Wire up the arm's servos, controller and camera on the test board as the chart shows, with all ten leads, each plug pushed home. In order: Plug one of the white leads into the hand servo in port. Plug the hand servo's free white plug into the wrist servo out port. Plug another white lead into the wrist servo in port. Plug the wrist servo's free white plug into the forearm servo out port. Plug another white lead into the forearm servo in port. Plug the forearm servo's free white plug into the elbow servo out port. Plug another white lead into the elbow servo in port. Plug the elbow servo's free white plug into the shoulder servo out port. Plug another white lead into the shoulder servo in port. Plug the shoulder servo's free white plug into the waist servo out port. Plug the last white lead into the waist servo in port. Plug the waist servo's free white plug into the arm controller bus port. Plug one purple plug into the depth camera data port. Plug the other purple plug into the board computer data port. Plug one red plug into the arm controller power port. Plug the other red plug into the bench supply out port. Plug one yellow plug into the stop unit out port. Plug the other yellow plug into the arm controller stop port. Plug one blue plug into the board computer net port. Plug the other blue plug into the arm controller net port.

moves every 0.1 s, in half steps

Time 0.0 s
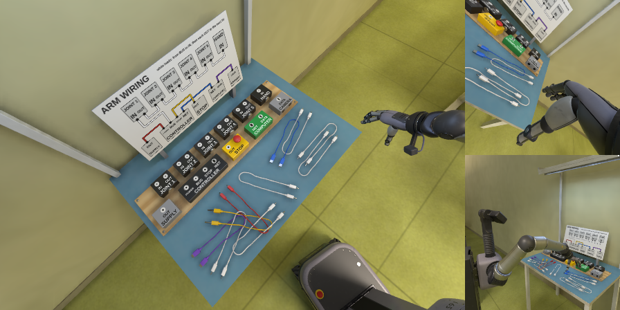C568 R606663328500600500446500584081t513490603i518589604m503590605r489590602e670596258

R499498498
Rm500499500
Ri498500500m500484499r500491501
Ri496500500m500463488r500464495
Ri496500500m501452468r502446473
Ri497500500m502464463r502456456
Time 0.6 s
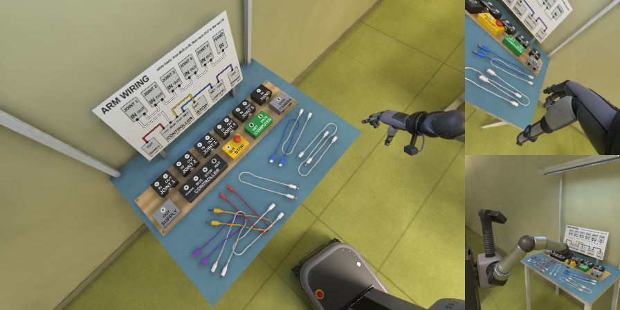C568 R606663328500600500447500585065t513490603i514589604m504545585r490544588e670596258

Rm502483472r502479460
hold
Rm500498494
Rm500500496r500500497
B503501501
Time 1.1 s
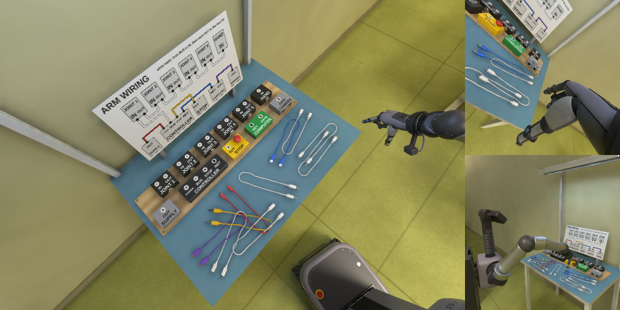C568 R606663328500600500447500584061t513489603i513589604m505536563r491534556e670596258

B511504505
B521508510
B532512515
B541516519
B549520522
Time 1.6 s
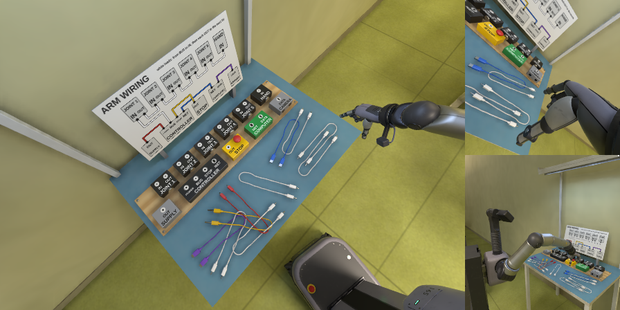C568 R589663334500600500443500582061t513489603i513589604m505537563r491534556e655596268

B555522525
B559524527
B561525528
B562525529
B561524528
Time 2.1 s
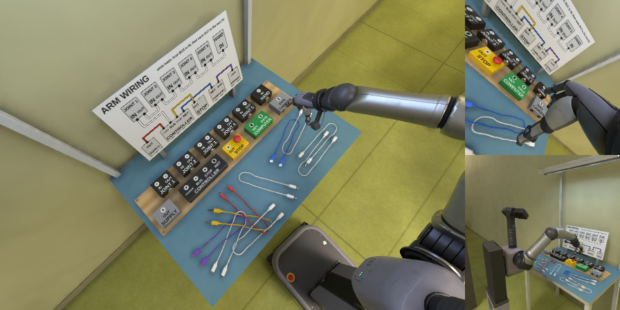C568 R540663348500600500434500575061t513489603i513589604m505537563r491534556e618596288

B557523527
B552521524
B545518521
B537514517
B527510513
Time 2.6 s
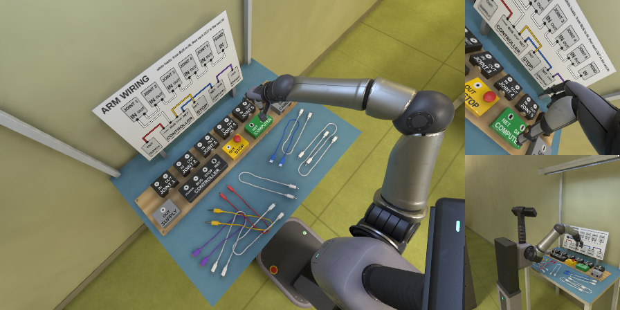C568 R504664355500600500428500570061t513489603i513589604m505537563r491534556e585596302

B517506508
hold
hold
B500500500
hold
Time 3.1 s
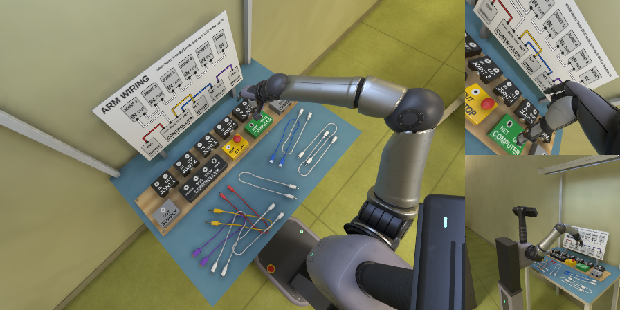C568 R501663355499600500428500569061t513489603i513589604m505537563r491534556e580596304

hold
hold
hold
hold
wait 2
R497498495
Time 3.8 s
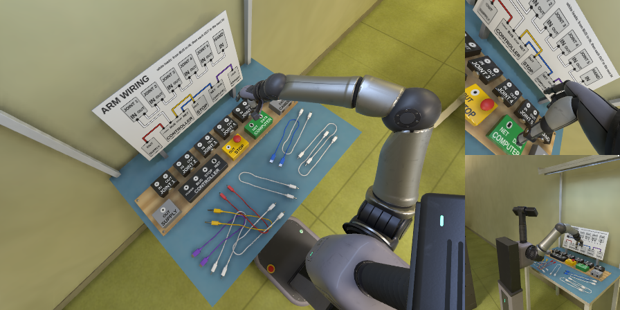C568 R501663356500600500428500569061t513489603i513589604m505537563r491534556e579596304

hold
R499496496
hold
hold
hold
R543508487489500509500t500504501i500497501
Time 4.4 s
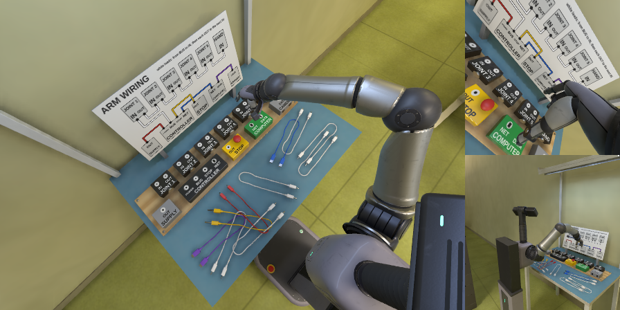C568 R501663355500600500428500569061t513489603i513589604m505537563r491534556e579596304

R588518477478500521500t500512501i500489501
R623526470469500531500t500512501
R629528463466500532500t500513500i500487500e681566522
R601526464472498527500t500511500i500488500e679620536
R569522468478496519500t500512500i500487500e658680551
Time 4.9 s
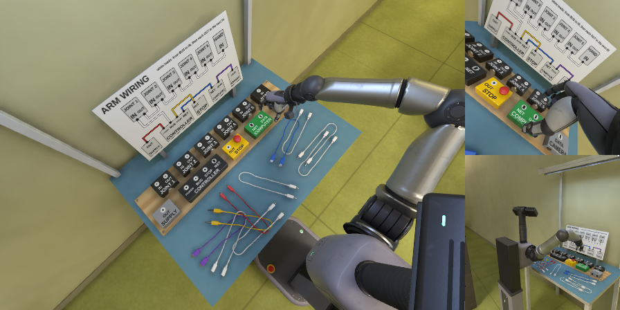C568 R520667351484597483428500570039t513504605i513575605m505537563r491534556e610605308

R552514479486500515500t500513500i500488500e626714548
R550510491488502513500t500512499i500490499m500500499r500500499e592706528
R552510494488504513500t500499500i500498500m500500499r501500500
R562514486484502514500t500502500i500499500m499500500
R577518478478500519500t501510498i501488498m500500499r500500499e535698464
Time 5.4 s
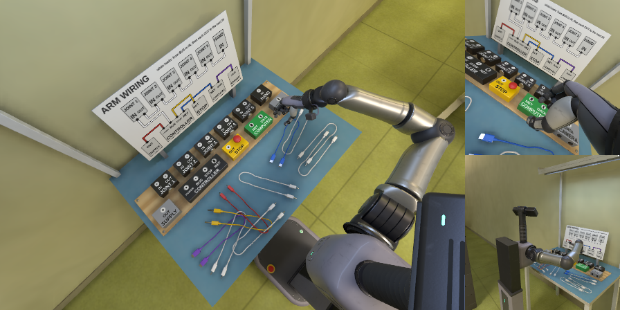C568 R532671346471591471428499569021t513516604i513561605m505537562r492534555e629646313

R594524475475500522500t500503500i500499500m500500501r499500500e534684439
R612530471472500527500t501512497i501488497m500500499r499500499e539650413
R625534469469500529500t499496501i499506501m500500501r500500501e546612395
R632534466466500532500e545590386
R624530466469500531500e529574396
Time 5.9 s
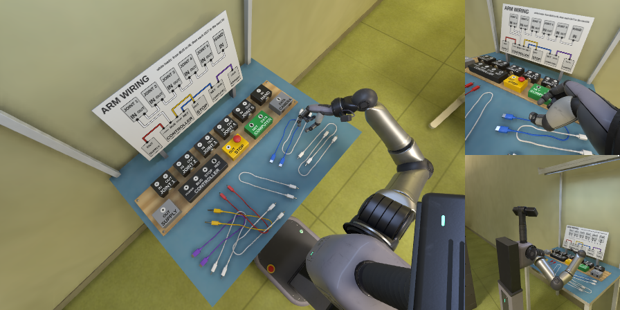C568 R555676340455576454428499570013t513522604i513557605m505536562r492534555e637678296

R586520476478500521500
R544510485
hold
hold
hold
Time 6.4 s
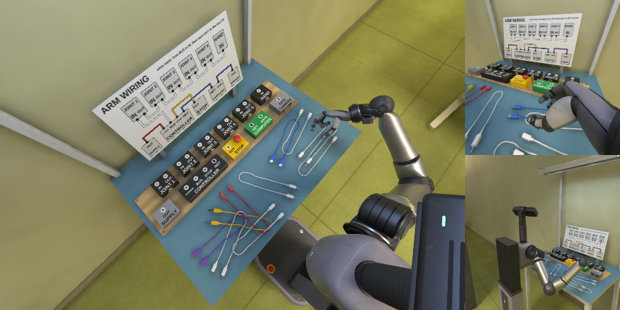C568 R566679337448567447429499570017t512519605i513560605m505537562r492534556e640684287

hold
hold
R496498501
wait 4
R498500499
hold
hold
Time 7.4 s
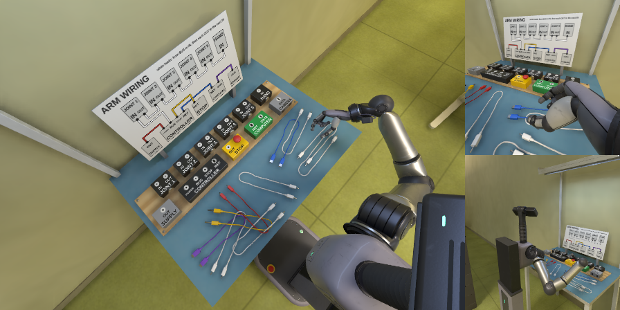C568 R565679337448567447428500570017t512519605i513560605m505537562r492534556e640684287

R497522497t500504500i500498500
R497548495t501513497i501489498m500500498r500500498
R498574493t500504500i500497500m500500499r500501500
R499588496t501512497i501488497m500500498r500500498
R499594498t500495501i499504501m500500501r500500501e508508471
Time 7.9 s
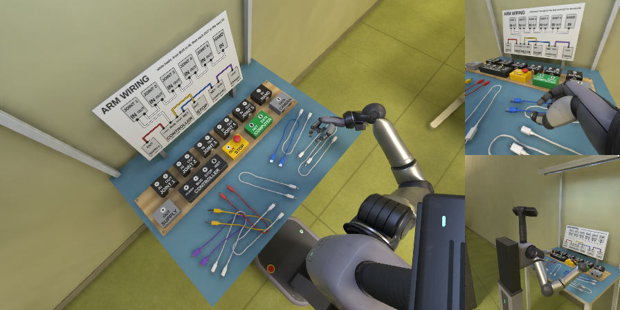C568 R565689336448567447428500570006t513527604i513554604m505536561r492534555e640686283

R499598498
R499598498e511496482
R499594498e508496486
R499566498
R499536498t500499500
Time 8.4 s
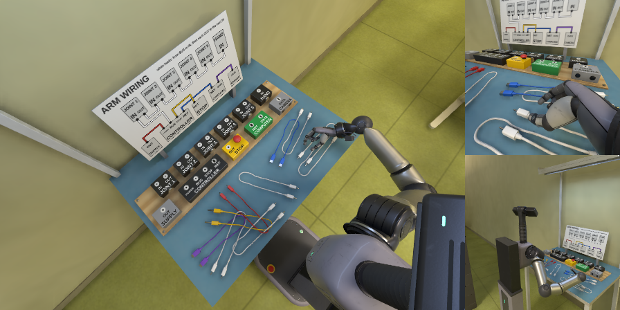C568 R565709336448567447428500570013t513522604i513557605m505537562r492534555e642686279

hold
hold
hold
hold
R482506483e510486501
R470516467498498499500e513482497
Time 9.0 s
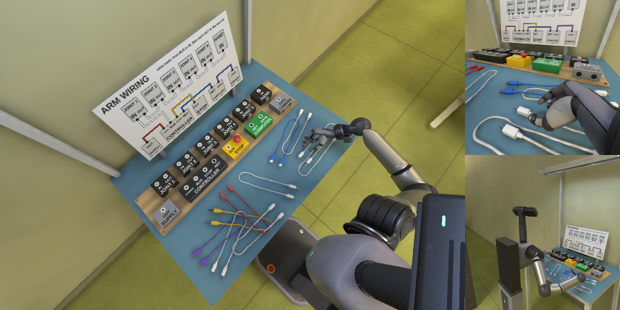C568 R565710335448567447428499570013t513522604i513557605m505537562r492534555e642686279

R465526461
R471530469
R483524481
hold
hold
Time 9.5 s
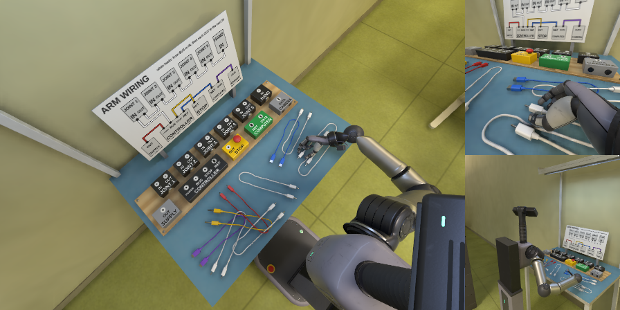C568 R560715330449567446428500569013t513522604i513557605m505537562r492534555e643685278

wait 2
R498500499
R498502499
R498504499
R498506499
R498506499
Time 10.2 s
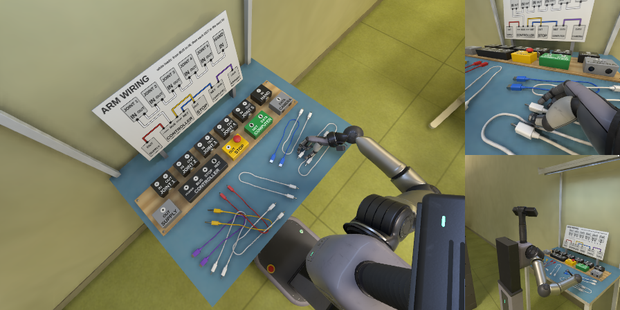C568 R560716330449567446428500569013t513522604i513557605m505537562r492534555e643685278

R498506499
R498506499
R498506499
R498506499
R498500499
hold
Rt499500500
hold
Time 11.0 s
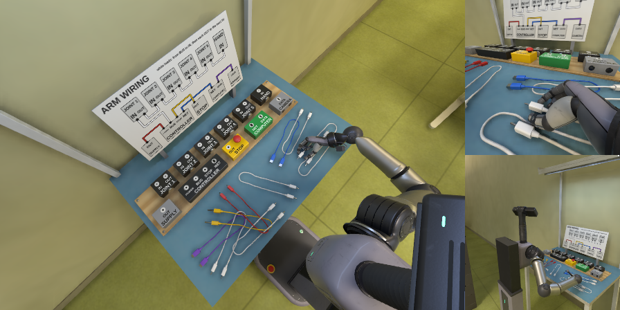C568 R560717330448567446428500569013t513521604i513557605m505537562r492534555e643685278

hold
Rt499500501
Rt499502500i500497500
Rt499505500i500495500
Rt499505500
R496502499t499505500i500495500
Rt499505500i500494500
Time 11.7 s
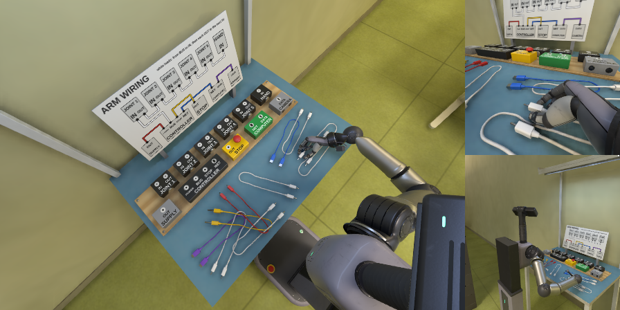C568 R560717330448567446428500569007t513525605i513553606m505537562r492534555e643685278

Rt499506500
Rt499506500i501493500
R499502498i501492499
Rt500506498i501493498
Rt500511496i502489496m500500498r500500498
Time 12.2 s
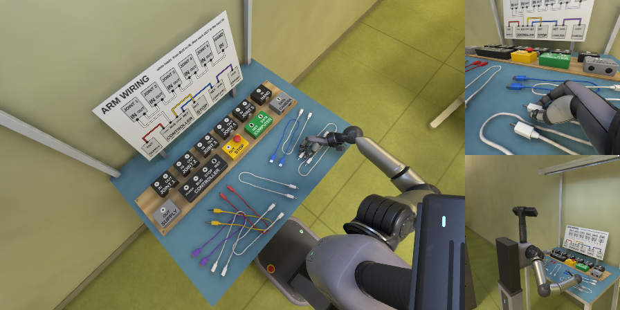C568 R560717330448567446428500569003t513528605i513550606m505537562r492534555e643685278

Rt501515494i503485494m500500497
R499494498r500500497
R498476499t500515495m500500497
R498448501t500513496i501487495m500500497r500500498
R498420501t500509498i500491497r500500498e508482508
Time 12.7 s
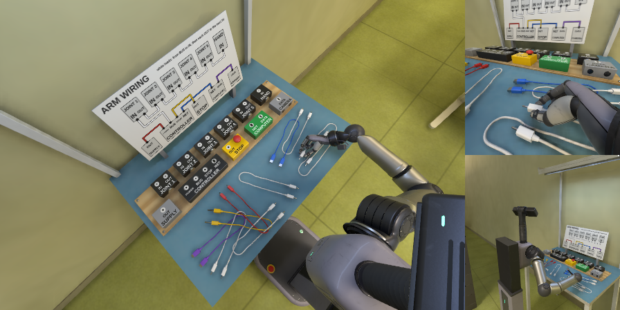C568 R560714330449567446428500569002t513529605i514549606m505537558r492534552e644684278

R498418499t501508498i500492497m500500497r500500498
R499442498r500500498
Rt502510497i501491497m500501498r500501498
Rt502509498i501492498
Rr500501499
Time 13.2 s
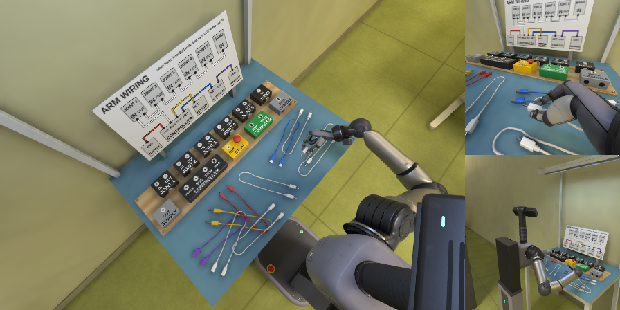C568 R560703330449567446428500569003t513528605i513550606m505538555r492535549e645681279

Rm500500501
hold
R492492506505498497500t501510497i502489497
R483474524514490487500i502489496m500500499
R472458540524484480500t501511496m500500498r500501499
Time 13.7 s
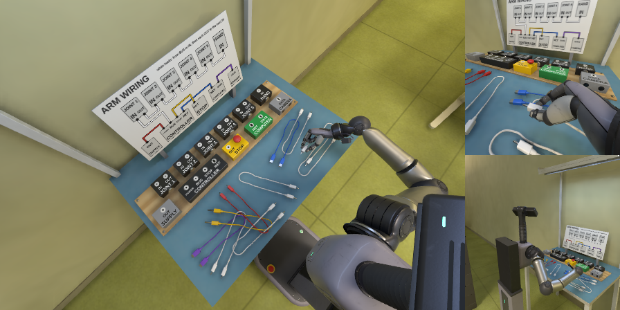C568 R559701332453571448426500567003t514528605i513549606m505538555r492535549e645680282

R465446550530480473500
R460442553535480472500
R460440553537480473500
R460444553536480475500t501512496i502487496m500500499r500500499
R460446553538478475500i502488496
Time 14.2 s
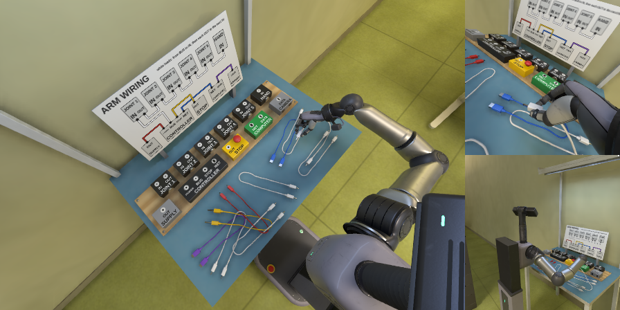C568 R552690344475589462417500555002t514529605i513549606m505538553r492536548e640666300

R460450555538478477500i502487496
R459456559539478478500t500514495i502485494
R458462561541480480500t501516495i503483494
R457468563541480480500t501518494i503482493
R456474562542480483500t501520493i503481492
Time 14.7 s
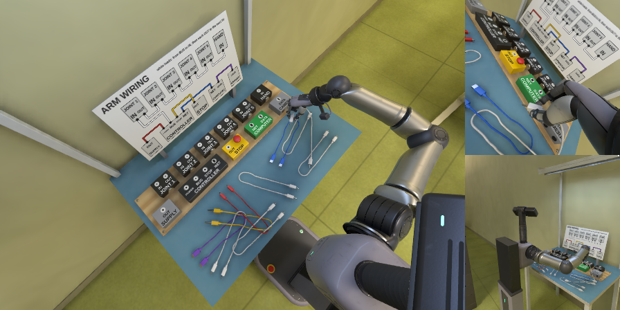C568 R544682357494599487409500541002t514529605i513549606m505538553r492536547e630649313

R455482564542478483500t502521492i502479491
R455488564544478485500i504480491
R456490567543478487500t502520492i502479491
R457492565543478489500
R457494565544478490500
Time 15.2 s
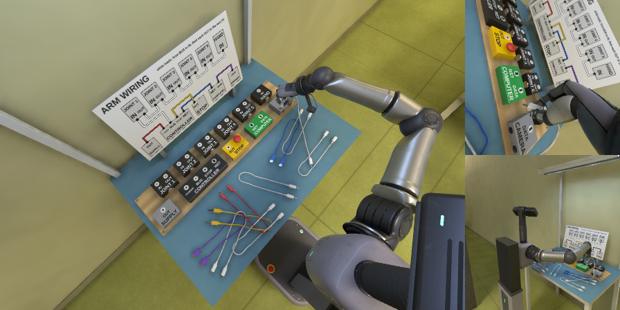C568 R535680372503599517403499526002t514529605i514549606m505537553r492536547e619637319

R457494565544478490500
R457494565544480492500
R459494565545480494500
R459496565545478496500
R459498565545478496500
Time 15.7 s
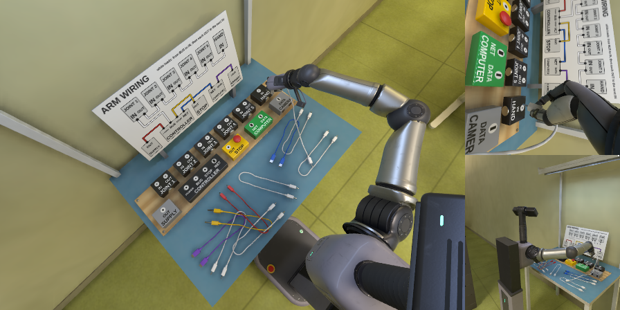C568 R526679388503588547401498510002t514529605i514549606m505537553r492536547e609632323

R459504565544478498500
R461518566542480499500
R461542566529486500500
R463566564516492500500
R465586557
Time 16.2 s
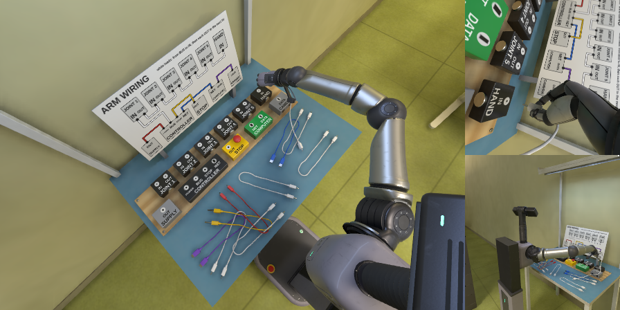C568 R519684401498576565400498499001t514529605i514549606m505537553r492536547e597635326

R473584544
R485558525
hold
R500506500t502516494i502484493
Rt502510497i501489496
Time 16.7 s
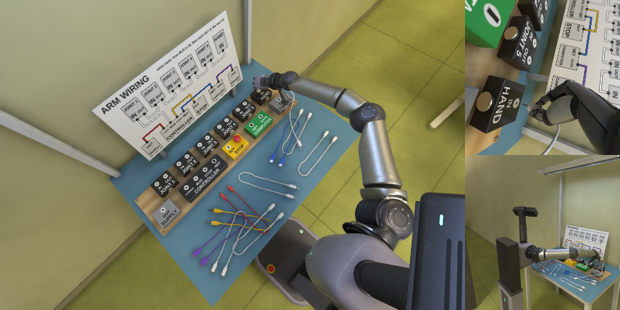C568 R515696407497575566400498498002t514529605i513549606m505537553r492536547e588643328

hold
Rt501510497
hold
R501496496
hold
R501496496t499511497
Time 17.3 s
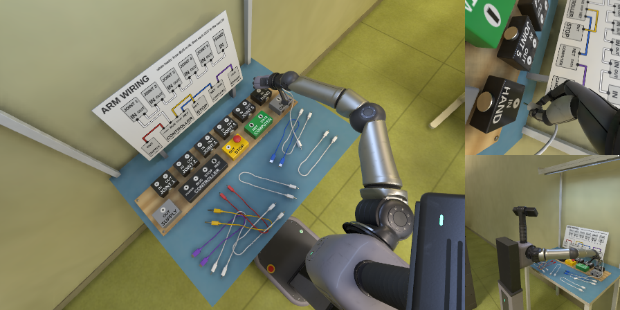C568 R515696407497575566400498498002t516529605i513549606m505537553r492536547e589643328

R501496496
hold
hold
hold
hold
Rt498511496
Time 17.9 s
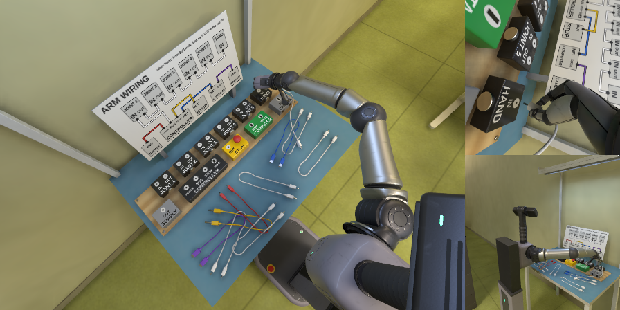C568 R515695407497575566400498498002t515529605i513549606m505537553r492536547e589642328

hold
hold
hold
R499506498508500492500
R497512497514500485500
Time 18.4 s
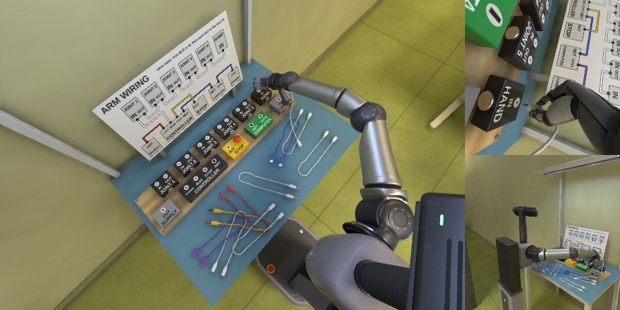C568 R516696407499574567400500498002t514529605i513549606m505537553r492536547e589642328

R497510497514500485500
hold
hold
hold
hold
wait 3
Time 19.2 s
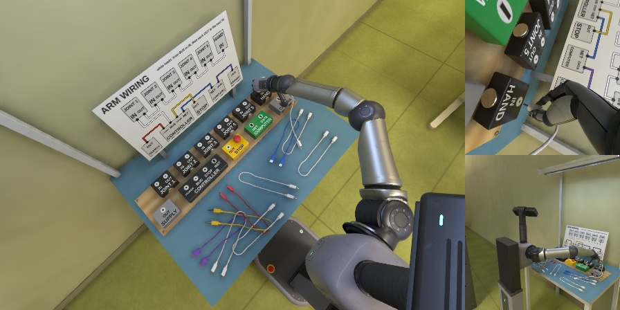C568 R515697407503570571400505499002t514529605i513549606m505537553r492536547e586640328

hold
R499506496
R499514496
R499518496
R499516496
R499510498
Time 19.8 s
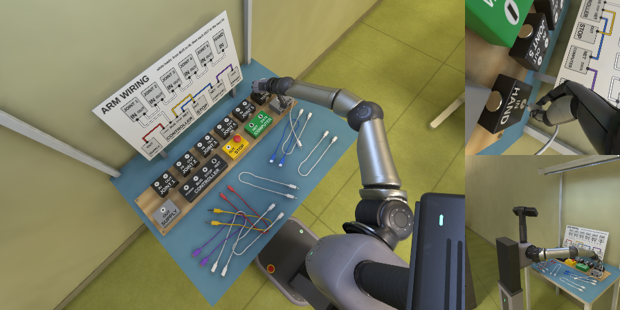C568 R515700407503570571400505498002t514529605i513549606m505537553r492536547e586640328

hold
hold
hold
hold
hold
hold
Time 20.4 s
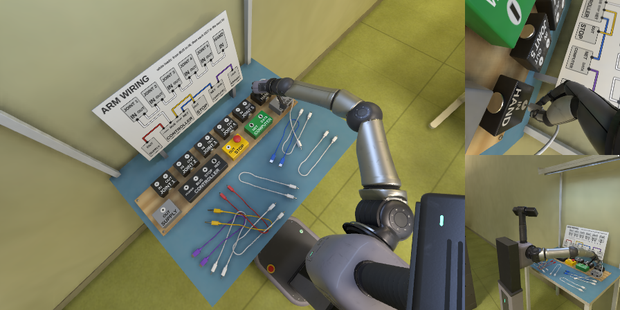C568 R515700407503570571400505498002t513529605i513549606m505537553r492536547e585641328

R503500497t501514496i503485495
R502504499t501515495i503485494
R504508499t501516494i503483493
R504512499t501518493i502480491
R507514498t502521492i503477490
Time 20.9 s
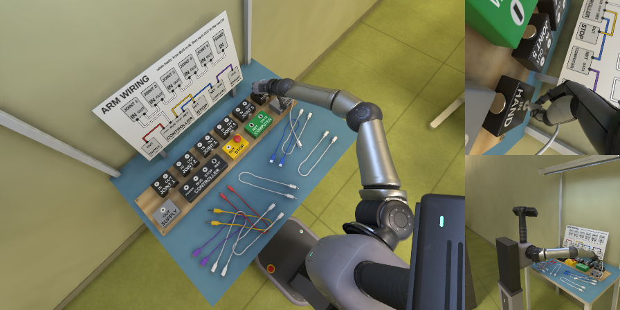C568 R515701407502570571400505498001t513529605i517549606m505537553r492536547e585641328

R506516500t502523490i502475488
R507518498t503526488i502473486
R506520500t504528486i505471484
R504520499
R504522499
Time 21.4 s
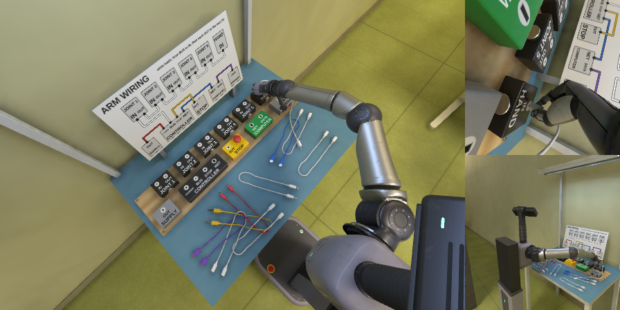C568 R516703407502570572400504498001t512530604i513549606m505537553r492536547e586642328

R504522499
hold
R504516499
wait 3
R502510499t503514495i503484494
R501504496499500498500t501500500i500499500
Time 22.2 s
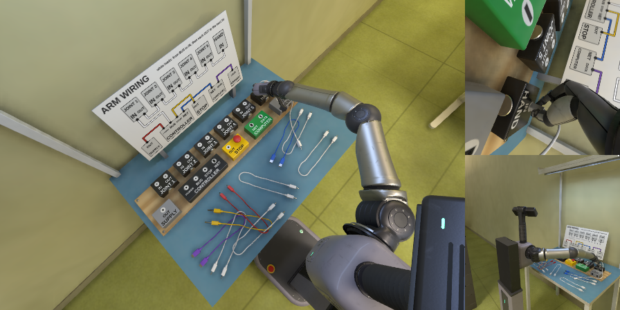C568 R516704407502570572400504499001t512530604i513550606m505537553r492536547e585643328

R500496492500500500500t500498500i500501500
R500484485t500497500i500502500e513480497
R499458466t500496500i500502499e519448493
R504432449t500493500i499506499m500500502r500499502
R519404441m500498503r500499504
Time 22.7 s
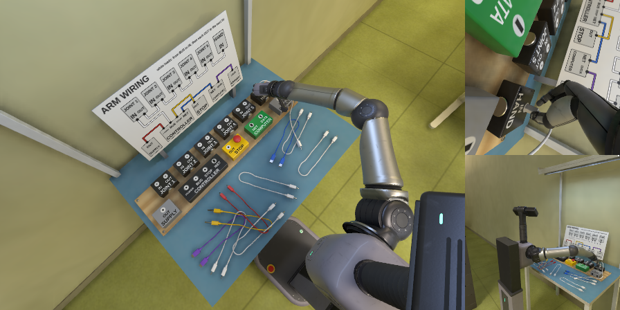C568 R516699403502570572400504498008t512525604i513554606m505537553r492536547e588635327

R530394446t501496500i500504500m500499506r500499504
R527418462m500500503r500499505
R516454480m500500502r500499504
Rm500500502r500499504
hold
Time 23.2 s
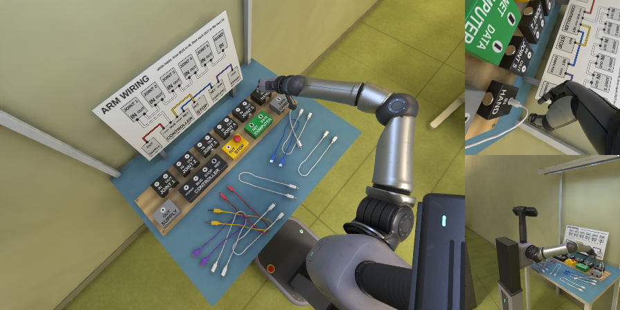C568 R520685396502570572400504499013t513521604i513558606m505536558r492534554e598626324

Rm500500502
Rm500500502
R507496491492500500500
R519494478477498500500m500500502
R530494467465494500500
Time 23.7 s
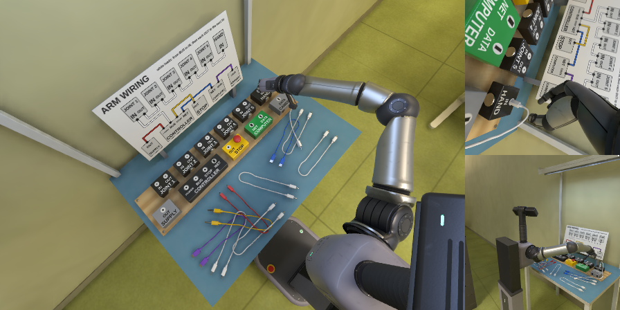C568 R521685396502571570400504499013t513521604i513558606m506536561r492534555e599627324

R537492458456492500500
R538494454452490499500m500501501
R536492454451490499500
R536494454451490499500
R537494456451492497500
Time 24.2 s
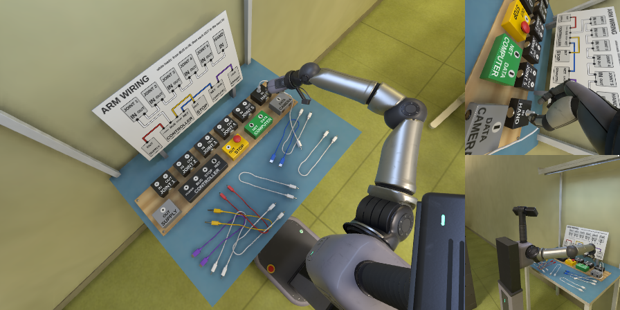C568 R528684387499590544400503492014t513521604i513558606m506537562r492534555e606632323

R537496456453492497500
R537496456453494497500
R537496458452494495500
R539496459452494495500
R537496458452492493500
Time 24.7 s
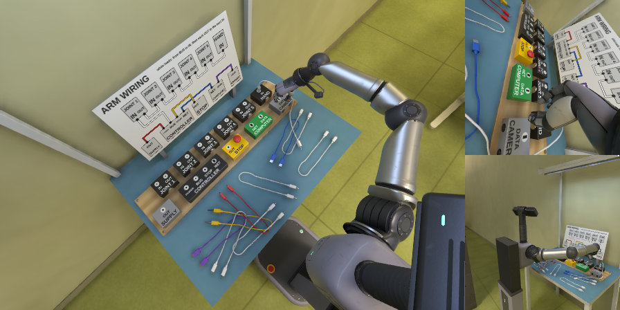C568 R537684376501600507401502485014t513521604i513558606m506537562r492534555e607633323

R537498458452492493500
R537498456452492493500
R537500456452494493500
R535502458453494491500
R534510460453494491500
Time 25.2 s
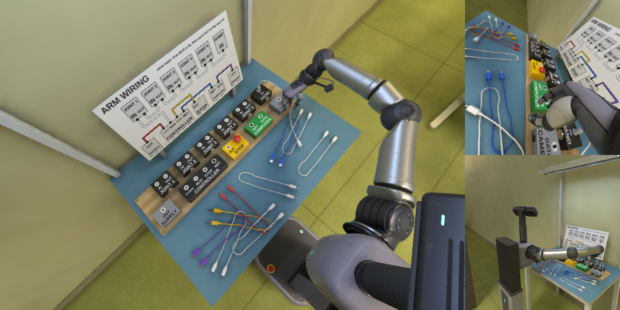C568 R545684366506596473402501480014t513521604i513558606m506537562r492534555e605635324

R532520461453494491500
R531532465453494491500
R528540468453494489500
R522546473453492489500
R517554476456494488500
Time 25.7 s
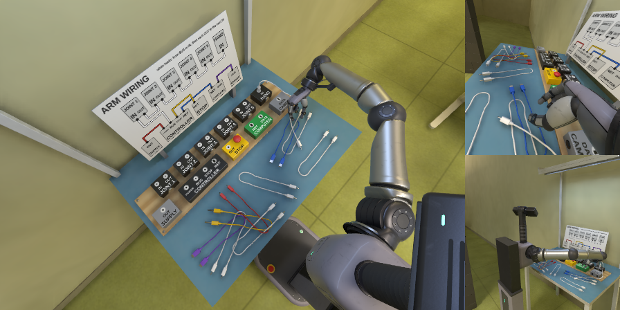C568 R551689359513583446403500476014t513521604i513558606m506537562r492534555e598640327

R515564475460494489500
R514580473469496491500
R513596468
R510588472
R506556479
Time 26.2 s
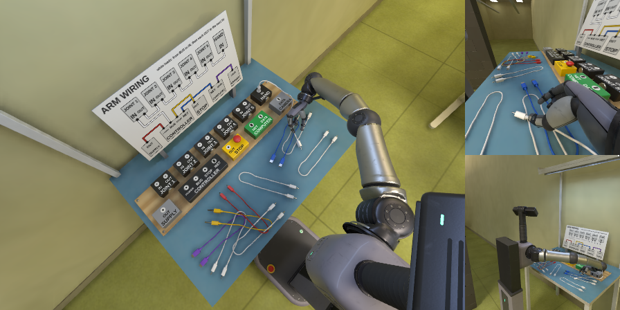C568 R555705354520567429404500473014t513521604i513558606m506537562r492534555e590652328

R503524488
hold
hold
hold
R508502473498498506500
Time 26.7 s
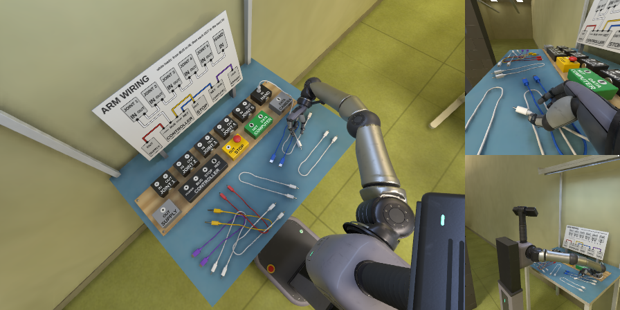C568 R555710352520567428404500473014t513521604i513558606m506537562r492534555e591653328

R514506450497496510500e564486493
R518518445497496512500
R512526458
R506530477498498506500
R501528490
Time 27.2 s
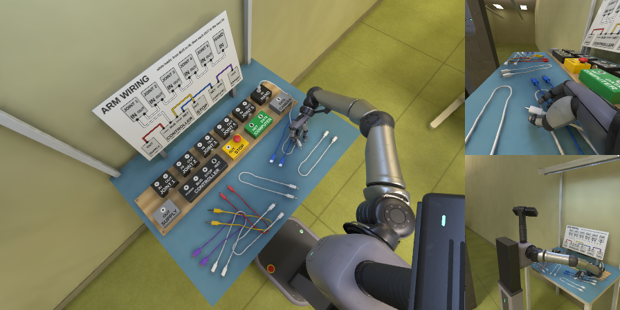C568 R558715344518567428405494471014t513521604i513558606m506537562r492534555e600652327

R499518496
R499508498
hold
hold
Rt499504500i500495500
Rt499505500i500494500
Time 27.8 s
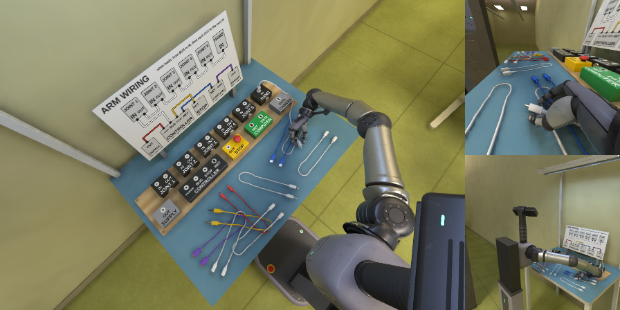C568 R558716344518567428405493470014t513521604i513558606m506537562r492534555e599653327

Ri500494500
Rt499505500i500493500
Rt499505500i501493500
Rt499505500i501496500
Rt499506499i501493498
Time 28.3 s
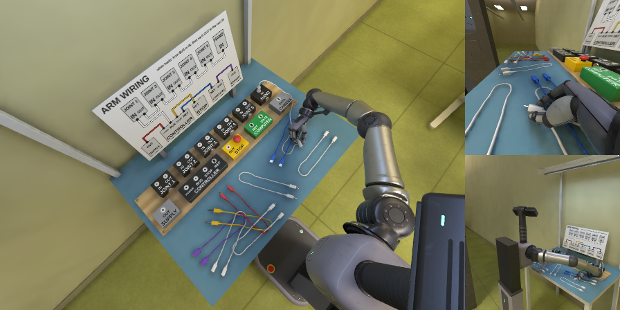C568 R558716344518567428405493470006t514525605i513550607m506537562r492534555e599653327

Rt500512497i502487496m500500498r500500498
Rt500517495i503482494m500500497
Ri503483494r500500497
Rm500500497
Rt500517494m500500497r500500498
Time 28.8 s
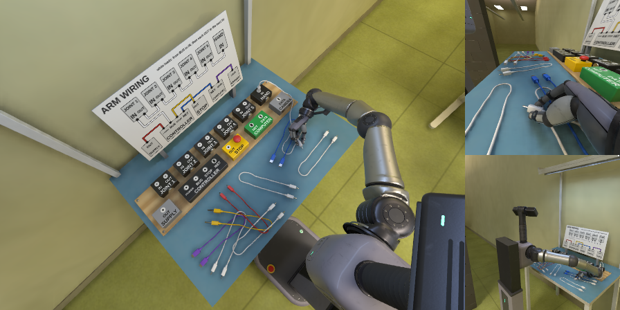C568 R558716344518567428405493470005t514525606i515548606m506537559r492534553e599653327

Rr500500498
Rm500500497r500500498
hold
Rm500500498r500500498
Rm500500498r500500498
R501490498
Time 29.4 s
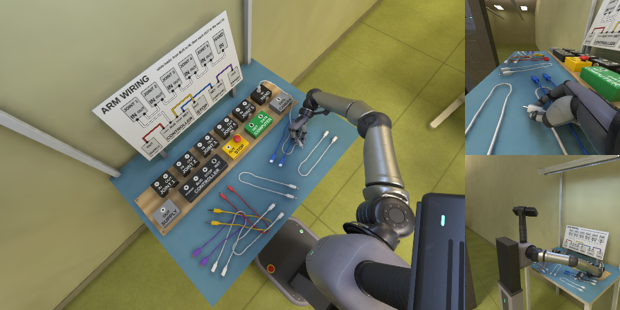C568 R558716344518567428405493470005t514526605i515548606m506537555r492534549e599653327

R501472498
R499444498t501515496i501486495m500501499r500501499
R499418498t502510497i500490496
R501420498t503509498i500491497
R501446498m500500501r500501500
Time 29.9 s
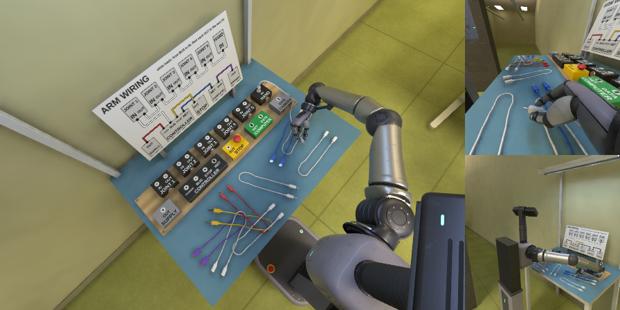C568 R558707344518567428405493470005t512525605i514548606m506538553r492534548e604648326

Rt502512497i501489496
Rt501510498i501490497
hold
Rr500500501
Rm500499501
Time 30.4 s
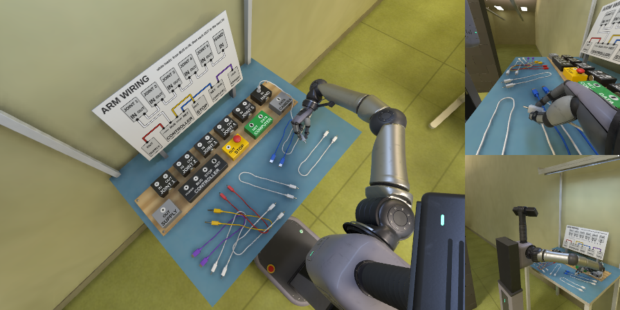C568 R558703344518567428405493470006t513525606i513549606m506538554r492535548e605647326

R493486502508500502500t501512497i502489496
R483464510523500506500i502488496m500500499r500500499
R473442515537500510500t501513496r500501499
R468430518546500513500
R465428519548502514500
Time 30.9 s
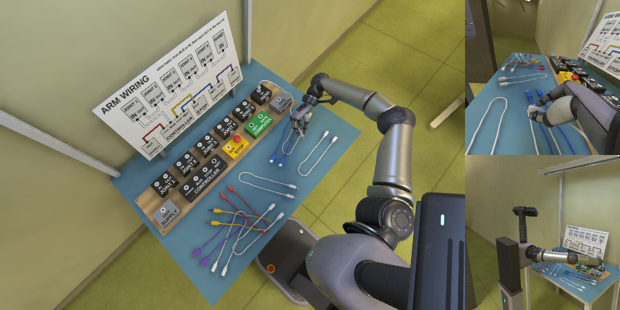C568 R554696346514578440405494469005t512526605i513549606m506538554r492536548e609643324

R462430523550502514500
R458436525548502514500
R455442529548502515500
R449452533548502515500
R444460536550502516500
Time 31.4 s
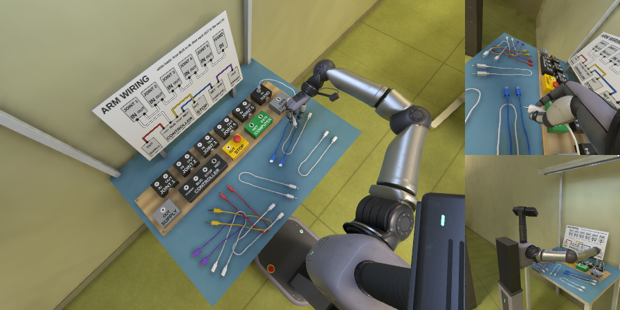C568 R546685352506594467405495469005t512526605i513549606m506538554r492536548e614638322

R442472538550502516500
R439480539548502515500
R439486541547502517500t502514496i503486495m500500499r500500499
R439490541547502517500t501512497i502487496
R439494541549502518500t501514496i502486495
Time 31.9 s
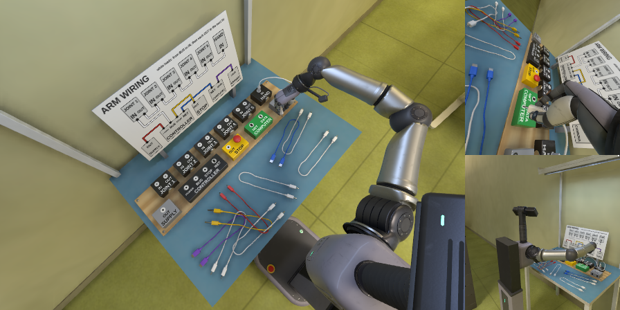C568 R532680363493600505405495468005t513526605i514548606m506538553r492536547e612635322

R439494541549500518500t502516495i502484494
R439494541548500520500t502518494i503482493
R439494541547500519500t502520494i503481492e486508506
R439496541547502519500t503521493i502479491e483508508
R439496541547502519500t504522492i502479490
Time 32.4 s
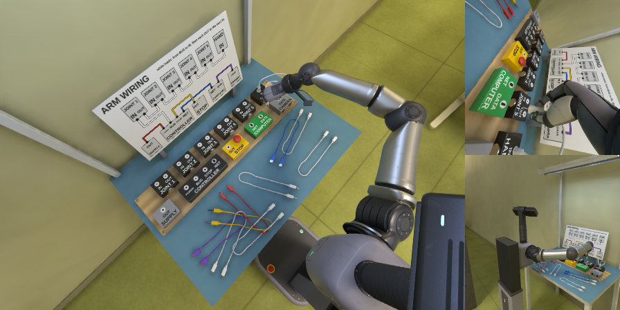C568 R519679373480591538406493467004t512526605i514548606m506537553r492536547e608635323

R441500541548502520500
R439506541548500522500
R439526541541500518500
R438550543526500511500
R443574542513500506500
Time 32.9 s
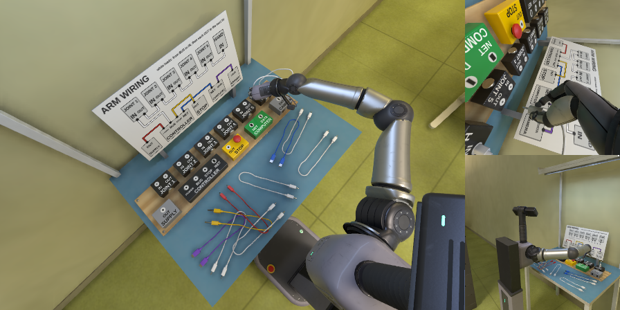C568 R507680383470573561407491465004t512526605i514547606m506537553r492536547e601637326

R447592539
R463584527
R479554515
R493524504
Rt503517495i502485494
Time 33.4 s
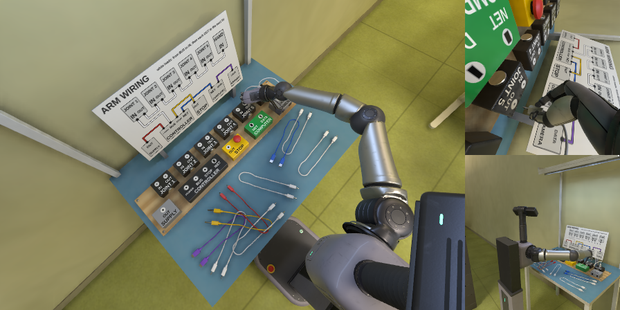C568 R498695389469571564407491464004t512526605i514547606m506537553r492536547e590646328

Rt503512496i501490496
hold
hold
Rt501512497
hold
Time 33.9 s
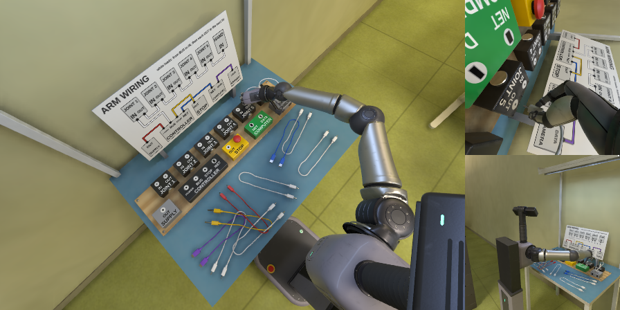C568 R498696389469571564407491464005t514525605i513548606m506537553r492536547e590646328

hold
hold
hold
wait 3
R499506496505500491500
R499514496507500483500t500513496
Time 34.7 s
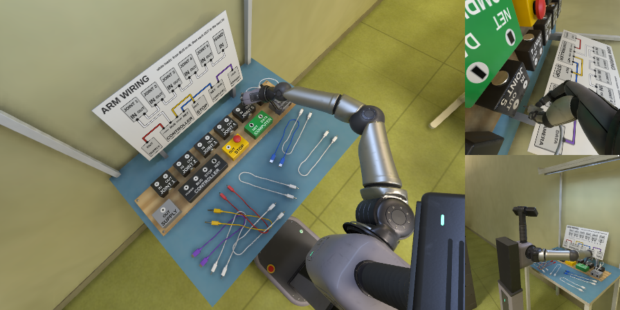C568 R499697389471571564407494464005t514525605i513548606m506537553r492536547e590646328

R497518495507500483500
R499518496
R501514498
R501512498
R499508498
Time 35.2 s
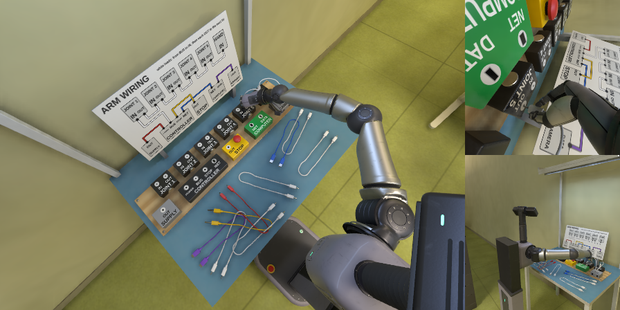C568 R499700389475571566407500464005t513526605i513548606m506537553r492536547e587645328

hold
hold
Rt500512497i502488496
hold
hold
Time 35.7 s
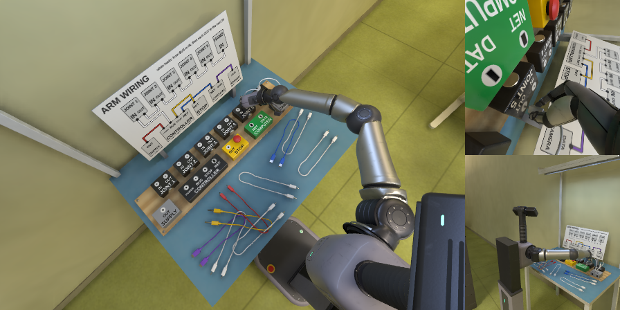C568 R498701389475571566407500464005t512525605i513548606m506537553r492536547e587645328

hold
hold
R501500498
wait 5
R501500498t501516495i503485494
R502504499i503484494
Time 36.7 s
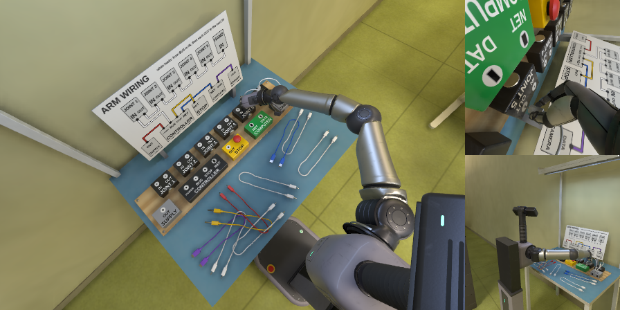C568 R498701389475571566407500464005t512526605i514548606m506537553r492536547e587645328

R502508499
R504512499t501518494i502483493
R504514501t502520493i502480491
R506516502t503523491i503477489
R506516502t504525490i503474487
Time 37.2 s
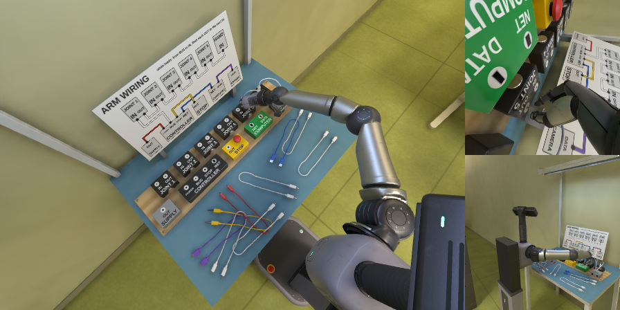C568 R499702389474571566407500464004t511527605i516548606m506537553r492536547e587646328

R506518502t505527489i504472486
R504520501t505528487i506470484
R504522501
R503522503i506471484
Rt505526488
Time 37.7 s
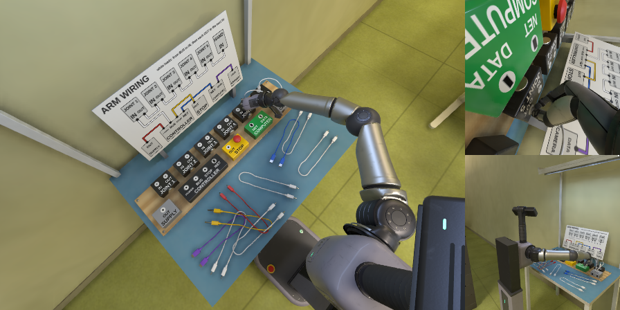C568 R499704388474570566407500464000t511531604i514544605m506537553r492536547e587648328

hold
hold
hold
R501508504t503513496i503486494
R499506502500500500500t500499500i500499500
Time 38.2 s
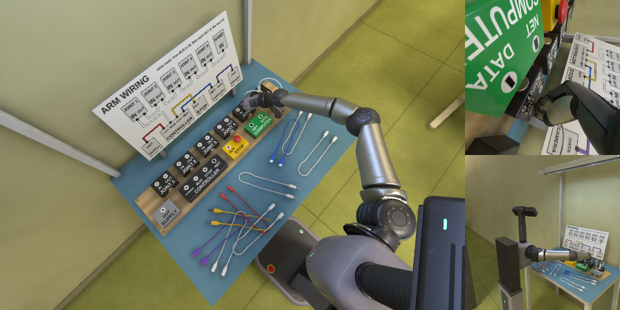C568 R499704389474570566407499464000t513533603i518543605m506537553r492536547e587648328

R499502502t499498500i498502500
R501500496t498496500i495505500
R503482488502502501500t500496500i498506500
R508462473t500491500i498512500m500499502r500499502
R516442459502500501500t501492501i498513500m500498503r500498505
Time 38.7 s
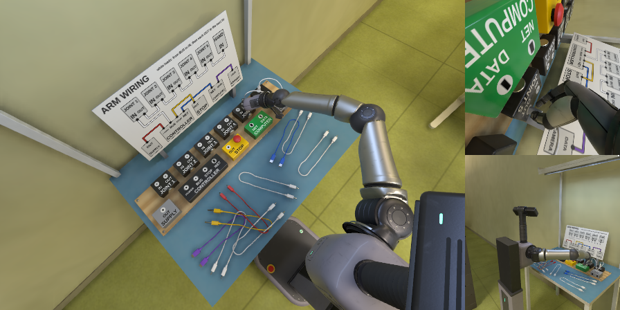C568 R500702386474570567406499465007t512525604i513552605m506537554r492536548e590644328

R524424453i499508500m500499506r500498506
R531410455m500500504r500499505e551428481
R532406461m500500505r500500504e552434477
R524430474m500500502e536456483
R513462485m500500502r500500502e519478491
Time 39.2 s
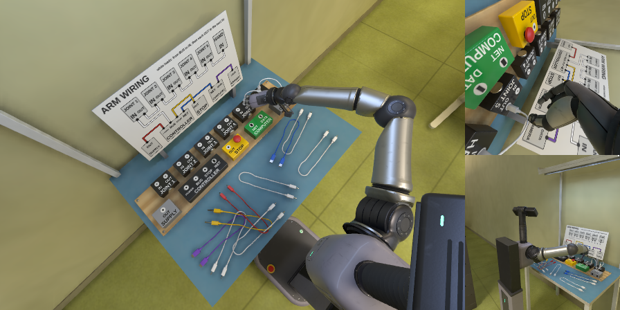C568 R506685379474569567407499464013t512521605i513558605m506536560r492534555e599630325

Rm500500502e507494498
hold
R499498498
Rm499501501
hold
R510496494496496493500
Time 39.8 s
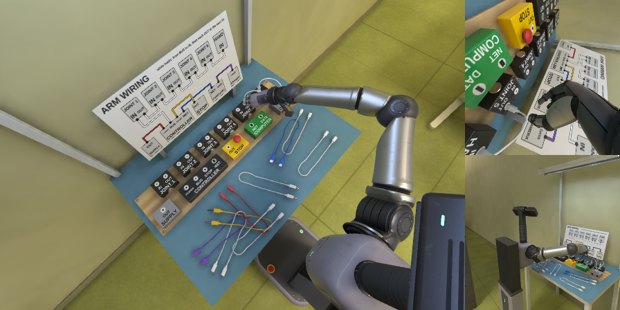C568 R506685378474570567407499464014t512521605i513558605m505536562r492534555e600629324

R527496487488488482500
R543494479483480472500
R551494473480474467500
R553494473481472465500
R551494473481470465500
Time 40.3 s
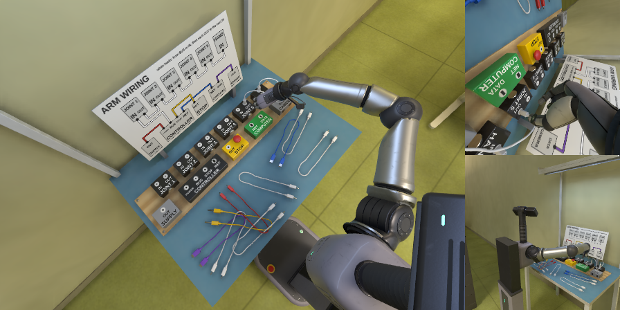C568 R516684374480582554415513450014t512521605i513558605m505536562r492534555e603631324

R551494475483468464500
R551494475485468465500
R549494474487466465500
R549496474489466466500
R549496474489464466500
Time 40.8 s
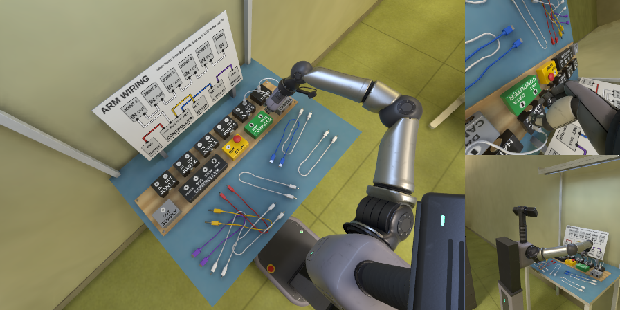C568 R527684369490590542434526429014t512521605i513558605m505536562r492534555e602629324

R548496476491464466500
R546496476490464468500
R546498476492464469500
R547500474492462469500
R547500474493462467500
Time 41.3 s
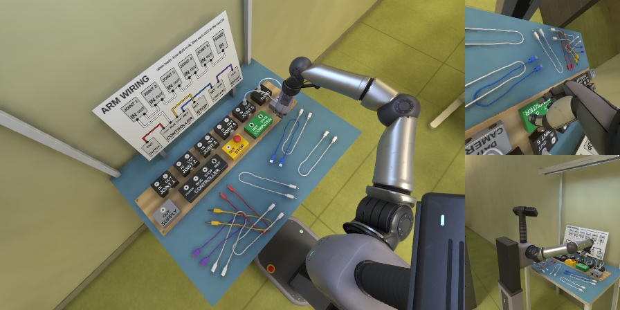C568 R537684364501594535463533413014t512521605i513558605m505536562r492534555e599627324

R546500476493462467500
R546502476495462467500e492498500
R546504476494462469500
R547506474494462469500
R547508474494462469500
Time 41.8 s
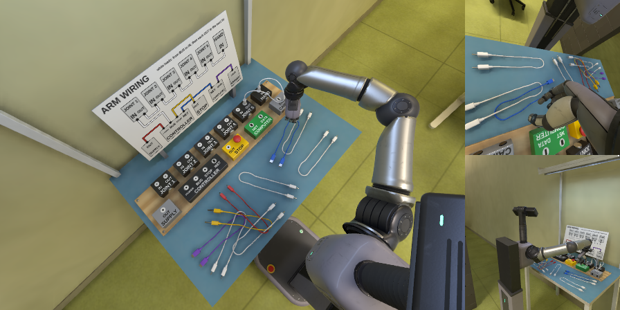C568 R547685359513593533496534406014t512521605i513558605m505536562r492534555e598626324

R545510473495462467500
R544512475495462467500
R544512475495464465500
R544514475495464465500
R545516473495464465500
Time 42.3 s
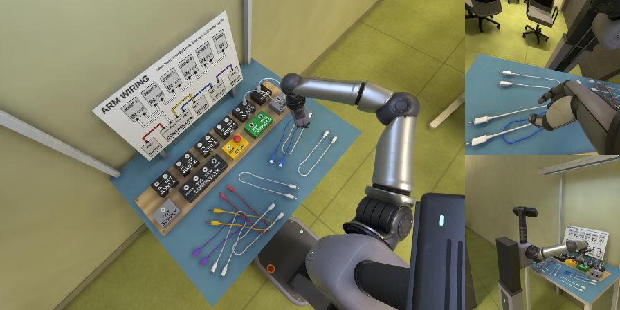C568 R557688354526590535529527408014t512521605i513558605m505536562r492534555e597625323

R545518473497464466500e487478494
R545518473498466464500e478464490
R547518472500468463500e469456485
R550518470500470463500e470466487
R550520470501470461500e470472489
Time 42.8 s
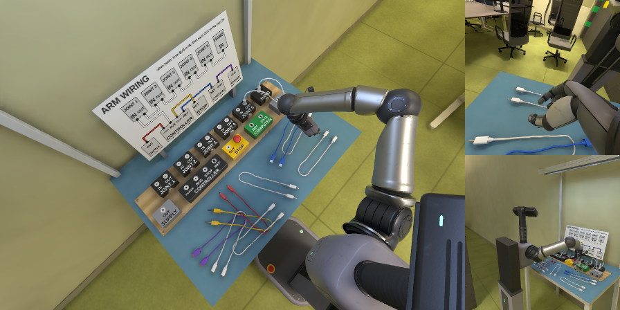C568 R568692349539582542556515419014t512521605i513558605m505536562r492534555e593619321

R550520470503470461500e461474491
R551528473505472460500e458484494
R553540475506476462500
R550560485506484471500
R542586497
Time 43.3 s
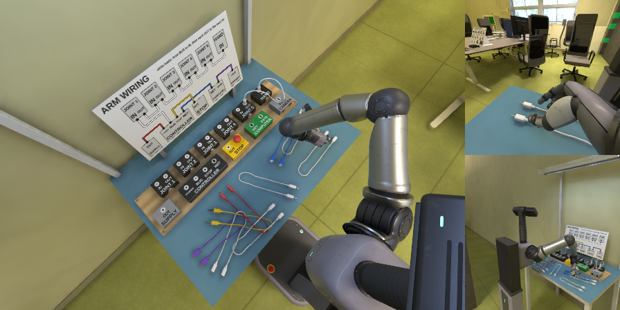C568 R579700345551568553571501430014t512521605i513558605m505536562r492534555e585617321

R529584506
R517558505
R506526502
hold
hold
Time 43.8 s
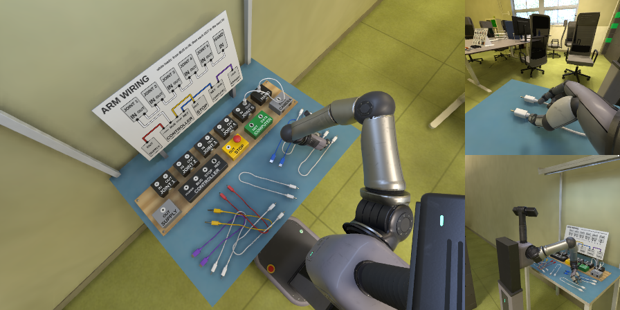C568 R582710346551567553572500430014t512521605i513558605m505536562r492534555e581623323

hold
R515502519500490500500e516504502
R531506538501484498500
R535520539501482498500
R525530530500486500500
R513532514
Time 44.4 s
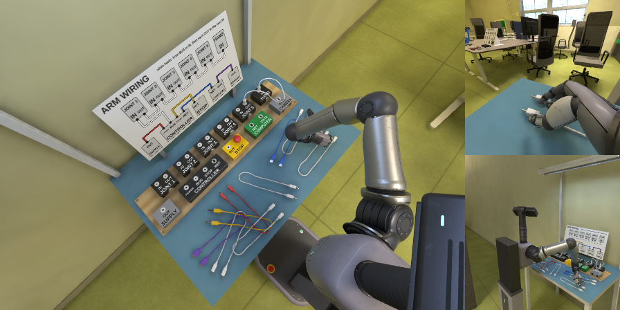C568 R586712351547567557577500436014t512521605i513558605m505536562r492534555e584625324

R505528505
R502518501
hold
hold
hold
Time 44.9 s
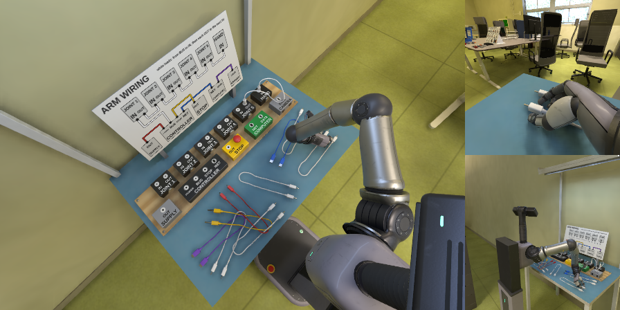C568 R587717353546567558578500438014t513521605i513558605m505536562r492534555e583627325

Rt500504500i500497500
Rt500505500i500496500
R499500498i500496500
Rt499505500i500495500
Rt499505500i500495500
R501500498t499505500i500495500
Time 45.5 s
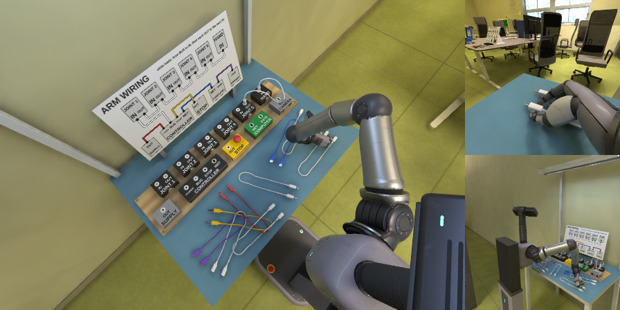C568 R587717353546567558578500438007t514526605i513554606m505537562r492534555e582627325

Rt499506500i500494500
Rt499507500i501494500
Rt499504499i500496499
Rt499509497i501492497m500500499r500500499
Rt500513494i502487494m501500497r500500497
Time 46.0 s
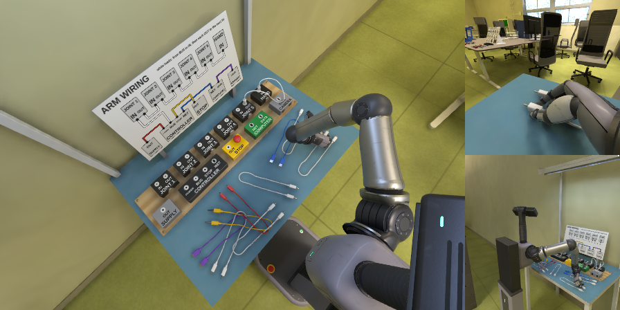C568 R587717352546567558578500438003t514528606i513551606m505537562r492534555e582627325

Rt500515494i502486494
Rt500516494i502486495m500500497
Rm500500497r500500498
Rr500500498
hold
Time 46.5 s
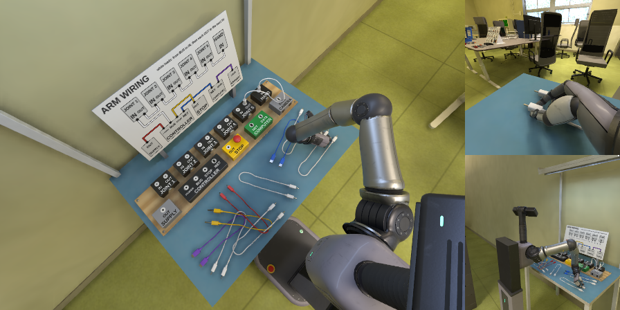C568 R587717353546567558578500438002t514529605i513549605m506537557r492534551e582627325

Rm500500497r500500498
hold
hold
R499482498m500500498r500501498
R498460499e521476493
R498428499t501513496i502488496m500501498r500501498e533456484
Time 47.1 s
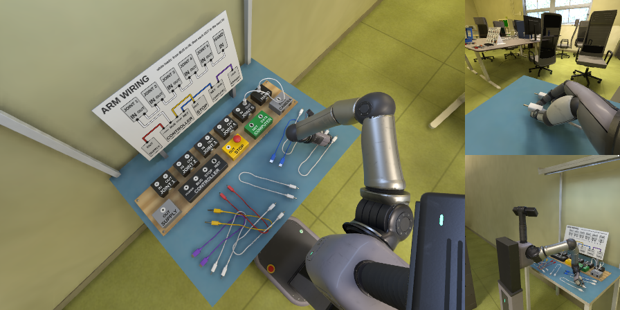C568 R587715353546567558578500438002t513529605i513549606m506537554r492535548e583626324

R501414498t501509498i502492498e539448480
R501430496t501508498i501493498m500500501
Rt501509497i501491497r500501500
Rt501508498i501492498
Rr500500501
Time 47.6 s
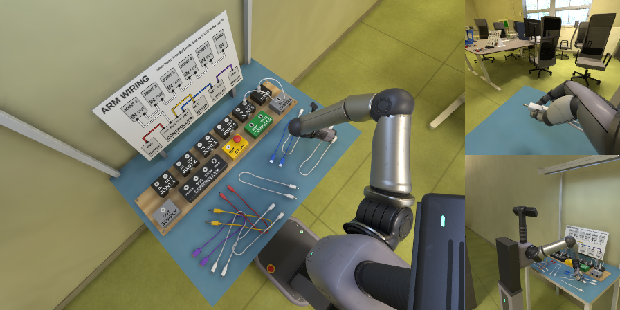C568 R587703353546568558578500438002t513529605i513550606m506537554r492536548e589618321

Rm500500501
Ri501492497r500499501
R496496499t501509497i501490496
R482484505492512506500t501510497
R463470513484524514500m500500499r500501499
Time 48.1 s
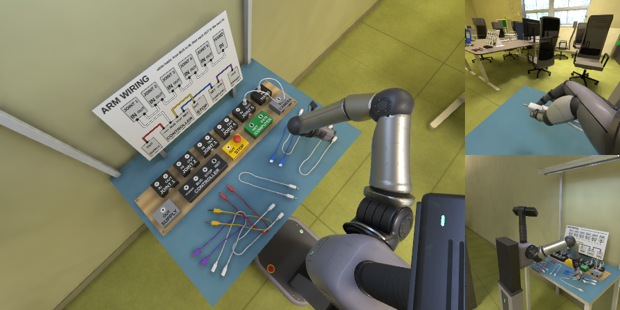C568 R586702353547569555576500435002t513529605i513550606m506537555r492535549e588618321

R451460519479532521500t501511497
R447456520476536525500m500500498
R445454520478538525500
R445454520480538528500
R445454520482538528500
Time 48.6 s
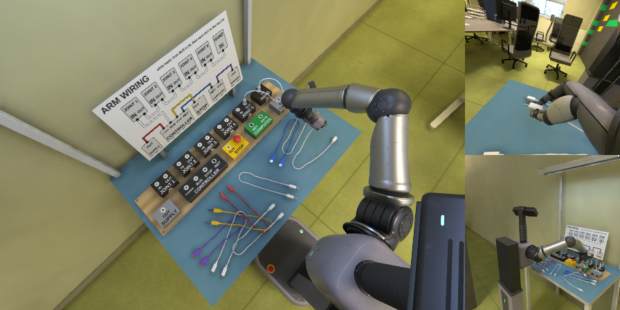C568 R574693357544584530556500417002t513530605i513550606m506537553r492536548e587619322

R447456518482536528500
R447458518484536529500t502512496i502488496
R445460518486536529500t502510497i502489497
R445462520487538532500
R443466519489538532500t501510497
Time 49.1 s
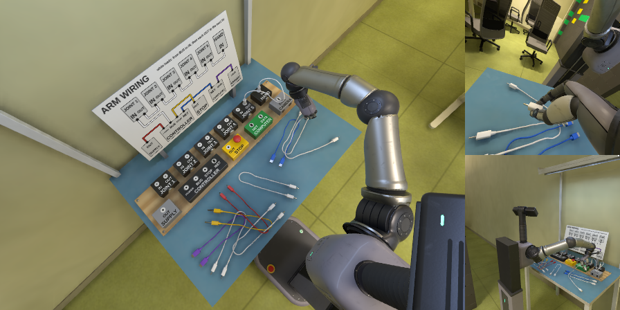C568 R562685360530595510532499405002t514530605i513550606m506537553r492536548e583622323

R443470519491538533500
R441474519493538533500
R441478519495538532500t501511496
R438482520497538532500t500510497
R438486520499538533500
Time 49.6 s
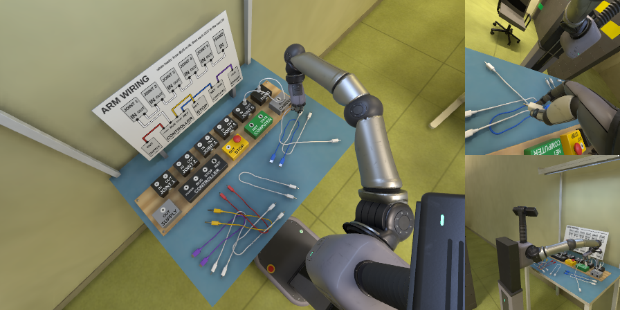C568 R549681365508600500505499400002t514530605i513550606m506537553r492536548e578628325

R436490520499538535500t501511497i502488496
R437492518500538535500t502513496i502486495
R437492518503538534500t501511496i501488496r500500499
R439492516505538533500
R437494516507538533500t501513495i502487495
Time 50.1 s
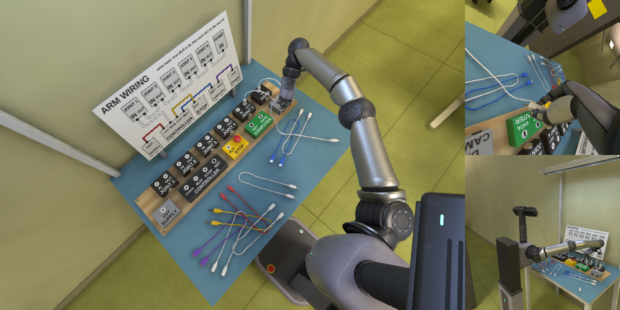C568 R535680369484599502478498402002t514530605i513550606m506537553r492536547e576633326

R437494516509538534500t501511496i502489496
R437494516511538534500t501513496i502487495m500501500
R436492515512538532500t501515495i502485495
R436494515514538531500t502517494i503484494
R436494513516538532500t502518493i503482493
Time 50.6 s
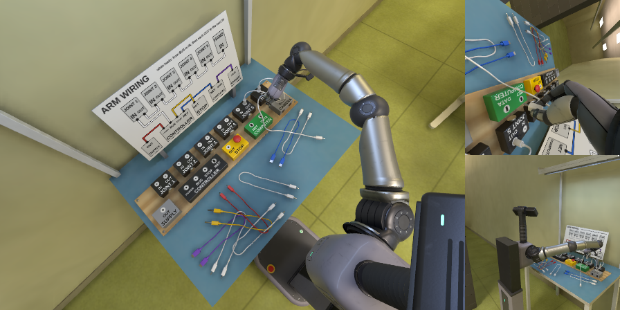C568 R521679373464592517453498412002t514530605i513550606m506538553r492536547e583630326

R436494513519536530500t502520492i504480491
R436494513519536530500
R434496513521538529500
R432502512522538527500
R432512512522536525500
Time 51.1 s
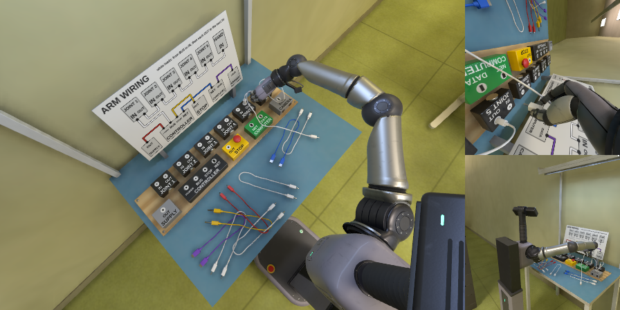C568 R507678377454580540431497428001t514530605i513550606m506538553r492536547e590629325

R429534515518526517500
R429560517513516512500
R431582518
R442592515
R462570508502502501500
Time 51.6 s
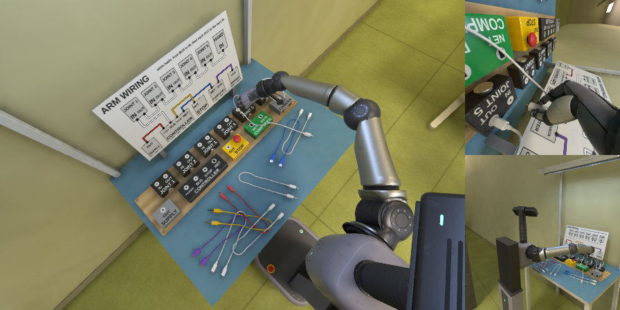C568 R493692382453573549425496434001t514530605i513550606m506538553r492536547e581636327

R481538501
R495512496t502517494i503483494
Rt501511496i502488496
Rt501509497i502490497
hold
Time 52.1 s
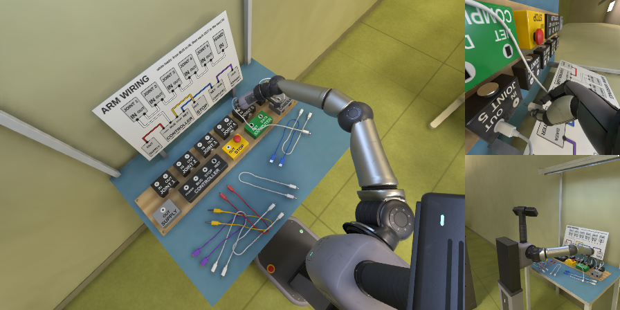C568 R492695382454573550424496435002t514529605i513550606m506538553r492536547e578640327

hold
hold
hold
hold
R501506498504500501500
R501516498506500500500
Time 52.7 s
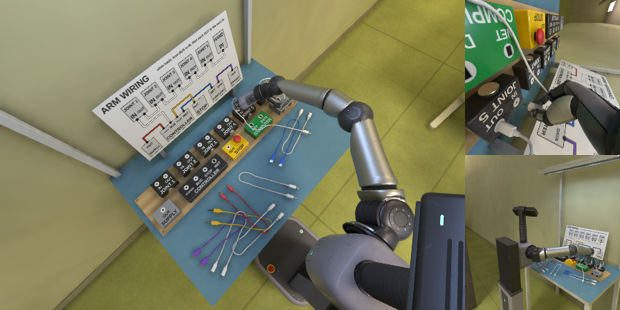C568 R492696382453573551424497435002t514529605i514550606m506538553r492536547e579640327

R501522498
R499518498
R499516498502500501500
R499514498
hold
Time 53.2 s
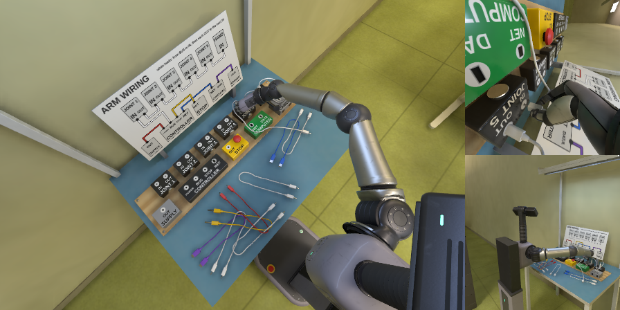C568 R492700382453572552424498435002t514529605i514550606m506538553r492536547e578642328

hold
hold
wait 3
R501502498t502513496i502486495
R501506498t502514495i502485494
R502508501
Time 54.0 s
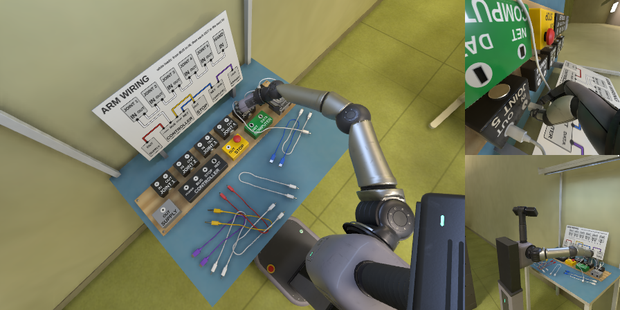C568 R492701382453571552424498435002t514530605i514550606m506538553r492536547e578643328

R502512501t502517494i503482493
R502514501t502520493i503480492
R502514501t502522491i503477490
R504518501t501525489i500475488
R505520504t503527487i501473486
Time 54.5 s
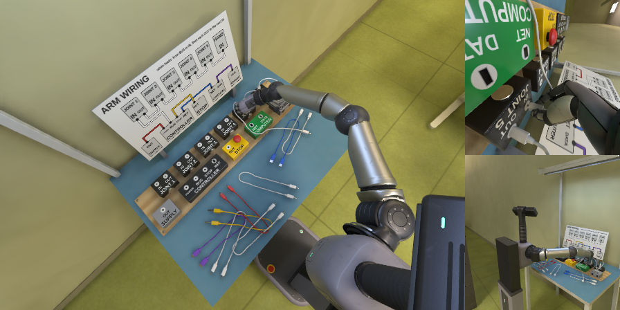C568 R492702382453571552424498435001t513531605i515550606m506538553r492536547e578644328

R503520503t503528486i504471485
R501520502
R501520502
R501516502
hold
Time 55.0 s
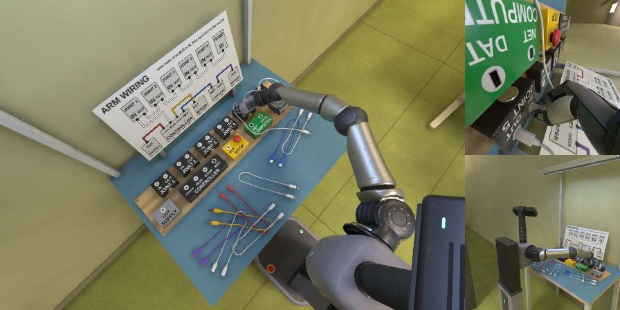C568 R492704382453571552424498435000t511531604i513550606m506538553r492536547e578646328

hold
R502508501t504521491i504477490
R502504501t501507498i501492498
R504496495500500500500t500499500i500501500
R507484490t500498500i500502500
R519460476t500497500i500502500
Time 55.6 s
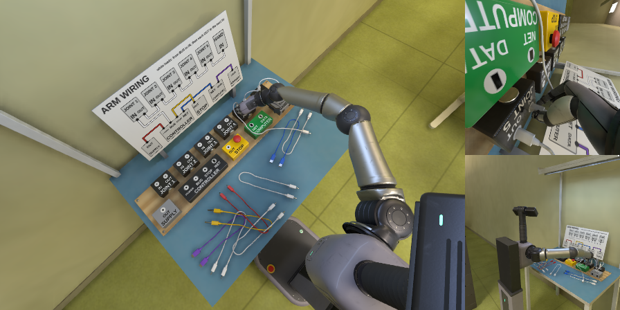C568 R493703381453571552424498435004t510530604i513554606m506538553r492536547e579645328

R532432461t501496500i500503499
R543402452t501492500i500506499m500498503r500499504
R543392452t502493500i500504499m500499503r500498505
R531416465m500499506r500498507
R516454480m500500505
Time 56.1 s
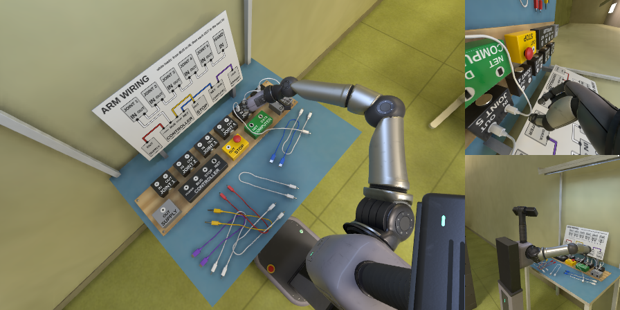C568 R500685373453571552424498435013t512522604i513558605m506537558r492534553e593631326

Rm499500505r500500504
Ri500499500m500499503
Rm500500502
hold
Rm500501501
hold
R499496498
hold
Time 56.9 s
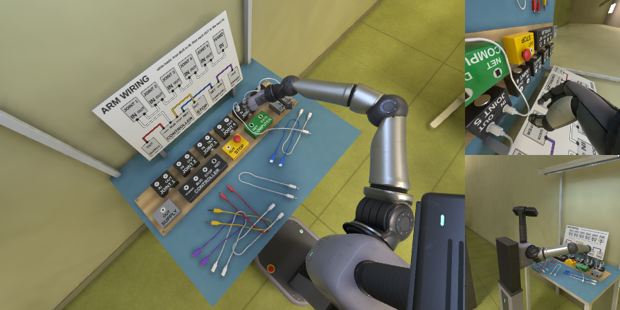C568 R501685373453571552424497435013t512521604i513557605m506537562r492534555e594630325

hold
hold
R526498474
R551498450
R572498429
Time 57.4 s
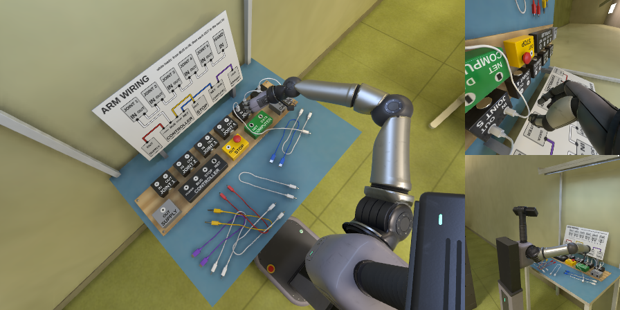C568 R502684371453571552424498435013t512521604i513557605m506537562r492534555e599629324

R573496425
R549498443
hold
R508502488
hold
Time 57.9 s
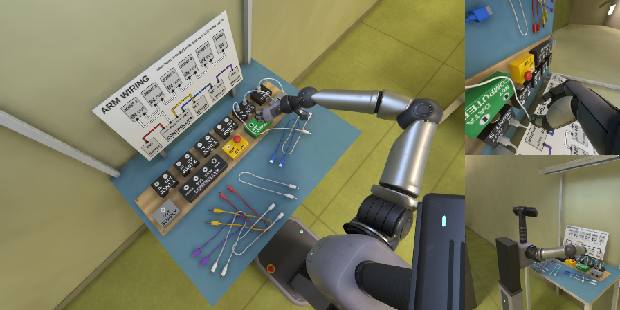C568 R513684360453571552424498435013t512521604i513557605m506537562r492534555e611628320

hold
hold
hold
R498498499 B501500500
B509496500
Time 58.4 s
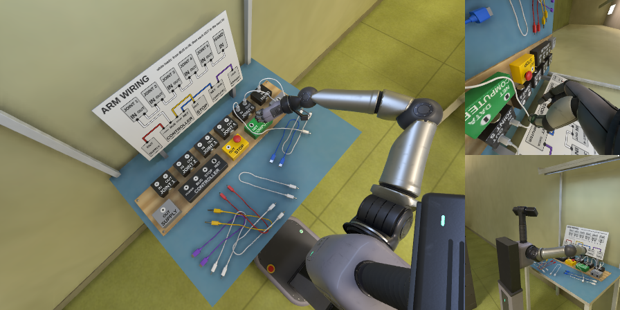C568 R514684360453571552424497435013t512521604i513557605m506537562r492534555e612628320

B522489500
B535482500
B542479500
B542480500
B534484500
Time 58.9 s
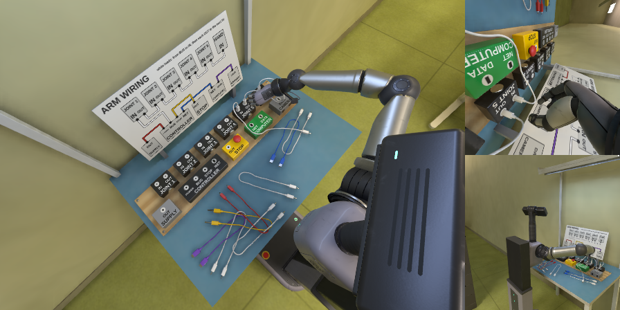C568 R507685380453571552424497435013t512521604i513557605m506537562r492534555e605628339

B520490500
hold
hold
hold
hold
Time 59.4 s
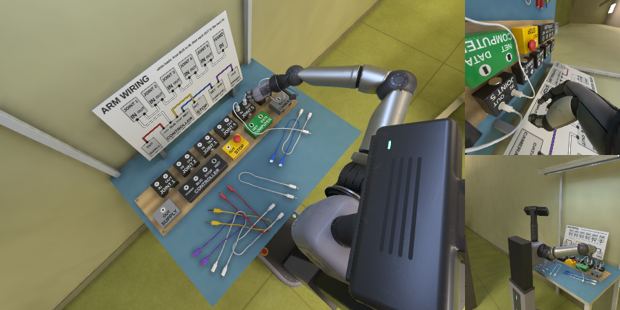C568 R505684383453571552424498435013t512521604i513557605m506537562r492534555e603628344

hold
hold
hold
hold
R517496490489494489500
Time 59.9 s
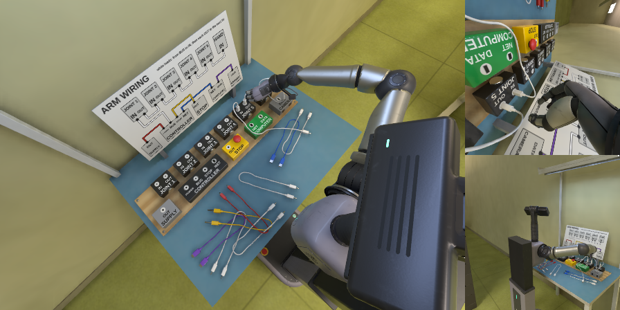C568 R505684384453571552424498435013t512521604i513557605m506537562r492534555e603628344

R534496483479488479500
R548494476471484471500
R551494473467482468500
R551494473467482464500
R551494473469482464500
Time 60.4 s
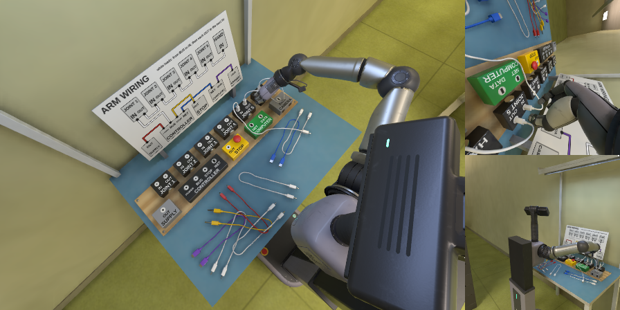C568 R515684379465589530432498427013t512521604i513557605m506537562r492534555e602623343

R551496473469482462500
R551496473469482462500
R551496473472482461500
R551496475472482461500
R549496472474482459500
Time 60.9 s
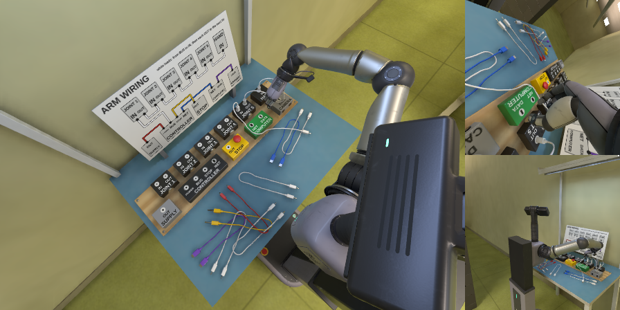C568 R526684373486599509441499419013t512521604i513557605m506537562r492534555e596619343

R549498472474482459500
R549498472476482460500
R549498472476482458500
R549500472476482458500
R547500472479482457500
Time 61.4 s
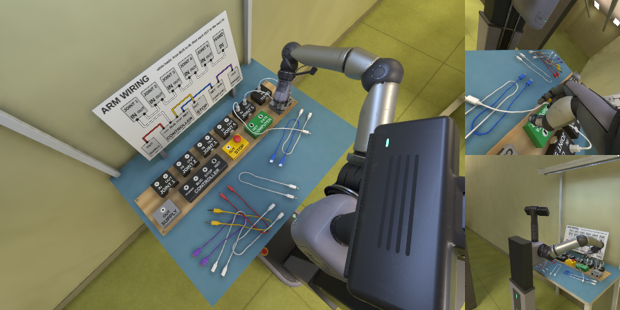C568 R539684367518598490453500412013t512521604i513557605m506537562r492534555e588617343

R547502472479482457500
R547506472481482457500
R545518473481480457500
R541530474481480455500
R531544480483480456500
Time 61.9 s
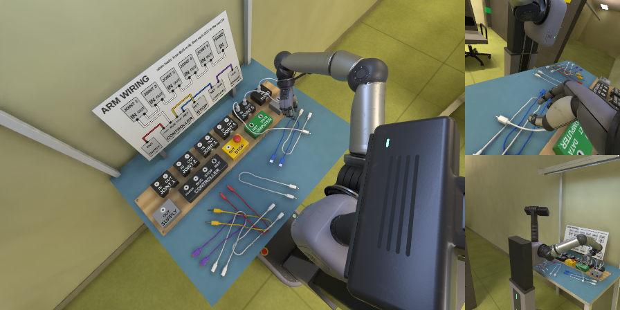C568 R549687361549585482465500406013t512521604i513557605m506537562r492534555e579617345

R521554483485482456500
R516564488487484459500
R516574488490486462500
R522592488494490476500
R526600489497494487500
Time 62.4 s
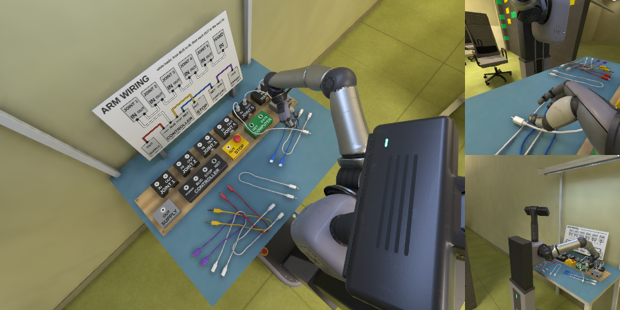C568 R553700359571568481475500403013t512521604i513557605m506537562r492534555e565627347

R524578490
hold
hold
hold
hold
hold
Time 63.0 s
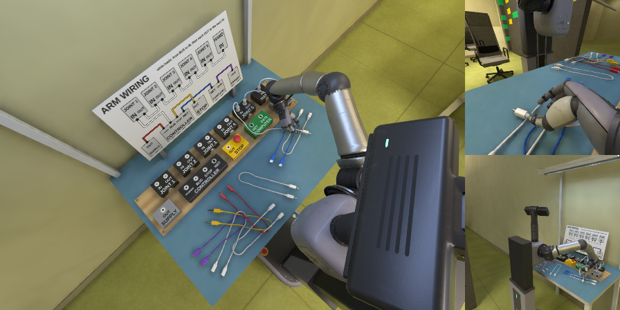C568 R556710358572567482476500403013t512521604i513557605m506537562r492534555e564633349

R526502497504504509500
R550506493505508518500
R557518491505510518500
R542528491504508514500
R520532495
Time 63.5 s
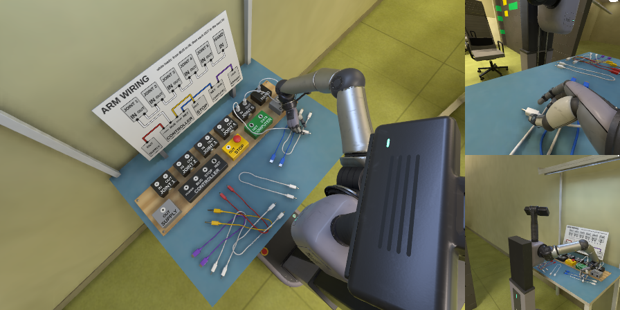C568 R564713357565574481471500404013t512521604i513557605m506537562r492534555e573631349

R507528498
R502518499
hold
hold
hold
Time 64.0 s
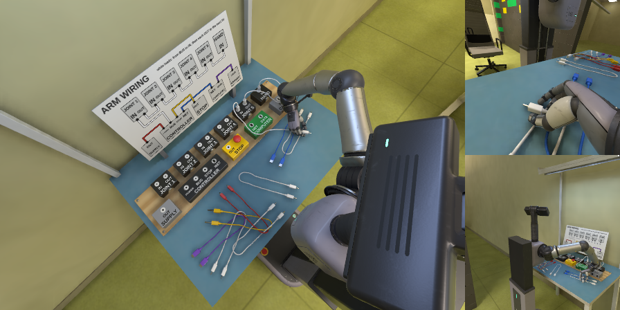C568 R565716357564574481471500404013t512521604i513557605m506537562r492534555e574632350

Rt500504500i500496500
Rt500505500
R501502496i500495500
Rt500505500i500495500
Rt499505500i500495500
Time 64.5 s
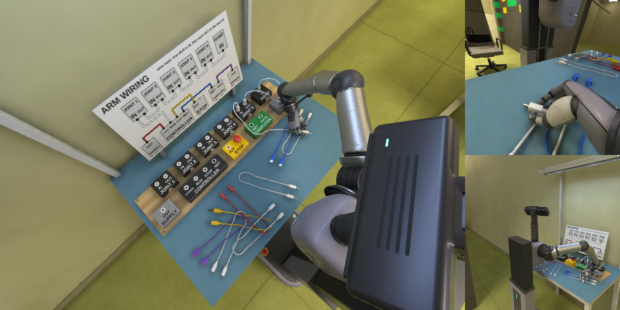C568 R565717357564574481471501404009t513524605i513553605m506537562r492534555e573632350

Rt499506500i500495500
Rt499506500i501494500
Ri501493500
Rt499506498i501494498
Rt500511496i502490496m500500498r500500498
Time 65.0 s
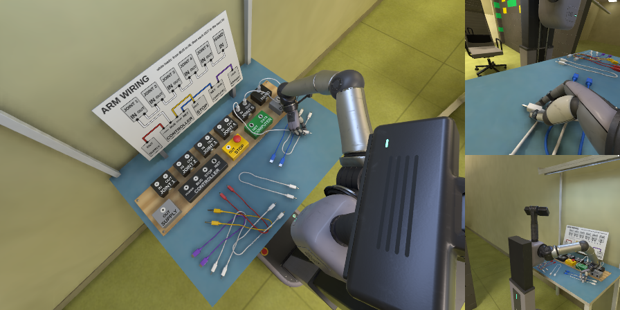C568 R565716357564574481471500404004t514527606i513549607m506537562r492534555e573633350

Rt500515494i502486493m500500497
Rr500500497
Rt500515495i502486495m500500497
Rr500500498
Rm500500497r500500498
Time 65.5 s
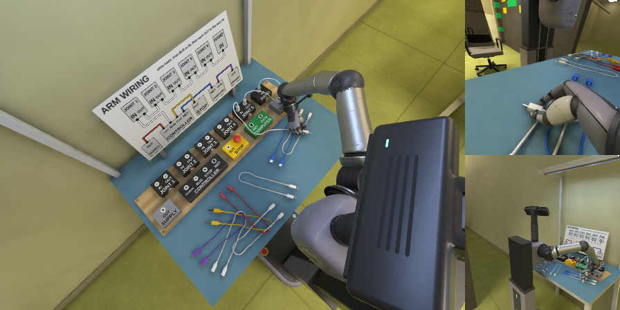C568 R565717357564574481471500404002t514528605i513548606m506537558r492534552e574633350

hold
Rm500500497r500500498
hold
Rm500500498r500500498
R501490498m500500498r500500498
R500472500
R498446499t500513496i502488496m500501498r500501499
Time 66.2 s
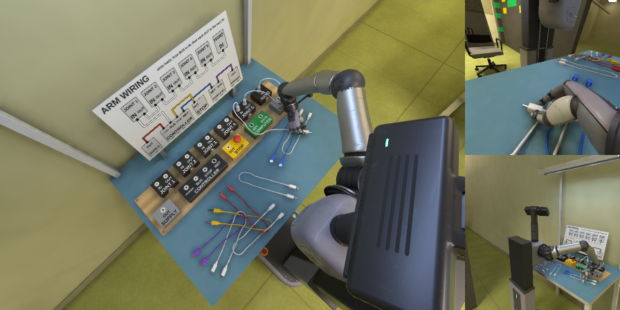C568 R565715357564574481471500404002t513528605i513549606m506537554r492534548e574632350

R499418498t500509498i501492497
R499420498t500508498i501493498m500500501
R499446496t501508498
Rt501509497i501491497
R499492498t501508498i501492497r500500501
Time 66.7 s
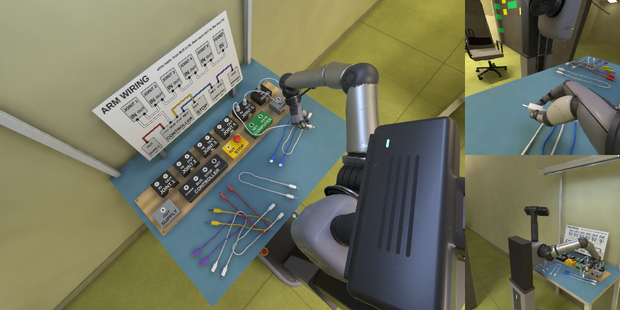C568 R565703357564575481471500404003t513528605i513549606m506537554r492535548e578624347

Rm500500501
hold
R498494499501502502500t501509497i501491497
R487470501504506514500t502510497i502490497
R474444503511512528500m500500499r499501499
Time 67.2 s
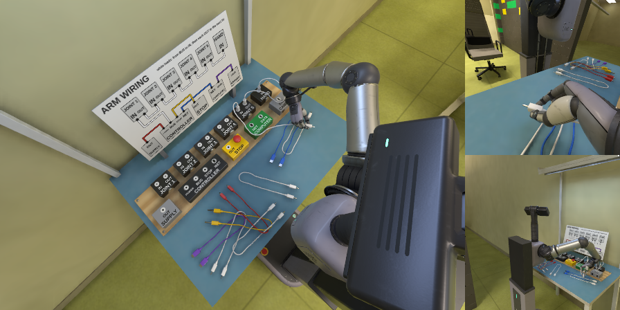C568 R565703357563575480470500405003t513528605i513549606m506537555r492535549e579623347

R463424504514516537500t501510497
R458416503515520542500m500500498
R451420503515520544500
R445428505517520542500
R434440506517518542500
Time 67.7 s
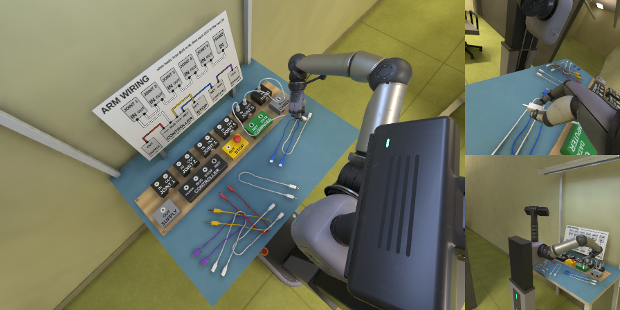C568 R554687359535592483457500410003t514528605i514549606m506537553r491536548e592615341

R425454508520520541500
R417468508520520541500
R415480507522520541500t501511497i501489496r500500499
R412486509522518541500
R412490509524518542500t502513496i502487495
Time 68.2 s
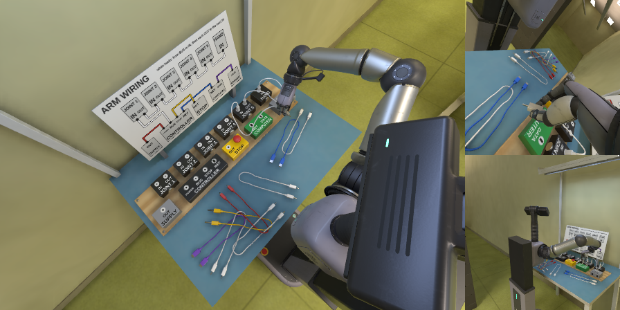C568 R537680361505600495445498416003t514528605i513549606m506537553r491536547e598614339

R410492508524520540500t502515495i503485495
R411494506524520540500t502517494i503484494
R411494506527520539500t502519493i503482492
R411496506527518539500t502520492i502480491
R411496506528518539500
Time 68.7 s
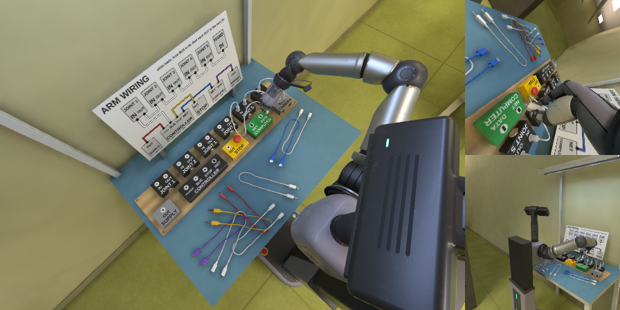C568 R517679363477596514435496424002t514529605i513548606m506537553r491536547e599615340

R409496508529518537500
R409496508531518538500
R409498508531518536500
R409504506533518536500
R409516506532516534500
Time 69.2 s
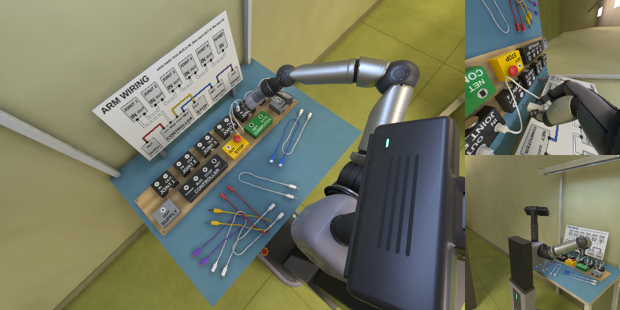C568 R499678366459584535428493431002t514529605i515548606m506537553r491536547e596617342

R413538507524512525500
R417562506515508514500
R428584507
R440594506
R462572502
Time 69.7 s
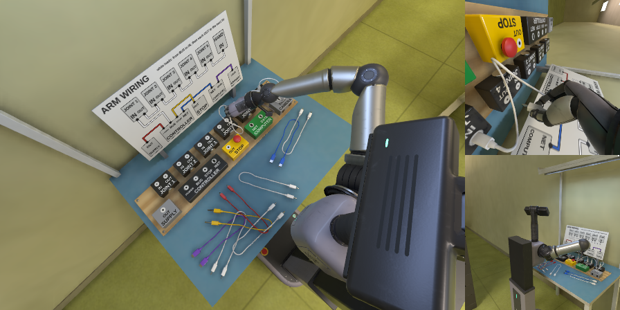C568 R482688368451572548424492435002t514529605i515548606m506537553r491536547e584626348

R482540499
Rt503517494i501483493
Rt502511497i500488496
Rt502510497i501491497
hold
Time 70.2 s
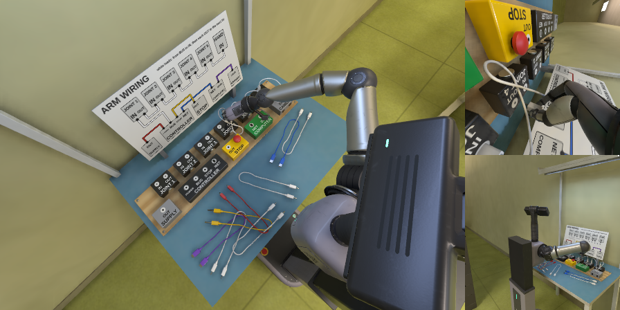C568 R478695369451572549424492435003t515528605i513549606m506537553r491536547e581630349

hold
hold
hold
hold
R497508495514500494500
R497514495524500488500
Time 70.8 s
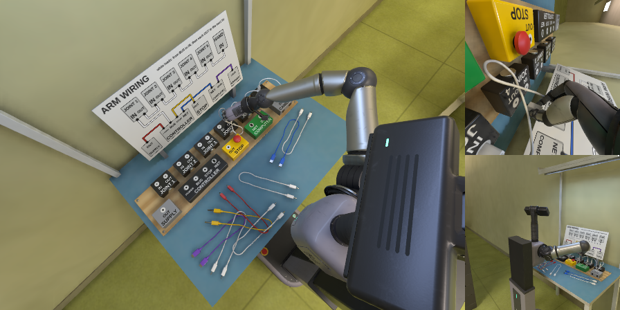C568 R478696368452571551424495435002t515528605i513549606m506537553r491536547e580630349

R497512495524500488500
Rt498510497i502489497
hold
R501498498501500498500
hold
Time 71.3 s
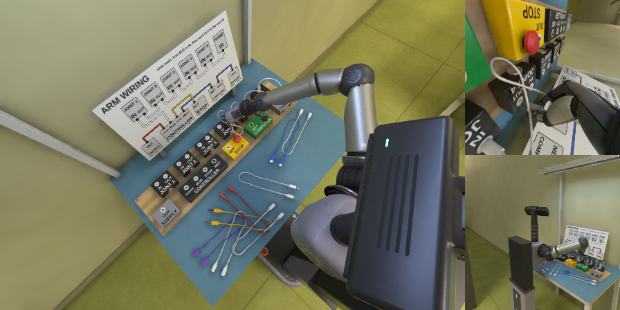C568 R478697369455569557424504435002t513528605i514549606m506537553r491536547e576625348

hold
hold
hold
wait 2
R499504496497500510500
R499508496493500517500
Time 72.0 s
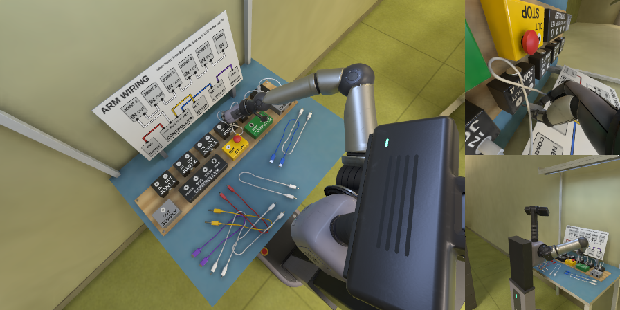C568 R478697368454569557424503435002t513528605i514549606m506537553r491536547e576625348

R501508496494500515500
hold
hold
R499500496499500502500
hold
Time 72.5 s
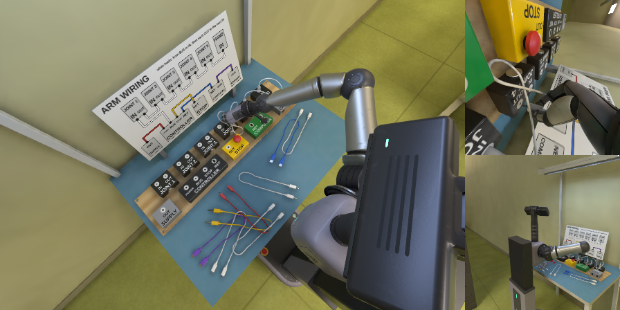C568 R478698368450567555424496435002t513528605i514549606m506537553r491536547e580632350

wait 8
R501498498
hold
hold
R501504498
R501508498
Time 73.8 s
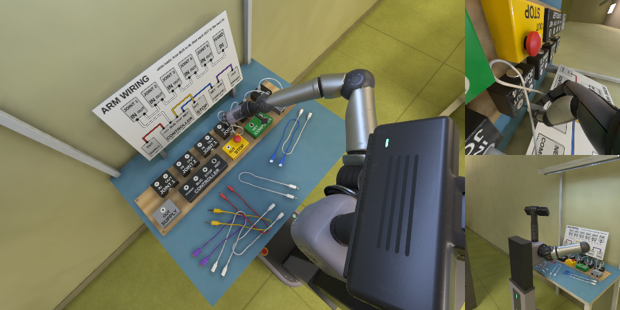C568 R478699368450567554424496435002t513528605i514549606m506537553r491536547e581632350

R501512498
R499510498
R499506498
hold
hold
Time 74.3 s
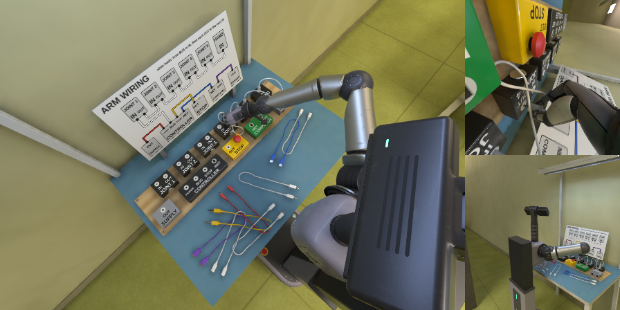C568 R478700368450567554424496435002t513529605i514549606m506537553r491536547e580634350

hold
hold
hold
R500502500t501514495i502485494
R502506501t501515495i502484494
R503510503t502518493i503481492
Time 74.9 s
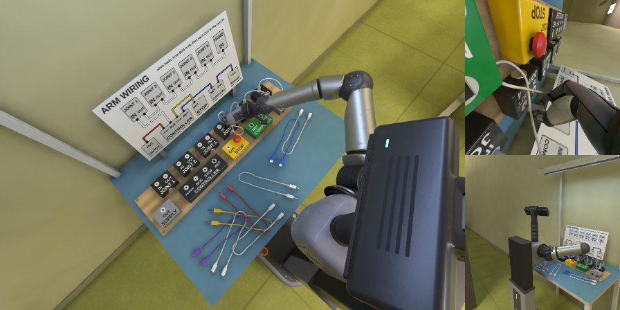C568 R478701368449567555424495435002t512529605i513549606m506537553r491536547e581634350

R503514503t502521492i504479491
R503516503t503523491i504476489
R505516504t503525489i501474486
R503516503t504528488i505471485
R501518502t504529486i506470484
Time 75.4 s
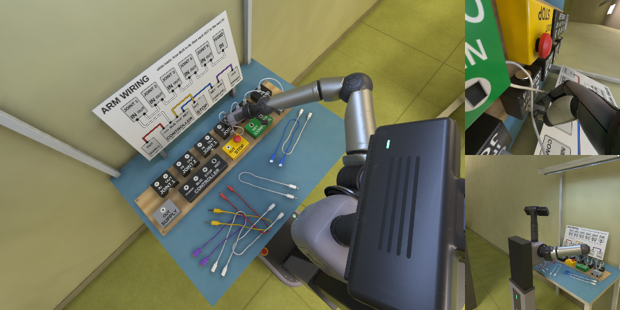C568 R479703368449566555424495435001t511530604i513549606m506537553r491536547e581637351

R501520502
R501522502
R501522502
hold
hold
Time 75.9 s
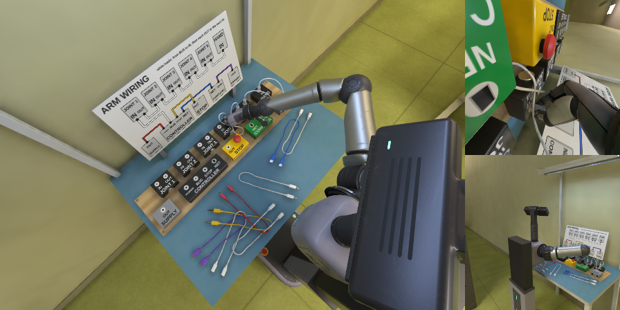C568 R479704368449566555424495435000t510531604i513550606m506537553r491536547e581638351

hold
R501512502t506527487i506470484
R500508500t505520492i504478490m500500502r501499502
R500504500501500498500t503503498i501494497m500499503r501499504
R503500497t503492500i500506499m499499507r501497506
R512488487t502490500i499508499m500499505r500498506
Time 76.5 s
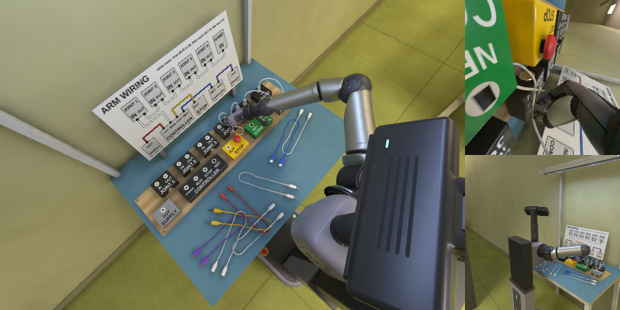C568 R479704368449566555424495435003t511529604i513551606m506536556r492534551e582638351

R521470477500500500500t503490500i500508499m500500503r500499505
R531444465m500500502
R534428460t500498500i500501500
R534412460t500502500m500500503
R533408464t500511499i501492499m500500501r500501499
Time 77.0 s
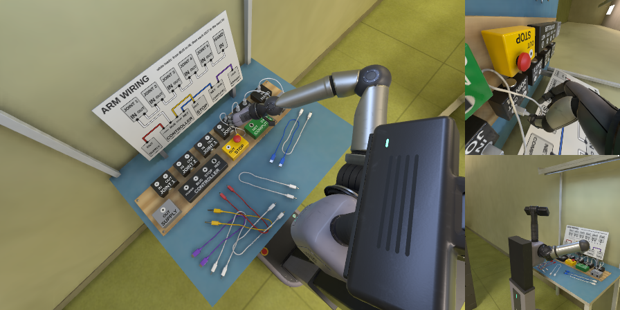C568 R486691362449566555424495435014t513521604i513558605m505536561r492533555e587626348

R524430474t500501500i500499500m500500502r500501500
Rt500508498i501492498m500501500r500500499
Rt499495501i499503501m500501501r500500501
hold
R499498498
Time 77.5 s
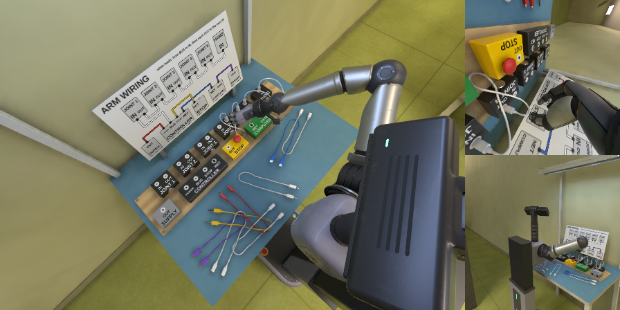C568 R488685359449566555424495435012t512523604i513556605m506537562r492534556e591618344

hold
hold
R512496480490496491500
R525496463479492479500
R537494450471488471500
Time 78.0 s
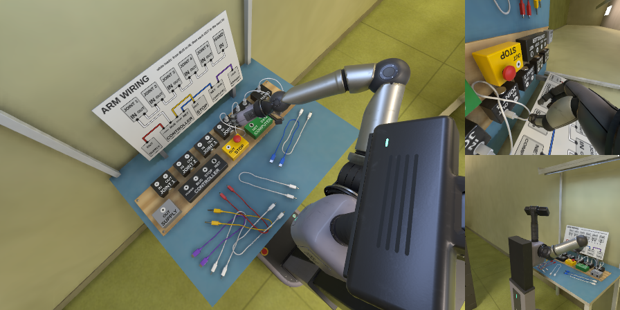C568 R490685357451571551425495434014t512521605i513557605m506537563r492534556e591616343

R540494445469486469500
R540494445468486466500e495456474
R540494445468486466500e489458474
R538494446468488466500e486462477
R538494444470486465500
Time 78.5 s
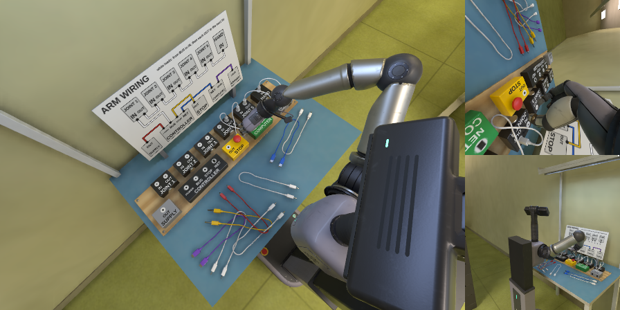C568 R500684344468591526432497427014t512521605i513557605m506537563r492534556e590607337

R538494444470486465500
R538496446473486463500
R538498446473486463500
R538500446473486463500
R537504444473486463500
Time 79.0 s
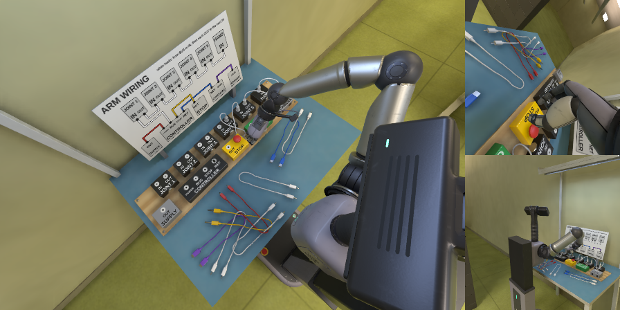C568 R509684332492600504439498421014t512521605i513557605m506537563r492534556e586602334

R537506444473486461500
R537510444473486461500
R536512446473486461500
R536516446475486462500
R536518446478486461500
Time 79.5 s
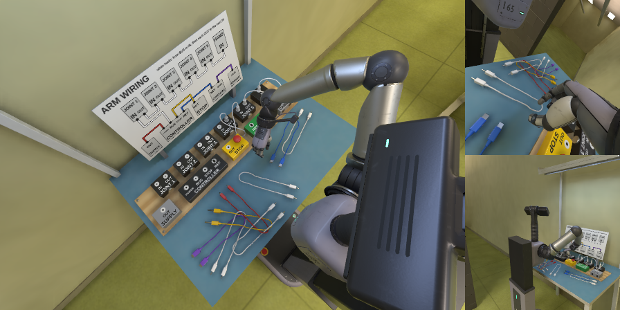C568 R518687320520597487447499415014t512521605i513557605m506537563r492534556e578602334

R536522446478486461500
R534524445478486461500
R534526445478486459500
R534528447478486459500
R534530447480486459500
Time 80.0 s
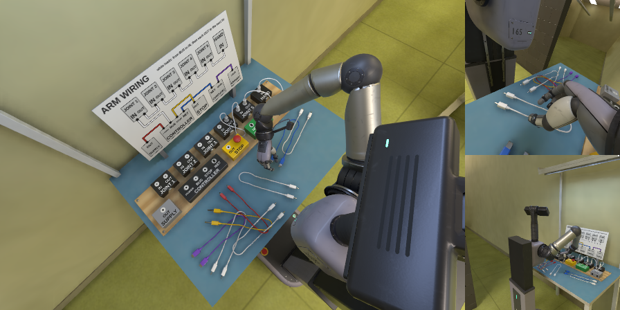C568 R526692309549584476456500410014t512521605i513557605m506537563r492534556e566604335

R534532447480486459500
R535540448484486462500
R537554450486488467500
R536576460491492479500e441554510
R533590472
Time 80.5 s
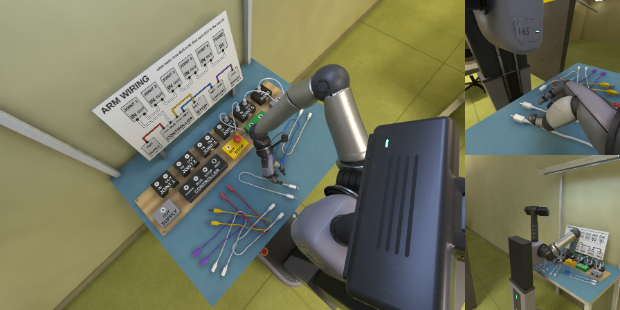C568 R534703299569567473463500407014t512521605i513557605m506537563r492534556e552613336

R523572484
hold
hold
R501502498
hold
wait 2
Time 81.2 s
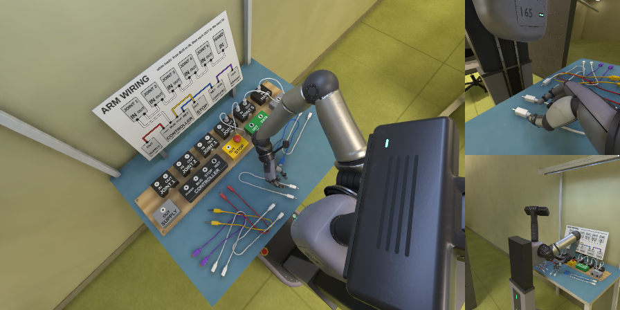C568 R536710298569567473464500407014t512521605i513557605m506537563r492534556e548619338

R524502490500496500500
R547508482500492500500
R552520479500490500500
R538530484
R519534491
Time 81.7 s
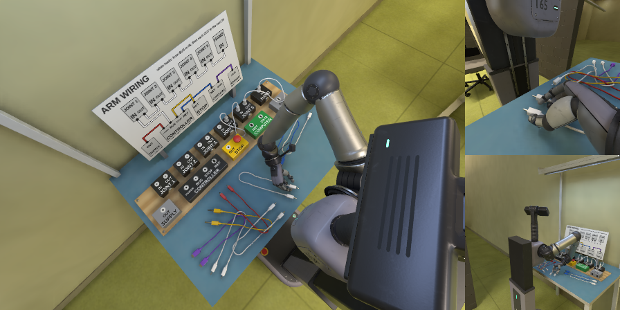C568 R544714295570567476468500405014t512521605i513557605m506537563r492534556e549620339

R507530496
hold
R501508498
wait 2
R501502498t500505500i500495500
Rt500506500
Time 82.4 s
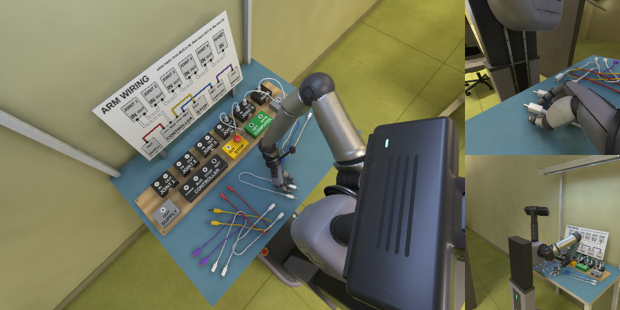C568 R544717295570567476468500405013t513521605i513557606m506537563r492534556e548623340

Ri501494500
Rt500505500i501492500
Rt500505500
Rt499505500i500492499
Ri501491499
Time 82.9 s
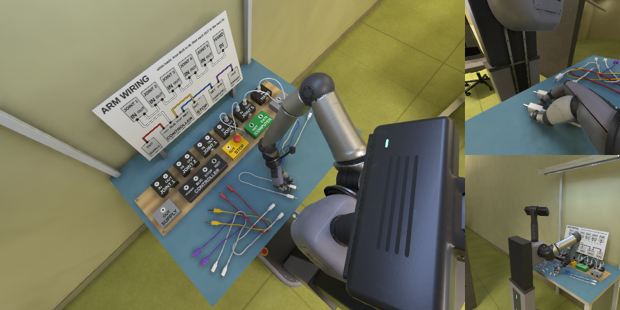C568 R544717295570567476468500405004t514528605i513551607m506537563r492534556e548623340

Rt499504498i501492497
Rt500509497i502488496m500500498r500500498
Rt500514495i502484494m500500497
R501492498r500500497
R499474498t501515495i503485494m500500497
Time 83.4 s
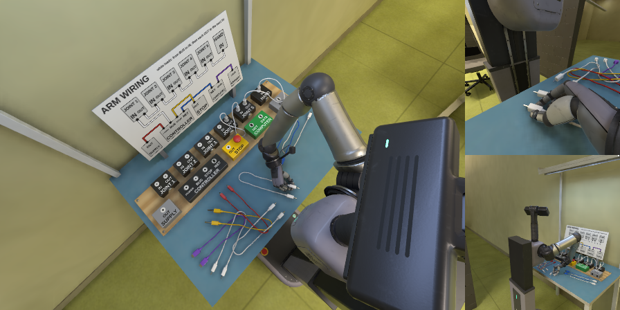C568 R545717295570567476468500405002t513528605i513548606m506537560r492534554e548623340

R499446498t501513496i503487495m500500497r500500498
R499418498t501508498i502491497r500500498
R499420498t501507498i500493498m500500497r500500498
R501446498t501509497i500492497r500500498
R501474498t501510497i500490497m500500498r500500498
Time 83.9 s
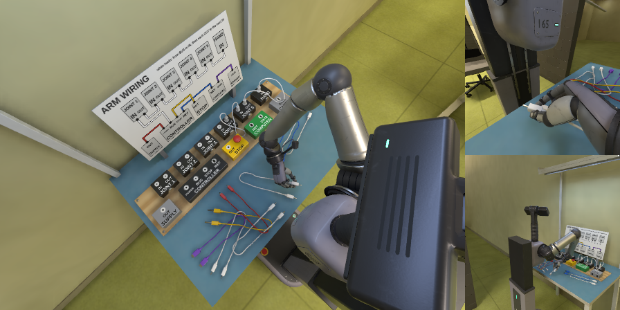C568 R544704295570567476468500405003t513528605i514549606m506537556r492534551e554612337

Rt501509497i501491497m500500498
Rt501508498i501492498m500500499r500501499
hold
Rm500500501
R498498499i501491497
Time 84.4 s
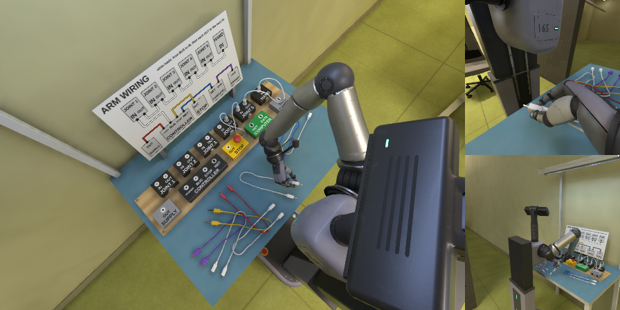C568 R544703295570567476468500405003t513528605i513549606m506537555r492535549e554612337

R484484512503504511500t502510497i502489496m499500500
R467462530509510526500m500500499r499501499e549460489
R452446545514514537500m500500498
R447438549517516542500t501511497r500501498
R444436551519518545500
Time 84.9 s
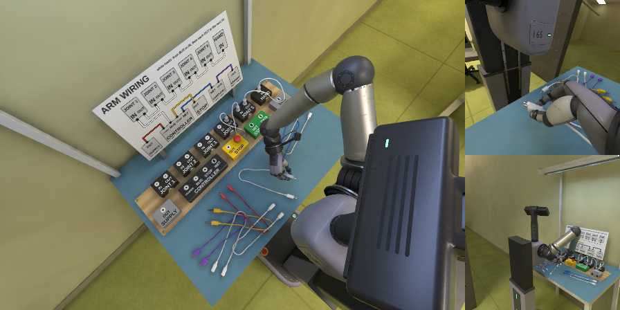C568 R537696301556580477462500408003t514528605i513549606m505537554r491536548e564604335

R442436552519518545500
R439440554521518543500
R439446554522516541500
R437454555524516542500
R434460556524516542500
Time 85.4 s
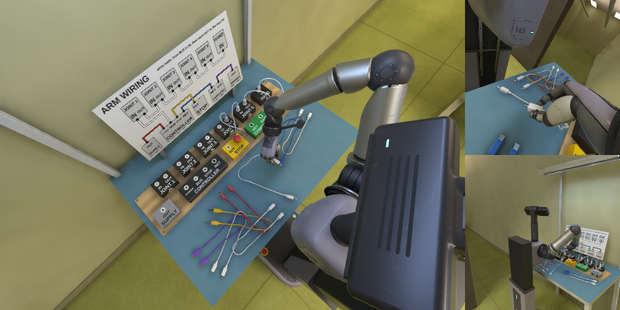C568 R524685313525596485451499413003t513528605i513549606m505537553r492536547e579599331

R431468560526518541500
R431476562526518541500
R429484561527518539500
R429490561527516539500
R427492561528516539500t501511496
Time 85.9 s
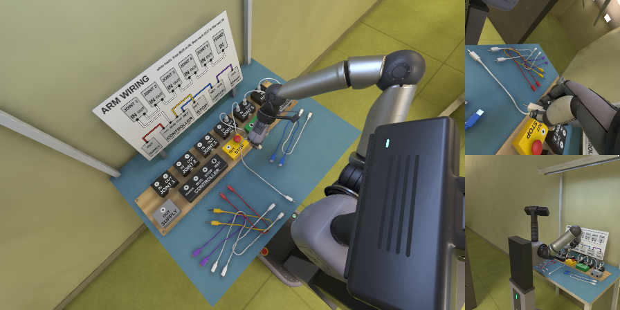C568 R509680327496600502440499420003t513528605i513549606m505537553r492536547e584600332

R427494561530516540500t501513496i502487496
R429494561531518538500t501515495i502485495
R429494561531518536500t502517494i503483493
R427494561531518536500t502518493i503481492m500501499
R427494561533516536500t503520492i504480491
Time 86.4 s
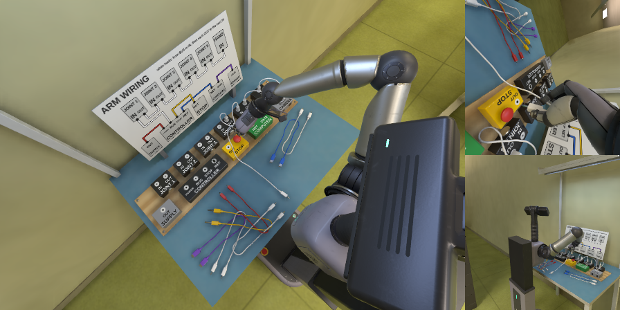C568 R493679341471593525431498427002t513529605i516548606m505538553r492536547e583603335

R427500561536516535500
R427508561534516534500t506519493i498480491
R429530559528514527500t504518493
R432556556518508517500
R440580550
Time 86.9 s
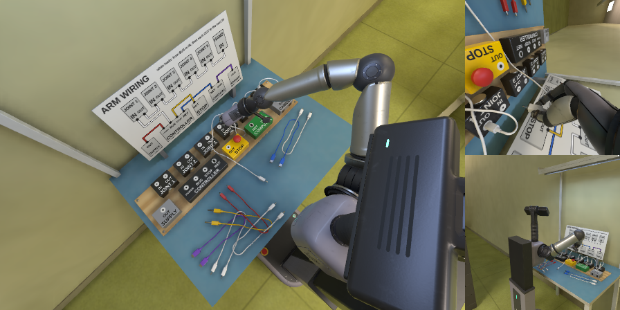C568 R478681353457578546425498434002t512529604i514548606m505538552r492536547e575610341

R451594540
R468576526
R485546510
Rt503518494i503480492
Rt503512496i502486494
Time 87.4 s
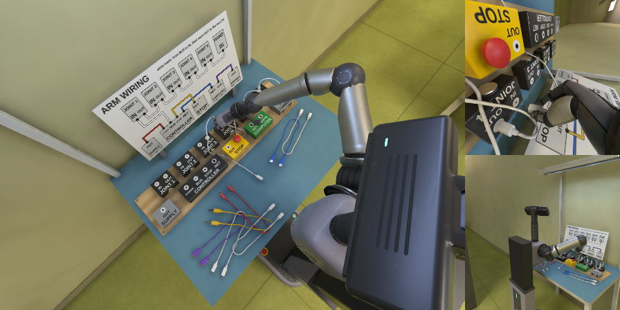C568 R470695360456576548425498434002t511529604i514548606m505538552r492536547e568622346

Rt502509497i501488496
R499500498500502500500t502510497i502488496
hold
hold
hold
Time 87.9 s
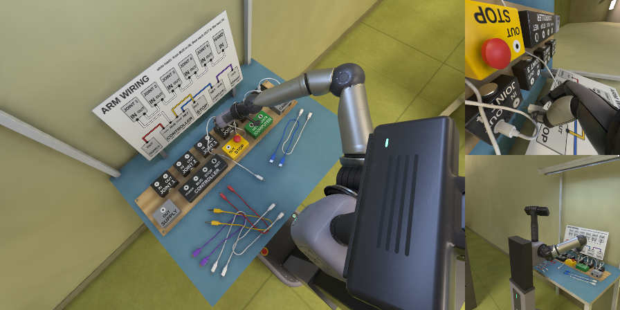C568 R470696360456576548424497435003t511528605i513548606m506538552r492536547e568622346

hold
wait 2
R501508496495500509500
R502518494491500516500
R505522497491500516500
R504520499
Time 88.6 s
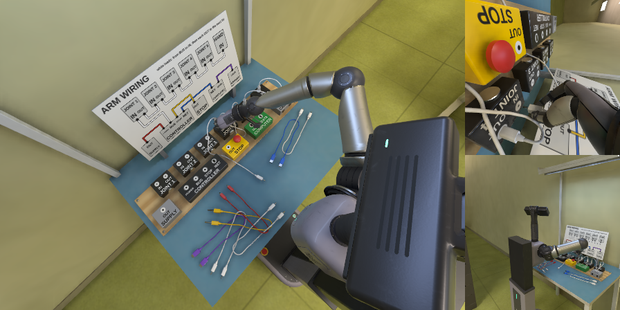C568 R470698360451575546424490435003t511528605i513548606m506538552r492536547e572629349

R501516498
R499514498
R499508498
hold
hold
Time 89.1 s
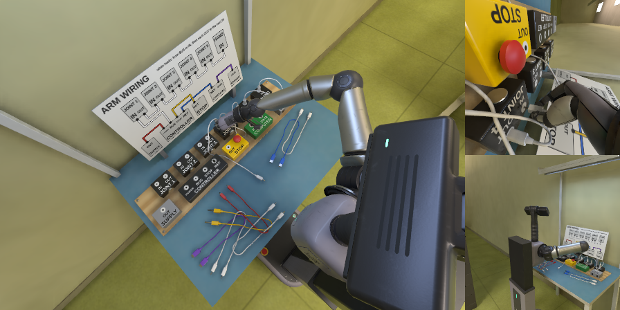C568 R470700360450574545425488435003t511528605i513548606m506538552r492536547e573633350

hold
hold
hold
hold
R501502498t503514496i503485495
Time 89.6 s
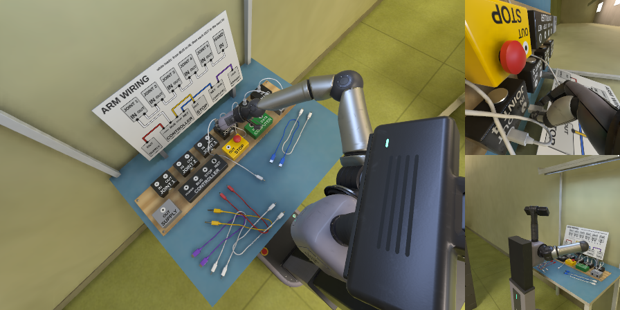C568 R470701360450574545425488435003t511528605i513548606m506538552r492536547e573633350

R501506498t503515495i503484494
R502510501
R502514501t503518494i502481492
R503516503t503520492i502479490
R501514502t504523491i504476488
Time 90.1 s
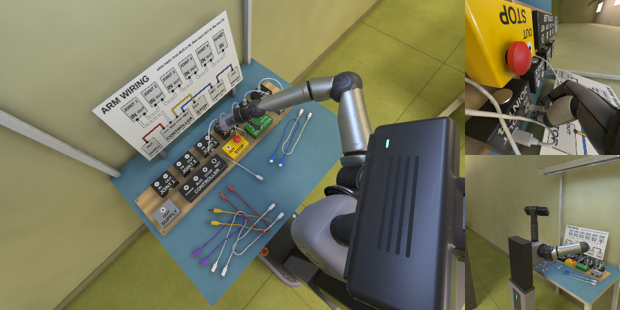C568 R471702360450574545425488435002t510529604i514548606m506538552r492536547e573635350

R501514502t505525490i505474487
R502518501t505527488i505471485
R502520501t506529487i506470484
R501522502
R501520502
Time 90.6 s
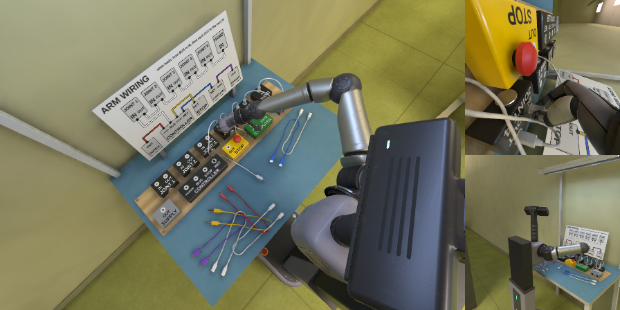C568 R471704360449574545425488435001t509530604i513549606m506538552r492536547e574637351

R501516502
hold
hold
R500510500501500498500
R501504498t506519492i504477489m500499502r500499502
R504496495500500500500t505504498i501494497m500499503r500499504
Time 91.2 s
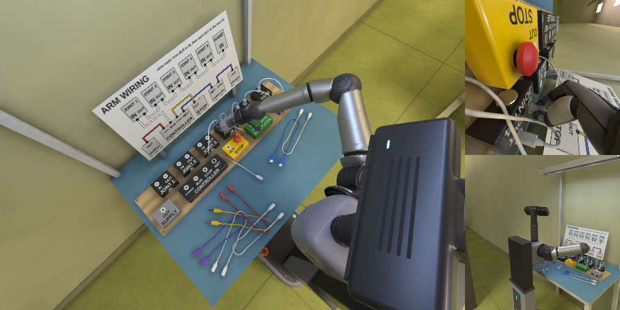C568 R471704360449573545425488435001t509530604i513549606m506538553r492536547e574637351

R509486490t504492500i499507499m500499508r500497506
R523462477t504491500i499509499m500499505r500498506
R537434463t503491501i499509499r500499505
R544402454t501495501i500505500m500500502
R543392456t500499500i500501500
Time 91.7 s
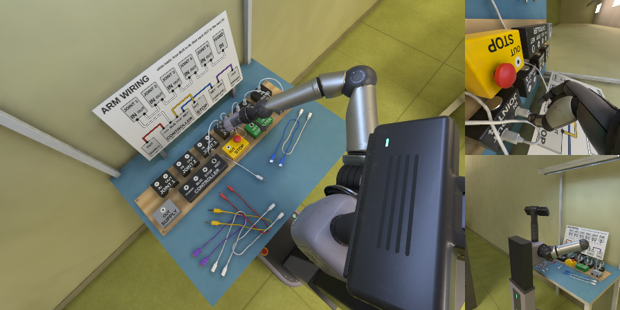C568 R477693355449573545425488435015t513520605i513559605m506537560r492534555e579627349

R530416467
R516454482m500500502
Ri500499500
hold
hold
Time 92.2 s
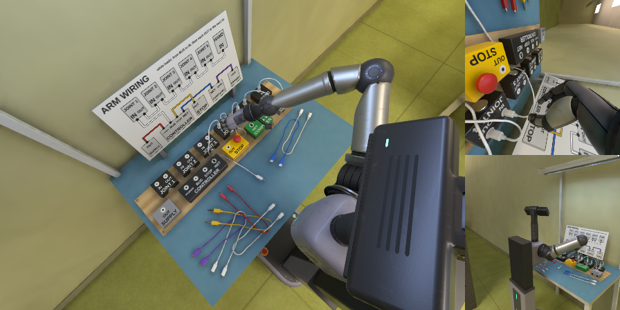C568 R480685352449573545425488435013t513521604i513558605m506536562r492534555e583618345

R501498498
R505498491495498495500
R510502478484494483500
R516504467475490472500e476464481
R518506459470488467500
R518506457469488464500
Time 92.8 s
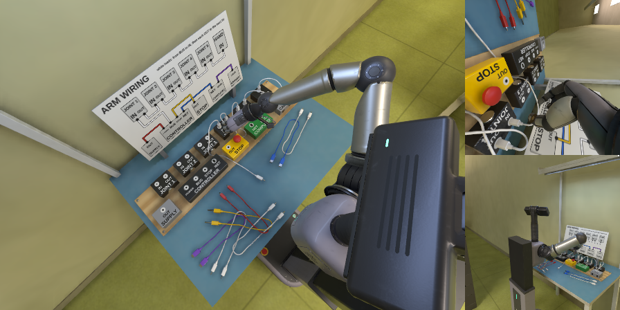C568 R482686347457584534427490433013t513521604i513558605m506536562r492534555e580613342

R518506457469488464500
R520508458469488462500
R520508458469488462500
R518508457469488462500
R518510457470486460500
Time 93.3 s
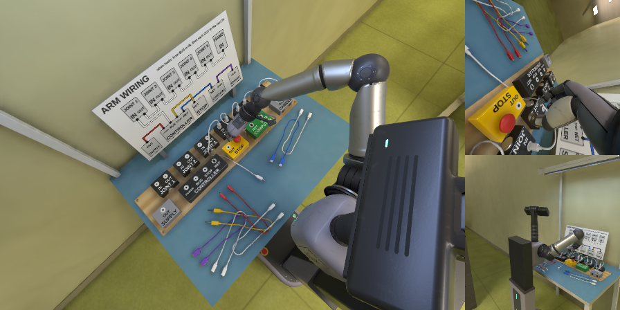C568 R487688338480597510430493429013t513521604i513558605m506536562r492534555e572608339

R518510457472486461500
R518512457472486461500
R519512455472486461500
R519512455472486461500
R516510457473486461500
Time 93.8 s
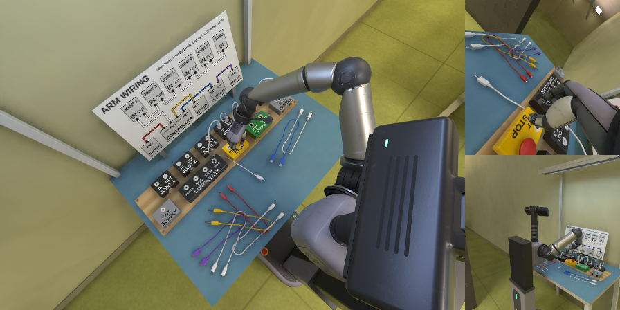C568 R492690329505599491436496424013t513521604i513558605m506536562r492534555e562609337

R516512457474486459500
R517512455474486459500
R519514455474486459500
R519514455476486460500
R519516455476486460500
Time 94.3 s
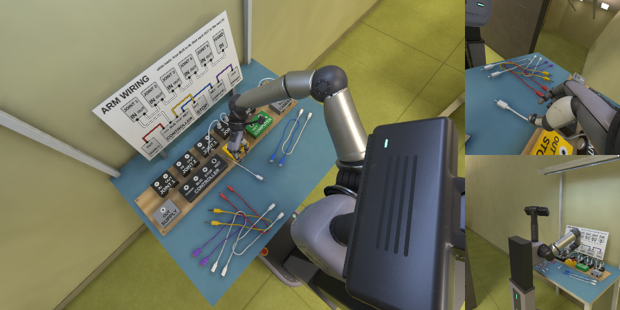C568 R497693319538589473444499417013t513521604i513558605m506536562r492534555e550614336

R519522455476486460500
R521532454479486463500
R524554459483490470500
R529582464490494483500
R525584476
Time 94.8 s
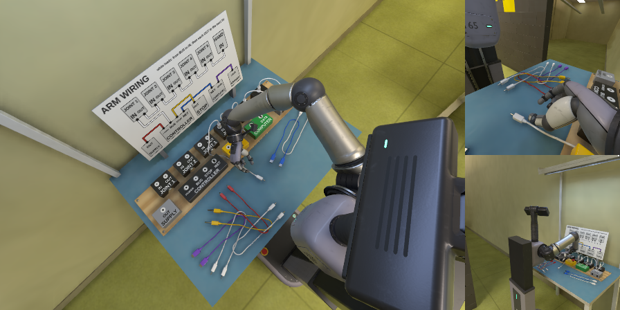C568 R502700311559573466451500413013t513521604i513558605m506536562r492534555e540624336

R516558486
R508526494
hold
hold
hold
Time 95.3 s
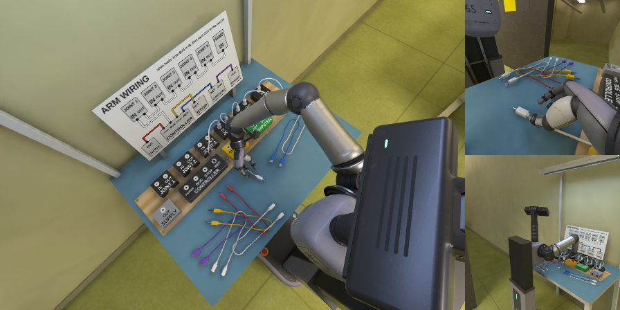C568 R505709309561572466451500413013t513521604i513558605m506536562r492534555e539628337

R522506488502504501500e510488503
R544514477502508501500e523480508
R546526476502508501500
R534532483500506500500
R517534490
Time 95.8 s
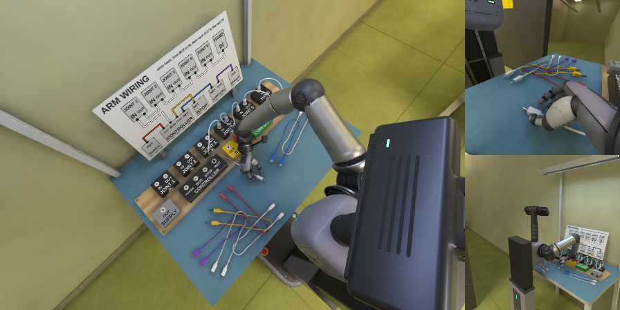C568 R511713306559572464448500415013t513521604i513558605m506536562r492534555e542626338

R505530495
R501520496
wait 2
R501500498
Rt499500500
hold
Rt499504500i500496500
hold
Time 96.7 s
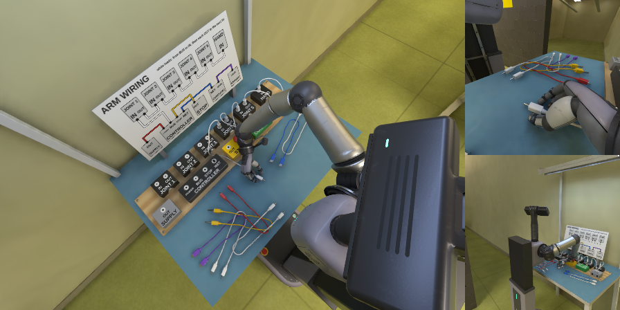C568 R512717305559572464447500415013t513521604i513557605m506536562r492534555e541629339

Ri500495500
Rt499504500i500495500
Rt499504500i500495500
Rt499504500i500494500
Rt500505500i501493500
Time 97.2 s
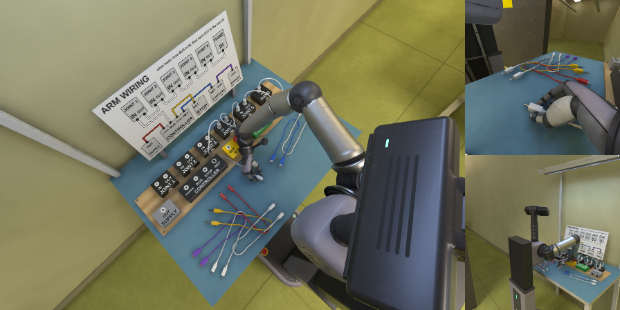C568 R512717305559572463447500415007t513526605i513553606m506537562r492534555e541629339

Rt500505500i501492499
Rt500503500i501491499
Rt500504498i501492497
Rt500509496i502488495m500500498r500500498
Rt501514495i503484493m500500497
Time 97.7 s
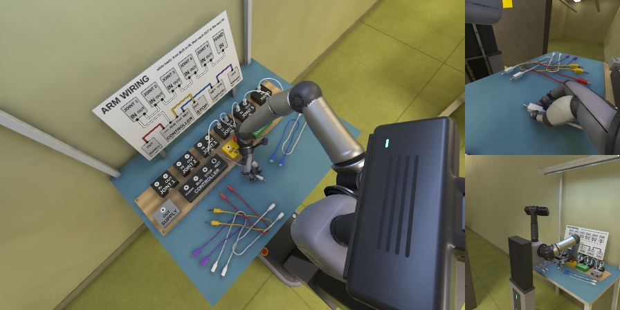C568 R512717305559572463447500415003t513528605i513549607m506537562r492534555e541629339

Ri502486494r500500497
Rt501513496m500500497
Rm500500497r500500498
hold
Rm500500497r500500498
hold
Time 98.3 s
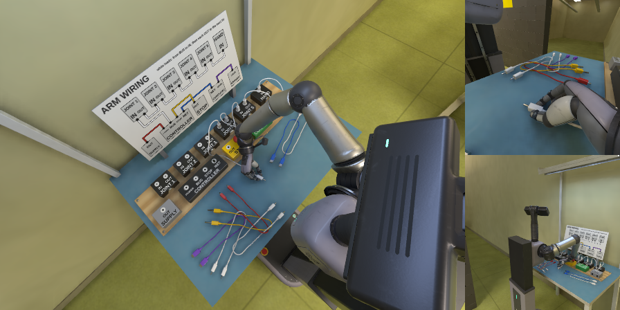C568 R512717305559572464447500415002t513528604i513549606m506537556r492534551e541629339

R501498498
R501482498m500500498r500500498
R501460498t500511497i502488496
R499430498t500507498i501492498m500501498r500501498
R499414498i501493498m500501500
R499432498r500501500
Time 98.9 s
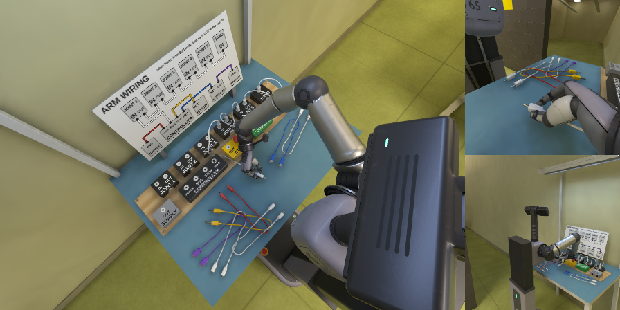C568 R512708305559572464447500415003t513528604i513549606m506538553r492534548e544622338

R501462498t501508498i502491497r500501500
Rt500507498i501492498
R501496498m500499501
Rt501507498i501493498r500500501
hold
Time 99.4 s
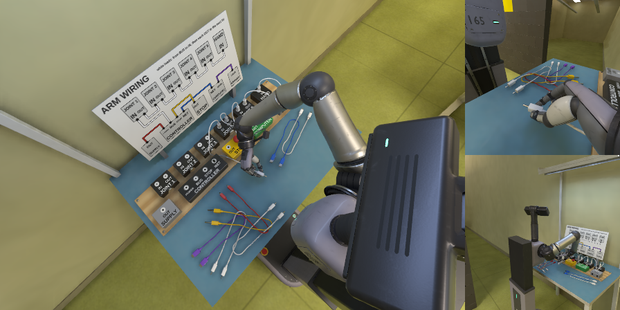C568 R512703305559572464447500415003t512528604i513549606m506537554r492535548e546619337

R499496498501500502500t501508498i501491497
R495476503509506513500t501509497r500500499
R490454507516512523500i501490496m500501499
R489436511522518533500
R487430511525520536500m500501498r500501499
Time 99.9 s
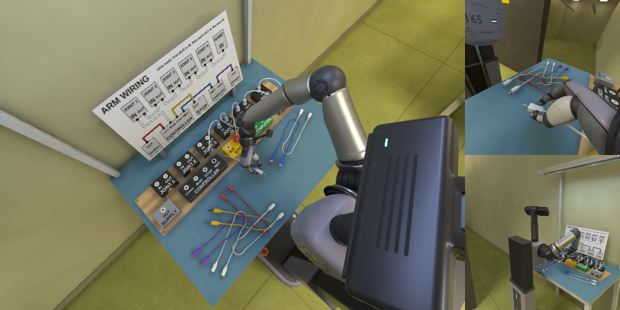C568 R510697307549580466443500418003t513528604i513549606m506538554r492535548e553612337

R484430512527520537500
R480434513528520535500
R474440518528520533500e563446468
R467446522530520533500
R461456528530520533500
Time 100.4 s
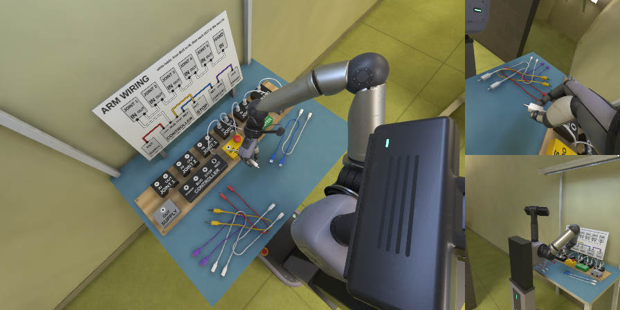C568 R505685311522595479431500427003t513528604i513549606m506538553r492536547e568600331

R456466531531518531500
R451478534533518532500
R449486535533518530500
R447490535535520531500
R447492535535520531500
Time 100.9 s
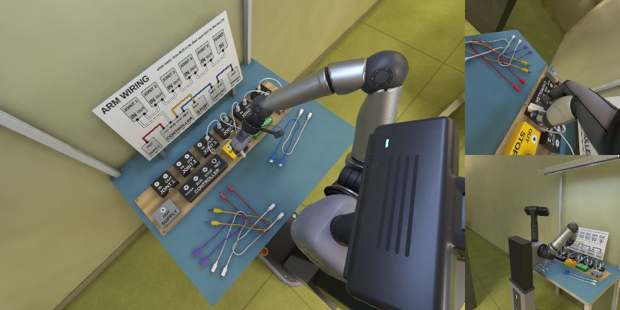C568 R494680319498600500422499437003t513528604i513549606m506538553r492536547e572596328

R447494535536520529500
R446494537536520529500t502512497i502489497
R446496537536520527500t502510497i502491497
R447496535539518525500t502512497i502489497
R447496535539518525500t502513496i502486495
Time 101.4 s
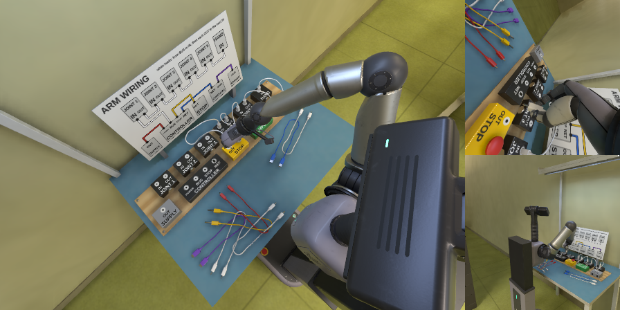C568 R482679328480594527414497448003t513528604i514549606m506538553r492536547e568593324

R447496535539518523500t502515495i502485494
R445496534539520523500t502516494i503483493
R444498536540520522500t502518493i503481492
R445506534542520522500t502519493
R445516534540518520500i500480491e417514469
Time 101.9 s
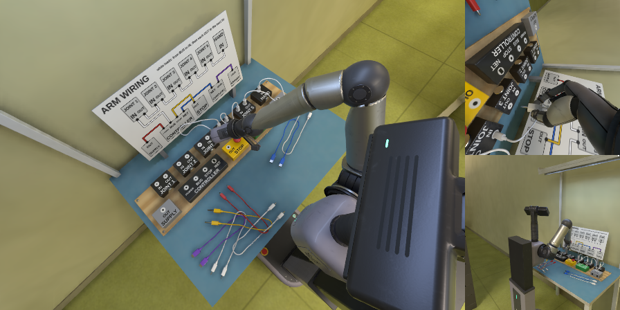C568 R470679337472578555409496460001t512530604i520548606m506538553r492536547e556592317

R444538538531512515500t505518493
R443560542519508507500
R447582539t508518493i503481492
R453590533
R470568519
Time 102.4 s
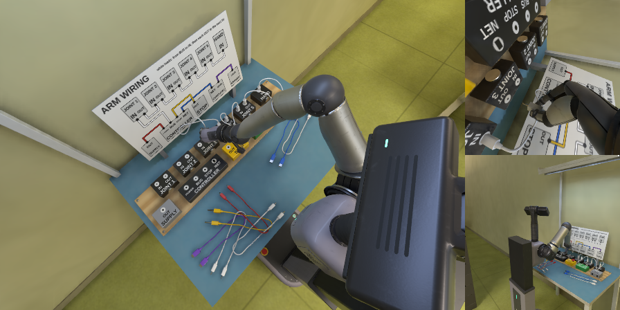C568 R460689345471568567407495465002t514529604i515548606m506538553r492536547e540603319

R487536509
R498510501t501516494i499483493r500500499
Rt501510497i498488496
Rt502509497i499490497
Rt501509497i501491497
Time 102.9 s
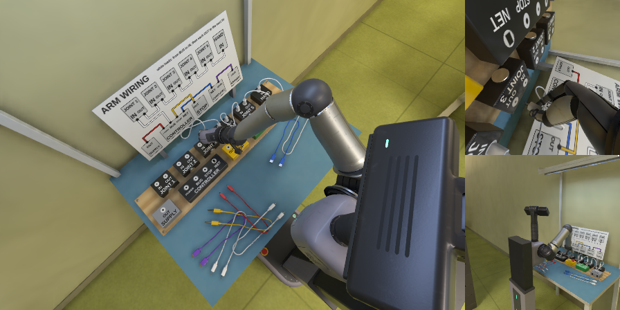C568 R457695347471568567407495465003t516529604i513549606m506538553r492536547e537607321

hold
hold
hold
hold
Rt499508498i502490497
hold
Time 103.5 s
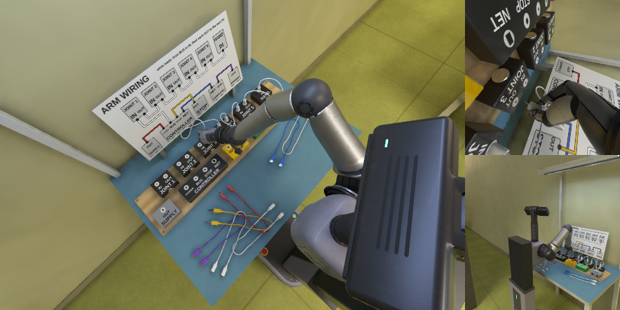C568 R457696347471568567407495465003t516528604i513549606m506538553r492536547e537607321

hold
hold
R499502498507500496500t499509497
R499506498515500492500
R499510498522500488500
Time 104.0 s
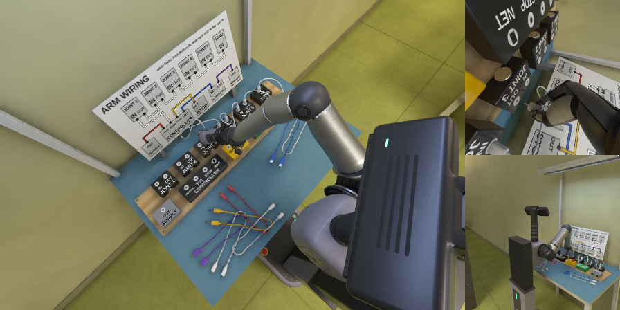C568 R457696347473566570406500465003t514528605i514549606m506538553r492536547e535607319

R499510496523500486500
R499506498517500490500
R499502498510500494500
hold
hold
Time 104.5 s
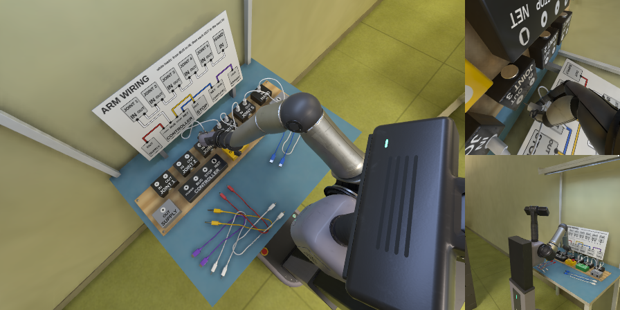C568 R457697347476560576407508465003t514528604i514549606m506538553r492536547e530606312

R501498498
hold
hold
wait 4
R499502498499500504500
R497506497500500508500
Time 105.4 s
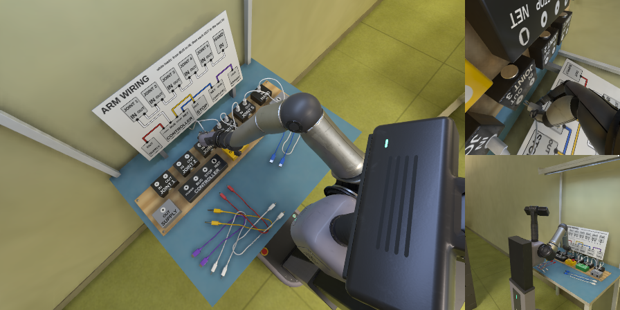C568 R457697347476560576407508465003t514528604i514549606m506538553r492536547e530606312

R497508497500500508500
R499504498
hold
hold
hold
hold
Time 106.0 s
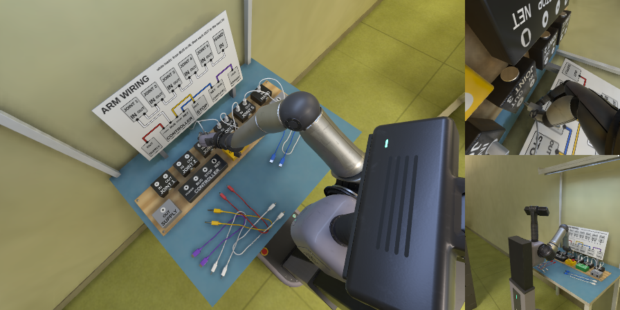C568 R457698346474559576406504465003t514528604i514549606m506538553r492536547e530608313

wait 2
R501504498
R501510498
R501514498e500512515
R500512500e500512515
Re501508511
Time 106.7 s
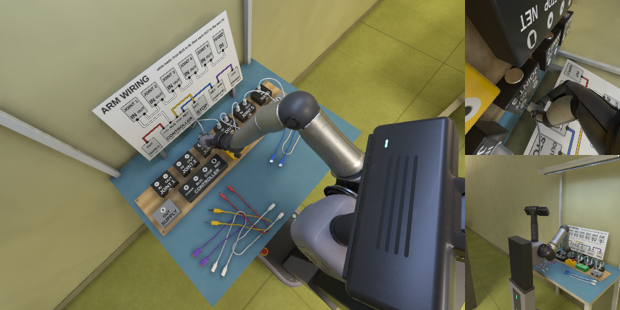C568 R457701347474559576406504465003t514528604i514549606m506538553r492536547e530609315

hold
hold
hold
hold
hold
hold
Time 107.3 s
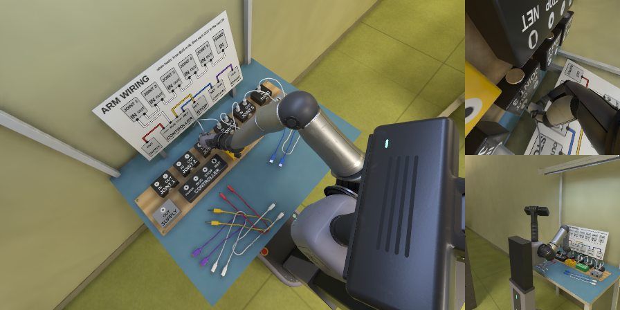C568 R457701346474559576406504465003t513528604i514549606m506538553r492536547e530610315

R502502499t501513496i502487495
R504506499i502486495
R506510500t501515495i502485494
R506512500t502518493i503482492
R506514502t502520492i503479491
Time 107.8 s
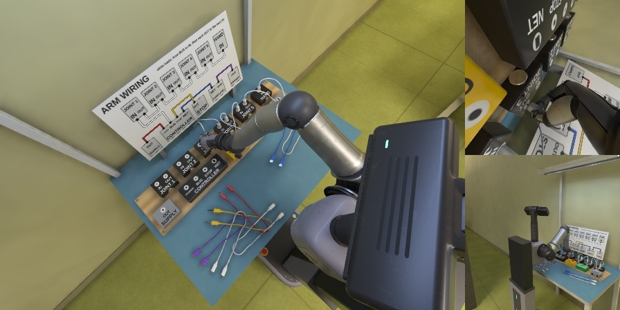C568 R457702346474559576406504465002t513529604i514549606m506538553r492536547e530610316

R506514502t503522490i504476489
R506516502t503524489i504474487
R504520501t504526488i505471485
R504522501
R504522501i506471485
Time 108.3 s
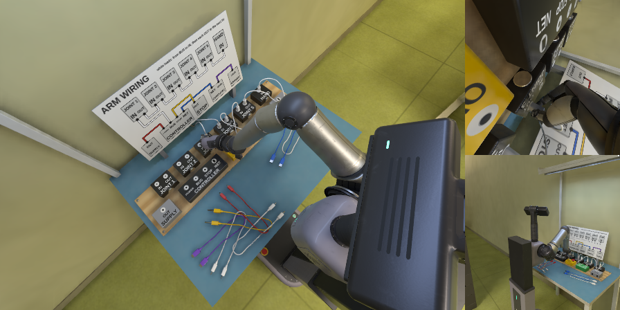C568 R457704346474559576406504465001t512530604i513549606m506538553r492536547e529612317

R504520501
R504516501
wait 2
R502512501t503514495i503484494
R502508501499500498500t501500500i500499500
R502504501t500498500i500501500
R501498496500500500500t501497500i500502500
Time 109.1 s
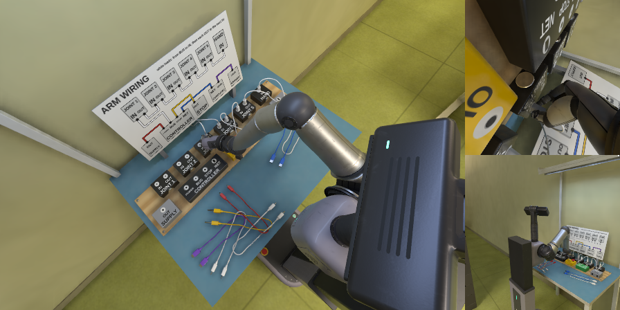C568 R458705346474559576406504465004t511529604i513552607m506538553r492536547e529613317

R505482483t501496500i500503499
R512466466t501493500i500507499m500500502r500499502
R519446453m500499505r500498505
R524428451i499504499m500499504r500498506
R529412454i500501500m499499506r500498505
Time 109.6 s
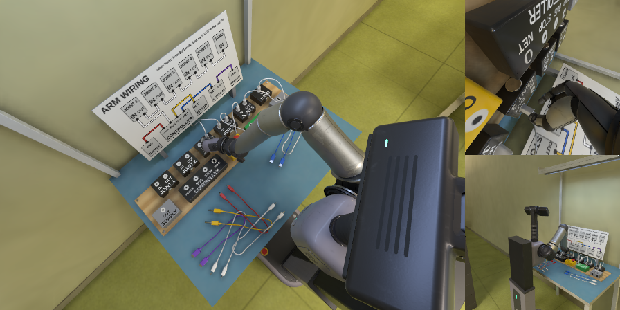C568 R460697340473559576406503465014t512522604i513559605m506537557r492534551e531605311

R532406461i500499500m499500505r500500504
R524430474r500500503
R514462487m500500502
R504488495500500500500m500500501
Rm500500501
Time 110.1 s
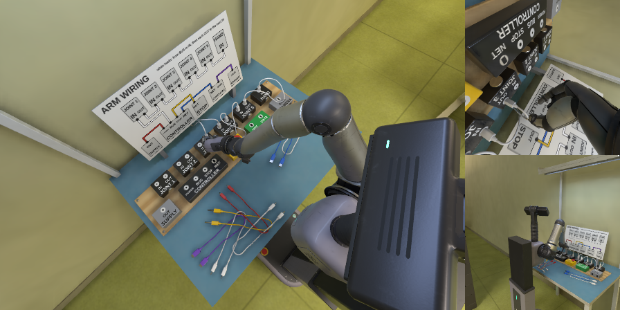C568 R465685335473559576406503465014t512521604i513558605m505537561r492534555e538595304

hold
R501498498
R512500503500494494500
R532502511501484482500
R550504520500474471500
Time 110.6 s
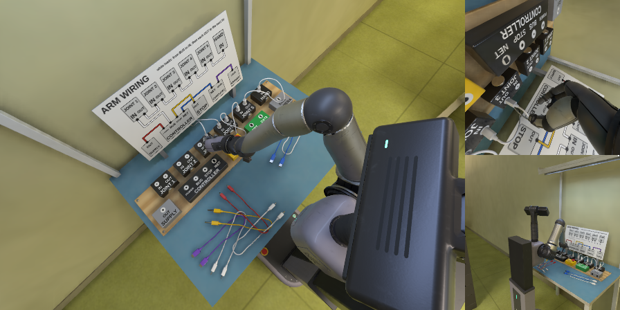C568 R466685336473560576408507462014t512521604i513558605m505537562r492534555e540594305

R562504524501470465500
R566506525502468463500
R566506523503468461500
R564506522503468461500
R562506524503468461500
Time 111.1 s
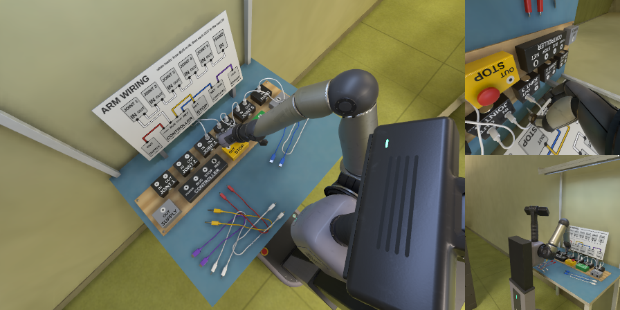C568 R479687341473566570424530443014t512521604i513558605m505537562r492534555e552591313

R562506524503468461500
R562506524503468461500
R562506524503468461500
R562506522503468461500
R561506521503468461500e521502512
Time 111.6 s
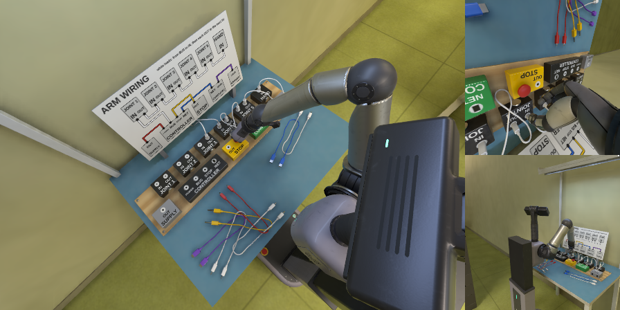C568 R492688346475571565450549428014t512521604i513558605m505537562r492534555e561591318

R561504521503470459500e514502508
R561506521503470459500e509502505
R560506523503470459500e505502505
R560506523503470459500e501504504
R558506523501470459500e495504505
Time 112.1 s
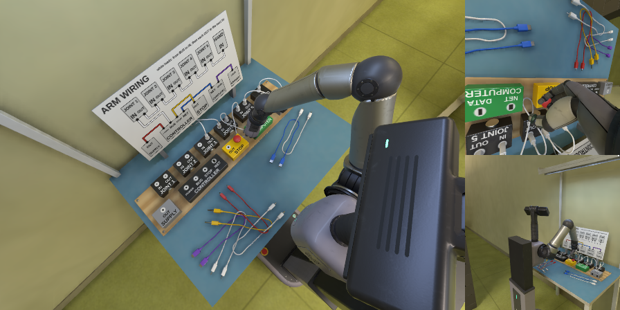C568 R506690351482576562483560422014t512521604i513558605m505537562r492534555e564591320

R559506521501470459500
R559506521501470459500
R559506521501472459500
R559506521501472459500
R559506521501472459500
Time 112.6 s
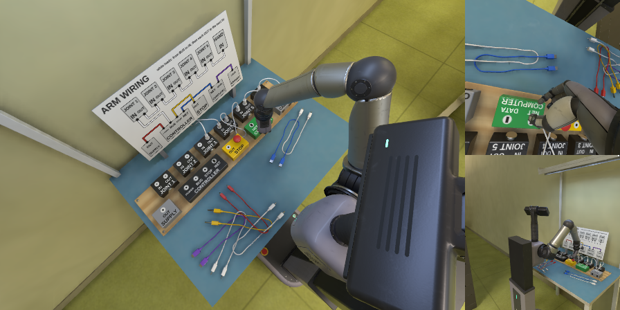C568 R518692356492580560519560422014t512521604i513558605m505537562r492534555e562592321

R559506521501472459500
R559506521502474457500
R557506520502474457500
R557506520500474456500
R557506520500476456500
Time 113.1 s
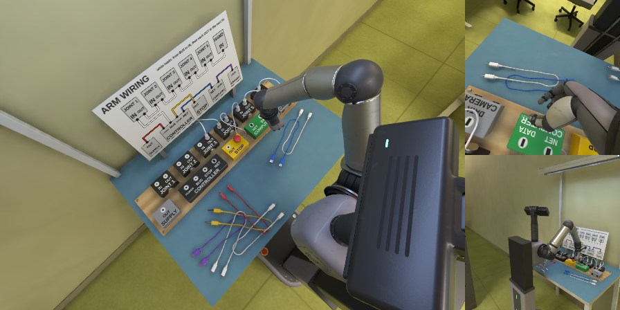C568 R531693360505580560551550430014t512521604i513558605m505537562r492534555e556594321

R557506520500476454500
R557506520500478454500
R557506520500478454500
R557506520498478454500
R557508518498480454500
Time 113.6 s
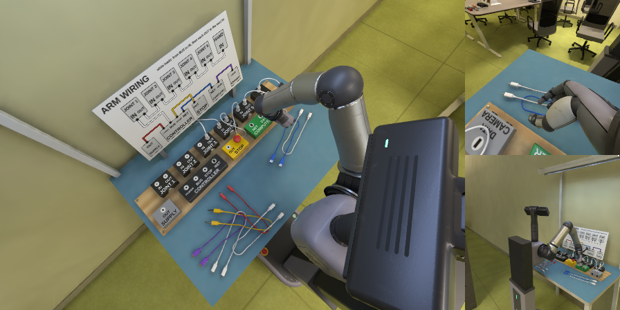C568 R542695365519577562573531439014t512521604i513558605m505537562r492534555e548598321

R557508518498480454500
R557514520500482456500
R558526523499484458500
R553550527499488466500
R542580528
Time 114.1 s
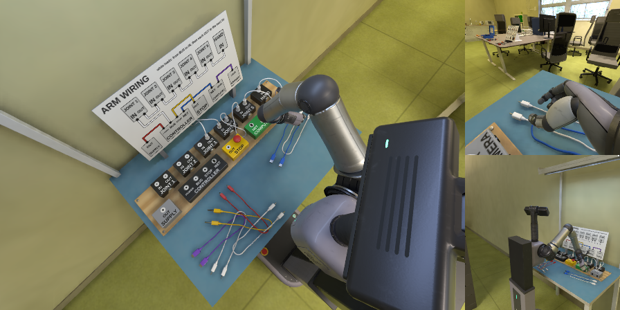C568 R556699370535568564587503450014t512521604i513558605m505537562r492534555e539606323

R528582525
R515556514
hold
hold
hold
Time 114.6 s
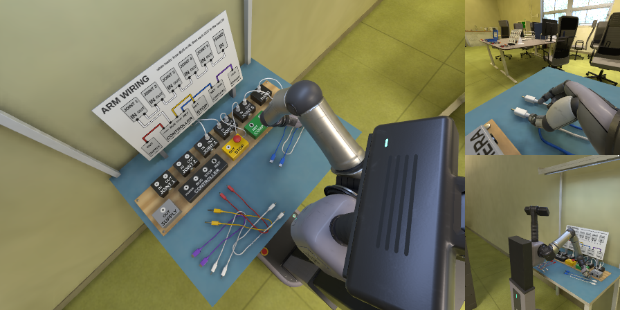C568 R560710374536567565587500451014t512521604i513558605m505537562r492534555e536616328

hold
R511502522501498498500
R521508543
R524520548502498499500
R518530538502498501500
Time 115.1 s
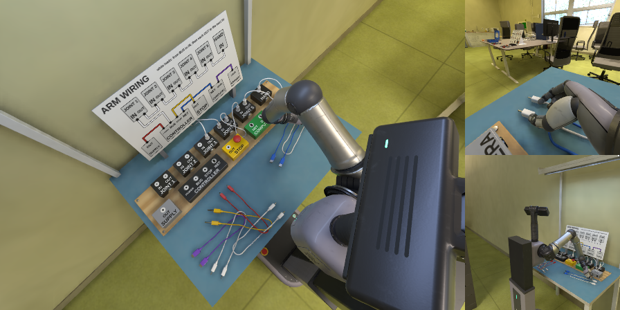C568 R562711379536567565588499452014t512521604i513558605m505537562r492534555e537619330

R509532519
R504528507
R502518501
R501508498
hold
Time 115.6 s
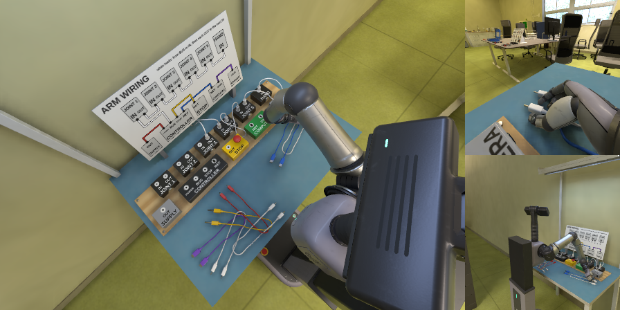C568 R564717382536566566588500452014t513521604i513558605m505537562r492534555e536623333

Ri500498500
Rt500504500i500494499m500500499r500500499
Rt500510498i501489497m500500497r500500498
Rt501513497i502487496
Rt500511497i501490497m500500497r500500498
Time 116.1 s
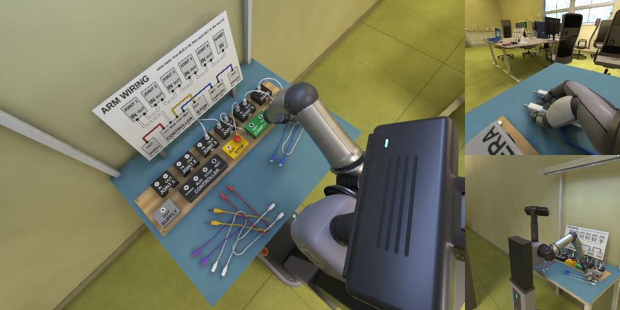C568 R564717382536567566588500452003t514528603i514549603m505537559r492534553e536624333

Rt500506499i501495499m500500497r500500498
Rt500502500i500499500r500500498
Rt500501500m500500497r500500498
Ri500499500r500500498
Rt500502500i500498500r500501498
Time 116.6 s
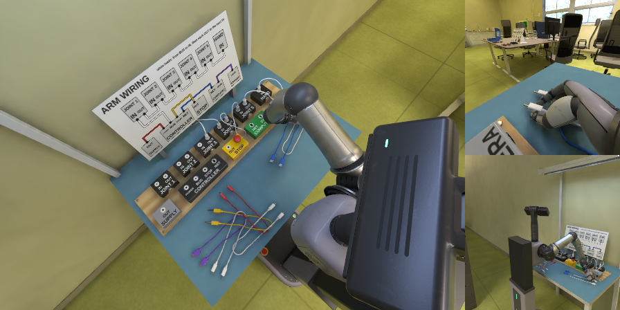C568 R564717382536566566588500452004t514527604i514550604m505537555r492534550e536624333

hold
hold
Rt499503499i500497499
R499496498t500505499i501495499
R499480498i501494498m500501499r500501499
R499458498t500506498
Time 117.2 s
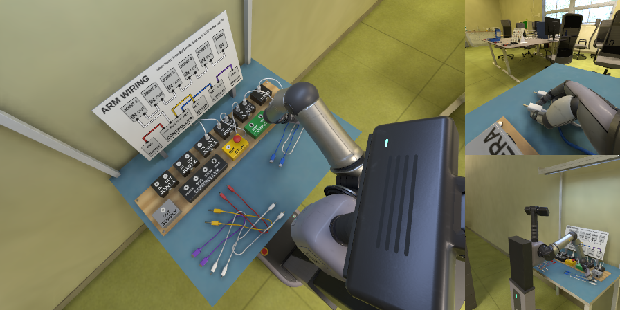C568 R564715382536567566588500452003t513528604i514550604m505537555r492535549e536623332

R501430498i500494498m500501499r500501498
R501416496m500500499
R501432496
R501462496501500498500m500500499
hold
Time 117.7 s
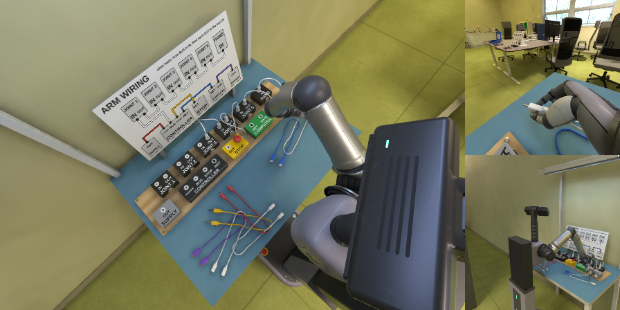C568 R564703381536566566588500453003t513528603i513550604m505538553r492536547e540613329

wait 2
R499498498
hold
Re526498518
Re554498536
Re577500551
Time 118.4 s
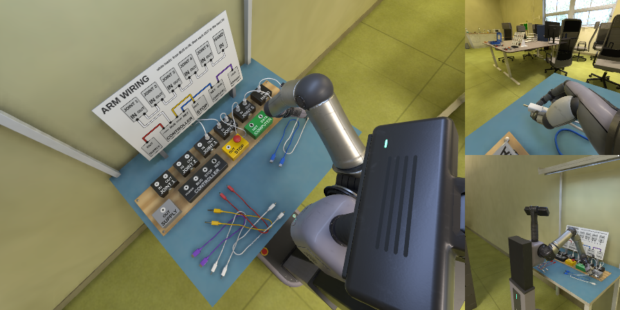C568 R564703381536566566588499452003t513528603i513550604m505538553r492536547e543612331

Re587508553
Re589516552
Re590524550
Re589532546
Re588542543
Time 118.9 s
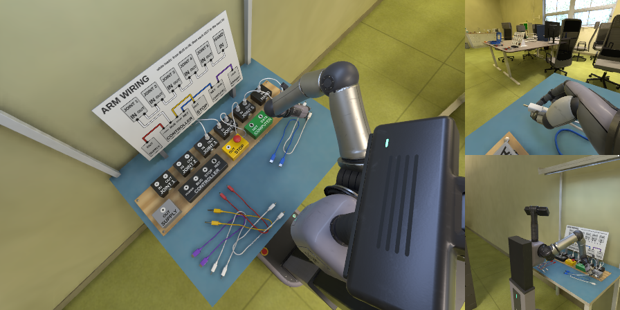C568 R564703381536566566588499452003t513528603i513550604m505538553r492536547e561615341

R494488492498504501500e580536533
R482462474490516507500e563510513
R470434458482526514500e547484496
R461418446476534518500e542476491
R459414441474536520500t501508498i501492497e540478490
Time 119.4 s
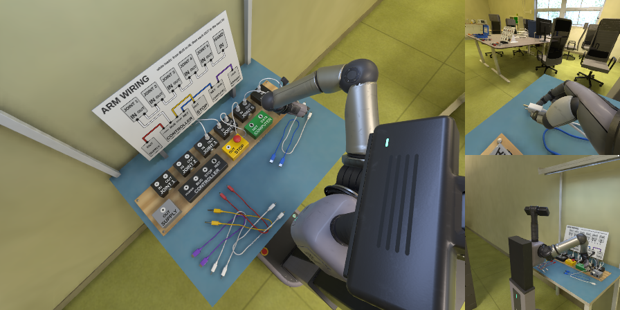C568 R560695376539574555582500442003t513528603i513550604m505538553r492536547e574617344

R460414441473536522500t502509498i502490497
R460414443475536522500t502511497i502489496
R460412441477536523500t501513496i502487496
R460412441476538525500t501515494i502486494
R462410442478538525500i503485494
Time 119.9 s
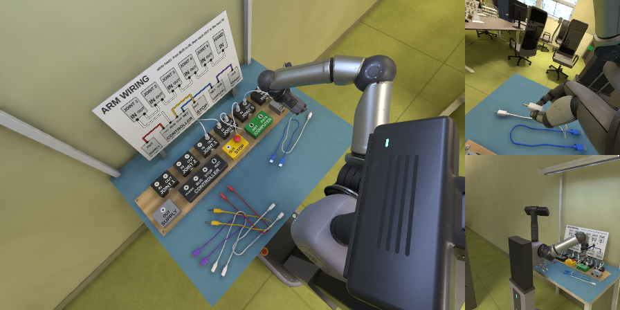C568 R551678363537588531564500423002t513529604i513549605m505538553r492536547e581612342

R466410445480538528500t502516494i503484493
R467408447482536528500
R468406450484536529500
R472404453486536529500
R473402455487536530500
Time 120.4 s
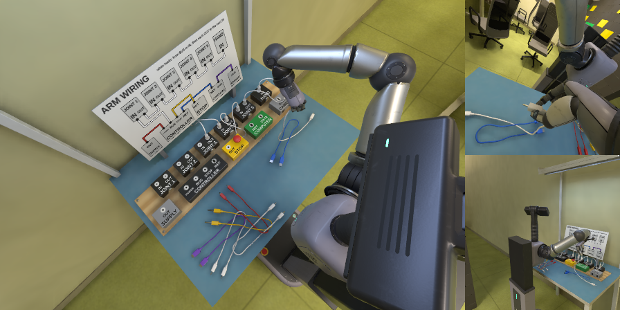C568 R544659352523597510541500409002t513529604i514549605m505538553r492536547e588607338

R476400458489536532500
R478398459489538532500
R478398459491538533500
R476398458493536533500
R476400458495536534500t502512497i502488496e539502486
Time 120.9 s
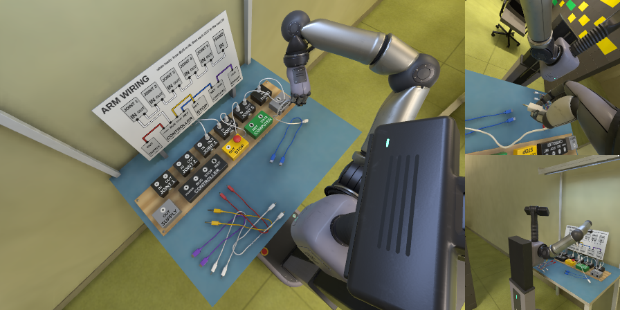C568 R539638343501600500515500401002t513529604i514549604m505538553r492536547e596604333

R477400456497536532500t502506499i501494498e539512494
R479400457499536533500i501493498e537520500
R479398457501536534500e531518500
R479400457501536534500t500507498i501493498e525516501
R477400456503536534500e521512500
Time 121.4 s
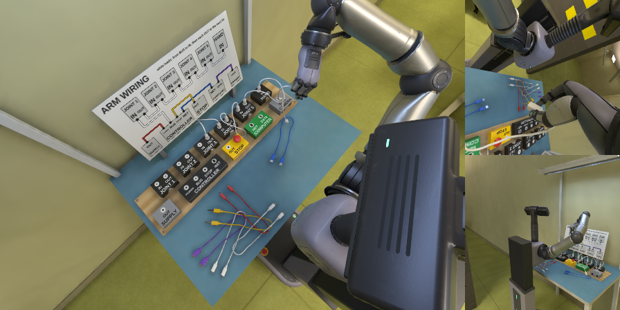C568 R534619335479598502492501400003t515528604i514549605m505538553r492536547e603607332

R477400456505536533500e515506498
R477400456507538533500e510500494
R478400454510538532500e504494493
R478412459508532529500e500492492
R485442471507520521500e499494496
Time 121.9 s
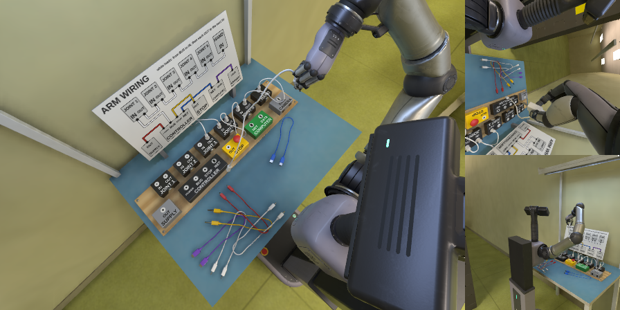C568 R528596326458589517463500407003t514528604i514549605m505538553r492536547e605606331

hold
hold
hold
hold
hold
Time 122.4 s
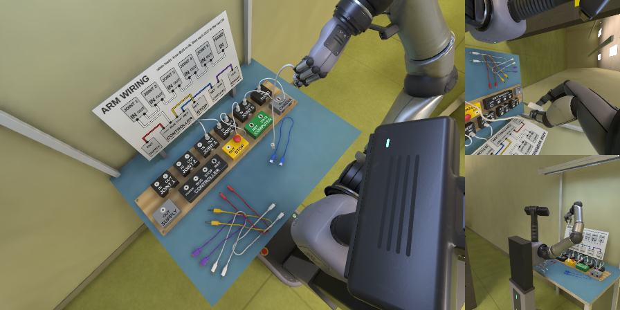C568 R527593325454587520459500409003t514528604i514549605m505538553r492536547e605606330

hold
hold
R496500499
hold
hold
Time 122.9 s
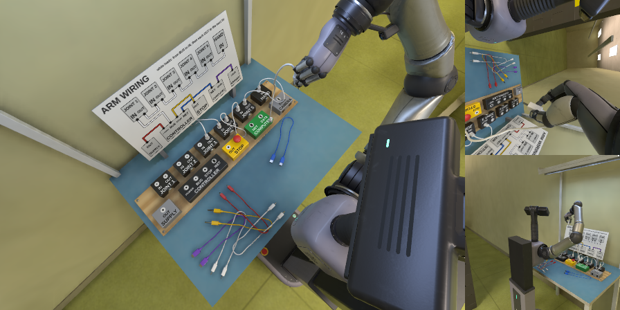C568 R527593325454587520459500409003t514528604i514549605m505538553r492536547e605606331

hold
hold
hold
hold
hold
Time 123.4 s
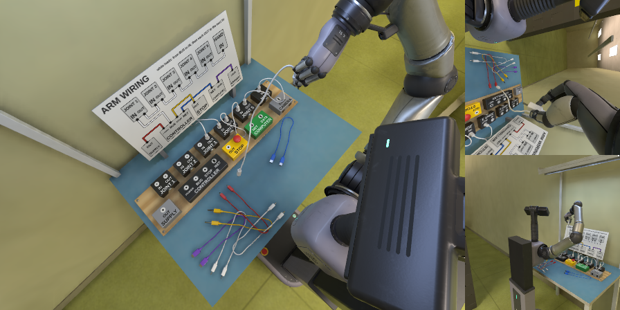C568 R527593325454587520459500409003t514528604i514549605m505538553r492536547e605606331

hold
hold
hold
hold
hold
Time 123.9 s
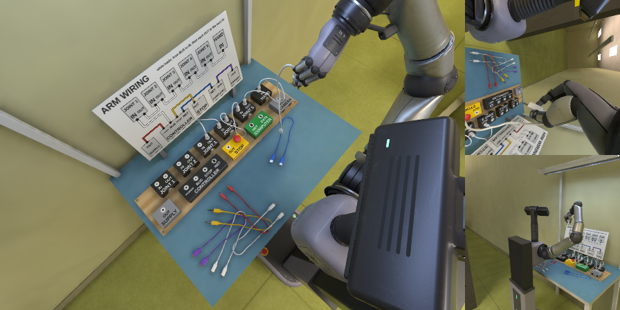C568 R527593325454587520459500409003t514528604i514549605m505538553r492536547e605606331

hold
hold
hold
hold
hold
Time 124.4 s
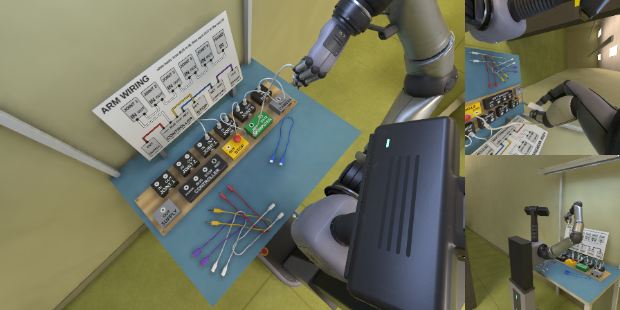C568 R527593325454587520459500409003t514528604i514549605m505538553r492536547e605606331

hold
Rt499507498
hold
hold
hold
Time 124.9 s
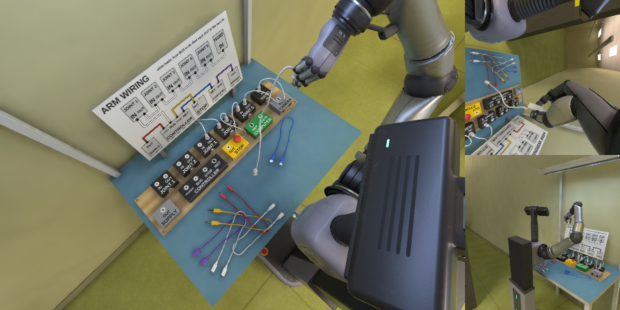C568 R527593325454587520459500409003t513528604i514549605m505538553r492536547e605606331

hold
hold
hold
hold
hold
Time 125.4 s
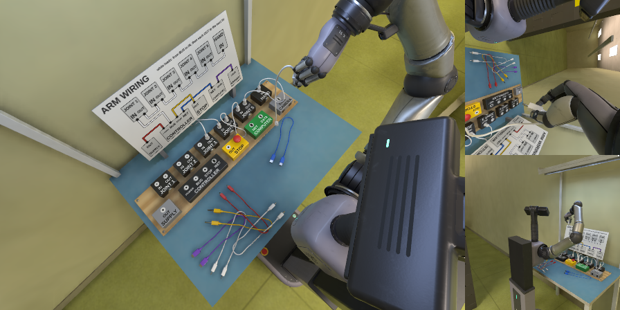C568 R527593325454587520459500409003t513528604i514549605m505538553r492536547e605606331

hold
hold
hold
Rt502506498
hold
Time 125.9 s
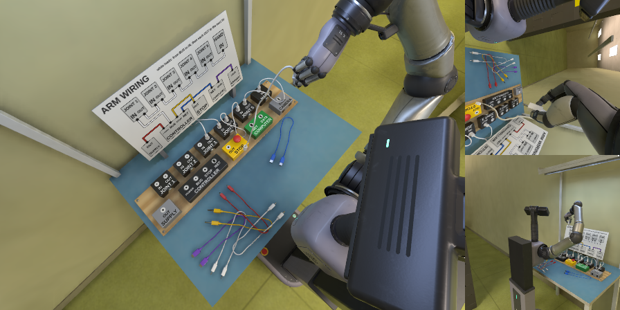C568 R527593325454587520459500409003t513528604i514549605m505538553r492536547e605606331

hold
hold
hold
hold
hold
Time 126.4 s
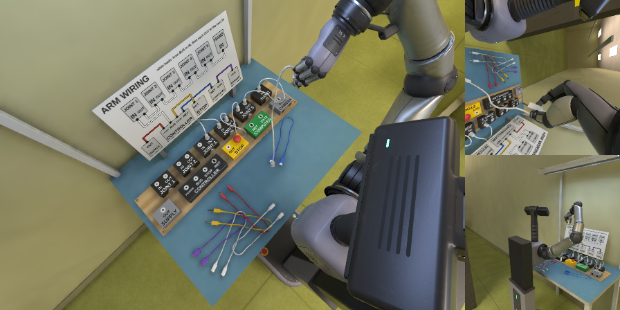C568 R527593325454587520459500409003t514528604i514549605m505538553r492536547e605606331

hold
hold
hold
hold
hold
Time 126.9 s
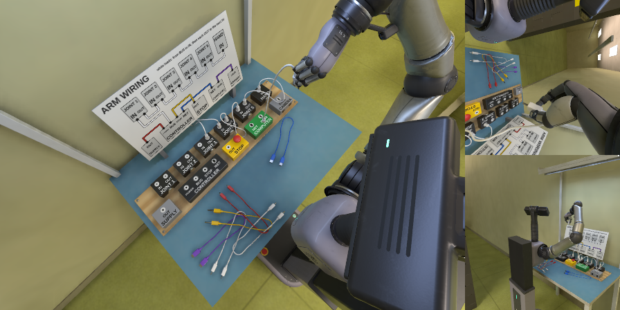C568 R527593325454587520459500409003t514528604i514549605m505538553r492536547e605606331

hold
hold
hold
hold
R495522457501504502500e512518508
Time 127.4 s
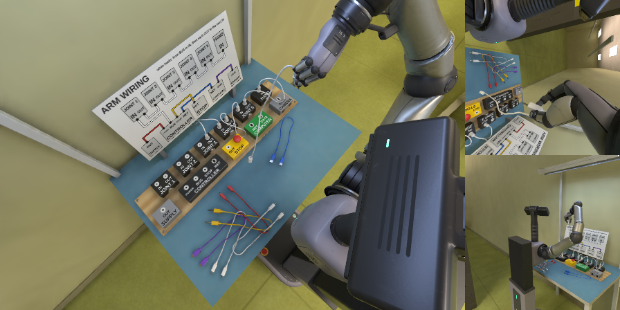C568 R527593325454587520459500409003t514528604i514549605m505538553r492536547e605606331

R493542415503508505500e520536516
R494558382504510507500e523544521
R494562372504512507500t500507498i501492497e515538521
R493564369504512509500t500509497i501490496e505528518
R493566369504510509500t500511496i502488495e496518515
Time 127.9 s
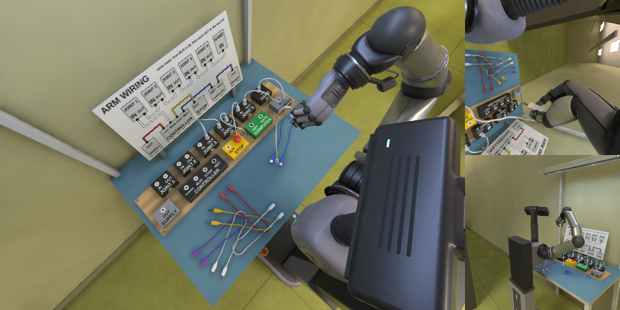C568 R526603304452584526453501412003t514528604i514549605m505538553r492536547e608612334

R493566371506510510500t500513496i502487495e487504511
R490570374506510510500t501515495i503486494e478490504
R471580396504510509500t501517494i503484493e470482502
R452590426504510509500e467478499
R431592481504510507500
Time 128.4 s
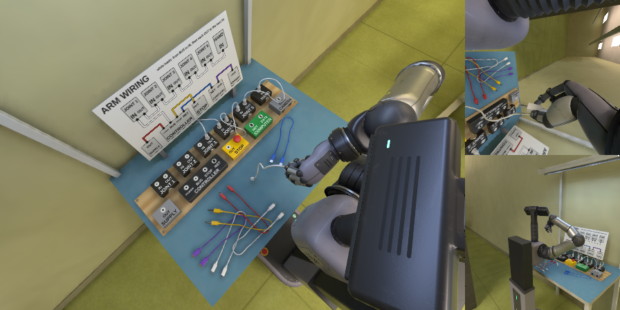C568 R522619281449579533446501416001t512529604i519548605m505538553r492536547e603611335

R418590527504510507500t504516494
R409586559506510508500
R407584574506510508500t508515495i496484492
R406582577506512508500
R405582579506512508500t509515495i496483492
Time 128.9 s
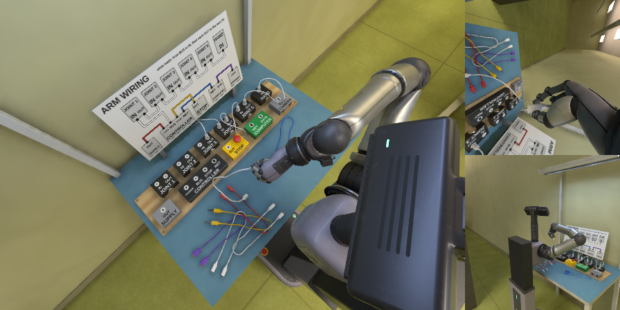C568 R506635289448576539440500420000t510530603i522547604m505538553r492536547e597612338

R405582579508512508500
R405582579508512508500t510516494
R404582581508512508500i501484493
R404582581508512508500t503517494i502486494e431522522
R404582581510512509500t499517493i501485493e427530523
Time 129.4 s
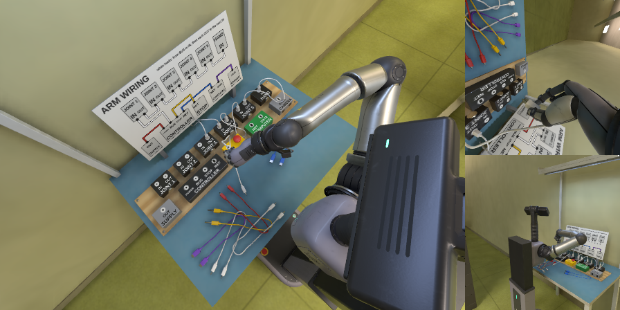C568 R484653308447570548433500426003t520528604i519548605m505538553r492536547e585614342

R404582581510512509500t498517494i498483492e421538522
R404584581510512507500i501485493e421544522
R405584579509512507500
R408586578509512507500
R412588575509512507500t497516494e427574515
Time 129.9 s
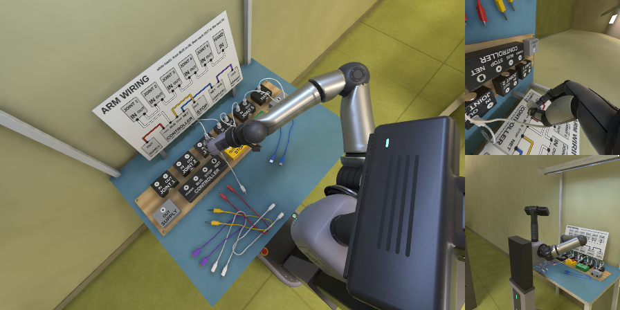C568 R465670324448565556427501431002t519528604i515548605m505538553r492536547e569623347

R423594568e436584513
R434600558505506504500e443582509
R445604549
R456600539
R472574525
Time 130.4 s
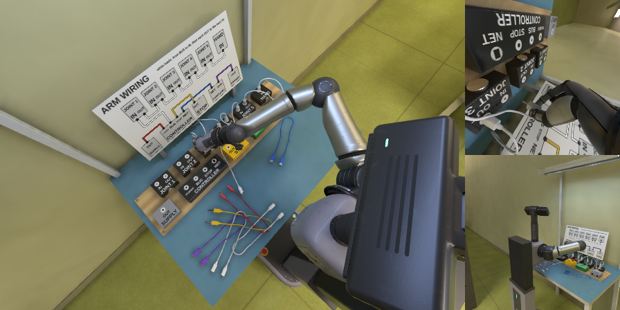C568 R452688336449562559424501434002t516528604i516548605m505538553r492536547e557638348

R486540513
Rt500513495i500486494
Rt500508498i499491497
Rt499506498i499494497
Ri501494498
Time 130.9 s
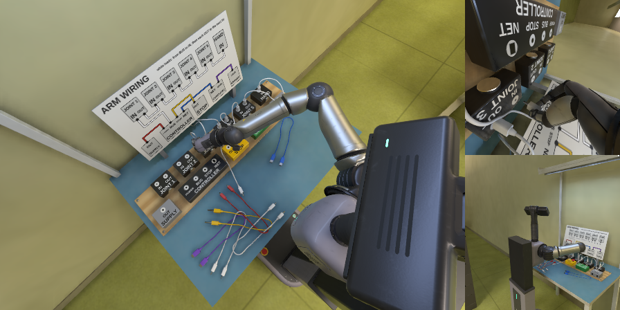C568 R449695338449562560424501435003t516528604i513548605m505538553r492536547e556642348

hold
hold
R502498499
hold
hold
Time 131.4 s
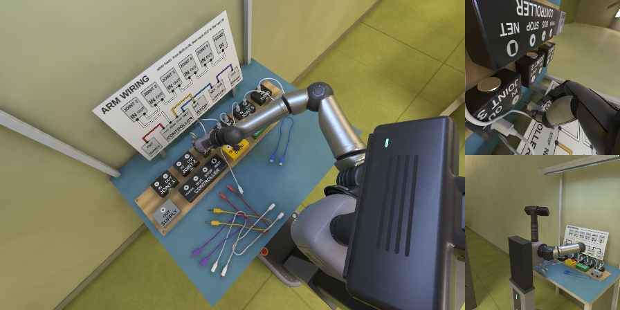C568 R449696338449562560424501435003t515528604i513549605m505538553r492536547e556642348

hold
hold
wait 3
R501508496509500505500
R501518496515500506500
R501522496515500506500
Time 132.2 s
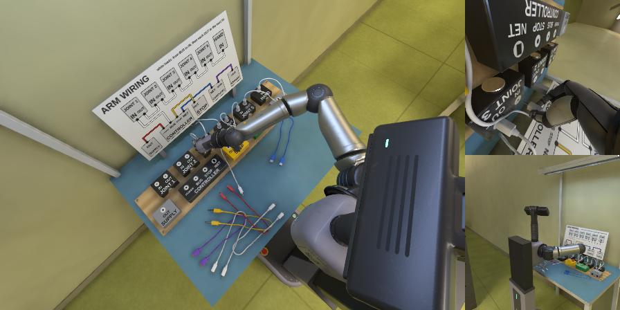C568 R450697338448558563424503435003t515528604i513549605m505538553r492536547e556645348

R501518498t499506498
R501516498
R501514498
R499510498
hold
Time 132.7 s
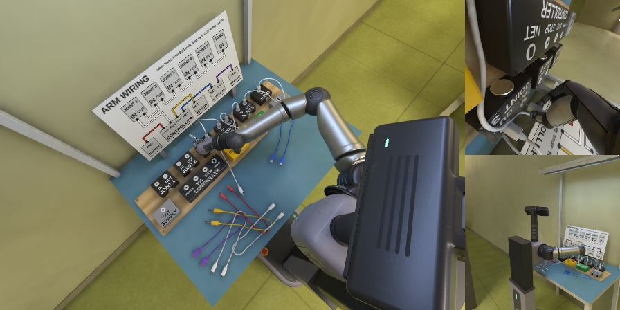C568 R450700338447555564424503435003t513528604i513549605m505538553r492536547e556649349

hold
Rt501508498i501491497
Rt502510497i502489496
Rt502512496i502487495
Rt502515495i503485494
Rt502516495i503484493
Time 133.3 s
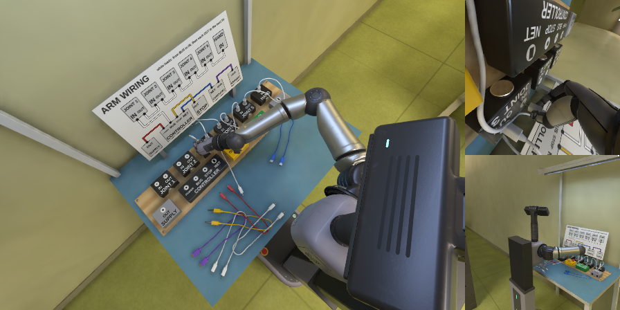C568 R450700338447555564424503435003t513528604i513549605m505538553r492536547e556649348

hold
Ri502483493
hold
R500500500
hold
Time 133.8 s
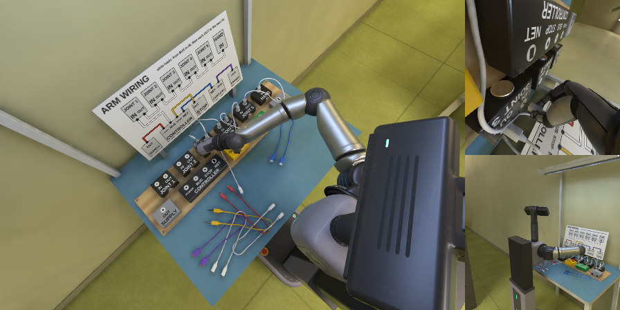C568 R450700338447555564424503435002t513528604i513548605m505538553r492536547e556649348

hold
hold
R501502502
hold
hold
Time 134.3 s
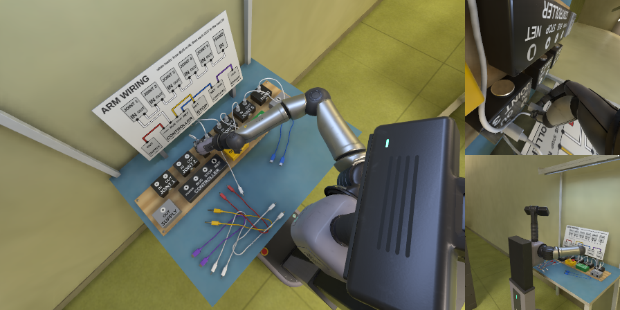C568 R450700338447555564424503435002t513529604i513549605m505538553r492536547e556649349

R499504502
hold
R500504500
hold
hold
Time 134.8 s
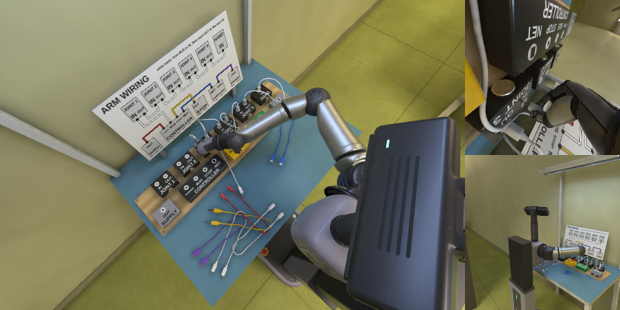C568 R450700338447555564424503435002t513529604i513549605m505538553r492536547e556649349

hold
Rt503516494
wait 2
R500496500
R500490500
R501484498499500502500
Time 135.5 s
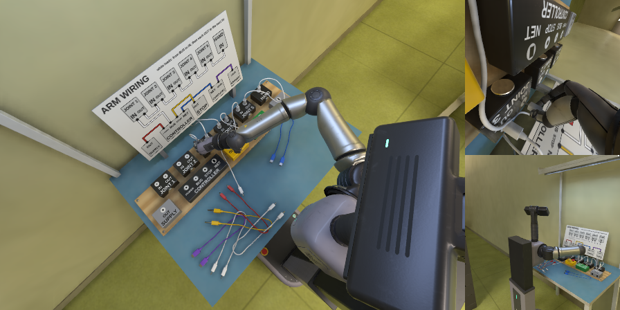C568 R450700339447556564424503435002t514529604i513549605m505538553r492536547e556649349

R501480496t501513496i502486494
R500482494497500503500t500507498i501491497
R499488496t500506498i501493497
hold
hold
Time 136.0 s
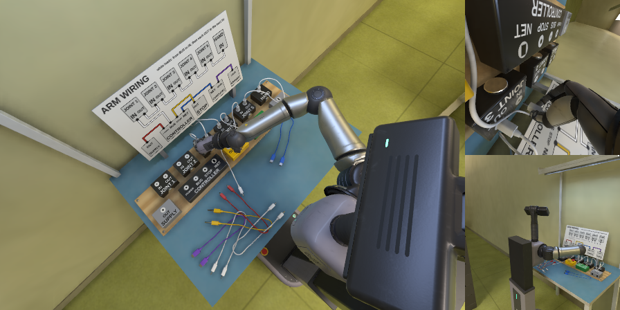C568 R450697338446556563424501435003t514527604i513548604m505538553r492536547e557648349

Rt501507498
hold
hold
hold
hold
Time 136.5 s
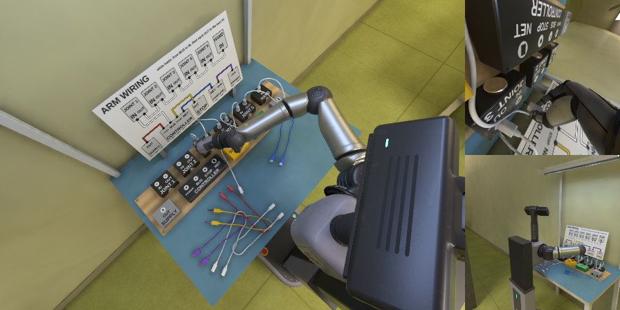C568 R450697338446556563424501435003t514527604i513548604m505538553r492536547e557648349

hold
R499508498
R499514498
R499518498
R501516498
R501512498
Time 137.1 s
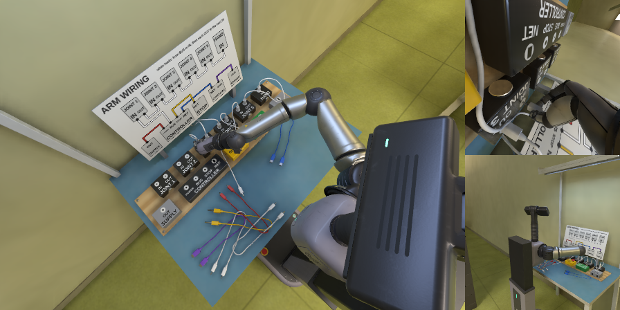C568 R450700338446556563424501435003t514527604i513548604m505538553r492536547e557650349

hold
hold
hold
hold
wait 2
Rt501511497i502490497
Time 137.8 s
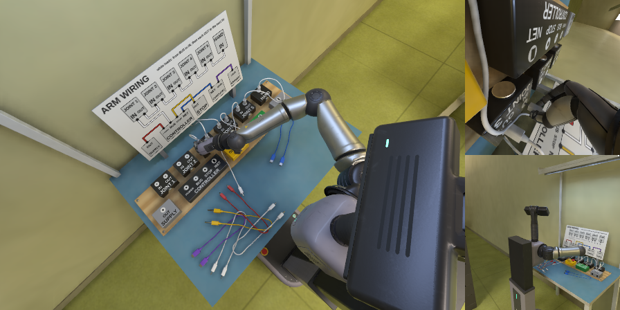C568 R450701338446556563424501435003t514527604i513548604m505538553r492536547e557650349

R500506500t501513496i502488496
R500510500t501516494i503485494
R502512501t502518493i503482492
R501514502t503520492i504480490
R503514503500500500500t503522491i503477488
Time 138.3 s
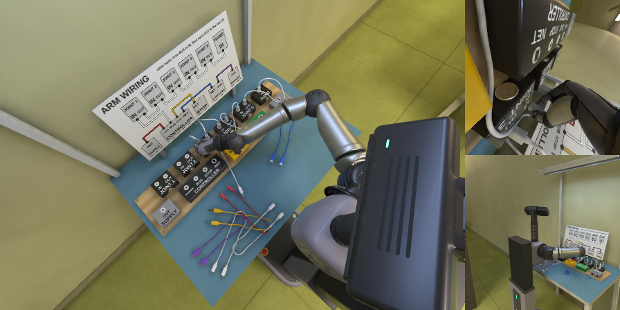C568 R450702338446555563424501435002t513529604i513548605m505538553r492536547e557651349

R503516503t503524489i504475486
R501518502t504525489i505476487e506524500
R501520502
R501522502t505524489
R503522503e504524499
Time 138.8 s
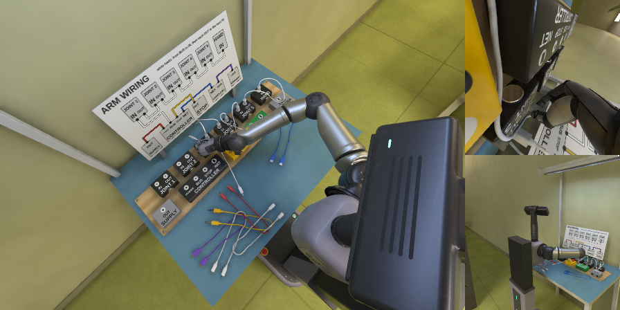C568 R450704338445555563425500434001t511529604i513548605m505538553r492536547e558655349

R501518502
hold
hold
hold
R501510502501500498500t503512496i502487495
R502508501t501500500i500499500
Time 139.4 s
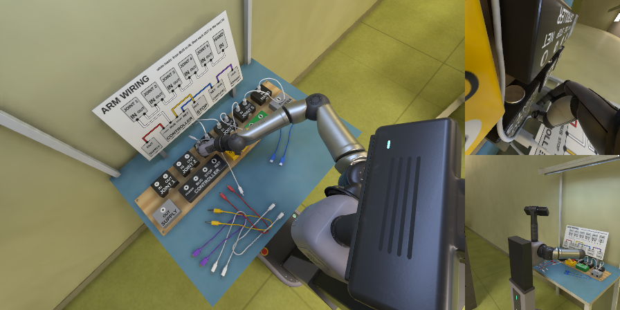C568 R450704338445555563425500434002t511529604i513549605m505538553r492536547e558656349

R500504500t500498500i500501500
R501496496500500500500t501497500i500502500
R511480484t501496500i500503500
R523466469t501494500i500505500m500500502r500499502
R532446459i500505500m500498503r500499504
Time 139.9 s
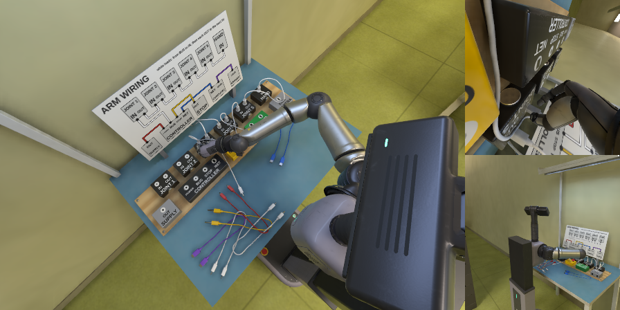C568 R452702336445555563425500434010t511524604i513555605m505537554r492535548e559656349

R537430456t501497501m500499506r500498505
R537412458m500500505r500499505
R535406464m500500505r500499504
R524428474m500500504
Rm500500502r500500502
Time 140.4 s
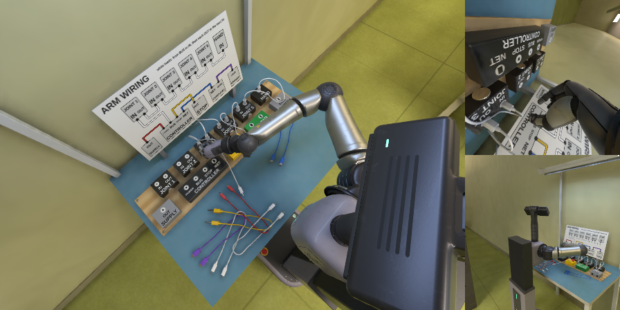C568 R459685328445555563425500434013t512522605i513557605m505536561r492534555e564646351

Rm500500502
hold
hold
hold
R507500491489502489500
R514502485477504479500
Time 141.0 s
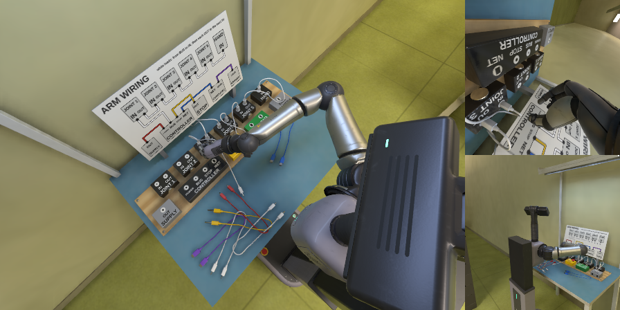C568 R459685328445555563425500434013t512522605i513557605m505536562r492534556e565644351

R520502481466506472500
R521504477463508471500
R521504477461508468500
R521504477461508468500e495476495
R521504479461508470500e497486497
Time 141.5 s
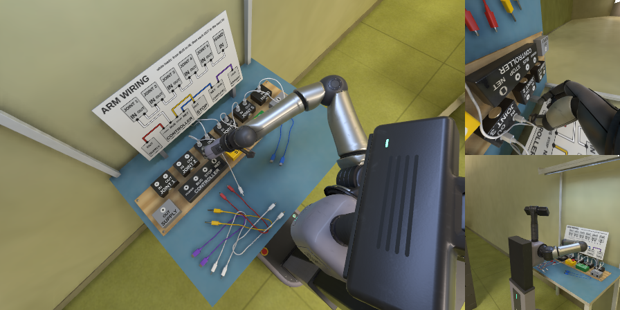C568 R464687324461578549422500438013t512522605i513557605m505536562r492534556e564637349

R522506479461508470500e500496500
R522506479460508472500
R522508479460508472500
R521508479460508472500
R521508479458508472500
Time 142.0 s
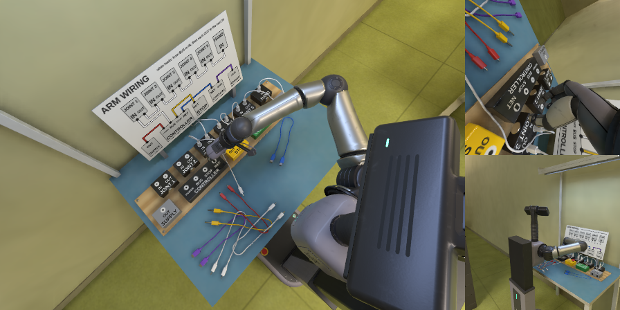C568 R470689319484596523418500443013t512522605i513557605m505536562r492534556e564636349

R522508481458508472500
R522510481458510474500
R522508481458510474500e501532504
R522510481457508475500e499536504
R522510481457508475500
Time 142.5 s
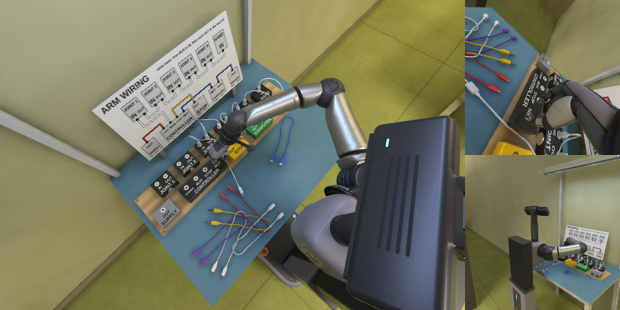C568 R475691314504600493414500449013t512522605i513557605m505536562r492534556e564641350

R522512481457508475500
R522510481457508475500
R524512480457508475500
R524512480456508477500
R524514482456508477500
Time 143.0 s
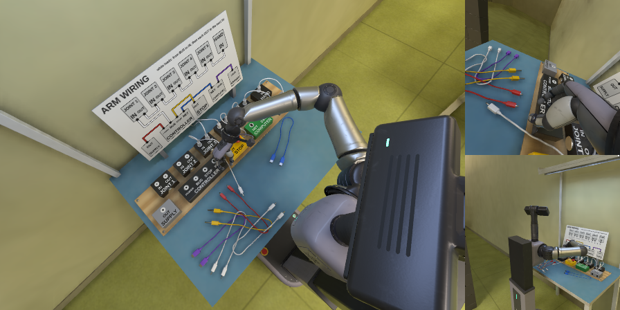C568 R481693310519591462411500454013t512522605i513557605m505536562r492534556e564647351

R522516481456508479500
R522518479456508479500e513548499
R523526477460508480500
R526540474465508484500
R523566469476506489500
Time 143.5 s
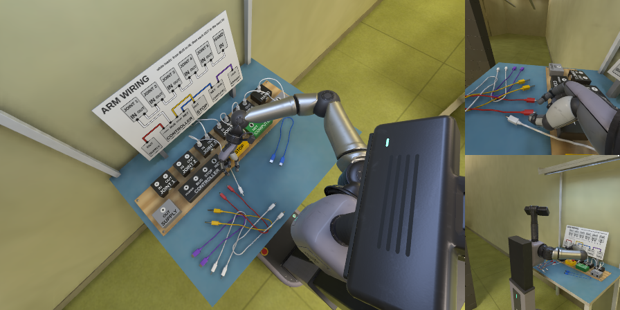C568 R486698305528571436409500459013t512522605i513557605m505536562r492534556e567657351

R520588466
R514572473
R506542485
hold
hold
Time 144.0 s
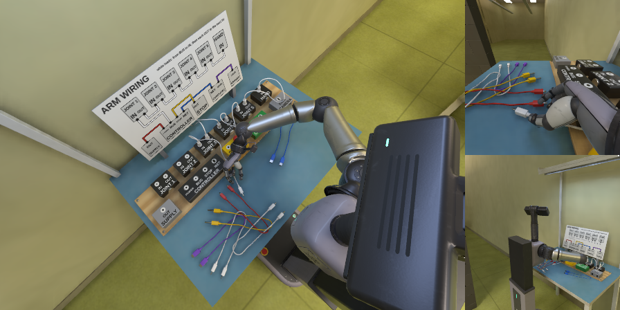C568 R489710301529567432408499460013t512522605i513557605m505536562r492534556e567663350

hold
hold
R513502475500496500500
R524508453501494498500
R527520449501494498500
R519530462
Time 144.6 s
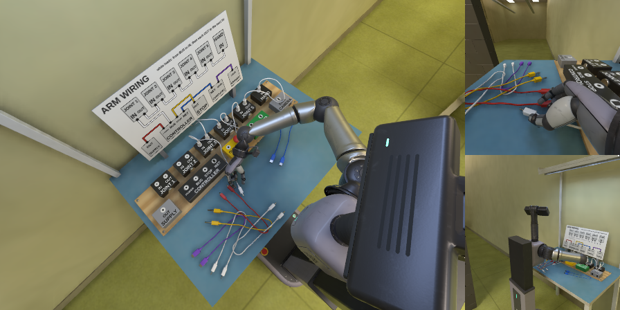C568 R492711295531567433409500458013t512522605i513557605m505536562r492534556e568663350

R510534478e501522496
R505530489500498500500
hold
R501508498
hold
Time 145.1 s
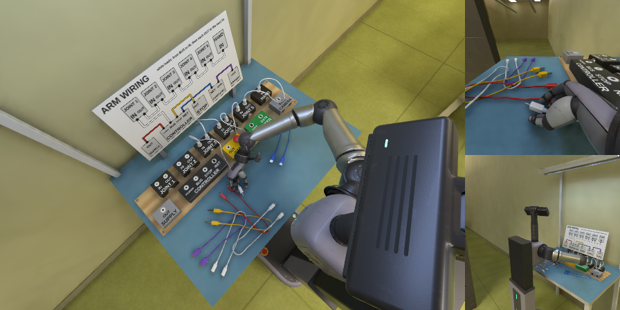C568 R493716293532567433410500457013t512522605i513557605m505536562r492534556e568666349

hold
Rt500499500
Rt500505500i500496500
R499502498
Rt500505500i500496500
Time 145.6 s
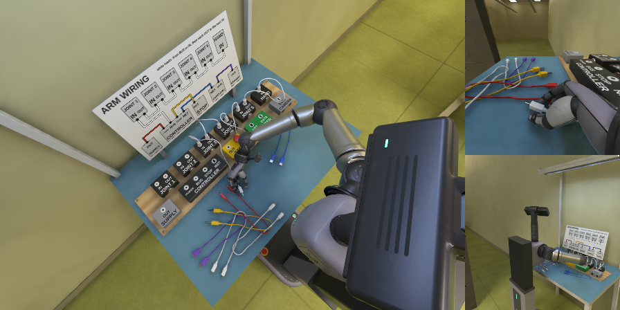C568 R493717293532567433410500457011t513523605i513556605m505536562r492534556e568666349

R499502498t499506499i500496500
Rt499506499i500496500
Rt499506499i500495500
Ri500495500
Rt499501499i500497499
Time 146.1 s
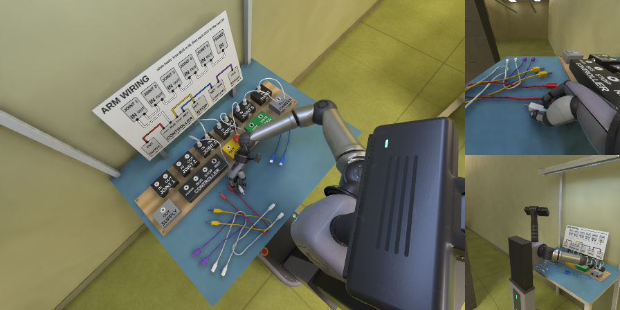C568 R493717293532567433410500457003t513529605i513552606m505536562r492534556e568666349

Rt500507498i501491497m500500499r500500499
Rt500512496i502487495m500500497r500500497
Rt501514496i503486495
Rm500500497
Rm500500497r500500498
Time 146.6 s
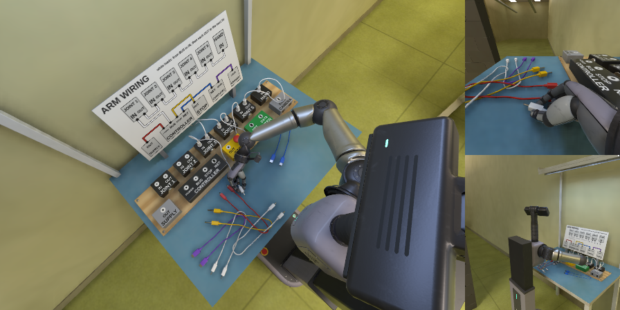C568 R493717293532567433410500457001t514529604i515550605m505536560r492534553e568666349

R499490498i501487495r500500498
R499472496
R499442498t500511496i500488496m500500497r500500498
R499416498t500507498i500492498r500500498
R499420498t500506498i501494498
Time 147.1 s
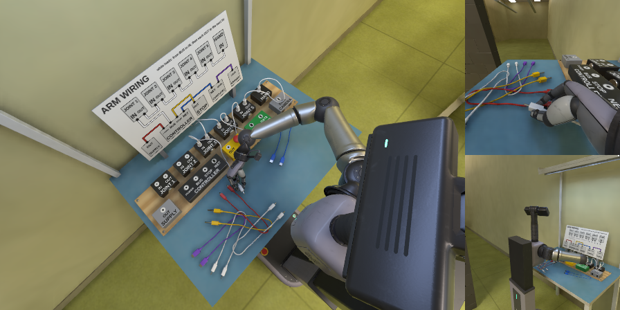C568 R493709293532567433410500457002t513529604i513550606m506536556r492534550e569662350

R501448498m500501499r500501499
Rt500508498i501492498
Rt500507498i500493498
R499498498
Ri501493498m500500501
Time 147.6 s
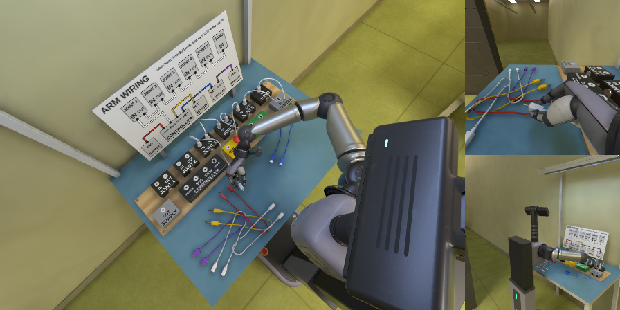C568 R493703293532567433410500457002t513529604i513550606m506537554r492535549e570659351

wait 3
R499500498
hold
hold
R499496498502500501500
R499474498515500506500t501509497i501491497
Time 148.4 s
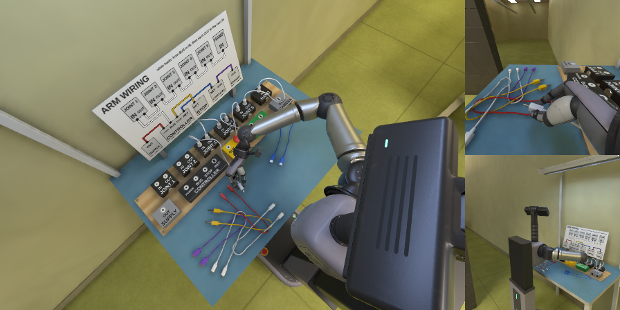C568 R493703293532567433410500457002t513529604i513550606m506537555r492535549e569659351

R496450499527502514500m500500499r500501499e511460505
R494432498536504519500m500500498
R492428498540504520500t501510497i502490496
R490428499542504520500r499500499
R485430502545504519500t501509497i501491497
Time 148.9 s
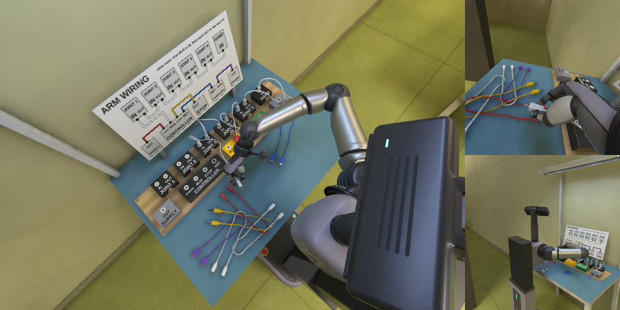C568 R491691294522584451409500459002t513529604i513550605m506537554r492536548e571647352

R474436509545504519500m500501499
R465444515543504518500
R453458520542504520500
R448472523542504520500
R445484526544504521500e468462487
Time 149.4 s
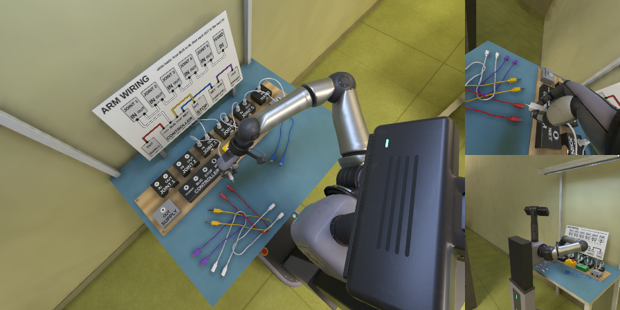C568 R483681298508597479408499461003t513529604i513550605m506538553r491536547e568633349

R442488527544504521500
R442492527544504521500
R441494527542504520500
R441494527542504520500t501510497i502489496
R440494529545504519500t501512496i502487495
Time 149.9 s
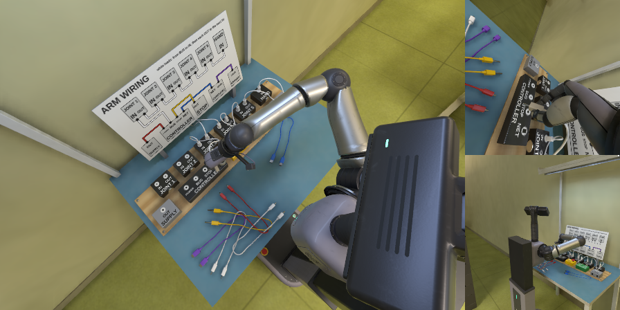C568 R471680305493599510407497464002t513529604i513550605m506538553r491536547e560626346

R442494529545502519500t502514496i503485495
R442496529545502519500t501513496i502488496
R442496527544502521500t501514495i502486495e456490477
R441496527544504521500t502516494i502484494e454496479
R442496527544504521500t502518493i503482493e454502479
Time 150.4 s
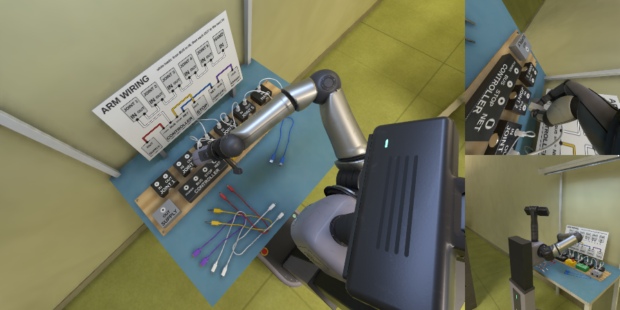C568 R458679313481589540407496464002t513530604i513550605m506538553r491536547e551622341

R442500529544504521500i503481492
R442506527545502519500t502518493
R442518529541502518500
R440540529530502513500t505518493i493483492
R439562531t505514495i491489495
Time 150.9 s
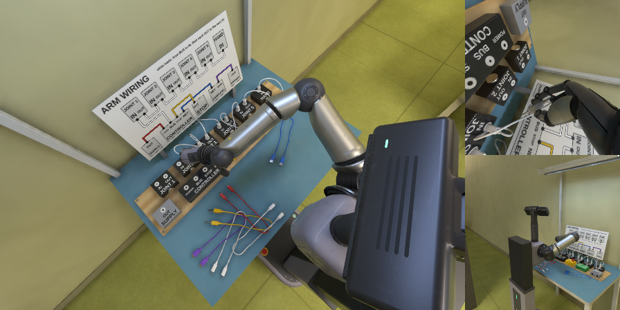C568 R445681320472571565406494465000t507534603i524546605m506538553r491536547e540624336

R444582530507500504500t507514495i493486494
R453588526i497483492
R470566517t508516494i500481491
Ri495484492
Rt508513496i495486494
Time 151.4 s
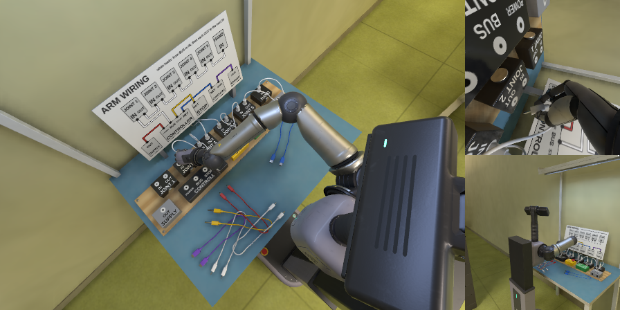C568 R436696325471568567407494465000t504531603i513549605m506538553r491536547e533635334

Rt509510498i502488496r500501499
Rt506509498i502490497
Rt504510497
Rt501511497
hold
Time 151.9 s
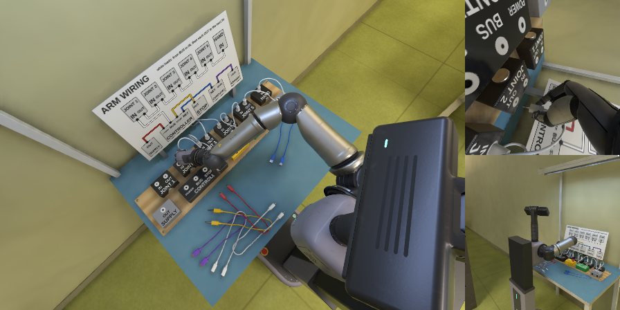C568 R436696325470568567407494465002t509529605i514549606m506538553r491537546e533635334

hold
R502496499
hold
hold
hold
hold
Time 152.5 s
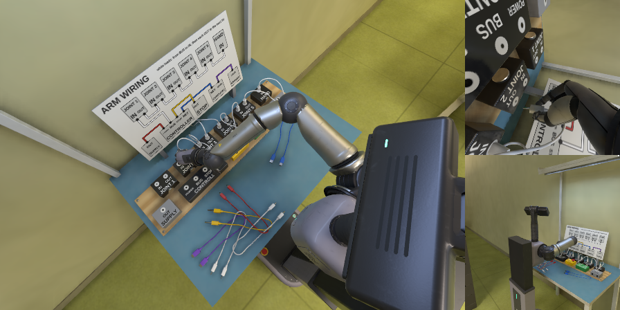C568 R437696325470568567407494465002t507529604i514549606m506538553r491537546e533635334

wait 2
R497506497500514506500
R495512495499528510500
R491518493498540514500e467540478
R491516493498542516500
R495512495499530512500
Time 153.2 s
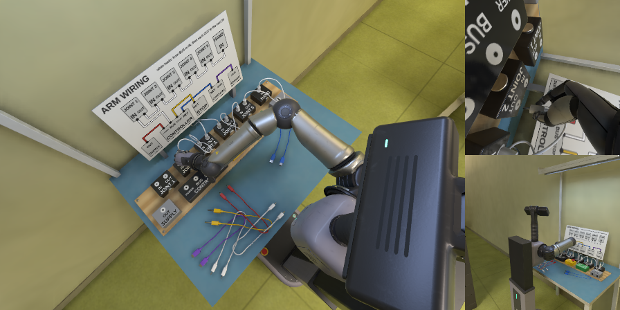C568 R436698325479567571402487483002t507530604i514549606m506538553r491537546e528640331

hold
R501500498501506502500
R501498498
hold
hold
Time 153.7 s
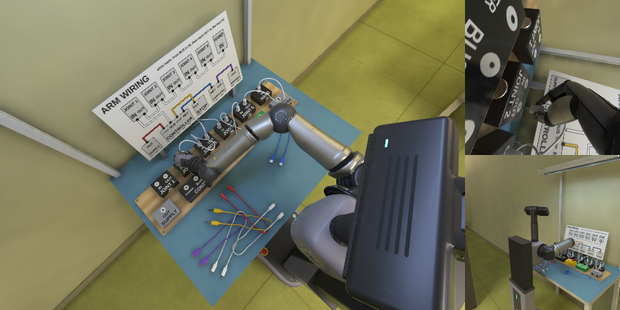C568 R435699325482567572402484490002t507530604i514549606m506538553r491537546e527642329

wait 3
R500504500
R498510499
R498516499
R499514498
R501510498
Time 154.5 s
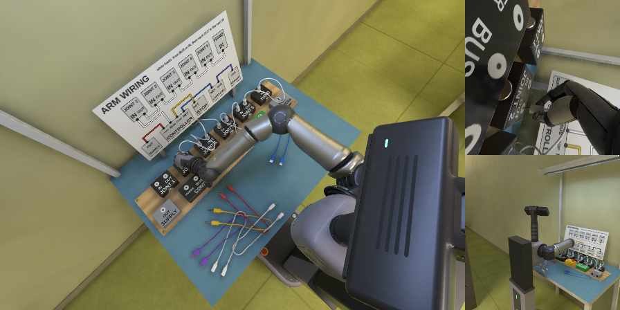C568 R435701325482567572402484490002t507530604i514549606m506538553r491537546e526643329

hold
hold
Rt502511496i502488495
Rt502513496i502486495
Rt502515495i502484494
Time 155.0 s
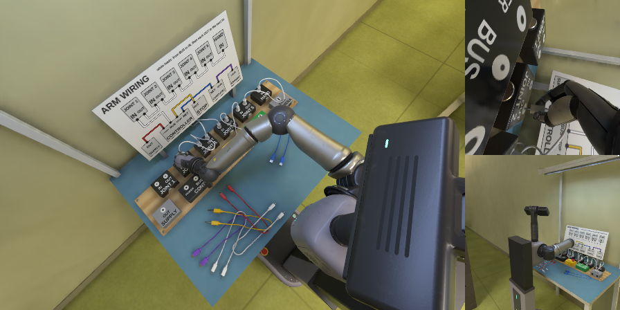C568 R435701325482567572402484490001t506530604i514549606m506538553r491537546e526643329

Rt502517494i502482493
Rt503518493i503479491
Rt503518493
Rt503518493
Rt503518493
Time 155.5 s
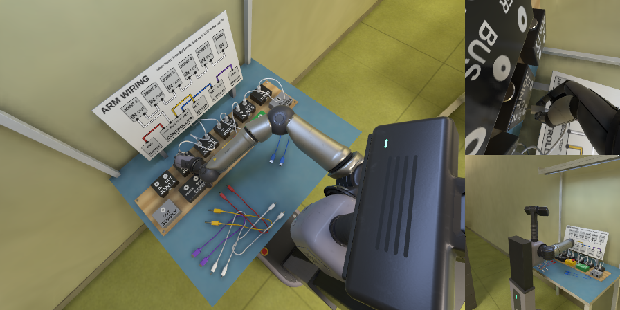C568 R435702325482567572402484490000t504531603i513549606m506538553r491537546e526643329

hold
hold
R504498499
R508500500
R510500501
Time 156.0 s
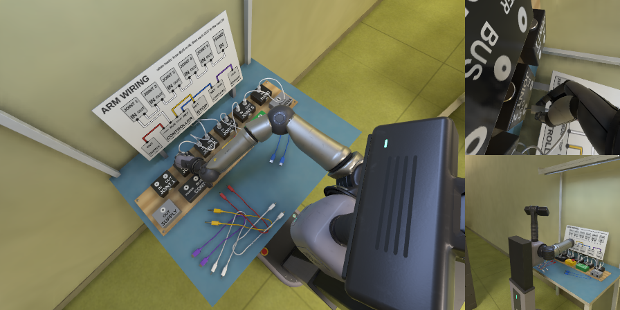C568 R435702325482567572402484490000t504531603i513549606m506538553r491537546e526643329

hold
R508502500
hold
hold
R504502501
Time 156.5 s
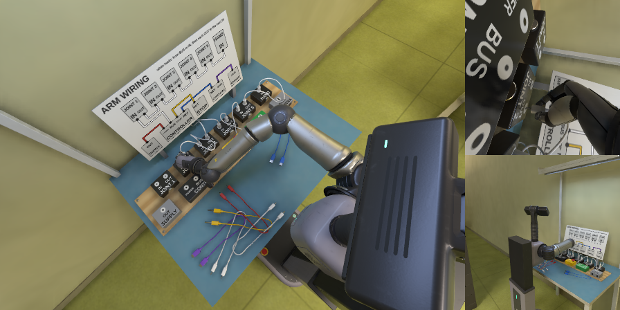C568 R436702324481567572402484490000t504532603i513549606m506538553r491537546e526643330

hold
hold
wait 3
Rt503515495i504481492
Rt503513495i503482492
Rt503513496i503483493
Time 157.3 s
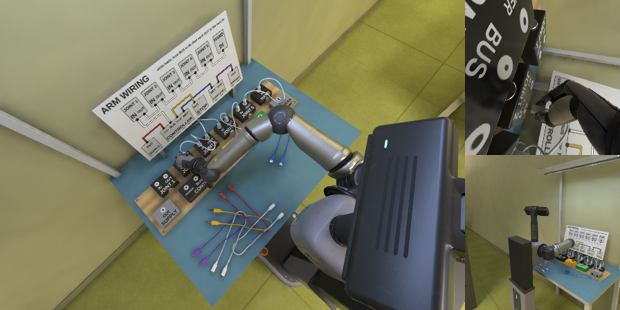C568 R436702324481567572402484490000t504531603i513549606m506538553r491537546e526643329

Rt504512496i503484494
R504502501
Rt503512496i503485494
hold
hold
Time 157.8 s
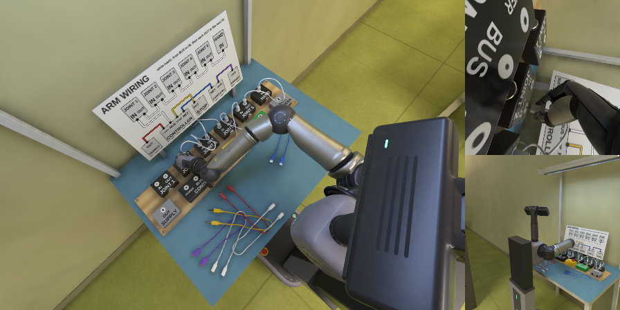C568 R436702325482566572402484490000t506531604i514549606m506538553r491537546e526643329

R504504501t502513496i502484494
R504506501t502514495
R504508501
R504508499i502483493
R504510499
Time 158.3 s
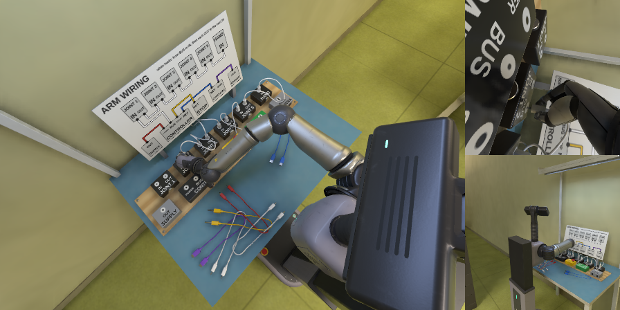C568 R436703325482566572402484490000t504532603i514550606m506538553r491537546e526644329

R502508499
R502506501
hold
hold
hold
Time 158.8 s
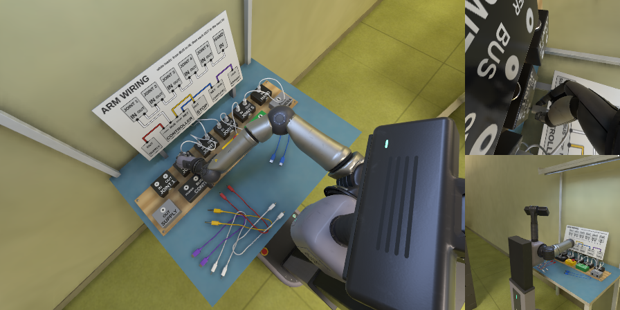C568 R436703325482566572402484490000t504531603i513549606m506538553r491537546e526644329

hold
hold
R504506501t505520492i504476488r500499501
R504510501t506525489i505471484
R504514501
R506518500
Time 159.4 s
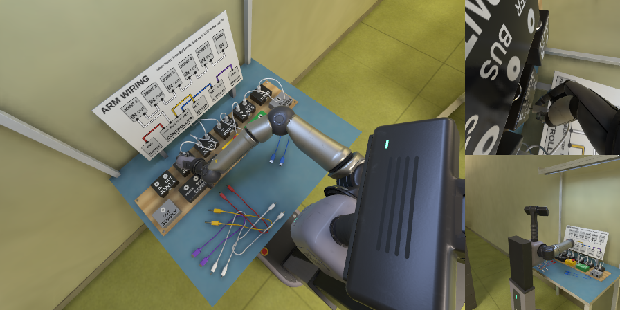C568 R436704324481566573402483490000t502533602i515548605m506538553r491536547e526644329

R506520502
R504522501
R503522503
Re499500498
hold
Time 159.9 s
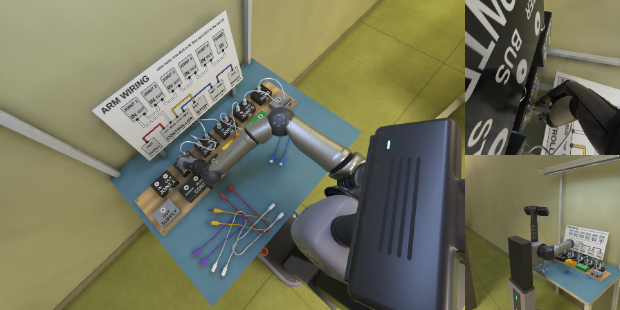C568 R436705324481566573402483490000t498534601i515547605m506538553r491536547e526645329

hold
hold
hold
R503512503t507511497i501485494
R502508501501500498500t501500500i500499500
R502502501500500500500t501498500i501501500
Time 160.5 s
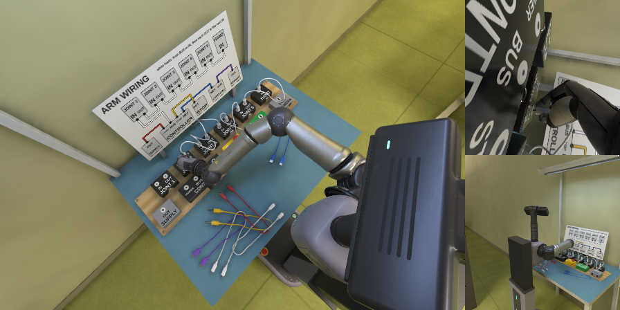C568 R436705324481566573402483490000t496533601i513548605m506538553r491536547e525644329

R500498500t501498500i501502500
R501490496t501497500i500503499
R501486490t505491502i500508500m500499502r500499502
R501482488t511490503i499509500m500500505r500499504
R503482488t512492503i499505501m500500505r501498505
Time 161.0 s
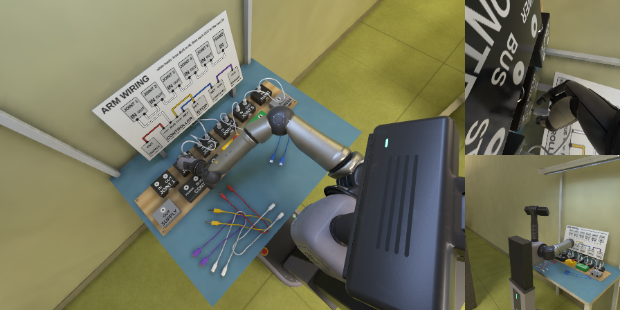C568 R436704323481566572402483490010t501525603i514556605m506537555r491535549e526643329

R503486490t510497501i499501500m500500505r501499505
Rt506499501i499499500m500499504r500499504
Rm500499504r500500503
Rt502500500
hold
hold
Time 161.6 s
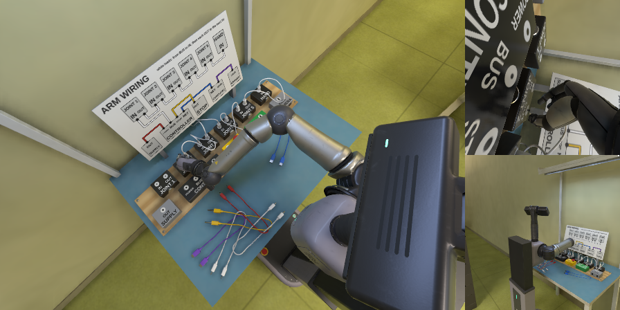C568 R437702322481566572402483490013t512521604i513557605m506537562r492534555e526642328

R502498501501486498500
R503496503500474494500
R505494505498464491500
R506492508498460491500
R505494505498458491500
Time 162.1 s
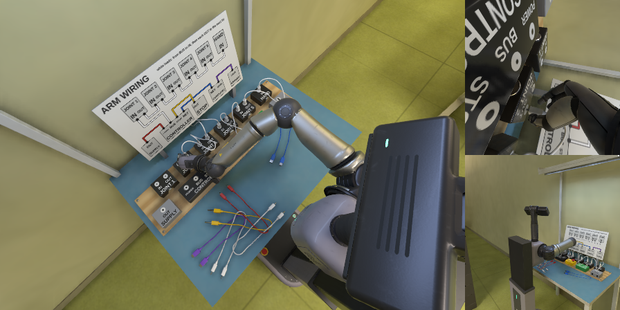C568 R437702323471567568405487473013t512521604i513557605m506537562r492534555e530639332

R505492505499458489500
R505494505499458489500
R502492507499458489500
R502494507497458489500
R502492507497460489500
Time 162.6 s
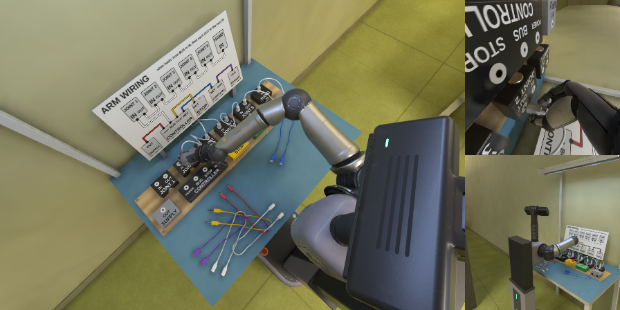C568 R437701324456571555418494443013t512521604i513557605m506537562r492534555e535634336

R500498506498468491500
R498500508499478496500
R496504505
hold
hold
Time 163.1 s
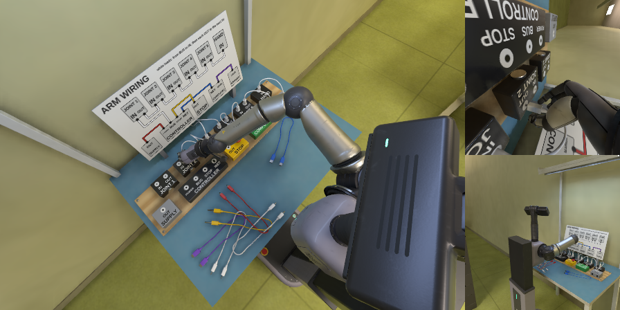C568 R436701326452573549426496433013t512521604i513557605m506537562r492534555e536631336

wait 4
R501500496
hold
hold
hold
Rt500503500i500496500
Rt500504500i500495500
Rt500504500i500495500
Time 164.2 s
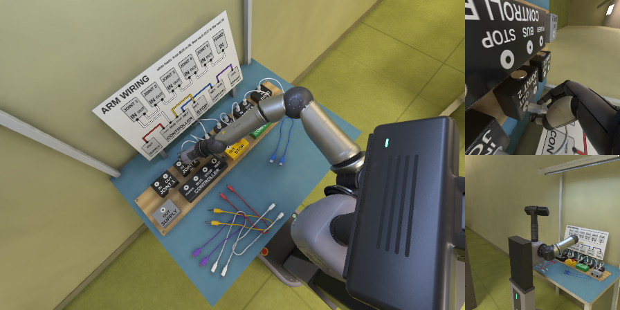C568 R436701325452573549426496433010t512523604i513555605m506537562r492534555e536631336

Rt500504500i500495500
Rt500503500i500495500
Rt500503500i501495500
Rt501500500i500498499
Rt501509497i502489496r500500499
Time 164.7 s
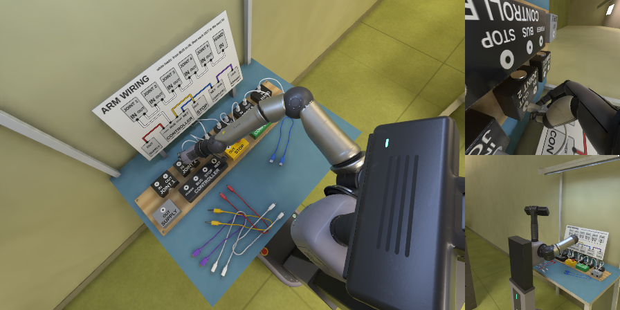C568 R436701325452573549426496433005t513526605i513550606m506537562r492534555e536631336

Rt502520493i504480491m500500497r500500498
Rt503527488i505473486
Rr500500498
Rt503526488m500500497r500500498
Rr500500498
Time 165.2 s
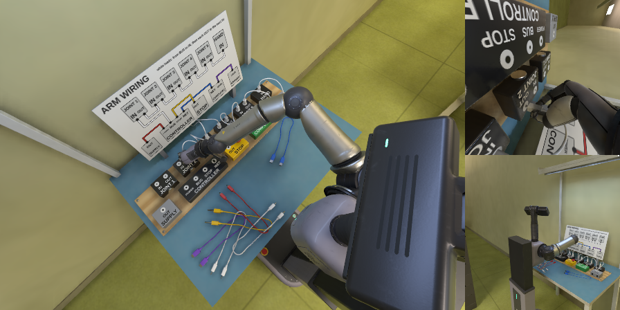C568 R436701325452573549426496433002t513528604i514548605m506537558r492534553e536631336

Rt503526488i505474486m500500497r500500498
hold
Rm500500498r500500498
hold
R501502498m500500498r500500498
R500506500
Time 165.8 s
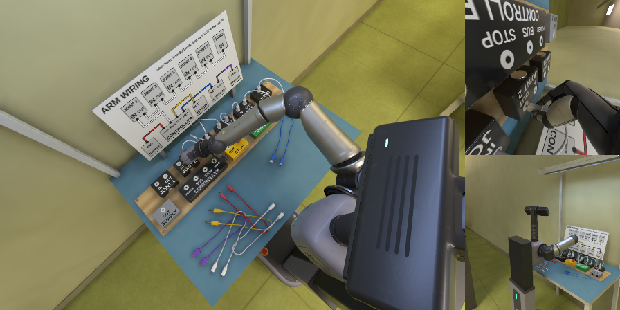C568 R436701325452573549426496433002t513528604i513548605m506537555r492534550e536631336

R502510501
R502512501m500501499r500501499
R501514502e504520507
R501518502e504526509
R503520503e504526509
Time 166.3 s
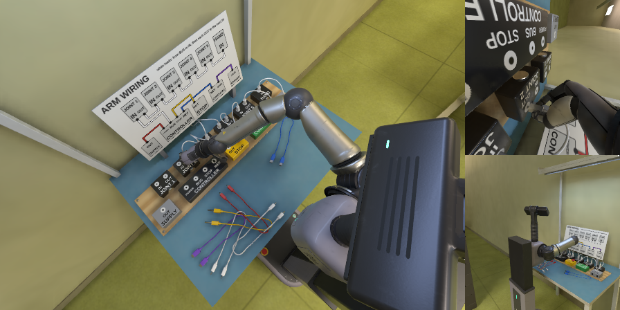C568 R436702325451573549426495433002t511529604i513548605m506538553r492535548e536634337

R501522502t506526488r500501499e502522507
R501522502
hold
hold
hold
R501510502t504514496i503486495
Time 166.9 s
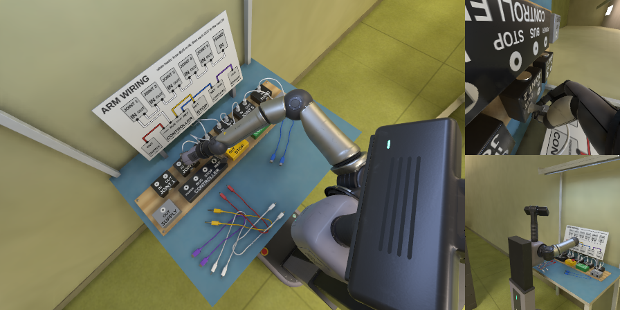C568 R437704325451572549426495433002t510529604i513548605m506538553r492536547e537636338

R500506500t500501500i500499500
R504498495500500500500t500498500i500501500
R507486490t500497500i499502500
R521460477t501496499i499503499
R535432464t501494500i499506499m500500502r500499502
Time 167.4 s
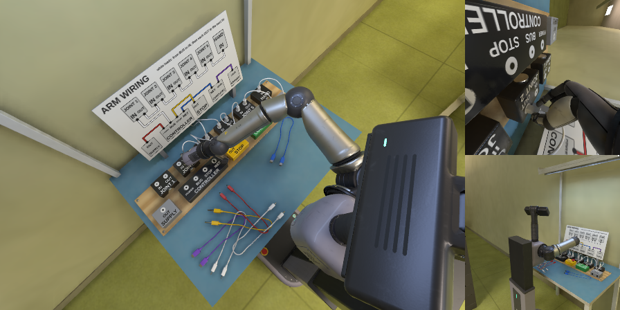C568 R438701323451572549426495433007t510525603i513552605m506538553r492536547e538634338

R544406454t502495501i499506500m500499505r500499504
R544394454t502497501m500499504r500498505
R532418467m500498504r500499505
R518454480t501500500m499499503r500499504
Rt501500500m499499503r500500503
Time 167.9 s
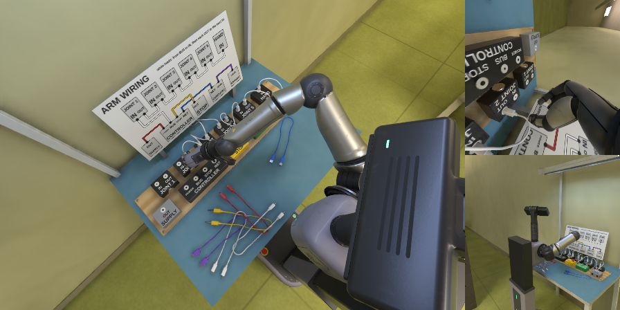C568 R445685316451572549426495433013t512521604i512557605m506536559r492534553e545620337

hold
Rm500500502
Rr500500501
hold
Rm500501501e503520511
Re509536521
R501500498501500498500m500501501e511546526
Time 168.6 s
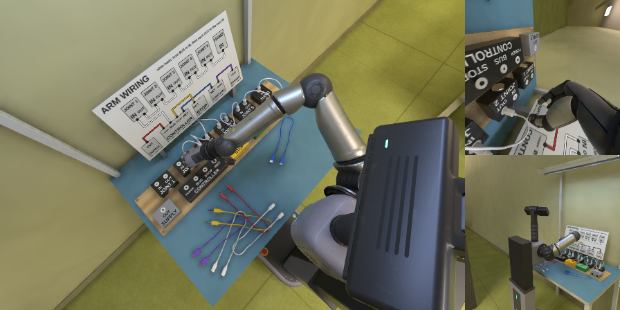C568 R445685316451572549426495433013t512521604i512557605m505536562r492534556e545622338

R513498489497494487500e508508508
R532498476495490474500
R546494463494484463500
R552494456493482459500e500434463
R551492458493480457500e502470484
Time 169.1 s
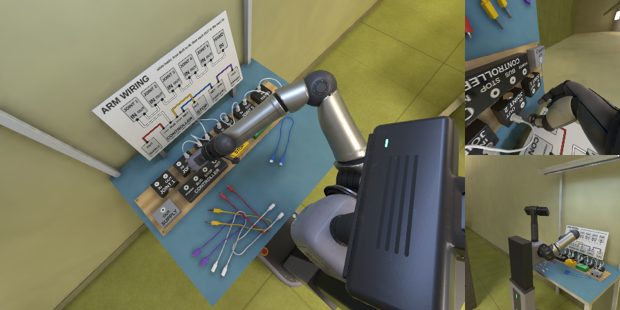C568 R451685313460580544430504428014t512521604i512557605m505536562r492534556e546615335

R551496458493478457500e503506505
R552496456493474457500
R552496454495472457500
R552496454497470458500
R552496456499468460500
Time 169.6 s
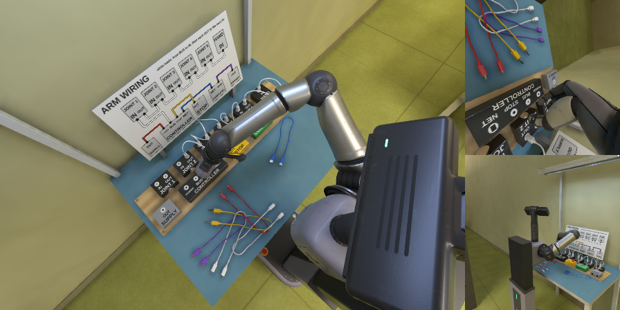C568 R463684303481592536450522417014t512521604i512557605m505536562r492534556e546617336

R551498458499468460500
R549498460498468462500
R549500458498468462500
R549502458498466462500
R549504458498466464500e470516487
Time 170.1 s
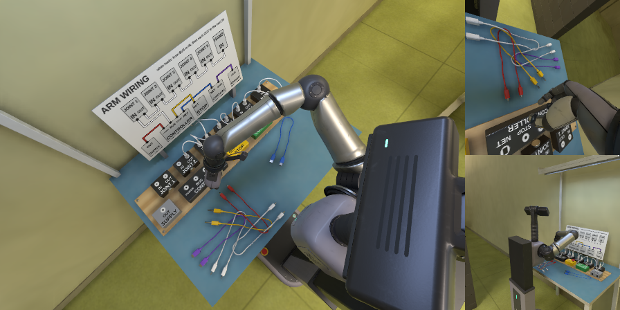C568 R474684294499595532478532408014t512521604i512557605m505536562r492534556e542619334

R549506458498466464500e468520487
R549508460498466464500
R549510460498466464500
R549514460498466464500
R549514458498468464500
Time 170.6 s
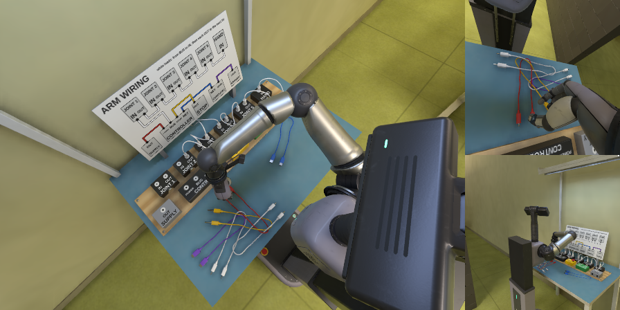C568 R485686286515593533510531406014t512521604i512557605m505536562r492534556e535622331

R549516458496468462500
R549518458496468462500
R549520460497470460500
R549522458497472460500
R549522458497472458500
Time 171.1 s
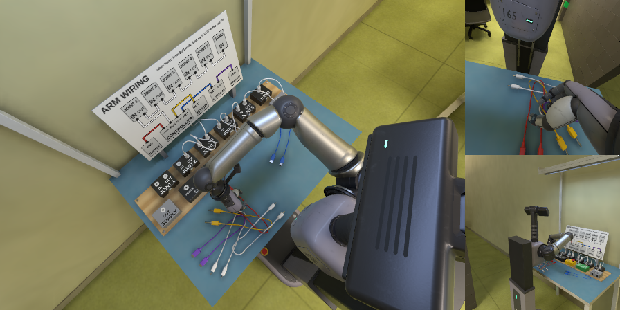C568 R495689279531588536536523410014t512521604i512557605m505536562r492534556e526627325

R552522456497474458500e458544465
R552522456499476458500
R552524456502478457500
R553532459501482459500
R554546461503484461500
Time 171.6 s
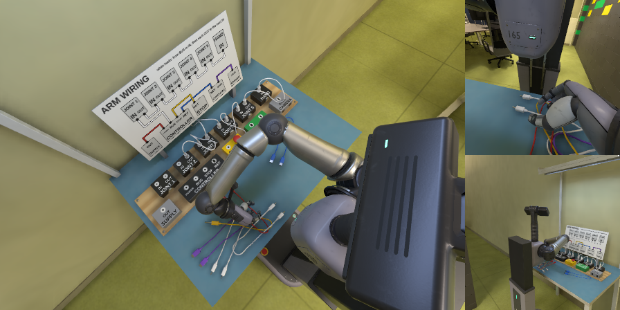C568 R508695269552574543558507419014t512521604i512557605m505536562r492534556e518636317

R550570477502490471500e482568483
R543592495e491574495
R530580504
R515548504
hold
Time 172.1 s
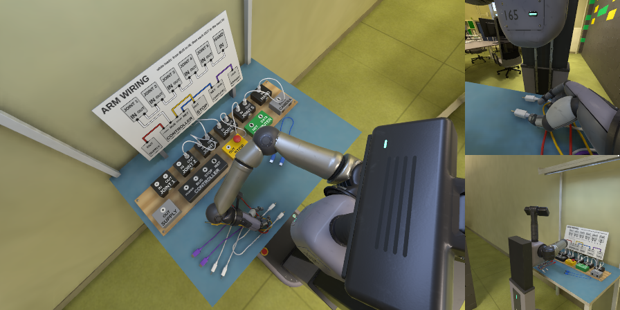C568 R516709267559567546562499422014t512521604i512557605m505536562r492534556e515648314

hold
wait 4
R502498501
hold
hold
hold
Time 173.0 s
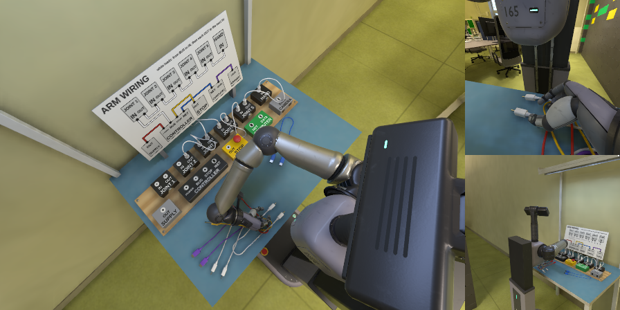C568 R516710267558567546562500422014t512521604i512557605m505536562r492534556e516649315

R520504516500494500500
R541510532500488500500
R546520538500486500500
R536530529502490501500
R518534516500494500500
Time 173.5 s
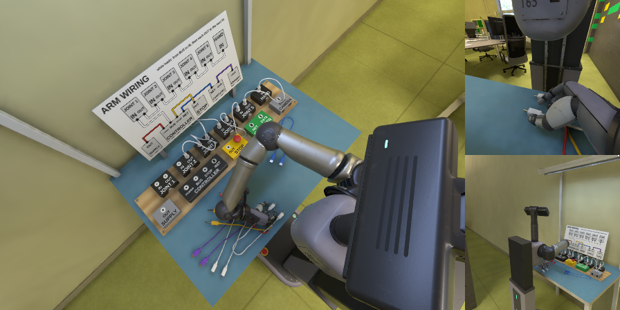C568 R522713273555567550567500426014t512521604i512557605m505536562r492534556e517648318

R509530505
R502520501500498500500
hold
hold
hold
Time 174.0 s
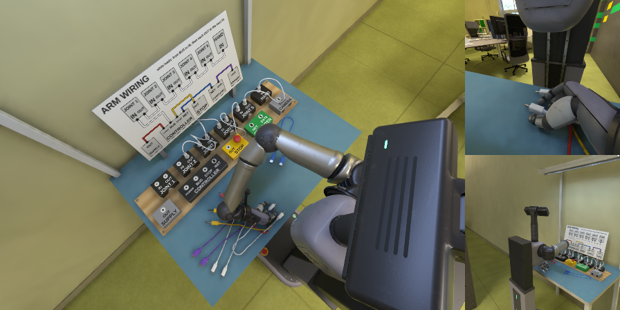C568 R523717274554567551568500427013t513521604i512557605m505536562r492534556e517650318

hold
R501502498t500505500i501494500
R499502498
hold
Rt499505500i500494500
Rt499505500i500494500
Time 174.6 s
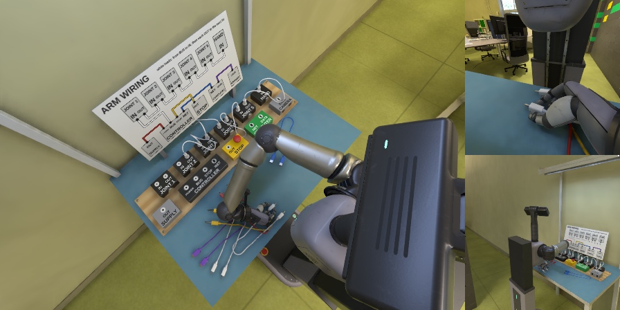C568 R523717274554567551568500427008t514524605i513552606m505537562r492534556e517650317

Rt499505500i500493500
Rt499506500i501492499
Rt499505499i501492498
Rt500511497i502486496m500500498r500500498
Rt500516494i503482493m500500497
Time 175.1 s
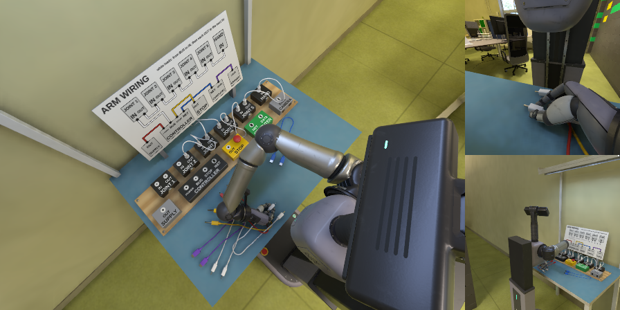C568 R523717273554567551568500427003t514528605i513549607m505537562r492534555e517650317

R500498500t500517494i503481493r500500497
R500482500m500500497
R500460500m500500497r500500498e506484510
R500432500t501513496i500486495r500500498
R501416498t501509498i499490497m500500497r500500498
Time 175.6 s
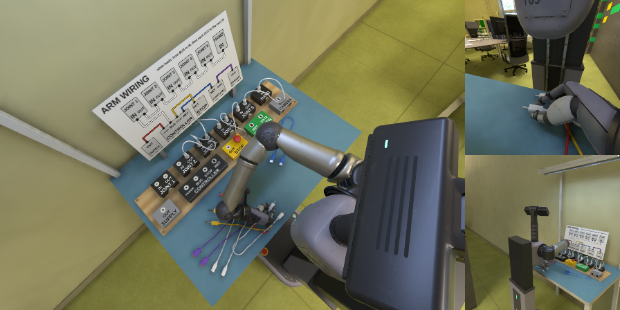C568 R522713273554567551568500427002t512528605i516548607m505537557r492534552e518647319

R501432498r500500498
Rt502510497i502488496m500501498r500501498
Rt502512497i502487496
Rt502510497i502490497
Rr500501499
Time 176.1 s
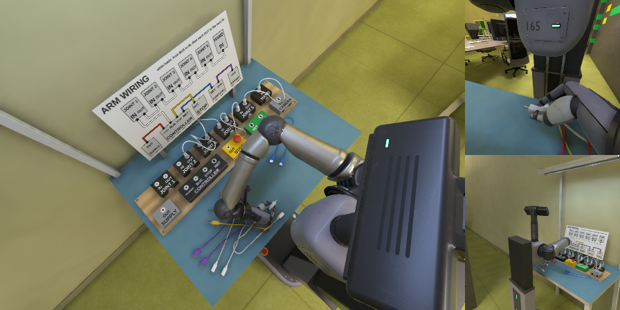C568 R522703273554567551568500427003t512527605i513548607m505538555r492535549e519642320

Rm500500501r500501500
Rt501510497
hold
R496486499498504501500t501512497i501488496
R481452501493514509500i501487496m500500499r500500499
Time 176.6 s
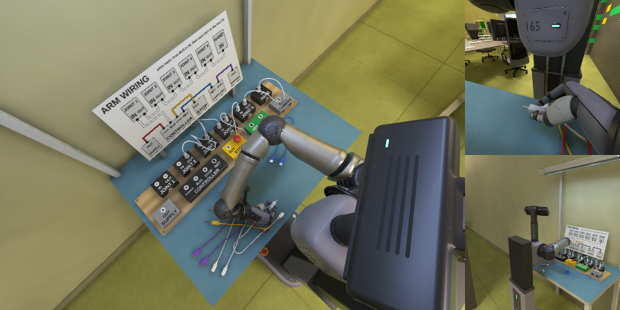C568 R522703273554567551568500427003t512527605i514548607m505538555r492536549e519642320

R466416501487526515500m500500498
R456394502486532521500t502513496r500500498
R454384502483536522500t502514496e549444541
R452382501485536525500t502515495m500500499r500501499e550448537
R454382502487536525500i502487495
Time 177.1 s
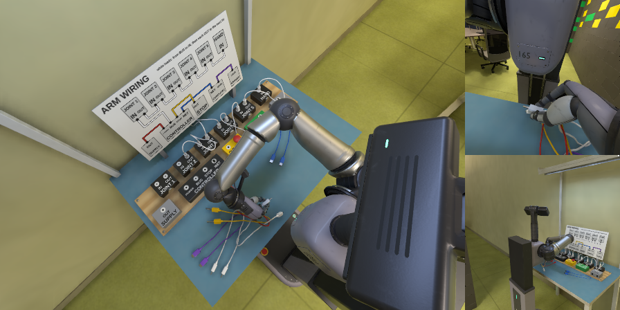C568 R514683273553579531551500414003t511527605i513547606m505538553r492536547e527631328

R456380502489536526500t502516495
R460380501489536526500t502515495
R463378500491536526500t503516495i503484494
R467378499491538526500t503518494i503482493
R471378500492536527500t503519493i503480492
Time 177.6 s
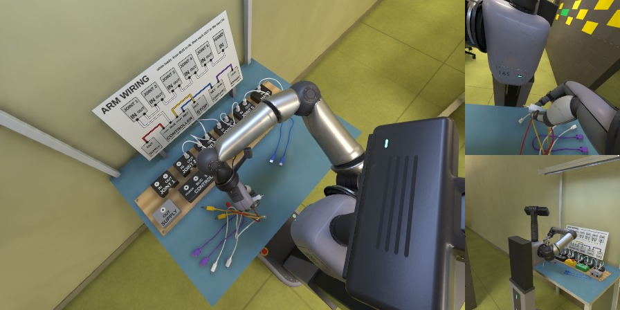C568 R505658273542590512526500403002t511528605i515548607m505538553r492536547e538619331

R473378501494536527500t503521493i502478491
R475376499496536528500t505521492i499477490e546452498
R476376497498536529500t507521492
R476376497500538529500t509521492
R478378498500536529500i503478490
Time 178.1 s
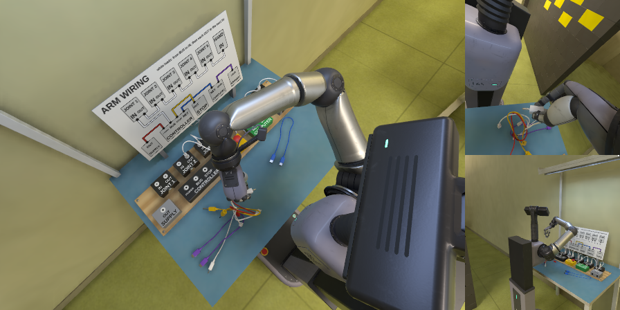C568 R499633273524597500500501400001t509529605i515547607m505538553r492536547e547608331

R478378498502536530500
R476378497502536530500
R476378497505536528500
R476378495507536527500t503519494i503482493
R476378495509536527500t501513496i502487496r500500499
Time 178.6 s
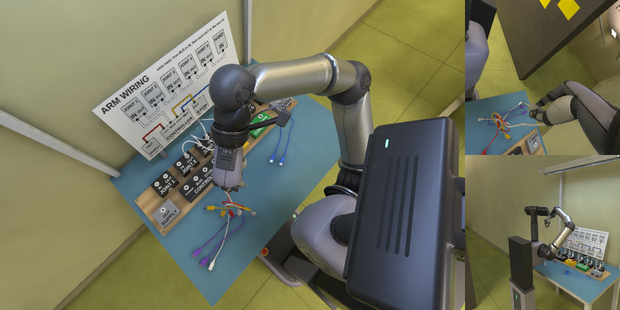C568 R493607273504600499474500404002t514528605i514547607m505538553r492536547e554597323

R479390494509534526500i501487495e509458444
R485424496t501515495i500483494e504474462
R493462496504512509500t502517494i503482493e501488482
R496488499t501519493i503480492
Rt502521492i499478490
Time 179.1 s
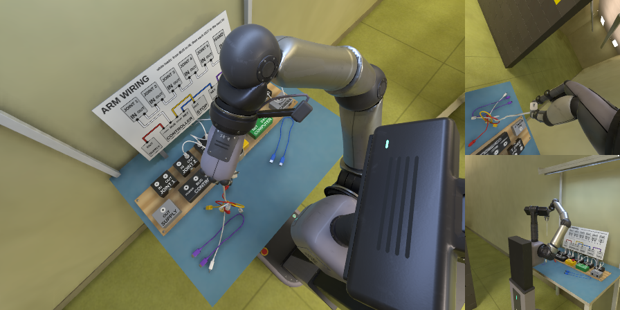C568 R490593272492600504459500409000t510529605i522545606m505538553r492536546e555591316

Rt507522491i496478489
Rt511521492i500478490
Ri502478490
Ri504479491
hold
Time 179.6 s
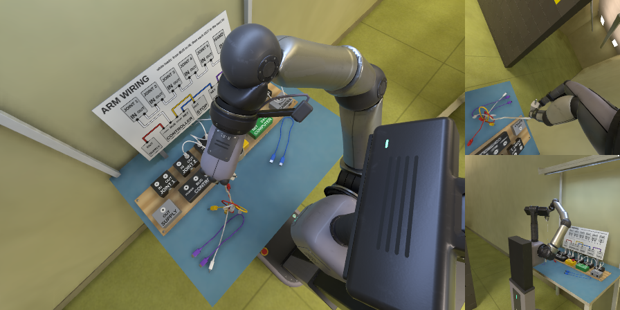C568 R490593272492600504459500409002t516527605i513547606m505538553r492536546e555591316

Rt501523491
hold
Rt497522491
hold
hold
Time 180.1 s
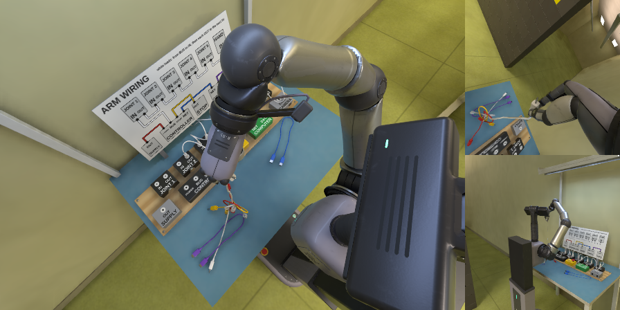C568 R490593272492600504459500409002t516528605i513547606m505538553r492536546e555591316

hold
hold
hold
hold
Rt498522491i504477490
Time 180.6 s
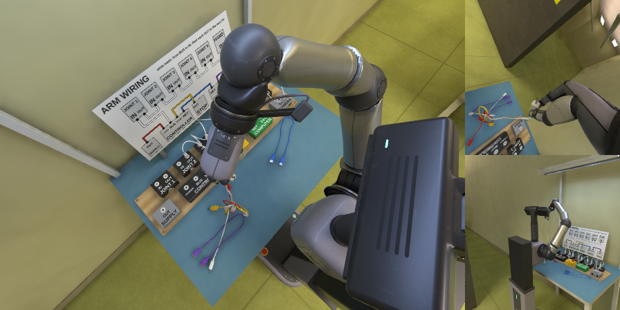C568 R490593272492600504459500409002t515528605i513548607m505538553r492536546e555591316

hold
hold
hold
hold
Rt506521492
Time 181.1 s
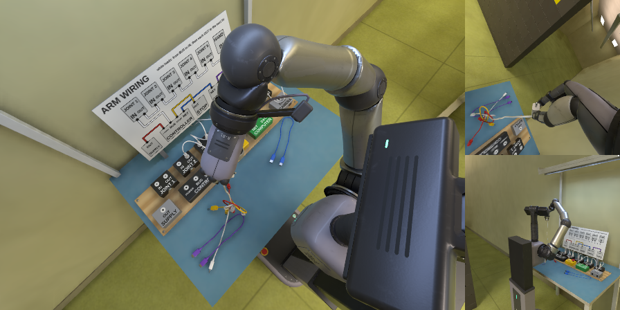C568 R490593272492600504459500409001t508529604i515548607m505538553r492536546e555591316

hold
hold
Rt509521492
hold
hold
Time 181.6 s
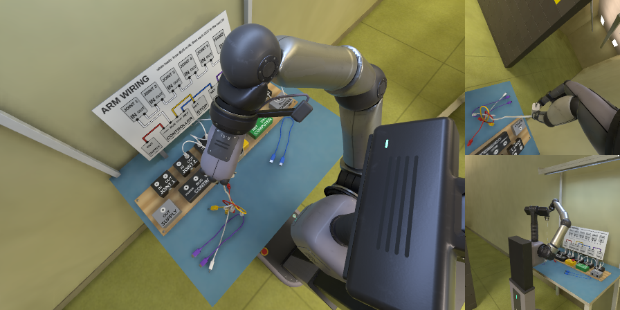C568 R490593272492600504459500409001t509529605i515548607m505538553r492536546e555591316

hold
hold
hold
hold
hold
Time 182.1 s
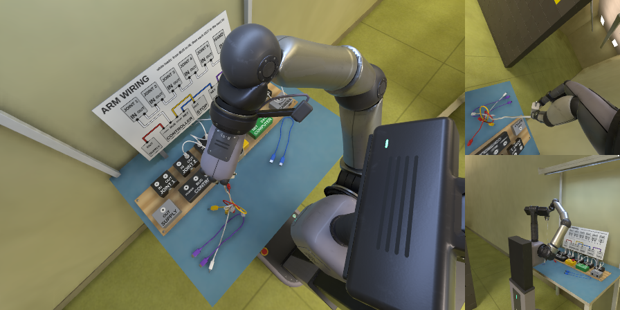C568 R490593272492600504459500409002t510529605i515548607m505538553r492536546e555591316

hold
hold
hold
hold
Rt507522492
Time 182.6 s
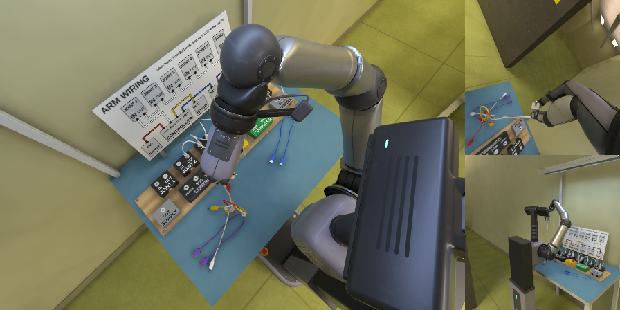C568 R490593272492600504459500409002t511529605i515548607m505538553r492536546e555591316

hold
hold
hold
hold
hold
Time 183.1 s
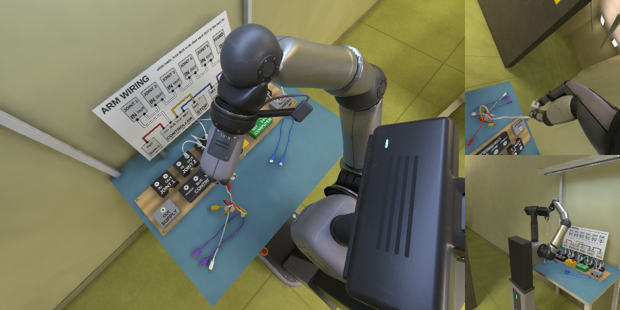C568 R490593272492600504459500409002t514528605i514548607m505538553r492536546e555591316

hold
hold
hold
hold
hold
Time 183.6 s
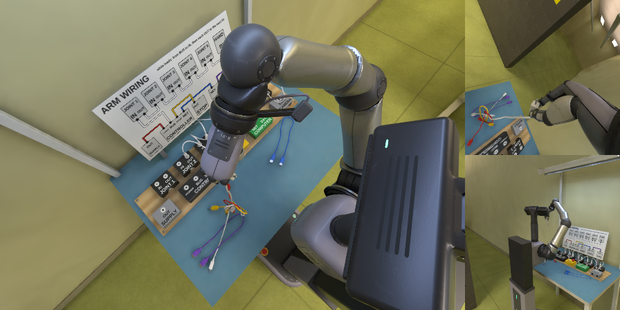C568 R490593272492600504459500409002t515528605i514548607m505538553r492536546e555591316

Rt502522491i503478490
hold
hold
hold
hold
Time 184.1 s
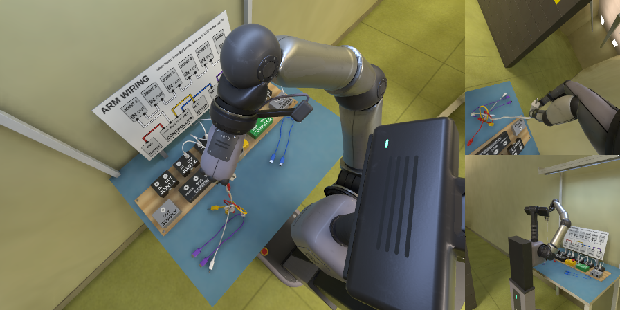C568 R490593272492600504459500409002t515528605i513548607m505538553r492536546e555591316

Rt501522491
hold
hold
hold
Rt500522492
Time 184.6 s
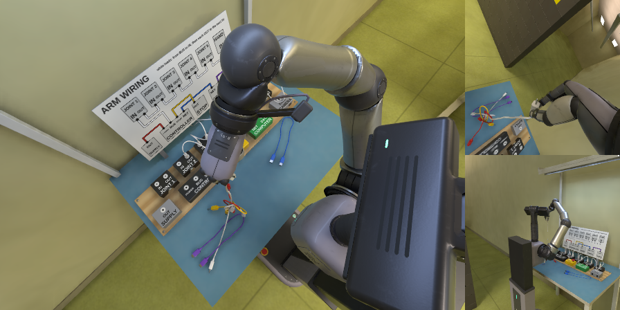C568 R490593272492600504459500409002t514528605i513548607m505538553r492536546e555591316

hold
hold
hold
hold
hold
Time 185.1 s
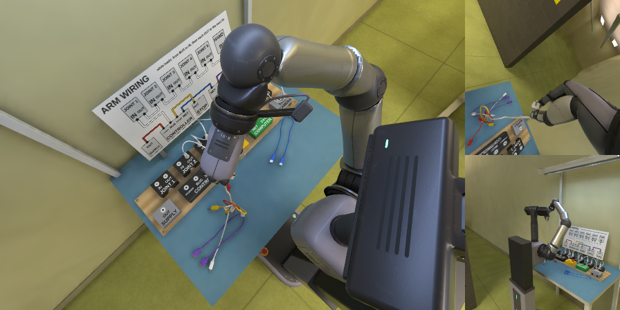C568 R490593272492600504459500409002t512528605i513548606m505538553r492536546e555591316

hold
hold
hold
hold
hold
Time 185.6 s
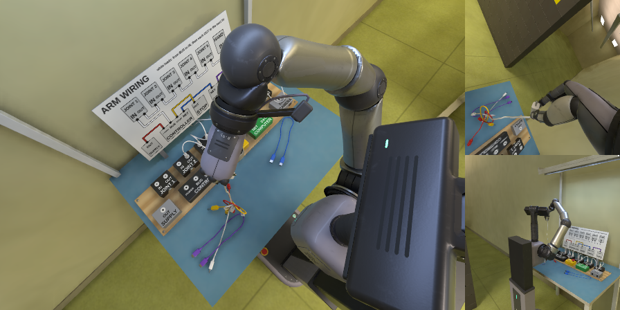C568 R490593272492600504459500409002t511528605i513548606m505538553r492536546e555591316

hold
hold
hold
hold
hold
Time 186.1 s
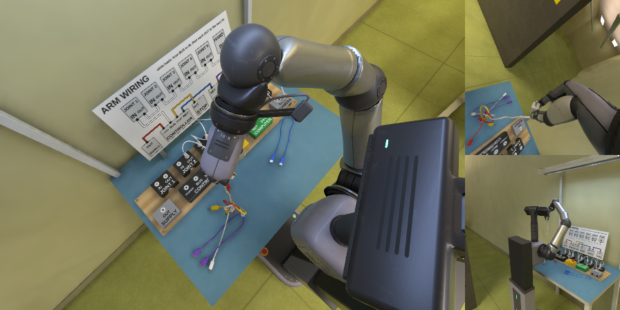C568 R490593272492600504459500409002t511528605i514547606m505538553r492536546e555591316

R503482503498514499500
R507464506497528497500t504521492i504479491
R512450510497538497500t504520493i504480492
R514446510497540495500i504481492
R512444510497542495500t503519493
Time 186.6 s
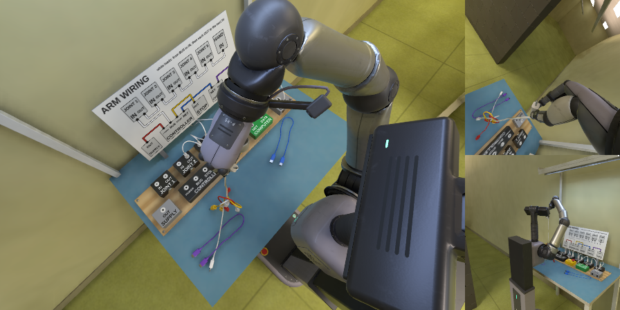C568 R492585274495600503441499419002t512528605i513548606m505538553r492536546e558589313

R511444511497542495500
R511444511497542497500i504482493
R511446511497542497500
R512446510497542497500
R510448509497540495500
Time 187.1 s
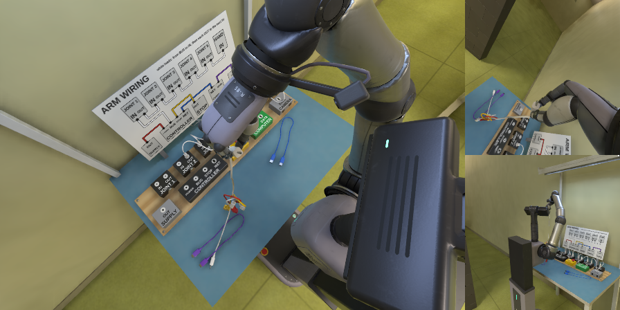C568 R494574277499600501419500441002t512528605i513548606m505538553r492536546e560584305

R507462506497528497500
hold
hold
hold
hold
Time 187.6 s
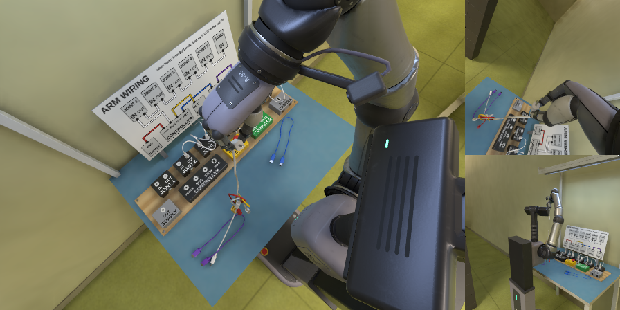C568 R495570278500600500414500449002t512528605i513548606m505538553r492536546e559583301

hold
hold
hold
hold
hold
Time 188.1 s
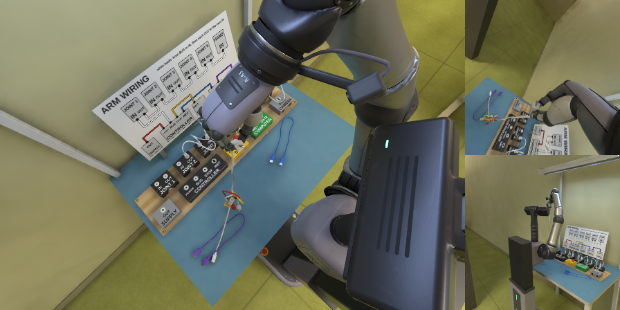C568 R495570278500600500414500449002t512528605i513548606m505538553r492536546e559583301

hold
hold
hold
hold
hold
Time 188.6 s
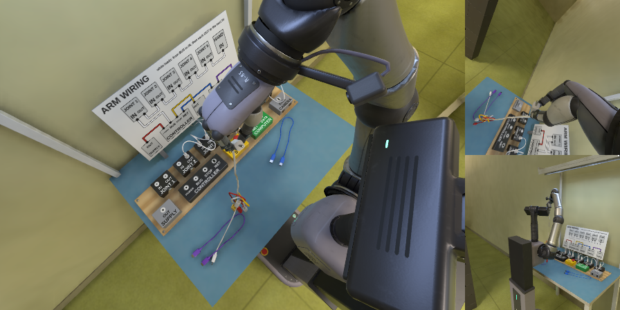C568 R495570278500600500414500449002t512528605i513548606m505538553r492536546e559583301

hold
hold
hold
hold
hold
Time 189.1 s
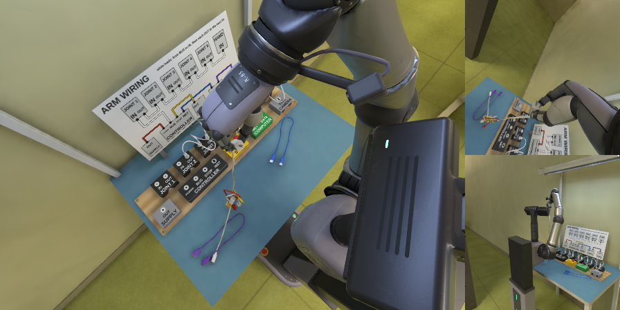C568 R495570278500600500414500449002t512528605i513548606m505538553r492536546e559583301

hold
hold
hold
hold
hold
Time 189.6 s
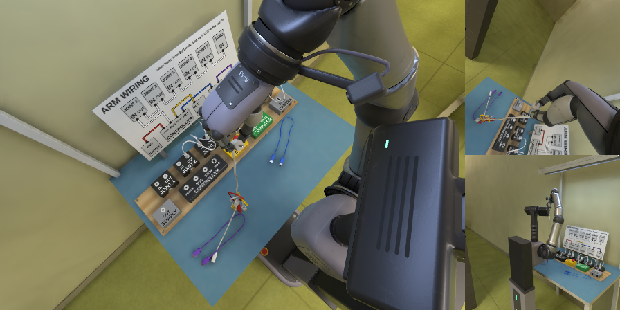C568 R495570278500600500414500449002t512528605i513548606m505538553r492536546e559583301

hold
hold
hold
hold
hold
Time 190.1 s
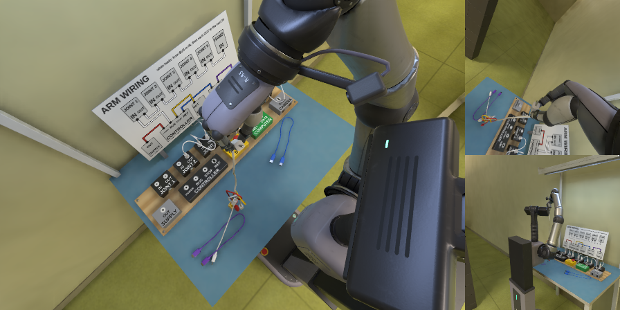C568 R495570278500600500414500449002t512528605i513548606m505538553r492536546e559583301

hold
hold
hold
hold
hold
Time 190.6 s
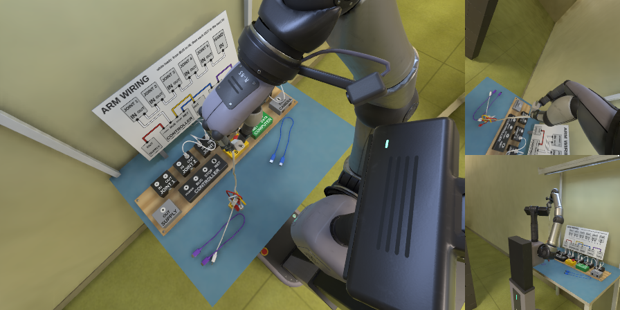C568 R495570278500600500414500449002t512528605i513548606m505538553r492536546e559583301

hold
hold
hold
hold
hold
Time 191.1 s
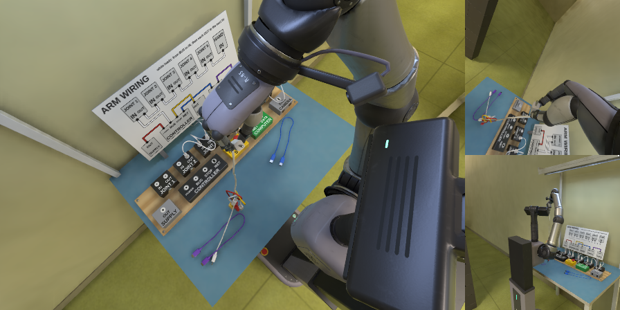C568 R495570278500600500414500449002t512528605i513548606m505538553r492536546e559583301

hold
hold
hold
hold
hold
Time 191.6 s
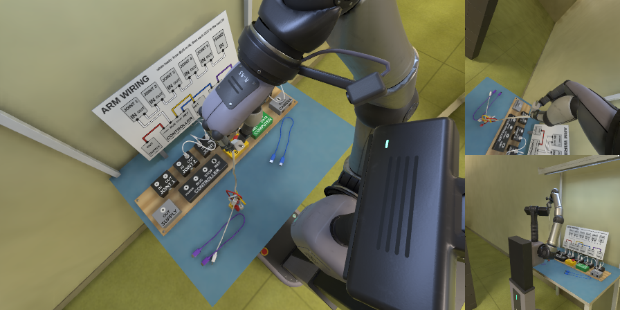C568 R495570278500600500414500449002t512528605i513548606m505538553r492536546e559583301

hold
hold
hold
hold
hold
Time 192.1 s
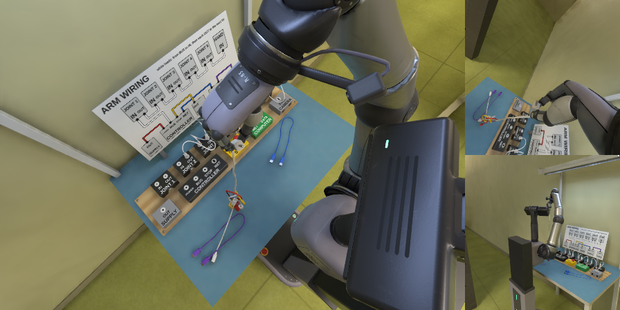C568 R495570278500600500414500449002t512528605i513548606m505538553r492536546e559583301

hold
hold
hold
hold
hold
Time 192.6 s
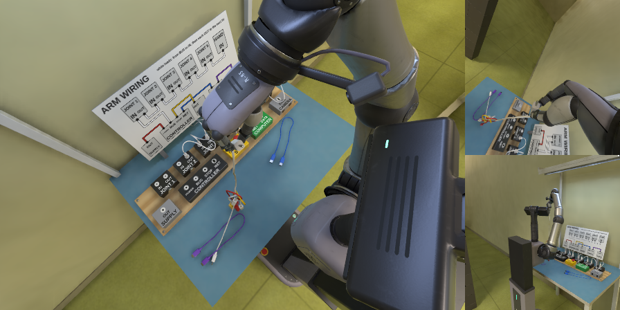C568 R495570278500600500414500449002t512528605i513548606m505538553r492536546e559583301

hold
hold
R499536498500510500500
R499574498500518500500
R502606499500526500500e576514575
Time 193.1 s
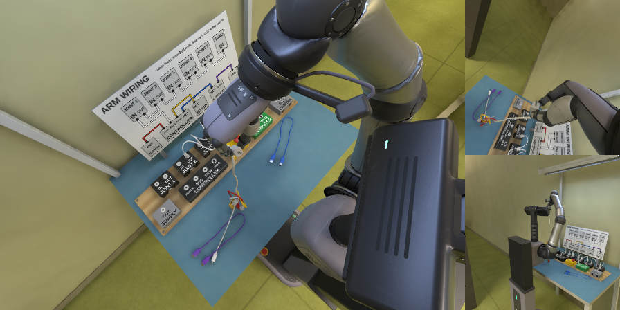C568 R494577277500600500411500454002t512528605i513548606m505538553r492536546e564583304

R504632501500532500500e570526582
R502642499500536500500e557532576
R499566498500540500500e529512531
R499460496500540500500e488490478
R499380496502540501500e459470430
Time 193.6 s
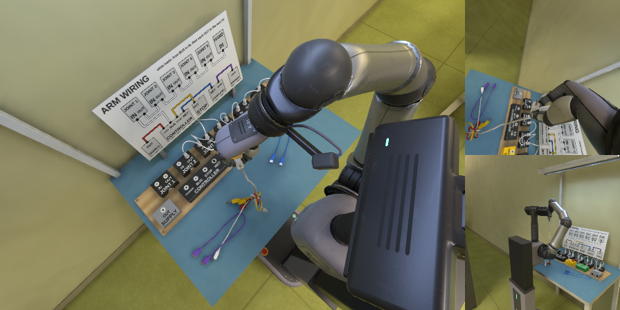C568 R495589278500600500402500480002t512528605i513548606m505538553r492536546e573587315

R498354493502538501500t501514495i502486495e443466401
R500396494t502516495i503485495
R501486496500504500500t502517494i503483494
R500572500500482500500t503519493i503482493
R501632504500468500500t503518494
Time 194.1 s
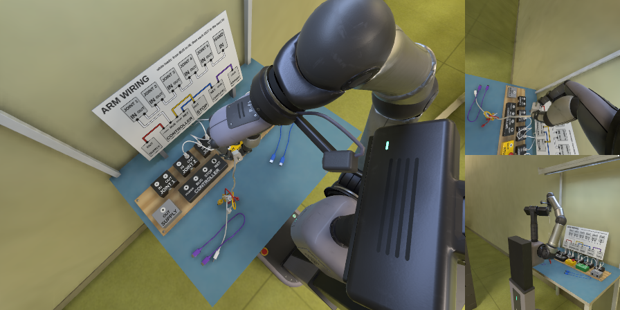C568 R494582277500600500401500487002t510529605i514548607m505538553r492536546e568583306

R501648504500462500500t504518494e536546600
R502570499500458500500t505518494
R501462496500458500500
R499388496500462500500
R498370493501466498500t504514495i502486495
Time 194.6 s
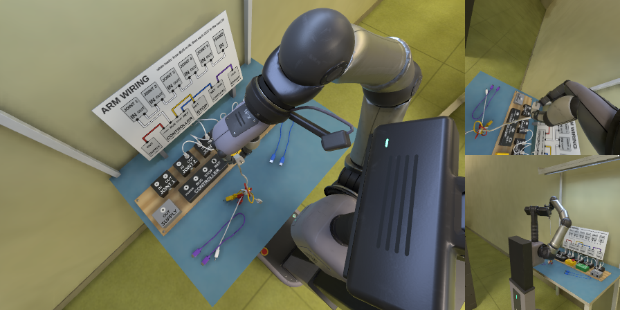C568 R495587278499600500408500462002t510528605i514548607m505538553r492536546e568588315

R499382496501470498500t504516495i502484495
R501444496500486500500t504517494i503482493
R501518498500504500500t504518494e511506520
R502578501500518500500
R503620503500528500500
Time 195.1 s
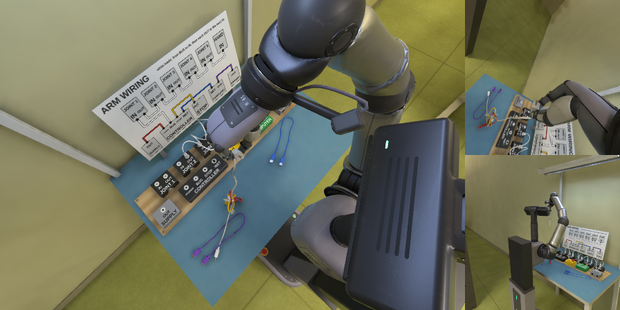C568 R495581277500600501410500457002t512528605i513548607m505538553r492536546e563586311

R502646501498536499500
R501586498498540499500
R499482498500542500500e514484471
R499392498500540500500e477466425
R497356495500538500500t502515495i502485495e453462400
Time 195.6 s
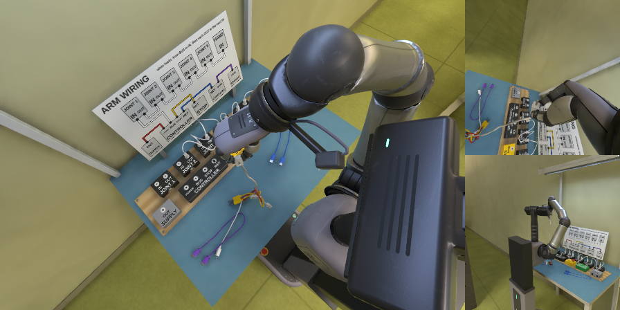C568 R495585278500600500401500484002t512528605i513548607m505538553r492536546e571586313

R498380493500530500500
R499466496502508501500t502517494i503483494
R501556498502488501500t502518494i503481493
R501624502500470500500
R503654505500462500500e543546606
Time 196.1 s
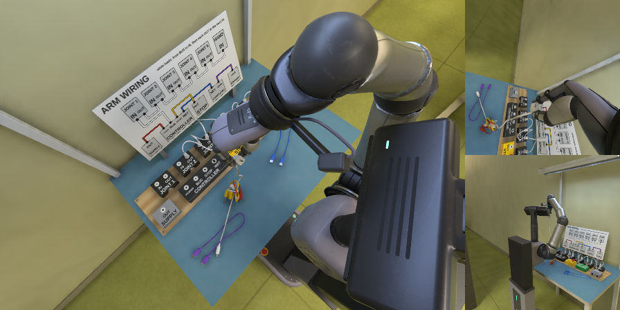C568 R495587277500600500401500483000t508531604i523545606m505538553r492536546e570584309

R502590501498458499500t506517494i495482492
R501482496500458500500t510515495i494483492
R499398496500460500500t508514495i495484493
R498372493500464500500t508512497i498484494
R497376495500468500500t507514496
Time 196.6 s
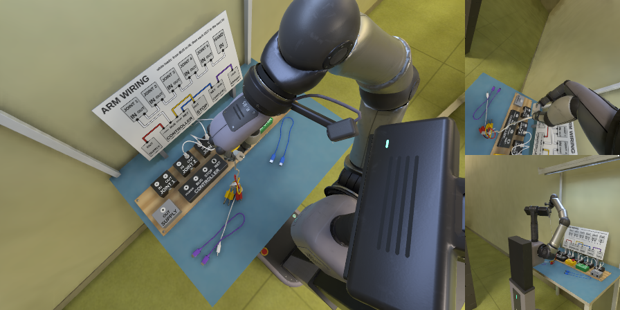C568 R495582278500600500409500458002t507529605i513548607m505538553r492536546e566587313

R499406498500478500500t504517495i503481493
R501446498t503519494
R502478499500494500500i502482493
Ri498485494
hold
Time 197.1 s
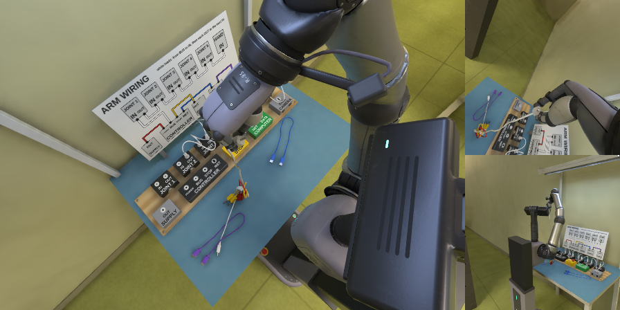C568 R495570278500600500414500449000t501531603i515544606m505538553r492536546e557585303

hold
Rt512515496i502484493
hold
hold
hold
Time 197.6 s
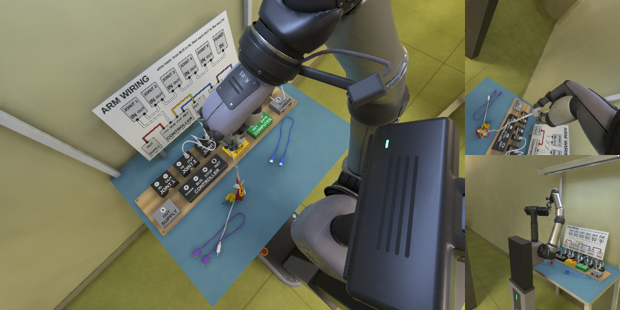C568 R495570278500600500414500449000t500531603i515543605m505538553r492536546e557585303

Ri501487494
hold
hold
hold
hold
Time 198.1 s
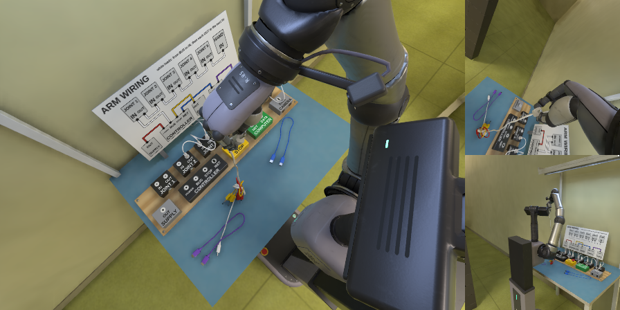C568 R495570278500600500414500449000t500531603i515543605m505538553r492536546e557585303

hold
hold
hold
hold
hold
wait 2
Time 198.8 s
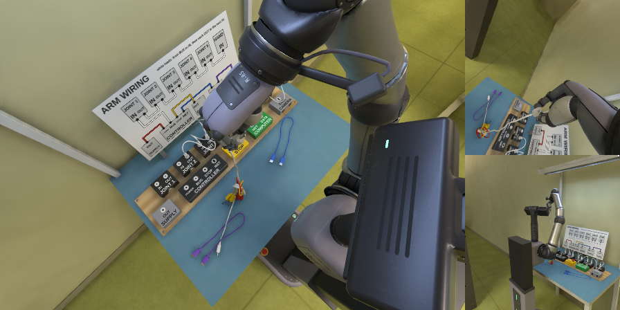C568 R495570278500600500414500449000t500531603i515543605m505538553r492536546e557585303

R499498498
R499492498e494496500
R499480498e496482501
R499462498e494464498
R501444498e493452490
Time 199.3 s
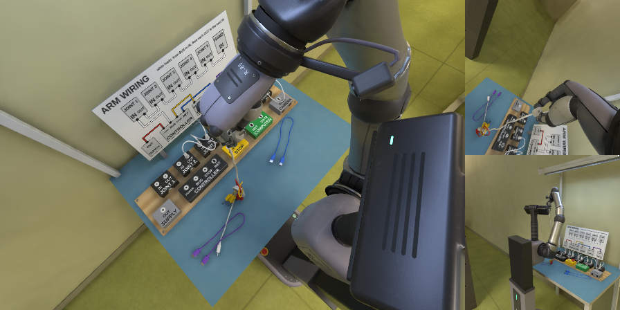C568 R495566278500600500414500449000t500531603i515543605m505538553r492536546e557582303

R501436498e490446483
R501440498e493446488
R499446498e497448495
R498448499e498448499
R500446500e498448499
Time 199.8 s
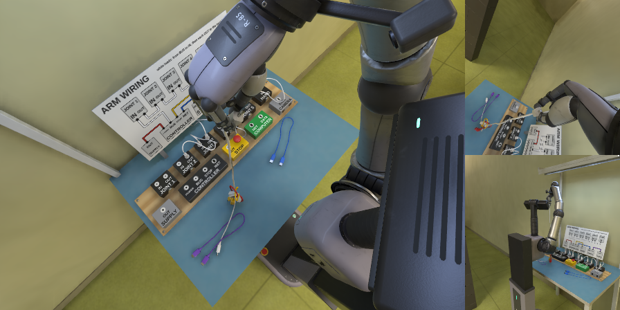C568 R495554277500600500414500449000t500531603i515543605m505538553r492536546e555571301

R501446498e498448499
R501452498e505448505
R499464498e512452518
Re512470518
hold
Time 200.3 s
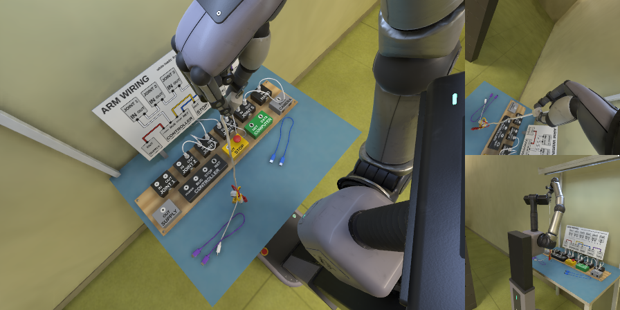C568 R495547277500600500414500449000t500531603i515543605m505538553r492536546e557561303

hold
hold
hold
Rt512517495
hold
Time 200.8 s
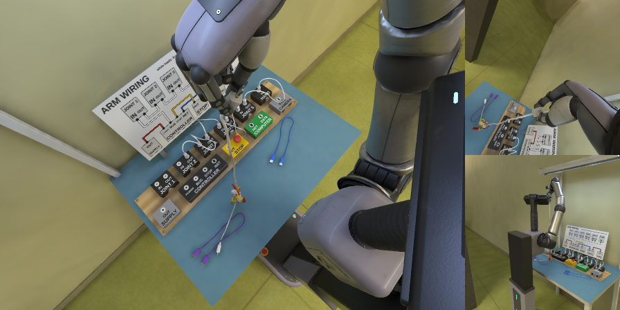C568 R495547277500600500414500449000t500531603i515543605m505538553r492536546e557561303

hold
R501498498
hold
hold
hold
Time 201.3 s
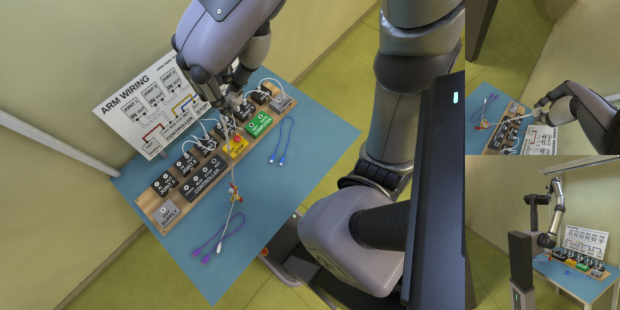C568 R495547277500600500414500449000t500531603i515544606m505538553r492536546e557561303

hold
hold
hold
hold
hold
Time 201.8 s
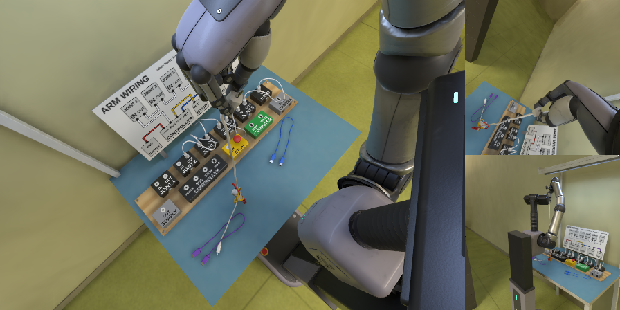C568 R495547277500600500414500449000t500531603i515544606m505538553r492536546e557561303

hold
hold
hold
hold
hold
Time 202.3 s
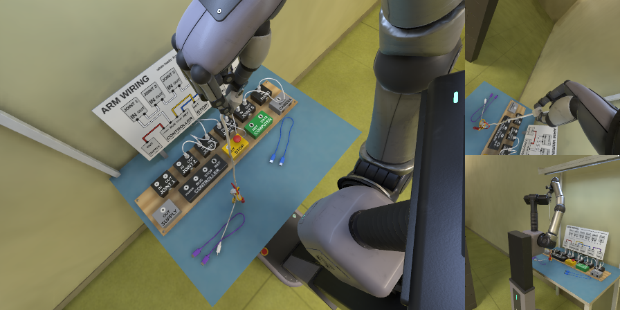C568 R495547277500600500414500449000t500531603i515544606m505538553r492536546e557561303

hold
hold
hold
hold
hold
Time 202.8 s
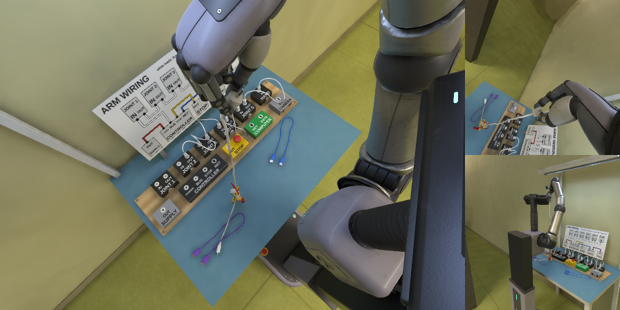C568 R495547277500600500414500449000t500531603i515544606m505538553r492536546e557561303

hold
hold
hold
hold
hold
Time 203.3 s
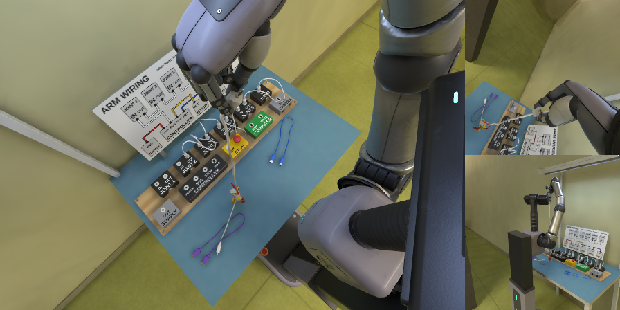C568 R495547277500600500414500449000t500531603i515544606m505538553r492536546e557561303

hold
hold
hold
Rt511515496i501488495
Rt511514497i501489496
Rt511514497
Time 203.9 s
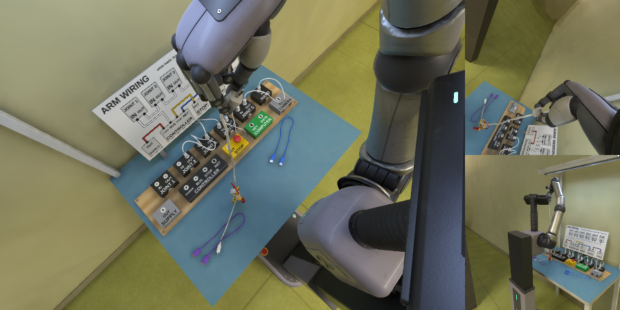C568 R495547277500600500414500449000t500531603i514544606m505538553r492536546e557561303

Rt511513497
hold
hold
Rt510513497
hold
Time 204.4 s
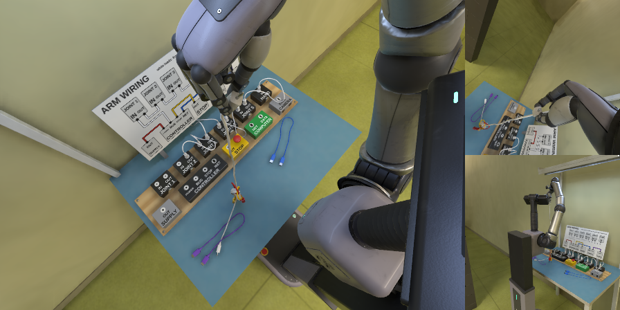C568 R495547277500600500414500449000t501530603i514545606m505538553r492536546e557561303

R501502498t510513497i502489496
R499530498
R498570499t510512497
R500604500
R501634502e556538595
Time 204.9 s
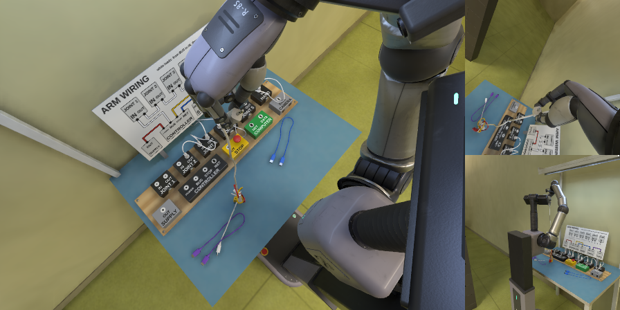C568 R494553277500600500414500449000t501530603i514545606m505538553r492536546e562563312

R502650501e552544589
R501578496e524524546
R501470496e490492485
R500388494e462468437
R498366493t508510498i501492497r500500501e448462413
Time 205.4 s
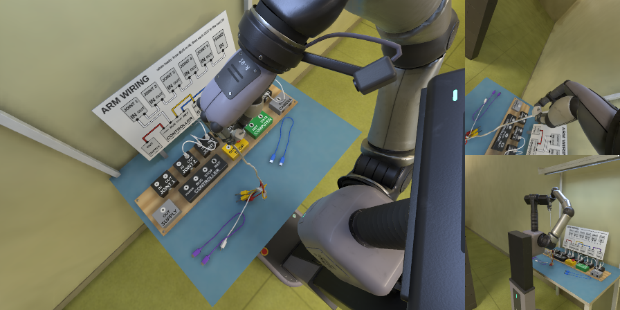C568 R495564278499600500414499449000t502529604i514545606m505538553r492536546e566566318

R498374493t508511498i501491497e440466402
R499440496i501489496e470484452
R501520498t507513497e510506517
R502586501t506513497i502487496e541524568
R503628505e556536588
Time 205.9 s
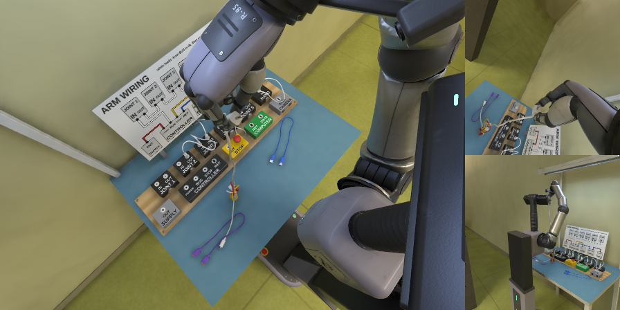C568 R494556277500600500414500449001t504528604i514546606m505538553r492536547e562563312

R503650503e555542586
R501580498e529522545
R499470496e492492485
R498388493e461468439
R498364491t506510498i500491497e445462414
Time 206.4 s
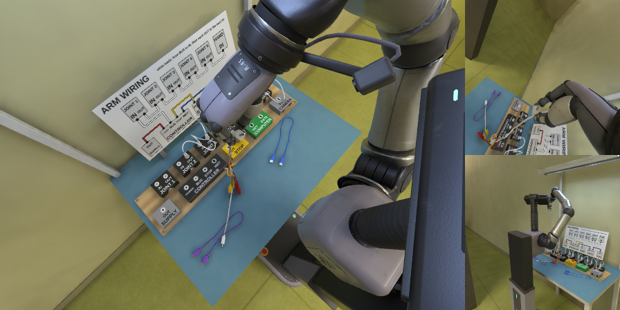C568 R495564278499600500414499449000t503528604i515545606m505538553r492536547e566566318

R500374494t507511498e440468402
R501438498t506512497i501489496e470484450
R502520499t506514497i502488496e512506516
R502586501e541522568
R503630505e554536588
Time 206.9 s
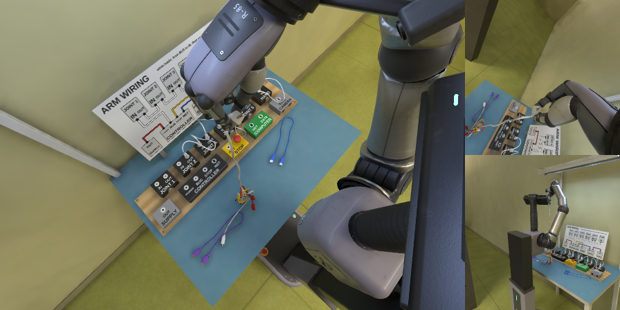C568 R494553277500600500414500449001t504528604i514545606m505538553r492536547e562563312

R501650502e552542587
R501578498
R499470496
R498388493
R498364491t507511497i501492497
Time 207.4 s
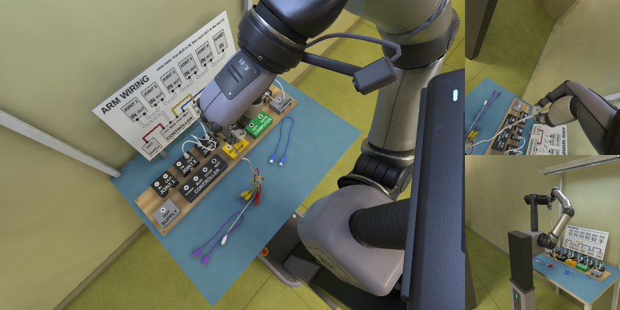C568 R495564278500600500414499449001t503527605i514544606m505538553r492536547e566566318

R500374494t506512497i501491497
R501440498t506513497i501490497
R501520498t506515496i502490496e509506519
R502586501e538524571
R503630503e551536591
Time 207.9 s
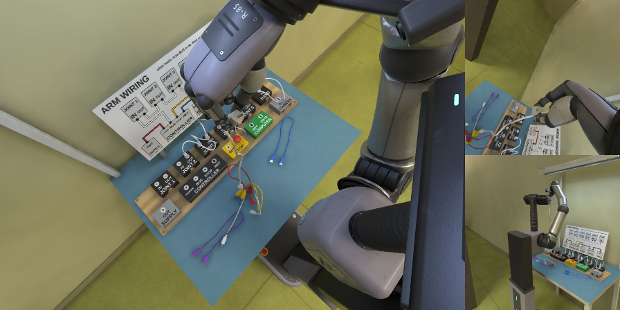C568 R494553277500600500414500449001t503527604i514544606m505538553r492536547e562563312

R501650502e552542587
R501578498e527522545
R499470496e490492485
R499388496e462470437
R498364493t508510498i500492497e446464412
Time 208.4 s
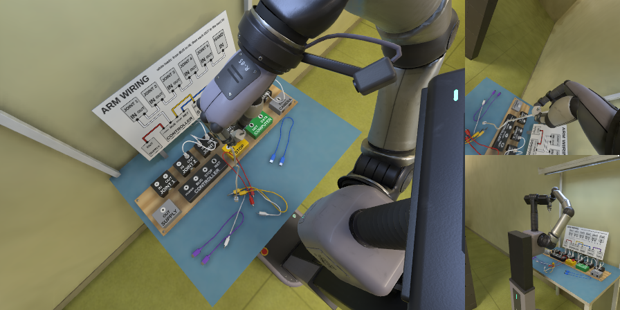C568 R495564278499600500414499449000t503529604i515545606m505538553r492536547e566566318

R500372494t508511498i500491497e437466399
R501408496t507512498i500490497
R501450498t506513497i501488496
hold
Rt506510498i501491497
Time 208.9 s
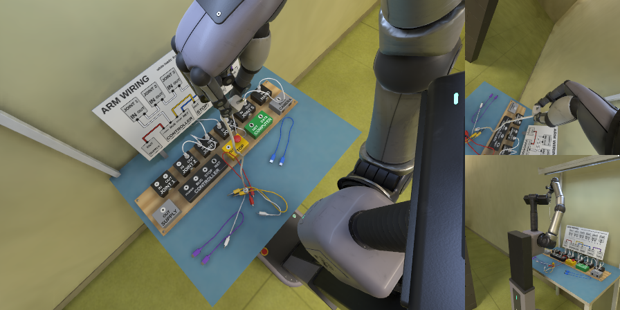C568 R495547277500600500414500449000t503528604i514545606m505538553r492536547e557561303

Rt507508499i500493498m500500501r500499501
Rm500500502r500499502
Rm500499503
Rr500499502
hold
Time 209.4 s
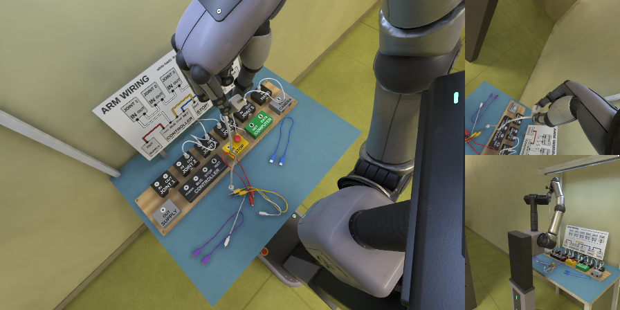C568 R495547277500600500414500449002t506526605i514545606m505537556r492535549e557561303

hold
hold
hold
hold
hold
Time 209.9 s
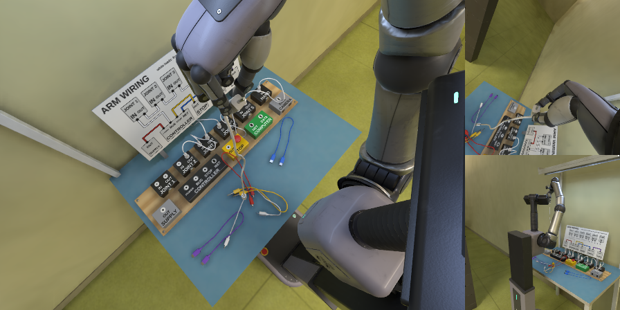C568 R495547277500600500414500449003t506526605i514545606m505537556r492535550e557561303

hold
hold
hold
hold
hold
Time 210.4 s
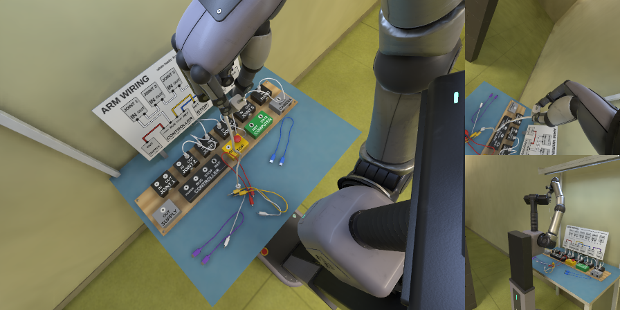C568 R495547277500600500414500449003t506526605i514545606m505537556r492535550e557561303

hold
hold
hold
hold
hold
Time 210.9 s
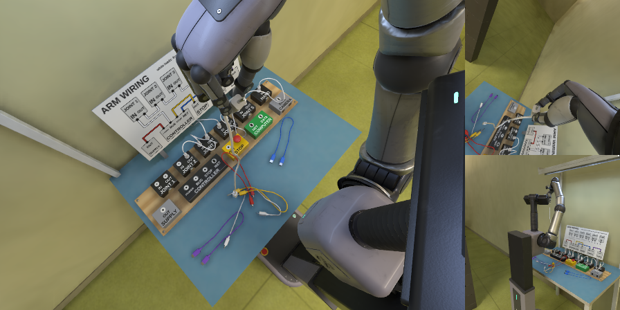C568 R495547277500600500414500449003t506526605i514545606m505537556r492535550e557561303

hold
hold
hold
hold
hold
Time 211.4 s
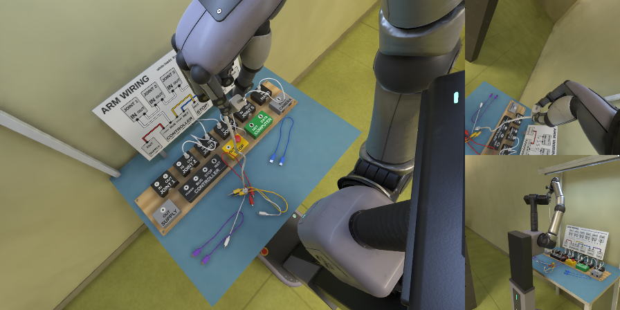C568 R495547277500600500414500449003t506526605i514545606m505537556r492535550e557561303

hold
hold
hold
hold
hold
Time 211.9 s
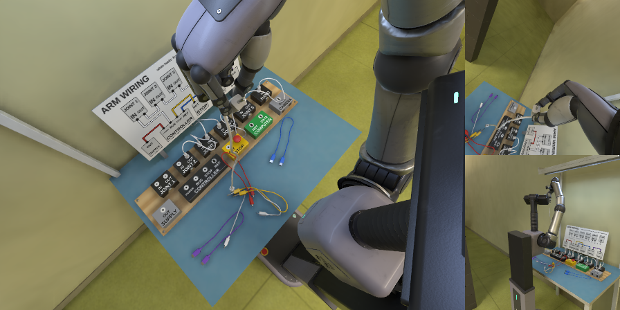C568 R495547277500600500414500449003t506526605i514545606m505537556r492535550e557561303

hold
hold
hold
hold
hold
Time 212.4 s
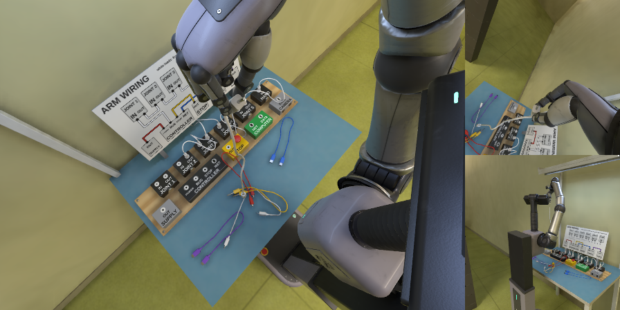C568 R495547277500600500414500449003t506526605i514545606m505537556r492535550e557561303

B497503500
B489511500
B477522500
B467531499
B462536499
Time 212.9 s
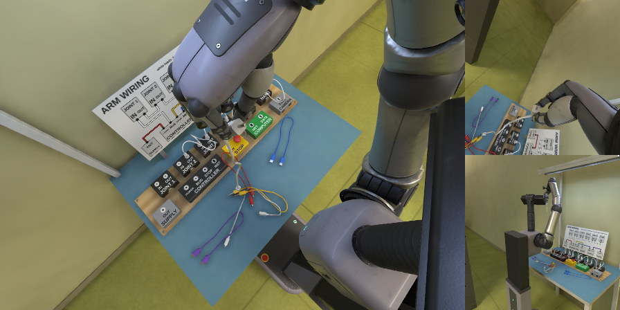C568 R495547267500600499414500449003t506526605i514545606m505537556r492535550e557561291

B461537500
B464534500
B472527499
B483516499
B494508500
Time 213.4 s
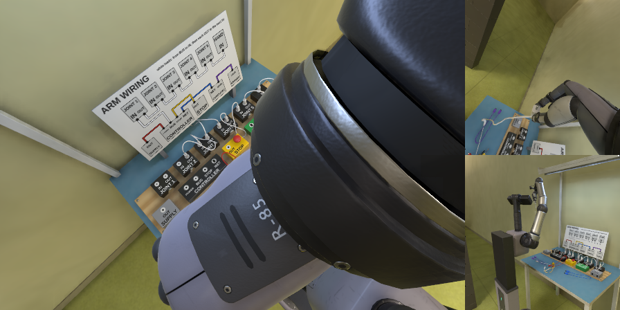C568 R496546241500600501414500449003t506526605i514545606m505537556r492535550e559561269

B499513500
B500527500
B499542500
B498551500
B497555500
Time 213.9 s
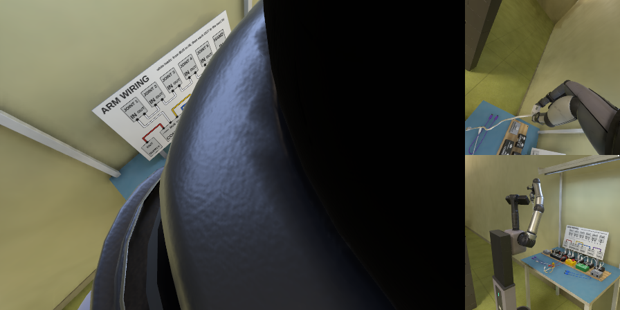C568 R488547234500600500414499449003t506526605i514545606m505537556r492535550e547561256

B497552499
B498543499
B499529500
B499513500
hold
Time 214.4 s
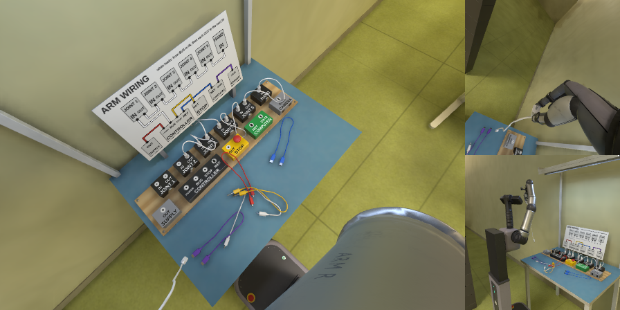C568 R471547215500600500414500449003t506526605i514545606m505537556r492535550e535561242

hold
hold
hold
hold
hold
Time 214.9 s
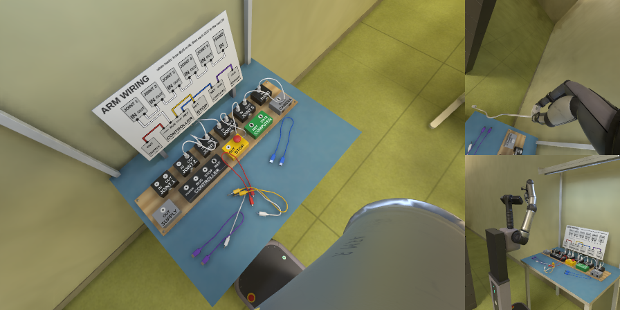C568 R473547216500600500414500449003t506526605i514545606m505537556r492535550e535561242

hold
hold
hold
hold
hold
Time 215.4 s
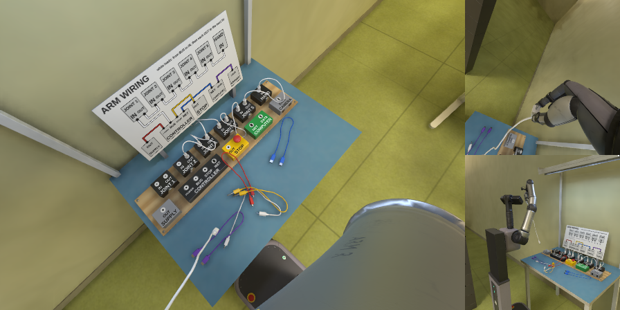C568 R473547216500600500414500449003t506526605i514545606m505537556r492535550e535561242

R499502498
R501514498e500514500
R500530500e500532500
R500548500e501548502
R498562499e507556510
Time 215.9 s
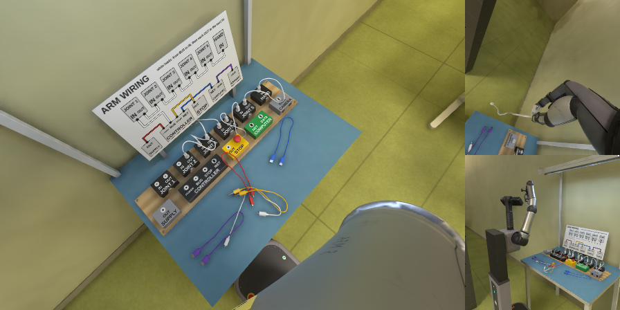C568 R473550216500600500414500449003t506526605i514545606m505537556r492535550e535565242

R499564498e507556510
R499560498e506556508
R501556498e503554505
R501552498e500554500
R499552498e498554499
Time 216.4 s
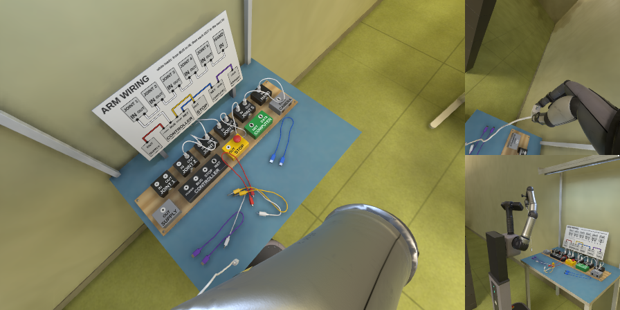C568 R473564216500600500414500449003t506526605i514545606m505537556r492535550e537577244

R498546499e496552493
R499536498e488546482
hold
hold
hold
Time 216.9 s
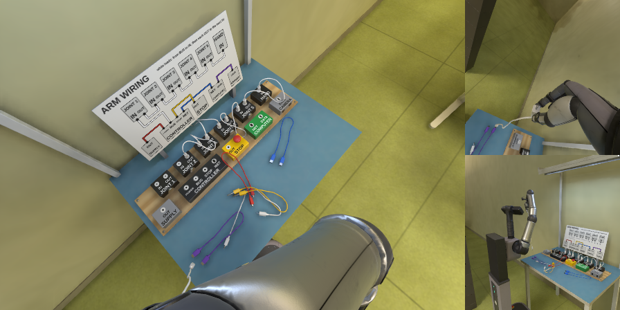C568 R473570216500600500414500449003t506526605i514545606m505537556r492535550e535585242

hold
hold
hold
hold
hold
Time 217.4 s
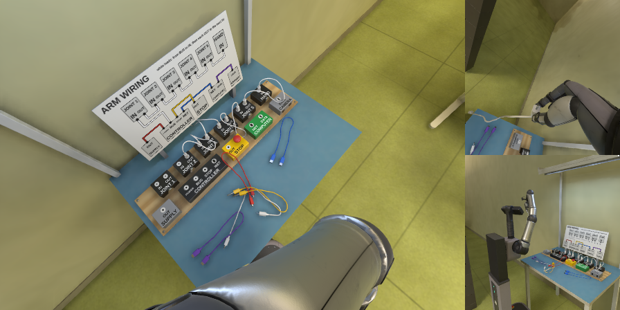C568 R473570216500600500414500449003t506526605i514545606m505537556r492535550e535585242

hold
hold
hold
hold
hold
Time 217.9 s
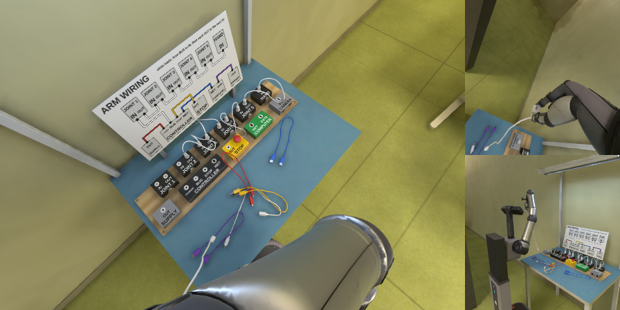C568 R473570216500600500414500449003t506526605i514545606m505537556r492535550e535585242

hold
hold
hold
hold
hold
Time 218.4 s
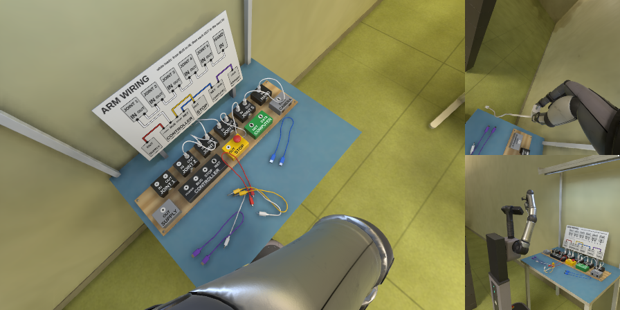C568 R473570216500600500414500449003t506526605i514545606m505537556r492535550e535585242

hold
hold
hold
hold
hold
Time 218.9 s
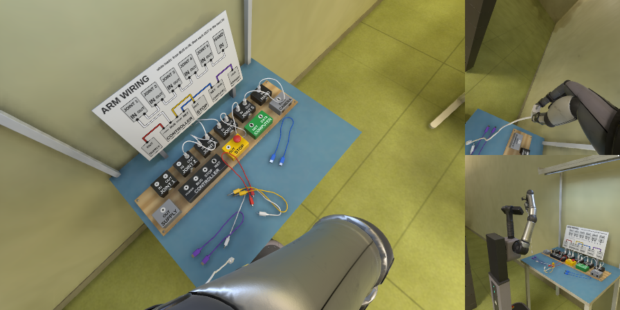C568 R473570216500600500414500449003t506526605i514545606m505537556r492535550e535585242

hold
hold
hold
hold
hold
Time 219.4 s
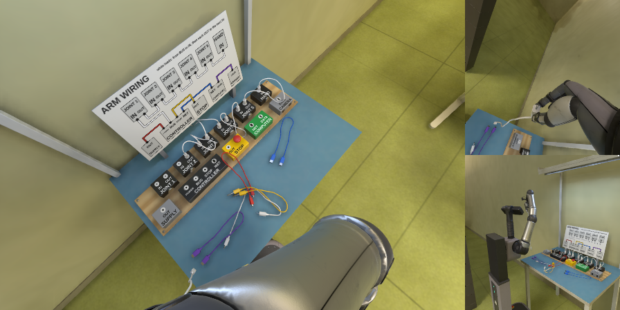C568 R473570216500600500414500449003t506526605i514545606m505537556r492535550e535585242

hold
hold
hold
hold
hold
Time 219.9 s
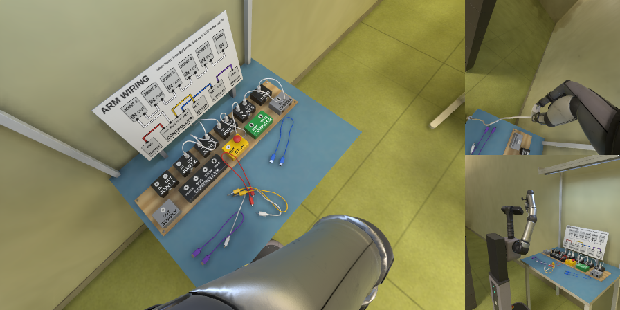C568 R473570216500600500414500449003t506526605i514545606m505537556r492535550e535585242

hold
hold
hold
hold
hold
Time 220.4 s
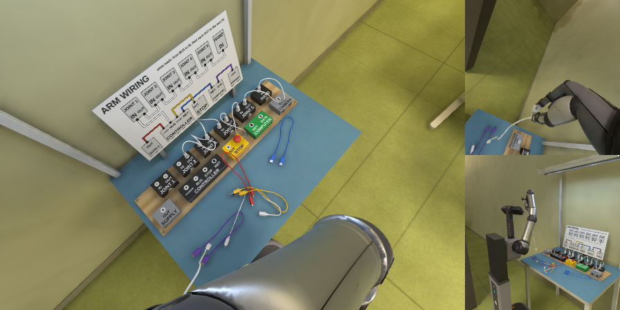C568 R473570216500600500414500449003t506526605i514546606m505537556r492535550e535585242

hold
hold
hold
hold
hold
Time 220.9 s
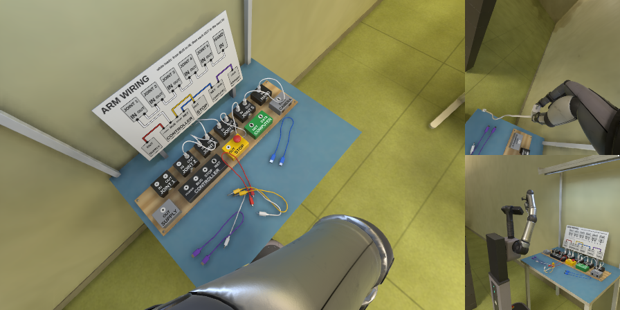C568 R473570216500600500414500449003t506526605i514546606m505537556r492535550e535585242

hold
hold
hold
R506530516502512501500
R512564532502524501500
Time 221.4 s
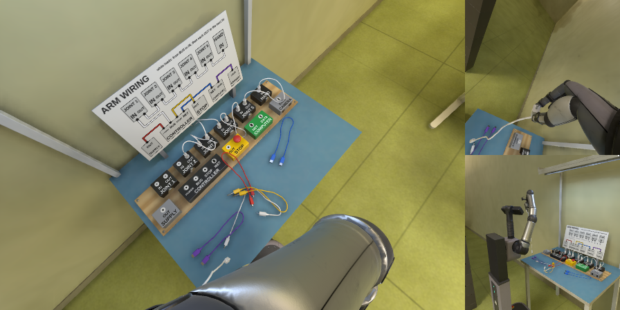C568 R473571217500600500413500450003t506526605i514546606m505537556r492535550e536585243

R519594549504536501500
R524606555503540503500t504512497i501491497m500500501
R521610552504542501500t504513497i502490497e588530570
R519612545504540501500t503514496i502489496m500501499r500501499e579532558
R516612540504540501500t503514496i502488496e571530545
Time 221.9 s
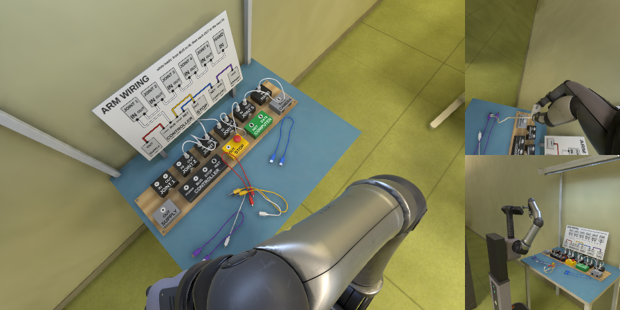C568 R477592227499600503403500476002t506527605i514546606m505537556r492535550e555590260

R517612536504538501500t503515496i502487496m500500498r500501498e560532538
R516612533504538499500i502487495m500500498e546534536
R514612531504538499500r500500498e537532531
R509610534504540499500m500501498e533526524
R508608540504540499500e527526522
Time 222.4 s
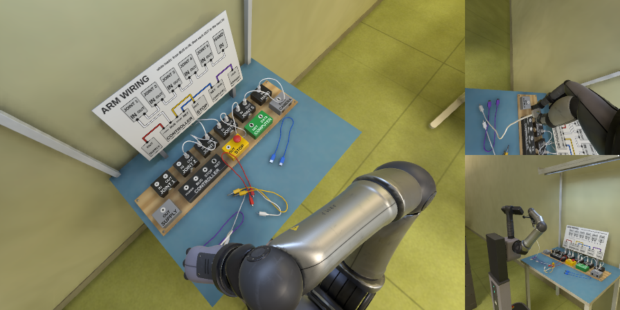C568 R480616235500600506400500504000t500528604i515541605m505538554r492536547e566597267

R507604550506540500500e519532528
R506602562504540499500e513534529
R503600569505540497500t510514497i500493497e511530526
R502598575505542497500e509526521
R502598575505542497500
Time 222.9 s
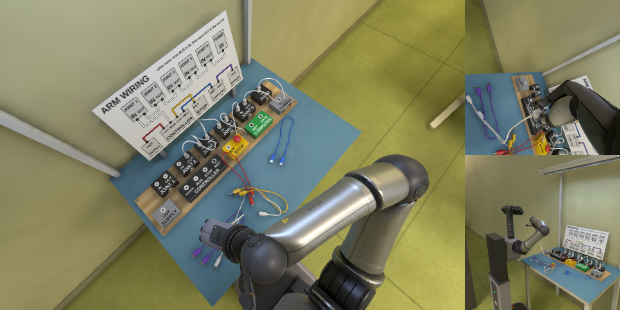C568 R482636247503600508405500530000t499528604i514540605m505538553r492536547e569603272

R500600573505542497500
R493602569505542497500
R487606563505542497500
R479610552505542497500
R472612546505542497500
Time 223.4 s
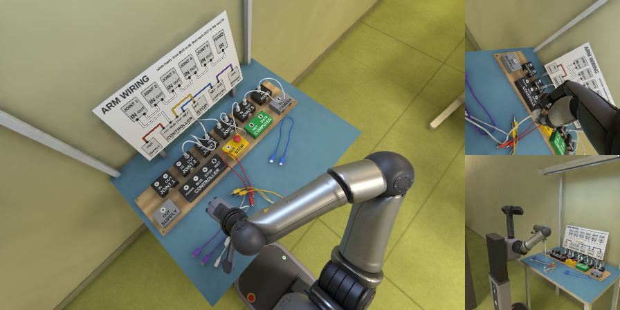C568 R480660263508599510420501561000t499528604i514540605m505538553r492536547e565606275

R468614539505542497500
R464614533505540497500
R458612525505540497500e387518504
R454608516505538497500e382528500
R452602501502530499500e385536497
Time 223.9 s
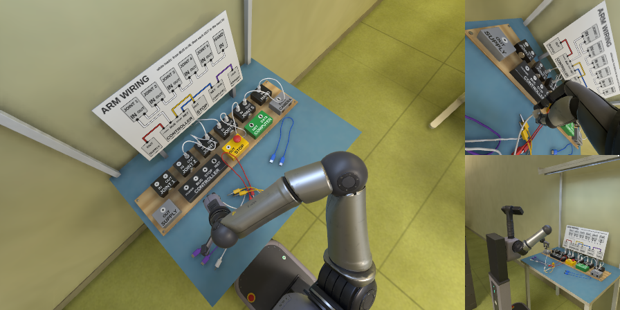C568 R473684270514599509442501581000t499528603i514540605m505538553r492536547e543607276

R450592486502520499500e393538491
R448580471
R447570460t511515497i501494498
R446562454
R446558449
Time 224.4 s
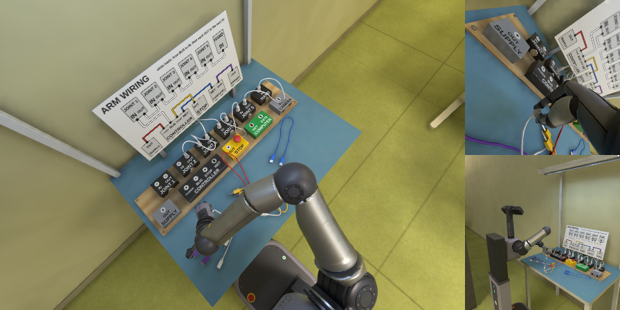C568 R462701265515598509449500586000t499528603i514541605m505538553r492536547e522615272

R449554451
R455552454e439544474
R466546466
R476538475t511513498i501493498
R483532481t512512498i501494498
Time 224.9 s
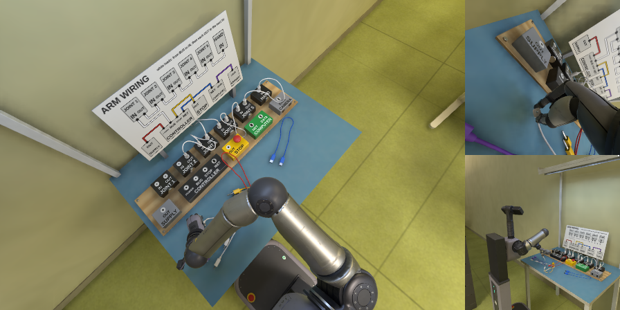C568 R453712257515598509449500586000t500529603i514543605m505538553r492536547e510623267

R488528484t512508500i501496499m500500501r500500501
R491522487t511508499m500499502r500500502
Rm500499503
Rr500499502
hold
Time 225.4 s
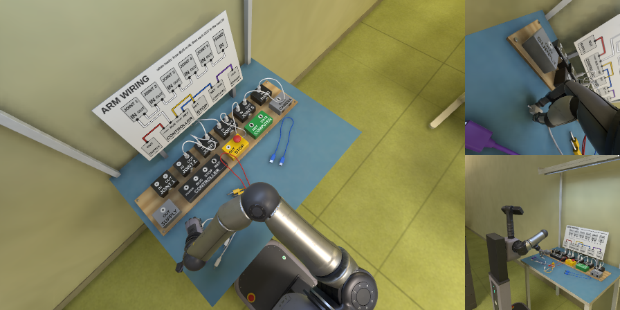C568 R451716255515598509449500586002t506527605i515546606m505537555r492535549e507626265

hold
hold
hold
hold
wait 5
Rt503507499i500495498m500500501r500500501
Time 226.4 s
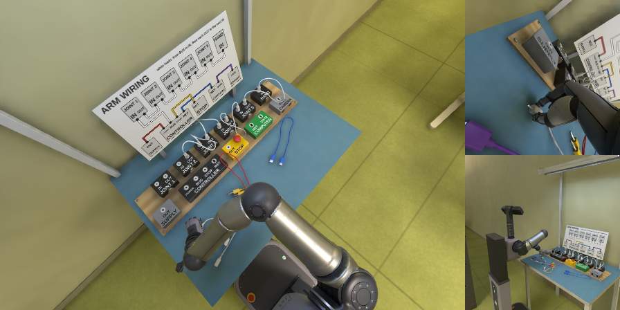C568 R452716255515598509449500586002t506527605i515546606m505537556r492535550e507626265

R500500500t501502500i500499500r500500501
Rt500499500i500501500m500500499r500500499
Rt501498500i500503501m500500499r500500499
Rt501497499i500504500
Rt501497499i499506500m500500501r500500501
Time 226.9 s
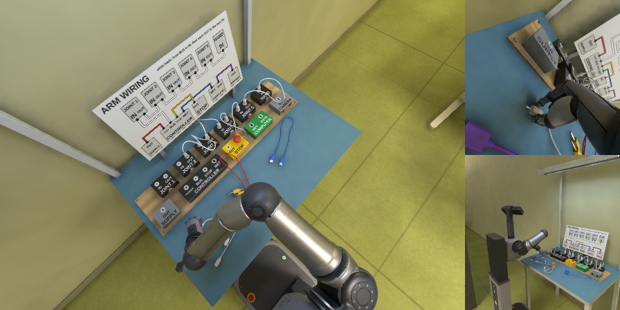C568 R451716255515598509449500586006t505524605i515547607m505537555r492535549e507626265

Rt504492500i499514499m500500503r500499503
Rt505494500i498512499m500500505r500499504
Rt505497500i499507498m500500505r500499504
Rt503502500m500500502r500500503
Rt502503500m500500502
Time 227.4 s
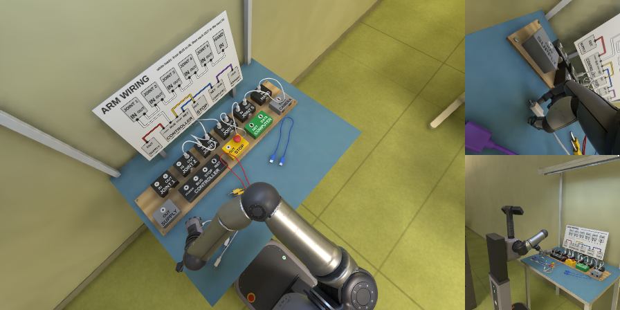C568 R451716255515598509449500586017t511518604i513558606m505537561r492533554e507626265

R501500498
Rr500500501
R501496498t501501500m500500501
R500488500499500502500
R502480501496498505500
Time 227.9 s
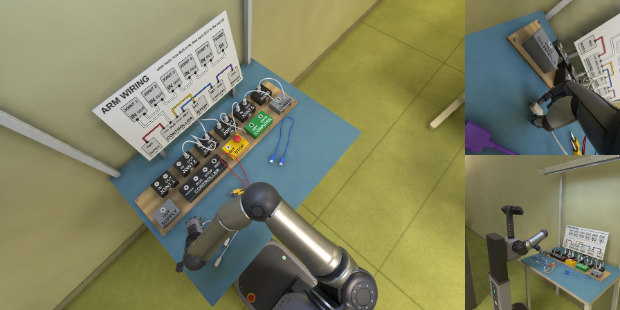C568 R451716255515598509449500586014t512521604i513558605m505537562r492534555e507626265

R503474503491496510500
R509478507484492518500
R513486512478490527500e566494554
R517492515472488534500
R517494515469488537500
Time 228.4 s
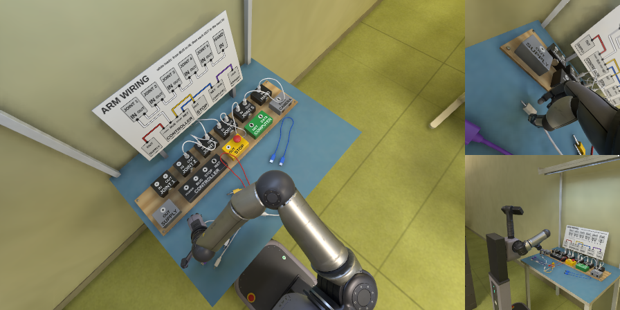C568 R452712256503600500445502584014t513521604i513558605m505537562r492534556e517624273

R517494513469486537500
R517496513469486537500
R517498513469486537500
R517498515469486537500
R517498515469486537500
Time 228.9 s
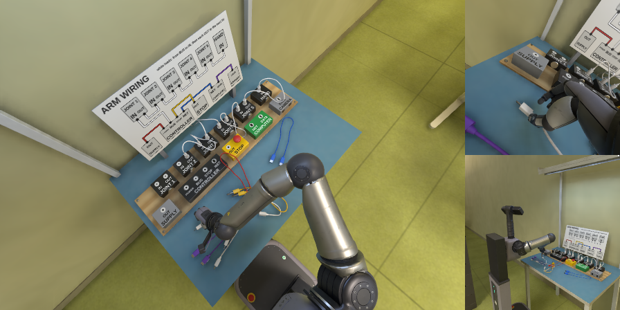C568 R455711259476593474435504576014t513521604i513558605m505537562r492534556e536629285

R517498515469486537500
R515498514469488537500
R515498514471486537500e597582517
R515500514471486537500e595588510
R515500514472488534500
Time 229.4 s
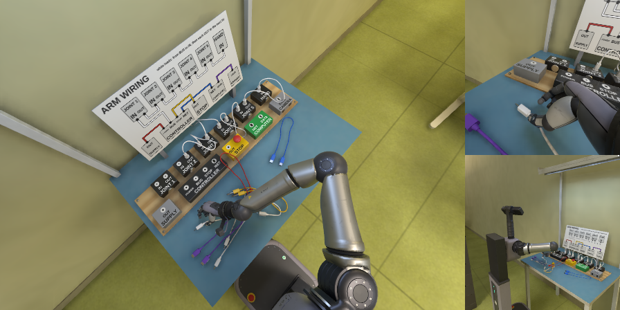C568 R457710261458578454428502569014t513521604i513558605m505537562r492534556e557644290

R511500511481492524500e559564496
Re530538496
hold
hold
hold
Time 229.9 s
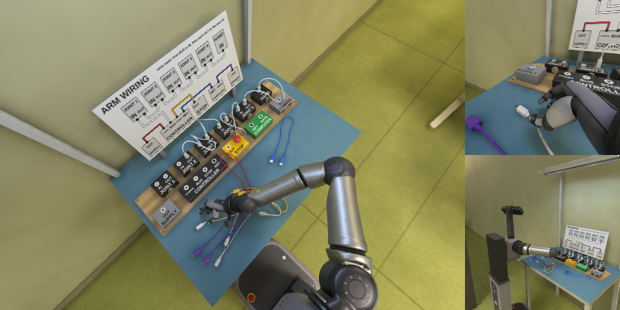C568 R459710263451567444424500566014t513521604i513558605m505537562r492534556e564652290

R497498495500502500500
R486500482500516500500e497536497
R474504468500528500500e492578492
R471508463500532500500e493612481
R476512468500528500500e500626471
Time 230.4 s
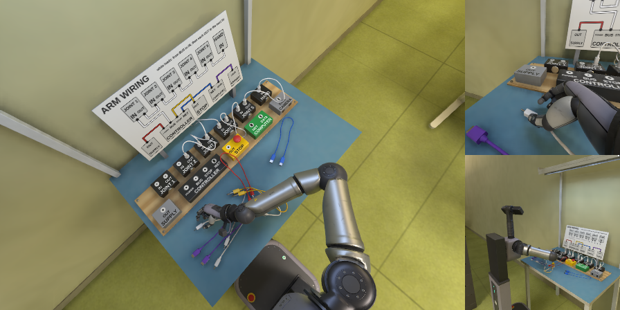C568 R455711258444567451434500575014t513521604i513558605m505537562r492534556e563662289

R482514476502522501500e507640452
R490520485500518500500e516642436
R495528495e519626431
R499530502500508500500e519592441
R499522502e512552464
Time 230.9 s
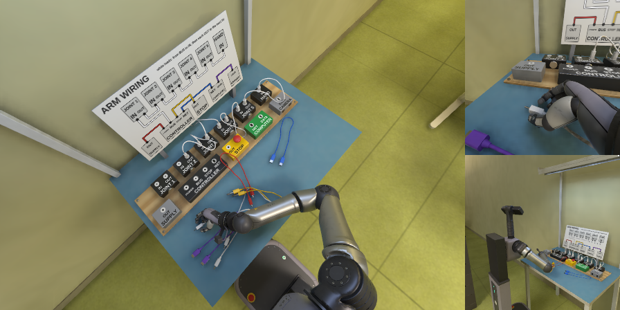C568 R453716257440567456441500581014t513521604i513558605m505537562r492534556e566688278

R500510500e505524483
hold
hold
hold
Rt500503500i500497500
Rt500505500i500495500
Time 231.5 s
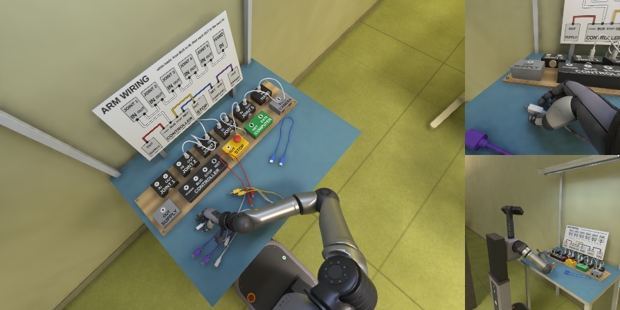C568 R453717257439567457442500581013t513522604i513557605m505537562r492534556e566691276

hold
Rt500504500i500495500
Rt499504500i500495500
Rt499504500i500495500
Rt500504500i501495500
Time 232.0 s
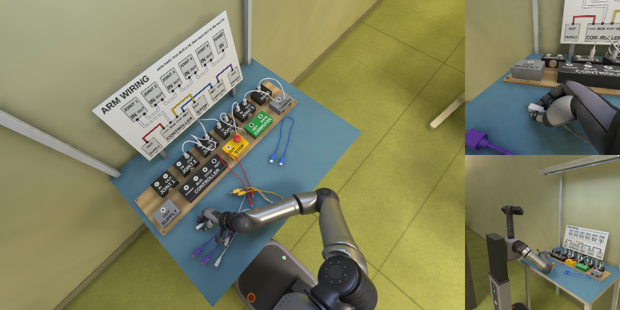C568 R453717257439567457442500581004t513527605i513550606m505537562r492534556e566691276

Rt500504499i501496499
R499502498t501510497i502490497m500500498r500500498
Rt501514496i502486495m500500497
Rt500510497i501491497r500500497
Rt500508498m500500497
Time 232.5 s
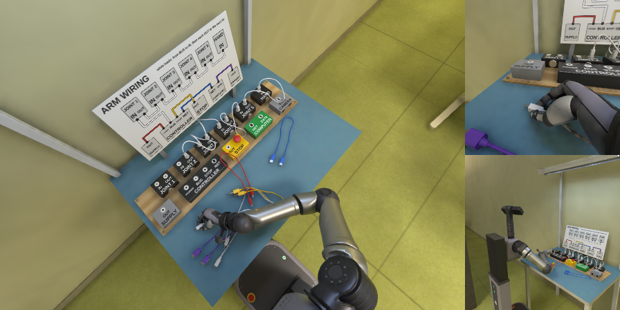C568 R453717257439567457442500581002t513528605i513549606m505537559r492534553e566691276

Ri501493498r500500498
Rt500509497i501491497m500500497r500500498
Rt500510497i501490497r500500498
Rt500512496i502488496m500500497r500500498
Rt500513496i502487495r500500498
Rt501514496i503486495m500500498r500500498
Rt501515495m500500498r500501498
R498492499
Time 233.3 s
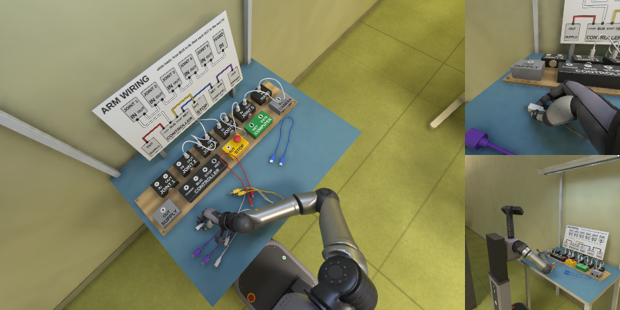C568 R453717257439567457442500581002t513528605i515549606m506537554r492534549e566691276

R498474499i501486494m500501498
R499448498t501512496i500487495r500501499
R501420498t502508498i500491497
R501418498t502507498i501493498m500500501
R501442498m500499502r500500501
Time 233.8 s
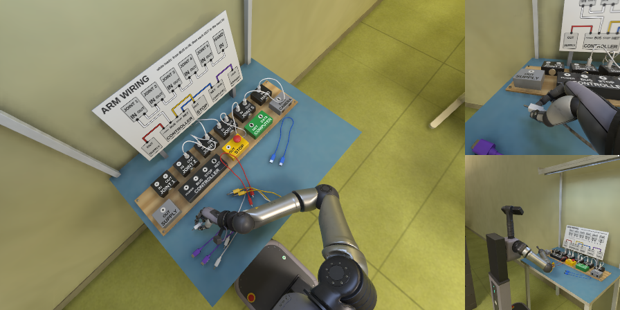C568 R453708257439567457442500581003t513528605i513549606m506538553r492535547e565687278

hold
hold
hold
hold
hold
hold
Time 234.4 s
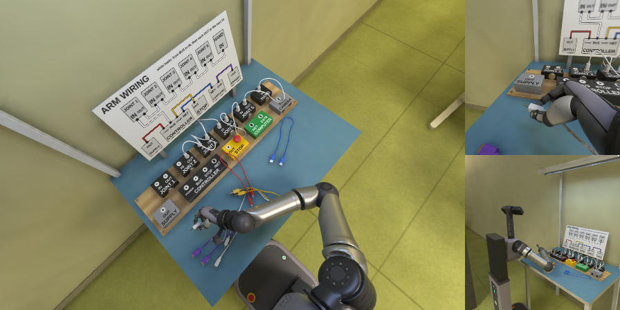C568 R453703257439567457442500581003t513528605i513549606m506537554r492535548e565686279

R496476499507492490500t501509498i501491497m500500501r500500501
R494452498516484480500t501510497i501490496
R495434496523478471500m500500499r500500499e448450529
R495430496528474468500e442448527
R494430498528474468500m500501498r500501498
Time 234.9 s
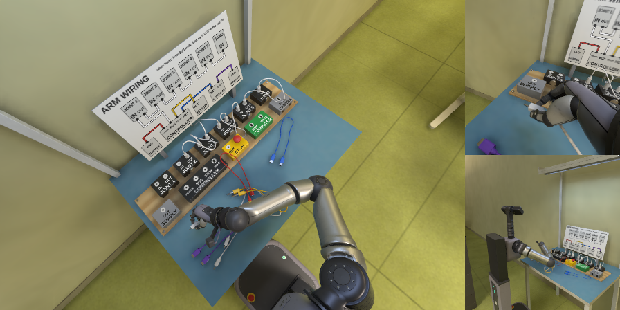C568 R453693257456580460432500574002t513528605i513549605m506537554r492535548e558679284

R491430504529474471500
R487436515531474471500
R482442526531474471500
R477456539532474474500
R474466547534476474500e449458502
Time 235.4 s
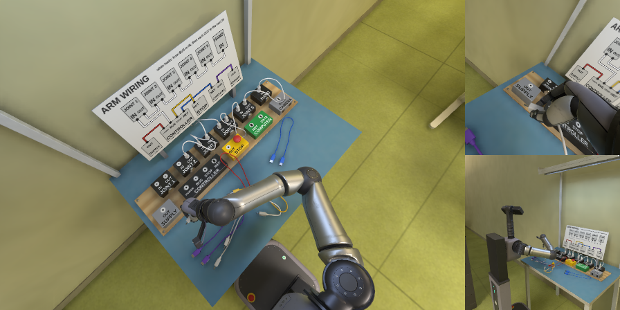C568 R450682262480594474420500560003t513528605i513549605m506538553r492536547e546666287

R473480553536476477500
R472486555536476477500t502512496i502488496
R472492555535476479500t502514495i503487495
R472492555536474481500t502516495i503485495
R472494555538474484500t502517494i503483494
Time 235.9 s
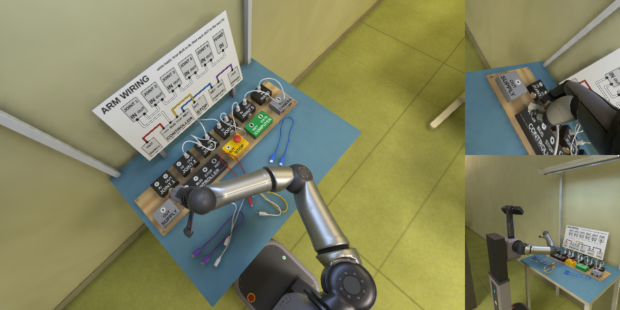C568 R445680275499600497410500544002t514529605i515549606m506538553r492536547e537659287

R472494555540474484500t502519493i502481492e469480493
R472494555540476484500i501480491
R474494555539476486500i501480491
R474494555541476489500
R475496553541476489500
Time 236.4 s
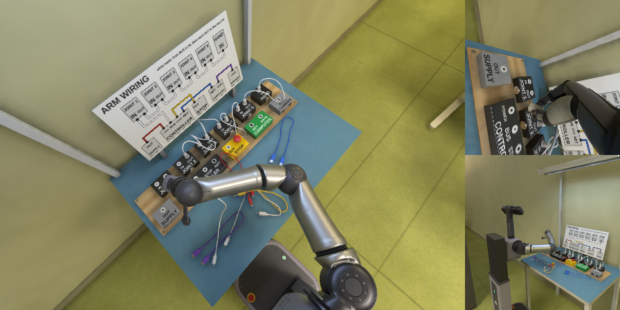C568 R440679287507597523404500529002t513529605i513549606m506538553r492536547e531654286

R475496553540474490500
R475496553542474491500
R477496554541474495500e490496497
R477498554543476495500e497504497
R479506554542476497500
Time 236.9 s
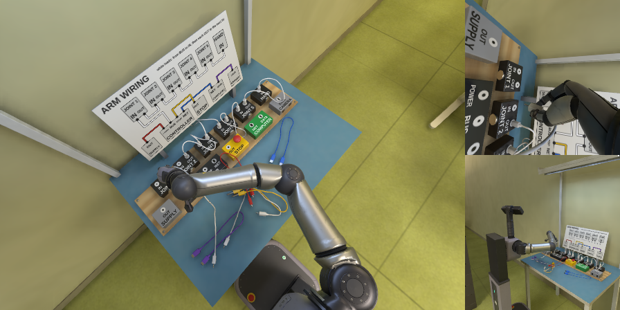C568 R434678301504584554400500509002t514529605i513549606m506538553r492536547e529652285

R477516554540476499500
R476540558529482500500t502518493i503483493
R474560561517490499500t501512496i502488496
R476580558508496500500t501511497i502490497e484536489
R480588548t501512496i502488496e480538488
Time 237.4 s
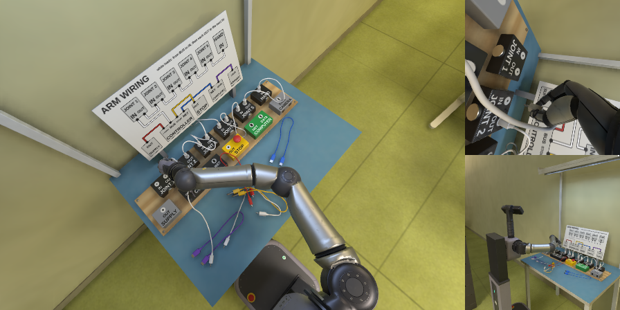C568 R430687313500574567400500499002t514529605i513549606m506538553r492536547e527655284

R487566530t501515495i503484494e488534490
R494534513t501517494i503482493
Rt500515495i502484494
R501500498t500510497i501489496
hold
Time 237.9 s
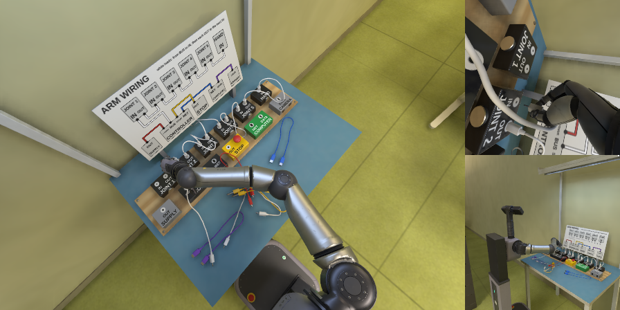C568 R428695317499574567400500499002t513529605i513549606m506538553r492536547e526660283

hold
hold
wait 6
R501496498
hold
hold
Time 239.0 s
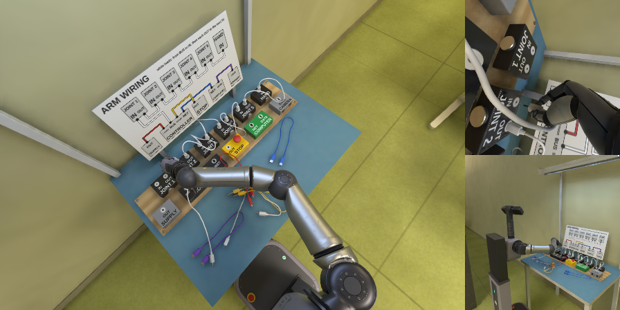C568 R428695317499574567400499499003t513528605i514549606m506538553r492536547e526660283

R501496496
hold
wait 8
R501508498501500502500
R501518498502500507500
R501522496
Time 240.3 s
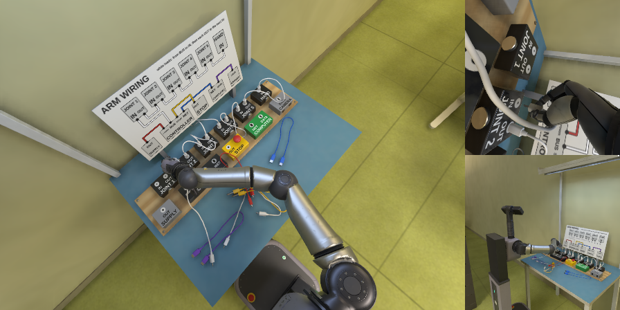C568 R428697317498573568400497499003t513528605i514549606m506538553r492536547e526660283

R501520496
R501514498501498502500
R501514498
hold
R501504498500500500500
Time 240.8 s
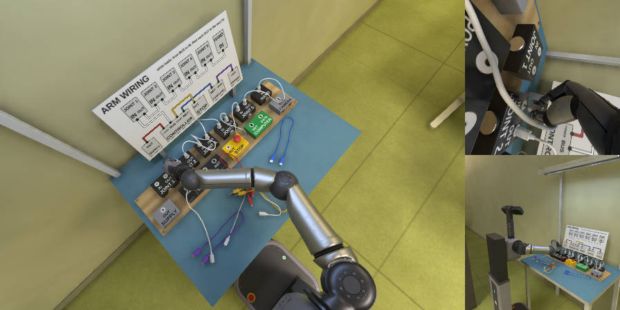C568 R428700317496573568400496498003t513528605i514549606m506538553r492536547e527662283

hold
hold
hold
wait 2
R501500496t501514496i502486495
R501504496t501515495i502485494
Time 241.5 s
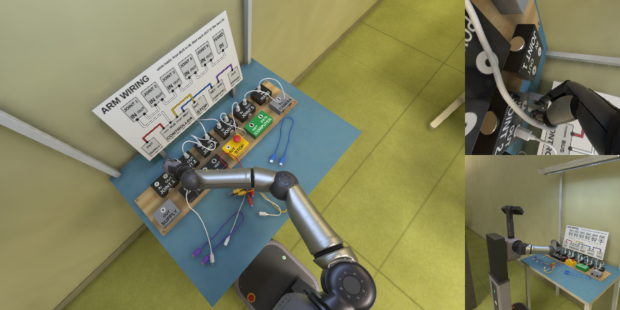C568 R428700317496573568400496498003t513528605i514549606m506538553r492536547e527662283

R503508497
R502512499
R504514499t501516494i501483493
R504516499t502519493i502480492
R504514499t503521491i504478490
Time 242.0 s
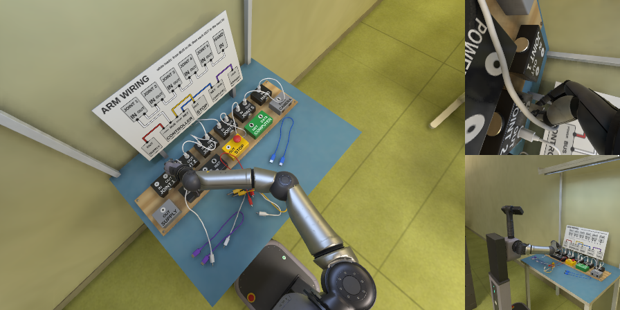C568 R428702316496573568400496498002t512529605i513549606m506538553r492536547e527663283

R502516499t504524490i505475489
R502518501t504526488i505473486
R502520501t505528487i506470484
R504520501
hold
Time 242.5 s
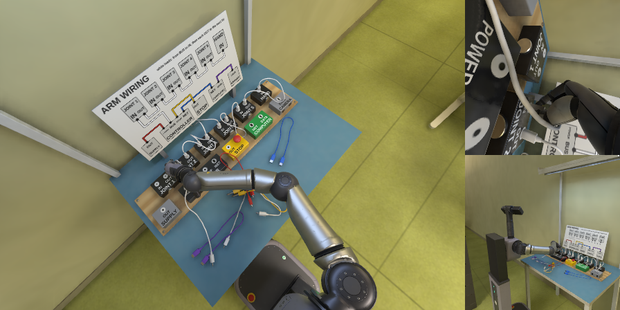C568 R428704316495573568400495498001t510531604i513549606m506538553r492536547e527664283

hold
hold
R502508501t505521491i505477489
R502502499t501507498i501492498
R502494492500500500500t500499500i500501500
R502482486500498500500t500498500i500502500
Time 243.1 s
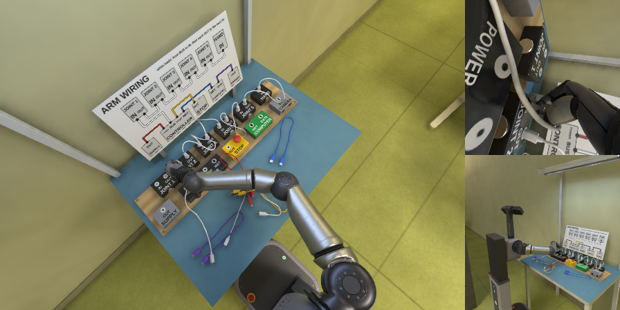C568 R429704316495573568400495498003t510529604i513552607m506538553r492536547e528664283

R505458468t500497500i500502499e510490507
R510430451t500496500i500503499e514480510
R522402444t501492500i499507499m500498503r500499504e525470515
R531392448t502494500i500505500m500499503
R526416466m500499506r500499504
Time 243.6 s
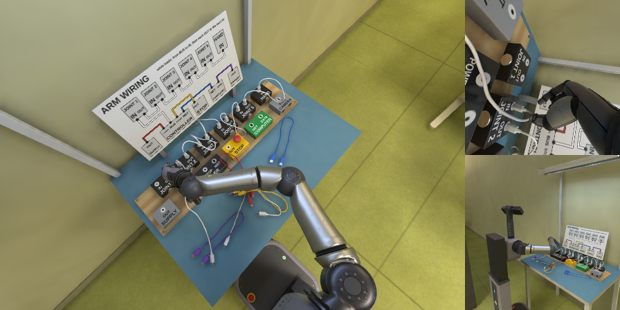C568 R432688307494573568400495497013t511522604i513558605m506537556r492535550e531659285

R516452482m500500504r500499504
Rr500499504
Rt501500500i500499500m500500502r500499504
hold
Rm500500502
R506498485492500500500
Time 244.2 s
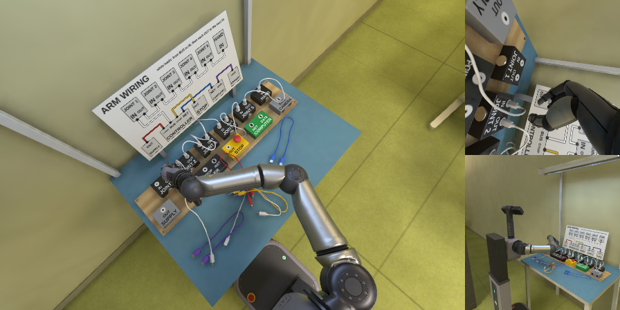C568 R433684306495573568400495497013t512522604i513557606m506536560r492534555e533656286

R516496467477498500500m500500502
R525494449465498499500
R530492438457496496500e525502507
R533494434454496495500
R531494434453496497500
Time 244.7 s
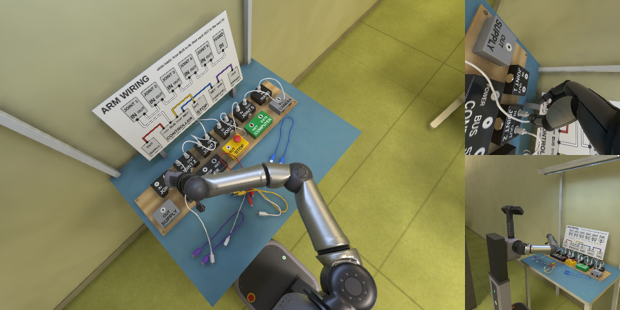C568 R438684296495587550400496496013t513522604i513557606m506536562r492534556e536656287

R533494434453496497500
R531494434454496495500
R532496436454496495500
R530496436454496495500e518512503
R530498436454496495500e520520502
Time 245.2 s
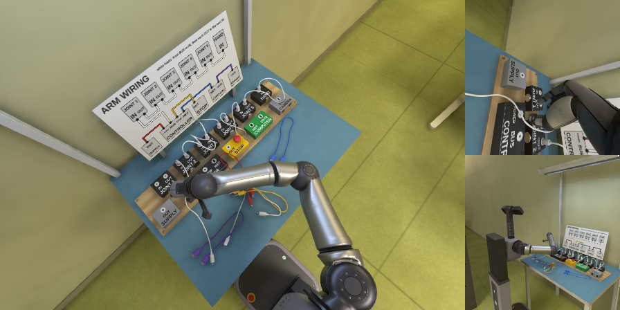C568 R445684282496598518400497495013t513522604i513557606m506536562r492534556e541657288

R531498434452494495500
R531500434452494495500
R530504436454494495500
R530508436454496495500
R530512438454496493500e521530498
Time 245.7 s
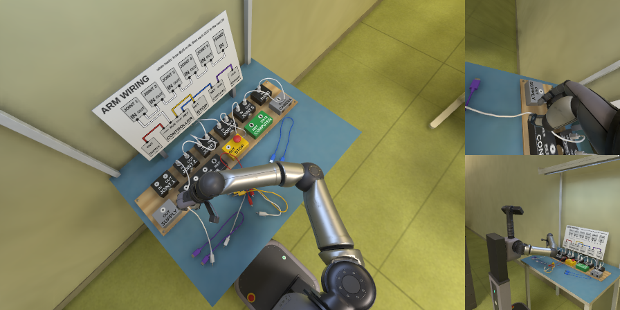C568 R451684269499599487400498492013t513522604i513557606m506536562r492534556e546661289

R530516438454496493500
R530522438454494493500
R527526439454494495500
R527532439452494495500
R527534441452496493500
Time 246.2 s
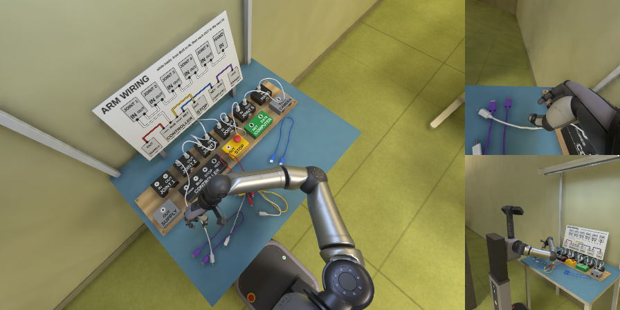C568 R458689254505588452401499489013t513522604i513557606m506536562r492534556e551668288

R527536441454496493500e523546486
R526542443456496494500e522552481
R524554444460496495500
R519572447470496496500
R514590452
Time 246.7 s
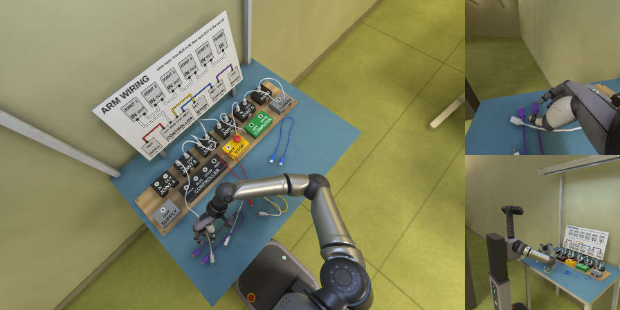C568 R463698242510569428401499486013t513522604i513557606m506536562r492534556e555678284

R508584463e510540480
R504556478e506526487
hold
hold
hold
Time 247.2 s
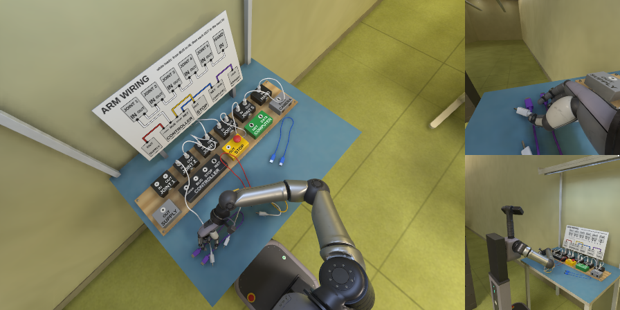C568 R465709237511567426401499485013t513522604i513557606m506536562r492534556e557683282

hold
R503502466508500500500
R506506435516500502500
R508514421520502502500
R505522429518502503500e491506495
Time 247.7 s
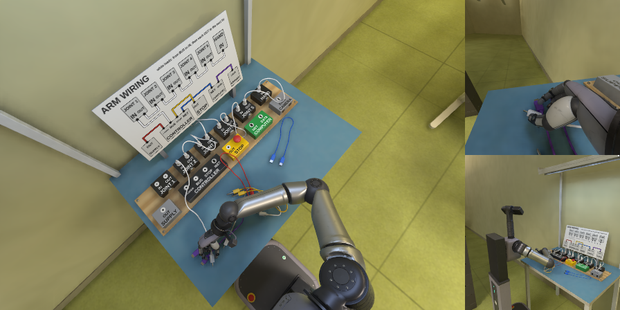C568 R466711228510573432401500486013t513522604i513557606m506536562r492534556e556682282

R502530455e494512492
R502532480506500500500e498514491
R498524501
R496514513
R494504521500500500500
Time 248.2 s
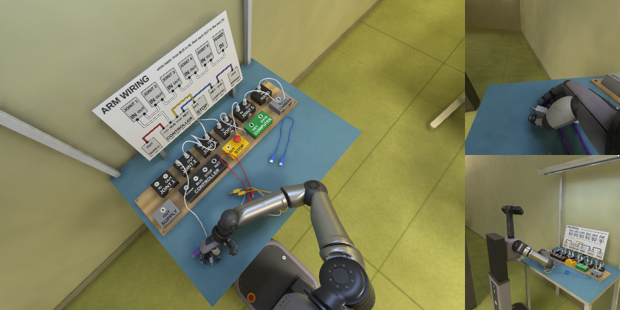C568 R466716226510575435401500486013t513522604i513557606m506536562r492534556e555684281

R494502523
R495500517
hold
hold
hold
hold
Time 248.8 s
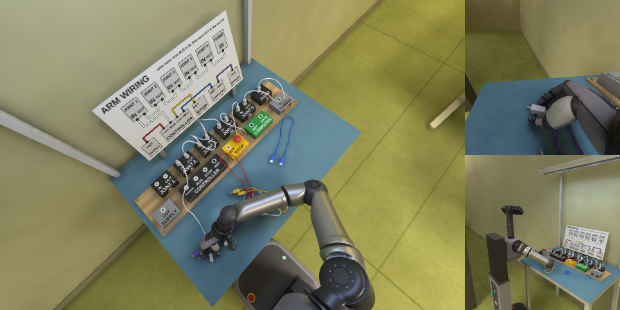C568 R465716229509575435401500486013t513522604i513557606m506536562r492534556e555683281

Ri499501499
R498500499
R498502499
hold
Ri500501501
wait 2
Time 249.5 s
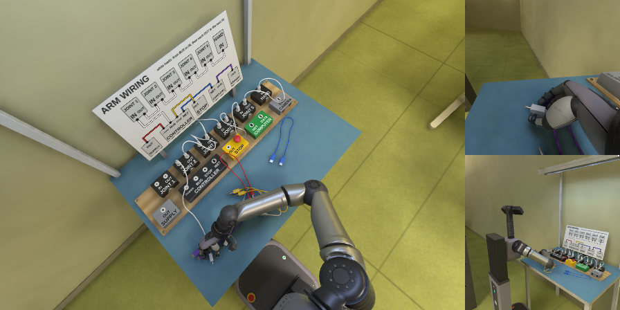C568 R465716229509575435401500486013t513522604i513557605m506536562r492534556e555683281

hold
R497500503
R496502505
R496502507i499500500
hold
R499500502t499500500
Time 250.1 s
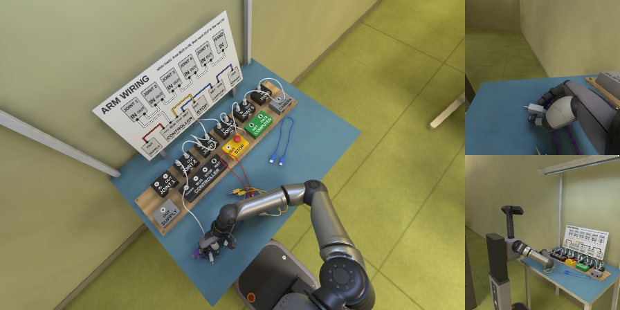C568 R464717230509575435401500486013t513521604i513557606m506536562r492534556e555683281

hold
hold
hold
Rt500505500i500494500
R498502499
Ri501493500
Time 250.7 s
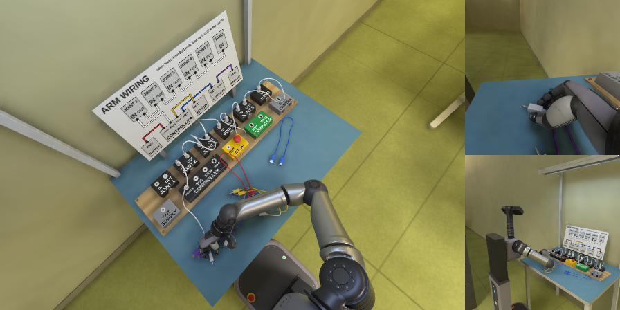C568 R464716230509575435401500486009t513525604i513555606m506536562r492534556e555683281

Rt500504500i501492499
Rt500504500i501492499
Rt499504500i500492499
R501502498t499502499i500496499
Rt500507498i501492497m500500499r500500498
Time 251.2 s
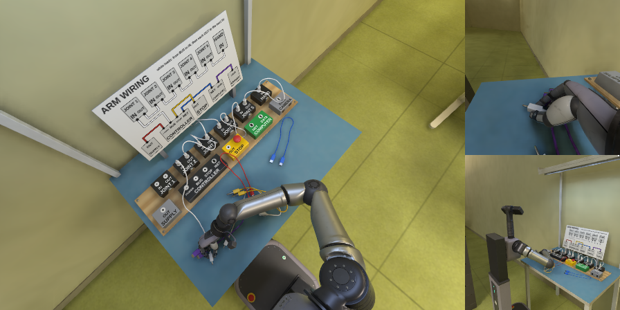C568 R464716230509575435401500486003t513527605i513549606m506536562r492534556e555683281

Rt500512496i502487495m500500497
Rt500513496i502487495r500500497
Rt500514495i502487495m500500497
Rm500500497r500500498
Rt500513496r500500498
hold
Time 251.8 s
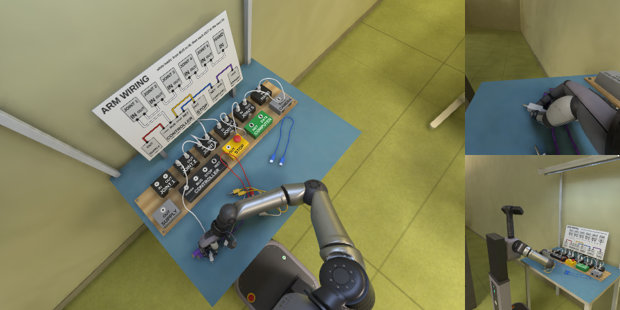C568 R464717230509575435401500486002t514528604i513548605m506537558r492534552e555683281

Rm500500497r500500498
hold
Rr500500498
Rm500500498r500500498
R499498498
R499482498
R499462498m500501499r500501499
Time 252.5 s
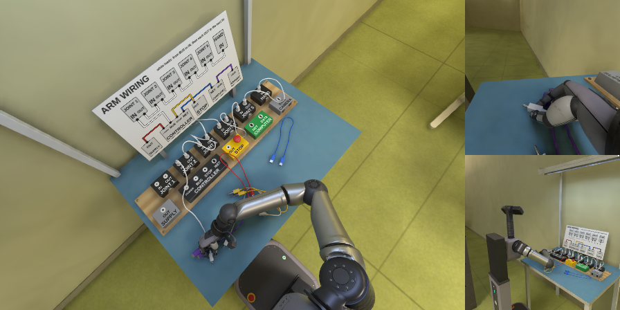C568 R464717230509575435401500486002t513528604i513548605m506537554r492534548e555683281

R499432498t500509497i502491497e497480512
R501416498t500506498i501494498e494474513
R501432498m500500501r500501500
Rm500500502r500501501
hold
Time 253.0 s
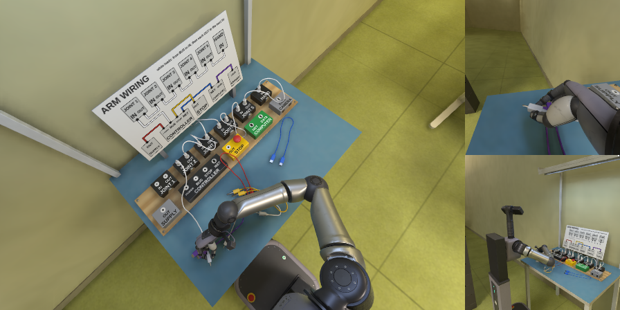C568 R464703230509575435401500486003t513527604i513549606m506537554r492536548e554679284

hold
hold
R485478517514498502500t500508498i501492498
R474458534530498504500t500509498i501491497
R464442548542496508500m500500499r500500499
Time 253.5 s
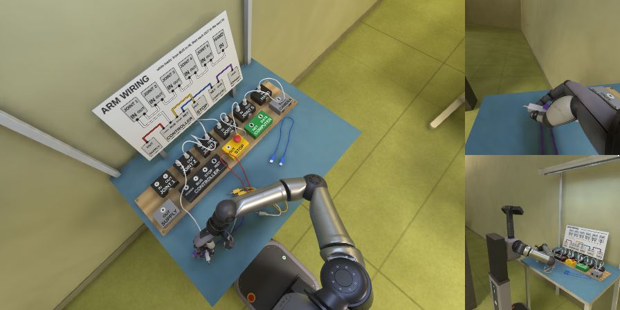C568 R463701233509580440401500485003t513528604i513549606m506538555r492536548e552676285

R461438551545496509500e456452515
R460438553545496509500t501509497e456454510
R460440553547496509500
R460442555547496509500
R457448557547496511500
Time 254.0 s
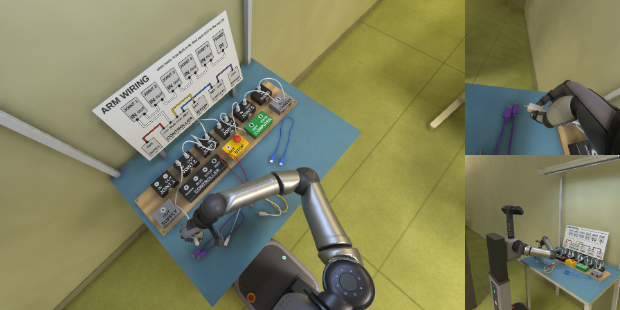C568 R454689245505595469402499482003t512528604i513548606m506538554r492536548e543666287

R456454560547496511500
R456462562546496513500e469464500
R453468564544494512500m500500499e469470498
R452476566544494512500t502511497i502489497e474476497
R452484568544494512500t502513496i502488496r499500499e474482495
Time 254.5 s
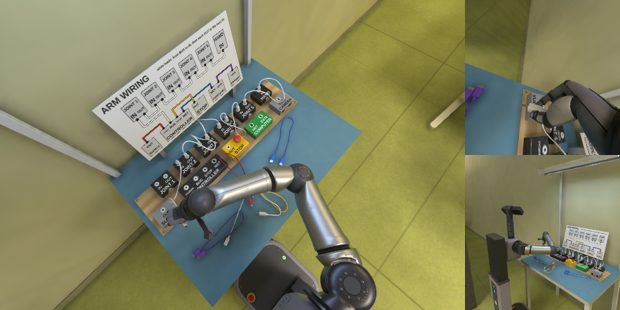C568 R444681260497600501403497478003t513528604i513549606m506538553r492536548e537658287

R451488569546496515500t502515495i502486494e479488494
R452492568546496515500t502516494i503484493
R452494568545494517500t502518493i503483492
R452494568545494517500t502519493i503482492
R451494569545494517500
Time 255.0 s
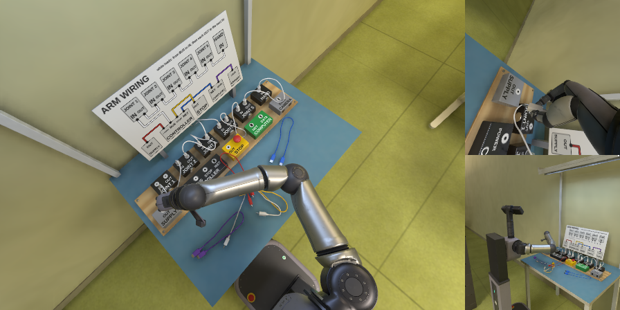C568 R435680274487595530404495473002t513528604i514548605m506538553r491536547e533655286

R451494569545494517500e485504494
R451496569545494519500
R453504570543494518500t507517494i498482492
R454516568541494518500
R456540567530496513500t510517494
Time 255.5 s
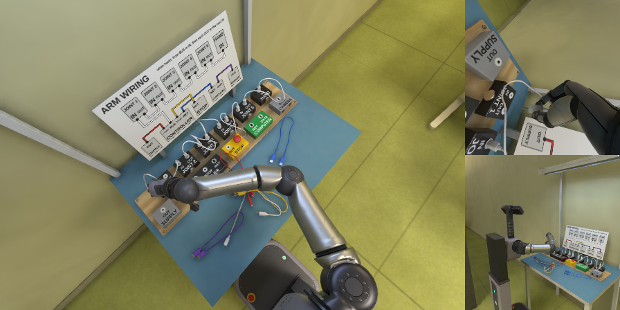C568 R424679290474578556406492467001t509529604i514548606m506538553r491536547e530656285

R458564561
R462582554t504518493i504482493e470538481
R471586544
R482564526t499518493
R492532512
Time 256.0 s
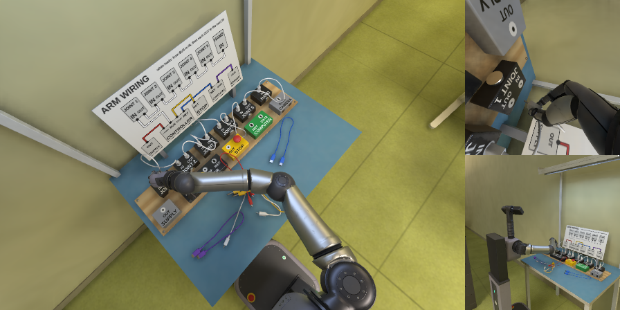C568 R416694303470571563407492465002t518529604i513548606m506538553r491536547e524662281

Rt497515494i503484493
Rt497509497i502490496
Rt497507498i502491497
Rt498508497
Ri501491497
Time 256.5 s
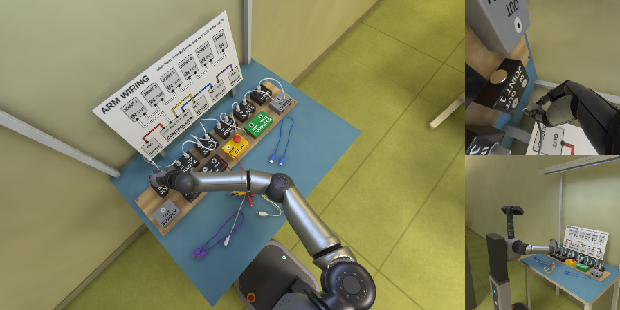C568 R415696304470571563407492465003t514528604i514549606m506538553r491536547e524662281

hold
R499496496
hold
hold
hold
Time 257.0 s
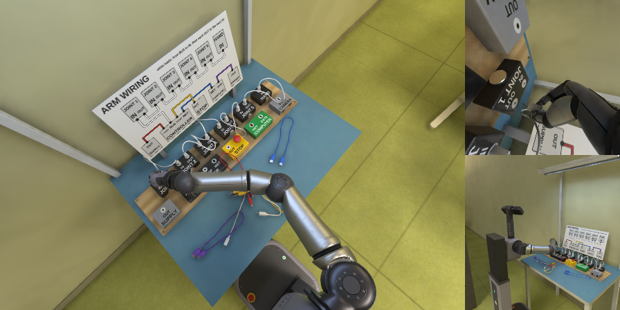C568 R415695304470571563407492465003t514528604i513549606m506538553r491536547e524662281

hold
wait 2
R501506496514500502500
R501514496525500501500
R501514496525502501500
hold
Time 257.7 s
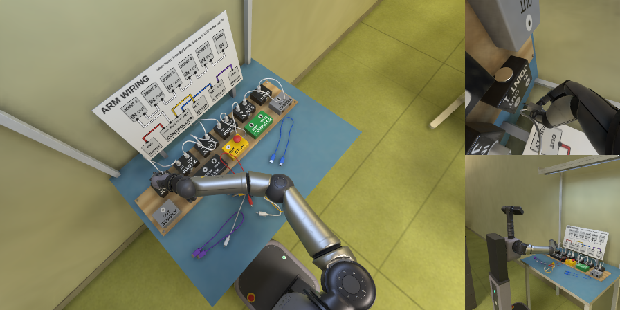C568 R415697304470564571406495465003t514528604i513549606m506538553r491536547e524664281

hold
hold
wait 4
R501506496
R501512496
R501518496
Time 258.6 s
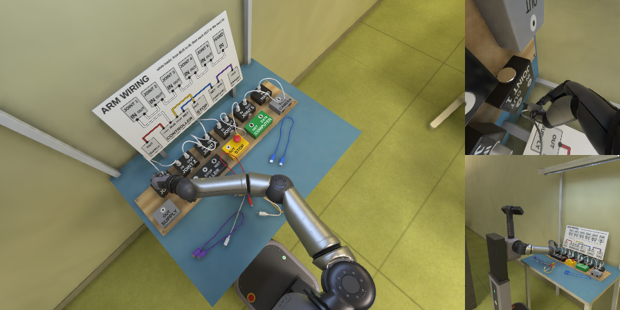C568 R416698303470563572406495465003t514528604i513549606m506538553r491536547e524665281

R501516498
hold
R501504498
hold
hold
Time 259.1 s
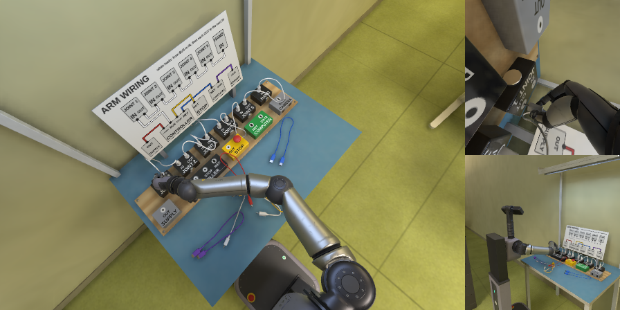C568 R415700303470563572406495465003t514528604i513549606m506538553r491536547e524666280

hold
hold
R502502499
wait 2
Rt500509497i502490496
Rt500511497i502488496
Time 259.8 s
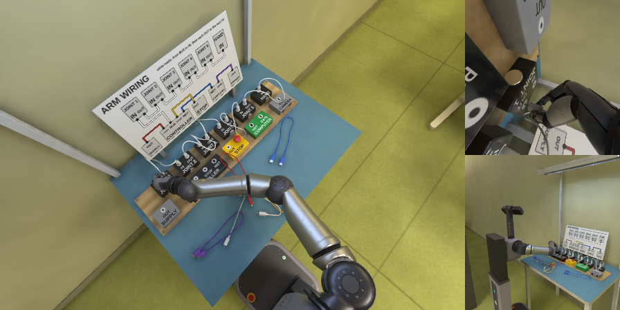C568 R416701303470563572406495465003t513528604i513549606m506538553r491536547e524666280

Rt500513496i502486495
Rt501515495i503485494
Rt501517494i503482492
Rt502518494i504481492
R500500500
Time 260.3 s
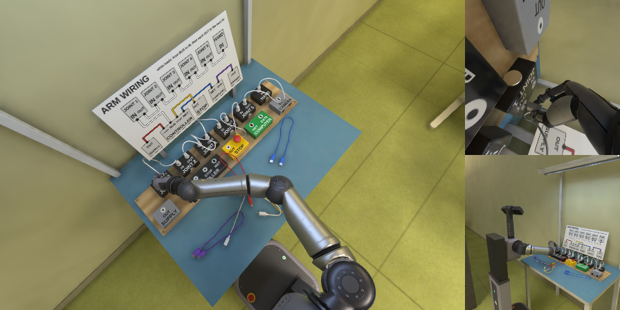C568 R415701303470563572406495465002t513529604i519548606m506538553r491536547e524666280

R502500501500500500500i498481491
Rt502516495i503484494
Rt502510497i502489496
Rt502508498i501491497
hold
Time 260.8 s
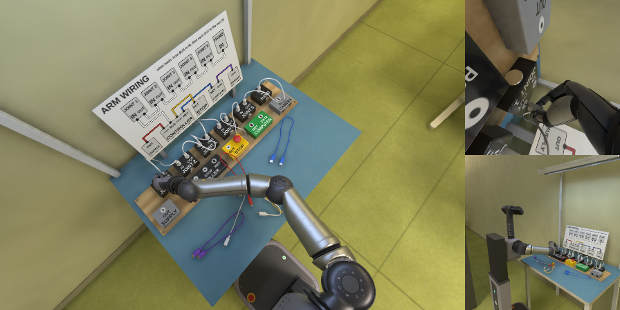C568 R416701304470563572406495465003t513528605i513549606m506538553r491536547e524666280

hold
Rt501509497
R501502498t501513496i501488496
R501506498i502487495
R501508498
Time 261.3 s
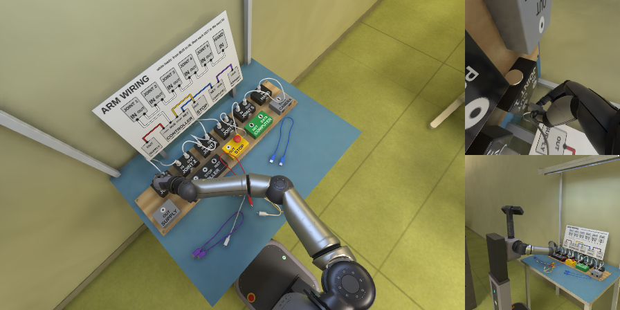C568 R416701304470563572406495465003t512528605i513549606m506538553r491536547e524666280

R502512501t503514495i503485494
R504514501t503517494i503483493
R504516501t503520492i503480491
R506518502t504522491i503477489
R506522502t505524489i502474486
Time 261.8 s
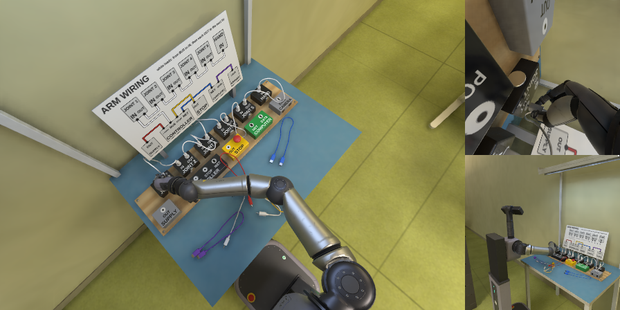C568 R416702303469562572407494465002t511529604i514549606m506538553r491536547e524667280

R503522503t506526487i505473485
R503524503t507526488
R502524501t507525488
hold
R504516501
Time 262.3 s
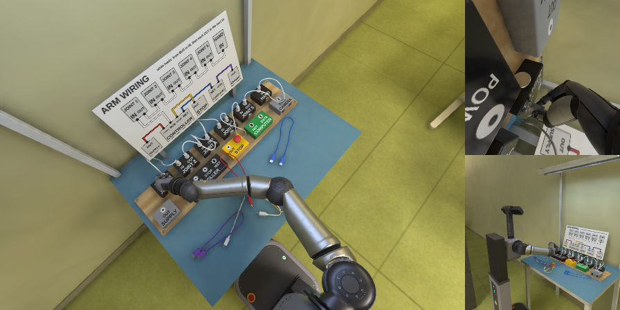C568 R416704303469562572407494465001t511530604i513549606m506538553r491536547e524668280

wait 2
R502512501t504513495i503485494
R502508501501500498500t500499500i500499500
R502504501500500500500t500498500i500501500e502508499
R503498497t500497500i499502500e506508500
R507482483t501496500i500502499
R513466468t501493500i500506499m500500502r500499502
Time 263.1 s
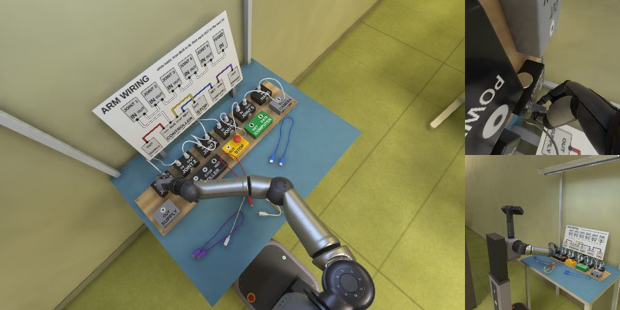C568 R416704303469562572407494465006t510527603i513553606m506538553r491536547e525669280

R521446456t502494501i500506499m500498503r500499504
R528428454i500504500m499499506r500499504
R531410455i500501500r501499505
R532406461i500499500m499500505r501499505e524466519
R524428474m500500504
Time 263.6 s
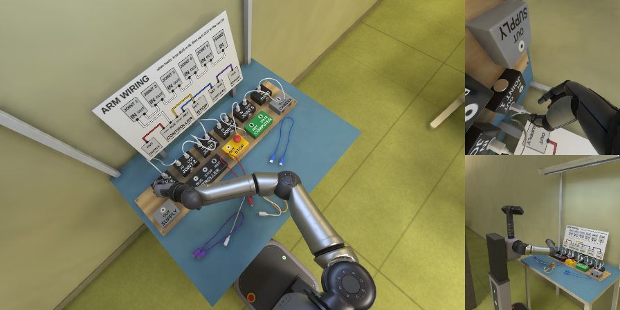C568 R422690295469562572407494465014t512521604i513558605m505536559r492534553e530663284

Rm500500502
R504486493m500500502r500500501
Rm500501501
hold
hold
hold
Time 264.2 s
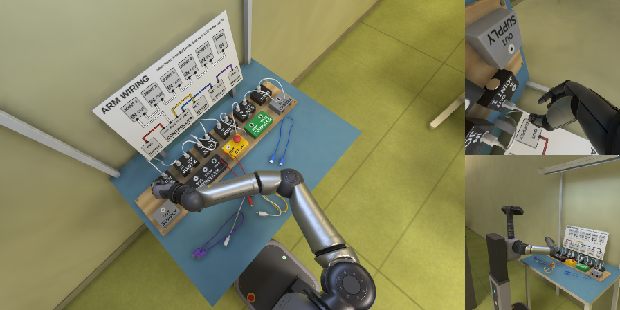C568 R423685293469562572407494465014t512521604i513558605m505537562r492534555e531662285

R523496484485500502500
R547494472469502506500
R567492463457502507500
R572494460451504505500
R570494459449506502500e565508512
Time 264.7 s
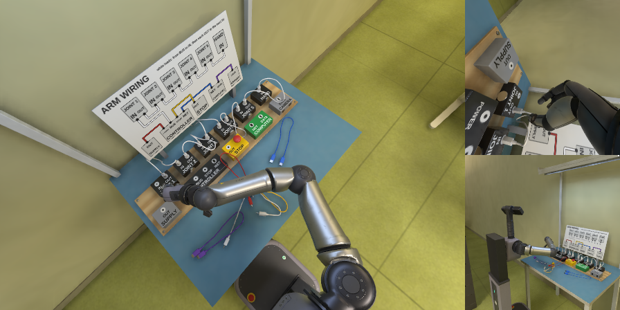C568 R434684287467577555407483469014t512521604i513558605m505537562r492534555e540662287

R567494461449508502500e562510509
R565496462449508502500e560508507
R564496464450508501500e563506505
R562496463450510501500
R562496465451512499500
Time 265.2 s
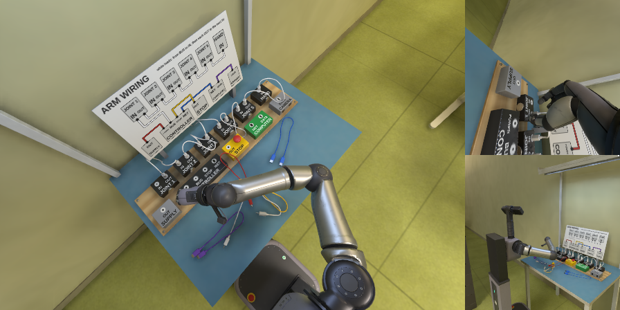C568 R448684278469591526405473483014t512521604i513558605m505537562r492534555e553664289

R560500465451512499500
R557502466451512499500
R557506468451514499500
R557508468451514497500
R554512470453516497500
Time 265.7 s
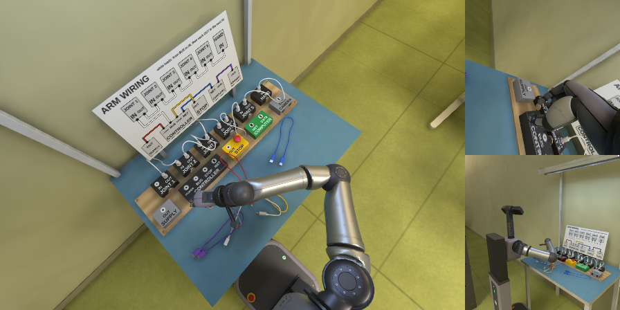C568 R460685271471596496404471503014t512521604i513558605m505537562r492534555e566663288

R552514469453516497500e560502488
R552516469453516497500e558500485
R552518471451516497500e559496483
R552522471454516495500e561492482
R549524472454518495500e557490481
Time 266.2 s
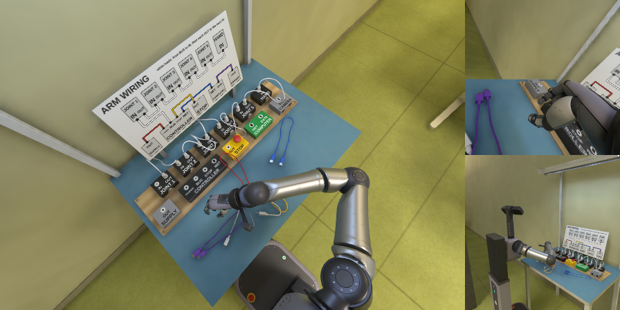C568 R470689265471591470405477522014t512521604i513558605m505537562r492534555e578663285

R547524472454518495500
R547526472453520497500
R547526474453520497500
R547528472454520495500
R544536471457518496500
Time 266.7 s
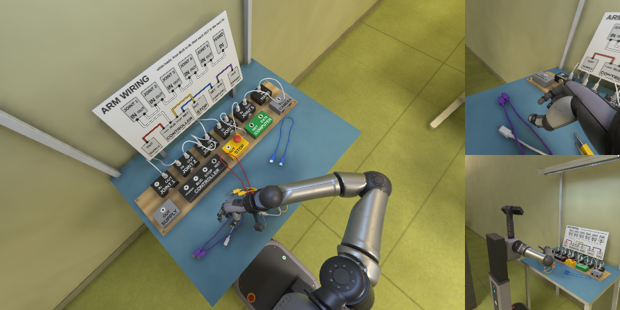C568 R480694258467577445409490541014t512521604i513558605m505537562r492534555e590659281

R538550469462518496500
R522576467474512497500
R507594467
R499576475
hold
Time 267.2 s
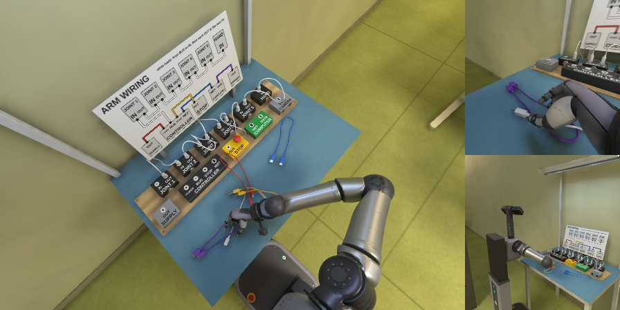C568 R485709252464567435413500549014t512521604i513558605m505537562r492534555e593661279

R498514493
hold
hold
R498500499
R491500487
R481504465500498500500
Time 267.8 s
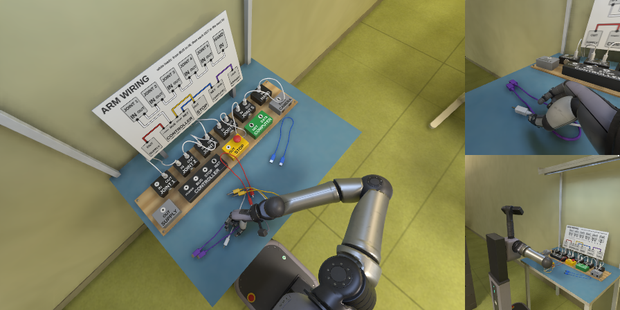C568 R484710251464567435413500549014t512521604i513558605m505537562r492534555e592662279

R471508446500496500500e472548503
R467514439500496500500
R471520448500496500500
R482526468
R491528487
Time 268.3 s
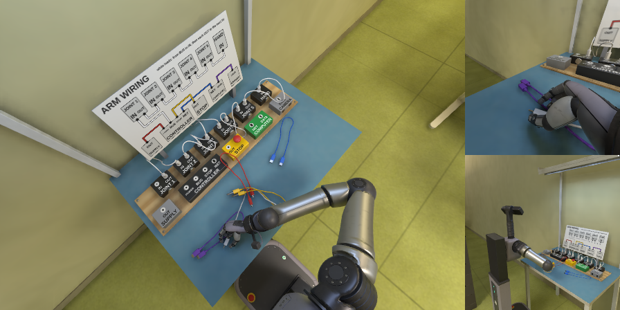C568 R479713241466567434411500546014t512521604i513558605m505537562r492534555e586672279

R500524500
R504516509
R506508514
R506502514
hold
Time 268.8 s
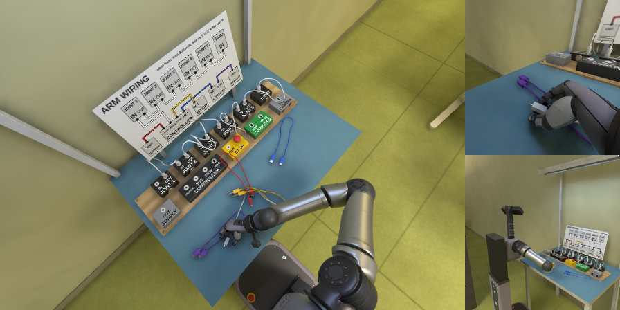C568 R480717242466567434411500546014t513521605i513558605m505537562r492534555e586672279

hold
hold
Rr499500501
hold
Rt500504500i500496500
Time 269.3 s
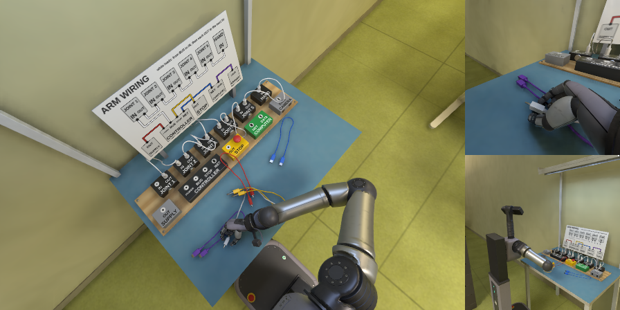C568 R480717243466567434411500546014t513521605i513558605m505537562r491534556e587672279

R500502500t500505500
R499502502i500495500r501500500
Rt499505500i500495500
Rt499505500i500495500
Rt499505500i500495500
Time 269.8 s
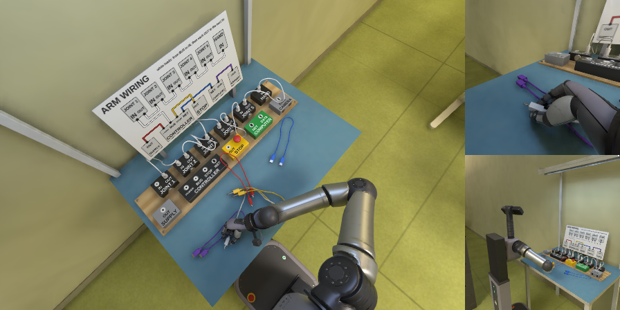C568 R480717243466567434411500546005t514527605i513552606m505537562r492534556e587671279

Rt499506500i501494500
Rt499503499i500497499
Rt499508498i501491498r500500499
Rt500513495i502486495m500500497r500500497
Rt501517494i503483494
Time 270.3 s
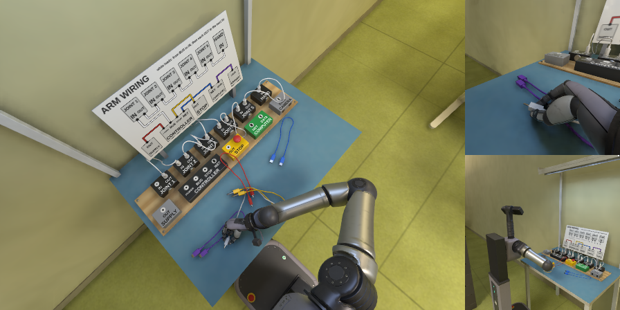C568 R480717243465567434411500546002t513530605i513550606m505537561r492534554e587671279

R501492498
R499474498m500500497r500500498
R498446499t500513496i502485495r500500498
R498418499t500509498i501489497m500500497r500500498
R499420498t500508498i501491497r500500498
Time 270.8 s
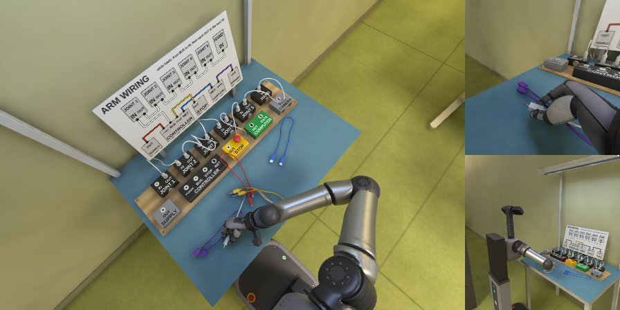C568 R480710244466567434411500546002t513529605i513550606m505537557r492534551e587668280

R499446498m500500498
Rt501511497i502490497m500500498r500501498
Rt500509497i501491497
hold
hold
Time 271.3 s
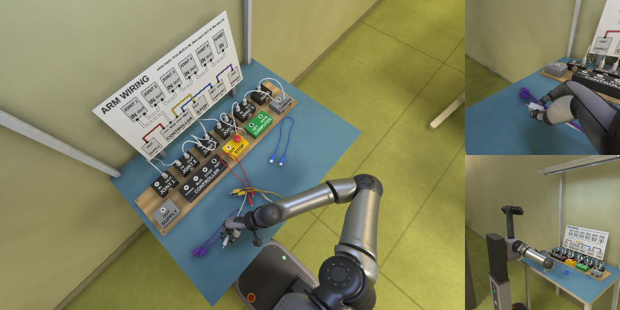C568 R480703244466567434411500546002t513529605i513550606m505537555r492535549e588665280

Rm500500501
hold
R496498499
hold
hold
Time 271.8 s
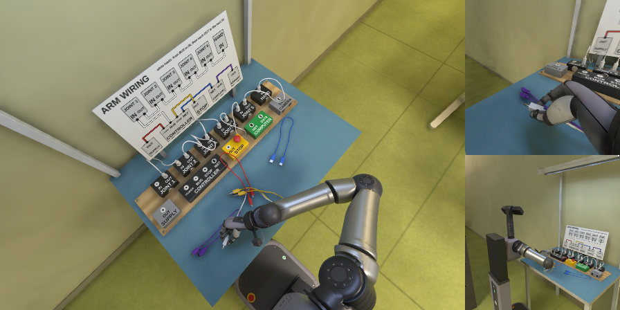C568 R480703244466567434411500546002t513529605i513550606m505537556r492535549e588665281

hold
hold
R500458500500498500500t501511497i502489497m500500499r499501500
R499414502502496501500t501512497r499501499
R501380504502494501500m500500498
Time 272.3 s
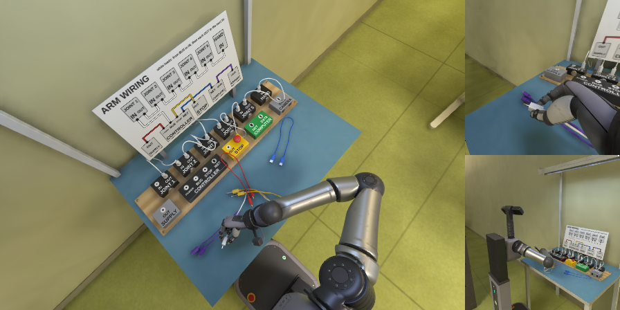C568 R480695244466567434411499545002t513529605i513550606m505537555r491536548e588663281

R501370504502492499500t501513496i502487496e502466507
R501368504502490499500t501514495i502485494e495466509
R501368504501490498500t502516494i503483493m500501499r500501499e489464511
R501368504500492500500t502518494i503482493e484456512
R499368502500492500500t502520492i503481492e479456515
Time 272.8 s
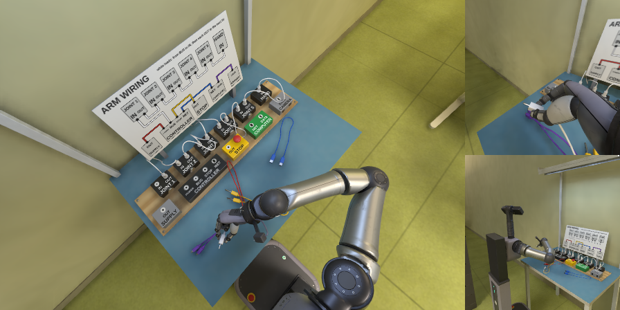C568 R480667246471568433408500540002t513529605i513549606m505538553r491537547e587655283

R499368502502492501500t503522491i503479491e468458516
R499368502502492499500e464462519
R499368502502492499500
R499368502501490498500e456452515
R499368502502490501500e451450513
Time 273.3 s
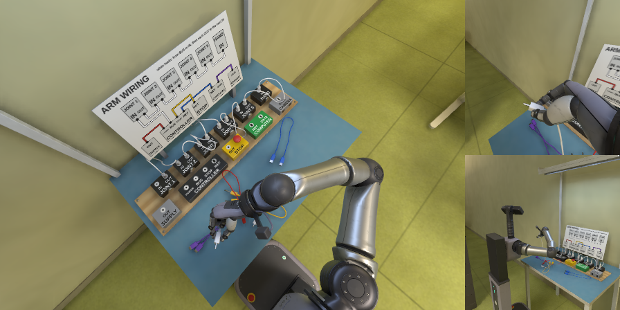C568 R481640247475569432406500534001t512530605i514549606m505538553r491537547e579646287

R500366500502492501500e452442509
R500366500502492501500e446438506
R498368499502492499500e443436503
R498368499502492499500e438438499
R500368500502492499500t505521492i503479491e437438495
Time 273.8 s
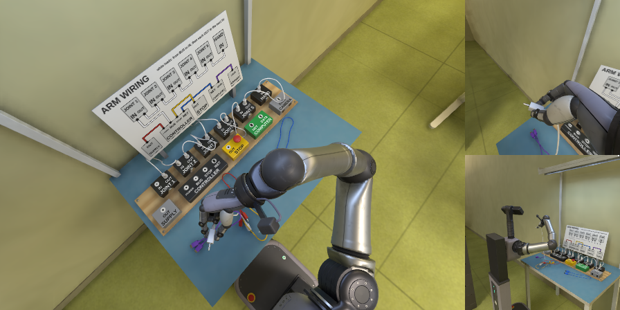C568 R481615247479570432404500529001t512530605i514549606m505538553r491537547e567634288

R500368500502492501500e435434488
R500376500500492500500e438434483
R498412499
R499452498
Rt500515494i503485494
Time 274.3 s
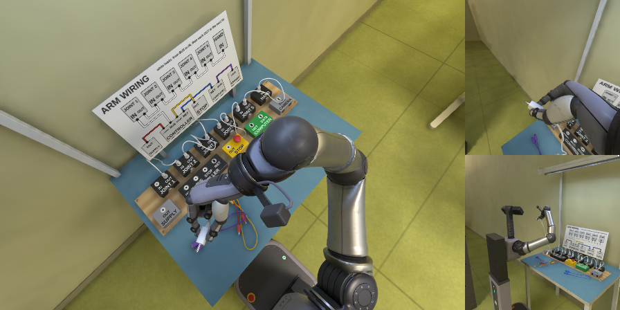C568 R481593248483570431403500525001t516530605i513549606m505538553r491537547e556622285

R501496498t499510497i502489497m500500499
R499500498502500501500i502489496
hold
Ri501488496
hold
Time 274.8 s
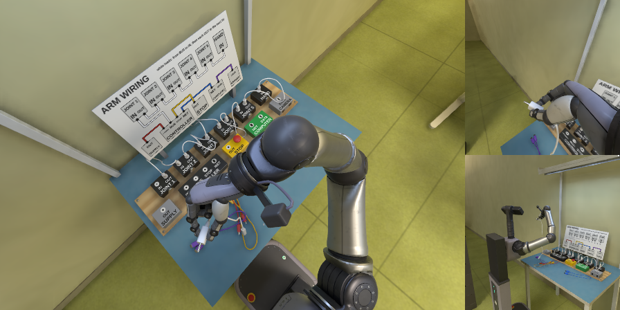C568 R481593248482571432403500525003t514529605i513550606m505538552r491537547e556622285

hold
hold
hold
hold
hold
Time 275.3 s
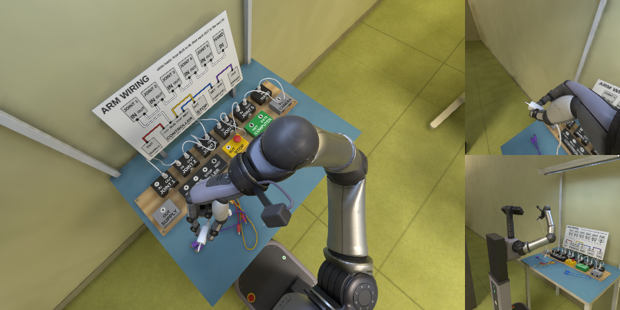C568 R481593248482571432403500525003t514529605i513550606m505538552r491537547e556622285

hold
hold
hold
hold
hold
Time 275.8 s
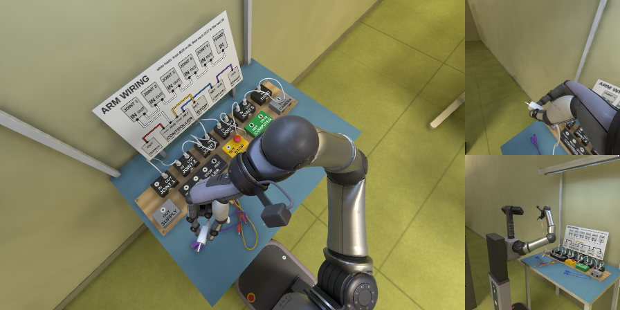C568 R481593248482571432403500525003t514529605i513550606m505538552r491537547e556622285

Rt499512496m500500501
hold
hold
hold
hold
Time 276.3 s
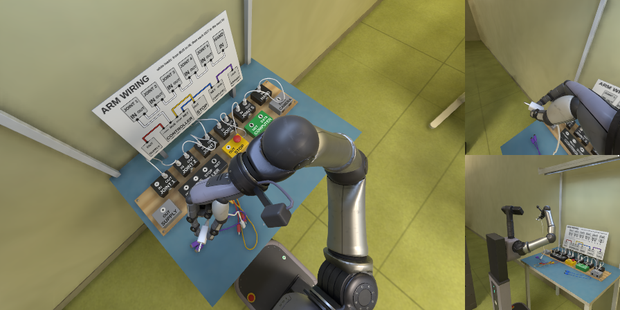C568 R481593248482571432403500525002t513529605i513550606m505538553r491537547e556622285

hold
hold
hold
hold
hold
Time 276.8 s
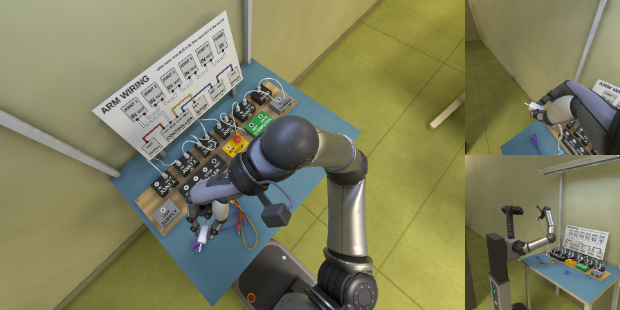C568 R481593248482571432403500525002t513529605i513550606m505538553r491537547e556622285

hold
hold
hold
hold
hold
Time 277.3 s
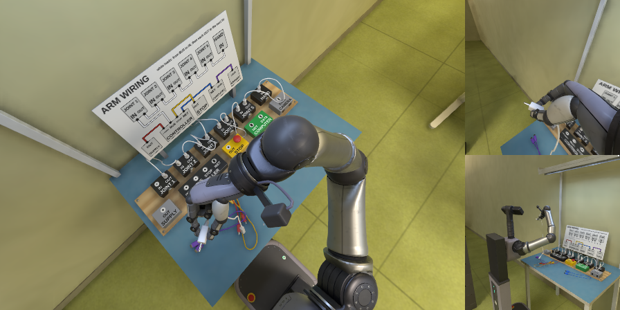C568 R481593248482571432403500525002t513529605i513550606m505538553r491537547e556622285

hold
hold
hold
hold
hold
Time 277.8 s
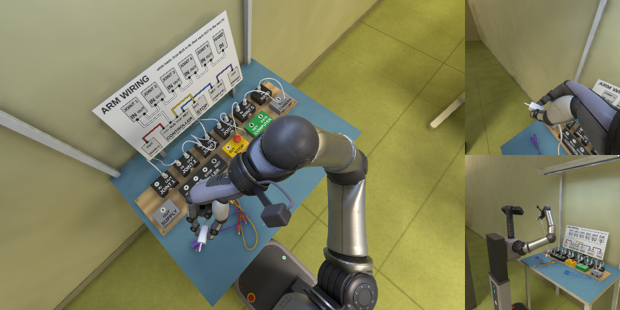C568 R481593248482571432403500525002t513529605i513550606m505538553r491537547e556622285

hold
hold
hold
hold
hold
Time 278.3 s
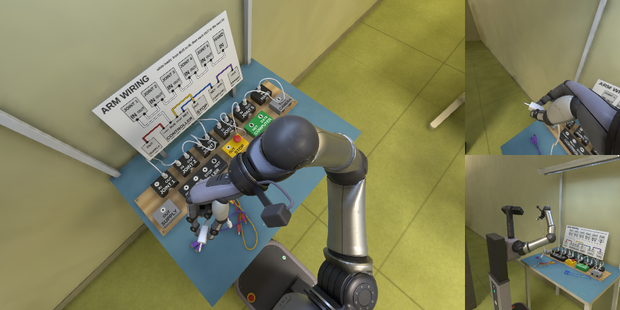C568 R481593248482571432403500525002t513529605i513550606m505538553r491537547e556622285

hold
hold
hold
hold
hold
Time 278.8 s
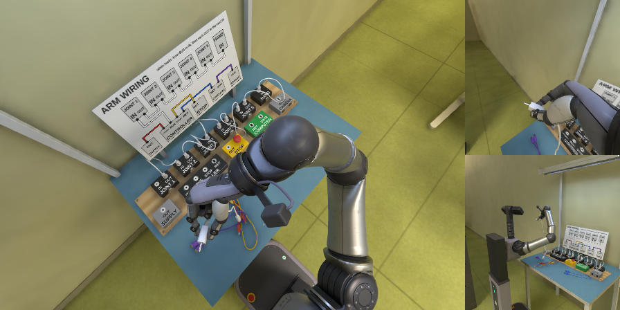C568 R481593248482571432403500525002t513529605i513550606m505538553r491537547e556622285

hold
Rt502511497
hold
hold
hold
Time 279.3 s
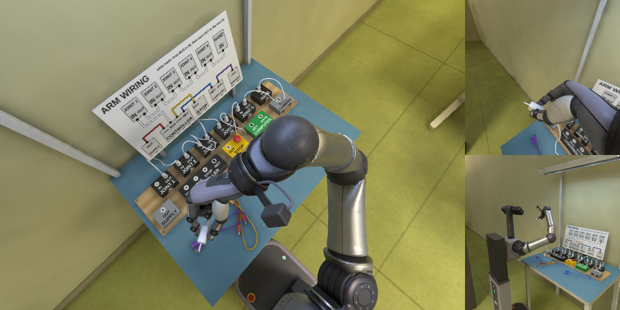C568 R481593248482571432403500525002t513529605i513550606m505538553r491537547e556622285

hold
hold
hold
hold
hold
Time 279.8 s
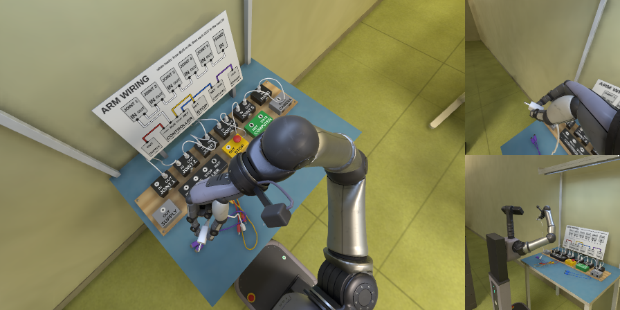C568 R481593248482571432403500525002t514529605i513550606m505538553r491537547e556622285

hold
hold
hold
hold
hold
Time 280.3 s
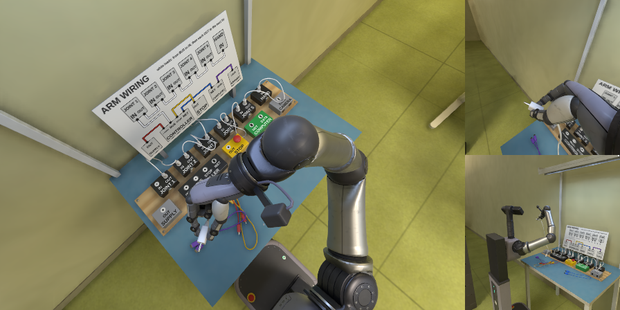C568 R481593248482571432403500525002t514529605i513550606m505538553r491537547e556622285

hold
hold
hold
hold
Rt500511496
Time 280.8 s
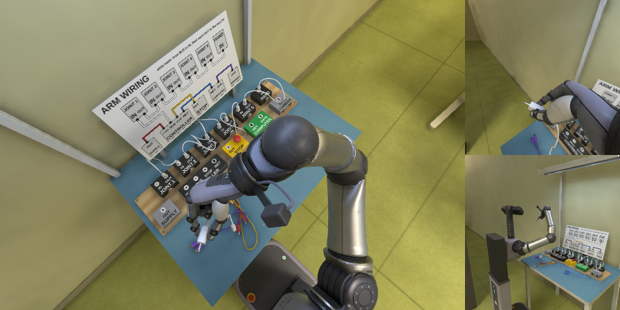C568 R481593248482571432403500525002t514529605i513550606m505538553r491537547e556622285

hold
hold
hold
hold
hold
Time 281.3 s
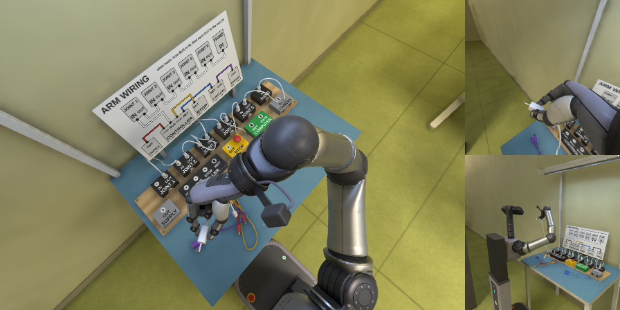C568 R481593248482571432403500525002t513529605i513550606m505538553r491537547e556622285

hold
hold
hold
hold
hold
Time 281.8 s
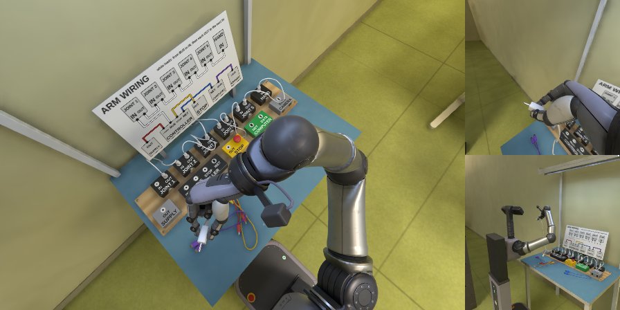C568 R481593248482571432403500525002t513529605i513550606m505538553r491537547e556622285

R497530468514494496500
R494562438529488494500
R491588414540484490500e487500501
R491596408544482492500e482496499
R491600408546482492500t501513496i503486495e474492497
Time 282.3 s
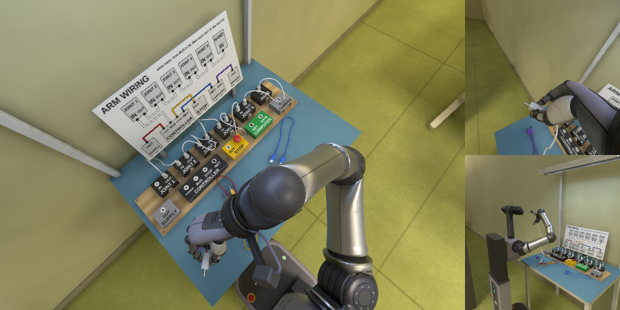C568 R480608235492585448401500516002t513529605i513550606m505538553r491537547e554622285

R489602412545482494500t501515495i503484494e469488493
R479604428545482494500t501516494i503482493e458490492
R464604452545482494500t501518493i502481492e452494493
R443596494545482496500t501513496i501487495e450502494
R430586534545482496500t501510497i500488496e453510497
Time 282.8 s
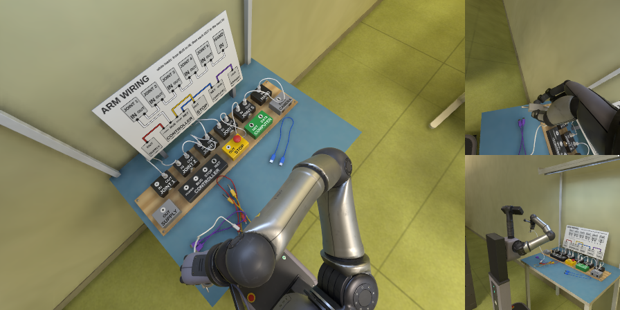C568 R473629226500597478400501503001t510530604i517549606m505538553r491537547e546620284

R423574561546482498500t504510498e457516498
R419568573546482498500t506513496i501487495e459516497
R418564577548484501500t505515495i502485494e461518497
R418562579548484501500t503518494i502483494
R420562579547484503500t502519493i502482493
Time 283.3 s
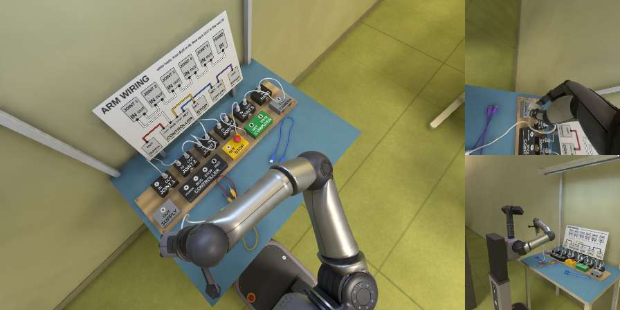C568 R458643241502600508400502492002t514529605i514549606m505538553r491537547e537623283

R419562581547482503500t502521492i503480492
R419564581546482505500i504479491e468524497
R419564581546482507500e466528497
R420564579546484507500e466530497
R420564579545484509500e468526495
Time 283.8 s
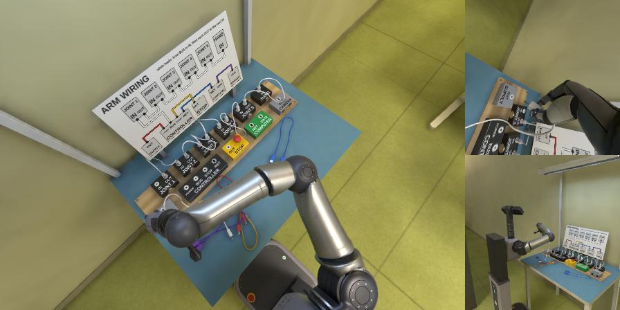C568 R439657261495591542402505479002t514530605i513549606m505538553r491537547e530628282

R419564581547484509500e468530495
R421564582547482511500e468534495
R421566582547482511500e467536493
R421566582546484513500e469542493
R423570580546484513500
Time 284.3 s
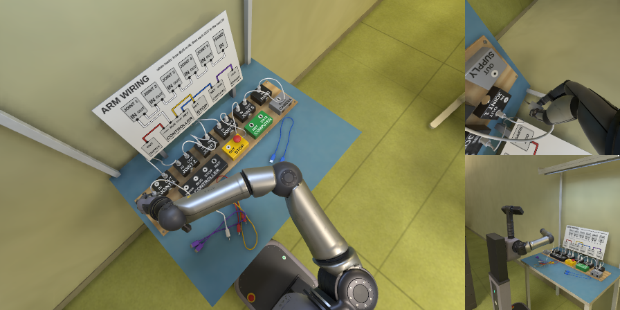C568 R424669277484574566405506470002t515529605i513549606m505538553r491537547e523635281

R426576577542484514500t500521492
R435586567530488511500
R446592560
R455596548507498504500e464562480
R464594540
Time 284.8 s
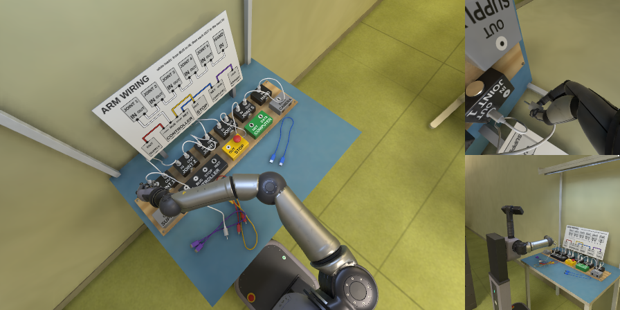C568 R409689293475558578407507465002t514530605i513549606m505538553r491537547e515645277

R476568525
hold
R497510503t500518493i503481492
Rt499513496i502487495m500500499
Rt499511497i499488496
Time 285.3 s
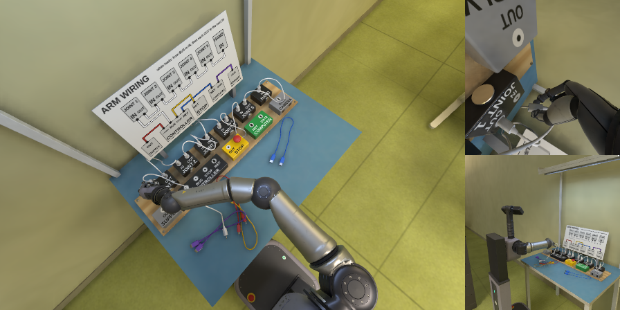C568 R407696295475558578407506465001t510530605i518549606m505538553r491537547e512651275

Rt503510497
Rt506511497i500489496
Rm500500501
R503496497
Rt500512496
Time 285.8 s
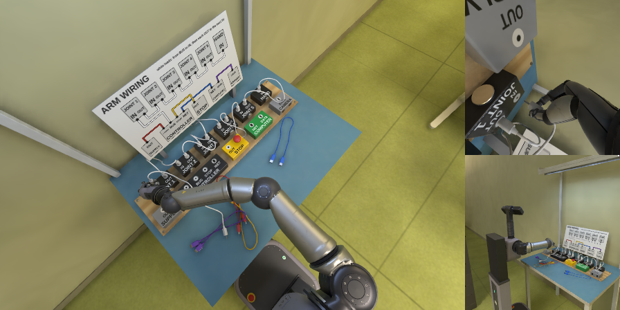C568 R407696295475558578407506465003t515529605i514549606m506538553r491537547e512651275

hold
R501496498
hold
hold
hold
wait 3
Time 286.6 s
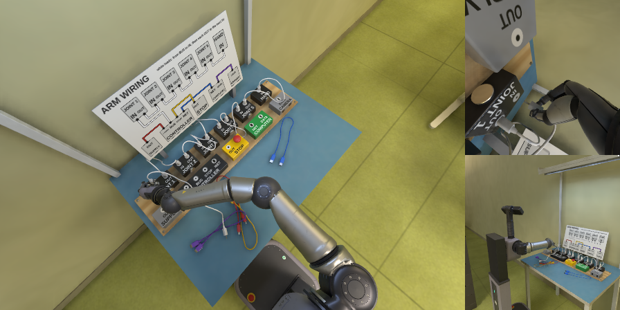C568 R407695295475558578407506465002t514529605i513550606m506538553r491537547e512651275

R501510498508498502500
R501520498513498506500
R501524496513498506500
R501522496
R503518497503500503500
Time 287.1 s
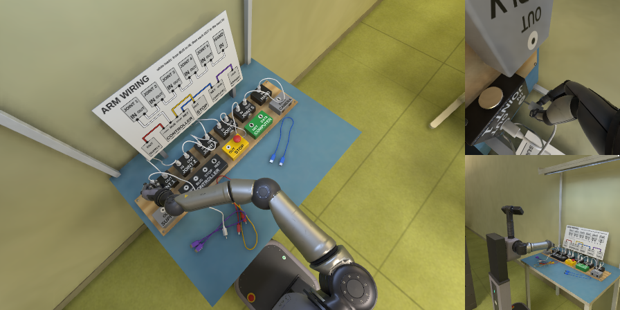C568 R407699295473552581407506464002t514529605i513550606m506538553r491537547e512654275

R501514498
R501510498
R501504498
hold
hold
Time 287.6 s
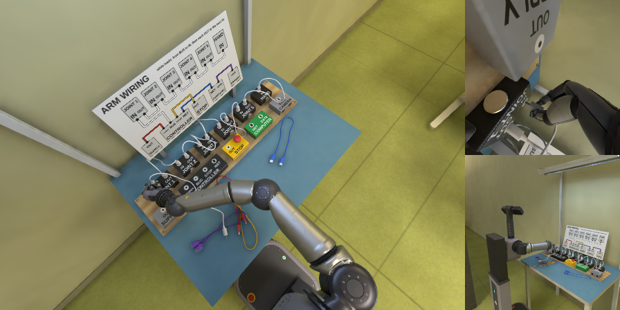C568 R407701295472552581407505464002t514529605i513550606m506538553r491537547e512655275

hold
hold
hold
Rt500513496i502487495
R502504501t500515495i502484494
R502508501
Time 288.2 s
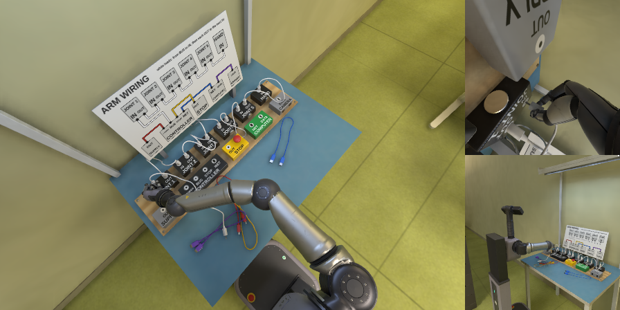C568 R407701295472552581407505464002t513529605i513550606m506538553r491537547e512655275

R504510501i503484494
R504512499t502518493i503481492
R504514501t503521492i504478491
R506516502t502523490i501475488
R508518502t504526488i497473486
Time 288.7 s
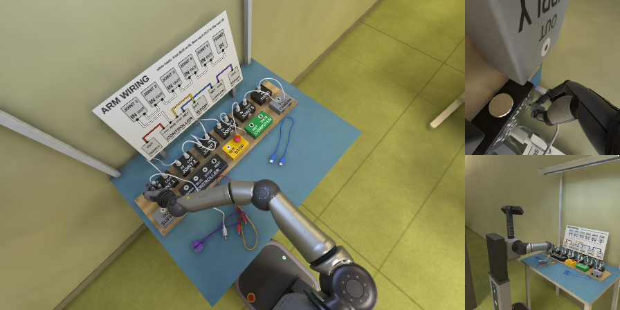C568 R408703295472552581407505464001t510530605i516550606m506538553r491537547e512656275

R505518504t507528487i502471485
R503518503t509529486i505470484
R503520503
hold
hold
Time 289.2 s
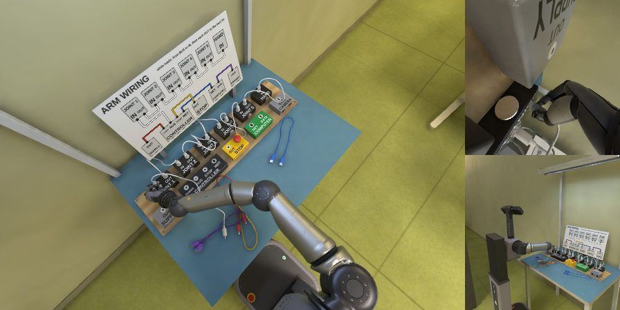C568 R408705295472551581407505464001t510530605i513550606m506538553r491537547e513657275

hold
hold
R501508502501500498500t507522491i504477490
R502504501t502508498i501492498
R500502500t500499500i500501500
R502498494500500500500t500498500i499502500
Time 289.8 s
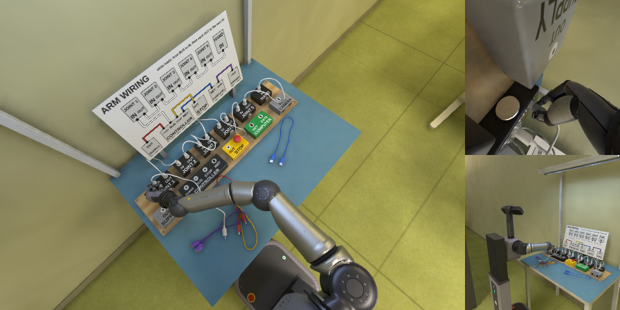C568 R408705295472551581407505464004t509529605i513552607m506538553r491537547e513657275

R506486479t501497500i500502500e507500506
R513470462t501496499i500503499
R522446450t502491500i500507499m500499504r500499503
R527424449t502493500i500505499m500500504r500498505
R531406455t502496500m500500504r501498505
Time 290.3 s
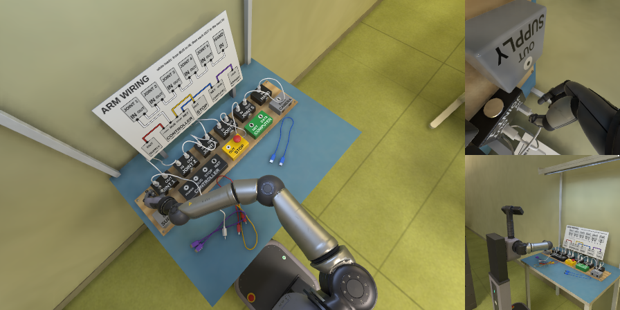C568 R412696287471551581407505464015t511521605i513558605m506538556r491535551e515654277

R531400463m500500502r501498505e528448520
R522426475i500499500m500498504r500499504e520462512
R513458485
Rm500499503
Rm500500502
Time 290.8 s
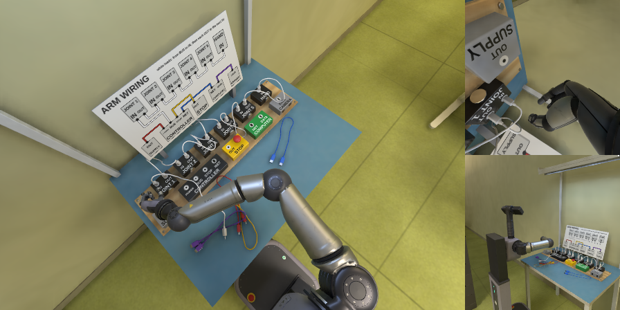C568 R415685283471551581407505464013t512521604i513557605m506536561r491534555e519647280

hold
hold
R517498492487502494500
R534496489472504490500
R547492486460506487500
R554492484456506486500
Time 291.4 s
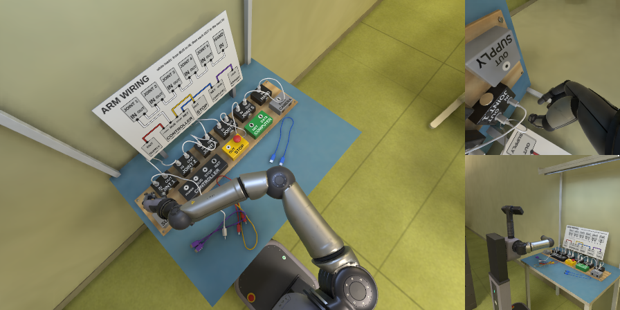C568 R420685282475562574406505465013t512521604i513557605m506536562r491534555e522645281

R555492482456508486500
R554492484456508488500e539492517
R554494484456508488500e541498518
R554494484454508487500e541506518
R554494484454508487500
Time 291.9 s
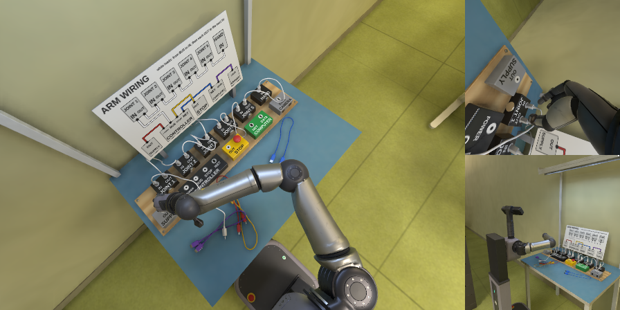C568 R431684278486584552405503469013t512521604i513557605m506536562r491534555e530643285

R554496484454508487500
R554496486456508488500
R554494486455508489500
R554496486455508489500
R554496486453508489500
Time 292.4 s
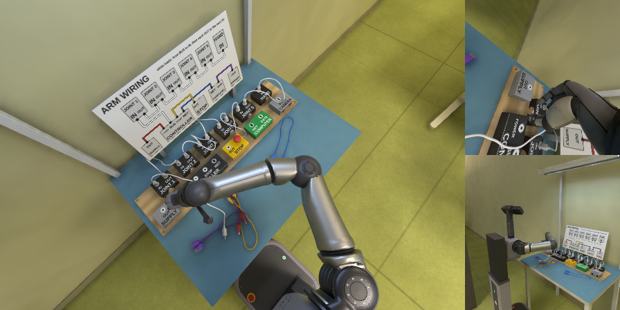C568 R442684275495597525404502473013t512521604i513557605m506536562r491534555e539644288

R554498486453508489500
R554498484453508491500e545524509
R554500486455508491500
R554506486455508491500
R553510488455508491500
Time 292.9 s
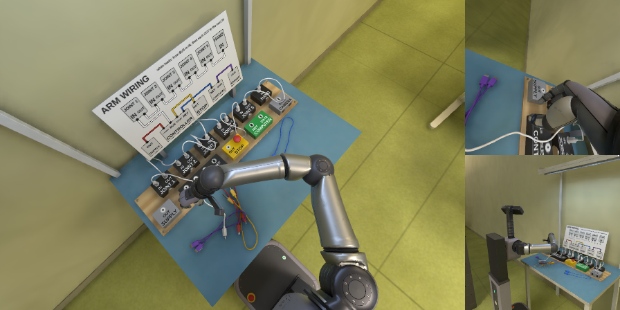C568 R454684272502600492402500479013t512521604i513557605m506536562r491534555e549648290

R552514485454510493500
R551520487454510493500
R551524487454508493500
R549528489454508493500
R547532488452508493500
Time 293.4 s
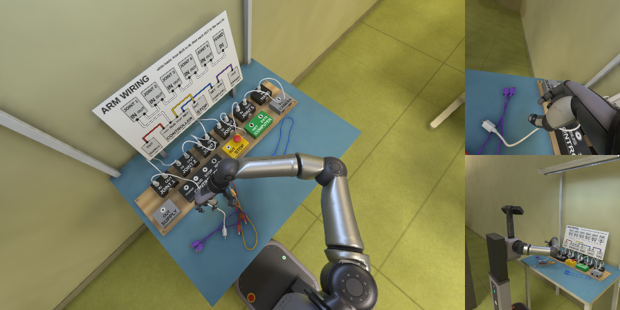C568 R466688268506590456401499486013t512521604i513557605m506536562r491534555e560653290

R545536488452508495500
R543540487454508495500
R542548485457508496500e541538489
R536560481464508496500e532540488
R528582475476504497500e520542489
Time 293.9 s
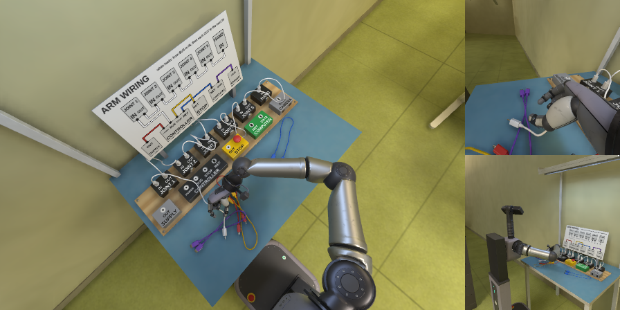C568 R475697264505571430400499492013t512521604i513557605m506536562r491534555e569661288

R516594471e509538490
R506574477e500528494
R502540486
hold
hold
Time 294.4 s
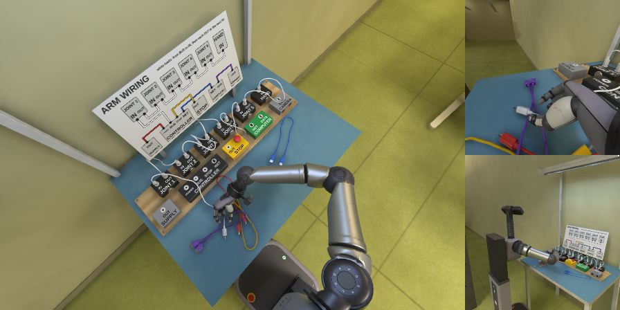C568 R477710261505567426400499493013t512521604i513557605m506536562r491534555e569666287

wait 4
R498500499
hold
hold
hold
R499500473508500488500
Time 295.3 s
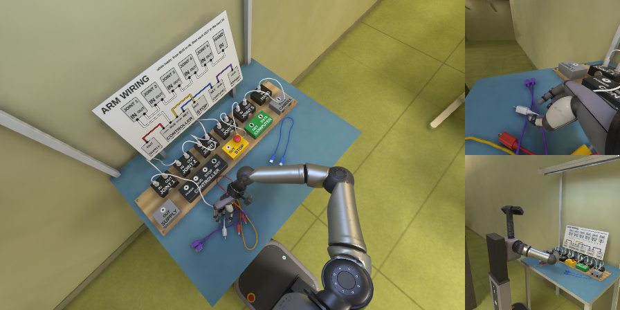C568 R477710261505567426400499493013t512521604i513557605m506536562r491534555e569666287

R497504451513500477500
R497512445516498473500
R496524453514498479500
R497530472
R500530485504500495500
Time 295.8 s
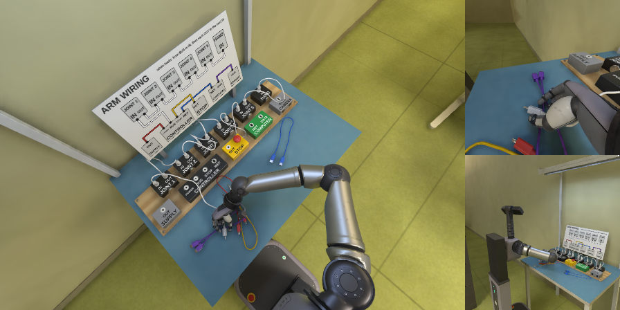C568 R477713253515571432401513492013t512521604i513557605m506536562r491534555e565664288

R499520496
hold
hold
R501500498
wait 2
Rt501505500i500495500
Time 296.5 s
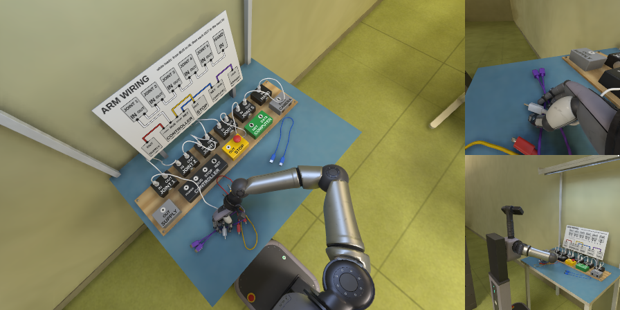C568 R477716252516572432401515493013t512521604i513557605m506536562r491534555e565664288

R499502498
Ri500495500
Rt500504500i500494500
Rt500504500i500494500
Ri501493500
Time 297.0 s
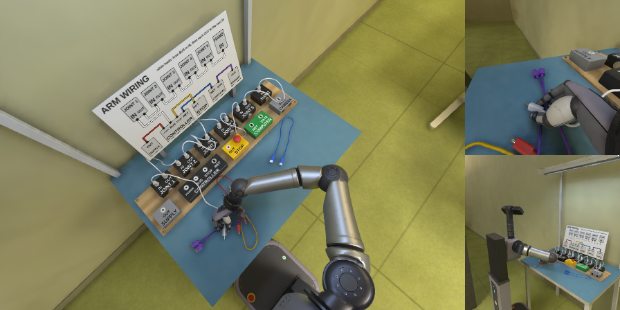C568 R477716252516572432401515493006t513526604i513552606m506536562r491534555e565664288

R503502497t500501499i501495498
Rt500506498i501491497m500501499r500500499
Rt501512496i502488495m500500497r500500497
Rt501510497i501492497
Rt501506499i500496499m500500497
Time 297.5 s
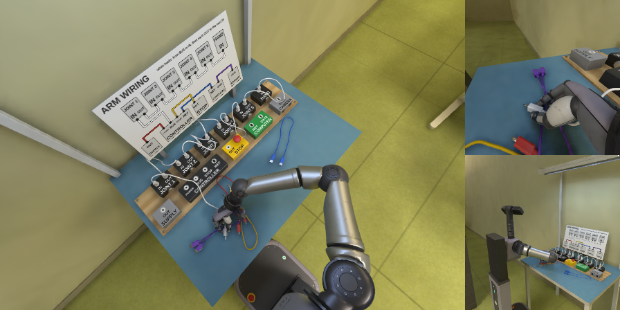C568 R477716252516572432401515493003t512527604i514548605m506536560r491534553e565664288

Rt502506499m500500497r500500498
Rr500500498
Rm500500498
hold
Rm500501499r500501499
hold
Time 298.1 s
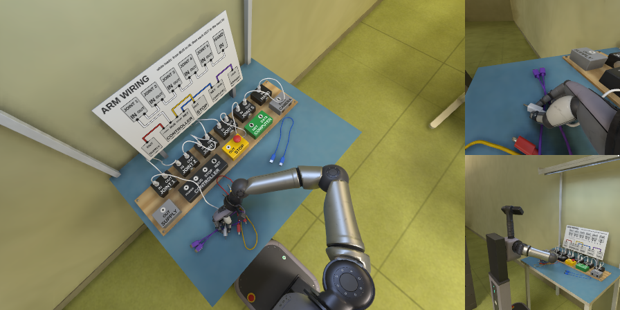C568 R477716252516572432401515492004t513526605i513549605m506537556r491534550e565664288

hold
R499480498t502509497i501495498m500500499r500501499
R501458498i501494498m500500498r500501498
R501430498t502510497i501492497e510478503
R501416496e516476502
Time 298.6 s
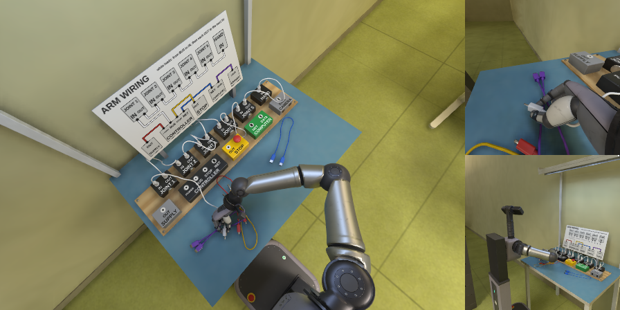C568 R477711252516572432401515492003t513528604i513549606m506537554r491536548e566662288

R501434498
R501462498t502511497i502489497m500500499r500501499
Rt502513496i502488496
Rt501509498i501491498
R499498498
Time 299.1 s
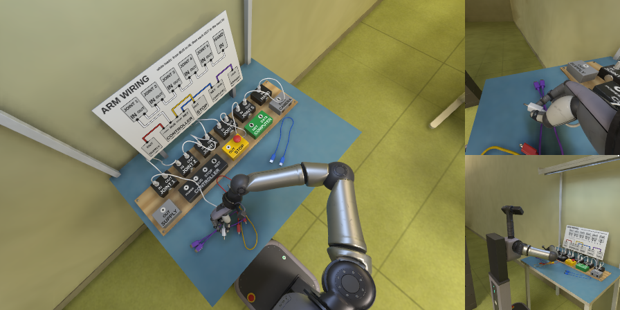C568 R477703252516572432401515493003t513528604i513549606m506537553r491537547e567660289

hold
R495490503508498502500
R489474511524496505500
R484458518538492506500
R481450524545490509500
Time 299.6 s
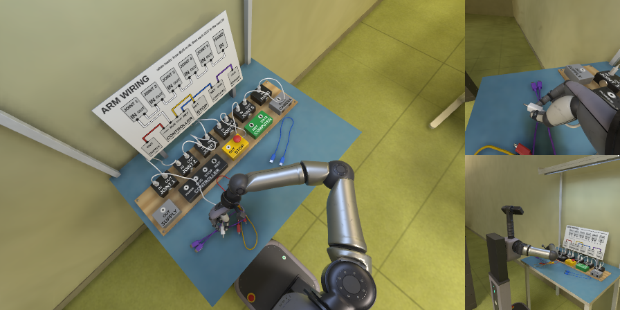C568 R476700254516579440401514492003t513528605i513549606m506537553r491537547e566657289

R480448526547490509500
R478450525547490509500
R480450526547488509500
R478452527547488511500
R477454529547488511500
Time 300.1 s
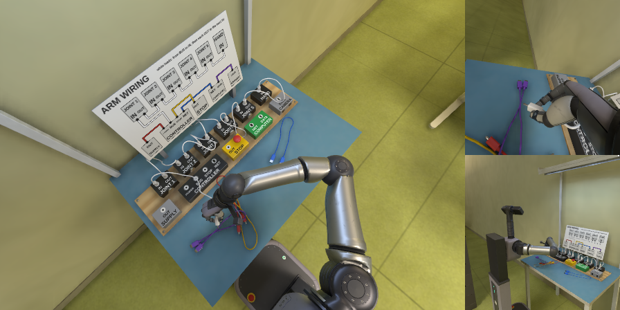C568 R472690261513595471401510488003t513528605i513549606m506537553r491537547e562649290

R477458531547488511500e483476501
R476462533547486511500e481484501
R475466537546486513500e485484500
R473472538546488513500
R472476540546488513500
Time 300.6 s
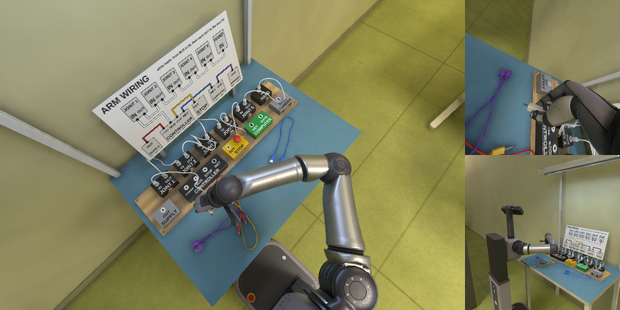C568 R466682270505600505402506481003t513528605i513549606m506537553r491537547e558645290

R472482540546488513500
R472486542546486513500
R472490542546486513500
R472490542546486515500
R472494542546486515500
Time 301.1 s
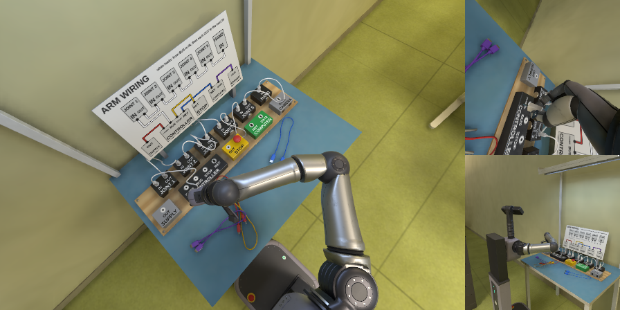C568 R461680279495594534403505475003t513528605i513549606m506537553r491537547e556642290

R471494544546486515500e496510501
R471500544546486515500
R471506544546488515500
R468524547538490513500
R466548553526492509500
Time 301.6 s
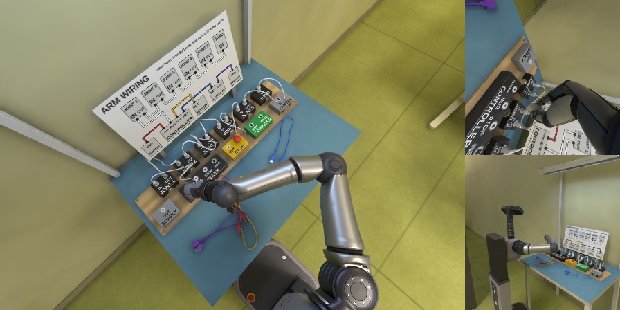C568 R454679289481577561406504467003t513528605i513549606m506537553r491537547e555644290

R465572557
R467588551t502510497i502490497
R475580539t502512496i502488496
R486550521t502514495i503487495
Rt502516494i503485493
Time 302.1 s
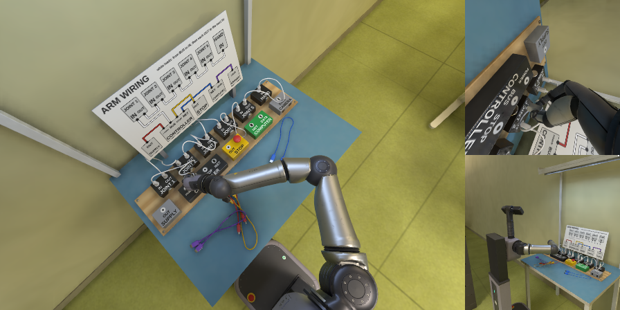C568 R447695301478571567407504464003t513528604i514549606m506537553r491537547e551650290

Rt501510497i501490496
Rt501508497i500491497
Rt501508498i500490497
hold
hold
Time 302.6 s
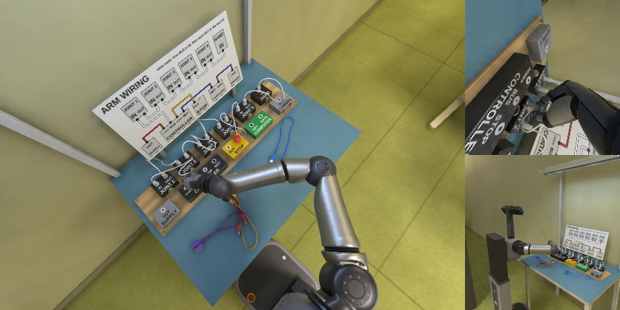C568 R447695301477571567407504464003t513528604i514549606m506537553r491537547e551651290

hold
hold
hold
R501508498495500503500
R501516498492500506500
R501522498492500506500e504520499
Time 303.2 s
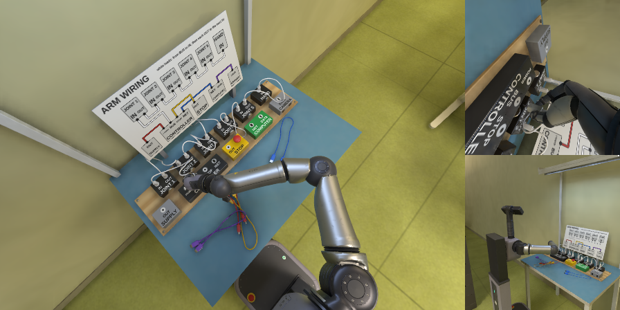C568 R447697301477572565407502464003t512527605i514549606m506537553r491537547e552651290

R499518498e504520499
R499516496
R499512496
R499508496
hold
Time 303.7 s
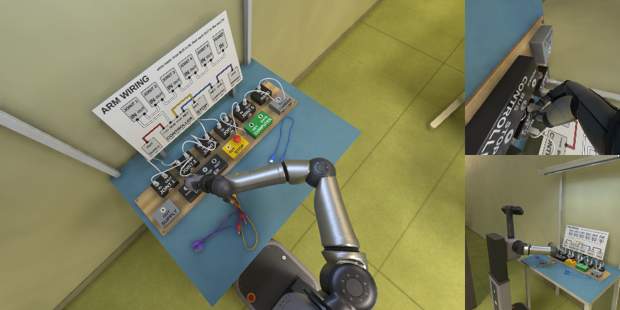C568 R447700301475573564407499464003t512527605i514549606m506537553r491537547e552654290

hold
hold
hold
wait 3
R501502498t502513496i502487495
R501506498t502514496
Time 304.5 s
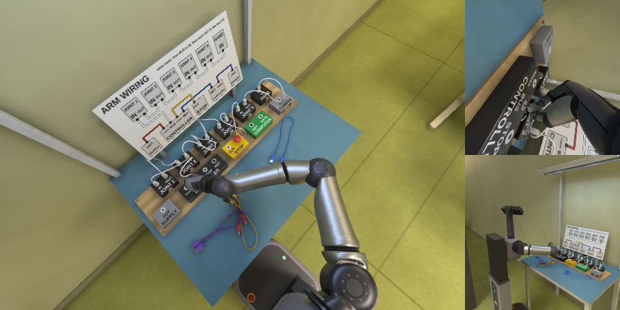C568 R447700301475573564407499464003t512528605i514548606m506537553r491537547e552655290

R502510501i502486495
R502512501t503515495i502485494
R504514501t504518493i503483492
R504516501t504520492i503480491
R504516501t503523491i503476489
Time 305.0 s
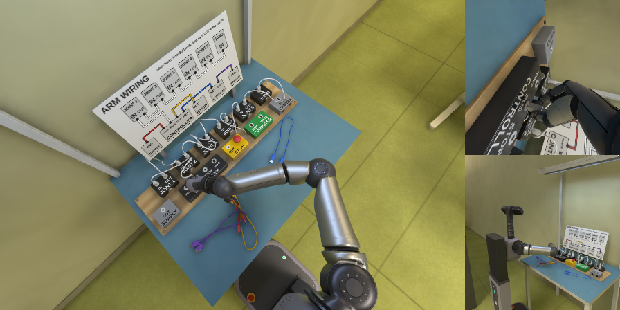C568 R447702301474572564407499464002t511529604i516548606m506537553r491537547e552655290

R504520501t504525489i502474487
R504520501t505527487i504472485
R501522502499502498500i506472485
R501522502
hold
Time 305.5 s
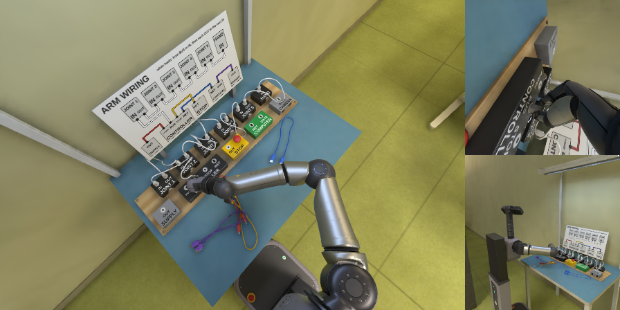C568 R448704300475573564407499464001t509530604i513548606m506537553r491537547e552656290

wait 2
R502510501t504514495i503485494
R501504498501500498500t501500500i500499500
R502496494t500499500i500501500
R504484487t500497500i499502500
R511460470t501497500i500503500
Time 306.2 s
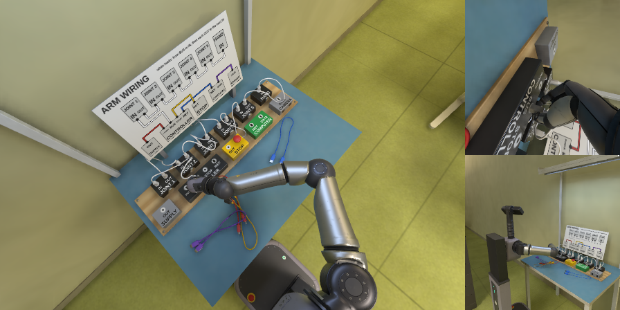C568 R448704300475573564407499464004t508527604i513551606m506537553r491537547e552656290

R521432454t501493500i499508499m500500502r500499502
R532406447t503494500i500507499m500499504r500499504
R536392452t503496500i500504499r500499504e532458503
R528416466i500501500m499499506r500499505
R516452482500500500500m499500505r500499504
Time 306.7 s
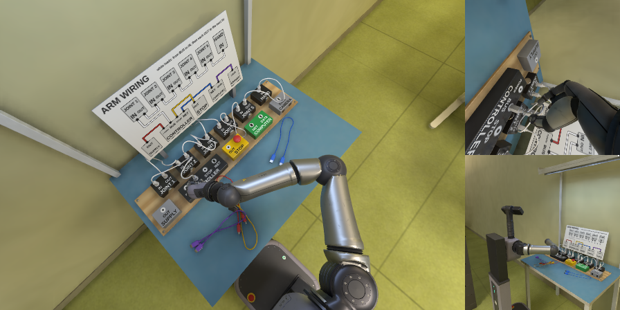C568 R454686291475573564407499464014t511521604i513558605m506536558r491535552e558649290

Rt501500500m500500502r500499503
R499496496m500500502r500499502
Rm500500502
hold
Rm500501501
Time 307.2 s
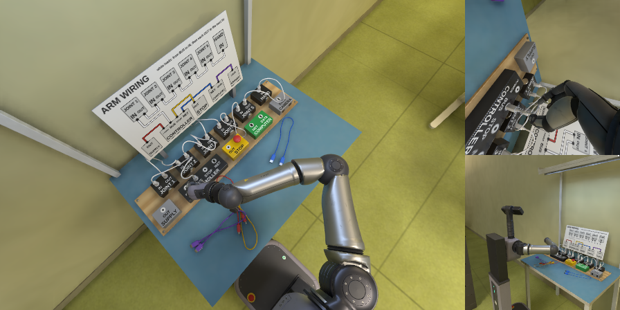C568 R454685290475573564407499464014t512521604i513558605m505536562r491534555e558648290

hold
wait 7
Re487386488
Re457276453
Re435238421
Re439282412
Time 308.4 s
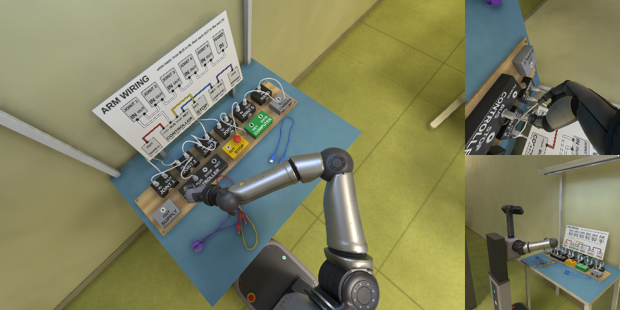C568 R452685287472572563408497462014t512521604i513558605m505537562r491534555e553629288

Re453334414
R520492518495512495500t501498501i500502500e463394431
R510494494483518493500e462432444
R502494478474526491500t500499500i500501500
R501494467467530491500
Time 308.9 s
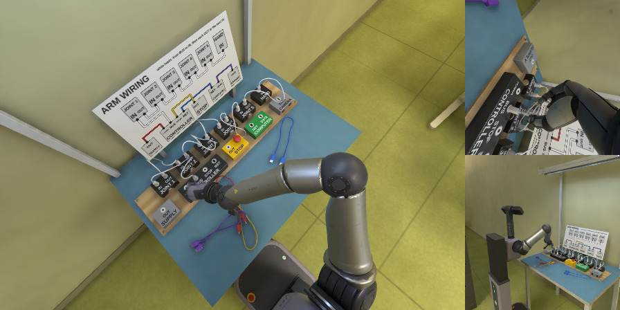C568 R455684288480578560404499471017t513519605i513559605m505537562r491534555e544604273

R500494463465530490500
R501496465465532492500
R501496465464532494500
R503496466464532496500
R503494466463530498500
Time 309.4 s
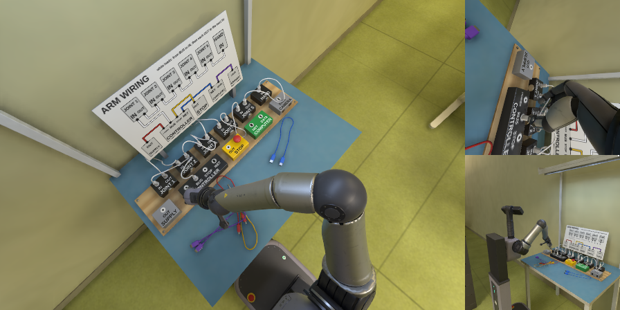C568 R456684281496591541400499493016t512520604i513559605m505537562r491534555e537595262

R503496466463530500500e479476457
R503498466462530502500e493488479
R503500466462532502500
R505502466462530504500
R505504466463530506500
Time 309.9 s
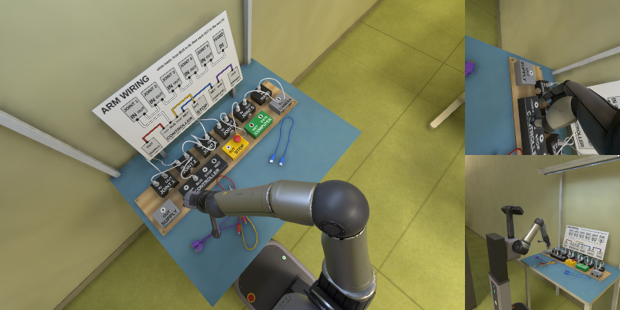C568 R457684273502599514401499516016t512520604i513559605m505537562r491534555e536593258

R507506467464530509500
R505506466464532509500
R505508466464532511500
R507512467466530511500
R509514469465530513500e451474416
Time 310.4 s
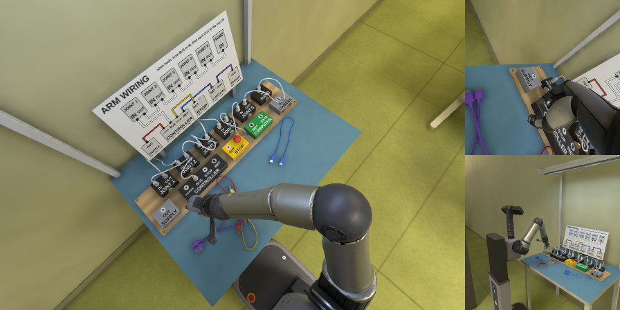C568 R458686266495599488407500537016t512519604i513559605m505537562r491534555e534591254

R509514469467530516500e447482415
R507514469468532518500e454492429
R508516471469532520500e457500444
R508518471469532520500e462504458
R510520472471530521500
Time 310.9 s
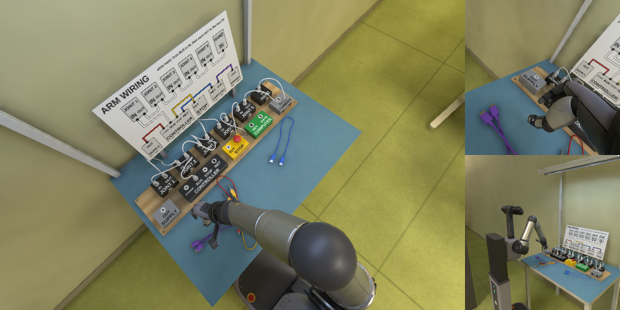C568 R459689259478592468418500557016t512519604i513559605m505537562r491534555e524589239

R508522471471530523500
R508522471473530523500e477516502
R508522471474532526500e476520512
R508524471476532526500e478524527
R506530471478530527500e471532537
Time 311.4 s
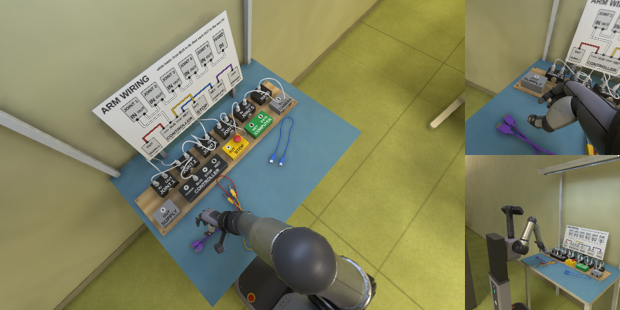C568 R460693253457580459431500572016t512519604i513559605m505537562r491534555e519592239

R504540470480528526500
R498558468484522520500e446564545
R490582470e437586553
R484586475
R487560486499502502500
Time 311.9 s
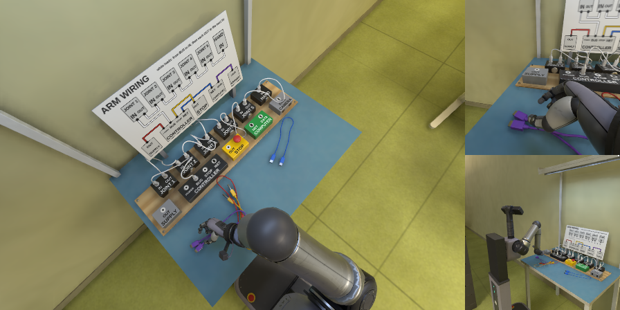C568 R459706246439567458444501583016t512519604i513559605m505537562r491534555e508606248

R494528492
hold
hold
hold
R486502475500488500500e504506516
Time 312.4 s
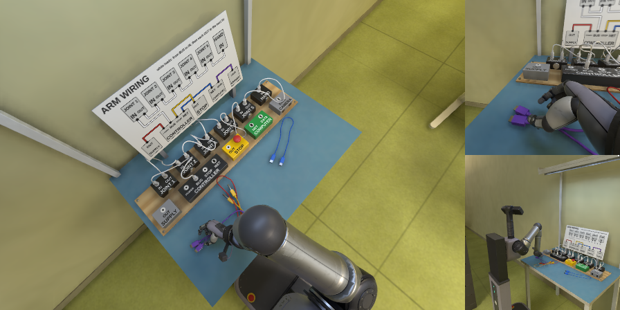C568 R458710246439567458444500583016t512519604i513559605m505537562r491534555e505609249

R472506451500478500500e500512516
R461508431500470500500
R460512428500470500500
R470518446500476500500
R484526468e488532513
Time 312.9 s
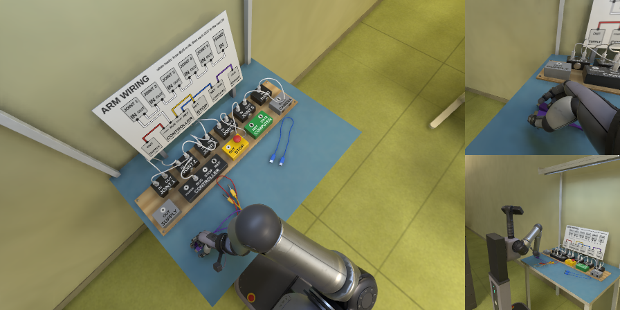C568 R452712235446567449431500573016t512519604i513559605m505537562r491534555e503613250

R493528488e495534526
R498526499e498532529
R495516509
R494508513
R500508516
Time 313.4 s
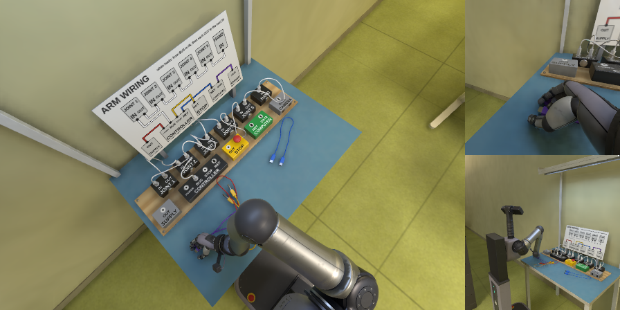C568 R450716233448567447429500570016t512519604i513558605m505537562r491533554e503617254

R505508520498500499500i499502500r501501502
R514506518
R520504518
R524504517i498501500
R522504517
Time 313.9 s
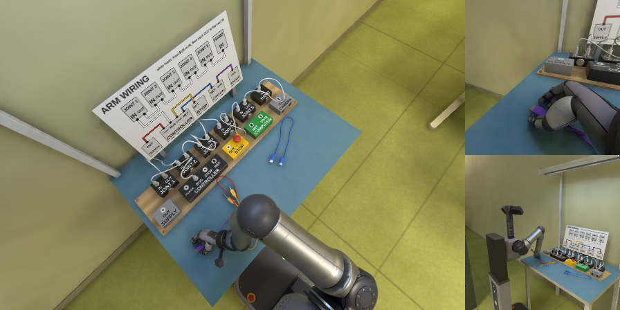C568 R452717236448567447428500570016t512520604i513559605m505537562r492534556e505618257

R514500510
hold
hold
Rr500500499
hold
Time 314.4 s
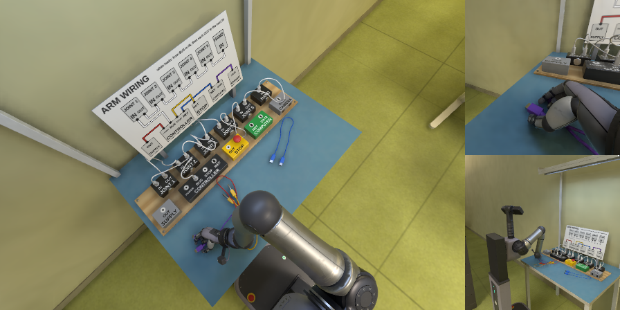C568 R454717238448567447428500570016t513520604i513560605m505537562r492534556e506618258

hold
hold
hold
Rt500504501i500494500
hold
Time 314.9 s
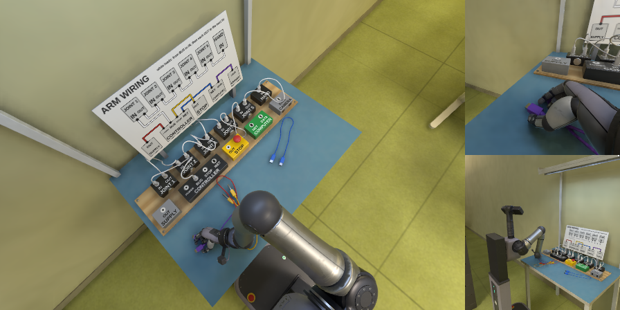C568 R454717238448567447428500570016t513520604i513559606m505537562r492534555e506618258

Rt500504500i500494500
Rt500506500i501494500
Rt499507500i500494500
Ri501493500
Rt499504499i500496499
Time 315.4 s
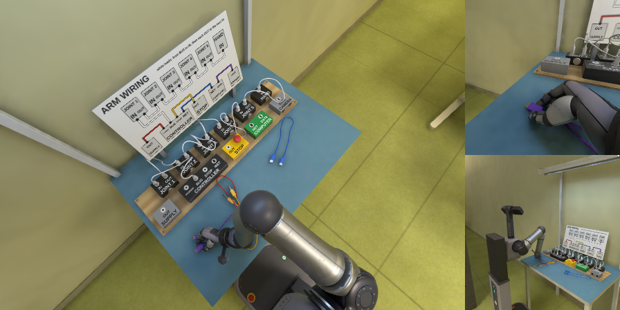C568 R454717238448567447429500570007t513525606i513552606m505537562r492534555e506618258

Rt500509497i501491497m500500499r499500499
Rt500514495i502487495m500500497r499500497
Rt500512497i502488497
Rt500509498i502491498m500500497
Ri501491498m500500497r500500498
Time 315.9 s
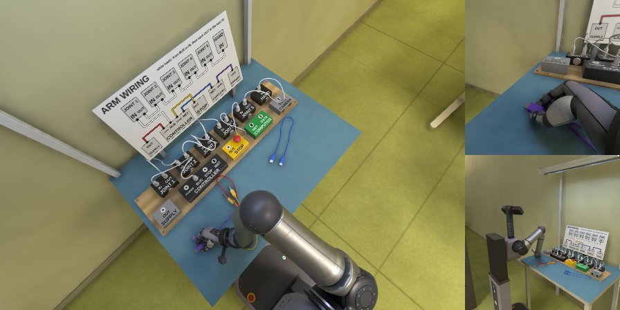C568 R454717238448567447429500570006t513526605i513551606m505537559r491534552e506618258

Ri501491497r500500498
Rm500500497r500500498
Rt500510497i501490496r500501498
Rt500509497i501491497
Rt500509498
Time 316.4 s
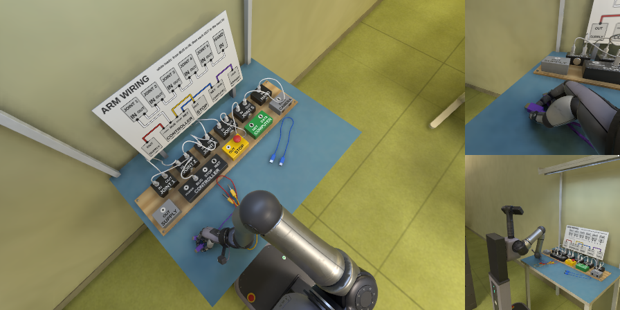C568 R454717238448567447429500570006t513526605i513551606m505537556r491535549e506618258

hold
R501490498t500510498
R500472500t500511497i502490497m500500499
R500446500t501510497r500500499
R500420500
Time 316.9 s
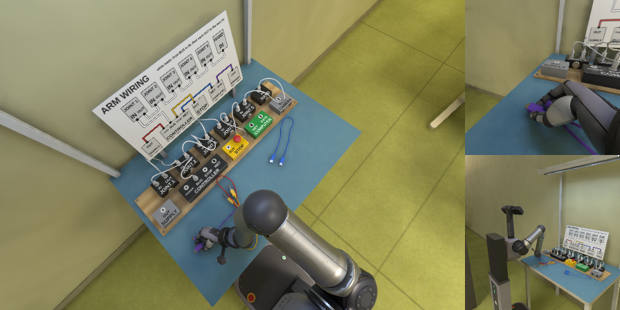C568 R454711238448567447429500570006t513526605i513551606m505537555r491535549e508614258

R501422498i501490497
R501446498
hold
hold
hold
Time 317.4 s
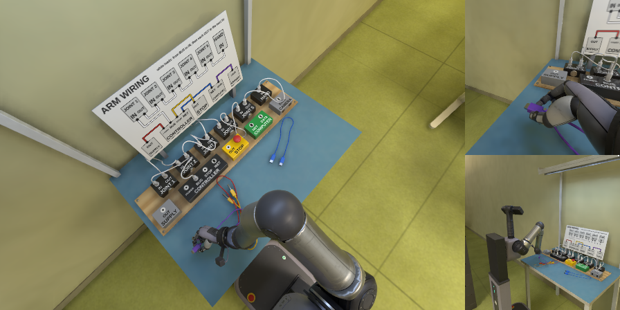C568 R454703238448567447429500570006t513526605i513551606m505537555r491535548e514605256

hold
hold
hold
hold
hold
hold
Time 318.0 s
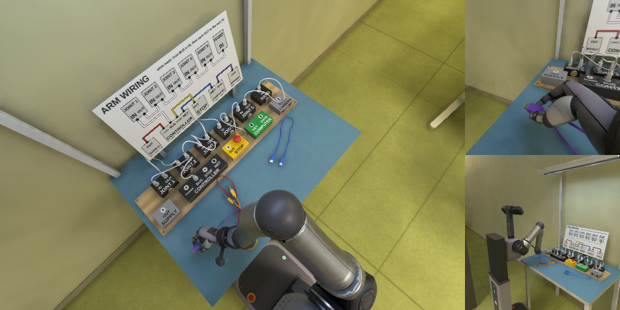C568 R454703238448567447429500570006t513526605i513551606m505537555r491535548e514605256

hold
hold
B500497500
B501486500
B501471500
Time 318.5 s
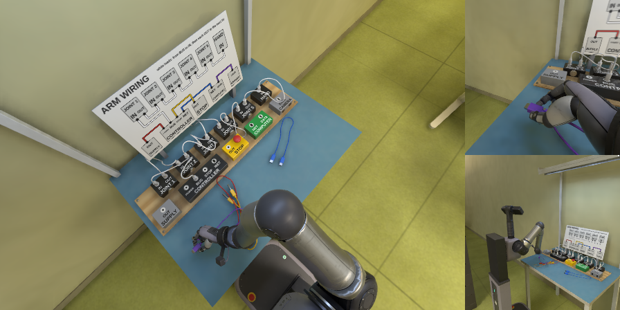C568 R455703239448567447429500570006t513526605i513551606m505537555r491535548e515605258

B502457500
B502448500
B503445500
B503448500
B502456500
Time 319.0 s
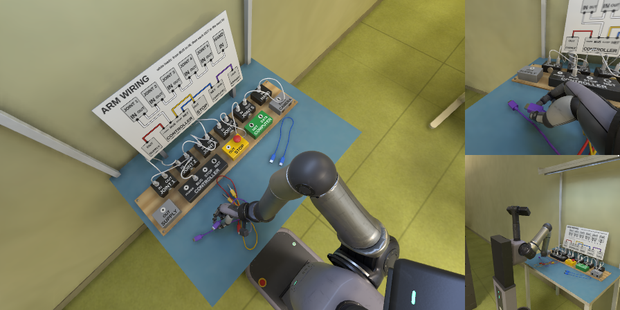C568 R473703260448567447429500570006t513526605i513551606m505537555r491535548e532605277

B501469500
B501485500
B506495500
B516495500
B523492500
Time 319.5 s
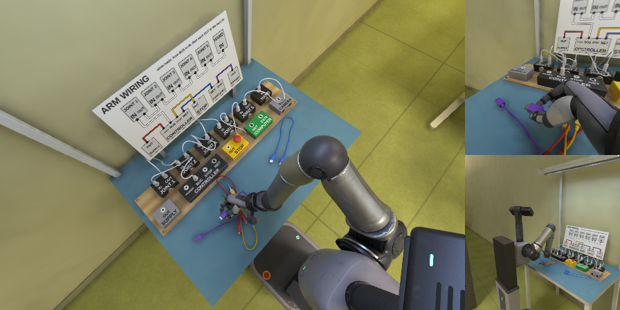C568 R478703266448567447429500570006t513526605i513551606m505537555r491535548e536605286

B520492500
B510496500
hold
hold
hold
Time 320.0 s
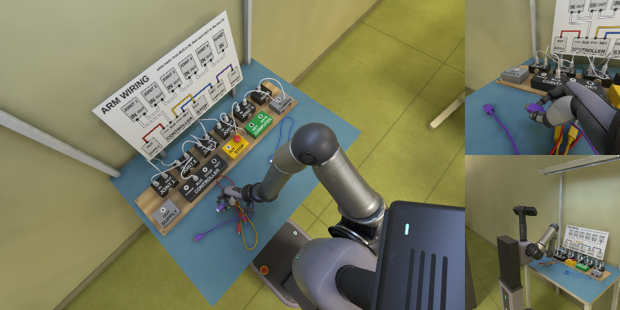C568 R475703273448567447429500570006t513526605i513551606m505537555r491535548e534605291

hold
hold
hold
hold
Re506504510
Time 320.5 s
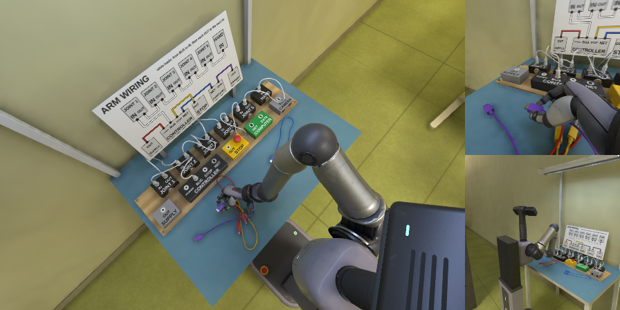C568 R475703273448567447429500570006t513526605i513551606m505537555r491535548e534605291

Re525514542
Re546530573
Re559544591
Re564552591
Re565562585
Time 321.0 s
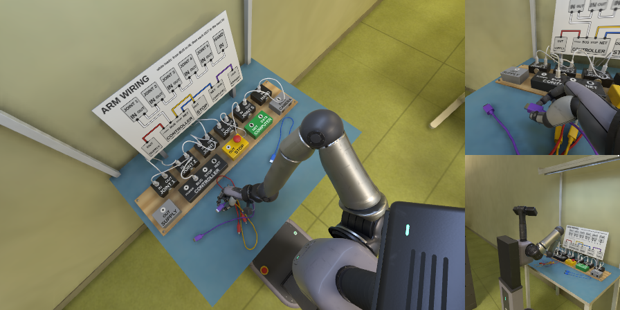C568 R475703273448567447429500570006t513526605i513551606m505537555r491535548e543611304

Re565568579
Re564574570
Re562578561
Re560580552
Re558584543
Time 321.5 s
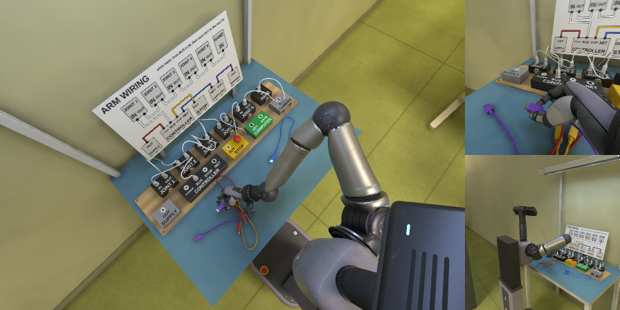C568 R475703273448567447429500570006t513526605i513551606m505537555r491535548e555626319

Re556586537
Re554588530
Re550586522
Re546586515
R499494498t502510497
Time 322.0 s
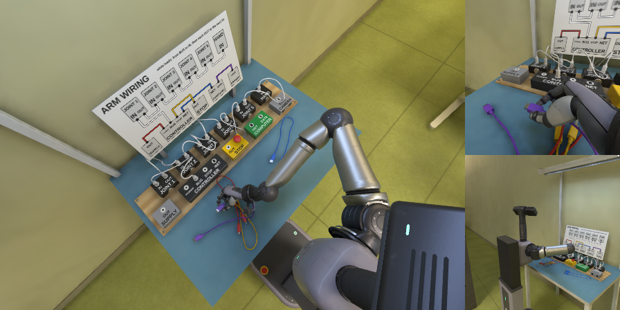C568 R475703273448567447429500570006t513526605i513551606m505537555r491535548e566644325

R500456494505500497500
R497410487508500492500e503446497
R499376483514500487500e501406490
R500362479515498483500e498388479
R500358477517498484500t502511497i502489496e500374469
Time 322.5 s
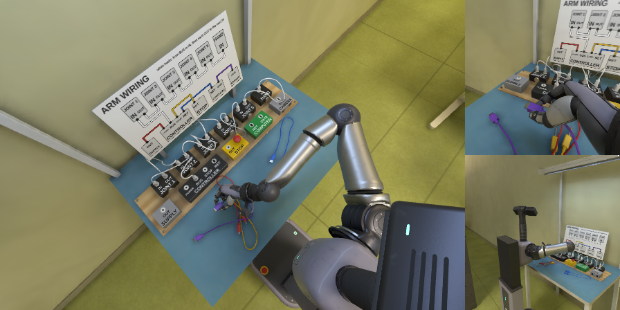C568 R475689272451572450429500570006t514526605i513551606m505537555r491535548e568634324

R500356477517498484500t501512497i502487496m500500499r500501499e506374458
R503356480517500484500t501514496i502486495e513384454
R504356485515500483500t501516495i502485495m500501498e518400451
R510356488515500483500t501514496i502487496r500500499e521416454
R511356491515500483500t501513496i502488496e520432458
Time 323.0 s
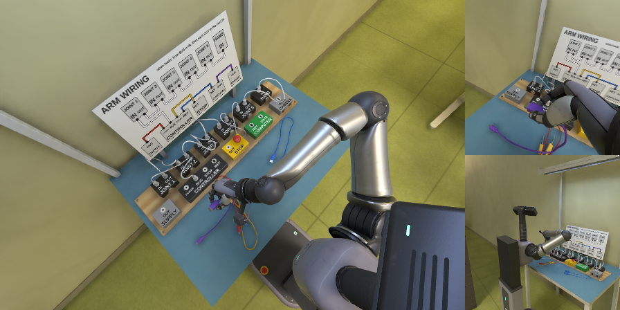C568 R475659269460582460429500570006t514526605i513550606m505538553r491536548e570611315

R514356494515500483500t501509497i502491497
R516356496515498483500t501509498m500499501r500500501
R517356499515498483500
R517356499515498483500
R517358499515500483500e484460460
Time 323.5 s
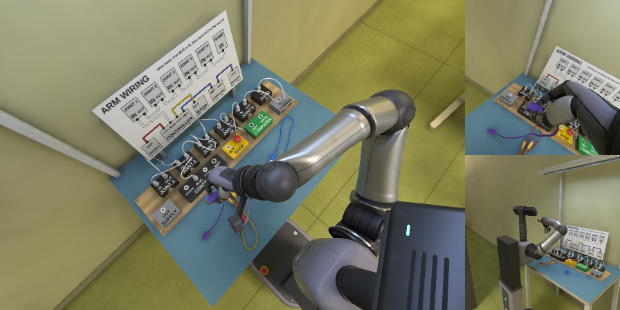C568 R479629270470590469428500570006t514526605i514551606m505537554r491536548e572600306

R518360501515500483500
R531366509515500483500
R546374521514498485500t501512497i501489497
R570400538514498485500t501510497i501491497
R591430555514500485500
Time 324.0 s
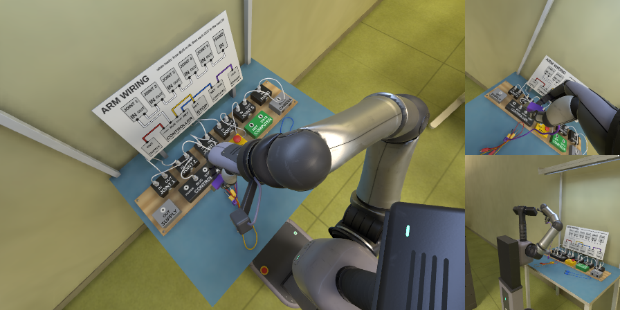C568 R485601272481596479428501570005t514526605i513551606m505537554r491536548e571593298

R606464567517500484500t500511497i501489497
R612486573517500484500t501512496i502487496
R614498574517500484500t501514496i502486495m500501499r500500499
R614504574515500483500t501515495i502484494e579530520
R614506576515500483500t501517495i502483494
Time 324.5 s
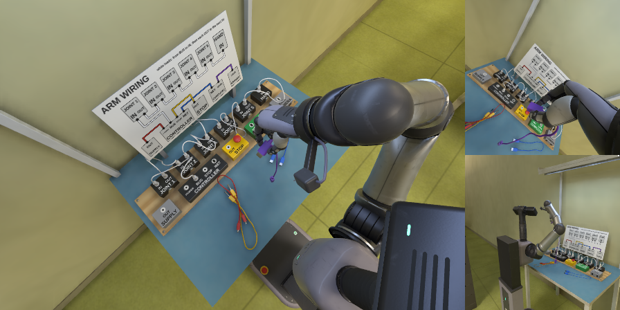C568 R511595289492599491428500569005t514526605i513551606m505538553r491536547e586597302

R614506576516500482500t501517494i503483494
R614506576515500483500
R614508574517500484500
R613512571517500484500
R609520570516500482500e568546502
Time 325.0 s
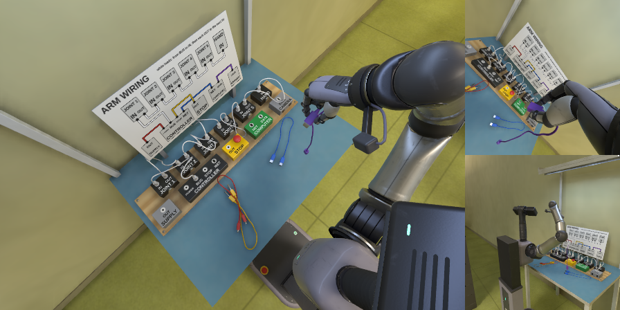C568 R535597305503600503428500569005t513527605i513551606m506538553r491536547e601606306

R599538561515502483500e573552498
R586560549515500483500e573564500
R571582535514500485500e567576504
R553598525513500485500e556584509
R539606525513500485500
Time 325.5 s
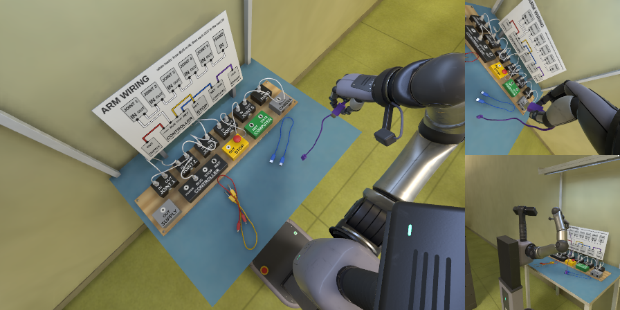C568 R554610316514598513428501570005t513527605i513551606m506538553r491536547e616620307

R526610534513500485500
R510608555514500485500
R491602576514500485500
R476596593515500483500t501514495i503485494
R467592603517500484500t501516495i503483494
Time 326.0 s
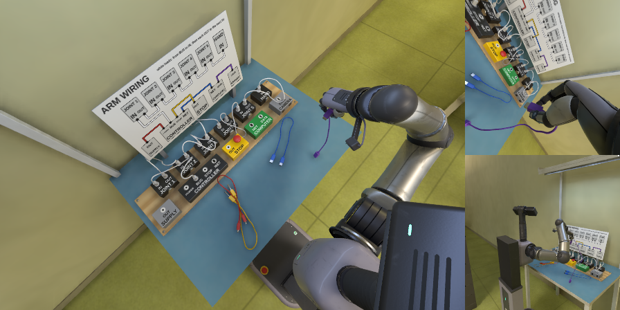C568 R556632329524594523429502570005t513527605i513551606m506538553r491536547e620636309

R464590606517500484500t501517494
R463590608517500484500
R463590608517500484500
R463590610517498484500
R463590610517498484500
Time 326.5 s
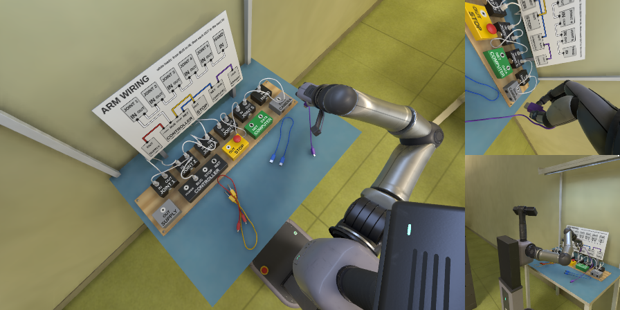C568 R549651352535588533429503570005t513527605i513551606m506538553r491536547e619640311

R463590610517498484500e467492522
R463590610519500485500e458486525
R461590610519500485500
R462590606519500485500
R466594600516498486500
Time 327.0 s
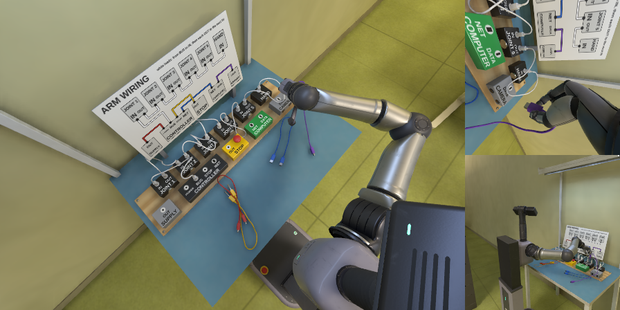C568 R543668373545579541429503570005t513527605i513551606m506538553r491536547e610637316

R469598587513498489500
R475602574
R479602561
R482600551
R486572534
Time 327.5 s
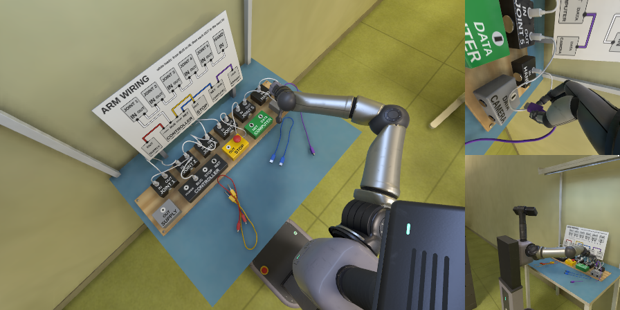C568 R537691391550573547429503570005t513527605i513551606m506538553r491536547e597636322

R491540518
hold
Rt502512497i502487496
Rt501508498i501490497
Rm500499501
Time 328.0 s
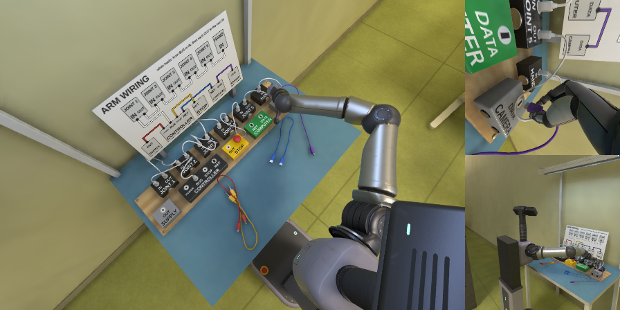C568 R536697394549573547429502570006t513526605i513551606m506538553r491536547e593637323

Rr500500501
hold
hold
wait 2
R500506500510500493500
R501514502520500487500
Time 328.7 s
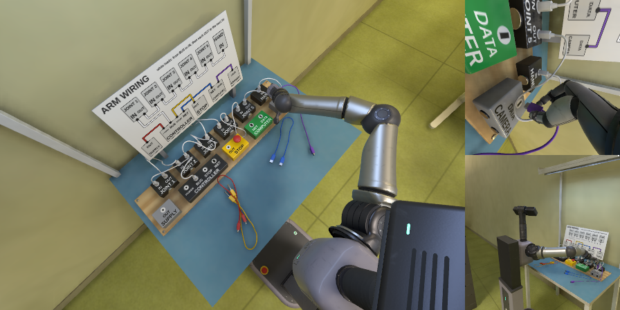C568 R536697394549573547429502570006t513526605i513551606m506537554r491536548e593637323

R500514500520500487500
hold
hold
R501498498
hold
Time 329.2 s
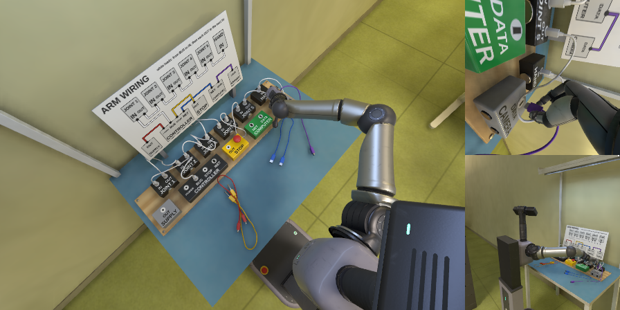C568 R537699394553565554429500570006t513526605i513551606m506537554r491536548e591638323

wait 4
R501504498501498498500
R501512498e504514501
R501516498e499512502
R501516498
R499510498
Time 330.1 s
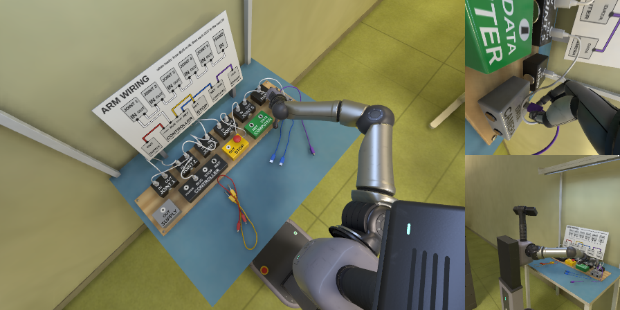C568 R537701395553565554428500570006t513526605i513551606m506537554r491536548e591639324

hold
Rt501511497i502488496
R500502500t501510497i502489496
Rt501511497i502488496
Rt501513496i502486495r500500499
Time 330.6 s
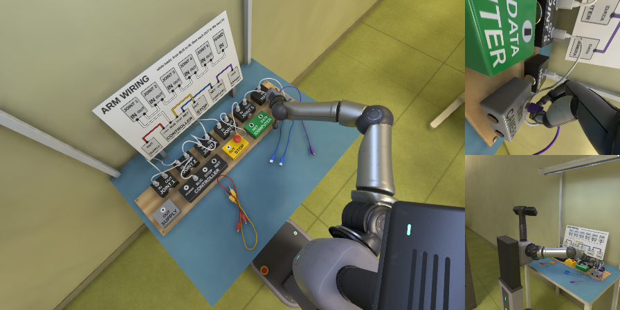C568 R537702395553565555428500570005t513526605i513551606m506537554r491536548e591639324

Rt502515495i503484494m500501499
Rt502517495i503483494
hold
hold
R501502498
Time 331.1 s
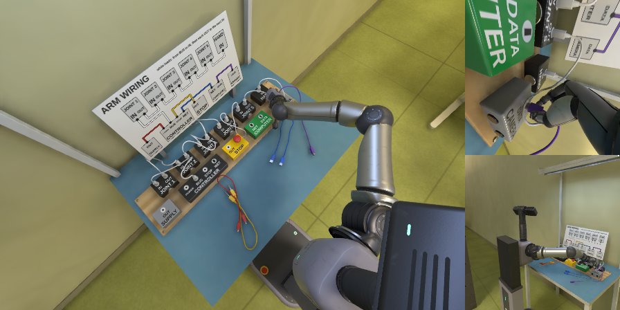C568 R537702395553565555428500570005t512527605i513551606m506538553r491536547e591639324

R501504496t503517494
hold
R503506497
R503506497
R503508497
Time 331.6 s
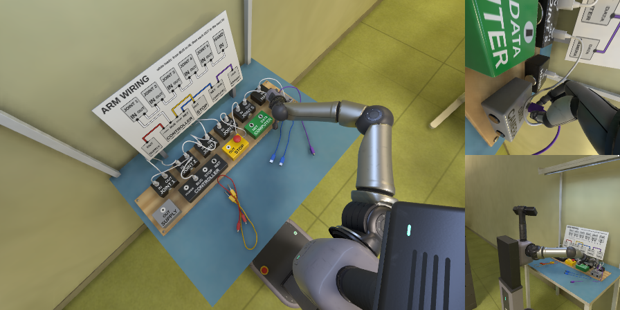C568 R537702394553565555428500570005t512527605i513551606m506538553r491536547e591640324

R503510497
hold
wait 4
Rt504515495
hold
hold
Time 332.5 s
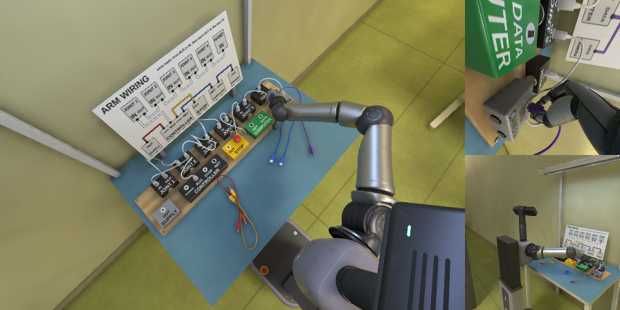C568 R537702394553564555428500570005t512528605i513551606m506538553r491536547e591640324

R505508497t505517494i504480492
R505510497
R505514497t504517494i501479492
R505514497498500499500t502517494i495481492
R502506499t500508497i495493497
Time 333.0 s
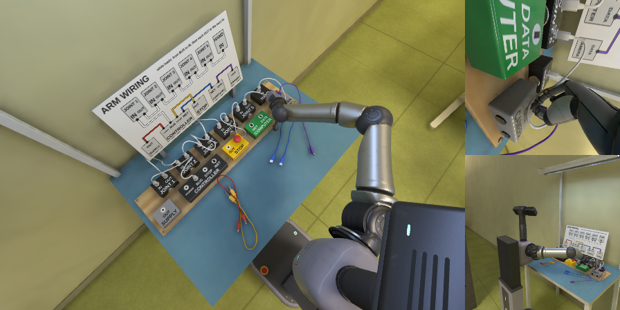C568 R537704394553565555428500570000t513537602i521539603m506538553r491536547e591640324

R502506501t501508497i495495497
R502506501t501491503i495503502m500498510r500498508
hold
hold
Ri499498500
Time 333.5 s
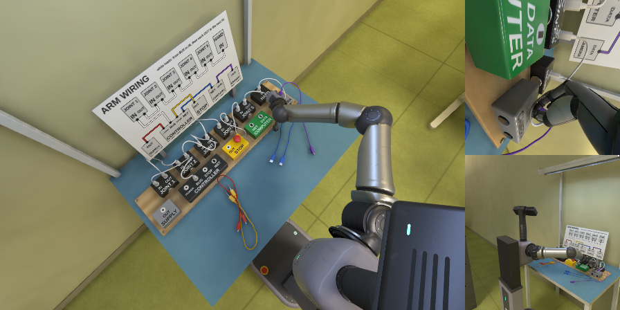C568 R537705394553565555428500570000t512529604i515541605m506536562r491534555e591640324

R499498498
hold
Rt500503500
Rt501511497i501493497m500500498r500500499
Rt502517495i503487494m500500497r500500498
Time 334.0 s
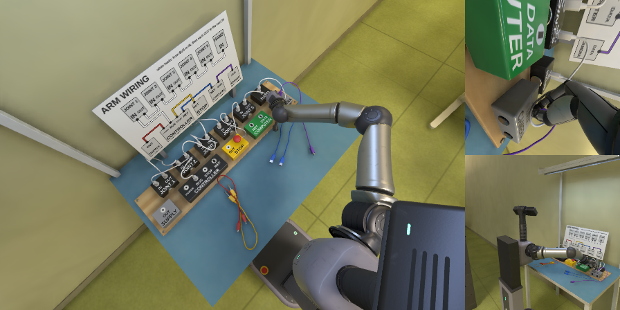C568 R537705394553565554428500570000t512531604i515539604m506536562r491534555e591640324

Rt502518493i503484492
Ri503485493m500500497r500500498
Rt502512496i502489495m500500497r500500498
Rt502509497i501494497r500500498
Rt503509498i501496498m500500497r500500498
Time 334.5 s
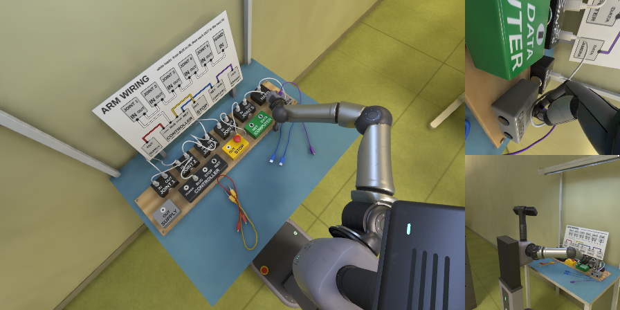C568 R537705394553565555428500570000t511532604i515539604m506536557r491534551e591640324

Ri501495498r500500498
Rt502510497m500500497r500501498
R499496498t502507498i501495498m500500499r500500499
R495490495t501499499i499504500m500500502r500500502
R493484490t501489500i498515501m500500505r500499505
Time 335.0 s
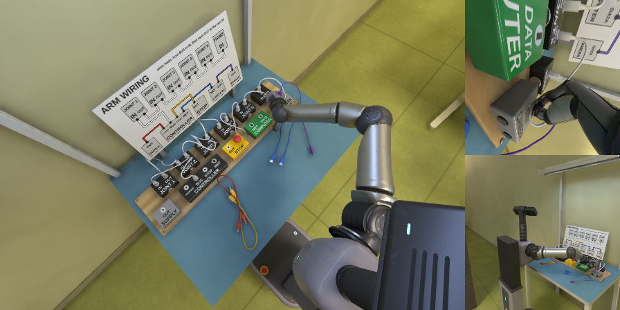C568 R537704393553565555428500569000t512532604i515543605m506536556r491534551e591640324

R491478487t501485500i498519500m500500507
R491478487i498516500r500500504
R489478489m500501503
R489478489
R489478489
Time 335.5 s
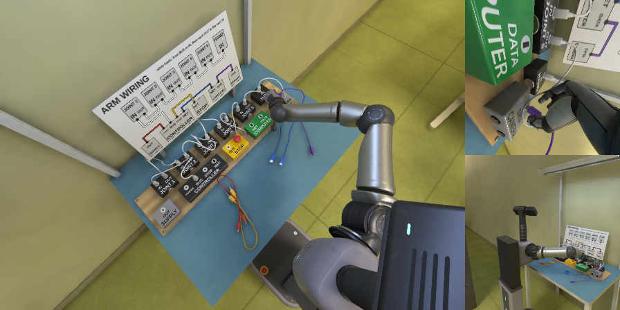C568 R535701391553565555428500570018t513518604i513560605m506537562r491534555e591639324

R491480489
hold
hold
hold
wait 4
R501500496507488498500
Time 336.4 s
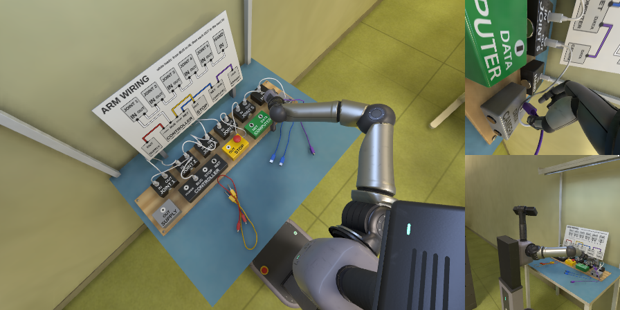C568 R534698390553565555428500570019t513518604i513561605m506537562r491534555e591638323

R503504497513474497500
R505506495518464497500
R507506496519462497500
R507506496520460495500
R507506496520460495500
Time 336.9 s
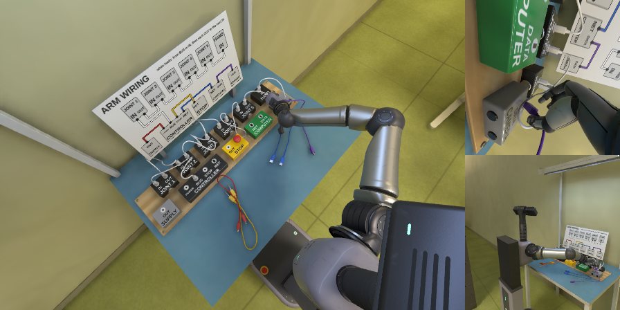C568 R534699390540557572414495551019t513518604i513561605m506537562r491534555e599640322

R507508496520460495500
R507508498519460497500
R507508498519460497500
R507508498520462495500
R507508498520462495500
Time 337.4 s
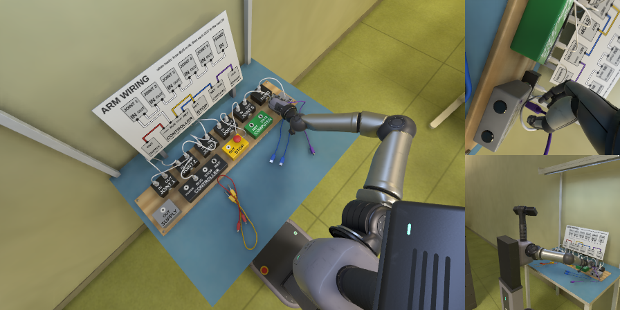C568 R535701391521545587404492527019t513518604i513561605m506537562r491534555e608645318

R507508498520460495500
R509508498520460495500
R509506498519462497500
R507506498513474497500
R502502499507486498500
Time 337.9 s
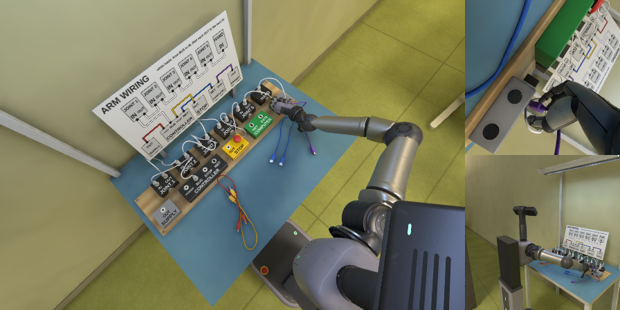C568 R536702391495531595400493497019t513518604i513561605m506537562r491534555e614649315

hold
hold
hold
hold
hold
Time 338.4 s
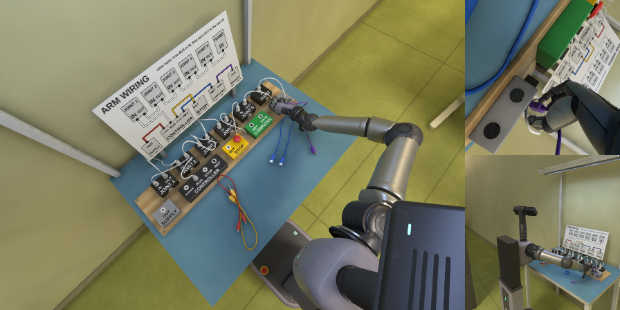C568 R536702391493531595400494495019t513518604i513561605m506537562r491534555e614649315

hold
hold
hold
R500498494t500504500i500497500
R498498491t500505500i500496500
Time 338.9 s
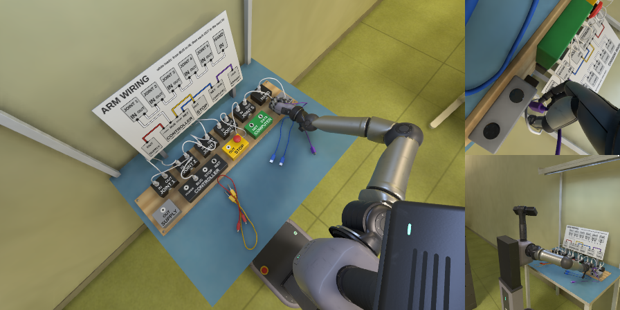C568 R536702391493531595400494495016t513519604i513559605m506537562r491534555e614649315

hold
Rt500504500i500496500
Rt500503500i500496500
Rt500503500i500496500
Rt500503500i500496500
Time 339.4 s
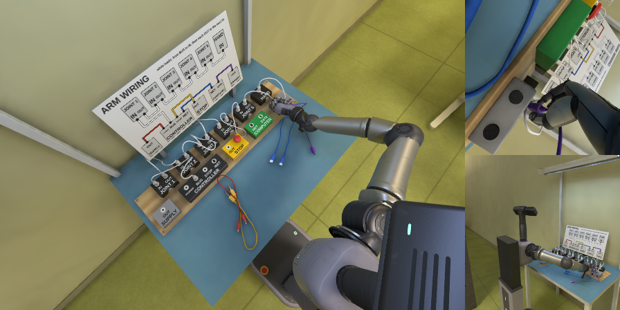C568 R536702390493531595400494495009t513524604i513554605m506537562r491534555e615649314

Rt499503500i500496500
Rt499504500i500496500
Rt500504500i501496500
Rt501500500
Rt501505499i501495499
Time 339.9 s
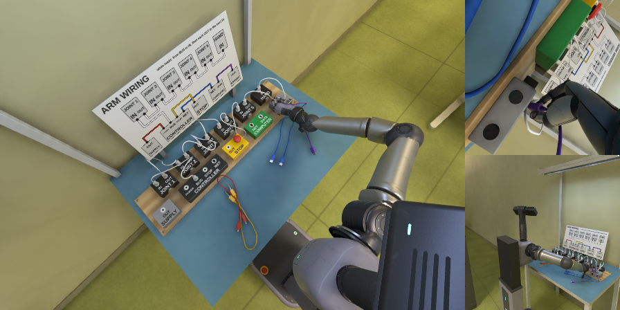C568 R536702390493531595400494495004t513527605i514550606m506537562r491534555e615649314

Rt501510497i501490497m500500497r500500498
Rt501513496i502488496
Rr500500497
Rt501512496m500500497
Rt501513496i501488495r500500498
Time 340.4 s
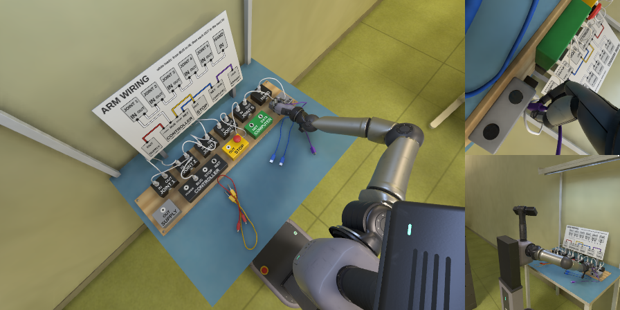C568 R536702390493531595400494495002t512529604i514548605m506537559r491534552e615649314

R499500498m500500497r500500498
Ri502488495m500500497r500500498
Rr500500498
R499498498m500500498r500501498
Rm500500498r500501498
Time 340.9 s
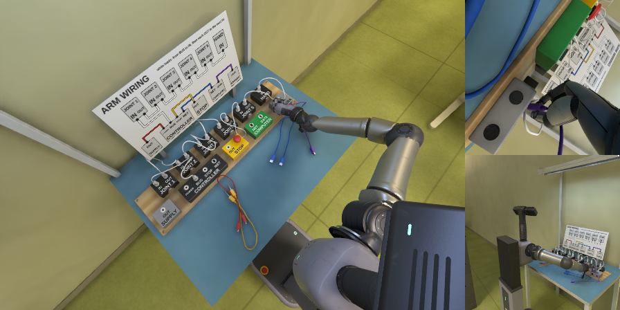C568 R536702390493531595400494495002t512528604i514548605m506537555r491535549e615649314

hold
Rm500500498r500501498
R500496500498498499500
R500490500487492496500
R502484501475486493500
R502482501471484492500
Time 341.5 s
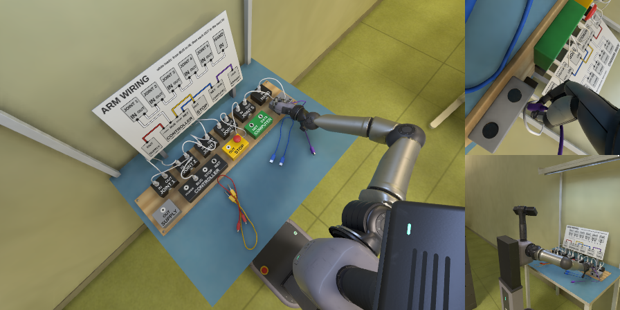C568 R536702390491534593400495493002t512528604i514548605m506538554r491536547e616649313

R499484498473484494500
R497486497476486495500
R492484498476484495500
R498478501473482492500
R505474505468480489500
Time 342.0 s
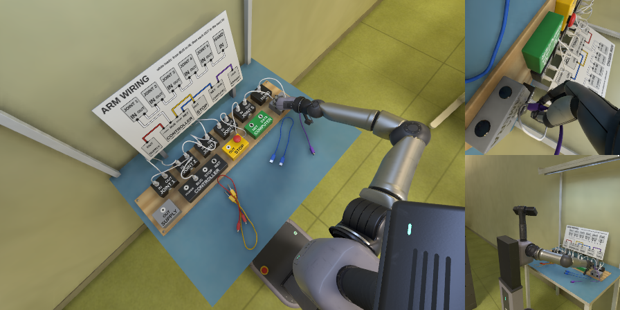C568 R535700390482554582402497480002t512529604i514548605m506538554r491536547e615644314

R510472509466480486500e446408516
R510474509465478484500e435416517
R508476508466478482500e429432517
R506478508466478480500
R506480508467478478500
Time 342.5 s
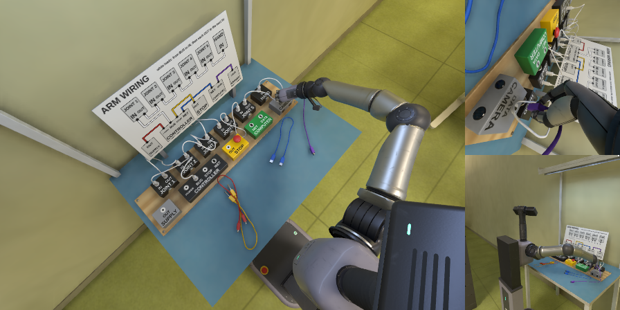C568 R537695391478574563406502465002t512529604i514548605m506538554r491536547e603628317

R504482507467476478500
R504482507467476478500
R503484505472480482500
hold
R501494498493494494500
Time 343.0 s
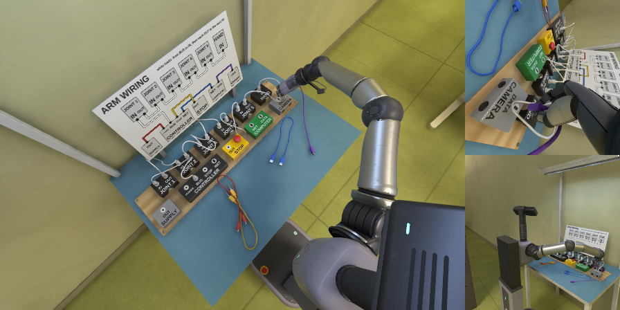C568 R538693392481589542413505451002t512529604i514548605m506538554r491536547e588627322

hold
hold
hold
hold
R499498498
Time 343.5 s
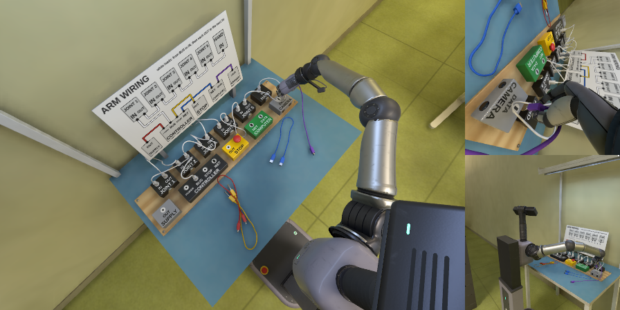C568 R538693392482589542414506450002t512529604i514548605m506537554r491536547e587627322

R497498495
R495498495 B500498500
R494498492 B500497500
R494498490 B500495500
R491498487 B500494500
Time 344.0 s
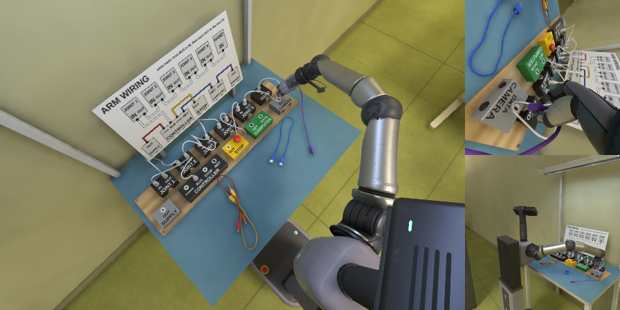C568 R538693392482589542414506450002t512529604i514548605m506537553r491536547e588627322

R488498484 B500492500
R485498481 B500491500
R483498481 B501490500
R481498478 B501489500
R478498475 B501487500
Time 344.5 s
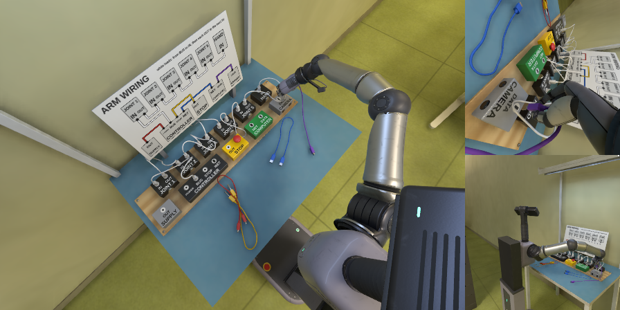C568 R538693393482589542414506450002t512529604i514548605m506538553r491536547e592624325

R477498473 B500486500
R475496470 B500486500
R474498468 B500485500
R472496467 B501484500
R472498467 B501484500
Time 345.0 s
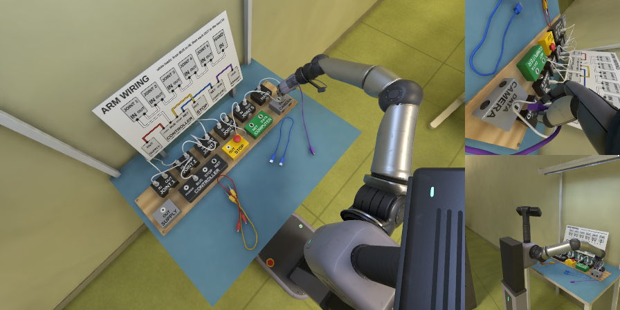C568 R539693393482589542414506450002t512529604i514548605m506538553r491536547e598621329

R472498467 B501483500
R470498467 B500483500
R470498467 B500483500
R472498465 B500483500
R470498465 B501483500
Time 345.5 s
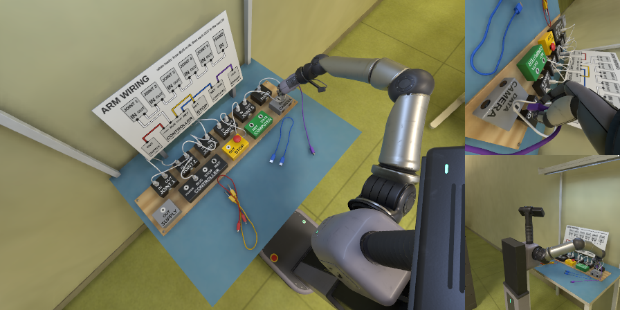C568 R539693393482589542414506450002t512529604i514548605m506538553r491536547e604618335

R472498467 B501484500
R472498467 B501485500
R472498467 B500485500
R473498470 B500486500
R477498471 B500486500
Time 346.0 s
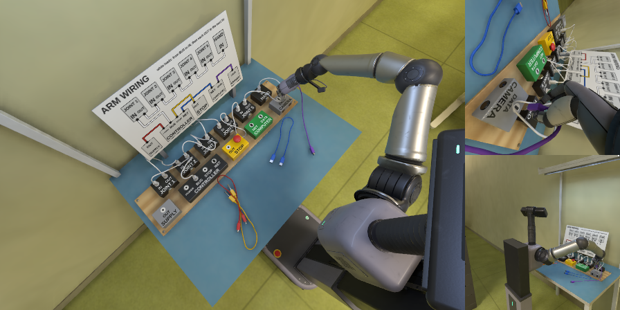C568 R539693393482589542414506450002t512529604i514548605m506538553r491536547e608615340

R478498475 B501487500
R478498475 B501488500
R481498478 B500490500
R483498479 B500491500
R486496482 B500493500
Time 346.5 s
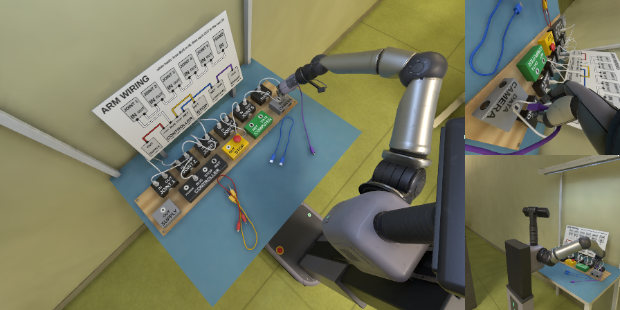C568 R539693393482589542414506450002t512529604i514548605m506538553r491536547e610613343

R488498484 B500494500
R489498489 B500495500
R493498490
B500498500
hold
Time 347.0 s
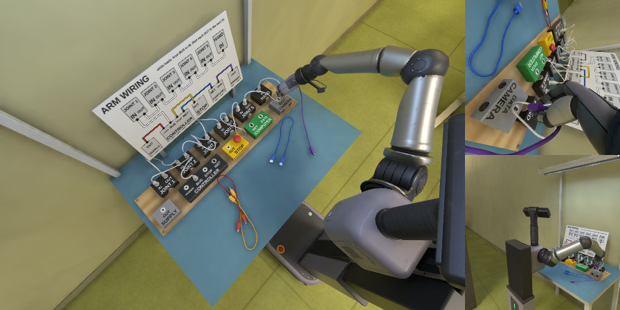C568 R538693392482589542414506450002t512529604i514548605m506538553r491536547e611612345

R499498498
hold
R499498498
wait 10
R496502505491492495500
R495508511480484490500
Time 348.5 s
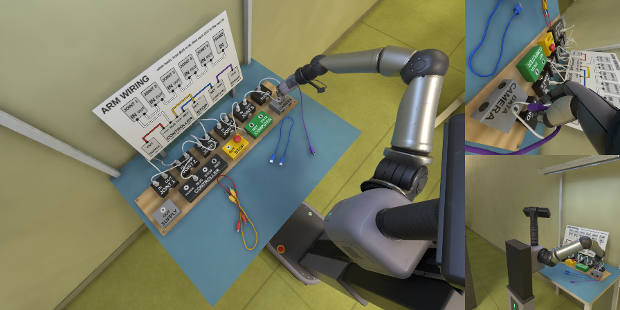C568 R538693392482589541414506449002t512529604i514548605m506538553r491536547e611613345

R493512517473478486500
R493514519471476486500
R494518515475480487500
R495522509482486491500
R499518502
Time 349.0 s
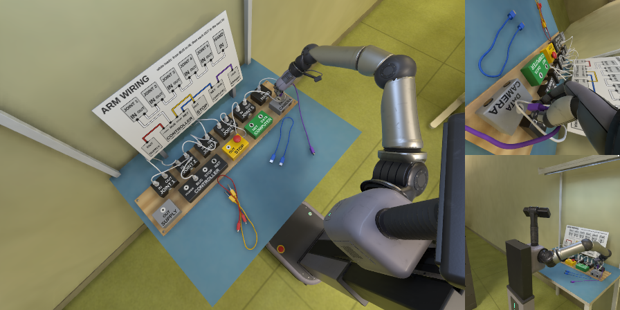C568 R537697395486597521423503436002t512529604i514548605m506538553r491536547e599621350

hold
hold
hold
hold
hold
hold
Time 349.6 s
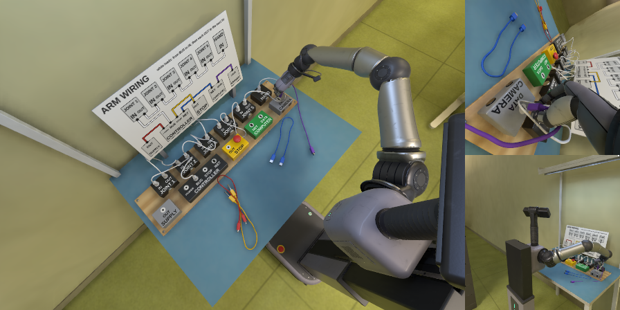C568 R537698395486597519424502435002t512529604i514548605m506538553r491536547e598623350

R499498498
hold
hold
hold
hold
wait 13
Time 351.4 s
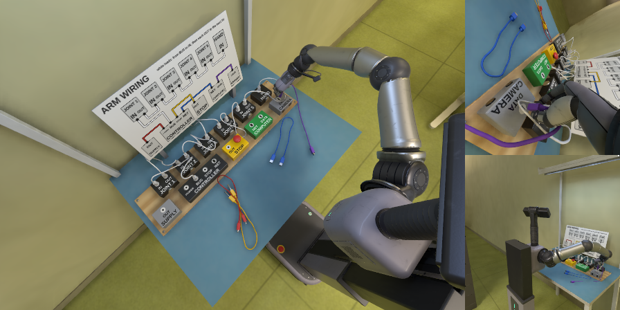C568 R537698395486597520424502436002t512528604i514548605m506538553r491536547e598623350

hold
hold
R501498498
hold
hold
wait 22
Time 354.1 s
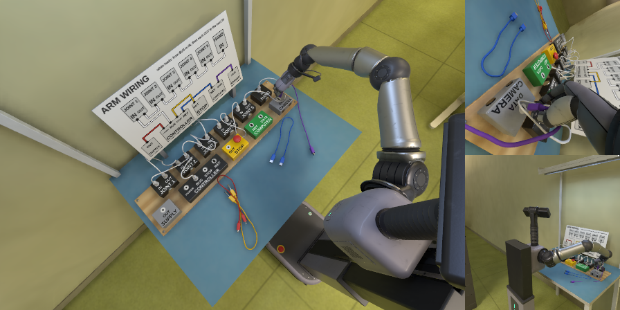C568 R537698395486597520424502436002t512529604i514548605m506538553r491536547e598623350

hold
hold
hold
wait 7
R501506498500510500500
R502514499502518501500
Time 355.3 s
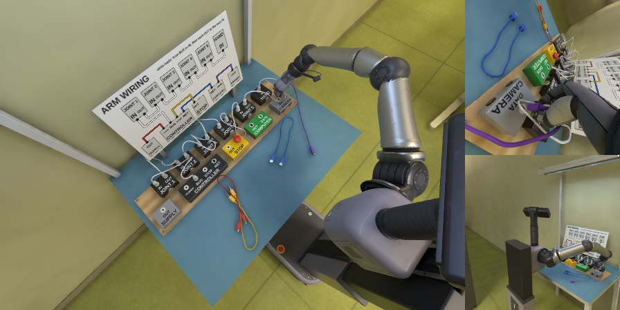C568 R537698395487597520423502436002t512529604i514548605m506538553r491536547e598623350

R502520499
R501518498502510501500
R501512498
hold
hold
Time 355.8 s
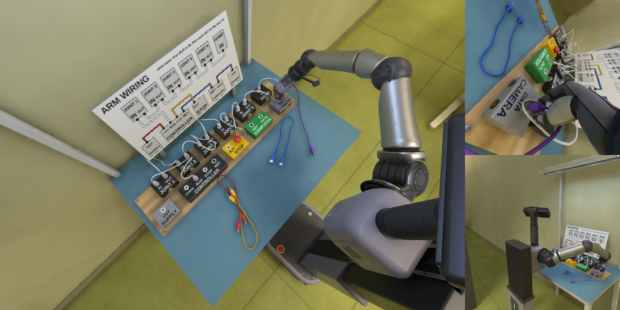C568 R537702396488597521418503442002t512529604i514548605m506538553r491536547e599623350

hold
hold
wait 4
R499500498
hold
hold
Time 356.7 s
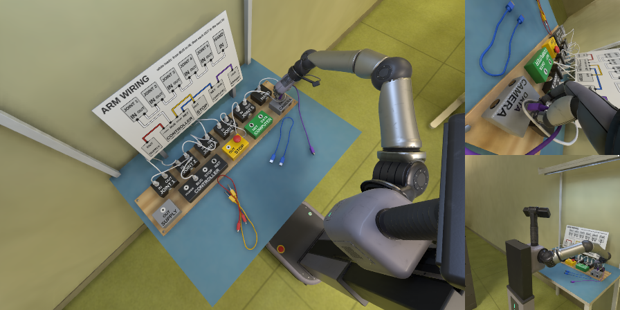C568 R537702396488597521418503442002t511529604i514548605m506538553r491536547e599623350

hold
hold
hold
Rt502514495i501487495m500500499
Rt503515495
R499500496
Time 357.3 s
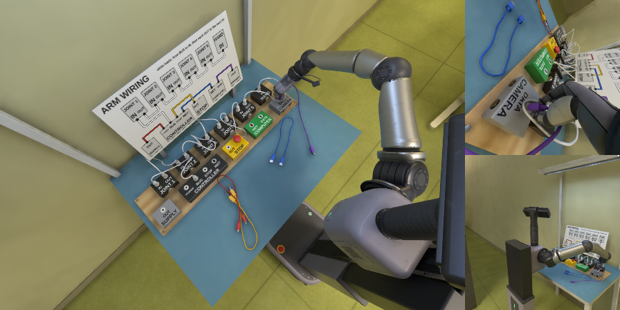C568 R537702396488597521418503442002t511529604i513548605m506538553r491536547e599623350

hold
R499500496t502510497i501491497
R501502498t502506498i501494498
Rt502508498i501493498
R501504498t503510497i502491497
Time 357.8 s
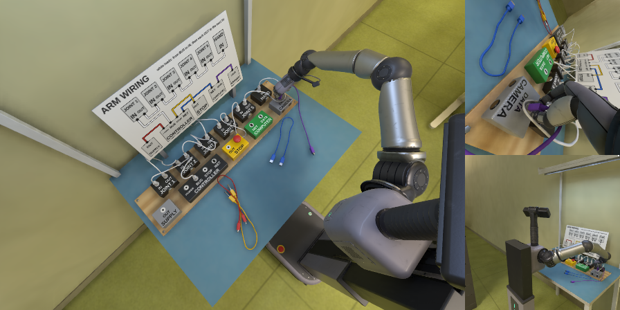C568 R537702395488597521418503442002t511528604i513548605m506538553r491536547e599623350

Rt503512497i502489497
R501506498t503513496i502488495
Rt503514496i502487495
R501498498t503515495i502485494
hold
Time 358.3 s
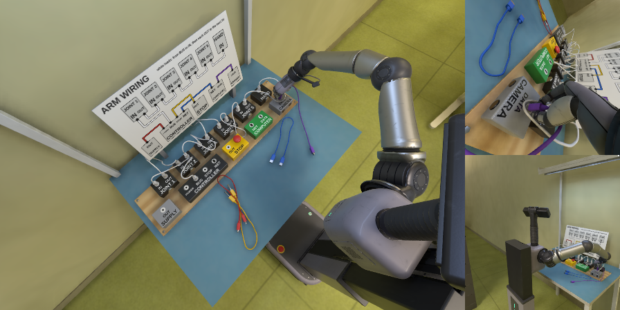C568 R537702395488597521418503442001t511529604i514548605m506538553r491536547e599623350

hold
hold
hold
hold
Rt503513496i502488496
Rt502509497i501492497
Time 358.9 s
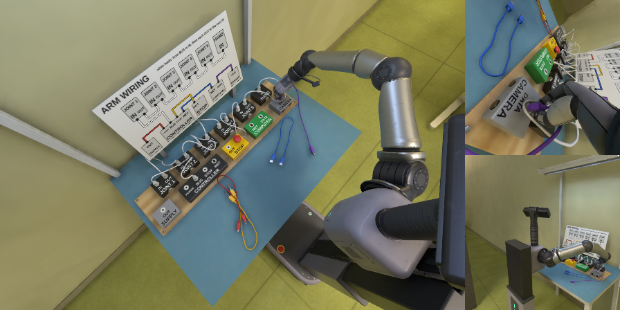C568 R537702395488597521418503442001t511529604i513548605m506538553r491536547e599623350

Rt502508498i501493498
Rt502510498i501491497
Rt502507498i501493498m500500501
Rt502508498r500500501
Rt503510497i502490497
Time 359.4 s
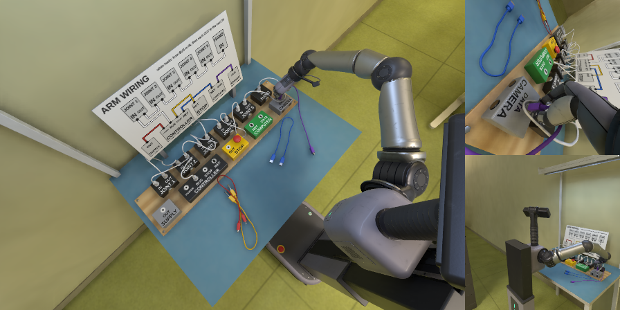C568 R537702395488597521418503442002t511529604i513548606m506538553r491536547e599623350

Rt503512497i502489496r501500500
Rt502513496i502487495m500500499r500500499
Rt503515495i502486494
Rt503516494i503485494
hold
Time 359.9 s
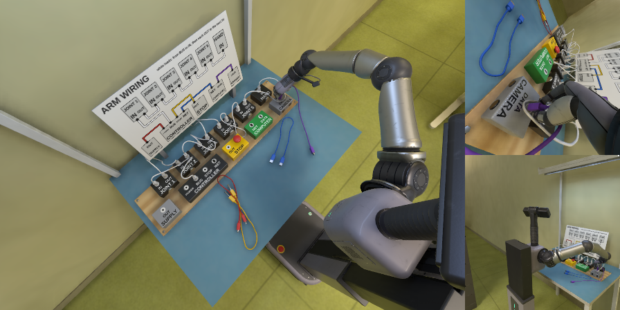C568 R537702395488597521418503442001t511529604i514548605m506538553r491536547e599623350

hold
Rt502511497i500489496
Rt502512496i499488495
Rt502511497i499489496
Rt502507498i500493498
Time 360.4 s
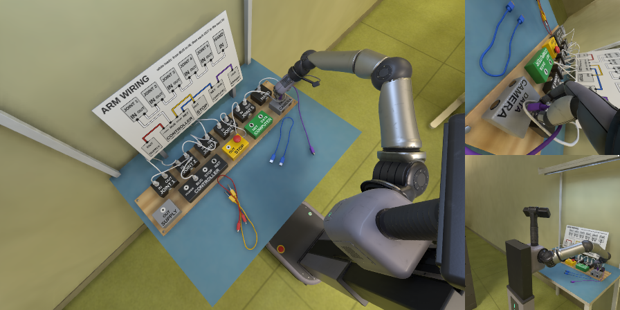C568 R537702395488597521418503442001t511529604i514548605m506538553r491536547e599623350

Rm500500501r500500501
Rt502504499i501496499
Rt502506498i501494498
Rt501501501i500499501m500499509r500498508
Rt500489501i498513501m500497509
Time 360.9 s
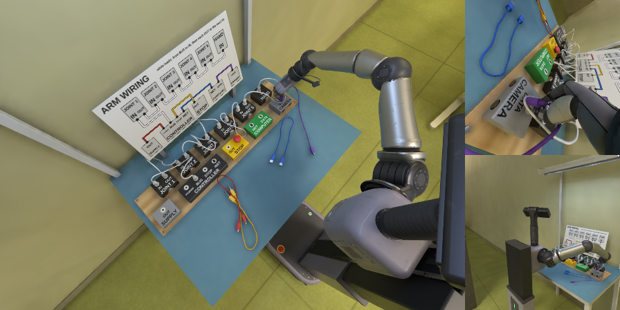C568 R537702395488597521418503442000t512534604i514543605m506537555r491535549e599623350

Rt500487501i498515501m499499510
Rm499501508
Ri499507500
Rm500502505
Rm500501503
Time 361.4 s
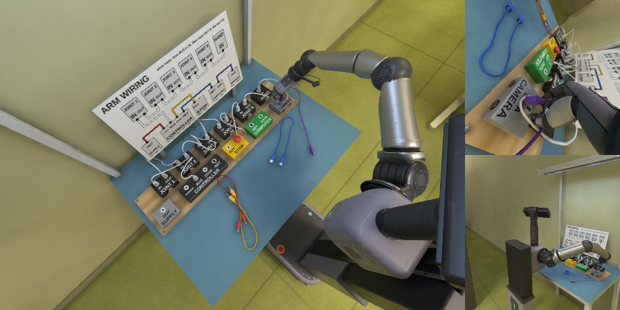C568 R537702395488597521418503442013t512522605i513557606m505537565r491534555e599623350

hold
Rt500499500
R501500496499494502500
R506498493498482506500m500500501
R508496492495472509500t500499500
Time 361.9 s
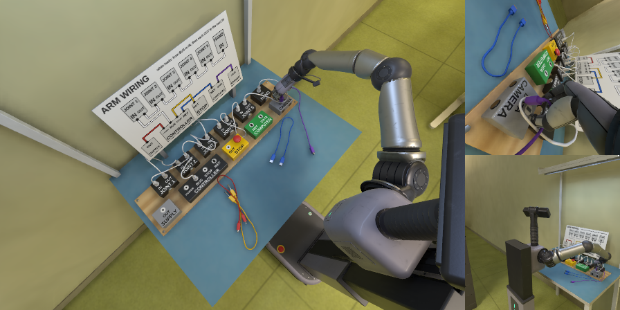C568 R538702395485597520422501438014t512521604i512558606m505537565r491534555e600624351

R511496491495466511500m501500500
R509496490494466513500
R509496490494464513500m500500499
R509496490494464513500m500500499
R509496490494464513500m500500499
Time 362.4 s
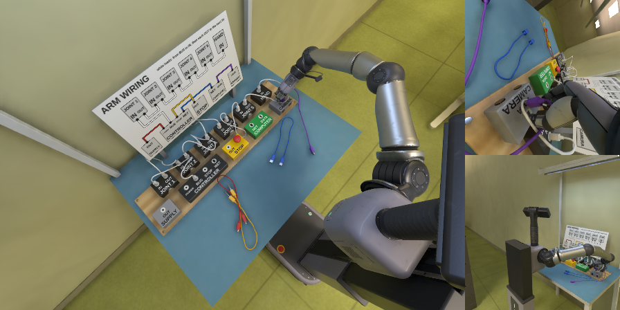C568 R539701393473596510440492420014t512521604i512558606m505537564r491534555e600630353

R507496491495470511500m500499499
hold
R501498496m499499499
R501498496
hold
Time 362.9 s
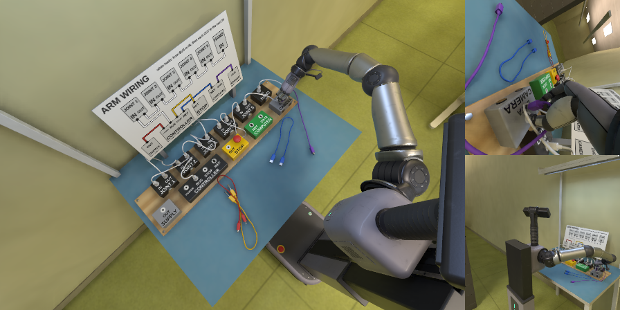C568 R540701392468595505449488415014t512521604i512558606m505536562r491534555e598633353

hold
hold
Rm500501500
hold
Rm500501501
hold
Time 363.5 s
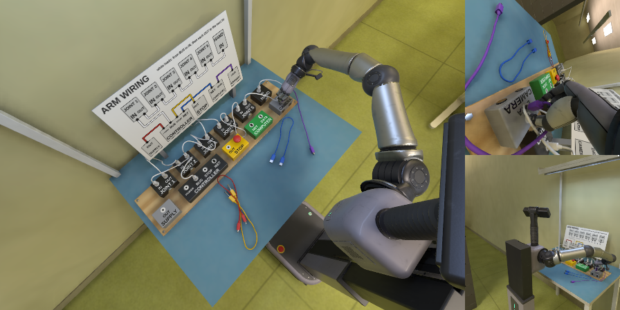C568 R540701392468595505449488415014t512521604i512558606m505537562r491534555e599633353

hold
R502498494t500503499i500496499
R505498491t501508499i501491498m500500499r500500499
R505498489t500502499i500496499m500499500r501500500
R508498488t501506499i501493499m500500499r500500499
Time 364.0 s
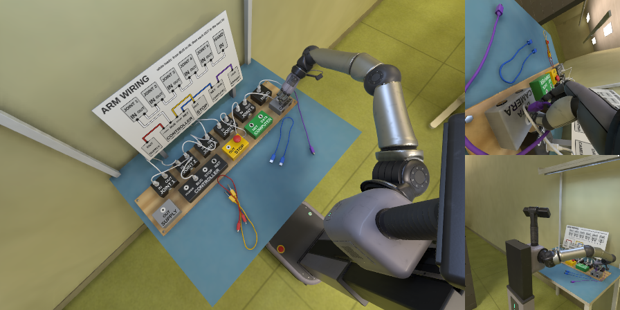C568 R540701391468595505449488415008t513525604i513553605m505537562r491534555e600632353

Rt500498501i500503501m500500501r500500501
hold
hold
hold
Rt500499500
Rt500506500i500495500
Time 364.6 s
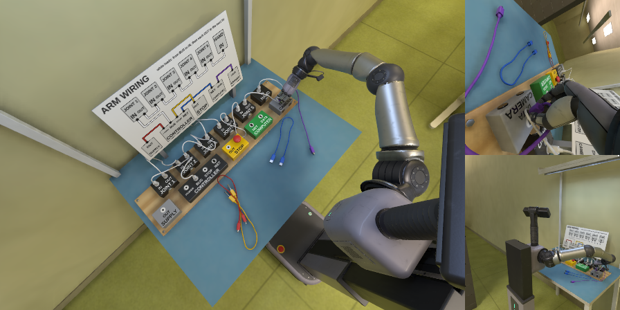C568 R541701390468595505449488415010t513524605i513555605m505537562r491534556e601632353

R501498496
Ri500495500
Rt500505500i501495500
Rt500504499i500496499r500500499
Rt500509497i501490497m500500498r500500498
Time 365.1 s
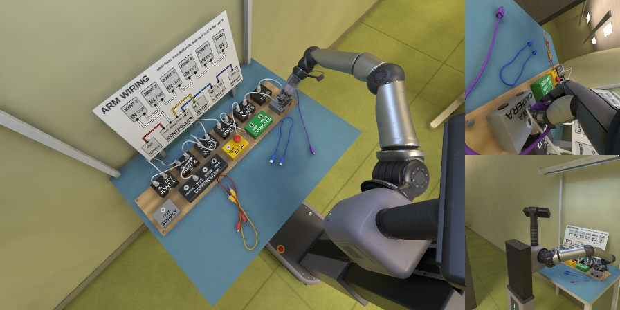C568 R541701390468595506449488415003t513528605i513550606m505537562r491534556e601631353

Rt501514495i502486495m500500497r500500497
hold
Rm500500497r500500498
Rr500500498
Rm500500497r500500498
hold
R501496498t501512496i502488496m500500497r500500498
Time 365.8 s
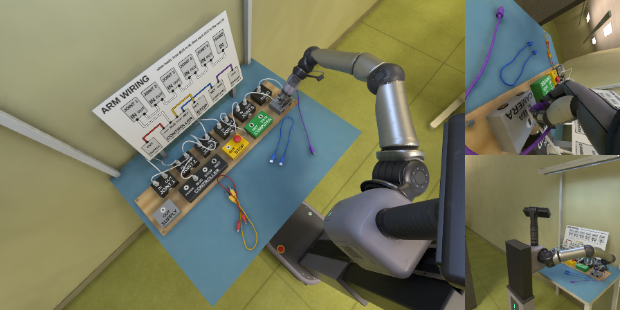C568 R541701390468595505449488415001t513529605i513549606m505537557r491534551e601632353

R498490499501502496500t501510497i502490497r500500498
R496484501500504492500t501509497i502491497m500500498r500501498
R490482506499510483500t501508498i501492498m500500498
R487486509499516475500r500501499
R484490514498520468500t500507498i500493498m501500500
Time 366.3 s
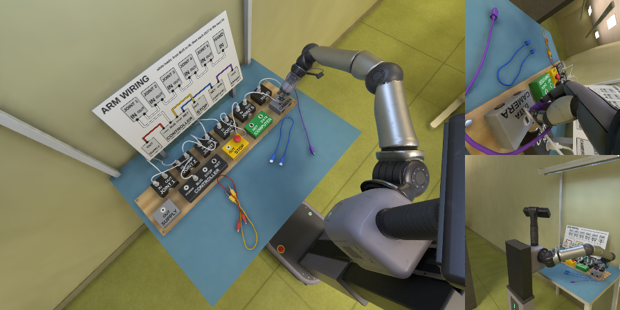C568 R540699391476597506444492417002t513529605i513549606m505537554r491535549e598630352

R484492514498522468500m500500501
R487494509498516477500r500500501
Rm500500501
R498496499m500500501
Rr500500501
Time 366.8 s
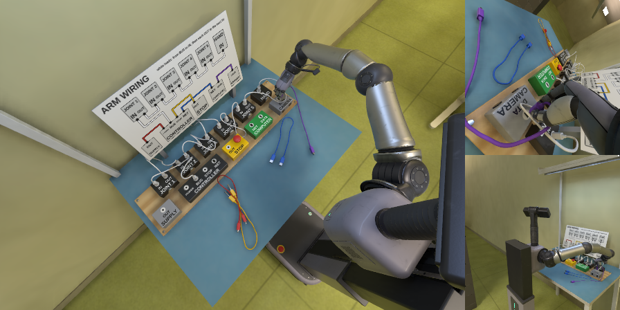C568 R539698394492599507436500423002t512529605i513549606m505537556r491535549e591629352

hold
Rm500500501
Rr500500501
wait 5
R503498497
hold
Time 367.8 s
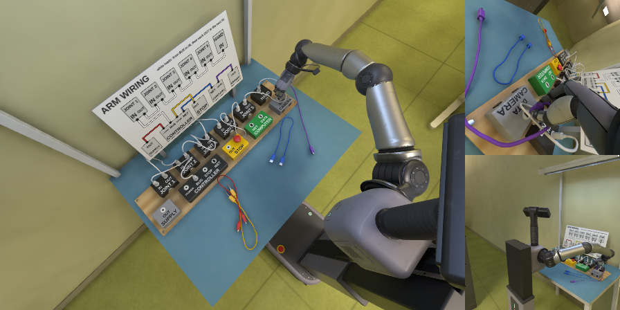C568 R539698394492599507436500423002t512529605i513549606m505537557r491535551e591629352

hold
hold
hold
hold
hold
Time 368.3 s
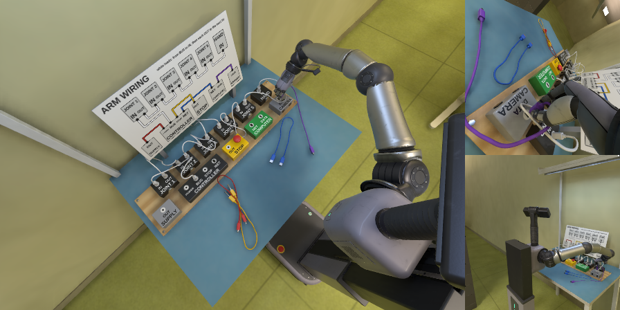C568 R539698393492599507436500423002t512529605i513549606m505537557r491535551e592629352

hold
hold
R498498501491504493500t501508498i502492497
R495500505482510484500t501512497i502488496m500500499r500500499
R493502509474514480500t501512496m500500498r500501498
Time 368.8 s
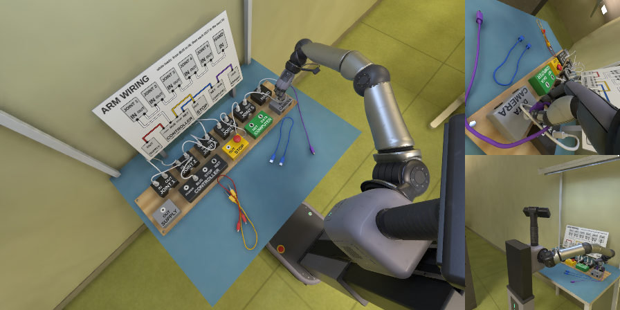C568 R539698394495600503434499425002t513529605i514549606m505537557r491535551e589632352

R492502508474514480500
R495504505480512484500t501512496m500500498r500501498
R497504497486508490500
R499504496491504493500
hold
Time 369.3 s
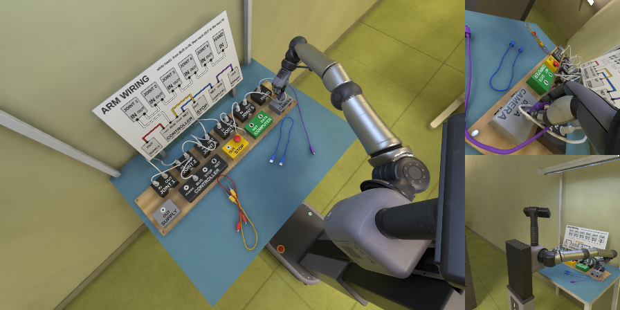C568 R538699395505599489428496431002t513529605i513549606m505538554r491536548e579648351

R501500496
hold
Rm500500498r500500499
hold
hold
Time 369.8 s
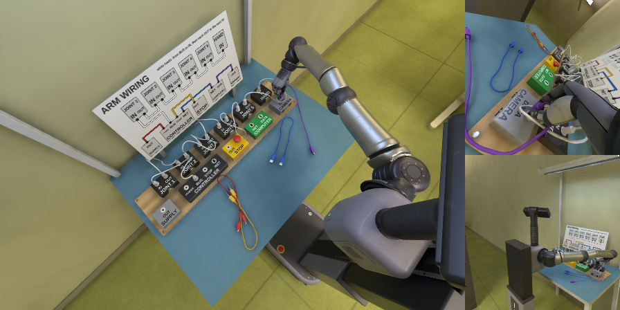C568 R538699395506599488428496431002t513529605i513549606m506538553r491536547e578652350

hold
hold
hold
hold
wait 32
R501500498
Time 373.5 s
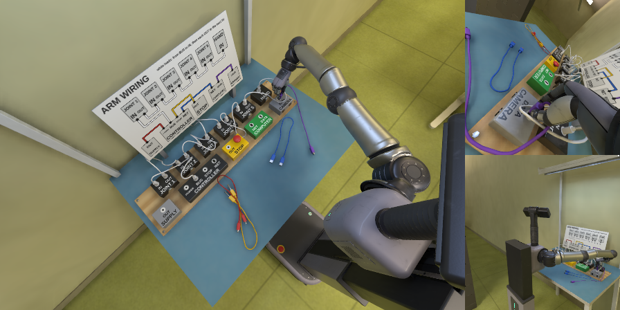C568 R538699395506599488428496431002t513529605i513549606m506538553r491536547e578652350

hold
R499502498
R499502496
R499504496e502496501
hold
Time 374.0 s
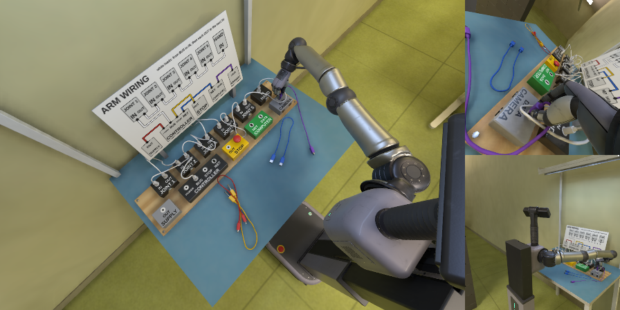C568 R538700394506599488428496431002t513529605i513549606m506538553r491536547e578652350

R501502498e499506498
Re495520495
R501502498e497508497
R501502496e506488502
R501502496e508476502
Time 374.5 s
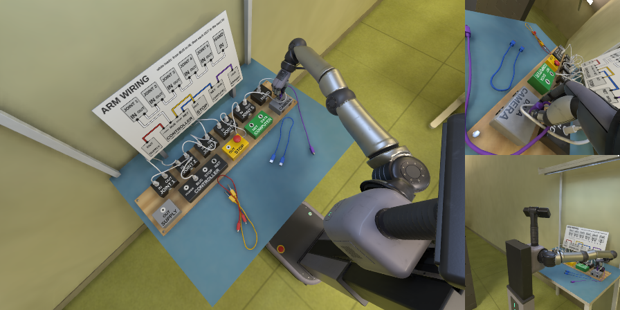C568 R538701395506599488428496431002t513529605i513549606m506538553r491536547e578653350

R501502496e506482502
hold
R501502498
R499498498
hold
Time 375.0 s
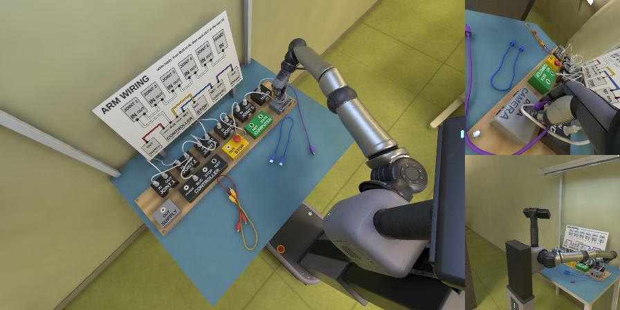C568 R538701394506599488428496431002t513529605i513549606m506538552r491536547e578652351

hold
hold
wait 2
R501498498
hold
hold
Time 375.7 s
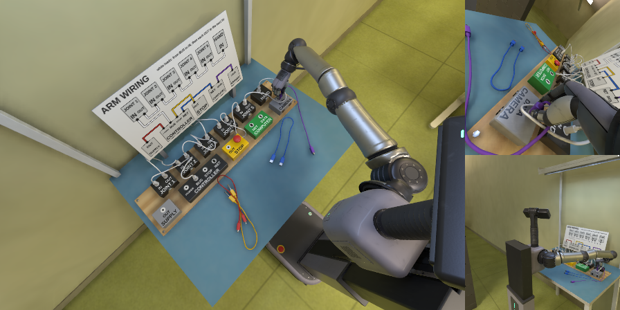C568 R538701395506599488428496431002t513529605i513549606m506538552r491536547e578653350

R501500498502500501500
R501502498503500503500
R501502498508500508500
R499502498515500514500
R499500496523500521500
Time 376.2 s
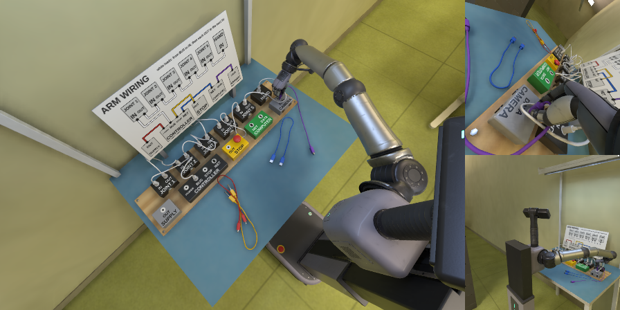C568 R538702395501600493428496430001t513530605i513549606m506538552r491536547e581644351

R501500496528502527500
R500500494525502524500
hold
hold
hold
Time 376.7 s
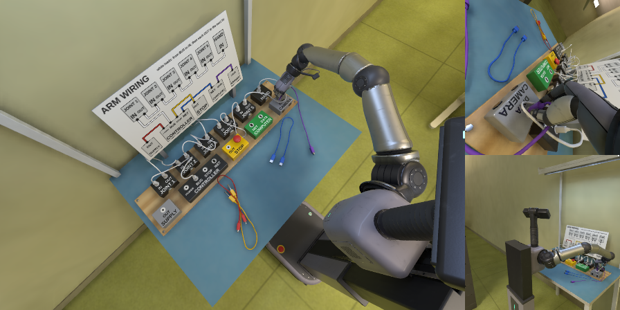C568 R538702394489599506428496431001t514530605i513549606m505538552r491536547e589630351

hold
hold
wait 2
R500502500509500507500t499510497i502490497e521492506
R500504500517500515500t499509497i502491497m500500501
R502504499523502523500i501491497r500500501
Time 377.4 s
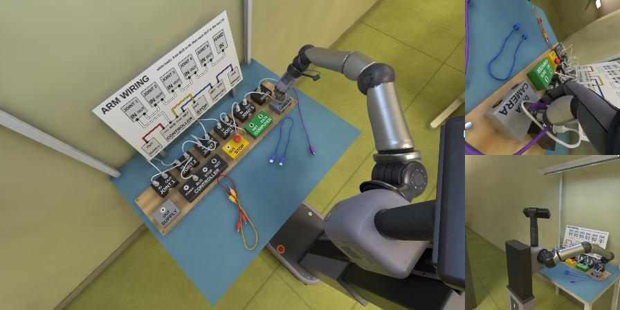C568 R538702395484598511428496430001t515530605i514550606m505538552r491536547e592629351

R502504499528502527500t499508498m500500502
R501504496529502529500i501491497r500499501
R501504496529502529500
R501504496529502529500m500500502
R501504498531502530500r500500501
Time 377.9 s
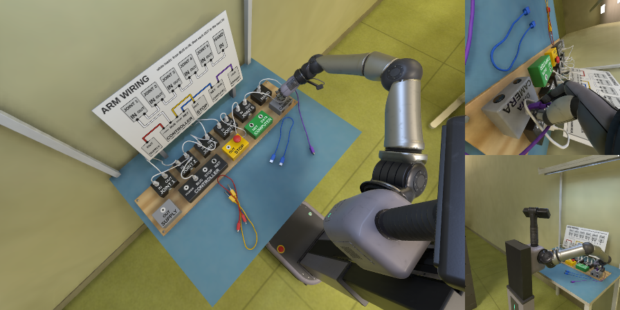C568 R538702394465589531428496431002t515530605i514550606m505538554r491535548e607625351

R501504498531502530500
R500504500530502527500
R498502499521502521500
hold
hold
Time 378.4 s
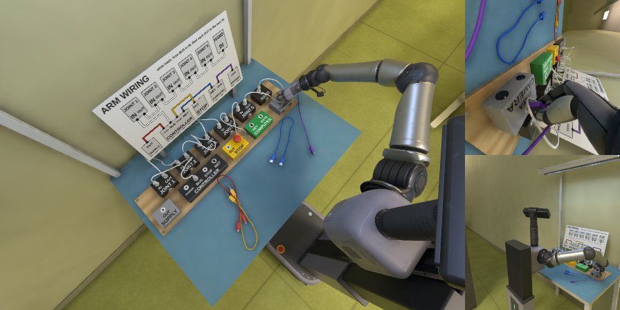C568 R538702394453577544428496431002t515530605i514550606m505538555r491536549e619629350

R497500503502500501500
hold
hold
hold
hold
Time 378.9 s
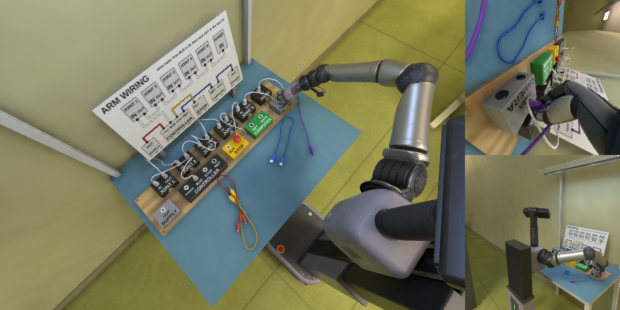C568 R538702394453576544428496430002t515530605i514550606m505538555r491536549e619629350

hold
hold
hold
hold
hold
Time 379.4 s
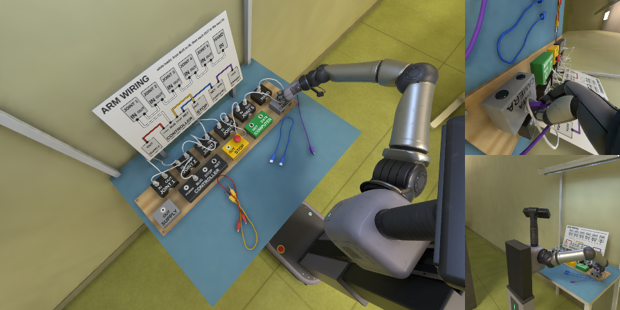C568 R538702394453576544428496430002t515530605i514550606m505538555r491536549e619629350

hold
hold
hold
hold
hold
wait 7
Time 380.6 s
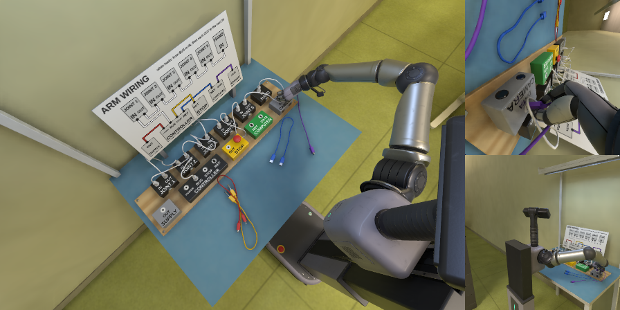C568 R538702394453576544428496430002t514530605i514550606m505537555r491536549e619629350

hold
hold
hold
hold
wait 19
R496500505488500497500
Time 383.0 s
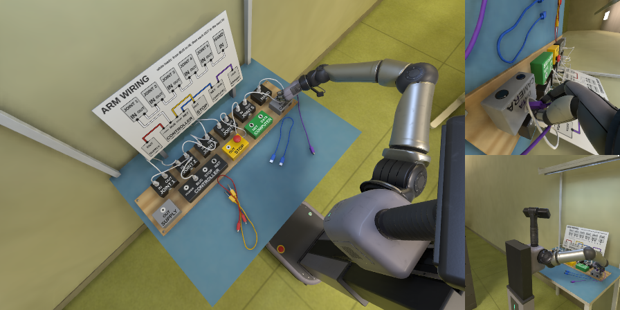C568 R538702394453576544428496431002t515530605i514550606m505538555r491536549e619629350

R495500509476500491500t499509497i501490497
R495500511466500488500
R495500511464500486500m500500499r500500499
R495500511463500485500
R493502510464500486500
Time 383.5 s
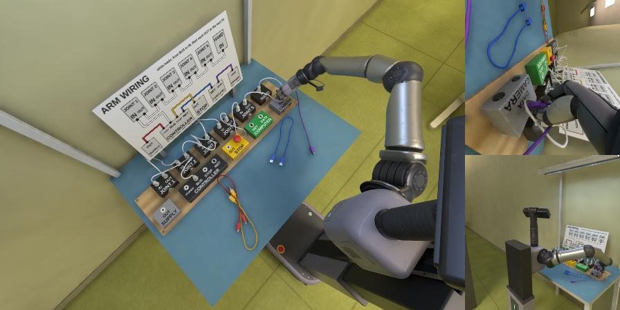C568 R538702396460588525428487432001t514530605i513550606m505538554r491536548e610628352

R493502509
R495502505487500494500
R498502501
hold
hold
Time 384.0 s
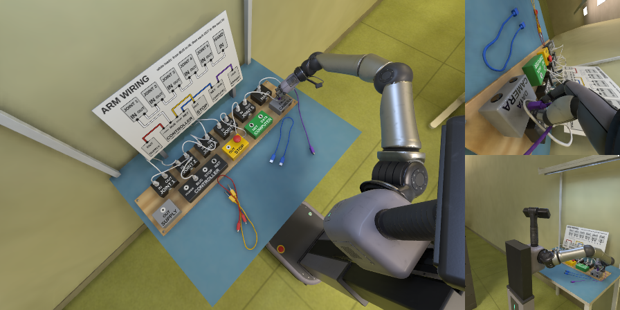C568 R538702396463591518427484433002t514530605i513550606m505538554r491535548e605630352

hold
hold
hold
hold
hold
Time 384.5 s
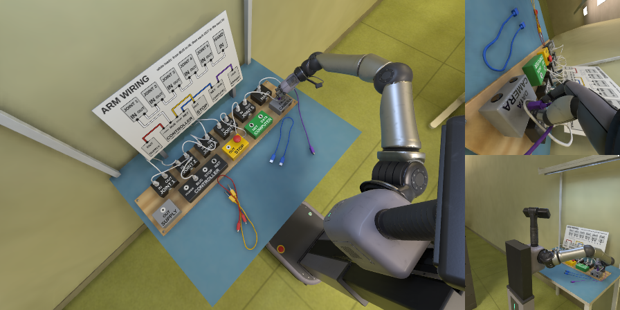C568 R538702396463591518427484433001t514530605i513550606m505538554r491535548e605630352

hold
hold
hold
hold
hold
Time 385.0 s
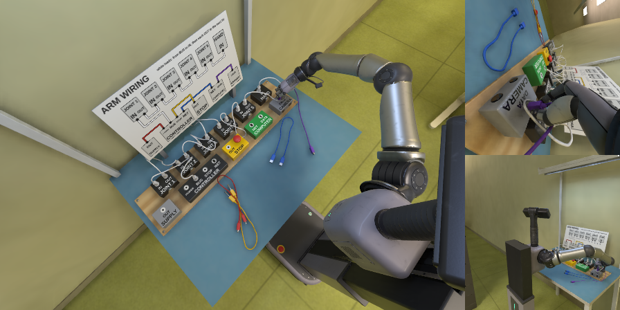C568 R538702396463591518427484433001t514530605i513550606m505538554r491535548e605630352

hold
hold
hold
hold
hold
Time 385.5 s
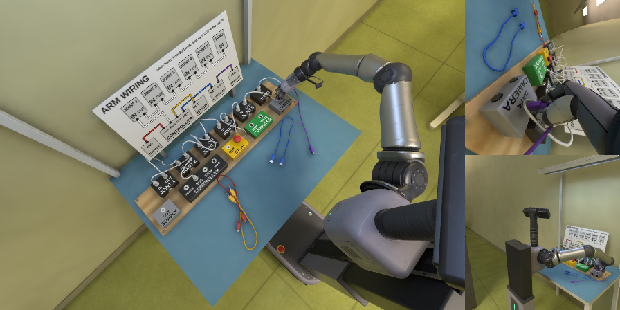C568 R538702396463591518427484433001t514530605i513550606m505538554r491535548e605630352

hold
hold
hold
hold
hold
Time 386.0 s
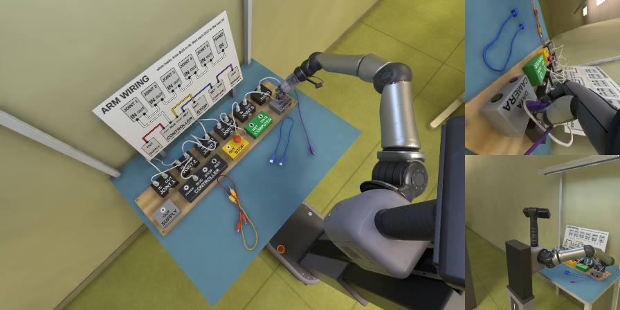C568 R538702396463591518427484433001t514530605i513550606m505538554r491535548e605630352

hold
hold
hold
hold
hold
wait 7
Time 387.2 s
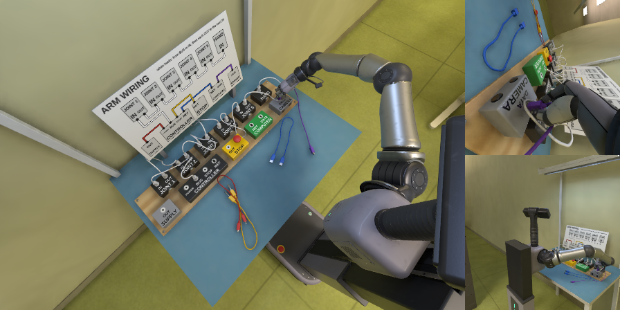C568 R538702396463591518427484433001t514530605i513550606m505538554r491535548e605630352

hold
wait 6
Rt499510497
R498502499i502489496
Rm500500499r500501499
R499504498
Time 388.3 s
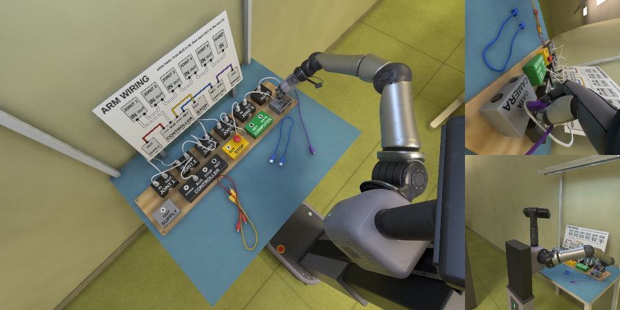C568 R538703396463591518427484433001t514530605i514550606m505538554r491536548e605630352

R501504498
hold
hold
R498504499
hold
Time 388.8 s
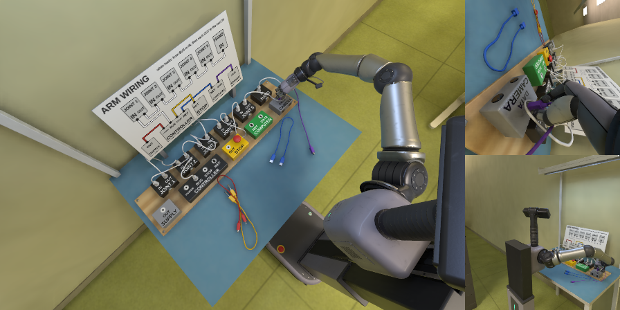C568 R538703396463591518427484434001t514530605i514550606m505538553r491536547e605630352

hold
hold
hold
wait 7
R500502500
R500500500t499506498i500493498m500500501r500499501
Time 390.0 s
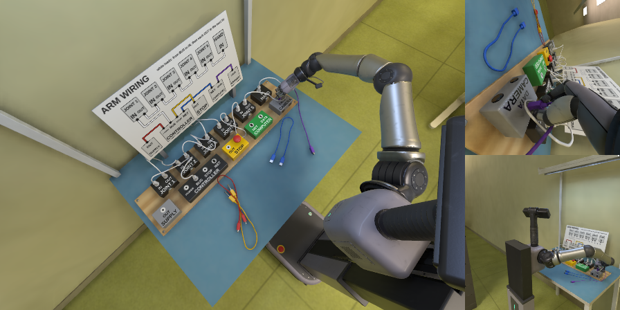C568 R538703396463591518427484434001t514530605i514550606m505538553r491536547e605630353

R500498500t499498499i499501499m500499504r500499504
Rt499493500i499506500m500499507r500498507
Rt498492500i499506499m500499505
R499500498t499493500i500506499m500500504r500499504
Ri499502500m500500504r500499502
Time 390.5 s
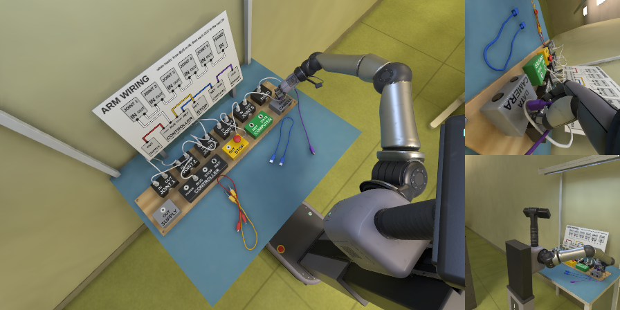C568 R538703397463591518427484434011t513523604i513556605m505536559r491534554e605630352

Ri500501500m500500504
Rm500501505r500500501
Ri500499500
R501498496506500502500
R502498492515498504500
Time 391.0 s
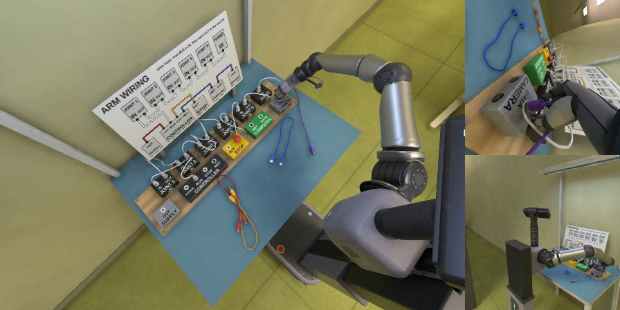C568 R538703396463591518427484434013t513522604i513557605m505537564r491534556e605630352

R503496490525496507500t500501500
R503496488531496509500e538480490
R503496488533496509500m499500500
R506496487533496507500
R503496488527496506500m499500499
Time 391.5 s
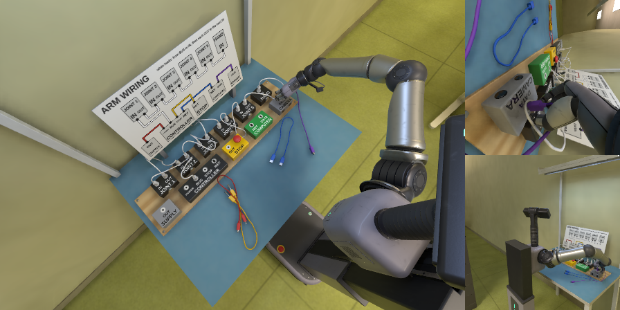C568 R538702395458583535430494429012t513523604i513556605m505537565r491534556e613627351

R502496492517498505500
Rm500500498
hold
Rm500499498
Rm500499498
Rm501499498
Rm501499498
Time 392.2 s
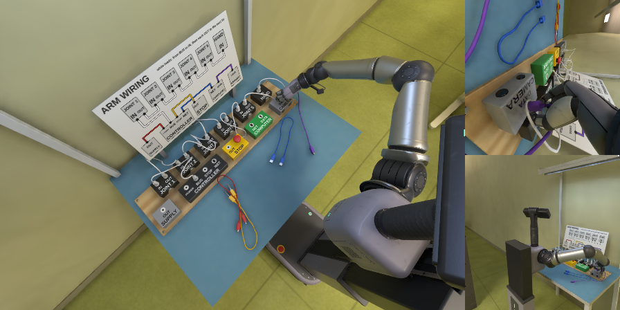C568 R538702395456580541430498428011t513522604i513556605m505536562r491534556e616627350

hold
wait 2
R503500497491500489500
R504500495481498478500
R504500495473498472500
R502498494471500469500m499500500
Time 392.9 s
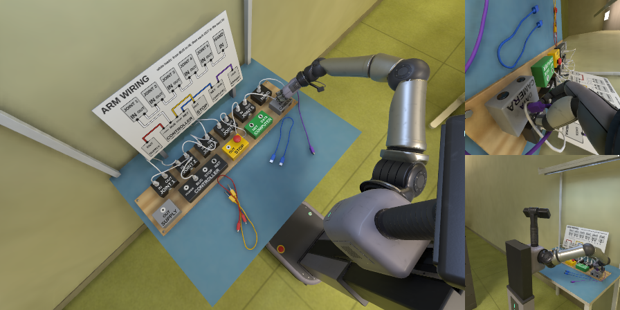C568 R539702394463587534431498428011t513522604i513556605m506536562r491534556e610625350

R501498496479500478500
Rm500501501
hold
R501498496498500499500
hold
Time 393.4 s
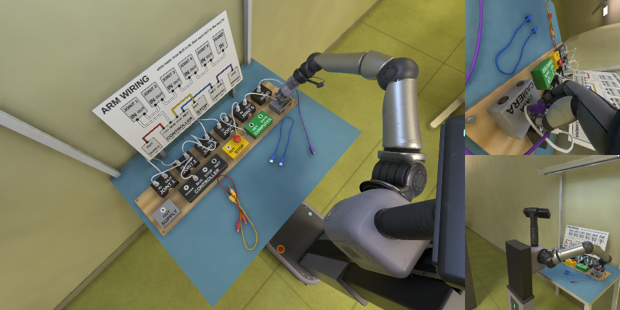C568 R540703394472593525430498428011t513523604i513556605m505537562r491534556e604624350

hold
hold
R501498498
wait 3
Rm499500501
hold
hold
R501496498t500504500i500495500m501500500
R501494496m501500500
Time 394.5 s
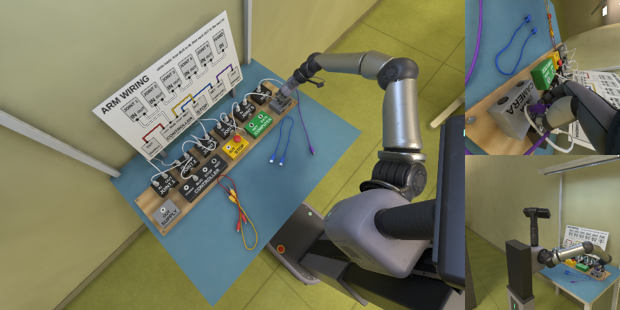C568 R540702394472593525430498428009t513524604i513554605m505537563r491534556e604624350

R501494496t500504500i500495500
Rt500503500i501495500
Rt500503500i501495500
Rt500503501i500499500
Rt500504500
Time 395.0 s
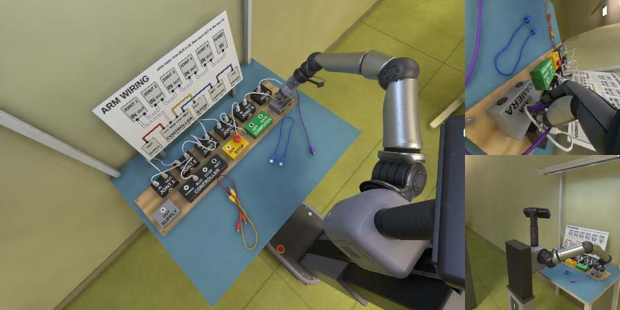C568 R540702393472593525430498428003t513528605i513551606m506537563r491534556e604623350

Rt500503499i501494498m500500499
R501498498t501507497i502488497m500500497r500500498
Rt501510497i502486496
Rm500500497r500500497
Rt501510497m500500497
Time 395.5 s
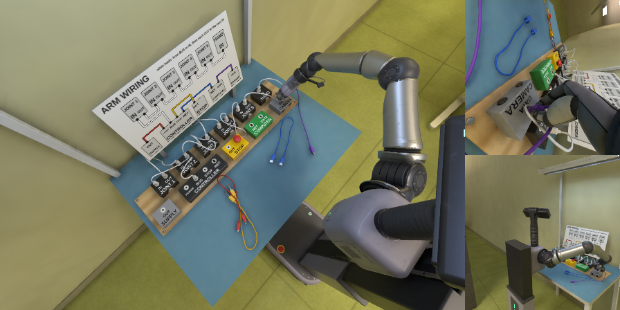C568 R540702393472593525431498428002t513529605i513548606m506537560r491534553e604623350

Ri502488496r500500498
Ri502487496m500500497r500500498
hold
Rt501511497m500500497r500500498
hold
Rm500500498r500501498
Ri502487495m500500498r500501498
hold
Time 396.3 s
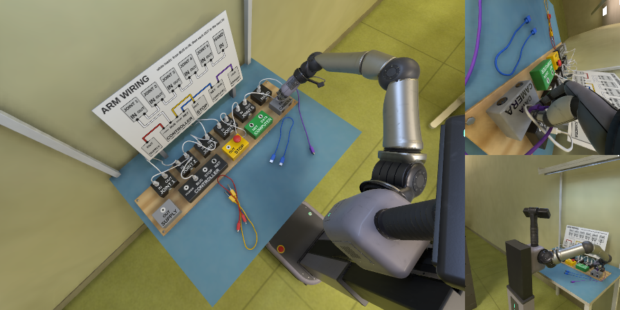C568 R540702393472593525431498428002t513528605i513548606m506537555r491535549e604623350

hold
R498498499497500495500t501512496m500501498r500501499
R498498501493500490500
R495496503487500486500
R493496504484500483500
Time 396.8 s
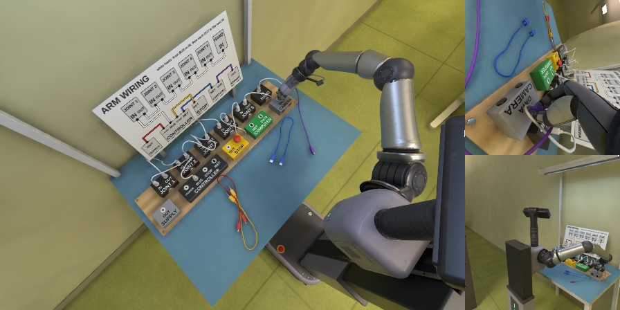C568 R540702393476595521430498428002t513528605i513548606m506538553r491536548e601624350

R492496506484500483500
R492498506484500483500
R492498506484500483500
R492498506484500483500
R493500504487500486500
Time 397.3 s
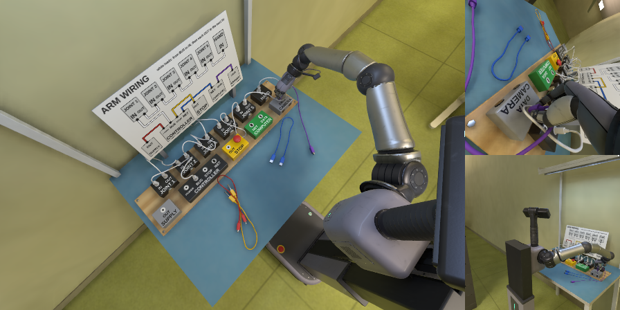C568 R539701395489599508430498428002t513528605i513548606m506538552r491536548e592629351

hold
hold
hold
hold
hold
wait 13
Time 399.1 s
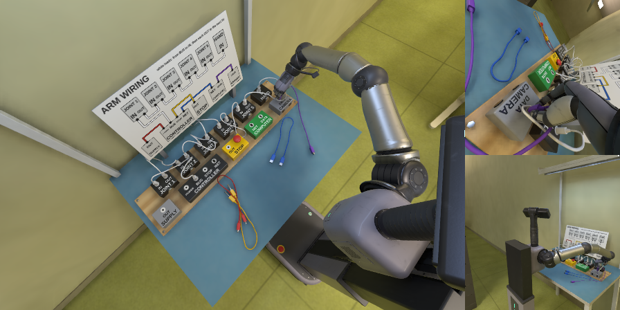C568 R538701395491599506430498428002t513528605i513547606m506538552r491536548e589631351

hold
R498502499500502500500
R498502501500504500500t501515495i503485494
R498504501500506500500i503484494
R498504501500506500500
R500506500
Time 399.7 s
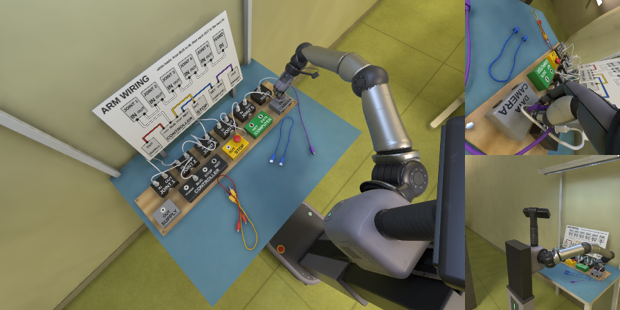C568 R538701395492599506428498430002t513528605i515547606m506538552r491536548e589631351

hold
R500508500
hold
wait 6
R500506500502504501500
R500504500502508501500
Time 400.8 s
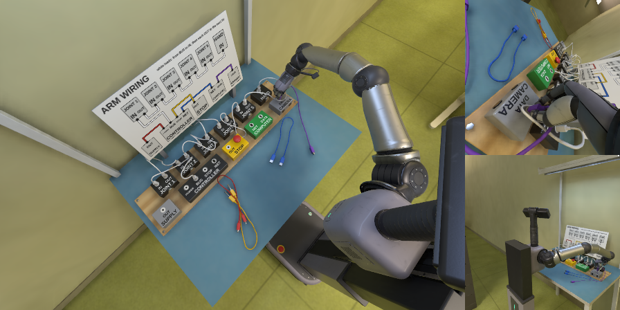C568 R538701395491599506427498432002t513528605i515547606m506538552r491536548e589631351

R500504500500512500500t501514496i501486495
R500504500500514500500
R500504500500516500500t501513496
R500504500500516500500
R500506500500508500500
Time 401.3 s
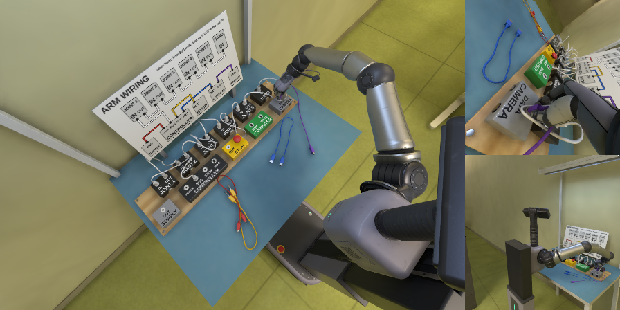C568 R538701395492599507421498438002t513528605i515547606m506538552r491536548e591628351

R499506502500500500500
R498506499500494500500
R498506499502492499500
R498508499502496499500
R500508500500502500500
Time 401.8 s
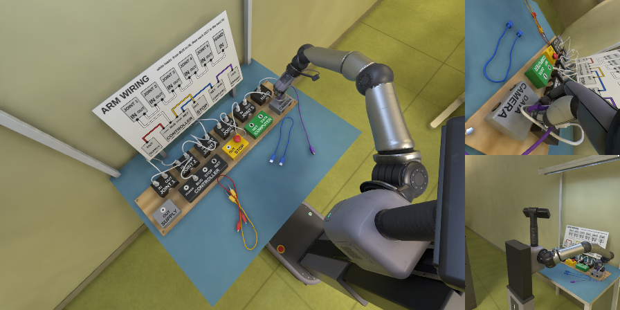C568 R538701395492599507422498437002t513528605i515547606m506538552r491536548e591628351

R500508500500504500500
hold
hold
hold
Rt502518493i502481491m500499501
Rt502523491i502477489
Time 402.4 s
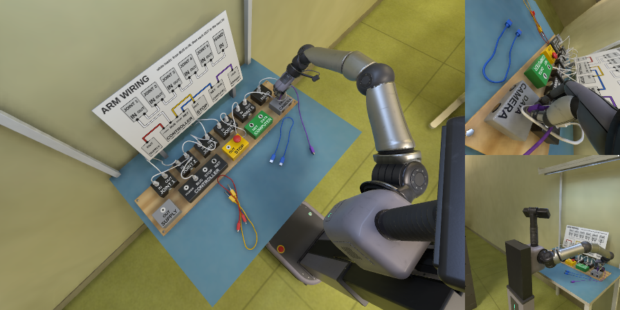C568 R538702395492599507421498438002t513528605i515547606m506538553r491536548e591628351

R499508502i503476489
R499510502i504477489
hold
R499512502
R501514502
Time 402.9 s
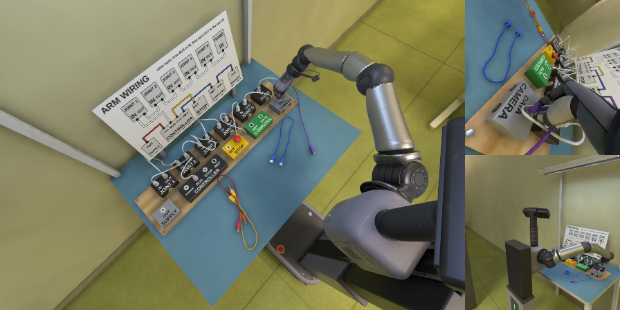C568 R538702395492599507421498438001t512528605i514547606m506537553r491536548e591629351

hold
R501516502
hold
R501516504
R501518502
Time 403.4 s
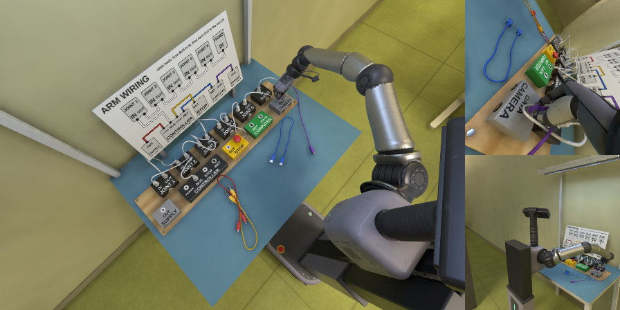C568 R538703395492599507421498438001t512528605i514547606m506537553r491536548e591629351

hold
R501516502
hold
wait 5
R501510502t503520492i503480490
R501506502t502509497i501492496m500499504r500499503
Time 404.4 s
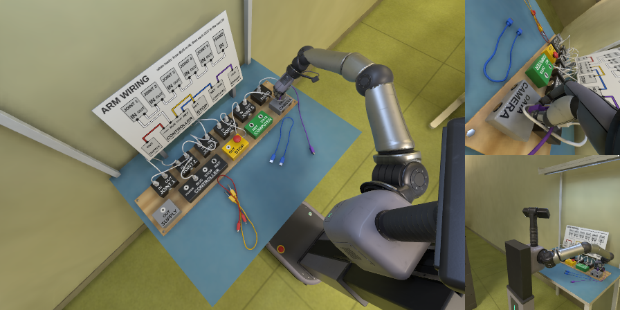C568 R538703395492599507421498438001t512529605i514547606m506537553r491536548e591629351

R500502500t501496499i499507499m500501506r500498506
R501498498t501491500i499512499m500499509r500499505
Rt500489500i498512499m499500508r500500505
R502492494t500492500m499500506r500500503
R509480484t500496500i499504500m499501504
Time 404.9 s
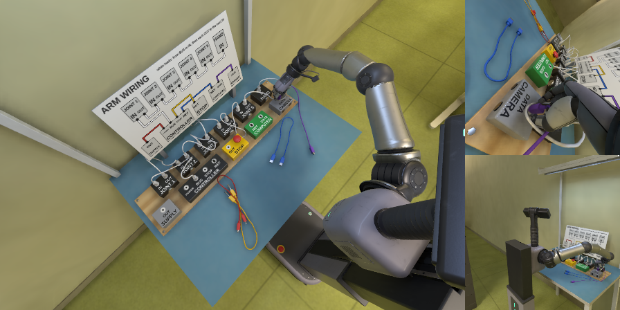C568 R538703395492599507421498438016t512520604i513559605m505536562r491534554e591628351

R518466472m500500503
R529442456i500499501m500500502e542430476
R534422445t500501500e551414465
R536404439m500500499e556410456
R534400439e555416451
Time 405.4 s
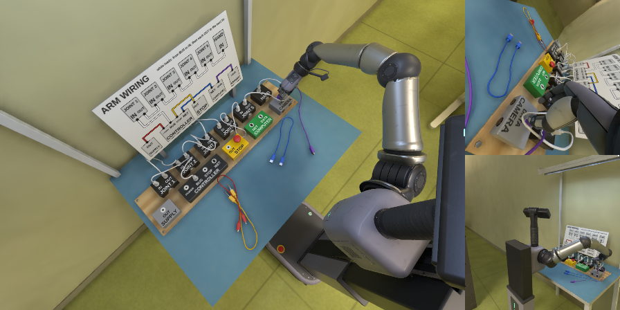C568 R543691387492599508421498439017t512519604i513560606m505537565r491534555e600614346

R525426455m500500498e540442461
R513458475
hold
hold
hold
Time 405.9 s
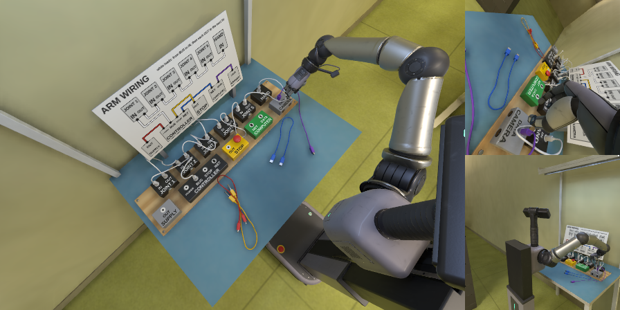C568 R547682382492599507421498438016t512519604i513559606m505537563r491534555e605607341

hold
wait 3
R497498497
hold
hold
hold
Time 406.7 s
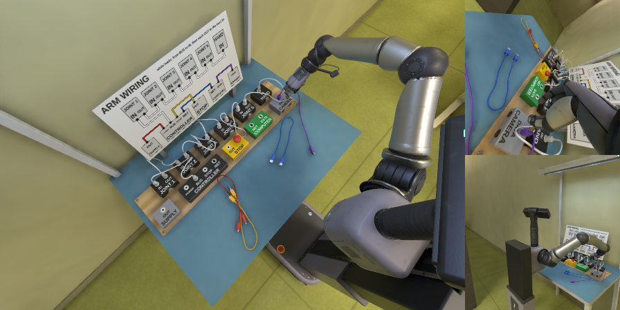C568 R546682382492599507421498438016t512519604i513559606m505537563r491534555e605607341

hold
R511502482490506493500
R520504464480512484500
R528506452471518477500
R532506447467518476500
R532510447465520476500
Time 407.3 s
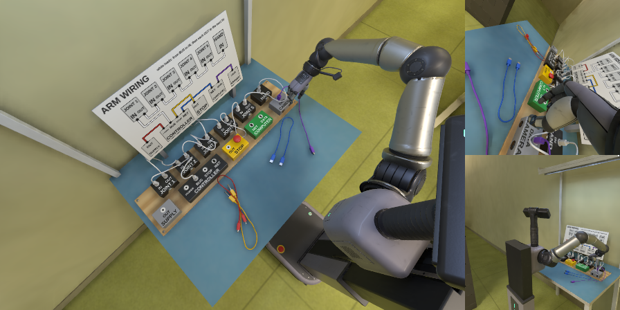C568 R551683375502600493416498445016t512519604i513559606m505537563r491534555e604605339

R531514448465518478500
R531518448462520479500
R531520450462518479500
R531524450462518481500
R530528452462518481500e495512511
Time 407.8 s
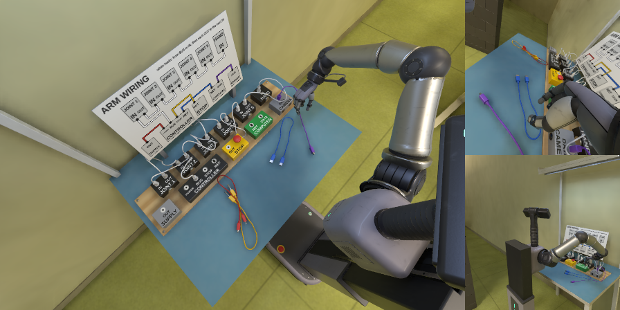C568 R558686364515593466409499458016t512519604i513559606m505537563r491534555e604605340

R530530452461520483500e496516513
R530532452461520483500
R530534452461520485500
R530536452460518487500
R530546452463516490500
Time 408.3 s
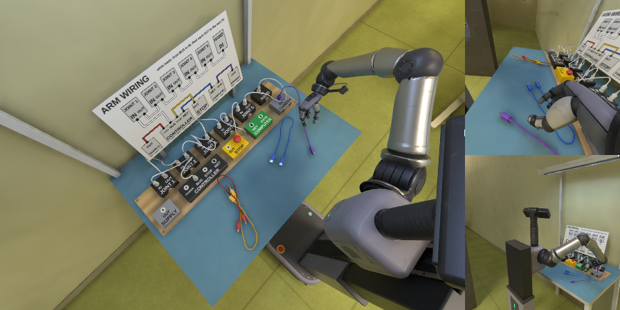C568 R564693353518577439404500471016t512519604i513559606m505537563r491534555e604610343

R528558454469514491500
R521578456481510495500
R513588460
R508570473
hold
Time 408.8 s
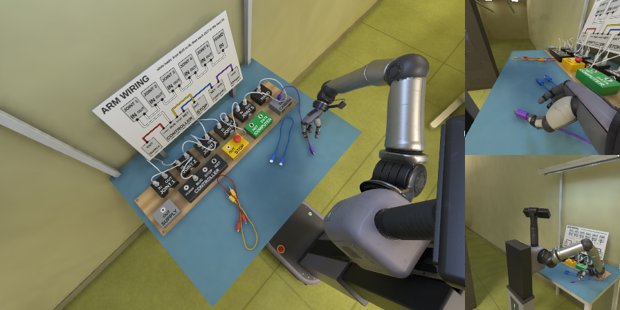C568 R568708345517567428403500478016t512519604i513559606m505537563r491534555e606619348

hold
hold
hold
R504504472
R508510450498500499500e504490495
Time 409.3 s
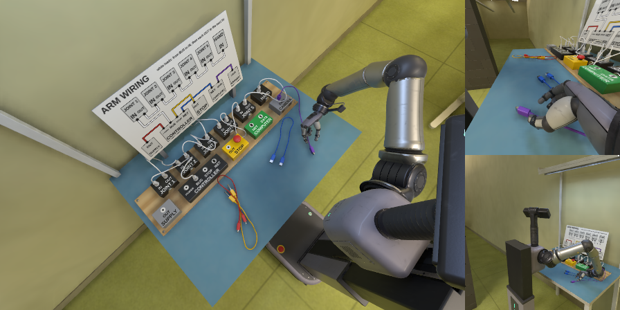C568 R569710343517567428403500478016t512519604i513559606m505537563r491534555e606620349

R509520446
R506530462
R503534480
R502530492
R501518496
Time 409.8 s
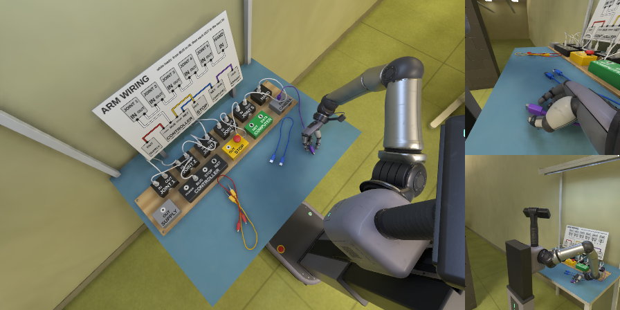C568 R570716336517566427403500478016t512519604i513559606m505537563r491534555e606622350

hold
R499502498
hold
hold
hold
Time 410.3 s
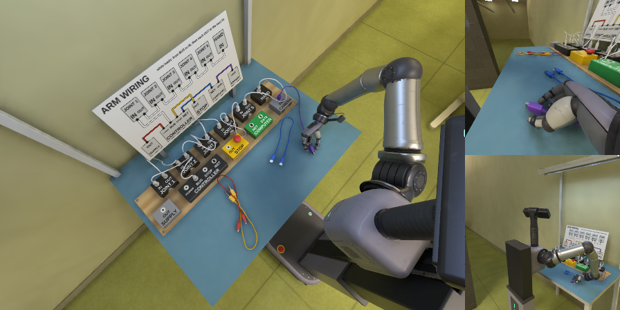C568 R570717336517567427403500478016t512519604i513559606m505537563r491534555e606623350

hold
Rt500504501i500494500
hold
Rt500505500i500493500
Rt500506500i501493500
Rt500507500i501493500
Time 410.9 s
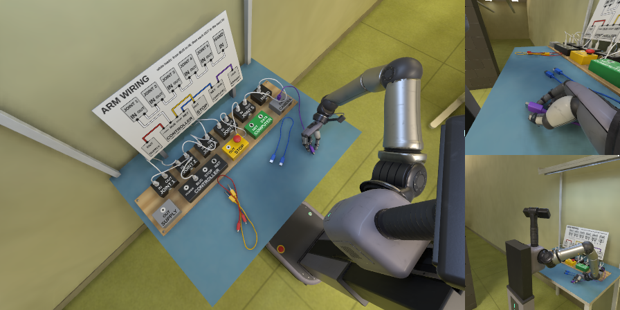C568 R570717336517567427403500478010t513523605i513553606m505536563r491534555e606623350

Ri501493500
Rt500506499i501493499
hold
Rt500511497i501490497m500500498r500500499
Rt500510497m500500497r500500497
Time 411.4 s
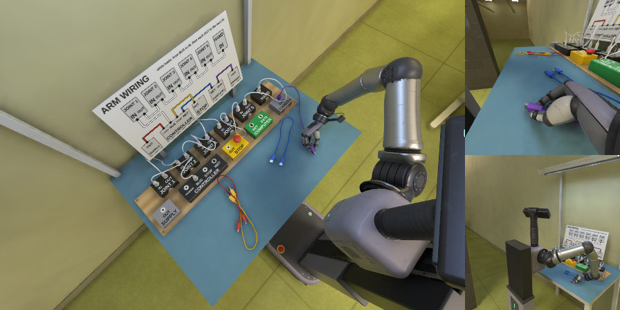C568 R570717336517567427403500478003t513527605i514548606m505537562r491534555e606623350

hold
Rm500500497
Rr500500498
Rm500500497r500500498
hold
hold
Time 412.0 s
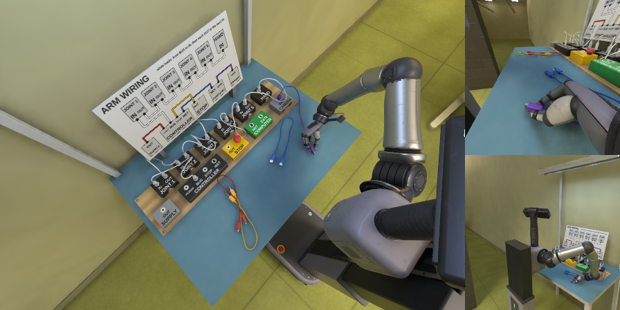C568 R570717336517567427403500478002t513528605i513548606m505537557r491534551e606623350

R501480498m500500498r500501499
R499458498
R499430498i502490497r500501498
R499416498
R501434498t501510497i502489496m500501499
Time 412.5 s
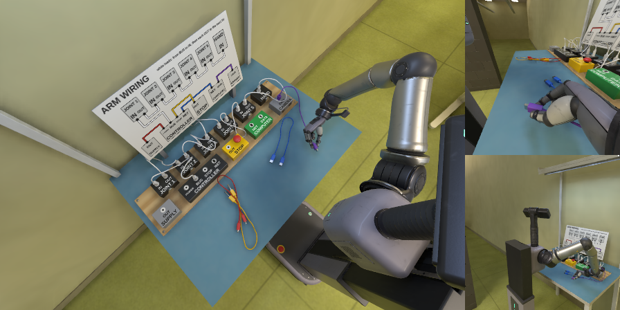C568 R570707336517567427403500478002t513528605i514548607m505537555r491535549e608616347

R501462498t501512497i502488496
Rt501514496i502486495m500501498r500501499
Rt501510497i501491497
hold
Rm500500501
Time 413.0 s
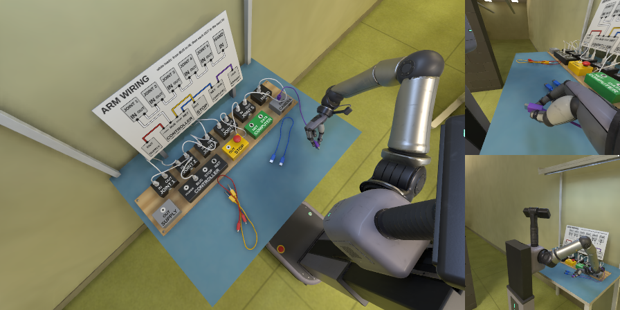C568 R570703336517567427403500478002t512528605i513548606m505538553r491536548e609613345

R496496499502498501500r500499500
R486482504513494504500
R476466510529490508500e494456471
R467454514539488511500
R465448515542488512500
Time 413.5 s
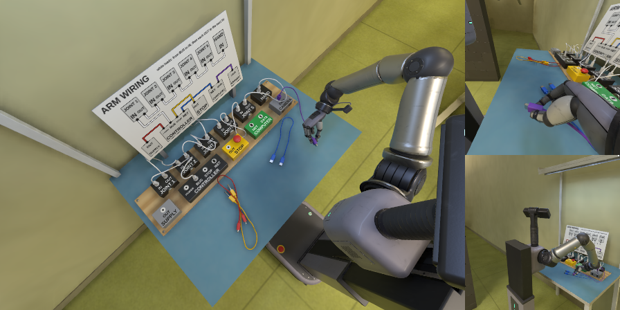C568 R567699338517576437404500473002t512528605i513548606m505538554r491535548e608607341

R464448517544488514500
R465448519543488516500
R464450519543486516500
R464452519543486518500
R461456520543486518500
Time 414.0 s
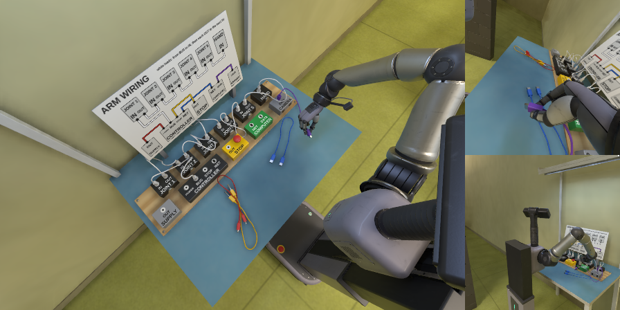C568 R560689343512593465407499464002t512528605i513548606m505538554r491535548e610597331

R459460522540486520500
R456464523540486522500
R456468525540486522500
R453472526539488523500e514494487
R453478526539488523500e512498493
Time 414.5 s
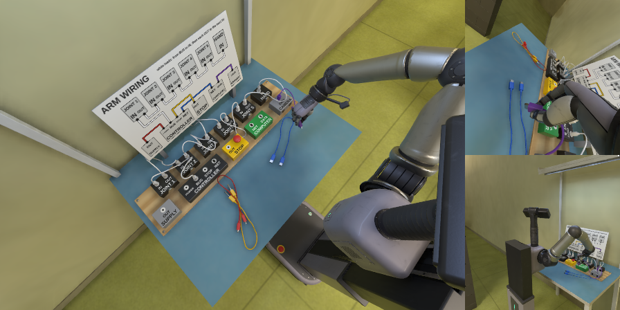C568 R549682350498600497412496453002t513528605i513548606m505538554r491535548e613594327

R453482528539486525500
R451486528538486527500
R452490530538486527500t500510497i502489496
R452492530537486529500t500509498r500500501
R453494528536486529500t500511497i502488496
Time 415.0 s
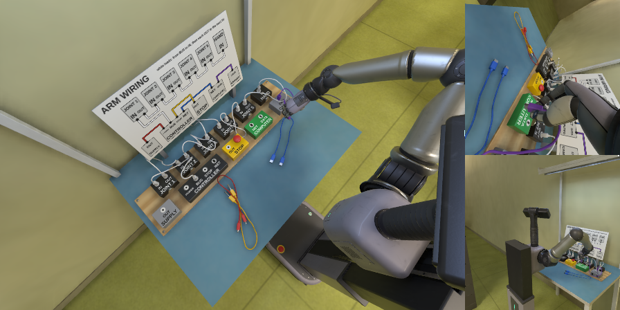C568 R539679357478595522418494443003t512527605i514547606m505538554r491535548e617597329

R451496528535484531500t500510497i501490497
R450498530533484530500i501491497
R452500532533484532500t501510497
R452508532531486531500t502511497i502489496r500500499
R452518532529488531500t502513496i502487495m500500499
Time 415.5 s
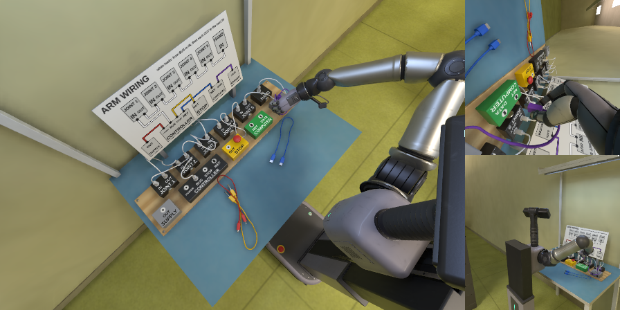C568 R529679364457582538426491433003t512528605i514547606m505538555r491535549e622608338

R449542533521492521500t501515496i502486495r500501499
R447566535511496511500t501516495i502485494r500501499
R449584533t501518494i503484494m500500499
R457590527i503482493
R472566517t502518494
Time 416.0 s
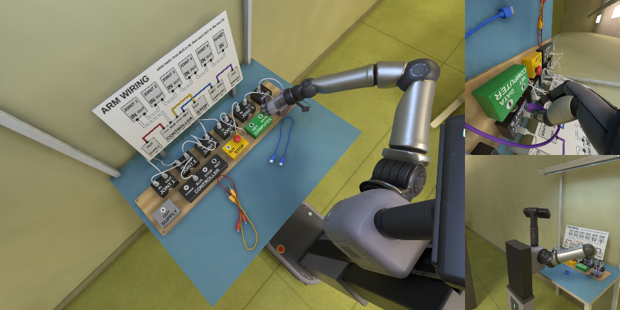C568 R517694372448574543429491430001t511529605i517547606m505538553r491536547e617624349

R488536507
hold
Rt504513496i497487495
Rt504509498i496491497
R499500498
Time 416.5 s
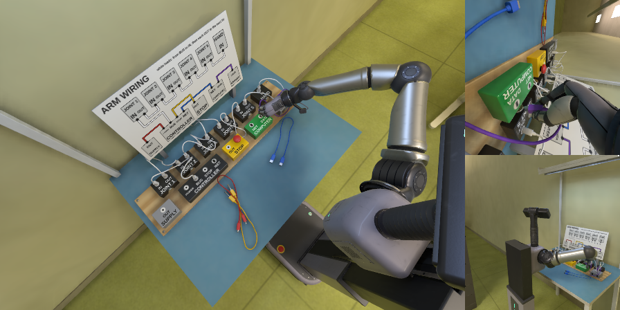C568 R516697372448574543429491430001t509529605i515548607m505538553r491536547e615628351

Rm500499501r500499501
hold
hold
hold
hold
hold
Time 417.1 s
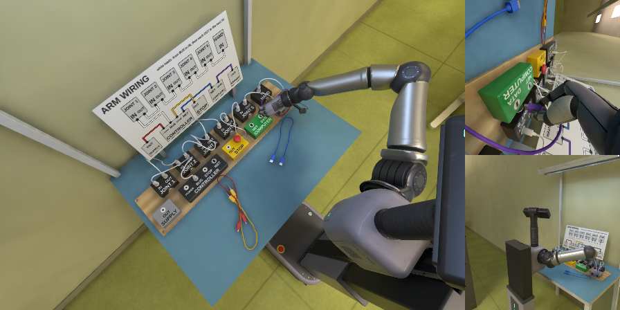C568 R516697372448574543429491430002t511528605i513548607m505537554r491535548e615628351

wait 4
R499508496500498506500
R501518498499496512500
R502522499
R504520501500498508500
R501516498
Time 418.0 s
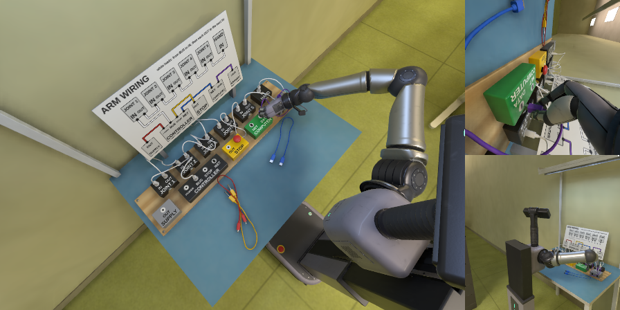C568 R516700372443571541431487429002t511528605i513548607m505537554r491535548e617634352

R501514498
hold
Rt502512497i502488496
Rt503513496i502486495
Rt503514496i502485495m500501499r500501499
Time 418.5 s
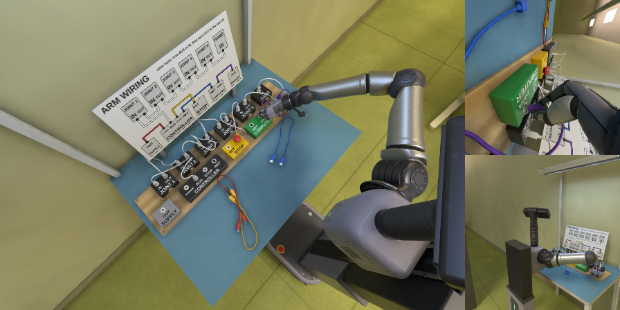C568 R517701372442570542431486429002t511528605i513548607m505537554r491535548e618636352

Rt504516495i503484494
Rt504517494i504482493
Rt504518493i504481492
hold
hold
hold
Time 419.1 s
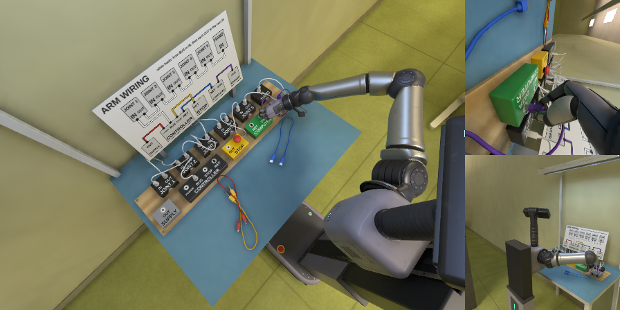C568 R516701372442570542431486429002t511529605i513547606m505538553r491536547e618636352

R498504499
hold
R500506500
hold
R502506501
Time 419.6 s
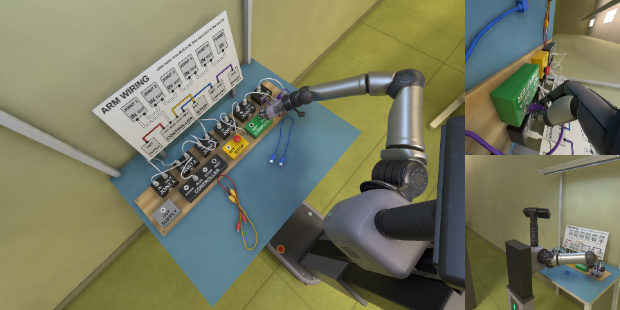C568 R516702372442570542431486429002t511529605i513547606m505538553r491536547e618637352

hold
R500506500
hold
hold
hold
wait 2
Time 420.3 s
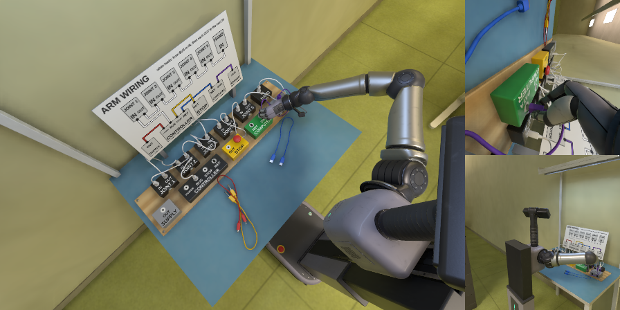C568 R517702372442570542432486429001t510529605i513548606m505538553r491536547e618637353

R501506498501506498500
R501506498501508498500
R502506501499498498500
R501506502498488499500
R501506502500494500500t505517494
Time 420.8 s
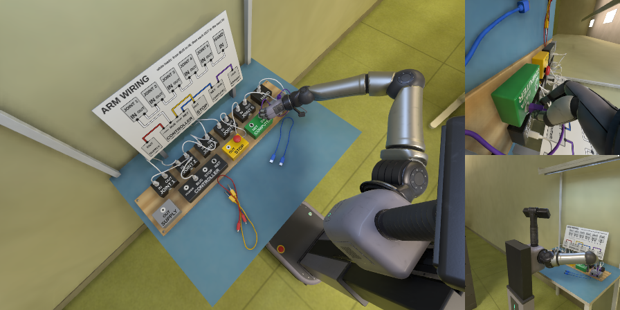C568 R517702372442570541433486428001t511529605i513548606m505538553r491536547e618637352

R500508500500506500500
R500508500501504498500
R500508500499496498500
R500508500499496498500
R500508500501502498500
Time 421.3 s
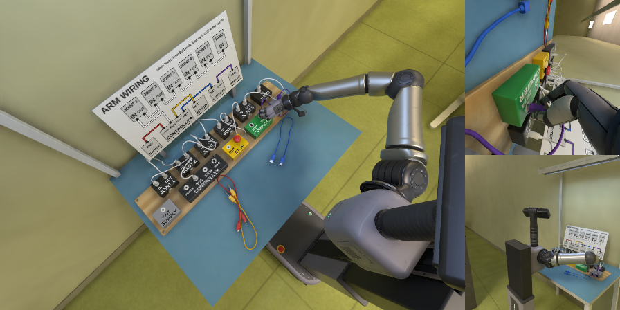C568 R517702372442570541432486428001t511529605i513548606m505538553r491536547e618637353

hold
R502508501
R502508501498500499500
hold
hold
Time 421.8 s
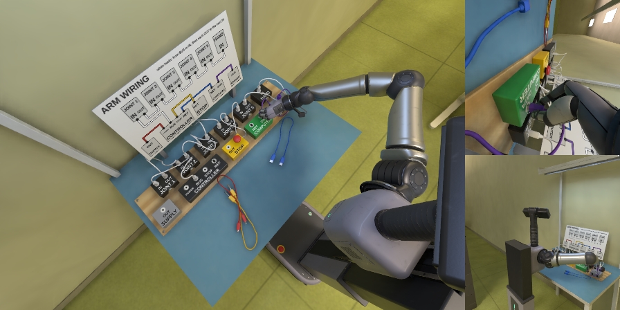C568 R517702372442570541432486429001t511529605i513548606m505538553r491536547e618638353

hold
R500508500501500498500
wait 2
Rt505519493i504478491
R500510500t506521493i505477490
R499512502t506521492
Ri505476489
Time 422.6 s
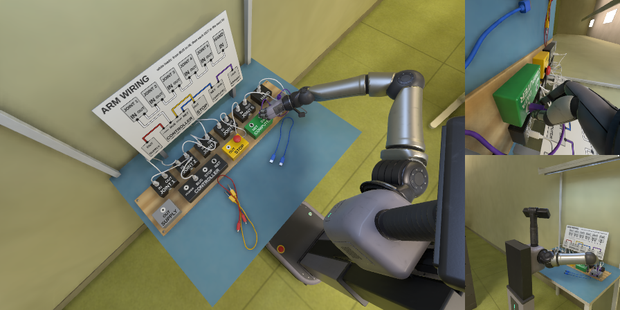C568 R517703372442570542432486428001t511530605i513548607m505538553r491536547e618638353

R499514502
R500516500
R502516501
R502514501
R502514501
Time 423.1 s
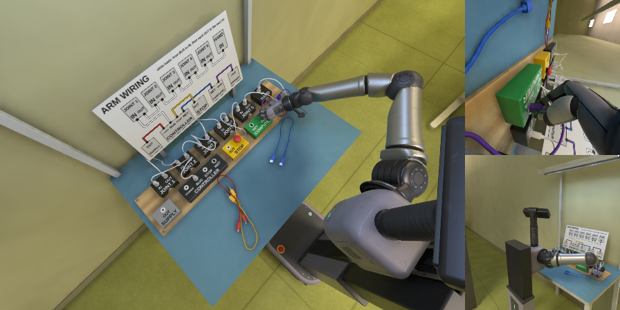C568 R517704372442570542432486428001t511530605i513548607m505538553r491536547e618639353

R500516500
R499516502
R499516502
hold
hold
R500510500t505515495i503481493
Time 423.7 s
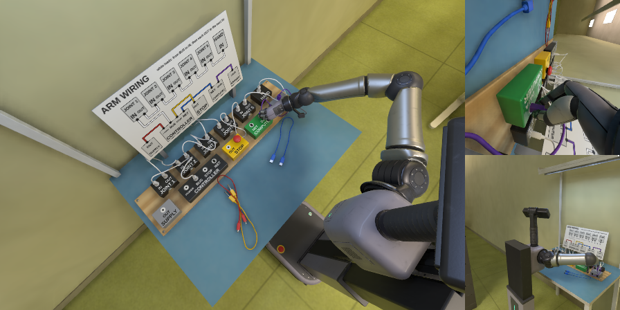C568 R517704372442570542432486428000t510530605i513548607m505538553r491536547e618639353

R501506498501500498500t502505499i501493498
R504496495t500499500i499501500
R510484488500500500500t500497500i496502499
R525460478t501496500i499502499
R538432467t501496500i499503499
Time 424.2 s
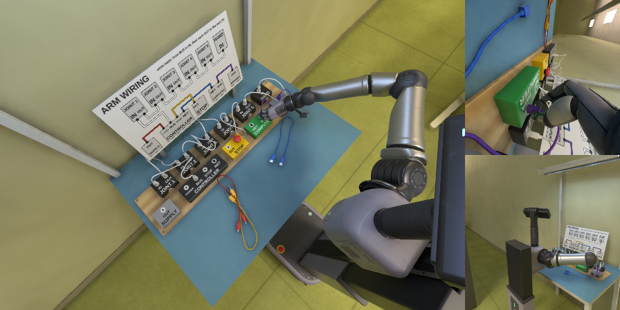C568 R519701371442570542431486429005t510527605i513551606m505538553r491536547e621637352

R547404459t502489500i499512499m500498503r500499504
R545392457t502493500i499509499m500499503
R532416467m500499506r500499504
Ri500501500m500500505r500499504
Ri500499500m500500505r500499504
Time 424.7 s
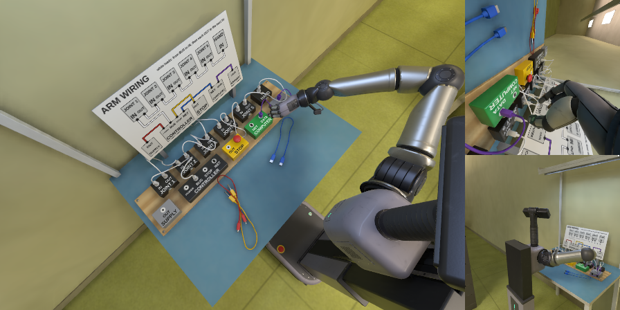C568 R527685364442570542432486429017t512519605i512561605m505536559r491535553e631626345

Rm500500504
Rm500500502
Rm500500501
R492496483495504495500t501503500i501497500
R481494457488512484500t501510498i501491498m500500499r500500499
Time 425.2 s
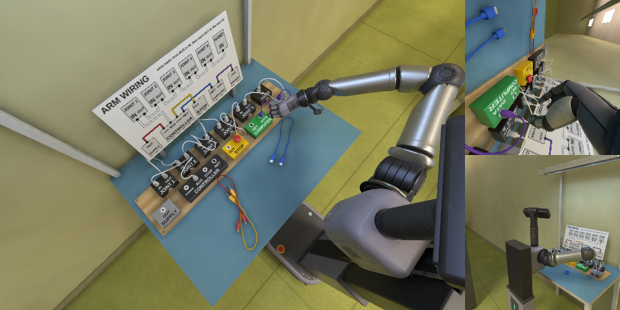C568 R526684363443571541430486430014t512521605i513558605m505536562r491534555e631624345

R469494431480518476500t500504499i500497499m500500501r500500501
R466494416473522470500t500499500i499501500
R464494413469524469500
R466496414469526470500
R464496413468524472500
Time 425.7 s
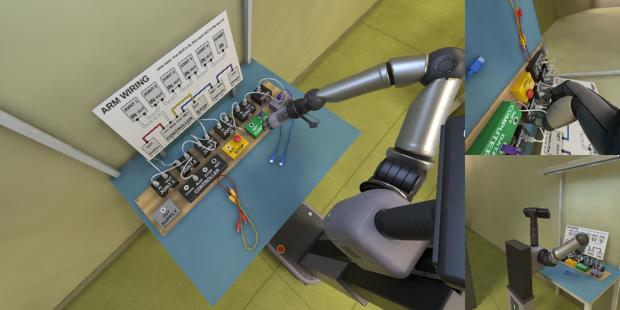C568 R520684346466588533417489445013t512522604i513558605m505536563r491534556e614606339

R464496413466524474500
R464496413465524476500
R464498413463524475500
R466500414463524477500e419462442
R466504416462522479500
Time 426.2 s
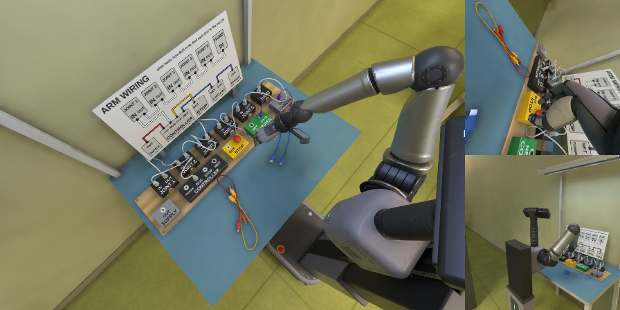C568 R514684330486598515408493461013t512521604i513558605m505536563r491534556e596594327

R464506415462522481500
R466510416459522482500
R466514416459524484500
R467518416458524486500
R467518416458522488500
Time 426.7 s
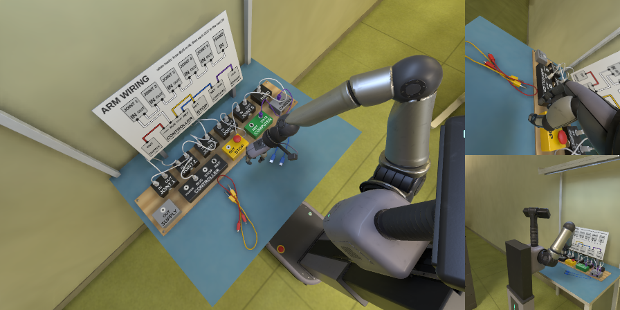C568 R507687309500599484402497480013t512521604i513558605m505536563r491534556e583593321

R469520417457522490500
R469520417457522492500
R469522417457522492500
R469522417456522494500
R469524417455522496500
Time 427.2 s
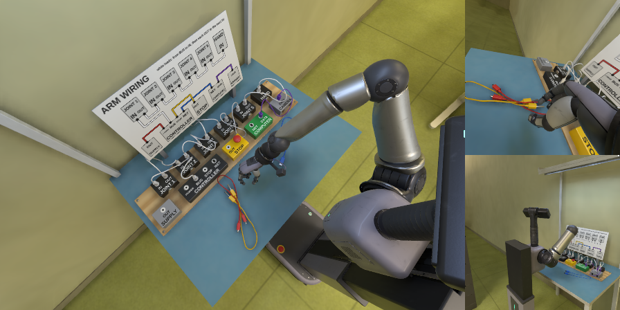C568 R500691291501589454400499497013t512521604i513558605m505536563r491534556e575601327

R470524415454522500500
R471524417456522502500
R473528420458522503500e496698596
R474538422462520504500
R476560431470518504500
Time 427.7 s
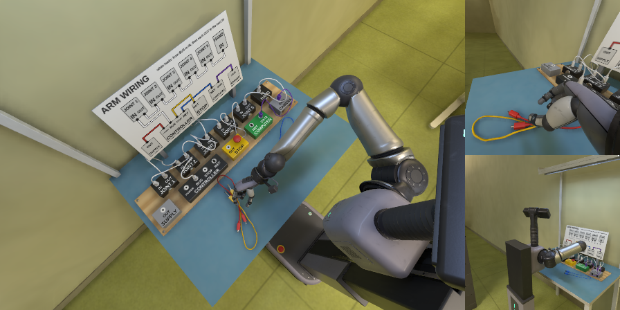C568 R494697273492571430401500511013t512521604i513558605m505536563r491534556e572633346

R481586443
R489584459
R495558474498502501500
R499526487
hold
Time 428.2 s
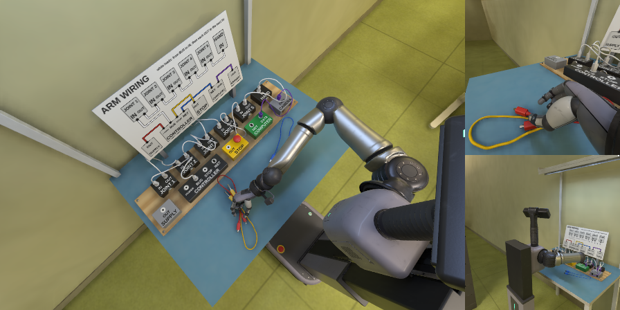C568 R492710266489567427401500515013t512521604i513558605m505536563r491534556e570658346

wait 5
R500500500
hold
hold
R493502467
R485504436
R479508411498500499500e450552457
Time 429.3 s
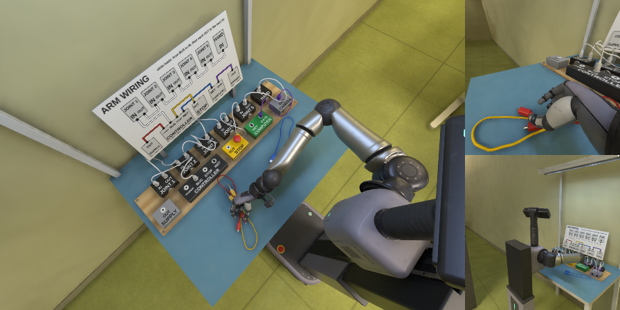C568 R491710262489567427401500515013t512521604i513558605m505536563r491534556e567661344

R480512409e451554453
R486522432e466552459
R492530460e483544472
R497530487
R501524504
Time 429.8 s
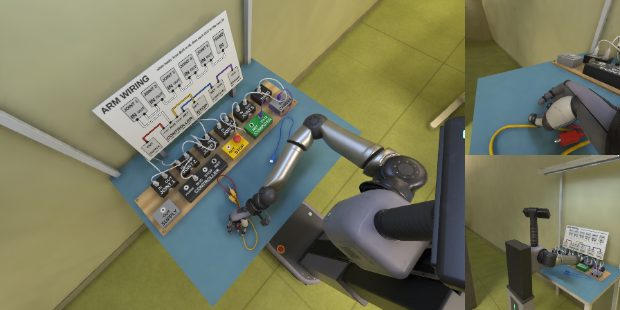C568 R488715250489567426401500515013t512521604i513558605m505536563r491534556e561670337

R504514516
R504508522
R506508524r500499501
R503502526
R505502528
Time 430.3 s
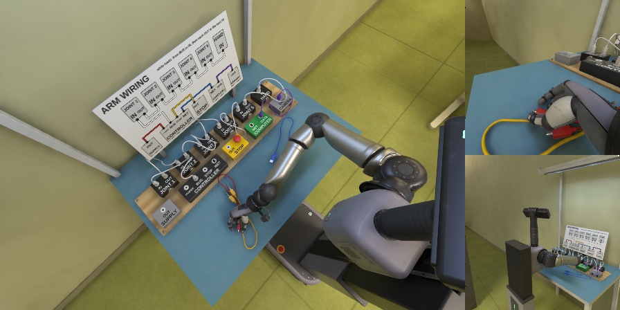C568 R489717253489567426401500515013t515521604i513558605m505536563r491534556e563670339

R505500526t497500500
R503500519t496500500
hold
Rt495500500
hold
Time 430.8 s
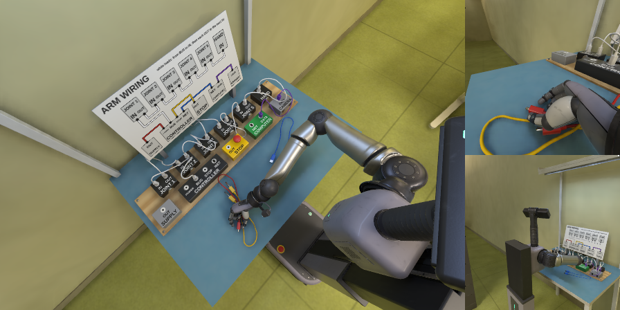C568 R490717257489566426401500515013t515521605i513558605m505536563r491533556e565668341

Rt494500500
hold
hold
Rt493500499
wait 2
Rt492499499
hold
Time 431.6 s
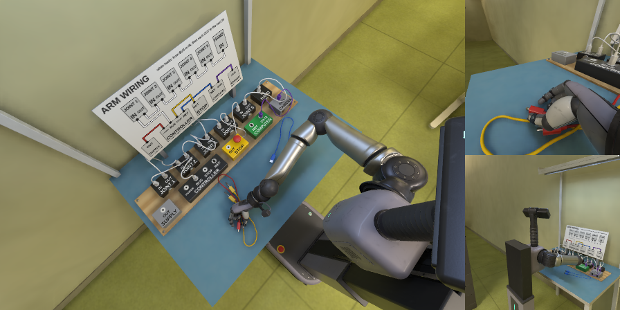C568 R490717257489566426401500515013t514521604i513558605m505536563r491533556e565668341

R501500502
R507502506
R509502507t492500500
R509502507t492499500
hold
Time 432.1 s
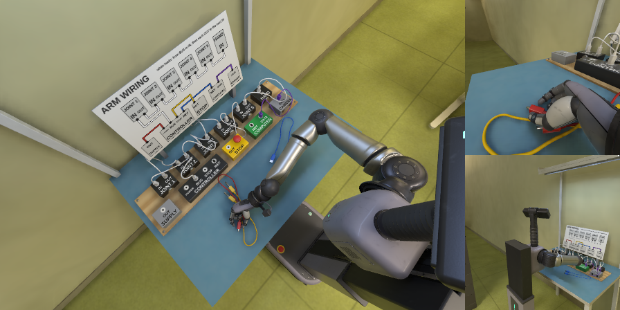C568 R490717257489566426401500515011t514523604i513558605m505536563r491533556e566669341

Rt491497500
Rt491496500
Rt491495500
Rt492498500i500499500
R501504504t497503500i500496500
R502504507t498503500
Rt498504500i500496500
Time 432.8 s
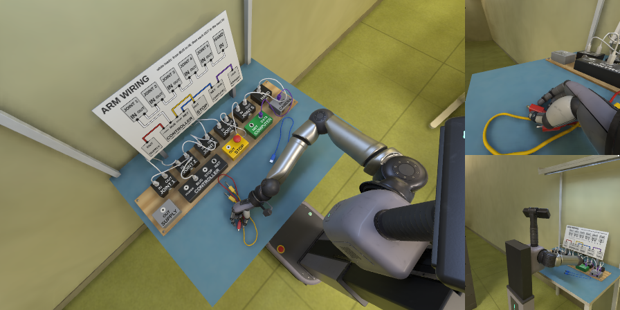C568 R491717258489566426401500515009t514525604i513556605m505536563r491533556e566669342

Rt497504500i500496500
Rt497504500i500496500
Rt498505500i501495500
Rt498506500i500494500
Rt499501500i501494500
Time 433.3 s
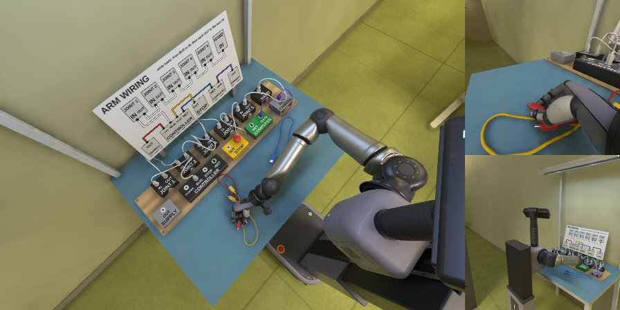C568 R491717258489566426401500515003t514529605i513552606m505536563r491533556e567668342

Rt499506498i500494498
Rt500512496i502488496m500500498r500501498
R501498498t500518494i502484494m500500497r500500497
R502482501i502484494
R502456501m500500497r500500498
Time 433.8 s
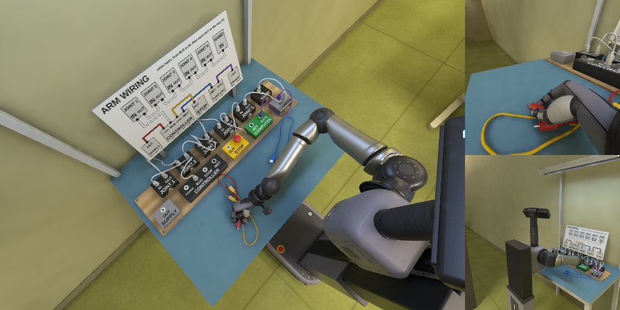C568 R491716259489567426401500515000t513531605i513551606m505536560r491534553e566668342

R500426500t500513496i502487496m500500497r500500498
R501416498t500509497i502490497r500500498e493434509
R501436498i501491498m500500497r500500498e500454508
Rr500501498e501476504
hold
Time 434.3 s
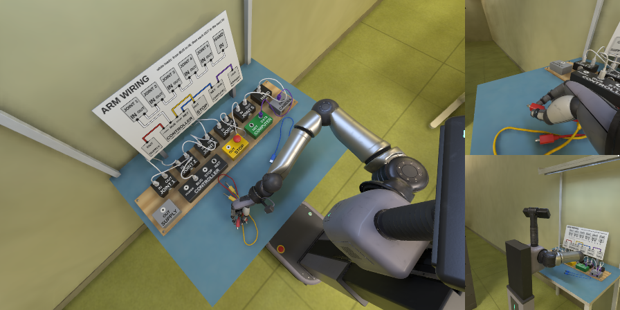C568 R491704259489567426401500515001t513531605i513551606m505537557r491534551e566658344

Ri502490497m500501499
hold
hold
hold
hold
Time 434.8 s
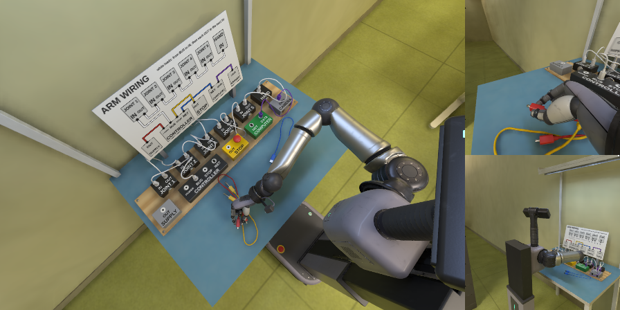C568 R491703259489567426401500515002t513530605i513551606m505537555r491535550e566657344

hold
hold
R500458515502500501500t501510497i501489496
R498416531502502501500t501511497i501488496m500500499r500501499
R498382543t501512497r500501498e528370512
R500374546502502501500m500500498e538356504
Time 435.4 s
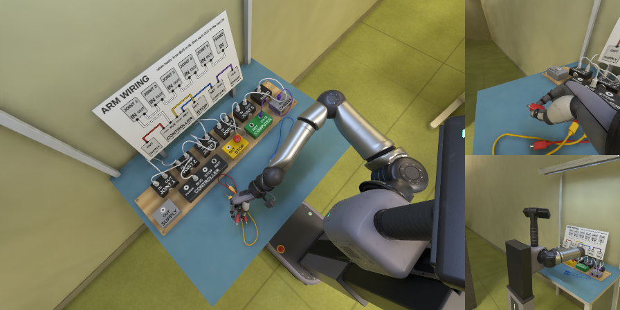C568 R491695262488567427401500516002t513530605i513551606m505538555r491535549e568646345

R500372546502502499500e544348490
R498370543502504499500e549342472
R496368543502504501500e555378476
R497366541502504501500e554430492
R499366535502504501500
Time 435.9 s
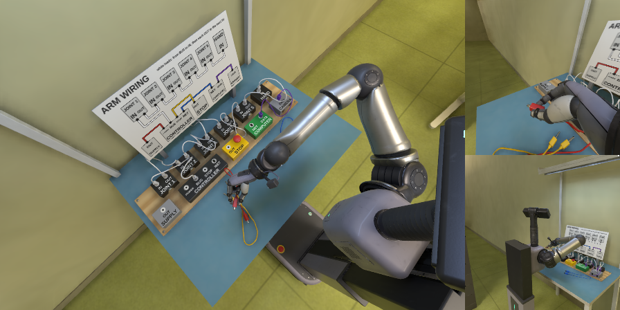C568 R490666273486568428402499519001t513530605i513551606m505538553r491536548e578619343

R502366532
R503368528502502499500t502513496i502487496r500501499
R501366525t502515495i502485495
R500366523502502499500t502513496i502487496m500500499
R499366525t502515495i503485495
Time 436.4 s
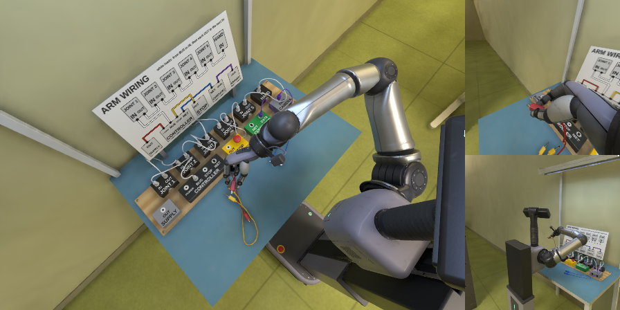C568 R490641279485570430402499520001t513531605i513551606m505538553r491536547e584616344

R499366525501502498500t502513496i502487496
R499366525501504498500t502512496i502488496
R499366525502504501500e494460469
R500366523t501512496
R500364523502502501500
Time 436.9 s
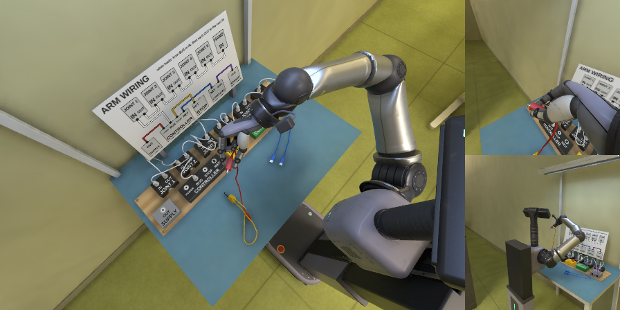C568 R490613285484570431403500523001t513530605i513551606m506538552r491537547e583609339

R500372521502502499500
R500410515
R500452506
hold
hold
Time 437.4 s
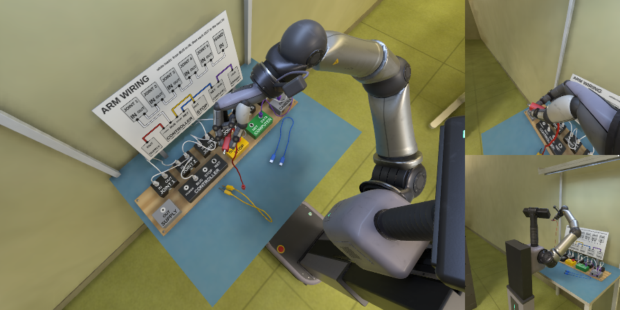C568 R490593289484571432403500524001t513530605i513551606m506538552r491537547e580604333

hold
hold
hold
hold
hold
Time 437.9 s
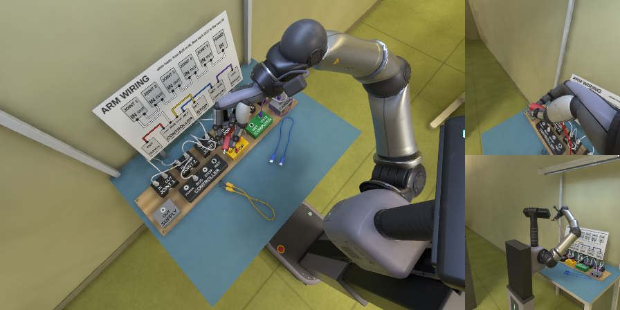C568 R490593289483571432403500524001t513530605i513551606m506538552r491537547e580604333

hold
hold
hold
hold
hold
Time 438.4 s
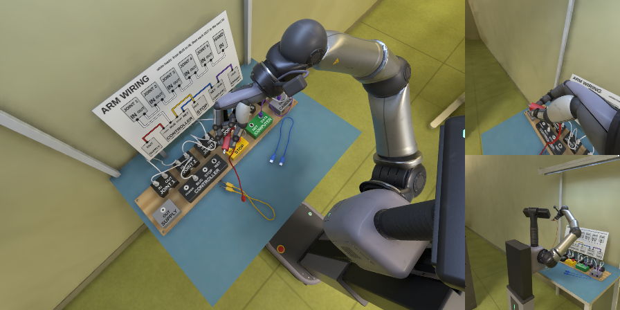C568 R490593289483571432403500524001t513530605i513551606m506538552r491537547e580604333

hold
hold
hold
hold
hold
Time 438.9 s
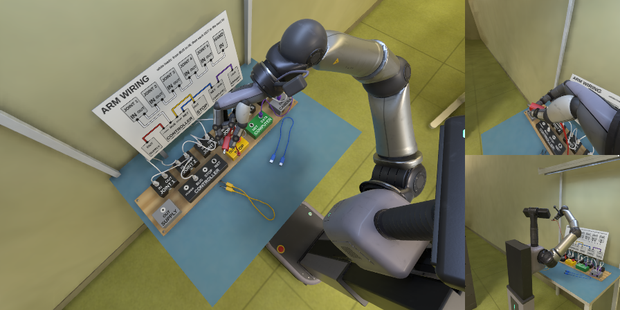C568 R490593289483571432403500524001t513530605i513551606m506538552r491537547e580604333

hold
hold
hold
hold
hold
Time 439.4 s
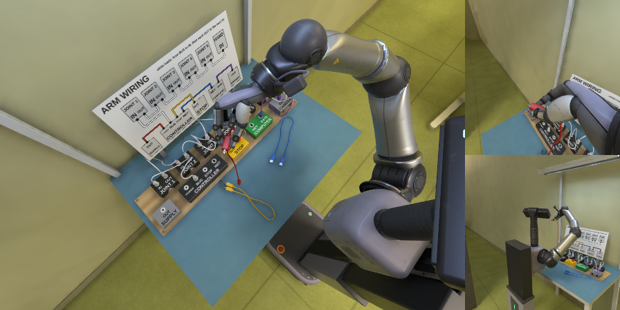C568 R490593289483571432403500524001t513530605i513551606m506538552r491537547e580604333

hold
hold
hold
hold
hold
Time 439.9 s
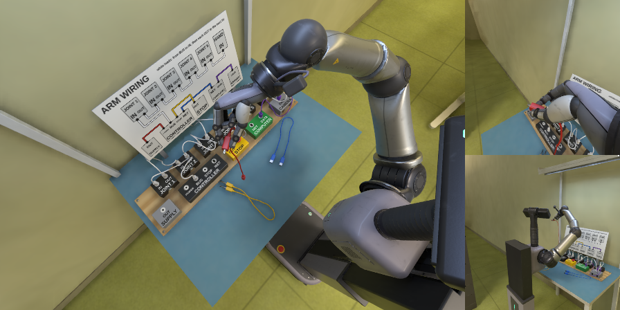C568 R490593289483571432403500524001t513530605i513551606m506538552r491537547e580604333

hold
hold
hold
hold
hold
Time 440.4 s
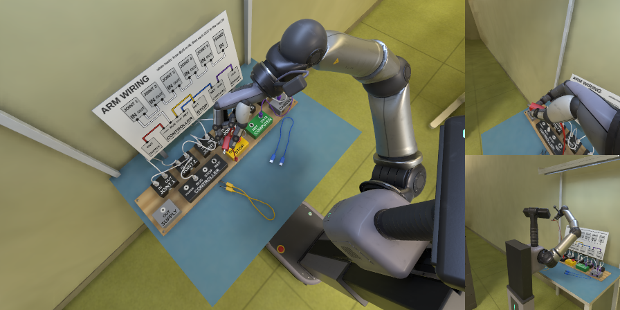C568 R490593289483571432403500524001t513530605i513551606m506538552r491537547e580604333

hold
hold
hold
hold
hold
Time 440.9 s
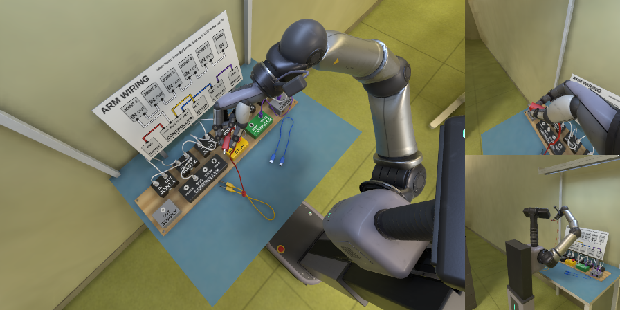C568 R490593289483571432403500524001t513530605i513551606m506538552r491537547e580604333

hold
hold
hold
hold
hold
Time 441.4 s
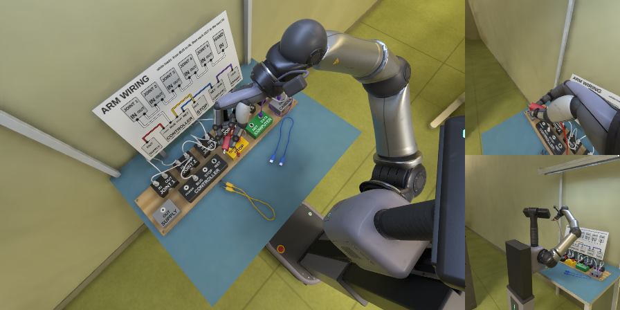C568 R490593289483571432403500524001t513530605i513551606m506538552r491537547e580604333

hold
hold
hold
hold
hold
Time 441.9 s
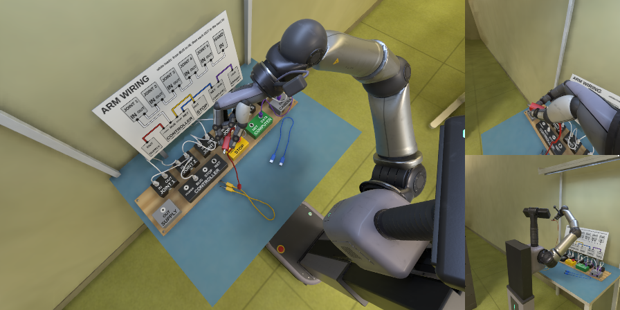C568 R490593289483571432403500524001t513530605i513551606m506538552r491537547e580604333

hold
hold
hold
hold
hold
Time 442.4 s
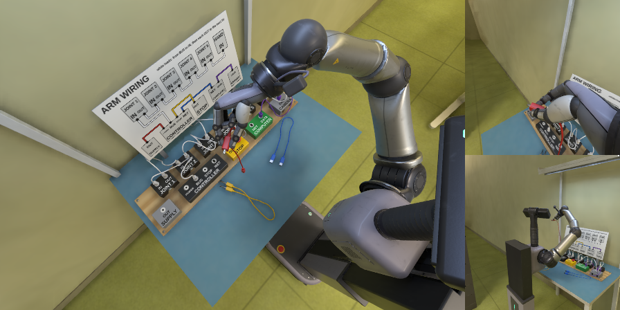C568 R490593289483571432403500524001t513530605i513551606m506538552r491537547e580604333

hold
hold
hold
hold
hold
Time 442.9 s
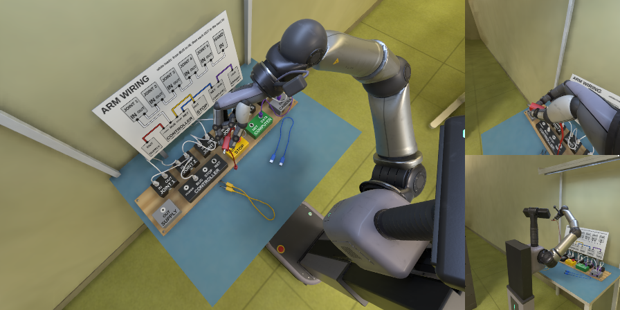C568 R490593289483571432403500524001t513530605i513551606m506538552r491537547e580604333

hold
hold
hold
hold
hold
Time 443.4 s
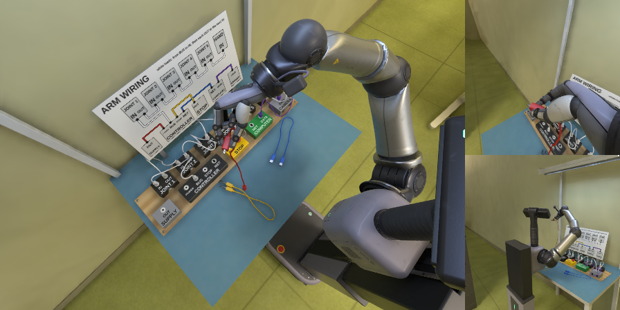C568 R490593289483571432403500524001t513530605i513551606m506538552r491537547e580604333

hold
hold
hold
hold
hold
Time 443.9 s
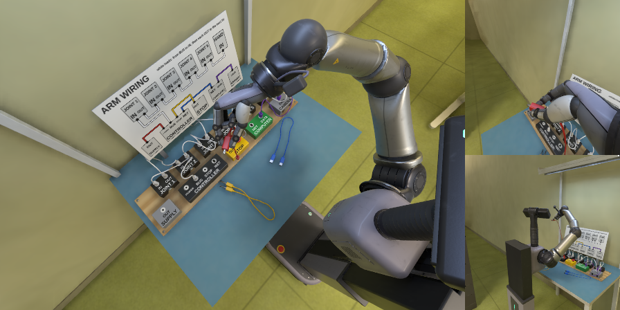C568 R490593289483571432403500524001t513530605i513551606m506538552r491537547e580604333

hold
hold
hold
hold
hold
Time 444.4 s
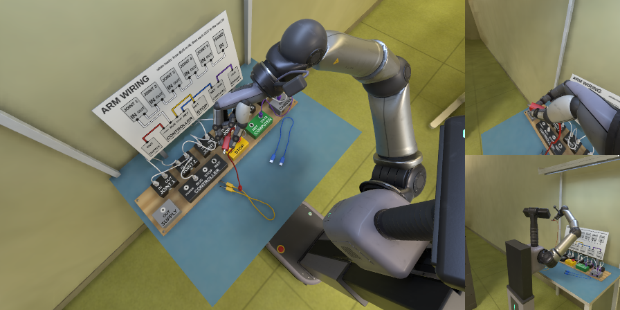C568 R490593289483571432403500524001t513530605i513551606m506538552r491537547e580604333

hold
hold
hold
hold
hold
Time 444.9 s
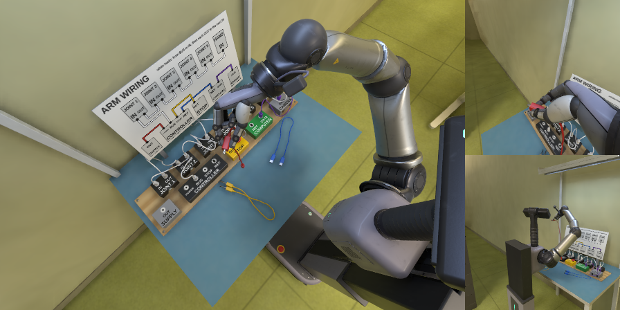C568 R490593289483571432403500524001t513530605i513551606m506538552r491537547e580604333

hold
hold
hold
hold
hold
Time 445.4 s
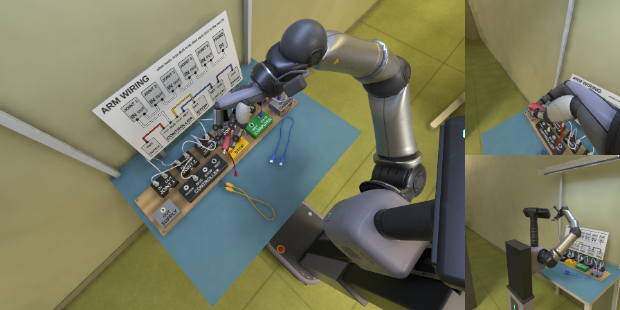C568 R490593289483571432403500524001t513530605i513551606m506538552r491537547e580604333

hold
hold
hold
hold
hold
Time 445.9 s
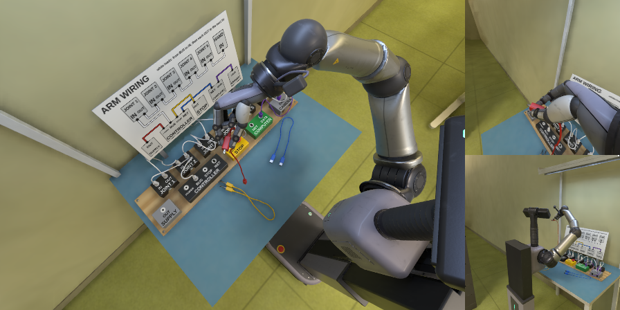C568 R490593289483571432403500524001t513530605i513551606m506538552r491537547e580604333

hold
hold
hold
hold
hold
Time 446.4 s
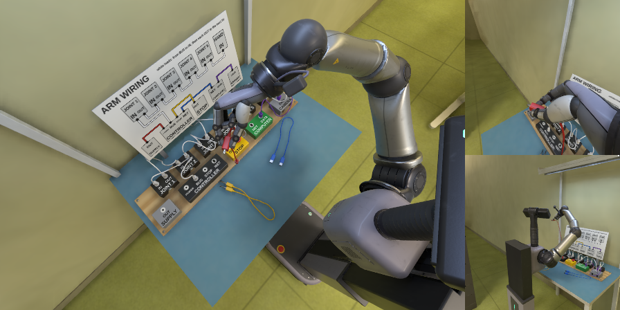C568 R490593289483571432403500524001t513530605i513551606m506538552r491537547e580604333

hold
hold
hold
hold
hold
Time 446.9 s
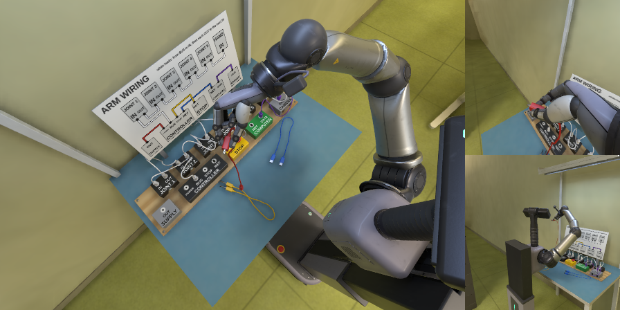C568 R490593289483571432403500524001t513530605i513551606m506538552r491537547e580604333

hold
hold
hold
hold
hold
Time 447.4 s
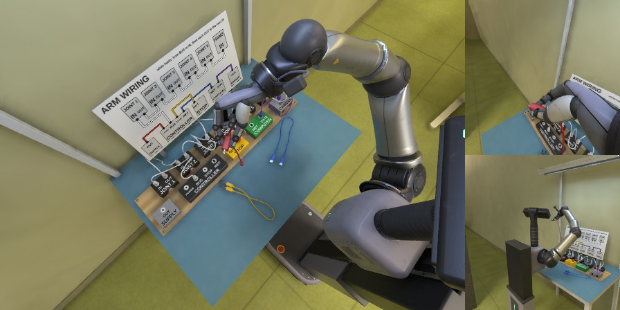C568 R490593289483571432403500524001t513530605i513551606m506538552r491537547e580604333

hold
hold
hold
hold
hold
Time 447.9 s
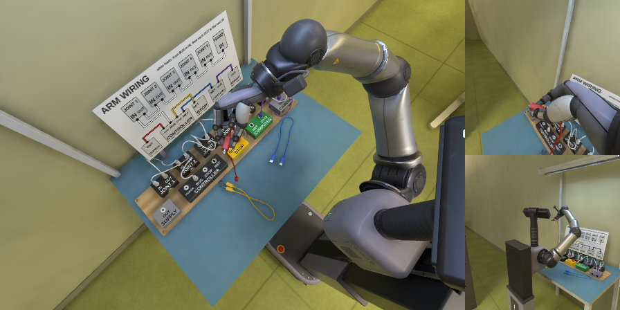C568 R490593289483571432403500524001t513530605i513551606m506538552r491537547e580604333

Rt502512496i501489497
hold
hold
hold
hold
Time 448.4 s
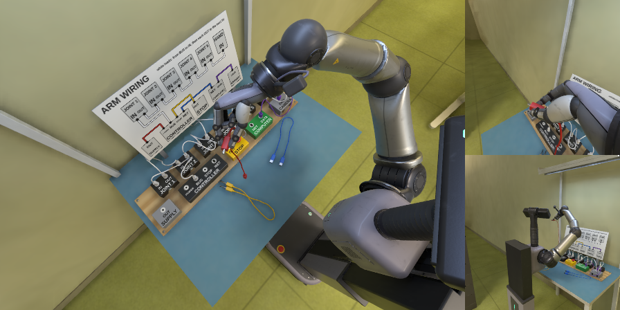C568 R490593289483571432403500524001t514531605i513552607m506538552r491537547e580604333

Ri502487496
hold
hold
hold
hold
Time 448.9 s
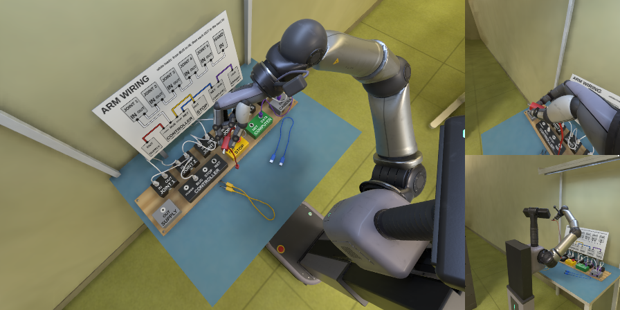C568 R490593289483571432403500524001t514531605i513552607m506538552r491537547e580604333

hold
hold
B500501500
B498507500
Rt500511497 B495520500
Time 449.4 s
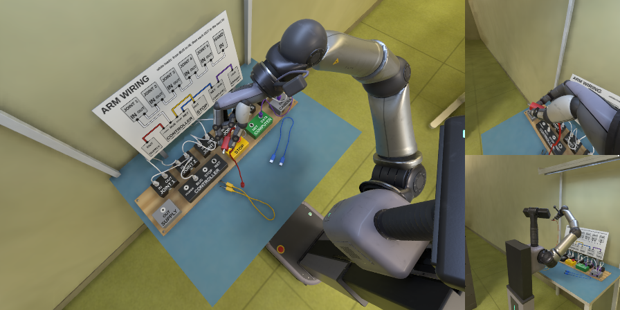C568 R490593289483571432403500524001t514531605i513552607m506538552r491537547e579604332

B492534500
B489546500
B486554500
B485558500
B486558499
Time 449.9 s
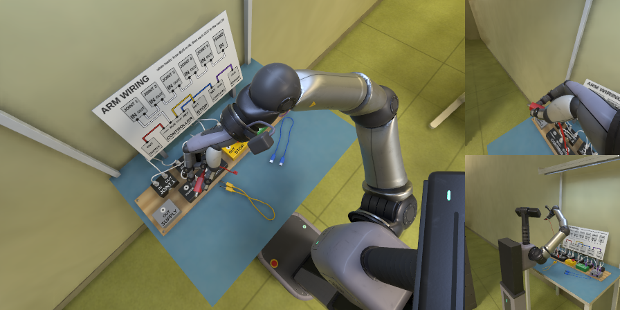C568 R478593269484571432403500524001t513531606i513552607m506538552r491537547e567604310

B487555499
B488548500
B490537500
B494524500
B498510500
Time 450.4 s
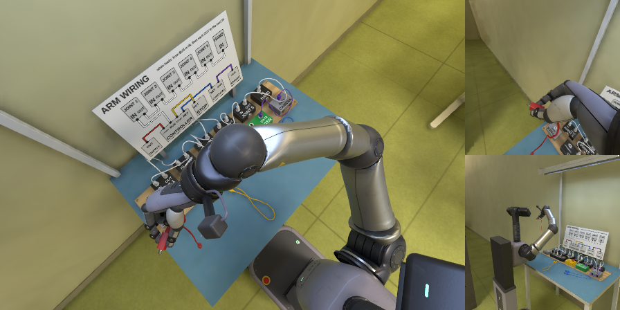C568 R465593245484572432403500524001t513531606i513552607m506538552r491537547e555604290

hold
hold
hold
hold
Rt499511496
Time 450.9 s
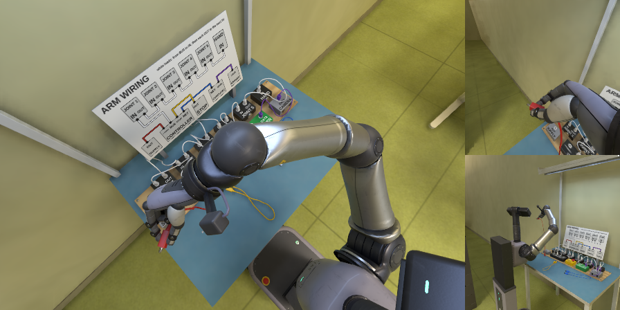C568 R465593246483571432403500524001t513531606i513552607m506538552r491537547e555604289

hold
hold
hold
hold
R507530483513494497500
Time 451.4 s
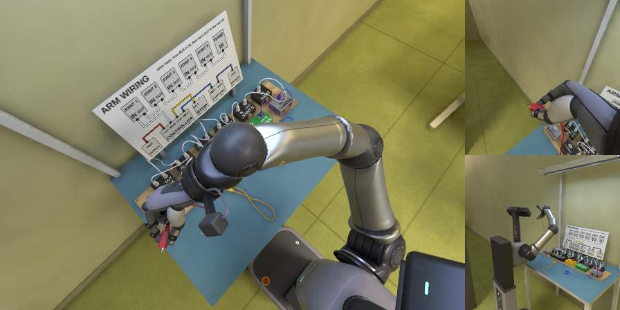C568 R465593246483571432403500524001t512531605i513552607m506538552r491537547e555604289

R514560471529488494500
R522584460540484492500
R522590458544484492500t502511497
R517594468545482494500
R507598481545482494500
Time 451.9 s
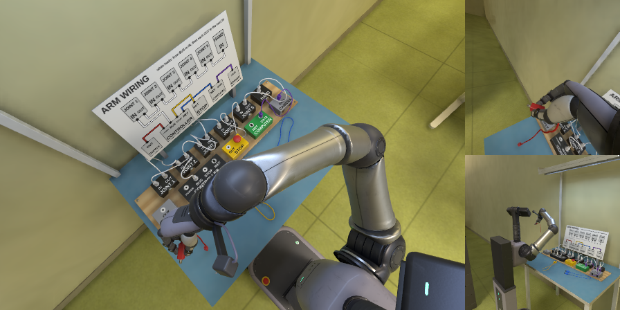C568 R468607240492585448401500515001t512531605i513552607m506538552r491537547e556604290

R495596505545482494500
R482592526545482496500
R472586542545484496500
R467580551544484498500
R466578553544482500500t502512496i502486496e482508499
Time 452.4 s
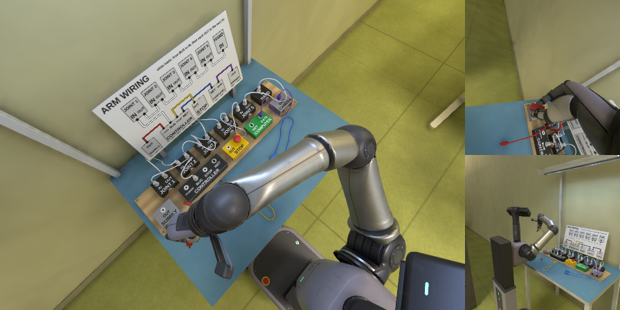C568 R465629246500598480400500501001t512531605i513551607m506538552r491537547e552606290

R466578555545482502500t502514495i502485495e482510499
R466578555545482502500t502516494i503483494
R466578555545484504500t502518493i503481493
R466578555545484504500t503520492i504480491
R466578555546482507500t503521491i504478490
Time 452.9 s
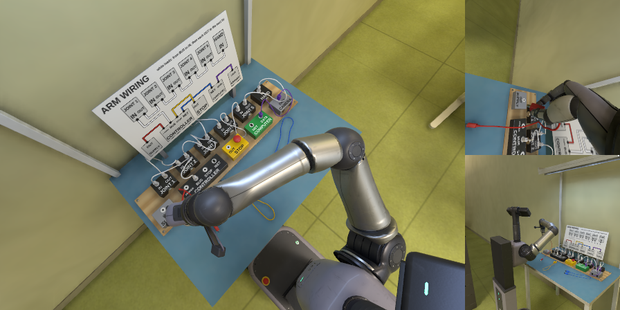C568 R458645259498599512401500489000t512531605i513551606m506538552r491537547e548609290

R466578555546482507500t503518493i504481493
R468580555545482509500t502517494i503483494
R468580555543482510500t503518493i501481493
R468580555543482510500t504520492i499479491
R468580555542482512500t505514495i499484494
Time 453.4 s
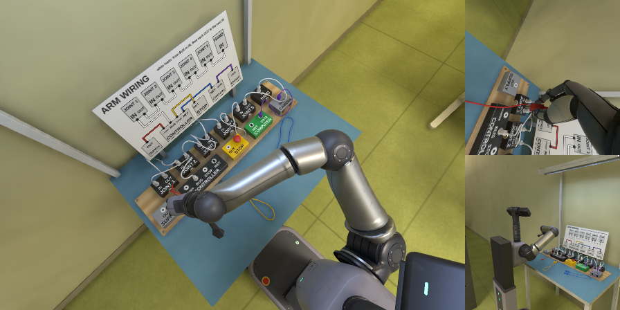C568 R450662272489590542403500476000t511532605i516551607m505538552r491537547e545613291

R468582553542484512500t505513496i499486495
R470586554542484514500t504511496i502489496
R473590553536486512500t502514495i502487495
R474594549524488509500t501516495i503485495
R474598547t501517494i503483494e473564515
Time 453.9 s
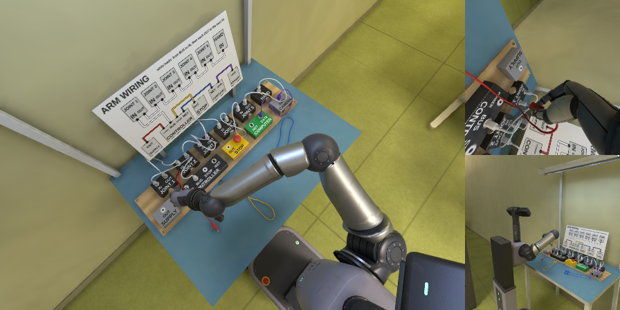C568 R444678283477575562406500466001t515531605i513551606m506538552r491537547e540620292

R475600543t500515495i502485495e473572515
R479596538t499511496i501488496e474570511
R487568525502500501500e483552508
R493536510e491530504
Re498510501
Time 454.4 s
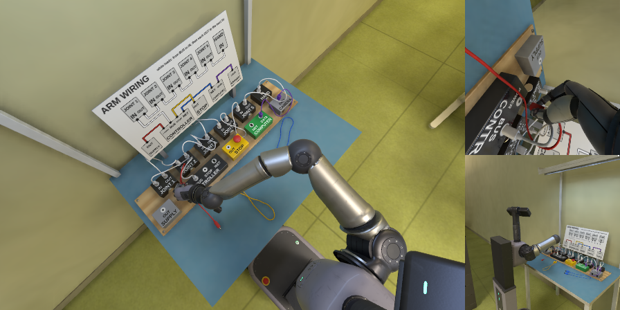C568 R440697292475573564407500464001t514531605i513551606m506538552r491537547e536632295

hold
hold
hold
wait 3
R501506498
R501514496
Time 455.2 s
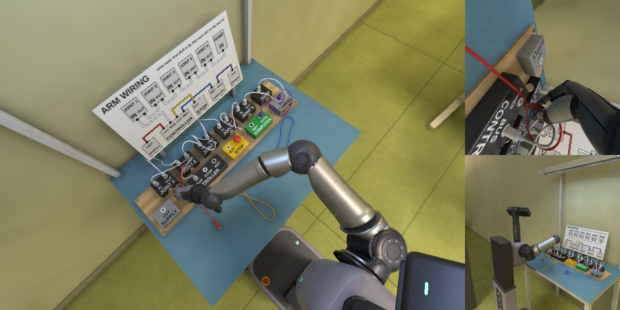C568 R439698292475572564407500464001t514531605i513551606m506538552r491537547e535632294

R504522493
R505522491
R497516482
R488508478
R486496482
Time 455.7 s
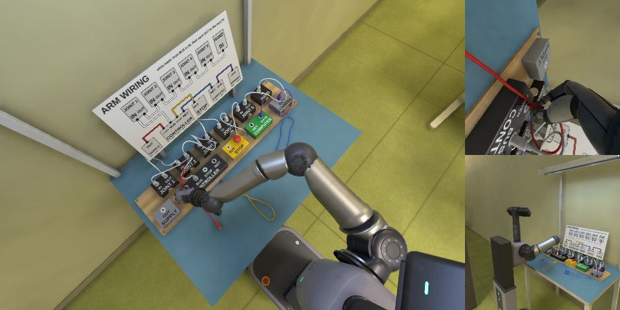C568 R439701289475572564407500464001t514531605i513551606m506538552r491537547e534634294

R494486492
R502476509
R509472521
R507478521
hold
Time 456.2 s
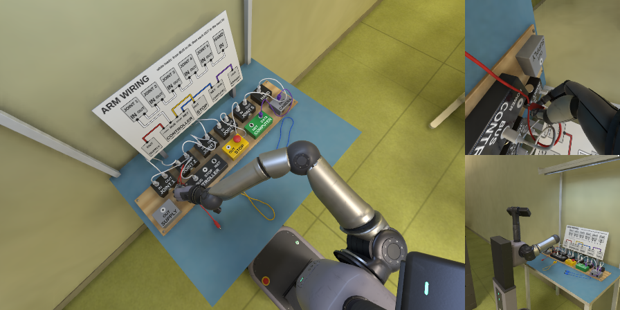C568 R439698291475572564407500464001t514531605i513551606m506538552r491537547e535632294

R501496502
hold
hold
Rt499511496
hold
hold
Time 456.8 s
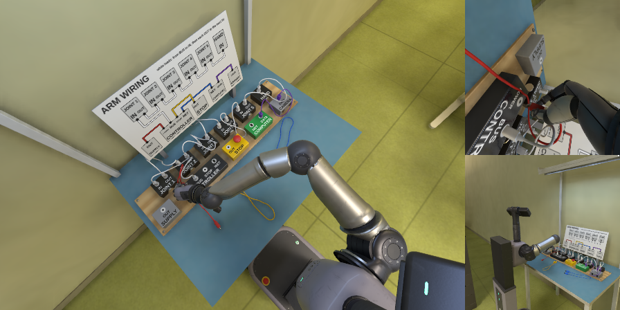C568 R439697292475572564407500464001t513531605i513551606m506538552r491537547e535631294

hold
R499508498500500494500
R496518499501500490500
R497522497501500490500
R499520498500500492500e489512495
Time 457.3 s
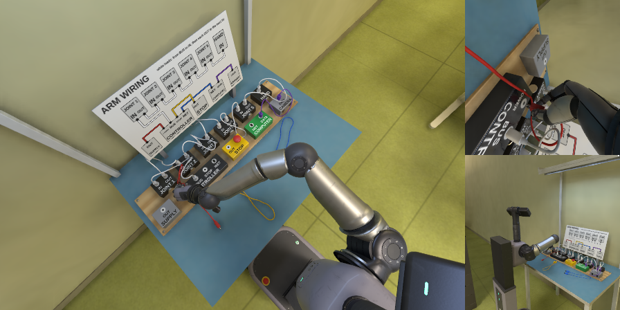C568 R439700292479573564407504464001t512530605i513551606m506538552r491537547e533632292

R501516498
R501514498
hold
hold
Rt501513496i502486495
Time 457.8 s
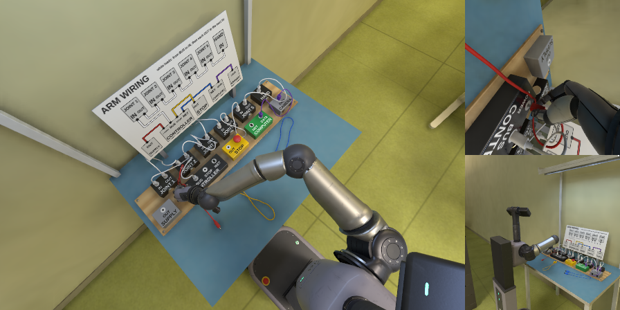C568 R439702291480574564407505464001t512531605i513551606m506538552r491537547e532633292

Rt502515495i503484494
Rt502517494i503482493
Rt502519493i503481492
Rt503521492i504478491
hold
hold
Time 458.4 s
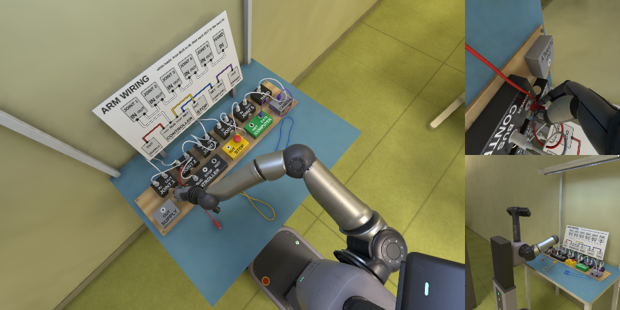C568 R439702291480574564407505464000t512531605i513551606m506538552r491537547e532633292

hold
hold
R502502501t504525489i505473488
R504506499t505529486i506470485
R507510498i506470484
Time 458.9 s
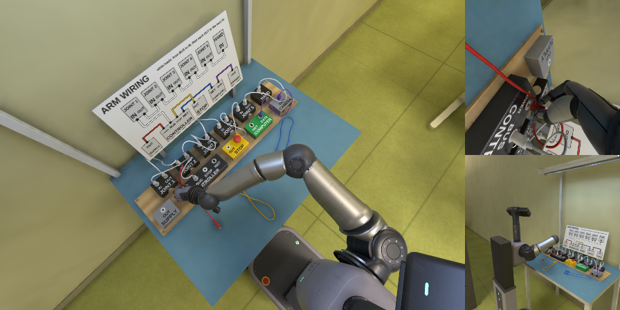C568 R439702292479574564407505464000t512532605i513551606m506537552r491537547e532633292

R509514498
R508516500
R508518502
R506520502
R506522502
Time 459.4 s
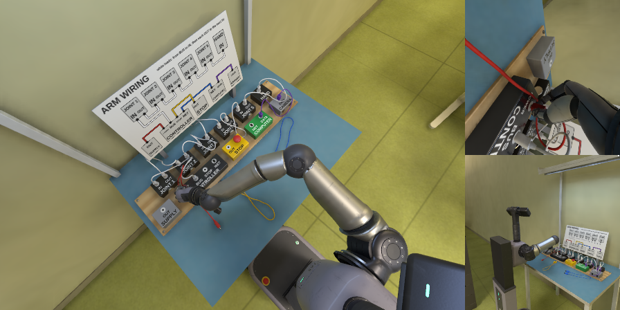C568 R439703291479573564407505464000t512532605i513551606m506538552r491537547e533634293

R503522503
R504518501
hold
hold
R504512501t504520492i504477491
R502506499500500500500t501506498i501493498
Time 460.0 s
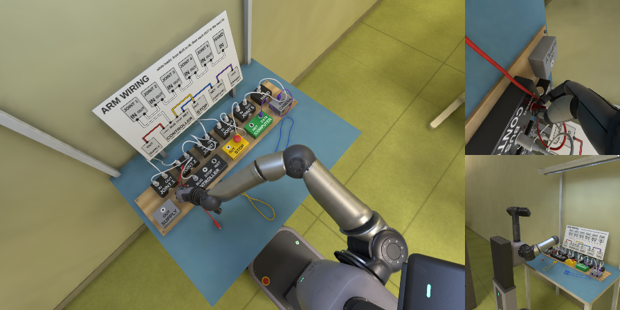C568 R439704291479573565407504464000t511533605i513552606m506538552r491537547e532635293

R502496494t500499500i500501500
R504484487t500498500i499502500
R511458470t501496500i500502500
R519430453t501495500i500503499e516452496
R531402448t501490500i500505499m500500502r500499504e528434497
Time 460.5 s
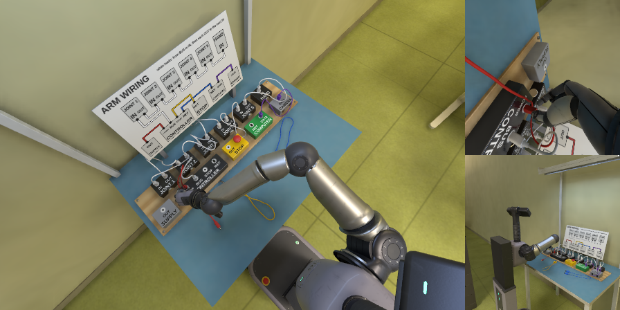C568 R441697286478573564407504464007t511528605i512556606m505538552r491537547e534631292

R536390452t501492500i500503499m500499506e537426496
R528414466t501495500m500500505r500499504e528444495
R516452480i500499500m500500505r500499504e516468496
Rm500501503r500499504
R501496498m500501503
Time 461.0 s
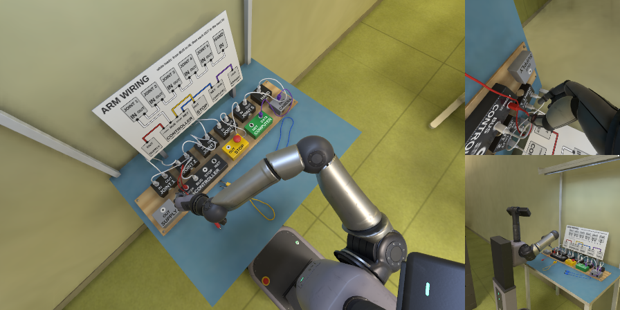C568 R446684281478573565407504464014t512521605i512558606m506537559r491535553e538621292

Rm500500502r500499502
hold
Rm500500501e497484487
Rm500500501e492456462
Re486432438
Re483422418
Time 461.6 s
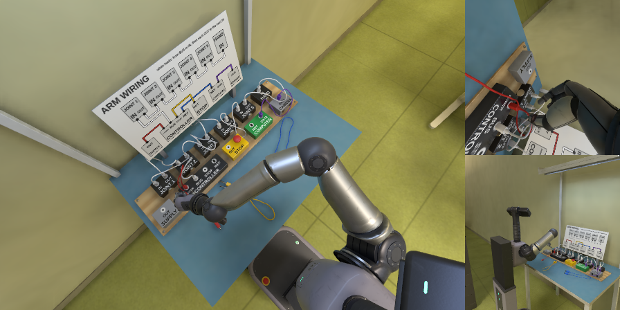C568 R446685281478573565407504464014t512521605i513558606m506537561r491534555e537615287

R501498498m500499501e480426407
Re478436400
Re479448397
Re479460398
R502498501498500499500e480470407
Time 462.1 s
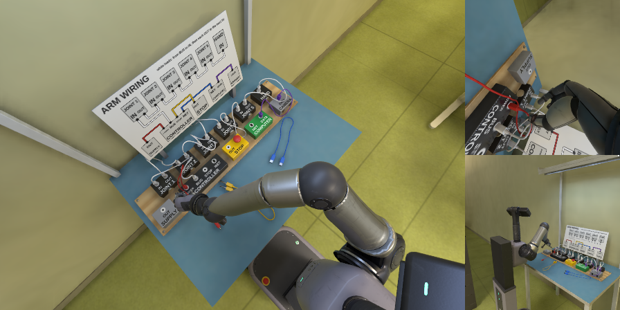C568 R445685281478573564407504464013t512521605i513557606m506536562r491534555e533602267

R507496496489498495500e492478433
R513496491476494491500
R518494486464492486500
R521494485459490484500
R519494483457488484500e501492475
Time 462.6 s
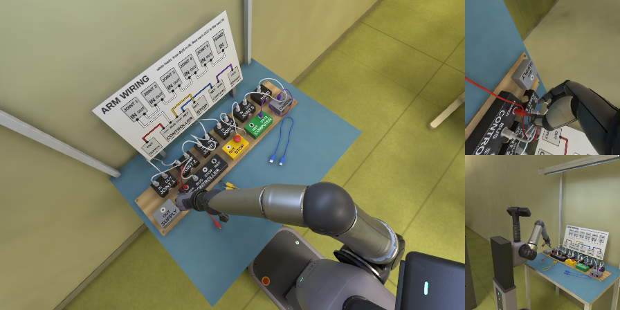C568 R448684279481584550409504459013t512521605i513557606m506536562r491534555e533598257

R518494480457488482500e500496494
R520494481458488480500e499502510
R521496483458490480500e500506523
R521496483458490478500e501512534
R521498483458490478500e499516541
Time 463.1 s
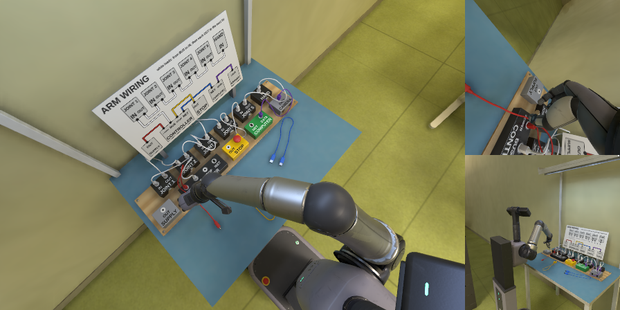C568 R452684274491597521413502451013t512521605i513557606m506536562r491534555e533599259

R519498485458488478500e494522542
R519502485459490476500e489526539
R517506484461488477500e484532535
R517510484461490475500
R516516486461490475500
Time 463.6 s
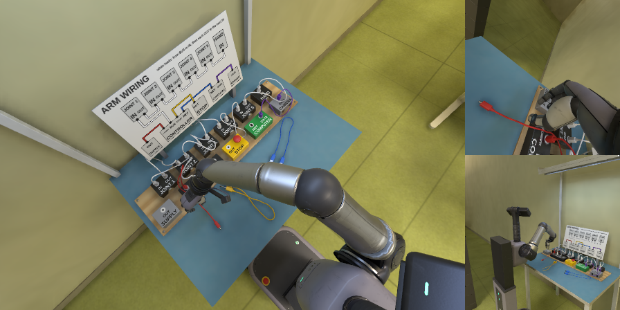C568 R456684270506600494417501444013t512521605i513557606m506536562r491534555e531604266

R513520489461490475500
R508524492461490475500
R506528493462490473500
R504530495462490473500
R503532497464490471500
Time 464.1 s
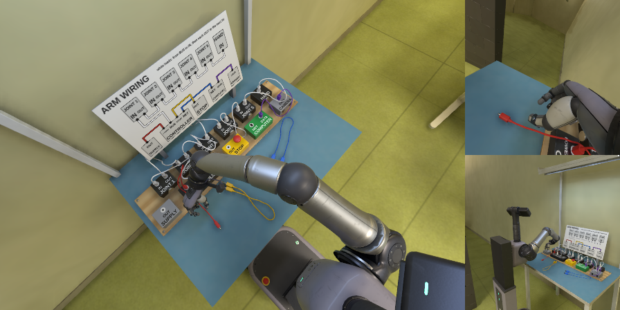C568 R459689268526591468421501438013t512521605i513557606m506536562r491534555e525618274

R503532497464488471500
R503534497465488469500
R504540495468490472500
R507550491472492473500
R513570485480494482500
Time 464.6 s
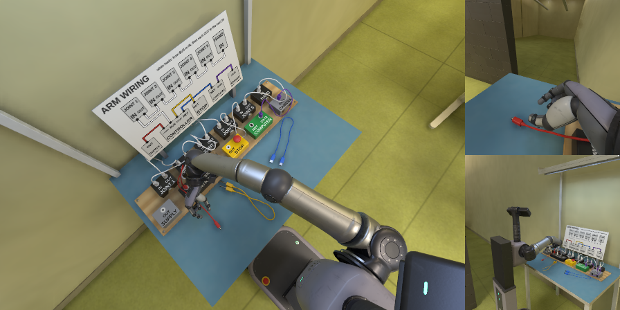C568 R460696267546573450427500432013t512521605i513557606m506536562r491534555e518643277

R518590480
R516576482
R510546488
hold
hold
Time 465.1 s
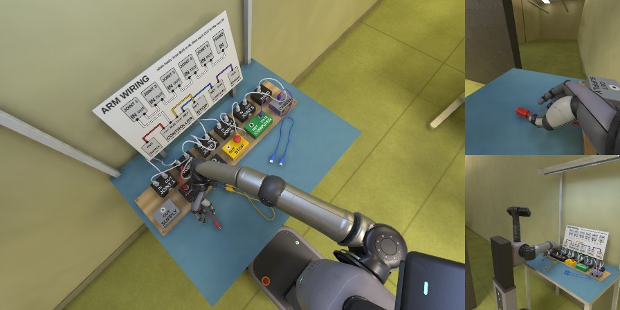C568 R463710264552567446428500431013t512521605i513557606m506536562r491534555e518654277

hold
hold
R510500488505506505500
R523500477511510511500
R533504470517512515500e516376509
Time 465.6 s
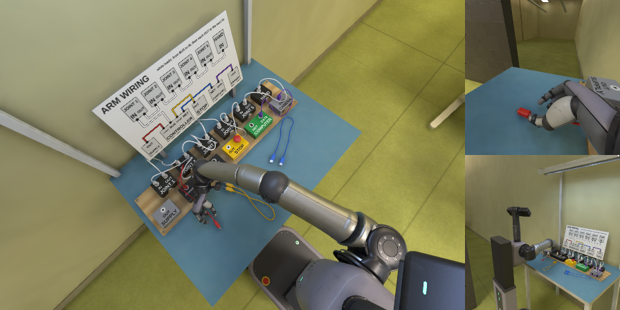C568 R464710262547570447426500433013t512521605i513557606m506536562r491534555e518647278

R535514470517512513500
R530526475514510510500
R519532485
R508528492
R503520497
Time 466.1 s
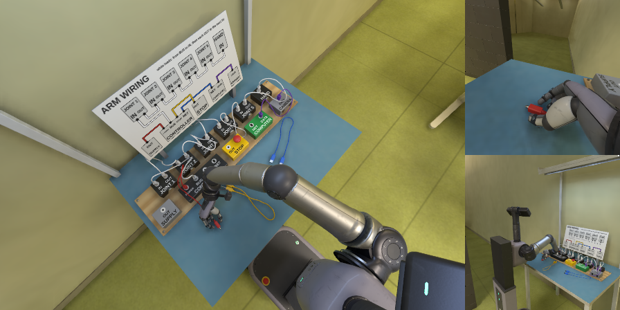C568 R469716258540577450422500437013t512521605i513557606m506536562r491534555e520635279

hold
hold
hold
R501502498t500506500i500494500
R500502500
Ri501493500
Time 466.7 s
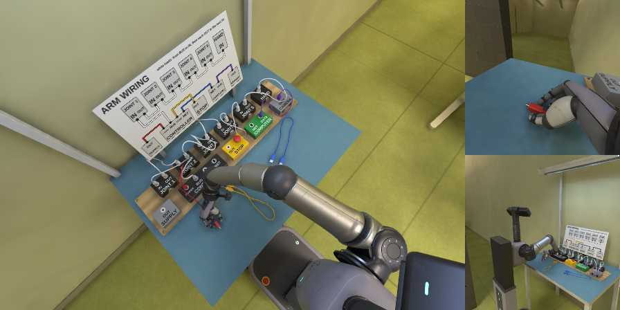C568 R469716259540577450422500437011t513522605i513556606m506536562r491534555e520636279

Rt500506499i501492499
Rt500505499i501491499
R502502499t499505500i500492500
Rt499503499i500496499
Rt500509497i502490496m500500499r500500499
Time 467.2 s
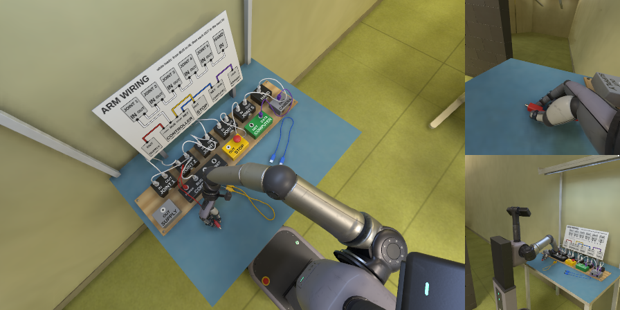C568 R469716259540577450422500437003t513527605i513549607m506536562r491534555e520636279

Rt501513495i503486494m500500497r500500497
Rt501514495i503485494
Rm500500497
R501492498m500500497r500500498
R501476498r500500498
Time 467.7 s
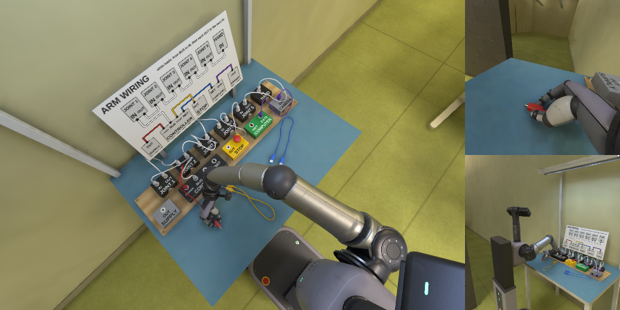C568 R469717259540577450422500437002t514528604i515548606m506536558r491534552e520636279

R501450498t500512497i500488496m500500497r500500498
R501420498t500508498i500492497r500500498
R501416498t500506499i500493498m500500498r500501498
R501440498m500501499
R501470498r500501499
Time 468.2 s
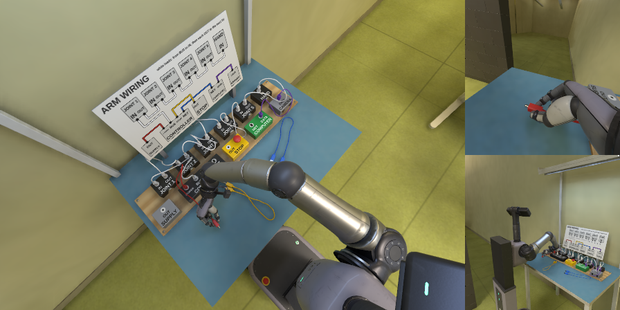C568 R469705259540577450422500437003t513527605i514549606m506536555r491534549e523627278

Rr500501500
hold
hold
R494480498512500510500t501509497i501491497
R485462500524500519500t501510497i501490497e511444474
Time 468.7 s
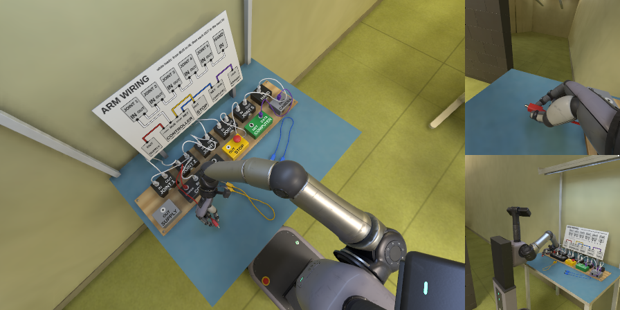C568 R468701259539579452422500437003t513528605i513549606m506537555r491535549e523625278

R480448498532500528500m500500499r500500499e520424464
R480444498536500529500i502490496
R480444498536500529500
R477444500537500531500
R475446501537500531500
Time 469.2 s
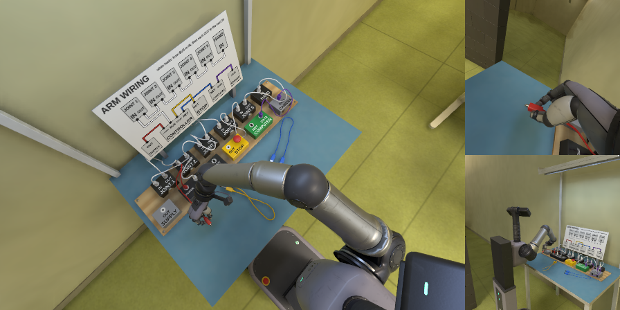C568 R463691260520595475422499437003t513528605i514549606m506537554r491535548e528610270

R470450502537500531500
R466454503535500531500
R462460504535500531500
R457466505535500531500
R455472504535500531500
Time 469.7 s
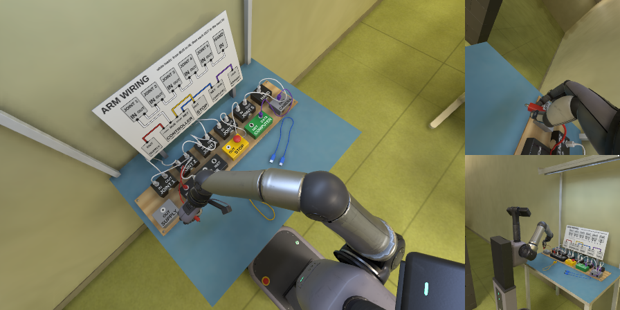C568 R454682262498600500422498437003t513528605i514549606m506537554r491535548e533601264

R453478505535500531500
R451482505537500531500e499492475
R448488506537500531500e495498480
R448492506537500531500
R448494506535500531500
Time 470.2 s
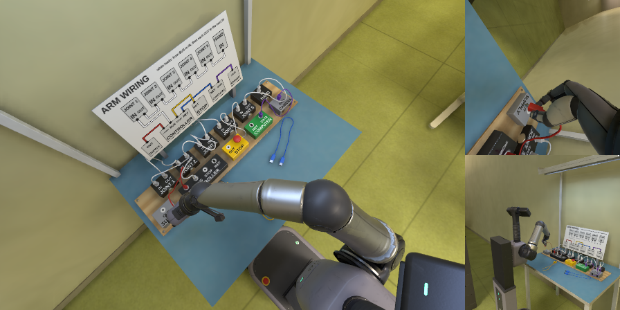C568 R444679264478595523423498436003t513528605i514549606m506537554r491535548e532600259

R448496508534500533500t500510497i501489497m500501499r500501499
R448498508534500533500i501490497
R446502508534498533500t501510497
R446508508535498531500t501509497
R443518509531500530500t501510497i502489496
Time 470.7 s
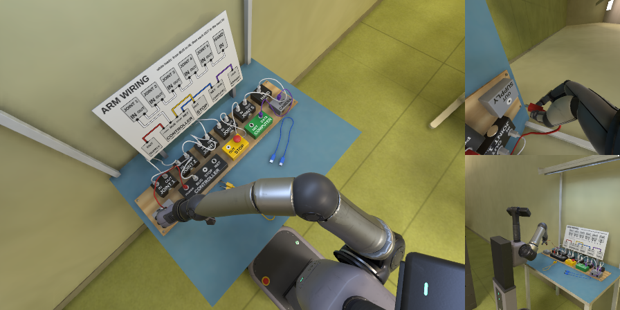C568 R431679267456577546424496435003t512528605i513549606m506538553r491536547e530604264

R441540510523500521500
R439566512
R443584511t501512496i502488495
R452588509t501514495i502486494
R470566504t502516495i503484494
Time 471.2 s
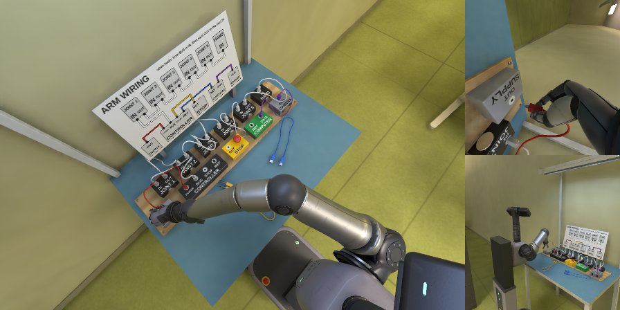C568 R419694269451570552424496435003t512528604i513548605m506538553r491536547e520621268

Rt502518494i503483493
Rt502516495i502485494
R501500498t501510497i500490496m500500499
Rt502509497i502491497
hold
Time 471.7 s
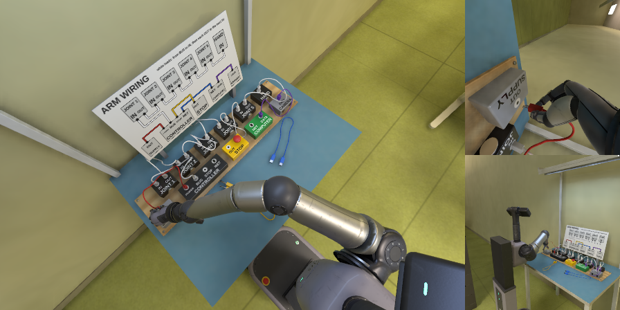C568 R418697269451570552425496435003t512528605i514549606m506538552r491536547e518625269

hold
hold
hold
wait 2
R500508500495500503500
R500518500493500504500
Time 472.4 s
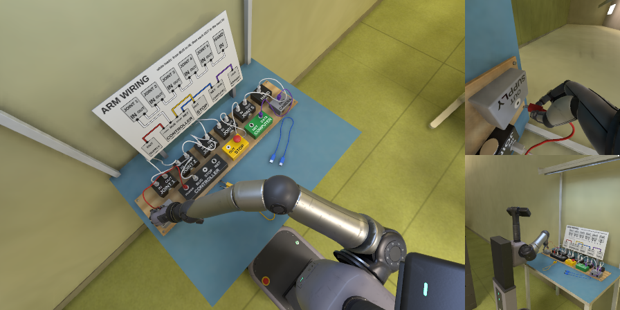C568 R418697269451570551424495435003t512528604i514549606m506538552r491536547e518626269

R499522502493500504500
R499520502495500503500
R500516500
R501514498
hold
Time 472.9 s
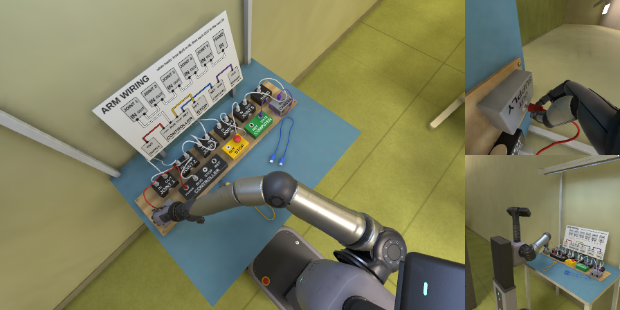C568 R417701270450571549425492435003t512528604i514549606m506538552r491536547e518631273

hold
Rt501510497i501489496m500500501
Rt502512496i502487495
Rt502514496i502485495
Rt503516495i503484494
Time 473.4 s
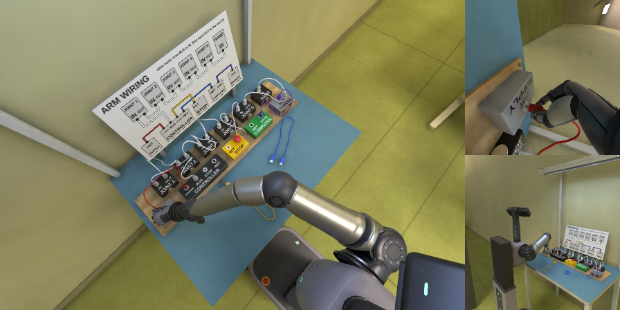C568 R417702270449571549425492435003t512528604i514549606m506538553r491536547e518631273

Rt503518494i503481492
Rt503519493i503480491
hold
hold
R502504501t504525489i504474486
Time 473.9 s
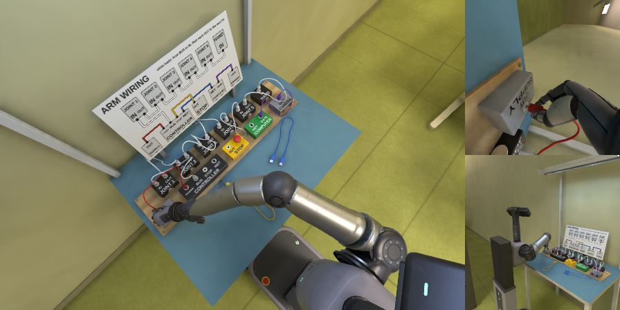C568 R417702270449571549425492435002t511529604i515548606m506538553r491536547e518631273

R504506501t505527488i504472485e501510511
R505510504
R505514504t505527487
R505516504
R503518503
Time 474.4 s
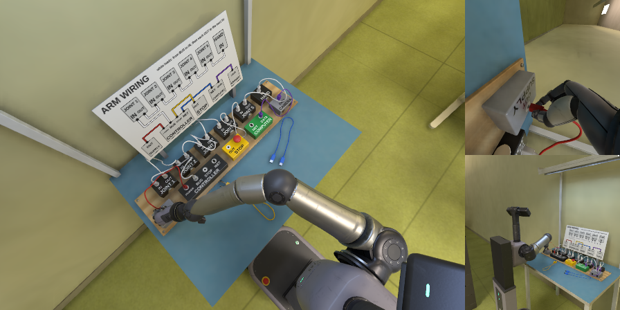C568 R418703270449571549425491435001t511530604i513549606m506538553r491536547e519633275

R503520503
R501522502
R501520502t505526488i506470484
hold
hold
R501510502t506526488
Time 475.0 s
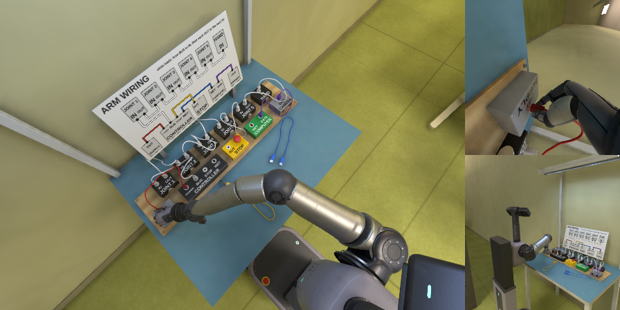C568 R418704270449570549425491435001t509531604i513549606m506538553r491536547e519635276

R502504501500500500500t505518493i504478490m500500501r500499502
R505496497t504503499i501495497m500499505r500498505
R511486491t503492501i500506499m499498507r500499506
R524462475t502490501i499508499m499499504r500499505
R538434461t502490501i499507500m500500502r500499504
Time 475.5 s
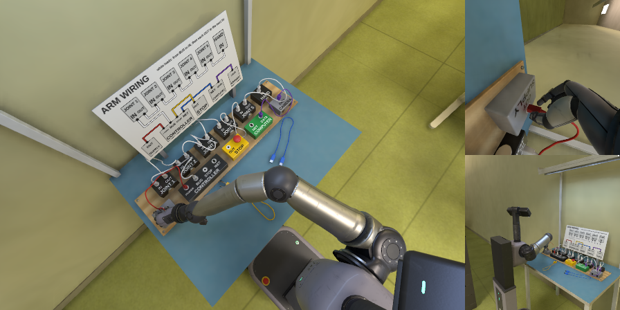C568 R419702269449570549425491435008t512525604i513554605m505537559r491535553e520632276

R546402455t500495500m500500502
R545392457t500499500i500501500m500500502
R531416469m500500502
R517454482m500500502e518458486
hold
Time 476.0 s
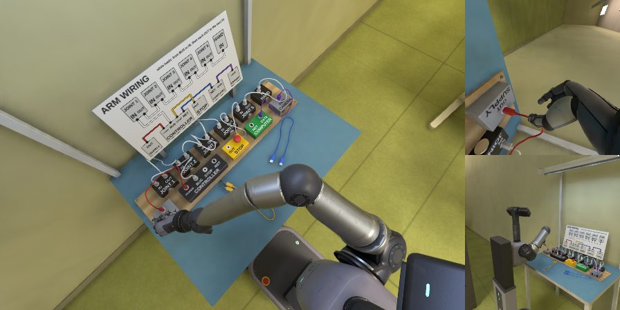C568 R427685261449570549425491435014t513521605i513558605m505537562r492534555e526614272

hold
hold
hold
R526498503493512494500t500491500i500508500
R552498508487526488500i500509500
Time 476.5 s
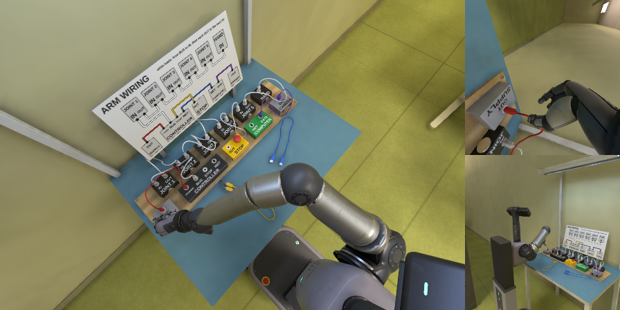C568 R428685261450571549424491436016t513520605i513559605m505537562r492534555e527613272

R571498512480536482500t500492500
R580498512478540481500
R581500514476540481500
R580502518476540483500
R578504524475538485500e536462489
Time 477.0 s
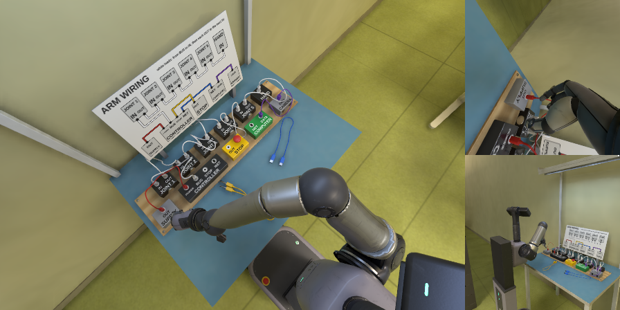C568 R446685265475585547407493463027t512512605i513567605m505537562r492534555e533601266

R577508530473540486500
R573514535472540488500
R570518540472540490500
R566524548471538492500
R560528552471538494500
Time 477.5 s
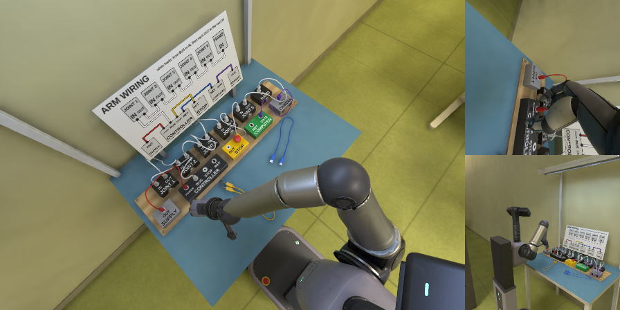C568 R461689273493594532400496491027t512512605i513567605m505537562r492534555e541597269

R557532557471538494500
R554534559470538496500e531516559
R554536561471538498500
R554536561471540500500
R554538561470540502500
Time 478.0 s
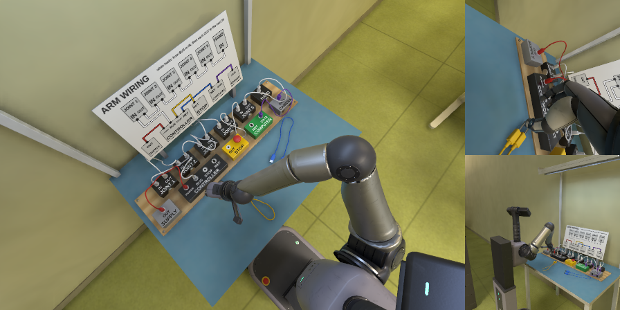C568 R472696283501599514401498517027t512512605i513567605m505537562r492534555e548600281

R552540558472538505500
R548554551480526505500
R540562542489514503500
R526550526496506501500
R513526512
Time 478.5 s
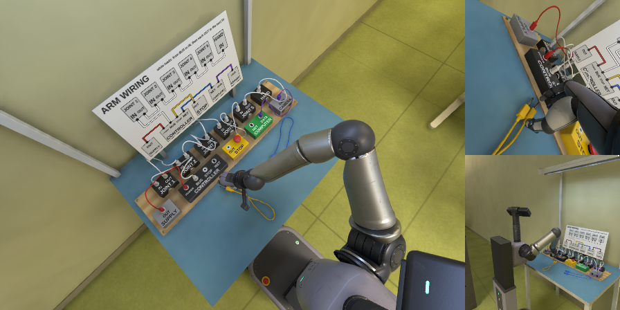C568 R481706293500600500406500534027t512512605i513567605m505537562r492534555e556610295

hold
R501500498
hold
hold
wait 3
R498518499500504500500
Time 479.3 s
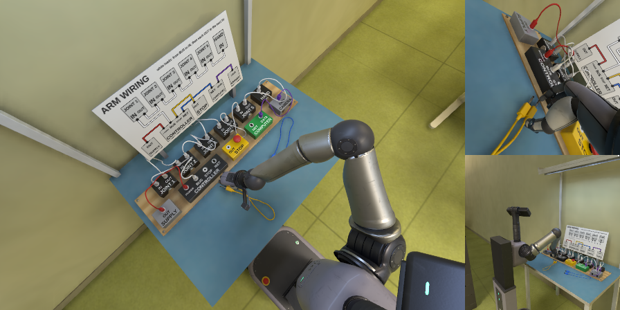C568 R482708294500600500406500535027t512512605i513567605m505537562r492534555e556611296

R498534501500506500500
R498542501e495546526
R498538499
R498528493
R497518487
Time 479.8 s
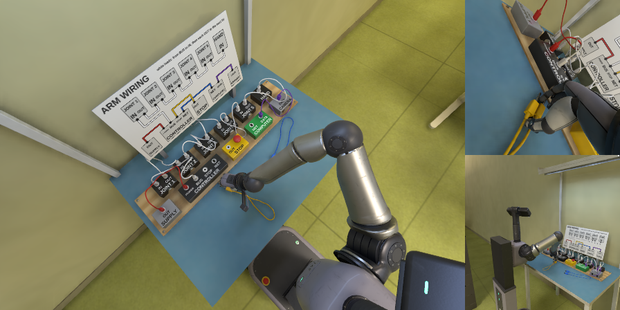C568 R481715294500600500407500537027t512512605i513567605m505537562r492534555e555618300

R494510478
R489504472
R488496470
R489484472
R493462481
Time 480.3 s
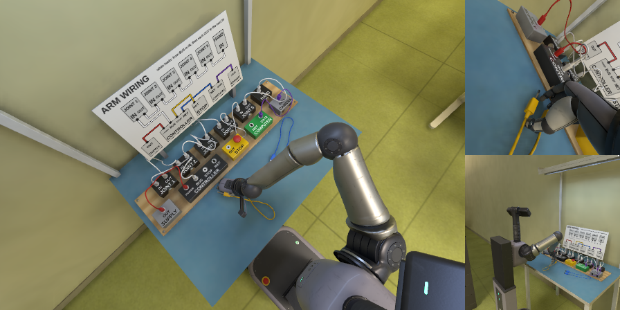C568 R479715289500600500407500537028t512512605i513567605m505537562r492534555e552619299

R498444491
R501450496
hold
hold
hold
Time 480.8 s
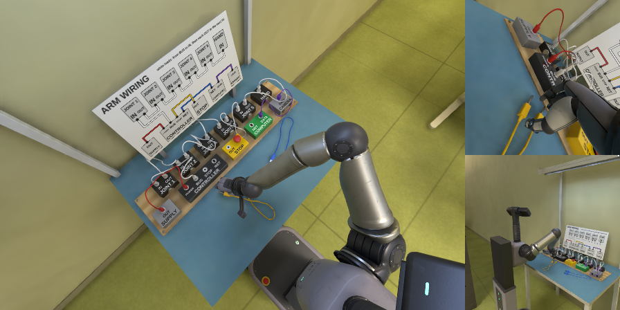C568 R479708288500600500407500537028t512512605i513567605m505537562r492534555e554612296

hold
hold
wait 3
R503460497500502500500t500506500i500495500e516472486
R507428496498506501500
R511426497491518504500t500506500i500495500
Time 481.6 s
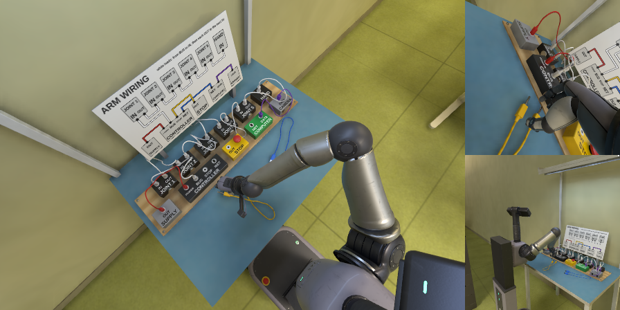C568 R480703288500600500407500538022t512515605i513564605m505537562r492534555e556609294

R512454495485528508500t500505500i500495500
R511480497481536509500t500504499
R511490499480540511500t501513497i501488497m500500498r500500499
R511494499480542513500t500504499i500496499m499500500r500500501
R512494495481542515500t501511497i501490497m500500498r500500499
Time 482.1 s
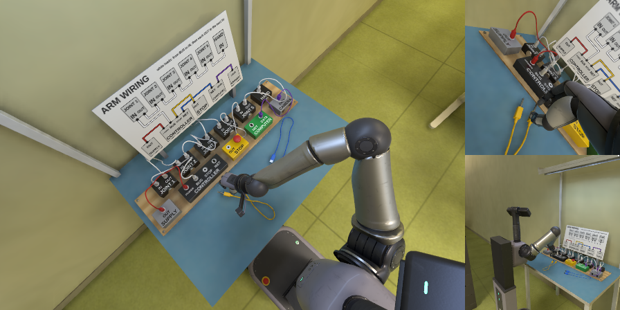C568 R482697288493599489418500557008t513525603i513554604m505537561r492534555e562607295

R512496495483542516500t499494502i499505502m500500501r500500501
R514498496483540516500
R514498496484540518500t499492502
R514500494486542519500
R514500494486542519500
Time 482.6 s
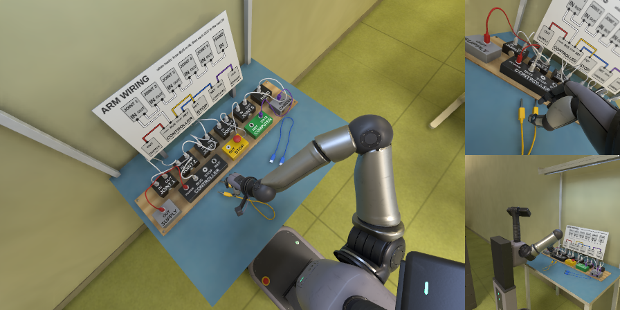C568 R484696287474595481441500581014t512521605i513558606m505537562r492534556e567612299

R514500494488542520500
R514500494490540522500
R515500492490540522500
R515502492492540523500e498530516
R513502491494542523500e489528516
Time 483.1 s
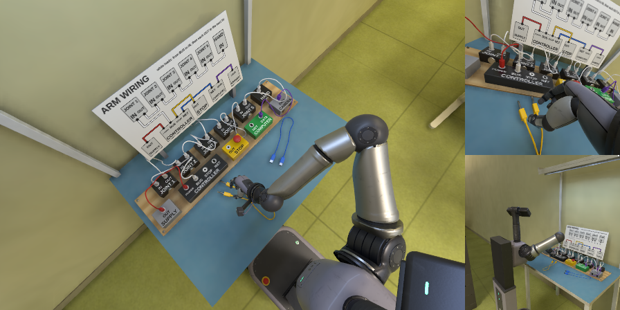C568 R486696286457589483464500593015t512520605i513558606m505537562r492534556e568617303

R513502491495542524500e480530511
R513502491495542524500
R513504491497540524500
R513506491500540523500
R511506491500542523500
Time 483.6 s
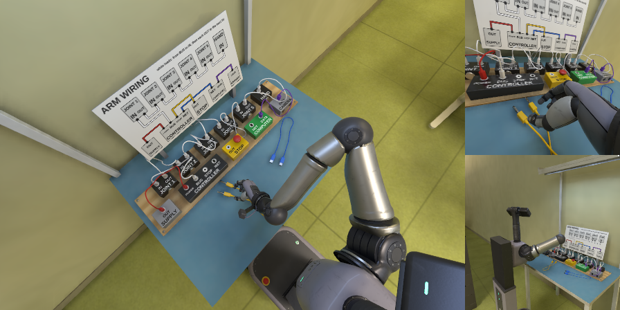C568 R489697285438578498497500600015t512520605i513558606m505537562r492534556e563623304

R510508488502542523500
R510514488502540523500
R509524490504536522500
R499554496504526514500
R490578499502514507500
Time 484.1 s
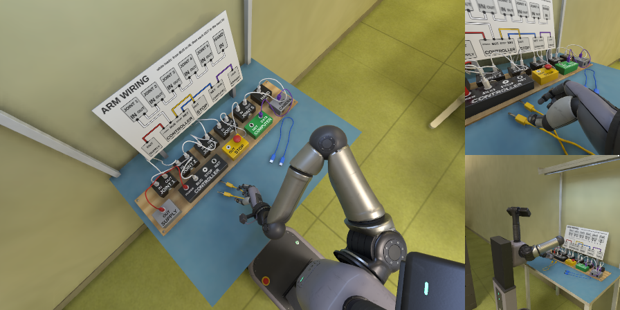C568 R491701284429568517524500597015t512520605i513558606m505537562r492534556e550631303

R487570501
hold
hold
R501502498
hold
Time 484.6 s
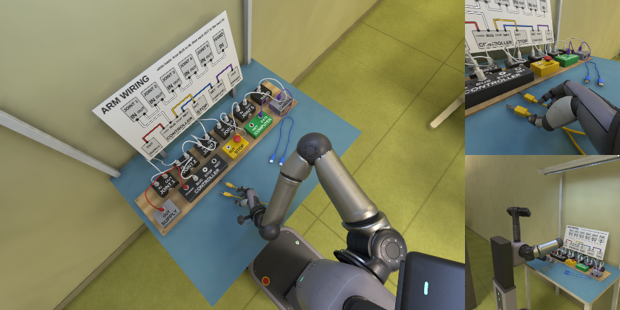C568 R489710284428567519526500597015t512520605i513558606m505537562r492534556e545637302

hold
R474504505
R451508511500502500500
R444520513
R458530509
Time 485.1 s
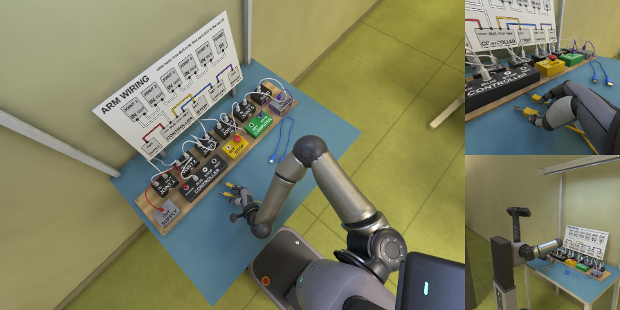C568 R483711286429567520527500596015t512520605i513558606m505537562r492534556e542638301

R476534504
R491530502
R498520499
hold
hold
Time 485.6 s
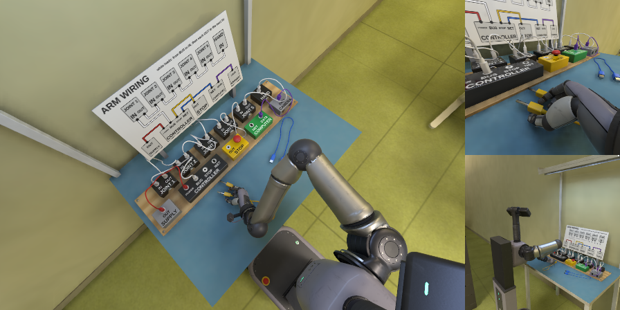C568 R480717287428567520527500596015t513520605i513558606m505537562r492534556e540642300

hold
Rt500506500i500495500
Ri500494500
Ri500493500
R499502498500500500500t500506499i501491499
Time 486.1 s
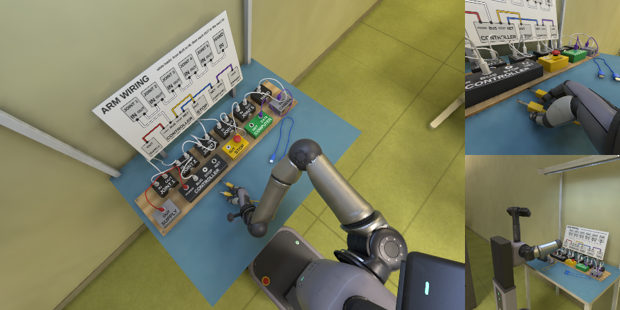C568 R481717287428567520527500596008t513526605i513556606m505537562r492534556e540642300

Rt500505500i501491499
Ri501491499
Rt499502499i500494498
Rt500508497i501488496m500500499r500500498
Rt501514495i503483494m500500497
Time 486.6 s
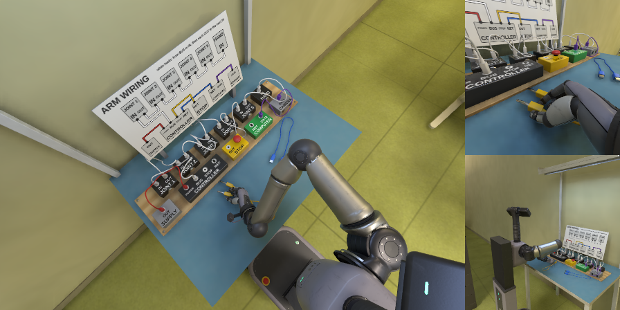C568 R480717287428567520527500596004t513527604i513550606m505537562r492534555e540642300

Rt501515495i503483494r500500497
Rm500500497
Rm500500497r500500498
Rr500500498
hold
Rm500500497r500500498
hold
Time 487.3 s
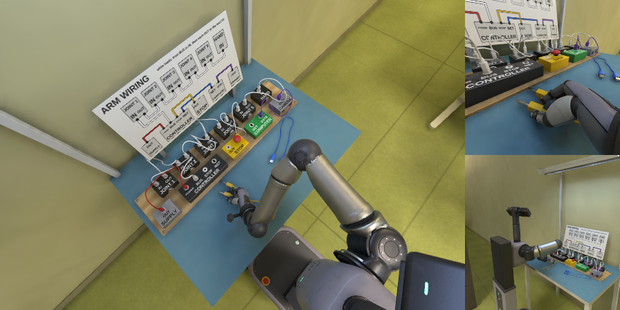C568 R480717287428567520527500596003t513528604i513550606m505537557r492534551e540642300

Rr500500498
R499490498m500500498r500501498
R499472498
R498444499t500513496i502486495m500501498r500501498
R500420500t500509498i501490497r500501499e529452508
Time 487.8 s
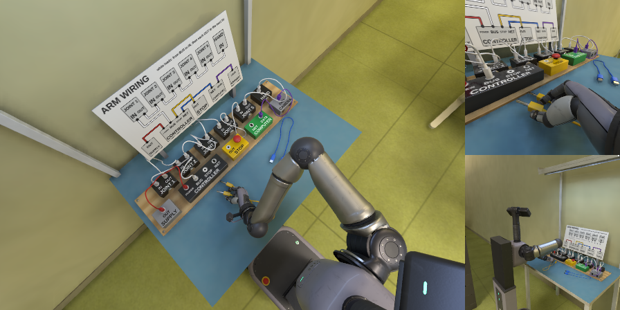C568 R480711287428567520527500596004t513528604i513550606m505537553r492535548e541639300

R501422498t500508498i501491497m500500501e532454511
R501448498t501508498r500501501e521472506
R501476498r500500501
Ri501491498m500500501r500500501
hold
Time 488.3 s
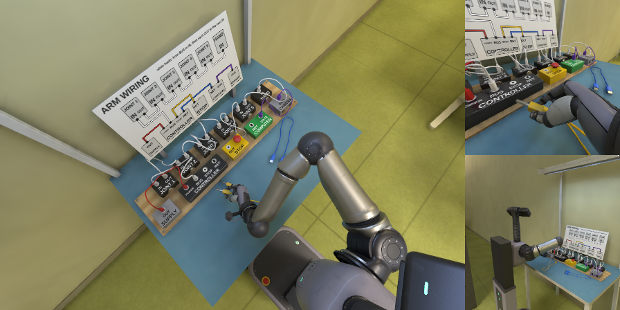C568 R480703287428567520527500596004t512527605i513550606m505537554r492536548e545634301

hold
R499480498504498485500t502510497i502489496m500500501
R497462497509496469500t502511497i502488496m500501500
R495448496514492458500m500500499r500500499
R495444496515490454500
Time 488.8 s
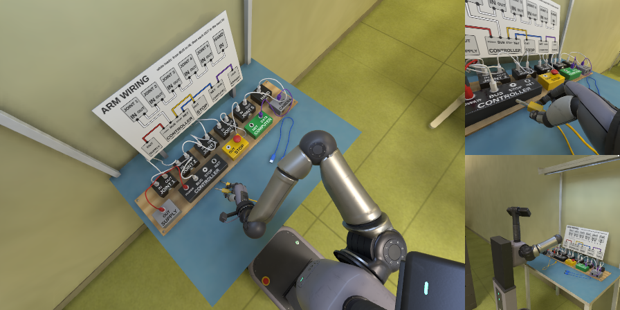C568 R480698287440577522523491597004t513527605i513550606m505538554r492536548e544629299

R495444496517486453500
R496446499517484455500
R495446503517482455500
R496448507516480457500
R496452515516478459500
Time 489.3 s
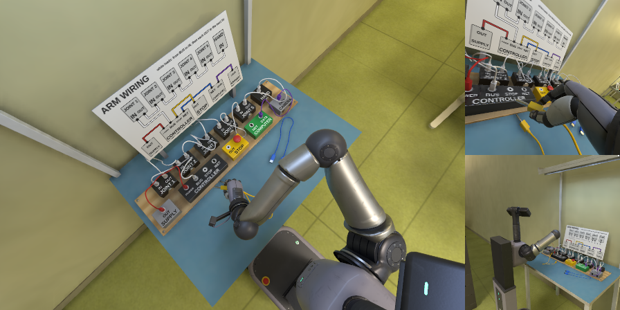C568 R480687288464590526505474596004t513527605i513550606m506537554r492536548e545618294

R496456522516476459500
R495464532516474459500
R496470538516472459500
R496478543515472461500
R496484545515472461500
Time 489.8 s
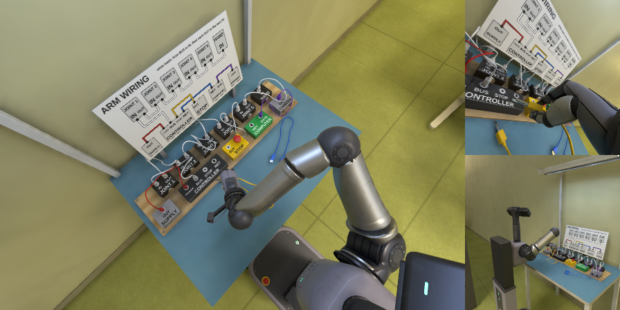C568 R480681295486594532478466591004t513527605i513550606m506537554r492536548e549612292

R498490545515472461500
R495494546513472460500
R495494546511472460500
R495494546511472460500
R497494547511474460500
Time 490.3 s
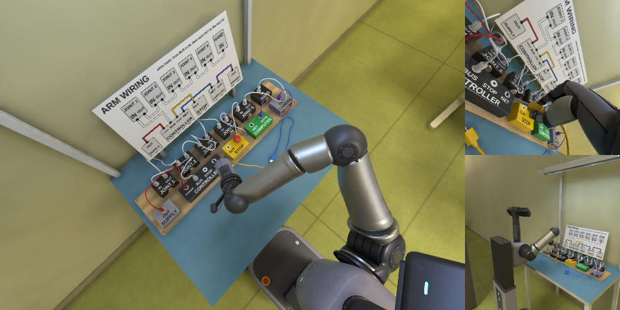C568 R480680306506592539451469581004t513527605i513550606m506537554r492536548e551610292

R497494547512474458500e503502503
R497494547512476458500
R495496546511478455500
R495496546512482456500t500513496i502488496m500501499r500501499
R495498546513484454500
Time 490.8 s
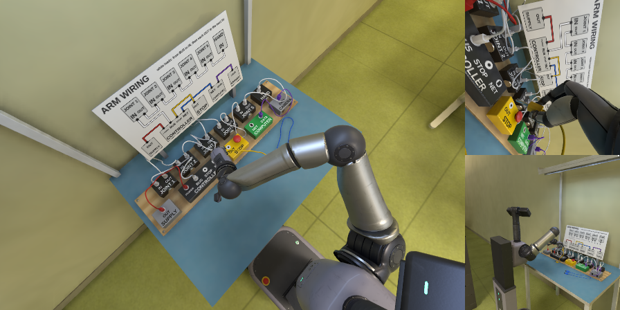C568 R480679315525584548432480570004t513527605i513550606m506538554r492536547e550610292

R495500546515486454500
R497506549515488454500
R497522553513492462500t501511497i502489496
R498538560511494470500
R499562564
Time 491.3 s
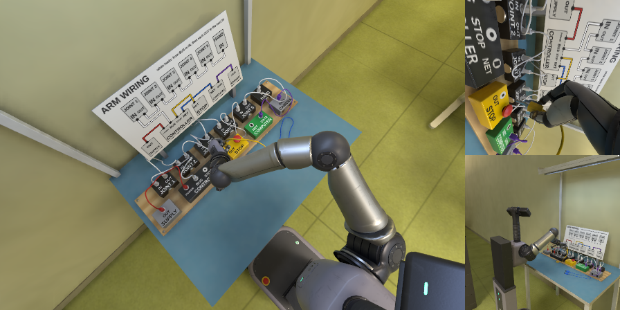C568 R479682328545567558423497563005t513527605i513550606m506538553r492536547e544613291

R499574562505498491500
R501560542
R500534521t501514496i502487496
Rt501515495i502485495
Rt501511497i502489497
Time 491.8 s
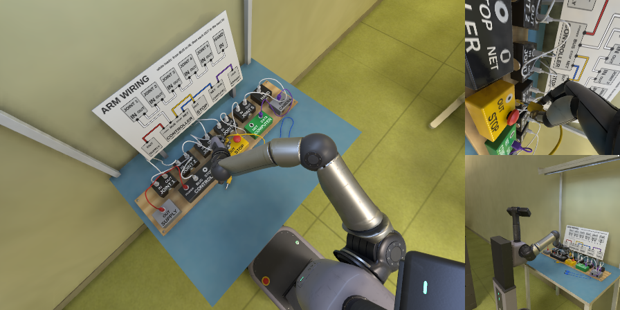C568 R479692335547566559422498563004t513527605i513550606m506538553r492536547e540620293

hold
hold
Ri501488496
hold
hold
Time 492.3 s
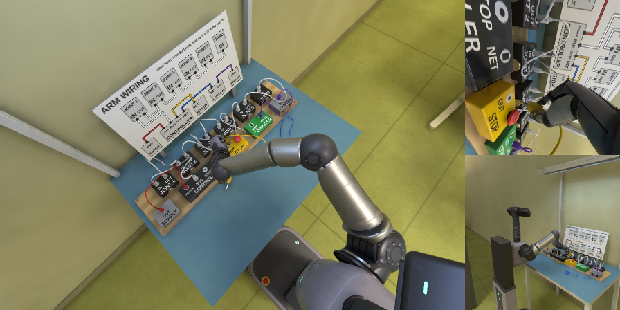C568 R479692335546566560422498563004t513527605i513550606m506538553r492536547e540620293

hold
hold
hold
R501506498494500498500
R502514499488500497500
R502520501488500497500
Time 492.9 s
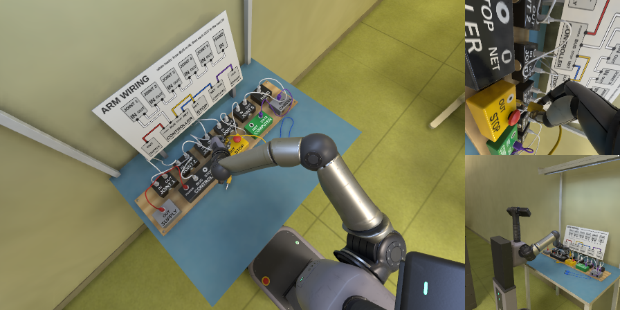C568 R479692335547566559422499563004t513527605i513550606m506538553r492536547e541621293

R502518499
R501516498
R501512498
R499508498
hold
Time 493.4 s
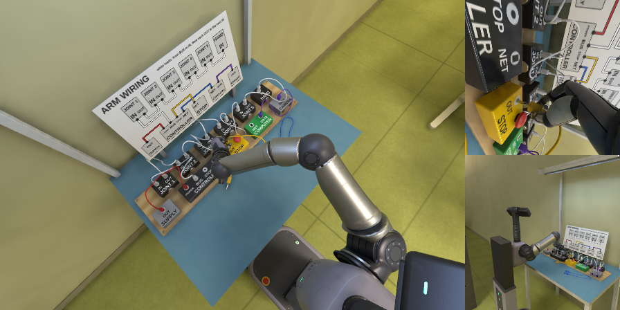C568 R480696336547568556422503563004t513527605i513550606m506538553r492536547e540623294

hold
hold
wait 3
R501498496
hold
hold
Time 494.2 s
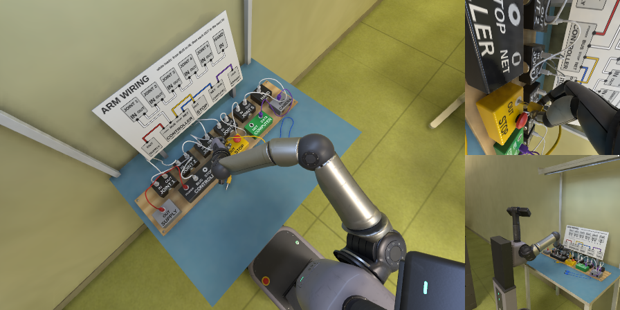C568 R480697335547568556422503563005t513527605i513550606m506538553r492536547e540623294

hold
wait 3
R501500498t501515495i503485494
R501504498t501516495i503484494
R501506498
R501510496
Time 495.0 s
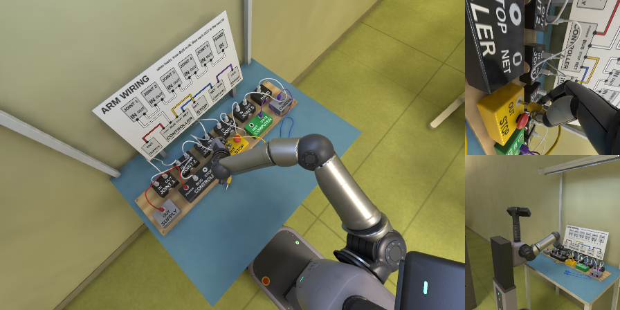C568 R480697335547568556422502563004t513527605i514549606m506538553r492536547e540623294

R501510496
R501510496
R501512496
R503512497t501518494i502482493
R503514497t502521492i503479491
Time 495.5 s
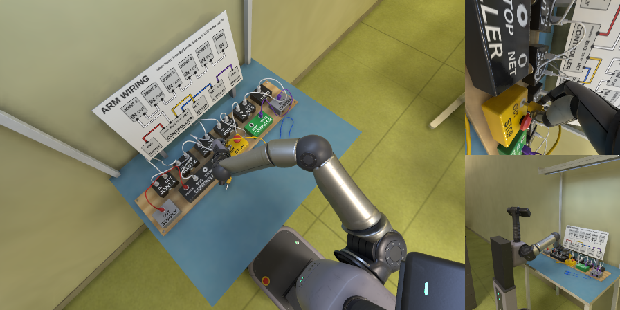C568 R480699335547568556422502563004t513527605i513550606m506538553r492536547e539624294

R503514497t503524490i505476489
R504514495t503526489i505474488
R504514495t503528487i505471485
R504516495t504529486i506470484
R503520497t504528487
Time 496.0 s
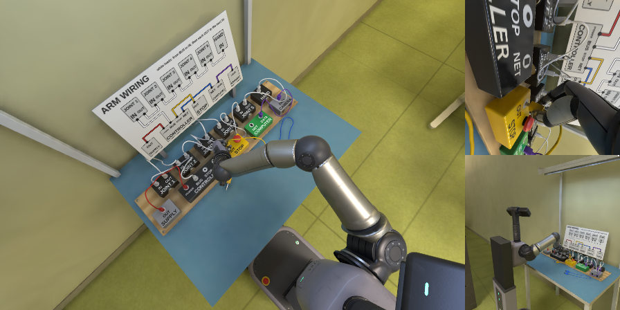C568 R480701335547568556422502563003t512529604i513550606m506538553r492536547e539625294

R503522497
R503524497
R503522497
R503520497
R503516497
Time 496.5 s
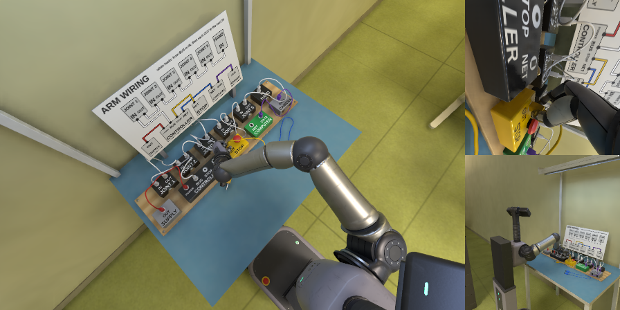C568 R480704335547568556422501563003t512529604i513550606m506538553r492536547e538627294

hold
R505514497
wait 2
R503510497t505521491i505476489
R501504496498500499500t501507498i501491498
R498496493t500499500i500501500
R493484488500500500500t500498500i500502500
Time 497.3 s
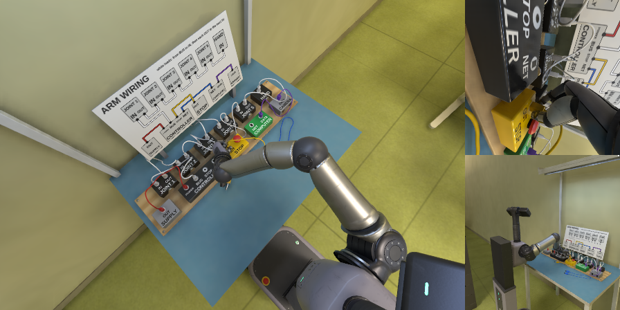C568 R480704335547568556422502563005t511528604i513553607m506538553r492536547e538627294

R485460473t500496500i500502499e500482492
R481432457t501496500i500503499e504466487
R496404449t501492500i500508499m500498503r500499504
R515390452t501494500i500506499m500499503r500497505
R522414467t501496500i500503500m500500505r500498505
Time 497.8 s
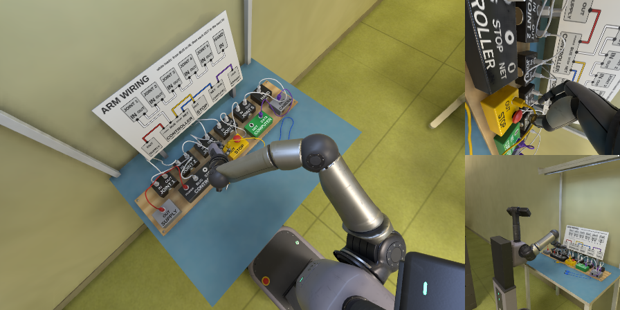C568 R478690328547568557422501563015t512521604i513559606m506537555r492535550e540618292

Rm500500505r500499504
Ri500499500m500500505r500500504
R501496498m500499503
Rm500500503
hold
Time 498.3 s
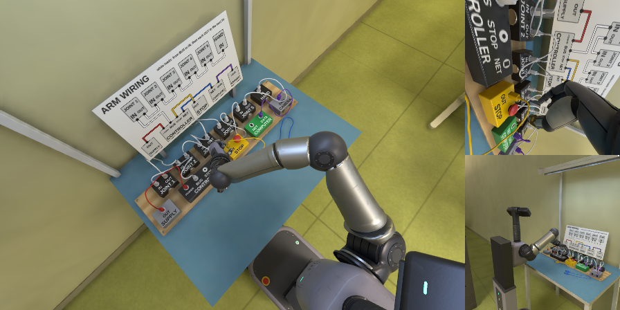C568 R480684325547568556422501563016t512520604i513559605m506537562r492534555e543614291

R506498487495498505500
R511498470484490512500
R516498450474486520500
R521498441468482524500
R522502438466482524500
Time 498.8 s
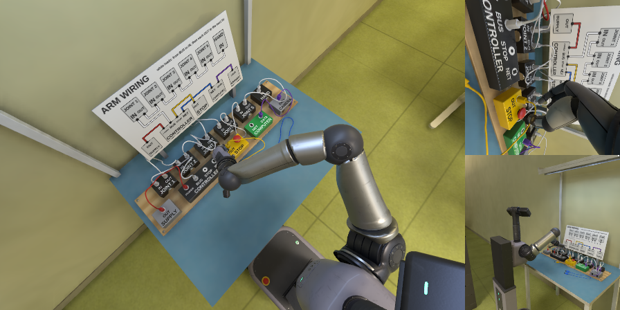C568 R483685318535580549417501556016t512520604i513559605m506537562r492534555e551612294

R520506437464480523500
R516516442465480521500
R511526447463480521500
R506538456463482521500
R500548465461482520500
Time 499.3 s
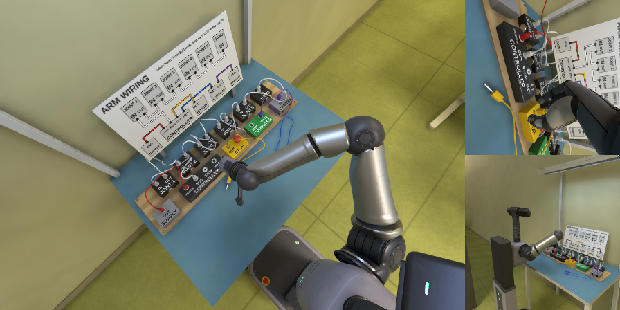C568 R485690306515594530410501544016t512520604i513559605m506537562r492534555e564614300

R497556474462480518500e541556539
R493560479460480516500
R492560483460480516500
R490560485461480514500
R493548488468484512500
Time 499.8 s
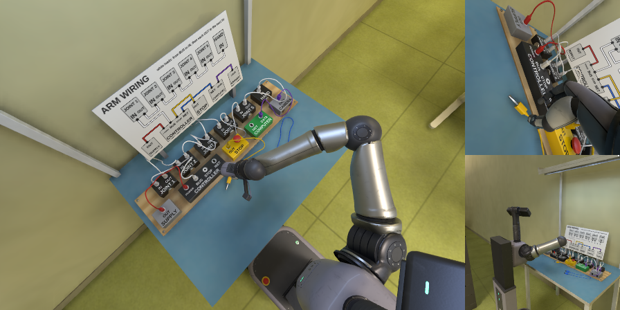C568 R483703302502600503405501530016t512520604i513559605m506537562r492534555e570625307

R496530493
hold
hold
R499500498499500502500
hold
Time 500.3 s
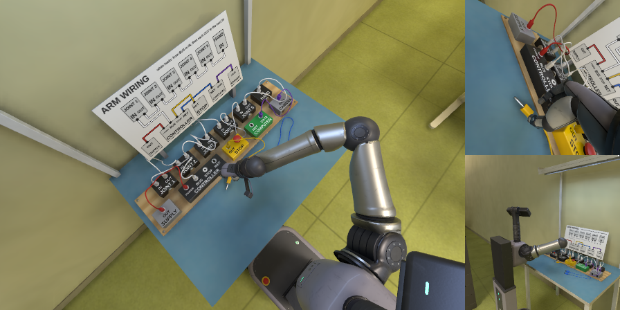C568 R482706301500600497404500528016t512520604i513559605m506537562r492534555e571628308

hold
hold
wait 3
Re495490496
Re487472488
Re476456481
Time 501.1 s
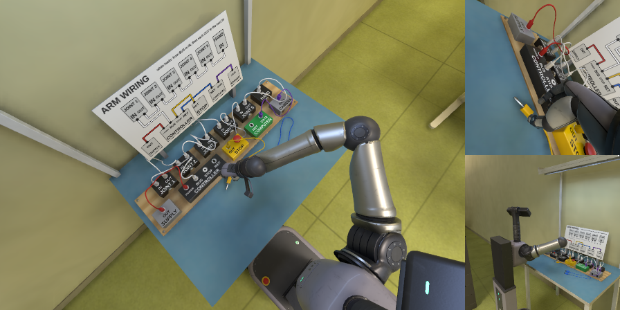C568 R482706301499600497404500528016t512520604i513559605m506537562r492534555e571626307

Re470450475
R499508498500502500500e467458476
R497532503500504500500e468490489
R496548505501506498500e474520503
R499552504e482534512
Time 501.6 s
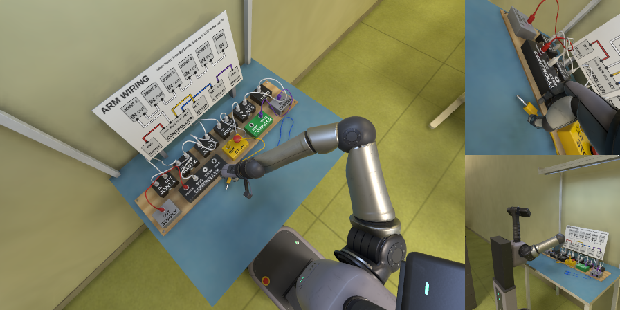C568 R482711302499600497404500530016t512520604i513559605m506537562r492534555e564621304

R502540501498502499500
R509528496493500502500
R518518495486500504500
R524510494477500508500
R529506494468500510500
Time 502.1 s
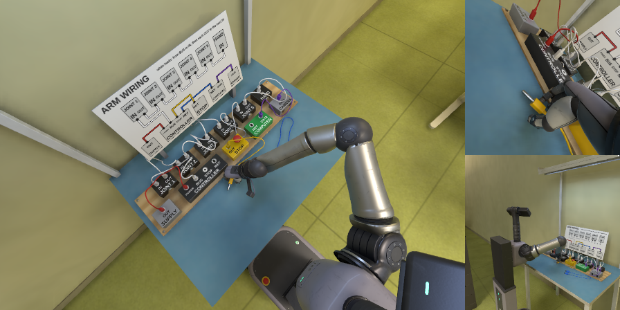C568 R485716301497599487405501530016t512520604i513559605m506537562r492534555e566626306

R527504493459500513500
R526502495456500515500i500499500e454442464
R525502499454502514500t500501500i500497500
R527502501453502514500t501504499i501494499
R529502500453500514500t500509498i501490497m500500498r500500498
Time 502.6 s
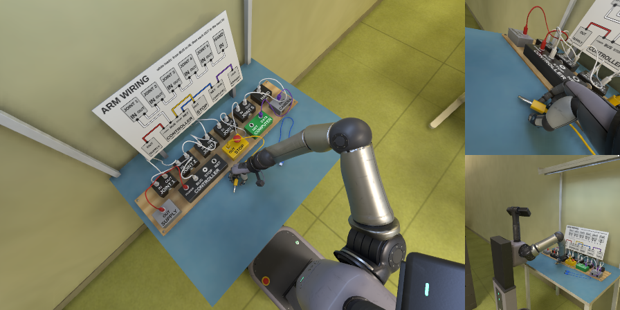C568 R490716300486589457405500530012t513522604i513557605m506537562r492534555e560618302

R527504499453500514500t501510498i502489497m500500497
R523504498453500514500t499496501i499503501m499500500r500500501
R518502497455500512500i499506502
R511502499464500511500t500492502i499507502m500500502
R504502499475500508500t500494501i500503500
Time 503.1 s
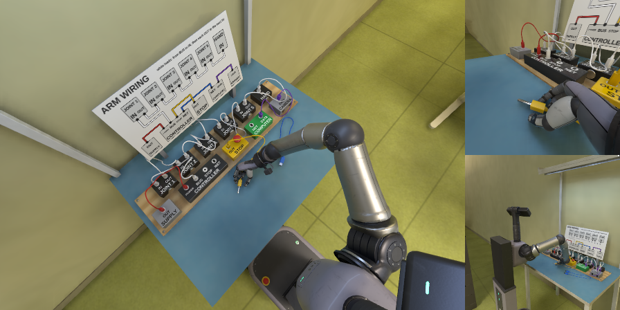C568 R493716299479571433405501530014t512521604i513558606m505537562r492534556e559624304

R500502500486500504500t500497500i500500499
R499500498
Ri500499500
Rt499500500
Rt500501500
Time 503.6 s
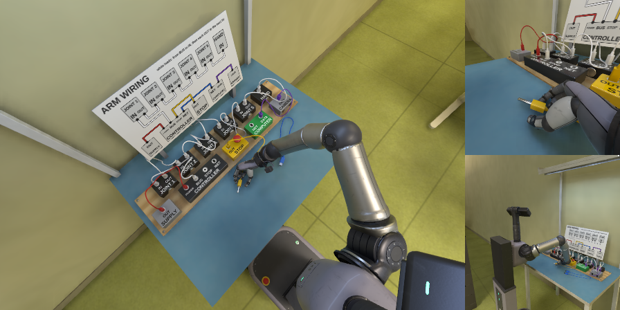C568 R493717299478567429405501530017t513519605i513558605m505537562r492534556e559626305

hold
hold
Rt500502500
Rt499502500
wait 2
R498498501t500505500i500495500
R495498505
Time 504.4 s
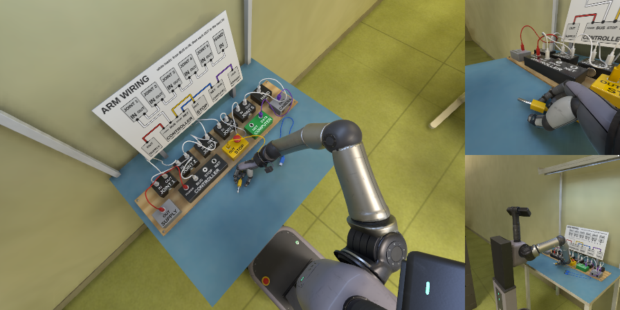C568 R493717299478567429405501530014t513521605i513558605m505537562r492534556e559626305

Rt500505500i500495500
Rt500505500i500495500
Rt500505500i500495500
Rt500505500i501495500
Rt500505499i501495499r500500499
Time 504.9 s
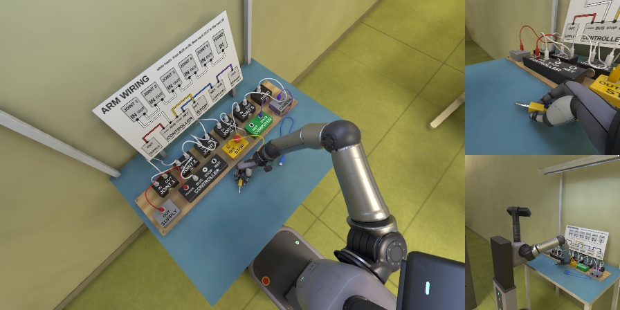C568 R493716300478567429405500530006t513526605i513552606m505537562r492534556e559627305

Rt501511497i502489497m500500498r500500498
R499498498t501516494i502484494m500500497
Rt501516495r500500497
Rm500500497
R501488498r500500498
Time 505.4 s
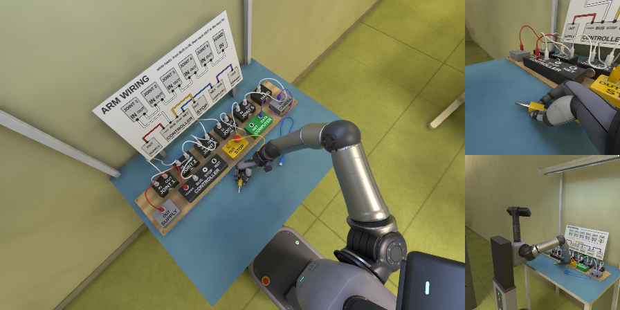C568 R493716300478567429405501530003t513528605i513550606m506537559r492534553e559627305

R501468498m500500497r500500498
R501444498
R501422498m500500497r500500498e511440474
R501424498e509442474
R501448498m500500498r500500498
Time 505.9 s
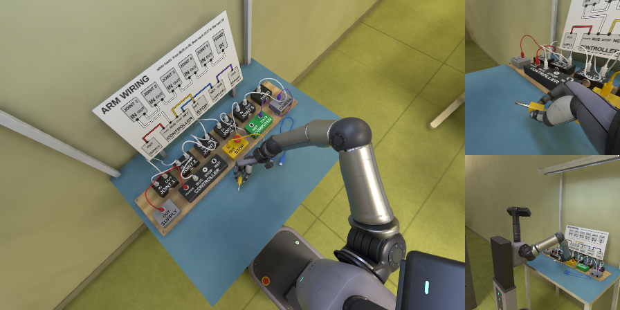C568 R493707300478567429405500530003t513528605i513550606m506537556r492534550e561618302

Rm500500498r500501498
hold
hold
Rm500501499r500501499
hold
hold
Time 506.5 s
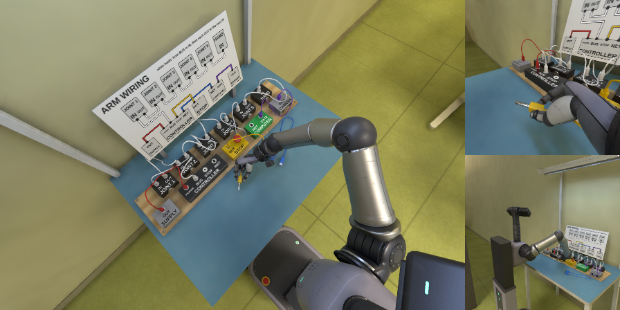C568 R493703300478567429405501530004t513528605i513550606m506538553r492536548e561616301

R499484498513492497500
R497468495527486493500
R496454493538480490500
R496452491542478491500
R498452493544476492500
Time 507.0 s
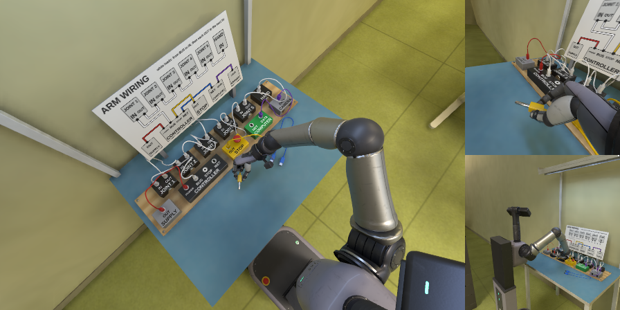C568 R493697299487579440402500521004t513528605i513550606m506538553r492536547e559607294

R497452495543476493500
R497452495545476496500
R493454494544478498500
R491456493544478500500e497456445
R487458494543478502500e496462447
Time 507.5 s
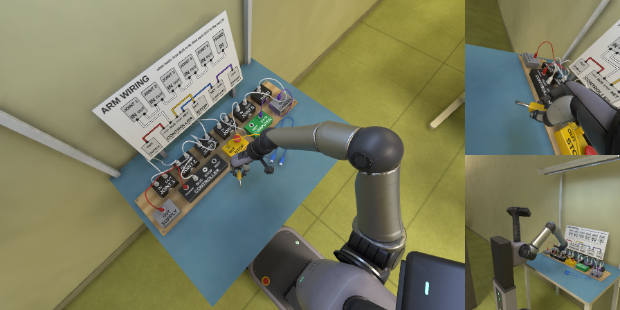C568 R492689300497593464400499506004t513528605i513550606m506538553r492536547e558597283

R482460497543476504500
R477464500542476506500
R472468503543476508500
R468474503543476510500
R465480505542476512500
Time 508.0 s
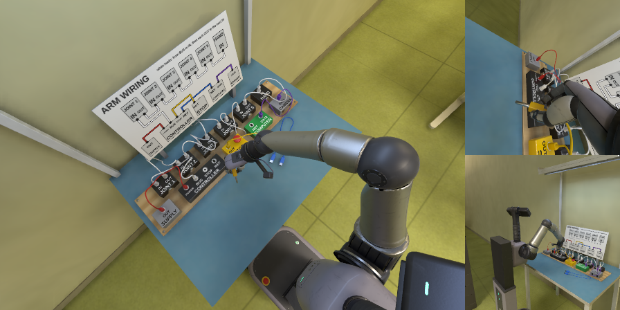C568 R488682301497600494401496488004t513528605i513550606m506538553r492536547e559592276

R463486504540478513500
R463490506540478513500
R463494506539476515500
R463494506541476518500
R465494507540476520500
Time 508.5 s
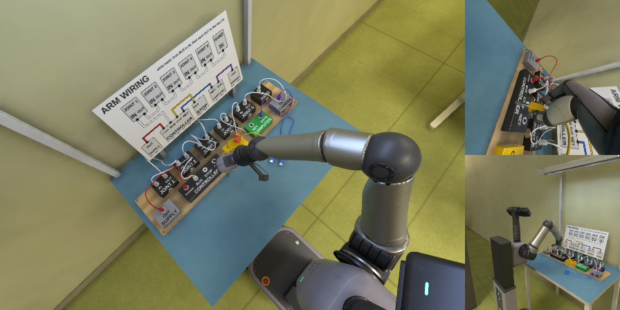C568 R480680303486596522405493469004t513528605i513550606m506538553r492536547e561593280

R465496507538476521500
R465496507535476522500
R465498507535476524500
R464498509534476526500
R464502509534476526500
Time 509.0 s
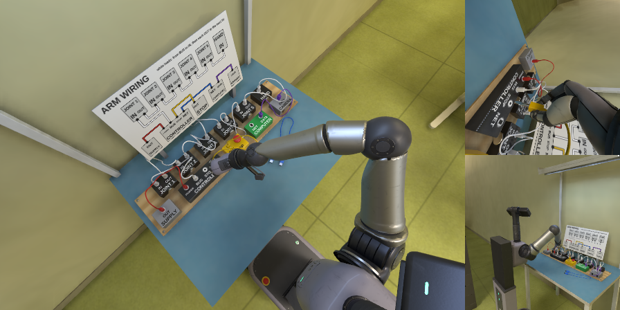C568 R471679306463582544415489449004t513528605i513550606m506538553r492536547e568604294

R464506511532476528500
R459522513528480525500
R452538516521484521500
R448562516513490512500
R450576515
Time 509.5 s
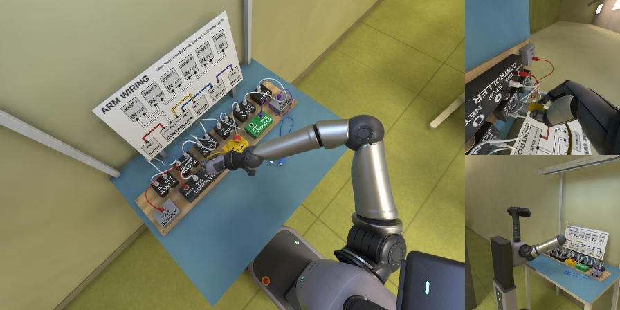C568 R461684309445566551425487436004t513528605i513550606m506538553r492536547e569624306

R464562509
hold
R494510498
hold
hold
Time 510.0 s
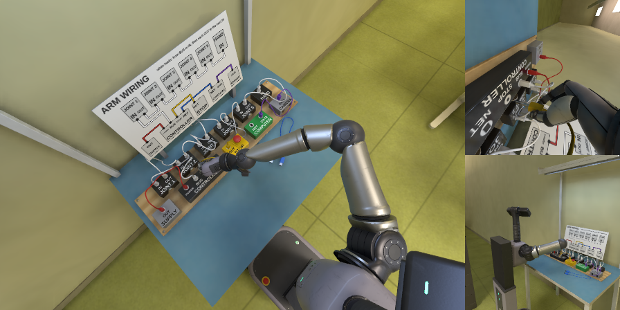C568 R457692311444565551425487435004t513528605i513550606m506538553r492536547e565632308

hold
hold
hold
hold
hold
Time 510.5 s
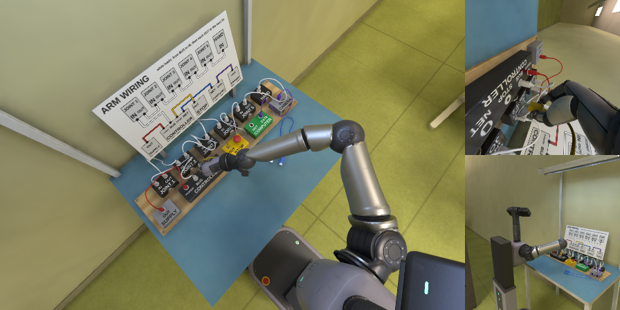C568 R457692311444565551425487435004t513528605i513550606m506538553r492536547e565632308

hold
hold
R497508495504500493500
R497516495506500487500
R497520495506500487500
R499518496
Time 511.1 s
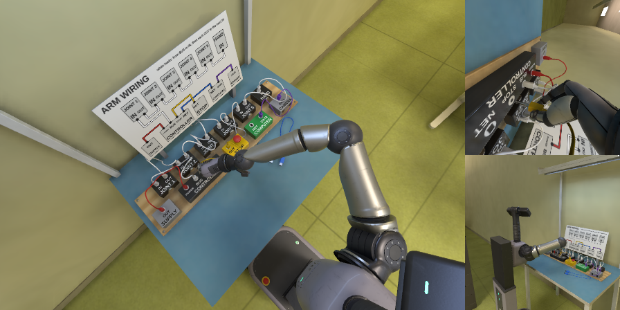C568 R457694310447567552425492435004t513528605i513550606m506538553r492536547e561629307

R501516498
R501514498
hold
hold
hold
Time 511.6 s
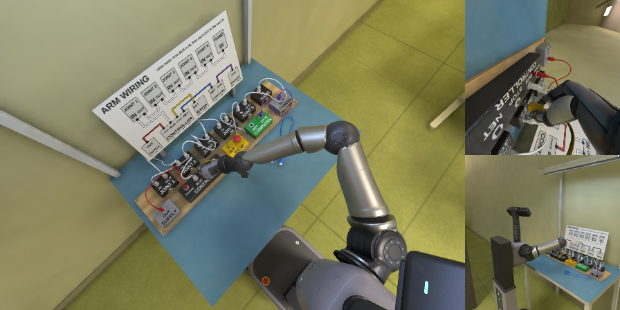C568 R457697310448567553425493435004t513528605i513550606m506538553r492536547e560631307

hold
hold
hold
hold
hold
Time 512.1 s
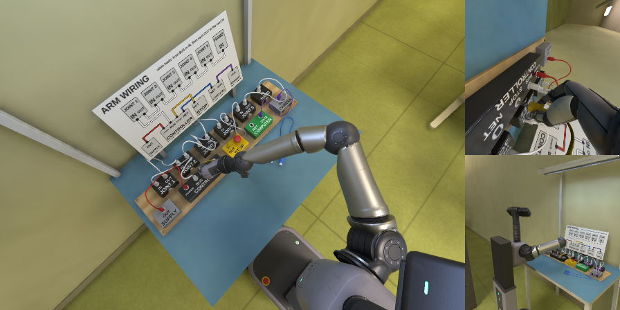C568 R457697310448567553425493435004t513528605i513550606m506538553r492536547e560631307

R501500498t502519493i504481493
R501504498t503528487i505473486
R500508500t503529486i503471485
R500510500i497474486
R500510500i502474486
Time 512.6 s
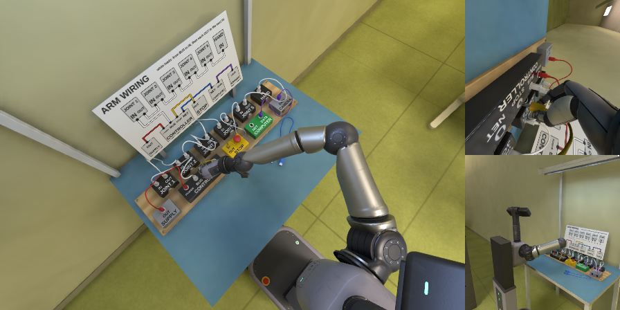C568 R457698310448567553425493435000t509530604i514548605m506538553r492536547e560632307

R501510498
R500510500
R502512501e505518505
R502514501
R502516501
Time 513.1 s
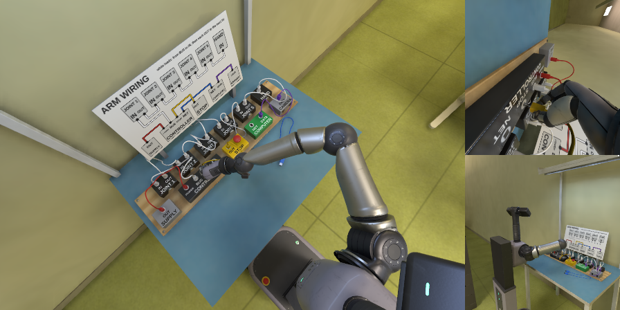C568 R457700311448567553425493435002t509529604i513549605m506538553r492536547e561634308

R501514502
R501514502
R501516502
R501518502
R501520502
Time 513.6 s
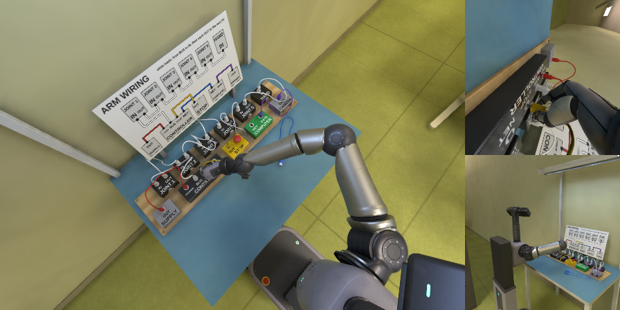C568 R457702310448567553425493434002t508529604i513550606m506538553r492536547e561637308

R501522502
R501524502
R501522504
R501520504
hold
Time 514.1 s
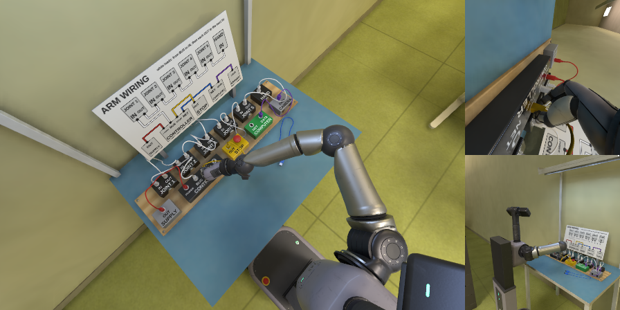C568 R457704310448567553425493434002t508529604i513550606m506538553r492536547e561639309

R501514502
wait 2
R499508502t506519493i504480492
R500506500t501505499i501495499
R500502500500500500500t500499500i500501500
R501498496t500498500i500502500
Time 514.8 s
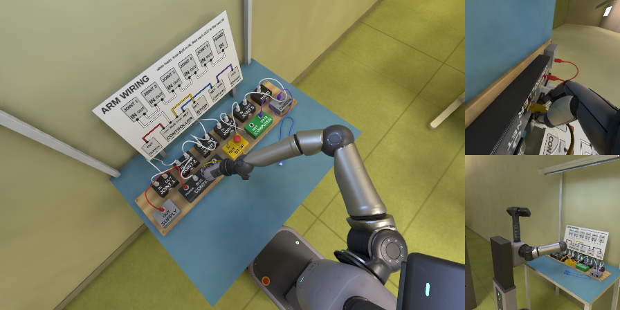C568 R457705310448567553425493434005t507528604i513552606m506538553r492536547e561639309

R510484486t501497500i500503500
R522466475t501494500i499504499m500500501r500500501
R531444463t503492500i500507499m500498503r500499504
R536426460t504494500i500505499m500497505
R536410460i500502500m500499504r500499505e538422484
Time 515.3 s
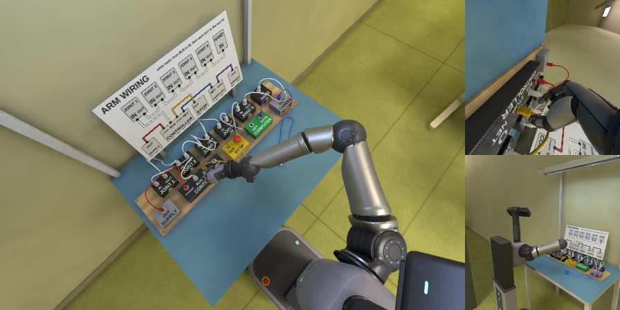C568 R462697306447567553425493434014t510521604i513559605m506536556r492535550e565632308

R533406464m500500505r500499504e538418477
R524428474t501500500m499501505r500499504e527436478
Rm500500502
Rm500500502
hold
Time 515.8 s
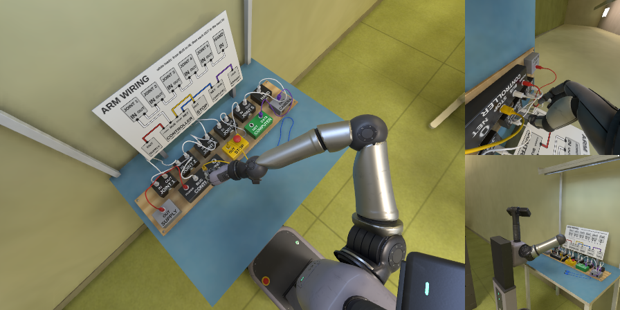C568 R466684301447567553425493434015t512520604i512559605m506536561r492534555e571621305

hold
hold
R520496510486502498500
R542496522471506494500
R557494533458510492500
R561494536454512493500
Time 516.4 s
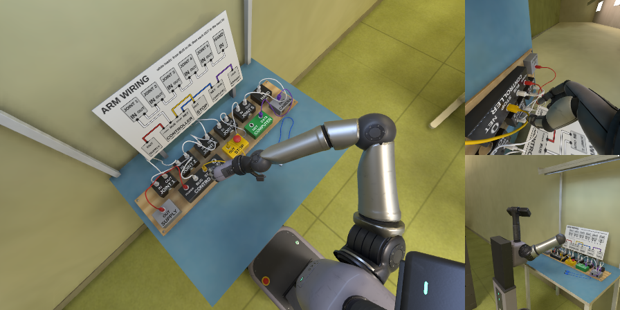C568 R470685303450573547423488437015t512520604i512559605m506536562r492534555e575618304

R561494536454516495500
R561496536454518495500
R561496534455520496500
R559496533455522496500
R559496533457524496500
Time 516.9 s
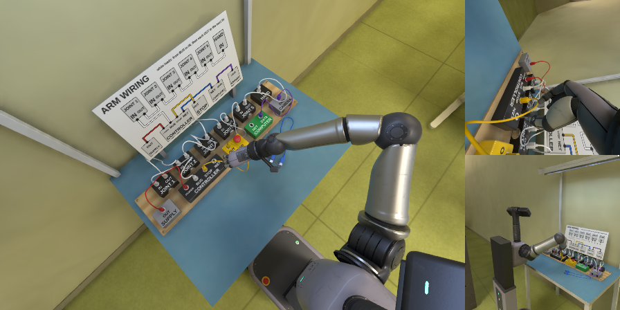C568 R485684311457587524415471456015t512520604i512559605m506536562r492534555e585614302

R559496535457524496500
R559496535459526497500
R559498533460526495500
R557498533460528495500e519478483
R557498533460528495500
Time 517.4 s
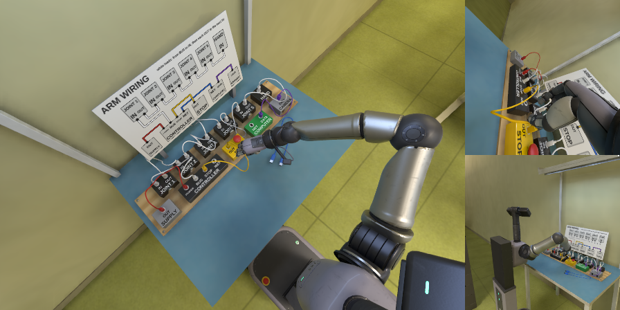C568 R498684318462593504409463482015t512520604i512559605m506536562r492534555e592611299

R557498533460528495500
R557498533460528493500
R559500533460528493500
R559502533460528493500
R559506533458526492500
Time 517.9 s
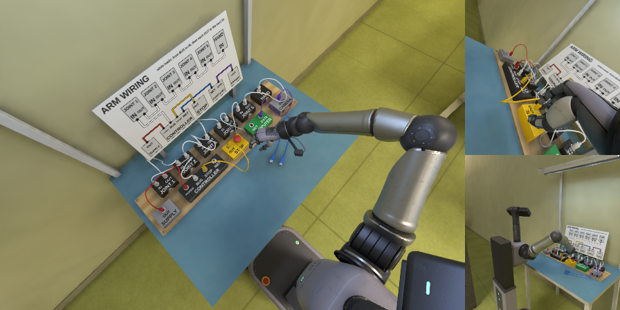C568 R509684324465592486407466509015t512520604i512559605m506536562r492534555e594608296

R557510535459524491500
R557516535457522490500
R555520532457522492500
R555526532457520492500
R556530530456518494500e479524521
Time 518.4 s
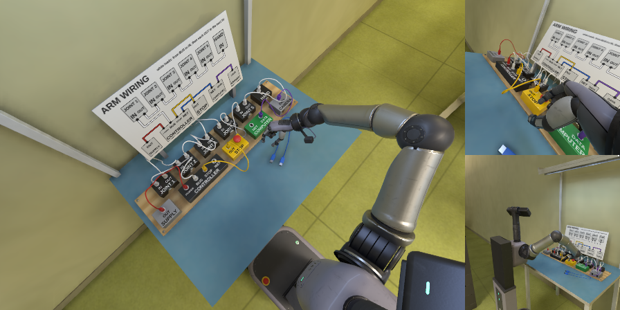C568 R521687331465587464409478534015t512520604i512559605m506536562r492534555e592608296

R553534532454516493500e478532527
R552540529454512493500
R549550526455510496500
R545566519461506497500
R526586503473504499500
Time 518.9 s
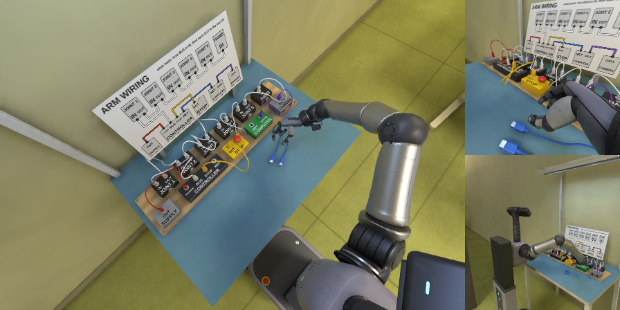C568 R532695337464572441412495547015t512520604i512559605m506536562r492534555e589618303

R509598490
R498576485
hold
R499512496
hold
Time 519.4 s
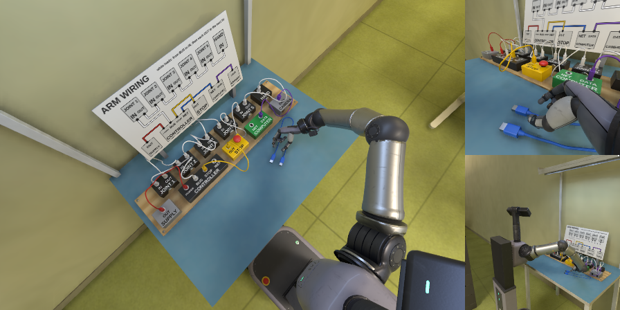C568 R534710336464567435413500549015t512520604i512559605m506536562r492534555e588628307

hold
hold
hold
R482502476500496500500
R466508457500492500500e482492499
R462520452500490500500
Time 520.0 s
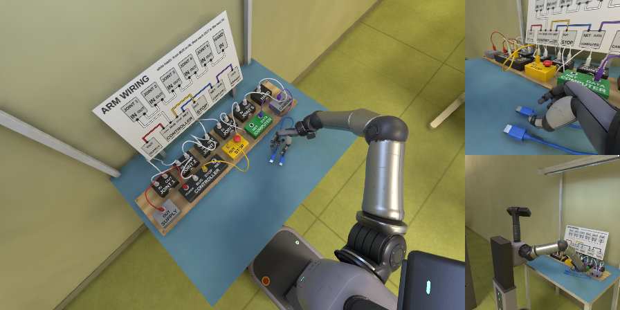C568 R531711332465567434411500546015t512520604i512559605m506536562r492534555e587627307

R469530462500492500500
R483532479
R493530490
hold
hold
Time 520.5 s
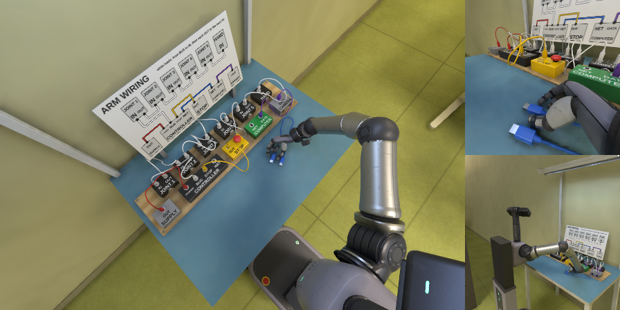C568 R528717328467567433410500544015t512520604i512559605m506536562r492534555e584630309

hold
R501500498
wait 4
R498500499
hold
hold
Ri500501500
hold
Rt499500500
hold
Rt499505500i500495500
hold
Ri500495500
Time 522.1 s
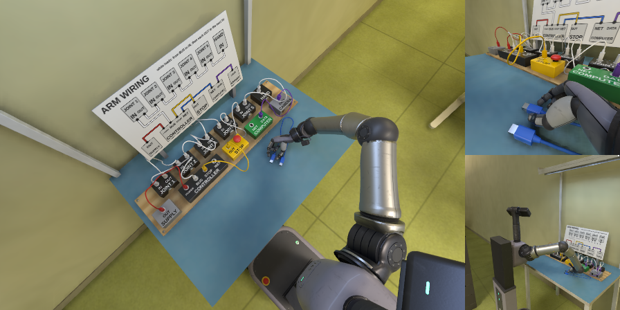C568 R528717328467567433410500544012t513522605i513556606m506536562r492534555e584631309

Rt499505500i500494500
Rt499505500i500494500
Rt499505500i500494500
Rt499506500i501493500
Rt500505498i501494498
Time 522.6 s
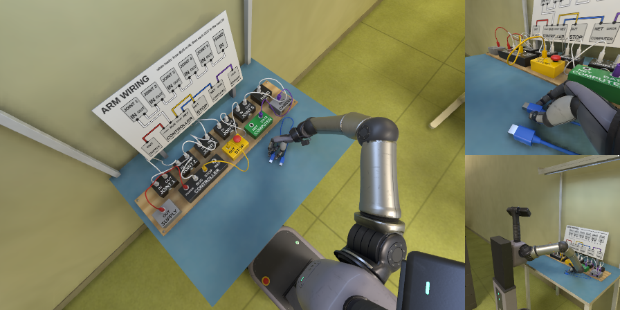C568 R528717329467567433410500544006t513525605i513551607m506536562r492534555e584631309

Rt500509497i502490496m500500499r500500499
Rt500514495i502486494m500500497r500500497
Rt500511497i501491497
Rt500509498i501493498m500500497
Rt500507498i501494498m500500497r500500498
Rt500508498r500500498
Rt500507498i501494498m500500497r500500498
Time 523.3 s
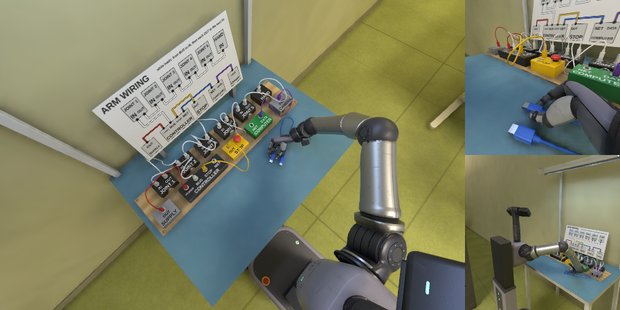C568 R528717328467567433410500544005t514526605i513550606m506536557r492534551e584631309

Rr500501498
R499496498m500501499
R499480498t500508498i501493498m500501499
R498458499r500501499
R498430499
R499418498
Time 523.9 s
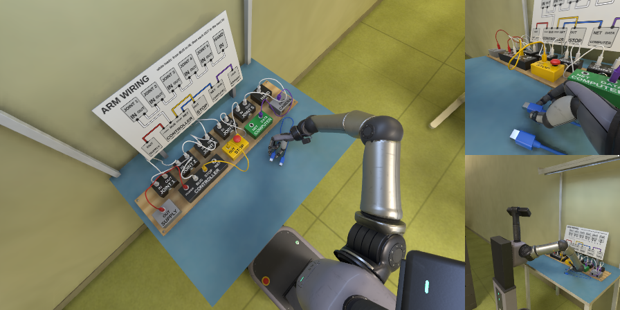C568 R528711329467567433410500544006t513526605i513550606m506537555r492535549e585627307

R499434498
R501462498t500509497i501491497
R501486498t500508498i501493498m500500499r500500499
hold
Rt501507498
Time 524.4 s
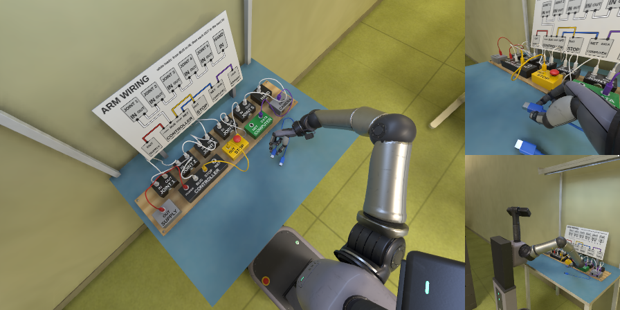C568 R528703329467567433410500544005t513526605i513550606m506538554r492536548e587621305

Ri501492498
Re482494499
Re457488498
Re437484497
Re424486495
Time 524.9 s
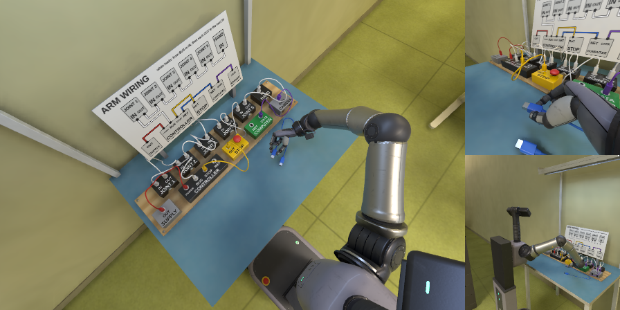C568 R528703328467567433410500544005t513526604i513550606m506537554r492536548e581619305

Re419490492
R496486499510502494500e433472481
R494468498524506488500e454444462
R494452498536508481500
R495444496541510478500
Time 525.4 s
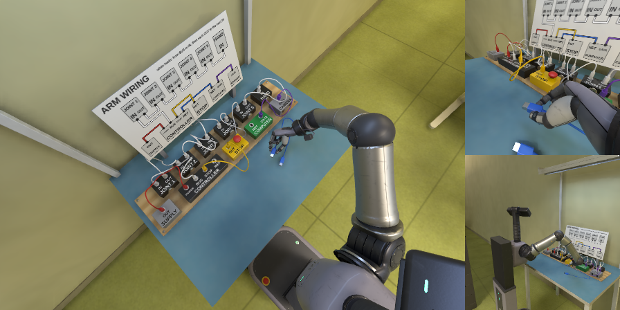C568 R527701329469573439411500546005t513526604i513550606m506537554r492536548e569611299

R496444499544510477500t501509498i502491497
R496444501544510475500t501510497i502490496
R493446502544510475500t501512497i502488496
R491448504542510475500t501510497i501490497m500500499r500501499e467440418
R486450506542510475500t501512496i501489496
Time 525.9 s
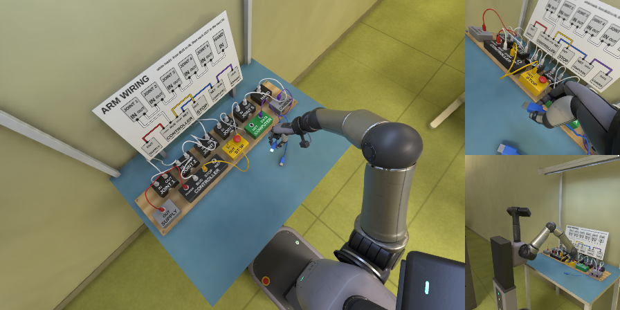C568 R527690330479592467415499552005t513526605i513550606m506537554r492536548e565595284

R482454512541510472500t501509498i501491497
R478460519541510472500t501507498i501493497
R475466524541510472500m500500501r500499501
R472474527541510472500i501493498
R469478531541510472500
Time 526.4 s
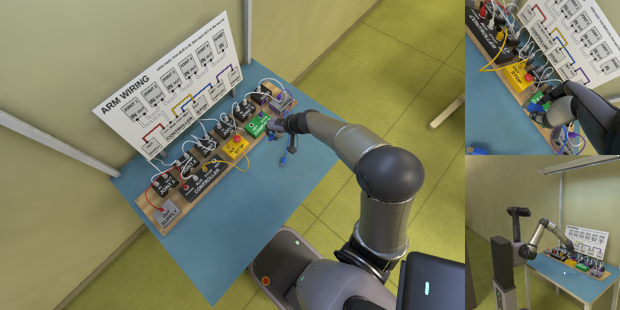C568 R523682336499600500419499559005t514526604i513550605m506537554r492536548e556589269

R468484533541510472500e444506462
R466490532542510470500
R466494532540510470500
R467494534540510470500e467516493
R467494536540510470500e486514513
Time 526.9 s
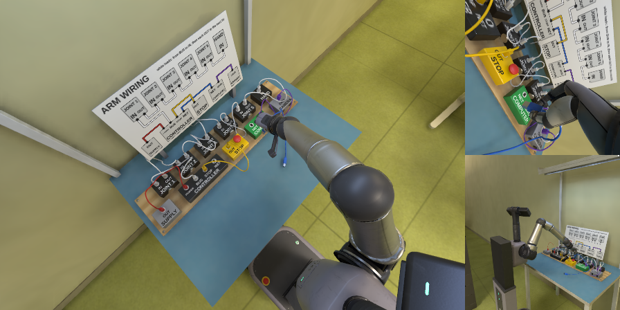C568 R517679344521594528423498564005t514526604i513551606m506537554r492536548e545592263

R467496536540510470500e488516521
R467500536538510469500e475526522
R465506536538508469500e453538514
R464526540530506473500e440554521
R460550545522504481500e439568533
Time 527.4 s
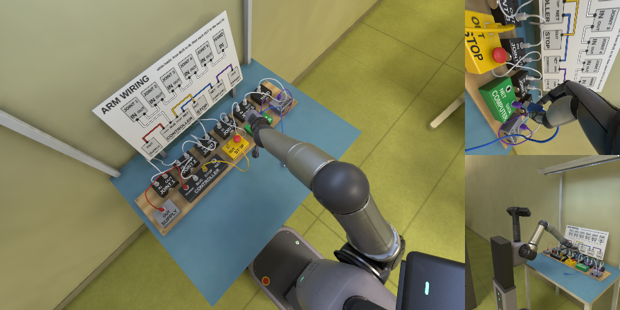C568 R511680353543576549427497568005t514526604i513551606m506537554r492536548e538598267

R462574547513502489500
R467590545i501492497
R476576533t500509498i502490497
Rt500510497i502489496
R496516505t500511497m500500499r500501499
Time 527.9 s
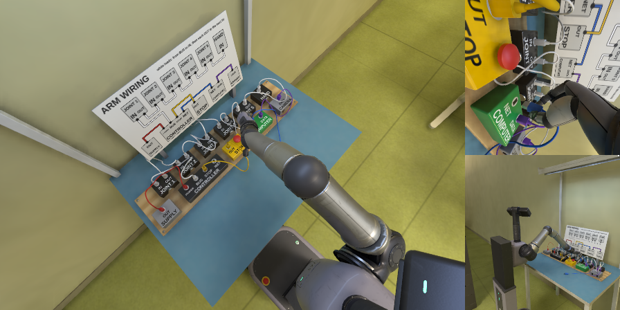C568 R505695361547571552428497569005t514526605i513550606m506537554r492536548e530612276

Rt500507498i501493498
hold
Rm500500501r500499501
hold
hold
hold
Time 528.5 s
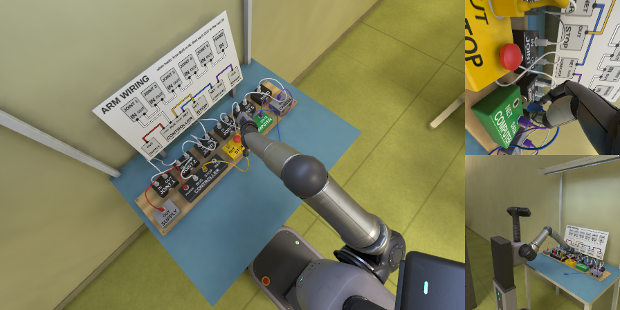C568 R505696361547571553427496569005t514526604i513550606m506537554r492535548e529613276

hold
hold
hold
hold
R499496498
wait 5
R501508498504500493500
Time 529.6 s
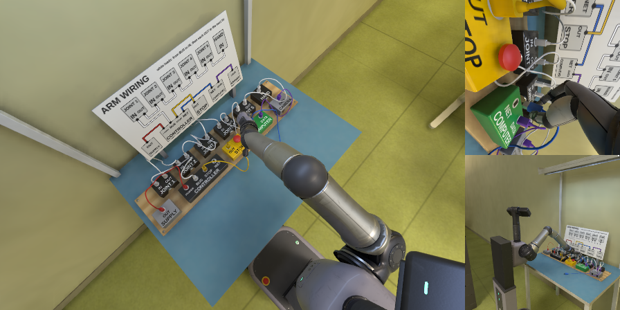C568 R504696361547571553427496569005t514526604i513550606m506537554r492535548e529613276

R501518498508500488500
R501522498508500488500
R501518498
R501516498
R501512498
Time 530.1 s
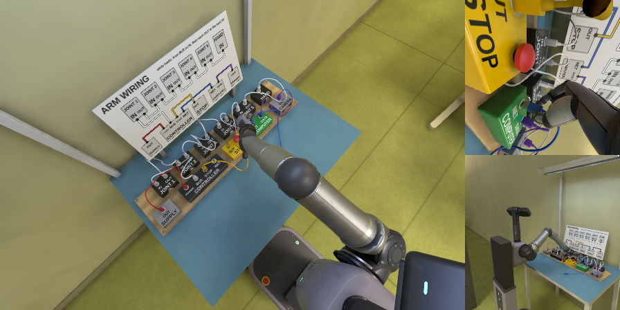C568 R505700362551566555427498569005t514526604i513550606m506537554r492535548e527617276

R501508498
hold
hold
hold
R501500498
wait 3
R499500496
R499502496
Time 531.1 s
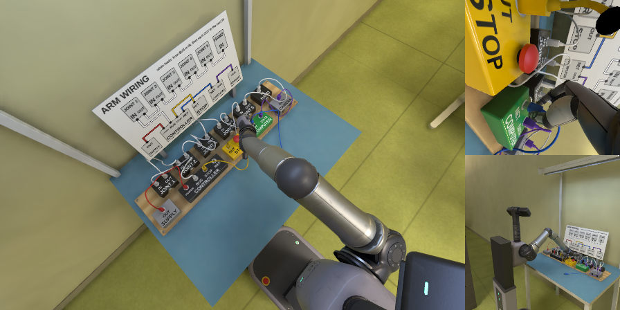C568 R505701362551566555427498569005t513526604i513550606m506537554r492535548e526617276

R500504494
R501504496
R501504496t502508498i501491497
R503506497t502509498i501490497
R503506497t502511497i501489496m500500499r500501499
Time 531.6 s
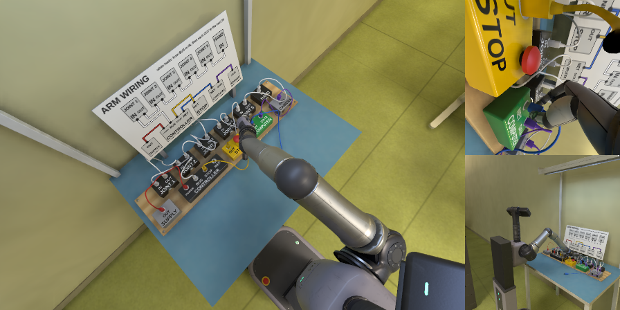C568 R505701361551566555427498569005t513526604i513550606m506537554r492535548e526618276

R503506497t502512497i502487496
Rt502513496i502486495
R501504498t502515495i503484494
hold
hold
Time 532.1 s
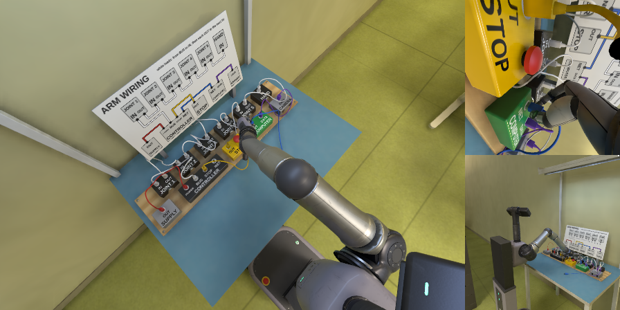C568 R505702361551566555427498569004t513527604i513550606m506537553r492536547e526618276

hold
hold
hold
R501504496t503517494i503482492
R503506497t503518494i503481492
R504508495
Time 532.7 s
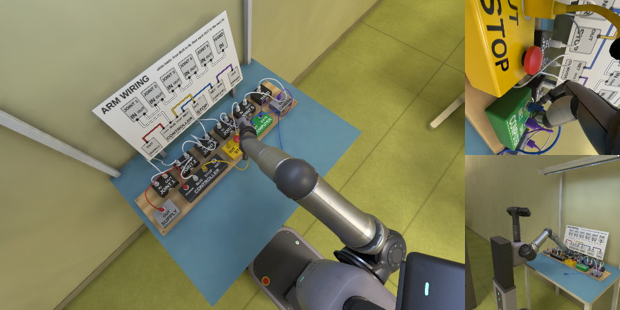C568 R505702361551566556427498569004t514527604i514550605m506537553r492536547e526618276

R504510495
R504512495
hold
R503514497
R501516496
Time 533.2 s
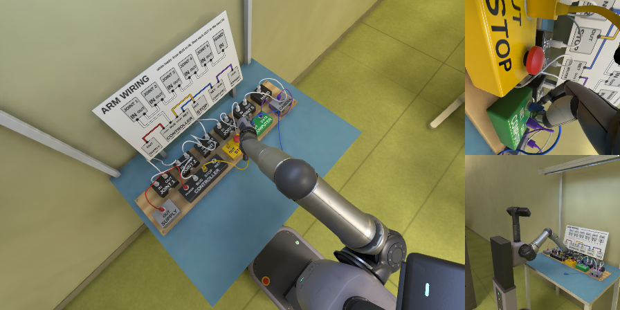C568 R505702361550566556427497569004t513528604i513550605m506537553r492536547e526618276

R501516496
R501516496
R501518496
R503518497
R503520497
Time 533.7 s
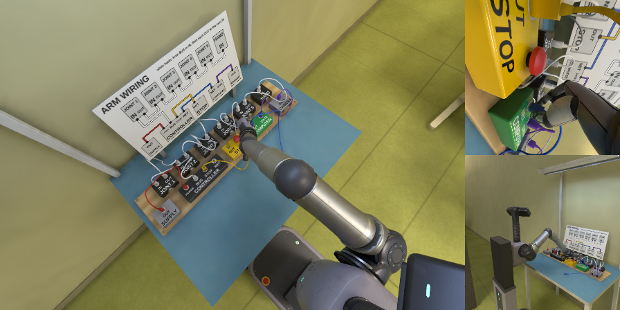C568 R505703361550566556427497569004t512528604i513551606m506537553r492536547e526619277

R503520497
R501518496
hold
hold
R501510496498500499500t504512496i502485495
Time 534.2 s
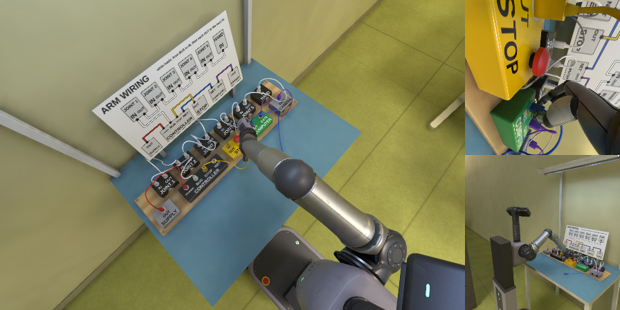C568 R505704361551566556427497569004t512528604i513551606m506537553r492536547e525620277

R501504496t502504499i501495499
R498496493500500500500t500499500i500501500
R493484488t500497500i500502500e509484498
R483460472t500496500i500502499e515464490
R480432459t500495500i500503499e523444477
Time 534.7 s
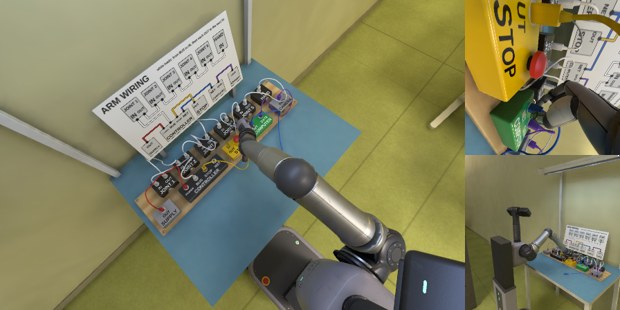C568 R504703360551566556427497569007t511527604i513554606m506537553r492536547e526617276

R495402451t501494500i500506499m500500502r500499504e543418473
R515390452i500504500m499499506e557410468
R522414467m499498506r500499504
Rm500499506r500499504
Rm500500502r500499504
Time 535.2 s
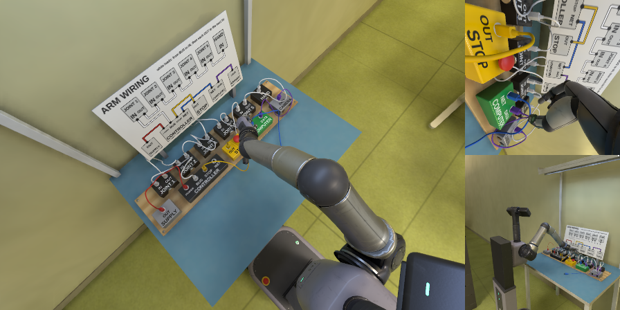C568 R505685351550566556427497568015t512520604i513559605m505536559r492535552e535603271

Rm500500502
Rm500500502
R501498498
Rm500501501
hold
R507496496494498507500
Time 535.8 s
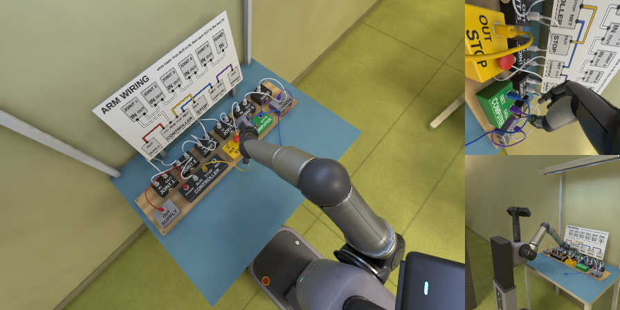C568 R505684351551566556427497569015t512520604i513559605m505536562r492534555e535602270

R519494493484492514500
R532492488473484523500
R539492486468480526500
R542494483463480527500
R540496482463480527500
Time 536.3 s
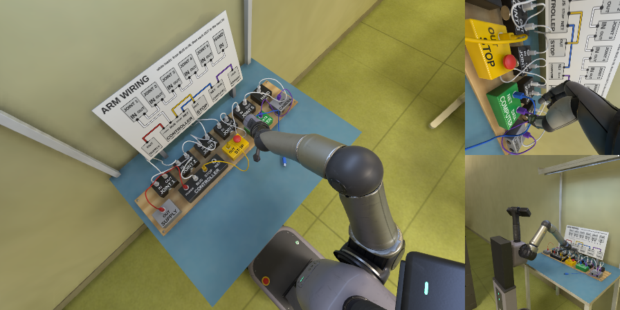C568 R510684349535581547421498562015t512520604i513559605m505536562r492534555e549595275

R540496482461478527500
R540496484462478525500
R539496486460478524500
R539496486461480522500
R539494486459480522500
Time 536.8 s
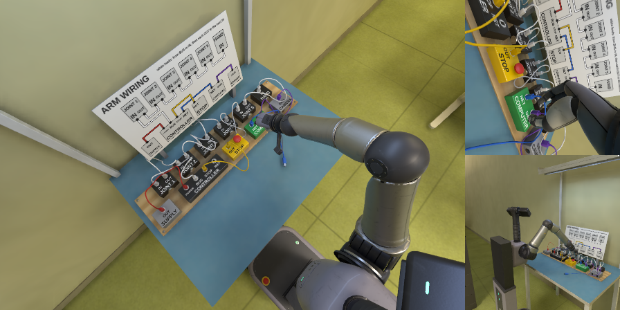C568 R517684346515595528414499550015t512520604i513559605m505536562r492534555e563592278

R539496488459480520500
R539498488458480517500
R539502486458478517500
R539506486456478515500
R537508487456478515500
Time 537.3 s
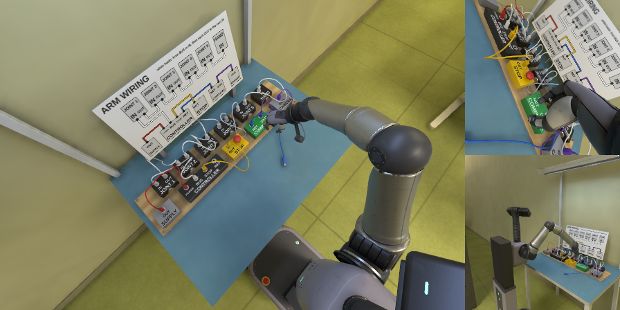C568 R526684343498600497406499535015t512520604i513559605m505536562r492534555e567594283

R534512489457480513500
R534516489455480512500
R532520490456478510500e509554557
R530524490456478508500
R527526491456478508500
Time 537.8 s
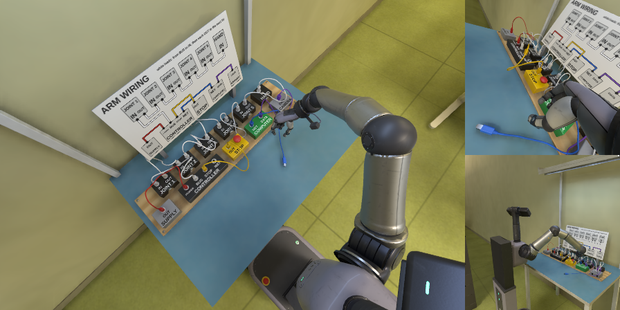C568 R533688340493593465402500521015t512520604i513559605m505536562r492534555e570604294

R526528491454480508500
R525530492455480506500
R521532491455480504500
R519538491458480503500
R518546486460480501500
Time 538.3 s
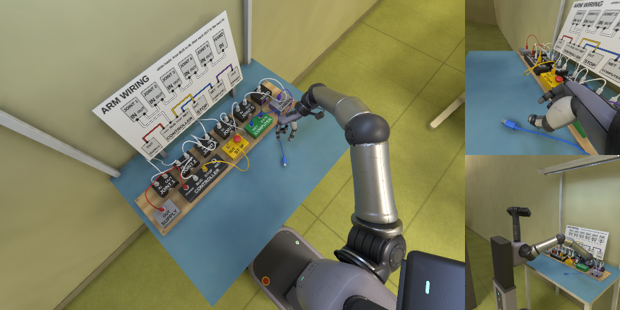C568 R537693338496579438400501507015t512520604i513559605m505536562r492534555e571621305

R517564482468484502500
R514588473
R509586474
R503558480498500499500
hold
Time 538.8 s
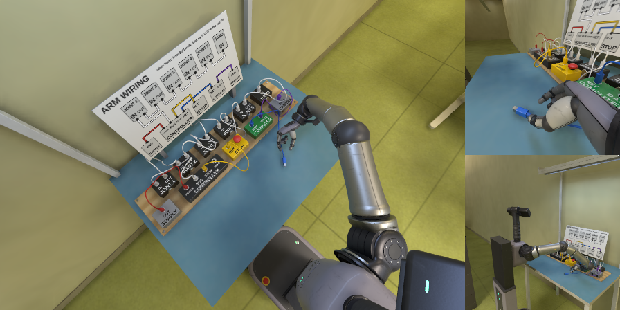C568 R541709333502567425400500498015t512520604i513559605m505536562r492534555e570636310

hold
hold
hold
R498502470500502500500e493476494
R498508448
R497518443502504501500
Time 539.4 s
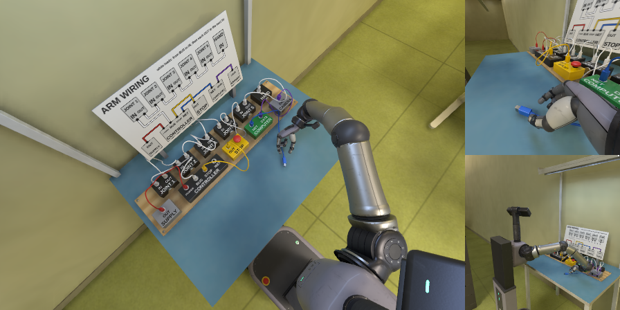C568 R540710329501567425400500499015t512520604i513559605m505536562r492534555e569634309

R498528456
R501534475
R501530490
R499520496
hold
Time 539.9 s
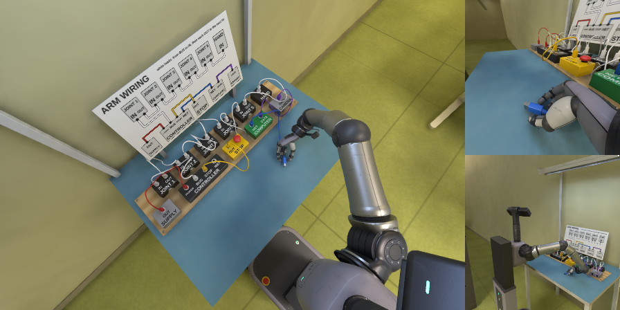C568 R540716324500567426400500500015t512520604i513559605m505536562r492534555e569634309

hold
hold
Rt500503500i500496500
Rt500504500i500495500
Ri500495500
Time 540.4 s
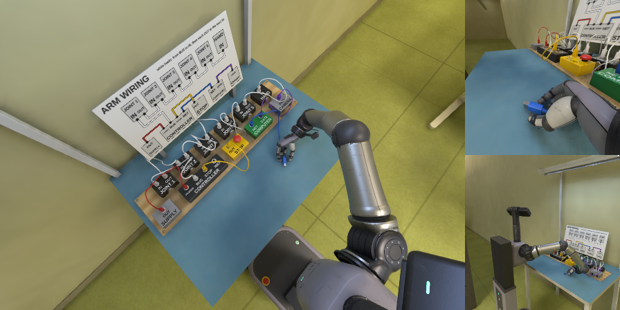C568 R540717324500567426400500500014t513521604i513557605m505536562r492534555e569634310

Rt500504500i500495500
Rt499504500i500494500
Ri501494500
Rt500504500i501493499
Rt500504500i501493500
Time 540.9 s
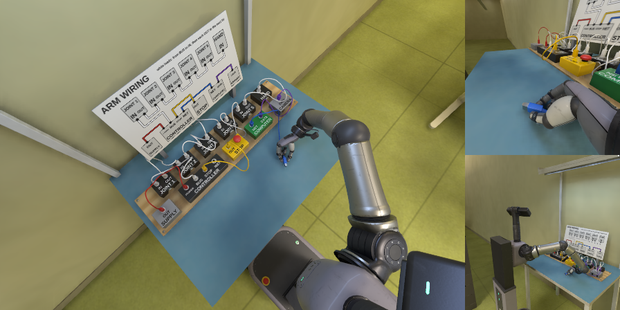C568 R540717324500567426400500500005t513526604i513550606m505537562r492534555e569634310

Rt500501500i500498500
Rt500506498i501492497
Rt500514496i502485494m500500497r500500498
Rt501515496i503485494
Rt501511498i502490497r500500498
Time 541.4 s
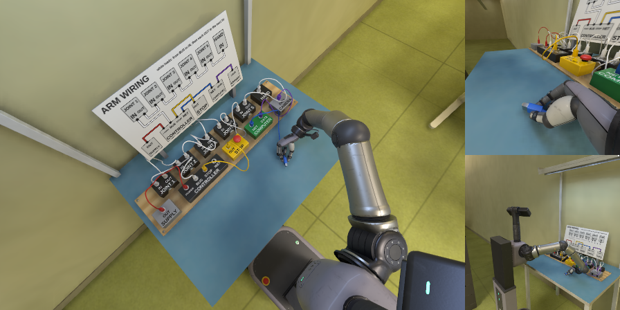C568 R540717324500567426400500500003t513526605i514547606m505537560r492534553e569634310

Rt501512497i502489496m500500497r500500498
Rt501513496i501487495r500500498
Rt500514496i501485495m500500497r500500498
R499498498499500502500t501516495i502484494m500500497r500500498
Rr500500498
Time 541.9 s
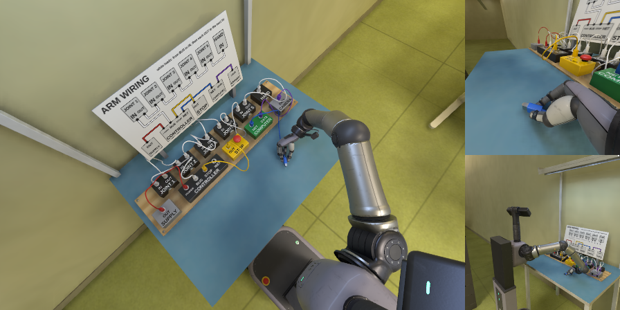C568 R540717324500567426400500500003t513527605i513547606m505537556r492534551e569634310

Rt501514496i503486495m500500498r500500498
Rt500510497i502490496m500501498r500501498
R501488498i501491497m500501499
R501470498i500490497
R501444496m500500501
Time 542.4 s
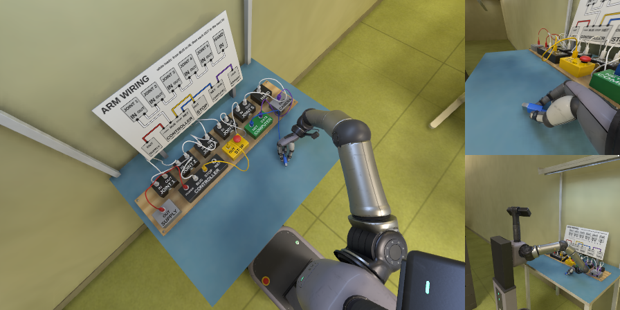C568 R540715324499567426400499500003t513527605i513548606m505538554r492535548e570633309

R499420496
R499422496
R499446498t501511497i502488496
Rt501512497i502487496m500500499
Rt501510497i502489496
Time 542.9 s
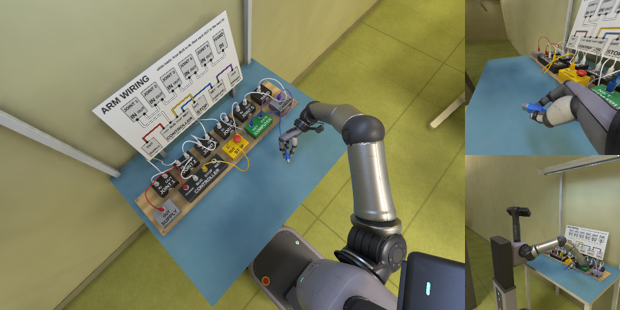C568 R540703324499567426400499500003t512527605i513547607m505537554r492535548e571624307

hold
R501498498t501511497i502490497m500500501
Rt501513497i501493498
Re492500498
R488484497510496501500
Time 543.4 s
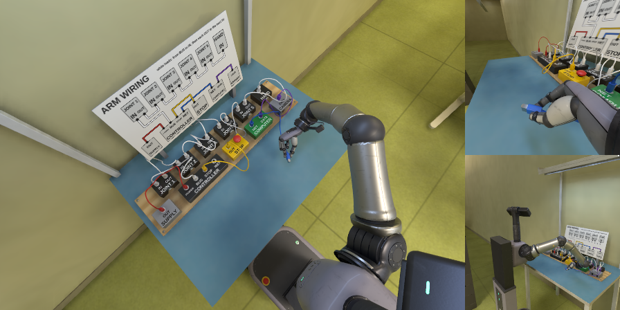C568 R540703324499567426400499500004t512525605i514546606m505537555r492535548e571624306

R473466494523488500500
R458448492535482501500
R453442489541480503500
R453440489543480504500
R455440491544480506500
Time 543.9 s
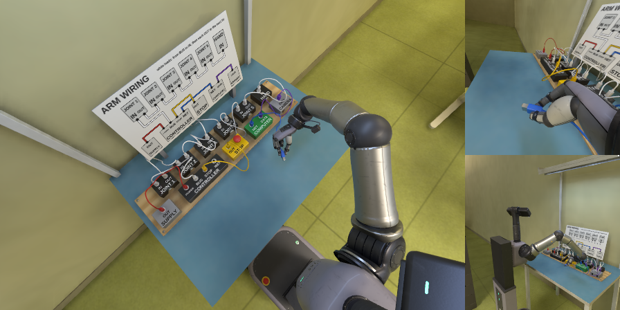C568 R534695323505580440400499491004t512526605i513546606m505538555r492535548e567612300

R453440491543480508500
R451442490541478509500
R449444490541478509500e485448448
R447448489540478511500
R444454491540480513500
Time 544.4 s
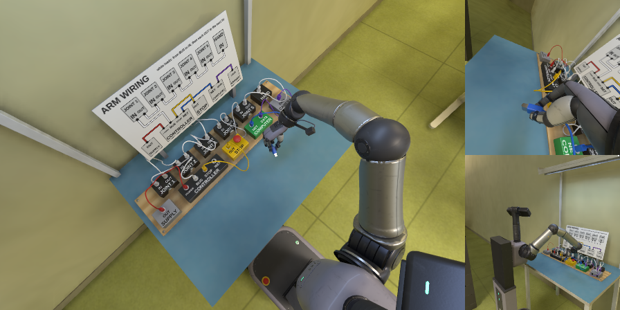C568 R523683323506596471404498474004t512526605i513546606m505538555r492535548e565600289

R441460488539480515500
R439466489539480517500t502512497
R437470488539478517500
R434476490538478519500
R432482489538480521500
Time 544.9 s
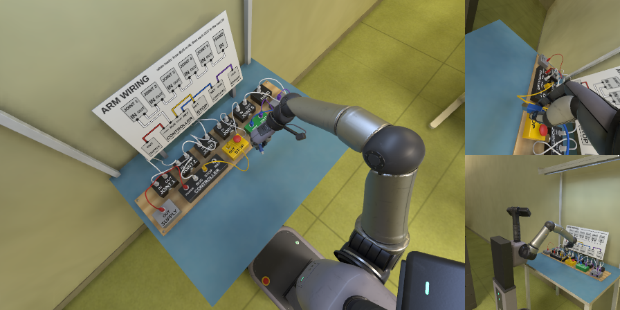C568 R511677322498600497408497460004t512526605i513546606m505538555r492535548e564594282

R432488489537480523500e501492490
R432490489537480523500t502513496
R432492489535478524500
R432494489534478526500
R434496492532478526500
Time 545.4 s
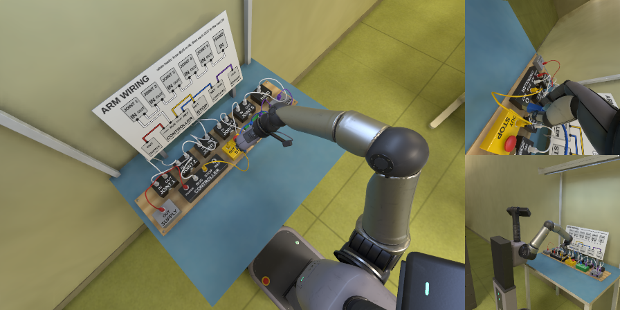C568 R495675321478595523417495444003t513526605i513547606m505538555r492535548e565594282

R434496492532478528500i502491497
R434496492531480530500t500512497
R434502492531480530500t501513496i502489496m500500499
R433514494527482528500t500515495i501488496r500501499
R431530493523484523500t501518494i501488495
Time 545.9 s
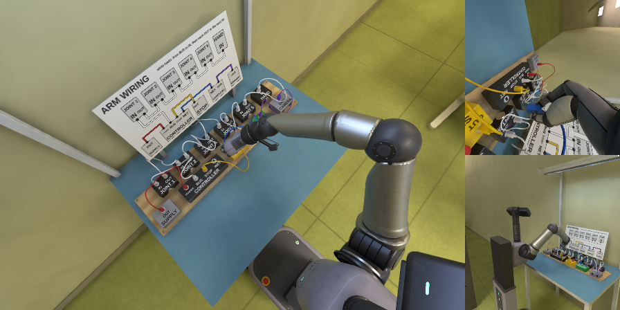C568 R481674320458583537427493432004t513525605i514546606m505538554r492535548e568600290

R433552494514488516500t501519494i502487495m500500499e487574561
R440574493t502520493i503485494e480588563
R447590496e479598561
R455598496501500502500i503486494e477602554
R470578496e483578537
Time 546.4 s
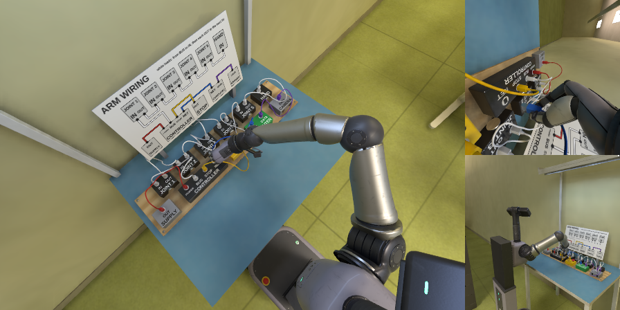C568 R467690320448576540433493427003t513526605i515545606m505538553r492536547e564617302

R485546496e492548521
Rt502518495i498483493e498518508
Rt502512497i496488496
R499498498t502509498i496490497
Rt502510497
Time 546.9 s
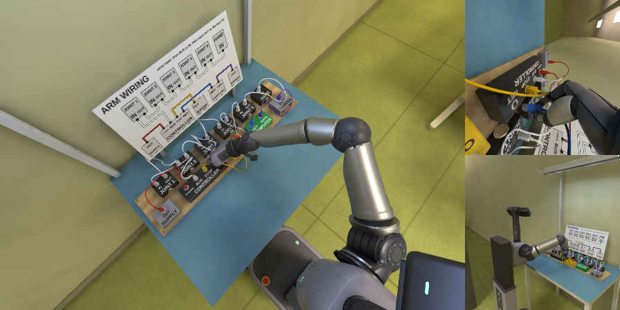C568 R465696319448575540432492427003t511527605i514547607m505537553r492536547e563623305

Rt502511497i501488496m500500501r500499501
hold
hold
hold
hold
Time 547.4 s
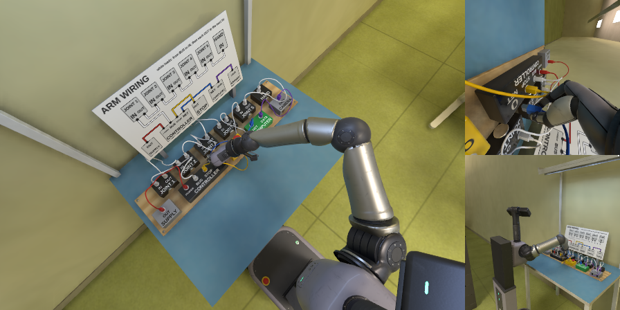C568 R465696319448575540432492427004t511525606i514545606m505538554r492535548e563623305

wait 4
R499508496504502499500
R500518494506504500500
R500522492
R500520494504504501500
R499516496
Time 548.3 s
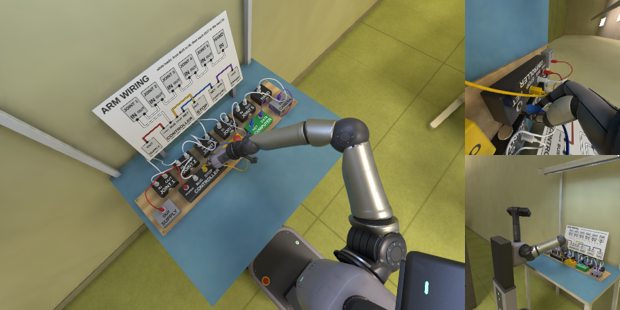C568 R465698319449574543431494428004t511525606i514545606m505538554r492535548e563626306

R499516496
R501510498500500500500
hold
Rt502514497
Rt502516496i502488496
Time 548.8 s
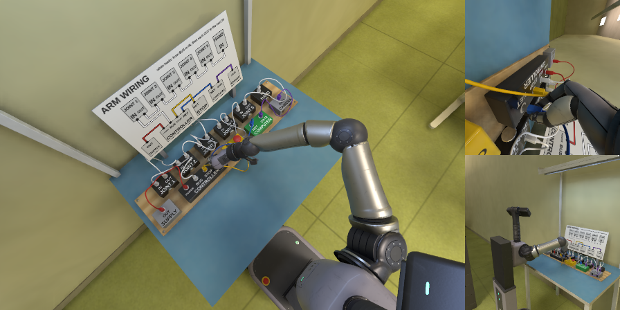C568 R465701319448574544431494428004t511525606i514545606m505538554r492535548e564628307

Rt502518495i502487495m500500499r500501499
Rt503519494i503485494
Rt503521493i503483493
Rt503521493i503481492
hold
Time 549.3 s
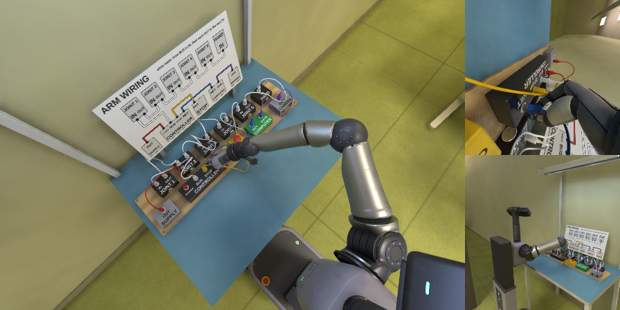C568 R465701319448574544431494428003t511526605i514546606m505538553r492536547e564628307

hold
hold
R500504500
R502506501
R502508501e505512505
Re505514505
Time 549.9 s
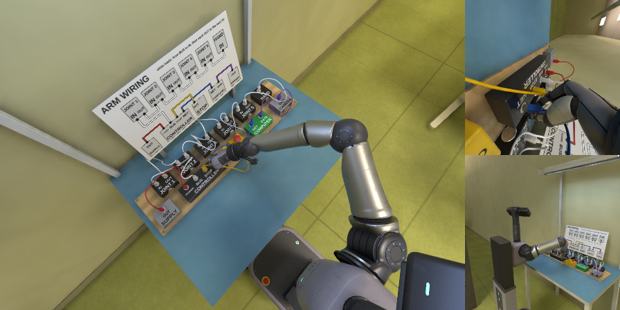C568 R465701319448574544431494428002t511527605i516546606m505537553r492536547e564628307

R502510501
R502512501
R501512502
R501514502
hold
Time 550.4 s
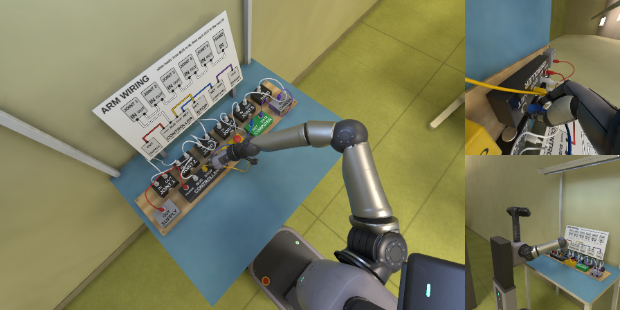C568 R465701319448573544431494428002t510527605i516546607m505537553r492536547e565630308

hold
hold
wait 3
R501512502499506498500
R501512502499508498500
R503512505501498498500
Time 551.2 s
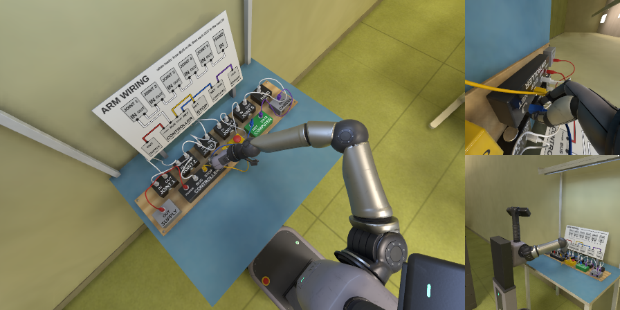C568 R466701319449573545429494430002t509528605i516547607m505537553r492536547e565630308

R503510505501488498500
R503510505501494498500
R501510502499506498500
R499512502499504498500
R501512502499496498500
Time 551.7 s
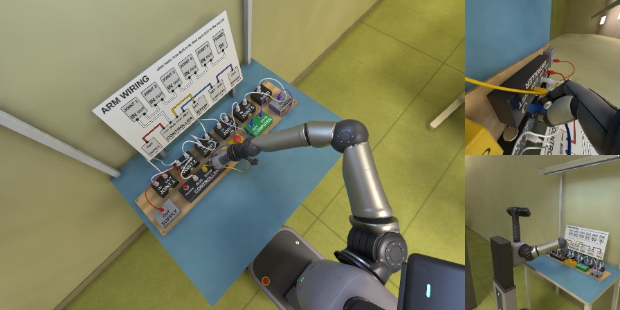C568 R466701319448574544430494429002t510528605i516547607m505537553r492536547e565630308

R501512504501496498500
R501510502501502498500
hold
hold
hold
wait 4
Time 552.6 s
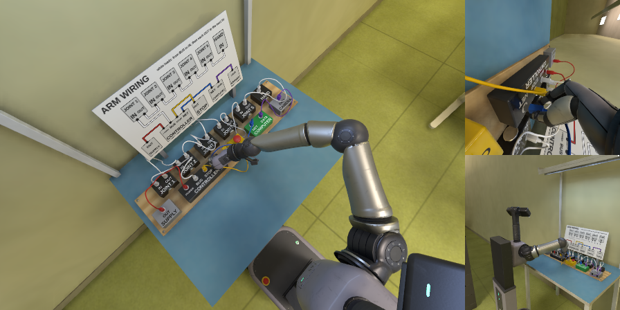C568 R466701319448573544430494429002t510528605i516547607m505537553r492536547e565630308

R501502504
R501492504496500499500
R499482502490506499500
R499476502484512500500
R500478500485512500500
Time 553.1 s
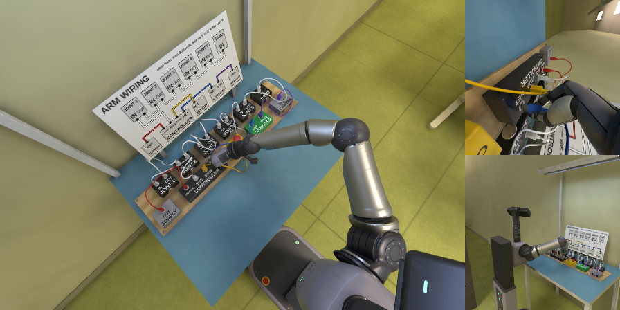C568 R466699320450576542428491431002t510528605i516547607m505537553r492536547e565628307

Rt504514496i500484494
Rt504510498i499488496
hold
Rm500500501r500500501
hold
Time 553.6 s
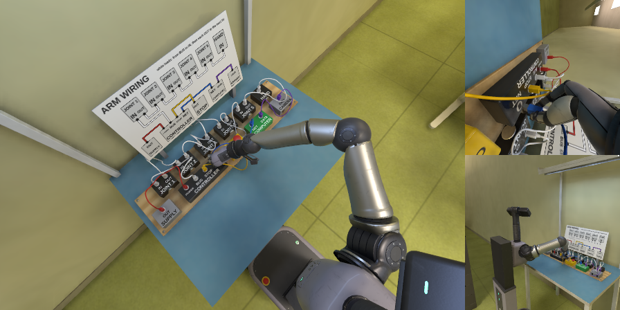C568 R466698320451577540426488434004t511526606i513546606m505537554r492536548e565627307

hold
hold
hold
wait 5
R498498493511500497500
R496498491523498492500
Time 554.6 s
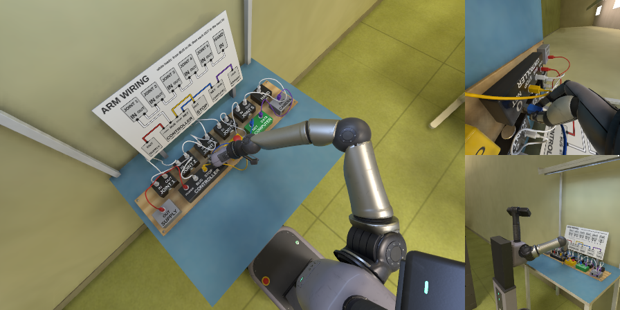C568 R466698320452576543426490433004t511525606i513546606m505537554r492536548e565627307

hold
R496498493514500496500
hold
hold
hold
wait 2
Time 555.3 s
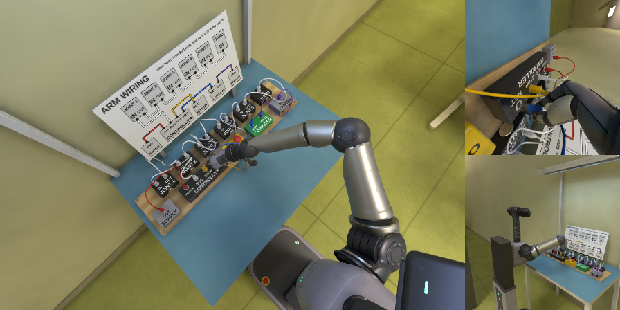C568 R465698319454574548426498433004t511525606i514546606m505537554r492536548e563624305

hold
R499500496
hold
hold
R501500498
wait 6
R499506498
R501512498
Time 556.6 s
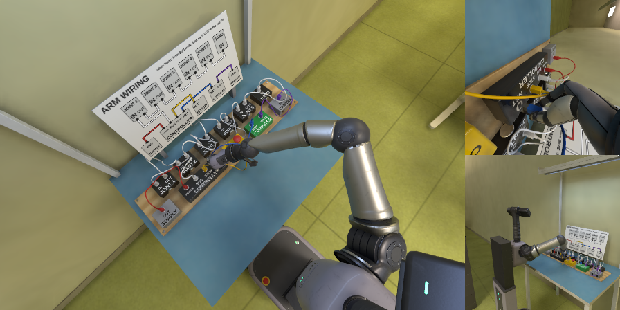C568 R465699319454574548426498433004t511525606i514546606m505537554r492536548e563624305

R500516500
R500514500
hold
hold
hold
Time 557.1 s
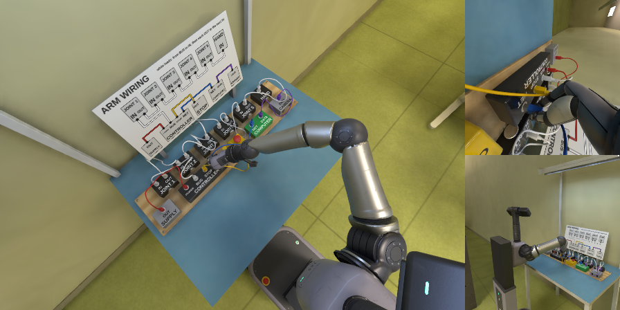C568 R465701319454574548426498433004t511525606i514546606m505537554r492536548e563627306

hold
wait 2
R499502498t502516495i502487495
R499504498t503518495i503485495m500500499r500500499
R499506498t503519494i503484494
R500506500t504520494i503482493
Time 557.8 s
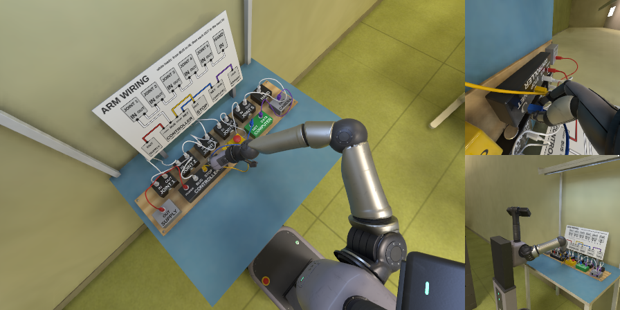C568 R465701319453574549426498433002t511527605i517547607m505538553r492536547e563627306

R502508501t503520493i500480491
R502510501
Ri504480492
R502508501
hold
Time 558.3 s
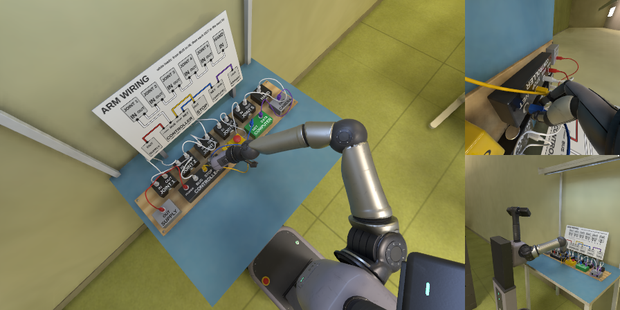C568 R466702319453574549426498433002t509528605i513548607m505537553r492536547e563628307

hold
hold
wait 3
R500506500t505523492i505476490
Rt505523491i505475489
R501508502
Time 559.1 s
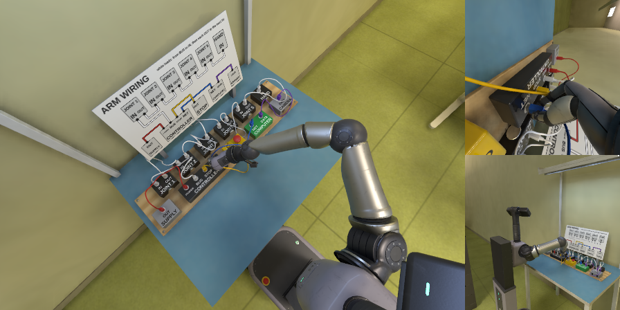C568 R466702319453574549426498433002t509528605i513547607m505537553r492536547e564628307

R501510502t505524491i505475489
R501512502
R501512502
R501514502
R501514502
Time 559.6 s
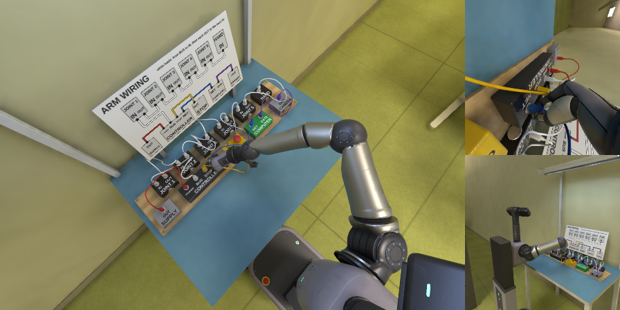C568 R466703319453574549426497432002t509528605i513547607m505537553r492536547e564629307

R501516502
R501518502
hold
R499520504
R499520504
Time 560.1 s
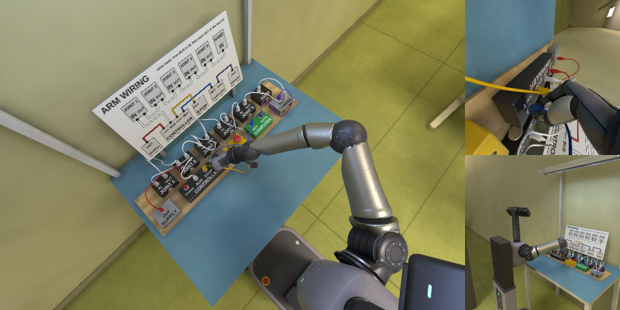C568 R466703319453573549426497433002t508529605i513547607m505537553r492536547e564630307

R499522504
hold
hold
R501516502
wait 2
R500510500t506519493i504479491
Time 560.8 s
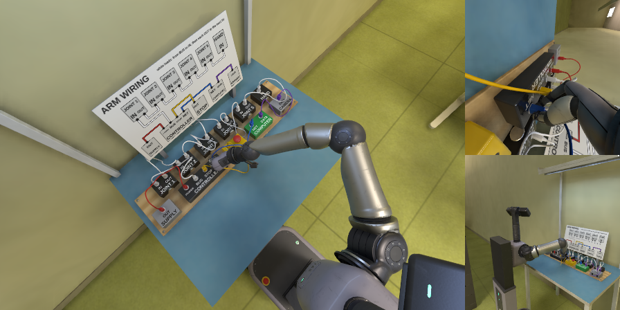C568 R466704319453573549426497433002t508529605i513548607m505537553r492536547e564631308

R501506498t505503498i501496498m500499504r500499503
R504498495t504485500i499517500m500500505r500498506
R508486488500500500500t504479500i499524499m500499508r500499506
R519456476t503477500i500526498r500499505
R531430465t501487499i501520496m500500504r500499503
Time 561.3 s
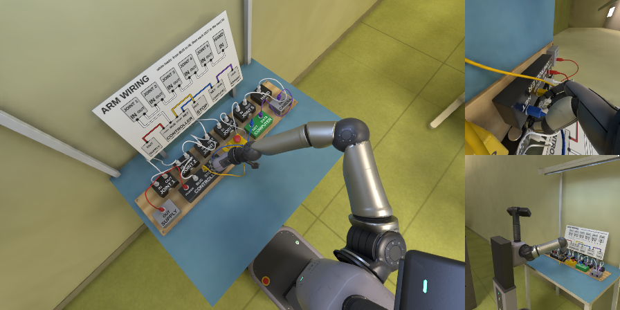C568 R468701317453574549426497433033t513508605i513571605m505536561r492534554e566628307

R537402458500500500500t500496500i501513497
R541384458499498498500
R548376453492498492500t500501500i500503499
R558378450484498483500i499497501
R571386445476500475500i499493502e517360372
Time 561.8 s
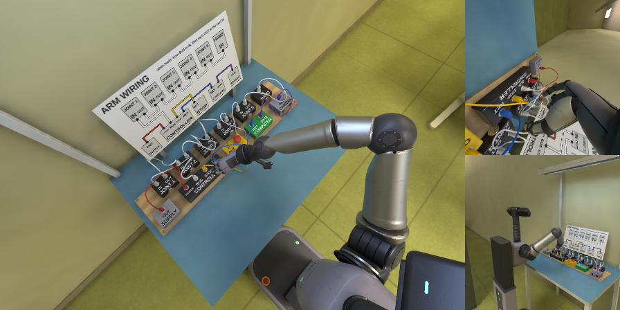C568 R478678308456578544427497432039t513507604i513579603m505537562r492533555e574606296

R583394442471502469500i500493502e515374359
R588398439468502466500i500495501e515396357
R586404439466500466500e533432391
R573422448471500469500e567484469
R556442462478500475500e585524530
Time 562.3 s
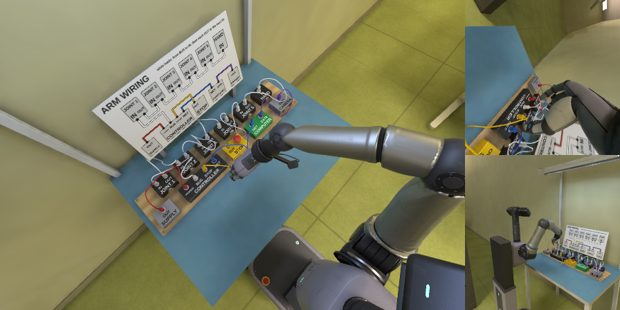C568 R495659295475593525427499432035t513507604i513573605m505537562r492533555e581587273

R542454475483500481500e582544556
R536460481486500484500e565546551
R531462480487500486500e549538541
R521474483493502490500e532526526
hold
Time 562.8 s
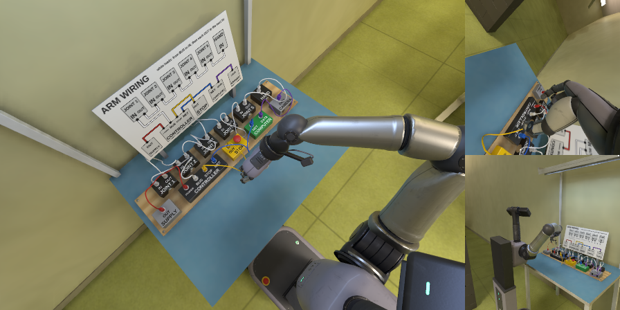C568 R503651291484597517426500432035t513507604i513573605m505537562r492533555e594595282

R503496497499500498500
hold
R499498498
hold
hold
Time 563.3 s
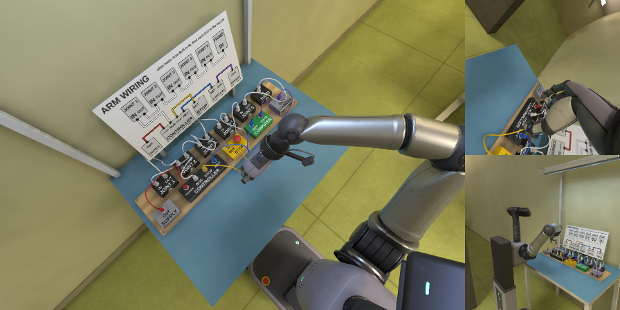C568 R503651291485598516427500432035t513507604i513573605m505537562r492533555e595596283

hold
hold
hold
hold
hold
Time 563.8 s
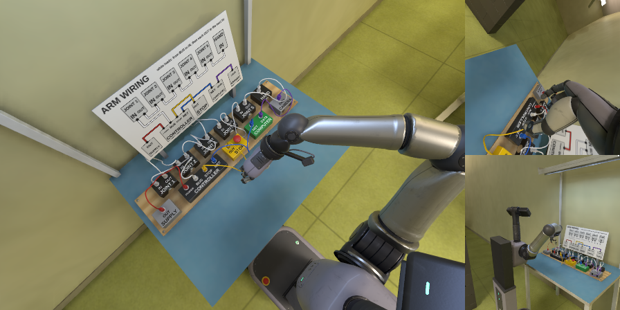C568 R503651291485598516427500432035t513507604i513573605m505537562r492533555e595596283

done
